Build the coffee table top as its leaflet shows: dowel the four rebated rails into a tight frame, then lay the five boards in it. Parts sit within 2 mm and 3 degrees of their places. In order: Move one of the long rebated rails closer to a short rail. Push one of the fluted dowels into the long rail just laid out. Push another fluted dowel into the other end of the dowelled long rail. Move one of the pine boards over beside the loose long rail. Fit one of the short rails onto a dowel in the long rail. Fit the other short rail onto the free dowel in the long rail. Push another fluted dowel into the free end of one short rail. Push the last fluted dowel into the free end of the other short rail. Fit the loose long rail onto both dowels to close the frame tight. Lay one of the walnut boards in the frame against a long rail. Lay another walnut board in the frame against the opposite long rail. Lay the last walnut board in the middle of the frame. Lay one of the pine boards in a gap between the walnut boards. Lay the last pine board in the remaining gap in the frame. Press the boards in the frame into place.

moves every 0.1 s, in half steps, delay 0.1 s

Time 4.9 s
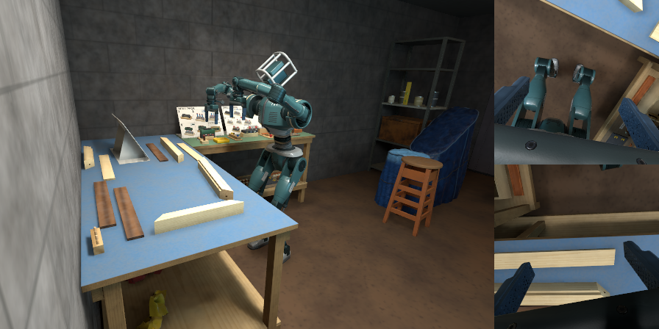C518 R439586737501600500565499424110e458529809 L487568673501600500435500576110e539525621

hold
R500506500 L500506500
R500518500e500518500 L500518500e500518500
R500534500e500536500 L500534500e500536500
R500546500e500546500 L500546500e500546500
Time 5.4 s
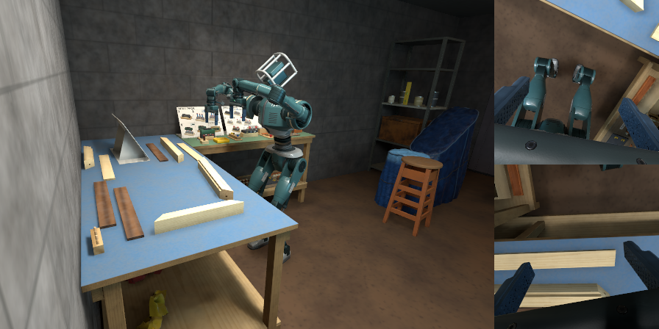C518 R439589737501600500565499424110e458531809 L487571673501600500435500576110e539527621

R500554500e498548499 L500554500e499548497
R500550500e498544499 L500550500e499546497
R500540500e500540500 L500542500e500540500
R500538500e502538501 L500538500e500538500
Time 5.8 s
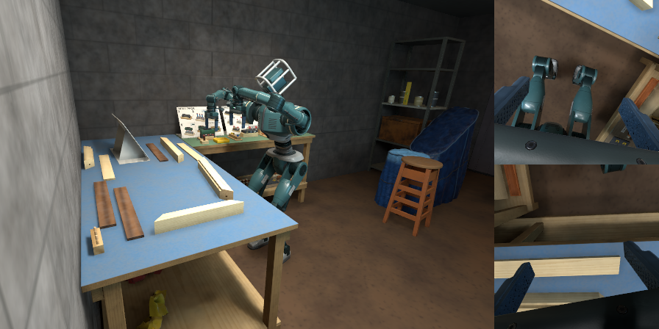C518 R439600737501600500565499424110e457541809 L487582673501600500435500576110e539537620

R500534500e502538501 L500534500e501536503
R500522500e503532499 L500522500e501530503
hold
hold
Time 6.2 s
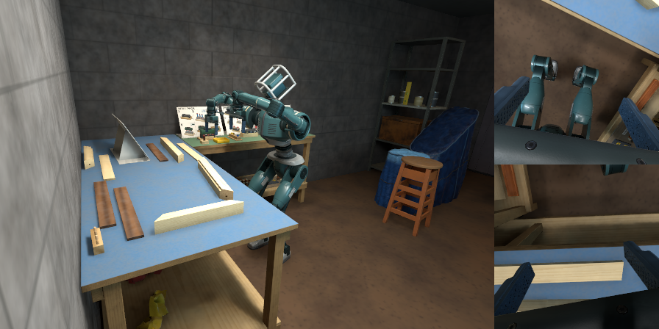C518 R439606737501600500565499424110e458549809 L487588673501600500435500576110e539544621

hold
hold
hold
hold
R500502500496506499500
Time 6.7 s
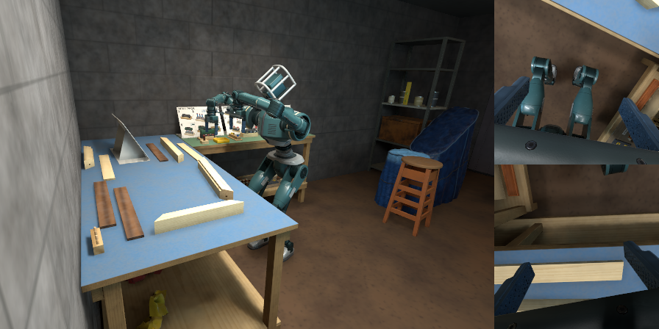C518 R439606737501600500565499424110e458549809 L487587673501600500435500576110e539544621

R501504503493518495500e504516512
R501506503489528490500e507524522
R503506497482538485500e508536524
R507508492480546480500
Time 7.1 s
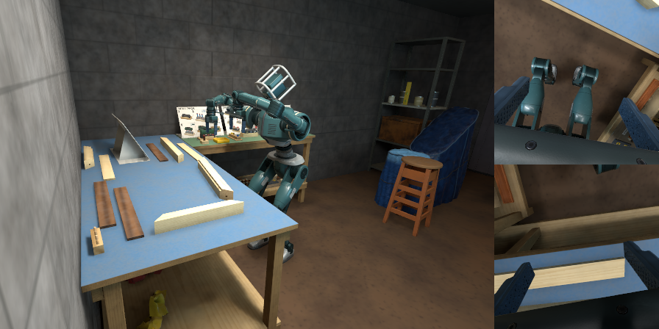C518 R439606737504600495556493417110e459552812 L487587673501600500435500576110e539545621

R510510484477550475500e504560525
R513512475477550470500
R517510466480546467500e496560511
R519506460483540466500e490560503
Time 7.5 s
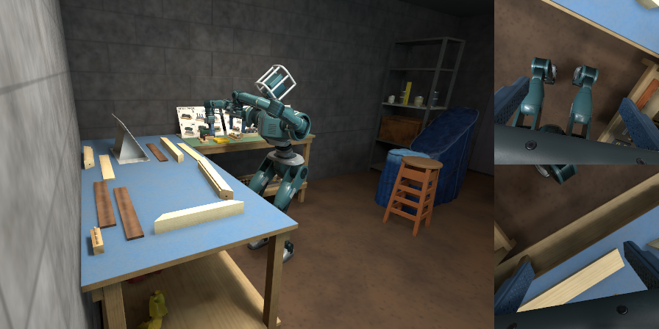C518 R441608734517595475520472406110e459564817 L487587673501600500435500576110e539544621

R520502458486534467500e491556497
R519500460489528471500e488550491
R516500468492520476500e486538491
R512498474494512483500e491524490 Le502498501
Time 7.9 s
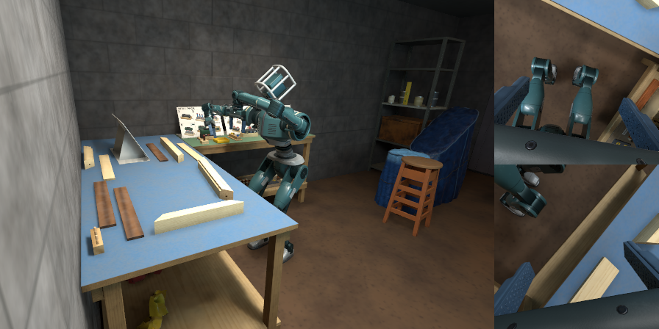C518 R445609725530586459487461409110e457576816 L487587673501600500435500576110e539544621

R506498485496506492500
R502498494
hold
R500500500500500500500
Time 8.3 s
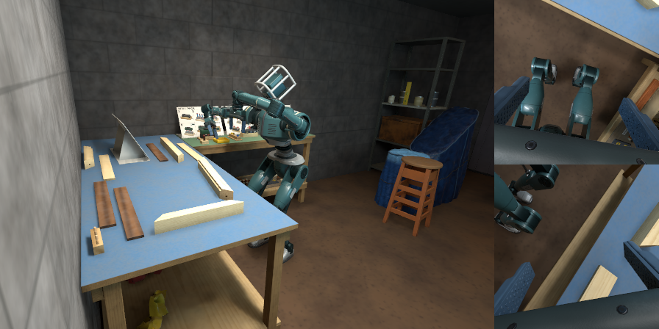C518 R447608722534582455479460411110e456579815 L487588673501600500435500576110e540544621

hold
hold
R499502497501502498500
R498504493502506494500
R498508487502512490500e493518491
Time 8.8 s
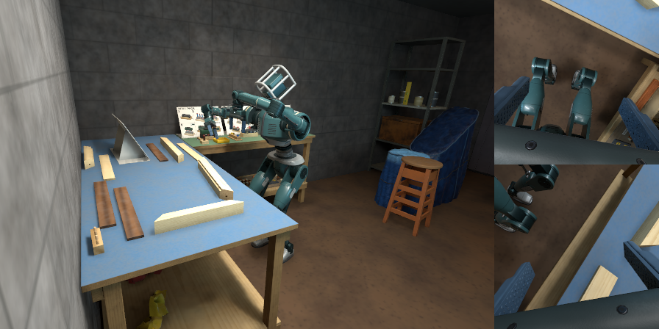C518 R447609721535582455477461411110e455580814 L487588673501600500435500576110e540544621

R501510479504516484500e487516484
R502512471505520481500
R504514461508524477500e476536466
R506516453512526474500e472538456
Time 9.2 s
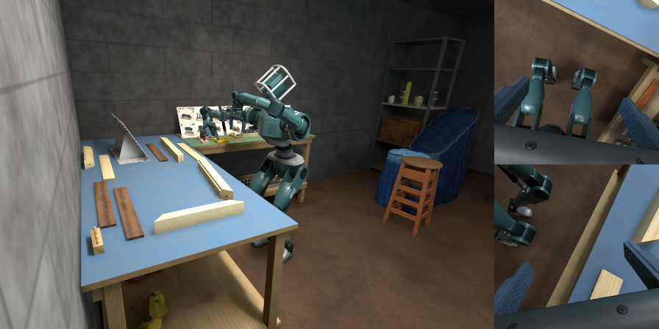C518 R447611716539579453461468414110e453584811 L487588673501600500435500576110e540544621

R512516445517526472500e467534445
R515516435521526472500e463532433
R522514427524526475500e461522422
R528512423529526479500e461512415
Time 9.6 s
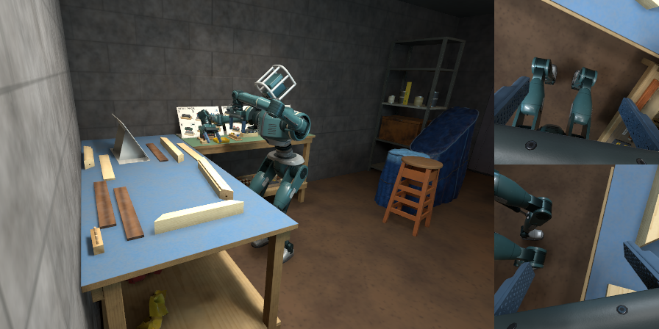C518 R450614704546577456441490420110e446592799 L487587673501600500435500576110e540544621

R531510420534526483500e461498409
R533508421538526488500e463482403
R534506425540528495500e469470399
R533506433541530504500e476460402
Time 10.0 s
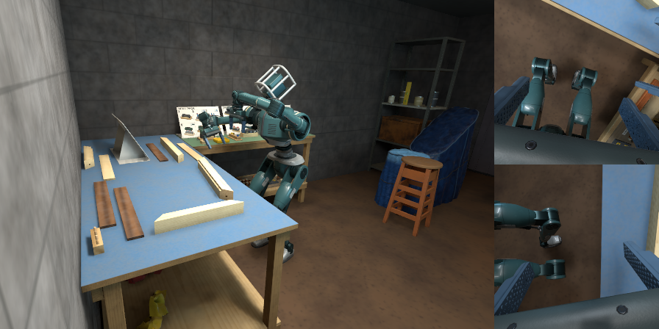C518 R457616685547583470425519436110e436590774 L487588673501600500435500576110e539544621

R526506439540532513500e483448406
R519504447538532518500e491438409
R512502455534534523500e499434416 Le500500500
R503500463528534527500e506436426
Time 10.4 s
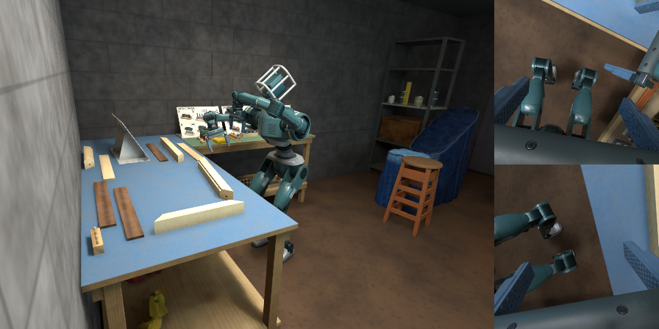C518 R462618675533593485412525459110e434582758 L487588673501600500435500576110e539544621

R496496469524532528500e511438436
R492496476518530528500e514444445
R489494483514526526500e515448459
R490494488509520522500e514460469
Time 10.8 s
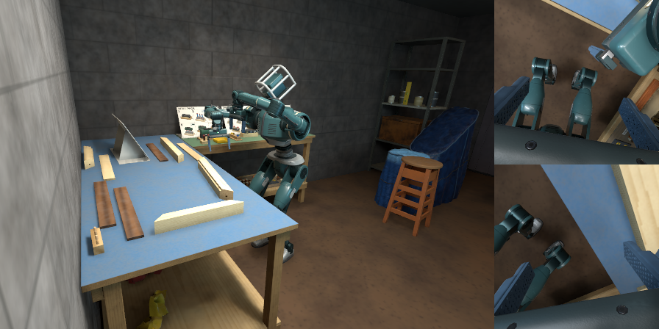C518 R461617668511599496402510484110e436568744 L487588673501600500435500576110e539544621

R491494490506514517500e511472476
R493496495503510510500e507482488
Re503490497
R500500500
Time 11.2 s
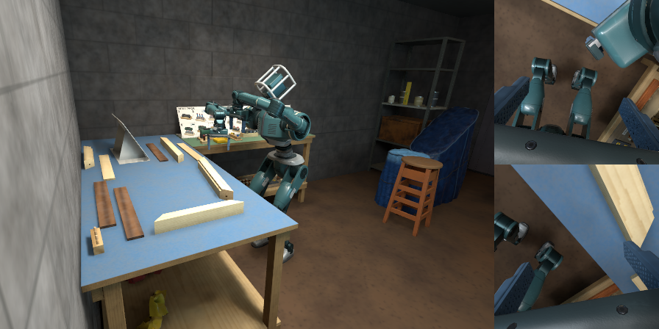C518 R459616667500600500400500495110e438562739 L487588673501600500435500576110e539544621

hold
hold
R500504500500500500472 L513500483
R500508500 L528500465
R500510500 L543500446
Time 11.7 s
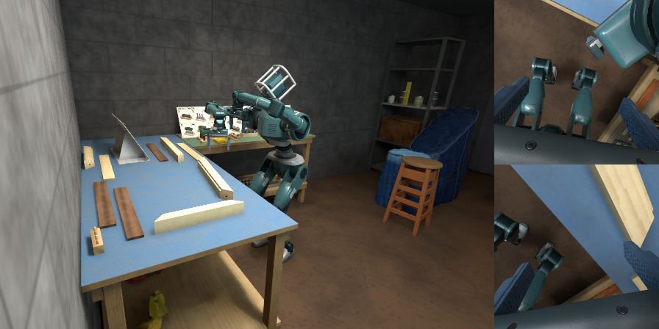C518 R459616667500600500400500495110e438561739 L488588672501600500435500576110e541544620

R500510500 L553502432
R500510500 L556508423499502502500
R500510500 L553514419497502503500
R500510500 L544524416493502506500
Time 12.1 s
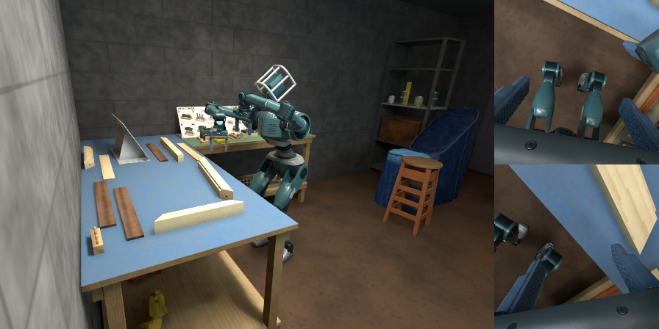C518 R459618667500600500400500495082e438562739 L498588658500600500435500576110e554548609

R500510500 L536532413492504510500
R501510498 L532536414492506510500e582530468
R501510498 L530536413492506510500
R500510500 L530538413490506511500
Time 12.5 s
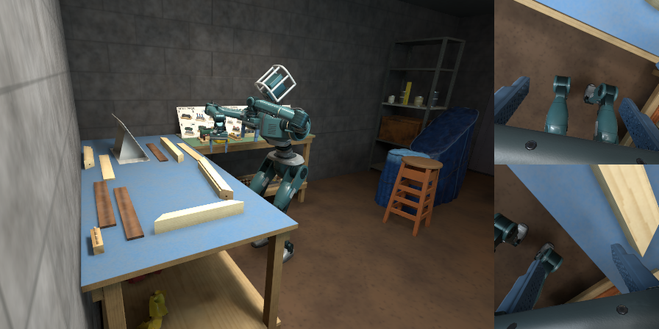C518 R459621667500600500400500495082e438563739 L507595640493600496438499578110e571555601

R499510502 L530540413490504511500
R499510502 L530538413491504512500
R500508500 L527536414491506512500
R500508500 L530538413491506512500
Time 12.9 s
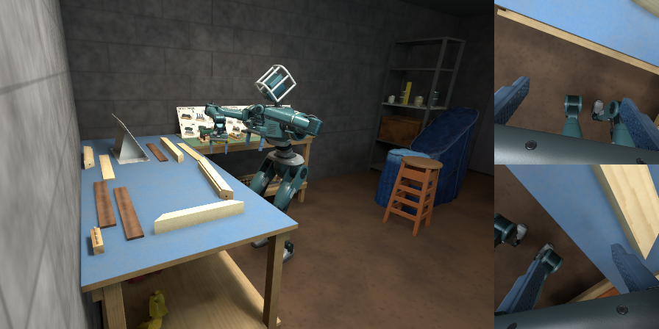C518 R459623667500600500400500495082e438564739 L513603621484598490441499581110e589563597

R500508500 L529538415491504512500
R500510500 L528536419492504510500
R500510500 L525532426490504509500
R500508500500498500500 L520524439493504508500
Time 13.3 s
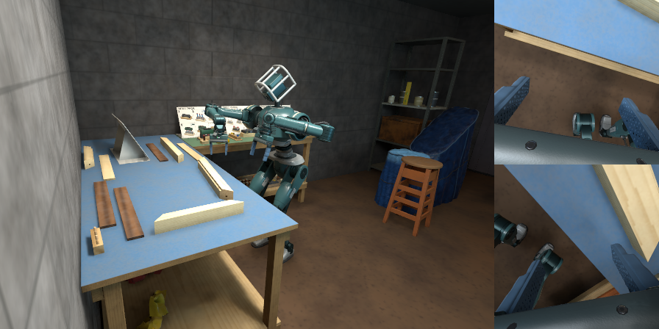C518 R459625667500600500400500495082e438565739 L520611603476596485444499583110e606571599

R500508500 L514518456495502507500
L508510477
hold
hold
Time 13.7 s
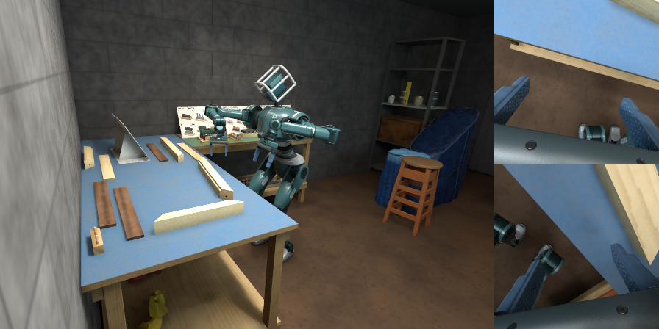C518 R459626667500600500400500494082e437566738 L523615593471594482446500584110e613574601

hold
B501500501
B508500509
B521500525
B536500542
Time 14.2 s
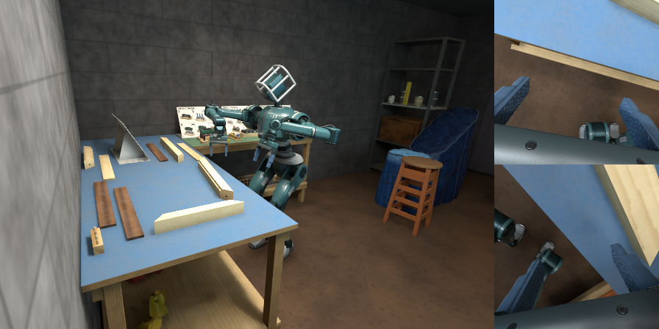C518 R459626665500600500400500493082e437566737 L524615593471594481445500583110e614574601

L498504495 B548500556
B555500564
B557501567
B553501563
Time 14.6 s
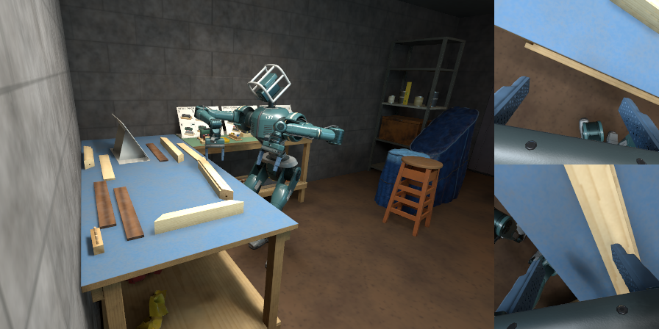C518 R455626634500600500403500475082e419566695 L532615573475594477431500572110e620574597

B545501554
B534500540
B519500523
hold
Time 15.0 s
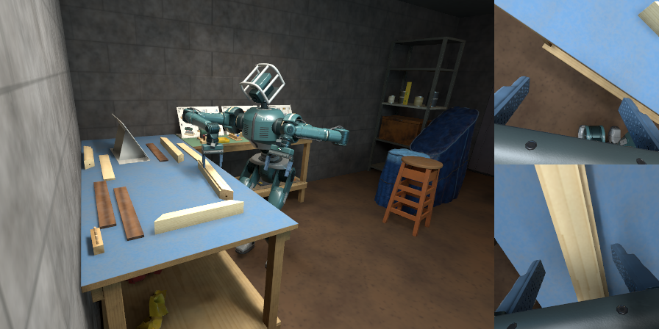C518 R456626609500600500407500462082e413566670 L540616559479594474422500562110e624574596

hold
hold
hold
hold
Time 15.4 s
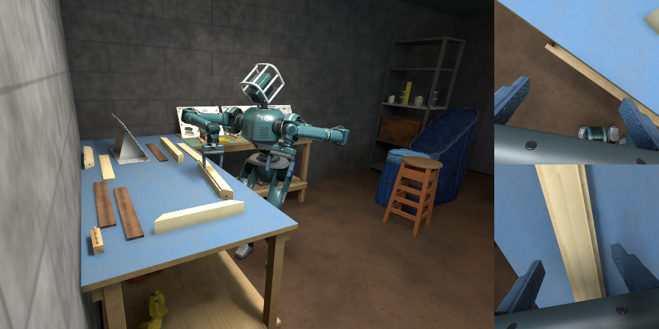C518 R457626607500600500408500461082e413566667 L542615559479594473421500561110e624574596

hold
R497518500500502500500
R493540499
R494558501500502500500
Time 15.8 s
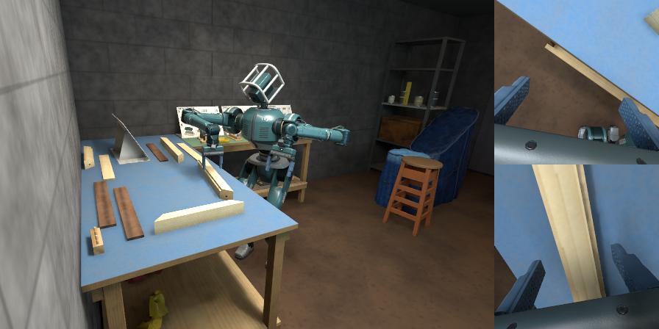C518 R456630607500600500408500462082e412568667 L542615559479594473421500561110e624574596

R498562499
R500552500
R500540500
R500530500
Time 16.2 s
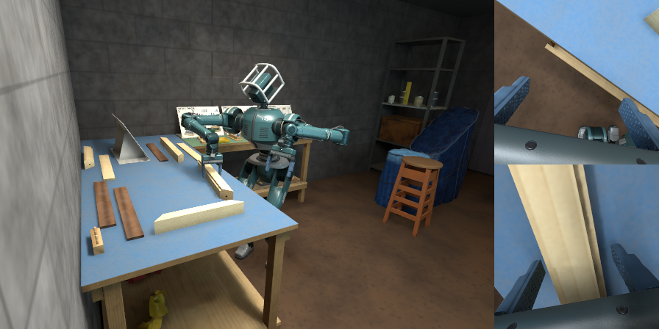C518 R456640607500600500407500462082e412573667 L542615559479594473421500561110e624574596

R502522501
hold
hold
R500500500
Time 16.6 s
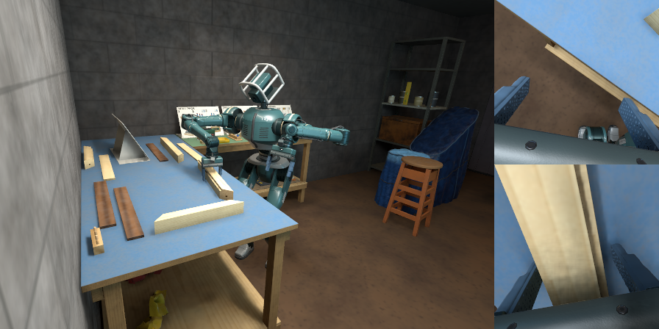C518 R456644607500600500407500462082e412575666 L542615559479594473421500561110e624574596

hold
R500500500500500500460
R500500500500500500460
R500500500500500500460
R500500500500500500460
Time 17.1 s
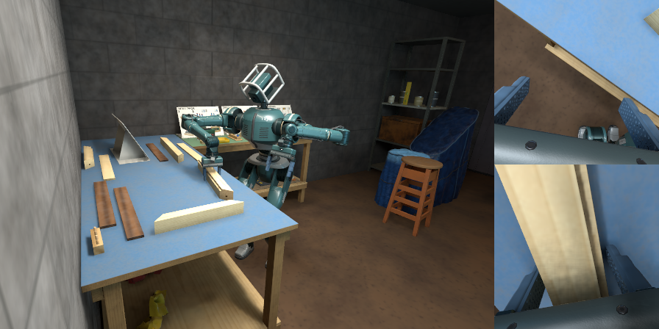C518 R456644607500600500407500462061e412575666 L542615559479594473421500561110e624574596

R500500500500500500460
R500500500500500500460
R500500500500500500490
R500500500500500500490
R500500500500500500490
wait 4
R500478500
R501454498
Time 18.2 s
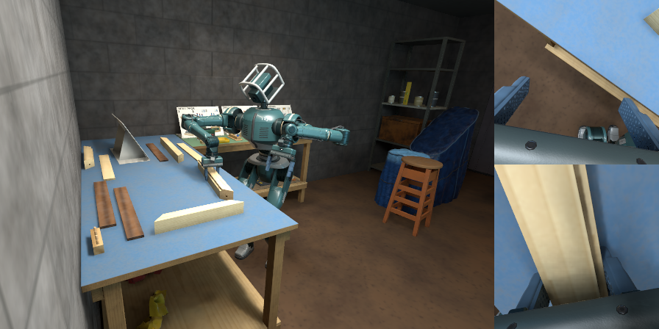C518 R456644607500600500407500462052e412575666 L542615559479594473421500561110e624574596

R508424494
R519410492500498500500
R550428484500494500500
R580460475500492500500
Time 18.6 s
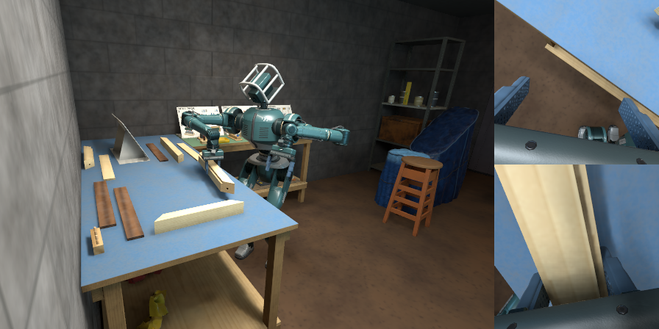C518 R458631606500600501407500462052e413569666 L542615559479594473421500561110e624574596

R597484471499490502500e557488441
R599490468497490500500e565488440
R599494468498490499500e567496444
R595500470498492499500e569502448
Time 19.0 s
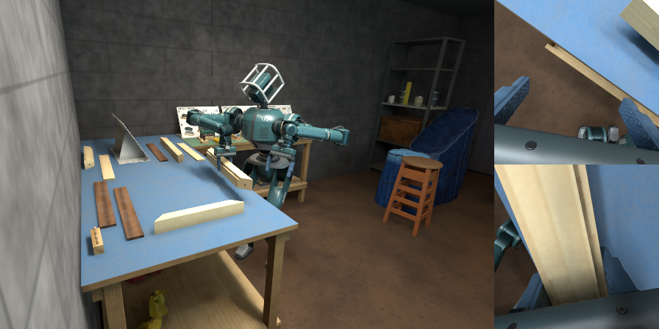C518 R476626600499600501410499456052e425566654 L542615559479594473421500561110e624574596

R582526477498492499500e563516456
R562552481498494499500e547530469
R533562491e529532480
R510554498
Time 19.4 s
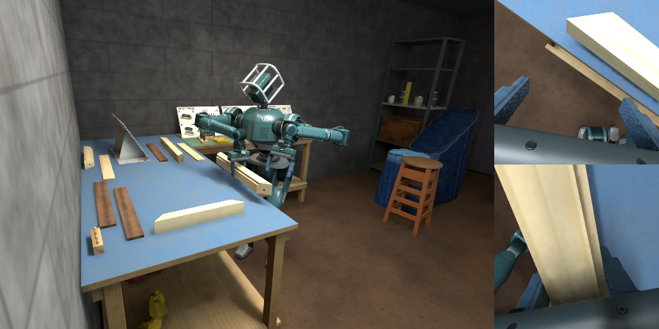C518 R494632595500600500413500451052e438570644 L542615559479594473421500561110e624574596

R499540502
R499528502500498500500
R500520500
R500514500
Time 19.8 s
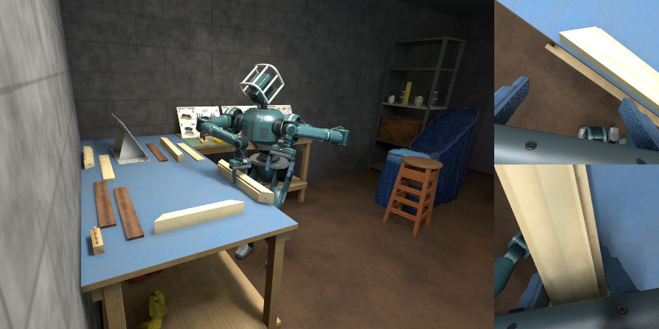C518 R495643595500600500413500450052e440575643 L542615559479594473421500561110e624574596

hold
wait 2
R500496500
hold
hold
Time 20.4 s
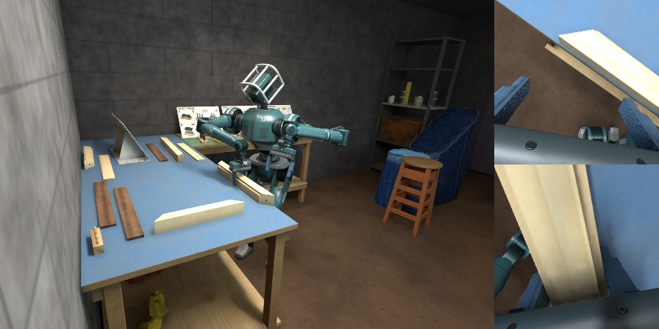C518 R495644594500600500413500450052e440576643 L542615559479594473421500561110e624574596

hold
R500500500500500500520
hold
hold
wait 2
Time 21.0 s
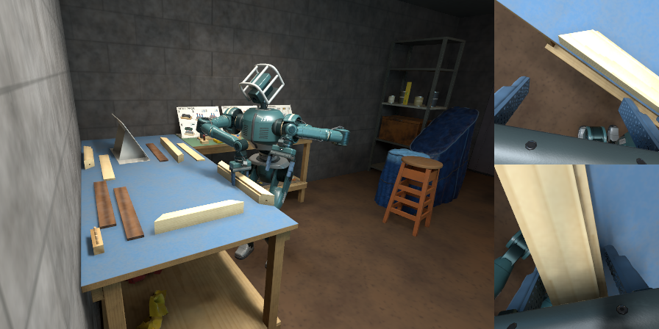C518 R495644594500600500413500450072e440576643 L542615559479594473421500561110e624574596

hold
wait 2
R500480500 L500494500
R499456502 L500488500
R499428502500502500500 L502486501
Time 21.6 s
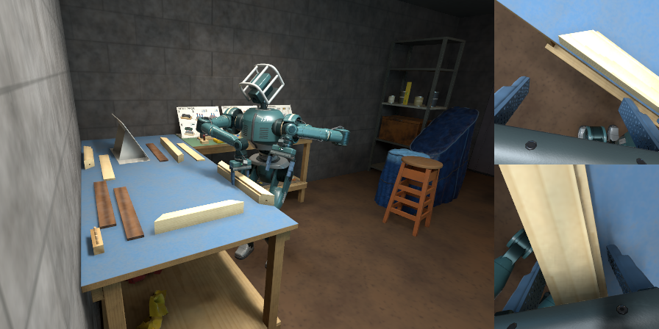C518 R495641594500600500413500450072e440575643 L542615559479594473421500561110e624574596

R492410501 L502486501
R468414505496506502500 L500486500
R437428510491512505500 L497486500
R410456514489516507500 L499484502
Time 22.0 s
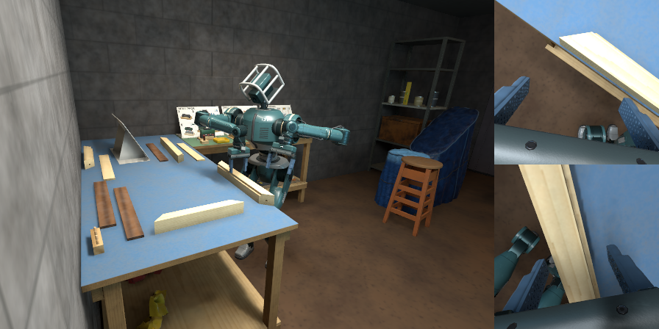C518 R491624595499600498412498453072e437566646 L542612559479594473421500561110e624573596

R398480517488518508500 L500482500
R394492519488520508500 L501480498
R392492517485520509500 L500476500
R391492519487518510500 L500474500
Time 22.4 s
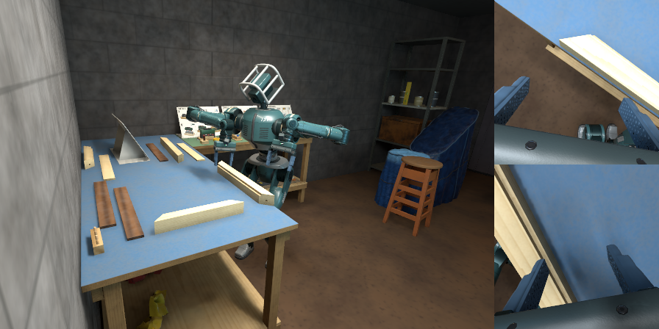C518 R469619599493599489406489467072e423561657 L542607559479594473421500561110e623572595

R391492519487518510500 L500474500
R391492519487520510500 L500474500
R391492519486520507500e458498569 L500474500
R391492519486520507500e464498569 L500474500
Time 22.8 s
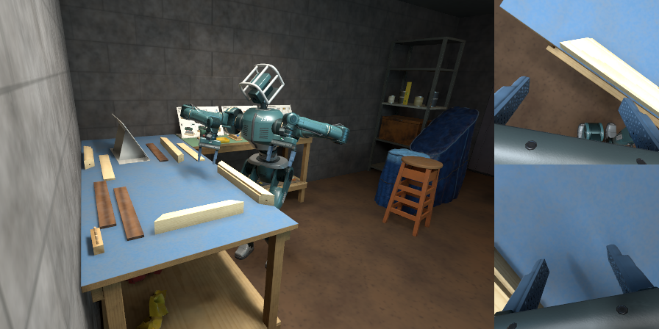C518 R446618603484597480404480482072e411561672 L542602559479594473421500561110e622571595

R391492519487520510500e468502567 L500476500
R391492519487520510500e472508565 L500476500
R393490520485520509500e475508568 L500476500
R393490520485518509500e479508566 L500476500
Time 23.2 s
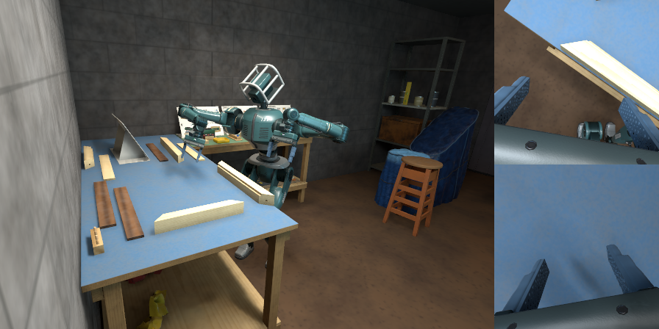C518 R422616607475593473404474499072e403561687 L542596559479594473421500561110e621569594

R393490520487518510500 L500476500
R390492521487520510500 L500478500
R390492521485520509500 L500478500
R390492521485520509500 L500480500
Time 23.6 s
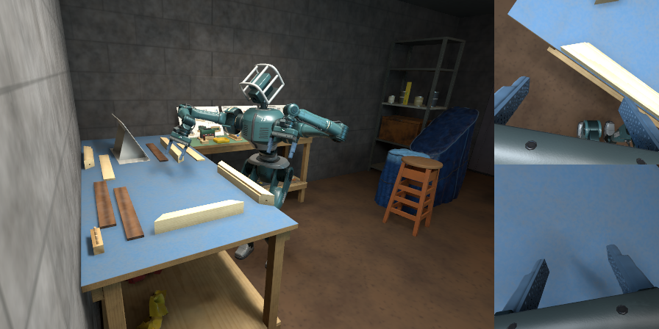C518 R399614611465588468406468516072e399564700 L542592559479594473421500561110e620568594

R391490522487520510500 L500482500
R393490520487520510500 L500486500
R393490520485520509500e499504530 L500488500
R397490521486518507500 L500488500
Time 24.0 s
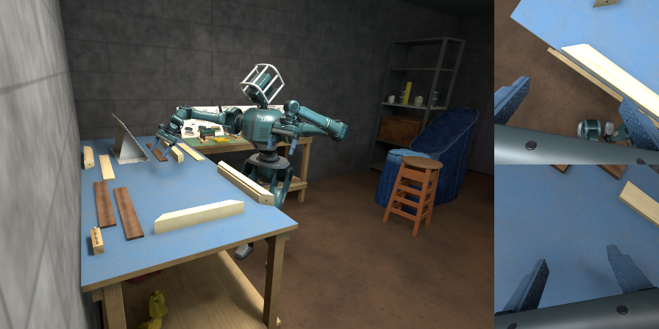C518 R375612615455582465412465533072e398567709 L542588559479594473421500561110e619567593

R407490519488516508500 L500488500
R425494516491514508500 L500488500
R447496511493510505500 L500488500
R472496506
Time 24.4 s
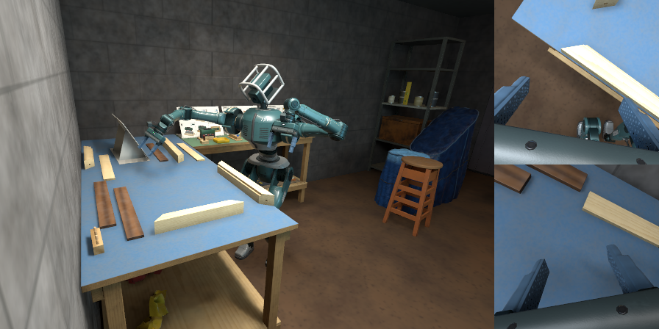C518 R357610619447576464418464545072e398568713 L542585559479594473421500561110e618566593

L500498500
R500500500499500502500
hold
hold
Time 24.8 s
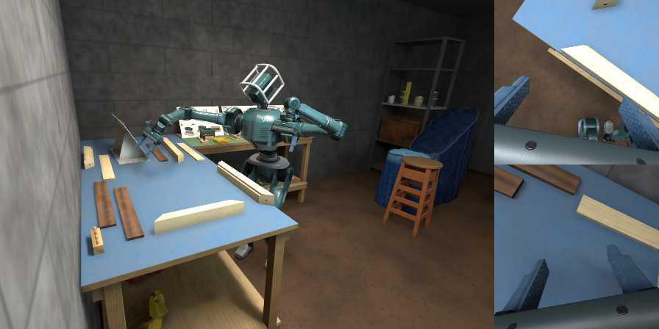C518 R355610620446575463419464547072e398569713 L542585559479594473421500561110e618566593

B500500501
B501501508
B503503521
B505506536
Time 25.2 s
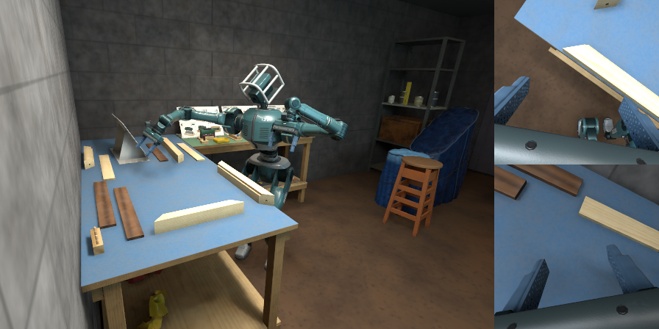C518 R356610617446575462418464545072e398569712 L544585559479594473420500560110e619566593

B507508550
B509509560
B510510568
B510511572
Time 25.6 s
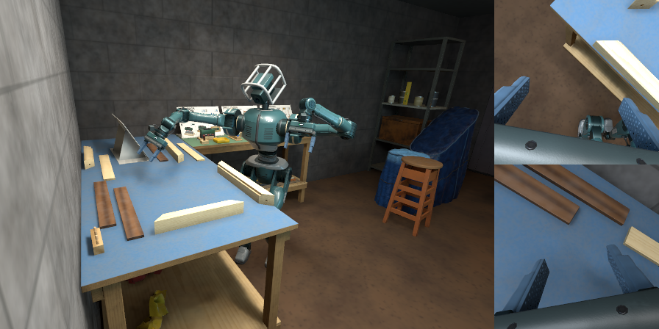C518 R372610586453575455412464532072e398569690 L566585558484594470412500547110e633566602

B510511574
B510511570
B510510565
B508509555
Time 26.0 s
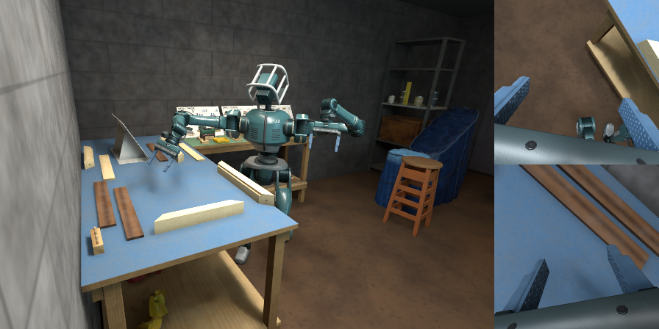C518 R401610548463575446408464513072e404569655 L597585563490594467404500527110e653566620

B506507544
B504504530
B502502515
B503502504
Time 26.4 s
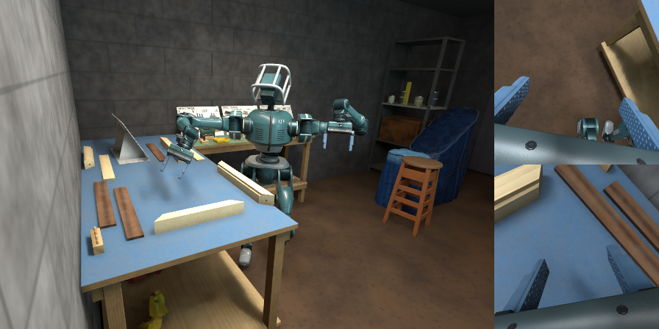C518 R420610531470575442407464502072e412569635 L613585568494594466401499515110e664566634

B509505499
B517510499
B525515500
B533519501
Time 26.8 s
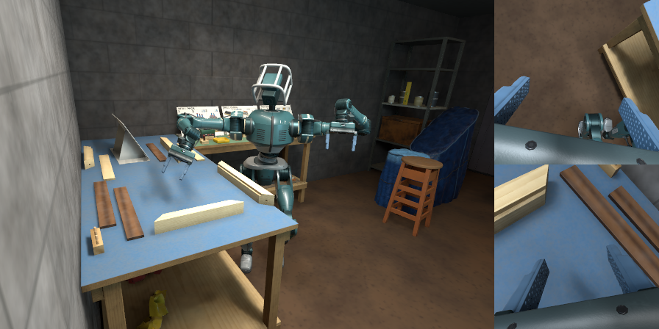C518 R423610526470575442407464502072e414569630 L616585563495594466401500515110e666566631

B540523501
B546527500
B551530500
B554532501
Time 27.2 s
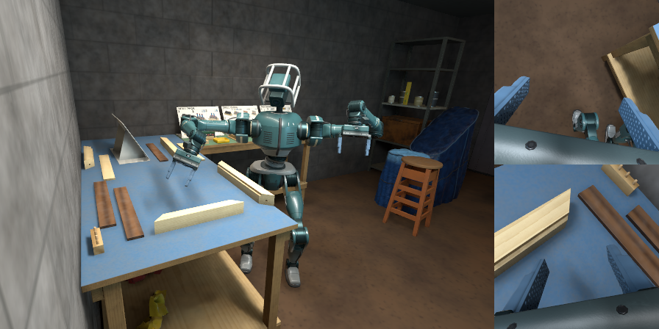C518 R433610508470575442407464502072e424569614 L626585545495594466401500515110e675566614

B557534501
B560535501
B561536500
B560536500
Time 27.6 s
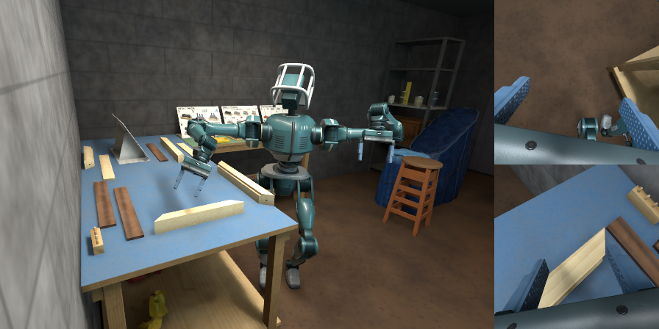C518 R448610482470575441407464501072e438569589 L641585520495594466401500515110e689566590

B558534500
B555532501
B552531501
B548529501
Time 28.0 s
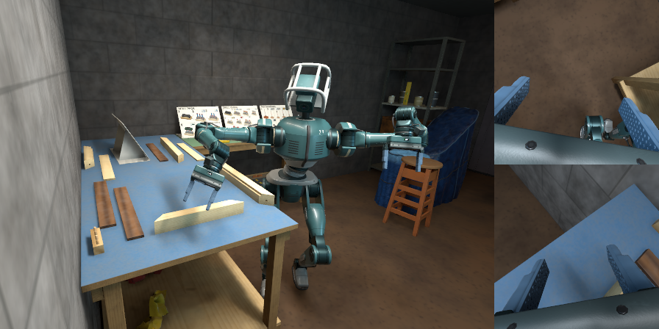C518 R462610457470575442407464501072e452569563 L655585495495594466401500515110e704566565

B542525500
B535520500
B528516500
B520512500
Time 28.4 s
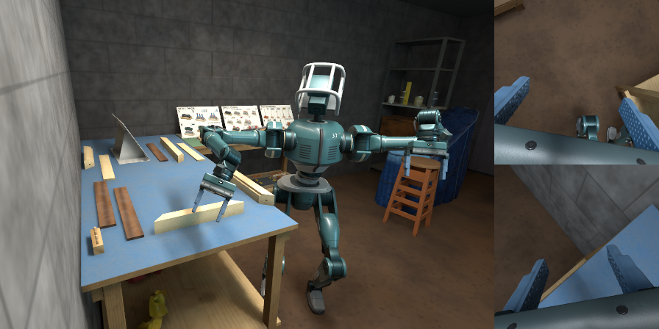C518 R472610440470575442407464501072e463569544 L665585478495594467401500515110e715566546

B512508500
hold
hold
R494498502500500500460 B500500500
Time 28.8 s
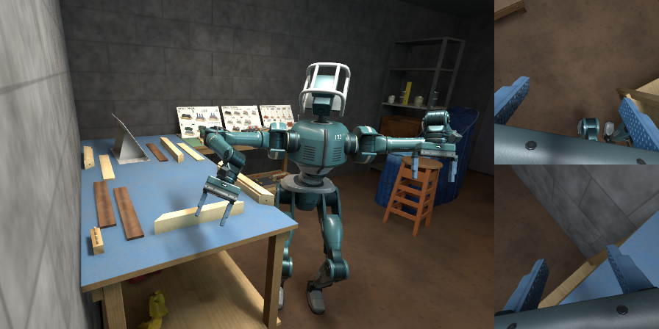C518 R475610435470575442407464501072e467569538 L668585474495594466401500515110e718566540

R479496506496506500460
R455492511489512500460
R426486520483518500461
R405482526479524502500
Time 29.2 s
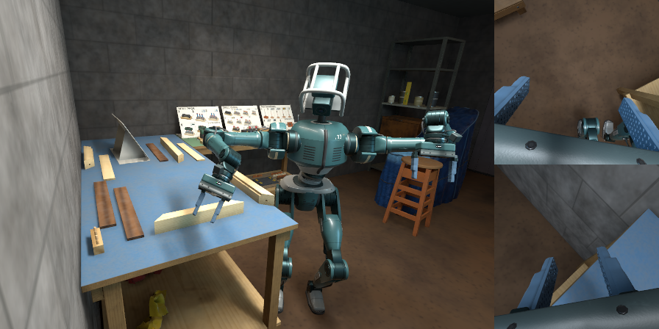C518 R468609437467572439407464509045e465569541 L668585474495594466401500515110e718566540

R395482528477528501500
R393480529477528501500
R392478531477528501500
R392478531477528501500
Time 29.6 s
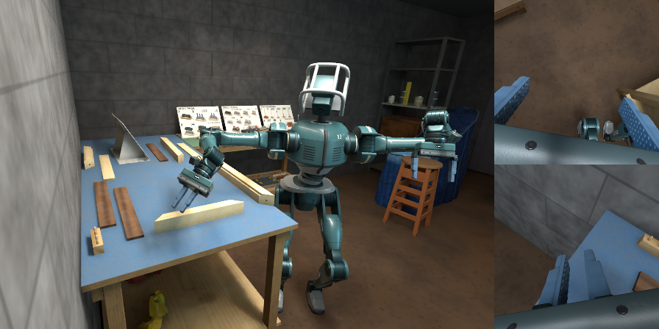C518 R446605443454562436411468533020e461573551 L668585474495594466401500515110e718566540

R392480531477528501500
R394480531477528501500
R394480531475528501500
R393480533475530501500
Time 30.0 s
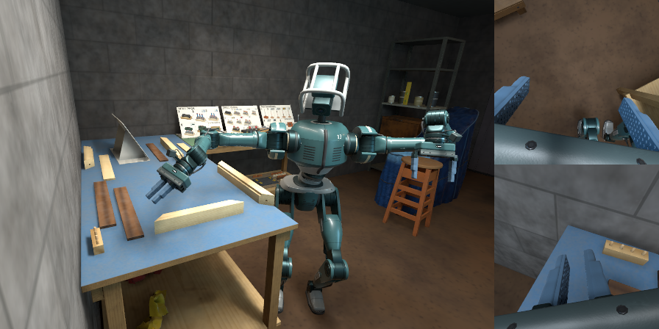C518 R423600450441551438421476556020e459575558 L668585474495594466401500515110e718566540

R393480533477530501500
R393478533477528502500e502496499
R393480533477528502500e503496497
R397480534477528501500e504496488
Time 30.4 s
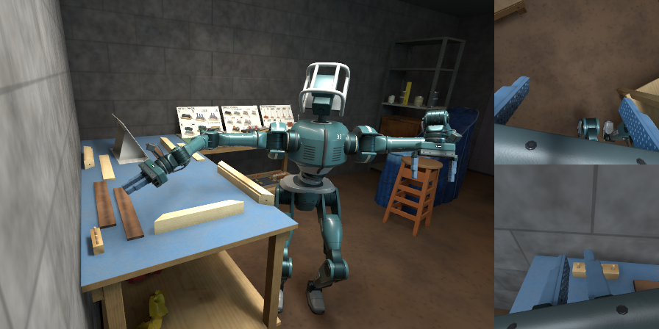C518 R400596457427540444435487575020e459576560 L668585474495594466401500515110e718565540

R412484528481522501500
R433486520484518502500
R452490514487514501500
R466494511492510501500
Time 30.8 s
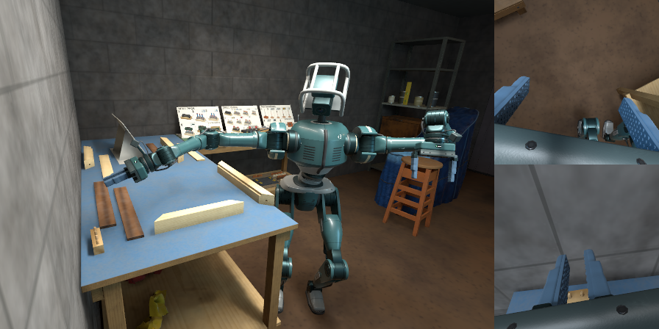C518 R382593462419532452448498586020e459575557 L668585474495594466401500515110e718566540

R483496507
R494498502
hold
hold
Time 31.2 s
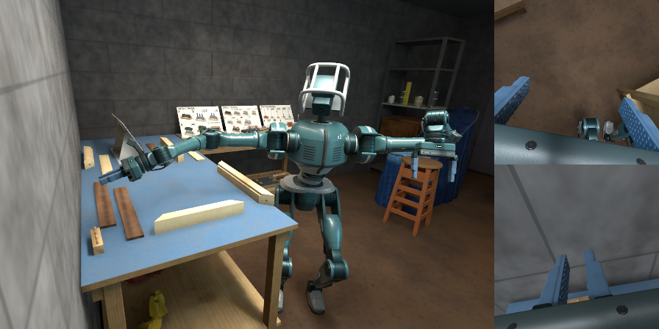C518 R379592463417531453451500587020e460575555 L668585474495594466401500515110e718566540

R500502500
R500508500e500504500 L500508500e500508500
R500520500e500518500 L500522500e500522500
R500534500e500534500 L500536500e500534500
R500548500e500542500 L500546500e501542502
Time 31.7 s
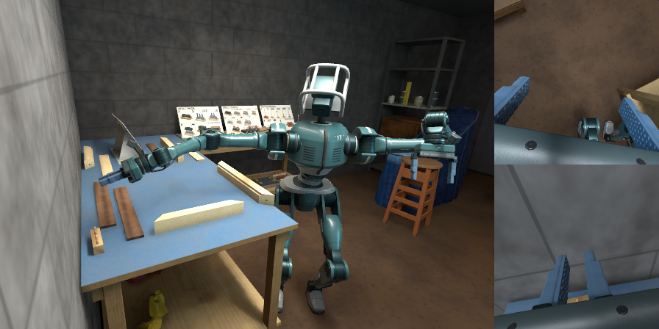C518 R379594463417531453451500587020e460577555 L668587474495594466401500515110e718568540

R500554500e500544500 L500552500e501546502
R502550499e499546498 L500550500e501548502
R502546499e500546500 L500546500e500546500
R500546500e500546500 L500546500e500546500
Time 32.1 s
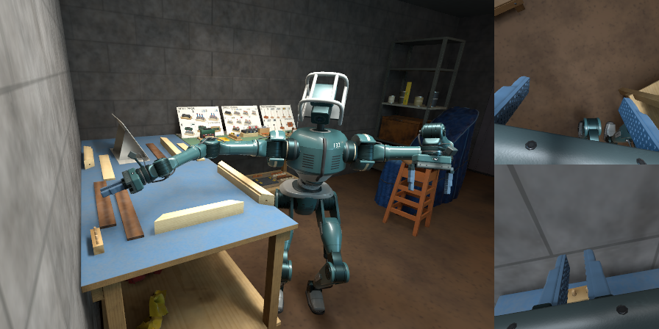C518 R379605463417531453451500587020e460586555 L668598474495594466401500515110e719577541

R498544501e500546500 L502544499e500544500
R500542500e499544498 L502542499e500542500
R500540500e500542500 L500540500e500540500
R500542500e500542500 L500542500e500542500
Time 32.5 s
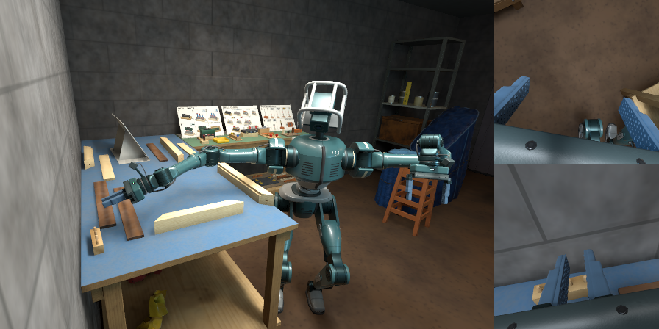C518 R379616463417531453451500587020e460598555 L668608474495594466401500515110e719589541

R500540500e500542500 L500540500e499542498
R500532500e500538500 L500532500e499538496
R500518500e500528500 L500518500e497526497
hold
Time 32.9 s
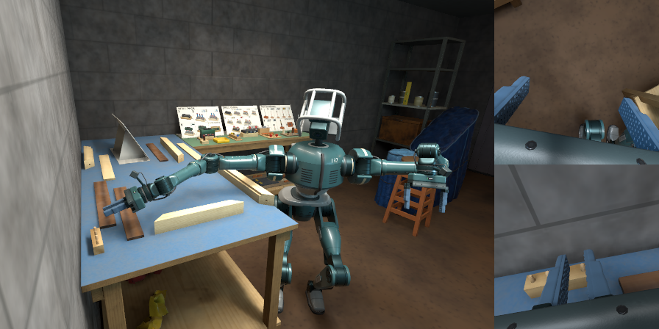C518 R379623463417531453451500587020e460605555 L668615474495594466401500515110e719596541

hold
hold
hold
hold
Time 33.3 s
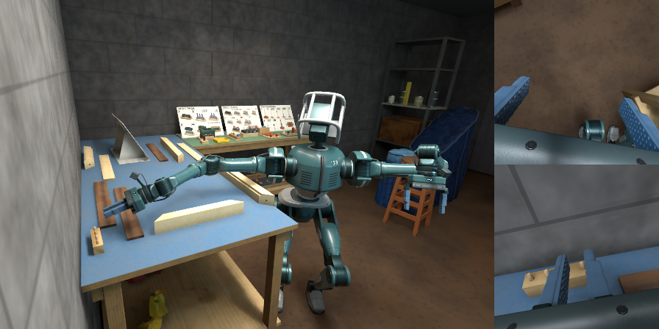C518 R379623463417531453451500587020e460606555 L668616474495594466401500515110e718597540

R489516494
R476532488499502498500
R470542484
R470540484499500498500
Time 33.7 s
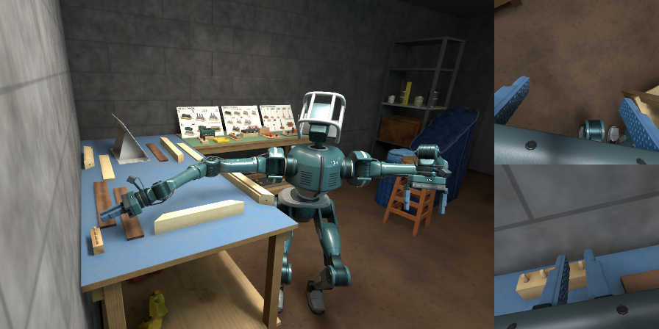C518 R374629461417531454452501588020e462607549 L668616474495594466401500515110e718597540

R475532486
R482524488
R486516492 L500500500
R490510495
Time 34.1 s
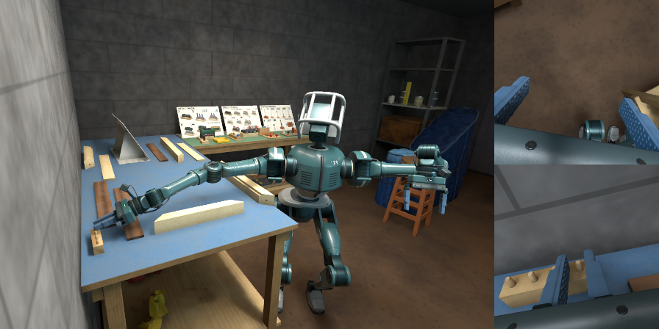C518 R370634459417531453451501587020e465609541 L668616474495594466401500515110e718597540

R495506498
hold
hold
hold
R500500500500500500480
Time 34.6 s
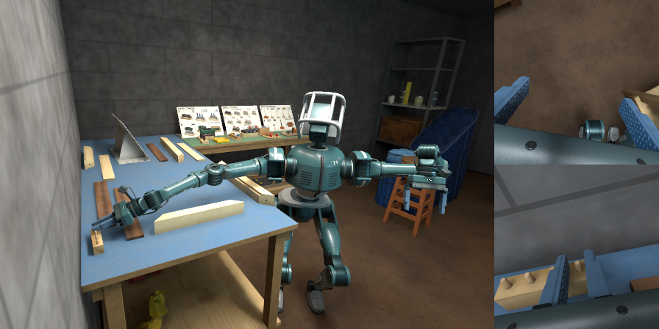C518 R369635458417531453451501587020e467611538 L668616474495594466401500515110e718597540

hold
hold
hold
hold
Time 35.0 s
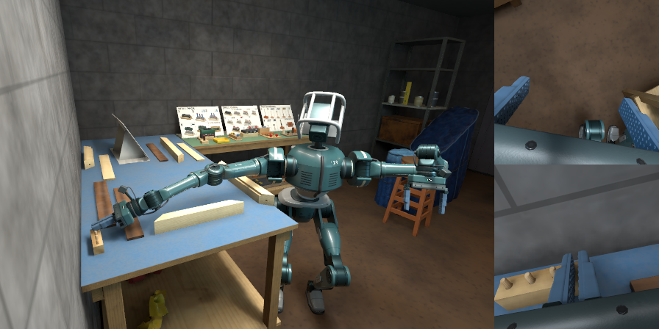C518 R369635458417531453451501587006e467611538 L668616474495594466401500515110e718597540

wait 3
R500496500e501496497 L500496500e500496500
R500486500e501486497 L500486500e500486500
R500472500e500472500 L500474500e500472500
R500460500e500460500 L500460500e499462498
R500448500e498452501 L500448500e499454496
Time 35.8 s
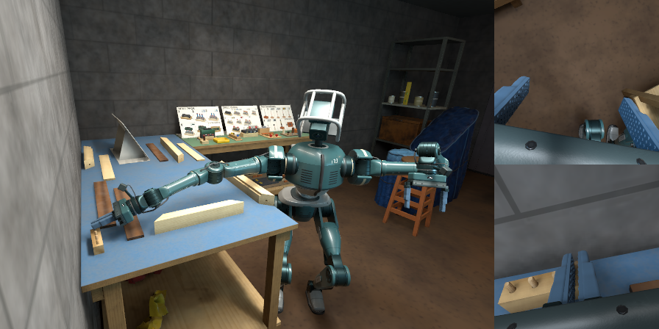C518 R369632458417531453451501587006e467608538 L668613474495594466401500515110e718594540

R500444500e499450503 L500444500e497450497
R501456502e500458500 L500456500e500458500
R500462500e500460500 L500460500e500460500
R500460500e502460499 L500460500e500458500
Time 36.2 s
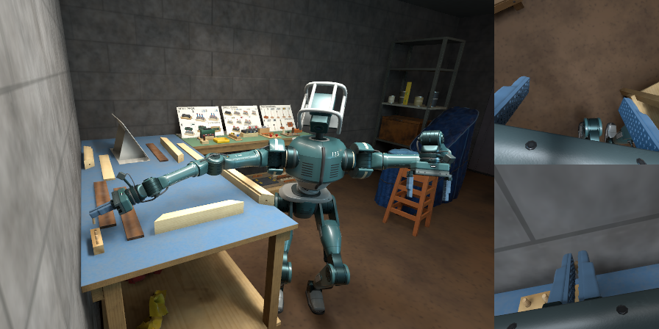C518 R369621458417531454451501587006e467598538 L668602474495594466401500515110e718584540

R500456500e500458500 L500458500e500456500
R499456503e500454500 L500456500e500456500
R500456500e501454497 L500454500e500454500
R500456500e501454497 L500456500e500454500
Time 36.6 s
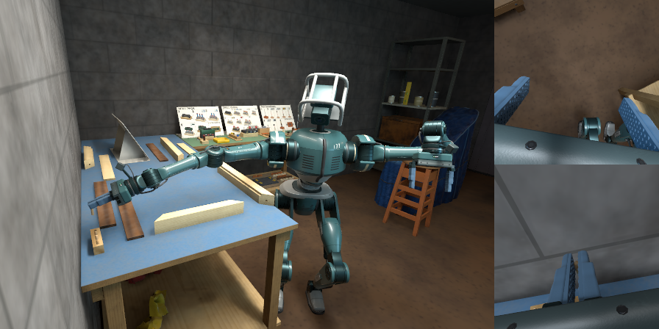C518 R369612458417531454451501587006e467588538 L668593474495594466401500515110e718575540

R500462500e501458497 L500462500e501456502
R500474500e501468497 L500476500e501466504
L500490500
hold
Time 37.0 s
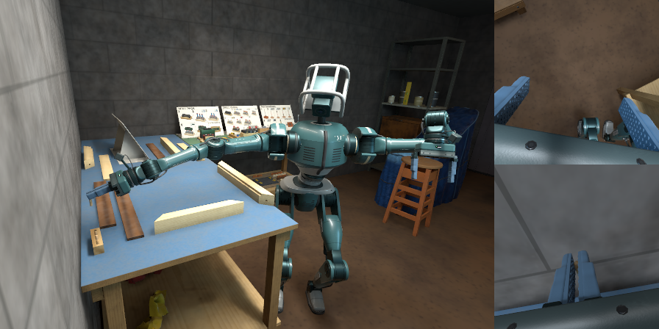C518 R369604458417531454451501587006e467580538 L668585474495594466401500515110e718566540

hold
hold
R500498500
R502498499 L498500501500500500460
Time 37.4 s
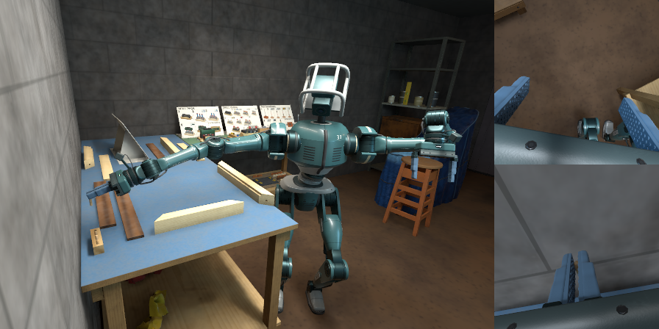C518 R369604458417531454451501587006e467579538 L668585474495594466401500515110e718566540

R511500500501500497500 L487504505500502500460
R522502502502500495500 L474508510500506500460
R535502501504500494500 L462514517500508500460
R544502502505500492500 L449520522498510501460
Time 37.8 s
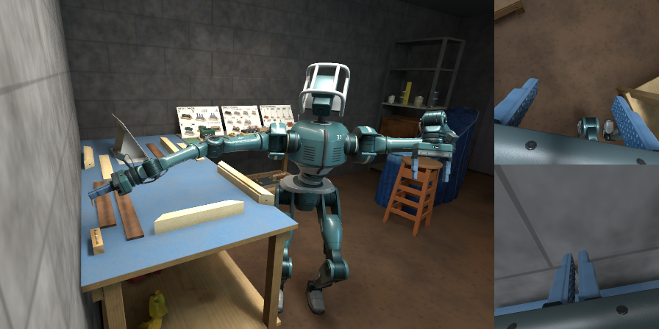C518 R372604458418533454451501587006e465578541 L665586475494594466401500517086e718566540

R557502503508498488500 L430526529498514501460
R571504505509498486500 L414532538498518501460
R581506505511498483500 L406534541499520503460
R585508503512498482500 L406536541499520503460
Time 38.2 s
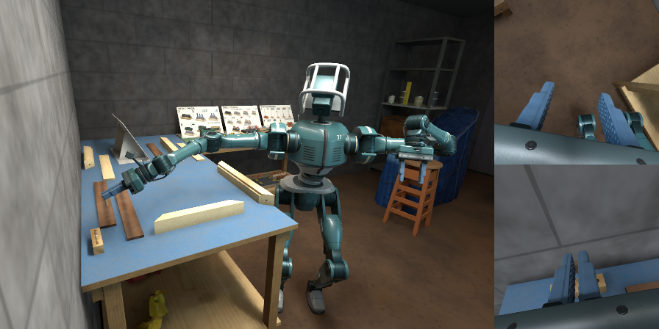C518 R384605459421542455451500587006e461576550 L651591481491594466404500526050e716566536

R589506504512498482500 L405536541499520503460e468490457
R590508506512500482500 L405536541498518501500
R590508506512500480500 L406534541498518501500
R591508503514498480500 L406536541499520503500
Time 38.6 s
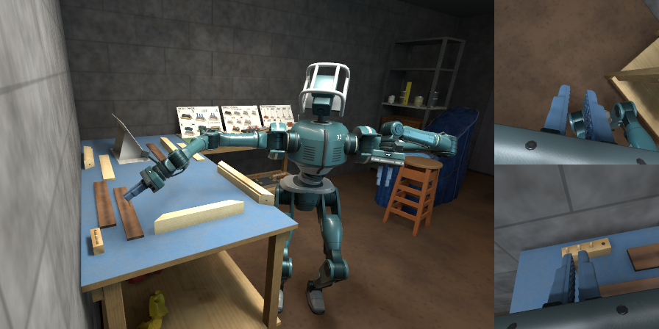C518 R403606460428555458449499586006e459575556 L631599489485593466408500540014e709565526

R591508503514498480500 L406536541499520503500
R591506503512498482500 L405536541499520503500
R591508503512498482500e503488490 L405536541498520501500e421494441
R593508502512498480500 L406534541498520501500
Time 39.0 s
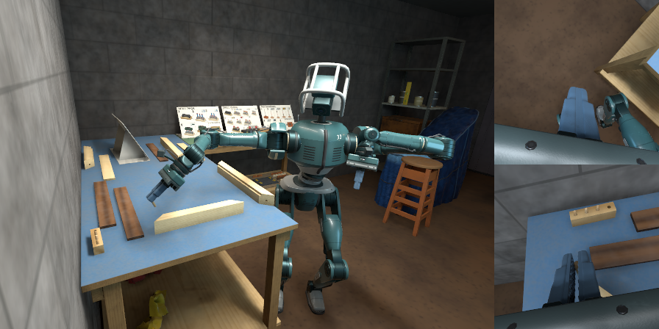C518 R422607461437568463448498585006e459574557 L610607498479592468415499552000e696565513

R594506504512498480500 L407534543499520503500
R592508505514500480500 L406536541499520503500
R590508506514500480500 L406534541496518501500
R588508505512498482500 L406534541496518501500
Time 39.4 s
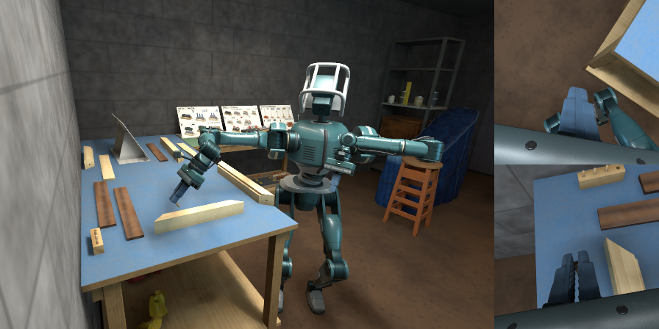C518 R442608463447579468446498584006e460572554 L590614507474592470424499564000e676565502

R581506505511498483500 L410532539499518503500
R574504503509498486500 L419530536499518503500
R561504502508498488500 L436524529499514503500
R546502502507500491500e507488484 L452518521498510501500
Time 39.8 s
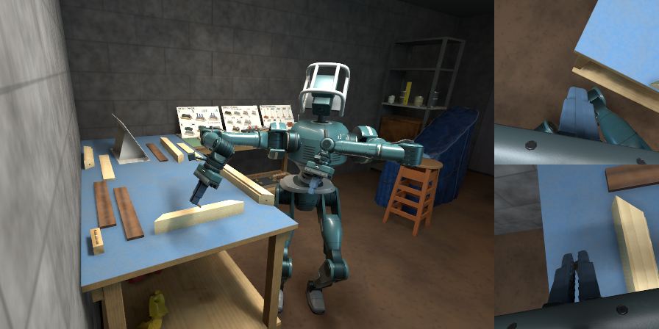C518 R460610464457587474445497583006e462571549 L571621515469591472433500574000e655568497

R524502501504500494500 L476508509
L493502503
L500500500501500502500
R500500500
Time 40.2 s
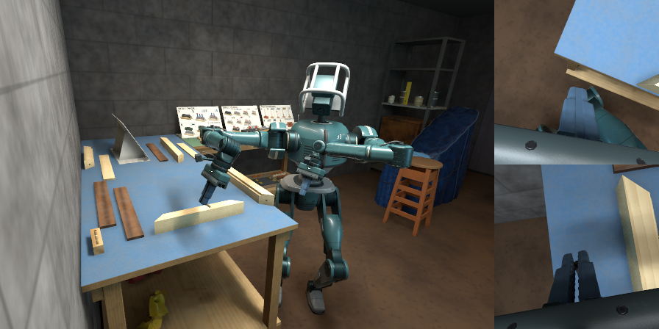C518 R466610464461589477444497583006e463570547 L564623518468591473436501577000e647569497

B499499499
B493495489
B482488471
B472482455
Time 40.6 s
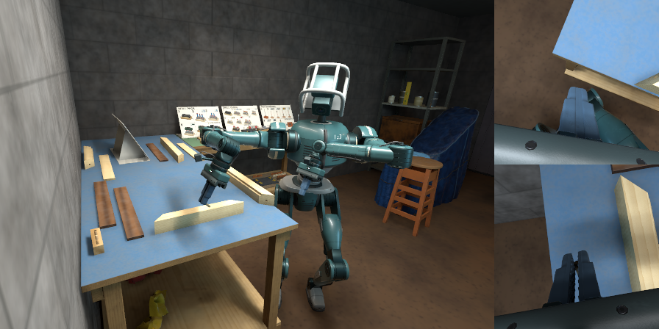C518 R464610466461589478445497583006e462570549 L563624519467591474437499577000e646569497

B468480450
B472482456
B482489472
hold
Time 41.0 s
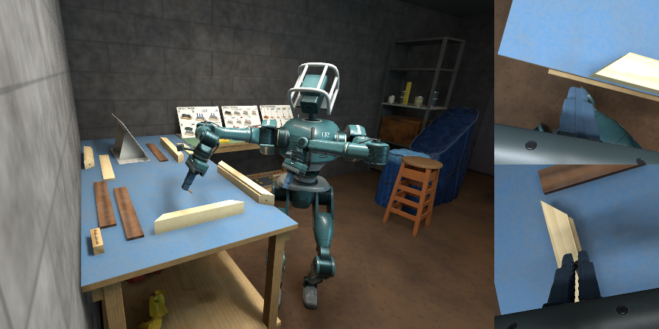C518 R441610498458589483457497590006e450570580 L546623537464591478448500585000e626569503

hold
hold
hold
hold
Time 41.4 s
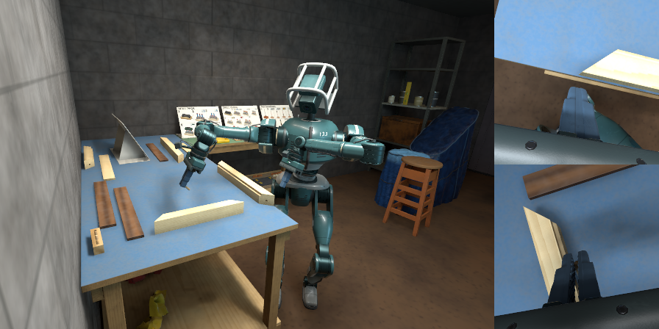C518 R440610501458589484458497591006e450570584 L545624538463591479449500586000e624569504

hold
hold
R521506508501500495500 L497506502
R544512516505500488500 L493512504
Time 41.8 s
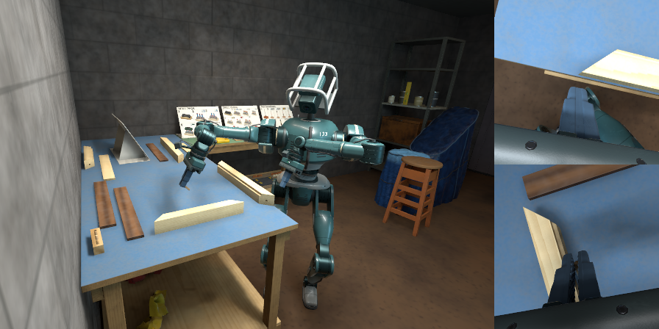C518 R440610501458589484458497591006e450570584 L545624539463591479449500586000e624569504

R568518525508498482500 L492516507
R587524533512498477500 L492516507
R596526536513498474500 L491518508
R599526537513498474500 L486522508
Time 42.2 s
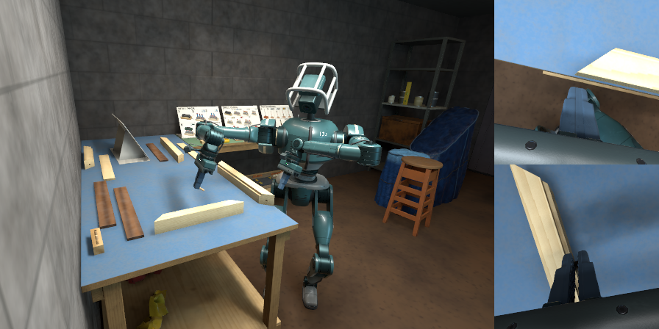C518 R455614507471595489457497590006e449571585 L543627540463591479449500586000e622571504

R601528538512498472500 L485526509500502500500
R601526538512498472500 L486528511
R601524538512496472500e501498497 L487524510
R601526538513496471500 L489522509
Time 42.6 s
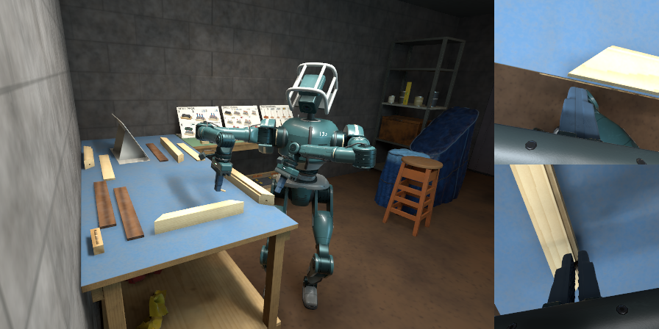C518 R476620516490599497455498589006e449572585 L540632542463591479450500586000e618574505

R601524538513498471500 L490520506
R603524537512498472500 L493518504
R601524538512498472500 L495516503
R602524539512498472500 L496514500
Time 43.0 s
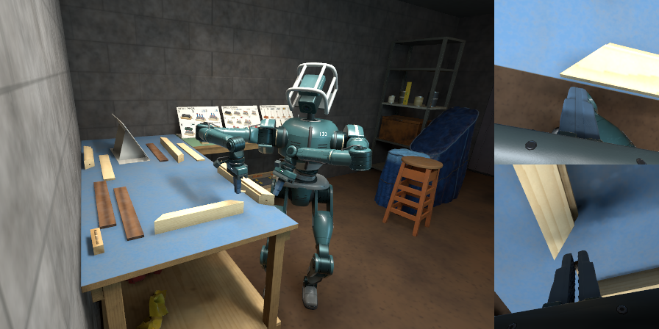C518 R498625524509599506453499588006e450572582 L538637543463591479450500586000e615576506

R599530537512498472500 L497512499
R588536534511498475500 L497510499
R556544520507498484500e504508484 L497510499
R524550509 L499508498
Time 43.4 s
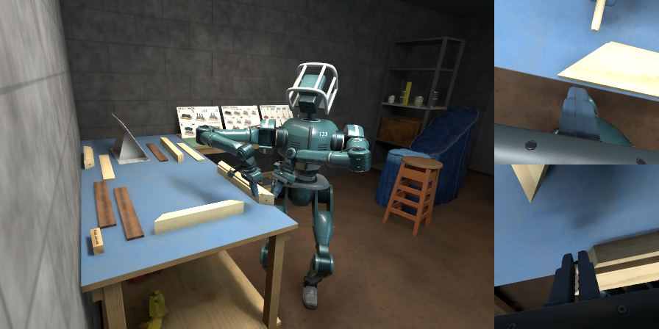C518 R518633532527595515451500587006e451576577 L537639543463591479450500587000e614578506

R505544501499500498500 L499506498
R503534501 L499506498
R503522501 L498506501
R504516502 L500504500
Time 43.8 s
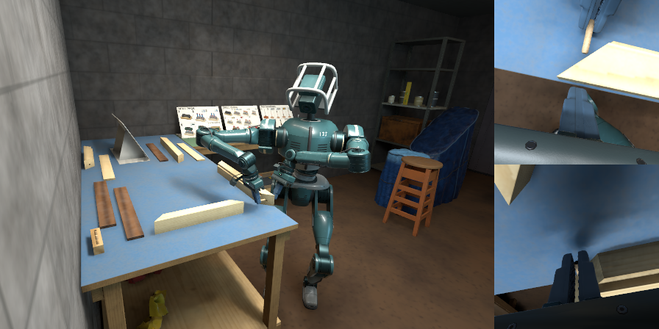C518 R519640532528595514451501587006e451577577 L537641543463591479450500587000e614579506

L500502500
hold
R500500500
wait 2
R501500502 L497502499
R504502502 L495504496
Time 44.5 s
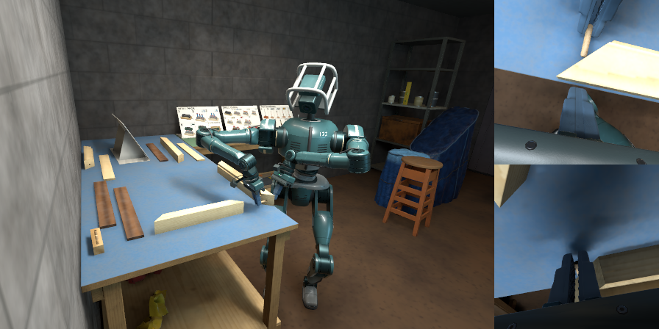C518 R519642532528595514451501587006e451578576 L537641543463591479450500586000e614579506

R505504504502500499500 L494506497
R505504504 L494506497
R505502504
R506500503
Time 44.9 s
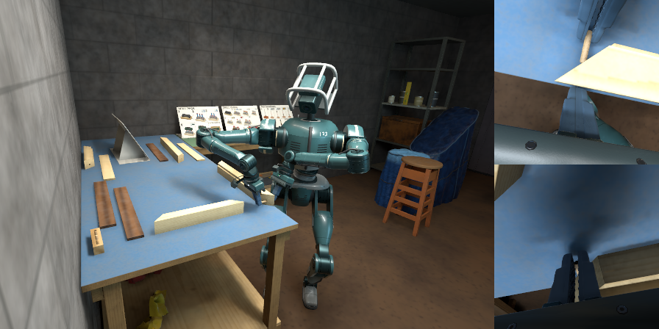C518 R520643533528595515451501587006e451578576 L536642542463591479450500586000e613579506

R509500507
R509500507 L499500498
R510502508 L496500498
R512502509 L494500497
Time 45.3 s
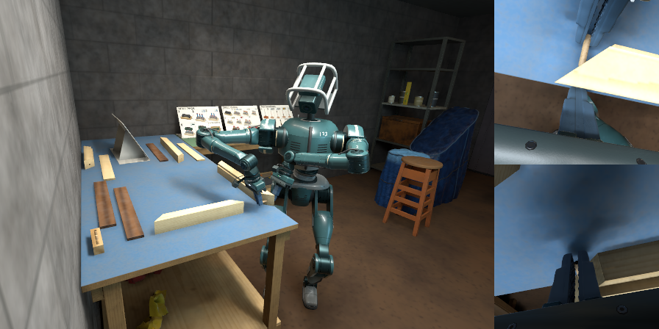C518 R521642533528595515452501588006e451578576 L536642542464591479450500587000e613579506

R514504508 L491500493
R515504510 L490498492
hold
hold
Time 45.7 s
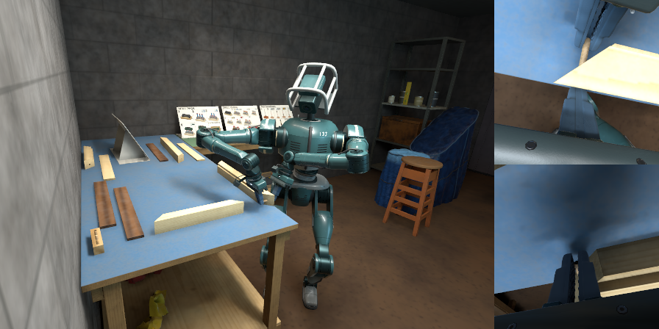C518 R522642534527595514452501587006e451578575 L536643542465591480450500587000e613579506

L489498493498500504500
hold
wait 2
R506502503501500497510 L496498493
R500500500500500500500 L500496496
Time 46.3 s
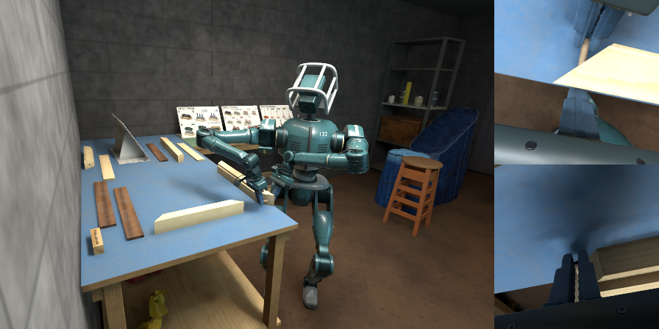C518 R522642534527595514452501587006e451578575 L536643543465591480450500587000e613579506

hold
R495500499 L501500502
R490500494499500503500
R482502490497500506500
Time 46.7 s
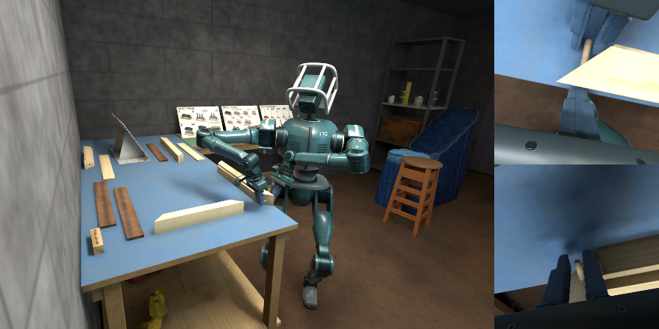C518 R522642534526595514451500587016e451578575 L536642542463591479450500587000e613579506

R480502486493500509500
R481504488493500509500
R487502494
hold
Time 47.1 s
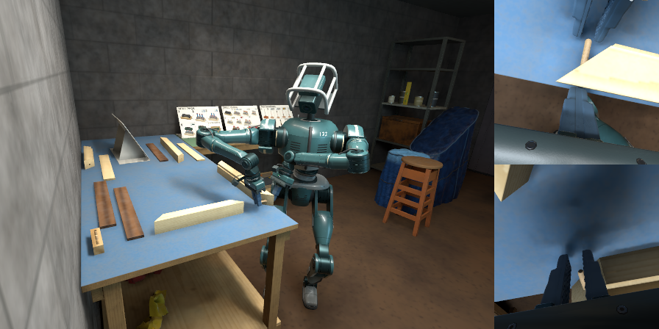C518 R518643532521597511451501587016e451578575 L536642542463591479450500587000e613579506

hold
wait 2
R500500500500500500484
hold
hold
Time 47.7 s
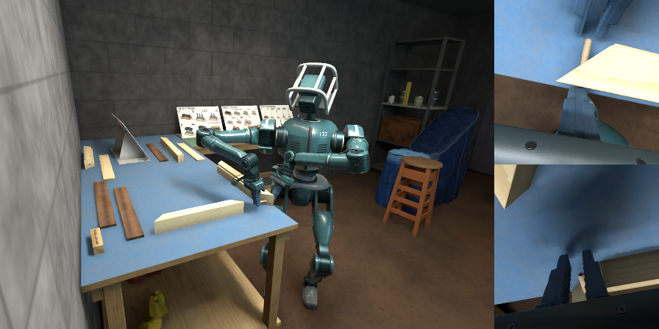C518 R518643532521597510451501587014e451578576 L536642542463591479450500587000e613579506

hold
hold
hold
R503500501
R510500506 L496500498
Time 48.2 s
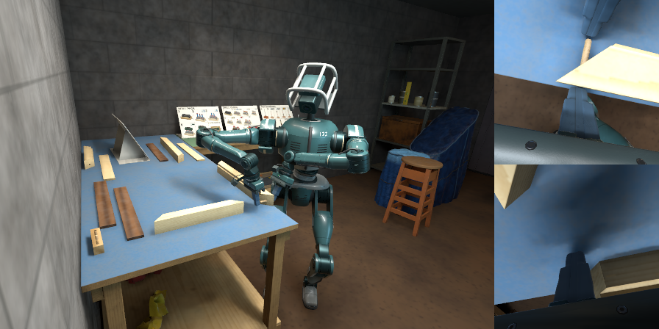C518 R518643532521597510451501587000e451578576 L536642542463591479450500587000e613579506

R518502510 L490498494
R523502512 L489498493
R528500516 L486496492
R533500520 L483496487
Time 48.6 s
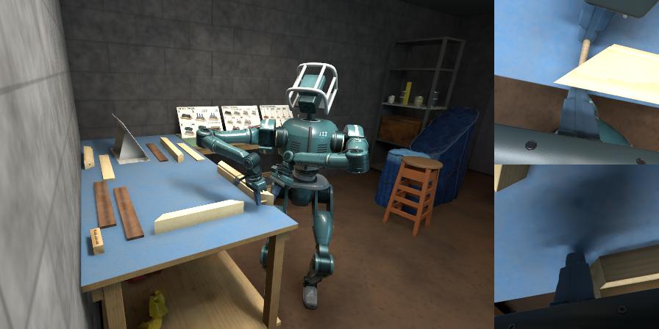C518 R520643533519598509452501588000e452578575 L535642542465591480450500587000e612579506

R536502521 L478494483
R537502523 L473494479
R538502524 L471492478
R539502526 L469492474
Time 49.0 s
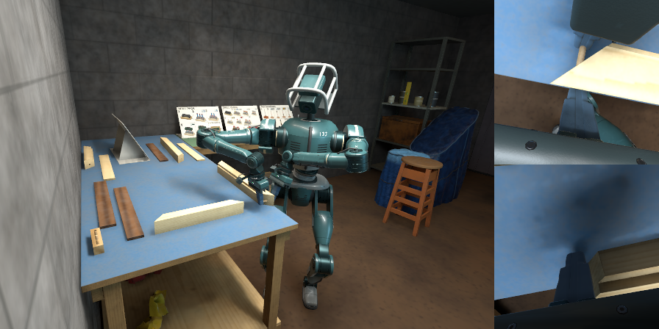C518 R522643534517598508452501588000e452578573 L535642543467593482451500587000e612579507

R540502525 L468492473
R540502525
R540502528
L464490470
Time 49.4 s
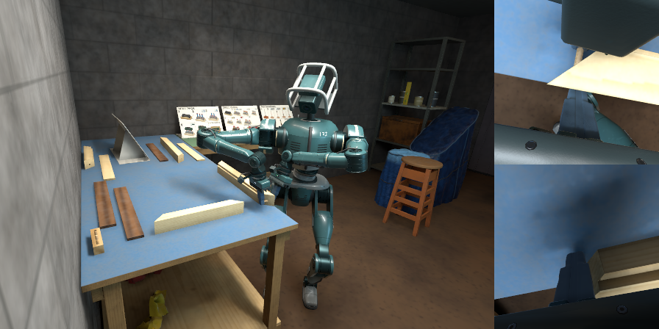C518 R523643534515599507453501588000e453578571 L536642543469593483451500587000e611579507

hold
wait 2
R527502521506496490500 L472494477493498511500
R517500513505498492500 L482496485495498508500
R509500507502500496500 L491500493498500504500
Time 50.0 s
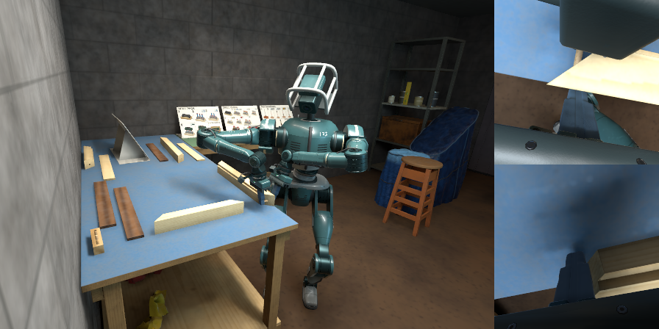C518 R523643534515599507453501588000e453578571 L536642543469594483451500587000e611579507

R500498500501500497500 L500500500499500503500
R490494494501500497500 L513490502
R481484488 L528474500498500504500
R482466490 L534444487495498508500
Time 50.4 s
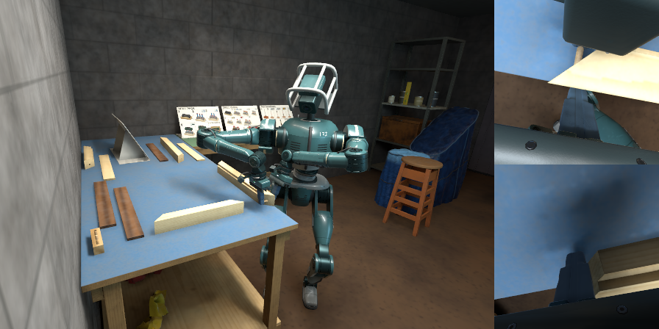C518 R522642533514599506453501588000e453578572 L537641543469594483451499587000e612578507

R489448493e497474511 L538422470493496509500
R486436492501500502500 L550420459495492508500
R478434487499500505500 L564430451498488504500
R461448477496500509500 L577446445500484500500
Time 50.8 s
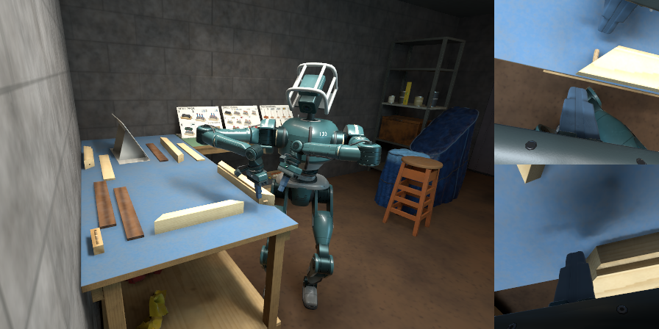C518 R519632531515599507453501588000e452573574 L545627538465591479449500586000e624570504

R444462468495502515500 L585456443502482499500
R435476464492502518500 L589464443502480499500
R431482462491500519500 L589464443502480499500
R430486460491500519500 L588464444502480496500
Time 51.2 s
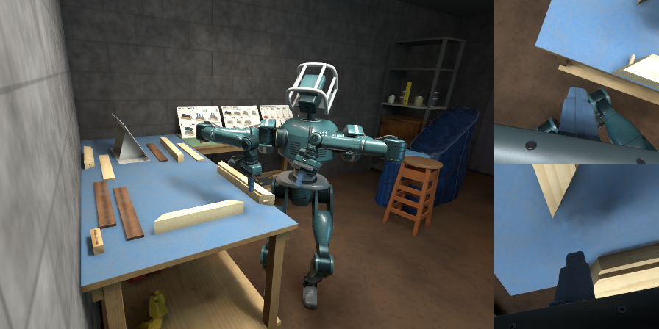C518 R508623525506600502453501588000e451570577 L563617526467591475438499578000e647565504

R429486458491502519500 L589464443502480496500
R427486459491502519500 L589462443501480497500
R428484461491500519500 L589464443502480499500
R428484461491500519500 L589464443501480497500
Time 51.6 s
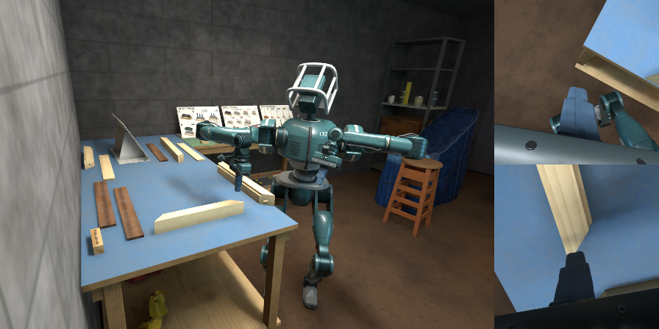C518 R491619516490599495454500589000e451570578 L585608513473592472426499567000e675564513

R430486460491500519500 L588462441501480497500
R430486460491500519500e502488499 L588462441502480496500
R430484460491502519500e502490496 L589464443503480498500
R430482460491502519500e501498497 L589464443502480499500
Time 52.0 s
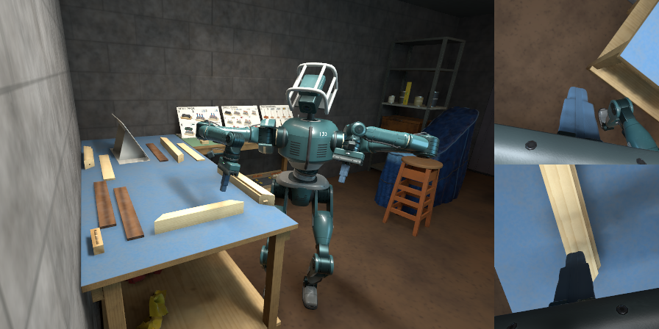C518 R478617508479597489454500589000e451569578 L602601502478593470418499557000e687565521

R431484462491500519500e501500497 L589462443501480497500
R434484462491500519500e500496500 L588462444501480497500
R435486464490500518500 L589464445501480497500
R441486467491500517500 L585466447501480497500
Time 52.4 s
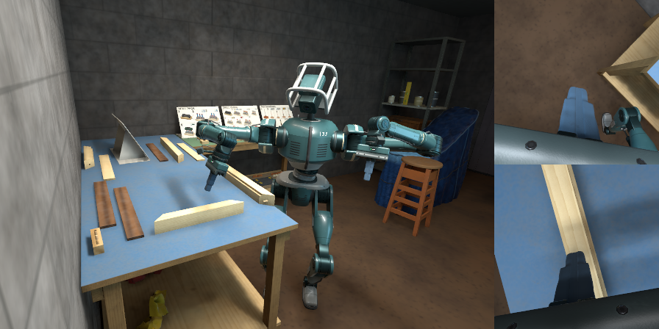C518 R463613500465592483455500589000e451568578 L621593490483593468411499545000e697565531

R448488470493500516500 L577468450501482497500
R457490474494500513500 L562474459502486499500
R465492481496502509500 L545482471502490499500
R481494491496500505500 L524490486
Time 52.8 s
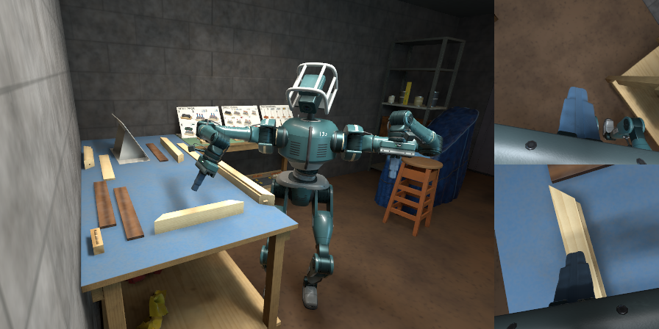C518 R451610493455586478455500589000e452568576 L639586479488594468405499532000e701566535

hold
hold
hold
hold
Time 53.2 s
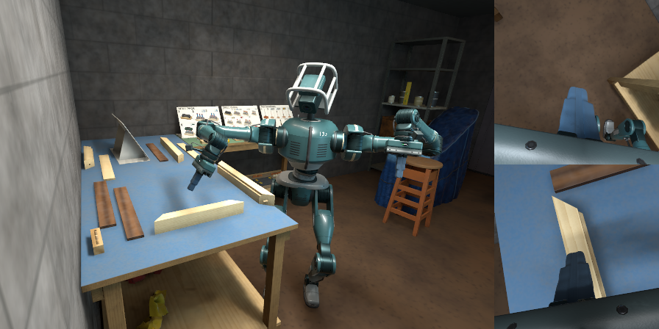C518 R449610492454586476455500589000e452568576 L640585478489594468405500531000e701566536

hold
B504503505
B515509519
B527518536
L503504494 B536524547
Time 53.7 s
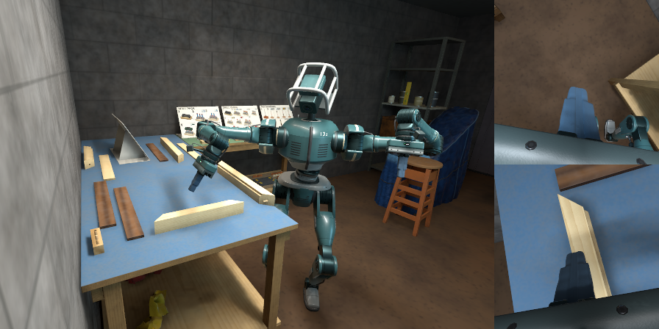C518 R455610484455586474452501587000e456568563 L646584476491594467404500528000e707566536

B535523545
R500500500 B526517534
B512508516
hold
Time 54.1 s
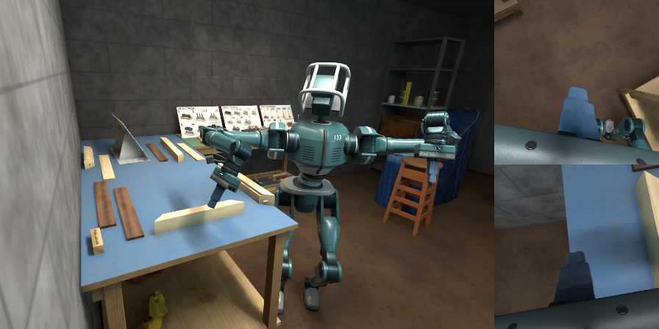C518 R476610455458586470442500582000e465568540 L667585469494594467401500517000e718566536

hold
R498500501500500500500
hold
hold
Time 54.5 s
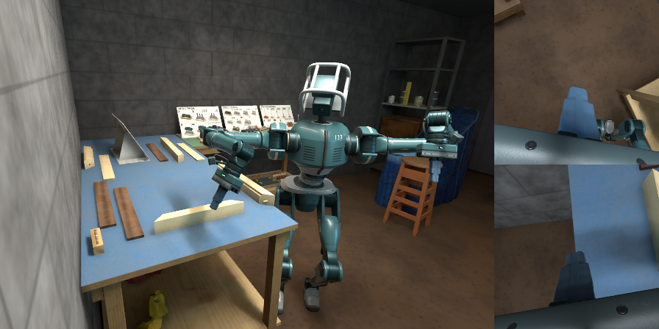C518 R476610455458586470442500581000e466568539 L667585470494594467401500516000e718566536

hold
R478496500497500503520
R453492502495500509500
R426488504492500512500
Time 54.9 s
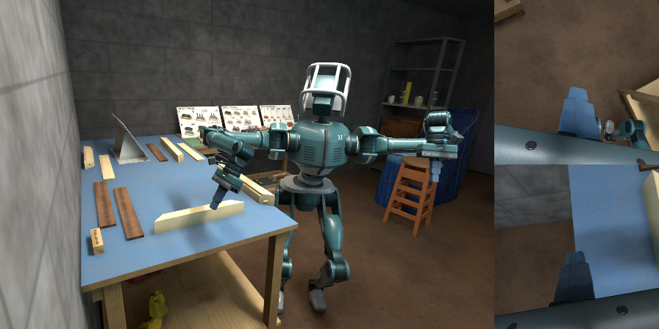C518 R475610455457585469442500581000e465568539 L667585470494594467401500516000e718566536

R409484504489500515500
R398482504486502519500
R395482506487502520500
R394480504487500520500
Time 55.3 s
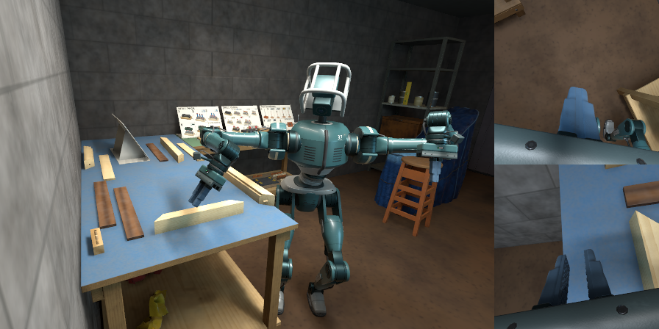C518 R456606456448577463442500582020e462571547 L667585470494594467401500516000e718566536

R394480504486500519500
R396480505486500519500
R396480505487502520500
R396480505487502520500
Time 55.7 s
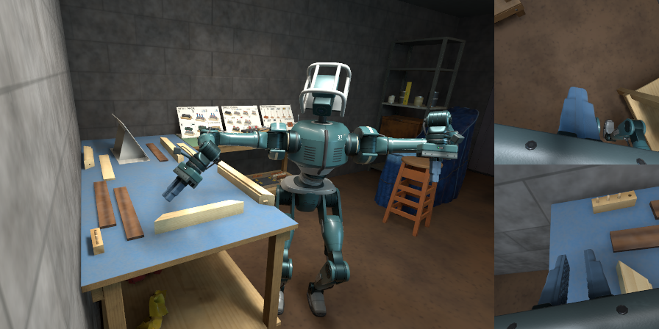C518 R433603456438565456443500582020e460573555 L667585470494594467401500516000e718566536

R398480504488500518500
R396480505488500518500
R396480505487500520500
R398480504487500520500e501498502
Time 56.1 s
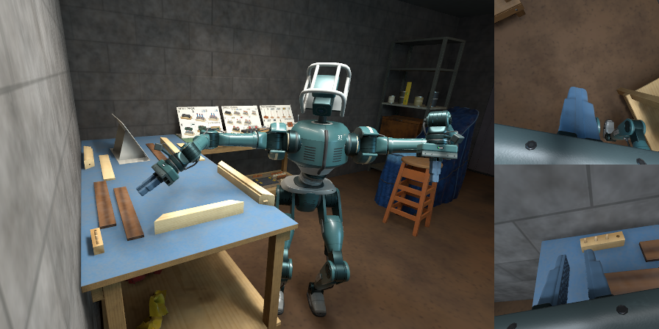C518 R411598457430552452444500583020e459575558 L667585470494594467401500516000e718566536

R401482505486500519500e505494496
R417482503489500515500
R436486502492500512500
R455490501493500509500
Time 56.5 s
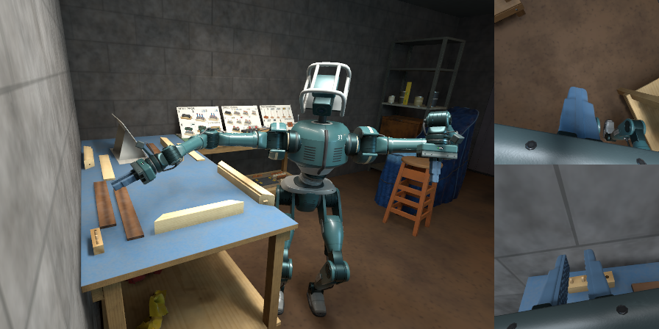C518 R390594458423537448444500583020e459574557 L667585470494594467401500516000e718566536

R467494503494500507500
R483496500
hold
hold
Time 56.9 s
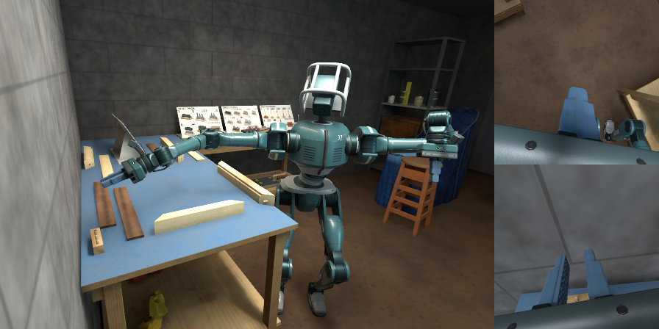C518 R382593459421531447444501583020e459575555 L667585470494594467401500516000e718566536

hold
hold
R500508500e500508500 L500508500e500508500
R500520500e500520500 L500522500e500522500
R500534500e500534500 L500536500e500534500
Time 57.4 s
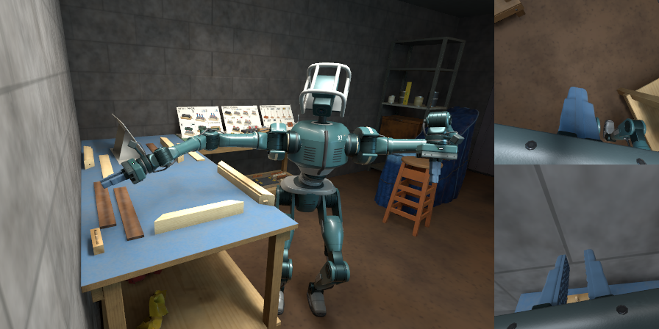C518 R382594459422531447444501583020e459575555 L667586470494594467401500516000e718566536

R499546498e500542500 L500546500e501542502
R500554500e500544500 L500552500e501546504
R500550500e500544500 L500550500e501548502
R500546500e500546500 L500546500e500546500
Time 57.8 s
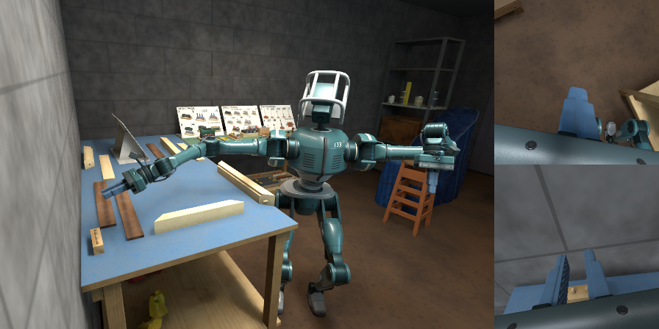C518 R382604459421531447444501583020e459583555 L667597470494594467401500516000e718575536

R500544500e500546500 L500544500e500544500
R500544500e500544500 L500544500e500544500
R500544500e500544500 L502542499e500544500
R500544500e500544500 L502544499e500544500
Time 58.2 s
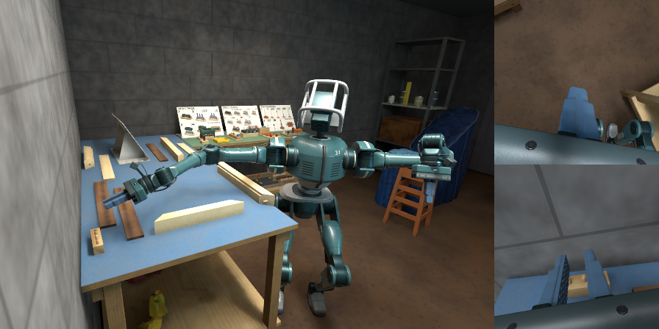C518 R382614459421531447444501583020e459593555 L667606470494594467401500516000e718585537

R500542500e500542500 L500542500e500542500
R500538500e500540500 L500538500e499540498
R500530500e500538500 L500530500e499536496
R500516500e500528500 L500516500e497524497
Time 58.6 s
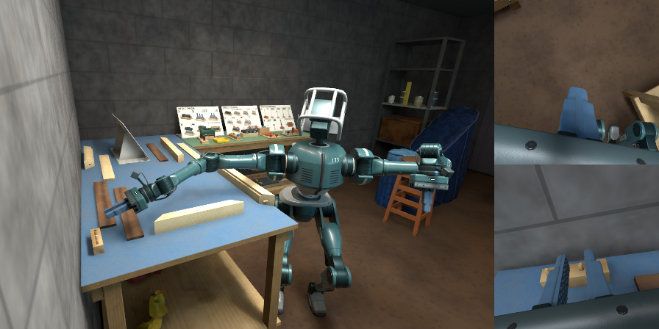C518 R382623459422531447444501583020e459602555 L667615470494594467401500516000e718594536

hold
hold
hold
hold
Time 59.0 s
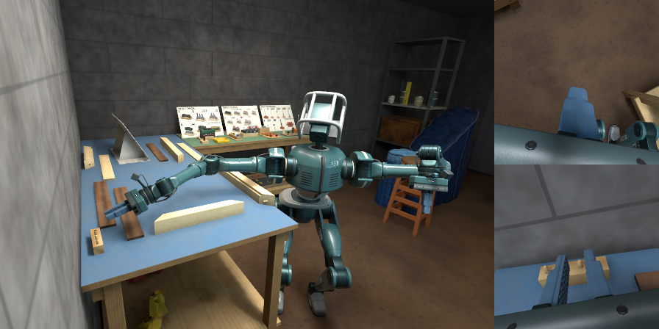C518 R382624459422531447444501583020e459606555 L667616470494594467401500516000e718597536

R497504499
R488516492 L500502500
R478532483
R471542477
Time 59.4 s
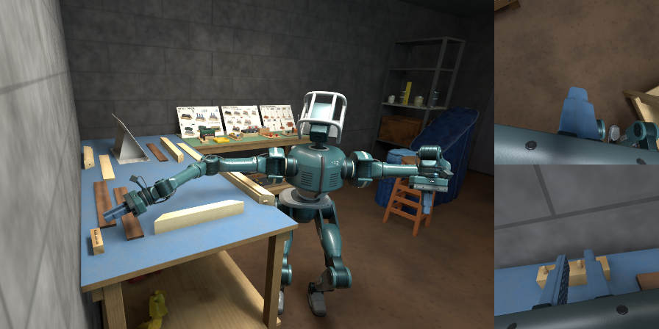C518 R381626457421531447444501583020e460606553 L667616470494594467401500516000e718597536

R471540477
R477532481
R481524486
R485518489
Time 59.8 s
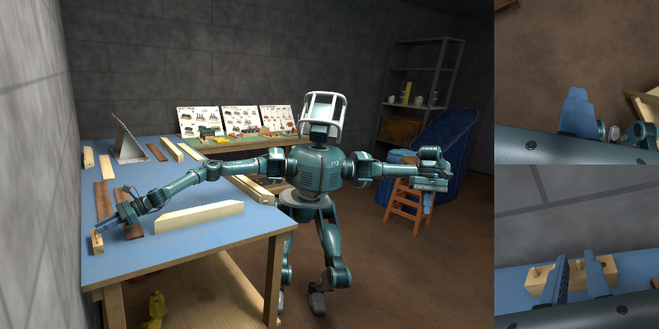C518 R375633453421531447444501583020e463608542 L667616470494594467401500516000e718597536

R491512493
R494506496
hold
hold
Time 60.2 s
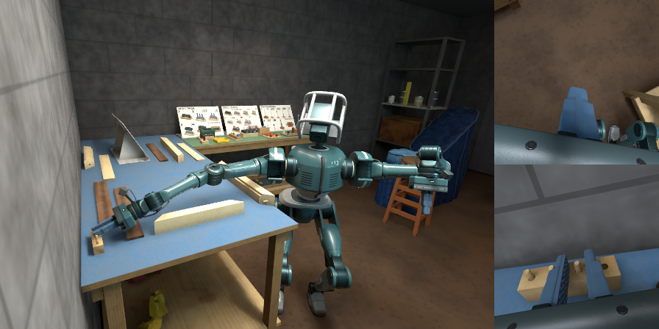C518 R373635451421531447444501583020e466610536 L667616470494594467401500516000e718597536

R501500502
hold
hold
R500500500499500498480
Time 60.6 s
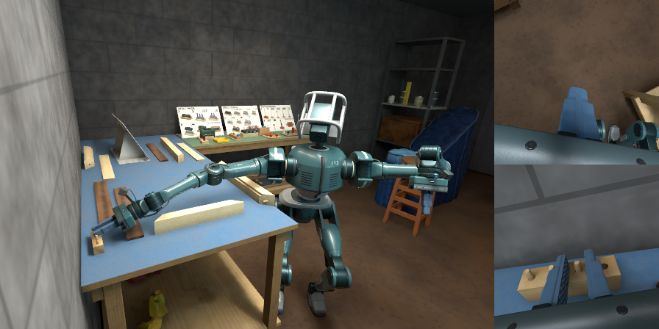C518 R373635452421531447444501583020e466610536 L667616470494594467401500516000e718597536

hold
hold
hold
hold
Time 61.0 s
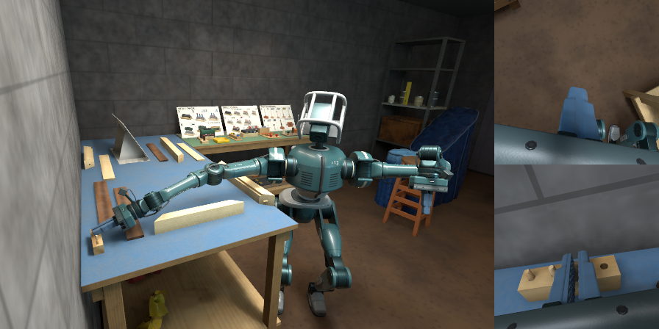C518 R373635452422532447444502583006e466610536 L667616470494594467401500516000e718597536

hold
R500498500 L500496500
R500488500e500486500 L500486500e500486500
R500472500e500470500 L500472500e500472500
R500458500e500460500 L500460500e499462498
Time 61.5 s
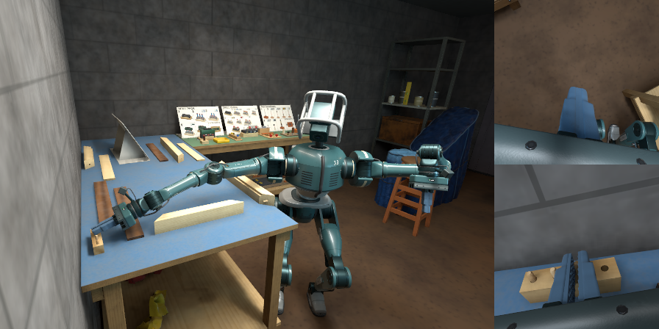C518 R373633452422532447444502583006e466609536 L667614470494594467401500516000e718596536

R500452500e499456503 L500452500e499458496
R500452500e499454503 L500452500e499454498
R500454500e500454500 L500454500e500454500
R499454498e500454500 L500454500e500454500
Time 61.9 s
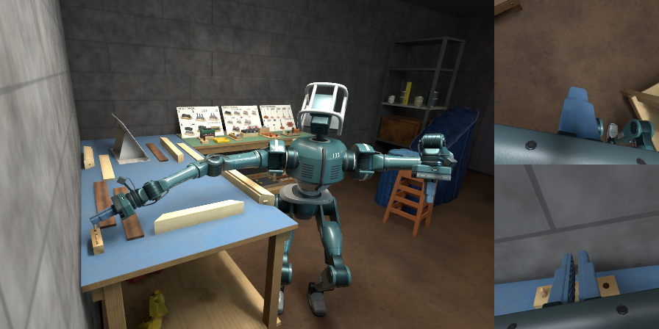C518 R373623452422532447444502583006e466600537 L667604470494594467401500516000e718587536

R499456498e500456500 L500456500e500456500
R500458500e500458500 L500458500e500458500
R500458500e499458503 L500458500e500458500
R500460500e498458501 L500460500e500458500
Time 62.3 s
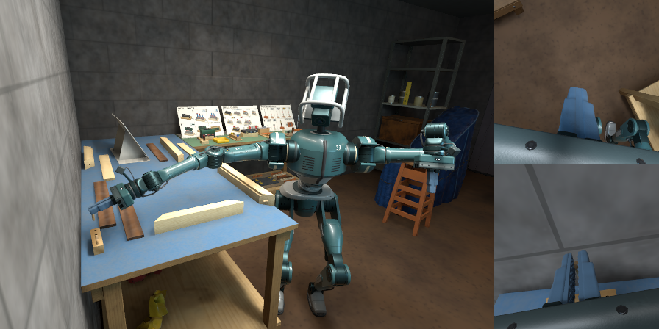C518 R373612451422532446444502583006e466588537 L667593470494594467401500516000e718575536

R500460500e500460500 L500462500e500460500
R500464500e500460500 L500464500e500462500
R500474500e501466497 L500472500e501464504
R500486500e501480497 L500486500e503478503
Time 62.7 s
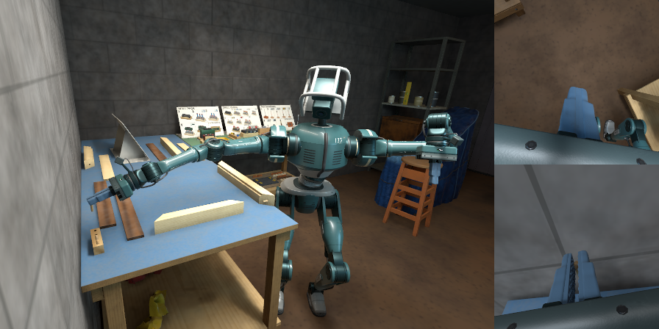C518 R373606452422532447444502583006e466581537 L667586470494594467401500516000e718569536

R500496500
hold
hold
hold
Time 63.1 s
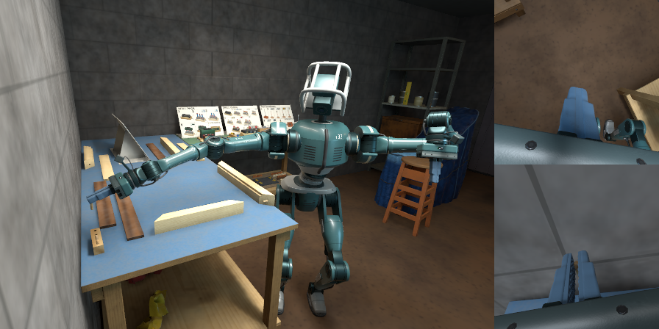C518 R373605451422532447444502583006e466579536 L667585470494594467401500516000e718566536

R510500503502500499500 L487502505500502500500
R522502502503500497500 L474508510500506500500
R534502504504500494500 L460514518498508501500
R543502504505500491500 L449520523498510501500
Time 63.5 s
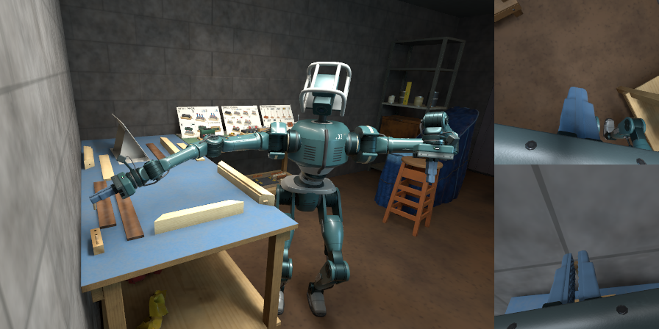C518 R376605452422534447444501583006e465578539 L664586471493594467402500519000e718566535

R556502506508500488500 L428528531498514501500
R569504507509498486500 L412534538498518501500
R579506509511498485500 L404536541499520503500e478496468
R584506510512500482500e491490532 L406536540499518503500e472490464
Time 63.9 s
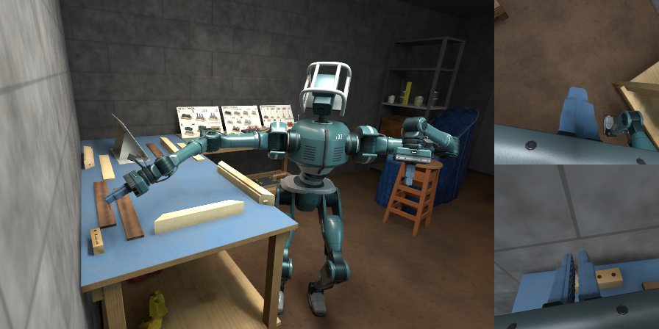C518 R389606453426543449444501583006e461576548 L647593478489593466405500530000e716567532

R587506508512500482500 L407534542499518503500
R587506508512500482500 L405534542499520503500
R587508508514498481500 L405536542498520501500
R587508508514498481500 L404536541498520501500
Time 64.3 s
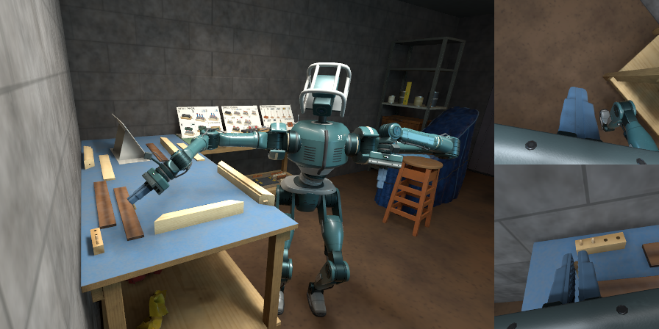C518 R408607455432557453443501582006e460574555 L627600487483593467410499543000e709565522

R588508510514500481500 L405536542499520503500
R590506509512500482500 L405536542499520503500
R589506507512500482500 L407536542498518501500
R589506507514500481500 L406536540499518503500e410498448
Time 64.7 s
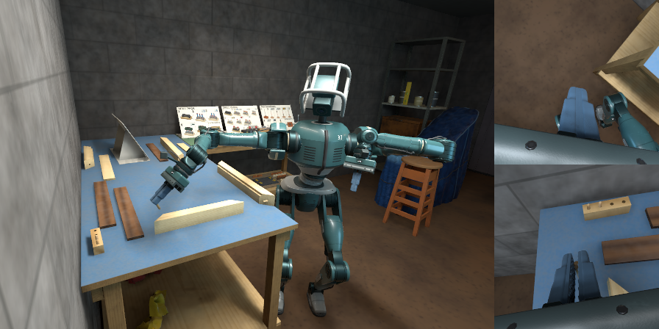C518 R430608458442570459442500582006e459574555 L604609497478592468418500557000e690566505

R589508507513498480500 L404536541499520503500
R592506508513498480500 L405536542497520503500
R588506510512500482500e506486483 L407536542497520503500
R585506509513500484500 L407534542498518501500
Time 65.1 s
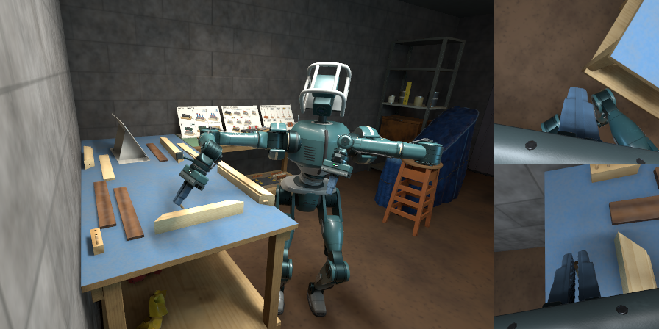C518 R446609460451580465442500581006e460572553 L586616505473591470425499566000e675566498

R580506507513500484500 L410532538498518501500
R571506506511498485500 L419530535499516503500
R559504507507498486500 L436526528499514503500
R545502506506500489500 L452518521498510501500
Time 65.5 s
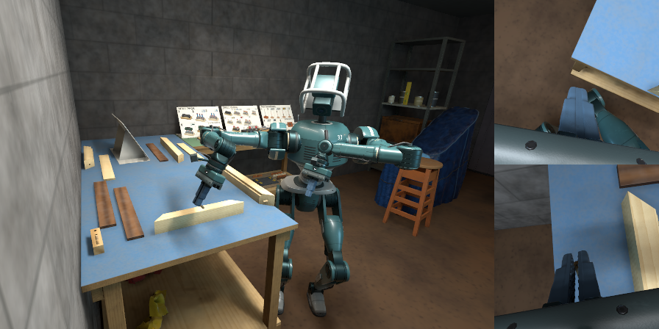C518 R462610462460587471441500581006e461570549 L568623513469591473434500575000e653569493

R525502503 L475508512
L493502503
hold
hold
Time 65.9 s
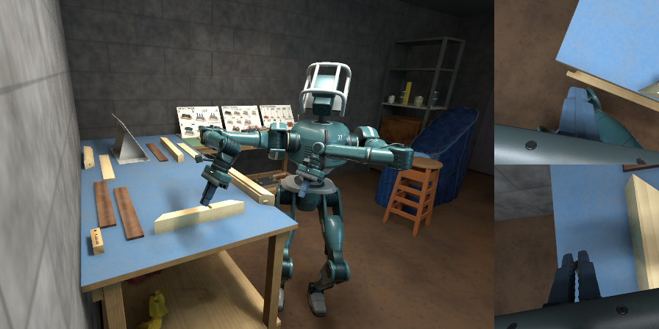C518 R467610462463589473441500581006e462570547 L563624515468591473436500577000e646570493

B498499500
B492495500
B484490500
B475485500
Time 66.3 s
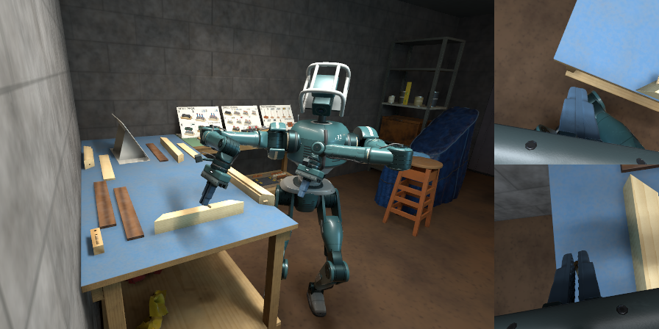C518 R466610464463589474441500581006e461570548 L562624516467591473436500577000e646570494

B468481500
B460477500
B454473500
B449470500
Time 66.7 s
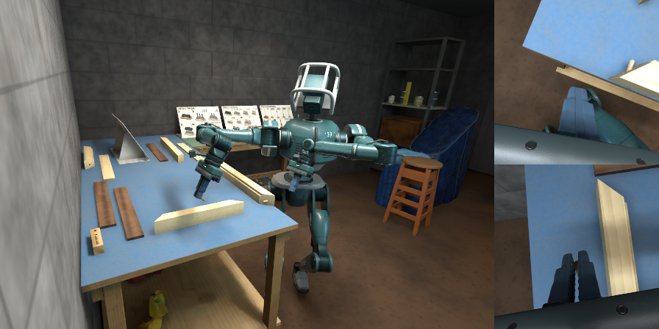C518 R457610479463589473441500581006e454570561 L553624531467591473437500577000e638570508

B446468500
B443466500
B441465500
B440464500
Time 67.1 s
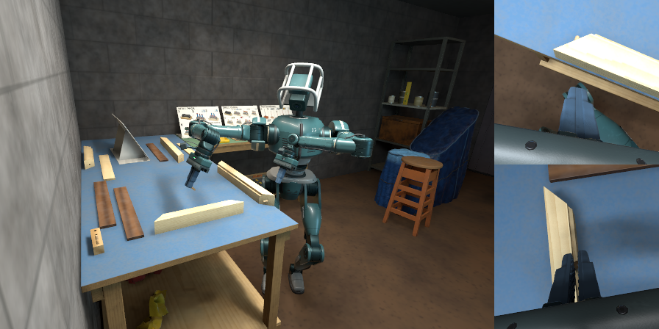C518 R444610503463589473441500581006e441570585 L540624556467591473436500577000e625570531

B441465500
B443466500
B446468500
B450470500
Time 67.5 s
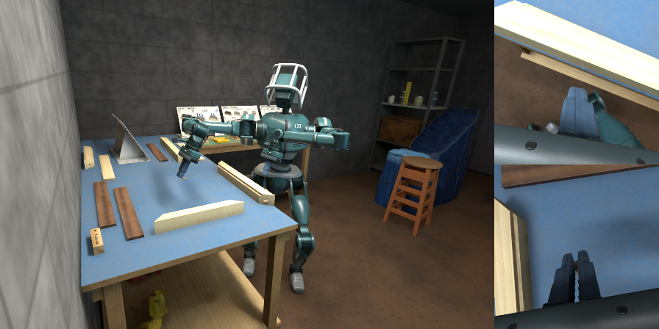C518 R429610529463589473441500581006e426570611 L525624581468591473436500577000e610570557

B456474500
B463478500
R501500497 B470482500
B477486500
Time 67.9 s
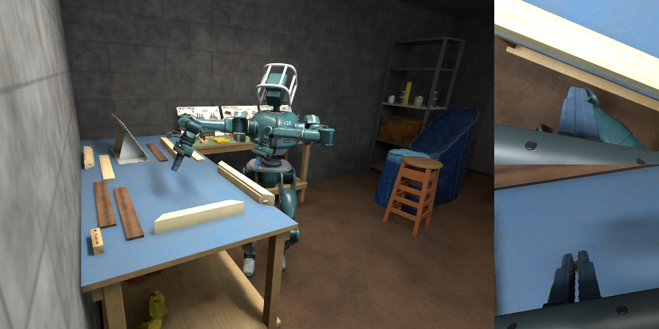C518 R418610548463589473441500581006e413570633 L514624601468591473436500577000e597570579

B485491500
B493496500
B494496497
B486491492
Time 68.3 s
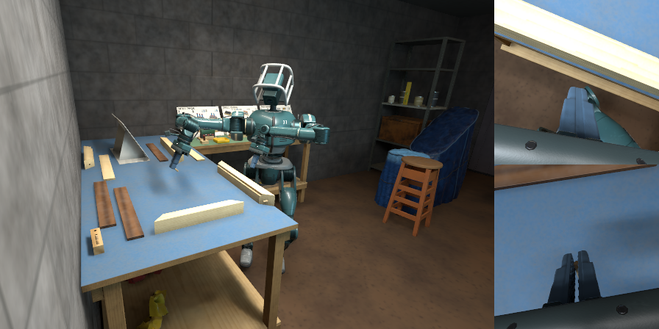C518 R415610553463589473441500581006e410570638 L511624605467591473437500577000e595570584

B474483486
B463475480
B456471475
B452469473
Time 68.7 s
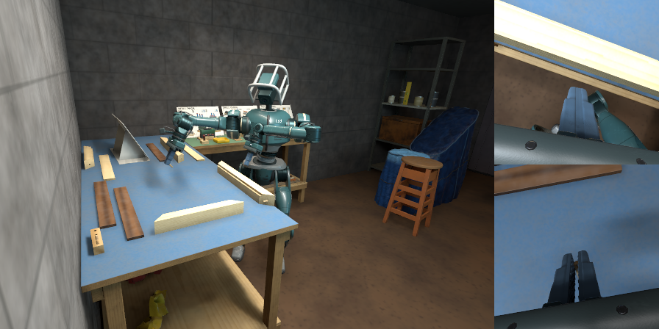C518 R400610575462589476446500584006e400570660 L498624622466591475441500581000e581570595

B452469473
B455470475
B461473478
B469479482
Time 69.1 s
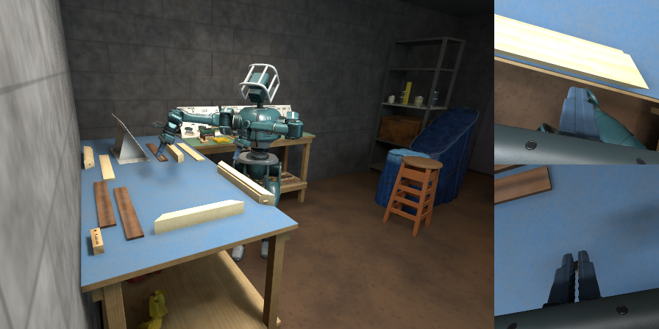C518 R382610603460589478452500588006e390570684 L484624643465591477447500585000e566570609

B479486488
B490494494
hold
hold
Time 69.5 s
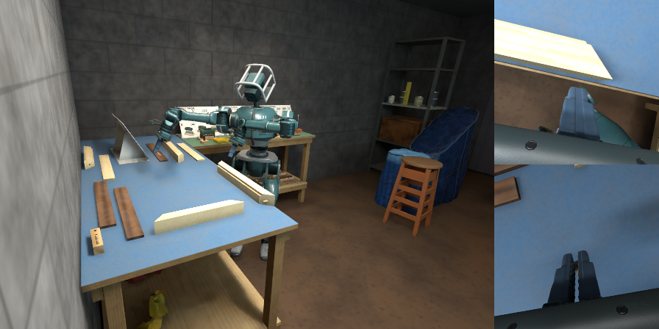C518 R375610616460589479454500589006e384570700 L478624652464591478449501586000e557570618

hold
hold
hold
hold
R521506508503500493500 L497506502
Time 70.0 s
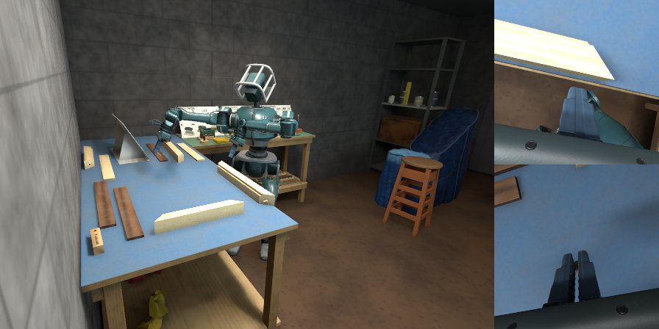C518 R375610615460589479454500589006e384570699 L478624652464591478449500586000e558570618

R542512517506500490500 L494512506
R566520526509500483500 L492516507
R582524532512498477500 L492516507
R593526538512498474500 L491520508
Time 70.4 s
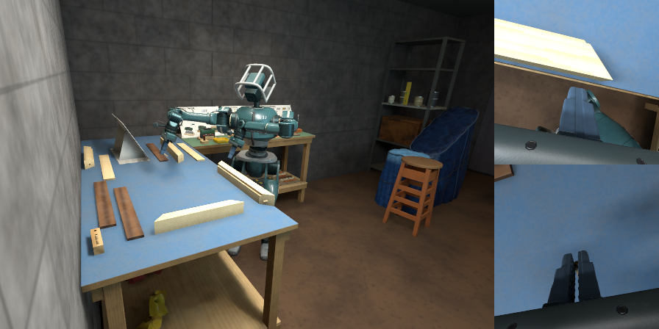C518 R386613619468593483454500589006e384570700 L477627653464591478449500586000e556571618

R597526538512498474500 L487522510
R598526539514500473500 L486526511
R598526539514500473500 L486528511
R598526539514498473500e501496495 L487524510
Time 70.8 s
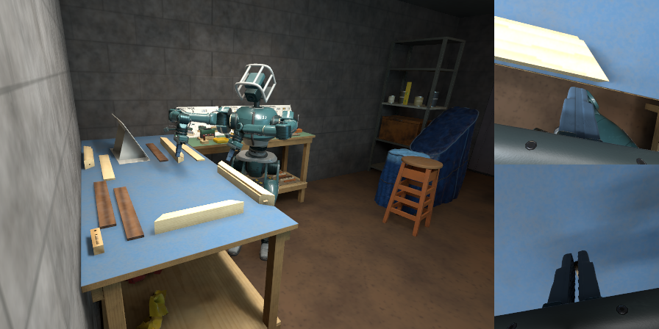C518 R409619628489599494453500588006e384571700 L474633655464591478449500586000e551575619

R599526537514498473500 L489522509501502502500
R599524537514498473500 L491520508
R600524538513498471500 L494518506
R598524539511500472500 L495516503
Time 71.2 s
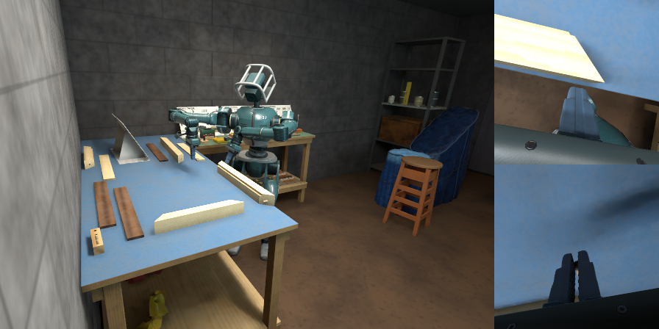C518 R427624636505600502452500588006e384571698 L472637657463590479450500587000e549577619

R598524539512500474500 L496514500
R593530535512498474500 L497512499
R582538532512498477500 L497510499
R553546522507498484500 L497510499
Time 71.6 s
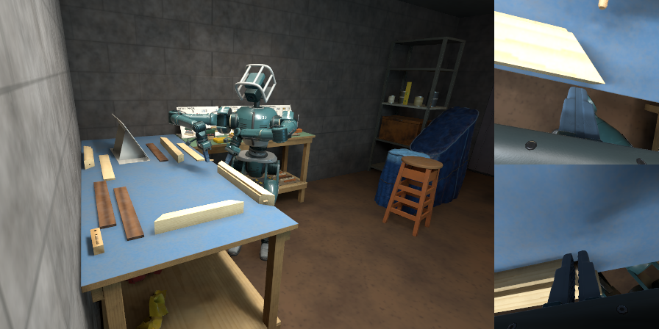C518 R447630644524597512451501587006e385573694 L471640657463590479450500587000e548579620

R523548507 L499508498
R505542501 L500506500
R503534501 L500506500
R503524501500500500500e500502493 L498506501
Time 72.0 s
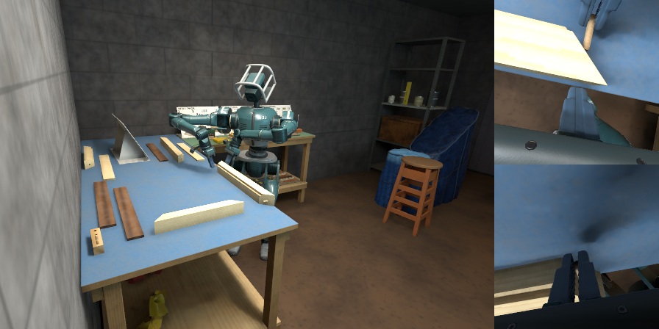C518 R452640646528595514451502587006e385578691 L471641657463590479450500587000e548580620

R504516502e501498495 L499506498
hold
hold
R500500500
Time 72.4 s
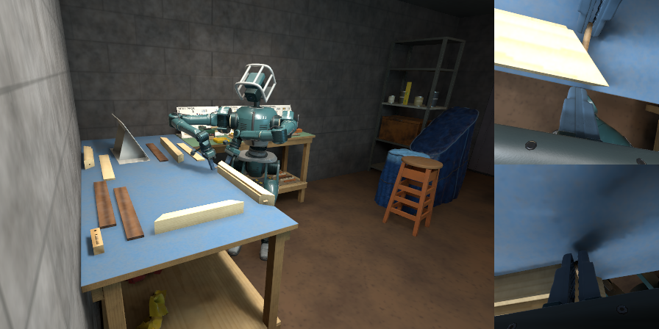C518 R453642646528595514451502587006e386577691 L471642657463590479450500587000e548580620

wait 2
R500502500 L497500499
R503502501 L495500496
R504502502 L494500494
R504502502502502499500 L494498494499498498500
R504502502
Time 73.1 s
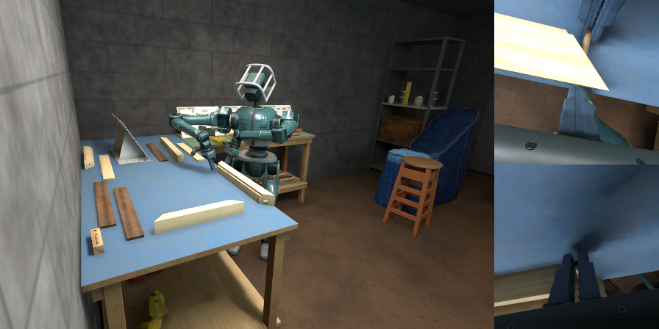C518 R454643646528595514451502587006e386577690 L470642656463591479450500587000e547580620

R505502504 L497500499500500500500
R508500505
R510500506
R512500504 L496500498
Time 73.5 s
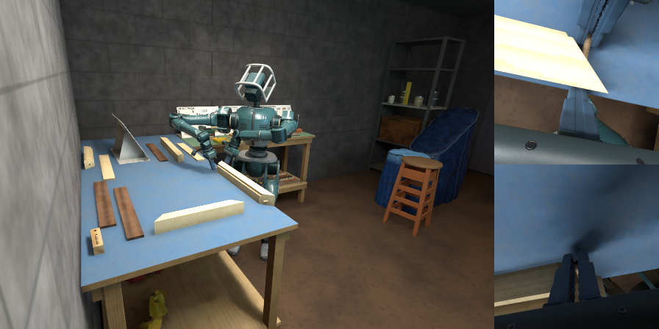C518 R455643647528595514451501587006e386578690 L470642656464591479450500586000e547580620

R510502506 L493500497
R513504506 L492500495
R516504507 L491498493
R514504508 L490498492
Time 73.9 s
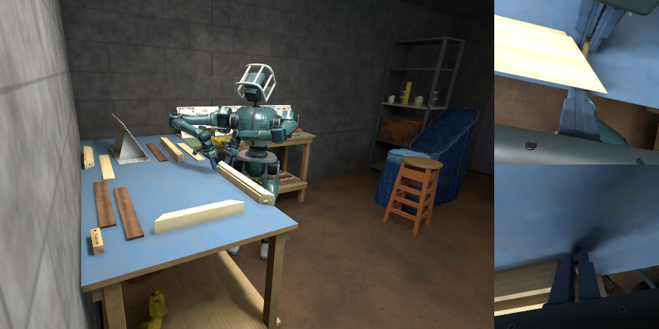C518 R456642648527595514452501587006e386577690 L469642656464591479450500586000e547580620

hold
L490498492
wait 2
R505502501502500499510 L494498494
R500500500500500500500 L498498497
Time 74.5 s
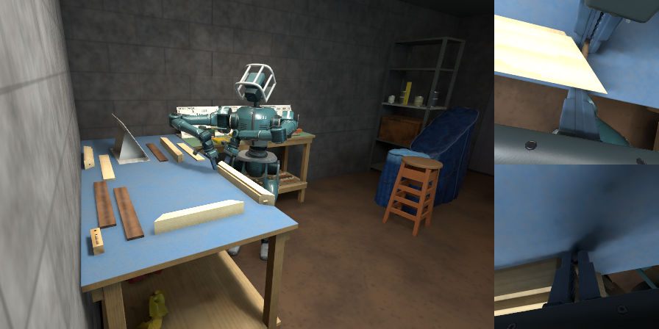C518 R456642648527595514452501587006e386578690 L469642656465591480450500586000e546580620

hold
R496500498
R491500493499500503500
R482502490497500507500
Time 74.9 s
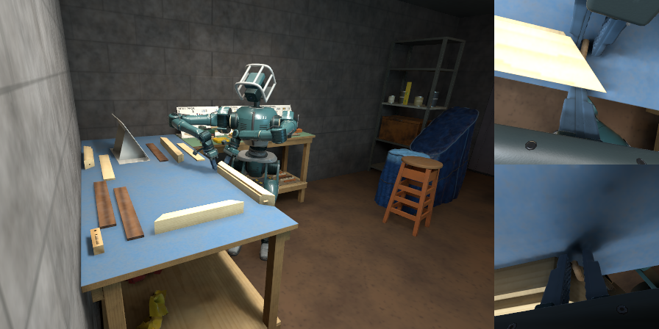C518 R455643647526596513452501587016e386577690 L469642655464591479450500586000e547580620

R478502487496500509500
R479502489495500508500
R489500493496500505500
hold
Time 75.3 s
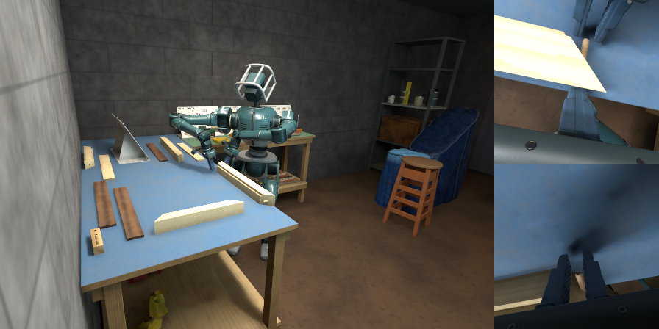C518 R452643645522597511451501587016e386577690 L469642655464591479450500586000e547580620

hold
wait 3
R499502498
hold
hold
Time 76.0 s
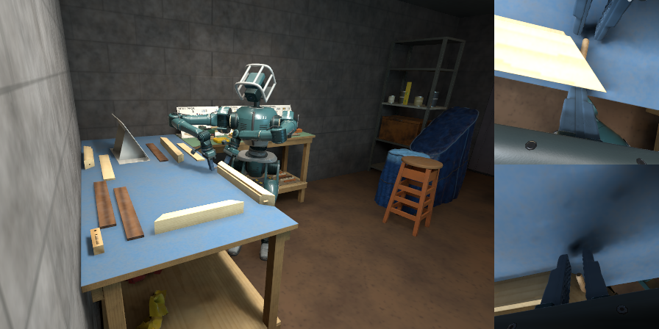C518 R451643645521597510451501587016e386577690 L469642655464591479450500586000e547580620

hold
R500500500500498500484
hold
R500500500500500500500
hold
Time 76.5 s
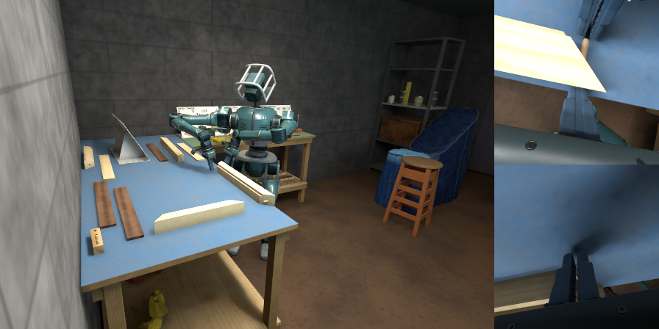C518 R451643645521597510451501587000e386577690 L469642655464591479450500586000e547580620

hold
hold
R507500503 L499500498
R515500510 L493498497
R522500513 L490498494
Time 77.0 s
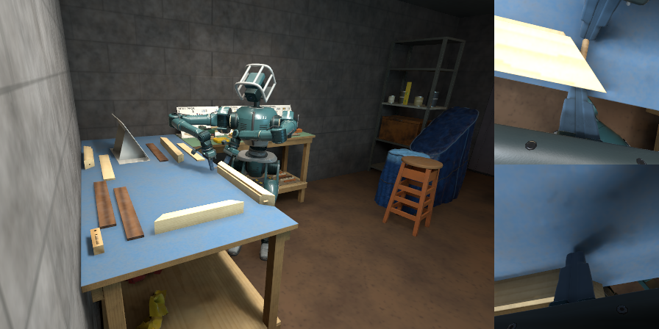C518 R452643645521597510451501587000e386577690 L469642655464591479450500586000e547580620

R523500512 L486496492
R531500517 L483496487
R535500519 L479494485
R537500522 L475494482
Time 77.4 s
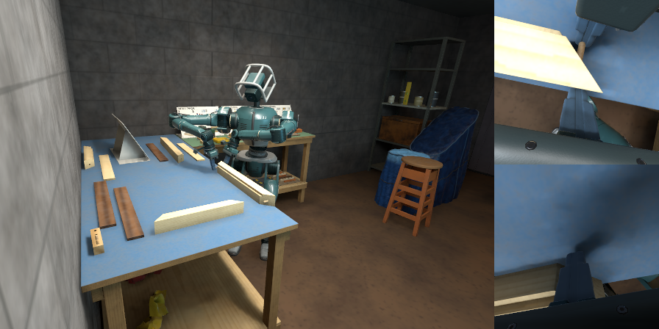C518 R454643646518598509452501588000e386577688 L469642656466592480450500587000e546580621

R538500524 L472492477
R538502524 L471492475
R539502526 L469492475
R540502528 L467492473
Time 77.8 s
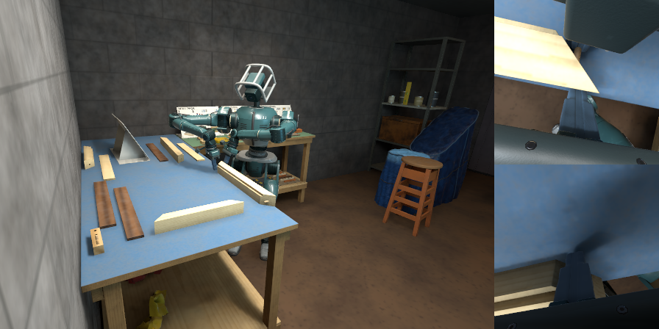C518 R456643647517598507453501588000e387577687 L469642656468593482450500587000e545579621

hold
R538502529
hold
hold
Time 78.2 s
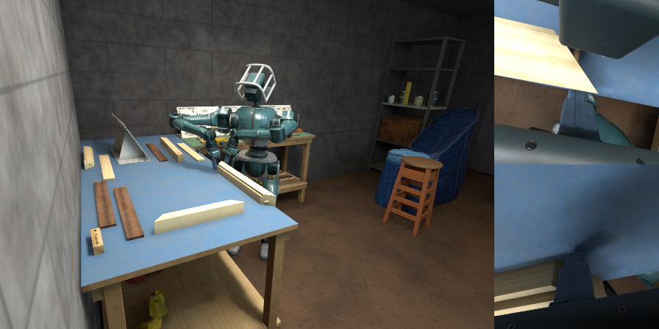C518 R456643647516599507453502588000e387577686 L469642657469593483451500587000e545579621

hold
R528502520507496491500 L473494479494498510500
R519502512503498493500 L482496485497498507500
R509502504502500496500e501494497 L490500492498498504500e498504501
R502502499502500499500 L499500498497500502500e498504501
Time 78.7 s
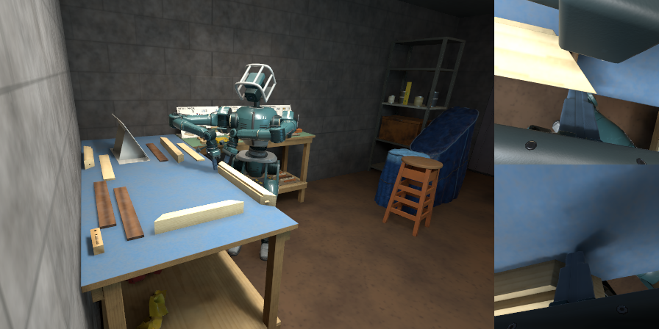C518 R456643647515599506453502588000e387577686 L469642657470594484450499587000e545579621

R498502497 L513492502
R494502494 L527478502498500504500
R491498493 L532448490497498507500
R490498494 L533426473496498509500
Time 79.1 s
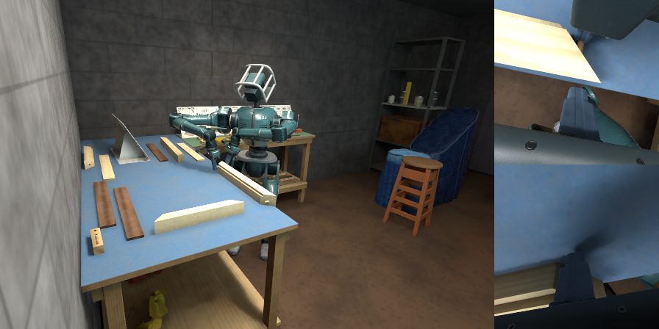C518 R456643646515599507453501588000e387577685 L473639657469593482450500587000e547578620

R491496496 L546428461495494508500
R493494497 L562442451496490505500
R496492498 L576464448499486503500
R498490497 L583480444502482499500
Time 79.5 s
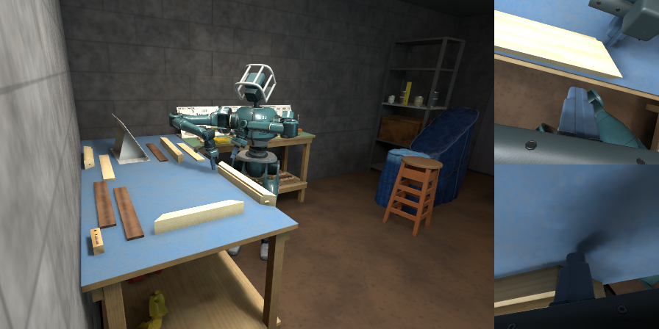C518 R454642645515599507453501588000e387576687 L484625648465591477446500584000e561570617

R498488497 L587490443502480499500
R497484499 L587492443501480497500
R498482501 L588492445502482496500
R497480499 L587492446502482496500
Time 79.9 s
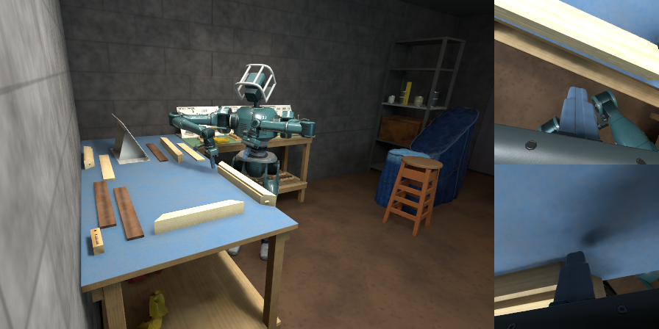C518 R453639645515599507453501588000e387575688 L505622634470592474433499574000e590569618

R499480498 L588492445502480499500
R499480498 L587492443502480499500
R497482499 L587492443501480497500
R496482498 L587492443501480497500
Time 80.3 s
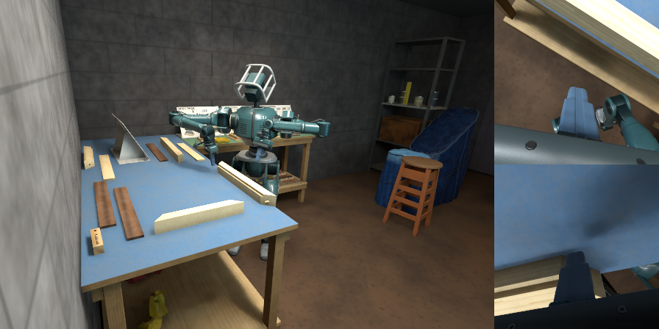C518 R453635645515599507453501588000e387574688 L522620624474592472424499565000e607570624

R499480498 L587492446501480497500
R499482498 L588492445502480499500
R497486499 L587492443502482499500
R499488498 L587492443502482496500
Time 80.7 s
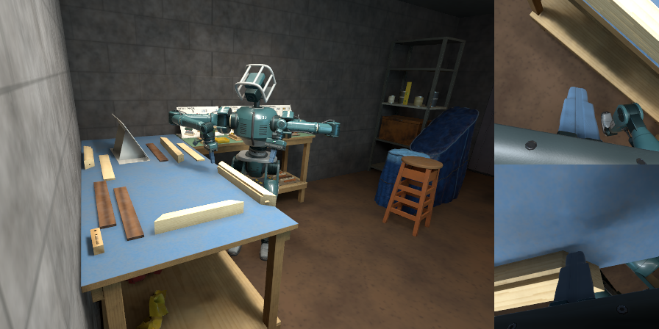C518 R453631644515599507453501588000e386573688 L541619612479593469416499554000e625572636

R499488498 L587490443502480496500
R499486498 L588490445501480497500
R500486500 L588492445501480497500
R500488500 L587492446502482499500e525498538
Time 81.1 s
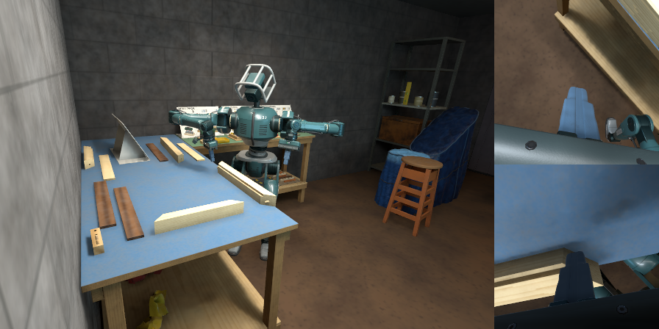C518 R452628644515599507453501588000e386572689 L562617599486594468408500540000e637574650

R497488499 L573494454502484499500
R497488499 L556494464499486498500
L531498482
L512498493
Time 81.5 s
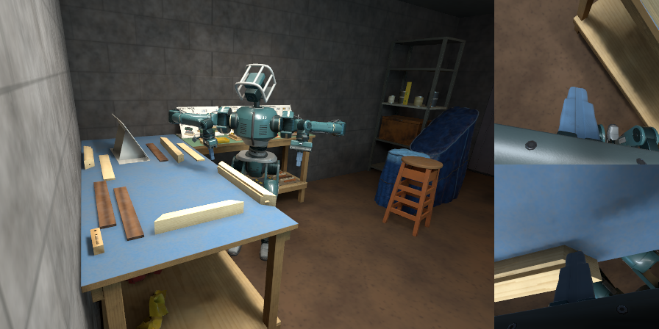C518 R452626644515599507453501588000e386571689 L574616592489594468405500531000e639573654

hold
hold
hold
hold
R478500494498500504540e497496511
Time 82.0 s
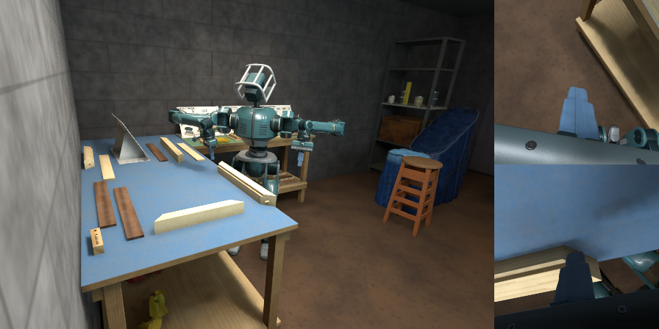C518 R452626644515599507453501588000e386571689 L574615592490594467405500531000e640573654

R451502488496500509540e493498523
R422504482494500513540e489502537
R403504474491500517540e488506542
R390504472489500521540e491504543
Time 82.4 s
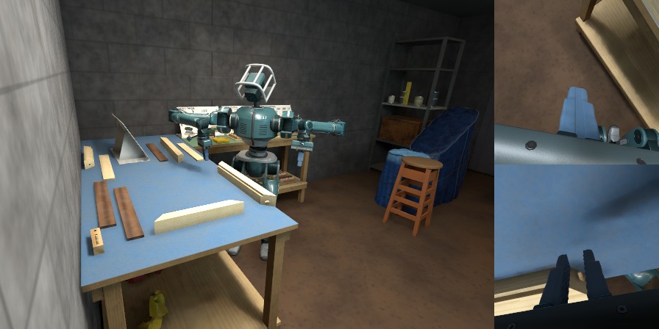C518 R437626640507600502453501588027e384571696 L574615592490594467405500531000e640573654

R389504473489500521540
R389504473489500521540
R389504473491500520540
R388504472489500521536
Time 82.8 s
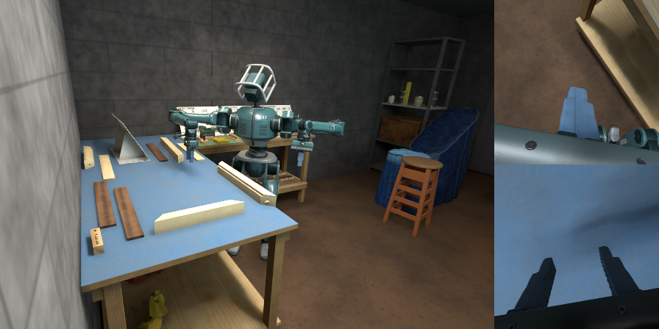C518 R417627635495600495452502588059e383573702 L574615592490594467405500531000e640574654

R388502472489500521500
R388502472489500521500
R388502472489500521500
R390502472489500521500
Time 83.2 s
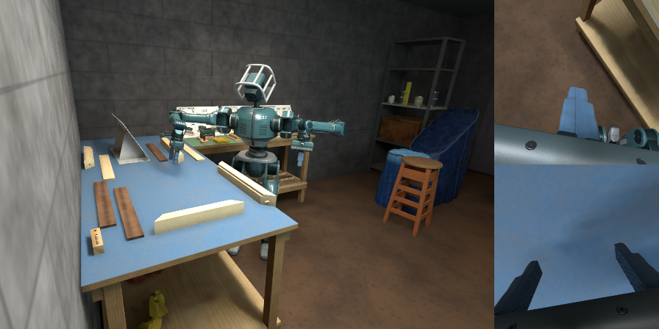C518 R393628629481597488452502588090e382574707 L574615592490594467405500531000e640574654

R390502472489500521500
R389502471489500521500
R389502471489500521500e502496496
R389502471489500521500
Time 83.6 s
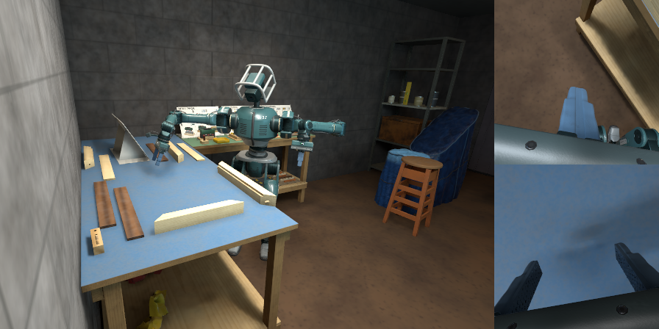C518 R369628623467592481453501588090e382576709 L574615592490594467405500531000e639574654

R389500471489498521500
R391500470489498521500
R391500470489500521500
R391500470489500521500
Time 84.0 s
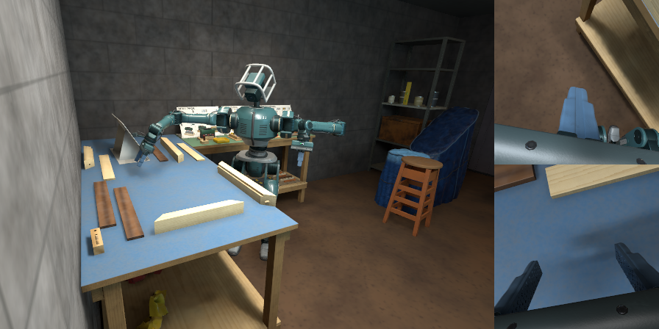C518 R345629617455585474452501588090e383575706 L574615592490594467405500531000e640573654

R391500470489498521500
R392500471488498519500e510504454
R396502471488500519500e512504446
R412514473490500518500
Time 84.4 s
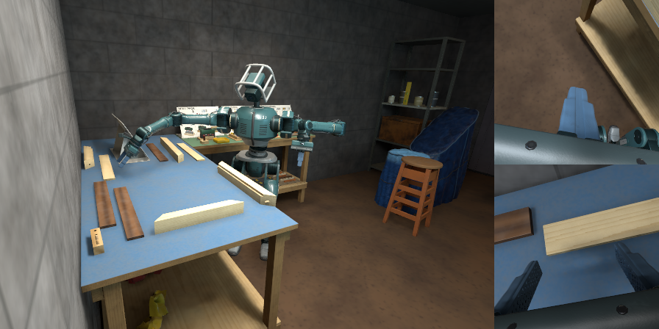C518 R321629611443576468452501588090e384576698 L574615592490594467405500531000e640573654

R436530478494498513500
R463540485
R484540489
R495532491
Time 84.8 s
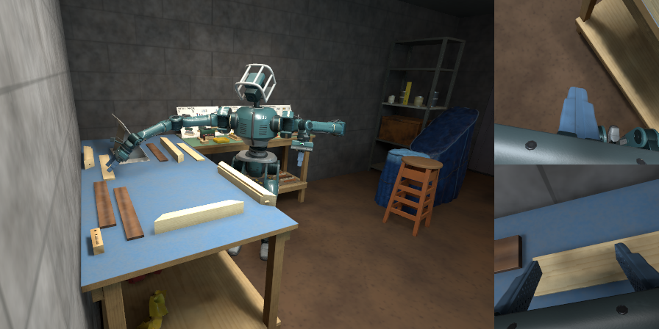C518 R309635608438570465452501587090e387581687 L574615592490594467405500531000e640573654

R497524495
R499514498
hold
hold
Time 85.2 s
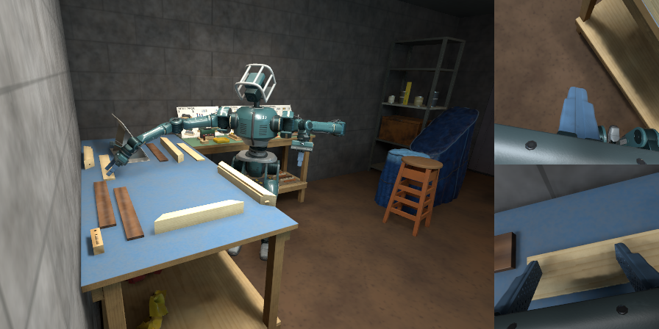C518 R309639607438570465452501587090e389584683 L574615592490594467405500531000e640573654

hold
R500506500
R500510500498500501500
R502512499
R502512499
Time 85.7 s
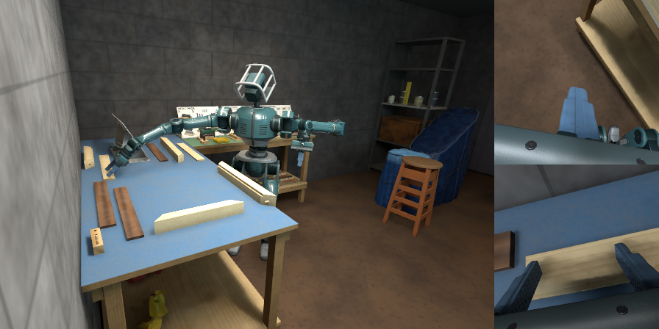C518 R309641607438570464452502587090e389584683 L574615592490594467405500531000e639573654

R500514500
hold
R510514501503498498500
R520516502502496496500
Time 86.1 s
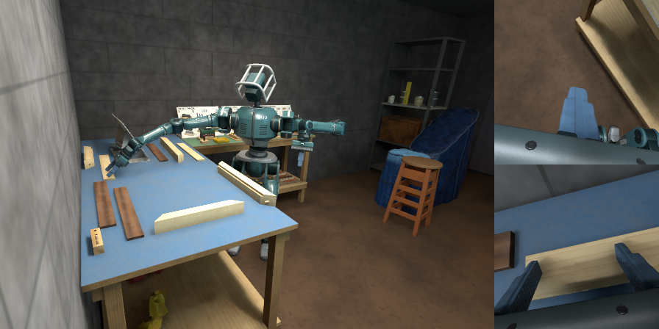C518 R309641607437569464451502587090e389585683 L575615592489594467405500531000e640573654

R530516503502494496500
R541516499504492495500
R554516493505490492500
R563516485507488491500
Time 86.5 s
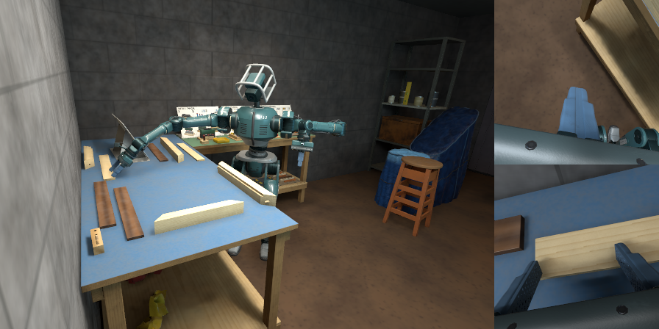C518 R316641606440570461447502585090e387583688 L575615592489594467405500531000e640573654

R570516477505486492500
R574516468504484491500
R573516466504486488500
R571516462503488486500
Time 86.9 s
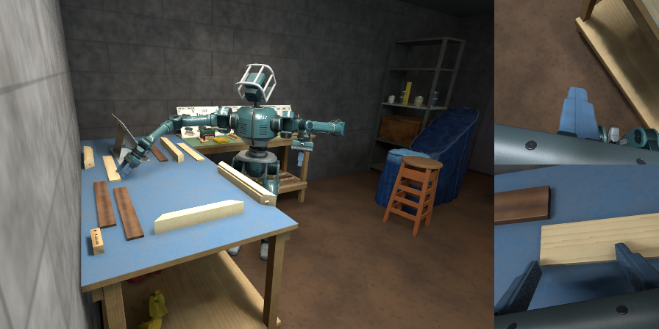C518 R329641602446573459439499579091e385581692 L574615592489594467405500531000e639573654

R571516460503490486500
R570516458504490488500
R569518456506490487500
R568516455505490485500
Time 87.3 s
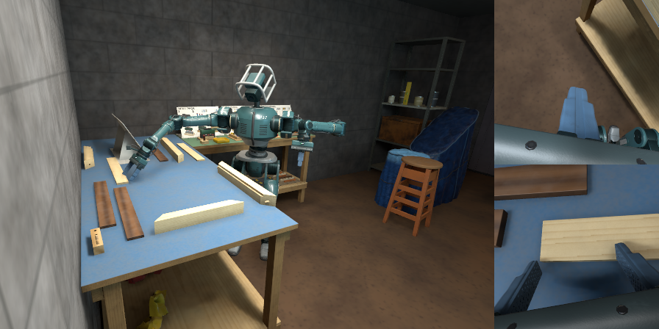C518 R344641594453578459433499574091e387580687 L574615592490594467405500531000e639573654

R567516456505492485500
R567518456504492488500
R566518454504492488500
R567518453506492487500
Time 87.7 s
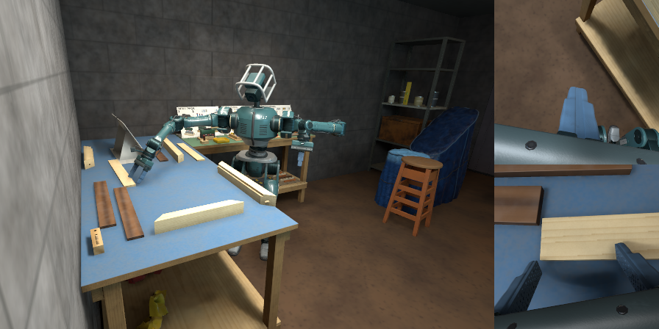C518 R355641586459582460429499571091e389580681 L574615592490594467405500531000e639573654

R565516452506494487500
R560516457504494488500
R561516454504494488500
R563516453504496488500
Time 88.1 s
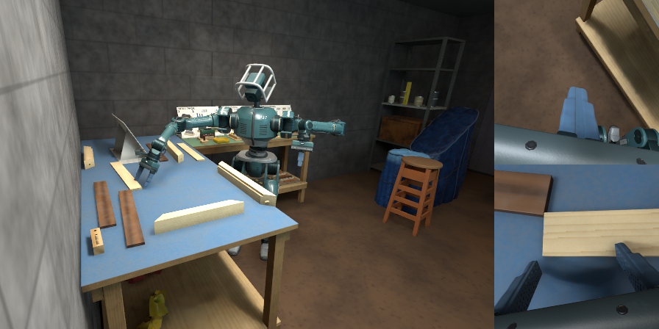C518 R367642577465586463426499568091e395581672 L574615592490594467405500531000e640573654

R566518451503496489500
R563518453503496489500
R558518456503496489500
R551518460503496489500
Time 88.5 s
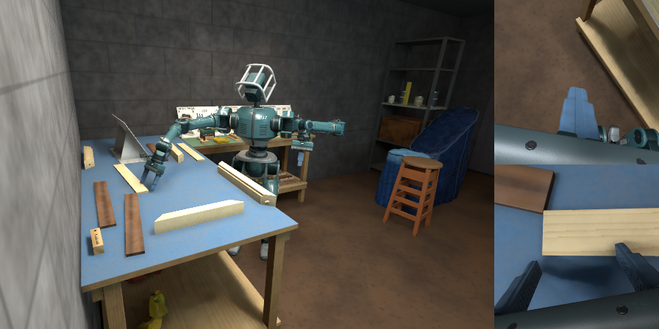C518 R379642568469589466425499566091e402582662 L574615592490594467405500531000e639573654

R542518468
R533518478502498492500
R522518487500498493500
hold
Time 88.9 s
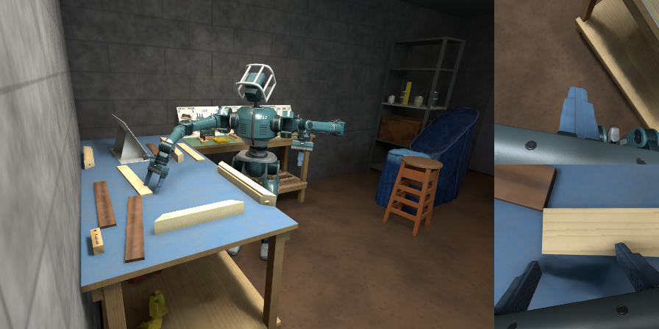C518 R385642563471590468424498565091e410582655 L574615592490594467405500531000e639573654

hold
R507500496498500492497
R507480496
R502456496
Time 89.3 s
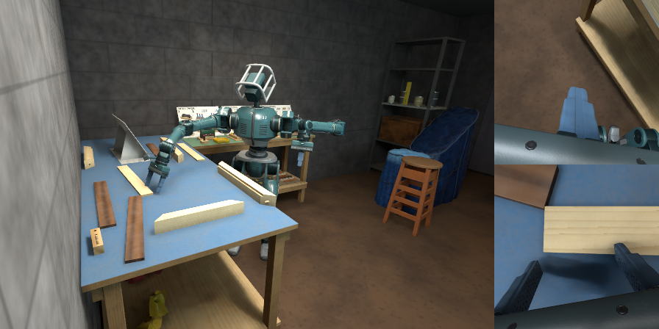C518 R387642562472591468424500565088e410582654 L574616592490594467405500531000e640573654

R500442500
R500450500
R500464500
R500482500
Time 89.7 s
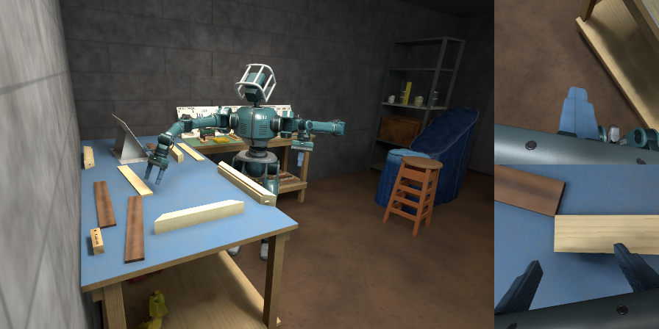C518 R387631562474591467424502565088e409578655 L574615592490594467405500531000e640573654

R500494500
hold
hold
B501500501
B501501510
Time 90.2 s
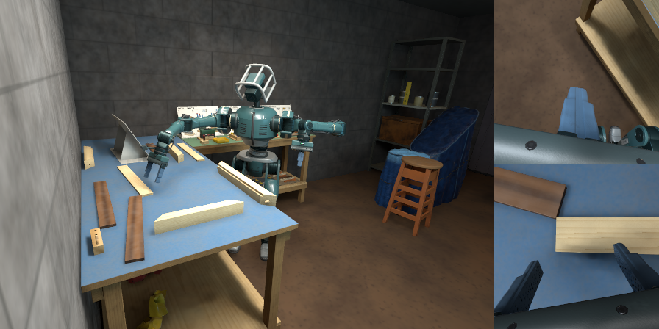C518 R387630562474591467424502565088e409577655 L574615592490594467405500531000e639573654

B501501526
B501501543
B502501556
B503501564
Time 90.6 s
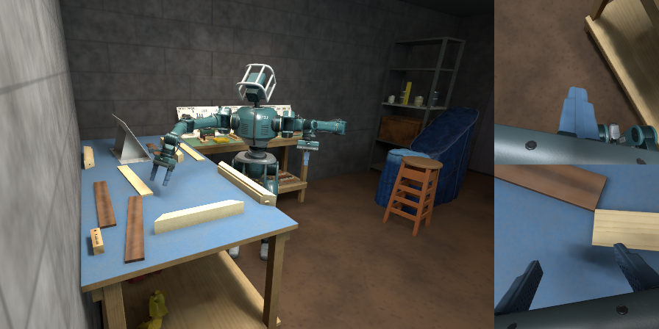C518 R401630550477591465418502557088e413577647 L586615597493594467403500522000e644573662

B503501565
B502501559
B502501547
B501501531
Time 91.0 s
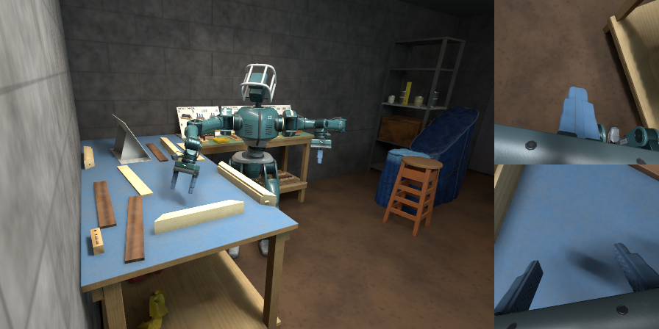C518 R434630531484591461409502541088e428577628 L607615610499594466400500504000e652573686

B501500513
hold
hold
hold
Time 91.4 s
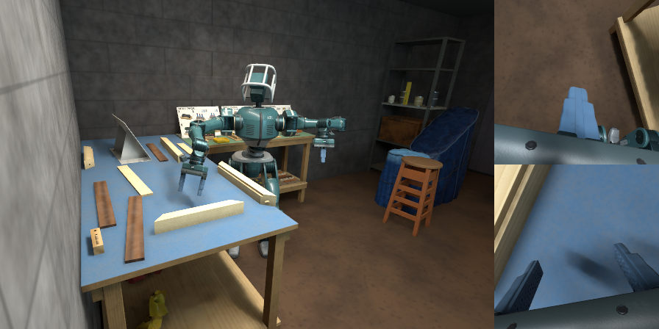C518 R441630527485591461408501538088e434577622 L610615613500594466400500500000e653573693

hold
hold
hold
R483500514502494500500
R464500529504488501500
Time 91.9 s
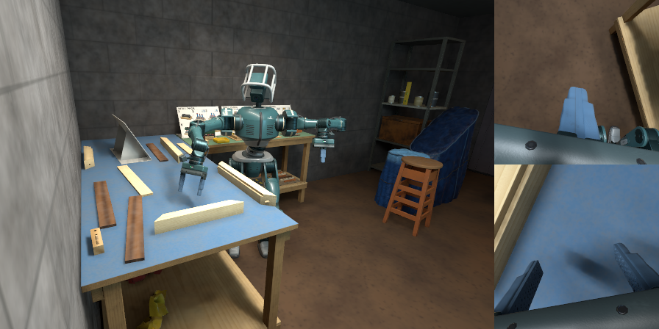C518 R441630527485591460408502538088e433577622 L611615613500594466400500500000e653573693

R440498542509484502500
R430498553511478502500
R421498559513474501500
R418500564513474501500
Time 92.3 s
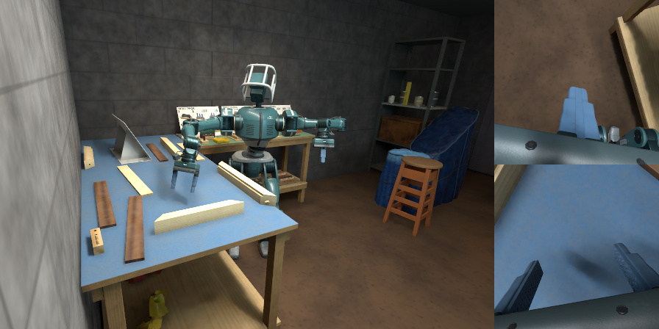C518 R430629536489592463404499527088e421576629 L611615613500594466400500500000e653573693

R418500564513474501500
R416500564513474501500
R416498562513476501500
R416498562513476501500
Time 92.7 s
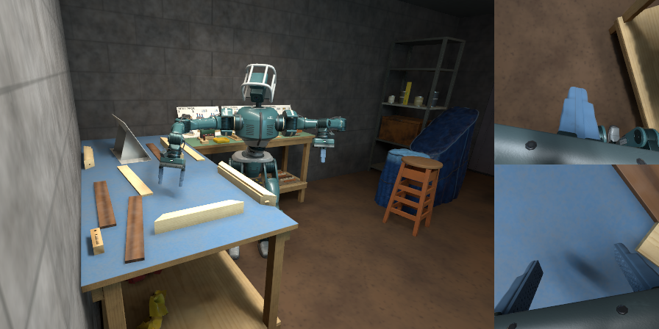C518 R410629551495595471400496504088e405576643 L611615613500594466400500500000e653573693

R418498564513474501500
R416498564513474501500
R416498564513474501500
R416498562513474503500
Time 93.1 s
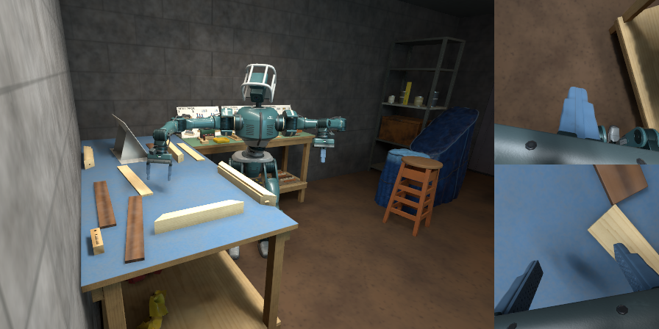C518 R394629563499597477401496487088e400576650 L611615613500594466400500500000e653573693

R418498562513474503500
R416498564513474501500
R414498565513474501500
R416498564513474503500
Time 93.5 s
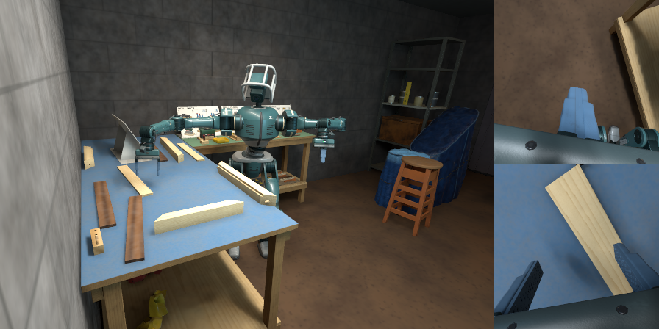C518 R376628576501599486405496468088e396576656 L611615613500594466400500500000e653573693

R416498564513474503500
R420498561513476501500
R430498553511480502500
R448498541509484502500
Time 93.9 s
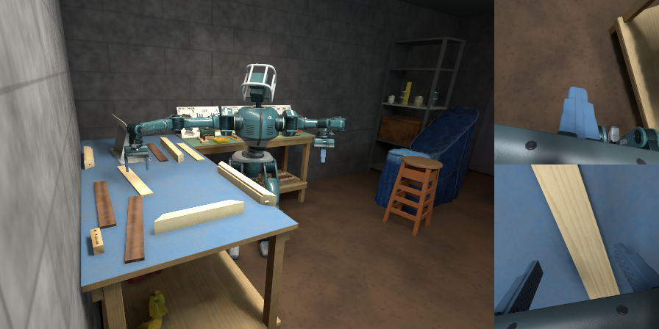C518 R358628590502600494413499450088e395576658 L611615613500594466400500500000e653573693

R462498529507488503500
R472498521504490501500
R484500512
hold
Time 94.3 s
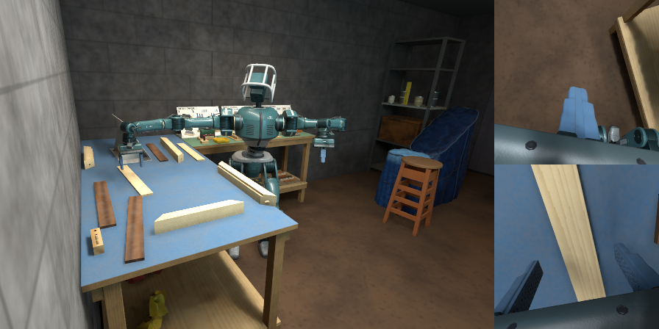C518 R349628597501600499419500442088e397576655 L611615613500594466400500500000e653573693

hold
hold
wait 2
R498500500
hold
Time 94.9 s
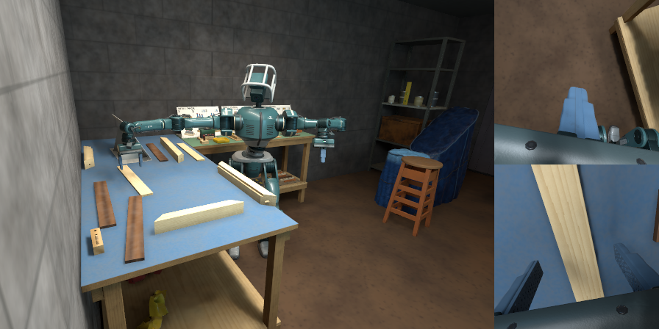C518 R349628597501600499419500441088e397576654 L611615613500594466400500500000e653573693

hold
R500500500
hold
R500502500
R502518502
R504536501500498502500
R504550501
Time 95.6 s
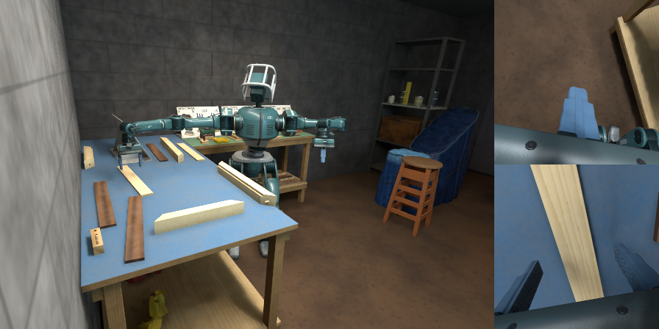C518 R349629597501600499419500441088e397576655 L611615613500594466400500500000e653573693

R506554501
R502548502
R500536502
R500526500
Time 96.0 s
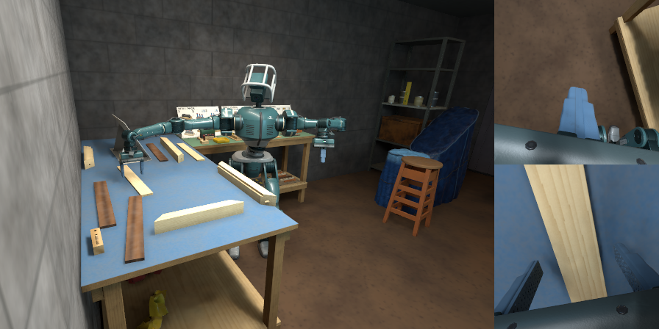C518 R349640598500600499419500441088e396580657 L611615613500594466400500500000e653573693

R500518500
hold
hold
R500500500
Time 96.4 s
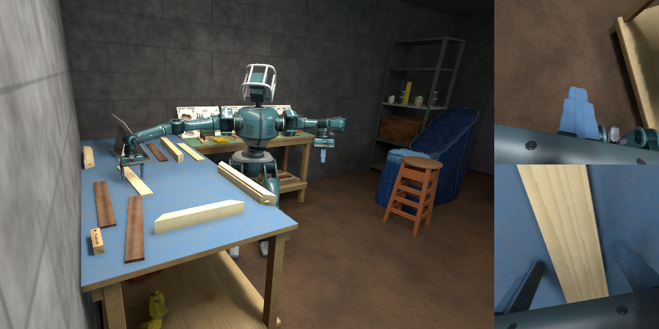C518 R349644598500600499419500441088e396582656 L611615613500594466400500500000e653573693

hold
R500500500500500500460
R500500500500500500460
R500500500500500500460
R500500500500500500460
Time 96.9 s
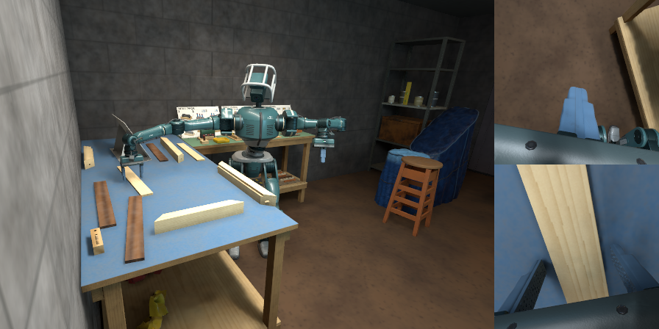C518 R349644598500600499419500441075e396582656 L611615613500594466400500500000e653573693

R500500500500500500460
R500500500500500500460
R500500500502500500490
R500500500502500500490
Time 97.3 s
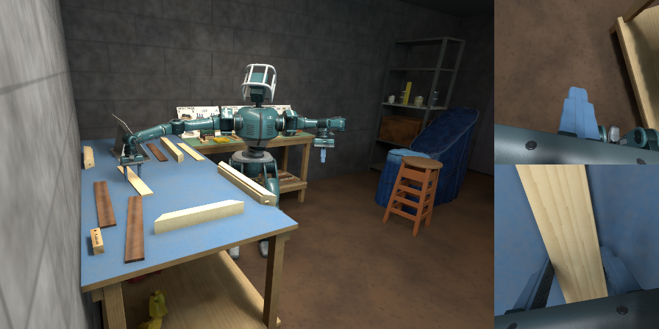C518 R349644598500600499419500441057e396582656 L611615613500594466400500500000e653573693

R500500500500500500490
hold
hold
hold
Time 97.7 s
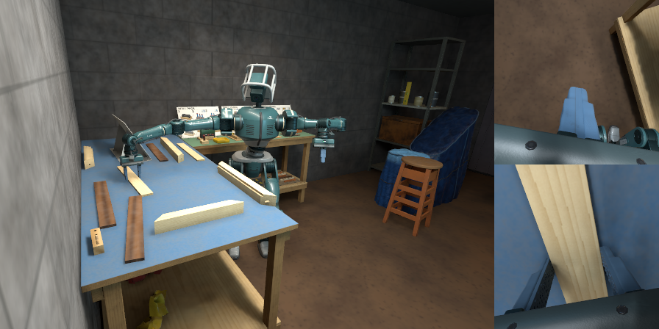C518 R349644598500600499419500441057e396582656 L611615613500594466400500500000e653573693

hold
R500476500
R502450500
R511424495500496500500
R527414492500490500500
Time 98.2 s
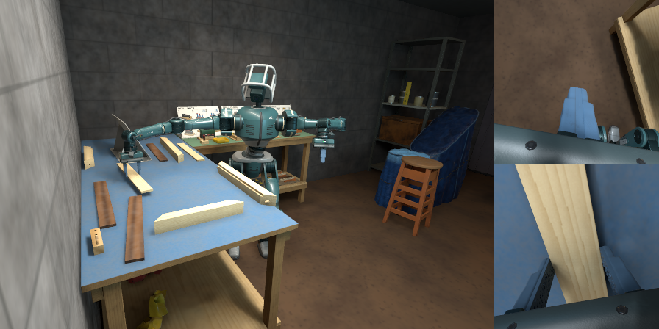C518 R350637597500600500420500440057e396580657 L611615613500594466400500500000e653573693

R560438484500476500500
R589472477500462498500
R604494472500456498500e489494525
R608498471500456498500
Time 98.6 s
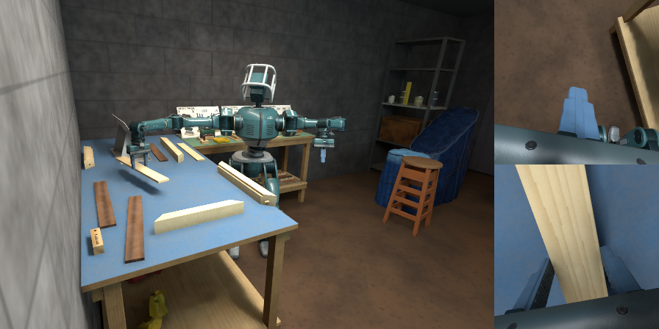C518 R364626594500600499434500425057e393576663 L611615613500594466400500500000e653573693

R610500471500456498500
R612502470500454498500
R612500470500454498500
R610500471500454498500
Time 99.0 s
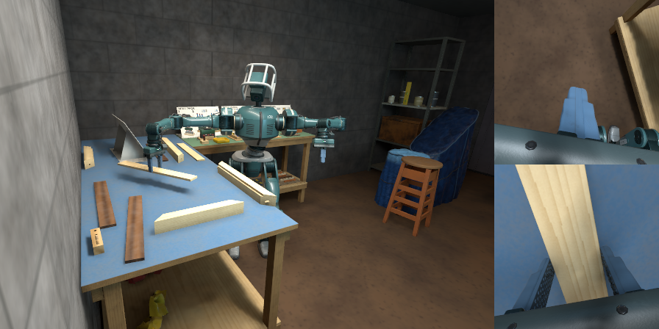C518 R390626587500600499466499406057e393576663 L611615613500594466400500500000e653573693

R608500471500456500500e515494468 Le498500500
R610500471500456500500e520492461
R608496471500456500500e523494458
R609498473500454498500e525494457
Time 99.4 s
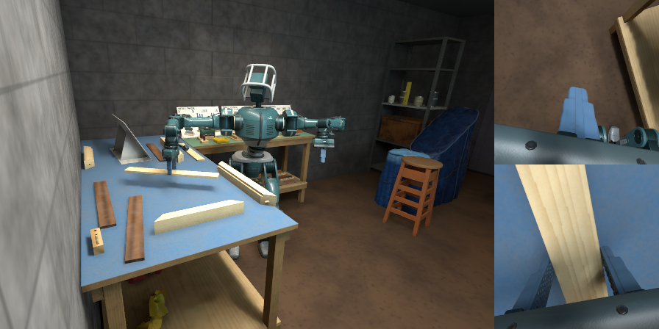C518 R411626582500600499495499400057e395575657 L611615613500594466400500500000e653573693

R609498473500456498500
R608500471500456500500
R608500471500456500500
R609498473500456500500
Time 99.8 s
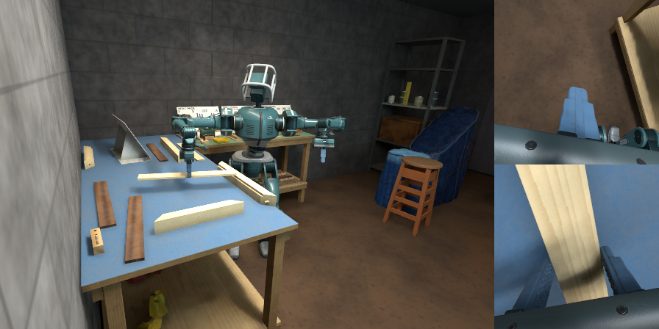C518 R434626576500600499528499404057e402574647 L611615613500594466400500500000e653573693

R609498473500456500500
R606498472500456500500
R600498473500458498500
R591498477500462498500
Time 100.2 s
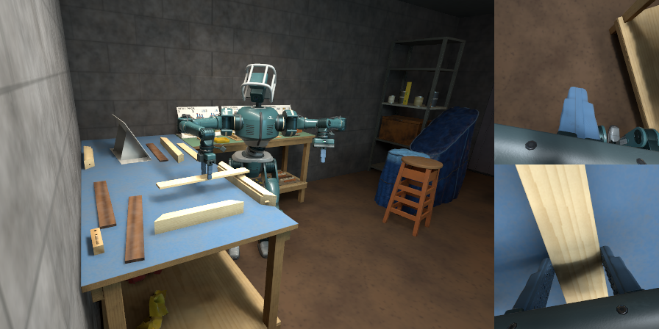C518 R457626570500600499558499419057e414574635 L611615613500594466400500500000e653573693

R574500481500470500500
R554500486498478500500
R529498493498488500500
hold
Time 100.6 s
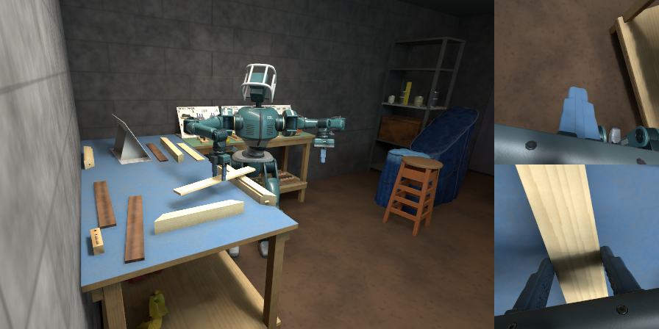C518 R471626567501600499574499433057e424574627 L611615613500594466400500500000e653573693

R500498500
hold
B499500500
B491497500
B479492500
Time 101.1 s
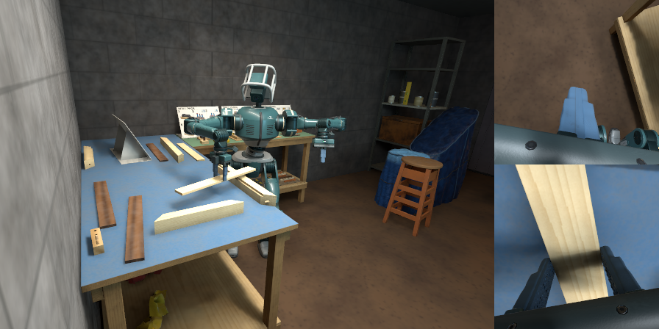C518 R471626567501600499574499433057e425574627 L611616613500594466400500500000e653573693

B471488500
B474490500
B487495499
B497498492
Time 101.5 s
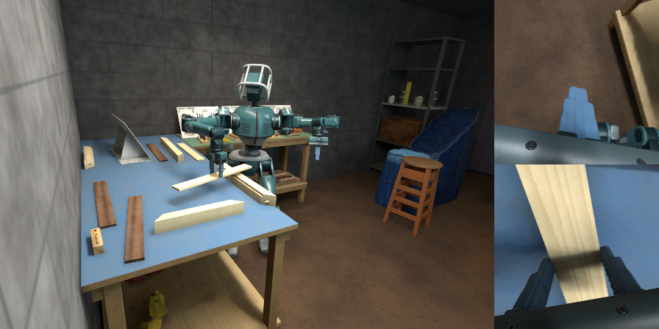C518 R465626577501600498574498433057e420574636 L605615623500594465400500500000e648573702

B499499479
B496497463
B493496449
B491494439
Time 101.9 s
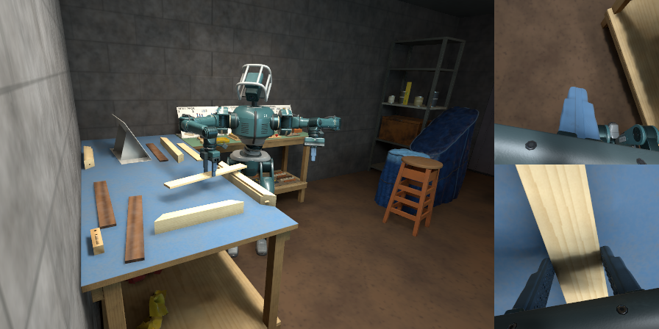C518 R453626582500600499568499427057e414574643 L596615617497594466400500508000e645573696

B490494432
B490493427
B490494427
B490494431
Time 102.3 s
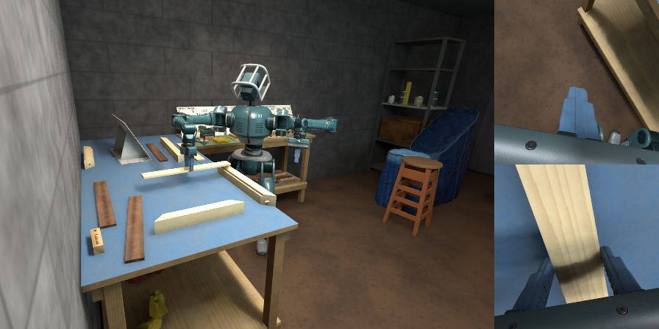C518 R422626601500600499552499415057e397574668 L569615606491594467404500528000e634573674

B491495438
B493495448
B495496461
B497498476
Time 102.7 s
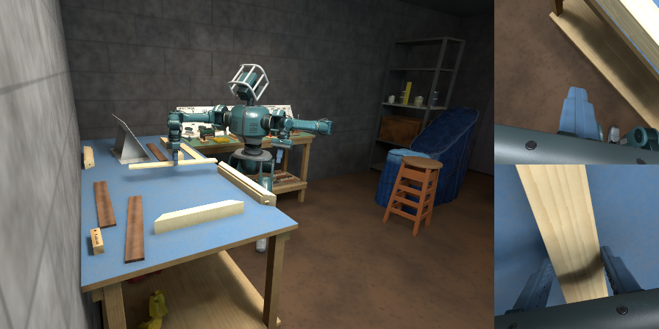C518 R400626623500600498536498407057e386574695 L545615602485594469411500545000e620573656

B499500490
hold
hold
hold
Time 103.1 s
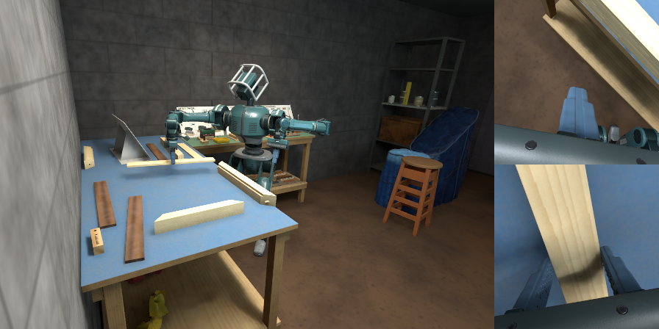C518 R397626626500600499534499406057e384574701 L541615601484594470412500547000e617573652

hold
hold
R499498520
R497498542
R495496568
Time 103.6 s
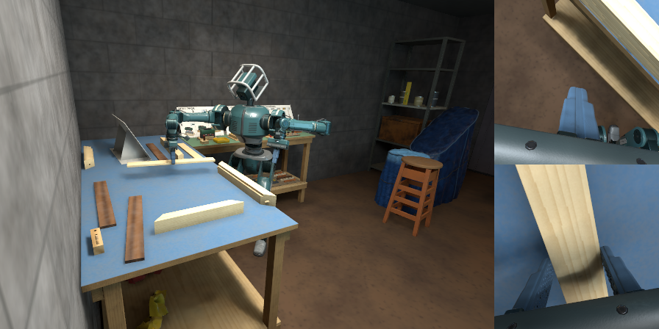C518 R397626627500600499534499406057e383574702 L541616601484594470412500547000e617573652

R495496583
R495498592
R495506592
R495532576
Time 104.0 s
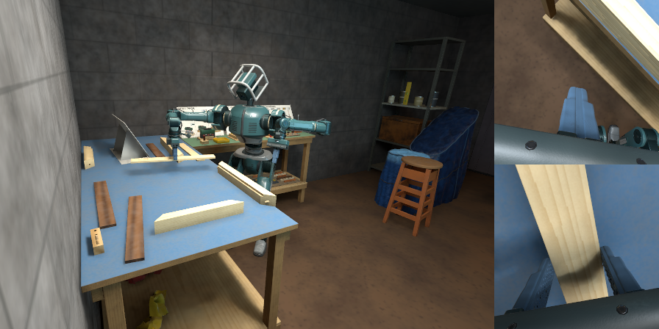C518 R396626644500600498534498406057e376574717 L541615601484594470412500547000e617573652

R496558554
R498564528502500499500
R501554510
R501542502
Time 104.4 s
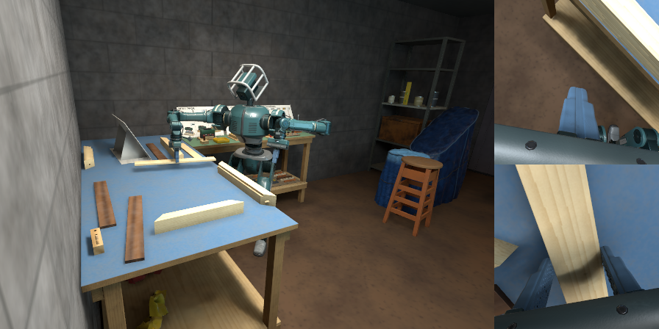C518 R395636656500600499534499406057e374578729 L541615601484594470412500547000e617573652

R500530500
R500520500
R500514500
R500508500
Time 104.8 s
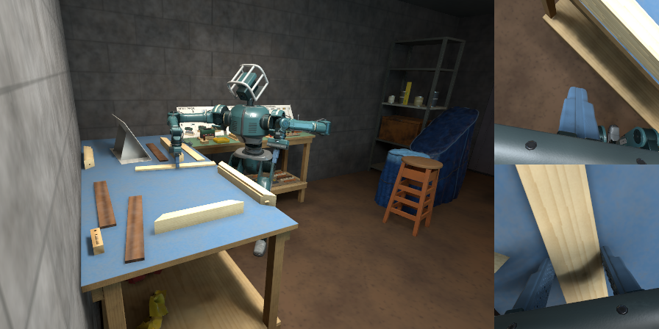C518 R395643656500600499533499406057e374580728 L541615601484594470412500547000e617573652

hold
hold
R500502500500500500520
hold
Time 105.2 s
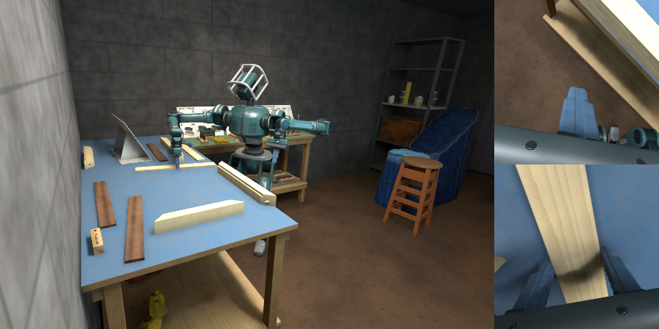C518 R395644656500600499533499406062e374581728 L541615601484594470412500547000e617573652

hold
hold
hold
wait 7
R502482499500500500533
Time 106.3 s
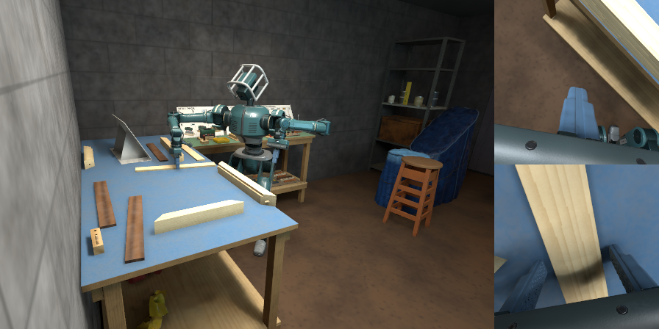C518 R395644656500600499533499406077e374581728 L541615601484594470412500547000e617573652

R502464499
R500448500e497476503
R500442500
R499448498
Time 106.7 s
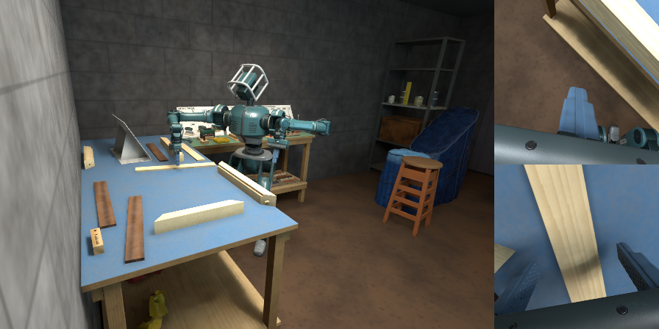C518 R395636656500600498533499406099e374578729 L541615601484594470412500547000e617573652

R500462500
R500480500
hold
hold
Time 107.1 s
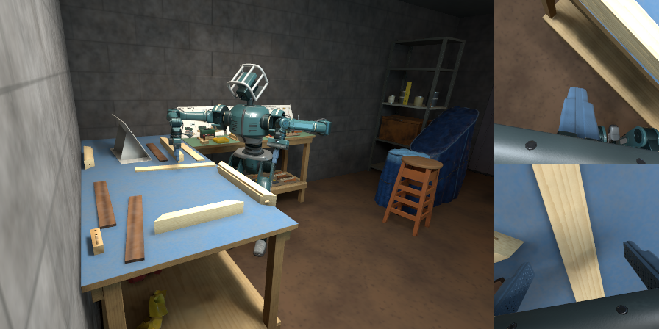C518 R395629656500600499534499406110e374575729 L541615601484594470412500547000e617573652

B500500501
B501501510
R500500500 B504502525
B506504542
B508506556
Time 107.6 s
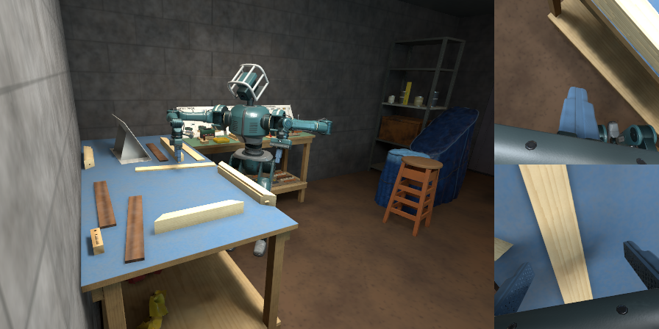C518 R399629650500600499538499408110e374575724 L548615602486594469410500543000e619573655

B509507564
B510507567
B510506565
B508505558
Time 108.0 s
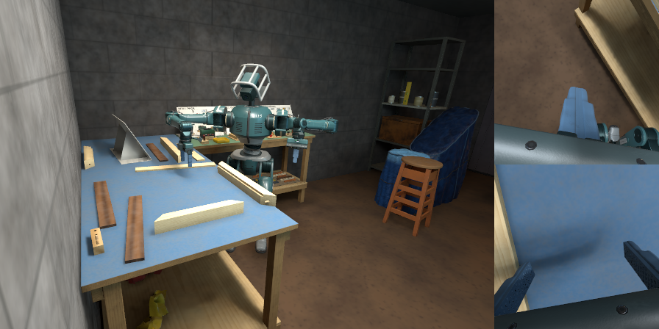C518 R418629626500600499555499416110e379575695 L574615607492594467403500525000e633573672

B506504544
B504503528
B502501511
hold
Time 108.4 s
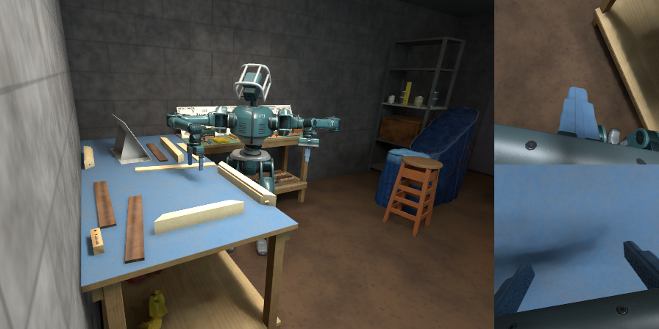C518 R432629613500600499564499423110e387575674 L589616613495594466401500514000e641573686

hold
hold
hold
R484496497496514500500
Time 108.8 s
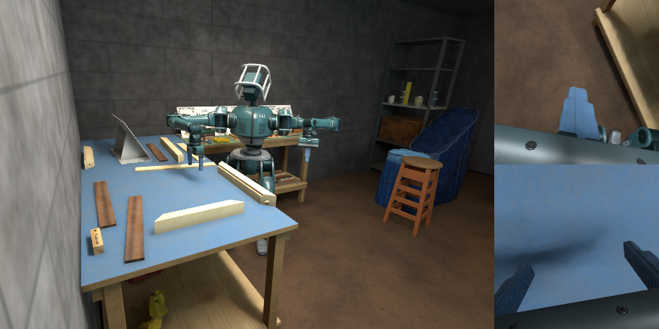C518 R432629613500600499564499423110e387575674 L588615613495594466401500514000e641573686

R467492491491528499500
R448486487489544500500
R436482483487554499500
R427480483483560500500
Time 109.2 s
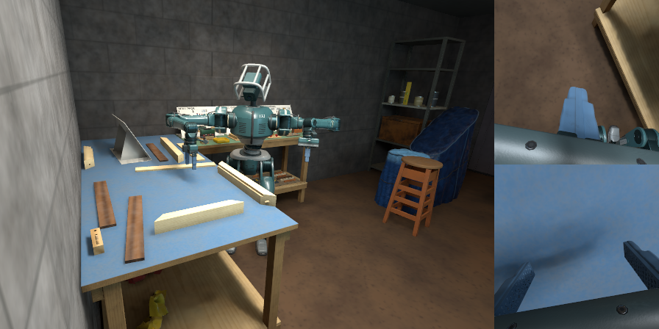C518 R422626611499600491539492408110e384575680 L588615613495594466401500514000e641573686

R425480483483562500500
R423480482480564499500
R420478481480566497500
R420476481479566495500
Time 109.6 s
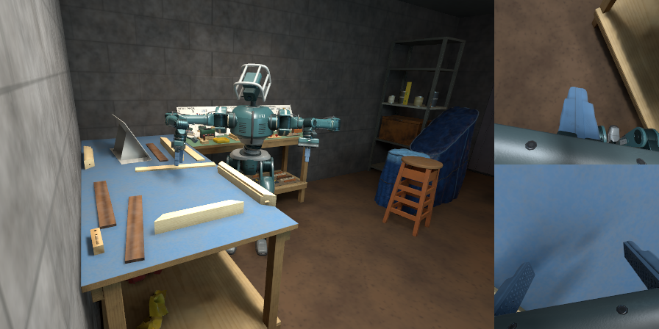C518 R408623607494598480498480402110e381575686 L588615613495594466401500514000e641573686

R420476481477564496500
R418478482477564496500
R418478482477564496500
R418476482476564494500
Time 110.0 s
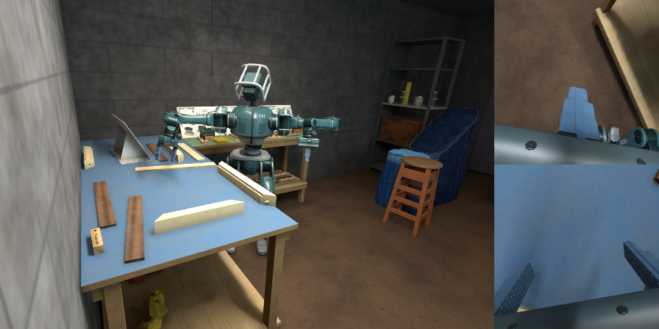C518 R390618603486594470452467419110e379576692 L588615613496594466401500514000e641573686

R418476482474564493500
R416476480472562493500
R416476480472562493500
R416474482469562492500
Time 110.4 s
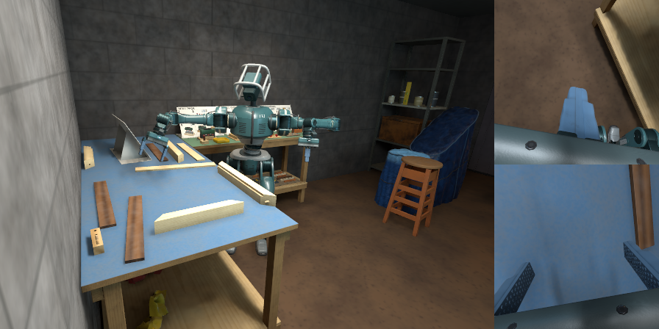C518 R372613599475589462420459457110e379576694 L588615613496594466401500514000e641573686

R416474482469562492500e501492497 Le498500501
R415474483469560492500
R414472481466558494500
R415474483463558493500
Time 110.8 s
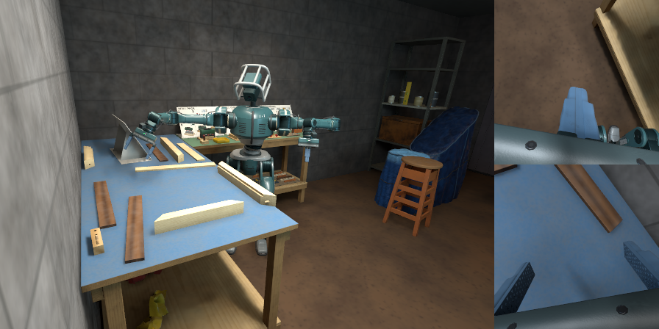C518 R354607595461582457408460506110e379575693 L588616613496594466401500514000e641573686

R413474484463558493500
R412474482463558493500
R412472482461556493500
R411472484459554494500
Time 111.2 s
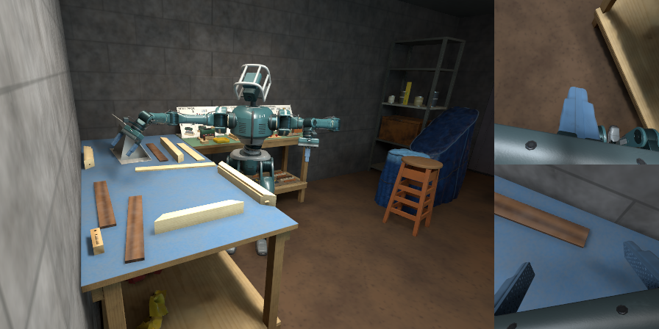C518 R333601591446572456422477559110e381574687 L588615613496594466401500514000e641573686

R410472487458554497500
R406478499461548500500
R403482515466540506500
R404490540475526514500
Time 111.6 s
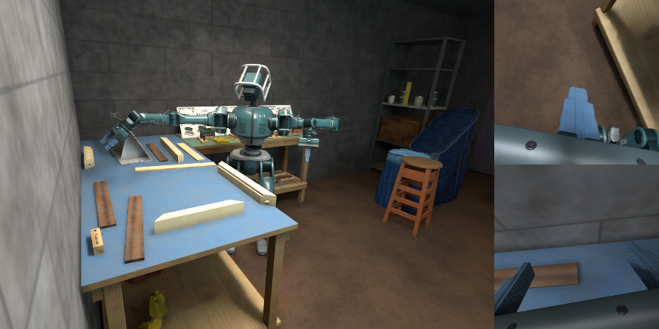C518 R315596590433562459446497584110e384574680 L588616613496594466401500514000e641573686

R408498556484514519500
R408502567489510521500
R412502567489508521500
R416502572491508521500
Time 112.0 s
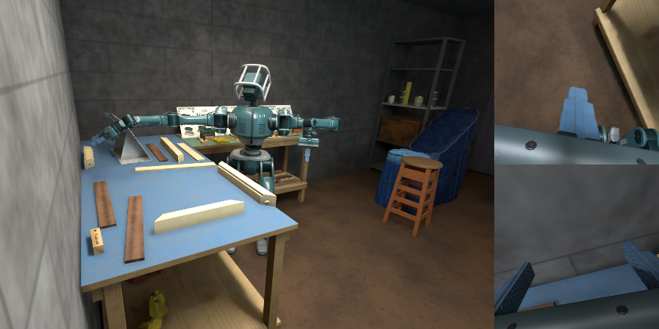C518 R293596604420545461457501590110e381577686 L588615613495594466401500514000e641573686

R420502577493510520500
R424502582492512518500
R430502582494512517500
R444502572495510515500
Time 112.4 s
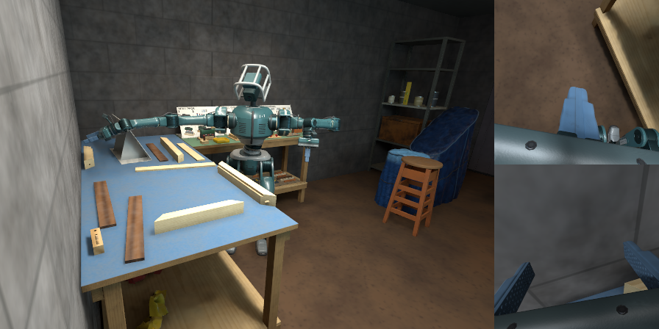C518 R278596619412533466464501593110e380579690 L588615613495594466401500514000e641573686

R457502557495508510500
R469500542496506508500
R479500529
R489500517501502502500
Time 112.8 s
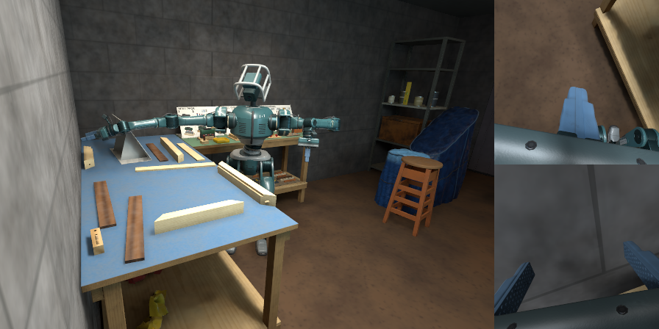C518 R269597631408525470469502595110e379580693 L588615613496594466401500514000e641573686

hold
hold
hold
R500504500 L500504500
R500514500e499508498 L500514500e500514500
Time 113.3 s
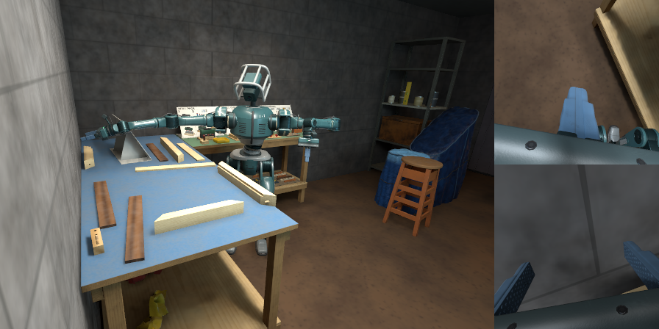C518 R268597632408525470470501595110e379580694 L588615613496594466401500514000e641573686

R500528500e499522498 L500528500e500528500
R499542498e499534498 L500542500e500538500
R500552500e501544497 L500552500e501544502
R500548500e500544500 L500548500e501544502
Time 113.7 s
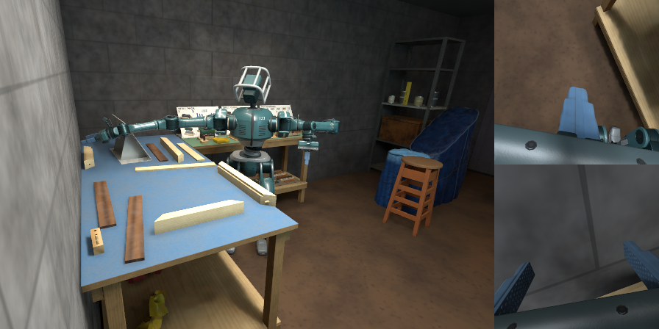C518 R268602632408525470470501595110e379584693 L588621613496594466401500514000e641578686

R500542500e501542502 L500540500e500542500
R500540500e500544500 L500540500e500542500
R500544500e501544502 L500544500e500544500
R500544500e501544502 L500546500e500546500
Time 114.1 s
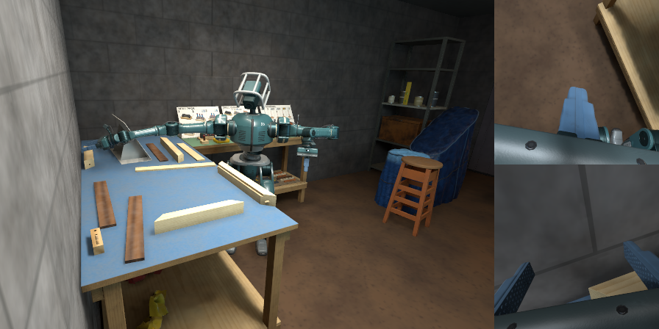C518 R268612632408525470470501595110e379594693 L588631613496594466401500514000e641587687

R500544500e501546502 L500544500e500546500
R500544500e500546500 L500544500e500546500
R500542500e501544502 L500542500e500544500
R500534500e499542503 L500534500e499542498
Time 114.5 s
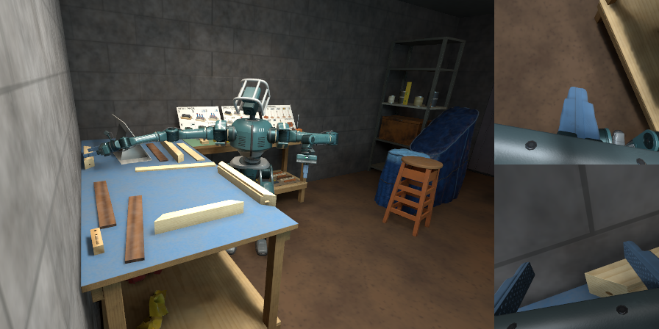C518 R268622632408525470470501595110e379604693 L588641613496594466401500514000e641597687

R500518500e499526503 L500518500e502526499
hold
hold
hold
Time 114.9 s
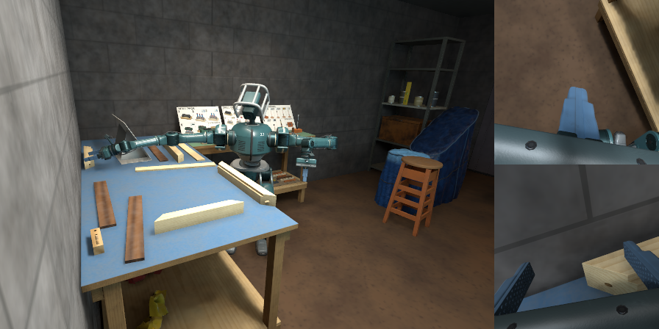C518 R268626632408525470470501595110e379609693 L588645613495594466401500514000e641603686

hold
R500502500
R498504501
R497510497498500501500
R495512498
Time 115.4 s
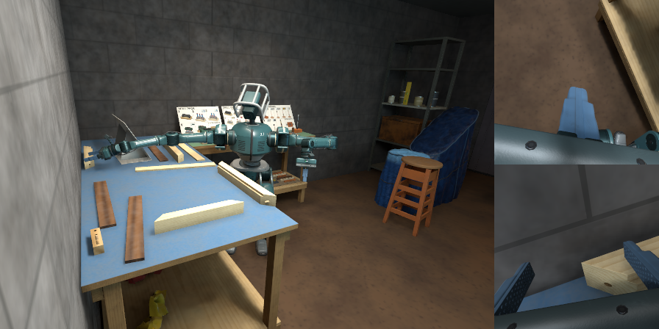C518 R268627632408525470470501595110e379609693 L588645613496594466401500514000e641603686

R494514496
R495512498500502500500
R499512496
R500510500
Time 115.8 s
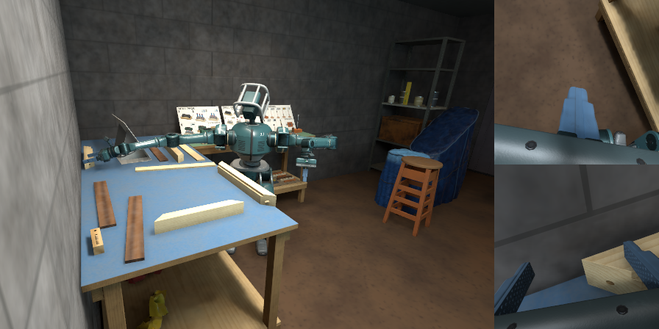C518 R267630631408524471470502595110e380611688 L588645613496594466401500514000e641603686

R501510502
R500510500
hold
R499510498
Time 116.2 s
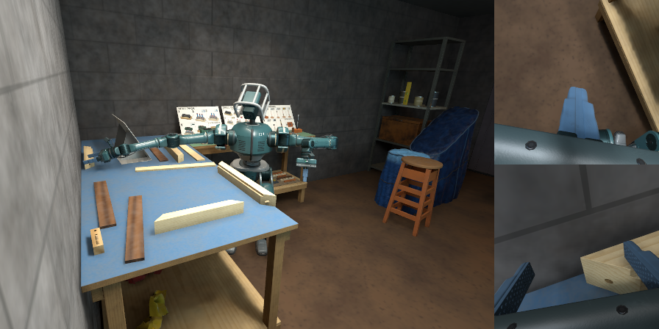C518 R267630631407524471470501596110e380611688 L589645613495594466401500514000e641603686

hold
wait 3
R503510497496500495500
R511512489497498493500
R520512484498498488500
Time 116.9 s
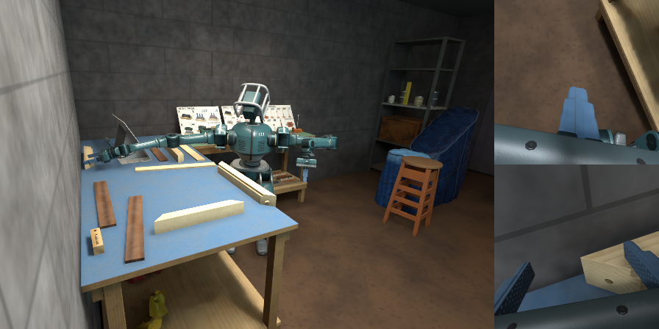C518 R267630631407523471470500595110e380611688 L589646613495594466401500514000e641603686

R528512477499496485500
R537514469502496482500
R551514459502494478500
R563512453503492473500
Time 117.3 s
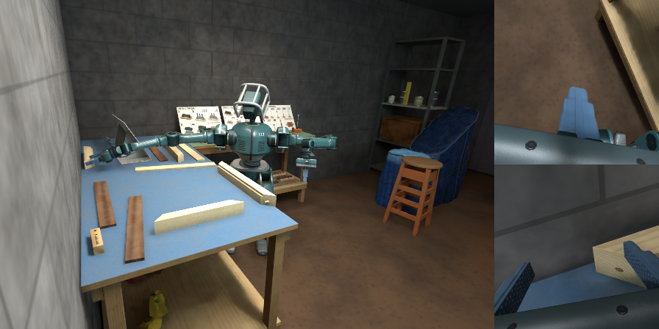C518 R273631627410531470468499595110e379610693 L588645613495594466401500514000e641603686

R568516449505492473500
R570518448505492473500
R572518447503492473500
R573518449503490475500
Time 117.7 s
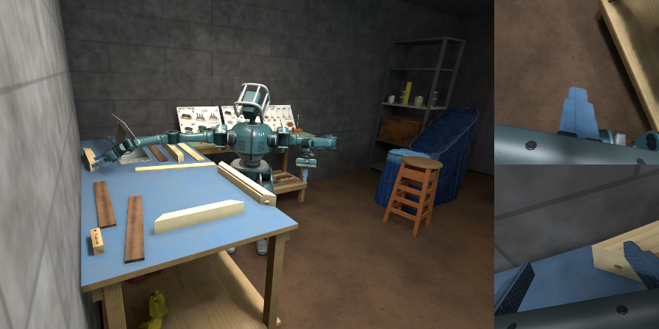C518 R288631617418548467462499593110e379607694 L589645613495594466401500514000e641603686

R573518449502490478500
R573518449500490478500
R575518450500490478500
R575518450500488478500
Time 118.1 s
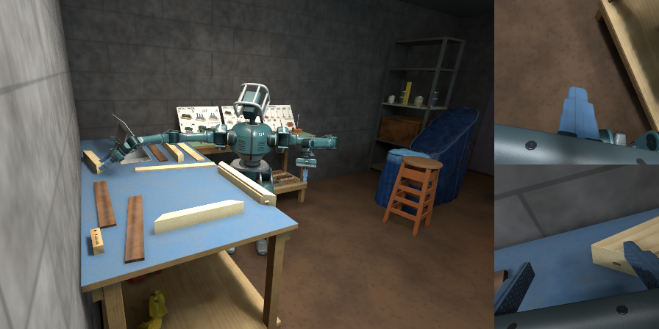C518 R300631610425557465457498590110e379607693 L589645613495594466401500514000e641603686

R575518450500488478500
R575518450501490480500
R575520450502490482500
R575518450500490483500
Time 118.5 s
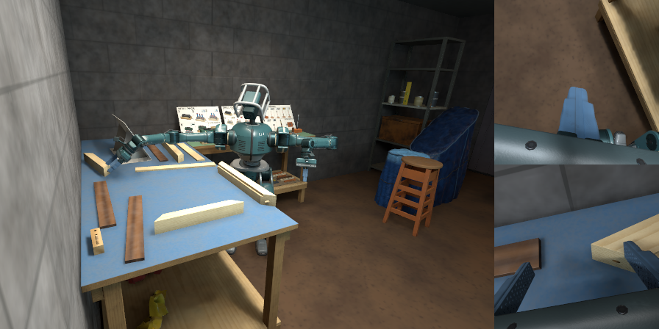C518 R315631601433565463450498586110e380606690 L589645613495594466401500514000e641603686

R574518453499492485500
R573516451497492486500
R573516451498492488500
R573518449500492487500
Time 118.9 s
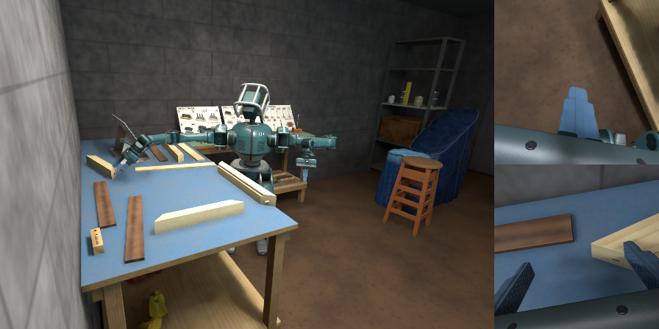C518 R331631591440569460444499583110e382606684 L588645613495594466401500514000e641603686

R573518451500492487500
R573516451498490488500
R573516449498490490500
R573518449498492490500
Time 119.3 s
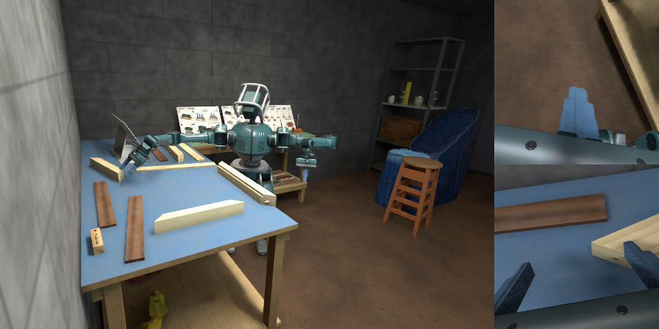C518 R344631584444571459440499580110e384606680 L588645613495594466401500514000e641603686

R573516451496492491500
R574516453496492491500
R575516455497490493500
R577516456497490493500
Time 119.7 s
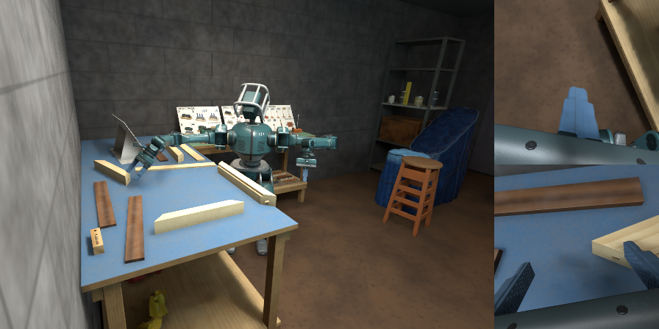C518 R358631575447572456436499576110e388606672 L588645613495594466401500514000e641603686

R576516458497492493500
R578516462496492491500
R579516466496490491500
R583518471499490492500
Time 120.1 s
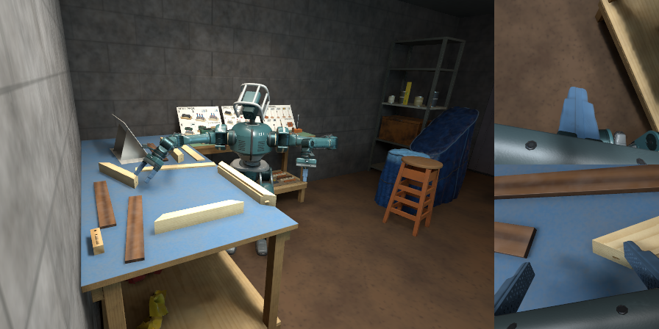C518 R375631567450573453430499572110e393606665 L588645613495594466401500514000e641603686

R584518475499492492500
R584518479497492493500
R584516484497492493500
R585516487499492492500
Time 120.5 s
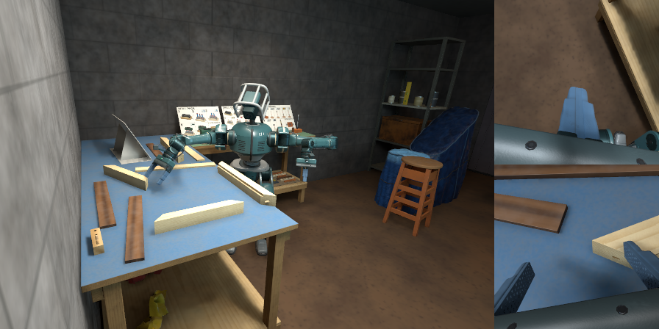C518 R389631563452573450427499568110e396606661 L588645613495594466401500514000e641603686

R587516493499492492500
R587516497497492493500
R584516502497494493500
R584518507499494492500
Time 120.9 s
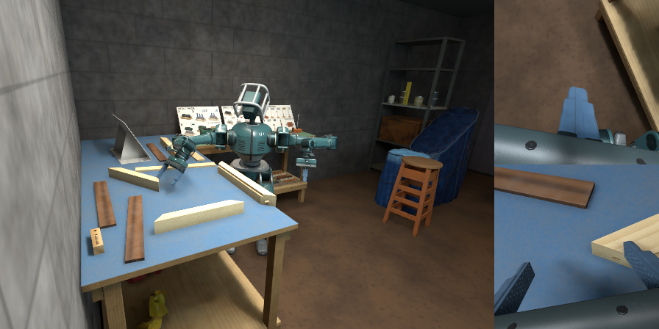C518 R407631562455572447423499564110e400607657 L588645613496594466401500514000e641603686

R583518511499494492500
R578516513499494492500
R569516513501494491500
R555516511501496491500
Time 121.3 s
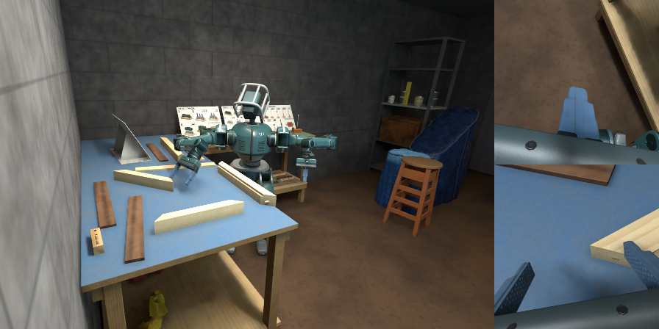C518 R421631564457572445420499560110e402607655 L588645613496594466401500514000e641603686

R543516512499498492500
R528516507
R516516503
hold
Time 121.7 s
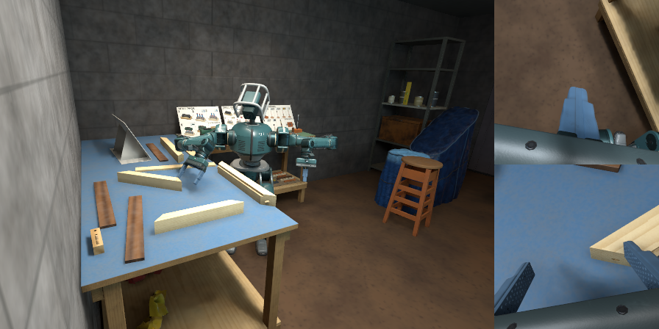C518 R429631567459572444419499559110e404607653 L588645613496594466401500514000e641603686

hold
R504514500 L499498498
R504504500e495492504 L499488498e500488500
R504486500e495478504 L499472498e500472500
R504466499e497466503 L500458500e500462500
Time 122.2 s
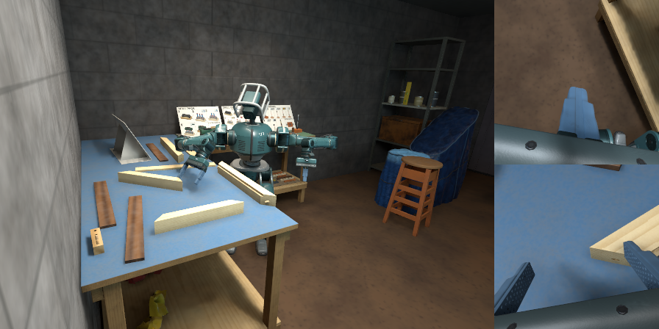C518 R430631567459573445419499558110e404606653 L588644613496594466401500514000e641602686

R500450500499500496500e498458501 L501452502e499460498
R500450500e498456501 L500454500e500458500
R500460500e498462501 L500460500e500460500
R500464500e498462501 L500462500e500462500
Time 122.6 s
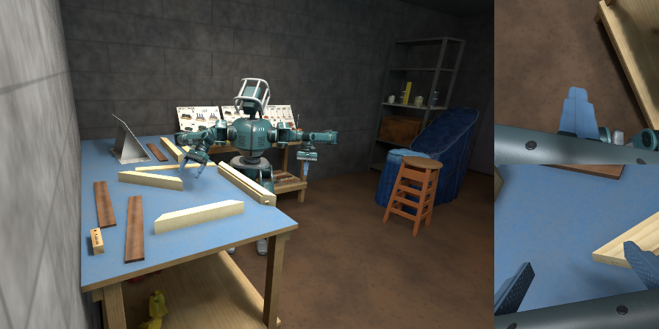C518 R430622567461574444419501558110e404598653 L588634613496594466401500514000e641593686

R500460500e498458501 L500460500e500458500
R500458500e498458501 L500460500e500458500
R500458500e500458500 L500460500e500458500
R500458500e500456500 L500458500e500456500
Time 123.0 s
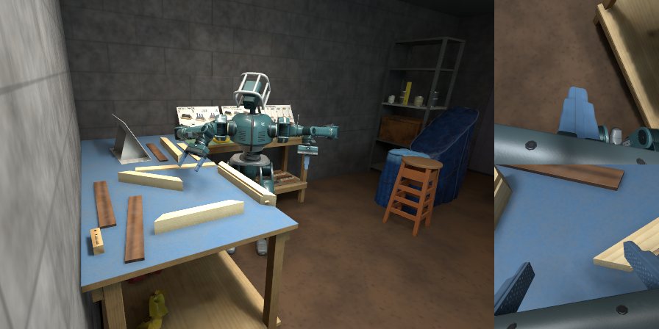C518 R430613567461574444419502558110e404589653 L588626613496594466401500514000e641584686

R500456500e500456500 L500456500e500454500
R500462500e498456501 L500460500e500454500
R500472500e498464501 L500472500e501462502
Re498482501 L500488500e500480500
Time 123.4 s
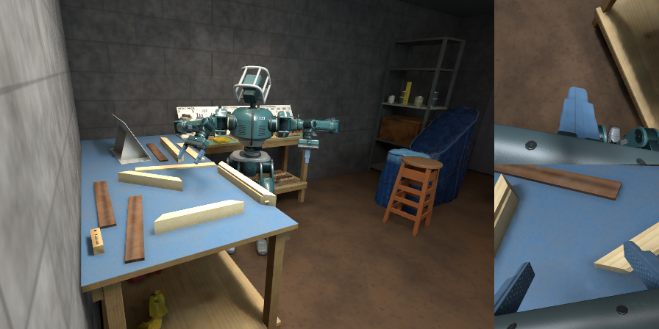C518 R430604567461574444419502558110e404579653 L588616613496594466401500514000e641575686

hold
hold
hold
hold
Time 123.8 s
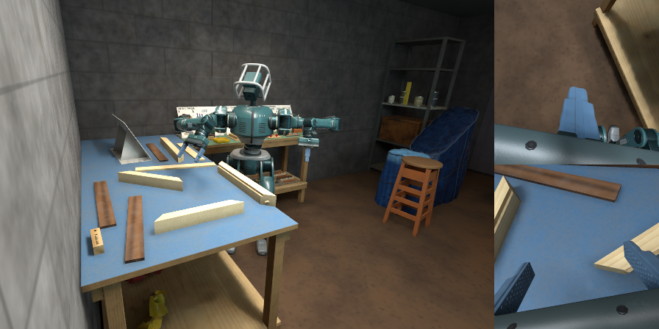C518 R430603567461574444419502558110e404577653 L588615613496594466401500514000e641572686

R483506506502510493472
R464516512505522485500
R443526519509534478500
R432530523509542473500
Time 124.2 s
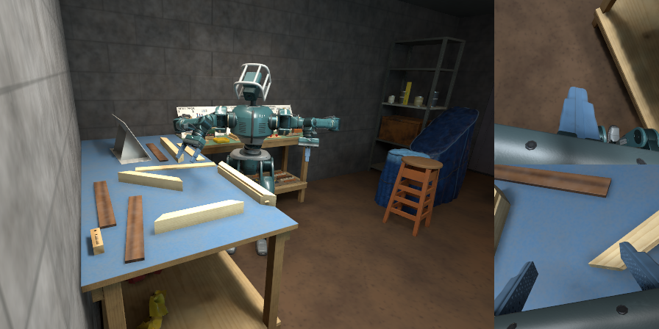C518 R425605568461578450426506567097e403578654 L588615613496594466401500514000e641572686

R424534526510546470500
R423536527511548468500
R424536526511548468500
R424536526511548468500
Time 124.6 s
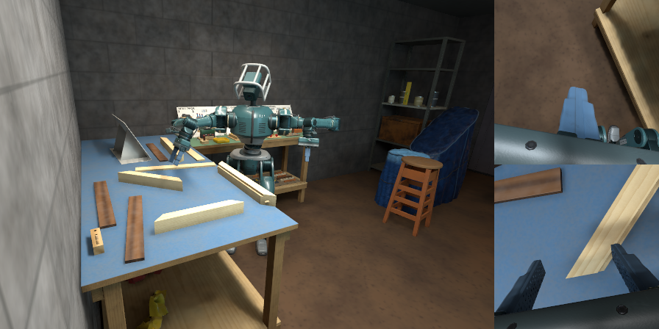C518 R407613574468591472459513590082e399581658 L588615613496594466401500514000e641572686

R424534526511548468500
R426534526512548470500
R428534525512548470500
R430532524510548470500
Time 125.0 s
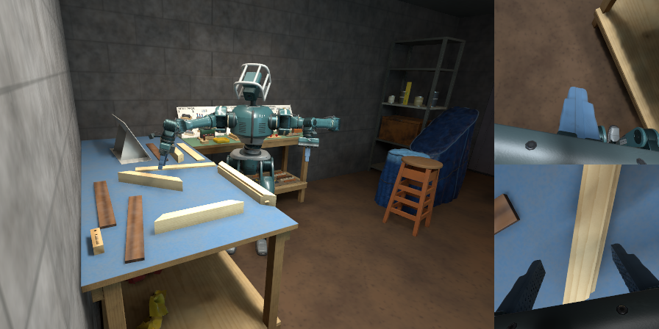C518 R394620579482598488492511599082e398582659 L588615613496594466401500514000e641572686

R442526522508540476500
R455520517507530480500
R467514510505522485500
R477510507503516490500
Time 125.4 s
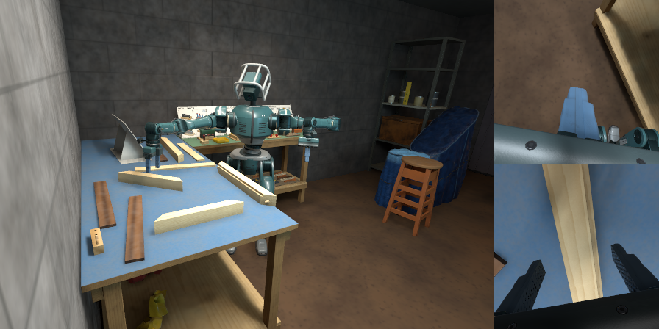C518 R382625583498600497521503598082e400582657 L588615613496594466401500514000e641572686

R486506503
R496502501502502499500
hold
hold
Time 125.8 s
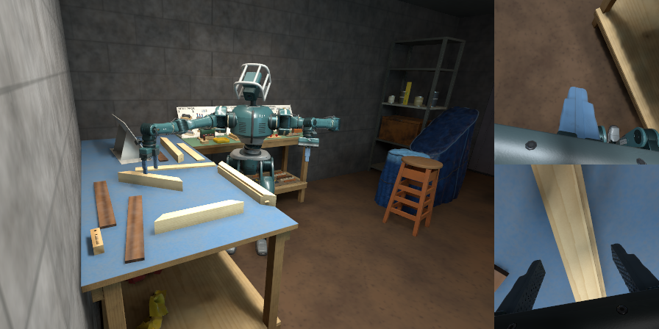C518 R380626584501600499526501597082e402581656 L588615613496594466401500514000e641572686

hold
hold
R498500501
hold
R498500501
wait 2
R503518501
R508540504
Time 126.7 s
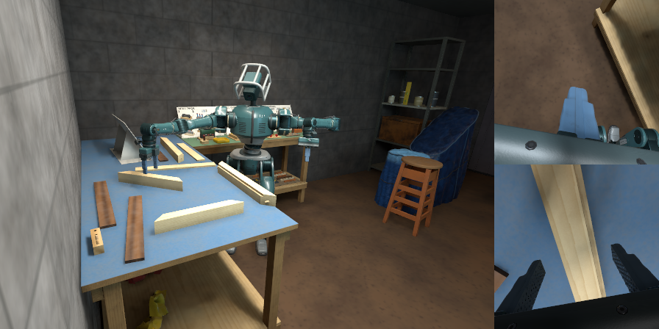C518 R379626584501600499526501597082e401582656 L588615613496594466401500514000e641572686

R505558502
R503562501
R503556501
R502542499
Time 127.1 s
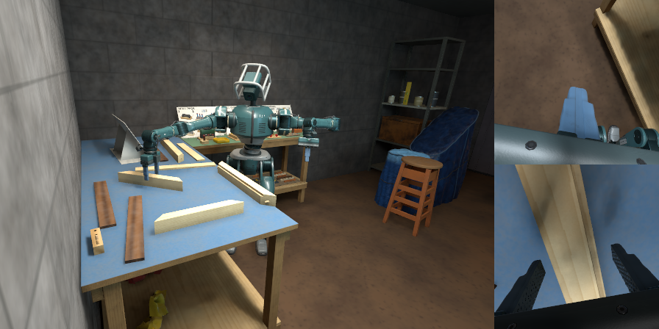C518 R380638584501600499526501597082e401587657 L588615613496594466401500514000e641572686

R500528500
R500520500
R498512501
hold
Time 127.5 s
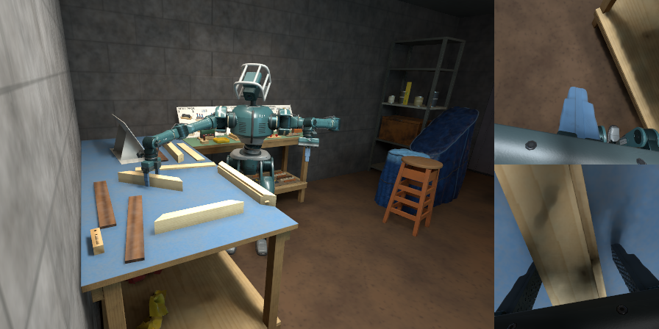C518 R381644584501600499526501597082e402589657 L588615613496594466401500514000e641572686

hold
hold
R500500500498500501460
R500500500498498501460
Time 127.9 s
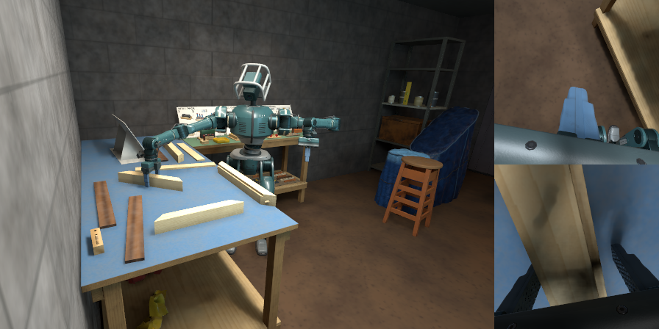C518 R380644584501600498526501597082e401589657 L588615613496594466401500514000e641572686

R500500500500498500460
R500500500502500499460
R500500500500500500460
R500500500500500500460
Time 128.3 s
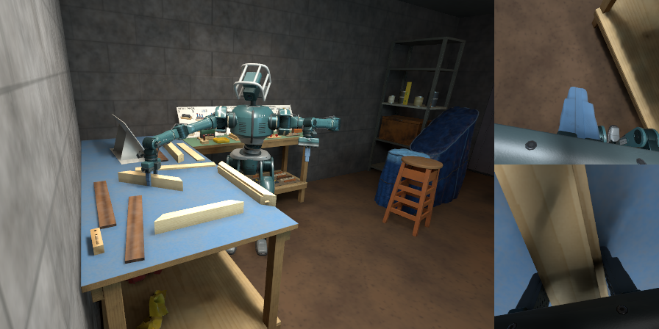C518 R380644584501600499525501597052e401589657 L588615613496594466401500514000e641572686

R500500500500500500490
R500500500500500500490
R500500500500500500490
hold
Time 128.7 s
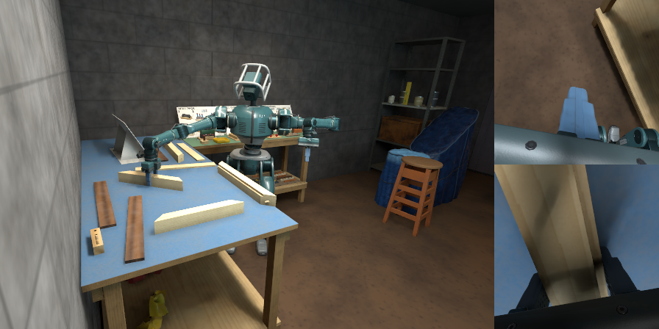C518 R380644584501600499525501597052e401589657 L588615613496594466401500514000e641572686

hold
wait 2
R500478500 L491500504500502500500
R500452500498500501500 L479502508500504500500
R502420499498496501500 L476502511500504500500
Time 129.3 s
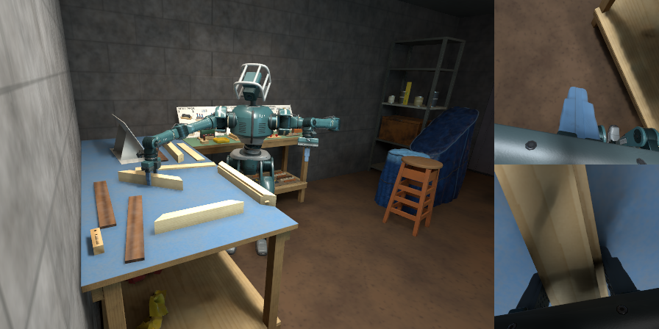C518 R380642584501600499525501597052e401589657 L587615613495594466401500515000e641572686

R507406502500490500500 L476502511498504501500
R513430506500474500500 L471502513498506501500
R518468513500460500500 L463504516500508500500
R520492514500452500500 L457504516500510500500
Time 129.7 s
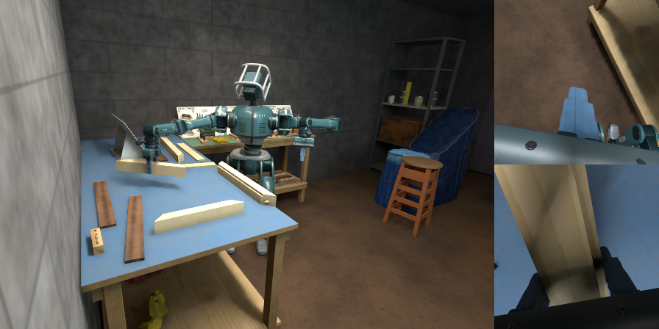C518 R383627586501600498507502600052e398583660 L580616616494594466402500519000e640572684

R520496514500452500500 L457504516499508503500
R522496513500452500500 L458504518499508503500
R523496515501452502500 L456504519500508500500
R523498515501452502500 L454504519500510500500
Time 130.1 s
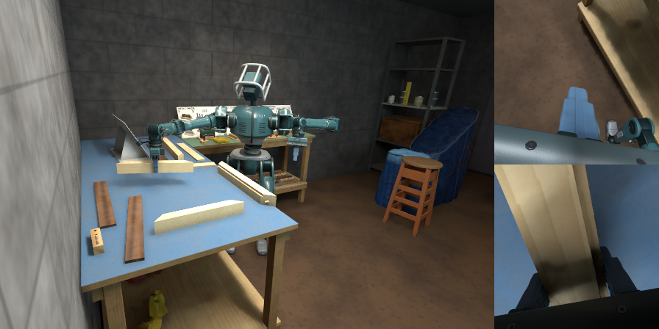C518 R387626588500600498475502597052e395584663 L572616619491593466403500525000e639572681

R520498514500452500500 L454506519498510501500
R522496513500450500500 L456506519499510503500e485494476
R523496515500450500500 L454504519501510502500e484488474
R523496515500450500500 L454504519500508500500e482492470
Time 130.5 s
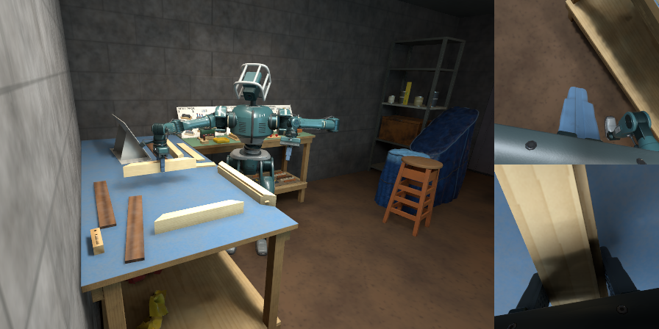C518 R391626591500600498441502581052e392584666 L562617623488593466405499532000e636571675

R521496516501450502500 L454504519498508501500
R522494513501450502500 L456504519498510501500
R523496515502450499500 L456504519498510501500
R523496515502450499500 L453504518500508500500
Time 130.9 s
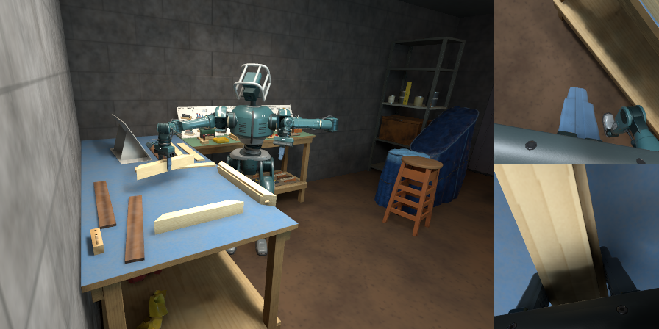C518 R396626595500600498415501553052e390585669 L552618627486593466407500538000e632570669

R523496515500450500500 L454504519501508502500
R523496515501450502500 L454504519499510503500
R521496516501450502500 L454504519498510501500
R523498515500450500500 L456504519500510500500
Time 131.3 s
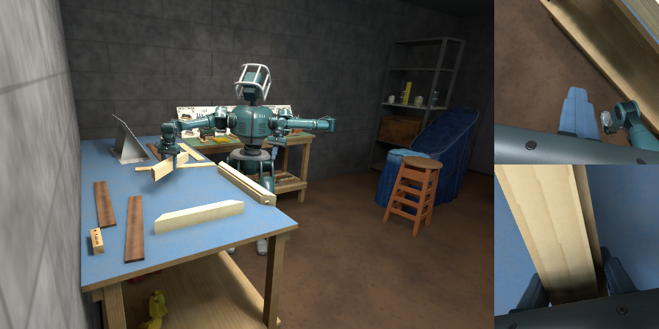C518 R401626598500600498401500513052e388585672 L540619631483592466410499545000e625570660

R523498515502450499500 L456504519500510500500
R523496515502450499500 L454504519498508501500
R522494513500450500500 L454504519498508501500e462494467
R523496515500450500500 L454504519499510503500e462492472
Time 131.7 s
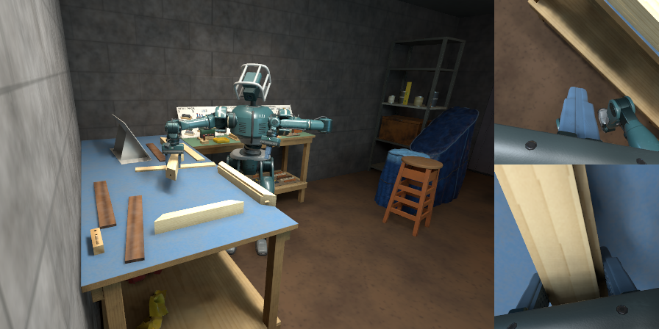C518 R405626601500600499402500479052e388585673 L532620635481592467413500550000e619569654

R523496515501450502500 L456504519499510503500
R523496515501450502500 L456506519500508500500
R521496516500450500500 L456504519500508500500
R521496516502450499500 L454504519498510501500
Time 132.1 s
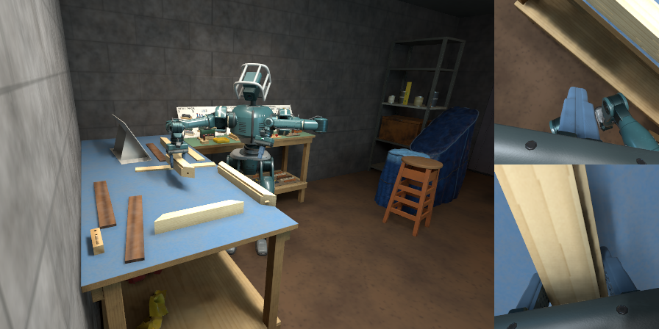C518 R410626604500600498417499444052e387585675 L522621639478592468417499555000e610568648

R523496515502450499500 L454504519498510501500
R525498514501450502500 L456504519501508502500
R523498515500450500500 L455504517501510502500
R523496515500450500500 L454504519498510501500
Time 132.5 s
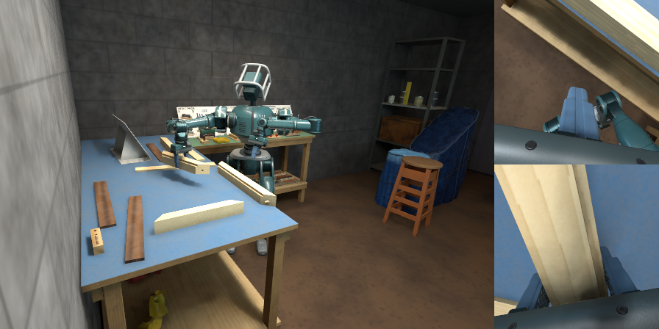C518 R415626608500600499444499417052e386585676 L512622643475592469421499561000e600569642

R523496515500450500500 L454504519498508501500
R521496516503450501500 L454504519498508501500
R521496516503450501500 L454504519498510501500
R522496513500450500500 L456504519501510502500
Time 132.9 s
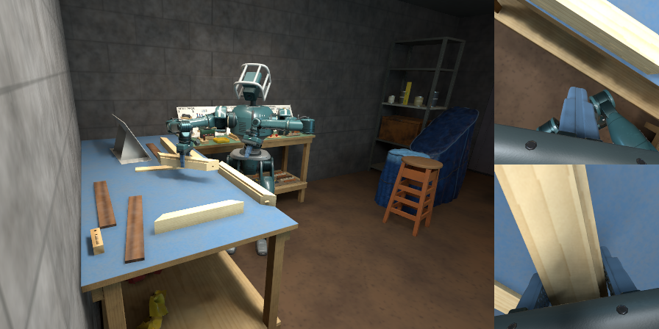C518 R419626611500600500479500402052e386585677 L502623647473591469425500566000e589569638

R523496515500450500500 L458504518501508502500
R523496515500450500500 L460504517498508501500
R523496515500450500500 L461504517498508501500
R523496515500450500500 L463502514498508501500
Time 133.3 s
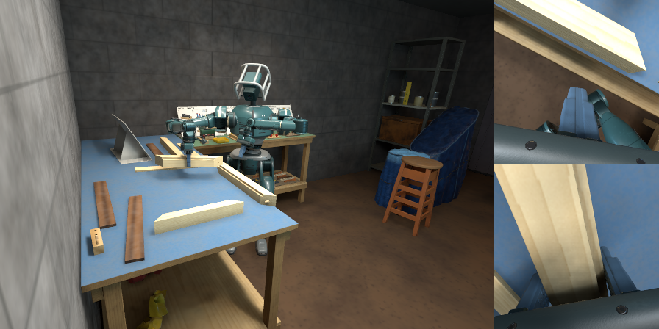C518 R424626614500600499518499402052e385585677 L493624651471591471429500571000e579569636

R523496515502450499500 L465502515500508500500
R520496514502454499500 L471502513500506500500
R518496513500458500500e498490501 L476502511501504502500
R515496511500466500500e498490501 L479502508499504503500
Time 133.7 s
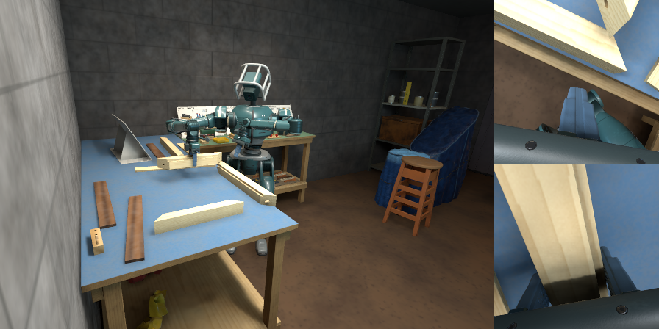C518 R428626617501600500552499414052e385585677 L486624653469591472433500574000e571569636

R512496508500474500500 L481500507498504501500
R506498504500486500500 L489500504
R503498501 L496500501
hold
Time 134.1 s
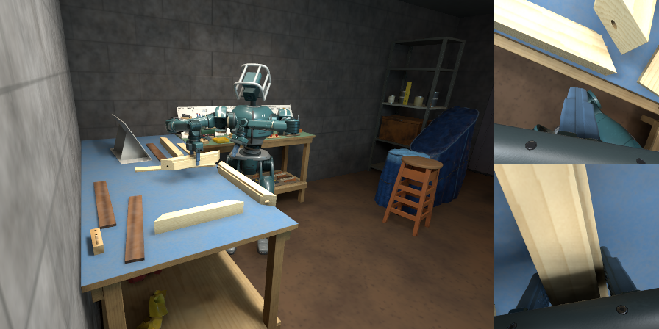C518 R430626618501600500565499424052e385584677 L483625655468591472434500575000e567570636

hold
B502502495
B507506481
B515512463
B520516450
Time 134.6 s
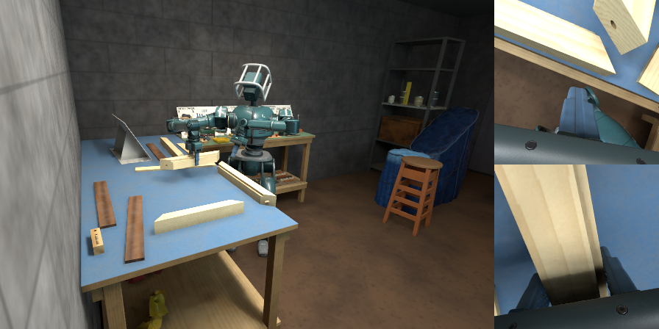C518 R428625620501600499562499421052e385584679 L482625654467591473437500578000e566570633

B522517447
B518514455
B512509471
hold
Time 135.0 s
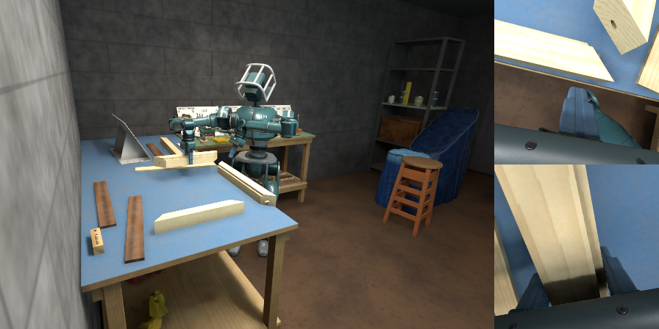C518 R420626624501600499550499413052e386584689 L478625650464591478449500586000e558570618

hold
hold
hold
hold
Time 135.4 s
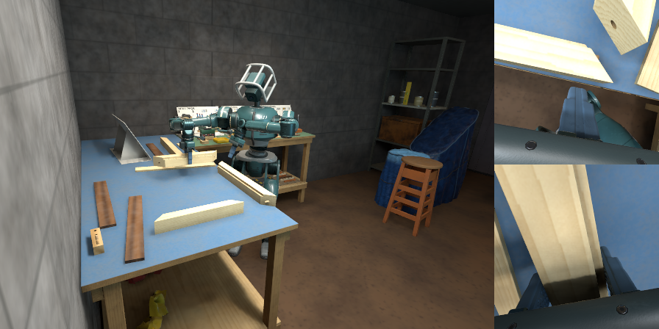C518 R420626624501600499549499413052e386584690 L478625650463591479449500586000e557570616

R502512499 L494514506
R503528501 L487528513
R503546501500498500500 L478544518
R503554501 L476552522
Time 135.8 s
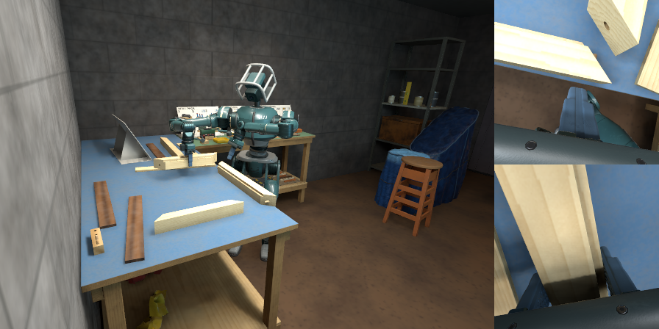C518 R420630624501600499549499413052e386585691 L476629651463591478449500586000e555571616

R504552500499498498500 L480552517
R504540500 L486542511
R504526502 L491530505
R504518502 L496522500
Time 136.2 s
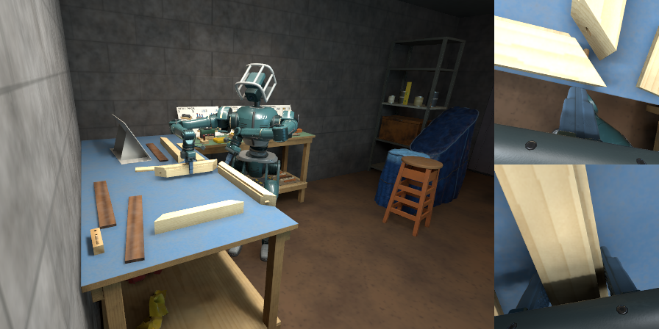C518 R421641624501600499550499414052e387588691 L472639655464591478449500586000e548578618

R504512502 L497516499
R504508502 L499512498
hold
L500502500
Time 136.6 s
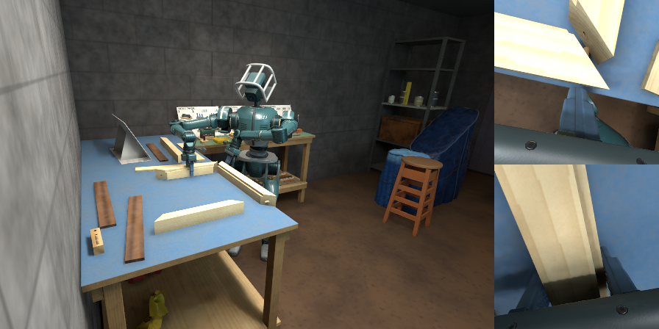C518 R422644624501600499550498414052e387589692 L471642654463591478449500586000e548579618

hold
hold
R502498503 L499500498
R506500506 L497500499
R505500509501498502500 L497500499
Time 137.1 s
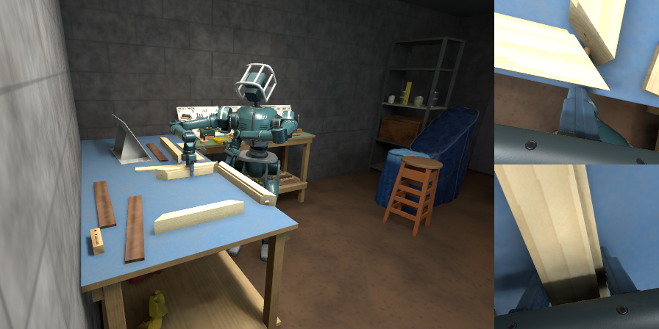C518 R422644625501600499550498414052e387589692 L471642654463591478449500586000e547579618

R504500507 L497498499502498499500
R507500508
R511500507 L498500501500500500500
R511498507
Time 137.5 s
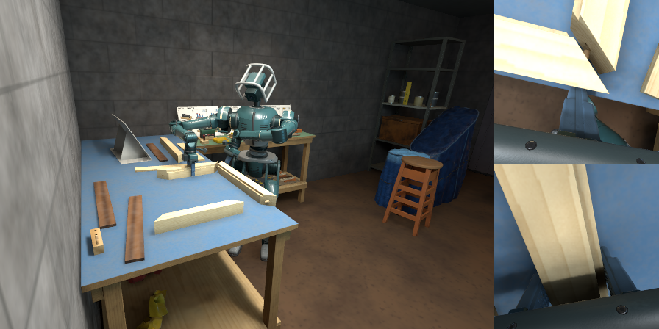C518 R423644626501600500551499414052e387589692 L470642654464591479449500586000e547579618

R510498505 L500500500
R511498507 L496500498
R517498508 L492498495
R518498510 L489496493
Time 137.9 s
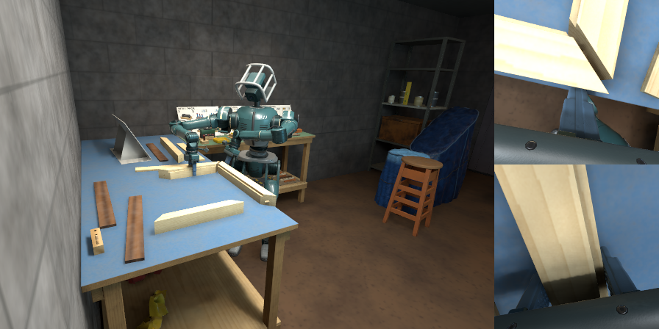C518 R425644627500600500551499414052e387589692 L470642654464591479449500586000e547580618

R521498511 L486496488
R520498509 L486496488
hold
R514500508 L489496490
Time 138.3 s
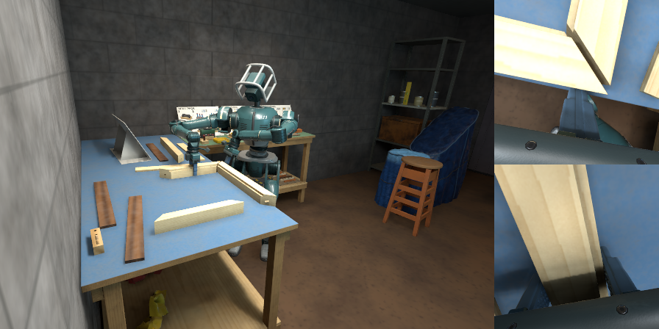C518 R426644628499600499551499414052e387589692 L470642654466592480449500586000e546579618

R510500505 L493498492
R507500503 L496498493
R505498501 L498500497
R503498501
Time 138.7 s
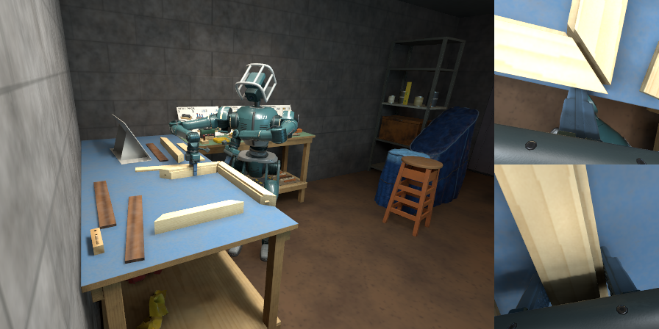C518 R426644628500600499551499414052e387590692 L470642654465591479449500586000e547579618

L499500498
L499498498499500503500
hold
R503498501502500499516
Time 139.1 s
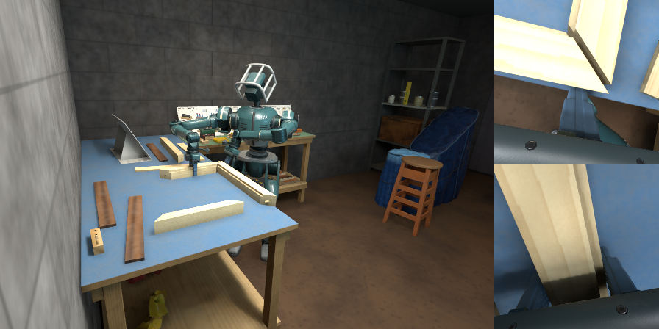C518 R426645628500600499551499414052e387590692 L470642654464591479449500586000e547579618

R503498501500500500500
R500498500 L500500500
hold
R496502498
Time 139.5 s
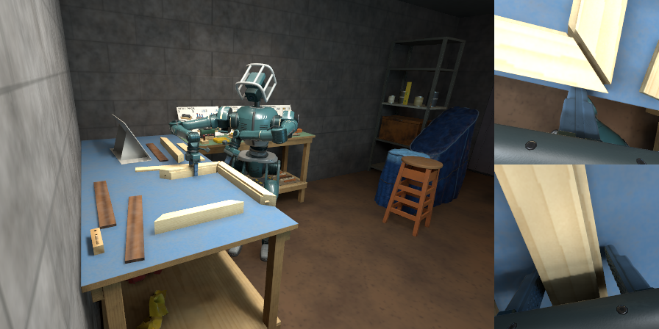C518 R426644628500600499551499414068e387590692 L470642654463591479449499586000e547579618

R483500492
R465498481502500496500
R445494470503500493500
R432494462503500493500
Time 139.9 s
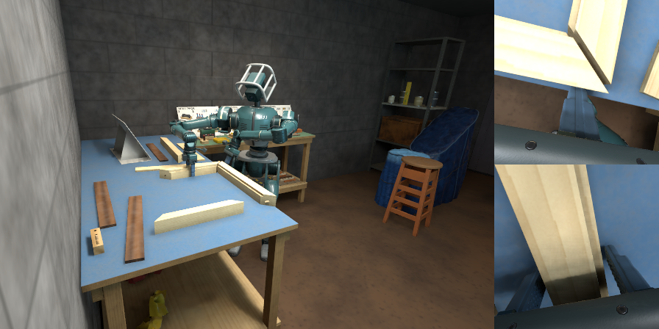C518 R421644625502600500551499414068e387589692 L470642654463591479449499586000e547579618

R425492457504500495500
R421492454504500495500
R419492456503500493500
R420494460505500492500
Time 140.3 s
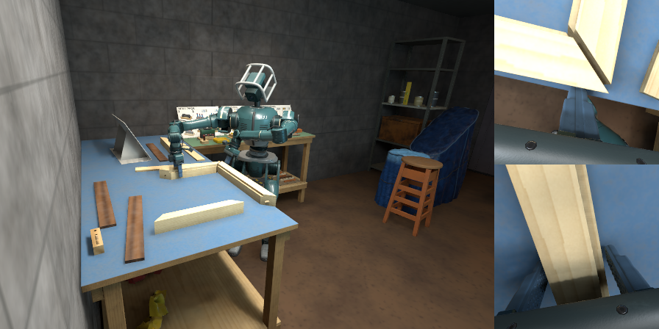C518 R405642615507600503551499414068e388589689 L470642654463591479449499586000e547579618

R430494465504500495500
R439494474502500496500
R454494481
R467496487502500499500
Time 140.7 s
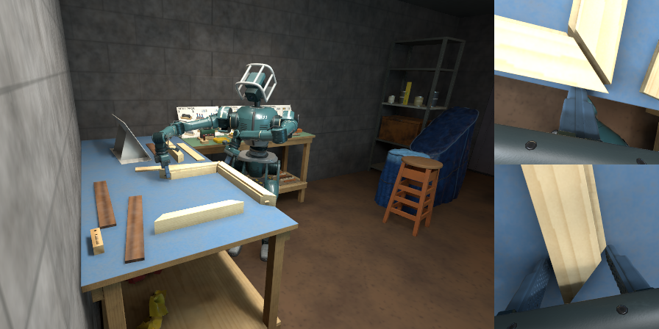C518 R390641609512599505551498414068e390589681 L470642654463591479449499586000e547579618

R484500493
R493500497
hold
R500500500
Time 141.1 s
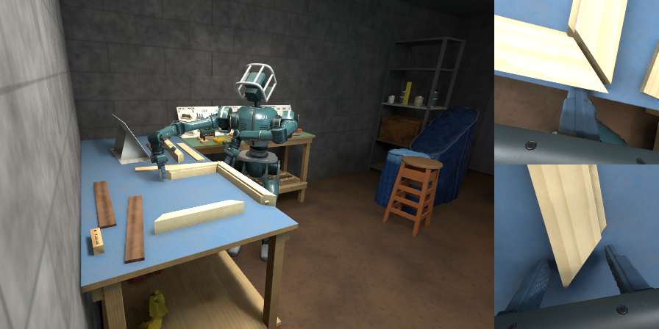C518 R387640607513599506551499414068e392589678 L470642654463591479449499586000e547579618

hold
hold
R500500500500500500466
hold
hold
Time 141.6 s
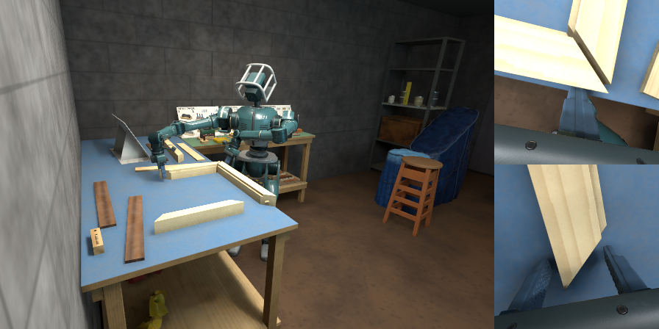C518 R387641608513599506551499414060e392589678 L470642654463591479449499586000e547579618

hold
hold
hold
hold
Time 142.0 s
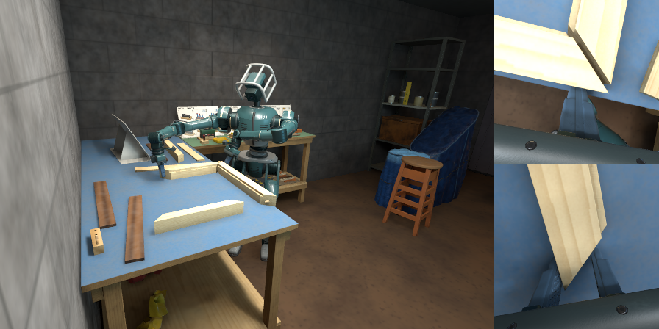C518 R387641607513599506551499414034e392589678 L470642654463591479449499586000e547579618

hold
R507500503 L499500498
R518500510 L492500495
R524500513 L489498493
R527502517 L485496490
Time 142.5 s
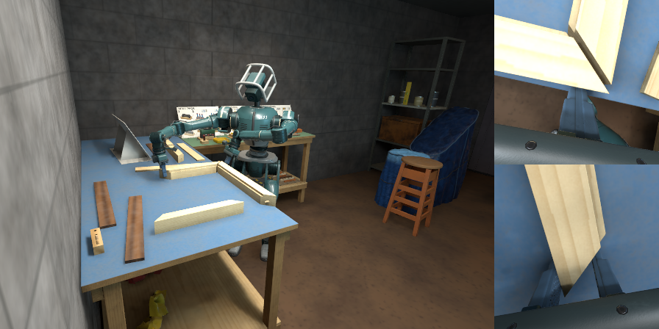C518 R389640608512599505550499414035e391589680 L470642654464591479449499586000e547579618

R533502520 L482494485
R539504521 L478492483
R539504521 L474492481
R540504520 L470494478
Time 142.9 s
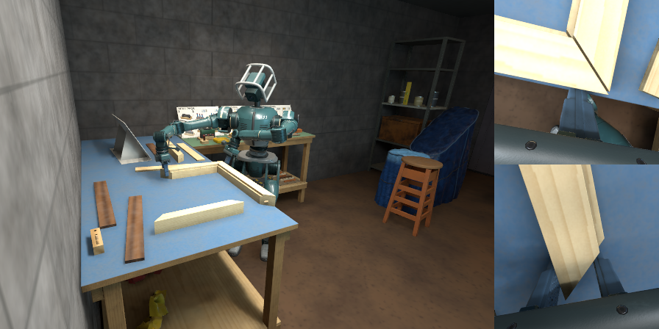C518 R391640610509600503548498412037e389589683 L470642655467592481450499586000e546579618

R539504518
R541506517507492489500 L470492474
hold
hold
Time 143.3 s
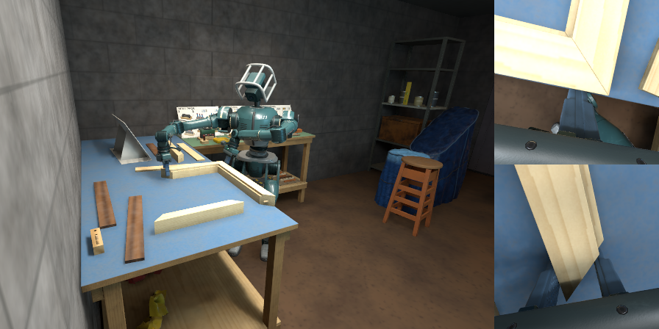C518 R392640611507600502547498412038e389589685 L470642655468593482450499587000e546579619

hold
hold
R531506509509488488510 L479494480
R525504503509488488503 L489496486
R518504499 L499498491
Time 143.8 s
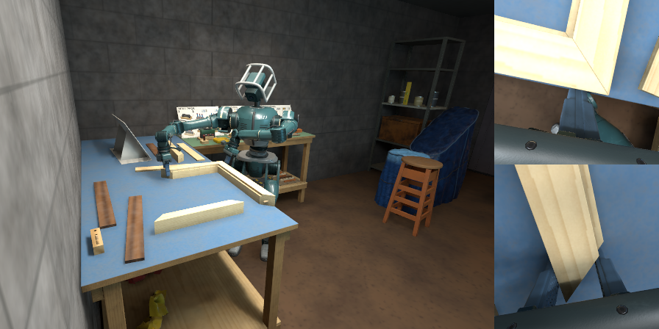C518 R393640611509600503549498413047e389589685 L470642655466592481449499586000e546579619

R499502494 L508502502
R485502490 L510504505
R476502491 L508502505
R469502491 L504500502
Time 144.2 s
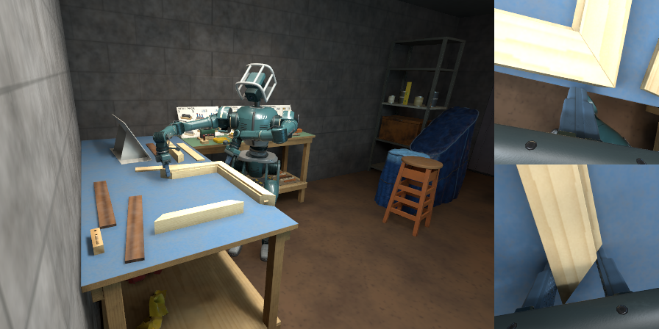C518 R391640609512599505551498414041e390589681 L471642655464591479449499586000e548579618

R470500493 L503500501
hold
R495500499
hold
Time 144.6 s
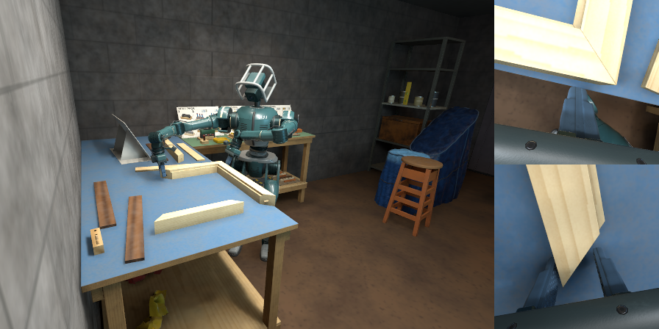C518 R387641608512599506551498414041e391589680 L472642655463591479449499586000e548579618

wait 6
R498480497502500499540 L508490502
R495458496502500499540 L517478501
R492436495500500500540 L518464496
R493426497498502501500 L514452489
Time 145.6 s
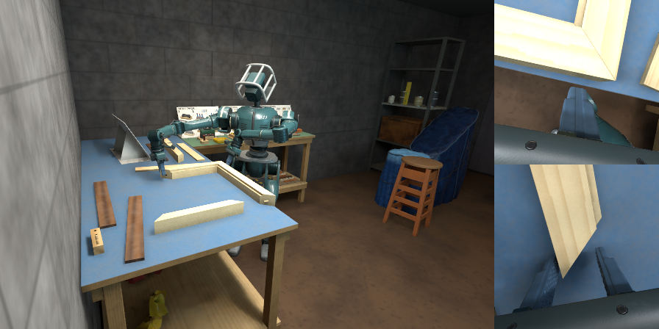C518 R387636608513599506551499414051e391587679 L473640655463591479449499586000e549578617

R513442499495502508500 L512448486
R533466501492502514500 L511448484
R539490502492502514500 L511456487499500498500
R533504504493502511500 L507466489
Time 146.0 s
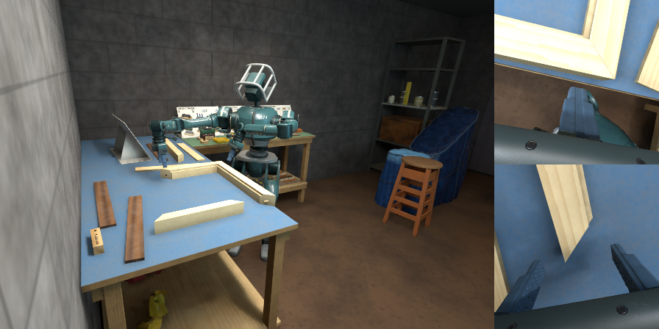C518 R389624608507600503550499414082e390583680 L476629652463591479449499586000e554572616

R520508502495500508500 L503480493
hold
hold
hold
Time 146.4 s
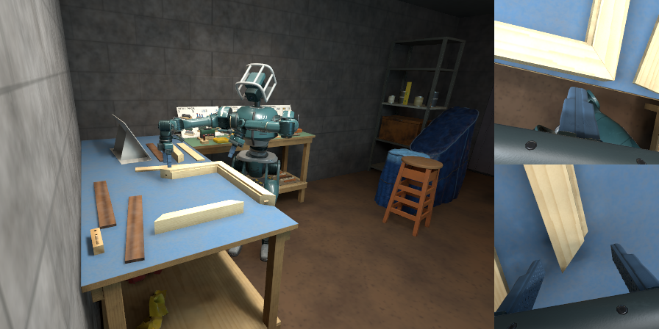C518 R394625608501600499550499413082e389584683 L478624651464591479449500586000e556569616

B501501500
B504503500
B508507500
B513511500
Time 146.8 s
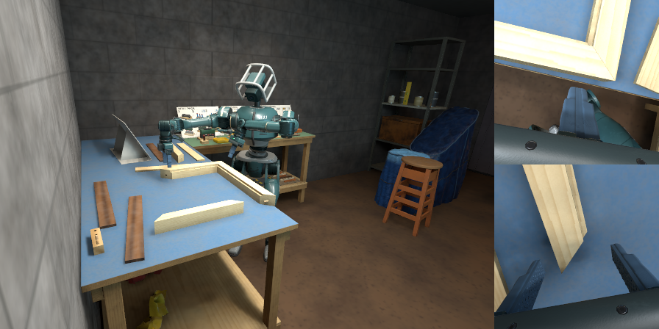C518 R394625608501600499550499413082e390584682 L478624650464591478449500586000e556569615

B518516501
B522519501
B526522500
B530525500
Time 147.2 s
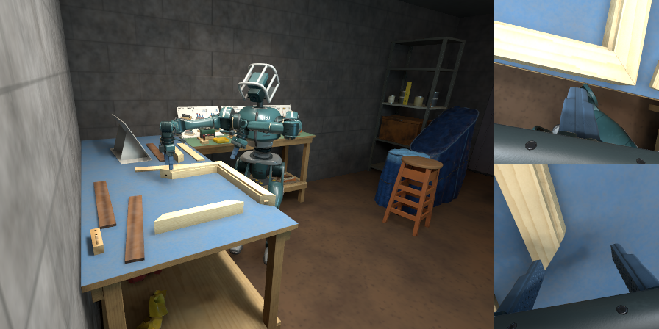C518 R399625599501600499550499413082e394584673 L483625642464591478449500586000e561569607

B533528500
B536531501
B539533501
B541535501
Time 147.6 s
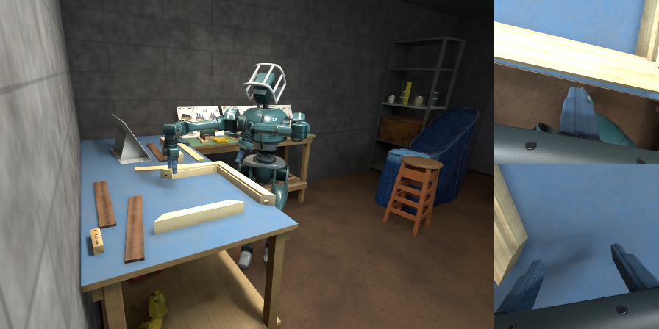C518 R408625583501600499550499413082e403584658 L492625626464591478449500586000e570569592

B543537500
B544538500
B545539501
B545539501
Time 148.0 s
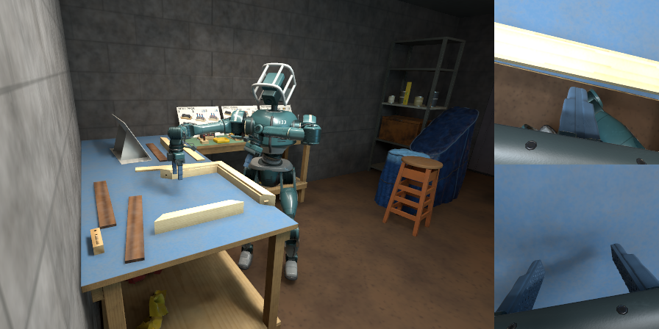C518 R421625562501600499550499414082e416584637 L504624605464591478449500586000e582569571

B545539501
B545539500
B545538501
B543537501
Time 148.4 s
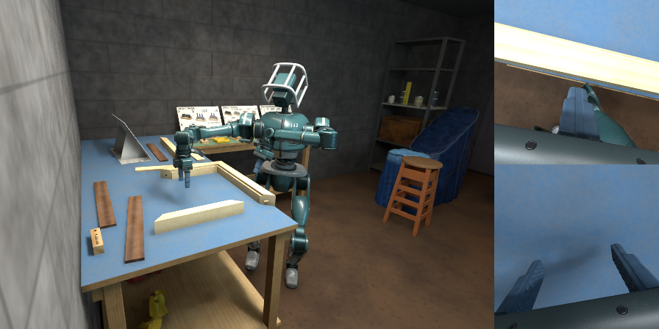C518 R434625540501600499550499414082e429584614 L517625583464591478448500586000e596569549

B541535501
B539533500
B536530500
B533528500
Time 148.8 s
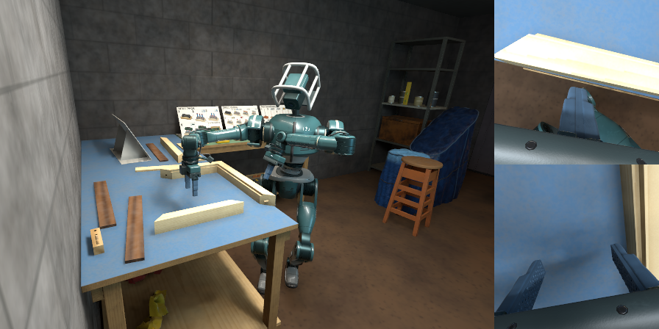C518 R446625519501600499551499414082e441584593 L529624563464591478448500586000e608569528

B530526501
B526522501
L500500500 B521519500
B517515500
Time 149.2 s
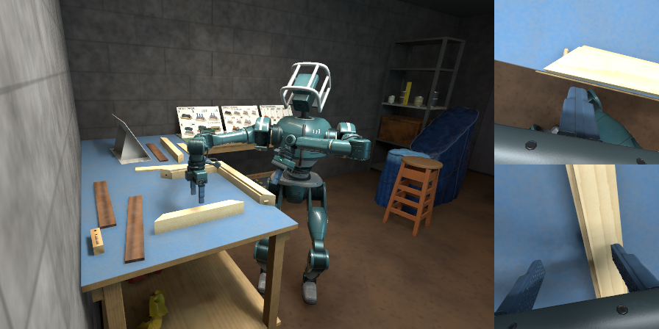C518 R455625504501600499551499414082e449584578 L538625548464591478448500585000e617569514

B513511500
B509507500
B505504500
hold
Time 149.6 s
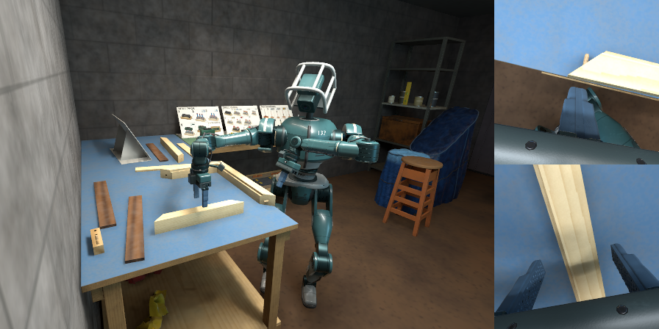C518 R459625497501600499551499414082e453584572 L542625541464591478448500585000e621569507

hold
hold
hold
hold
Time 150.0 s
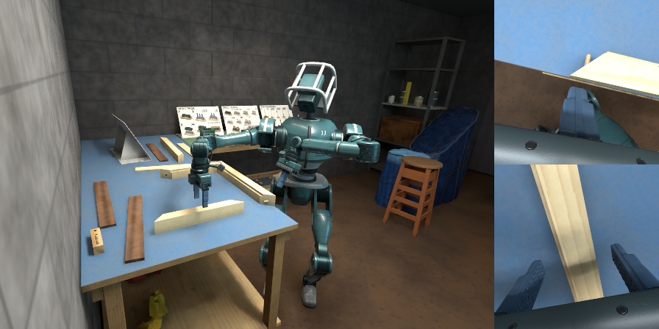C518 R459625497501600499551499414082e453584571 L542625541464591478448500585000e621569506

R496520500
R493542500
R493560500
R497564499
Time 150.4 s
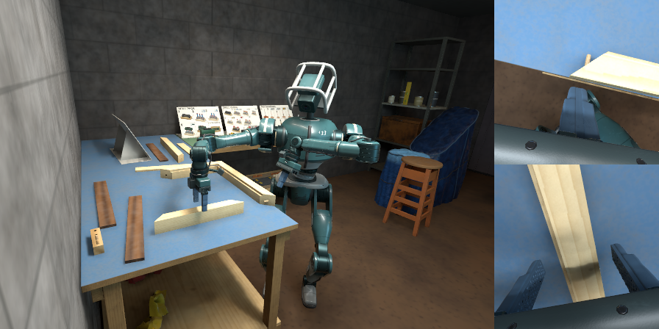C518 R458631497501600499551499414082e454585572 L542625540464591478448500585000e621569506

R498558501
R500544500
R500530500
R501520502
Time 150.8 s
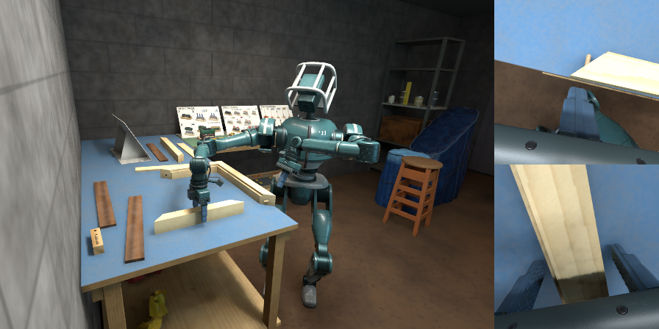C518 R458642497501600499551499414082e454589572 L542625540464591478448500585000e621569506

R500512500
R500504500
hold
hold
R500500500501500502460
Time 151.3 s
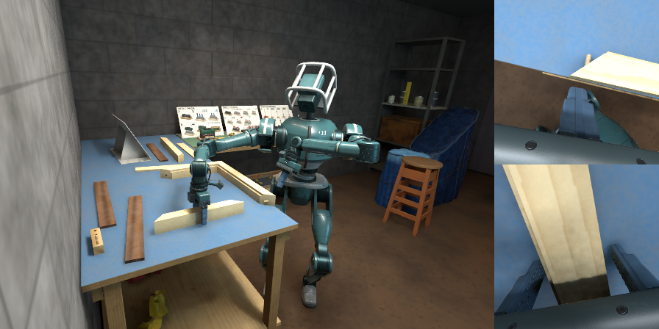C518 R458644497501600499551499414082e454590572 L542625540464591478448500585000e621569506

R500500500501498502460
R500500500500498500460
R500500500499500498460
R500500500500500500460
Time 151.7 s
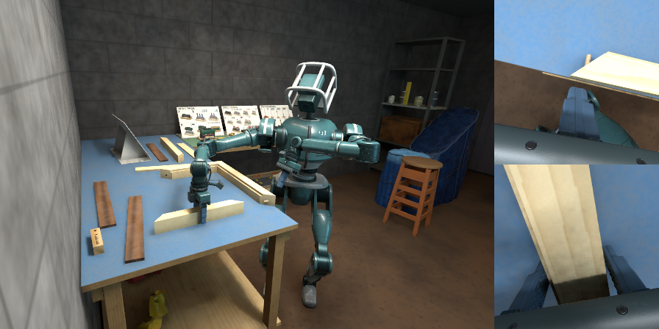C518 R458644497501600500551499414059e454590572 L542625540464591478448500585000e621569506

R500500500500500500460
R500500500500500500490
R500500500500500500490
R500500500500500500490
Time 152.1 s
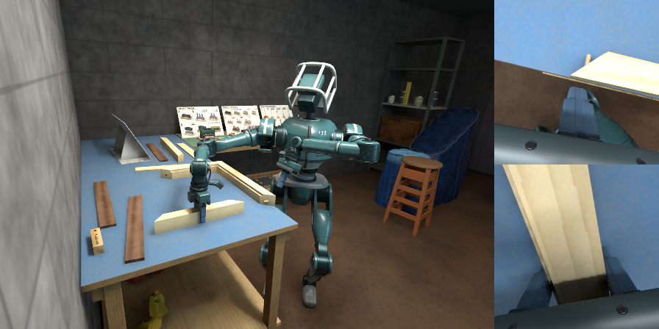C518 R458644497501600500551499414052e454590572 L542625540464591478448500585000e621569506

hold
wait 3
R500482500 L508502490
R507466503 L513504483500502500500
R533462513 L506518490
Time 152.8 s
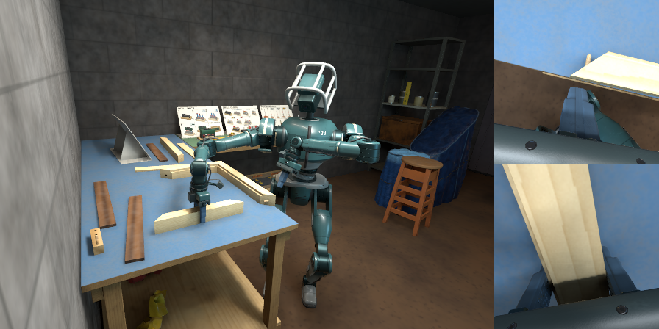C518 R458643497501600500551499414052e454590572 L543625540464591478448500585000e622569506

R558472526 L491534505
R572484534 L481542516
R578492537 L480544517
R581496538499500498500 L483538515
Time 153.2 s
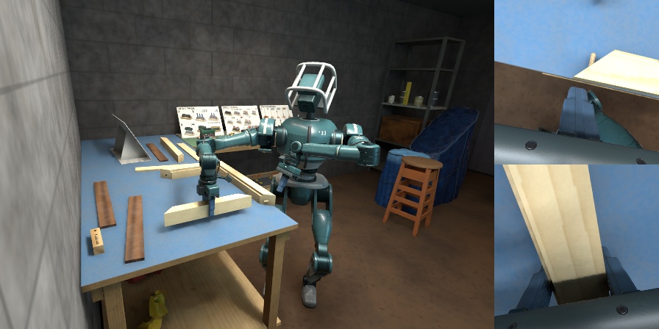C518 R468638502500600499551499414052e452588576 L542631540464591478449500586000e621572506

R578498537 L486532511
R564504529 L490526506
R544510520 L494520501
R526516512 L497518499
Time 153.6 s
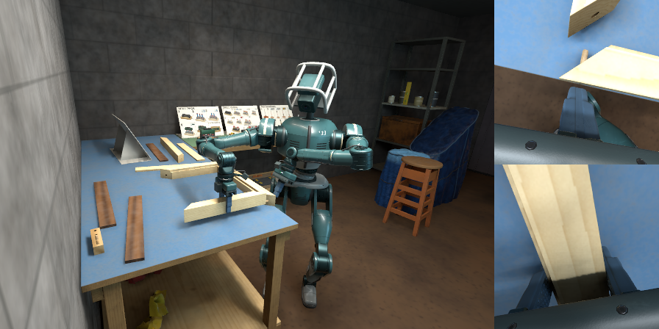C518 R484638509500600499551499414052e452589578 L538638542464591478449500586000e616576507

R511520507 L497516499
R505516504 L497512499
R504510502 L499508498
R504504502 L500504500
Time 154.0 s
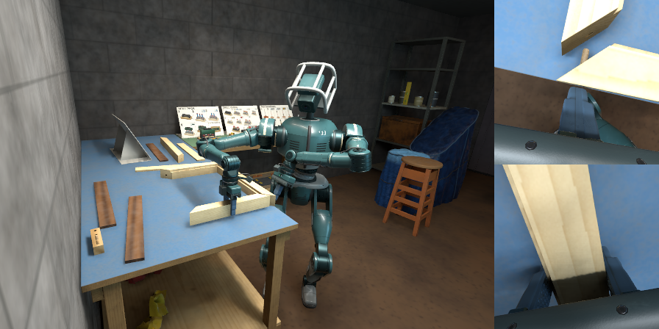C518 R487642511501600499551499414052e452590578 L538642542464591478449500586000e615578507

hold
L500500500
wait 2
R501498502
R504500502502500499500 L497500499
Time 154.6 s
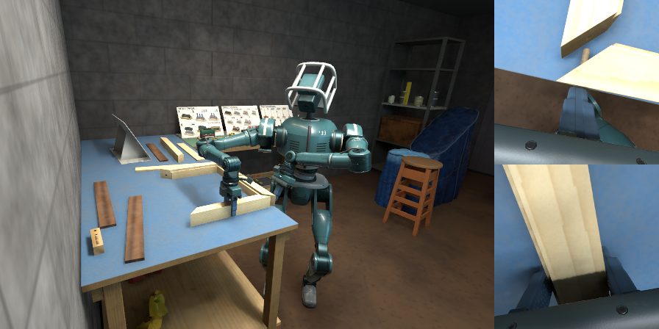C518 R488643512501600499551499414052e452591578 L538642542464591478449500586000e615579507

R505502504
R506502506 L497500499501500502500
R509500507
R511498507
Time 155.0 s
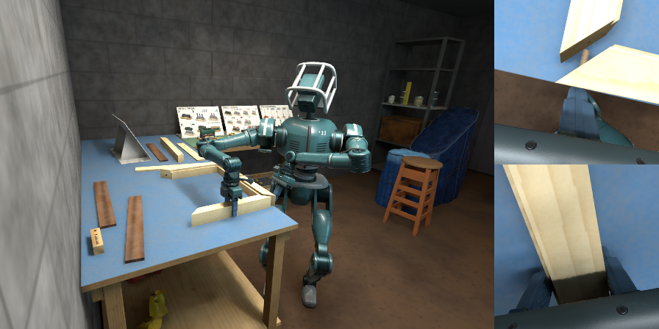C518 R489644512501600500551499414052e452591578 L537642542464591479449499586000e615579507

R511498507
R511498507
R513498506 L495500496
R516498507 L491498493
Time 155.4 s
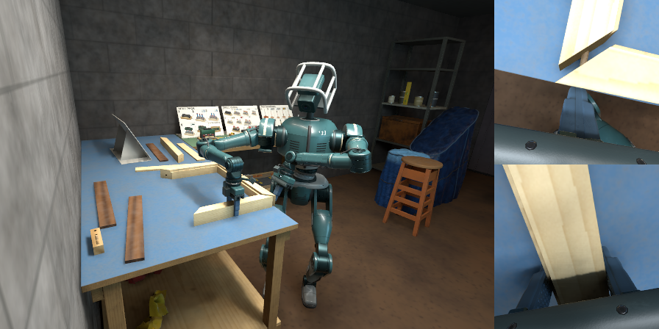C518 R490644514500600500551500414052e452591578 L537642542464591479449499586000e615579507

R520498509 L487498494498500501500
R521498511 L485496490
R520498509
hold
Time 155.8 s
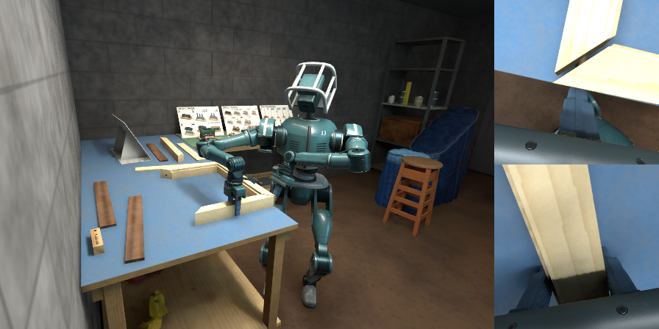C518 R492644515500600500551500414052e452591579 L537642542465592480449500586000e615579508

R515500505 L489498490
R511500503 L493498492
R508498502 L494498494
R504498500 L498500497
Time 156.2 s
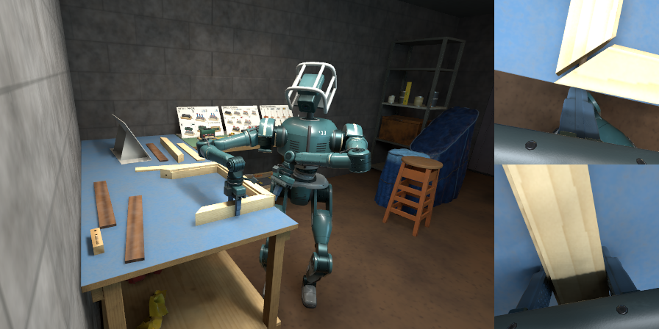C518 R492644515500600500551500414052e452591578 L537642542465591479449500586000e615579508

R503498501
hold
hold
R502500499502500499516 L499500498
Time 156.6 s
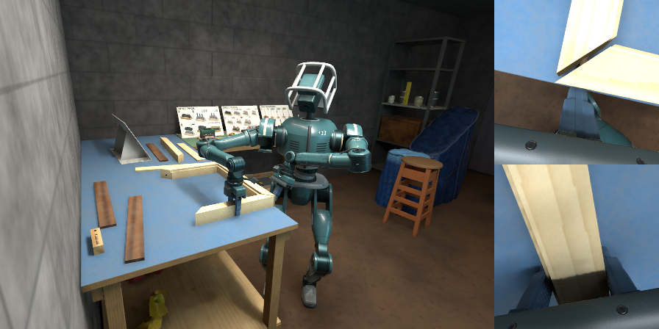C518 R492644515500600500551500414052e452591578 L537642542464591479449500586000e615579508

R500500500 L500500500
hold
R496500498
R483498491
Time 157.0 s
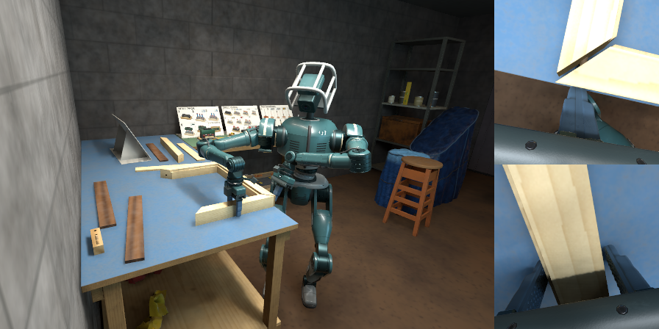C518 R492644514500600501551500414068e452591578 L537642541463591478449500586000e615579507

R467496480501500497500
R447496469501500495500
R432494459503500493500
R424494454505500492500
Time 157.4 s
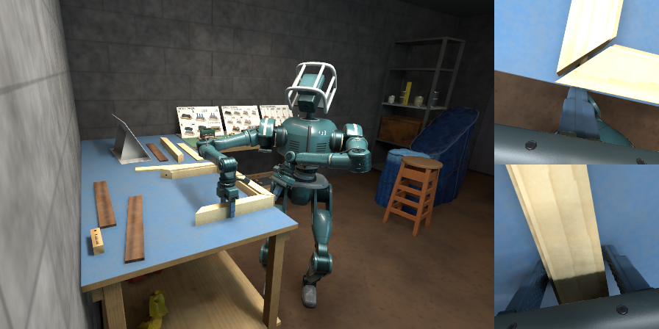C518 R481643508504600502551499414068e452591577 L537642542463591478449500586000e615579507

R423494453505500492500
R422494451504500495500
R425492452504500495500
R436494454504500495500
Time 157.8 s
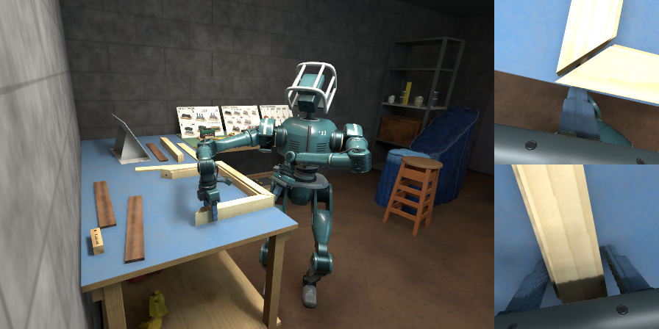C518 R467642499509599505551500414068e454591572 L537642542463591478449500586000e615579508

R449496461502500496500
R460496468502500499500
R472498477502500499500
R486498488
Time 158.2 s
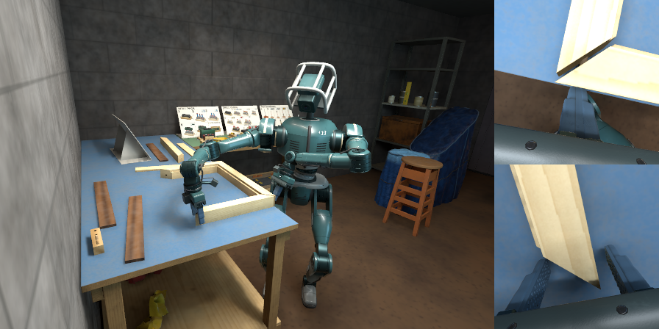C518 R457641491513599507551500414068e459590563 L537642542463591478449500586000e615579508

hold
hold
hold
R500502500500500500466
hold
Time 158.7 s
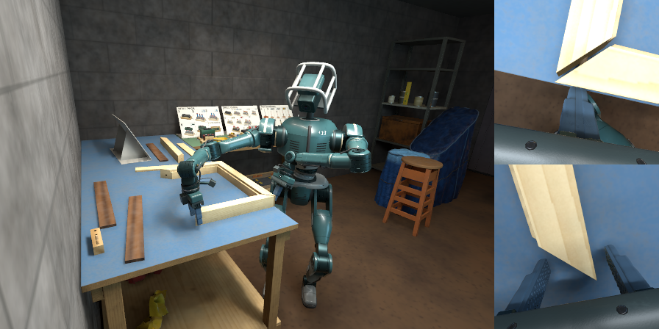C518 R456641490513599507551500414068e460589560 L537642542463591478449500586000e615579508

hold
hold
hold
hold
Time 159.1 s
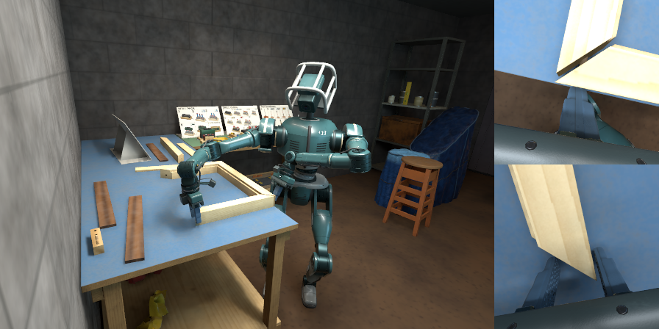C518 R456641490513599507551500414039e460590560 L537642542463591478449500586000e615579507

hold
hold
R505500504 L496498498
R515500510 L491498493
R523500515 L485496490
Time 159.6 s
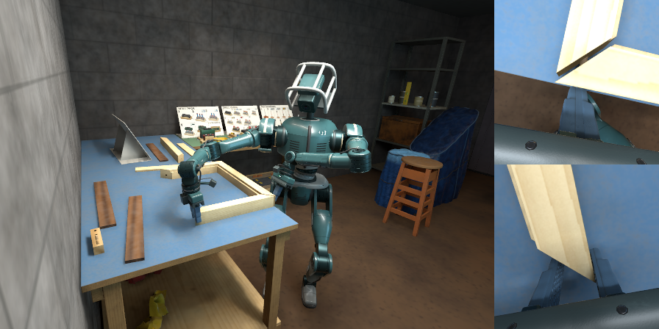C518 R456641491513599507551500414034e460590561 L537642541464591479449500586000e615579508

R524500513 L482496490
R529502513 L481496488
R537502515 L476494484
R540502516 L474494480
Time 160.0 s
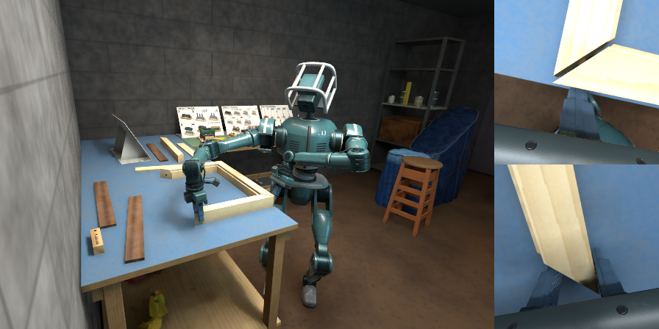C518 R458641493510599506551500414037e458590564 L536642541466592480449500586000e614579508

R539504514 L472492477
R540504513 L471492475
L470492476
R538504513
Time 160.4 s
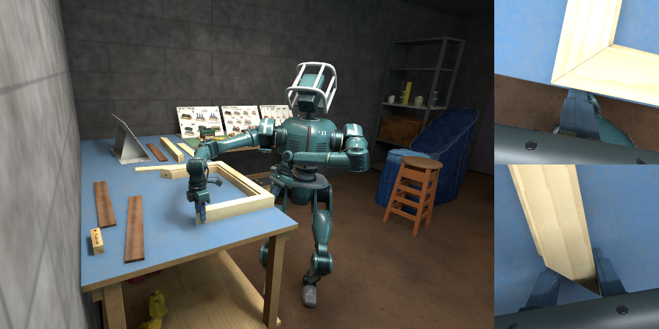C518 R460640494508600504551500414038e457590567 L536642542468593482450500586000e613578508

hold
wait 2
R539504511
R540504513 L468492473
R540504513506500487500
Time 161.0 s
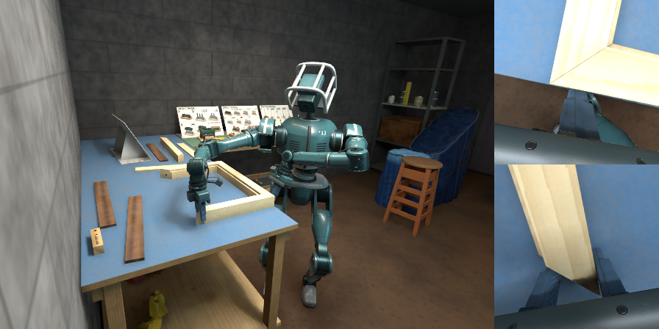C518 R460640494507600504551500414039e457590567 L536642542468593482450500586000e613578508

R540504513 L467492471
hold
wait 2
R530504512508502486510 L478494478
R522504510508502486503 L489496486
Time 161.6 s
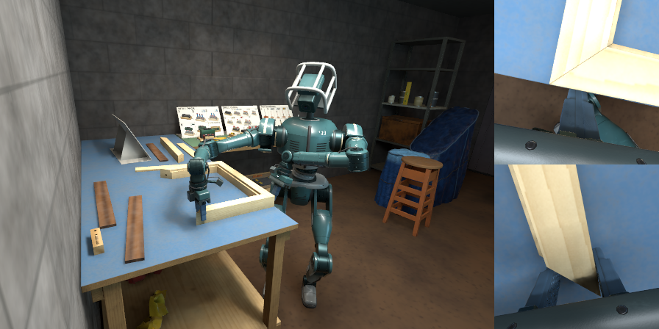C518 R460640494507600504551500414039e456590567 L536642542469593482450499586000e613578508

R509502504 L500498493
R494502494 L511502503
R486502488 L513504506498502504500
R480500482
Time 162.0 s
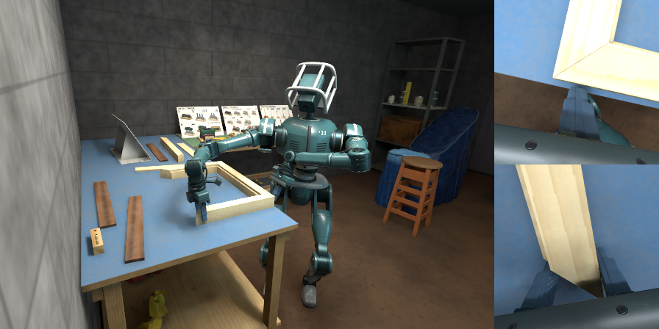C518 R460641494512599507552500415044e457590566 L537642541464591479449500586000e615578508

R474500476 L503500501
R478500478 L503500501
R487498487
L501500502
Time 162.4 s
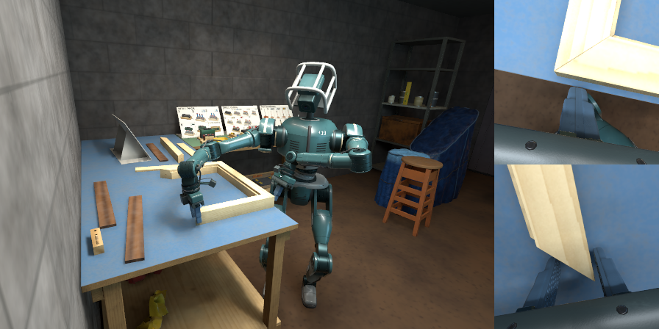C518 R456641490513599507551499414042e460590561 L538642542463590479450500586000e616579507

R499500498
hold
L502498499
R500496500 L511486498
R499490498 L520468495
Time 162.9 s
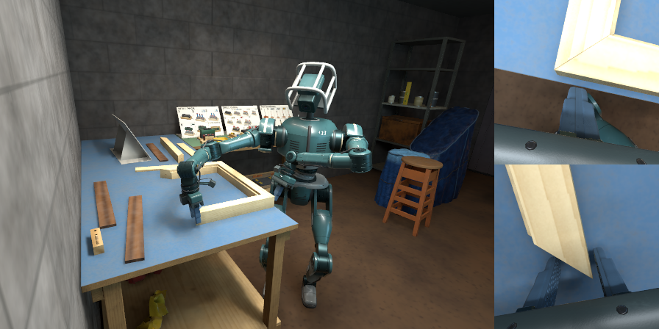C518 R456641489513599507551499414042e460590560 L538642542463590479450500586000e616578507

R499488498 L525442483502500499500
R499488498 L528424469502498499500
R499488498 L543424458502494499500
R499488498 L560434453501490497500
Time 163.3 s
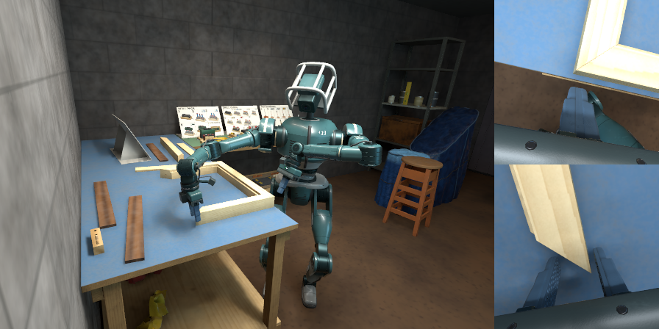C518 R455638489513599507551499414042e461589559 L544629537463591479449499586000e623571506

R500490500 L576448448501486497500
R498490501 L582460447502482499500
R497486499 L587466446502480499500
R499484498 L589466447501480497500
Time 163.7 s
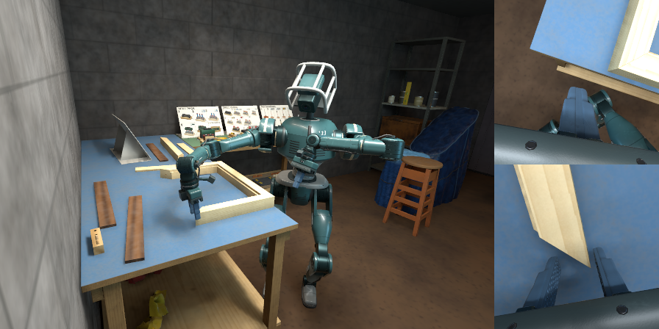C518 R455636489513599507551499414042e461588559 L560618526467591476439499579000e643565505

R499482498 L588466448501480497500
R499482498 L587466446503480498500
R498482497 L588466445503480498500
R498482497 L588466448501480497500
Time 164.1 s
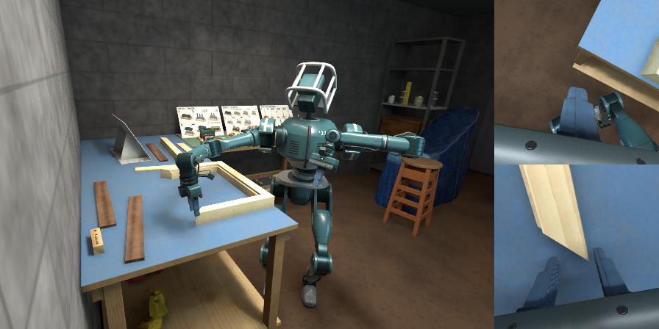C518 R455632489513599507551499414042e461586559 L580611515472592473428498570000e665563511

R499480498 L588466448501480497500
R497480499 L588466448501480497500
R497482499 L589466447501480497500
R499484498 L588466445502480499500
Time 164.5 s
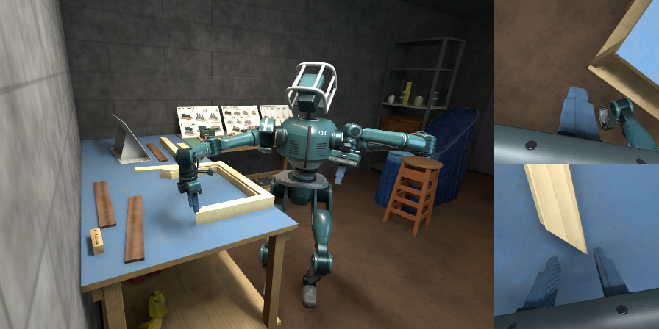C518 R454627488513599507551499414042e461584558 L601603502478593470418499557000e687564524

R499486498 L587466446502480499500
R499488498 L588466448502480496500
R497490499 L588466448502480496500
R497492499 L588466448501480497500e529496536
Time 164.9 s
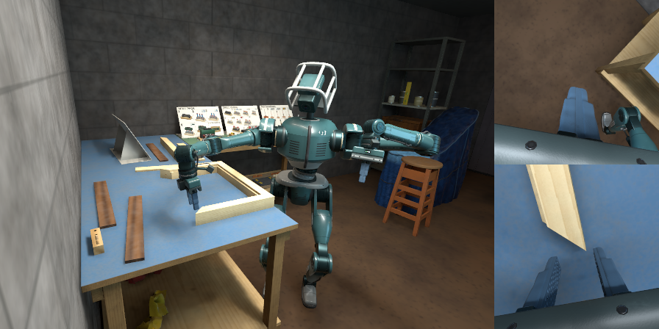C518 R454625488513599507551499414042e461583557 L620595491484594469410499545000e697565533

R499490498 L583468451501482497500
R499490498 L576470455502482499500
R499490498 L560476464502486499500
R500492500 L545484473499490498500
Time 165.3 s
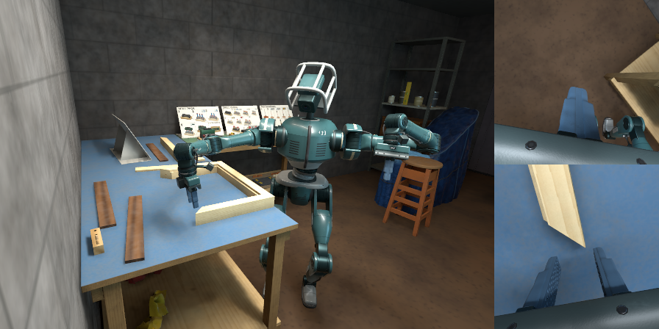C518 R454623488513599507551499414042e462582557 L635590483488594469406499534000e700565538

R500494500 L524492486499494498500
hold
hold
hold
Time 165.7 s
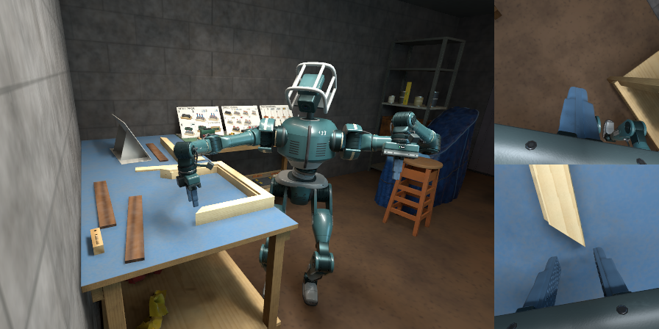C518 R454622488513599507551499414042e462581556 L639588480489594468405500531000e701565539

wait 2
B503502503
B513508512
B527517524
B539524534
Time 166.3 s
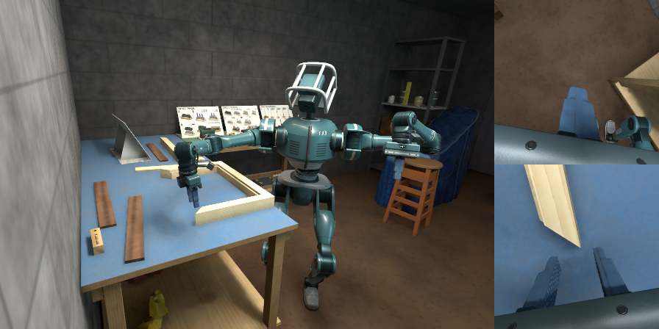C518 R456622484513599507552499415042e463581553 L641587479490594467404500530000e702565538

R503502496 L504504495 B544528539
B542527538
B533522531
B521514519
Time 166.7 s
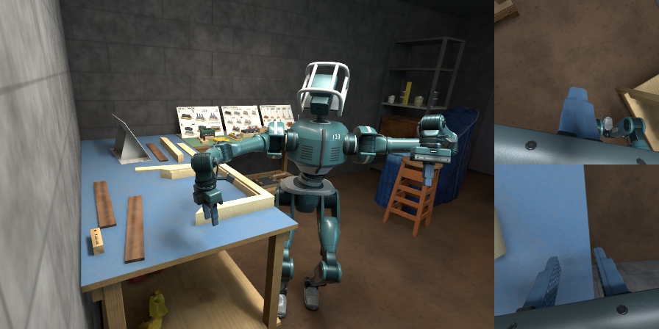C518 R478622452512599509561499421042e478581521 L663588467493594467402500519000e717565533

hold
hold
hold
hold
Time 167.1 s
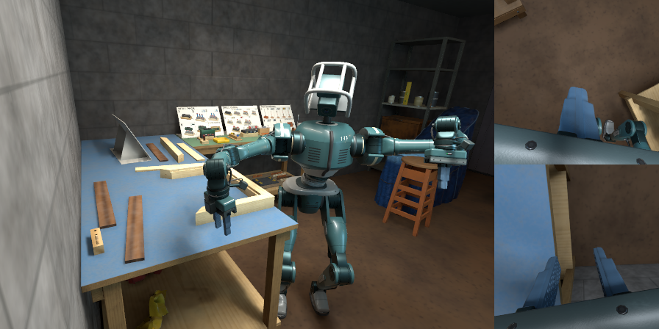C518 R486622443512599509563499423042e483581512 L670588464495594467401500516000e722565531

hold
hold
hold
R489498500497512503478
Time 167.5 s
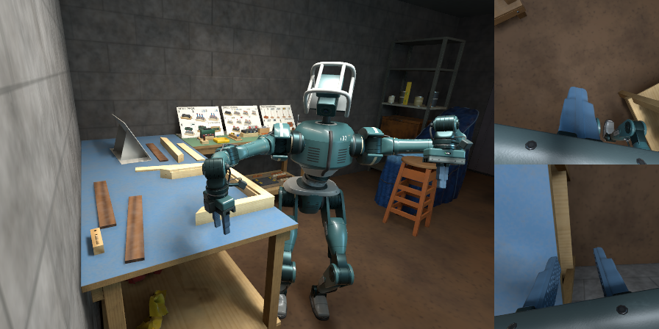C518 R486622443512599509563499423042e483581512 L670588464495594467401500516000e722565532

R477496501493526509500
R462492502488540513500
R453490502487550516500
R448488504485556517500
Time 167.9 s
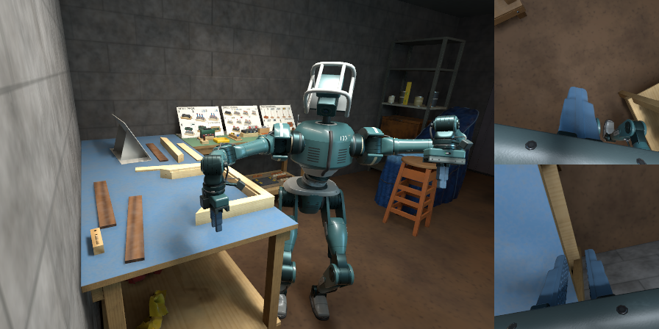C518 R480621443506600501545498411020e480581515 L670588464495594467401500516000e722565531

R448488504484558519500
R446488504484560519500
R443488503483560517500
R441488504478560515500
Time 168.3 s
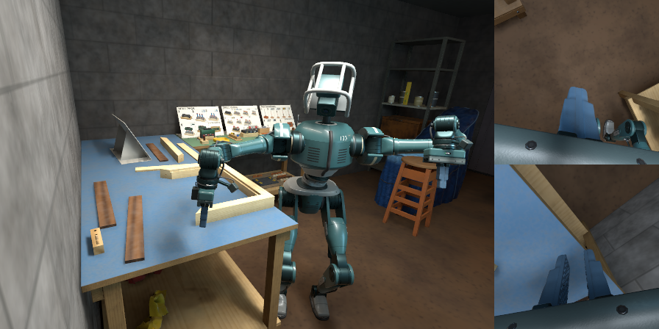C518 R468618444490599491503491400020e475581522 L670588464495594467401500516000e722565531

R441486504473558513500
R439484505470558512500
R439484505470558512500
R439486505468558513500
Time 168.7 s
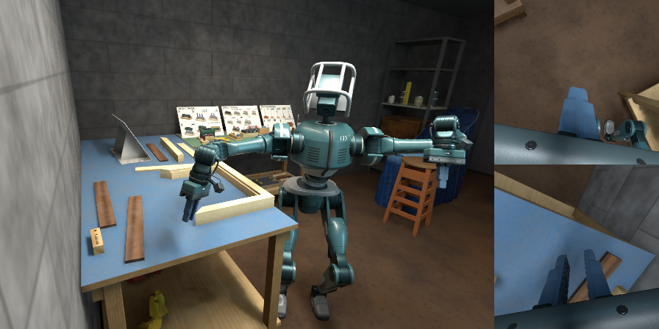C518 R454615445472594479458468415020e470581530 L670588464495594467401500516000e722565531

R439484505468558513500
R438482506465556510500
R436482506460552507500
R436484506457550504500
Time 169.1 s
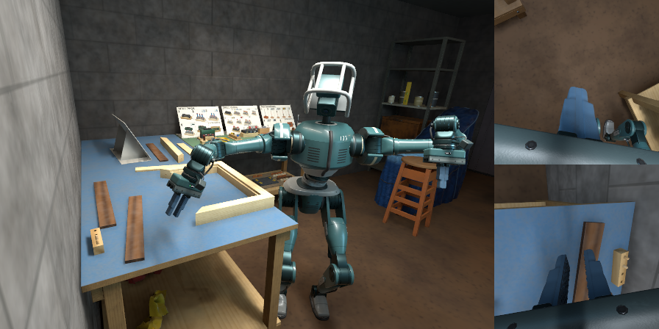C518 R442612446457586472434449444020e468581533 L670588464495594467401500516000e722565531

R436482506455550505500
R436482506455548505500
R434482507452546504500
R432480508449544501500
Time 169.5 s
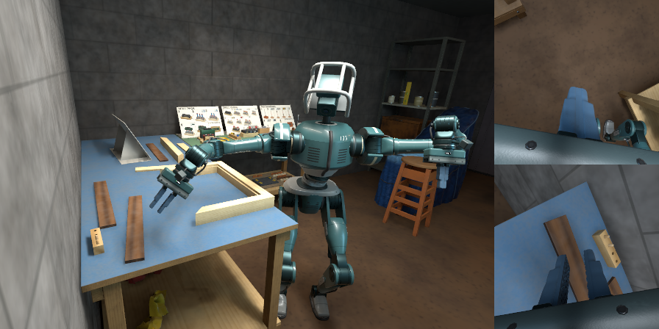C518 R426608447441572464424435497020e465582541 L670588464495594467401500516000e722565531

R431480506445540498500
R429480507445536498500
R430478509443534497500
R430478509442532495500
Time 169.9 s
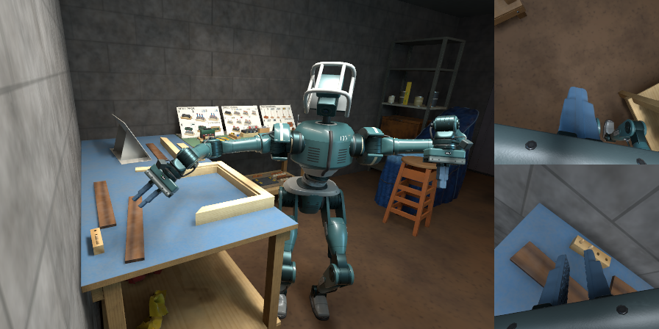C518 R413604449431559457427443538020e464582545 L670588464495594467401500516000e722565531

R428480507441530493500
R426480508440526490500
R428480507439520488500
R438480507448516489500
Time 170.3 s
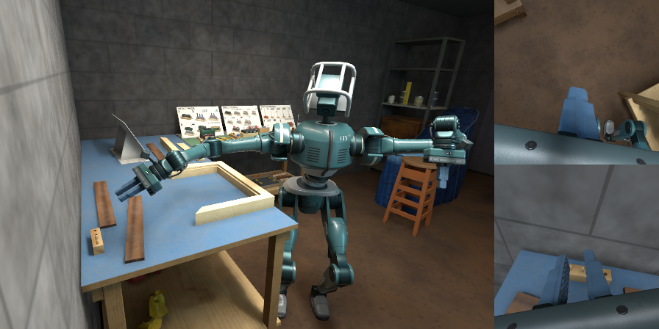C518 R397600450425543450436472572020e463583548 L670588464495594467401500516000e722565531

R453486506460512492500
R467488503470508495500
R475494503479506496500
R486496503488504498500
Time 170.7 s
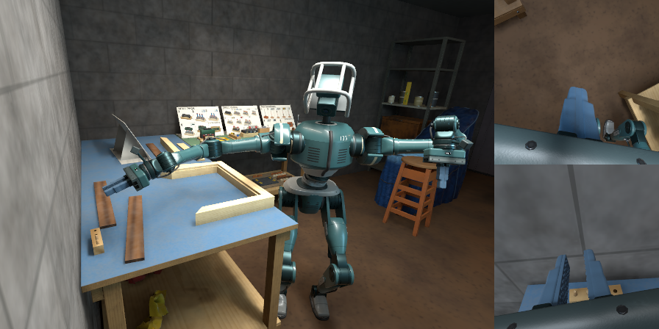C518 R387597451422532446443499582020e463584548 L670588464495594467401500516000e722565531

hold
hold
hold
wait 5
R500504500 L500504500
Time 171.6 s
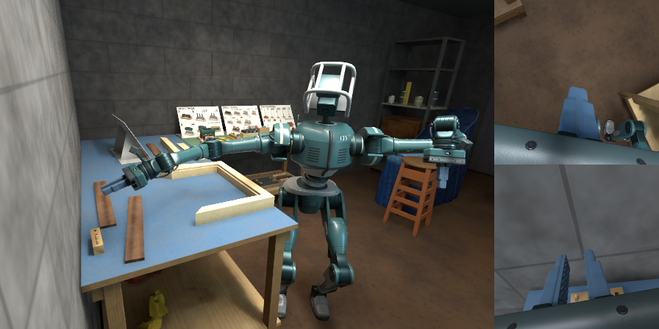C518 R386596452422531446443501582020e463584548 L670588464495594467401500516000e722565531

R500514500e499508503 L500514500e500514500
R500530500e499524503 L500530500e500530500
R500542500e500542500 L500544500e500544500
R500554500e500548500 L500552500e501548502
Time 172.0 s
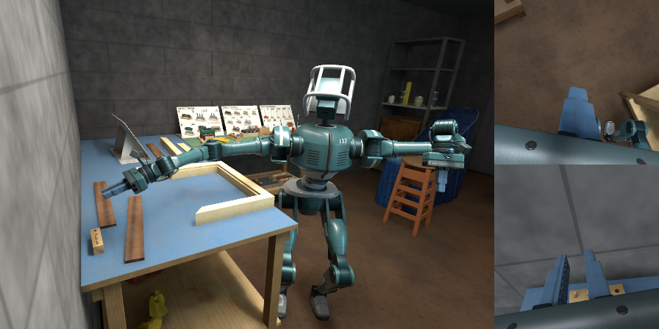C518 R386601452422531446443501582020e463586549 L670593464495594467401500516000e722568532

R500556500e500548500 L500554500e501548502
R498550501e500546500 L500550500e500548500
R498548501e500546500 L500548500e500548500
R500544500e501546502 L500546500e500546500
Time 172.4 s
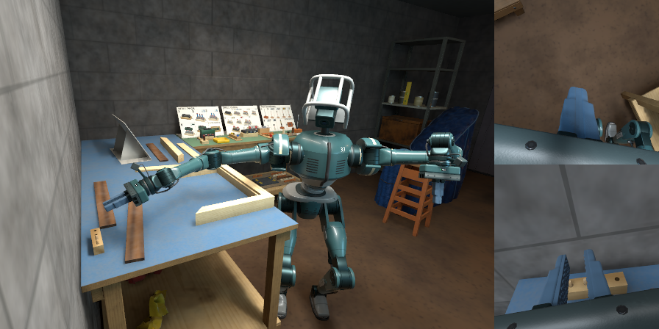C518 R386612452422531446443501582020e463596549 L670604464495594467401500516000e722579532

R500546500e501546502 L500546500e500546500
R500544500e501546502 L500542500e500544500
R500536500e500544500 L500536500e499542498
R500522500e500532500 L500522500e499530496
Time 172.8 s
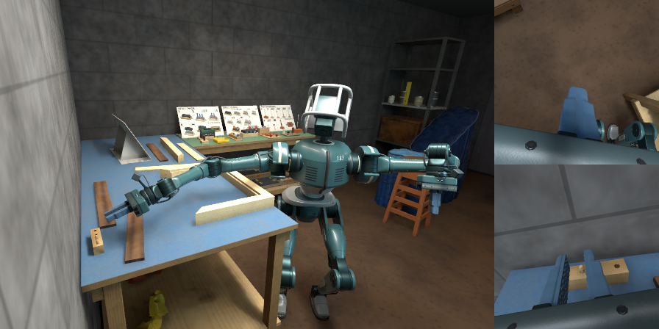C518 R386622452422531446443501582020e463606549 L670613464495594467401500516000e722589532

hold
hold
hold
hold
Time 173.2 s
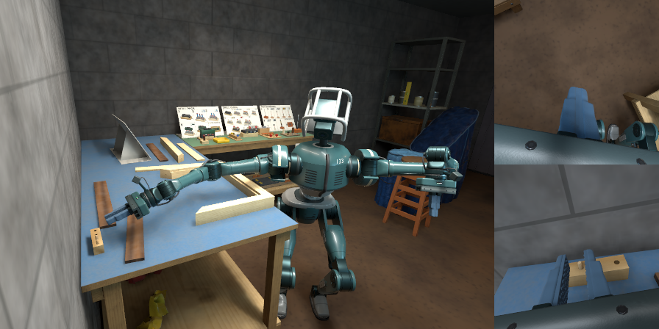C518 R386623452422531446443501582020e463610549 L670615464495594467401500516000e722592531

hold
R490516491
R480532482
R473542476
R472540479
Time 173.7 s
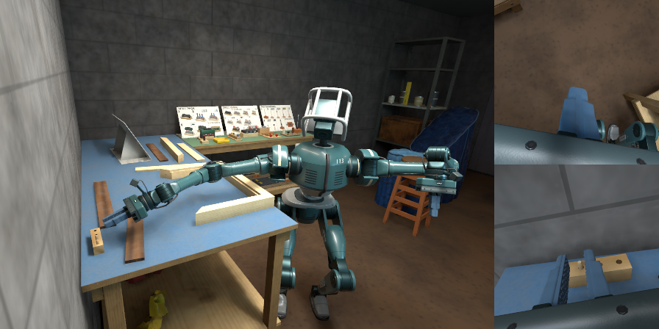C518 R383628449422531446443501582020e465613542 L670615464495594467401500516000e722592531

R475534482
R481524486
R486516491
R491512493
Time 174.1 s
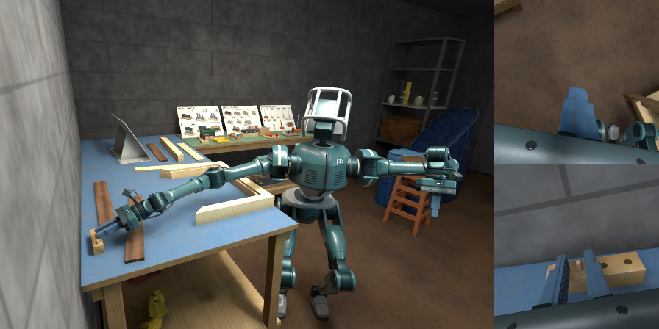C518 R379634446422531446443501582020e468615535 L670615464495594467401500516000e722592531

R495506498
hold
hold
hold
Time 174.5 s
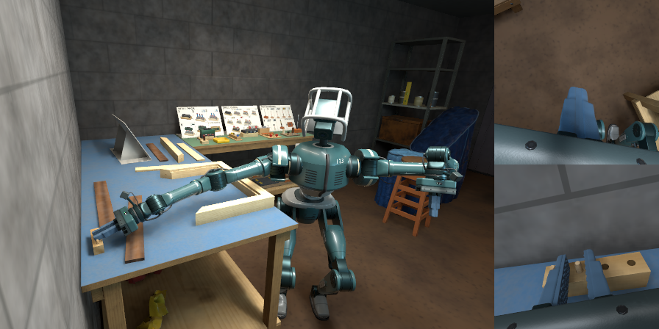C518 R377635445422531446443501582020e470615531 L670615464495594467401500516000e722592531

R500500500499500498480
hold
R500500500500500500500
hold
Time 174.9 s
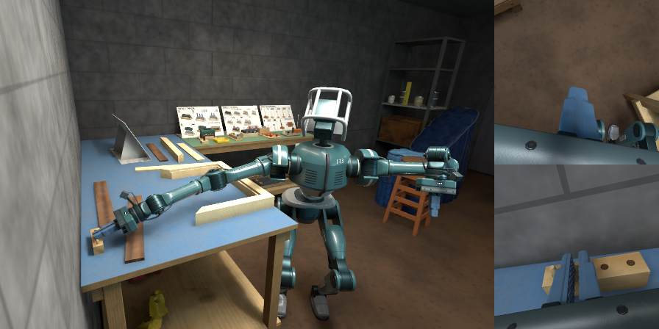C518 R377635445422531446443501582007e470615531 L670615464495594467401500516000e722592531

hold
hold
R500498500 L500496500
R500486500e499486498 L500486500e500486500
R500470500e499468498 L500470500e500470500
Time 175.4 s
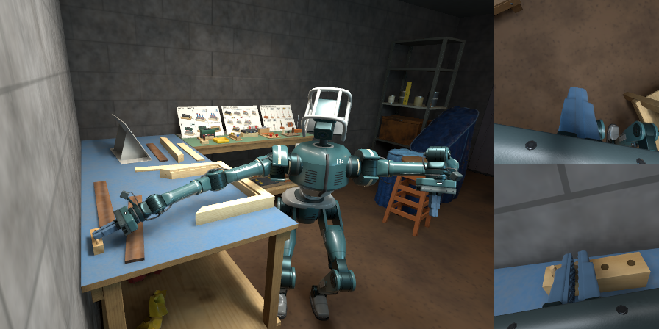C518 R377635445422531446443501582006e470615531 L670615464495594467401500516000e722592531

R500456500e499454498 L500456500e500456500
R500448500e498452501 L500448500e499452498
R500446500e498452501 L500446500e499452498
R500450500e500454500 L500450500e500454500
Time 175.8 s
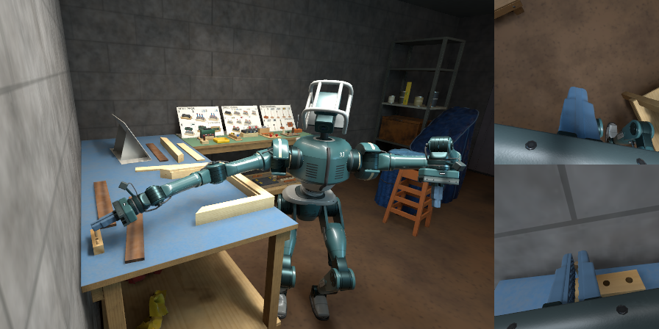C518 R378623445422531446443501582006e470604531 L670603464495594467401500516000e722582531

R498452501e500454500 L500454500e500454500
R500458500e500456500 L500458500e500456500
R500456500e500456500 L500456500e500456500
R500456500e500456500 L500456500e500456500
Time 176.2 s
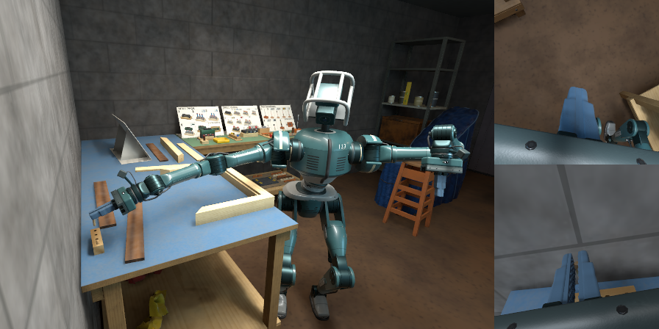C518 R377615445422531446443501582006e470597531 L670595464495594467401500516000e722574531

R500462500e502458499 L500462500e501458502
R500476500e501468497 L500476500e501466504
hold
hold
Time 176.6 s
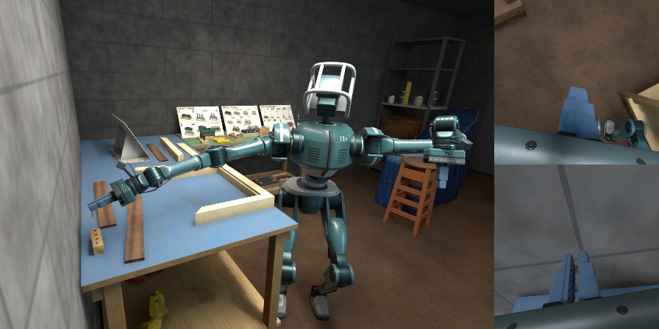C518 R377608445422531446443501582006e470588531 L670588464495594467401500516000e722565531

hold
R500498500
hold
L496500501
L487504505500502500500
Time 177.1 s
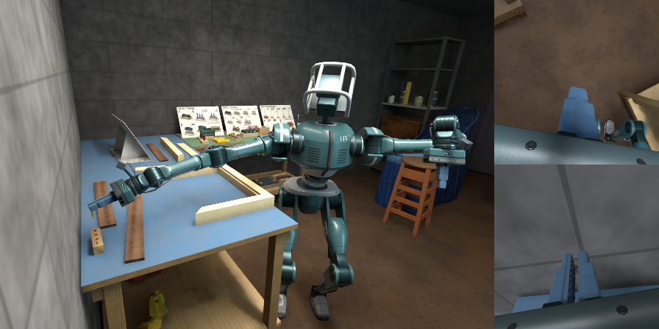C518 R377608445422531446443501582006e470588531 L670588464495594467401500516000e722565531

L472510511500506500500
L458516519498508501500
L445520524498512501500
L426526532498516501500
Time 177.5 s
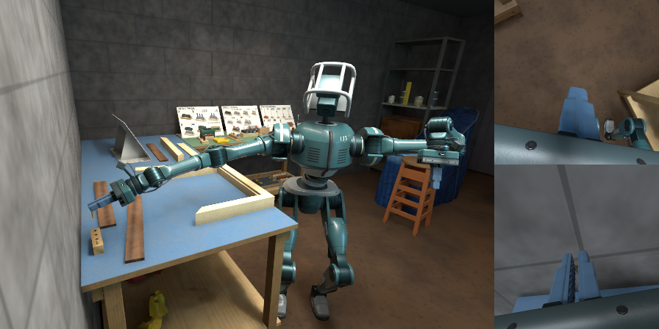C518 R377608445422531446443501582006e470588531 L665590466493594466402500519000e722565530

L410532538499518503500
L404532541499520503500
L404532541498520501500
L404534541498520501500e465488451
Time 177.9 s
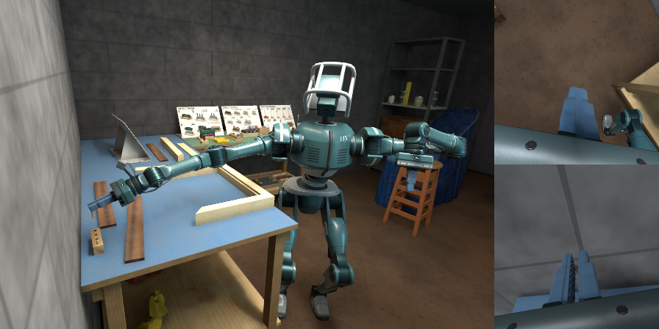C518 R377608445422531446443501582006e470588531 L647596474488593466405499532000e718565524

L404534541499518503500
L406534540499518503500
L405534542499520503500
L405532542499520503500
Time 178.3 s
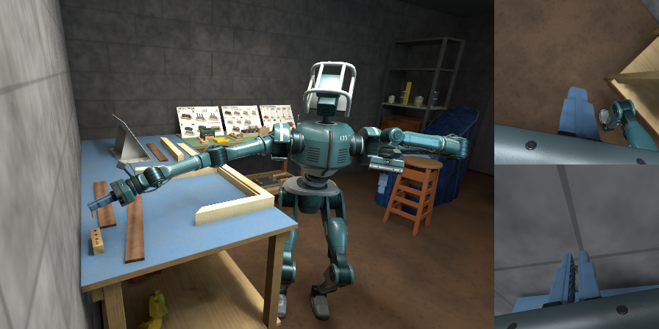C518 R377608445422531446443501582006e470588531 L626603482483593467410499544000e709564513

L405534542498520501500e423496438
L406534540498520501500e417494443
L406532540498520501500
L404532541499520503500
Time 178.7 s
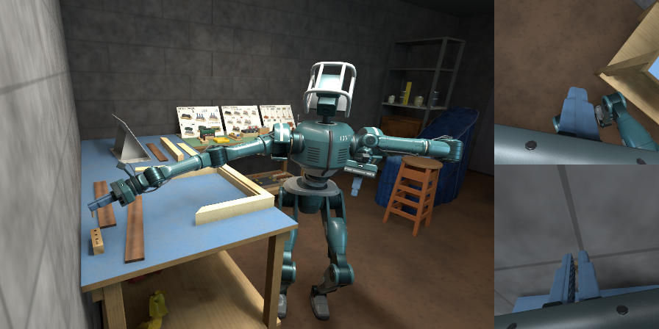C518 R377608445422531446443501582006e470588531 L606611491478592468418500557000e693563499

L404534541499520503500
L407534542499518503500
L409532541497518503500
L412530539496518501500
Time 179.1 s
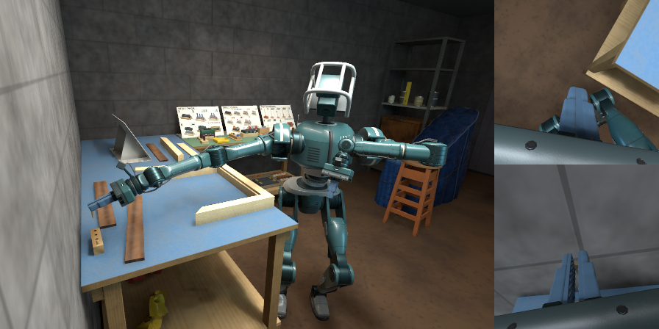C518 R377608445422531446443501582006e470588531 L583619501472591471428499569000e665566488

L421526534498516501500
L438522527499514503500
L458516519499510503500
L480506508
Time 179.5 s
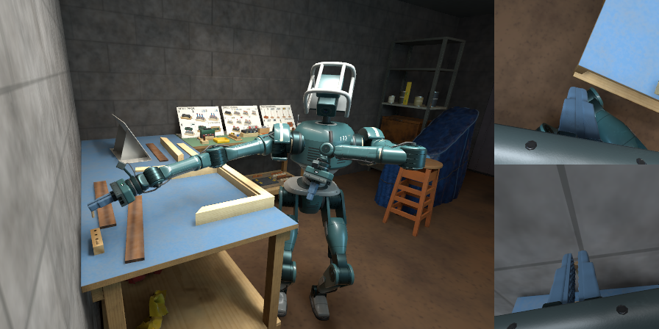C518 R377608445422531446443501582006e470588531 L568624507468591473435500576000e652568487

hold
hold
hold
B494496494
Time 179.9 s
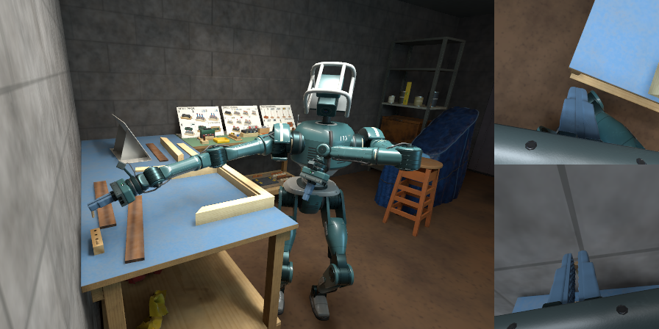C518 R377608445422531446443501582006e470588531 L566625508467591473437500577000e650568487

B483489483
B470482469
B461477460
L499500503 B459475457
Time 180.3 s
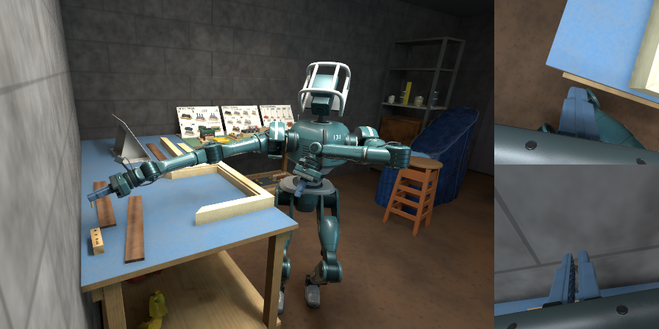C518 R361608474418531452450501587006e460588553 L554625522465591476443500582000e636568494

B464478463
B476485475
hold
hold
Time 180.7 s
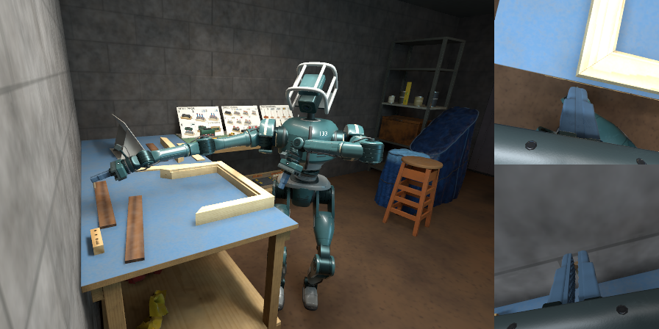C518 R347608505415531458457502590006e452588574 L543624537463591478450500586000e623568502

hold
hold
hold
hold
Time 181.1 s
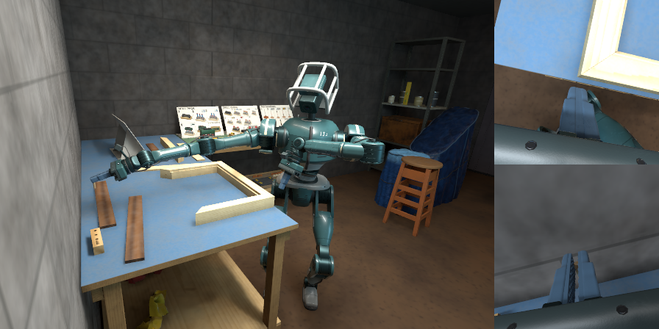C518 R348608503415531459457501590006e453588573 L544625536463591479450500586000e623568502

hold
hold
R521506497504498491500 L497506502
R546514491507496480500 L493512504
R572522488511496468500 L494514506
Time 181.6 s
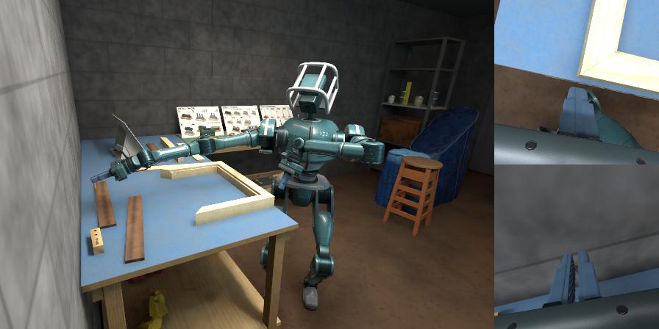C518 R349609502416534458456501590006e452588575 L543625536463591479450500586000e623568502

R590528483515494459500 L494512506
R603528481516492453500 L492516507
R607528480517490450500 L491520508
R609530479517490450500 L489522509
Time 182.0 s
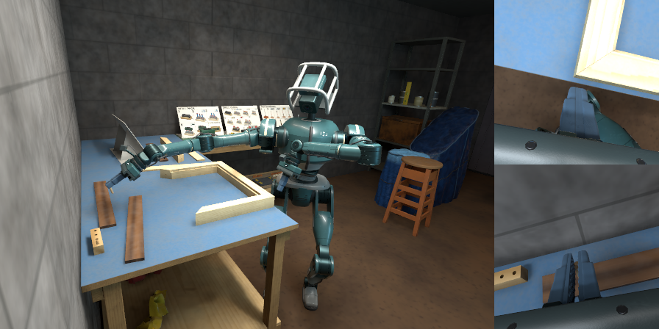C518 R367614499430559459453505588006e450586582 L542628537463591479450500586000e620570503

R610530481517490450500 L487524510
R612528480517492450500 L487524510
R612526480517492450500 L488524512
R614526481519492449500 L491520508
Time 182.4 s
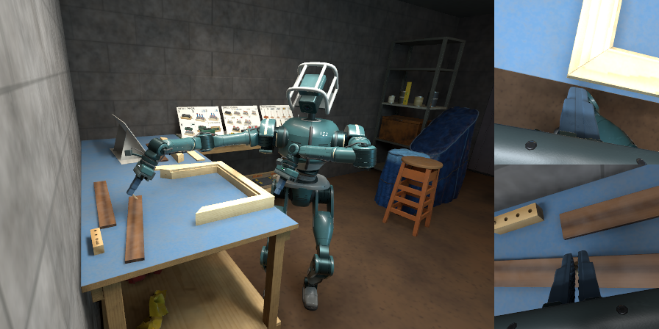C518 R391620495459584464449512585006e450585580 L539633539463591479450500586000e617573503

R614524481519490449500 L491516505
R614524481517490450500 L493514504
R614522484517492450500 L495516503
R614520484517492450500 L497514499
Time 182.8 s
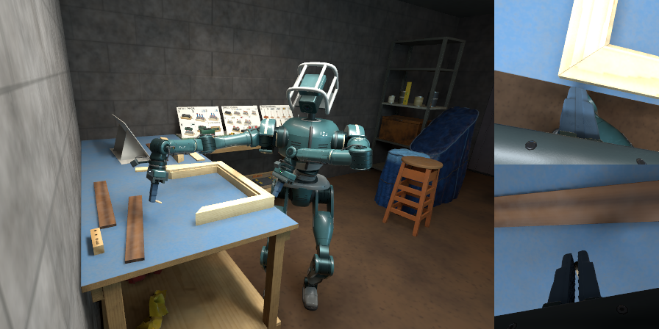C518 R415625491494596474449519584006e453586571 L537637541463591479450500586000e614575504

R613520482517492450500 L497512499
R609526484516492453500 L497510499
R597532487515492459500 L498508501
R563542493510494473500 L500508500
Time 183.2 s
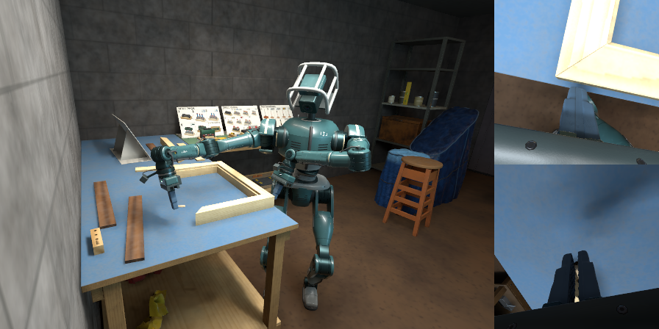C518 R438629488529595487452527583006e458588561 L537640541463591479449500586000e613577504

R527548498 L500508500
R507544503 L499506498
R502534503 L497504499
R501522502 L500504500
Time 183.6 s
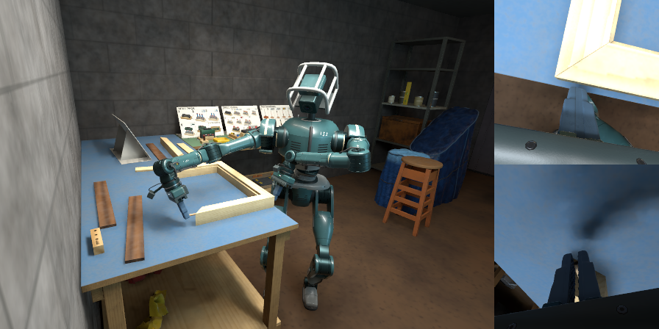C518 R447638487541591492453529583006e461593558 L537641541463591479450500586000e613578504

R504516502 L500504500
hold
R500502500
hold
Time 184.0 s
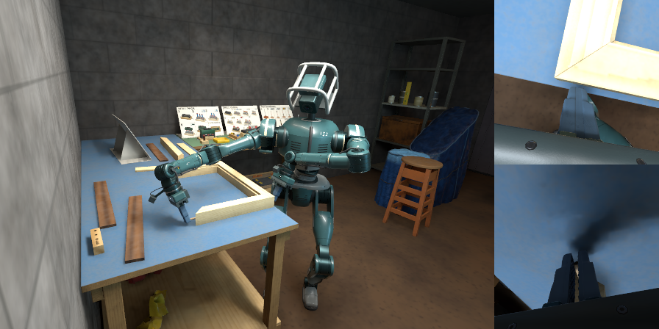C518 R448642488540591491453529583006e461594559 L536642541463591479450500586000e613578504

hold
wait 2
R501500497
hold
hold
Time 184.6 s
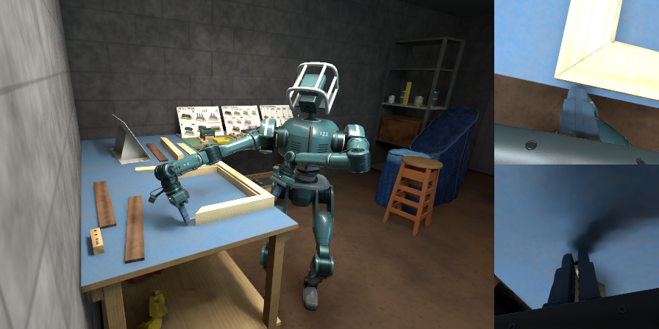C518 R448642487540591491453529583006e461594559 L536642541463591479450500586000e613578504

hold
R504500502 L497502499500502500500
R507498503 L496502498
R508498505501500497500 L495500496
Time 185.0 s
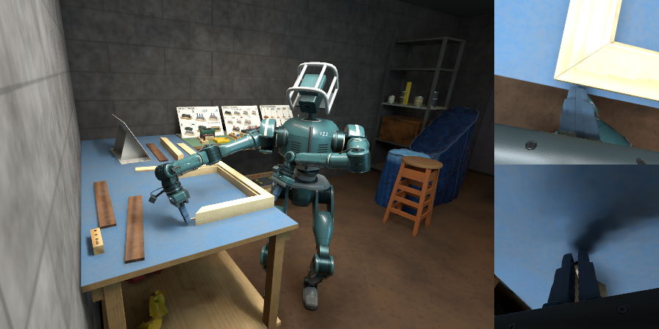C518 R448642488540591491453529583006e461595559 L536642540463591479450500587000e613578504

R509498504
R509500504 L499500498
R507500503 L499500498
R505500504
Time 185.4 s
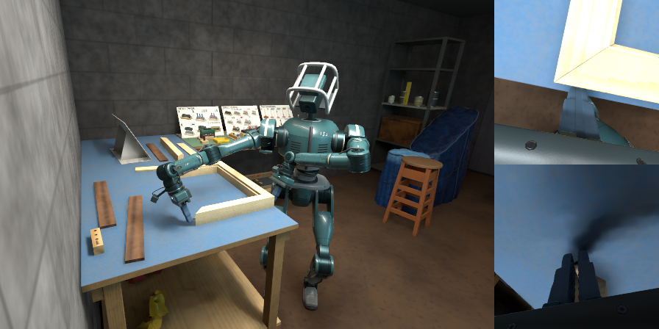C518 R450642488541591492453529583006e460595560 L536642540463591479450500587000e613578504

R507500503
R509500504 L496500498
R510500506 L493500497
R513502506 L490500494500500500500
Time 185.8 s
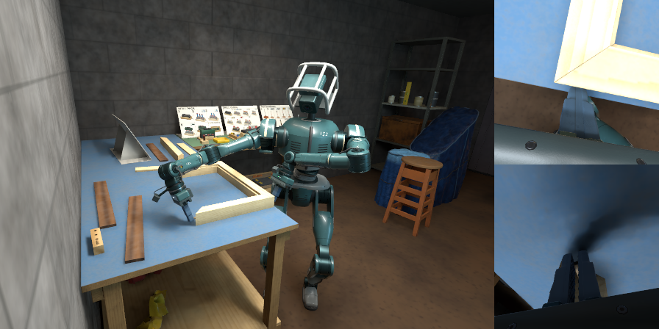C518 R451642489541591491453529583006e459596562 L536642540464591479450500587000e613578504

R516502507 L489500493
R513502506501500497500
hold
hold
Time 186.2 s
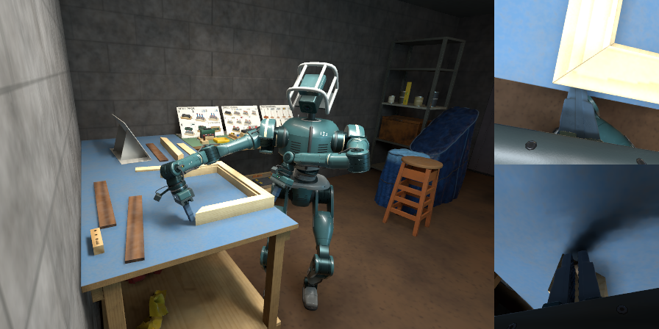C518 R452642490540591490454529584006e458596565 L536643540465592480451500587000e612578505

R505502501502500499510 L494496494
R501500502 L497496495
R498500501499500498500 L498500497
R498500497500500500500
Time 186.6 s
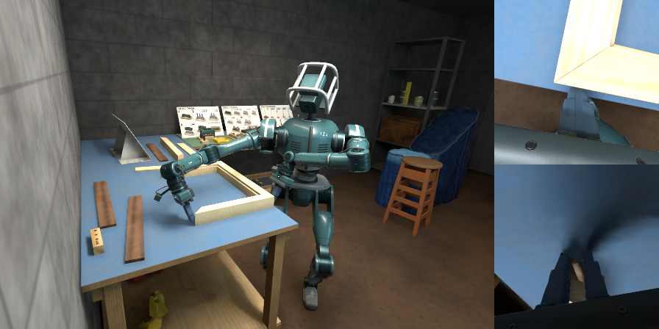C518 R452642490540591491454529584016e458596565 L535642540464591479450500587000e613578504

R493502497507500508500 L500500500
R490502494515500514500
R486502492519500517500
R486500492520500518500
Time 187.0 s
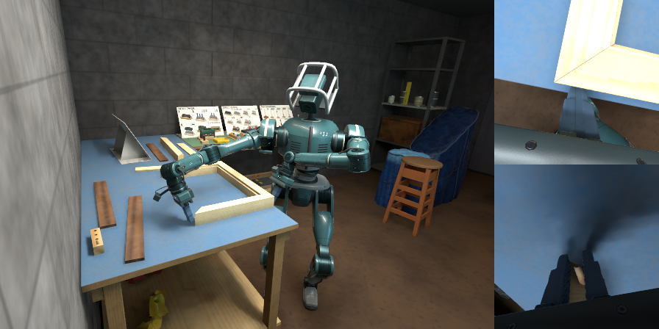C518 R450642489533594498452518586016e460594559 L536642540464591479450500587000e613578504

R485500495518500519500
R486500497517500518500
R492500498512500512500
R496500498
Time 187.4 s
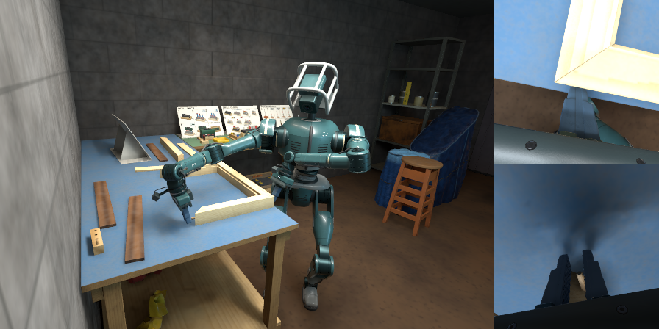C518 R448642488522597509451503587016e464592553 L536642540464591479450500587000e613578504

hold
hold
R502500499500500500484
hold
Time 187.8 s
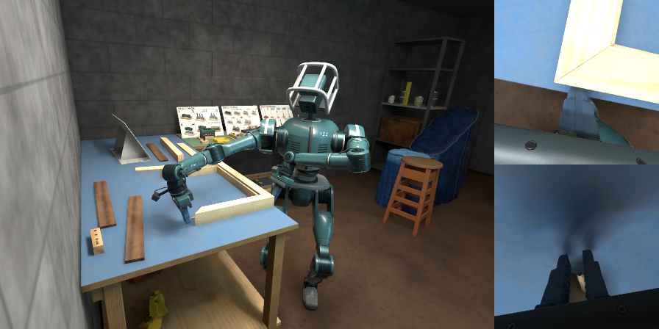C518 R447642488521597510451502587016e465591552 L536642540463591479450500587000e613578504

hold
hold
hold
hold
R501500502 L499500498
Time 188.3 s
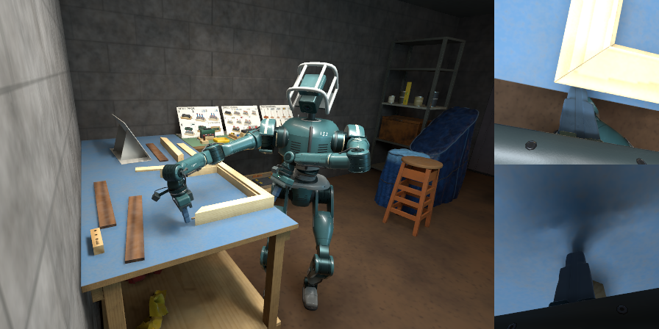C518 R447642488521597510451502587000e465591552 L536642540463591479450500587000e613578504

R508500505 L496500498
R517500509 L492498495
R521502511 L487498494
R524502513 L485496490
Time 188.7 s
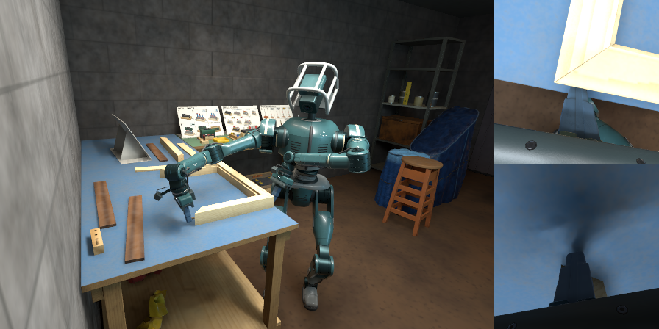C518 R449642489520597509451502587000e463592554 L535642540464591480450500587000e613578504

R529502518 L481494488
R532502518 L479494484
R534502517 L475494482
R536504518 L473492479
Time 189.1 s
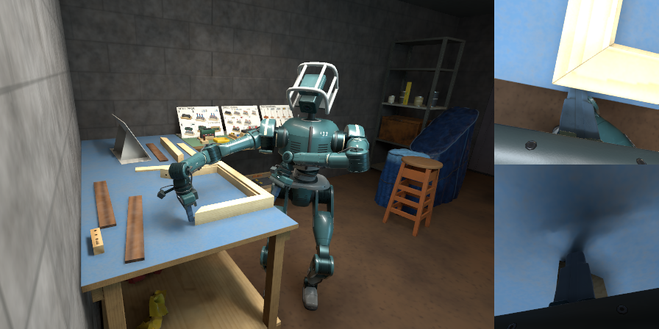C518 R451642490518598508452502588000e461593558 L535643540467592482451500587000e612578505

R538504517 L471492475
R538504517
R537504515 L469492475
R539504514
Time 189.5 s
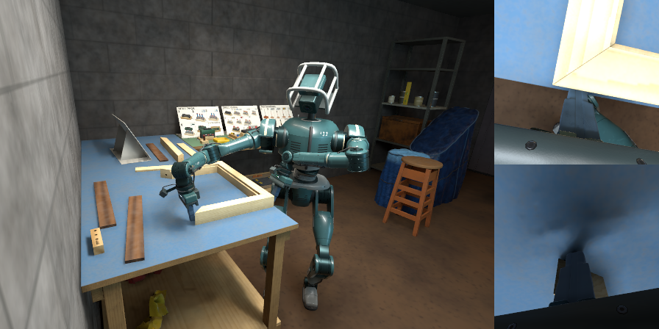C518 R452642491516598507452502588000e459594561 L535642541468593483451500587000e611577505

L466492471
hold
hold
R528504511506498490500 L476494479494498510500
R517502506503498493500 L483496487497500507500
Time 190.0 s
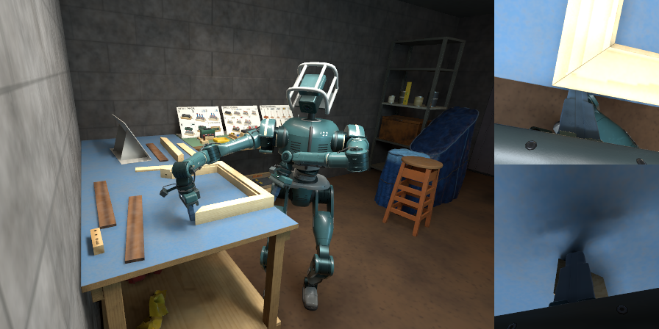C518 R452642491516599506452502588000e459594561 L535643541469593483452500587000e611577505

R509500504502500496500 L491500493498500504500
R500500500501500497500 L500500500497500502500
R490498494 L513492502498500504500
R482492490 L526476501498500504500
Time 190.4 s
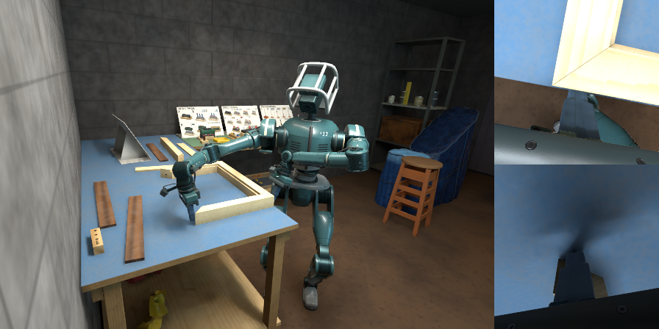C518 R451642491515599506453502588000e459594561 L536642541469594483452500588000e612577505

R485480490 L533446485497498507500
R491466496 L536422471495496508500
R493454497 L548420460495492508500
R495446496 L562432451498488504500
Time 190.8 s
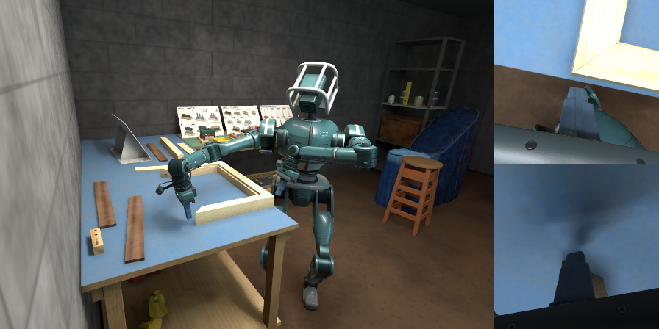C518 R449638490516598506453502588000e460591558 L542632538466592481450500587000e620571503

R494444494499500503500 L575450446501486502500
R491444493500502507500 L585462443502482499500
R488454496498502513500 L589468442501480497500
R487466494496502516500 L589468442501480497500
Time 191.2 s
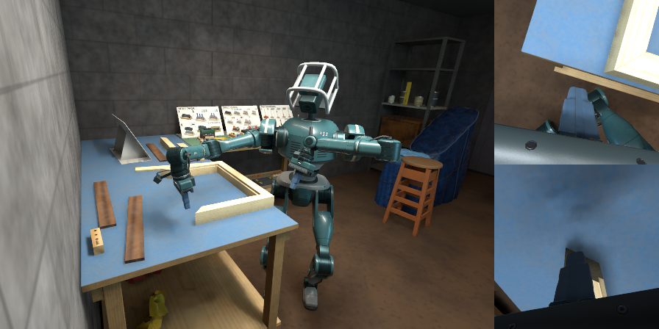C518 R447626489514599506453502588000e461586556 L558620527466591477442499581000e641565501

R484474493493500520500 L588470445502480499500
R486474492493500523500 L589470442502480499500
R484474493493502523500 L589470442502480496500
R483474491491502524500 L590468444502480496500
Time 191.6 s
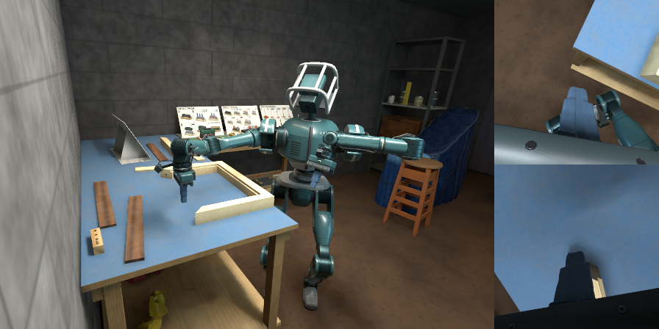C518 R444619487498600501454498589000e459583558 L579613513471592473429498570000e670563508

R483474491491500524500 L590468444501480497500
R485472490490500522500 L589468442501480497500
R485474490487500522500 L589470442502480499500
R484474493487498522500 L589470442502480499500
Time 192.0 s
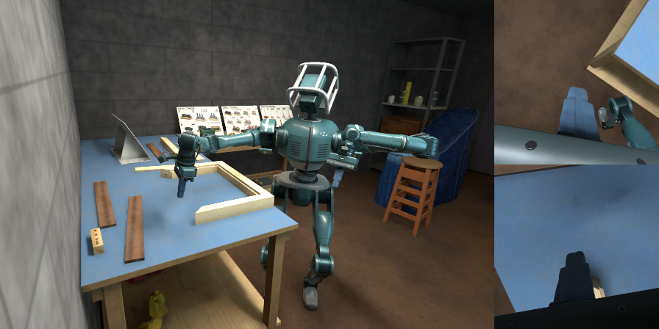C518 R441614485483598495455497589000e458582560 L596607503476593471421499561000e684564517

R486474492487498522500 L590468444501480497500
R485474490486500520500 L589468442501480497500
R487474489487498517500 L587470443502480496500
R488476491489498516500 L587470443502480496500e531498537
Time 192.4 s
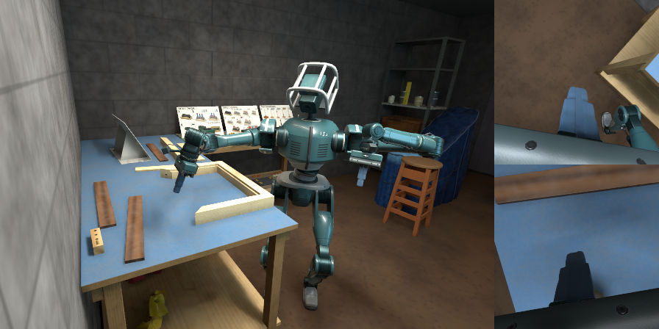C518 R437608483466593484455499589000e456581564 L618599489482593469412499547000e698567529

R490480494489498513500 L585470447501480497500
R492484495490498511500 L578472451501482497500
R494486494492498510500 L561478461502486499500
R495490496493498509500 L545484471500490500500
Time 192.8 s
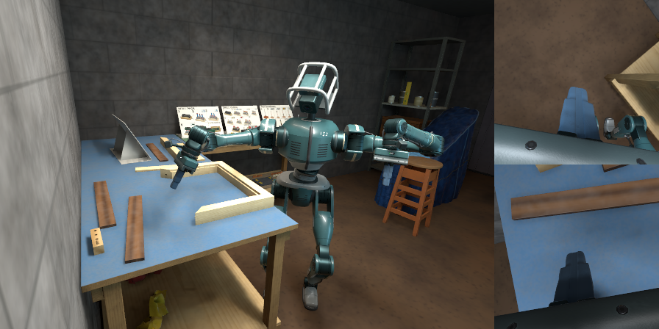C518 R435604482458588477453501588000e455581566 L636593479488594468406500535000e702566535

R497494499 L524492486
L507498496499498498500
R499500498 L500500500
hold
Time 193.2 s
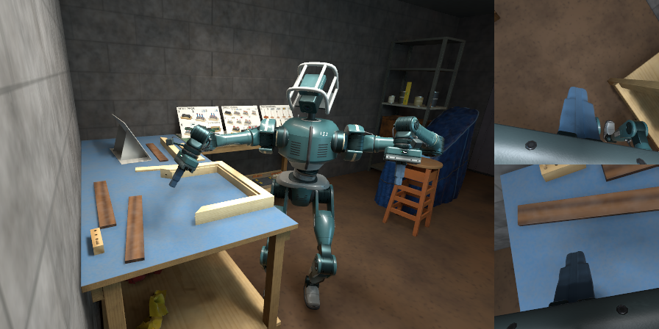C518 R435602482455586474453502588000e454581567 L640592476489594468405500532000e702567535

L500500500 B501501501
B508505511
B519512528
B530519546
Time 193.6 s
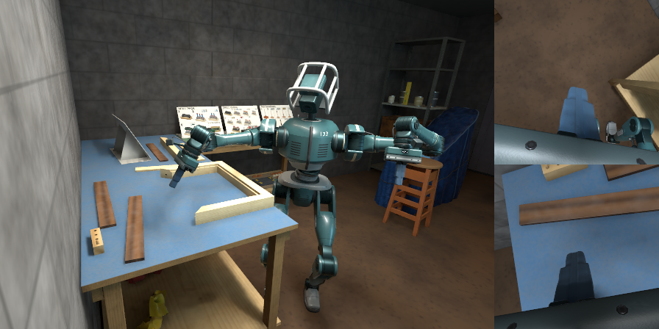C518 R438602477456586473451502587000e457581558 L643591475490594467404500530000e706567536

B536524555
B536524555
B530520546
B519512529
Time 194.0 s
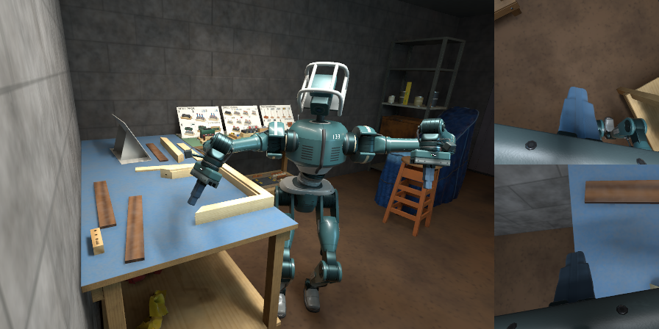C518 R467603439461586467438502578000e473581523 L670592469495594466401500514000e722567540

hold
hold
hold
hold
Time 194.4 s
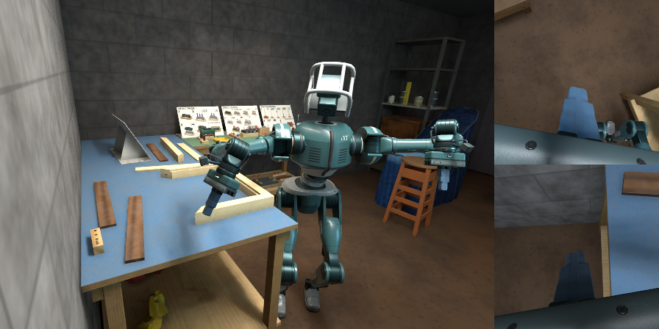C518 R473603432462586466436502576000e475581519 L675592469496594466401500511000e724567540

hold
hold
hold
hold
R478500503497500503520
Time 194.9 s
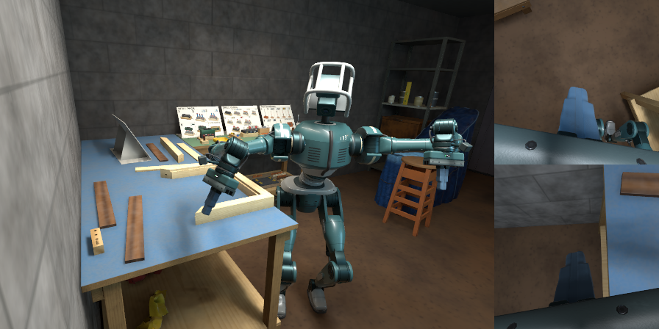C518 R473603432462586466435502576000e475581519 L675592469496594466401500511000e724567540

R452498508492500509500
R426498512488500515500
R410496516485500518500
R398496518486500520500
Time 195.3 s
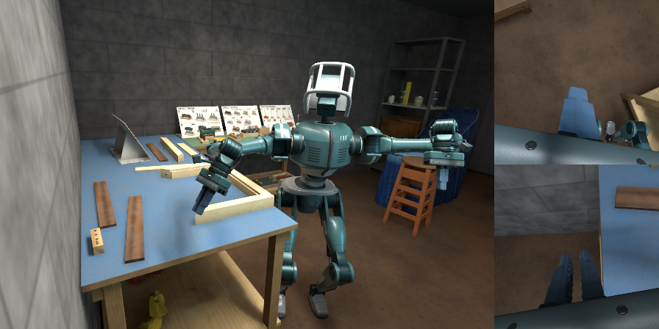C518 R464602433457582461435502576016e472581524 L675592469496594466401500511000e724567540

R396496518484500520500
R396496518484500520500
R396494518484500520500
R396494518484502520500
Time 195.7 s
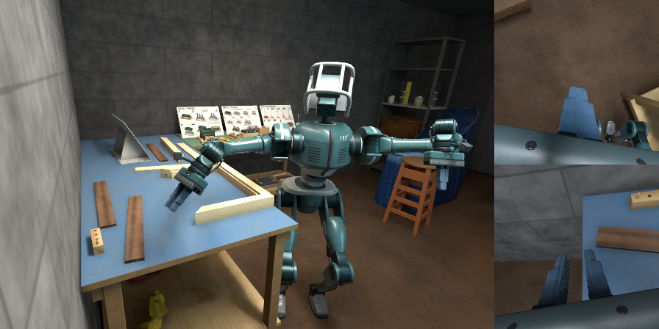C518 R442602437446569453436502576020e466581536 L675592469496594466401500511000e724567540

R396496518484502520500
R396496518484500520500
R397494520484500520500
R399494520484500520500
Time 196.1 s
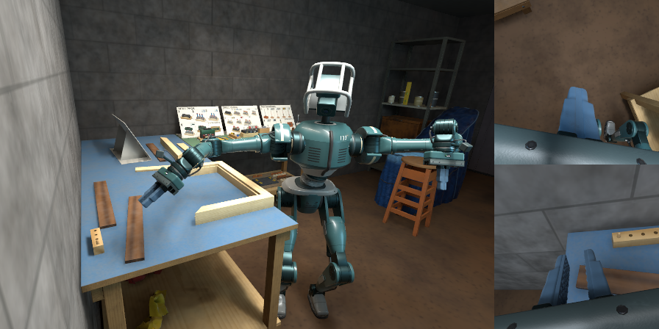C518 R417600441435552445436501577020e462581546 L675592469496594466401500511000e724567540

R401496519484500520500
R417498516487500517500
R436498511489500512500
R454498507491500510500
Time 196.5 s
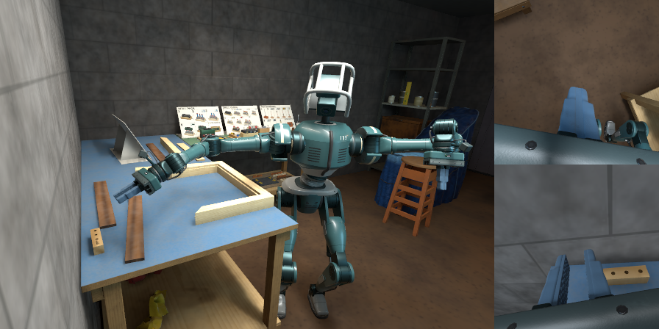C518 R399600445429538441436501577020e462581548 L675592469496594466401500511000e724567540

R467498507494500508500
R482498504
hold
hold
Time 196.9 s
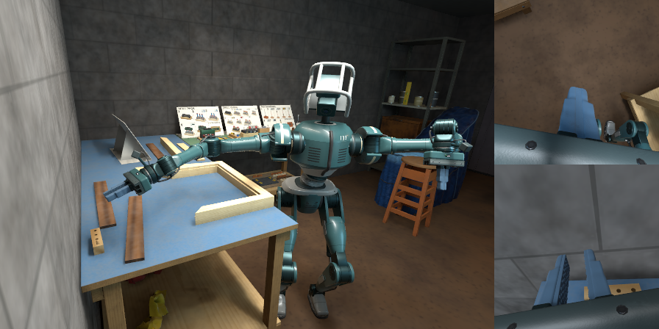C518 R391599446427532439436501577020e462581548 L675592469496594466401500511000e724567540

R500500500
hold
hold
hold
R499502503
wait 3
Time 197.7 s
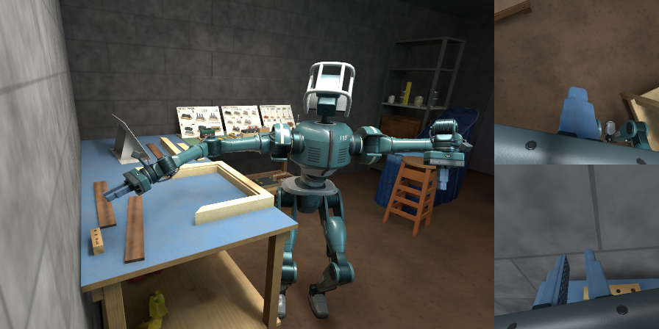C518 R391599446427532439436501577020e462581548 L675592469496594466401500511000e724567540

R500502500 L500504500
R500514500e500510500 L500516500e500516500
R500532500e500526500 L500532500e500532500
R500546500e500540500 L500546500e501542502
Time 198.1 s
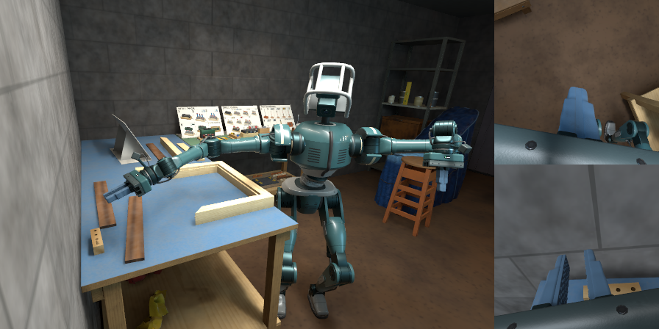C518 R391601446427532439436501577020e462582548 L675594469496594466401500511000e724568540

R500552500e500544500 L500550500e501544502
R500548500e500544500 L500548500e501544502
R500544500e500544500 L500544500e500544500
R500544500e500546500 L500544500e500546500
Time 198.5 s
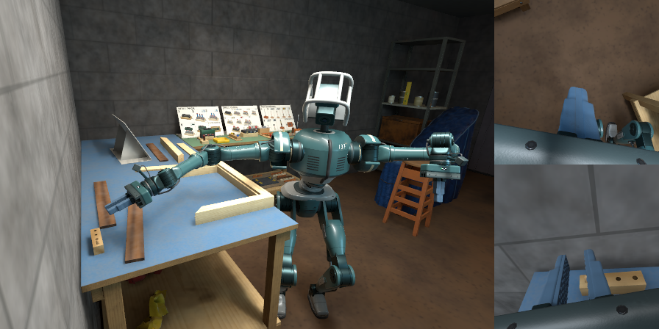C518 R391612446427532439436501577020e462591548 L675605469496594466401500511000e724577541

R500544500e500546500 L500544500e500546500
R500544500e500546500 L500542500e500544500
R500536500e500544500 L500536500e499542498
R500522500e500532500 L500522500e499530496
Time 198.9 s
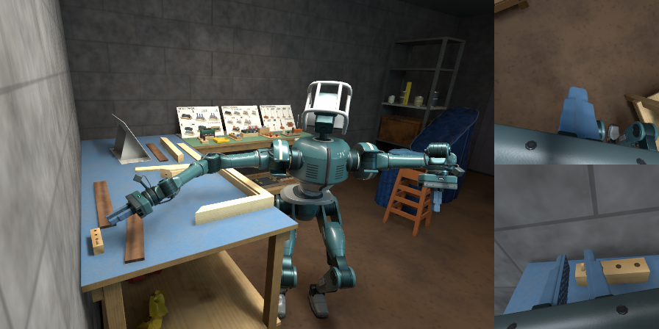C518 R391621446427532440436501577020e462601548 L675614469496594466401500511000e724587541

hold
R500500500
hold
hold
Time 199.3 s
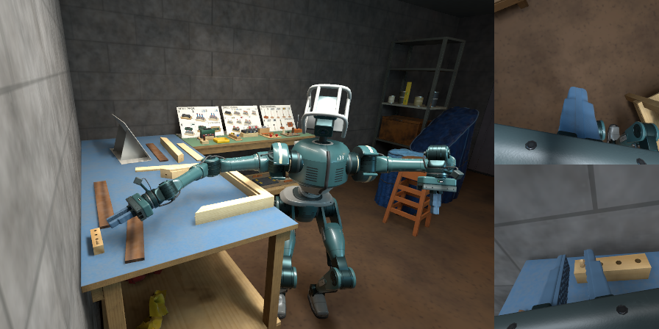C518 R391623446427532439436501577020e462605548 L675615469496594466401500511000e724591540

hold
R489518491
R476534481498500501500
R470542474
R468540475
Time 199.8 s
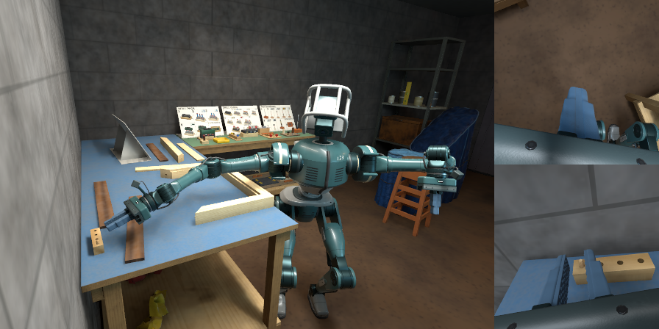C518 R388627444427531439436501577020e463607544 L675616469496594466401500511000e724591540

R474532479
R482526485
R486518490
R489512491
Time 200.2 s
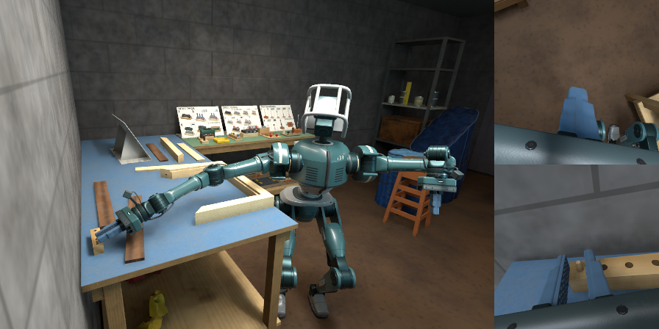C518 R383634440427531439436502577020e467611534 L675616469496594466401500511000e724591540

hold
hold
hold
R500500500499500498500
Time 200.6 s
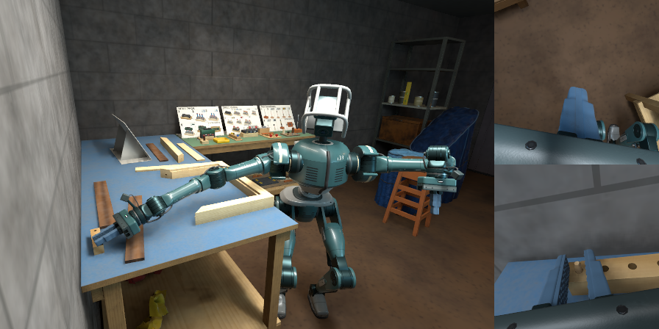C518 R381635439427531439436502577020e469612530 L675616469496594466401500511000e724591540

R500500500499500498480
hold
hold
hold
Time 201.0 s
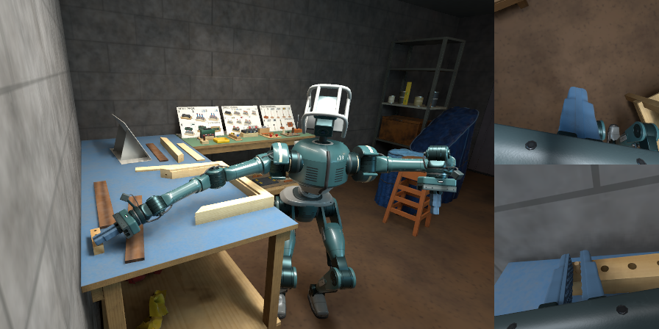C518 R381635438427531439436502577008e469612530 L675616469496594466401500511000e724591540

hold
hold
R500496500 L500496500
R500486500e499482498 L500484500e500484500
R500470500e499464498 L500468500e500468500
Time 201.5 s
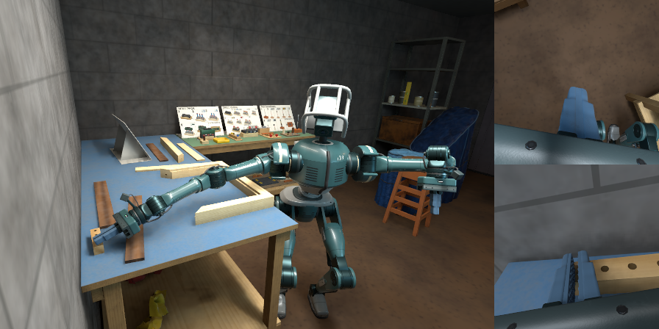C518 R381635438427531439436502577006e469611530 L675615469496594466401500511000e724590540

R498454501e500452500 L500456500e500454500
R500446500e499452503 L500448500e499454498
R500446500e499452503 L500446500e499452498
R500452500e500454500 L500452500e500454500
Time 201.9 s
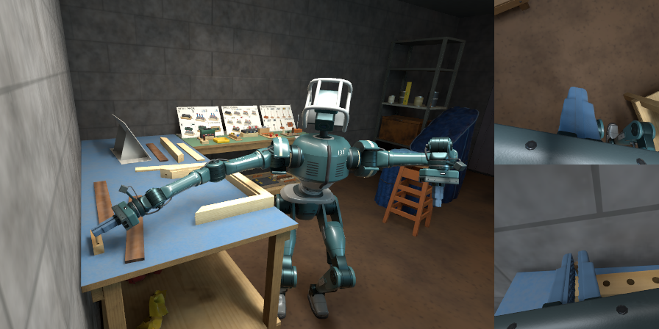C518 R381626438427531439436502577006e469602530 L675606469496594466401500511000e724582540

R498456501e500456500 L500454500e500456500
R500462500e500462500 L500462500e500460500
R500462500e500462500 L500462500e500460500
R500466500e502462499 L500468500e501462502
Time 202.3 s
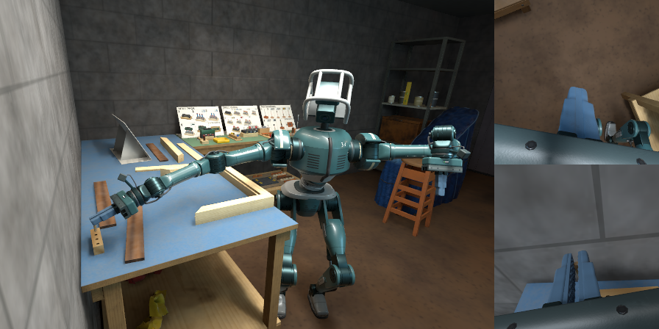C518 R381616438427531439436502577006e469593530 L675596469496594466401500511000e724573540

R500478500e501470497 L500478500e501470502
hold
hold
hold
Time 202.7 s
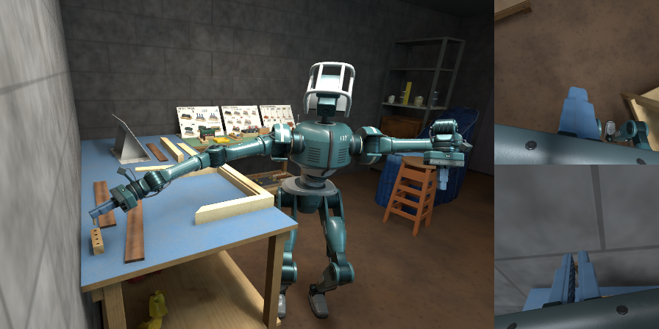C518 R381611439427531439436502577006e469587530 L675592469496594466401500511000e724567540

hold
hold
L489502504500502500500
L473508509500506500500
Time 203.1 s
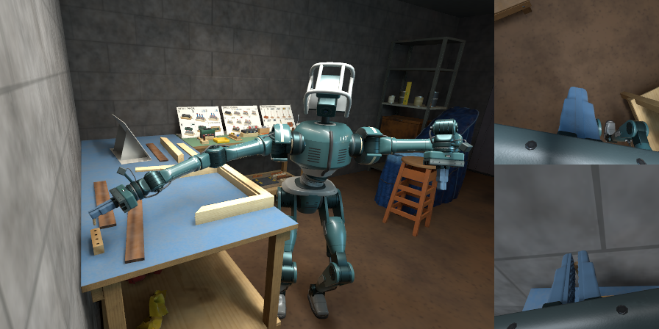C518 R381611438427531439436502577006e469587530 L675592469496594466401500511000e724567540

L458512514498508501500
L445516519498510501500
L427522527498514501500
L410528533499518503500
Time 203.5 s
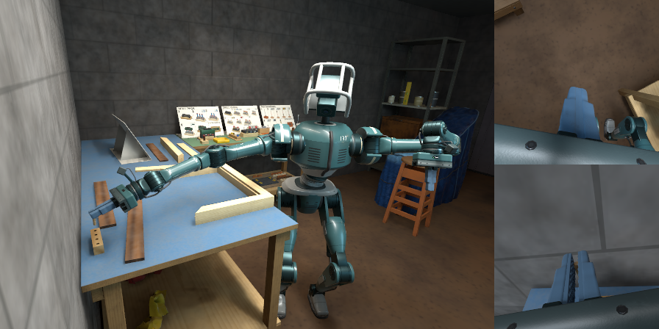C518 R381611438427531439436502577006e469587530 L665595473494594465402500518000e723567538

L402532535499520503500
L402530535498520501500e474490454
L402530535498518501500e467488448
L402530535499518503500e462490443
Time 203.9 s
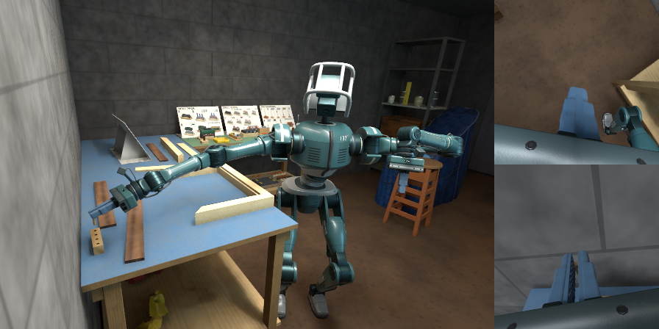C518 R381611438427531439436502577006e469587530 L644601480489593465405500531000e719566530

L402532535499520503500e452494438
L404530535499520503500e447494438
L404530535498520501500
L402530535498520501500
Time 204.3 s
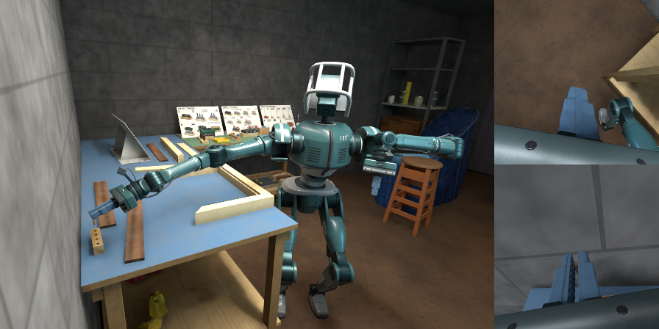C518 R381611438427531439436502577006e469587530 L623608487482592466410499544000e709564517

L403530537499518503500
L403530537499518503500
L402530535499520503500
L402528535499520503500
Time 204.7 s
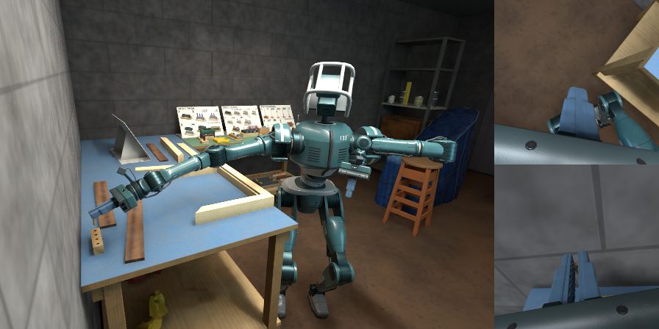C518 R381611438427531439437502577006e469587530 L602614495477592468418499557000e691564503

L402530535498520501500
L404530535496518501500
L410528533497518503500
L417524530499518503500
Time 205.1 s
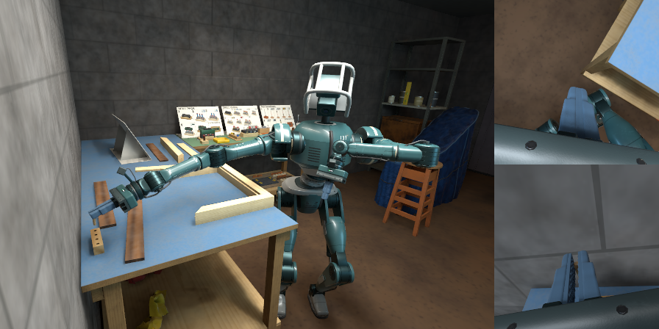C518 R381611438427531439437502577006e469587530 L579621503471591470427500569000e664567492

L432520525499514503500
L451514519498510501500
L474508511
hold
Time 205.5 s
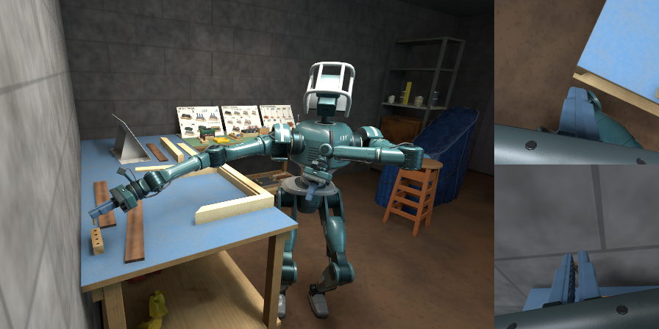C518 R381611438427531439436502577006e469587530 L568624507469591471433500574000e654569491

hold
hold
B498499500
B493496500
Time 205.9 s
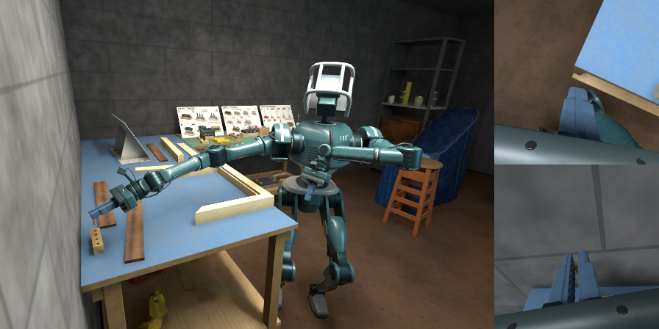C518 R381611438427531439436502577006e469587530 L568625508469591472433500574000e653569491

B485492500
B476488500
B469484500
B462481500
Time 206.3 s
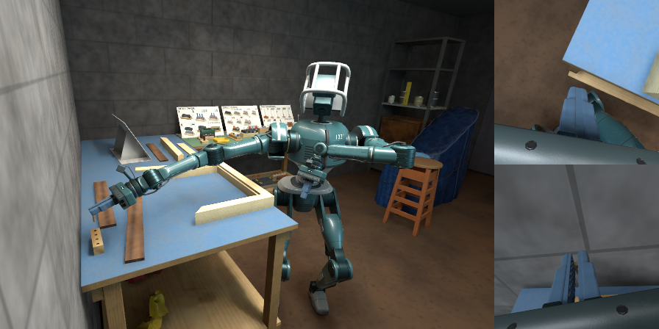C518 R377611446427531439436502577006e466587535 L564625515469591472433500574000e650569497

B456478500
B450475500
L500498500 B446472500
B442470500
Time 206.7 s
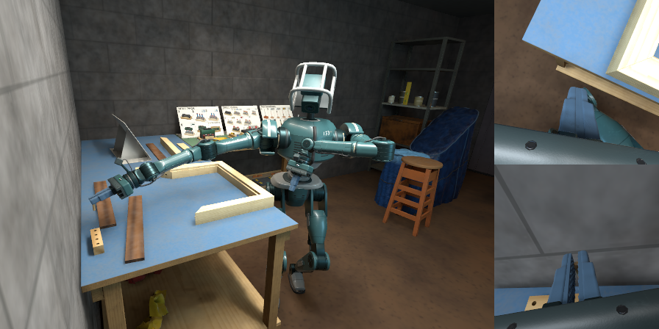C518 R367611465427531439436502577006e456587553 L553625534469591472433500574000e640569515

B440469500
B438468500
B437468500
B437468500
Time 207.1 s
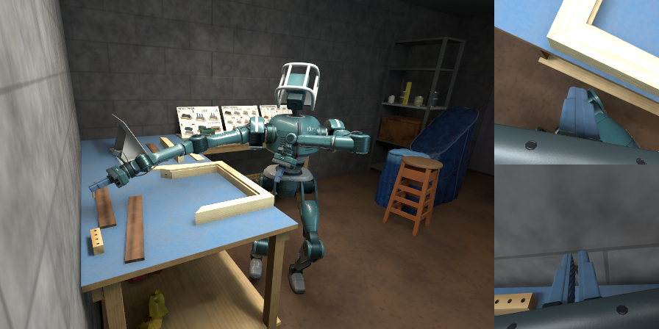C518 R350611494427531439436502577006e438587585 L537625563469591471433500574000e622569547

B438468500
B441469500
B444471500
B448474500
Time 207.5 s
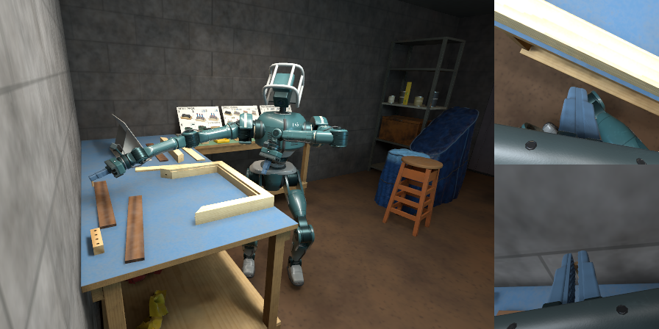C518 R338611516427531439436502577006e427587605 L524625585469591471433500574000e611569566

B453476500
B460479500
B466482500
B473486500
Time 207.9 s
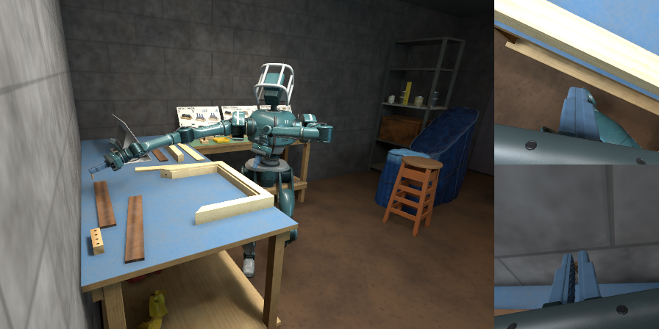C518 R326611537427531439436502577006e414587628 L513625606469591471433500574000e598569590

B481490500
B489495500
B494497499
B491494491
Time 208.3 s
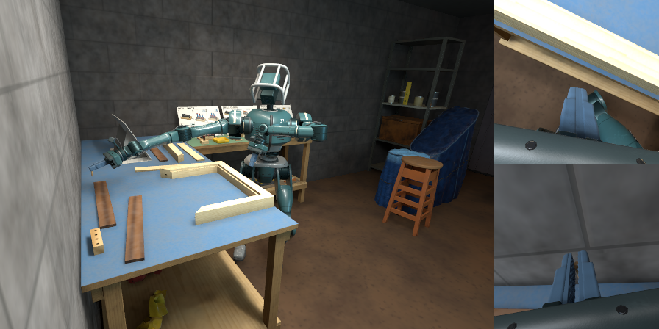C518 R323611543427531439436502577006e411587633 L510625611469591471433500574000e595569595

B479487478
B466479465
B457474457
B454472453
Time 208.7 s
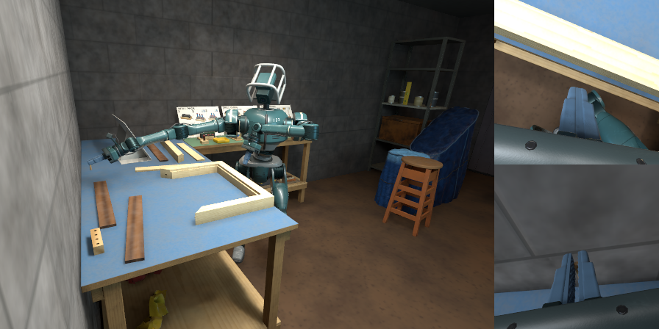C518 R307611569423531445443502582006e404587648 L498625623467591474439500579000e585569600

B456473455
L500500500 B462477462
B473483473
B487492486
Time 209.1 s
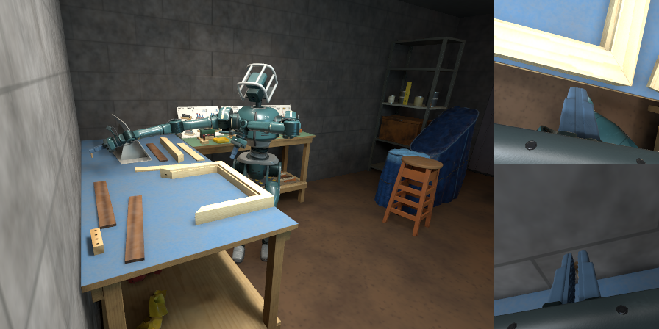C518 R283611616417531454453503588006e389587685 L480624647464591478449500586000e562569613

hold
hold
hold
hold
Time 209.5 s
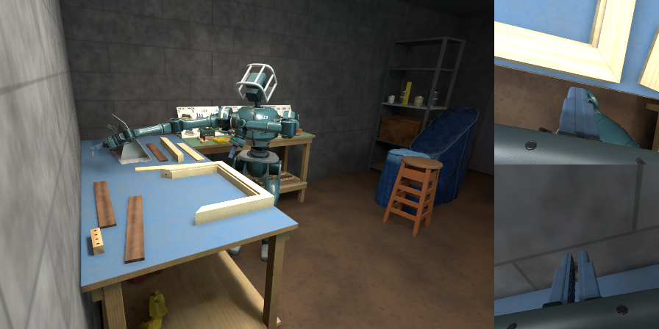C518 R282611621416531456454502589006e387587691 L479625649463591479450500587000e558569615

hold
hold
R520506495504498491500 L498506504
R545512489507496480500 L494510506
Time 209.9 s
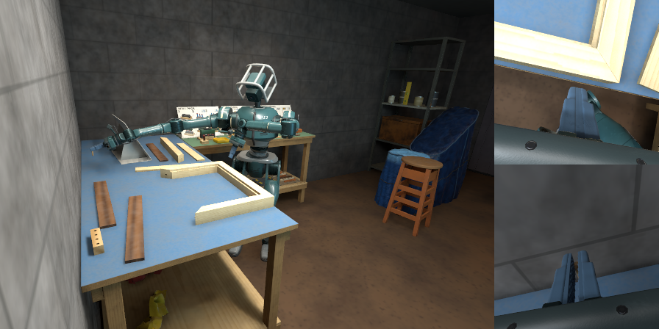C518 R282611621416532456454502589006e387587691 L478625649463591479450500587000e558569615

R572518485511496468500 L493514509
R591524480515494458500 L493514509
R602526476519492454500 L492516510
R607526476518490452500 L490518511
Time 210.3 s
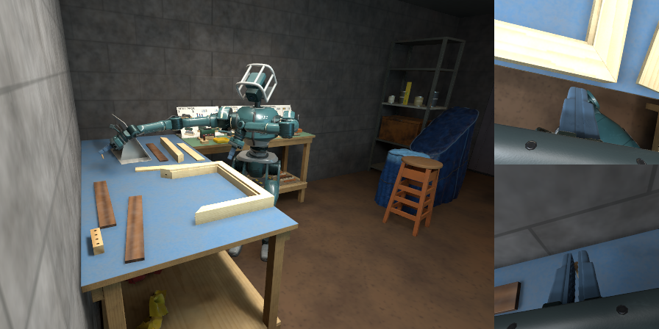C518 R298616617429555456452506587006e385584699 L477628651463591479450500587000e556570616

R608524475518490452500 L488522512
R609524476520492451500 L487524513
R611524475519492449500 L488524514
R614524476517492450500 L489524513
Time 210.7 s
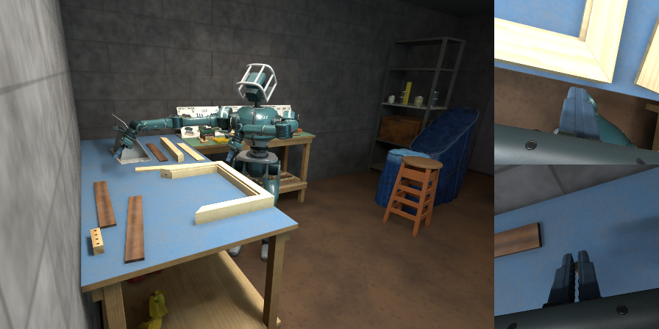C518 R325622612460584463448513585006e385582696 L474633654464591479450500587000e550574617

R612522477518492452500 L490520511
R614520476518492452500 L492516510
R614520476518492452500 L494514506
R612518477517492450500 L493516504
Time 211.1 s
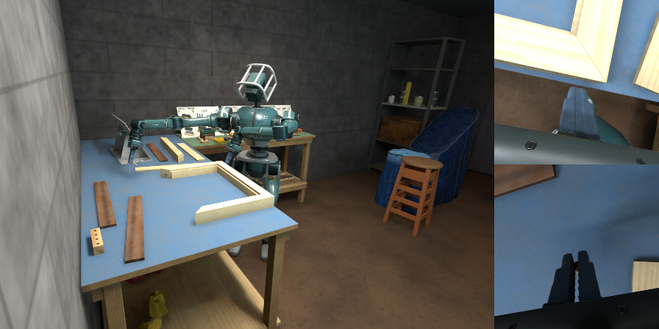C518 R346625608489595471448520583006e387583690 L472637656464591479450500587000e548575618

R612516477517492450500 L496514500
R613518479518492452500 L498512501
R610524481519492454500 L498510501
R597530486516492457500 L497510499
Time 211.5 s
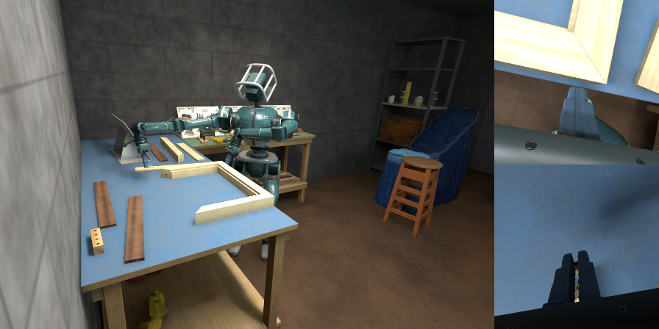C518 R370629603525595484451527583006e391585679 L471639656463591479450500587000e547577618

R561540496510494473500 L499508498
R525546506 L499508498
R508544509
R503534505500502500500 L500506500
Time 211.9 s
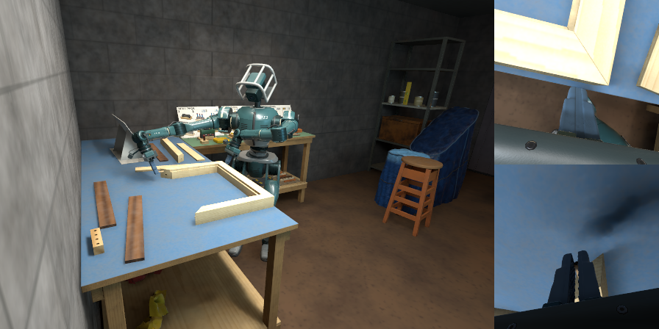C518 R381637603541591491453529583006e395589673 L471641656463591479450500587000e547578618

R502522503 L500506500
R504516502
L497502499
hold
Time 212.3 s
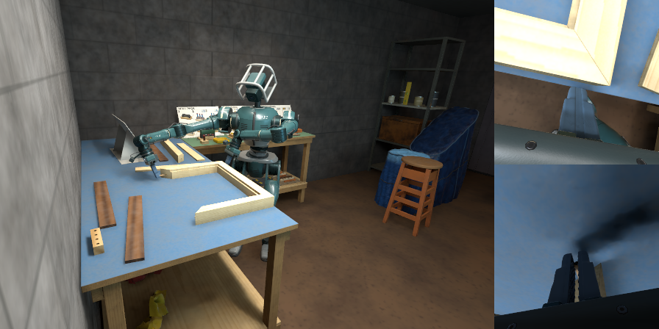C518 R382642603541591491453529584006e394592675 L471642656463591479450500587000e546579618

L500500500
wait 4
R501500497
L501500497
hold
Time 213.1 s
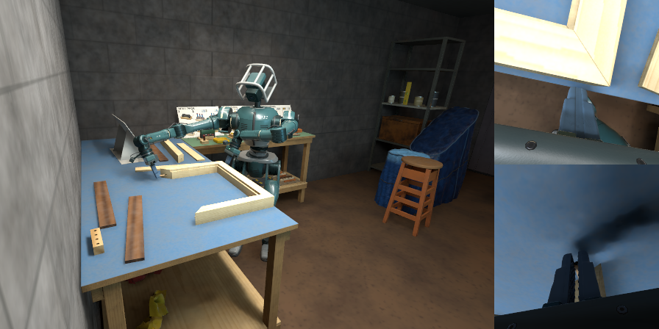C518 R382642603541591491454529584006e394592675 L471642656463591479450500587000e546579618

L500500500
hold
R501500502 L498500501
R504500502 L496500498
R507500503 L493500497
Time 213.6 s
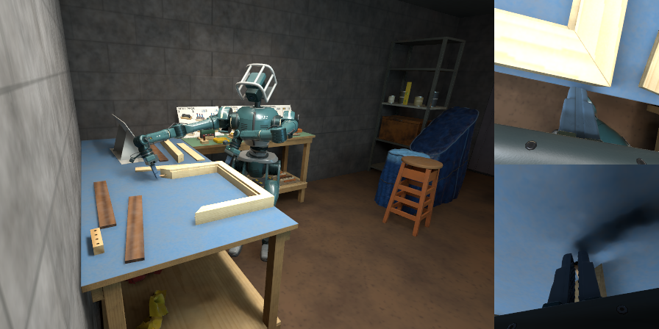C518 R382642603541591491453529584006e394592675 L471642656463591479450500587000e546579618

R507500503 L492500498
R507500503 L495500499
R507500503
R508500505
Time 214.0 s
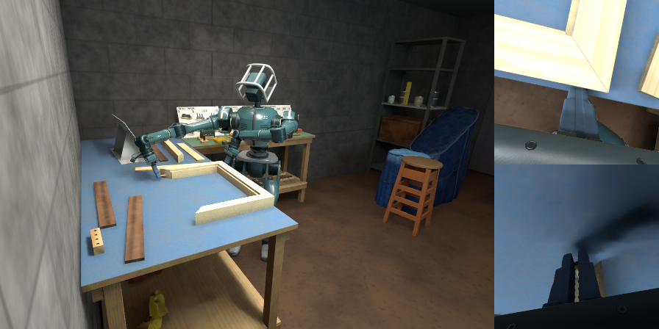C518 R383642604541591491454529584006e393592677 L469642655463591479450500587000e546579618

R508500505500498500500
R509502507 L497500499
R510502505 L496500498
R511504507 L492498495
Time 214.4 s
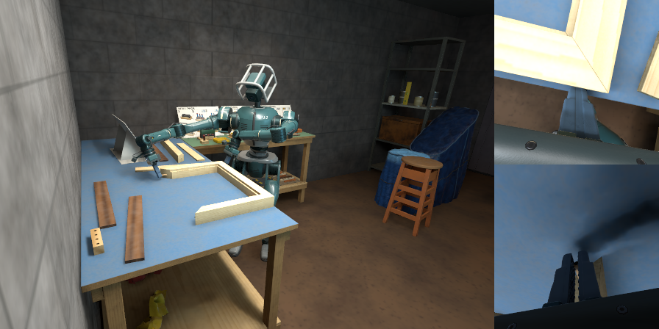C518 R385642605540591490453530583006e392592679 L469642655464591479450500587000e546579619

R515504510 L491498493
R515504510e494496513 L489498493
L489498493499500503500
hold
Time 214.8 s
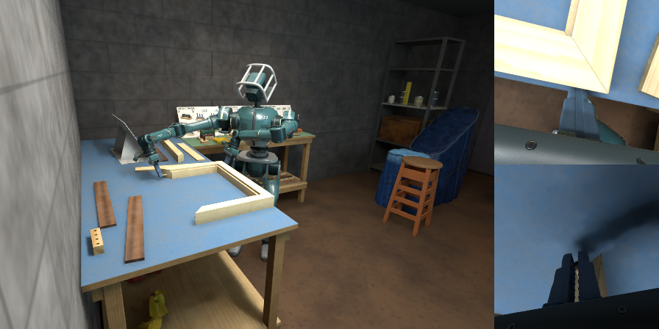C518 R386642605539591489453530583006e391592681 L469642655465591480450500587000e545579619

hold
hold
hold
R505502504502498499510 L496498493
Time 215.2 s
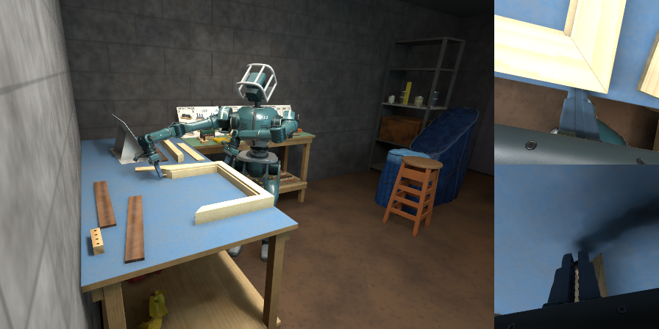C518 R386642605540591490453530583006e391592681 L469642655465591480451500587000e545579619

R500500500500500500500 L500498496
hold
R495502503501500502500 L499500498
R491504501509500507500
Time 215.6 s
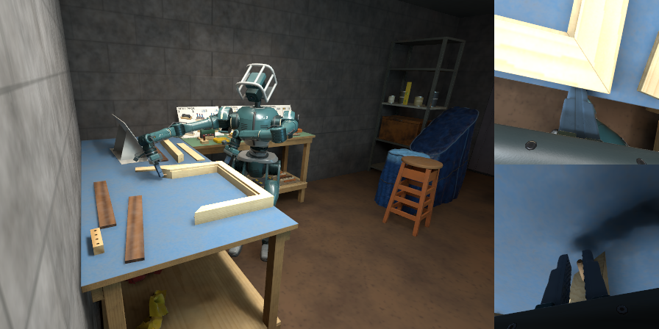C518 R386641605539591490453530583016e391592681 L470642655464591480450500587000e546579618

R487504498515500514500
R487504494519502516500
R487502494520502518500
R487502494520500518500
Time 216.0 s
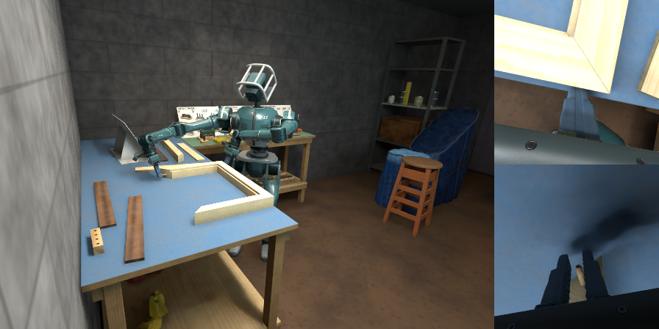C518 R384642605532595498452518586016e393590676 L470642655463591479450500587000e546579618

R487500494517500517500
R491500496511500510500
hold
hold
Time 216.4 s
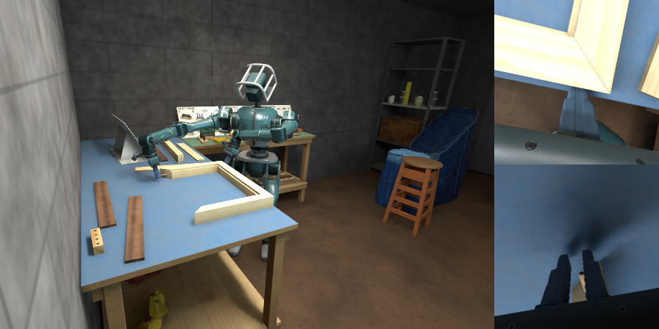C518 R382642604521597510451502587016e398588668 L470642655463591479450500587000e546579618

hold
R500502500500500500484
hold
R500500500
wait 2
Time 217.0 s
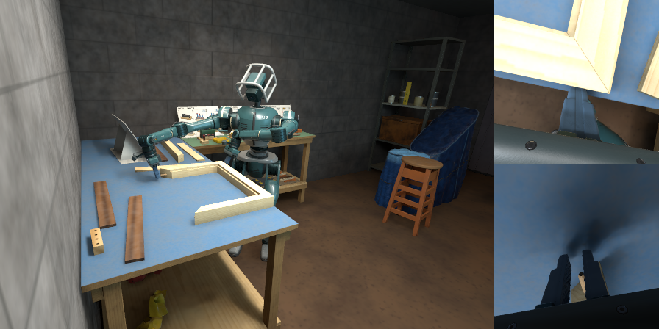C518 R382643604521597510451502587012e398588668 L470642655463591479450500587000e546579618

hold
hold
hold
hold
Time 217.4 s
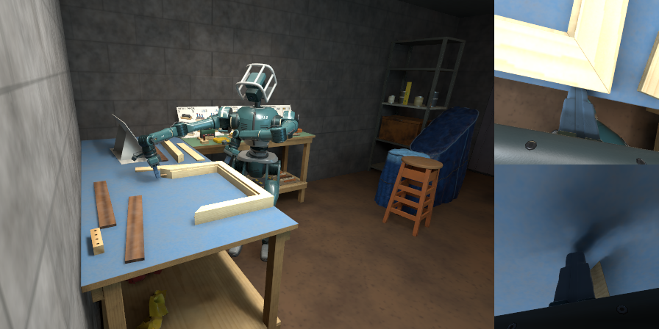C518 R382642604521597510451502587000e398588668 L470642655463591479450500587000e546579618

R508502505 L493500497
R517502509 L490498495
R521502511 L489498493
R526502512 L485496490
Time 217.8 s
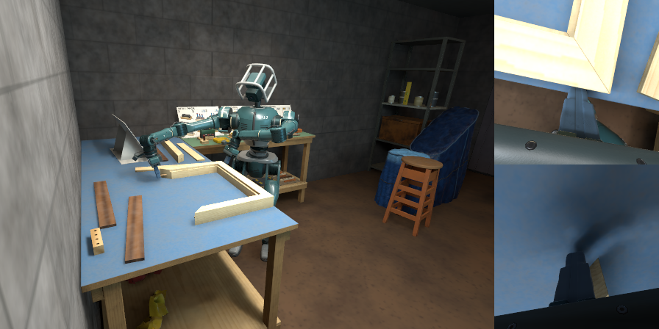C518 R383642604520597509451502587000e397589670 L469642655464591480450500587000e546579618

R530502515 L481494488
R533502515 L478494483
R535502516 L476494479
R538502517 L472494477
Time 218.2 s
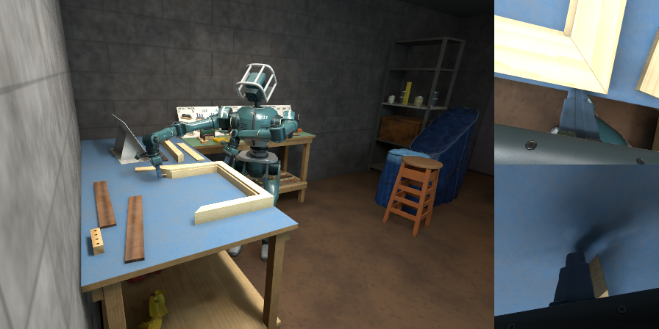C518 R384642606518598508452502588000e394589674 L469642655466592482451499587000e545578619

R540504516 L469492476
R539504514 L468492475
R539504514
hold
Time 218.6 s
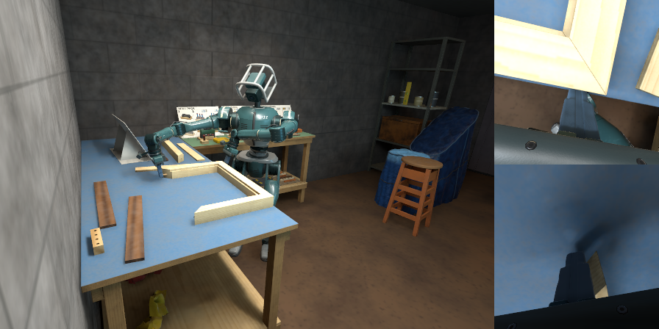C518 R385642607517598507452502588000e393589676 L469642656468593483451499587000e545578619

hold
L465492472
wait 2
R527504510507496491500 L476494479495498510500
R517502506504498495500 L483496487497500507500
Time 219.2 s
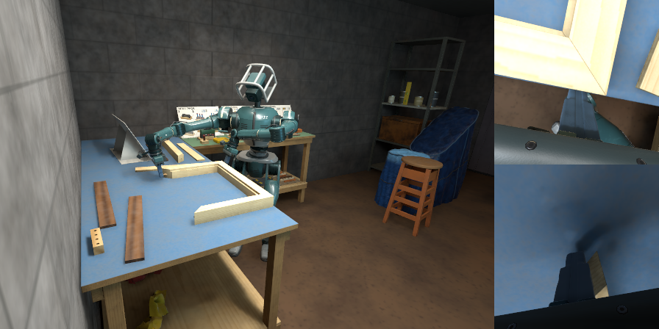C518 R385642607516598506452502588000e393589677 L469642656469593483451500587000e545578619

R509500504502500496500 L491500493498500504500
R500498500501500497500 L498502501499500503500
R490488495 L506502506
R479474489 L512500509
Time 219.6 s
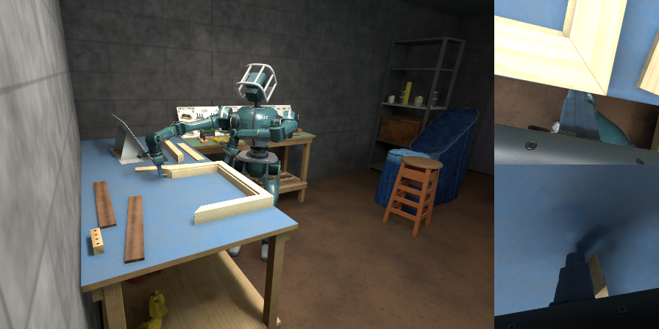C518 R385642607516599506452502588000e393589677 L469642656469594484452499587000e545578619

R482446490 L515494505
R491424496500496500500 L513488499
R506428510498480501500 L511480496498500501500
R521450527497462499500 L511472491498500504500
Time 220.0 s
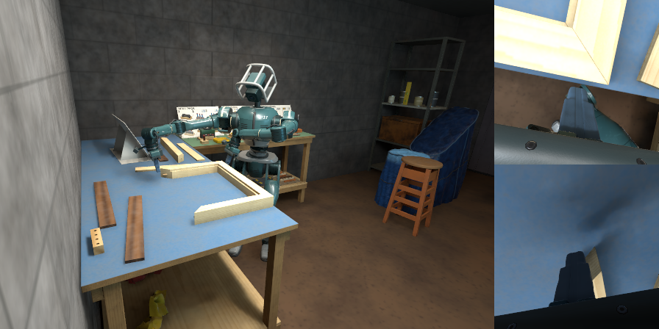C518 R382632605516598506451503587000e394585674 L472641657468593483452499587000e546577618

R533476539496450500500 L510468489498498504500
R539492546496444500500 L511468487
R543502549495442499500 L510470489498500501500
R544502546495440499500 L510472489498500504500
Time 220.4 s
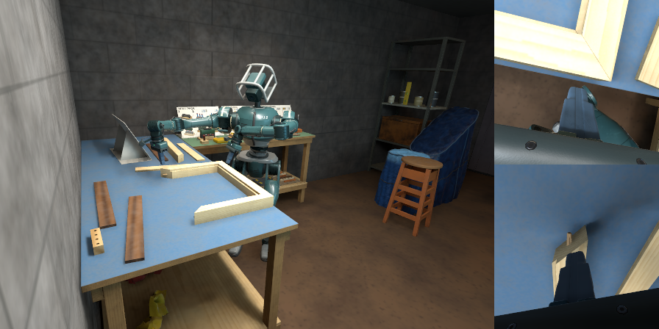C518 R389625614512599508421505562000e388584685 L475634654466592482451499587000e551573617

R544502546495440499500 L507470489
R542502547495442499500 L509472488499498503500
R538502545496446498500 L507478491498500501500
R535502539497450499500 L506482494498500501500
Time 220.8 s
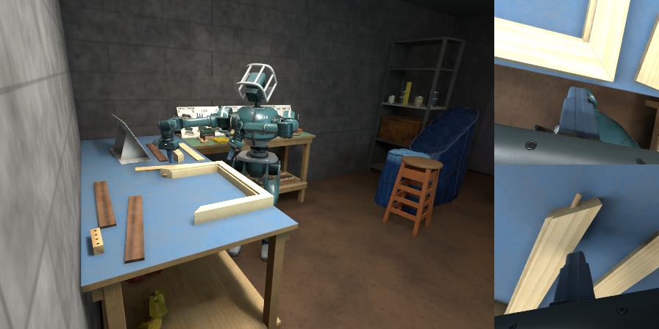C518 R397626623509599508404507527000e386583692 L476628652464591481450499587000e554570616

R530502531497460499500 L506484494498500501500
R521502523497470499500 L506486494
R512500512499484498500 L502492496498500501500
hold
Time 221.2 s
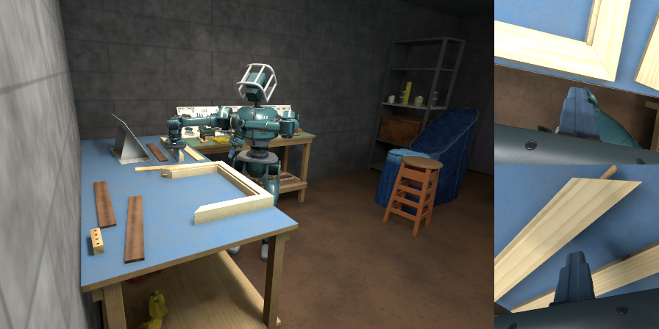C518 R404626630507599508400507495000e385583699 L478625651464591480451500587000e556568616

R500500500
hold
hold
B494495500
B485487500
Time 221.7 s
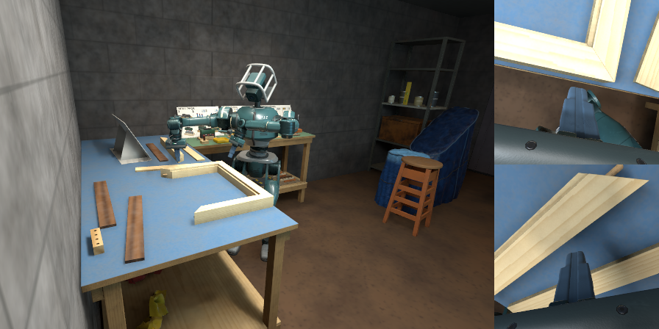C518 R404626630507599508400508495000e385583699 L478625651463591479451500587000e556568616

B477481500
B476480500
B483486501
B493495499
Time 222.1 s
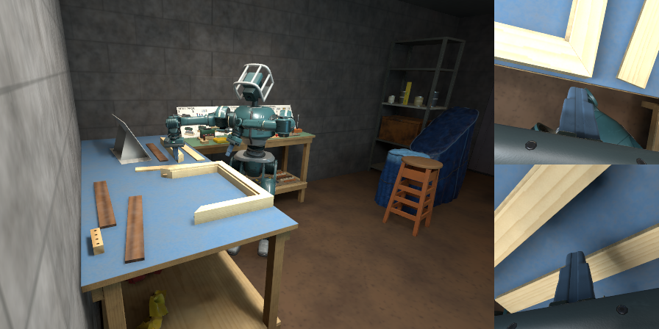C518 R399626640507599508400508495000e380583708 L472625660463591479451500587000e551568625

B500500491
B501499479
B499497466
B497495454
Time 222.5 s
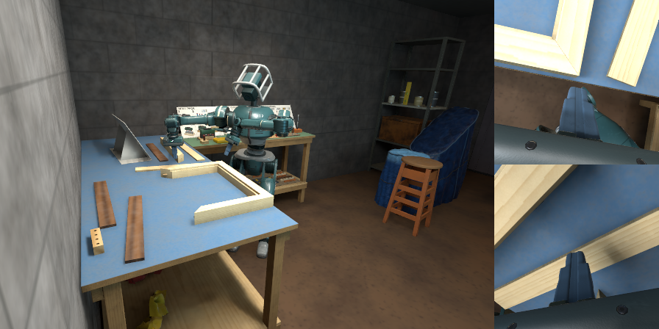C518 R396626645507599508400507497000e378583713 L470625663463591480453500588000e547568626

B496495444
B496494436
B496493429
B495493425
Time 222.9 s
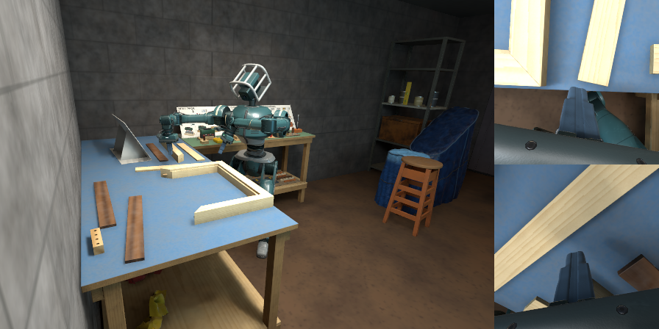C518 R381626670509599506402507516000e376583745 L457625674460591487470500595000e523568623

B495493422
B495493422
B496493424
B496493428
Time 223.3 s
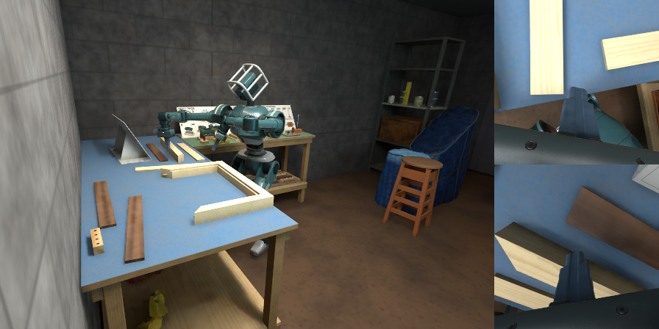C518 R370626700510599504407508536000e380583771 L446625689458591496490500599000e503568625

B496494435
B496495444
B497496454
B498496464
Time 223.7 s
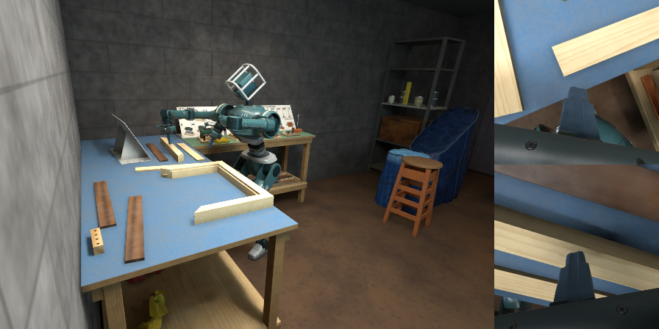C518 R366626731510599502416508553000e390583798 L438625706458591504510500600000e482568632

B499497476
B500499489
hold
hold
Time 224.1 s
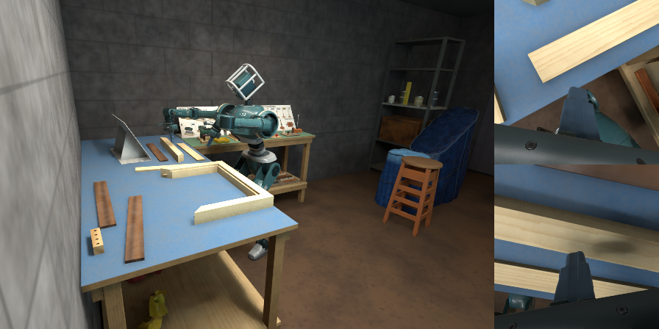C518 R366626744511599501420508560000e395583809 L436625712459591507517500598000e474568635

hold
hold
R500500500499488502540
R500500500497474501540
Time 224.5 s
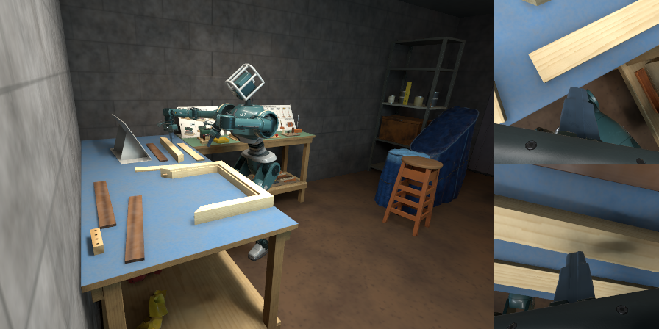C518 R366626743511599502420508559000e395583808 L436625712459591507517500599000e474568635

R497500501497462501540
R497498503497452503540
R497498503496446505540
R497498501494444504540
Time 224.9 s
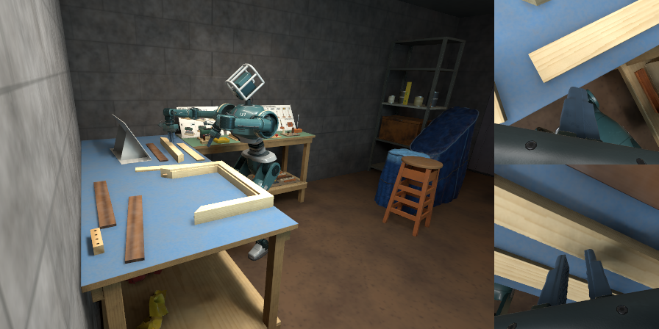C518 R365626744508600502405507531030e395583809 L436625712459591507517500599000e474568635

R497500501495444502540
R497500501497444503538
R497498503497444503500
R497498503497446503500
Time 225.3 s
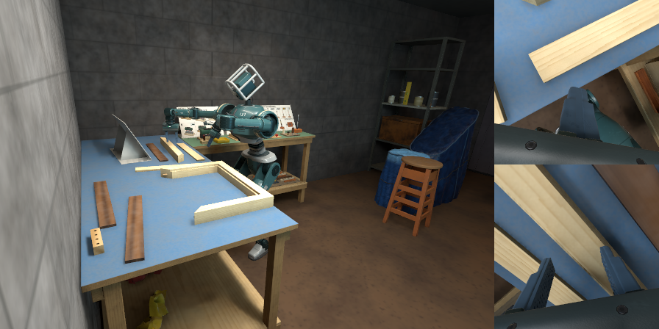C518 R365626744504600501401504490066e396583810 L436625712459591507517500599000e474568635

R497500501497454503500
R498500499497464503500
R500500500497474501500
R500500500497482501500
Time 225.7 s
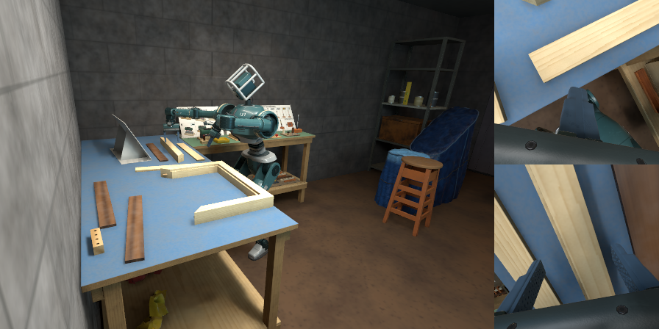C518 R364625744502600499408502462082e396582811 L436625712459591507517500599000e474568635

R500500500499490502500
hold
hold
R497518497
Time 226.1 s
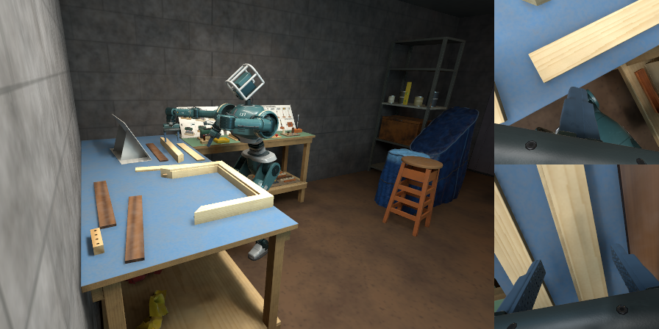C518 R364626744501600499411500454082e397582811 L436625712459591507517500599000e474568635

R493540495
R495558496501498498500
R498564499
R500554500
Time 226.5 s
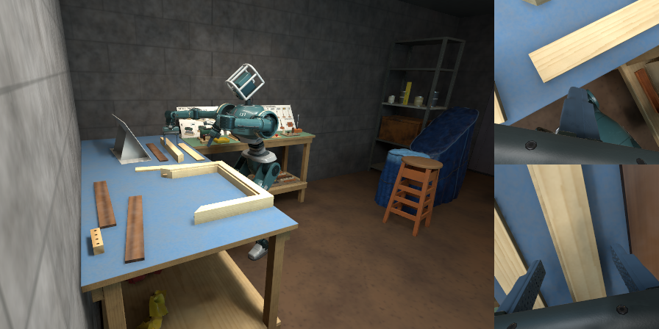C518 R363633744502600499412501453082e396584811 L436625712459591507517500599000e474568635

R500542500
R500530500
R500522500
R500510500
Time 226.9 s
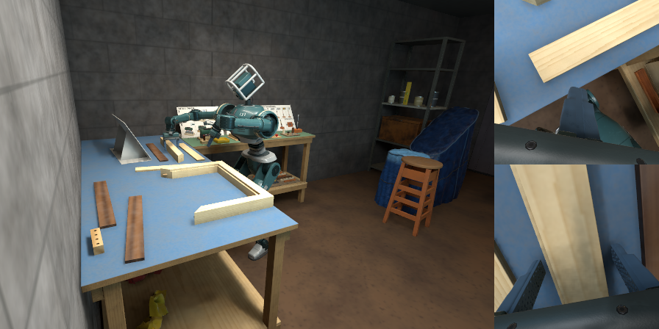C518 R363643744502600499412501453082e397586811 L436625712459591507517500599000e474568635

hold
hold
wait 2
R500500500500500500460
R500500500500500500460
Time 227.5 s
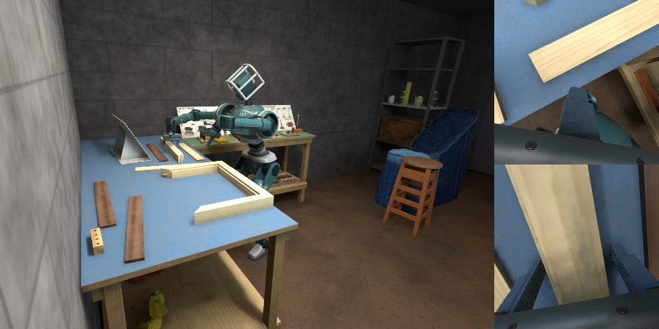C518 R363644743502600499412501453082e397586811 L436625712459591507517500599000e474568635

R500500500500500500460
R500500500500500500460
R500500500500500500460
R500500500500500500460
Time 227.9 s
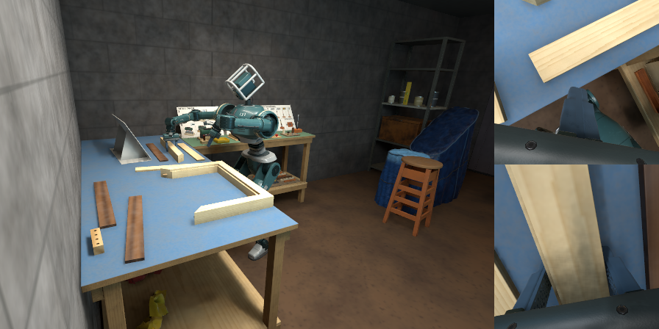C518 R363644743502600499412501453052e397586811 L436625712459591507517500599000e474568635

R500500500500500500490
R500500500500500500490
R500500500500500500490
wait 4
R500478500
R500452500
R498418499499504502500
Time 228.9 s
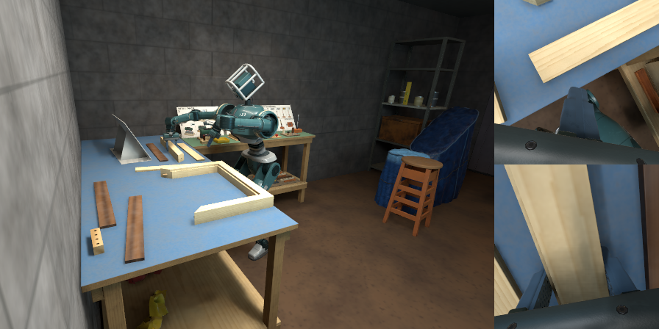C518 R363642744502600499412502453052e397586811 L435625712459591507517500599000e474568635

R497398503499508502500
R493400513499518502500
R490416522500528500500
R489432526500534500500
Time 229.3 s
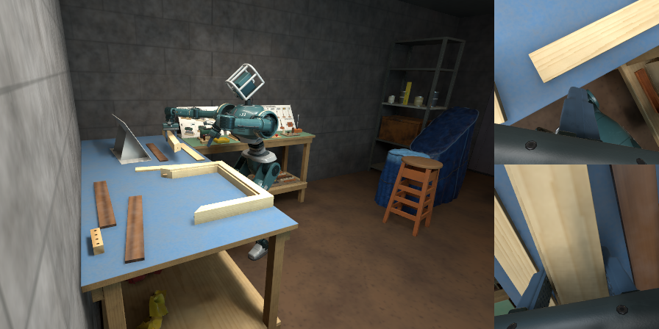C518 R363623746501600499407500462052e396583811 L436625712459591507517500599000e474568635

R490442522498530499500
R492454516499524502500e502482507
R495466513499518502500e504488506
R497480508e501496503
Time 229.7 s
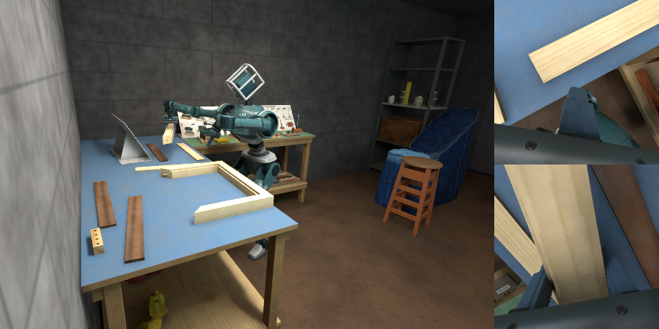C518 R361612750500600499401500483052e397579812 L436625712459591507517500599000e474568635

R499492502500502500500
hold
hold
hold
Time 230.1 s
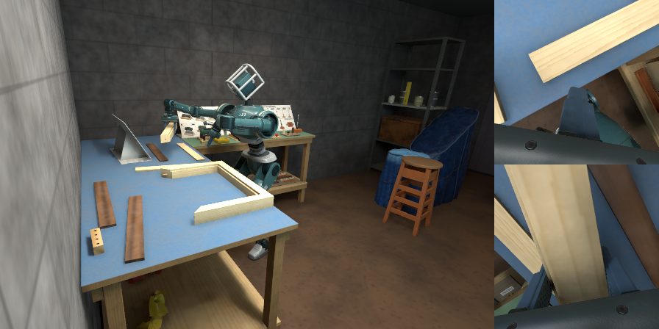C518 R360611751500600498401500485052e397579813 L436625712459591507517500599000e474568635

hold
B500500503
B501501512
B501503524
B502504537
B503505548
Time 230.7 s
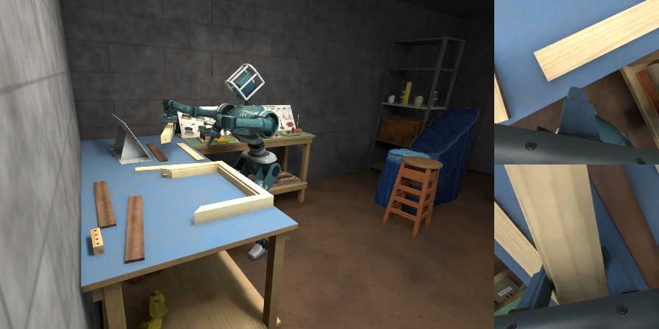C518 R360611745500600498402500482052e395579808 L436625709458591506514500599000e478568633

B503506558
B503507566
R502494501 B503507572
B504507576
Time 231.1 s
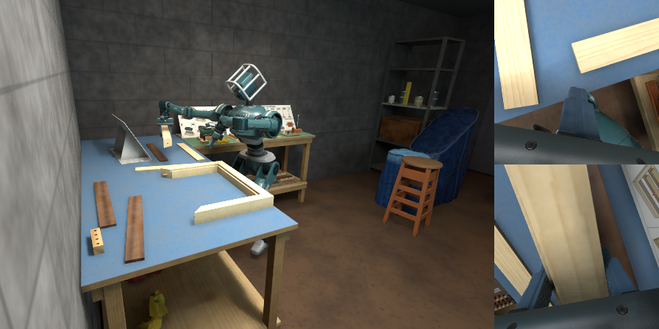C518 R361611713501600499407500463052e382579778 L443625693458591498494500600000e502568626

B504507577
B504508577
B504508575
B503507570
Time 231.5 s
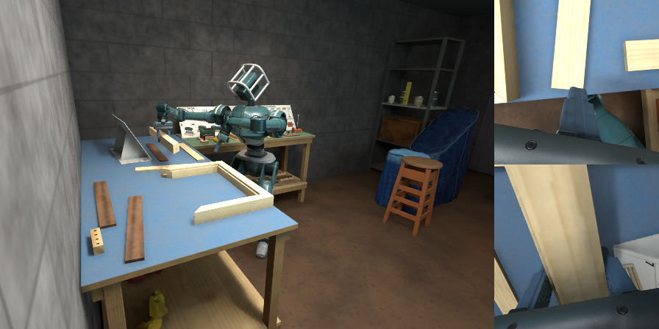C518 R369611681501600499416500445052e377579753 L454625677459591489475500597000e521568623

B503506563
B503505554
B502505544
B501503532
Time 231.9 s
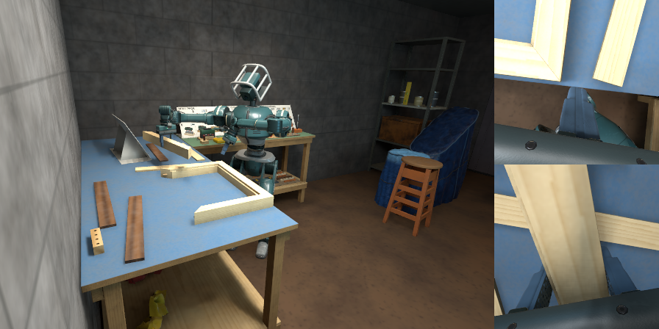C518 R383611652501600499429500430052e376579724 L466625665462591482457500590000e543568625

B501502520
hold
B504503501
B510508499
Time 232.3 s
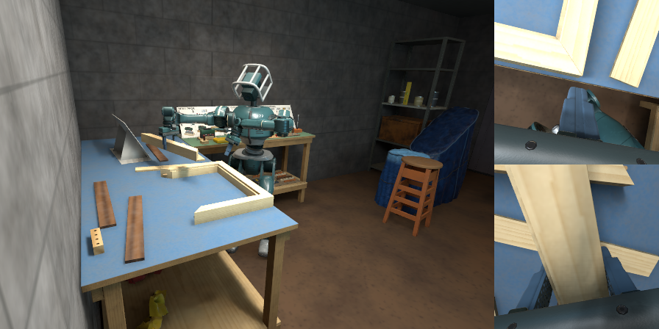C518 R389611643501600499433500425052e378579715 L471625661463591479451500587000e550568626

B517515500
B524520500
B529525501
B534529501
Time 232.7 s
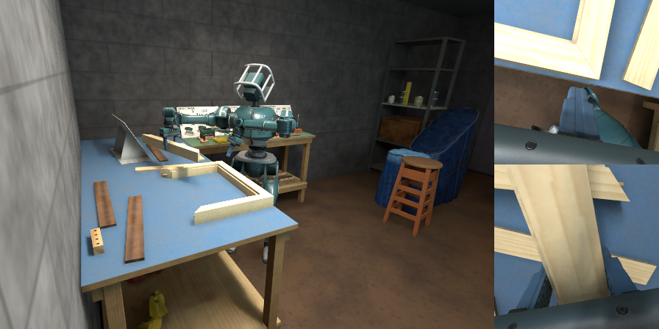C518 R393611636501600499433500426052e382579708 L475625654463591479451500587000e554568619

B537532501
B540534500
B542536500
B543537500
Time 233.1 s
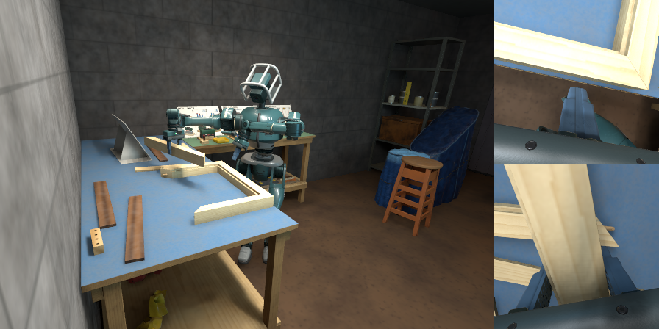C518 R403611618501600499433500425052e392579690 L486625636464591479450500587000e565568601

B543536501
B542535501
B539533500
B535530500
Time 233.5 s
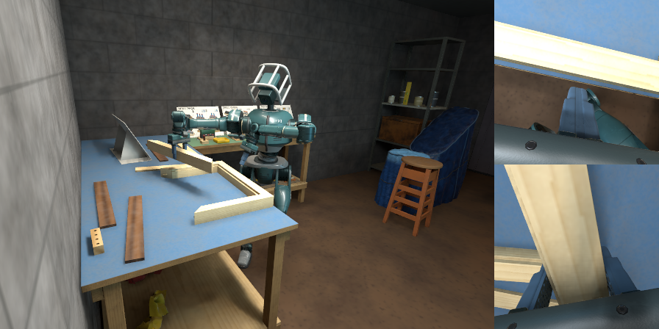C518 R415611597501600499433500425052e404579668 L498625615464591479450500587000e577568580

B531526500
B526522500
B520517500
B513512501
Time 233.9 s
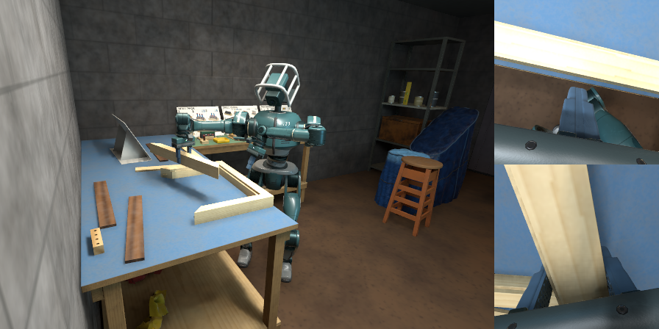C518 R424611581501600499433500425052e413579653 L507625600463591479450500587000e586568565

B507506500
hold
hold
hold
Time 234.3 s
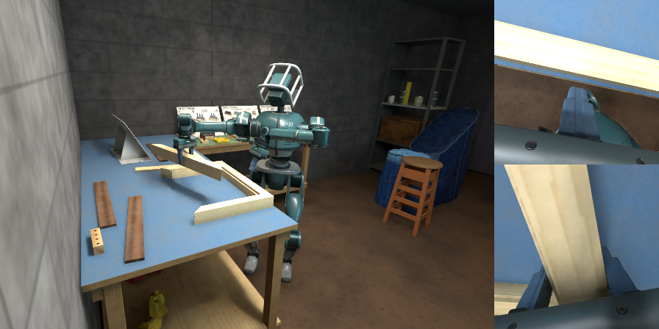C518 R427611577501600499433500425052e416579648 L510625595463591479450500587000e588568561

hold
hold
hold
R493504481500506500500 L497510502
R484514458500514500500 L494520506
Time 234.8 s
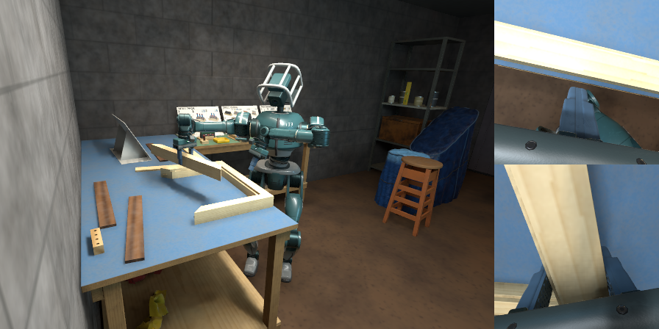C518 R427611577501600499433500425052e416579649 L509625596464591479450500587000e588568561

R474528437500520500500 L488528507
R467534422498524501500 L486534508
R464536412498528501500 L486538508
R465540411499528503500 L486538508
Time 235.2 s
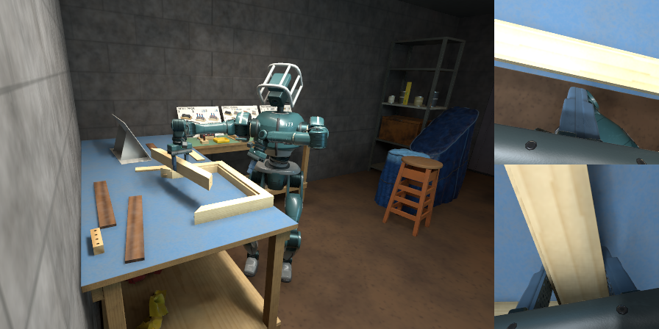C518 R422617565502600499424501435052e418582638 L507630597464591479450500587000e585571561

R471556424499524503500 L489534509500502500500
R479572445498518501500 L491528505
R490570471 L494520501
R498558492 L497518499
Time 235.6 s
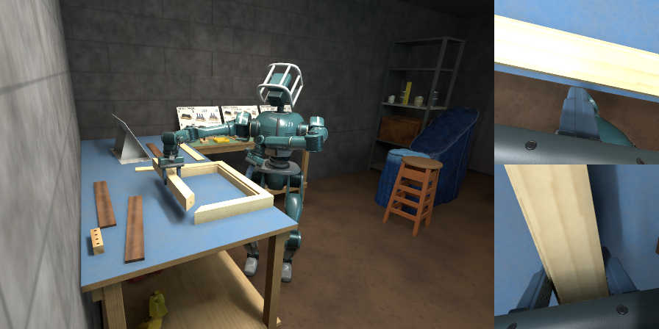C518 R416630548501600499413501451052e423586623 L505638598464591479451500587000e581575562

R503540501 L498514501
R503528505 L498512501
R505518504 L499508498
R505512504 L499506498
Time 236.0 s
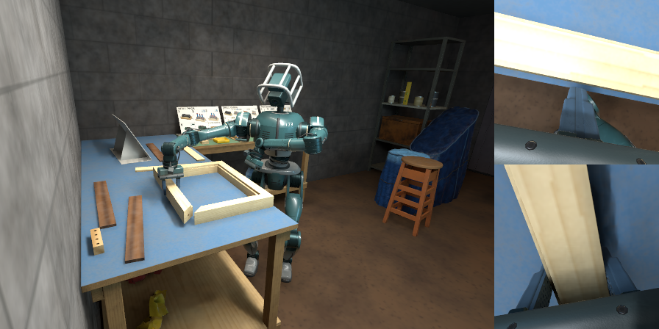C518 R416641547501600498413500451052e424590623 L504641598464591479451500587000e581577562

L500504500
hold
R501494502
hold
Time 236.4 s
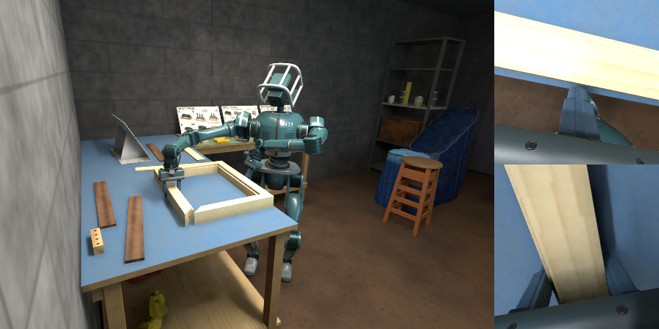C518 R416643548501600498413500451052e424591624 L504642598464591479451500587000e581578562

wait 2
L501498502
R501494502
L499500503
hold
L501500502
hold
R504496502 L500498500
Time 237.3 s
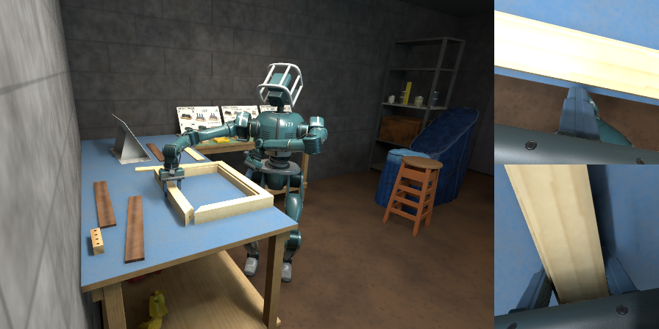C518 R416643548501600498413500451052e424591624 L504642598464591479451500587000e580578562

R508498505 L498500497
R510498506502500499500 L496500498501500502500
R513498506 L496500498
R515498505
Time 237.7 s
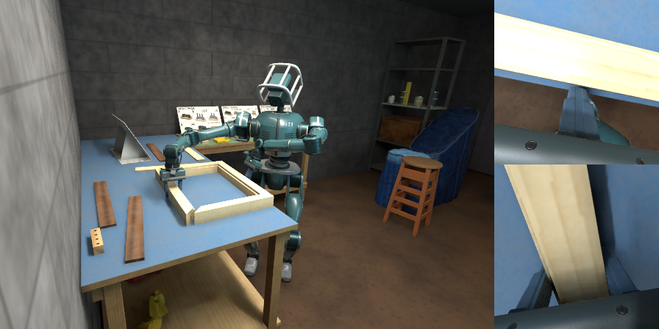C518 R418644549501600499413501451052e423591625 L503642598463591480451500587000e580578562

R513496506500500500500
R511496507
R511496507 L500500500
R514496508 L495498499
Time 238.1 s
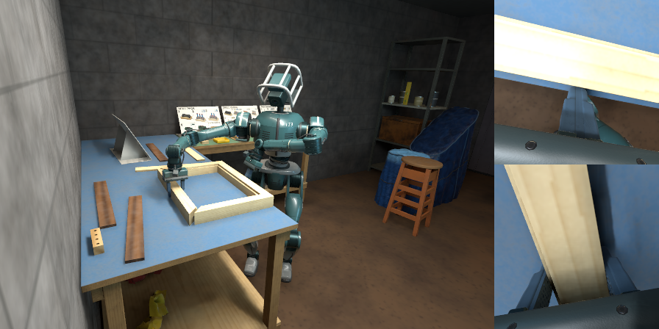C518 R420644550502600499413501452052e423591626 L503642598463591480451499587000e580578562

R518496510 L488496496
R525496515 L482494490
R531496517 L475494482
R534496514 L472492480
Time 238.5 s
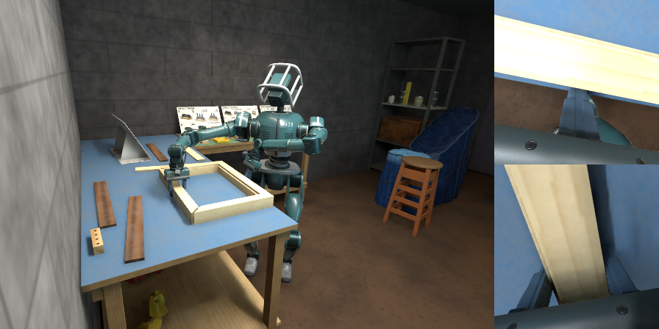C518 R422644552501600499413500452052e422591628 L502642598465592482452499588000e580578563

hold
R526498508 L475492478
R518498503 L482494481
R512498500 L486496485
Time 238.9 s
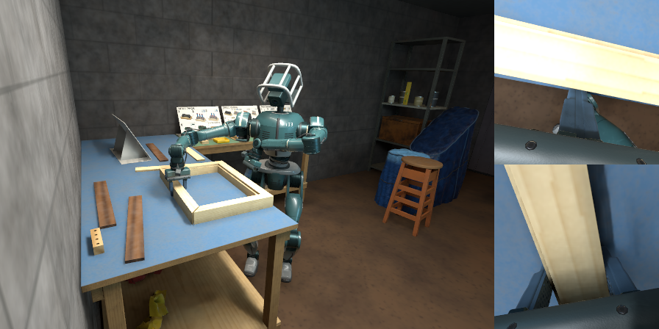C518 R422644552501600499412501452052e422591628 L502642598467593483452499588000e579577563

R507496496 L492498491
R504496495 L496500493495498508500
R502496496
hold
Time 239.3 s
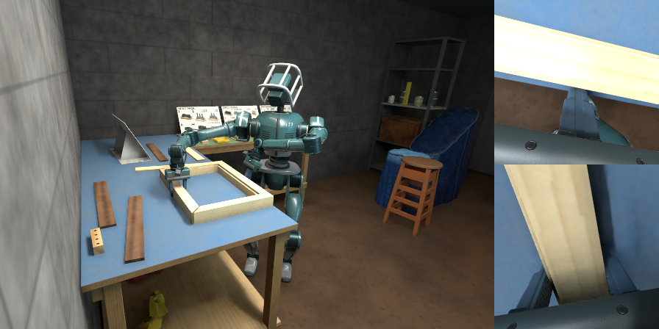C518 R422644552502600499413501451052e422591628 L502642598464591480451500587000e580577563

hold
R502500499500500500520 L499500498
L502500499500500500500
R501500502 L501500502
hold
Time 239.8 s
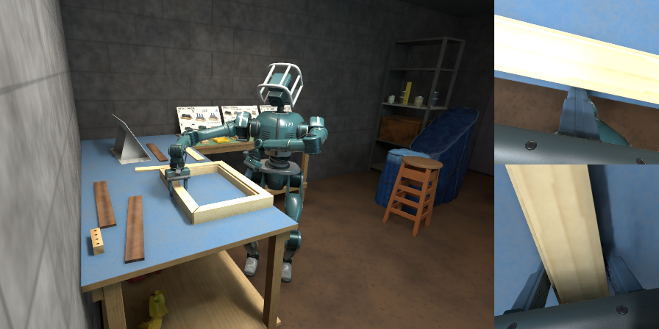C518 R423644552502600499413501451064e422591628 L503642598464591480451500587000e580578562

hold
hold
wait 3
R497502499
hold
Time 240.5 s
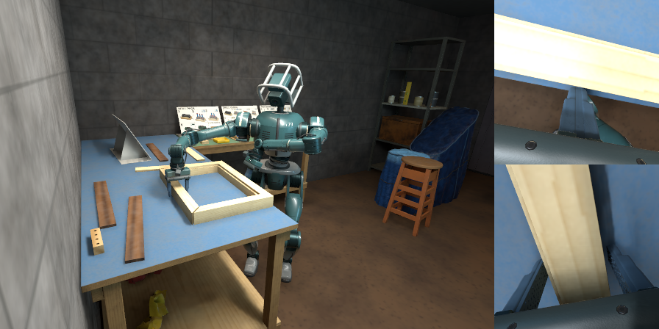C518 R422644552502600499413501451072e422591628 L503642598464591480451500587000e580578562

R500500500
hold
hold
R500480500500502500500 L509496504
R498460501 L517492506
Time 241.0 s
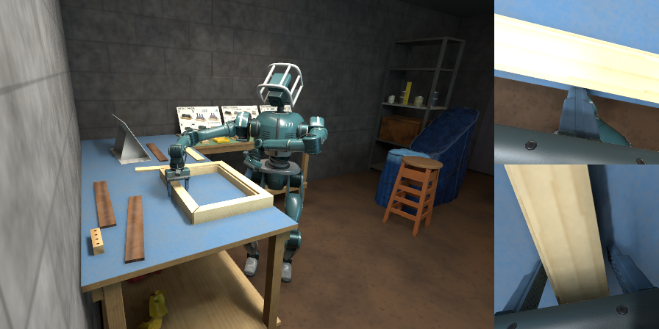C518 R422644552502600499413501451072e422591628 L503642598464591480451500587000e580578562

R500436500 L515486502
R499420498500502500500 L510482497
R492414495502510499500 L509476492
R488422491503522501500 L510472489
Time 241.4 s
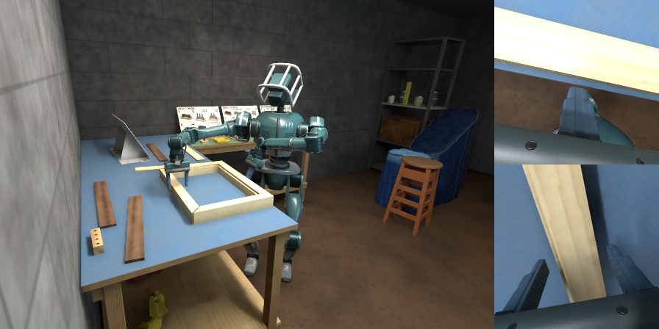C518 R422631552501600499412501453072e422587627 L505639599464591480451499587000e582576562

R480454486504538500500 L512468488
R474484483506550499500 L513466490
R468500482506554499500 L511466491499500503500
R470502481504554500500 L510470489
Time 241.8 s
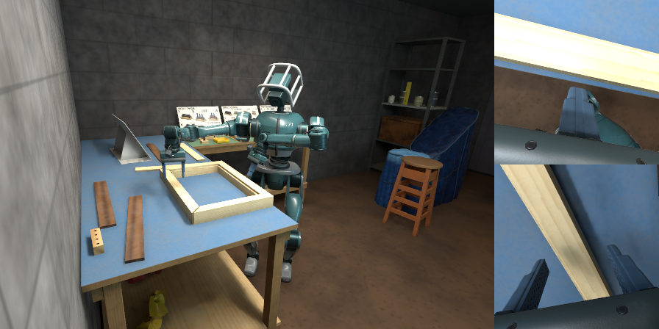C518 R418620550503600502403503476072e424584621 L508633596464591480451500587000e586572561

R473504481504552500500 L509474492
R474502483504548500500 L508480493
R478502487504538500500 L506482494
R485502490503528501500 L506482494
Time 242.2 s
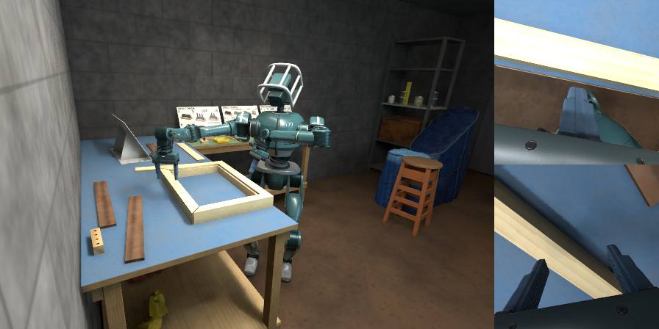C518 R412621546505600504401504515072e428582614 L510627595463590480451499587000e590569560

R491500493500516500500
R496500498 L502496499
R498500501500500500500
hold
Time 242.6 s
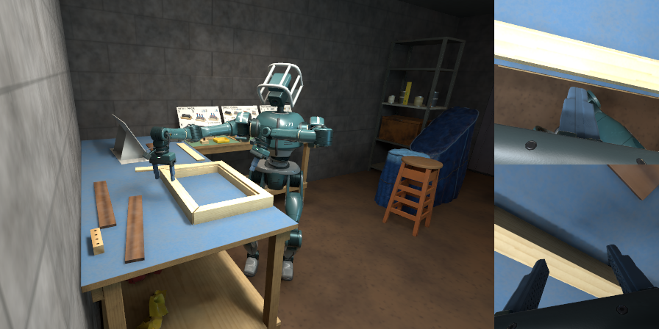C518 R410621544506600505404505529072e430581611 L511625594463591480451499587000e591567560

R500500500
B504503500
B510509500
B518515500
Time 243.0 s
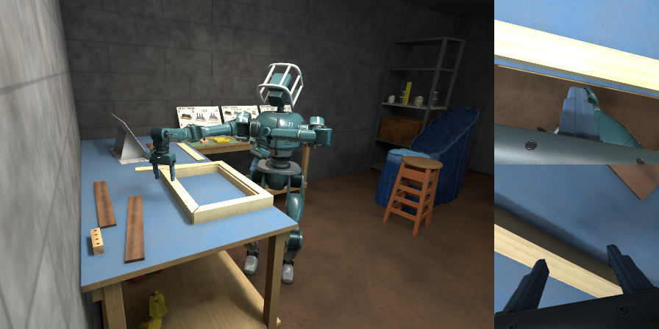C518 R410621543506600505404505528072e431581609 L511624593463591480451499587000e592567558

L501500497500500500500 B526521500
B532526500
B536530500
B540534501
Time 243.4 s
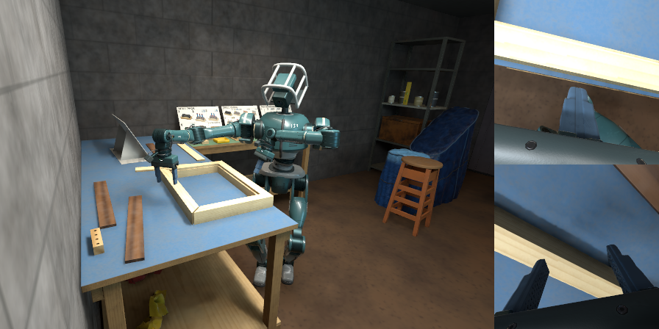C518 R416621532506600505404505528072e436581599 L517624582463591479451500587000e598567548

B542535501
B543536500
B542535500
B540533500
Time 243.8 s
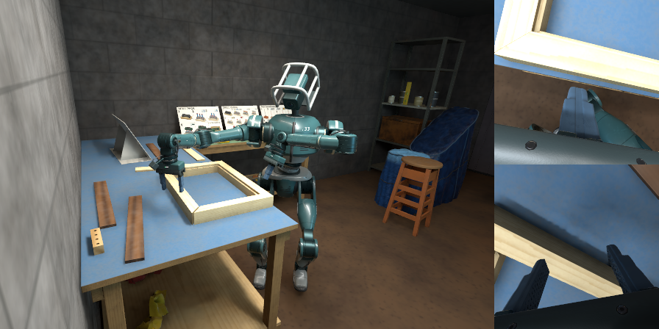C518 R428621512506600505404504528072e448581579 L529624562463591479451499587000e609567528

B537530501
B532526500
B526521500
B519516500
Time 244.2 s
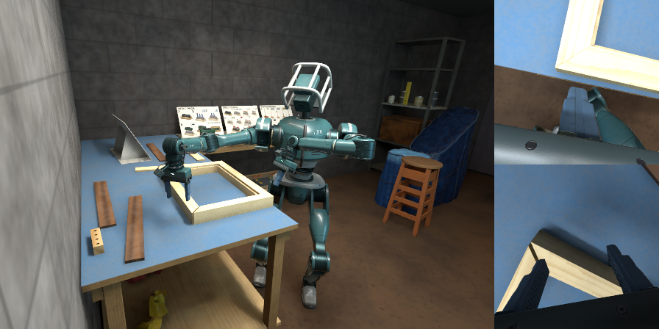C518 R439621493506600505404504528072e458581561 L539625543463591480451499587000e620567510

B512510500
hold
L499500503
hold
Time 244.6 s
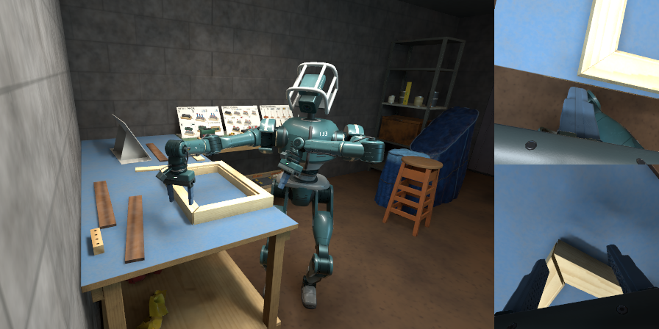C518 R442621487506600505404504528072e462581554 L543625537463591480451499587000e623567503

hold
hold
hold
R500500500500502500460 L498502501
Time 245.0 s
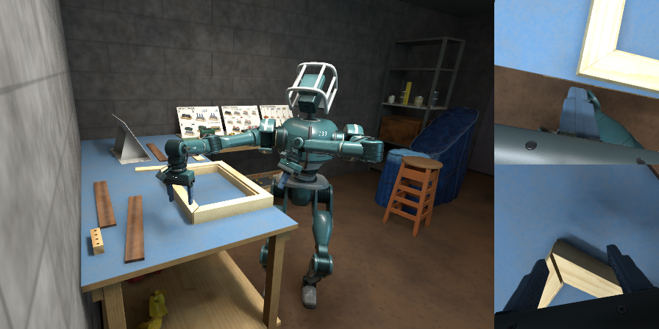C518 R442621487506600505404504528072e462581555 L543625537463591479451499587000e623567504

R500502500502514499460 L495510503
R503506501502528499460 L490520506
R503510501504542500460 L486528508
R503512501506554499460 L483532510
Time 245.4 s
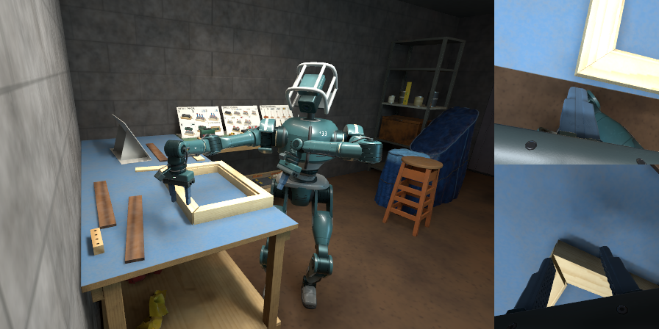C518 R442622487507600505408505538051e462582554 L542627538463591480451499587000e621568504

R503514501506562499460 L481536511
R504516500505564497500 L482538513
R505526501503558498500 L485534509
R505540501504550500500 L488530507500502500500
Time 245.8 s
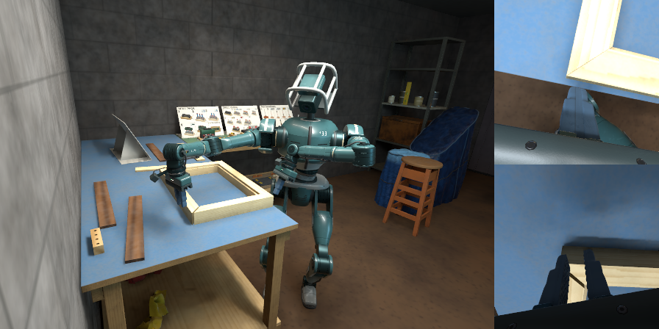C518 R443624488511599506432503573015e462583553 L538634540463591479450500587000e616573505

R504552502504530500500 L491524501
R507556503502512499500 L495518499
R507546503 L497514499
R506534506 L498514501
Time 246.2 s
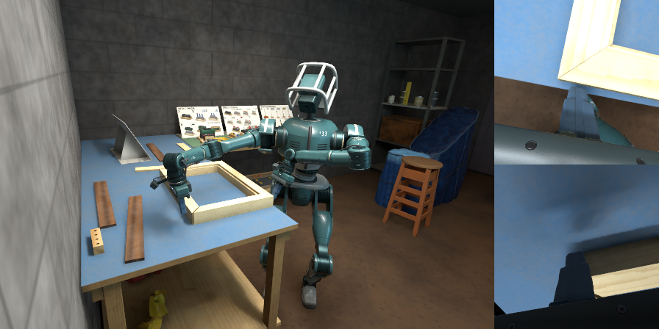C518 R444635488513599506452501588000e462588555 L536640541463591480451500587000e614576505

R507522503 L499510498
R505516504 L499508498
R503508501
hold
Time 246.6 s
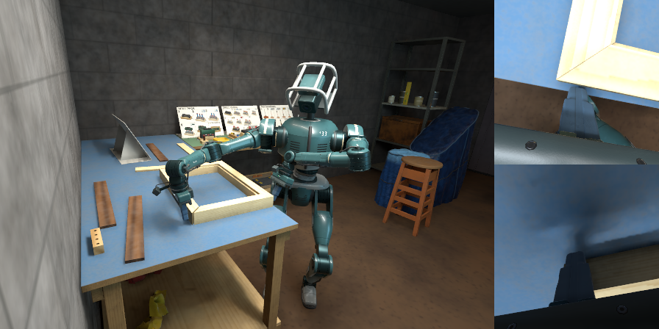C518 R445640489514599506452501588000e461591557 L535642541463591480451500587000e613577506

R500500500
hold
R501500502
R508500505 L497500499499500498500
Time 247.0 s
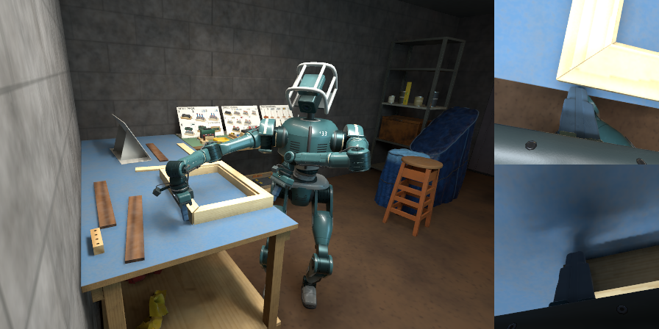C518 R445641489513599506452501588000e461591557 L535642541463591480451500587000e613577506

R514500508 L493500497
R517502509 L490498494
R518502510 L489498493
R525502511 L484496489
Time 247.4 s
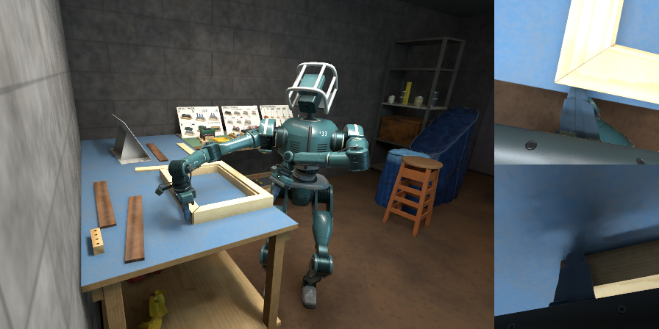C518 R447641490512599505452501588000e460592559 L535642541464591480451500587000e612577506

R530502512 L478494487
R536504513503496493500 L474492483
R539506514 L472492480
R539506514 L470492476
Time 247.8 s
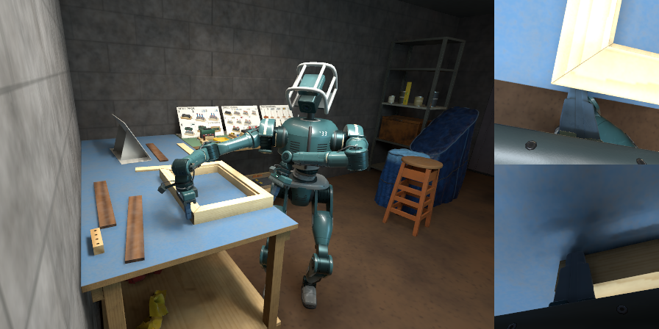C518 R448640491509600503453502588000e458592563 L535642541467593482452500588000e611577506

R541506515 L468492473
R541506515
R541506515 L465490472
hold
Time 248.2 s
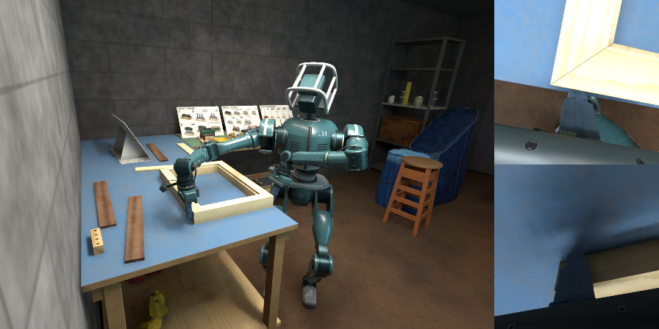C518 R448640492508600501453502588000e457592565 L535642541469593483452500588000e611576506

hold
hold
R530506512507496489500 L474494480494498510500
R520504507505498492500 L483496487495498508500
R509502504504498495500 L491500493498500504500
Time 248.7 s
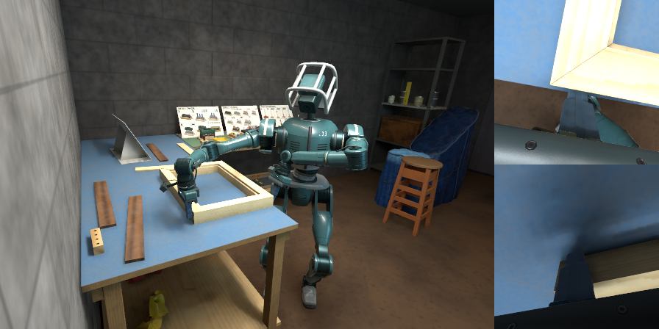C518 R448640492507600500453503588000e457592565 L535642541470594483452500588000e611576506

R500500500502500496500 L501500497498500501500
R490494494501500497500 L511496503
R480482491 L522488506
R482456490502500499500 L526468496497500507500
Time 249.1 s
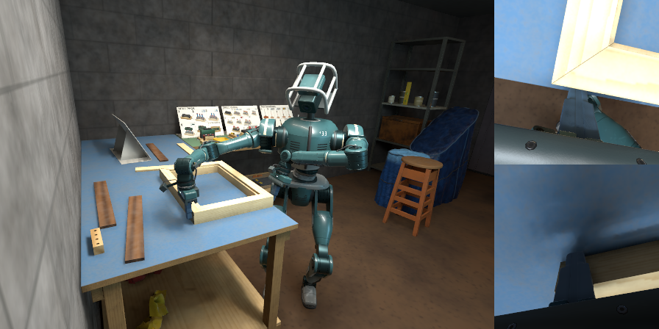C518 R447639491507600500453503588000e457591564 L536642542470594483452500588000e612575506

R489434493 L523448484497500507500
R494430494502500496500 L520440479497498507500
R497446495506498494500 L518442480497498507500
R501478495507498491500 L516454484
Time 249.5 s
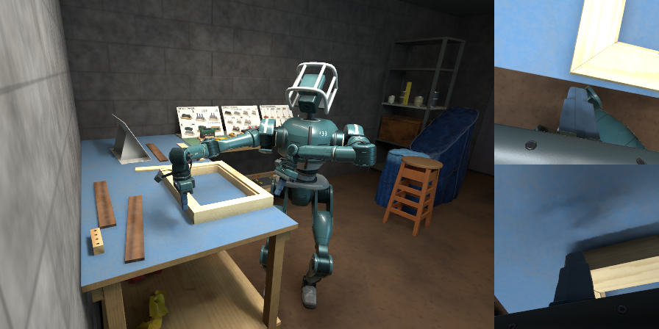C518 R445628489508600501453503588000e458587560 L540632539466592481451500587000e618570504

R504502495507498491500 L511466487498500504500
R503510498504498495500 L503482493
hold
L500500500
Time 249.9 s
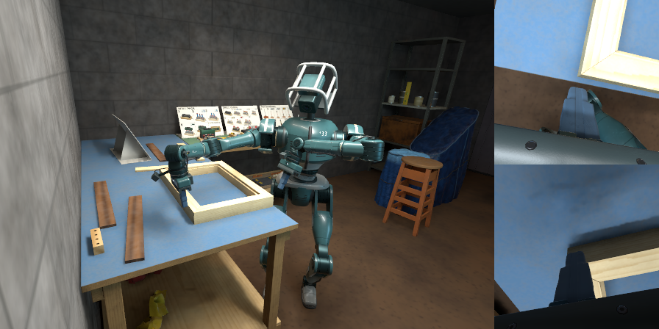C518 R445626488513599506451502587000e461585555 L543625536463591479451500587000e623566504

hold
B499499500
B497498500
B494495500
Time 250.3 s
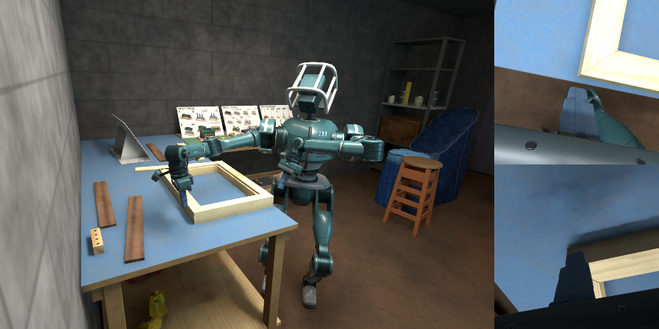C518 R445626489513599506451501587000e461585556 L543625537463591479451500587000e623566504

B490491500
B485487500
B480483500
B476480500
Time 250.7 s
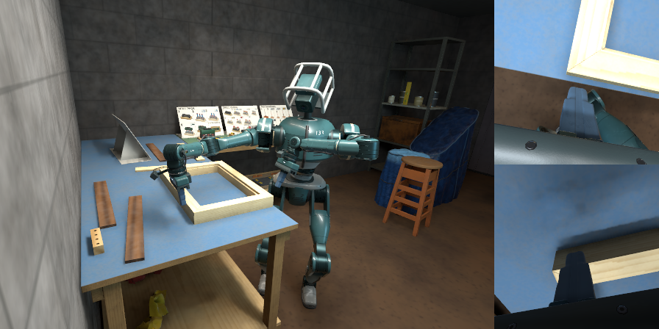C518 R442626494513599506451501587000e458585560 L539625542463591479451500587000e621566508

B472477500
B469474500
B466471500
B463468500
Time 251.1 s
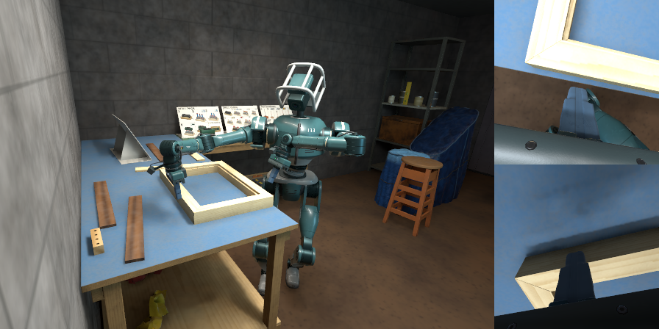C518 R434626508513599506451501587000e451585573 L531625556463591479451500587000e613566522

B460466500
B458465500
B456463500
B454462500
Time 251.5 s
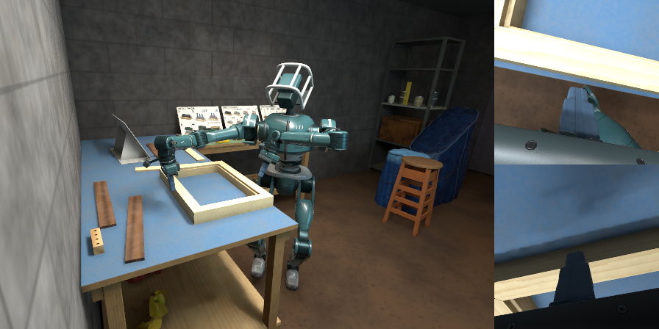C518 R422626528513599506451501587000e440585592 L520625576463591479451500587000e602566541

B454461500
B454461500
B454461500
B454461500
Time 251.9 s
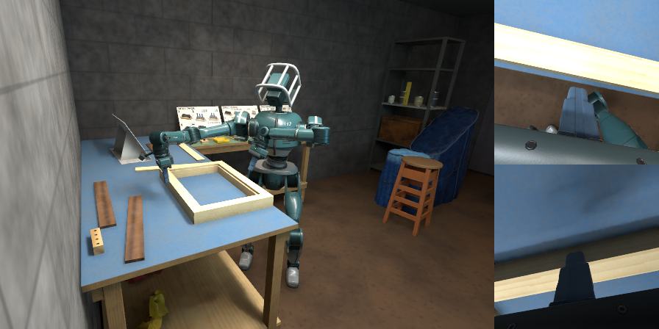C518 R409626550513599506451501587000e427585615 L507625598463591479451500587000e589566563

B455462500
B456463500
B458465500
B460467500
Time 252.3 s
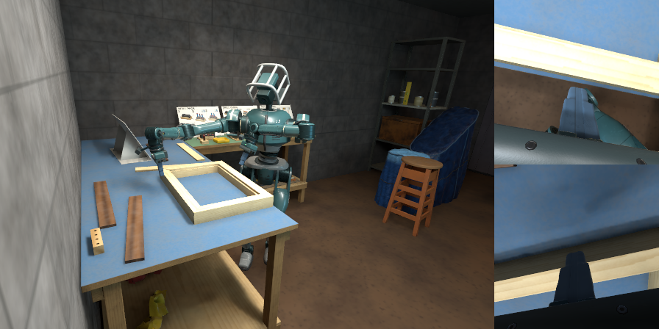C518 R397626572513599506451502587000e414585637 L494625620463591479451500587000e576566585

B463469499
B466471499
B470474500
B473477501
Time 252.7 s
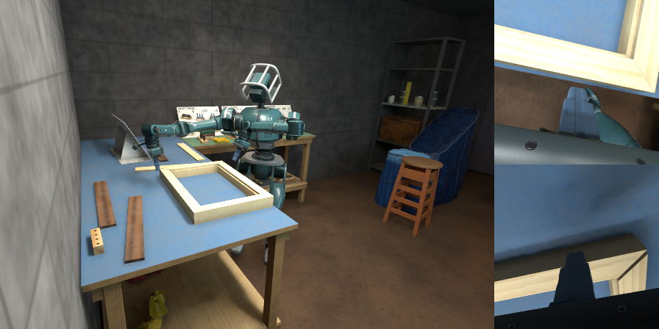C518 R386626590513599506451502587000e404585656 L484625638463591479451500587000e566566603

B477481500
B481484500
B485487500
B489491500
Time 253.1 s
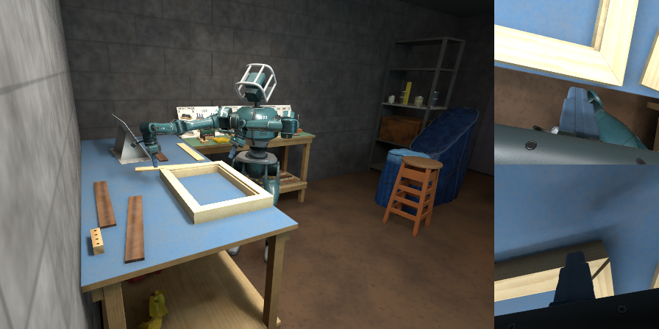C518 R380626601513599506451502587000e397585667 L478625649463591479451500587000e559566615

B494495500
hold
hold
hold
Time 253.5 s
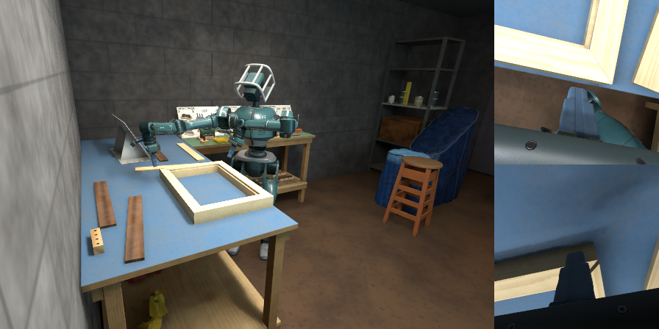C518 R379626603513599506451502587000e395585670 L477625651463591479451500587000e557566618

hold
R503516501 L495514508
R504532502 L491528512
R504540502 L485544521
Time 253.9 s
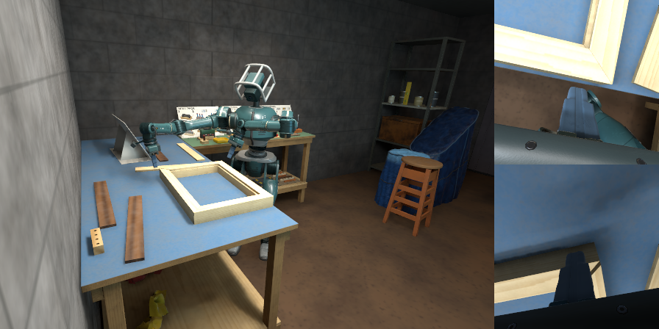C518 R379628603513599506451501587000e395586670 L476627652463591479451500587000e556567618

R505538501 L482554525
R507536503 L485552521
R505532504 L488540512
R505524504 L491530505
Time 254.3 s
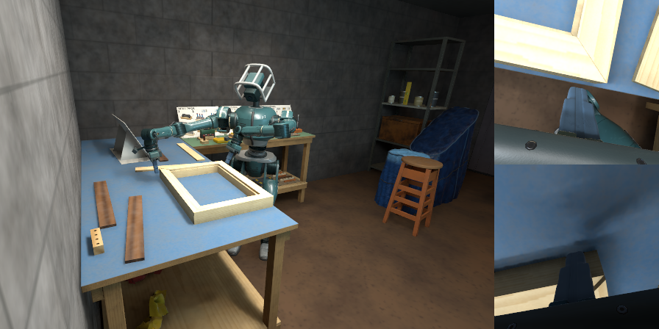C518 R380636604513599506451501587000e394589672 L473637656463591479451500587000e549573620

R507520503 L496524500
R507516503 L497518499
R504512502 L497512499
hold
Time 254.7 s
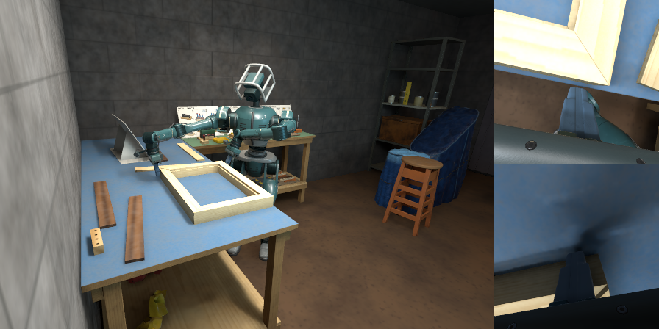C518 R382641605513599506451501587000e394592674 L471642656463591479451500587000e547576620

hold
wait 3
R502500499 L501500497
hold
R501500497 L501500497
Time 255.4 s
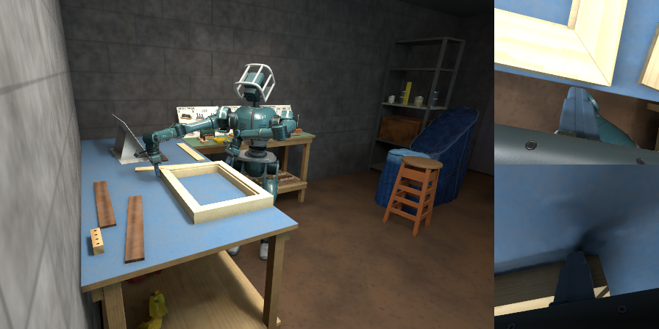C518 R382641604513599506451501587000e394592674 L471642656463591479451500587000e548576620

hold
R500500500
L498500501
R500500504500502500500 L493500500
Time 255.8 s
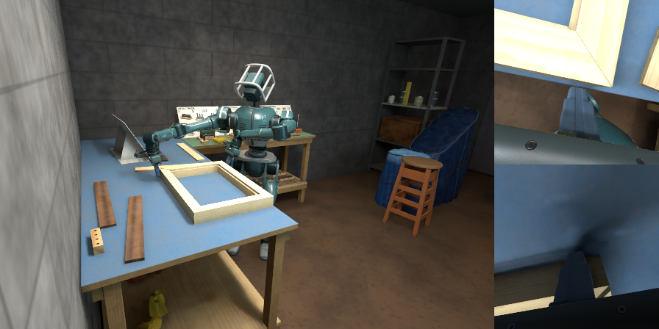C518 R382641604513599506451501587000e394592673 L471642656463591479451500587000e548576620

R502500508 L488500496
R509502511 L487500494
R518502510 L487498494
R525502511 L482496490
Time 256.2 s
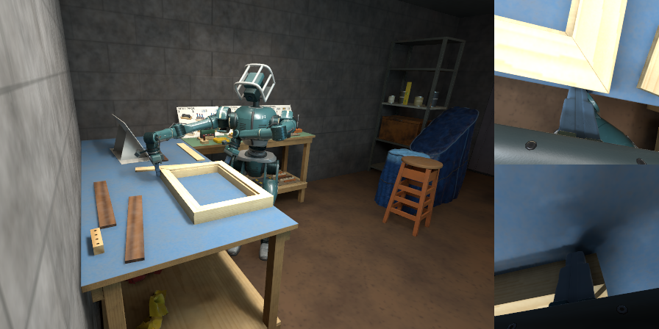C518 R382641606512599505453502588000e393592676 L470642656464591480451500587000e547576620

R532502514 L477494486499498503500
R534504514503498493500 L475494482
R537506515 L472492480
R539506514 L470492476
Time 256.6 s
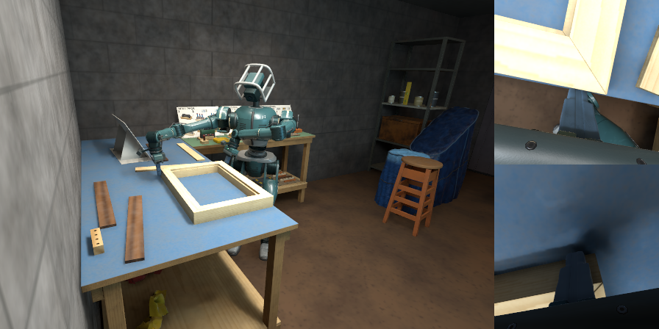C518 R383640607510600503454502589000e391592679 L470643656467593482451500587000e546576621

R540508513 L467490476
R541508515 L466490474
hold
R543508514
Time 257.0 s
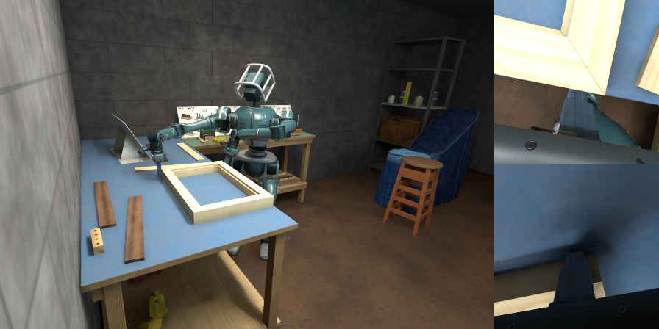C518 R383640607508600501454503589000e390593681 L469642657469594483452499588000e545576621

hold
hold
R531506509507496489500 L473494479494498510500
R520504507505498492500 L483496487495498508500
R509502504502500496500 L491498493498500504500
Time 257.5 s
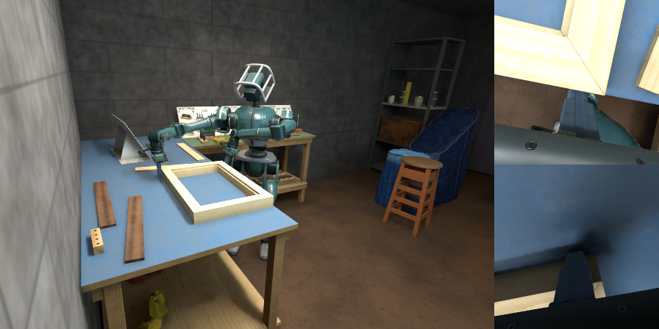C518 R383640607507600501454502589000e390593681 L469642657469594484452499588000e545576621

R500500500502500496500 L500498500499500503500
R490492494502500496500 L513490502
R479478489 L526478501498500504500
R482454490 L532450488497500507500
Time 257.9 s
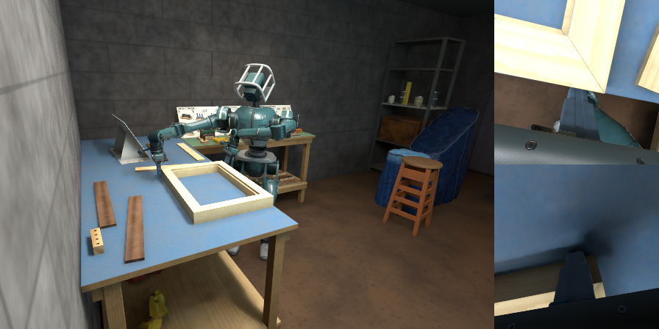C518 R382639607507600501454503589000e390592680 L471641657469594484452499587000e546575621

R487434494500500500500 L536428474495498508500
R488428503500492500500 L548426460495492508500
R486438511500482500500 L562442451496488505500
R486464515500476500500 L575464446498484501500
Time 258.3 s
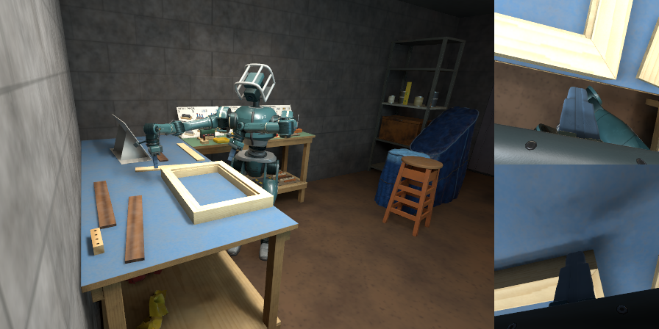C518 R379626606507600501450503587000e391586677 L481627650465591479448499586000e563566618

R486488520498472501500 L583482444502482499500
R486500523498468501500 L587490443502480499500
R487502524500468500500 L587492443502480499500
R487502524500468500500 L589492442501480497500
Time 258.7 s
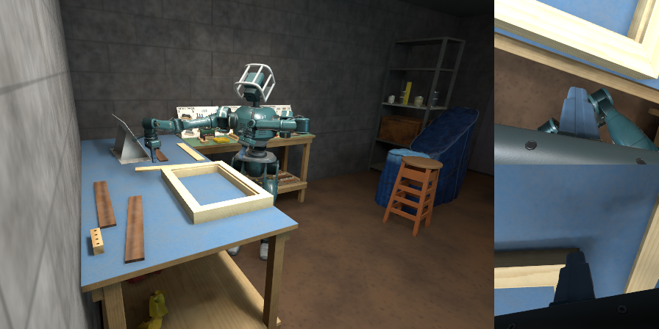C518 R376623610507600501433503574000e389585681 L499623638468591475437499578000e586565619

R486502523500470500500 L589492442502480496500
R486502523499470498500 L588490445501480497500
R486502523499468498500 L587490443502480499500
R486500523498468501500 L589490442502480499500
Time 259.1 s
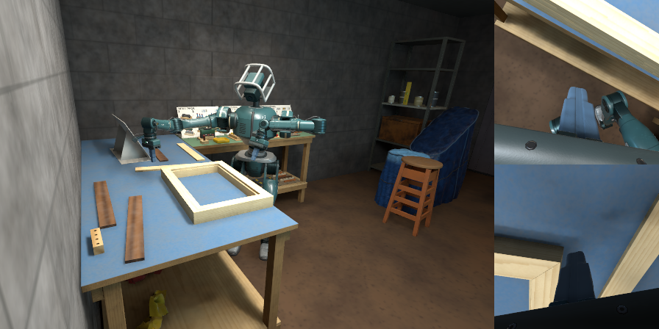C518 R373623615507600502419504559000e387585684 L515621628472592473428499569000e603566624

R487500524498470501500 L587492443501480497500
R487502524500470500500 L587490443501480497500
R486502523500468500500 L589490442503480498500
R487500522500468500500 L590492444502480499500
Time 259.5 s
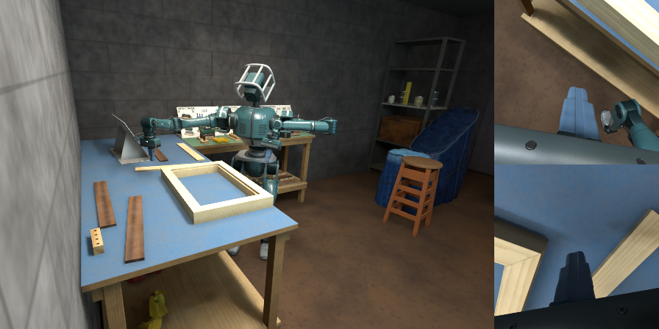C518 R370623620506600502408504539000e385585689 L535619616477593470419499558000e622568636

R486500523498470501500 L590492444501478497500
R486502523498470501500 L587490443501478497500e540504548
R487502522499470498500 L587490443501480497500e534500545
R489500521499472498500 L585492447501482497500
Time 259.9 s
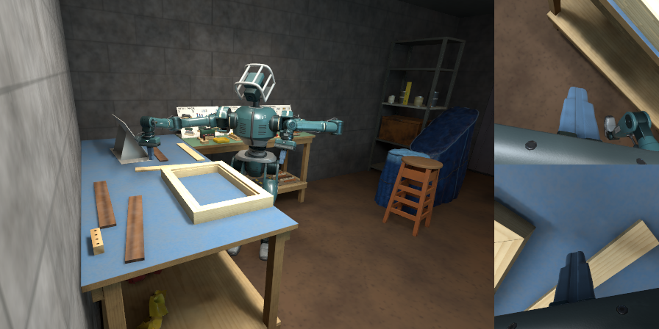C518 R367623624504600502401504516000e384584694 L554617604483593468411499545000e633570648

R488500519500476500500 L576492452502482499500
R490500515500480500500 L559494462502486499500
R493500511500486500500 L544496472501490497500
R496500505500492500500 L524498486
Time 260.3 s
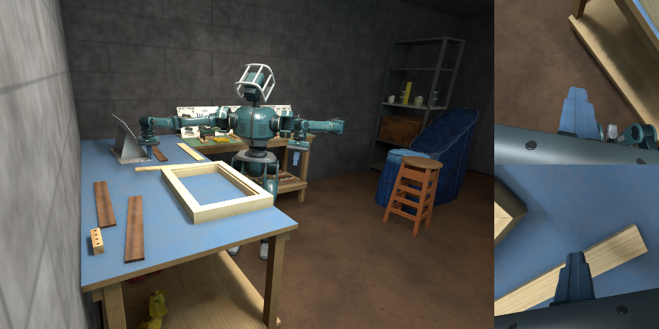C518 R364624628504600503400505498000e383584698 L570616594488594468406499533000e638571655

L509500495500498500500
hold
hold
hold
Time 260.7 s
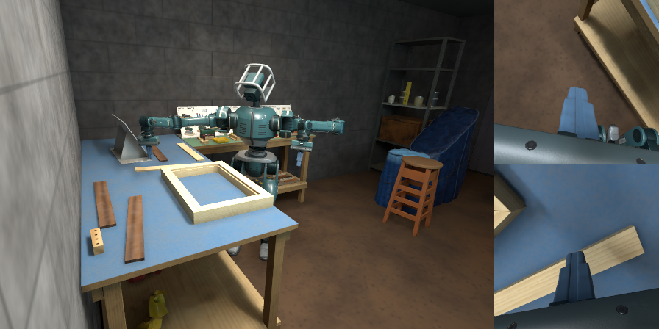C518 R364624629504600503400505494000e383584698 L573615592489594468405499531000e638572655

hold
hold
L498500501
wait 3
B501501497
B501502489
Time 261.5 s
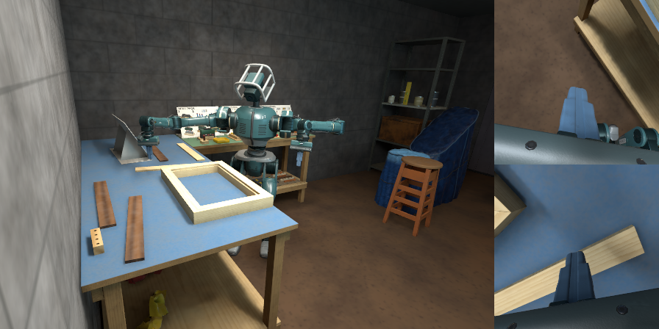C518 R364624629504600503400505494000e383584698 L573615592489594468405500531000e638572655

B502504476
B503506463
B505507452
B506509443
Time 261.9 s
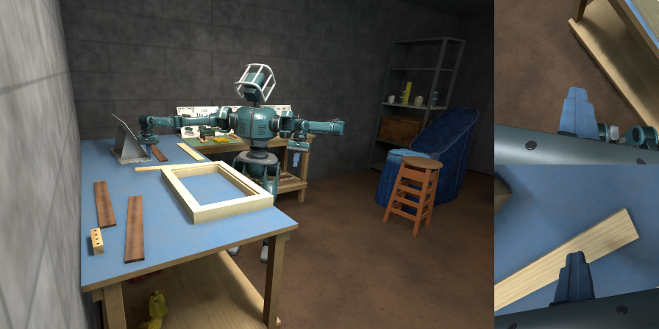C518 R360623638504600502400504501000e383584706 L566615588487594468407499537000e636572646

B507510435
B507511428
B507512424
B508512422
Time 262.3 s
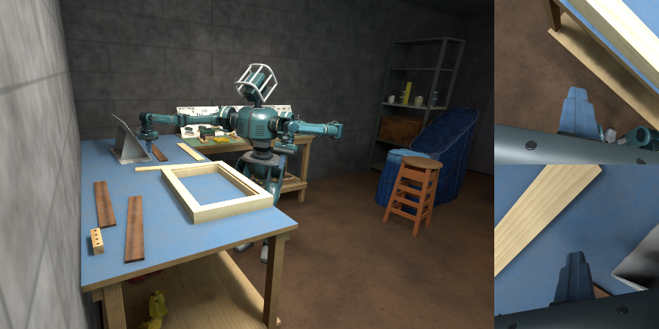C518 R352623665505600501402504519000e387583727 L545615577481594472416499554000e624572622

B508512422
B507511425
B507511430
R502500501 B506510436
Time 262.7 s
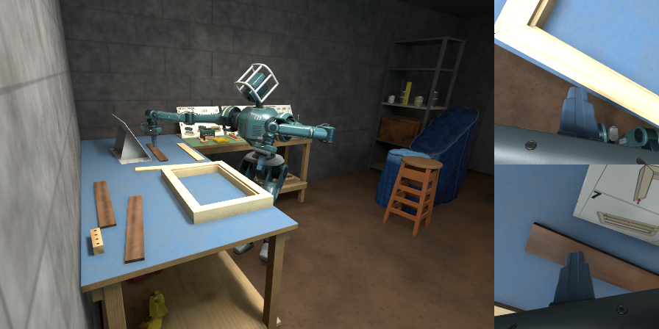C518 R348624700505600500409505541000e397584753 L516616570475594477431499572000e603572596

B506509445
B504507455
B503505467
B502503478
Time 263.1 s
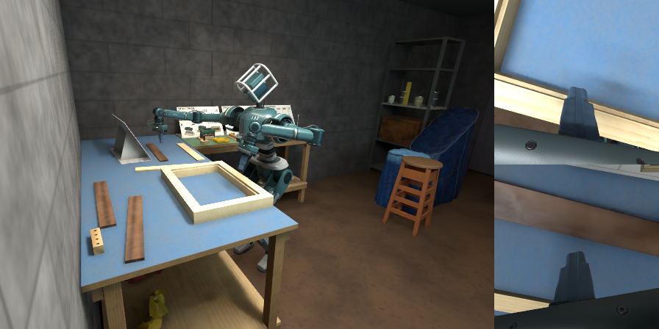C518 R352624726505600499417505556000e409583769 L495615569472594481444500583000e585572580

hold
hold
hold
hold
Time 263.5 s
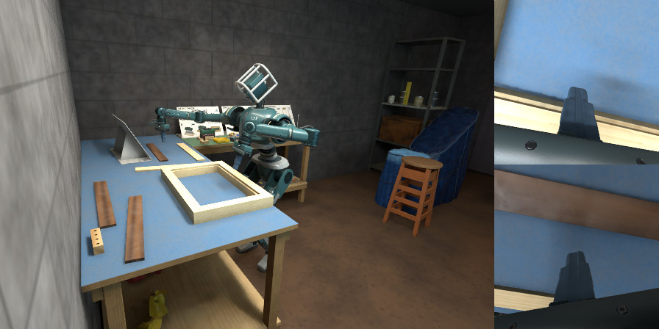C518 R353624731505600499420505559000e411584773 L490615570471594482447500585000e581572577

hold
R495502502500488500540
R487502506500474500540
R480504508499460502540
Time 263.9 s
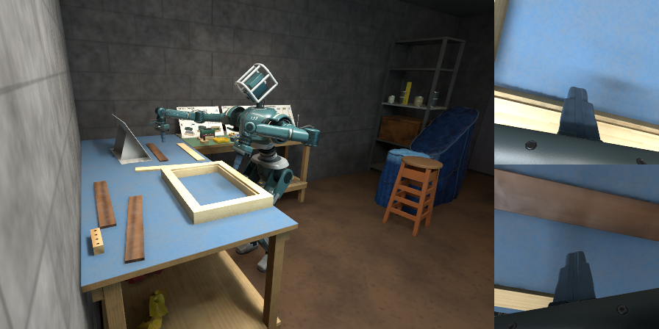C518 R352624732505600499418505557003e411584773 L490615570471594482447499585000e581572577

R475506510497450501540
R473508512497444501540
R473506512499442502540
R473506512499442502540
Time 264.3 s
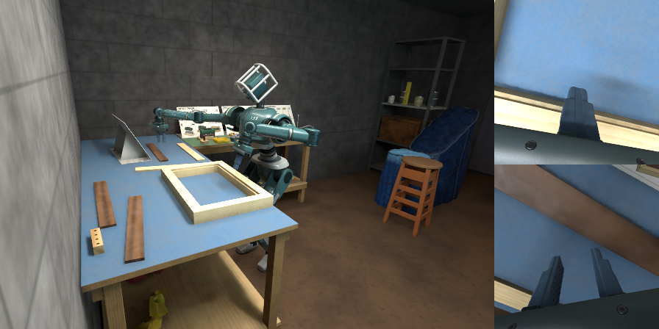C518 R347625734504600499403504525039e410584770 L490615570471594482447499585000e581572577

R473506512499442502540
R473506512499442502500
R473508512499444502500
R477506511499452502500
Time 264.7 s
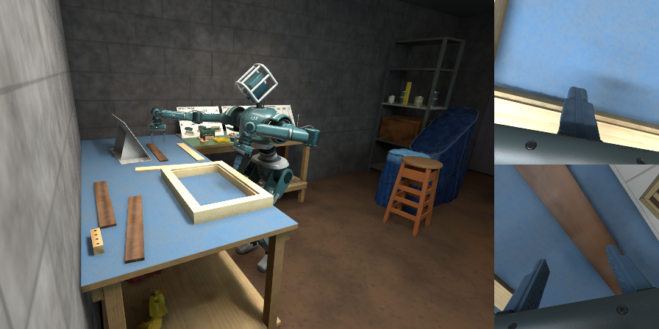C518 R342626736502600499402502482075e408583766 L490615570471594482447500585000e581572577

R483504507499462502500
R488502504500472500500
R492502504500482500500
R495502502500490500500
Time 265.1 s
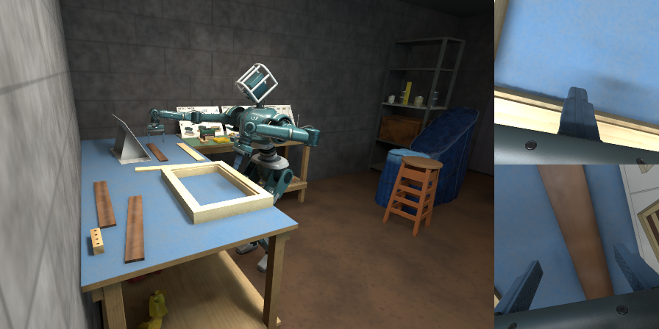C518 R338627738502600499411501454088e407583763 L490615570471594482447500585000e581572577

hold
hold
hold
R499516497
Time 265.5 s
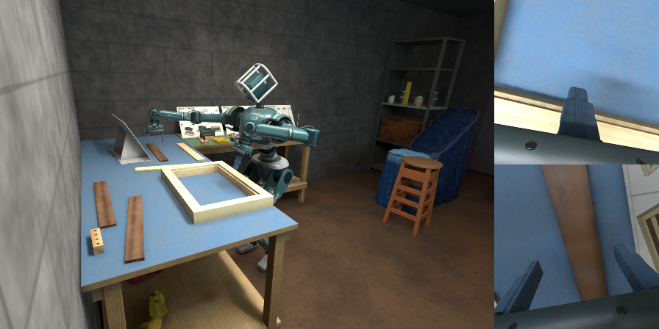C518 R337628738502600499413501450088e407583762 L490615570471594482447499585000e581572577

R496536494499500502500
R496554494
R496558494
R497550497
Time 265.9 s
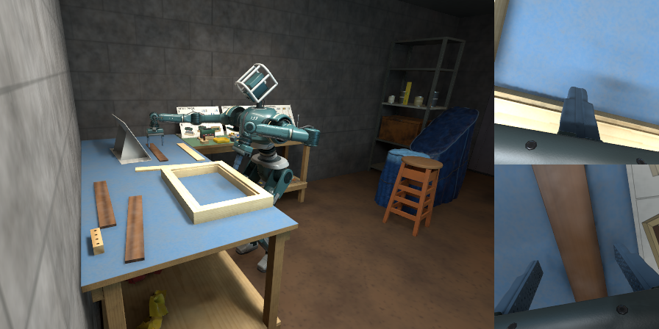C518 R336636737501600499413500451088e407585762 L490615570471594482447499585000e581572577

R499538497
R501526498
R502520501
hold
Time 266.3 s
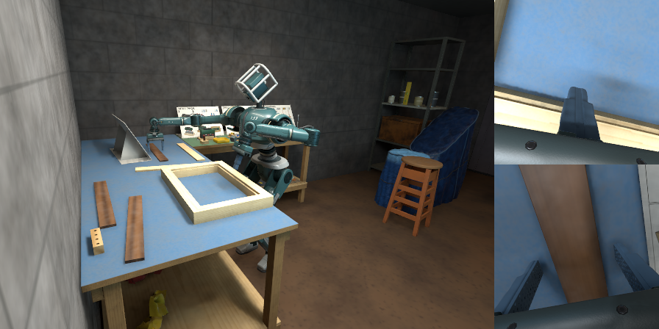C518 R336643736501600499413500451088e407589760 L490615570471594482447499585000e581572577

hold
R500500500
hold
R500500500500500500460
R500500500500500500460
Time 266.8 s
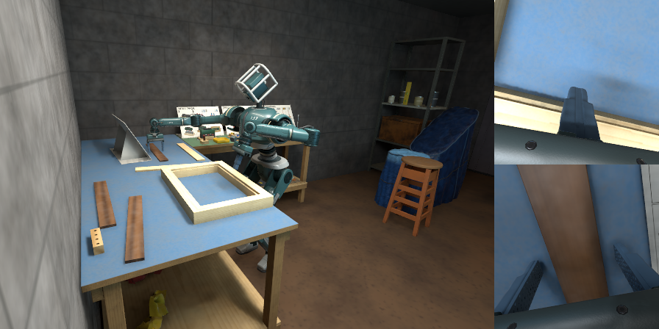C518 R336644736501600499413500451087e407589761 L490615570471594482447499585000e581572577

R500500500500500500460
R500500500500500500460
R500500500500500500460
R500500500500500500460
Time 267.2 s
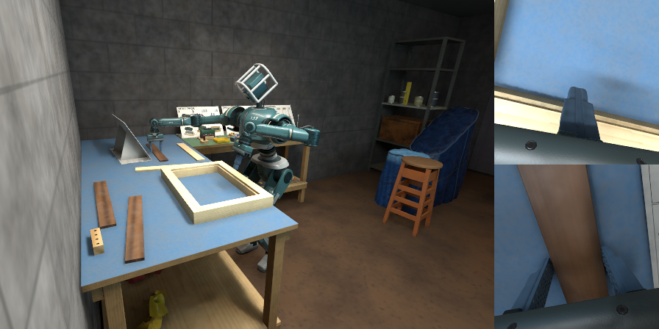C518 R336644736501600499413500451058e407589761 L490615570471594482447499585000e581572577

R500500500500500500490
R500500500500500500490
R500500500500500500490
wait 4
R500480500
R500454500
R505426493
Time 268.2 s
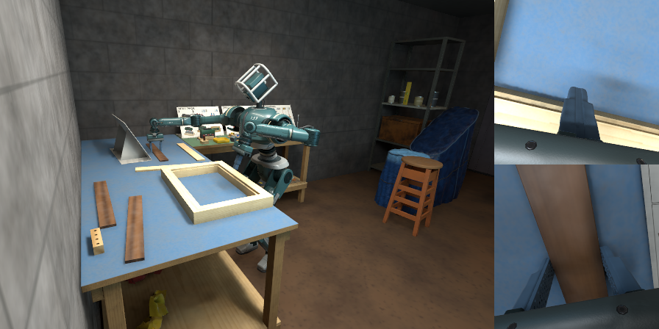C518 R336643736501600499413500451057e407589761 L490615570471594482447500585000e581572577

R512416483500502500500
R531436460500506500500
R552466436500510500500
R565486423498512499500
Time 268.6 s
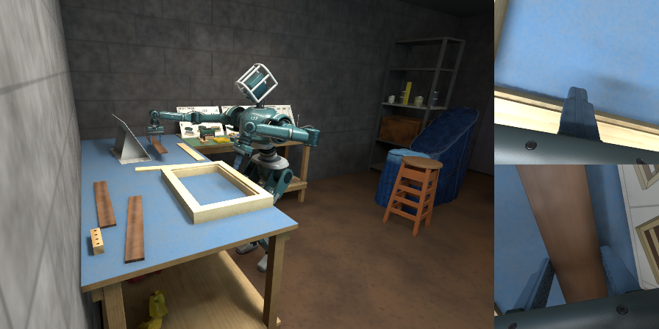C518 R339628733500600499412500453057e407584763 L490615570471594482447500585000e581572577

R569494420498512499500
R569498420498512499500
R567500420498512499500
R567500418498512499500
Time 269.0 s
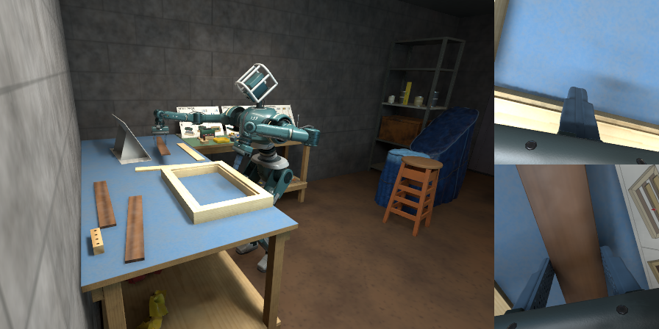C518 R353626716500600499408500461057e408585766 L490615570471594482447500585000e581572577

R569500418499512497500
R569498420499512497500
R567498420498512499500
R567498420498512499500
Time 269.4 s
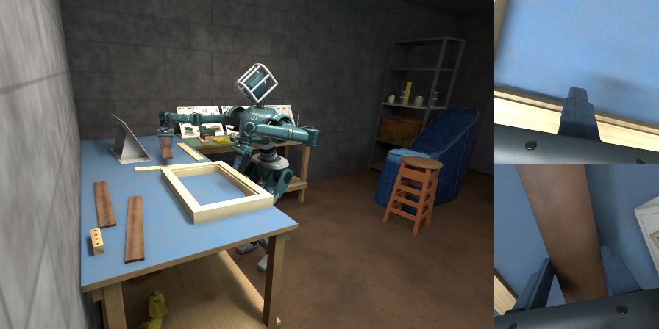C518 R368626699501600499405500470057e407588762 L490615570471594482447500585000e581572577

R566498422498512499500
R565498425498510499500
R558498433500510500500
R547498446500508500500
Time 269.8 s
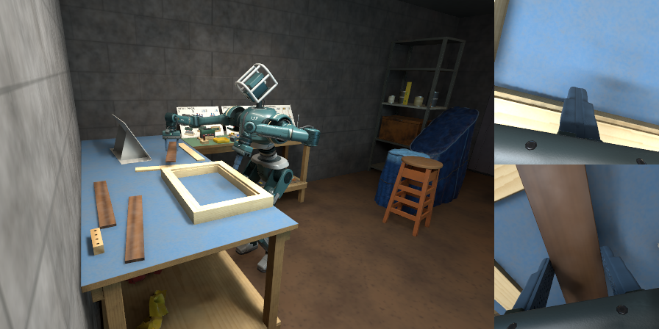C518 R384626681501600499402500480057e405591750 L490615570471594482447500585000e581572577

R533498461498506499500
R518498479
hold
hold
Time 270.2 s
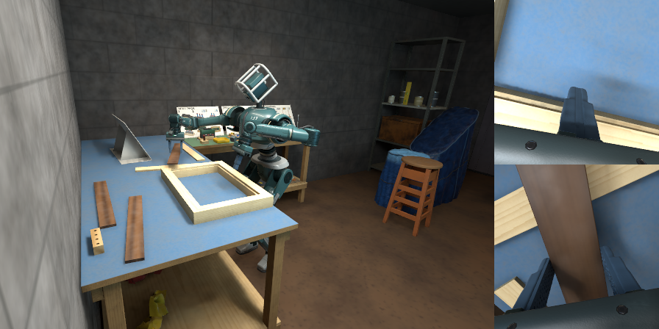C518 R390626674501600498401500484057e404591746 L490615570471594482447500585000e581572577

hold
B500501504
B501502517
B501505534
B502507549
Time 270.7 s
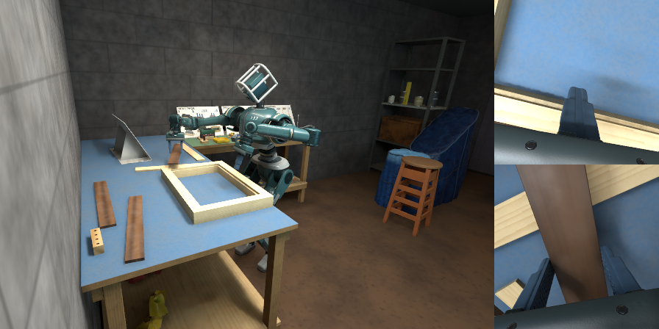C518 R390626669501600498402501480057e402591739 L494615568472594481444500583000e587572578

R503498499502500501500 B502509560
B503510566
B503510566
B503509561
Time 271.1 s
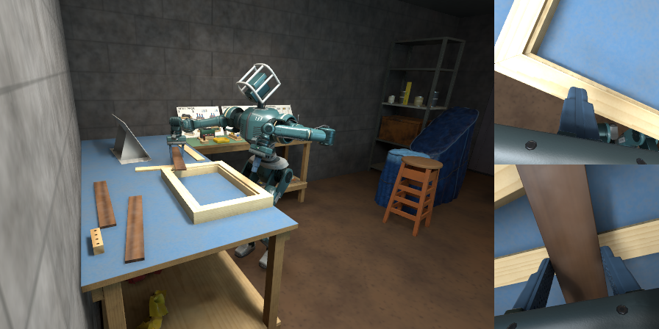C518 R399626646501600499406501465057e400591719 L517615562475594477432500573000e605572585

B502507550
B501505535
B500502517
hold
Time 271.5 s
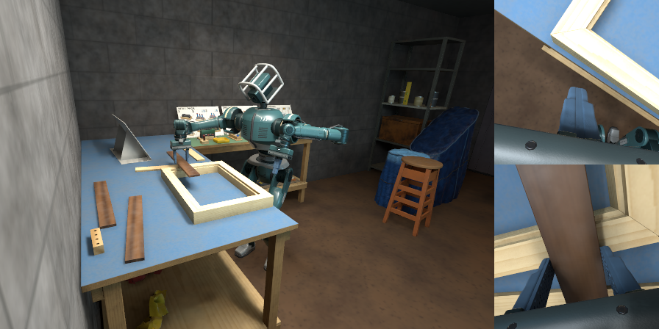C518 R410626624501600500413500452057e400591696 L540616559478594474422499562000e623572596

hold
hold
hold
hold
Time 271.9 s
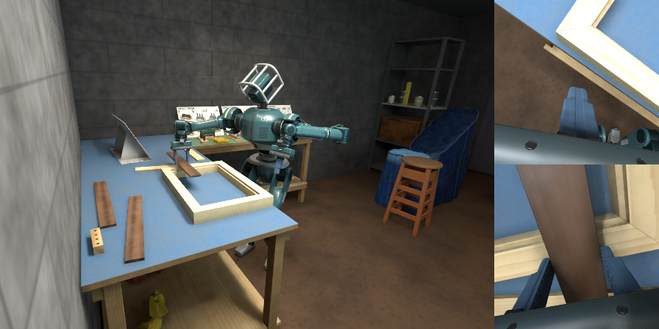C518 R411626623501600499413500451057e400591696 L541615559479594473421499562000e624572596

hold
R520498491e500490490
R543498479e503488477
R565498465e510490456
R581498458e516488443
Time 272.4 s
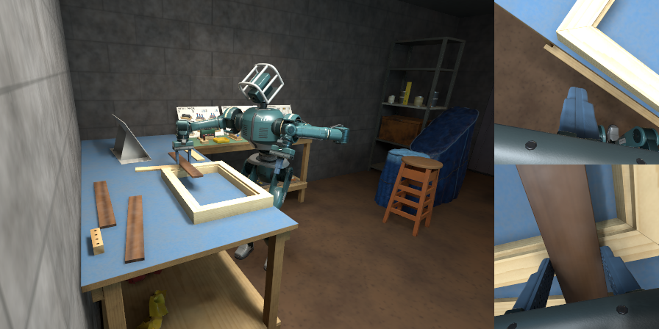C518 R415626621501600499413500451057e400590693 L541615559479594473421500562000e624572596

R591498453e520486438
R595498451e526492433
R595498451498500499500
R595498451
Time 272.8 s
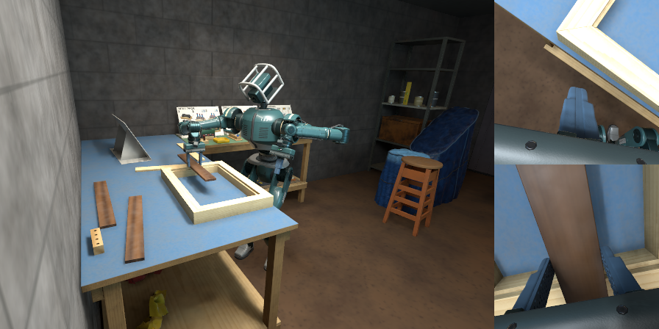C518 R433626612501600500413500451057e405588680 L541615559479594473421500562000e624572596

R593498452
R595498454e546480432
R593498452e551472431
R593496452
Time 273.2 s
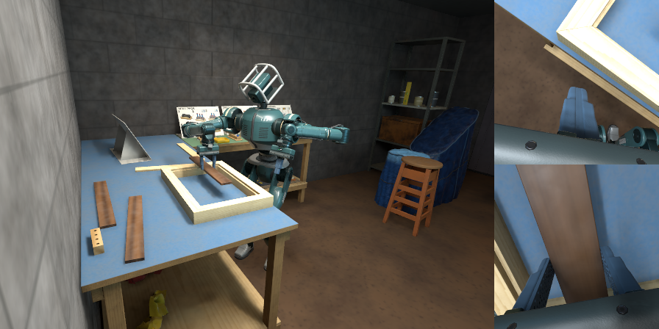C518 R454626602501600500413500451057e414587664 L541615559479594473421500562000e624572596

R595498451
R591498453
R577498460
R560498471
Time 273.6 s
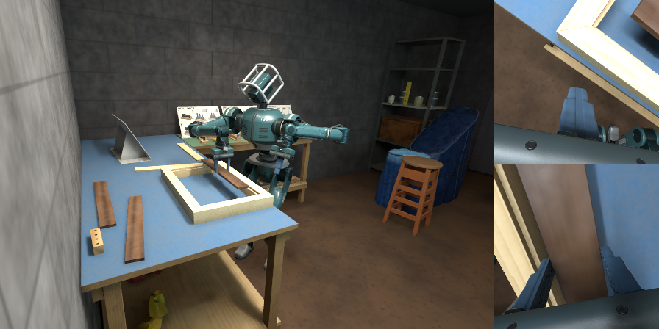C518 R474626591501600500413500451057e428584650 L541615559479594473421500562000e624572596

R543498479
R531498484
R518498491
hold
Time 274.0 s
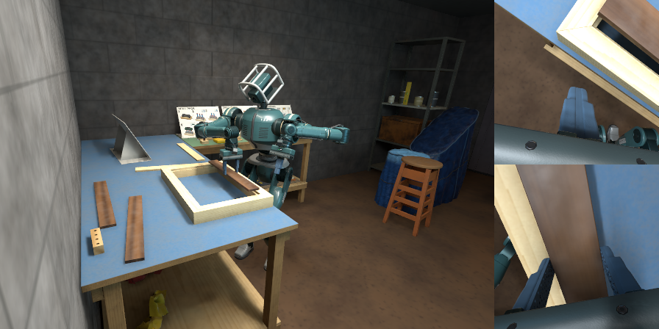C518 R484626586501600499413500451057e437583645 L541615559479594473421500562000e624572596

hold
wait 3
R499500502
hold
hold
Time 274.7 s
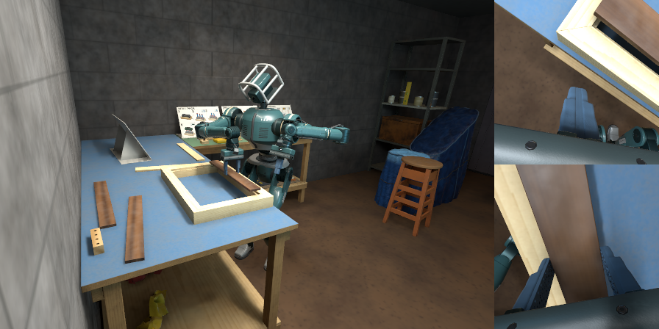C518 R485626586501600499413500451057e438583644 L541615559479594473421499562000e624572596

hold
R505500497490500510500
R508504494482502519500
R507506495487500515500
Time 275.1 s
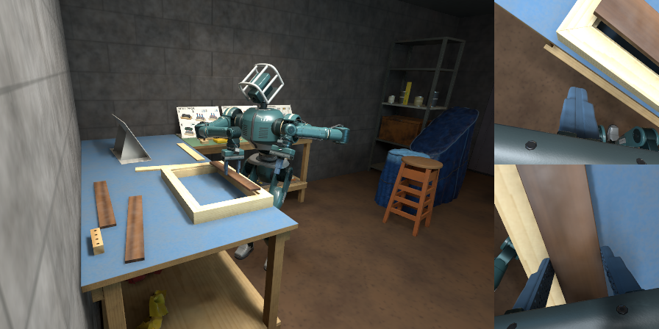C518 R485626585496600494413494452057e438583644 L541615559479594473421500562000e624572596

R501506498
R500506500
R500506500
R500504503
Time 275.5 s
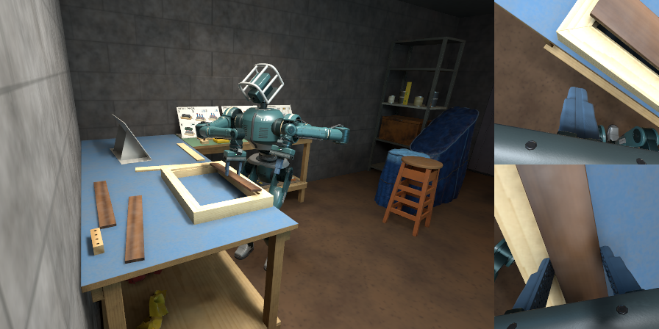C518 R485628585491599491413488452057e439582644 L541615559479594473421499562000e624572596

R498502506
R498500506
R498498506
R499500504
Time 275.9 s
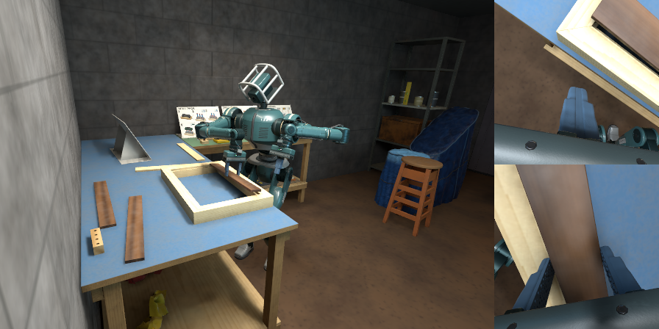C518 R485629586491599491413488452057e438583644 L541615559479594473421499562000e624572596

R499502502502500501500
R500504500
R503504500503500503500
hold
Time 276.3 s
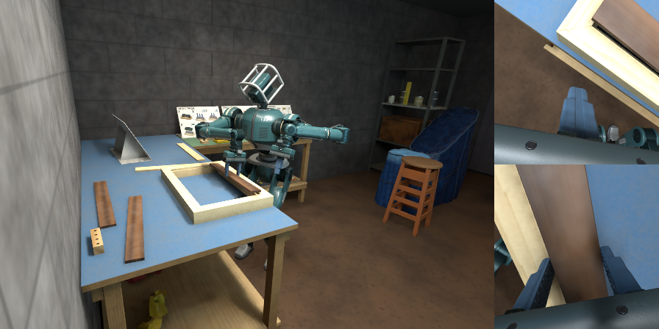C518 R485630586491599492413488452057e438583644 L541615559479594473421499562000e624572596

R504500501
R504498501
R504500501
R503502500502502494500
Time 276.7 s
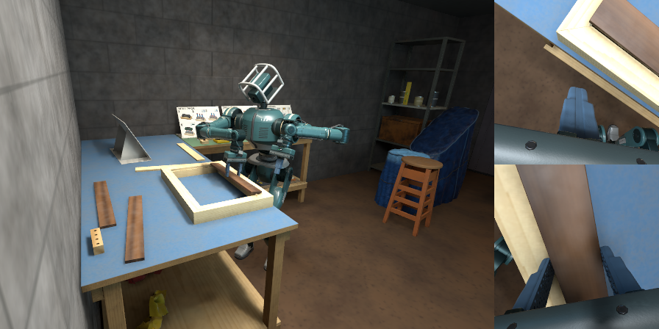C518 R486630586490599493413488452057e439583644 L541615559479594473421500562000e624572596

R503504500506500487500
R503506500508500484500
R500506500507500485500
hold
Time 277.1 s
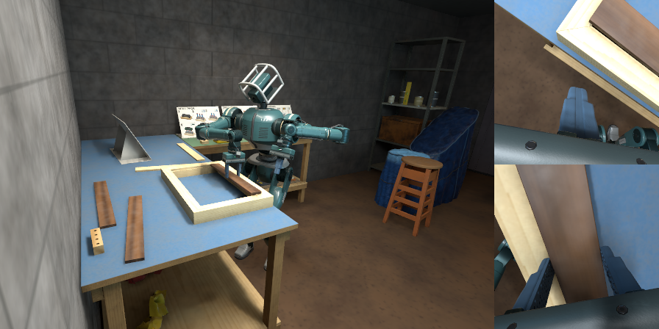C518 R486631586500600498413499451057e438585644 L541615559479594473421499562000e624572596

R502500501
hold
R503498500501500498500
hold
hold
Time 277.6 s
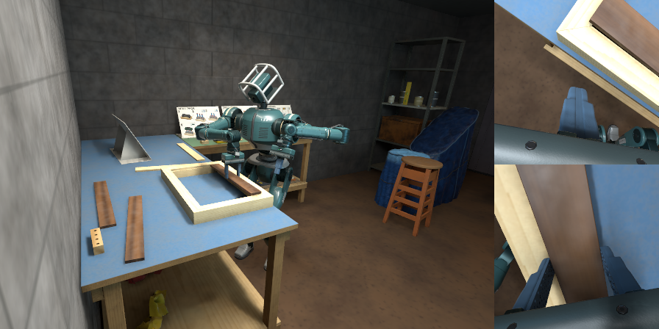C518 R486631586501600498413500451057e438585645 L541615559479594473421500562000e624572596

R502500501500500500513
hold
hold
hold
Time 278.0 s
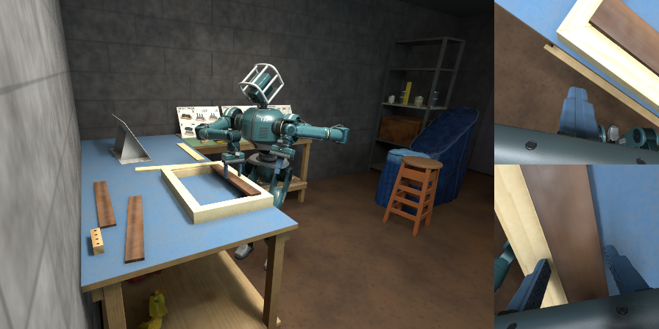C518 R486631586501600498413500451070e438585644 L541615559479594473421499562000e624572596

hold
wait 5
R500502500500500500460
R498504499500500500460
R498506499500500500460
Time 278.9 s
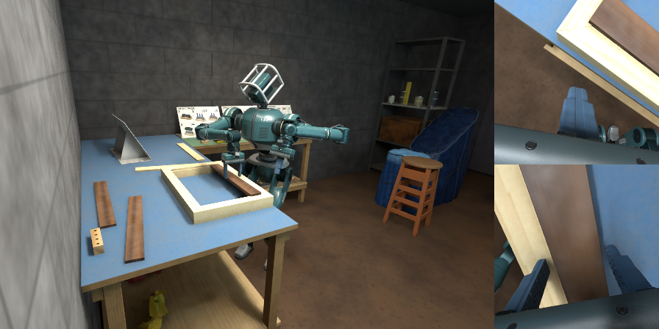C518 R486631586501600498413500451066e438586644 L541615559479594473421499562000e624572596

R500506500500500500460
R500506500500500500490
R500506500500500500490
R500506500500500500490
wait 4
R500502500
R500498500
R498494499500502500500
R497492500
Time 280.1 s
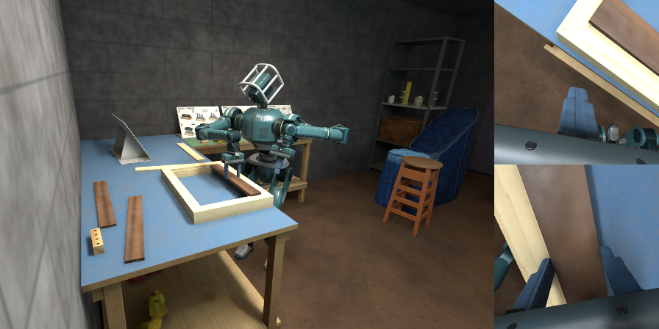C518 R486631586501600498413500451057e438586645 L541616559479594473421499562000e624572596

R496492505
R495496509
R494498511
R495500512
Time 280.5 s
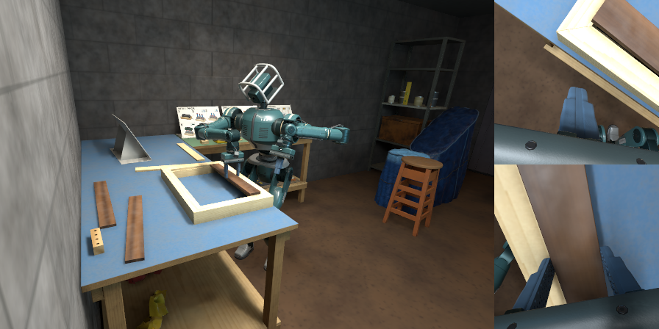C518 R485630587501600498412500452057e436585645 L541615559479594473421499562000e624572596

R498500506502500501500
R500502503503500503500
hold
R502502501503502503500
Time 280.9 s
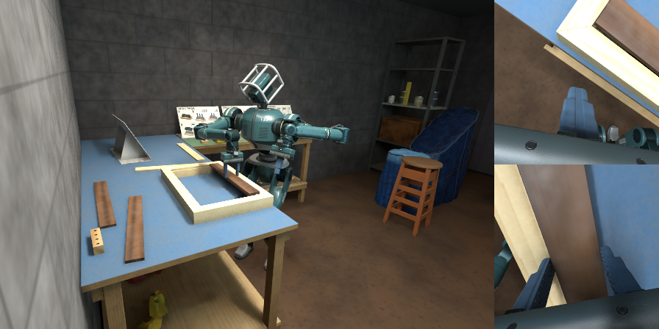C518 R484631588500600499412500452057e436585646 L541615559479594473421499562000e624572596

R502502501
hold
R503500500
R504500501
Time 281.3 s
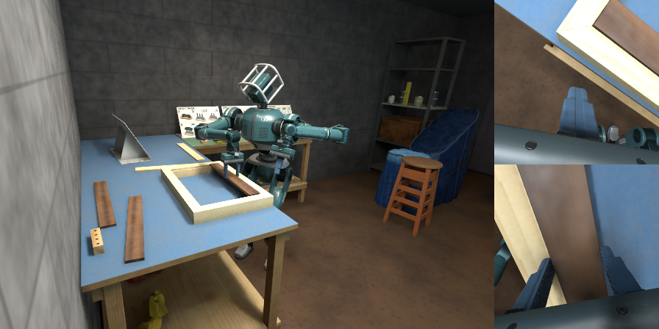C518 R484631588499600500413499452057e437585645 L541615559479594473421499562000e624572596

hold
hold
R500498500500500500500
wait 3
R500500500500500500513
R502500501
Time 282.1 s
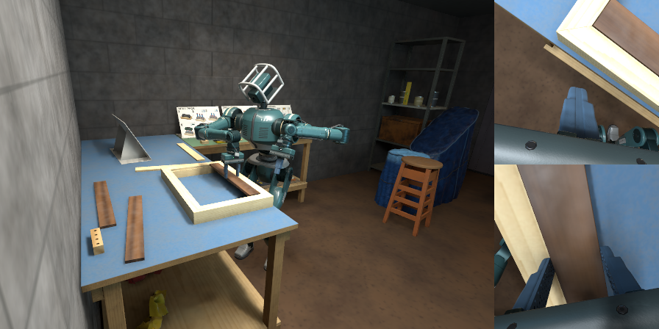C518 R484632588499600500413499451057e437585645 L541615559479594473421499562000e624572596

R502500501501502498500
hold
hold
hold
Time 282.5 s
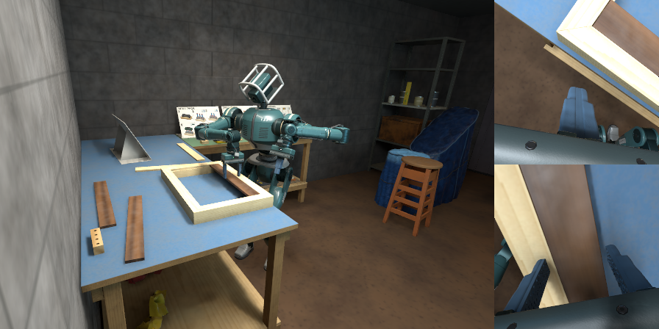C518 R485631588499600501412500452070e437585645 L541615559479594473421499562000e624572596

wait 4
R500486500500500500520
R500472500
R501456498
R501450498
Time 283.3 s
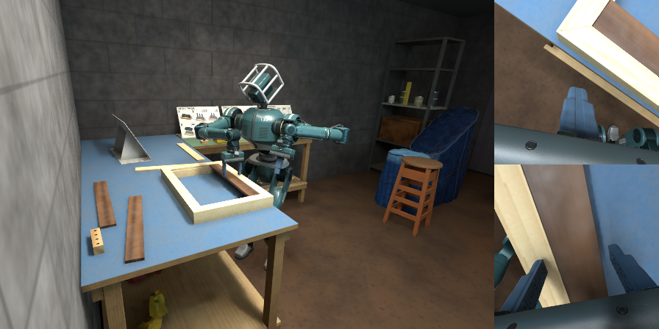C518 R485629588499600501412500452081e437584645 L541615559479594473421499562000e624572596

R500456500
R500468500
R500482500
hold
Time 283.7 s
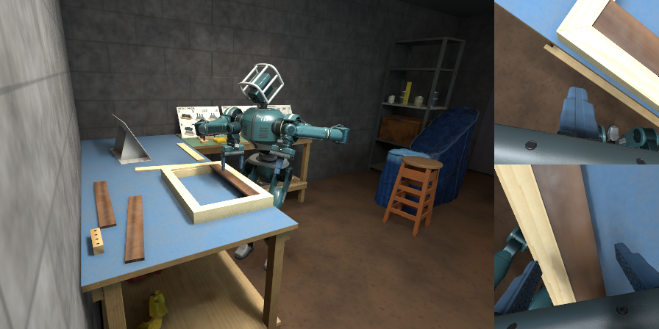C518 R485620588499600501412500452090e437579644 L541615559479594473421500562000e624572596

hold
hold
B501500503
B502502514
B504505529
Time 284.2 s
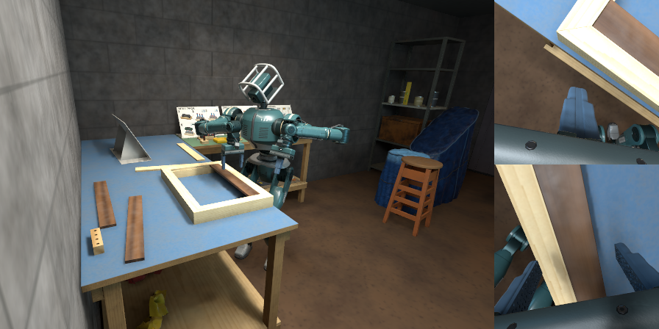C518 R485619588499600501412500452090e438579644 L541615559479594473421500561000e624572596

B506507544
B508509555
B509510565
B510511571
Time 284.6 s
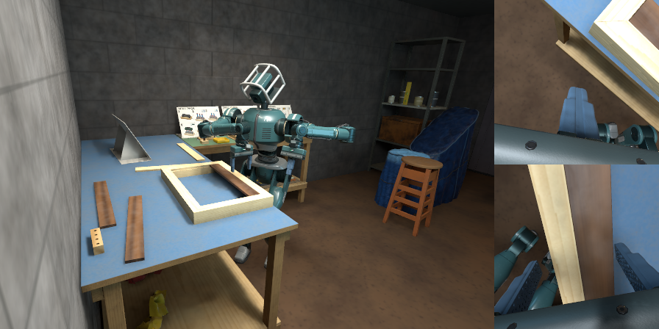C518 R499619580499600500419500442090e445579630 L558615558482594471414500552000e636572605

B511511573
B511511571
B509511566
B508510559
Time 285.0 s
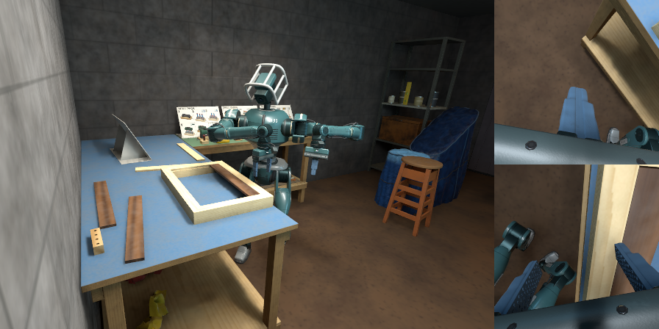C518 R526619570499600500433500426090e463579607 L589615560488594468405499532000e655572623

B507508548
B505505534
B503503519
B503502507
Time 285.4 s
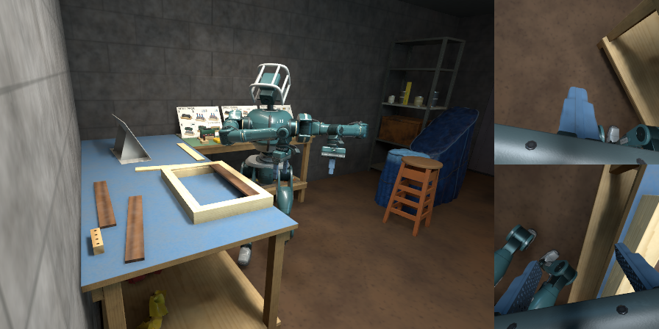C518 R547619566499600500445500416090e480579593 L611616567493594466402499517000e667572639

B508504500
B517509499
B528516500
B538522500
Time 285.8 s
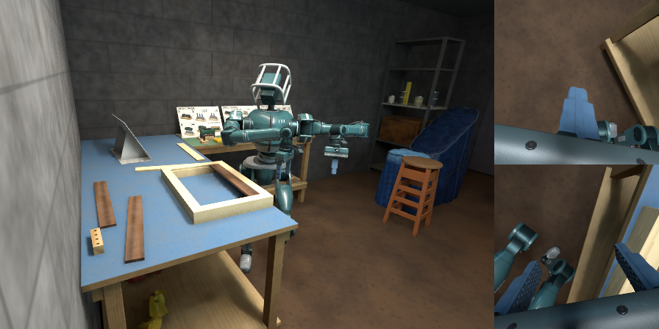C518 R549619563499600500445499416090e481579590 L612615564494594466401500517000e668572636

B546526500
B552529500
B555531500
B557532500
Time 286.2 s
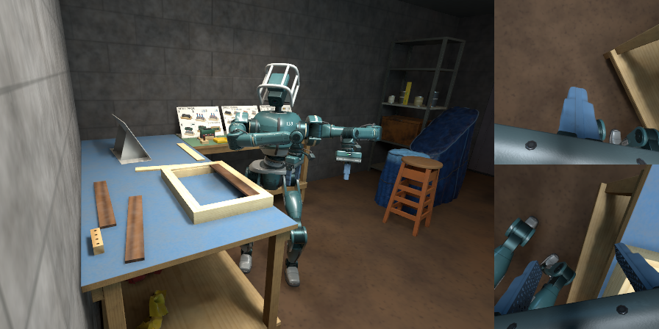C518 R560619544499600500445500416090e491579571 L623615545494594466401500517000e678572617

B558532500
B557532500
B554530500
B548527500
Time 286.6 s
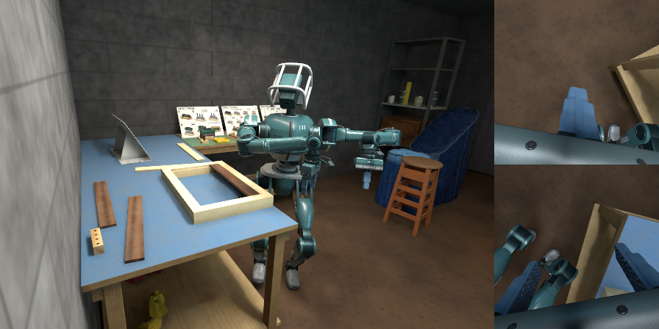C518 R573619519499600500445500416090e505579545 L636615519494594467401499517000e691572591

B541524500
B533519500
B525514500
B515508500
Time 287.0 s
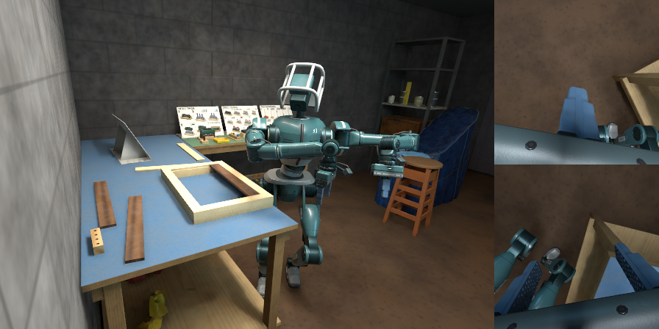C518 R583619500499600500445500416090e515579527 L646616500494594467401499517000e701572573

hold
hold
R477500501497508499500 B500500500
R451502496494516500500
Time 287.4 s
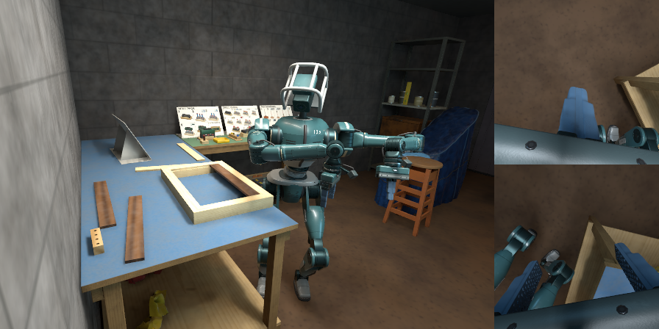C518 R585619496499600500445500416090e517579523 L648615497494594466401499517000e703572569

R423504491492524501500
R404502492490530502500
R391502493487532501500
R389504492487534501500
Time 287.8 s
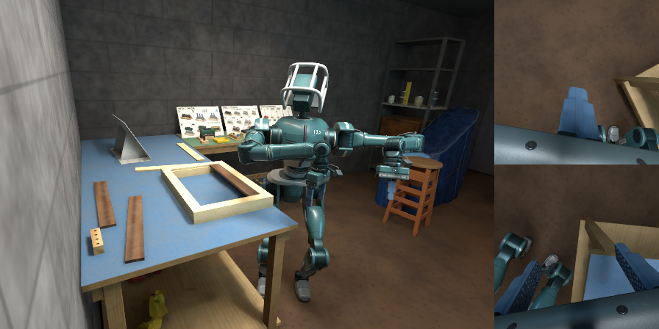C518 R570619495498600494432494427090e502580524 L648615497494594466401499517000e703572569

R389504492488534503500
R389504494490534502500
R387504492490536502500
R387504492488536503500
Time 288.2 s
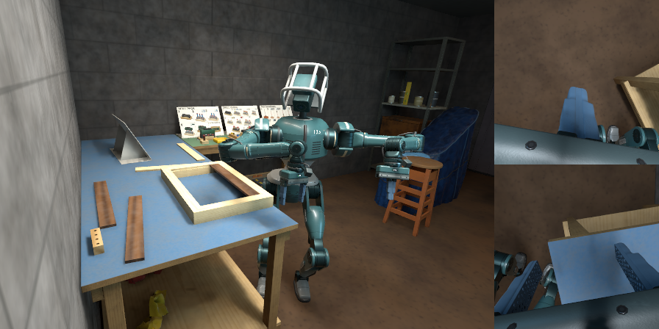C518 R546620493495599486416488447090e482581531 L648615497494594466401499517000e703572569

R389502492488534503500
R389502492487534501500
R387502492487534501500
R387504494488534503500
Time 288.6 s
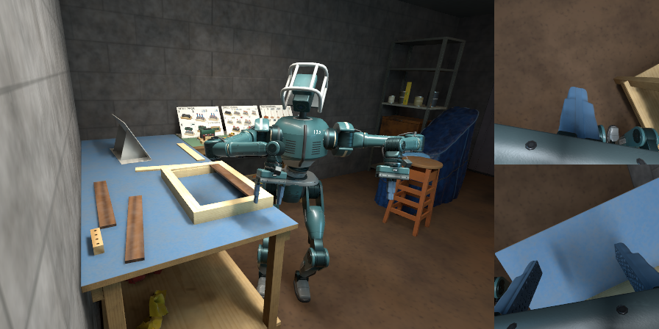C518 R522621491490597479405484472090e465581542 L648615497494594466401499517000e703572569

R387504492488534503500
R387502492486534503500
R385502493486536503500
R387502494487534501500
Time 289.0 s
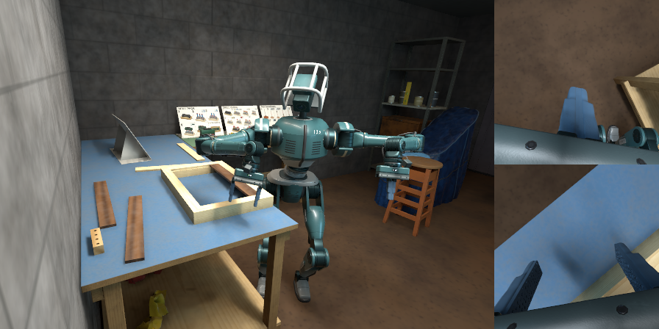C518 R494622489481594473402481502090e452582558 L648615497494594466401499517000e703572569

R387502494487534501500
R386502495488534503500
R386504495488536503500
R387502494487536501500
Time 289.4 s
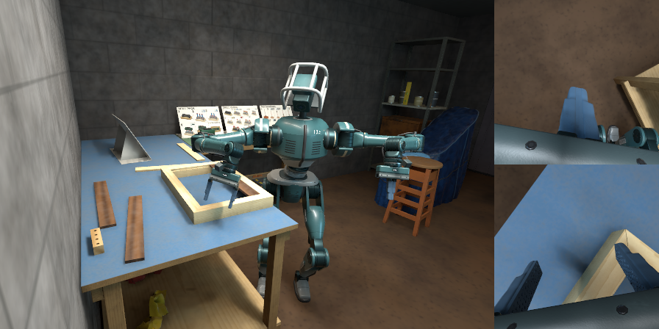C518 R473622488474592470405481525090e447582567 L648615497494594466401499517000e703572569

R387502494486534503500
R386502495486534503500e488490529
R386502495486534502500
R388502496487534501500
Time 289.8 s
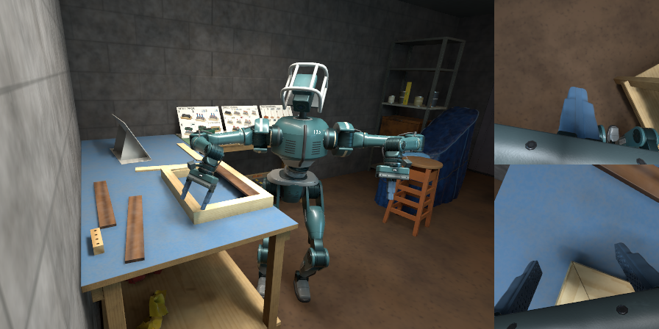C518 R449623487465589470415484551090e444581574 L648615497494594466401499517000e703572569

R386504497488534503500
R386502497486534503500
R388502496486534503500
R388502496488534503500
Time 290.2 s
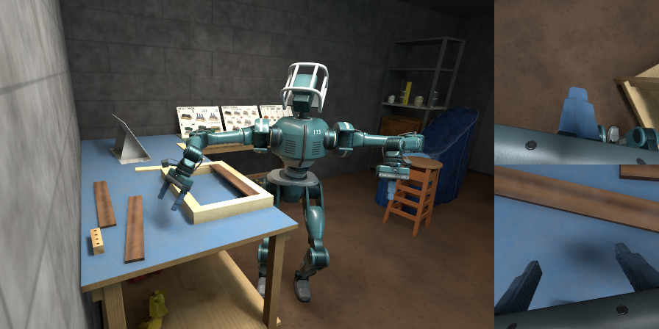C518 R424623486457586472431489572090e443581576 L648615497494594466401499517000e703572569

R390502495488534503500
R393502497487534501500
R410502496488528503500
R429502497491522504500
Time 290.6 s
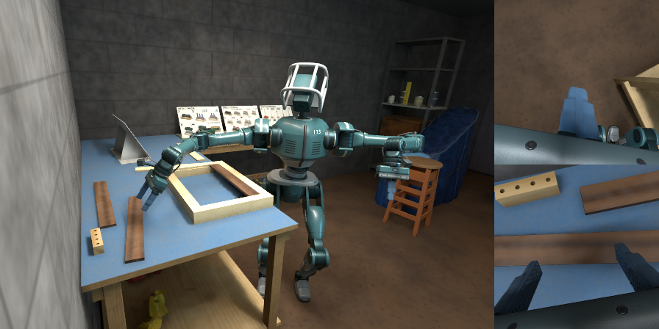C518 R400624485450583476452496588090e445582571 L648615497494594466401499517000e703572569

R449500497494516502500
R464498497496512502500
R481498497
hold
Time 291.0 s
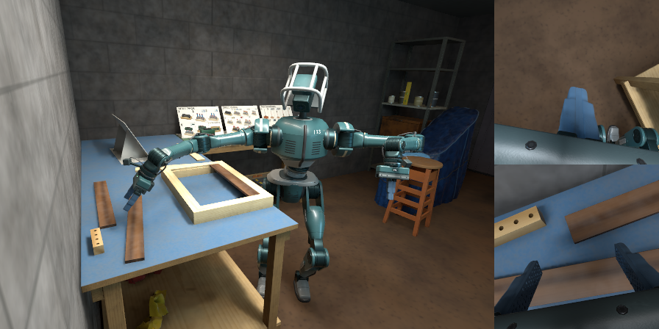C518 R388624485446581480465500594090e448583565 L648615497494594466401500517000e703572569

hold
hold
R499518498499500498500
R496536495
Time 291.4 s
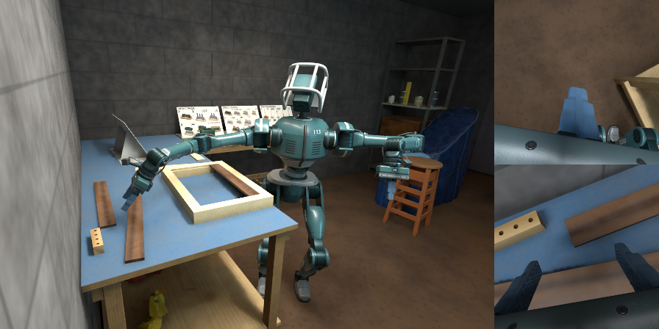C518 R387624485445581479465500594090e448583564 L648615497494594466401499517000e703572569

R495554493500500496500
R494562492
R495558493500498496500
R496546495
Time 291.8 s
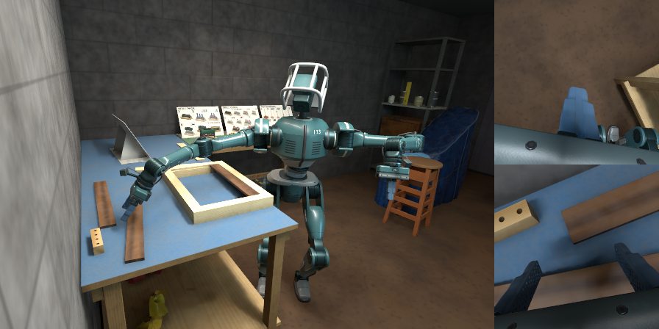C518 R386636483448583480465501594090e450586561 L648615497494594466401499517000e703572569

R497532499
R500524500
R500518500
R502512499
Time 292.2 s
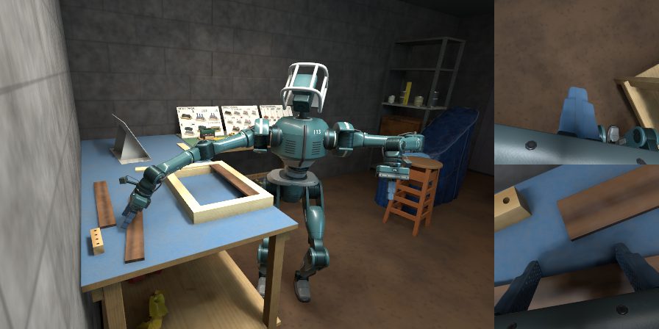C518 R386643483448583479465502594090e453590558 L648615497494594466401499517000e703572569

R504506500500498500500
R508506503500494500500
R510504504500490500500
R514502507502488499500
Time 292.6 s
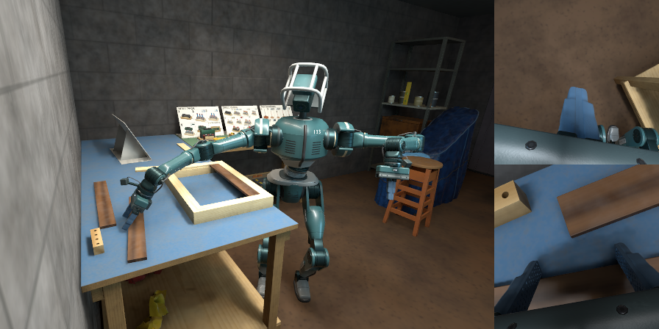C518 R387644483449583477461502592090e451590562 L648615497494594466401499517000e703572569

R522500511502484499500
R533500517500482500500
R547502526499486498500
R559502532
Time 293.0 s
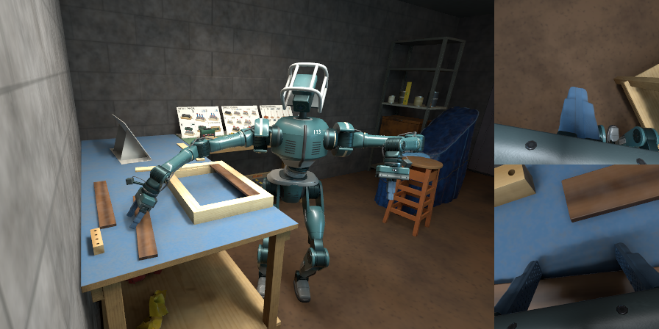C518 R394644487452583471451502587090e445589573 L648615497494594466401499517000e703572569

R557500533
R551500529500500500500
R541502522
R529502514
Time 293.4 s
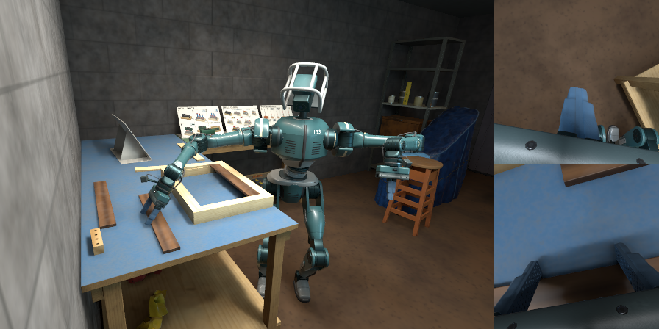C518 R404644493452583471451502587090e442586581 L648615497494594466401499517000e703572569

R514500507
R505500502
hold
hold
R499480498500500500497
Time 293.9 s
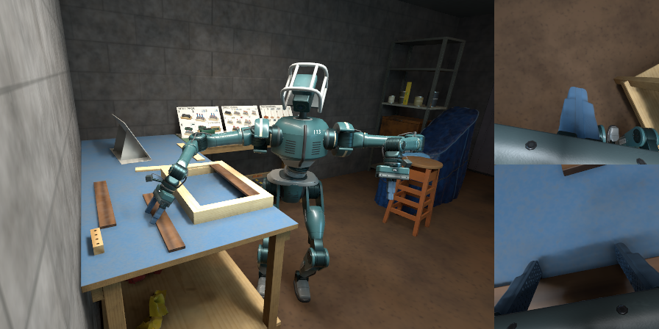C518 R407644494452583471451502587090e441586583 L648615497494594466401499517000e703572569

R497458497502498499500
R497440497504490498500
R499440498510478498500
R504460500516464496500
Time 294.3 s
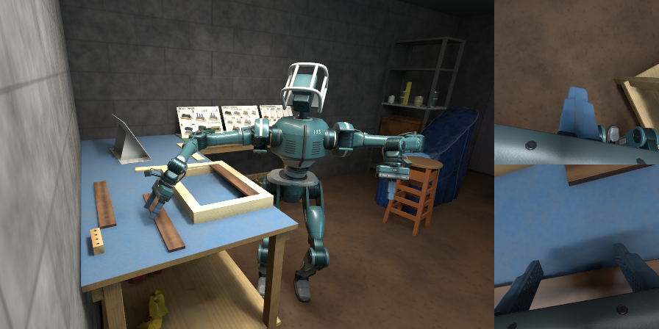C518 R406637494453584471448501586087e441584584 L648615497494594466401499517000e703572569

R512484502521452493500
R514496503524446495500
R515498505524444495500
R515498505523444493500e501492491
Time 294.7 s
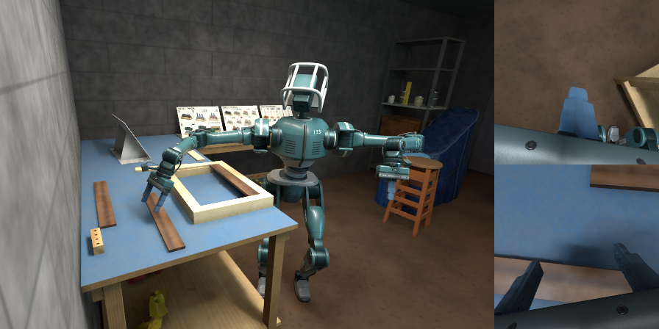C518 R408631494466589470423493564087e441582584 L648615497494594466401500517000e703572569

R513496505523444493500
R514496507524444495500
R515498509524444495500
R514496507526444494500
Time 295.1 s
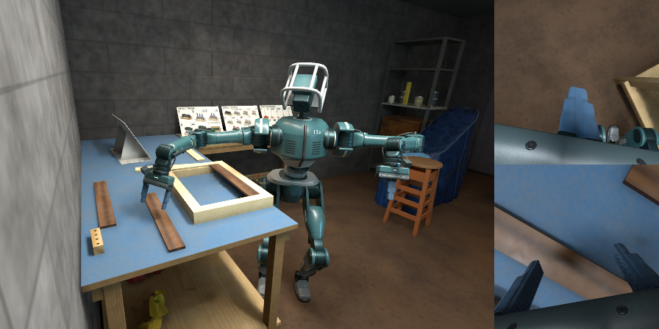C518 R412630495483595474404489525087e441581582 L648615497494594466401500517000e703572569

R514496507526446494500
R514496507524446495500
R512496508522446495500
R510496509519454494500
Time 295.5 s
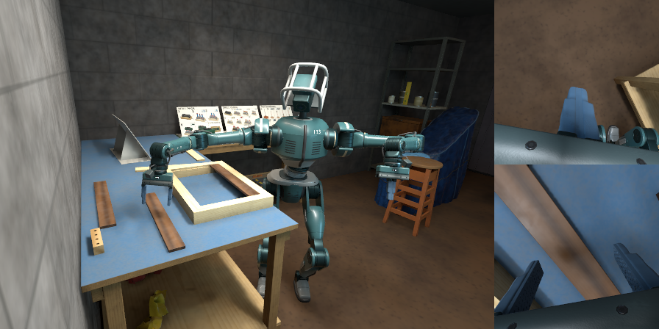C518 R415629497496599488403494478087e444582572 L648615497494594466401500517000e703572569

R507496508516464496500
R504498505512474497500
R503498503508482499500
R501498502504490500500
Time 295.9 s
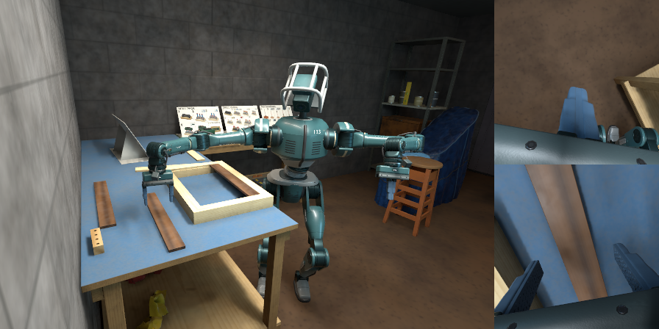C518 R416628498501600497411499455087e446581568 L648615497494594466401500517000e703572569

R501500502
hold
hold
R500516500
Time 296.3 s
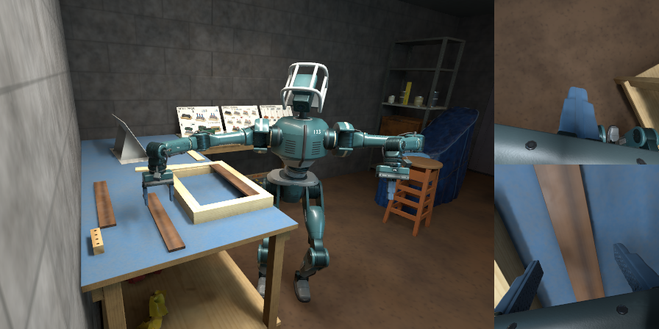C518 R417628499500600499413500451087e446581568 L648615497494594466401499517000e703572569

R500534500501500497500
R501550502
R502554499
R500546500
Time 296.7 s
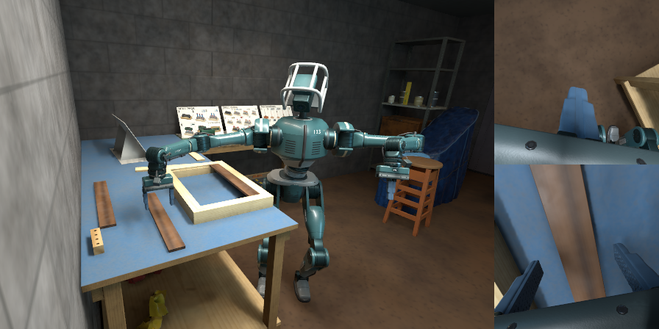C518 R417635499502600500413501451087e447583567 L648615497494594466401499517000e703572569

R500534500
R501524502
R500516500
R498510501
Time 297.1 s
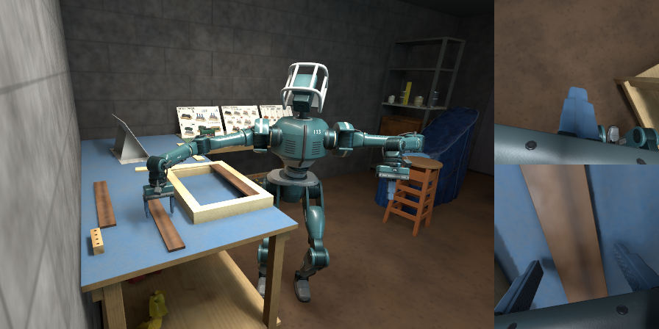C518 R417643499502600500413501451087e447586567 L648615497494594466401499517000e703572569

R500504500
hold
hold
hold
R500500500500500500460
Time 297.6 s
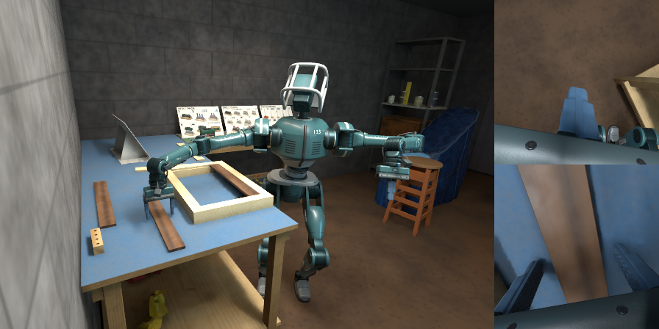C518 R417644499502600500413501451087e447586567 L648615497494594466401499517000e703572569

R500500500500500500460
R500500500500500500460
R500500500500500500460
R500500500500500500460
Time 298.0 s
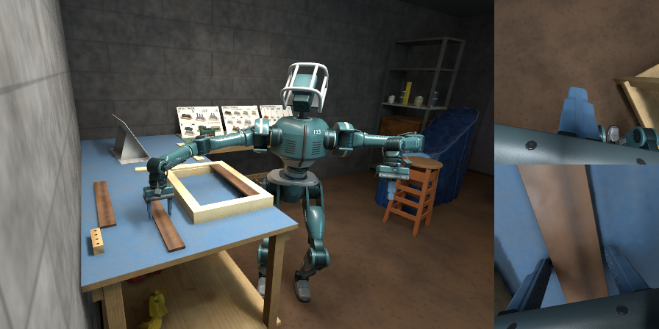C518 R417644499502600500413501451058e447586567 L648615497494594466401499517000e703572569

R500500500500500500460
R500500500500500500490
R500500500500500500490
R500500500500500500490
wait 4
R500478500
R500454500
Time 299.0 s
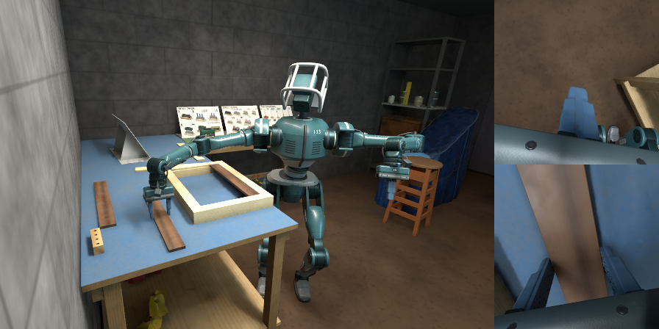C518 R417644499502600500413501451057e447586567 L648615497494594466401499517000e703572569

R506426500
R516412498500498500500
R542416496500492500500
R568432496499486498500
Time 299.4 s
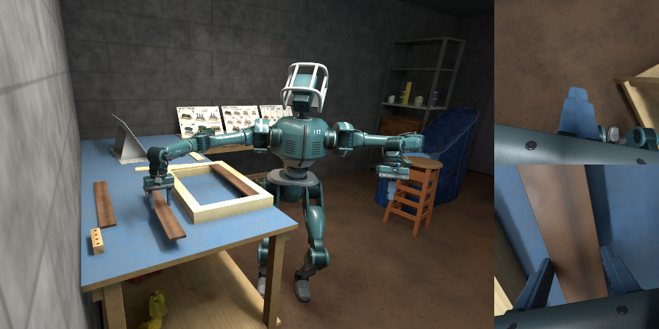C518 R419628499501600500413501450057e446581569 L648615497494594466401500517000e703572569

R585446497499482498500
R592454497499480498500
R590458498500482500500
R581462497500484500500
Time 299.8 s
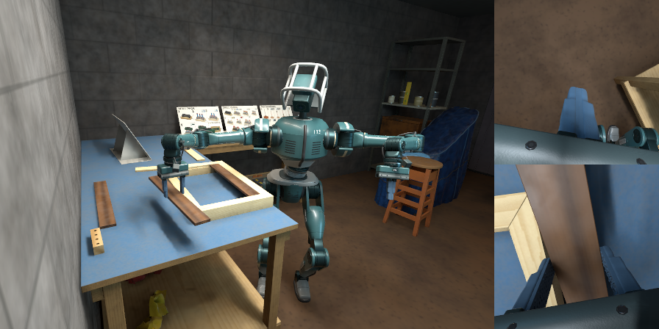C518 R435618498501600500420501440057e445579571 L648615497494594466401500517000e703572569

R566470497499486498500
R549478497499490498500
R526488500
R509496501500498500500
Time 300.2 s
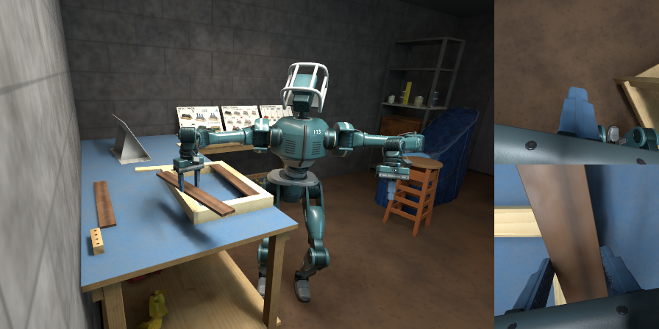C518 R449611498501600500426500432057e445579570 L648615497494594466401500517000e703572569

hold
hold
B500500497
B499500486
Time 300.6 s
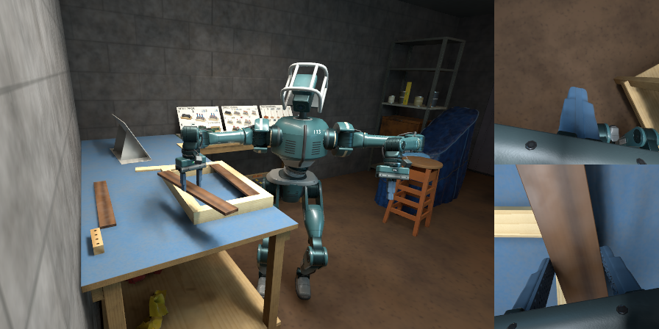C518 R450611499501600500427500432057e445579570 L648615496494594466402499517000e703572568

B498500471
R500498500 B497500456
R500498500 B496499445
B495499436
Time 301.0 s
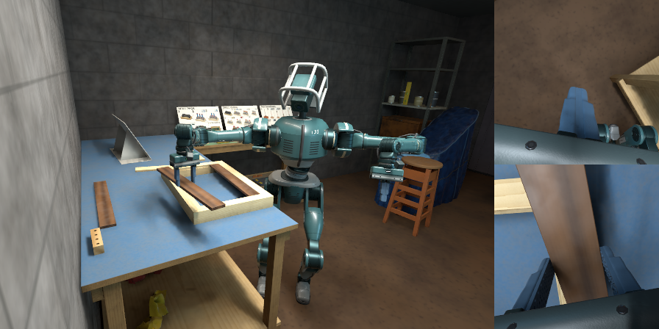C518 R440611512501600500420500439057e443579581 L636615491490594467404499527000e700572560

B495499430
B494500427
B494500428
B495499432
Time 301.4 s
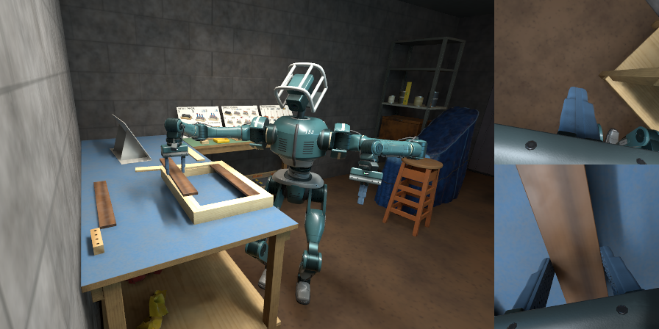C518 R420611549501600499408500460057e439579618 L606615482483594471413500548000e682572532

B496499441
B497500451
B497500464
B498500479
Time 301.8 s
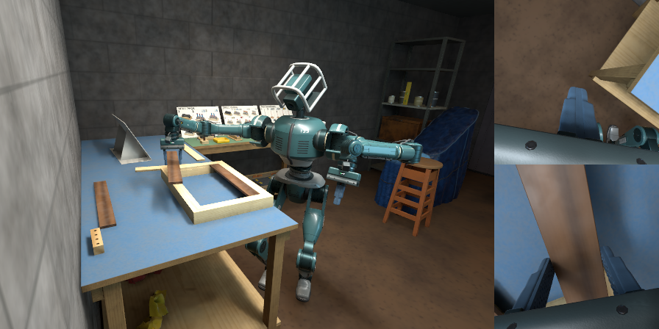C518 R412611573501600499404501473057e441579637 L588615481479594473420500560000e671572520

hold
hold
hold
hold
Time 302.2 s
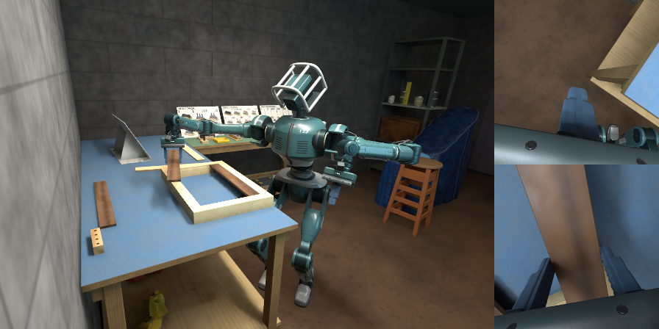C518 R412611576501600499403500475057e442579642 L585615481479594474422500562000e668572517

hold
R513506490500496500500
R529516480500490500500
R545528467500486500500
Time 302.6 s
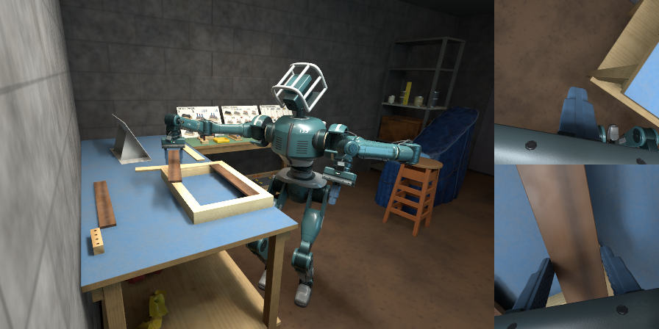C518 R414612575501600499404500473057e442579642 L585615481478594473422500562000e668572518

R556536460500484500500
R562540455500480500500
R561538457498480499500
R552530462498484499500
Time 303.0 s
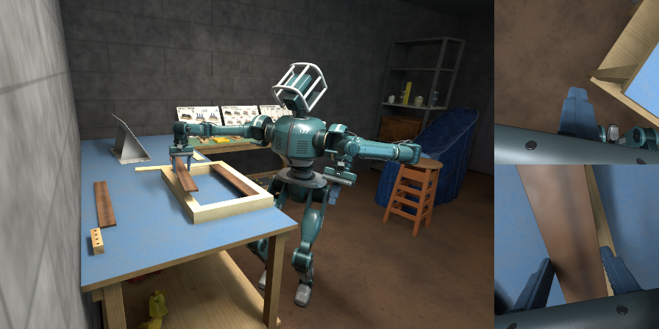C518 R425620567500600499408500461057e442581639 L585615481478594474422500562000e668572518

R540524470501488498500
R530518478500490500500
R523512485500492500500
R512506492
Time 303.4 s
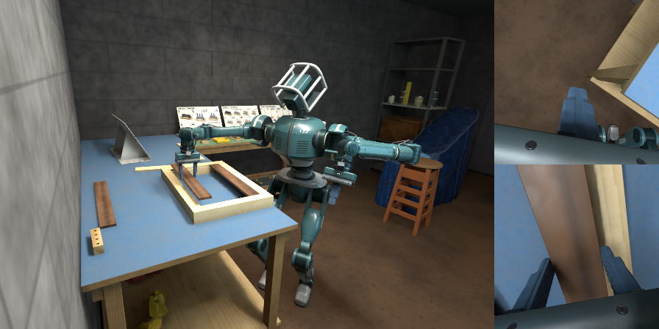C518 R433625561501600500412500453057e442584635 L585615481478594474422500562000e668572518

hold
hold
hold
R500504500504500488500
R500510500508500478500
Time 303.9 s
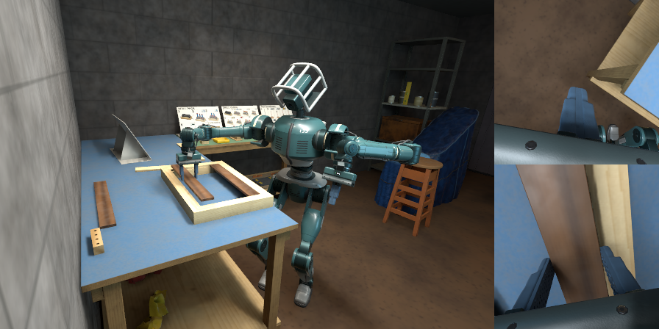C518 R434626560501600500412501452057e442584634 L585615481478594474422500562000e668572518

R500510500505500484500
R500508500
R502506501500500500500
R499508502
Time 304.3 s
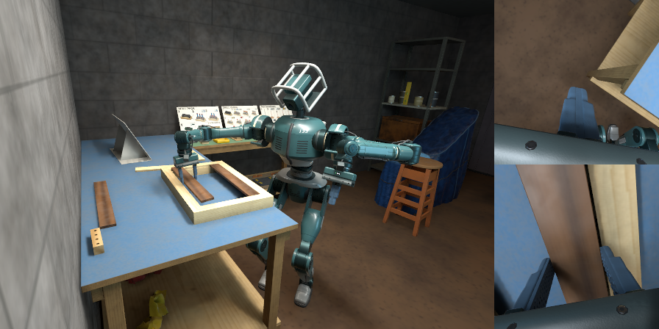C518 R434628560511599503413512452057e442585631 L585615481478594474422500562000e668572518

R497504503
R496500505
R496498505
R496500505
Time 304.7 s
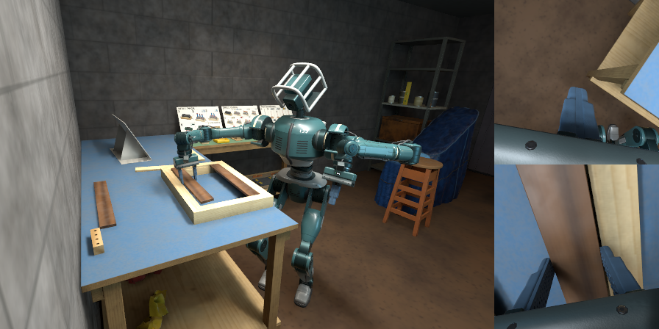C518 R434629561511599503413512452057e442586632 L585615481478594474422500562000e668572518

hold
R499504502503500500500
R499506502504500501500
hold
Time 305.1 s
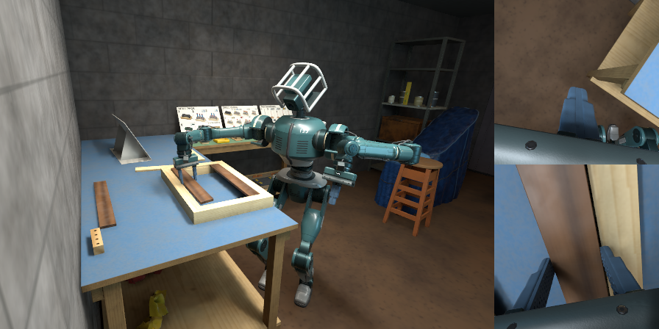C518 R434630561512599504413512452057e442586632 L585615481478594474422499562000e668572518

R497502500
R496500499
R496500499
R494500498499498502500
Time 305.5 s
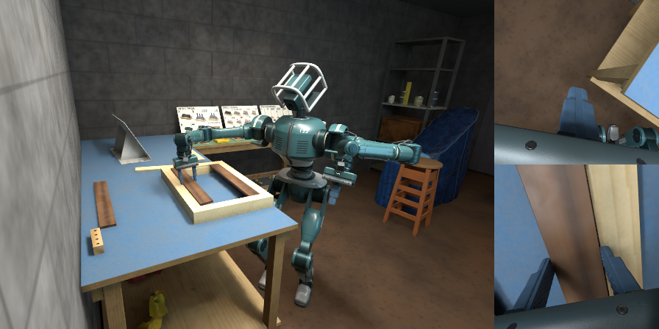C518 R433630561511599505413512452057e442586631 L585615481478594474422499562000e668572518

R496502499497500507500
R498504499494500513500
R498506499493500515500
R500506500493500515500
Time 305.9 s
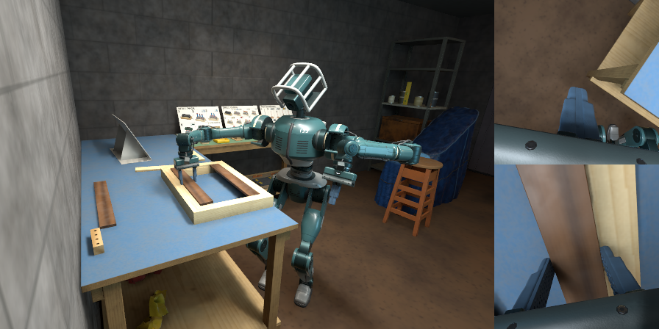C518 R433631561505600502413506452057e442586632 L585615481478594473422499562000e668572518

hold
hold
hold
R498498499
hold
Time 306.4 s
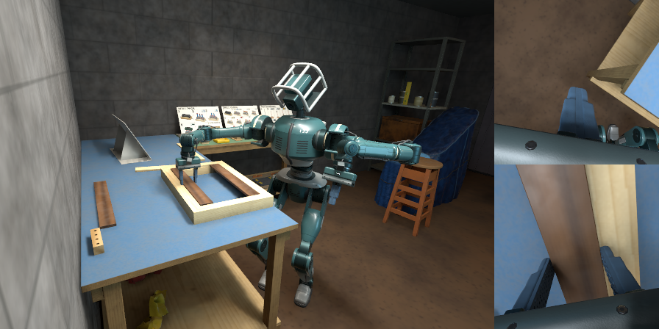C518 R433632561500600500412501452057e442586635 L585615481478594474422499562000e668572518

R497498497
hold
hold
R500500500500500500500
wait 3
R500500500500500500513
R498500499499500502500
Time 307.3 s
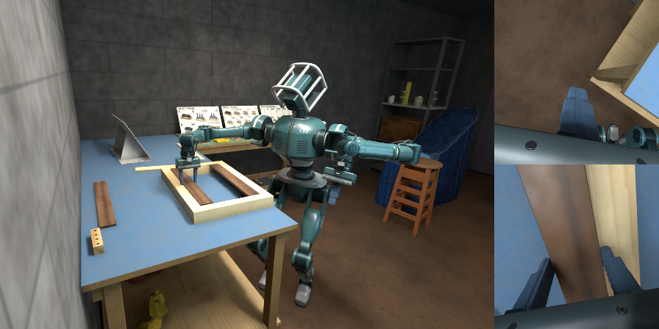C518 R433632561501600500412501452058e442586634 L585615481478594474422499562000e668572518

hold
hold
R501500498
hold
hold
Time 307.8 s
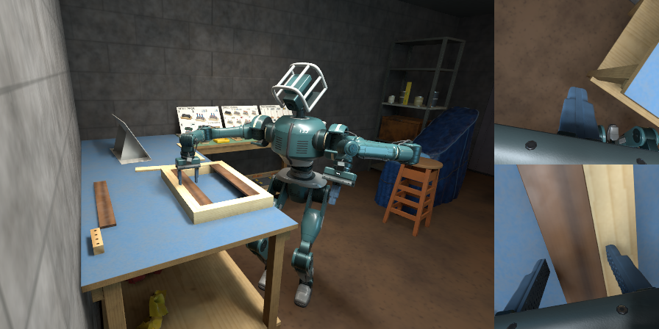C518 R433632560500600500412500452070e442586634 L585615481478594474422499562000e668572518

hold
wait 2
R500480500500500500520
R496456502499502502500
R484438507495510503500
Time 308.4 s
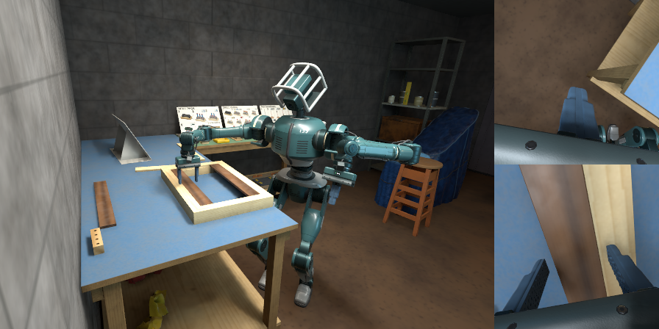C518 R433629560500600500412500452076e442586634 L585615481478594474422500562000e668572518

R466436516491522505500
R441454524486536511500
R423476535480548515500
R413486540477554515500
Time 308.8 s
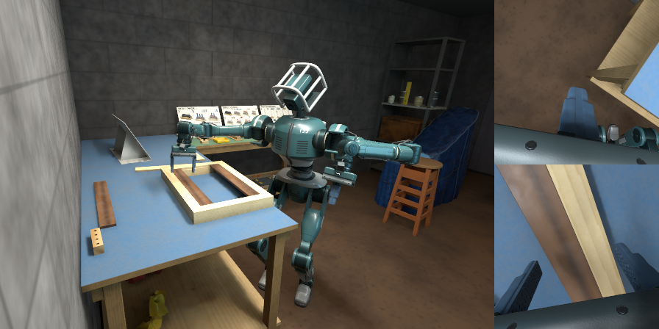C518 R424618564493599492405491471090e442582639 L585615481478594474422499562000e668572518

R409486542476556517500
R406484542476556519500
R404484545475554521500
R402482547474554520500
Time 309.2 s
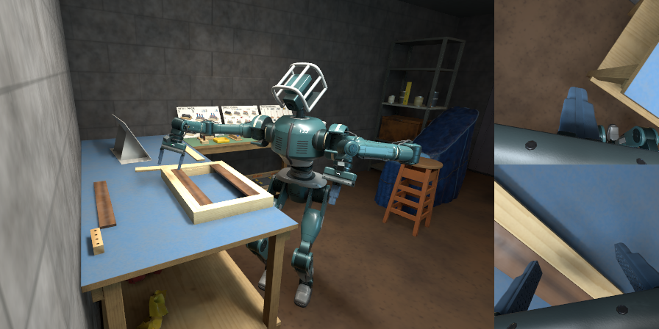C518 R404615573475595481404477514090e443581650 L585615481478594474422499562000e668572518

R402482547474554520500
R404482545474552520500
R404482548474548520500
R404482548474546520500
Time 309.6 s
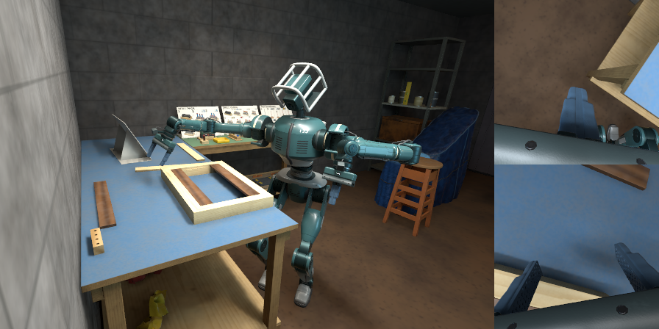C518 R383611583454586478421472555090e445580658 L585615481478594474422499562000e668572518

R404482548472546521500
R406482549474544523500
R406482549474542523500
R407480548474540523500
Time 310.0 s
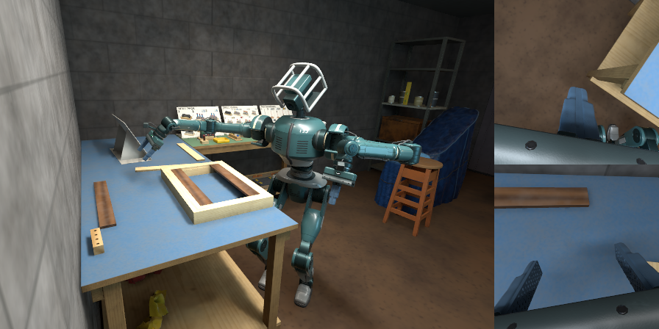C518 R362607594435573481449476583090e446580661 L585615481478594474422499562000e668572518

R407480548474538523500
R407482548475534524500
R407482548475532524500e490502471
R412482545478530524500
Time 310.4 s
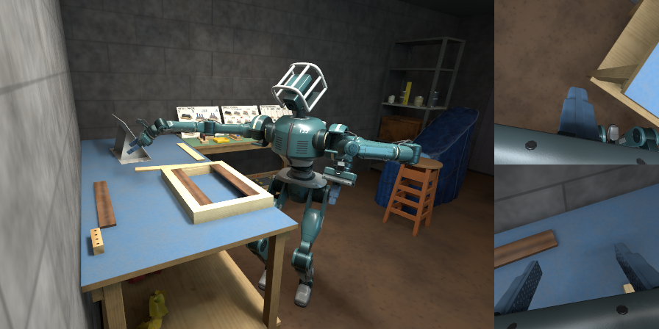C518 R342603604420558488477488597090e445581658 L585615481478594473422499562000e668572518

R420480541480526522500
R437488534483520517500
R454490525490514512500
R476494511495508506500
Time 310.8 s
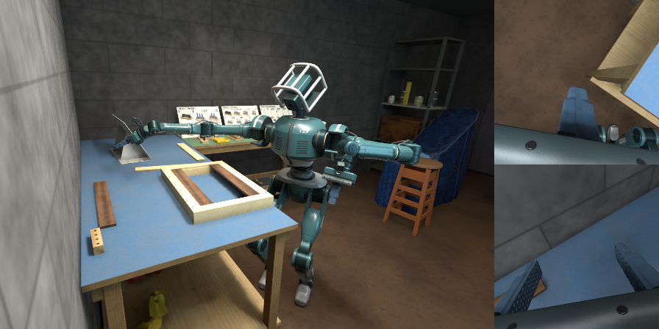C518 R326600613411546496496500600090e443582649 L585615481478594473422500562000e668572518

hold
hold
hold
hold
hold
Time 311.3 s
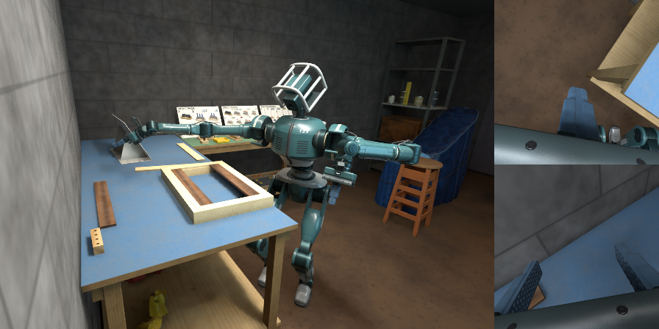C518 R325600614410544498498501600090e442582645 L585615481478594474422499562000e668572518

B499499503
B495494513
B490488528
B485482543
B481477555
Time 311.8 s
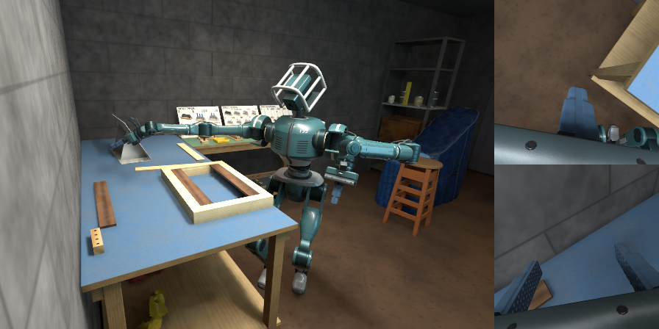C518 R324600607411544494494501600090e440582643 L589616484480594473419499559000e671572524

B477473564
B475470570
B475469573
B476469573
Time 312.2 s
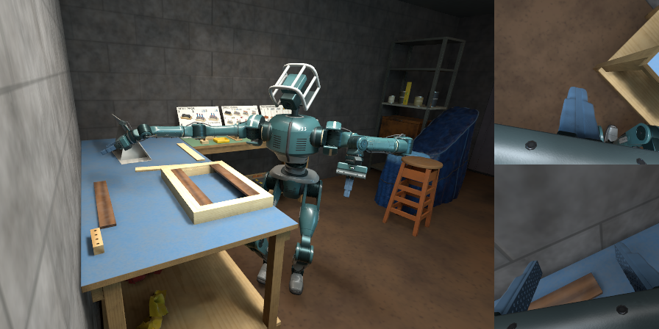C518 R324600575413544478476501597090e433582631 L608615502485594469410499543000e681572557

B477471569
B479474562
B482478551
B486483539
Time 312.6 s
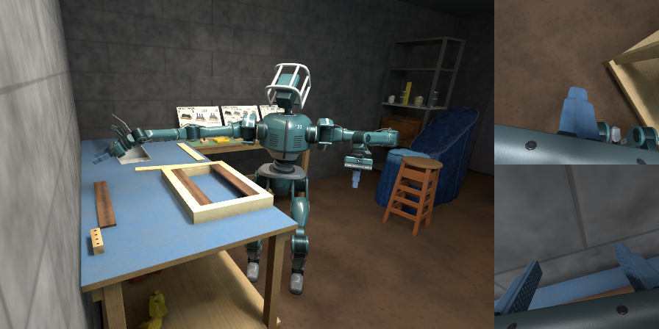C518 R332600539419544461457501590090e426582616 L624615526491594467403499524000e684572594

B491490525
B496496511
hold
hold
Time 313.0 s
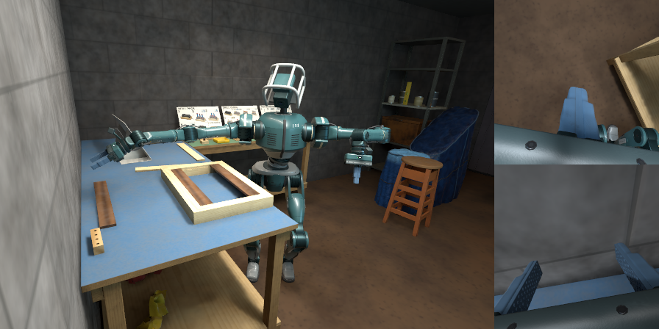C518 R337600525423544454449501586090e424582610 L629615537494594466401499516000e683572610

hold
hold
hold
R500508500e500508500 L500508500e500508500
R500524500e500524500 L500524500e500524500
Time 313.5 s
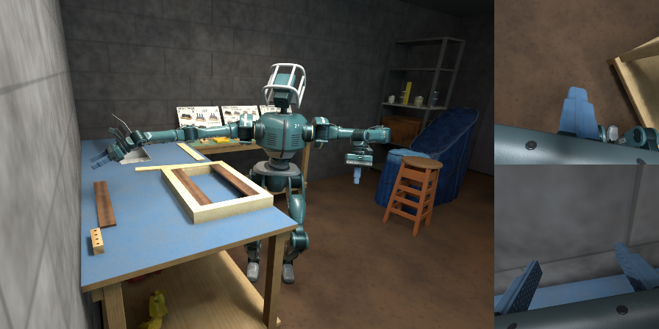C518 R337600525423544454449501586090e424582610 L629615536494594466401499516000e684572609

R500540500e500538500 L500540500e500538500
R500550500e500542500 L500550500e501542502
R500544500e500538500 L500542500e501538502
R500538500e500534500 L500538500e498534501
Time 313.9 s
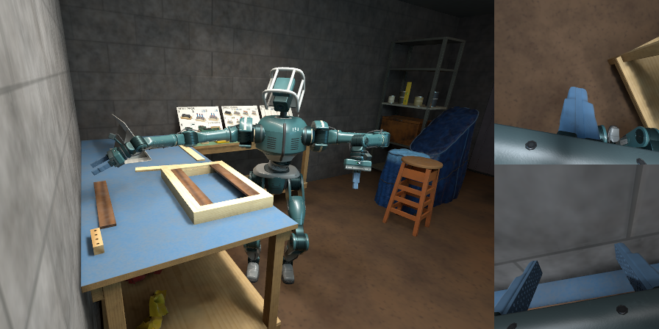C518 R337607526423544454449501586090e424589610 L629623536494594466401499516000e684579609

R500538500e500538500 L500538500e500538500
R500538500e500540500 L500538500e500540500
R500538500e500540500 L500538500e500540500
R500540500e500542500 L500540500e500542500
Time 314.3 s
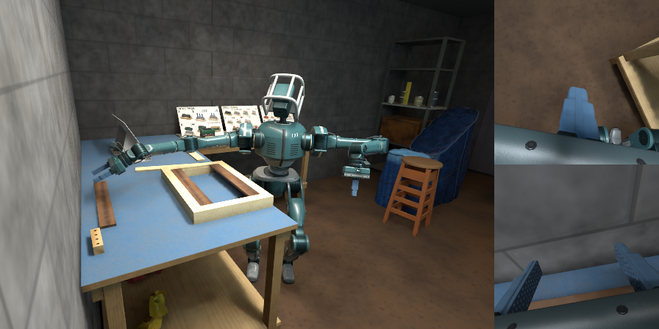C518 R337616526423544454449501586090e424597610 L629632537494594466401500516000e684587609

R500538500e500542500 L500538500e500544500
R500524500e500534500 L500524500e499534498
R500508500
L500502500
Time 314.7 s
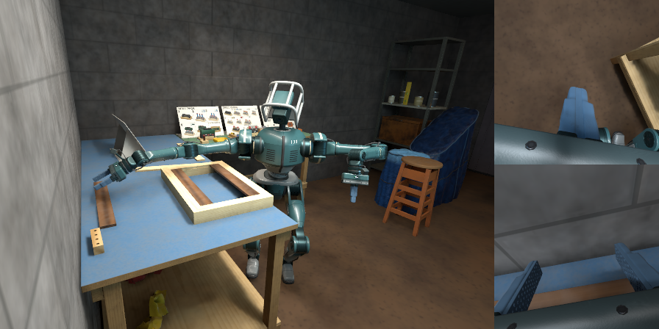C518 R337623525423544454449501586090e424605610 L629639536494594466401499516000e684595609

hold
hold
hold
R496516501
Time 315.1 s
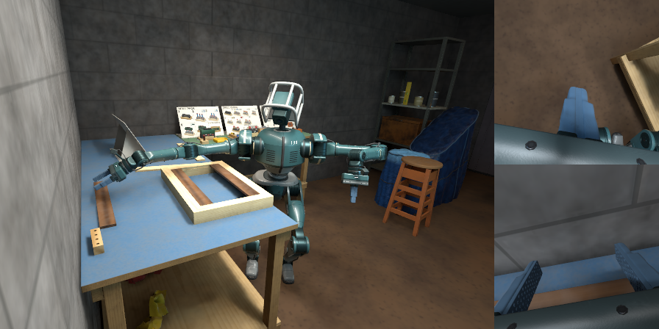C518 R337623525423544454449501586090e424606610 L629639536494594466401499516000e683596609

R492532501501500497500
R489552500
R487562501503500497500 L500500500
R487558501
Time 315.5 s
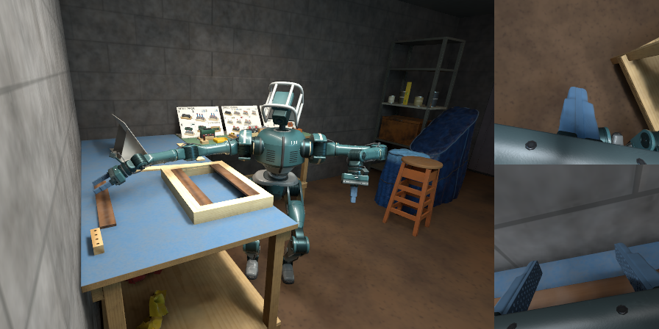C518 R335629525423545454449501586090e425607609 L629639536494594466401499516000e683596609

R491544499501500497500
R496532501
R498524501
R500518500
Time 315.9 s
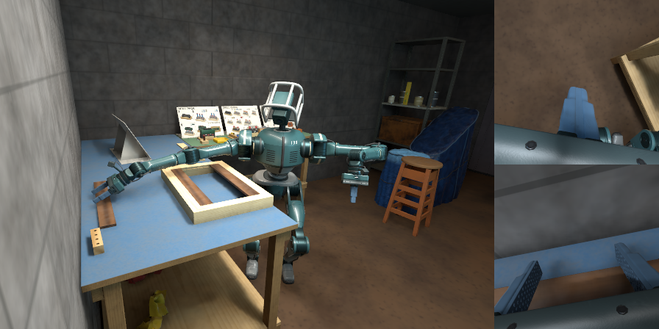C518 R333640526424547455450501586090e428611604 L629639536494594466401499516000e683596609

R502512499
R503506503501502497500
R506506504504500494500
R509506507507500491500
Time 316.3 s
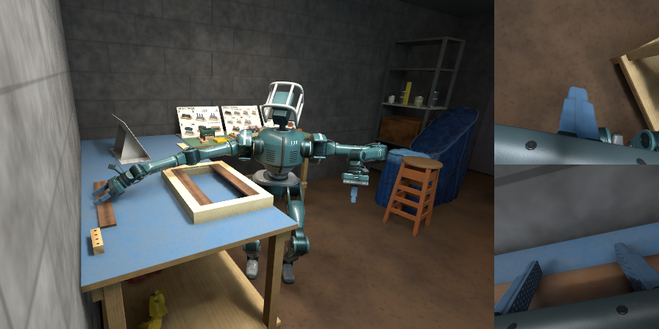C518 R334641526424547455450502587090e428611604 L629639537494594466401499516000e683595609

R514506507508500488500
R520508512511500485500
R526508518514500481500
R532508522515500477500
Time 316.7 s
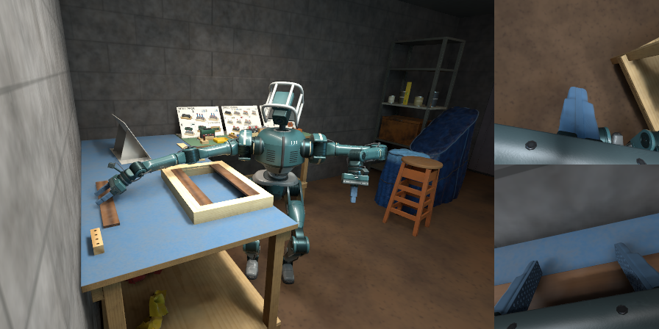C518 R336642527428555457450502586090e427610606 L629639537494594466401499516000e683596609

R535508523516500476500
R539508523516502476500
R539508523515502477500
R537508522513502478500
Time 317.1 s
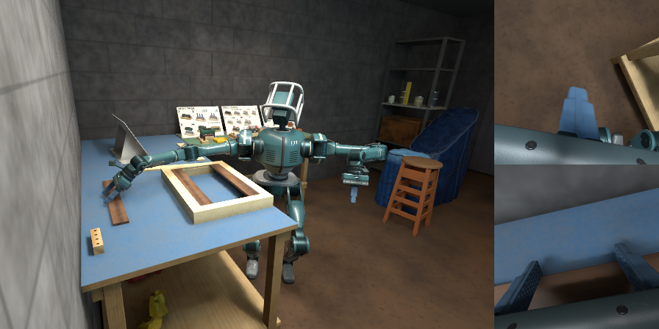C518 R345642532440572465450501587090e424607611 L629639537494594466401499516000e683596609

R534506521512500480500
R528506517509500486500
R518506512506500489500
R511504506
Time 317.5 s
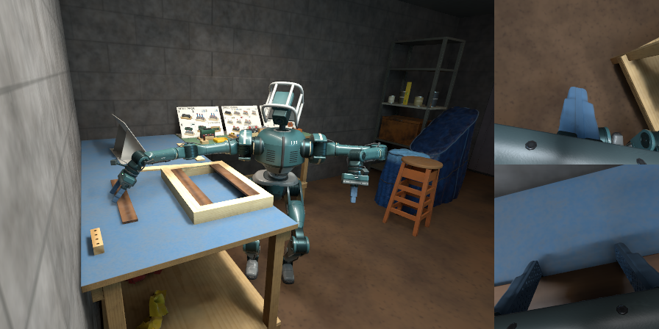C518 R351643536449581470451501587090e424606612 L629639537494594466401499516000e683596609

hold
R501500502502500499500
hold
hold
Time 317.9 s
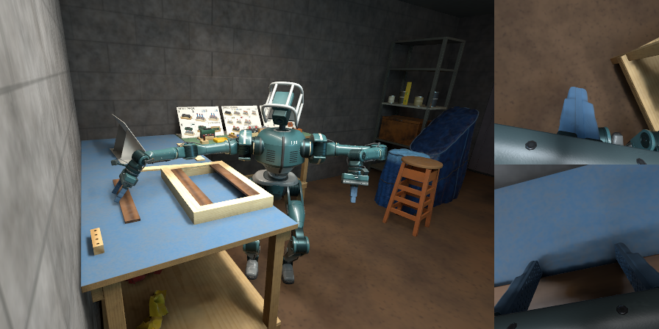C518 R352643536451582471450501587090e424606612 L629639536494594466401499516000e684596609

hold
B500501500
B499502500
B498503500
B497505500
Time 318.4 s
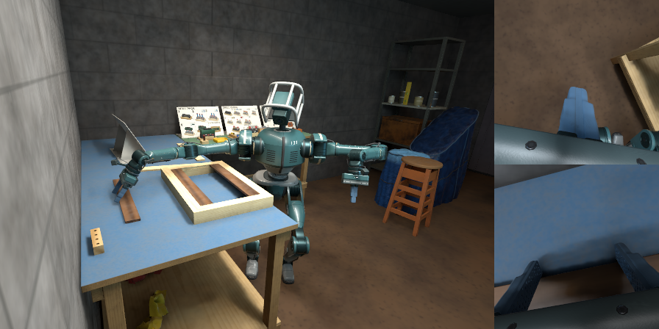C518 R353643536451582471451501587090e424606613 L629639537494594466401499516000e684596609

R500502500 B497506500
B496507500
B495508500
B495509500
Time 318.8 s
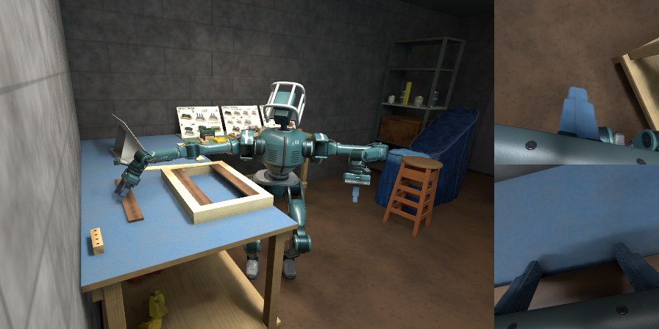C518 R355643538451582471450501587090e426606614 L632639538494594466401499516000e686596611

B495509500
B495509500
B495508500
B495508500
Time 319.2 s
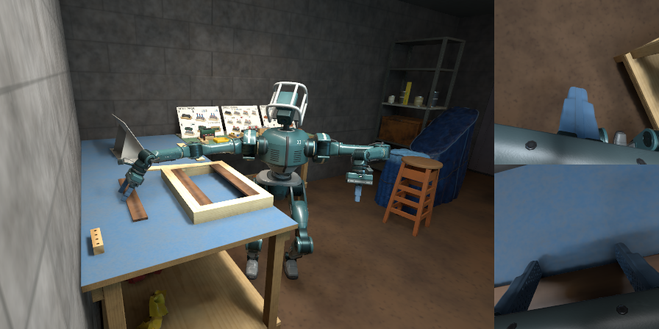C518 R359643540451582471450501587090e431606616 L636639540494594466401499516000e691596613

B495508500
B495508500
B496506500
B497505500
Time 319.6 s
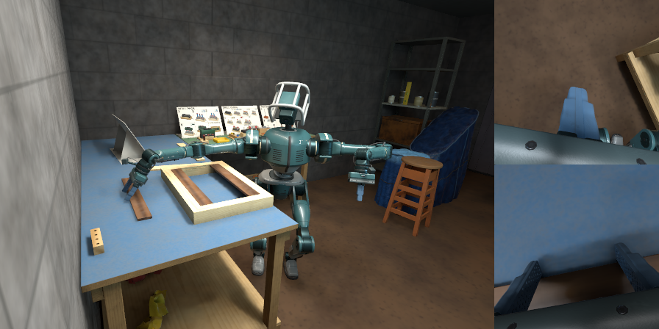C518 R362643542451582471450501587090e434606618 L639639542494594466401499516000e694596615

B498504500
hold
B499501500
hold
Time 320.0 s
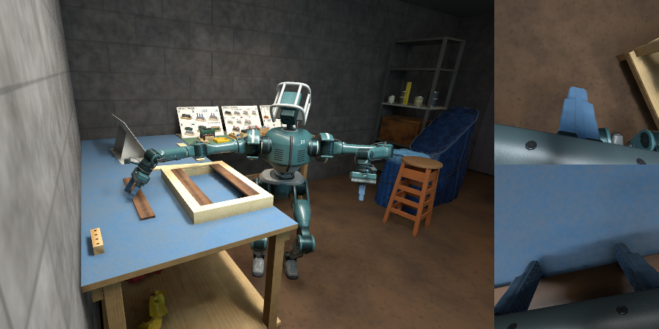C518 R364643543451582471450501587090e436606619 L641639543494594466401499516000e695596616

B499502500
B498504500
B497505500
B497506500
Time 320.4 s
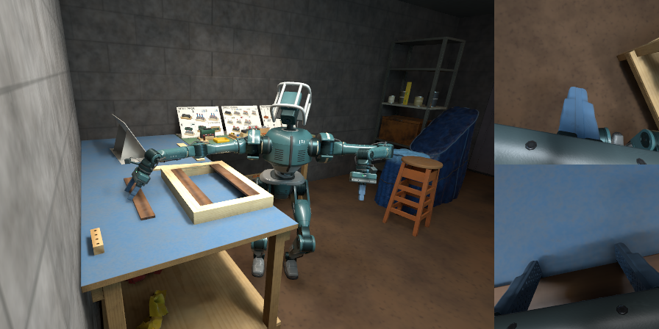C518 R365643543451582471450500587090e436606619 L642639544494594466401500516000e696596616

B496507500
B495508500
B495509500
B495509500
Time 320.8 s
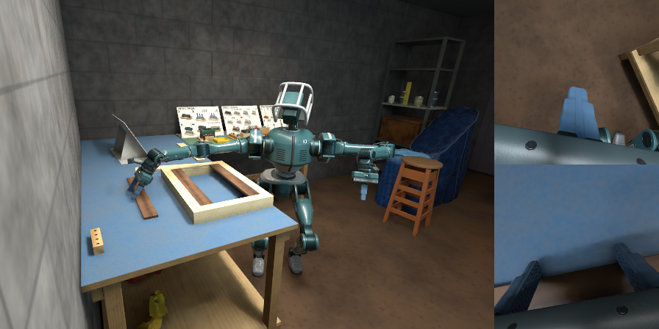C518 R368643545451582471450501587090e439606621 L645639545494594466401499516000e699596618

B495509500
B495508500
B495508500
B495507500
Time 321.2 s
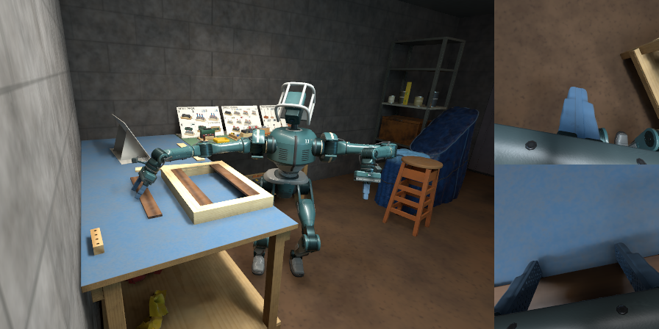C518 R372643548451582471451501587090e444606624 L649639548494594466401499516000e704596621

B496507500
B497505500
B498504500
hold
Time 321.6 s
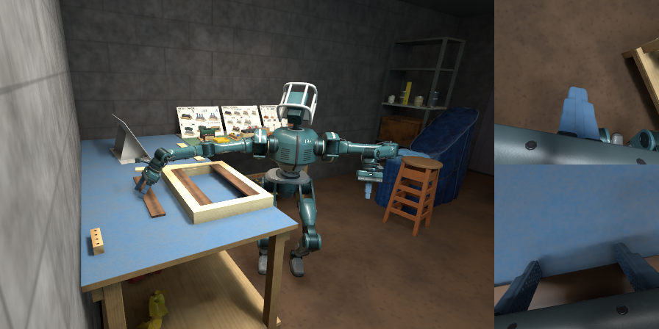C518 R375643549451582471451501587090e446606625 L651639549494594466401499516000e706596622

hold
hold
R500500500 L500498500
R500490500e500490500 L500490500e500490500
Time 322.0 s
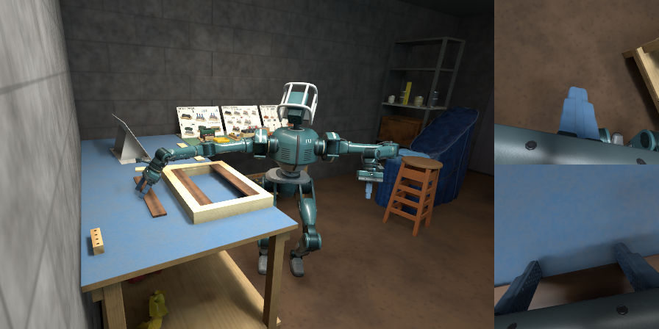C518 R375643549451582471450501587090e446606625 L652639549494594466401499516000e706596622

R500474500e500474500 L500476500e500474500
R500458500e500460500 L500460500e500462500
R500448500e499456498 L500450500e499458498
R498454501e500460500 L500452500e499460498
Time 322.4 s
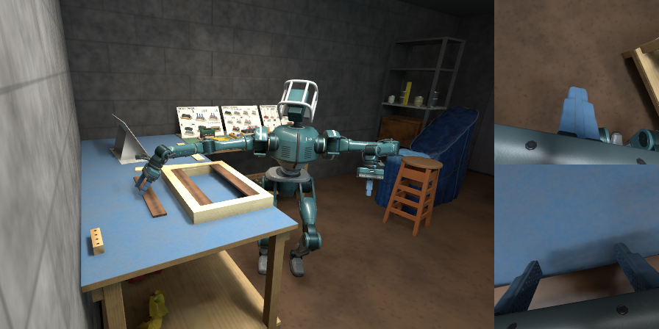C518 R375638549451582471450501587090e446601625 L652634549494594466401499516000e706591622

R500464500e500466500 L500462500e500464500
R500470500e500470500 L500470500e500468500
R500470500e500470500 L500470500e502470499
R500464500e500462500 L500464500e500464500
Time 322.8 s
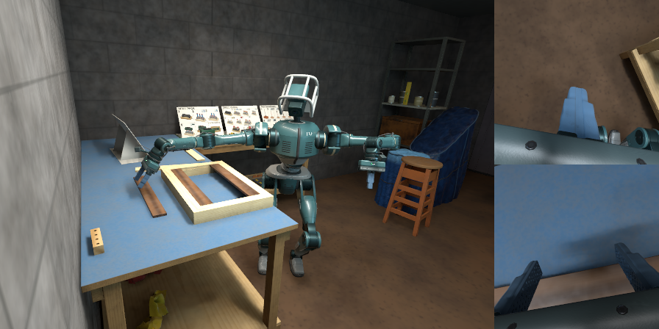C518 R375630549451582471450501587090e446594625 L652625549494594466401500516000e706583622

R500462500e500460500 L500464500e500460500
R500462500e500462500 L500464500e500462500
R500472500e500466500 L500470500e500464500
R500486500e501476502 L500484500e501474502
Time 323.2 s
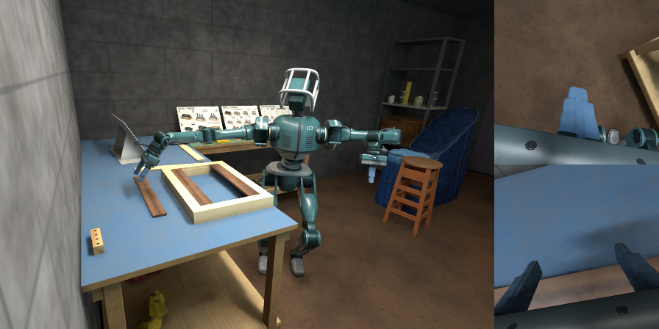C518 R375622549451582471450501587090e446586625 L652617549494594466401499516000e706575622

hold
hold
hold
hold
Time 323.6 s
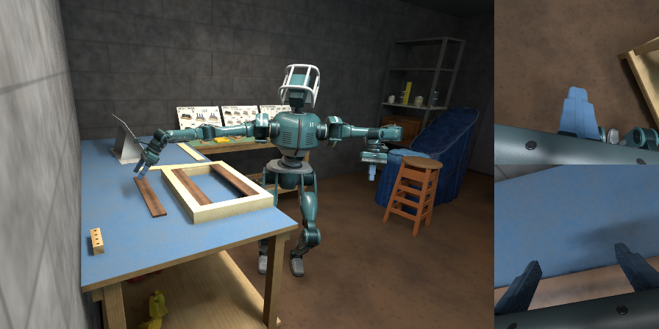C518 R375620549451582471450501587090e446583625 L652616549494594466401499516000e706572622

hold
B501497497
B504490490
B508482482
B510475475
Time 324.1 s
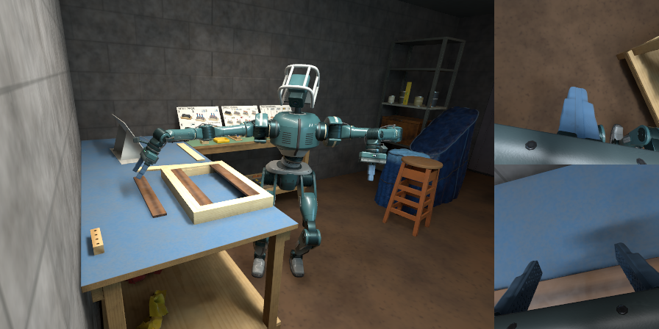C518 R372619551450582472451501587090e444583626 L649616548493594466401499517000e704572620

B512470471
B512468469
B512469470
B511473473
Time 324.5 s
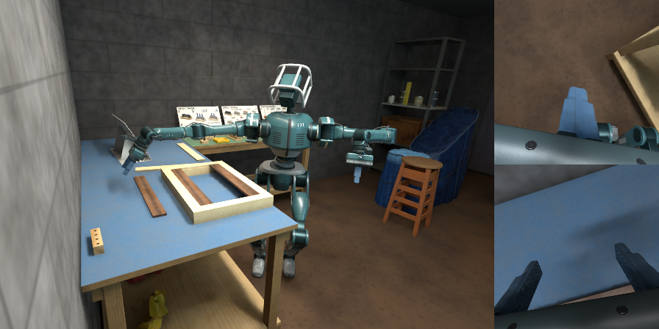C518 R351620564448582476459501591090e430583633 L627616538491594467403499525000e688572605

B509478479
B506485486
B503493493
hold
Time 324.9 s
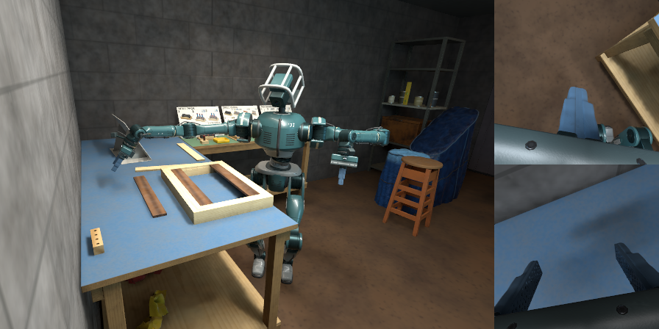C518 R335620575447582479465501594090e418583639 L608615531489594468405500531000e674572594

hold
hold
hold
hold
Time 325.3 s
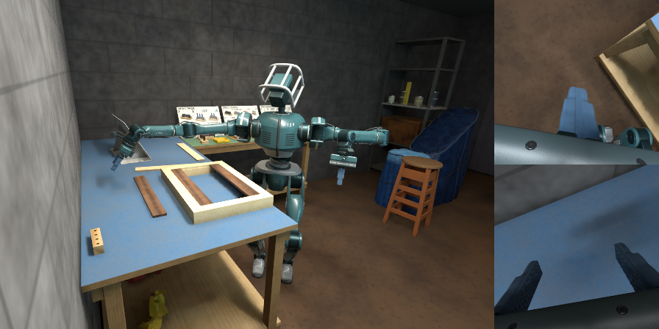C518 R335620576447582479465501594090e418583639 L608615531489594468405500532000e674572594

hold
R512502493505488497497
R528506485511472496500
R545510478516458495500
R555512474521448492500
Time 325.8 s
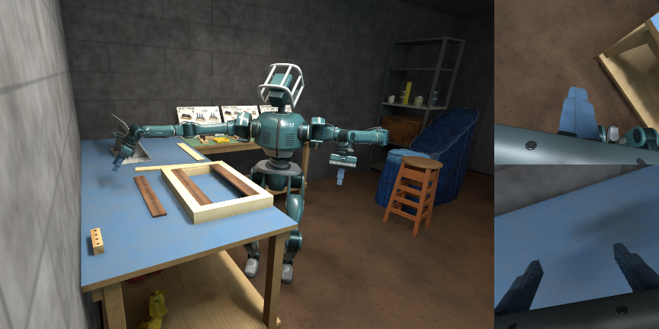C518 R338620574450584478456498590087e418583640 L608615531489594468405499532000e674572594

R560512471523442491500
R563512469524438490500
R562512472524438490500
R562512472524440490500
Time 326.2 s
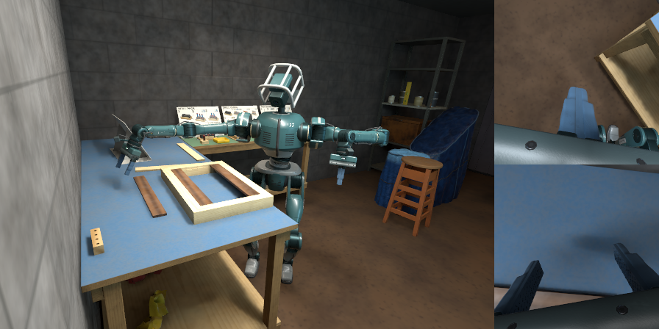C518 R350623568465590474423488563087e418583640 L608615531489594468405499532000e674572594

R562514472524440490500
R563514474524438490500
R563512474524438490500
R563510474523438491500
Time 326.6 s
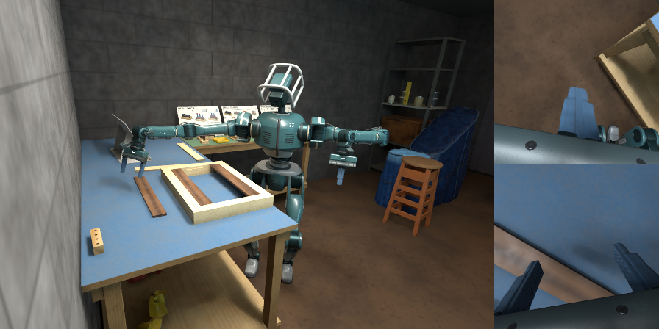C518 R364625562483596478403487520087e419583633 L608615531489594468405500532000e674572594

R563510476523440491500
R559512478525442492500
R549510480521450492500
R539506484515460493500
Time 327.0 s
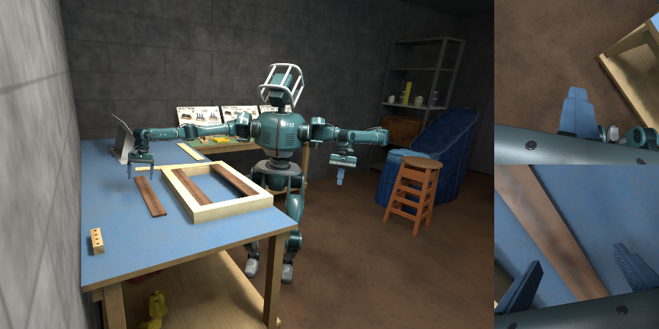C518 R378628557497600492405495469087e423583621 L608615531489594468405500532000e674572594

R527504491511472496500
R519502493508480498500
R510502497
R504502500502496499500
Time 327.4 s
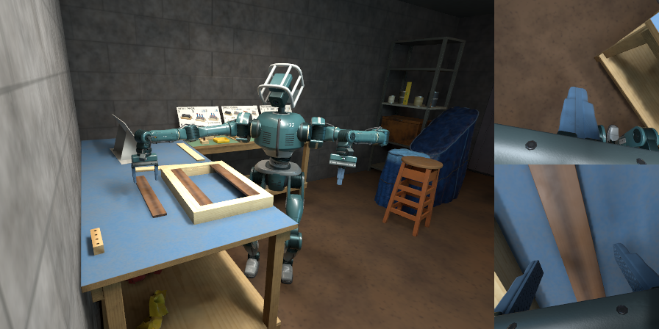C518 R384629555501600499413500450087e425582617 L608616531489594468405500532000e674572594

hold
hold
hold
hold
R500518500
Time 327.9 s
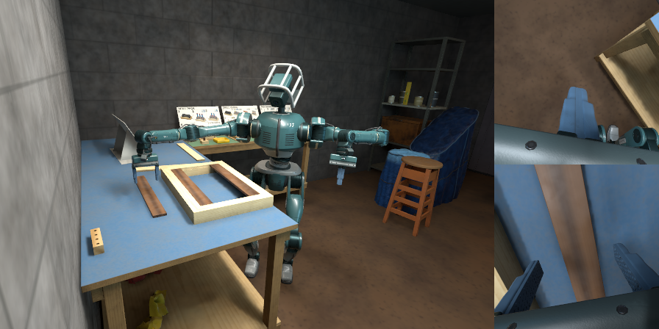C518 R384629555501600499414500450087e425582617 L608615531489594468405499532000e674572594

R500536500
R500552500
R502556499
R502550499
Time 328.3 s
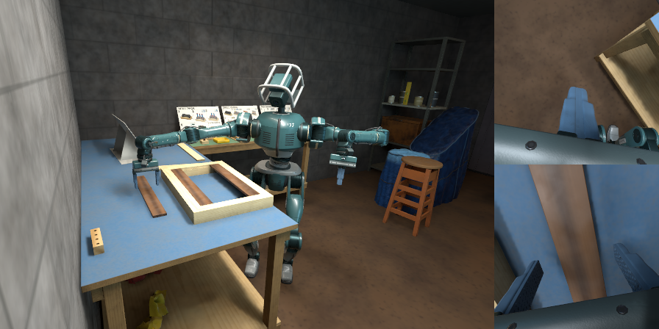C518 R384637555501600499414500450087e425585617 L608615531489594468405499532000e674572594

R500536500
R498526501
R500518500
R500510500
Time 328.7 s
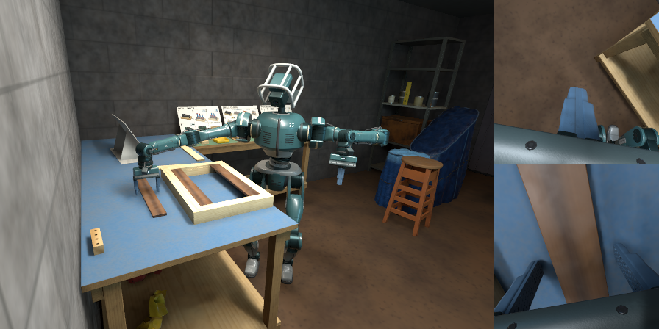C518 R384645555501600499413500450087e426589617 L608615531489594468405499532000e674572594

hold
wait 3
R502500499
hold
hold
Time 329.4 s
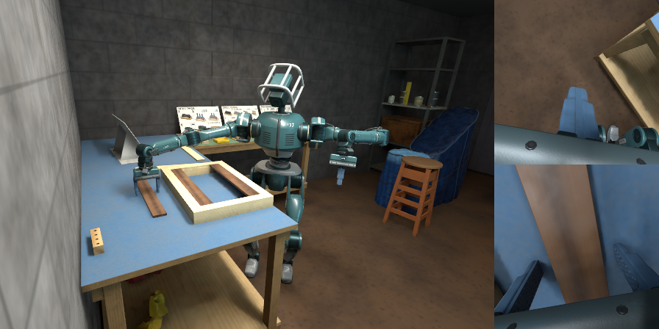C518 R384645554501600499413500450087e426589617 L608615531489594468405499532000e674572594

hold
R500500500500500500460
R500500500500500500460
R500500500500500500460
R500500500500500500460
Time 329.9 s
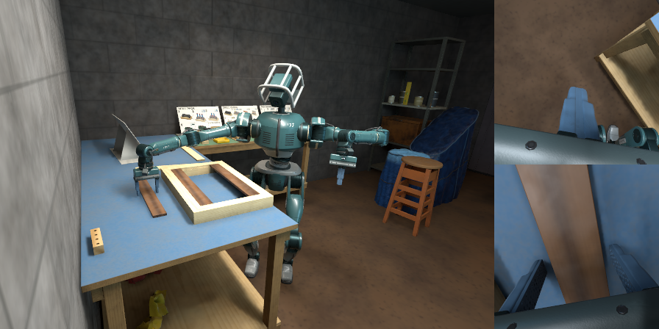C518 R384645554501600499413500450073e426589617 L608615531489594468405499532000e674572594

R500500500500500500460
R500500500500500500460
R500500500500500500490
R500500500500500500490
R500500500500500500490
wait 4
R500478500
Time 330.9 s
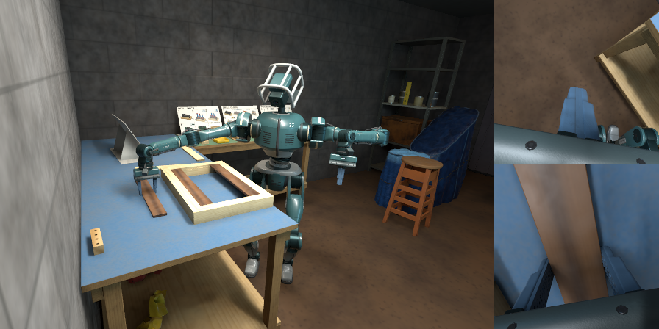C518 R384645554501600499413500450057e426589617 L608615531489594468405499532000e674572594

R502454499
R507426500
R519416505500502500500
R548434511
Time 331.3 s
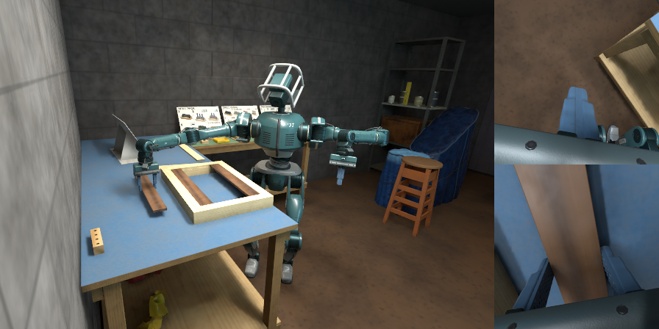C518 R385637554501600499414500450057e425586618 L608615531489594468405500532000e674572594

R576466518
R593488523499500498500
R600494526
R603498527
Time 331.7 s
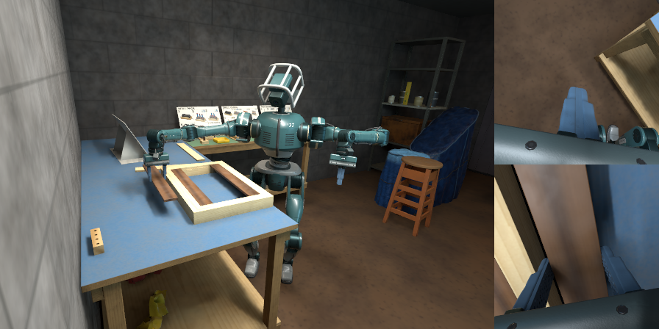C518 R399628558500600499413500451057e420585630 L608615531489594468405499532000e674572594

R603498524
R603498524499500498500
R603498524499502498500
R602500525
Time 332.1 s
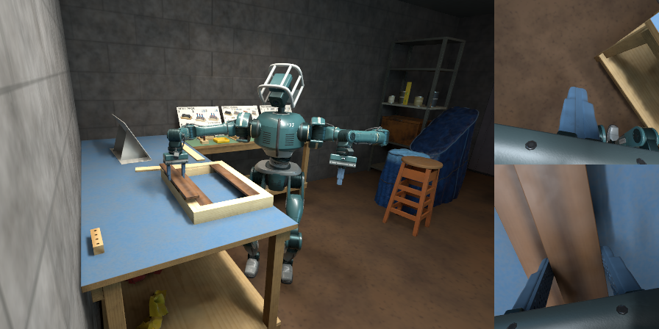C518 R420627564500600499413499451057e418585639 L608615531489594468405499532000e674572594

R602498525
R603498524501500497500
R600498524
R587498520
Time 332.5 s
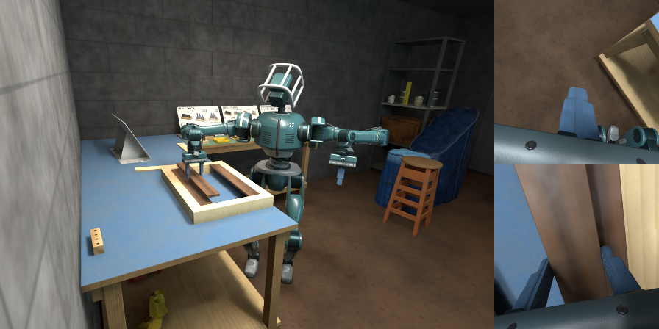C518 R442627570500600499412500452057e418585640 L608615531489594468405500532000e673572594

R568498515499500498500
R551498511e501500490
R537498508e501496490
R521498504
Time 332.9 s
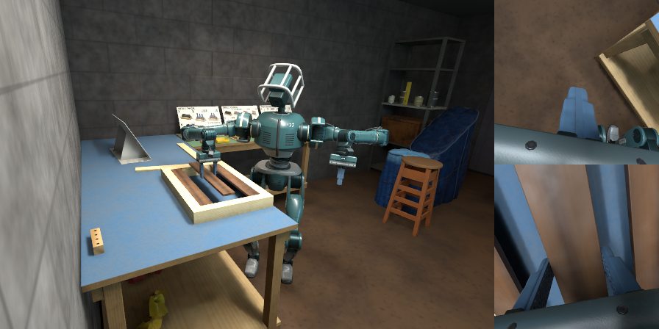C518 R457627574500600499412500452057e418586637 L608615531489594468405500532000e673572594

hold
R500500500
hold
R500500500
R498508501
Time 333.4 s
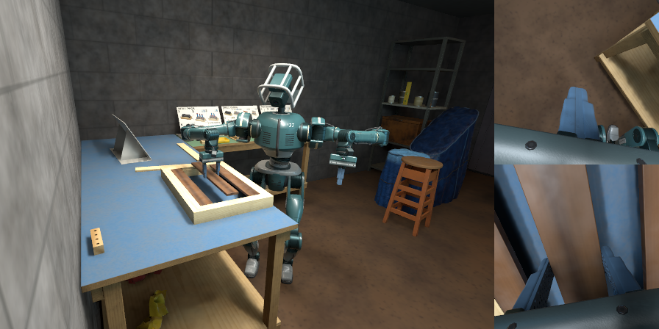C518 R459627574500600499412500452057e418586636 L608615531489594468405500532000e674572594

R497518502
R498518504
R499512503
R500508500
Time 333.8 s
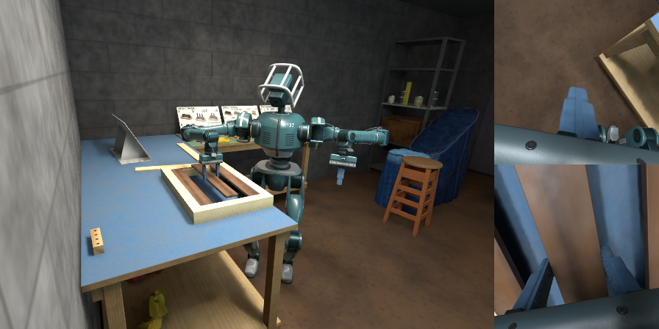C518 R459630575500600499412500452057e418587638 L608615531489594468405500532000e674572594

R500506500
hold
R498500504
R496500505
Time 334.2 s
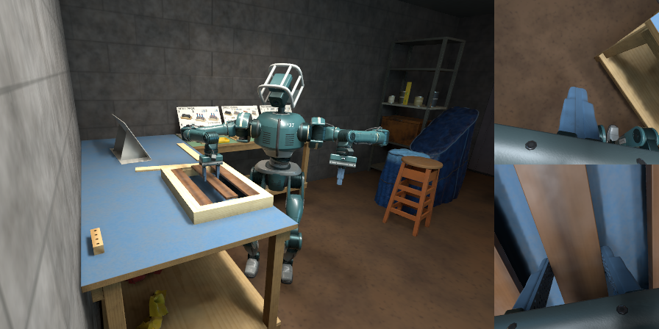C518 R459632575500600499412500452057e418587638 L608615531489594468405500532000e674572594

R497500507
hold
R498502501
R498506501503500501500
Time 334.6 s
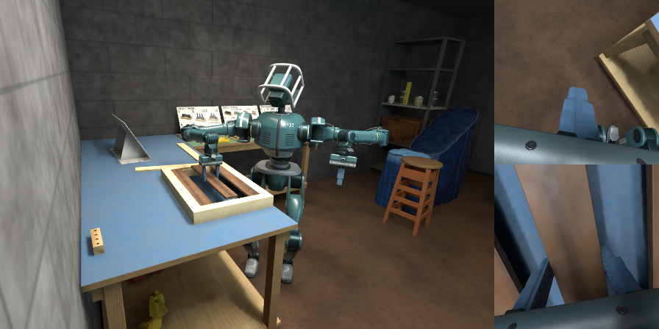C518 R458632576500600499412500452057e418587639 L608616531489594468405499532000e674572594

R501508502
R500506500
R500506500500500500500
R500506500
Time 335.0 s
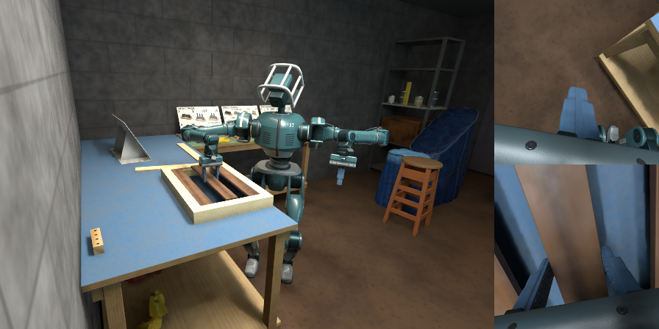C518 R458633576500600500412500452057e418587638 L608616531489594468405499532000e674572594

R502506499
hold
hold
hold
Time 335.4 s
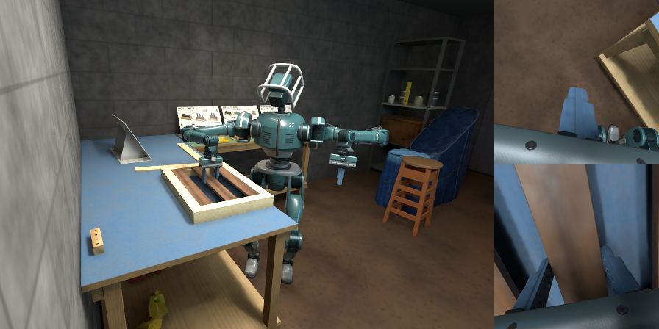C518 R458635575500600501412500452057e418588638 L608615531489594468405499532000e674572594

R500500500500500500513
hold
hold
hold
hold
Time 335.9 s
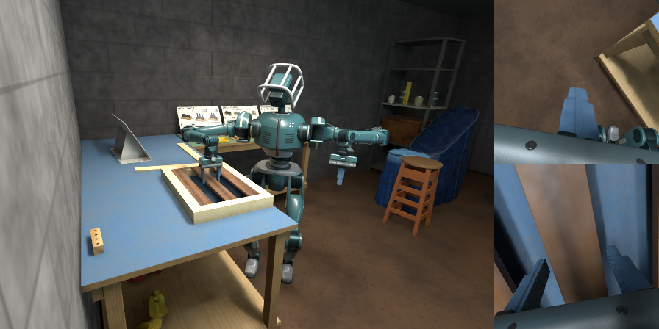C518 R458635575500600501412500452070e418588638 L608615531489594468405499532000e674572594

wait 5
R500480500500500500518
R499458498
R494444490500510500500
R484446481500524500500
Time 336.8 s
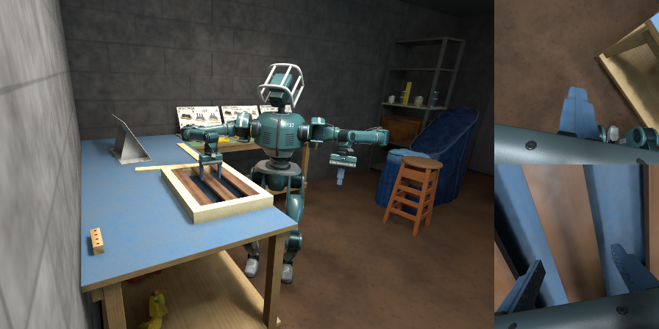C518 R458629575500600500412500452086e418587638 L608615531489594468405499532000e674572594

R473470470500540500500
R465496461500550500500
R459510455500556500500
R459512455500558500500
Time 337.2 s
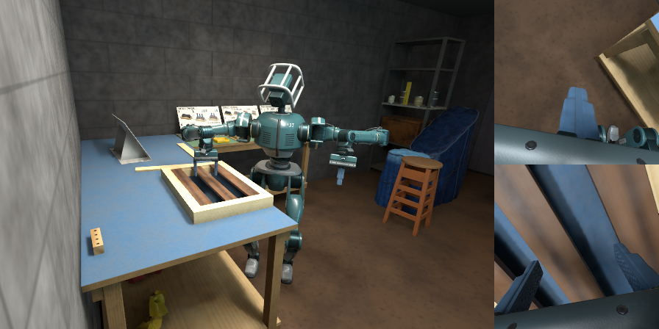C518 R451624567500600501401501487088e419586633 L608615531489594468405500532000e674572594

R459512455498558501500
R459512455499558503500
R463510457499554503500
R466510462498550501500
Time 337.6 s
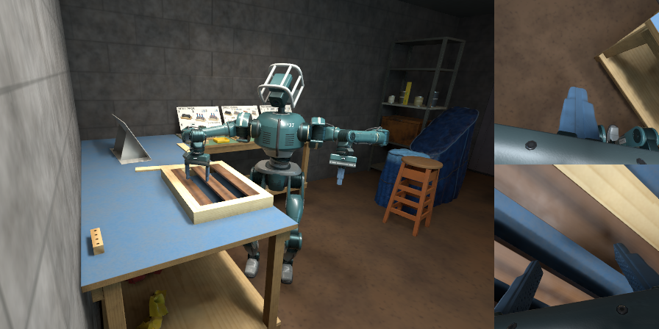C518 R443626558500600501403500525088e421588628 L608615531489594468405500532000e674572594

R473508470498540501500
R479506477500528500500
R490502487500514500500
hold
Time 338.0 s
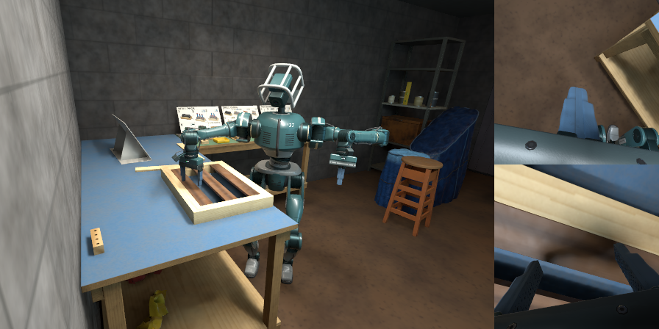C518 R438628552501600501413500550088e423589624 L608616531489594468405500532000e674572594

hold
hold
B500500497
B499500489
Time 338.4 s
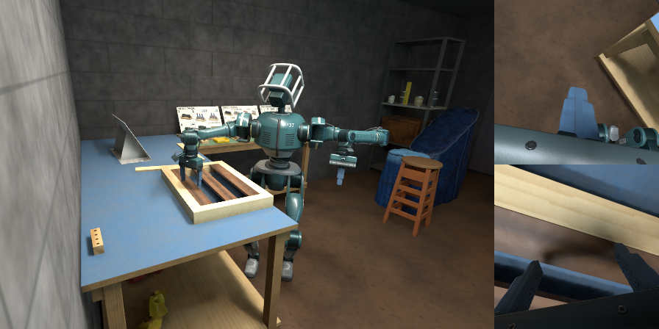C518 R438628552500600501413500550088e423589624 L608615531489594468405499532000e674572594

B499499477
B498498464
B498497452
B498496443
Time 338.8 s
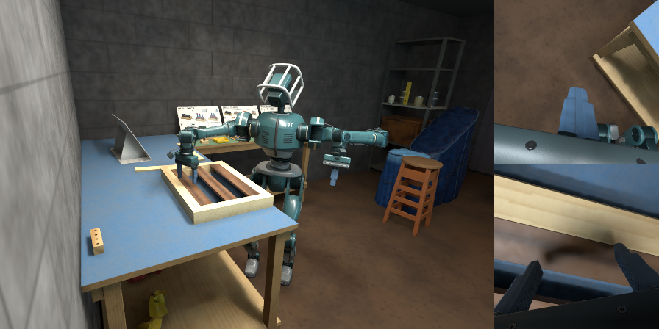C518 R428628565500600501419500558088e420589638 L595616527486594469409499541000e666572583

B497495434
B497495428
B496496424
B496496422
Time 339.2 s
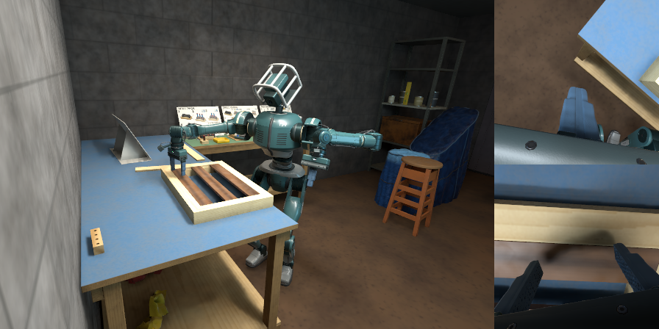C518 R412628590500600500430500572088e417589659 L569615523480594472418500557000e652572568

B496495422
B497495425
B497496429
B497496436
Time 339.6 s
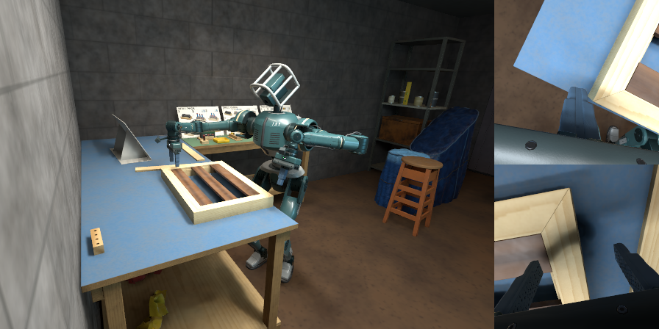C518 R398628630501600500451500587088e422589700 L533615525474594478435500576000e622572546

B497496444
B498497453
B499498464
B499499477
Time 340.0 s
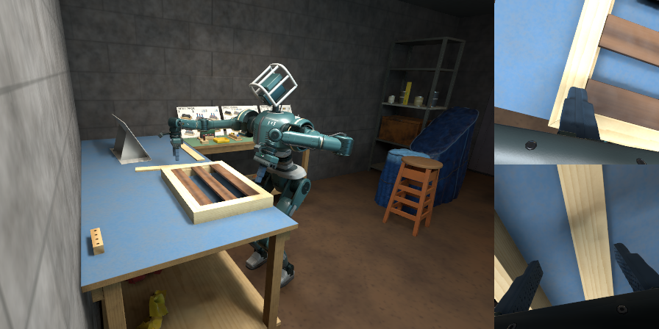C518 R395628654501600500464500593088e429589719 L514615530471594482446500584000e604572538

B499499489
hold
hold
hold
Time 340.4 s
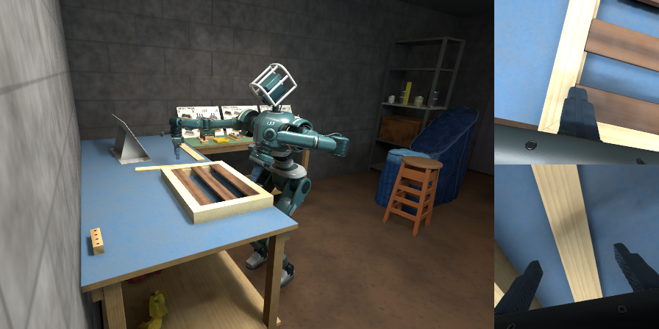C518 R395628657501600500466500594088e430589722 L511615531471594483448500585000e602572537

hold
hold
R503518499
R503536497
R503550497
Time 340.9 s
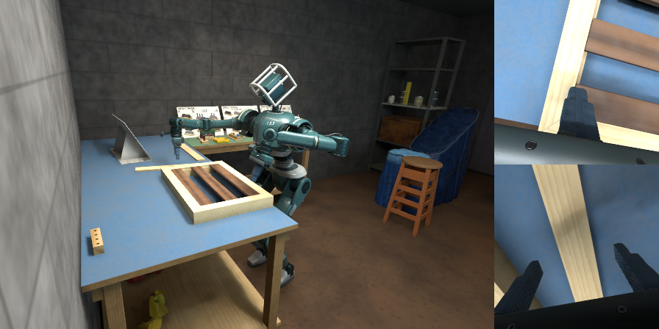C518 R395629657501600500466500594088e430589722 L511615531471594483448499585000e602572537

R503554497498502499500
R503548499
R502538501
R500526500
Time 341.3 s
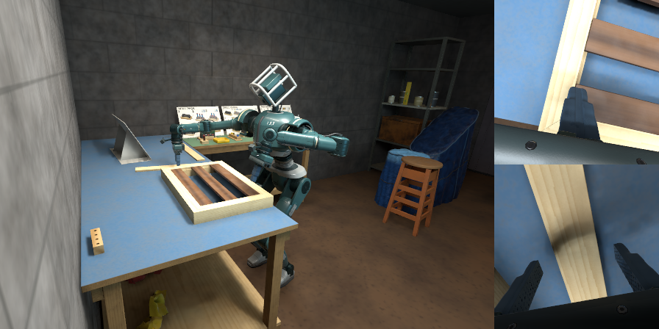C518 R396640656501600500466501594088e431592722 L511615531471594483448499585000e602572537

R500518500
R500508500
hold
R500500500
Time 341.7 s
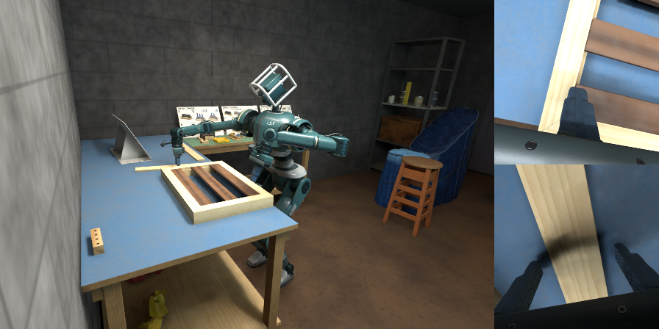C518 R396644656501600500467501594088e431594723 L511615531471594483448499585000e602572537

hold
R500500500500500500460
R500500500500500500460
R500500500500500500460
R500500500500500500460
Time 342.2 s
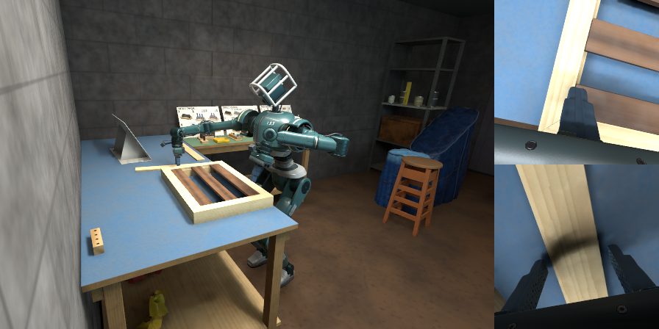C518 R396644656501600500467501594070e431594723 L511615531471594483448499585000e602572537

R500500500500500500460
R500500500500500500460
R500500500500500500490
R500500500500500500490
R500500500500500500490
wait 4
R500478500
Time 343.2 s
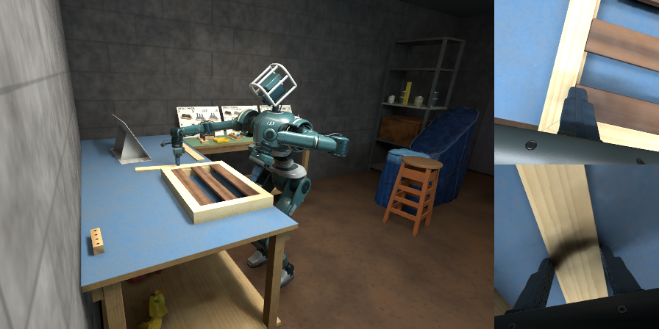C518 R396644656501600500467501594057e431594723 L511615531471594483448499585000e602572537

R500452500500498500500
R501422498499494502500
R503410499500488500500
R510434497500474500500
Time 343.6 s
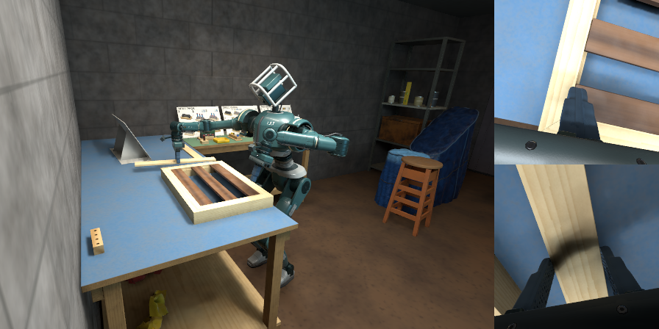C518 R396632656500600499463501593057e430591722 L511615531471594483448500585000e602572537

R516472497500458500500
R518494498500452500500
R518500498500452500500
R518500496500452500500
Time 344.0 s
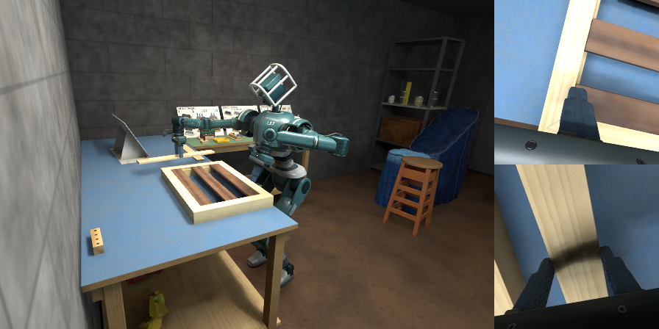C518 R399626656501600499437501578057e430588722 L511615531471594483448500585000e602572537

R518500496500452500500
R518498498500450500500
R518498498500450500500
R518498496500450500500
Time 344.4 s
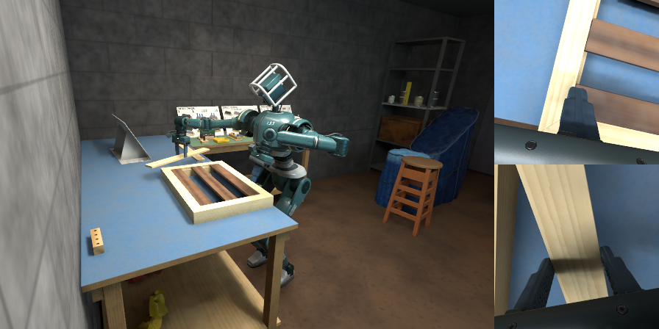C518 R403626655500600499413501549057e430588723 L511615531471594483448499585000e602572537

R518500496500450500500
R518500496500450500500
R518498496498450499500
R518498496498448499500
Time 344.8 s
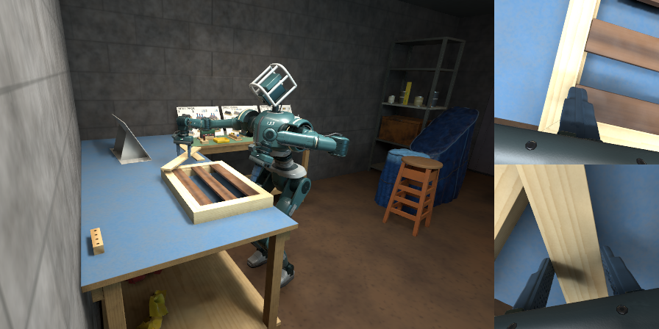C518 R407626654500600499401501513057e430588724 L511615531471594483448499585000e602572537

R518498498500448500500
R518498498500450500500
R518498496500450500500
R520498496500448500500
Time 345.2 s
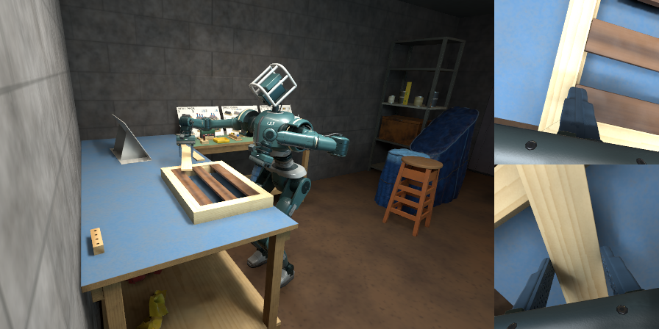C518 R411626654501600499403501475057e431588725 L511615531471594483448499585000e602572537

R520498496500448500500
R518498498500450500500
R518498498500450500500
R518500496500448500500
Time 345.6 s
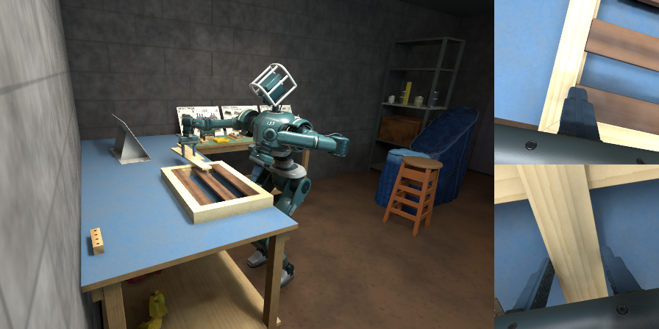C518 R416626653501600499423500436057e431588725 L511615531471594483448500585000e602572537

R518500496500448500500
R520498496500448500500
R520498496500450500500
R518498496500450500500
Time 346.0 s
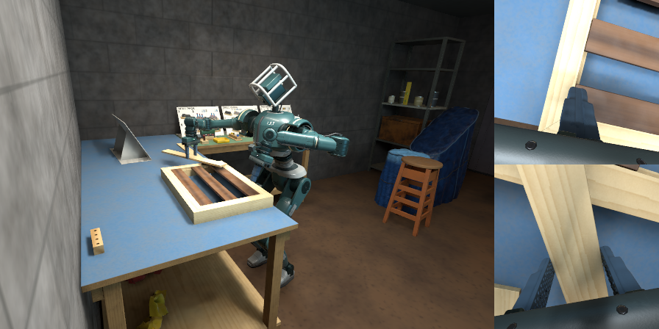C518 R419626652501600499450500414057e431588725 L511615531471594483448500585000e602572537

R518498496500448500500
R518498498499448502500e499490502
R518498498499450502500e499490502
R518498496500450500500e499496502
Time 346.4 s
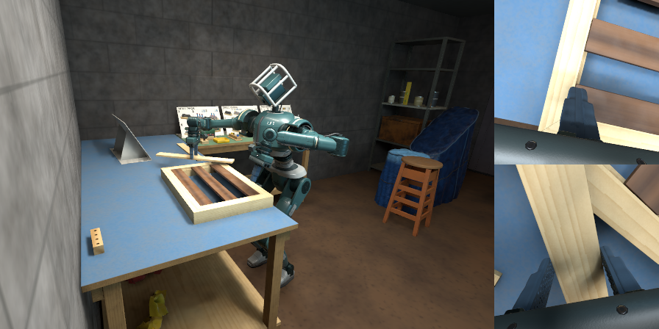C518 R423626652500600499486499401057e431588725 L511616531471594483448499585000e602572537

R520498496501448498500e499500497
R520500496500448500500e499504496
R518498496500448500500e499502497
R518498498500450500500
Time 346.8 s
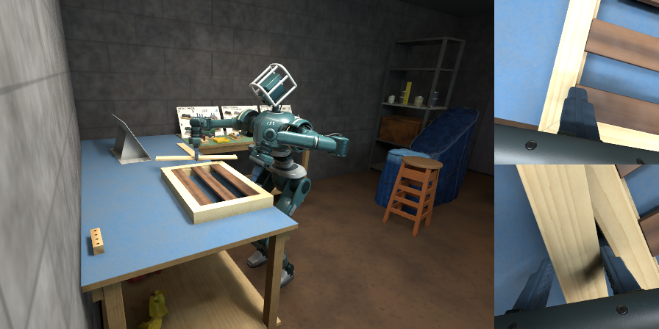C518 R427626651501600499525499403057e431588725 L511615531471594483448499585000e602572537

R518498498500450500500
R518498496500450500500
R518498496500448500500
R520500496500448500500
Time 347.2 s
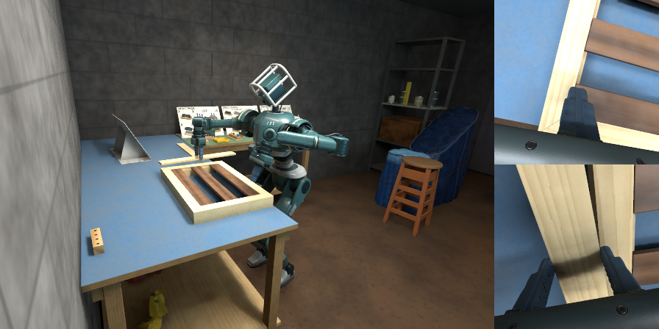C518 R431626650501600499559499420057e430588724 L511615531471594483448500585000e602572537

R520500496500448500500
R518498496499448502500
R518498498499450502500
R518498498500452500500
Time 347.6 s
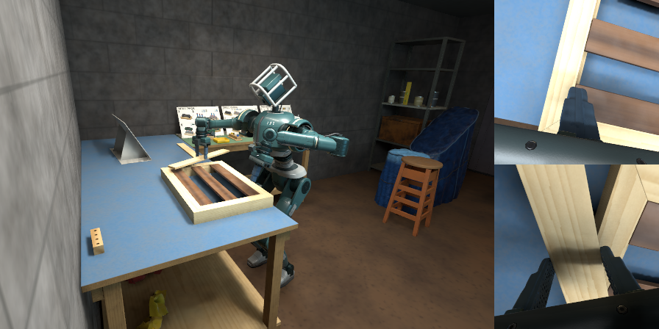C518 R436626649500600499588499453057e430588723 L511615531471594483448499585000e602572537

R516498497500456500500
R513498498500464500500
R509500499500474500500
R505500498500486500500
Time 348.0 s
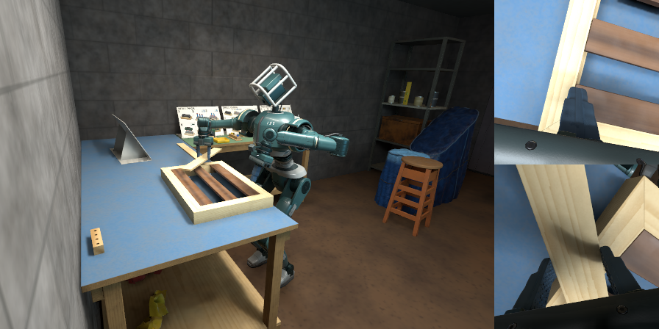C518 R438626649501600499598499479057e430588722 L511615531471594483448499585000e602572537

hold
hold
hold
B500500503
B500500511
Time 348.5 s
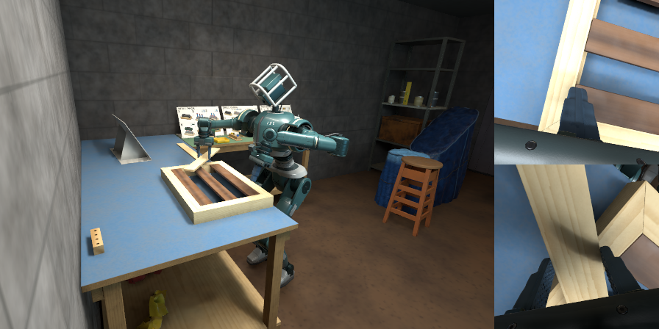C518 R439626648501600499598499481057e430589721 L512615531471594483448500585000e602572537

B500500523
B500500536
R502498501 B500500547
B500500557
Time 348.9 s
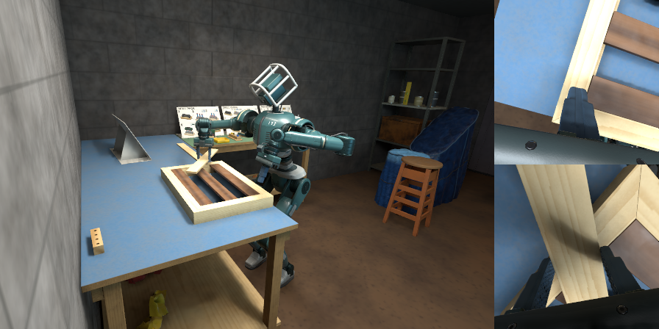C518 R440626640501600499599499488057e426589714 L522615529472594480441500581000e610572541

B500500565
B500500572
B501500576
B501500578
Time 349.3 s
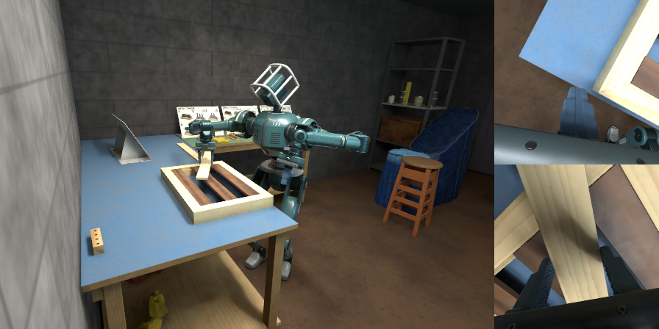C518 R447626619501600500600499508057e419589690 L549615526477594475426499568000e631572554

B500500577
B500500576
B500500571
B500500566
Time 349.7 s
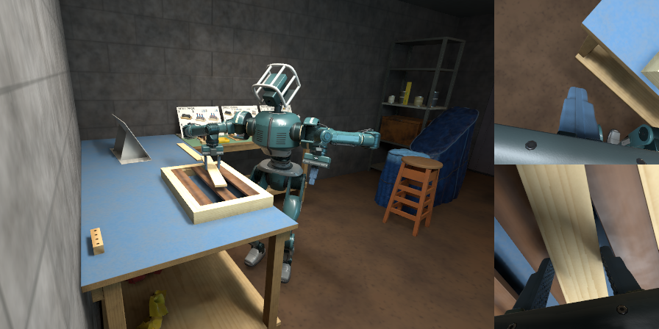C518 R459625597501600500595499531057e416589659 L580615529483594470413499549000e654572576

B500500558
B500500548
B500500537
B500500525
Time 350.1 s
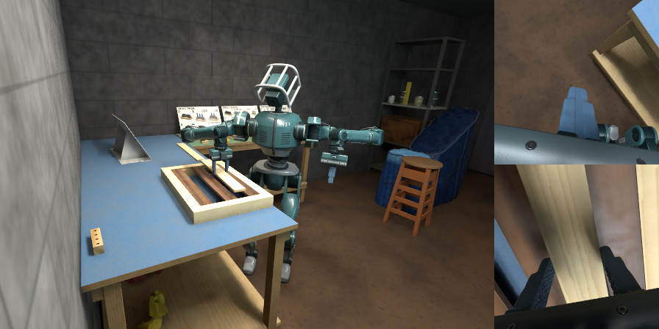C518 R471626583501600500589499546057e418589636 L601616536488594468406499534000e667572596

B500500513
hold
hold
hold
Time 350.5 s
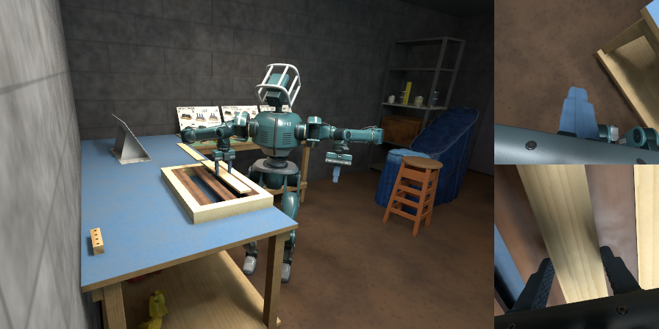C518 R474626580501600500587499549057e420589630 L605615538489594468405499531000e671572602

hold
R500500500501500497500
R496506498505500488500
R494512497509500481500
R495512496507502484500
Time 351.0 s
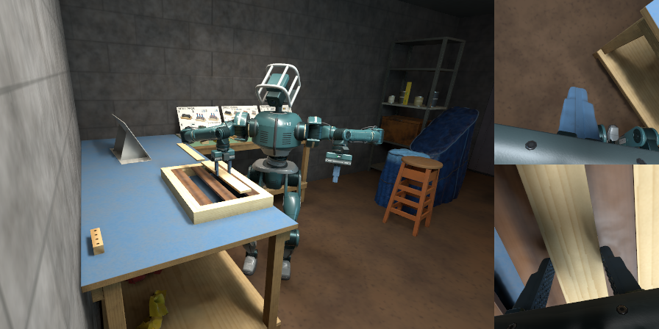C518 R474626580505600501587495549057e419589631 L605615538489594468405499531000e670572601

R499510498
R501508502
R499508503
hold
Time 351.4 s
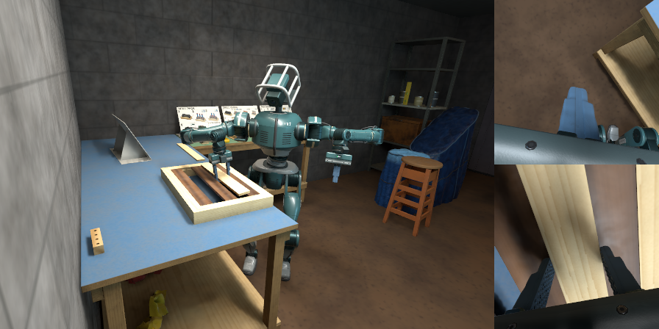C518 R473629580512599504587488548057e418590633 L605615538489594468405499531000e670572601

R498500504
R496498505
R496500505
R498502504502498499500
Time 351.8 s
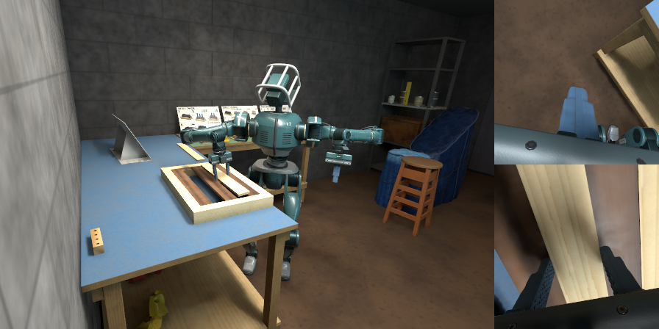C518 R472629580512599504587488548057e418590634 L605615538489594468405499531000e670572601

R499504503503498501500
R498506501
R498506501504500502500
hold
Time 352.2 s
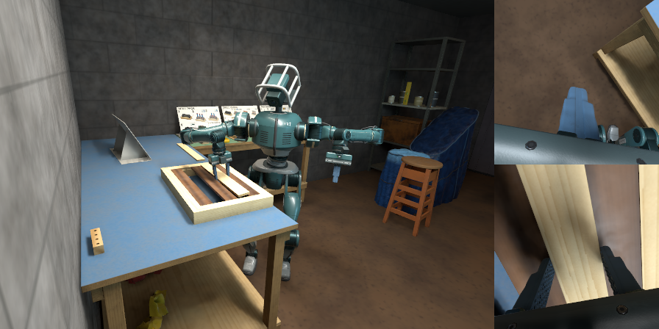C518 R473630580511599505587488548057e418590634 L605616538489594468405499531000e670572601

R496500500
R495498499
R495500499501498502500
R497502499497498506500
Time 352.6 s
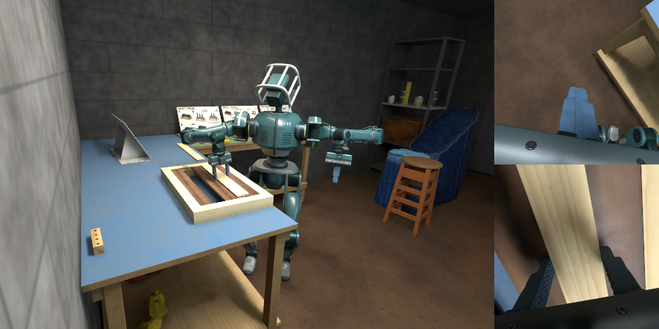C518 R472630580511599506587487547057e418590633 L605616538489594468405499531000e670572601

R500504500493498511500
R503504501492498514500
R503506501492500514500
hold
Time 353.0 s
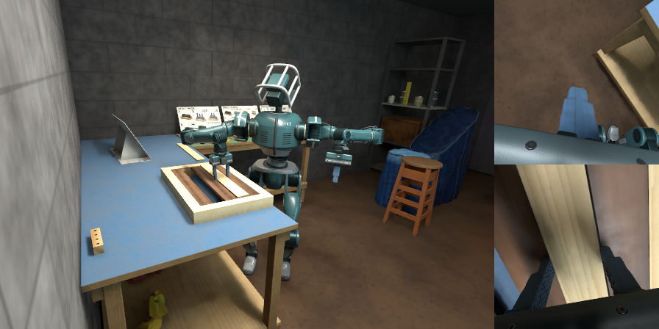C518 R472631580504600502587495548057e419590632 L605615538489594468405500531000e670572601

hold
hold
R500500500500500500513
hold
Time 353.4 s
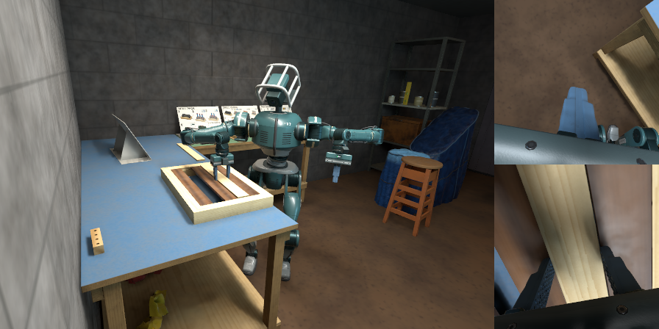C518 R472632580501600500588499548057e419591632 L605615538489594468405500531000e670572601

hold
hold
hold
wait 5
R500478500500500500518
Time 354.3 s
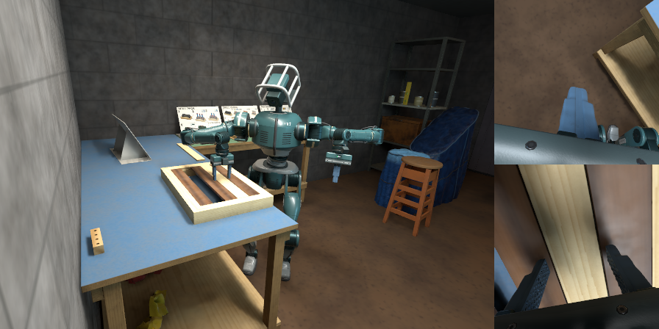C518 R472632580500600500588499548070e419591632 L605615538489594468405499531000e670572601

R500456500500502500500
R503442501500514500500
R506446503500528500500
R509468507501546502500
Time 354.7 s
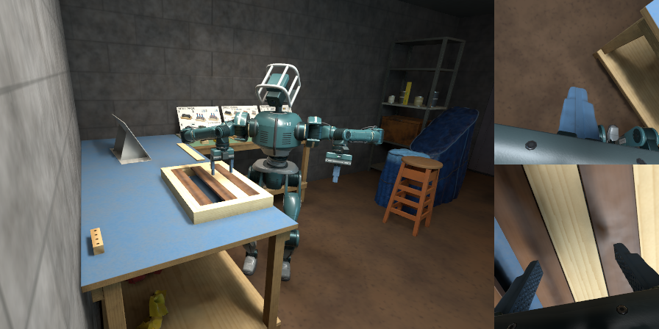C518 R473621580500600500592500539088e419587629 L605615538489594468405500531000e670572601

R511494510501558502500
R511508510500564500500
R512510509500566500500
R512508509500566500500
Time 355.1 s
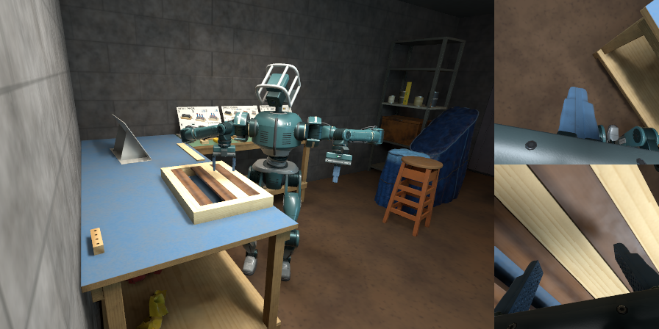C518 R475621582500600500600500495088e420588628 L605615538489594468405500531000e670572601

R513508511500566500500
R512508512500566500500e498496501
R512508512500566500500
R511506510497566499500
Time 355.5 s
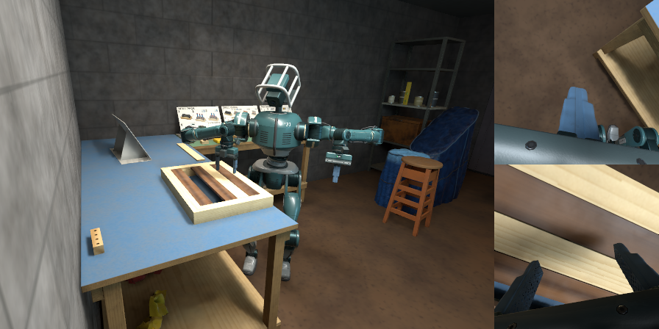C518 R478623585499600501585501448088e420588628 L605616538489594468405499531000e670572601

R512506509497566499500
R512508509500568500500
R513508511502568499500
R512508512499566498500
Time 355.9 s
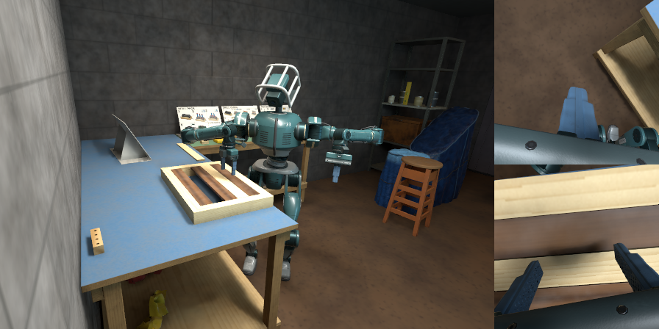C518 R480624587499600500555501417088e420588628 L605615538489594468405499531000e670572601

R512508512499566498500
R512508509499566498500
R512508509499566498500
R512506509500562500500
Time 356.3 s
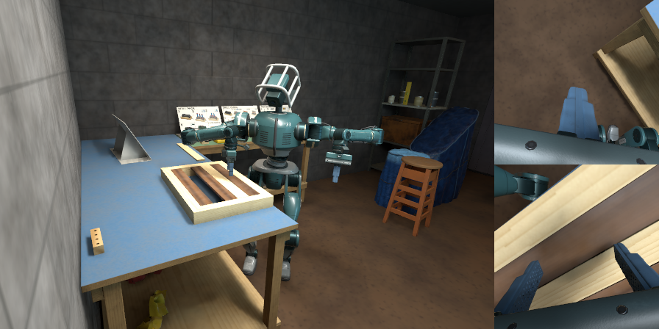C518 R482626589500600500510500400088e421589628 L605615538489594468405499531000e670572601

R510506508500558500500
R509506507499546498500e502494499
R506504506499534498500e498496504
R504502502500518500500
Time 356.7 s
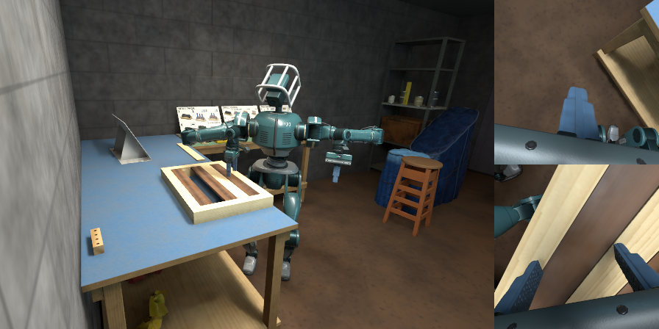C518 R484627590500600499471499404088e421590627 L605615538489594468405499531000e670572601

hold
R500500500
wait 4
R498500501
hold
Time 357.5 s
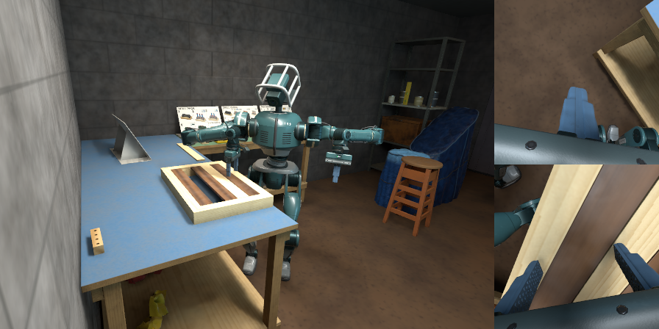C518 R485628591500600500467499406088e421590627 L605615538489594468405499531000e670572601

R500500500
hold
hold
B499499500
B495496500
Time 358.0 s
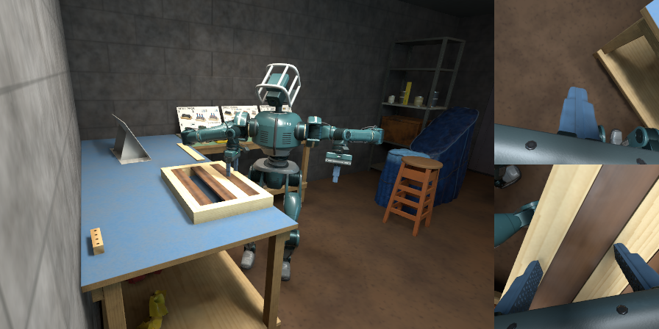C518 R484628591500600500467499406088e421590627 L605615538489594468405499531000e670572601

B489491500
B483486500
B478482500
B474478500
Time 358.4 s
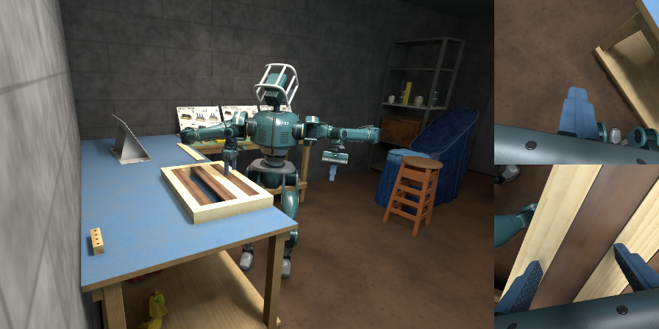C518 R481628597500600500467500406088e418590632 L602616544489594468405499531000e668572606

B469475501
B465471501
B462468501
B459466500
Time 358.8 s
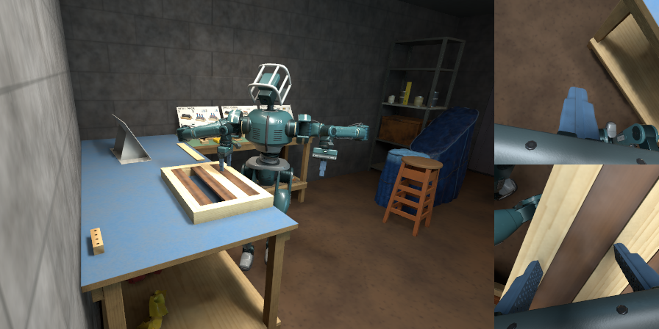C518 R473628612500600500467499406088e410590646 L593616559489594468405499531000e660572621

B456464500
B455463501
B454462501
B454462501
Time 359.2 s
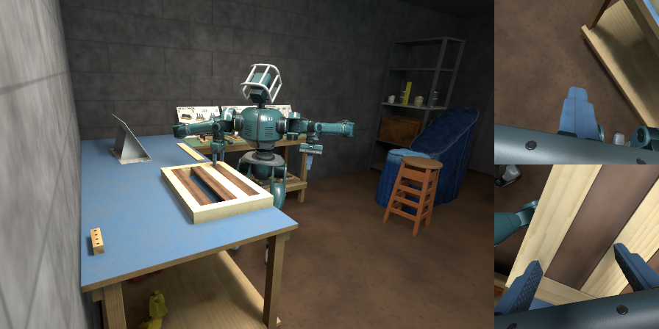C518 R460628633500600500467499406088e398590666 L581615581489594468405499531000e648572642

B454462501
B455463501
B457465500
B460467500
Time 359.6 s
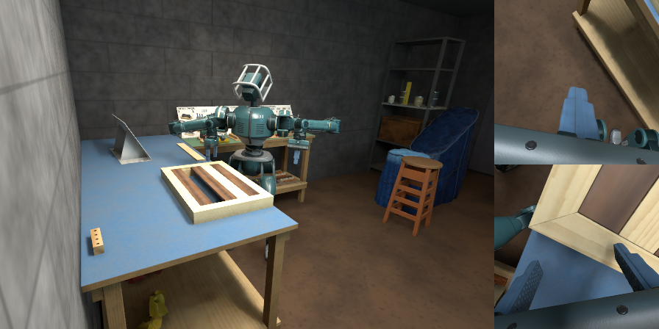C518 R448628655500600499467499405088e386590688 L569615603489594468405500530000e635572664

B463469501
B467472501
B471476500
B475480500
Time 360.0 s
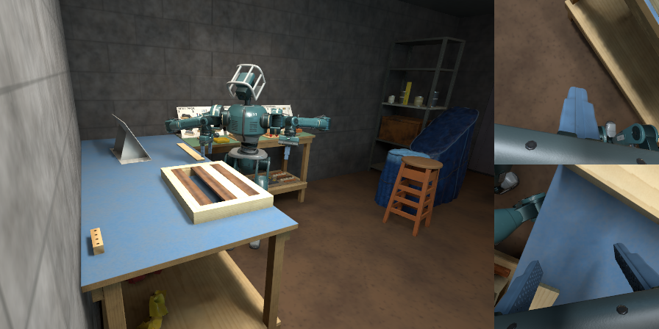C518 R438628672500600499467499405088e375590706 L559615621489594467405500530000e625572683

B480484500
B486488501
B492493500
hold
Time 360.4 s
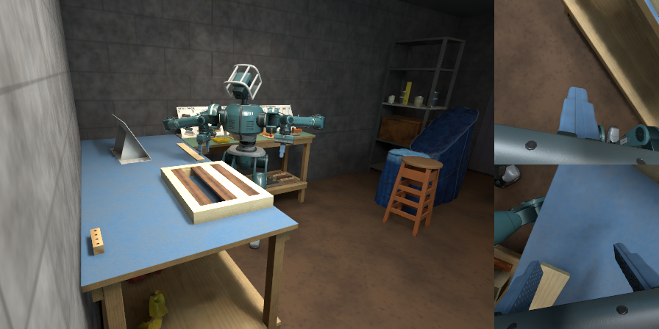C518 R433628681500600499468499405088e369590717 L554615630489594467405500530000e619572694

B499499493
B499498481
B498497468
B497496456
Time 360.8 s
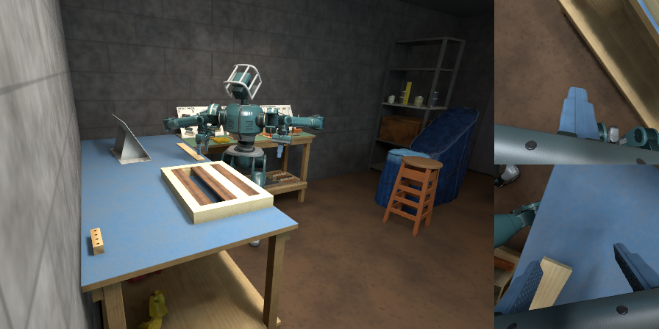C518 R430628684499600500464499407088e368590720 L549616628488594468406499534000e617572691

B496495446
B496494437
B496493430
B496493425
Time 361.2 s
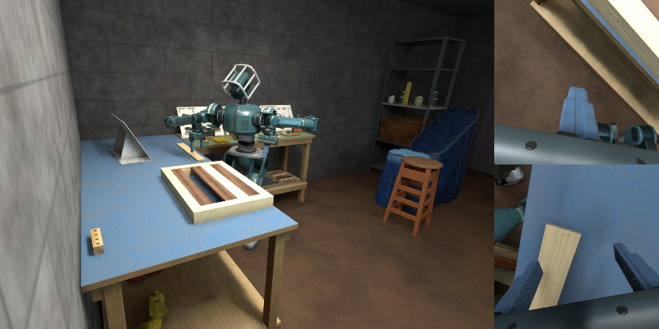C518 R417628698499600500449499414088e363590742 L525615623483594471413499549000e604572675

B495493423
B495493423
B495493424
B495494428
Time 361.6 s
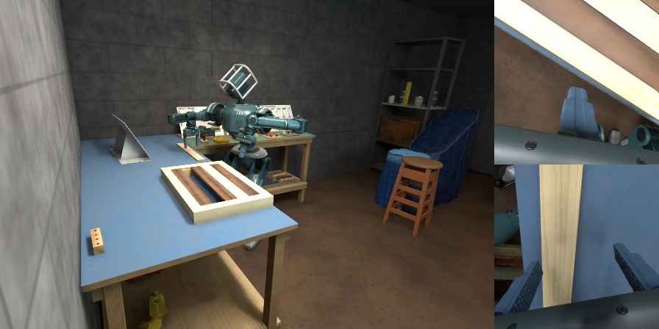C518 R404628720499600500431499428088e361590776 L492615622477594475426499568000e581572655

B496494434
B497495442
B497495452
B498496463
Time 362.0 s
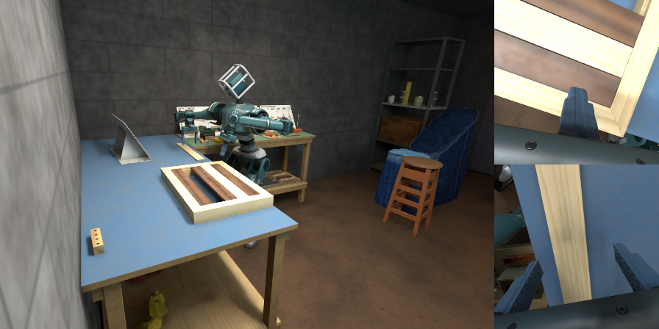C518 R398628741499600500418499442088e366590804 L465615628473594480440500580000e558572642

B499498475
B499499487
hold
hold
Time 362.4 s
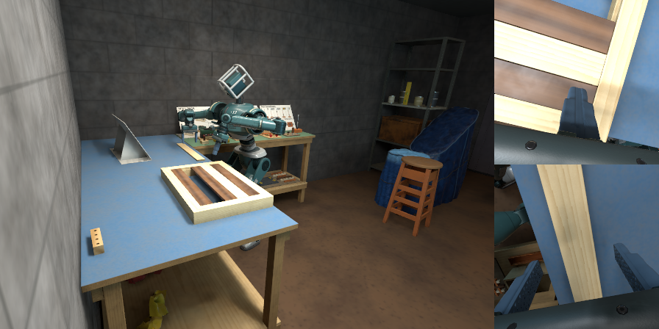C518 R396628748499600500415499448088e370590816 L457615631471594482446500584000e547572639

hold
hold
hold
R499518502500502500500
R500538504500504500500
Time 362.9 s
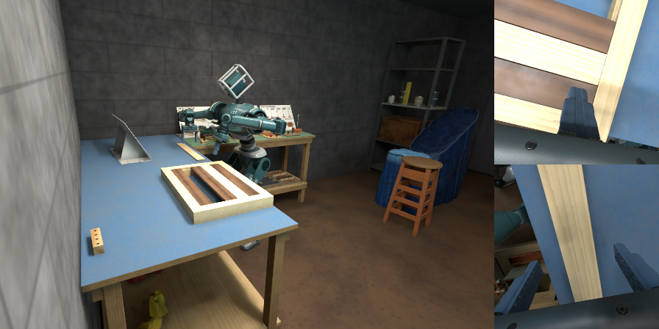C518 R396628748499600500415499448088e370590816 L457615631471594482446499584000e548572639

R500552506500504500500
R500556506500504500500
R499550504
R499538502
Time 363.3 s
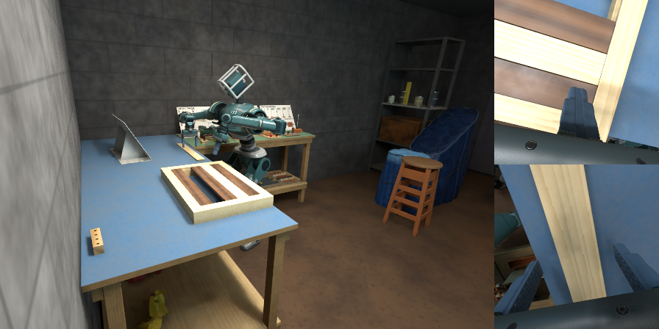C518 R396639749500600500413500450088e372595819 L457615631471594482446499584000e548572639

R500526500
R499520502
hold
R500504500
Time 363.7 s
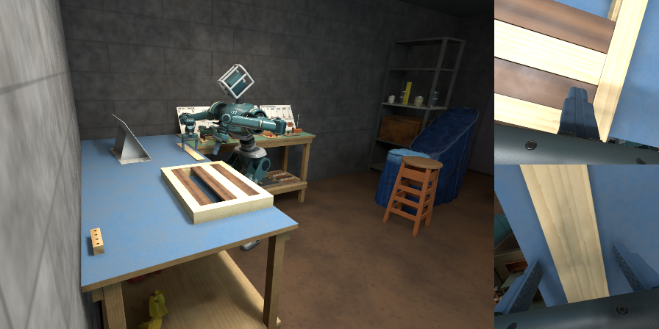C518 R396644749499600500413500451088e372596820 L457615631471594482446499584000e548572639

hold
hold
R500498500500500500460
R500498500500500500460
R500500500500500500460
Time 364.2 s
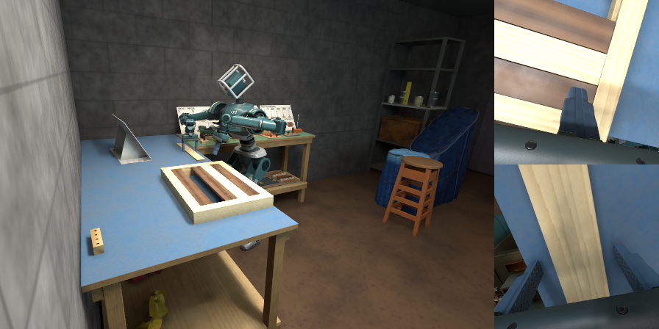C518 R396645749499600500413500451084e372596820 L457615631471594482446499584000e548572639

R500500500500500500460
R500500500500500500460
R500500500500500500460
R500500500500500500490
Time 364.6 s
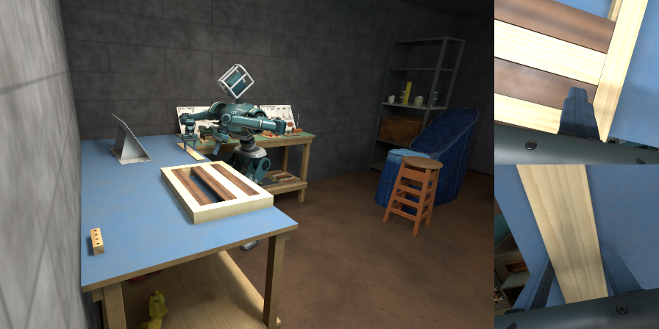C518 R396644749499600500413500451058e372596820 L457615631471594482446499584000e548572639

R500500500500500500490
R500500500500500500490
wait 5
R500480500
R501458498
R498434495
R489422489500504500500
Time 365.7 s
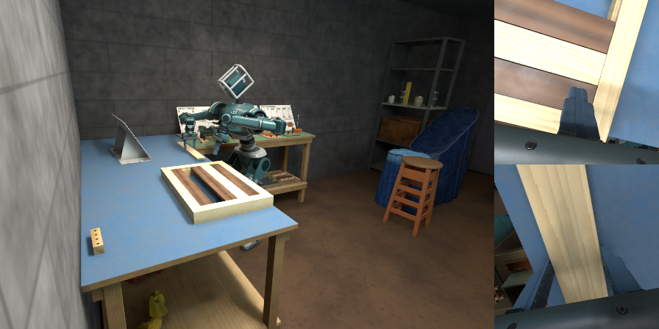C518 R396640749499600500413500451057e372595819 L457615631471594482446500584000e548572639

R468436471500510500500
R448460451500516500500
R436482438500520500500
R433492434499522502500e490494452
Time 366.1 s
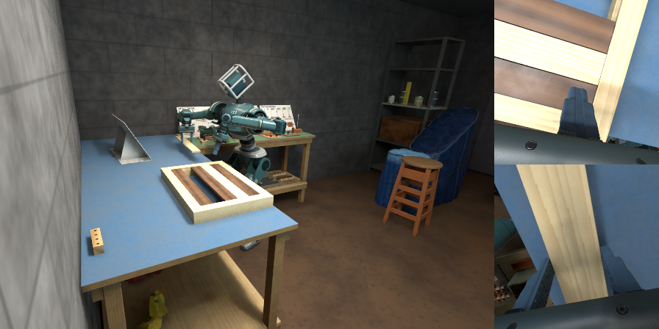C518 R390627743500600500410500456057e369591813 L457615631471594482446500584000e548572639

R430498436499522502500e490478452
R430498436499520502500e491476454
R433500439499520502500
R440500443499518502500
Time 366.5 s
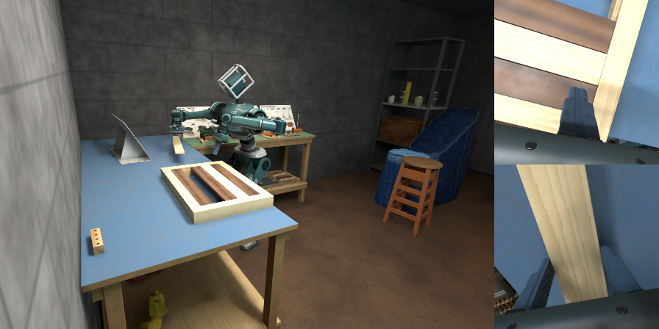C518 R376626729500600500404500471057e367588802 L457616631471594482446500584000e548572639

R453500455499514502500
R465498468499510502500
R481500482499506502500
hold
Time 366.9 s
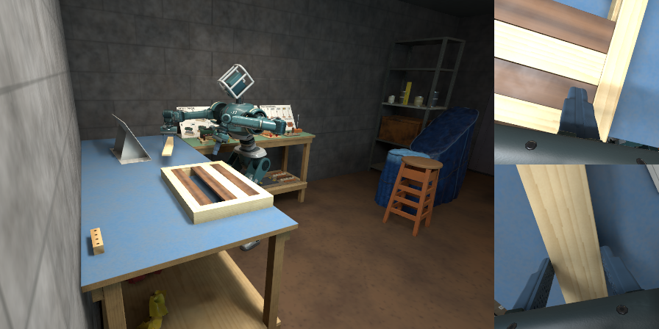C518 R365626719500600500402500482057e367587792 L457615631471594482446500584000e548572639

R498500499
hold
B500500501
B500501507
B501502518
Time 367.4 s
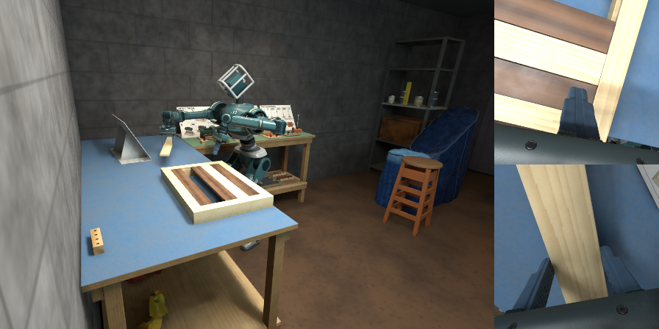C518 R364626718499600500402499483057e367587792 L457615631471594482446499584000e548572639

B502503531
B503504543
B503506554
B503507563
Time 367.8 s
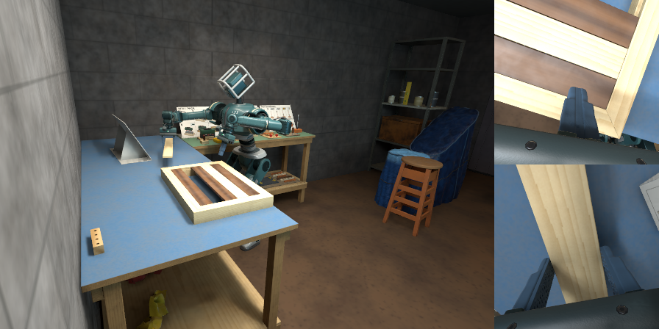C518 R369626706499600500403499474057e366587780 L468615627473594479439500579000e558572643

B504507570
B504508575
B504508577
B504508577
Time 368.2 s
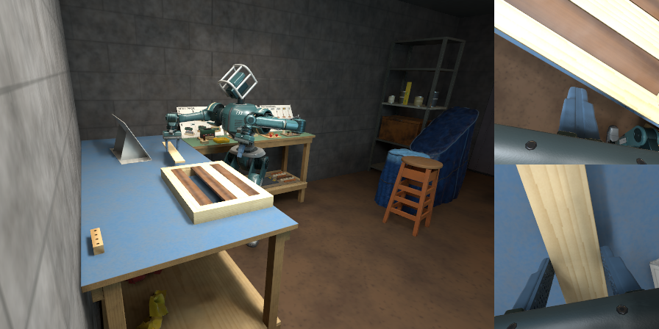C518 R384626679499600500411499455057e366587751 L497615622477594474424500565000e582572655

B504508575
B504507570
B503506563
B503506555
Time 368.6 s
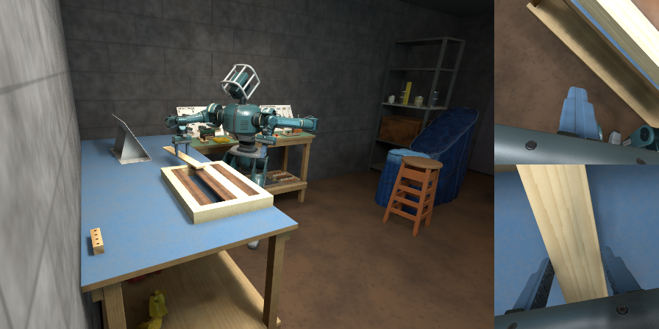C518 R406626654499600500423499437057e373587719 L530616623484594470411499546000e605572675

B502505545
B502503533
B501502520
B501502508
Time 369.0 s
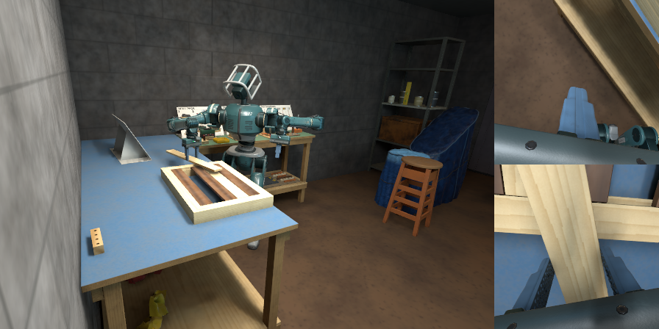C518 R423626641499600500432499426057e380587701 L549616627488594468406499534000e616572689

B505505501
B513511499
B523518500
B530525500
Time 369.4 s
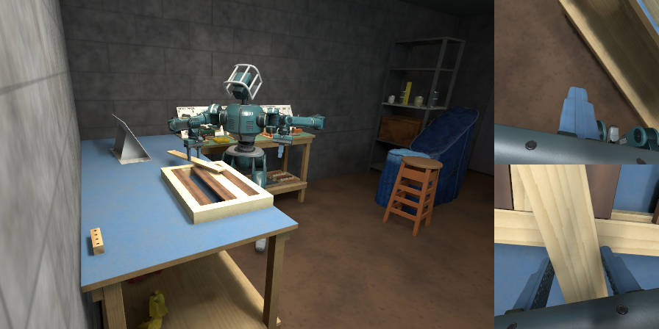C518 R426626636499600499433499426057e384587694 L553615624489594468405500533000e620572685

B535530500
B538533500
B538533500
B537532500
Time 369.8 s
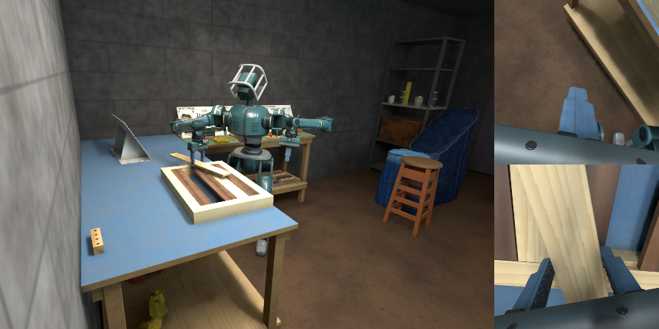C518 R436626618499600499433499426057e395587676 L563616607488594468405500532000e631572667

B533528500
B527523500
B520517500
B511510500
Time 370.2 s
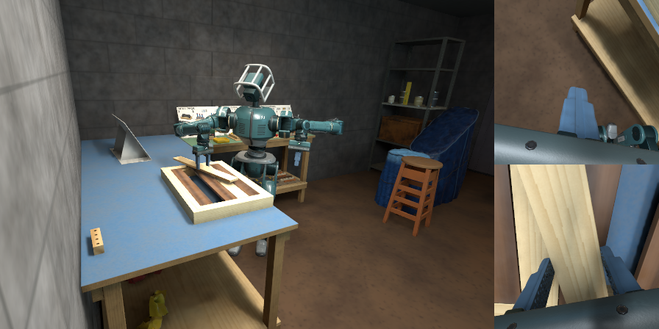C518 R444626604499600500433499426057e401587664 L571616592488594468405499533000e637572655

hold
hold
hold
hold
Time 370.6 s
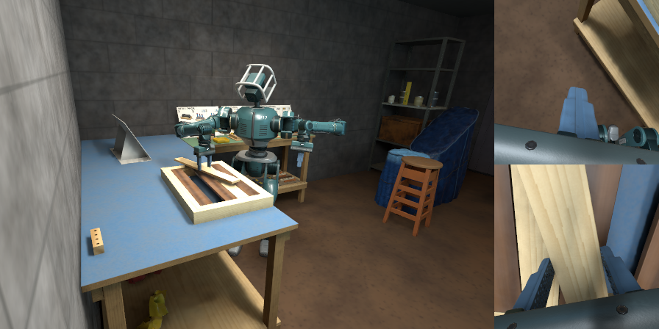C518 R446626601499600499433499426057e403587661 L573615589488594468405499533000e639572652

hold
hold
R499498479500506500500
R499500456500512500500
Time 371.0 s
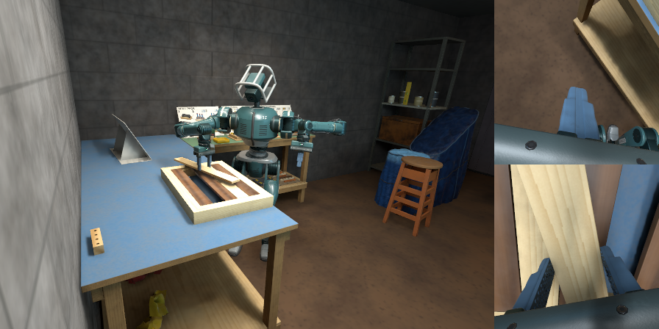C518 R446626601499600499433499426057e403587661 L573615590488594468405500533000e639572652

R499500430500518500500
R499500414500522500500
R500498404498526501500
R499498402498526501500
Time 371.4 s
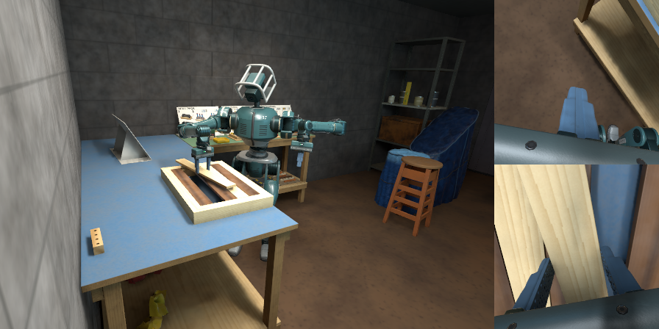C518 R446626585500600501423500436057e416585650 L573615589489594468405500532000e639572652

R498498417498522501500
R498500436498518501500
R498500454498512501500
R499498468498508501500
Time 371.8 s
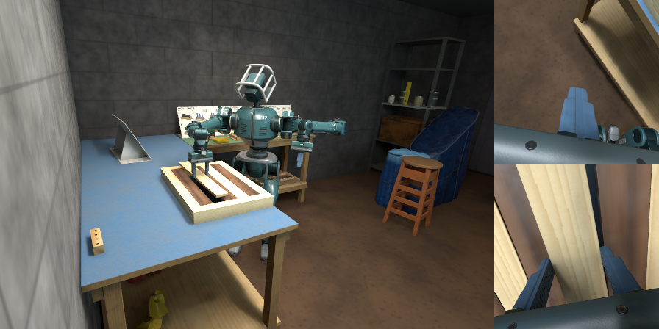C518 R446626570500600501414500448057e428582642 L573615589489594468405500532000e639572652

R498498482
hold
R500498500
hold
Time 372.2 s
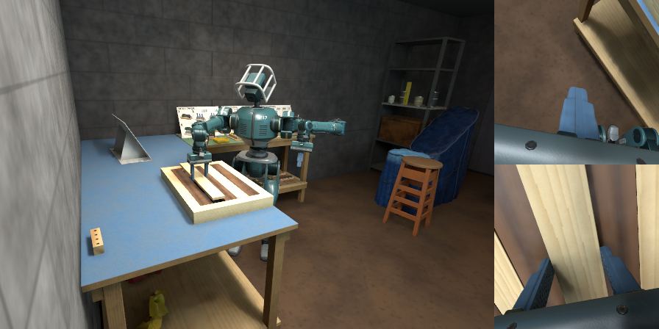C518 R446626566499600500413500451057e434580640 L573615589488594468405500533000e639572652

R502498499499502503500
R505502497492502510500
R509504495484500517500
R505506497488498512500
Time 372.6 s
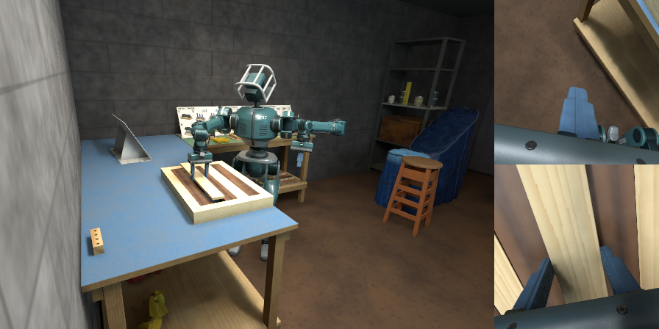C518 R446626565496600498412496452057e433580640 L573616589488594468405499532000e639572652

R502508499
R500508500500500500500
R501508502
R499504503
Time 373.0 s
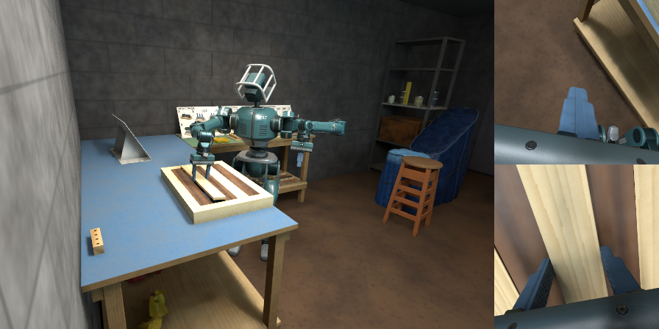C518 R447628565491599493413488452057e431582641 L573616589488594468405499532000e639572652

R499500506
R499498506
R499500506
hold
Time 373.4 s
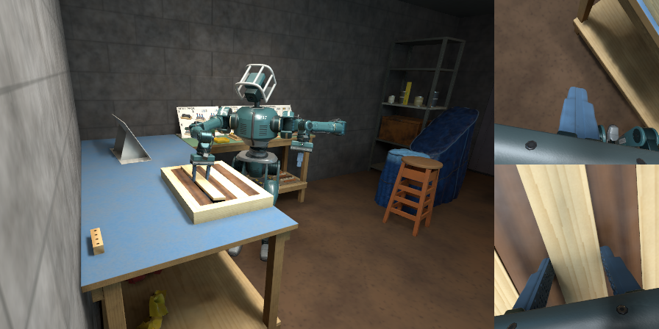C518 R447629566491599492413488452057e430582642 L573615589488594468405499532000e639572652

R499502503501500502500
R500504500
R500504500503500501500
R503502501503500501500
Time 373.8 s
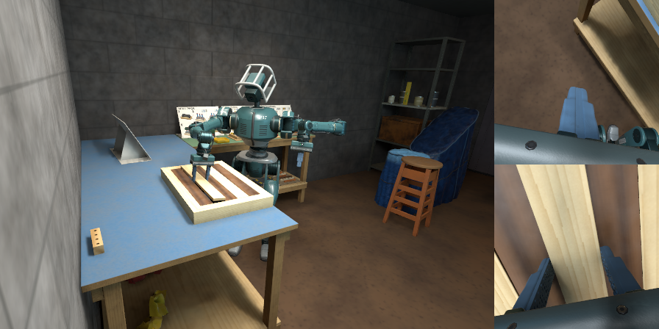C518 R446630566490599493413488452057e430583641 L573615589488594468405499532000e639572652

R506500501
R506498501
R506498501
R503502501503500493500
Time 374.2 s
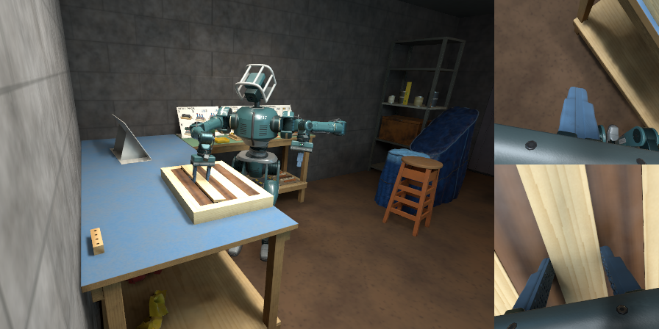C518 R447630567490599494413488452057e431582641 L573615589488594468405500533000e639572652

R502504499506500487500
R500506500508502486500
R500506500507502489500
R499504498505502492500
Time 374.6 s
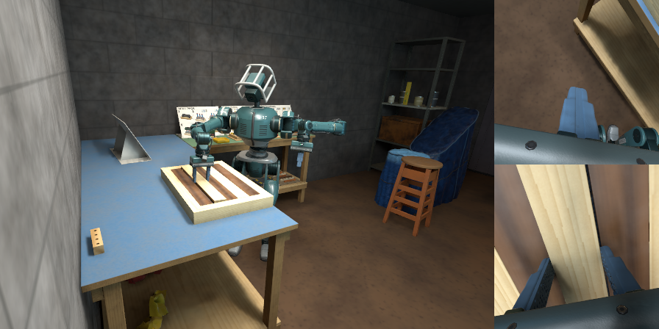C518 R447631566497600498413496451057e432583641 L573615589488594468405500532000e639572652

hold
hold
hold
R500498500500500500513
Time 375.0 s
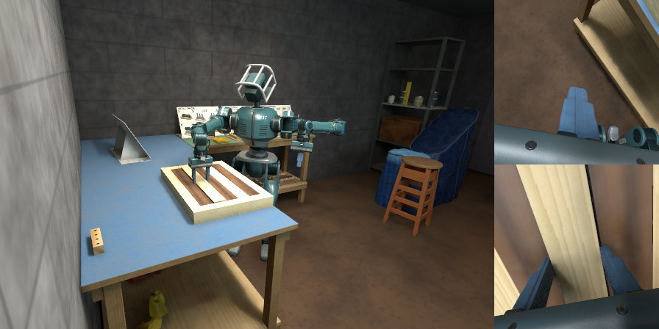C518 R447631566500600500412500452057e434583640 L573615589488594468405500533000e639572652

hold
R500500500
hold
hold
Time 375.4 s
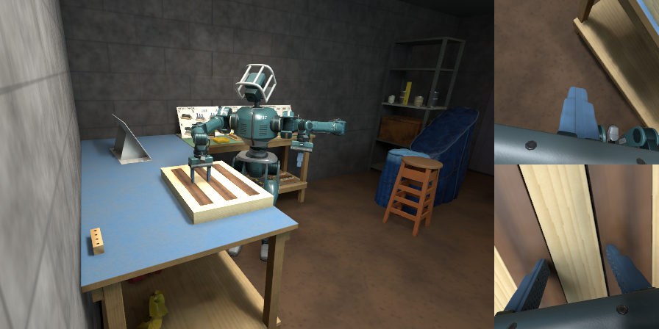C518 R447631566500600500412500452070e434582640 L573615589488594468405499533000e639572652

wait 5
R498502501
R498504501
R500506500
R500506500
R500508500
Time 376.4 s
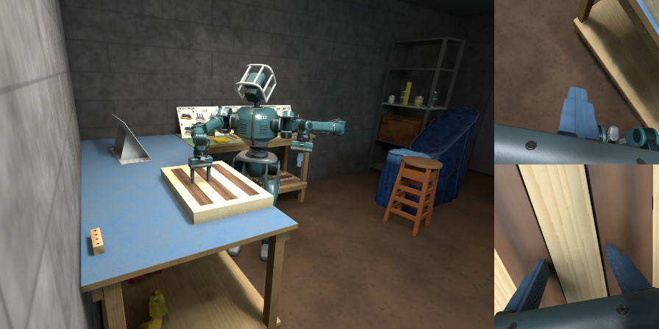C518 R447631566501600500412501452070e434583640 L573615589488594468405499533000e639572652

hold
hold
R500506500500500500497
R499506498
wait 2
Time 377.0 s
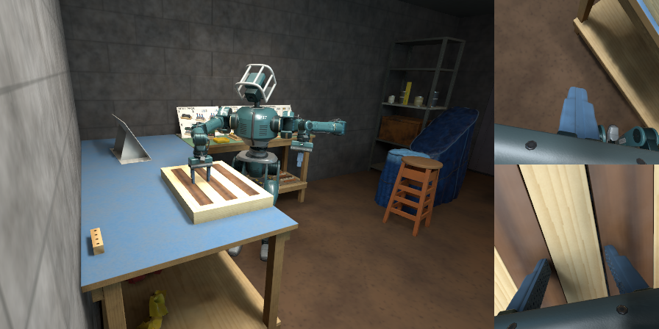C518 R447632566501600500412501452067e434583640 L573615590488594468405499532000e639572652

hold
hold
R499510498
R499514498
R499516498
R499520498
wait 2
R499520498500500500496
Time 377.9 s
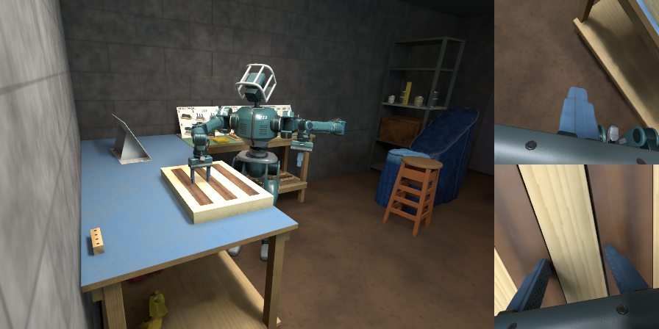C518 R447632566501600500412501452067e434583640 L573615590488594468405499533000e639572652

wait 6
R496520498
hold
hold
hold
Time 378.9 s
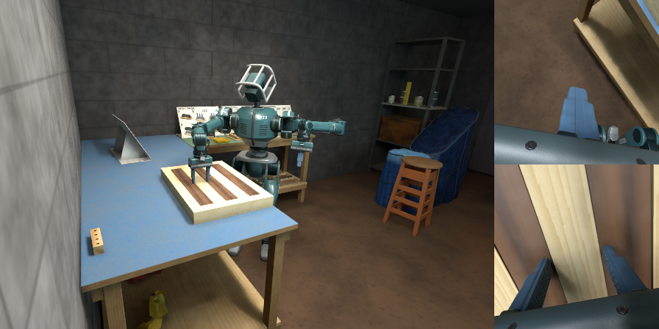C518 R447632566501600500412501452063e435583640 L573615590488594468405499532000e639572652

R495520496
R492520495
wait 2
R491520494
hold
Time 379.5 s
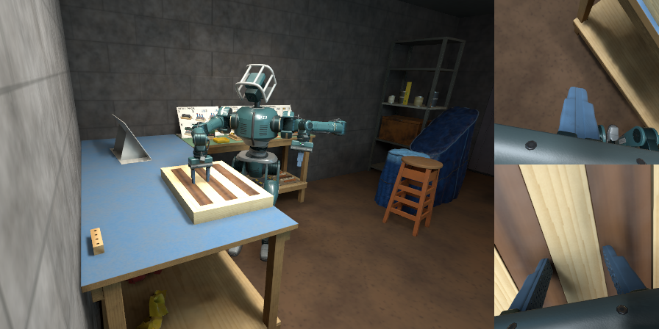C518 R447632566501600500412501452063e435583640 L573615590488594468405499532000e639572652

hold
R493520497
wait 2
R496514498
R497508499
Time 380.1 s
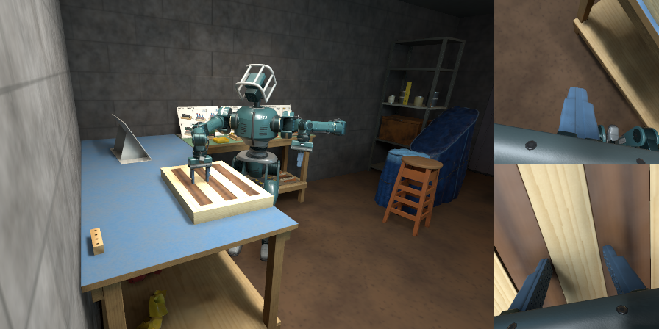C518 R447632566501600500412501452063e435582639 L573615590488594468405499532000e639572652

R497504499
R498498501
R500492500
R500486500
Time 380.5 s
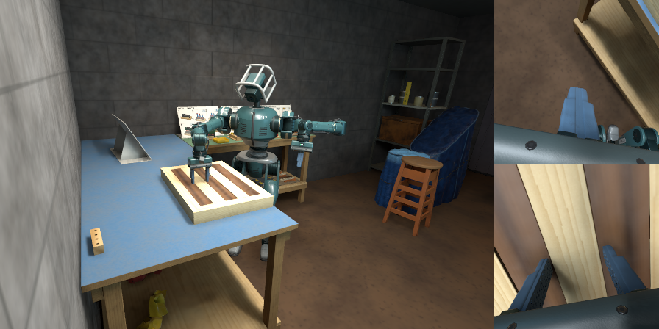C518 R447631566501600500412501452063e434582640 L573615589488594468405499532000e639572652

R500488500
R500496500
hold
hold
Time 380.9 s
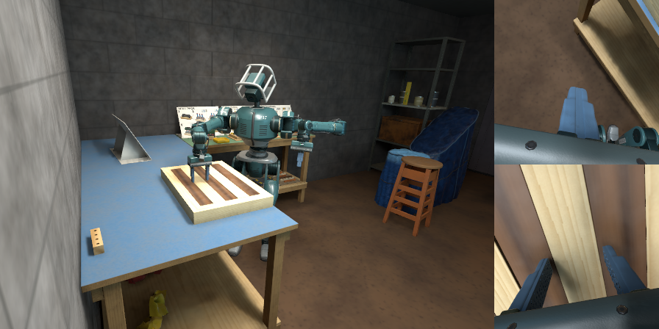C518 R447629566501600500412501452063e434581640 L573615589488594468405499533000e639572652

hold
R515500509503500501527
R532500518
R545502524
R550502528
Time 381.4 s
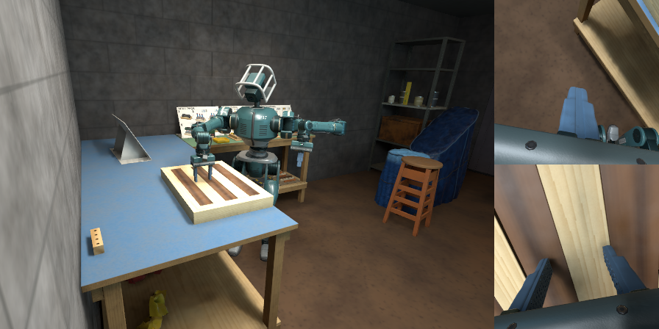C518 R451629568501600501412501452063e433582640 L573615589488594468405499533000e639572652

R544500527
R533500520
R518506510
R507514503
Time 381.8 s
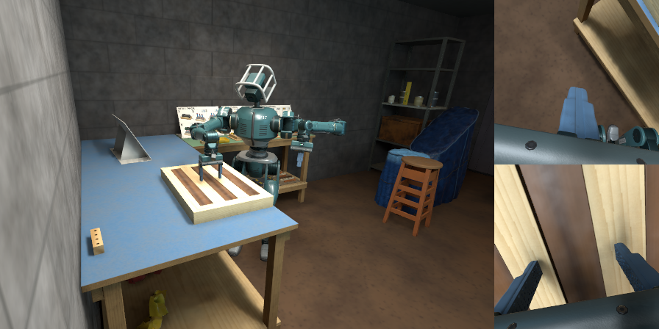C518 R460630573501600501412501452090e431584641 L573615589488594468405499533000e639572652

R500518500
R500520500
R500522500
R500528500
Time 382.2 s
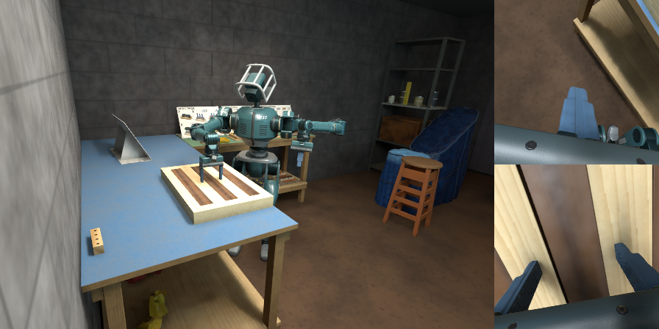C518 R460632573501600501412501452090e430585642 L573615590488594468405500533000e639572652

hold
R500530500
hold
hold
R500530500502500499497
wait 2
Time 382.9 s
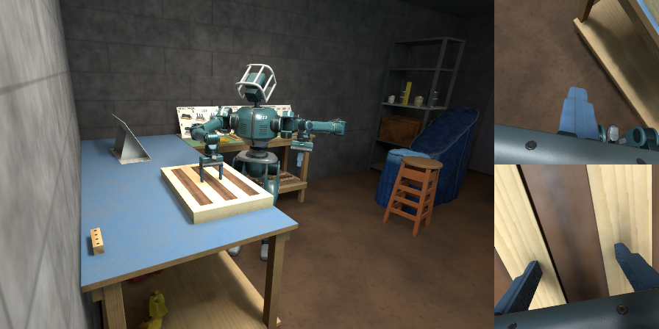C518 R460632573501600500412501452087e430585642 L573615590488594468405499533000e639572652

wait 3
R500522500
R500514500
R500506500
R500498500500500500500
R500488500
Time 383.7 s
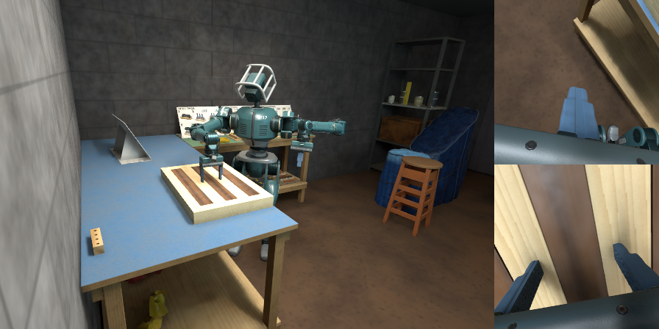C518 R460632573501600501412501452087e430585642 L573615590488594468405499532000e639572652

R500474500
R500460500
R502448503
R507432519
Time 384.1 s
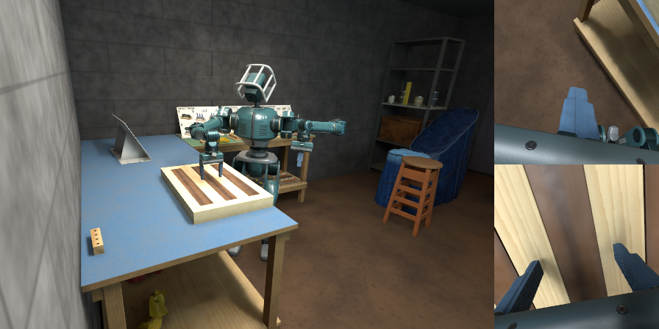C518 R460627573501600500412501452087e430583641 L573615589488594468405499532000e639572652

R514422538
R521422553e471458513
R524428558e466446521
R521442553e472446519
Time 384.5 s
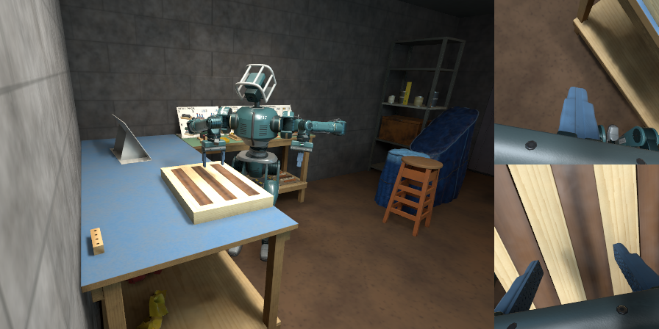C518 R462611580501600500412501452087e426576643 L573615589488594468405499533000e639572652

R516456542502502499500e480454517
R512468530e488462512
R508478521e491466512
R505488511
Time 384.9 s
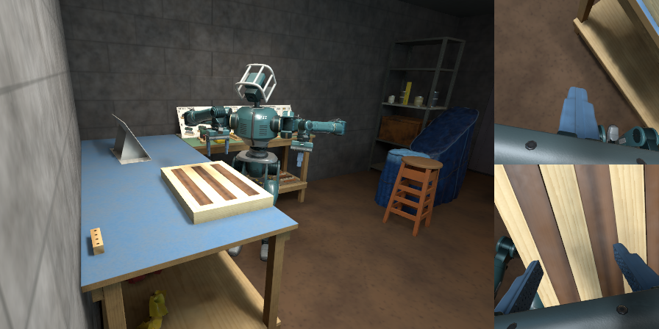C518 R466600591501600500412501452087e421564648 L573615589488594468405499533000e639572652

hold
hold
hold
hold
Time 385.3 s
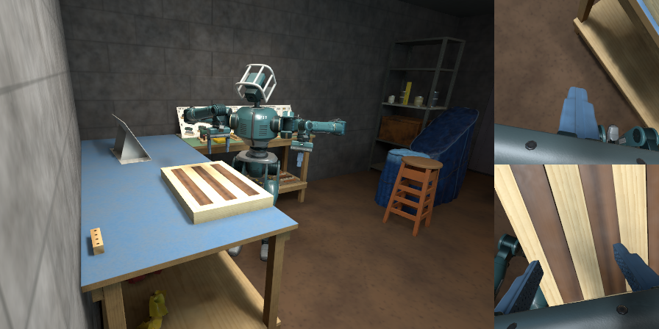C518 R466599591501600501412501452087e420563648 L573615589488594468405499533000e639572652

hold
hold
hold
hold
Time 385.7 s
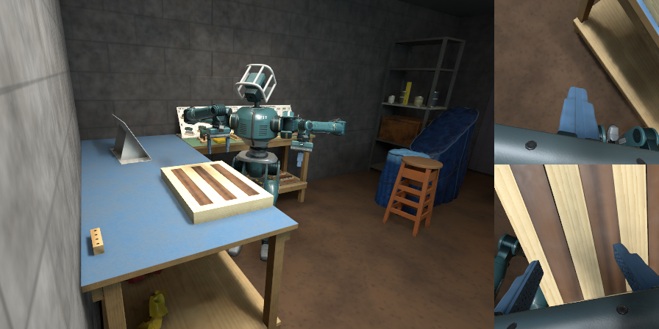C518 R466599591501600501412501452087e420563648 L573615589488594468405499532000e639572652

hold
hold
hold
hold
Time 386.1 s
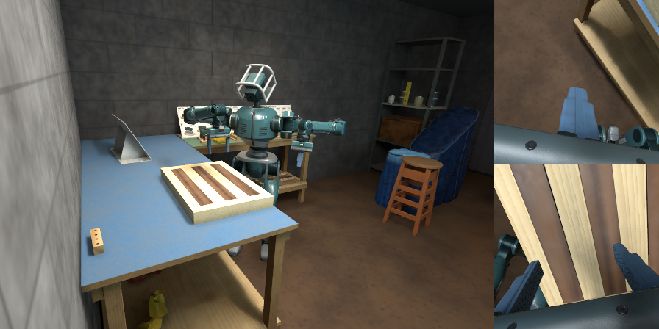C518 R466599591501600501412501452087e420563648 L573615589488594468405499532000e639572652

done
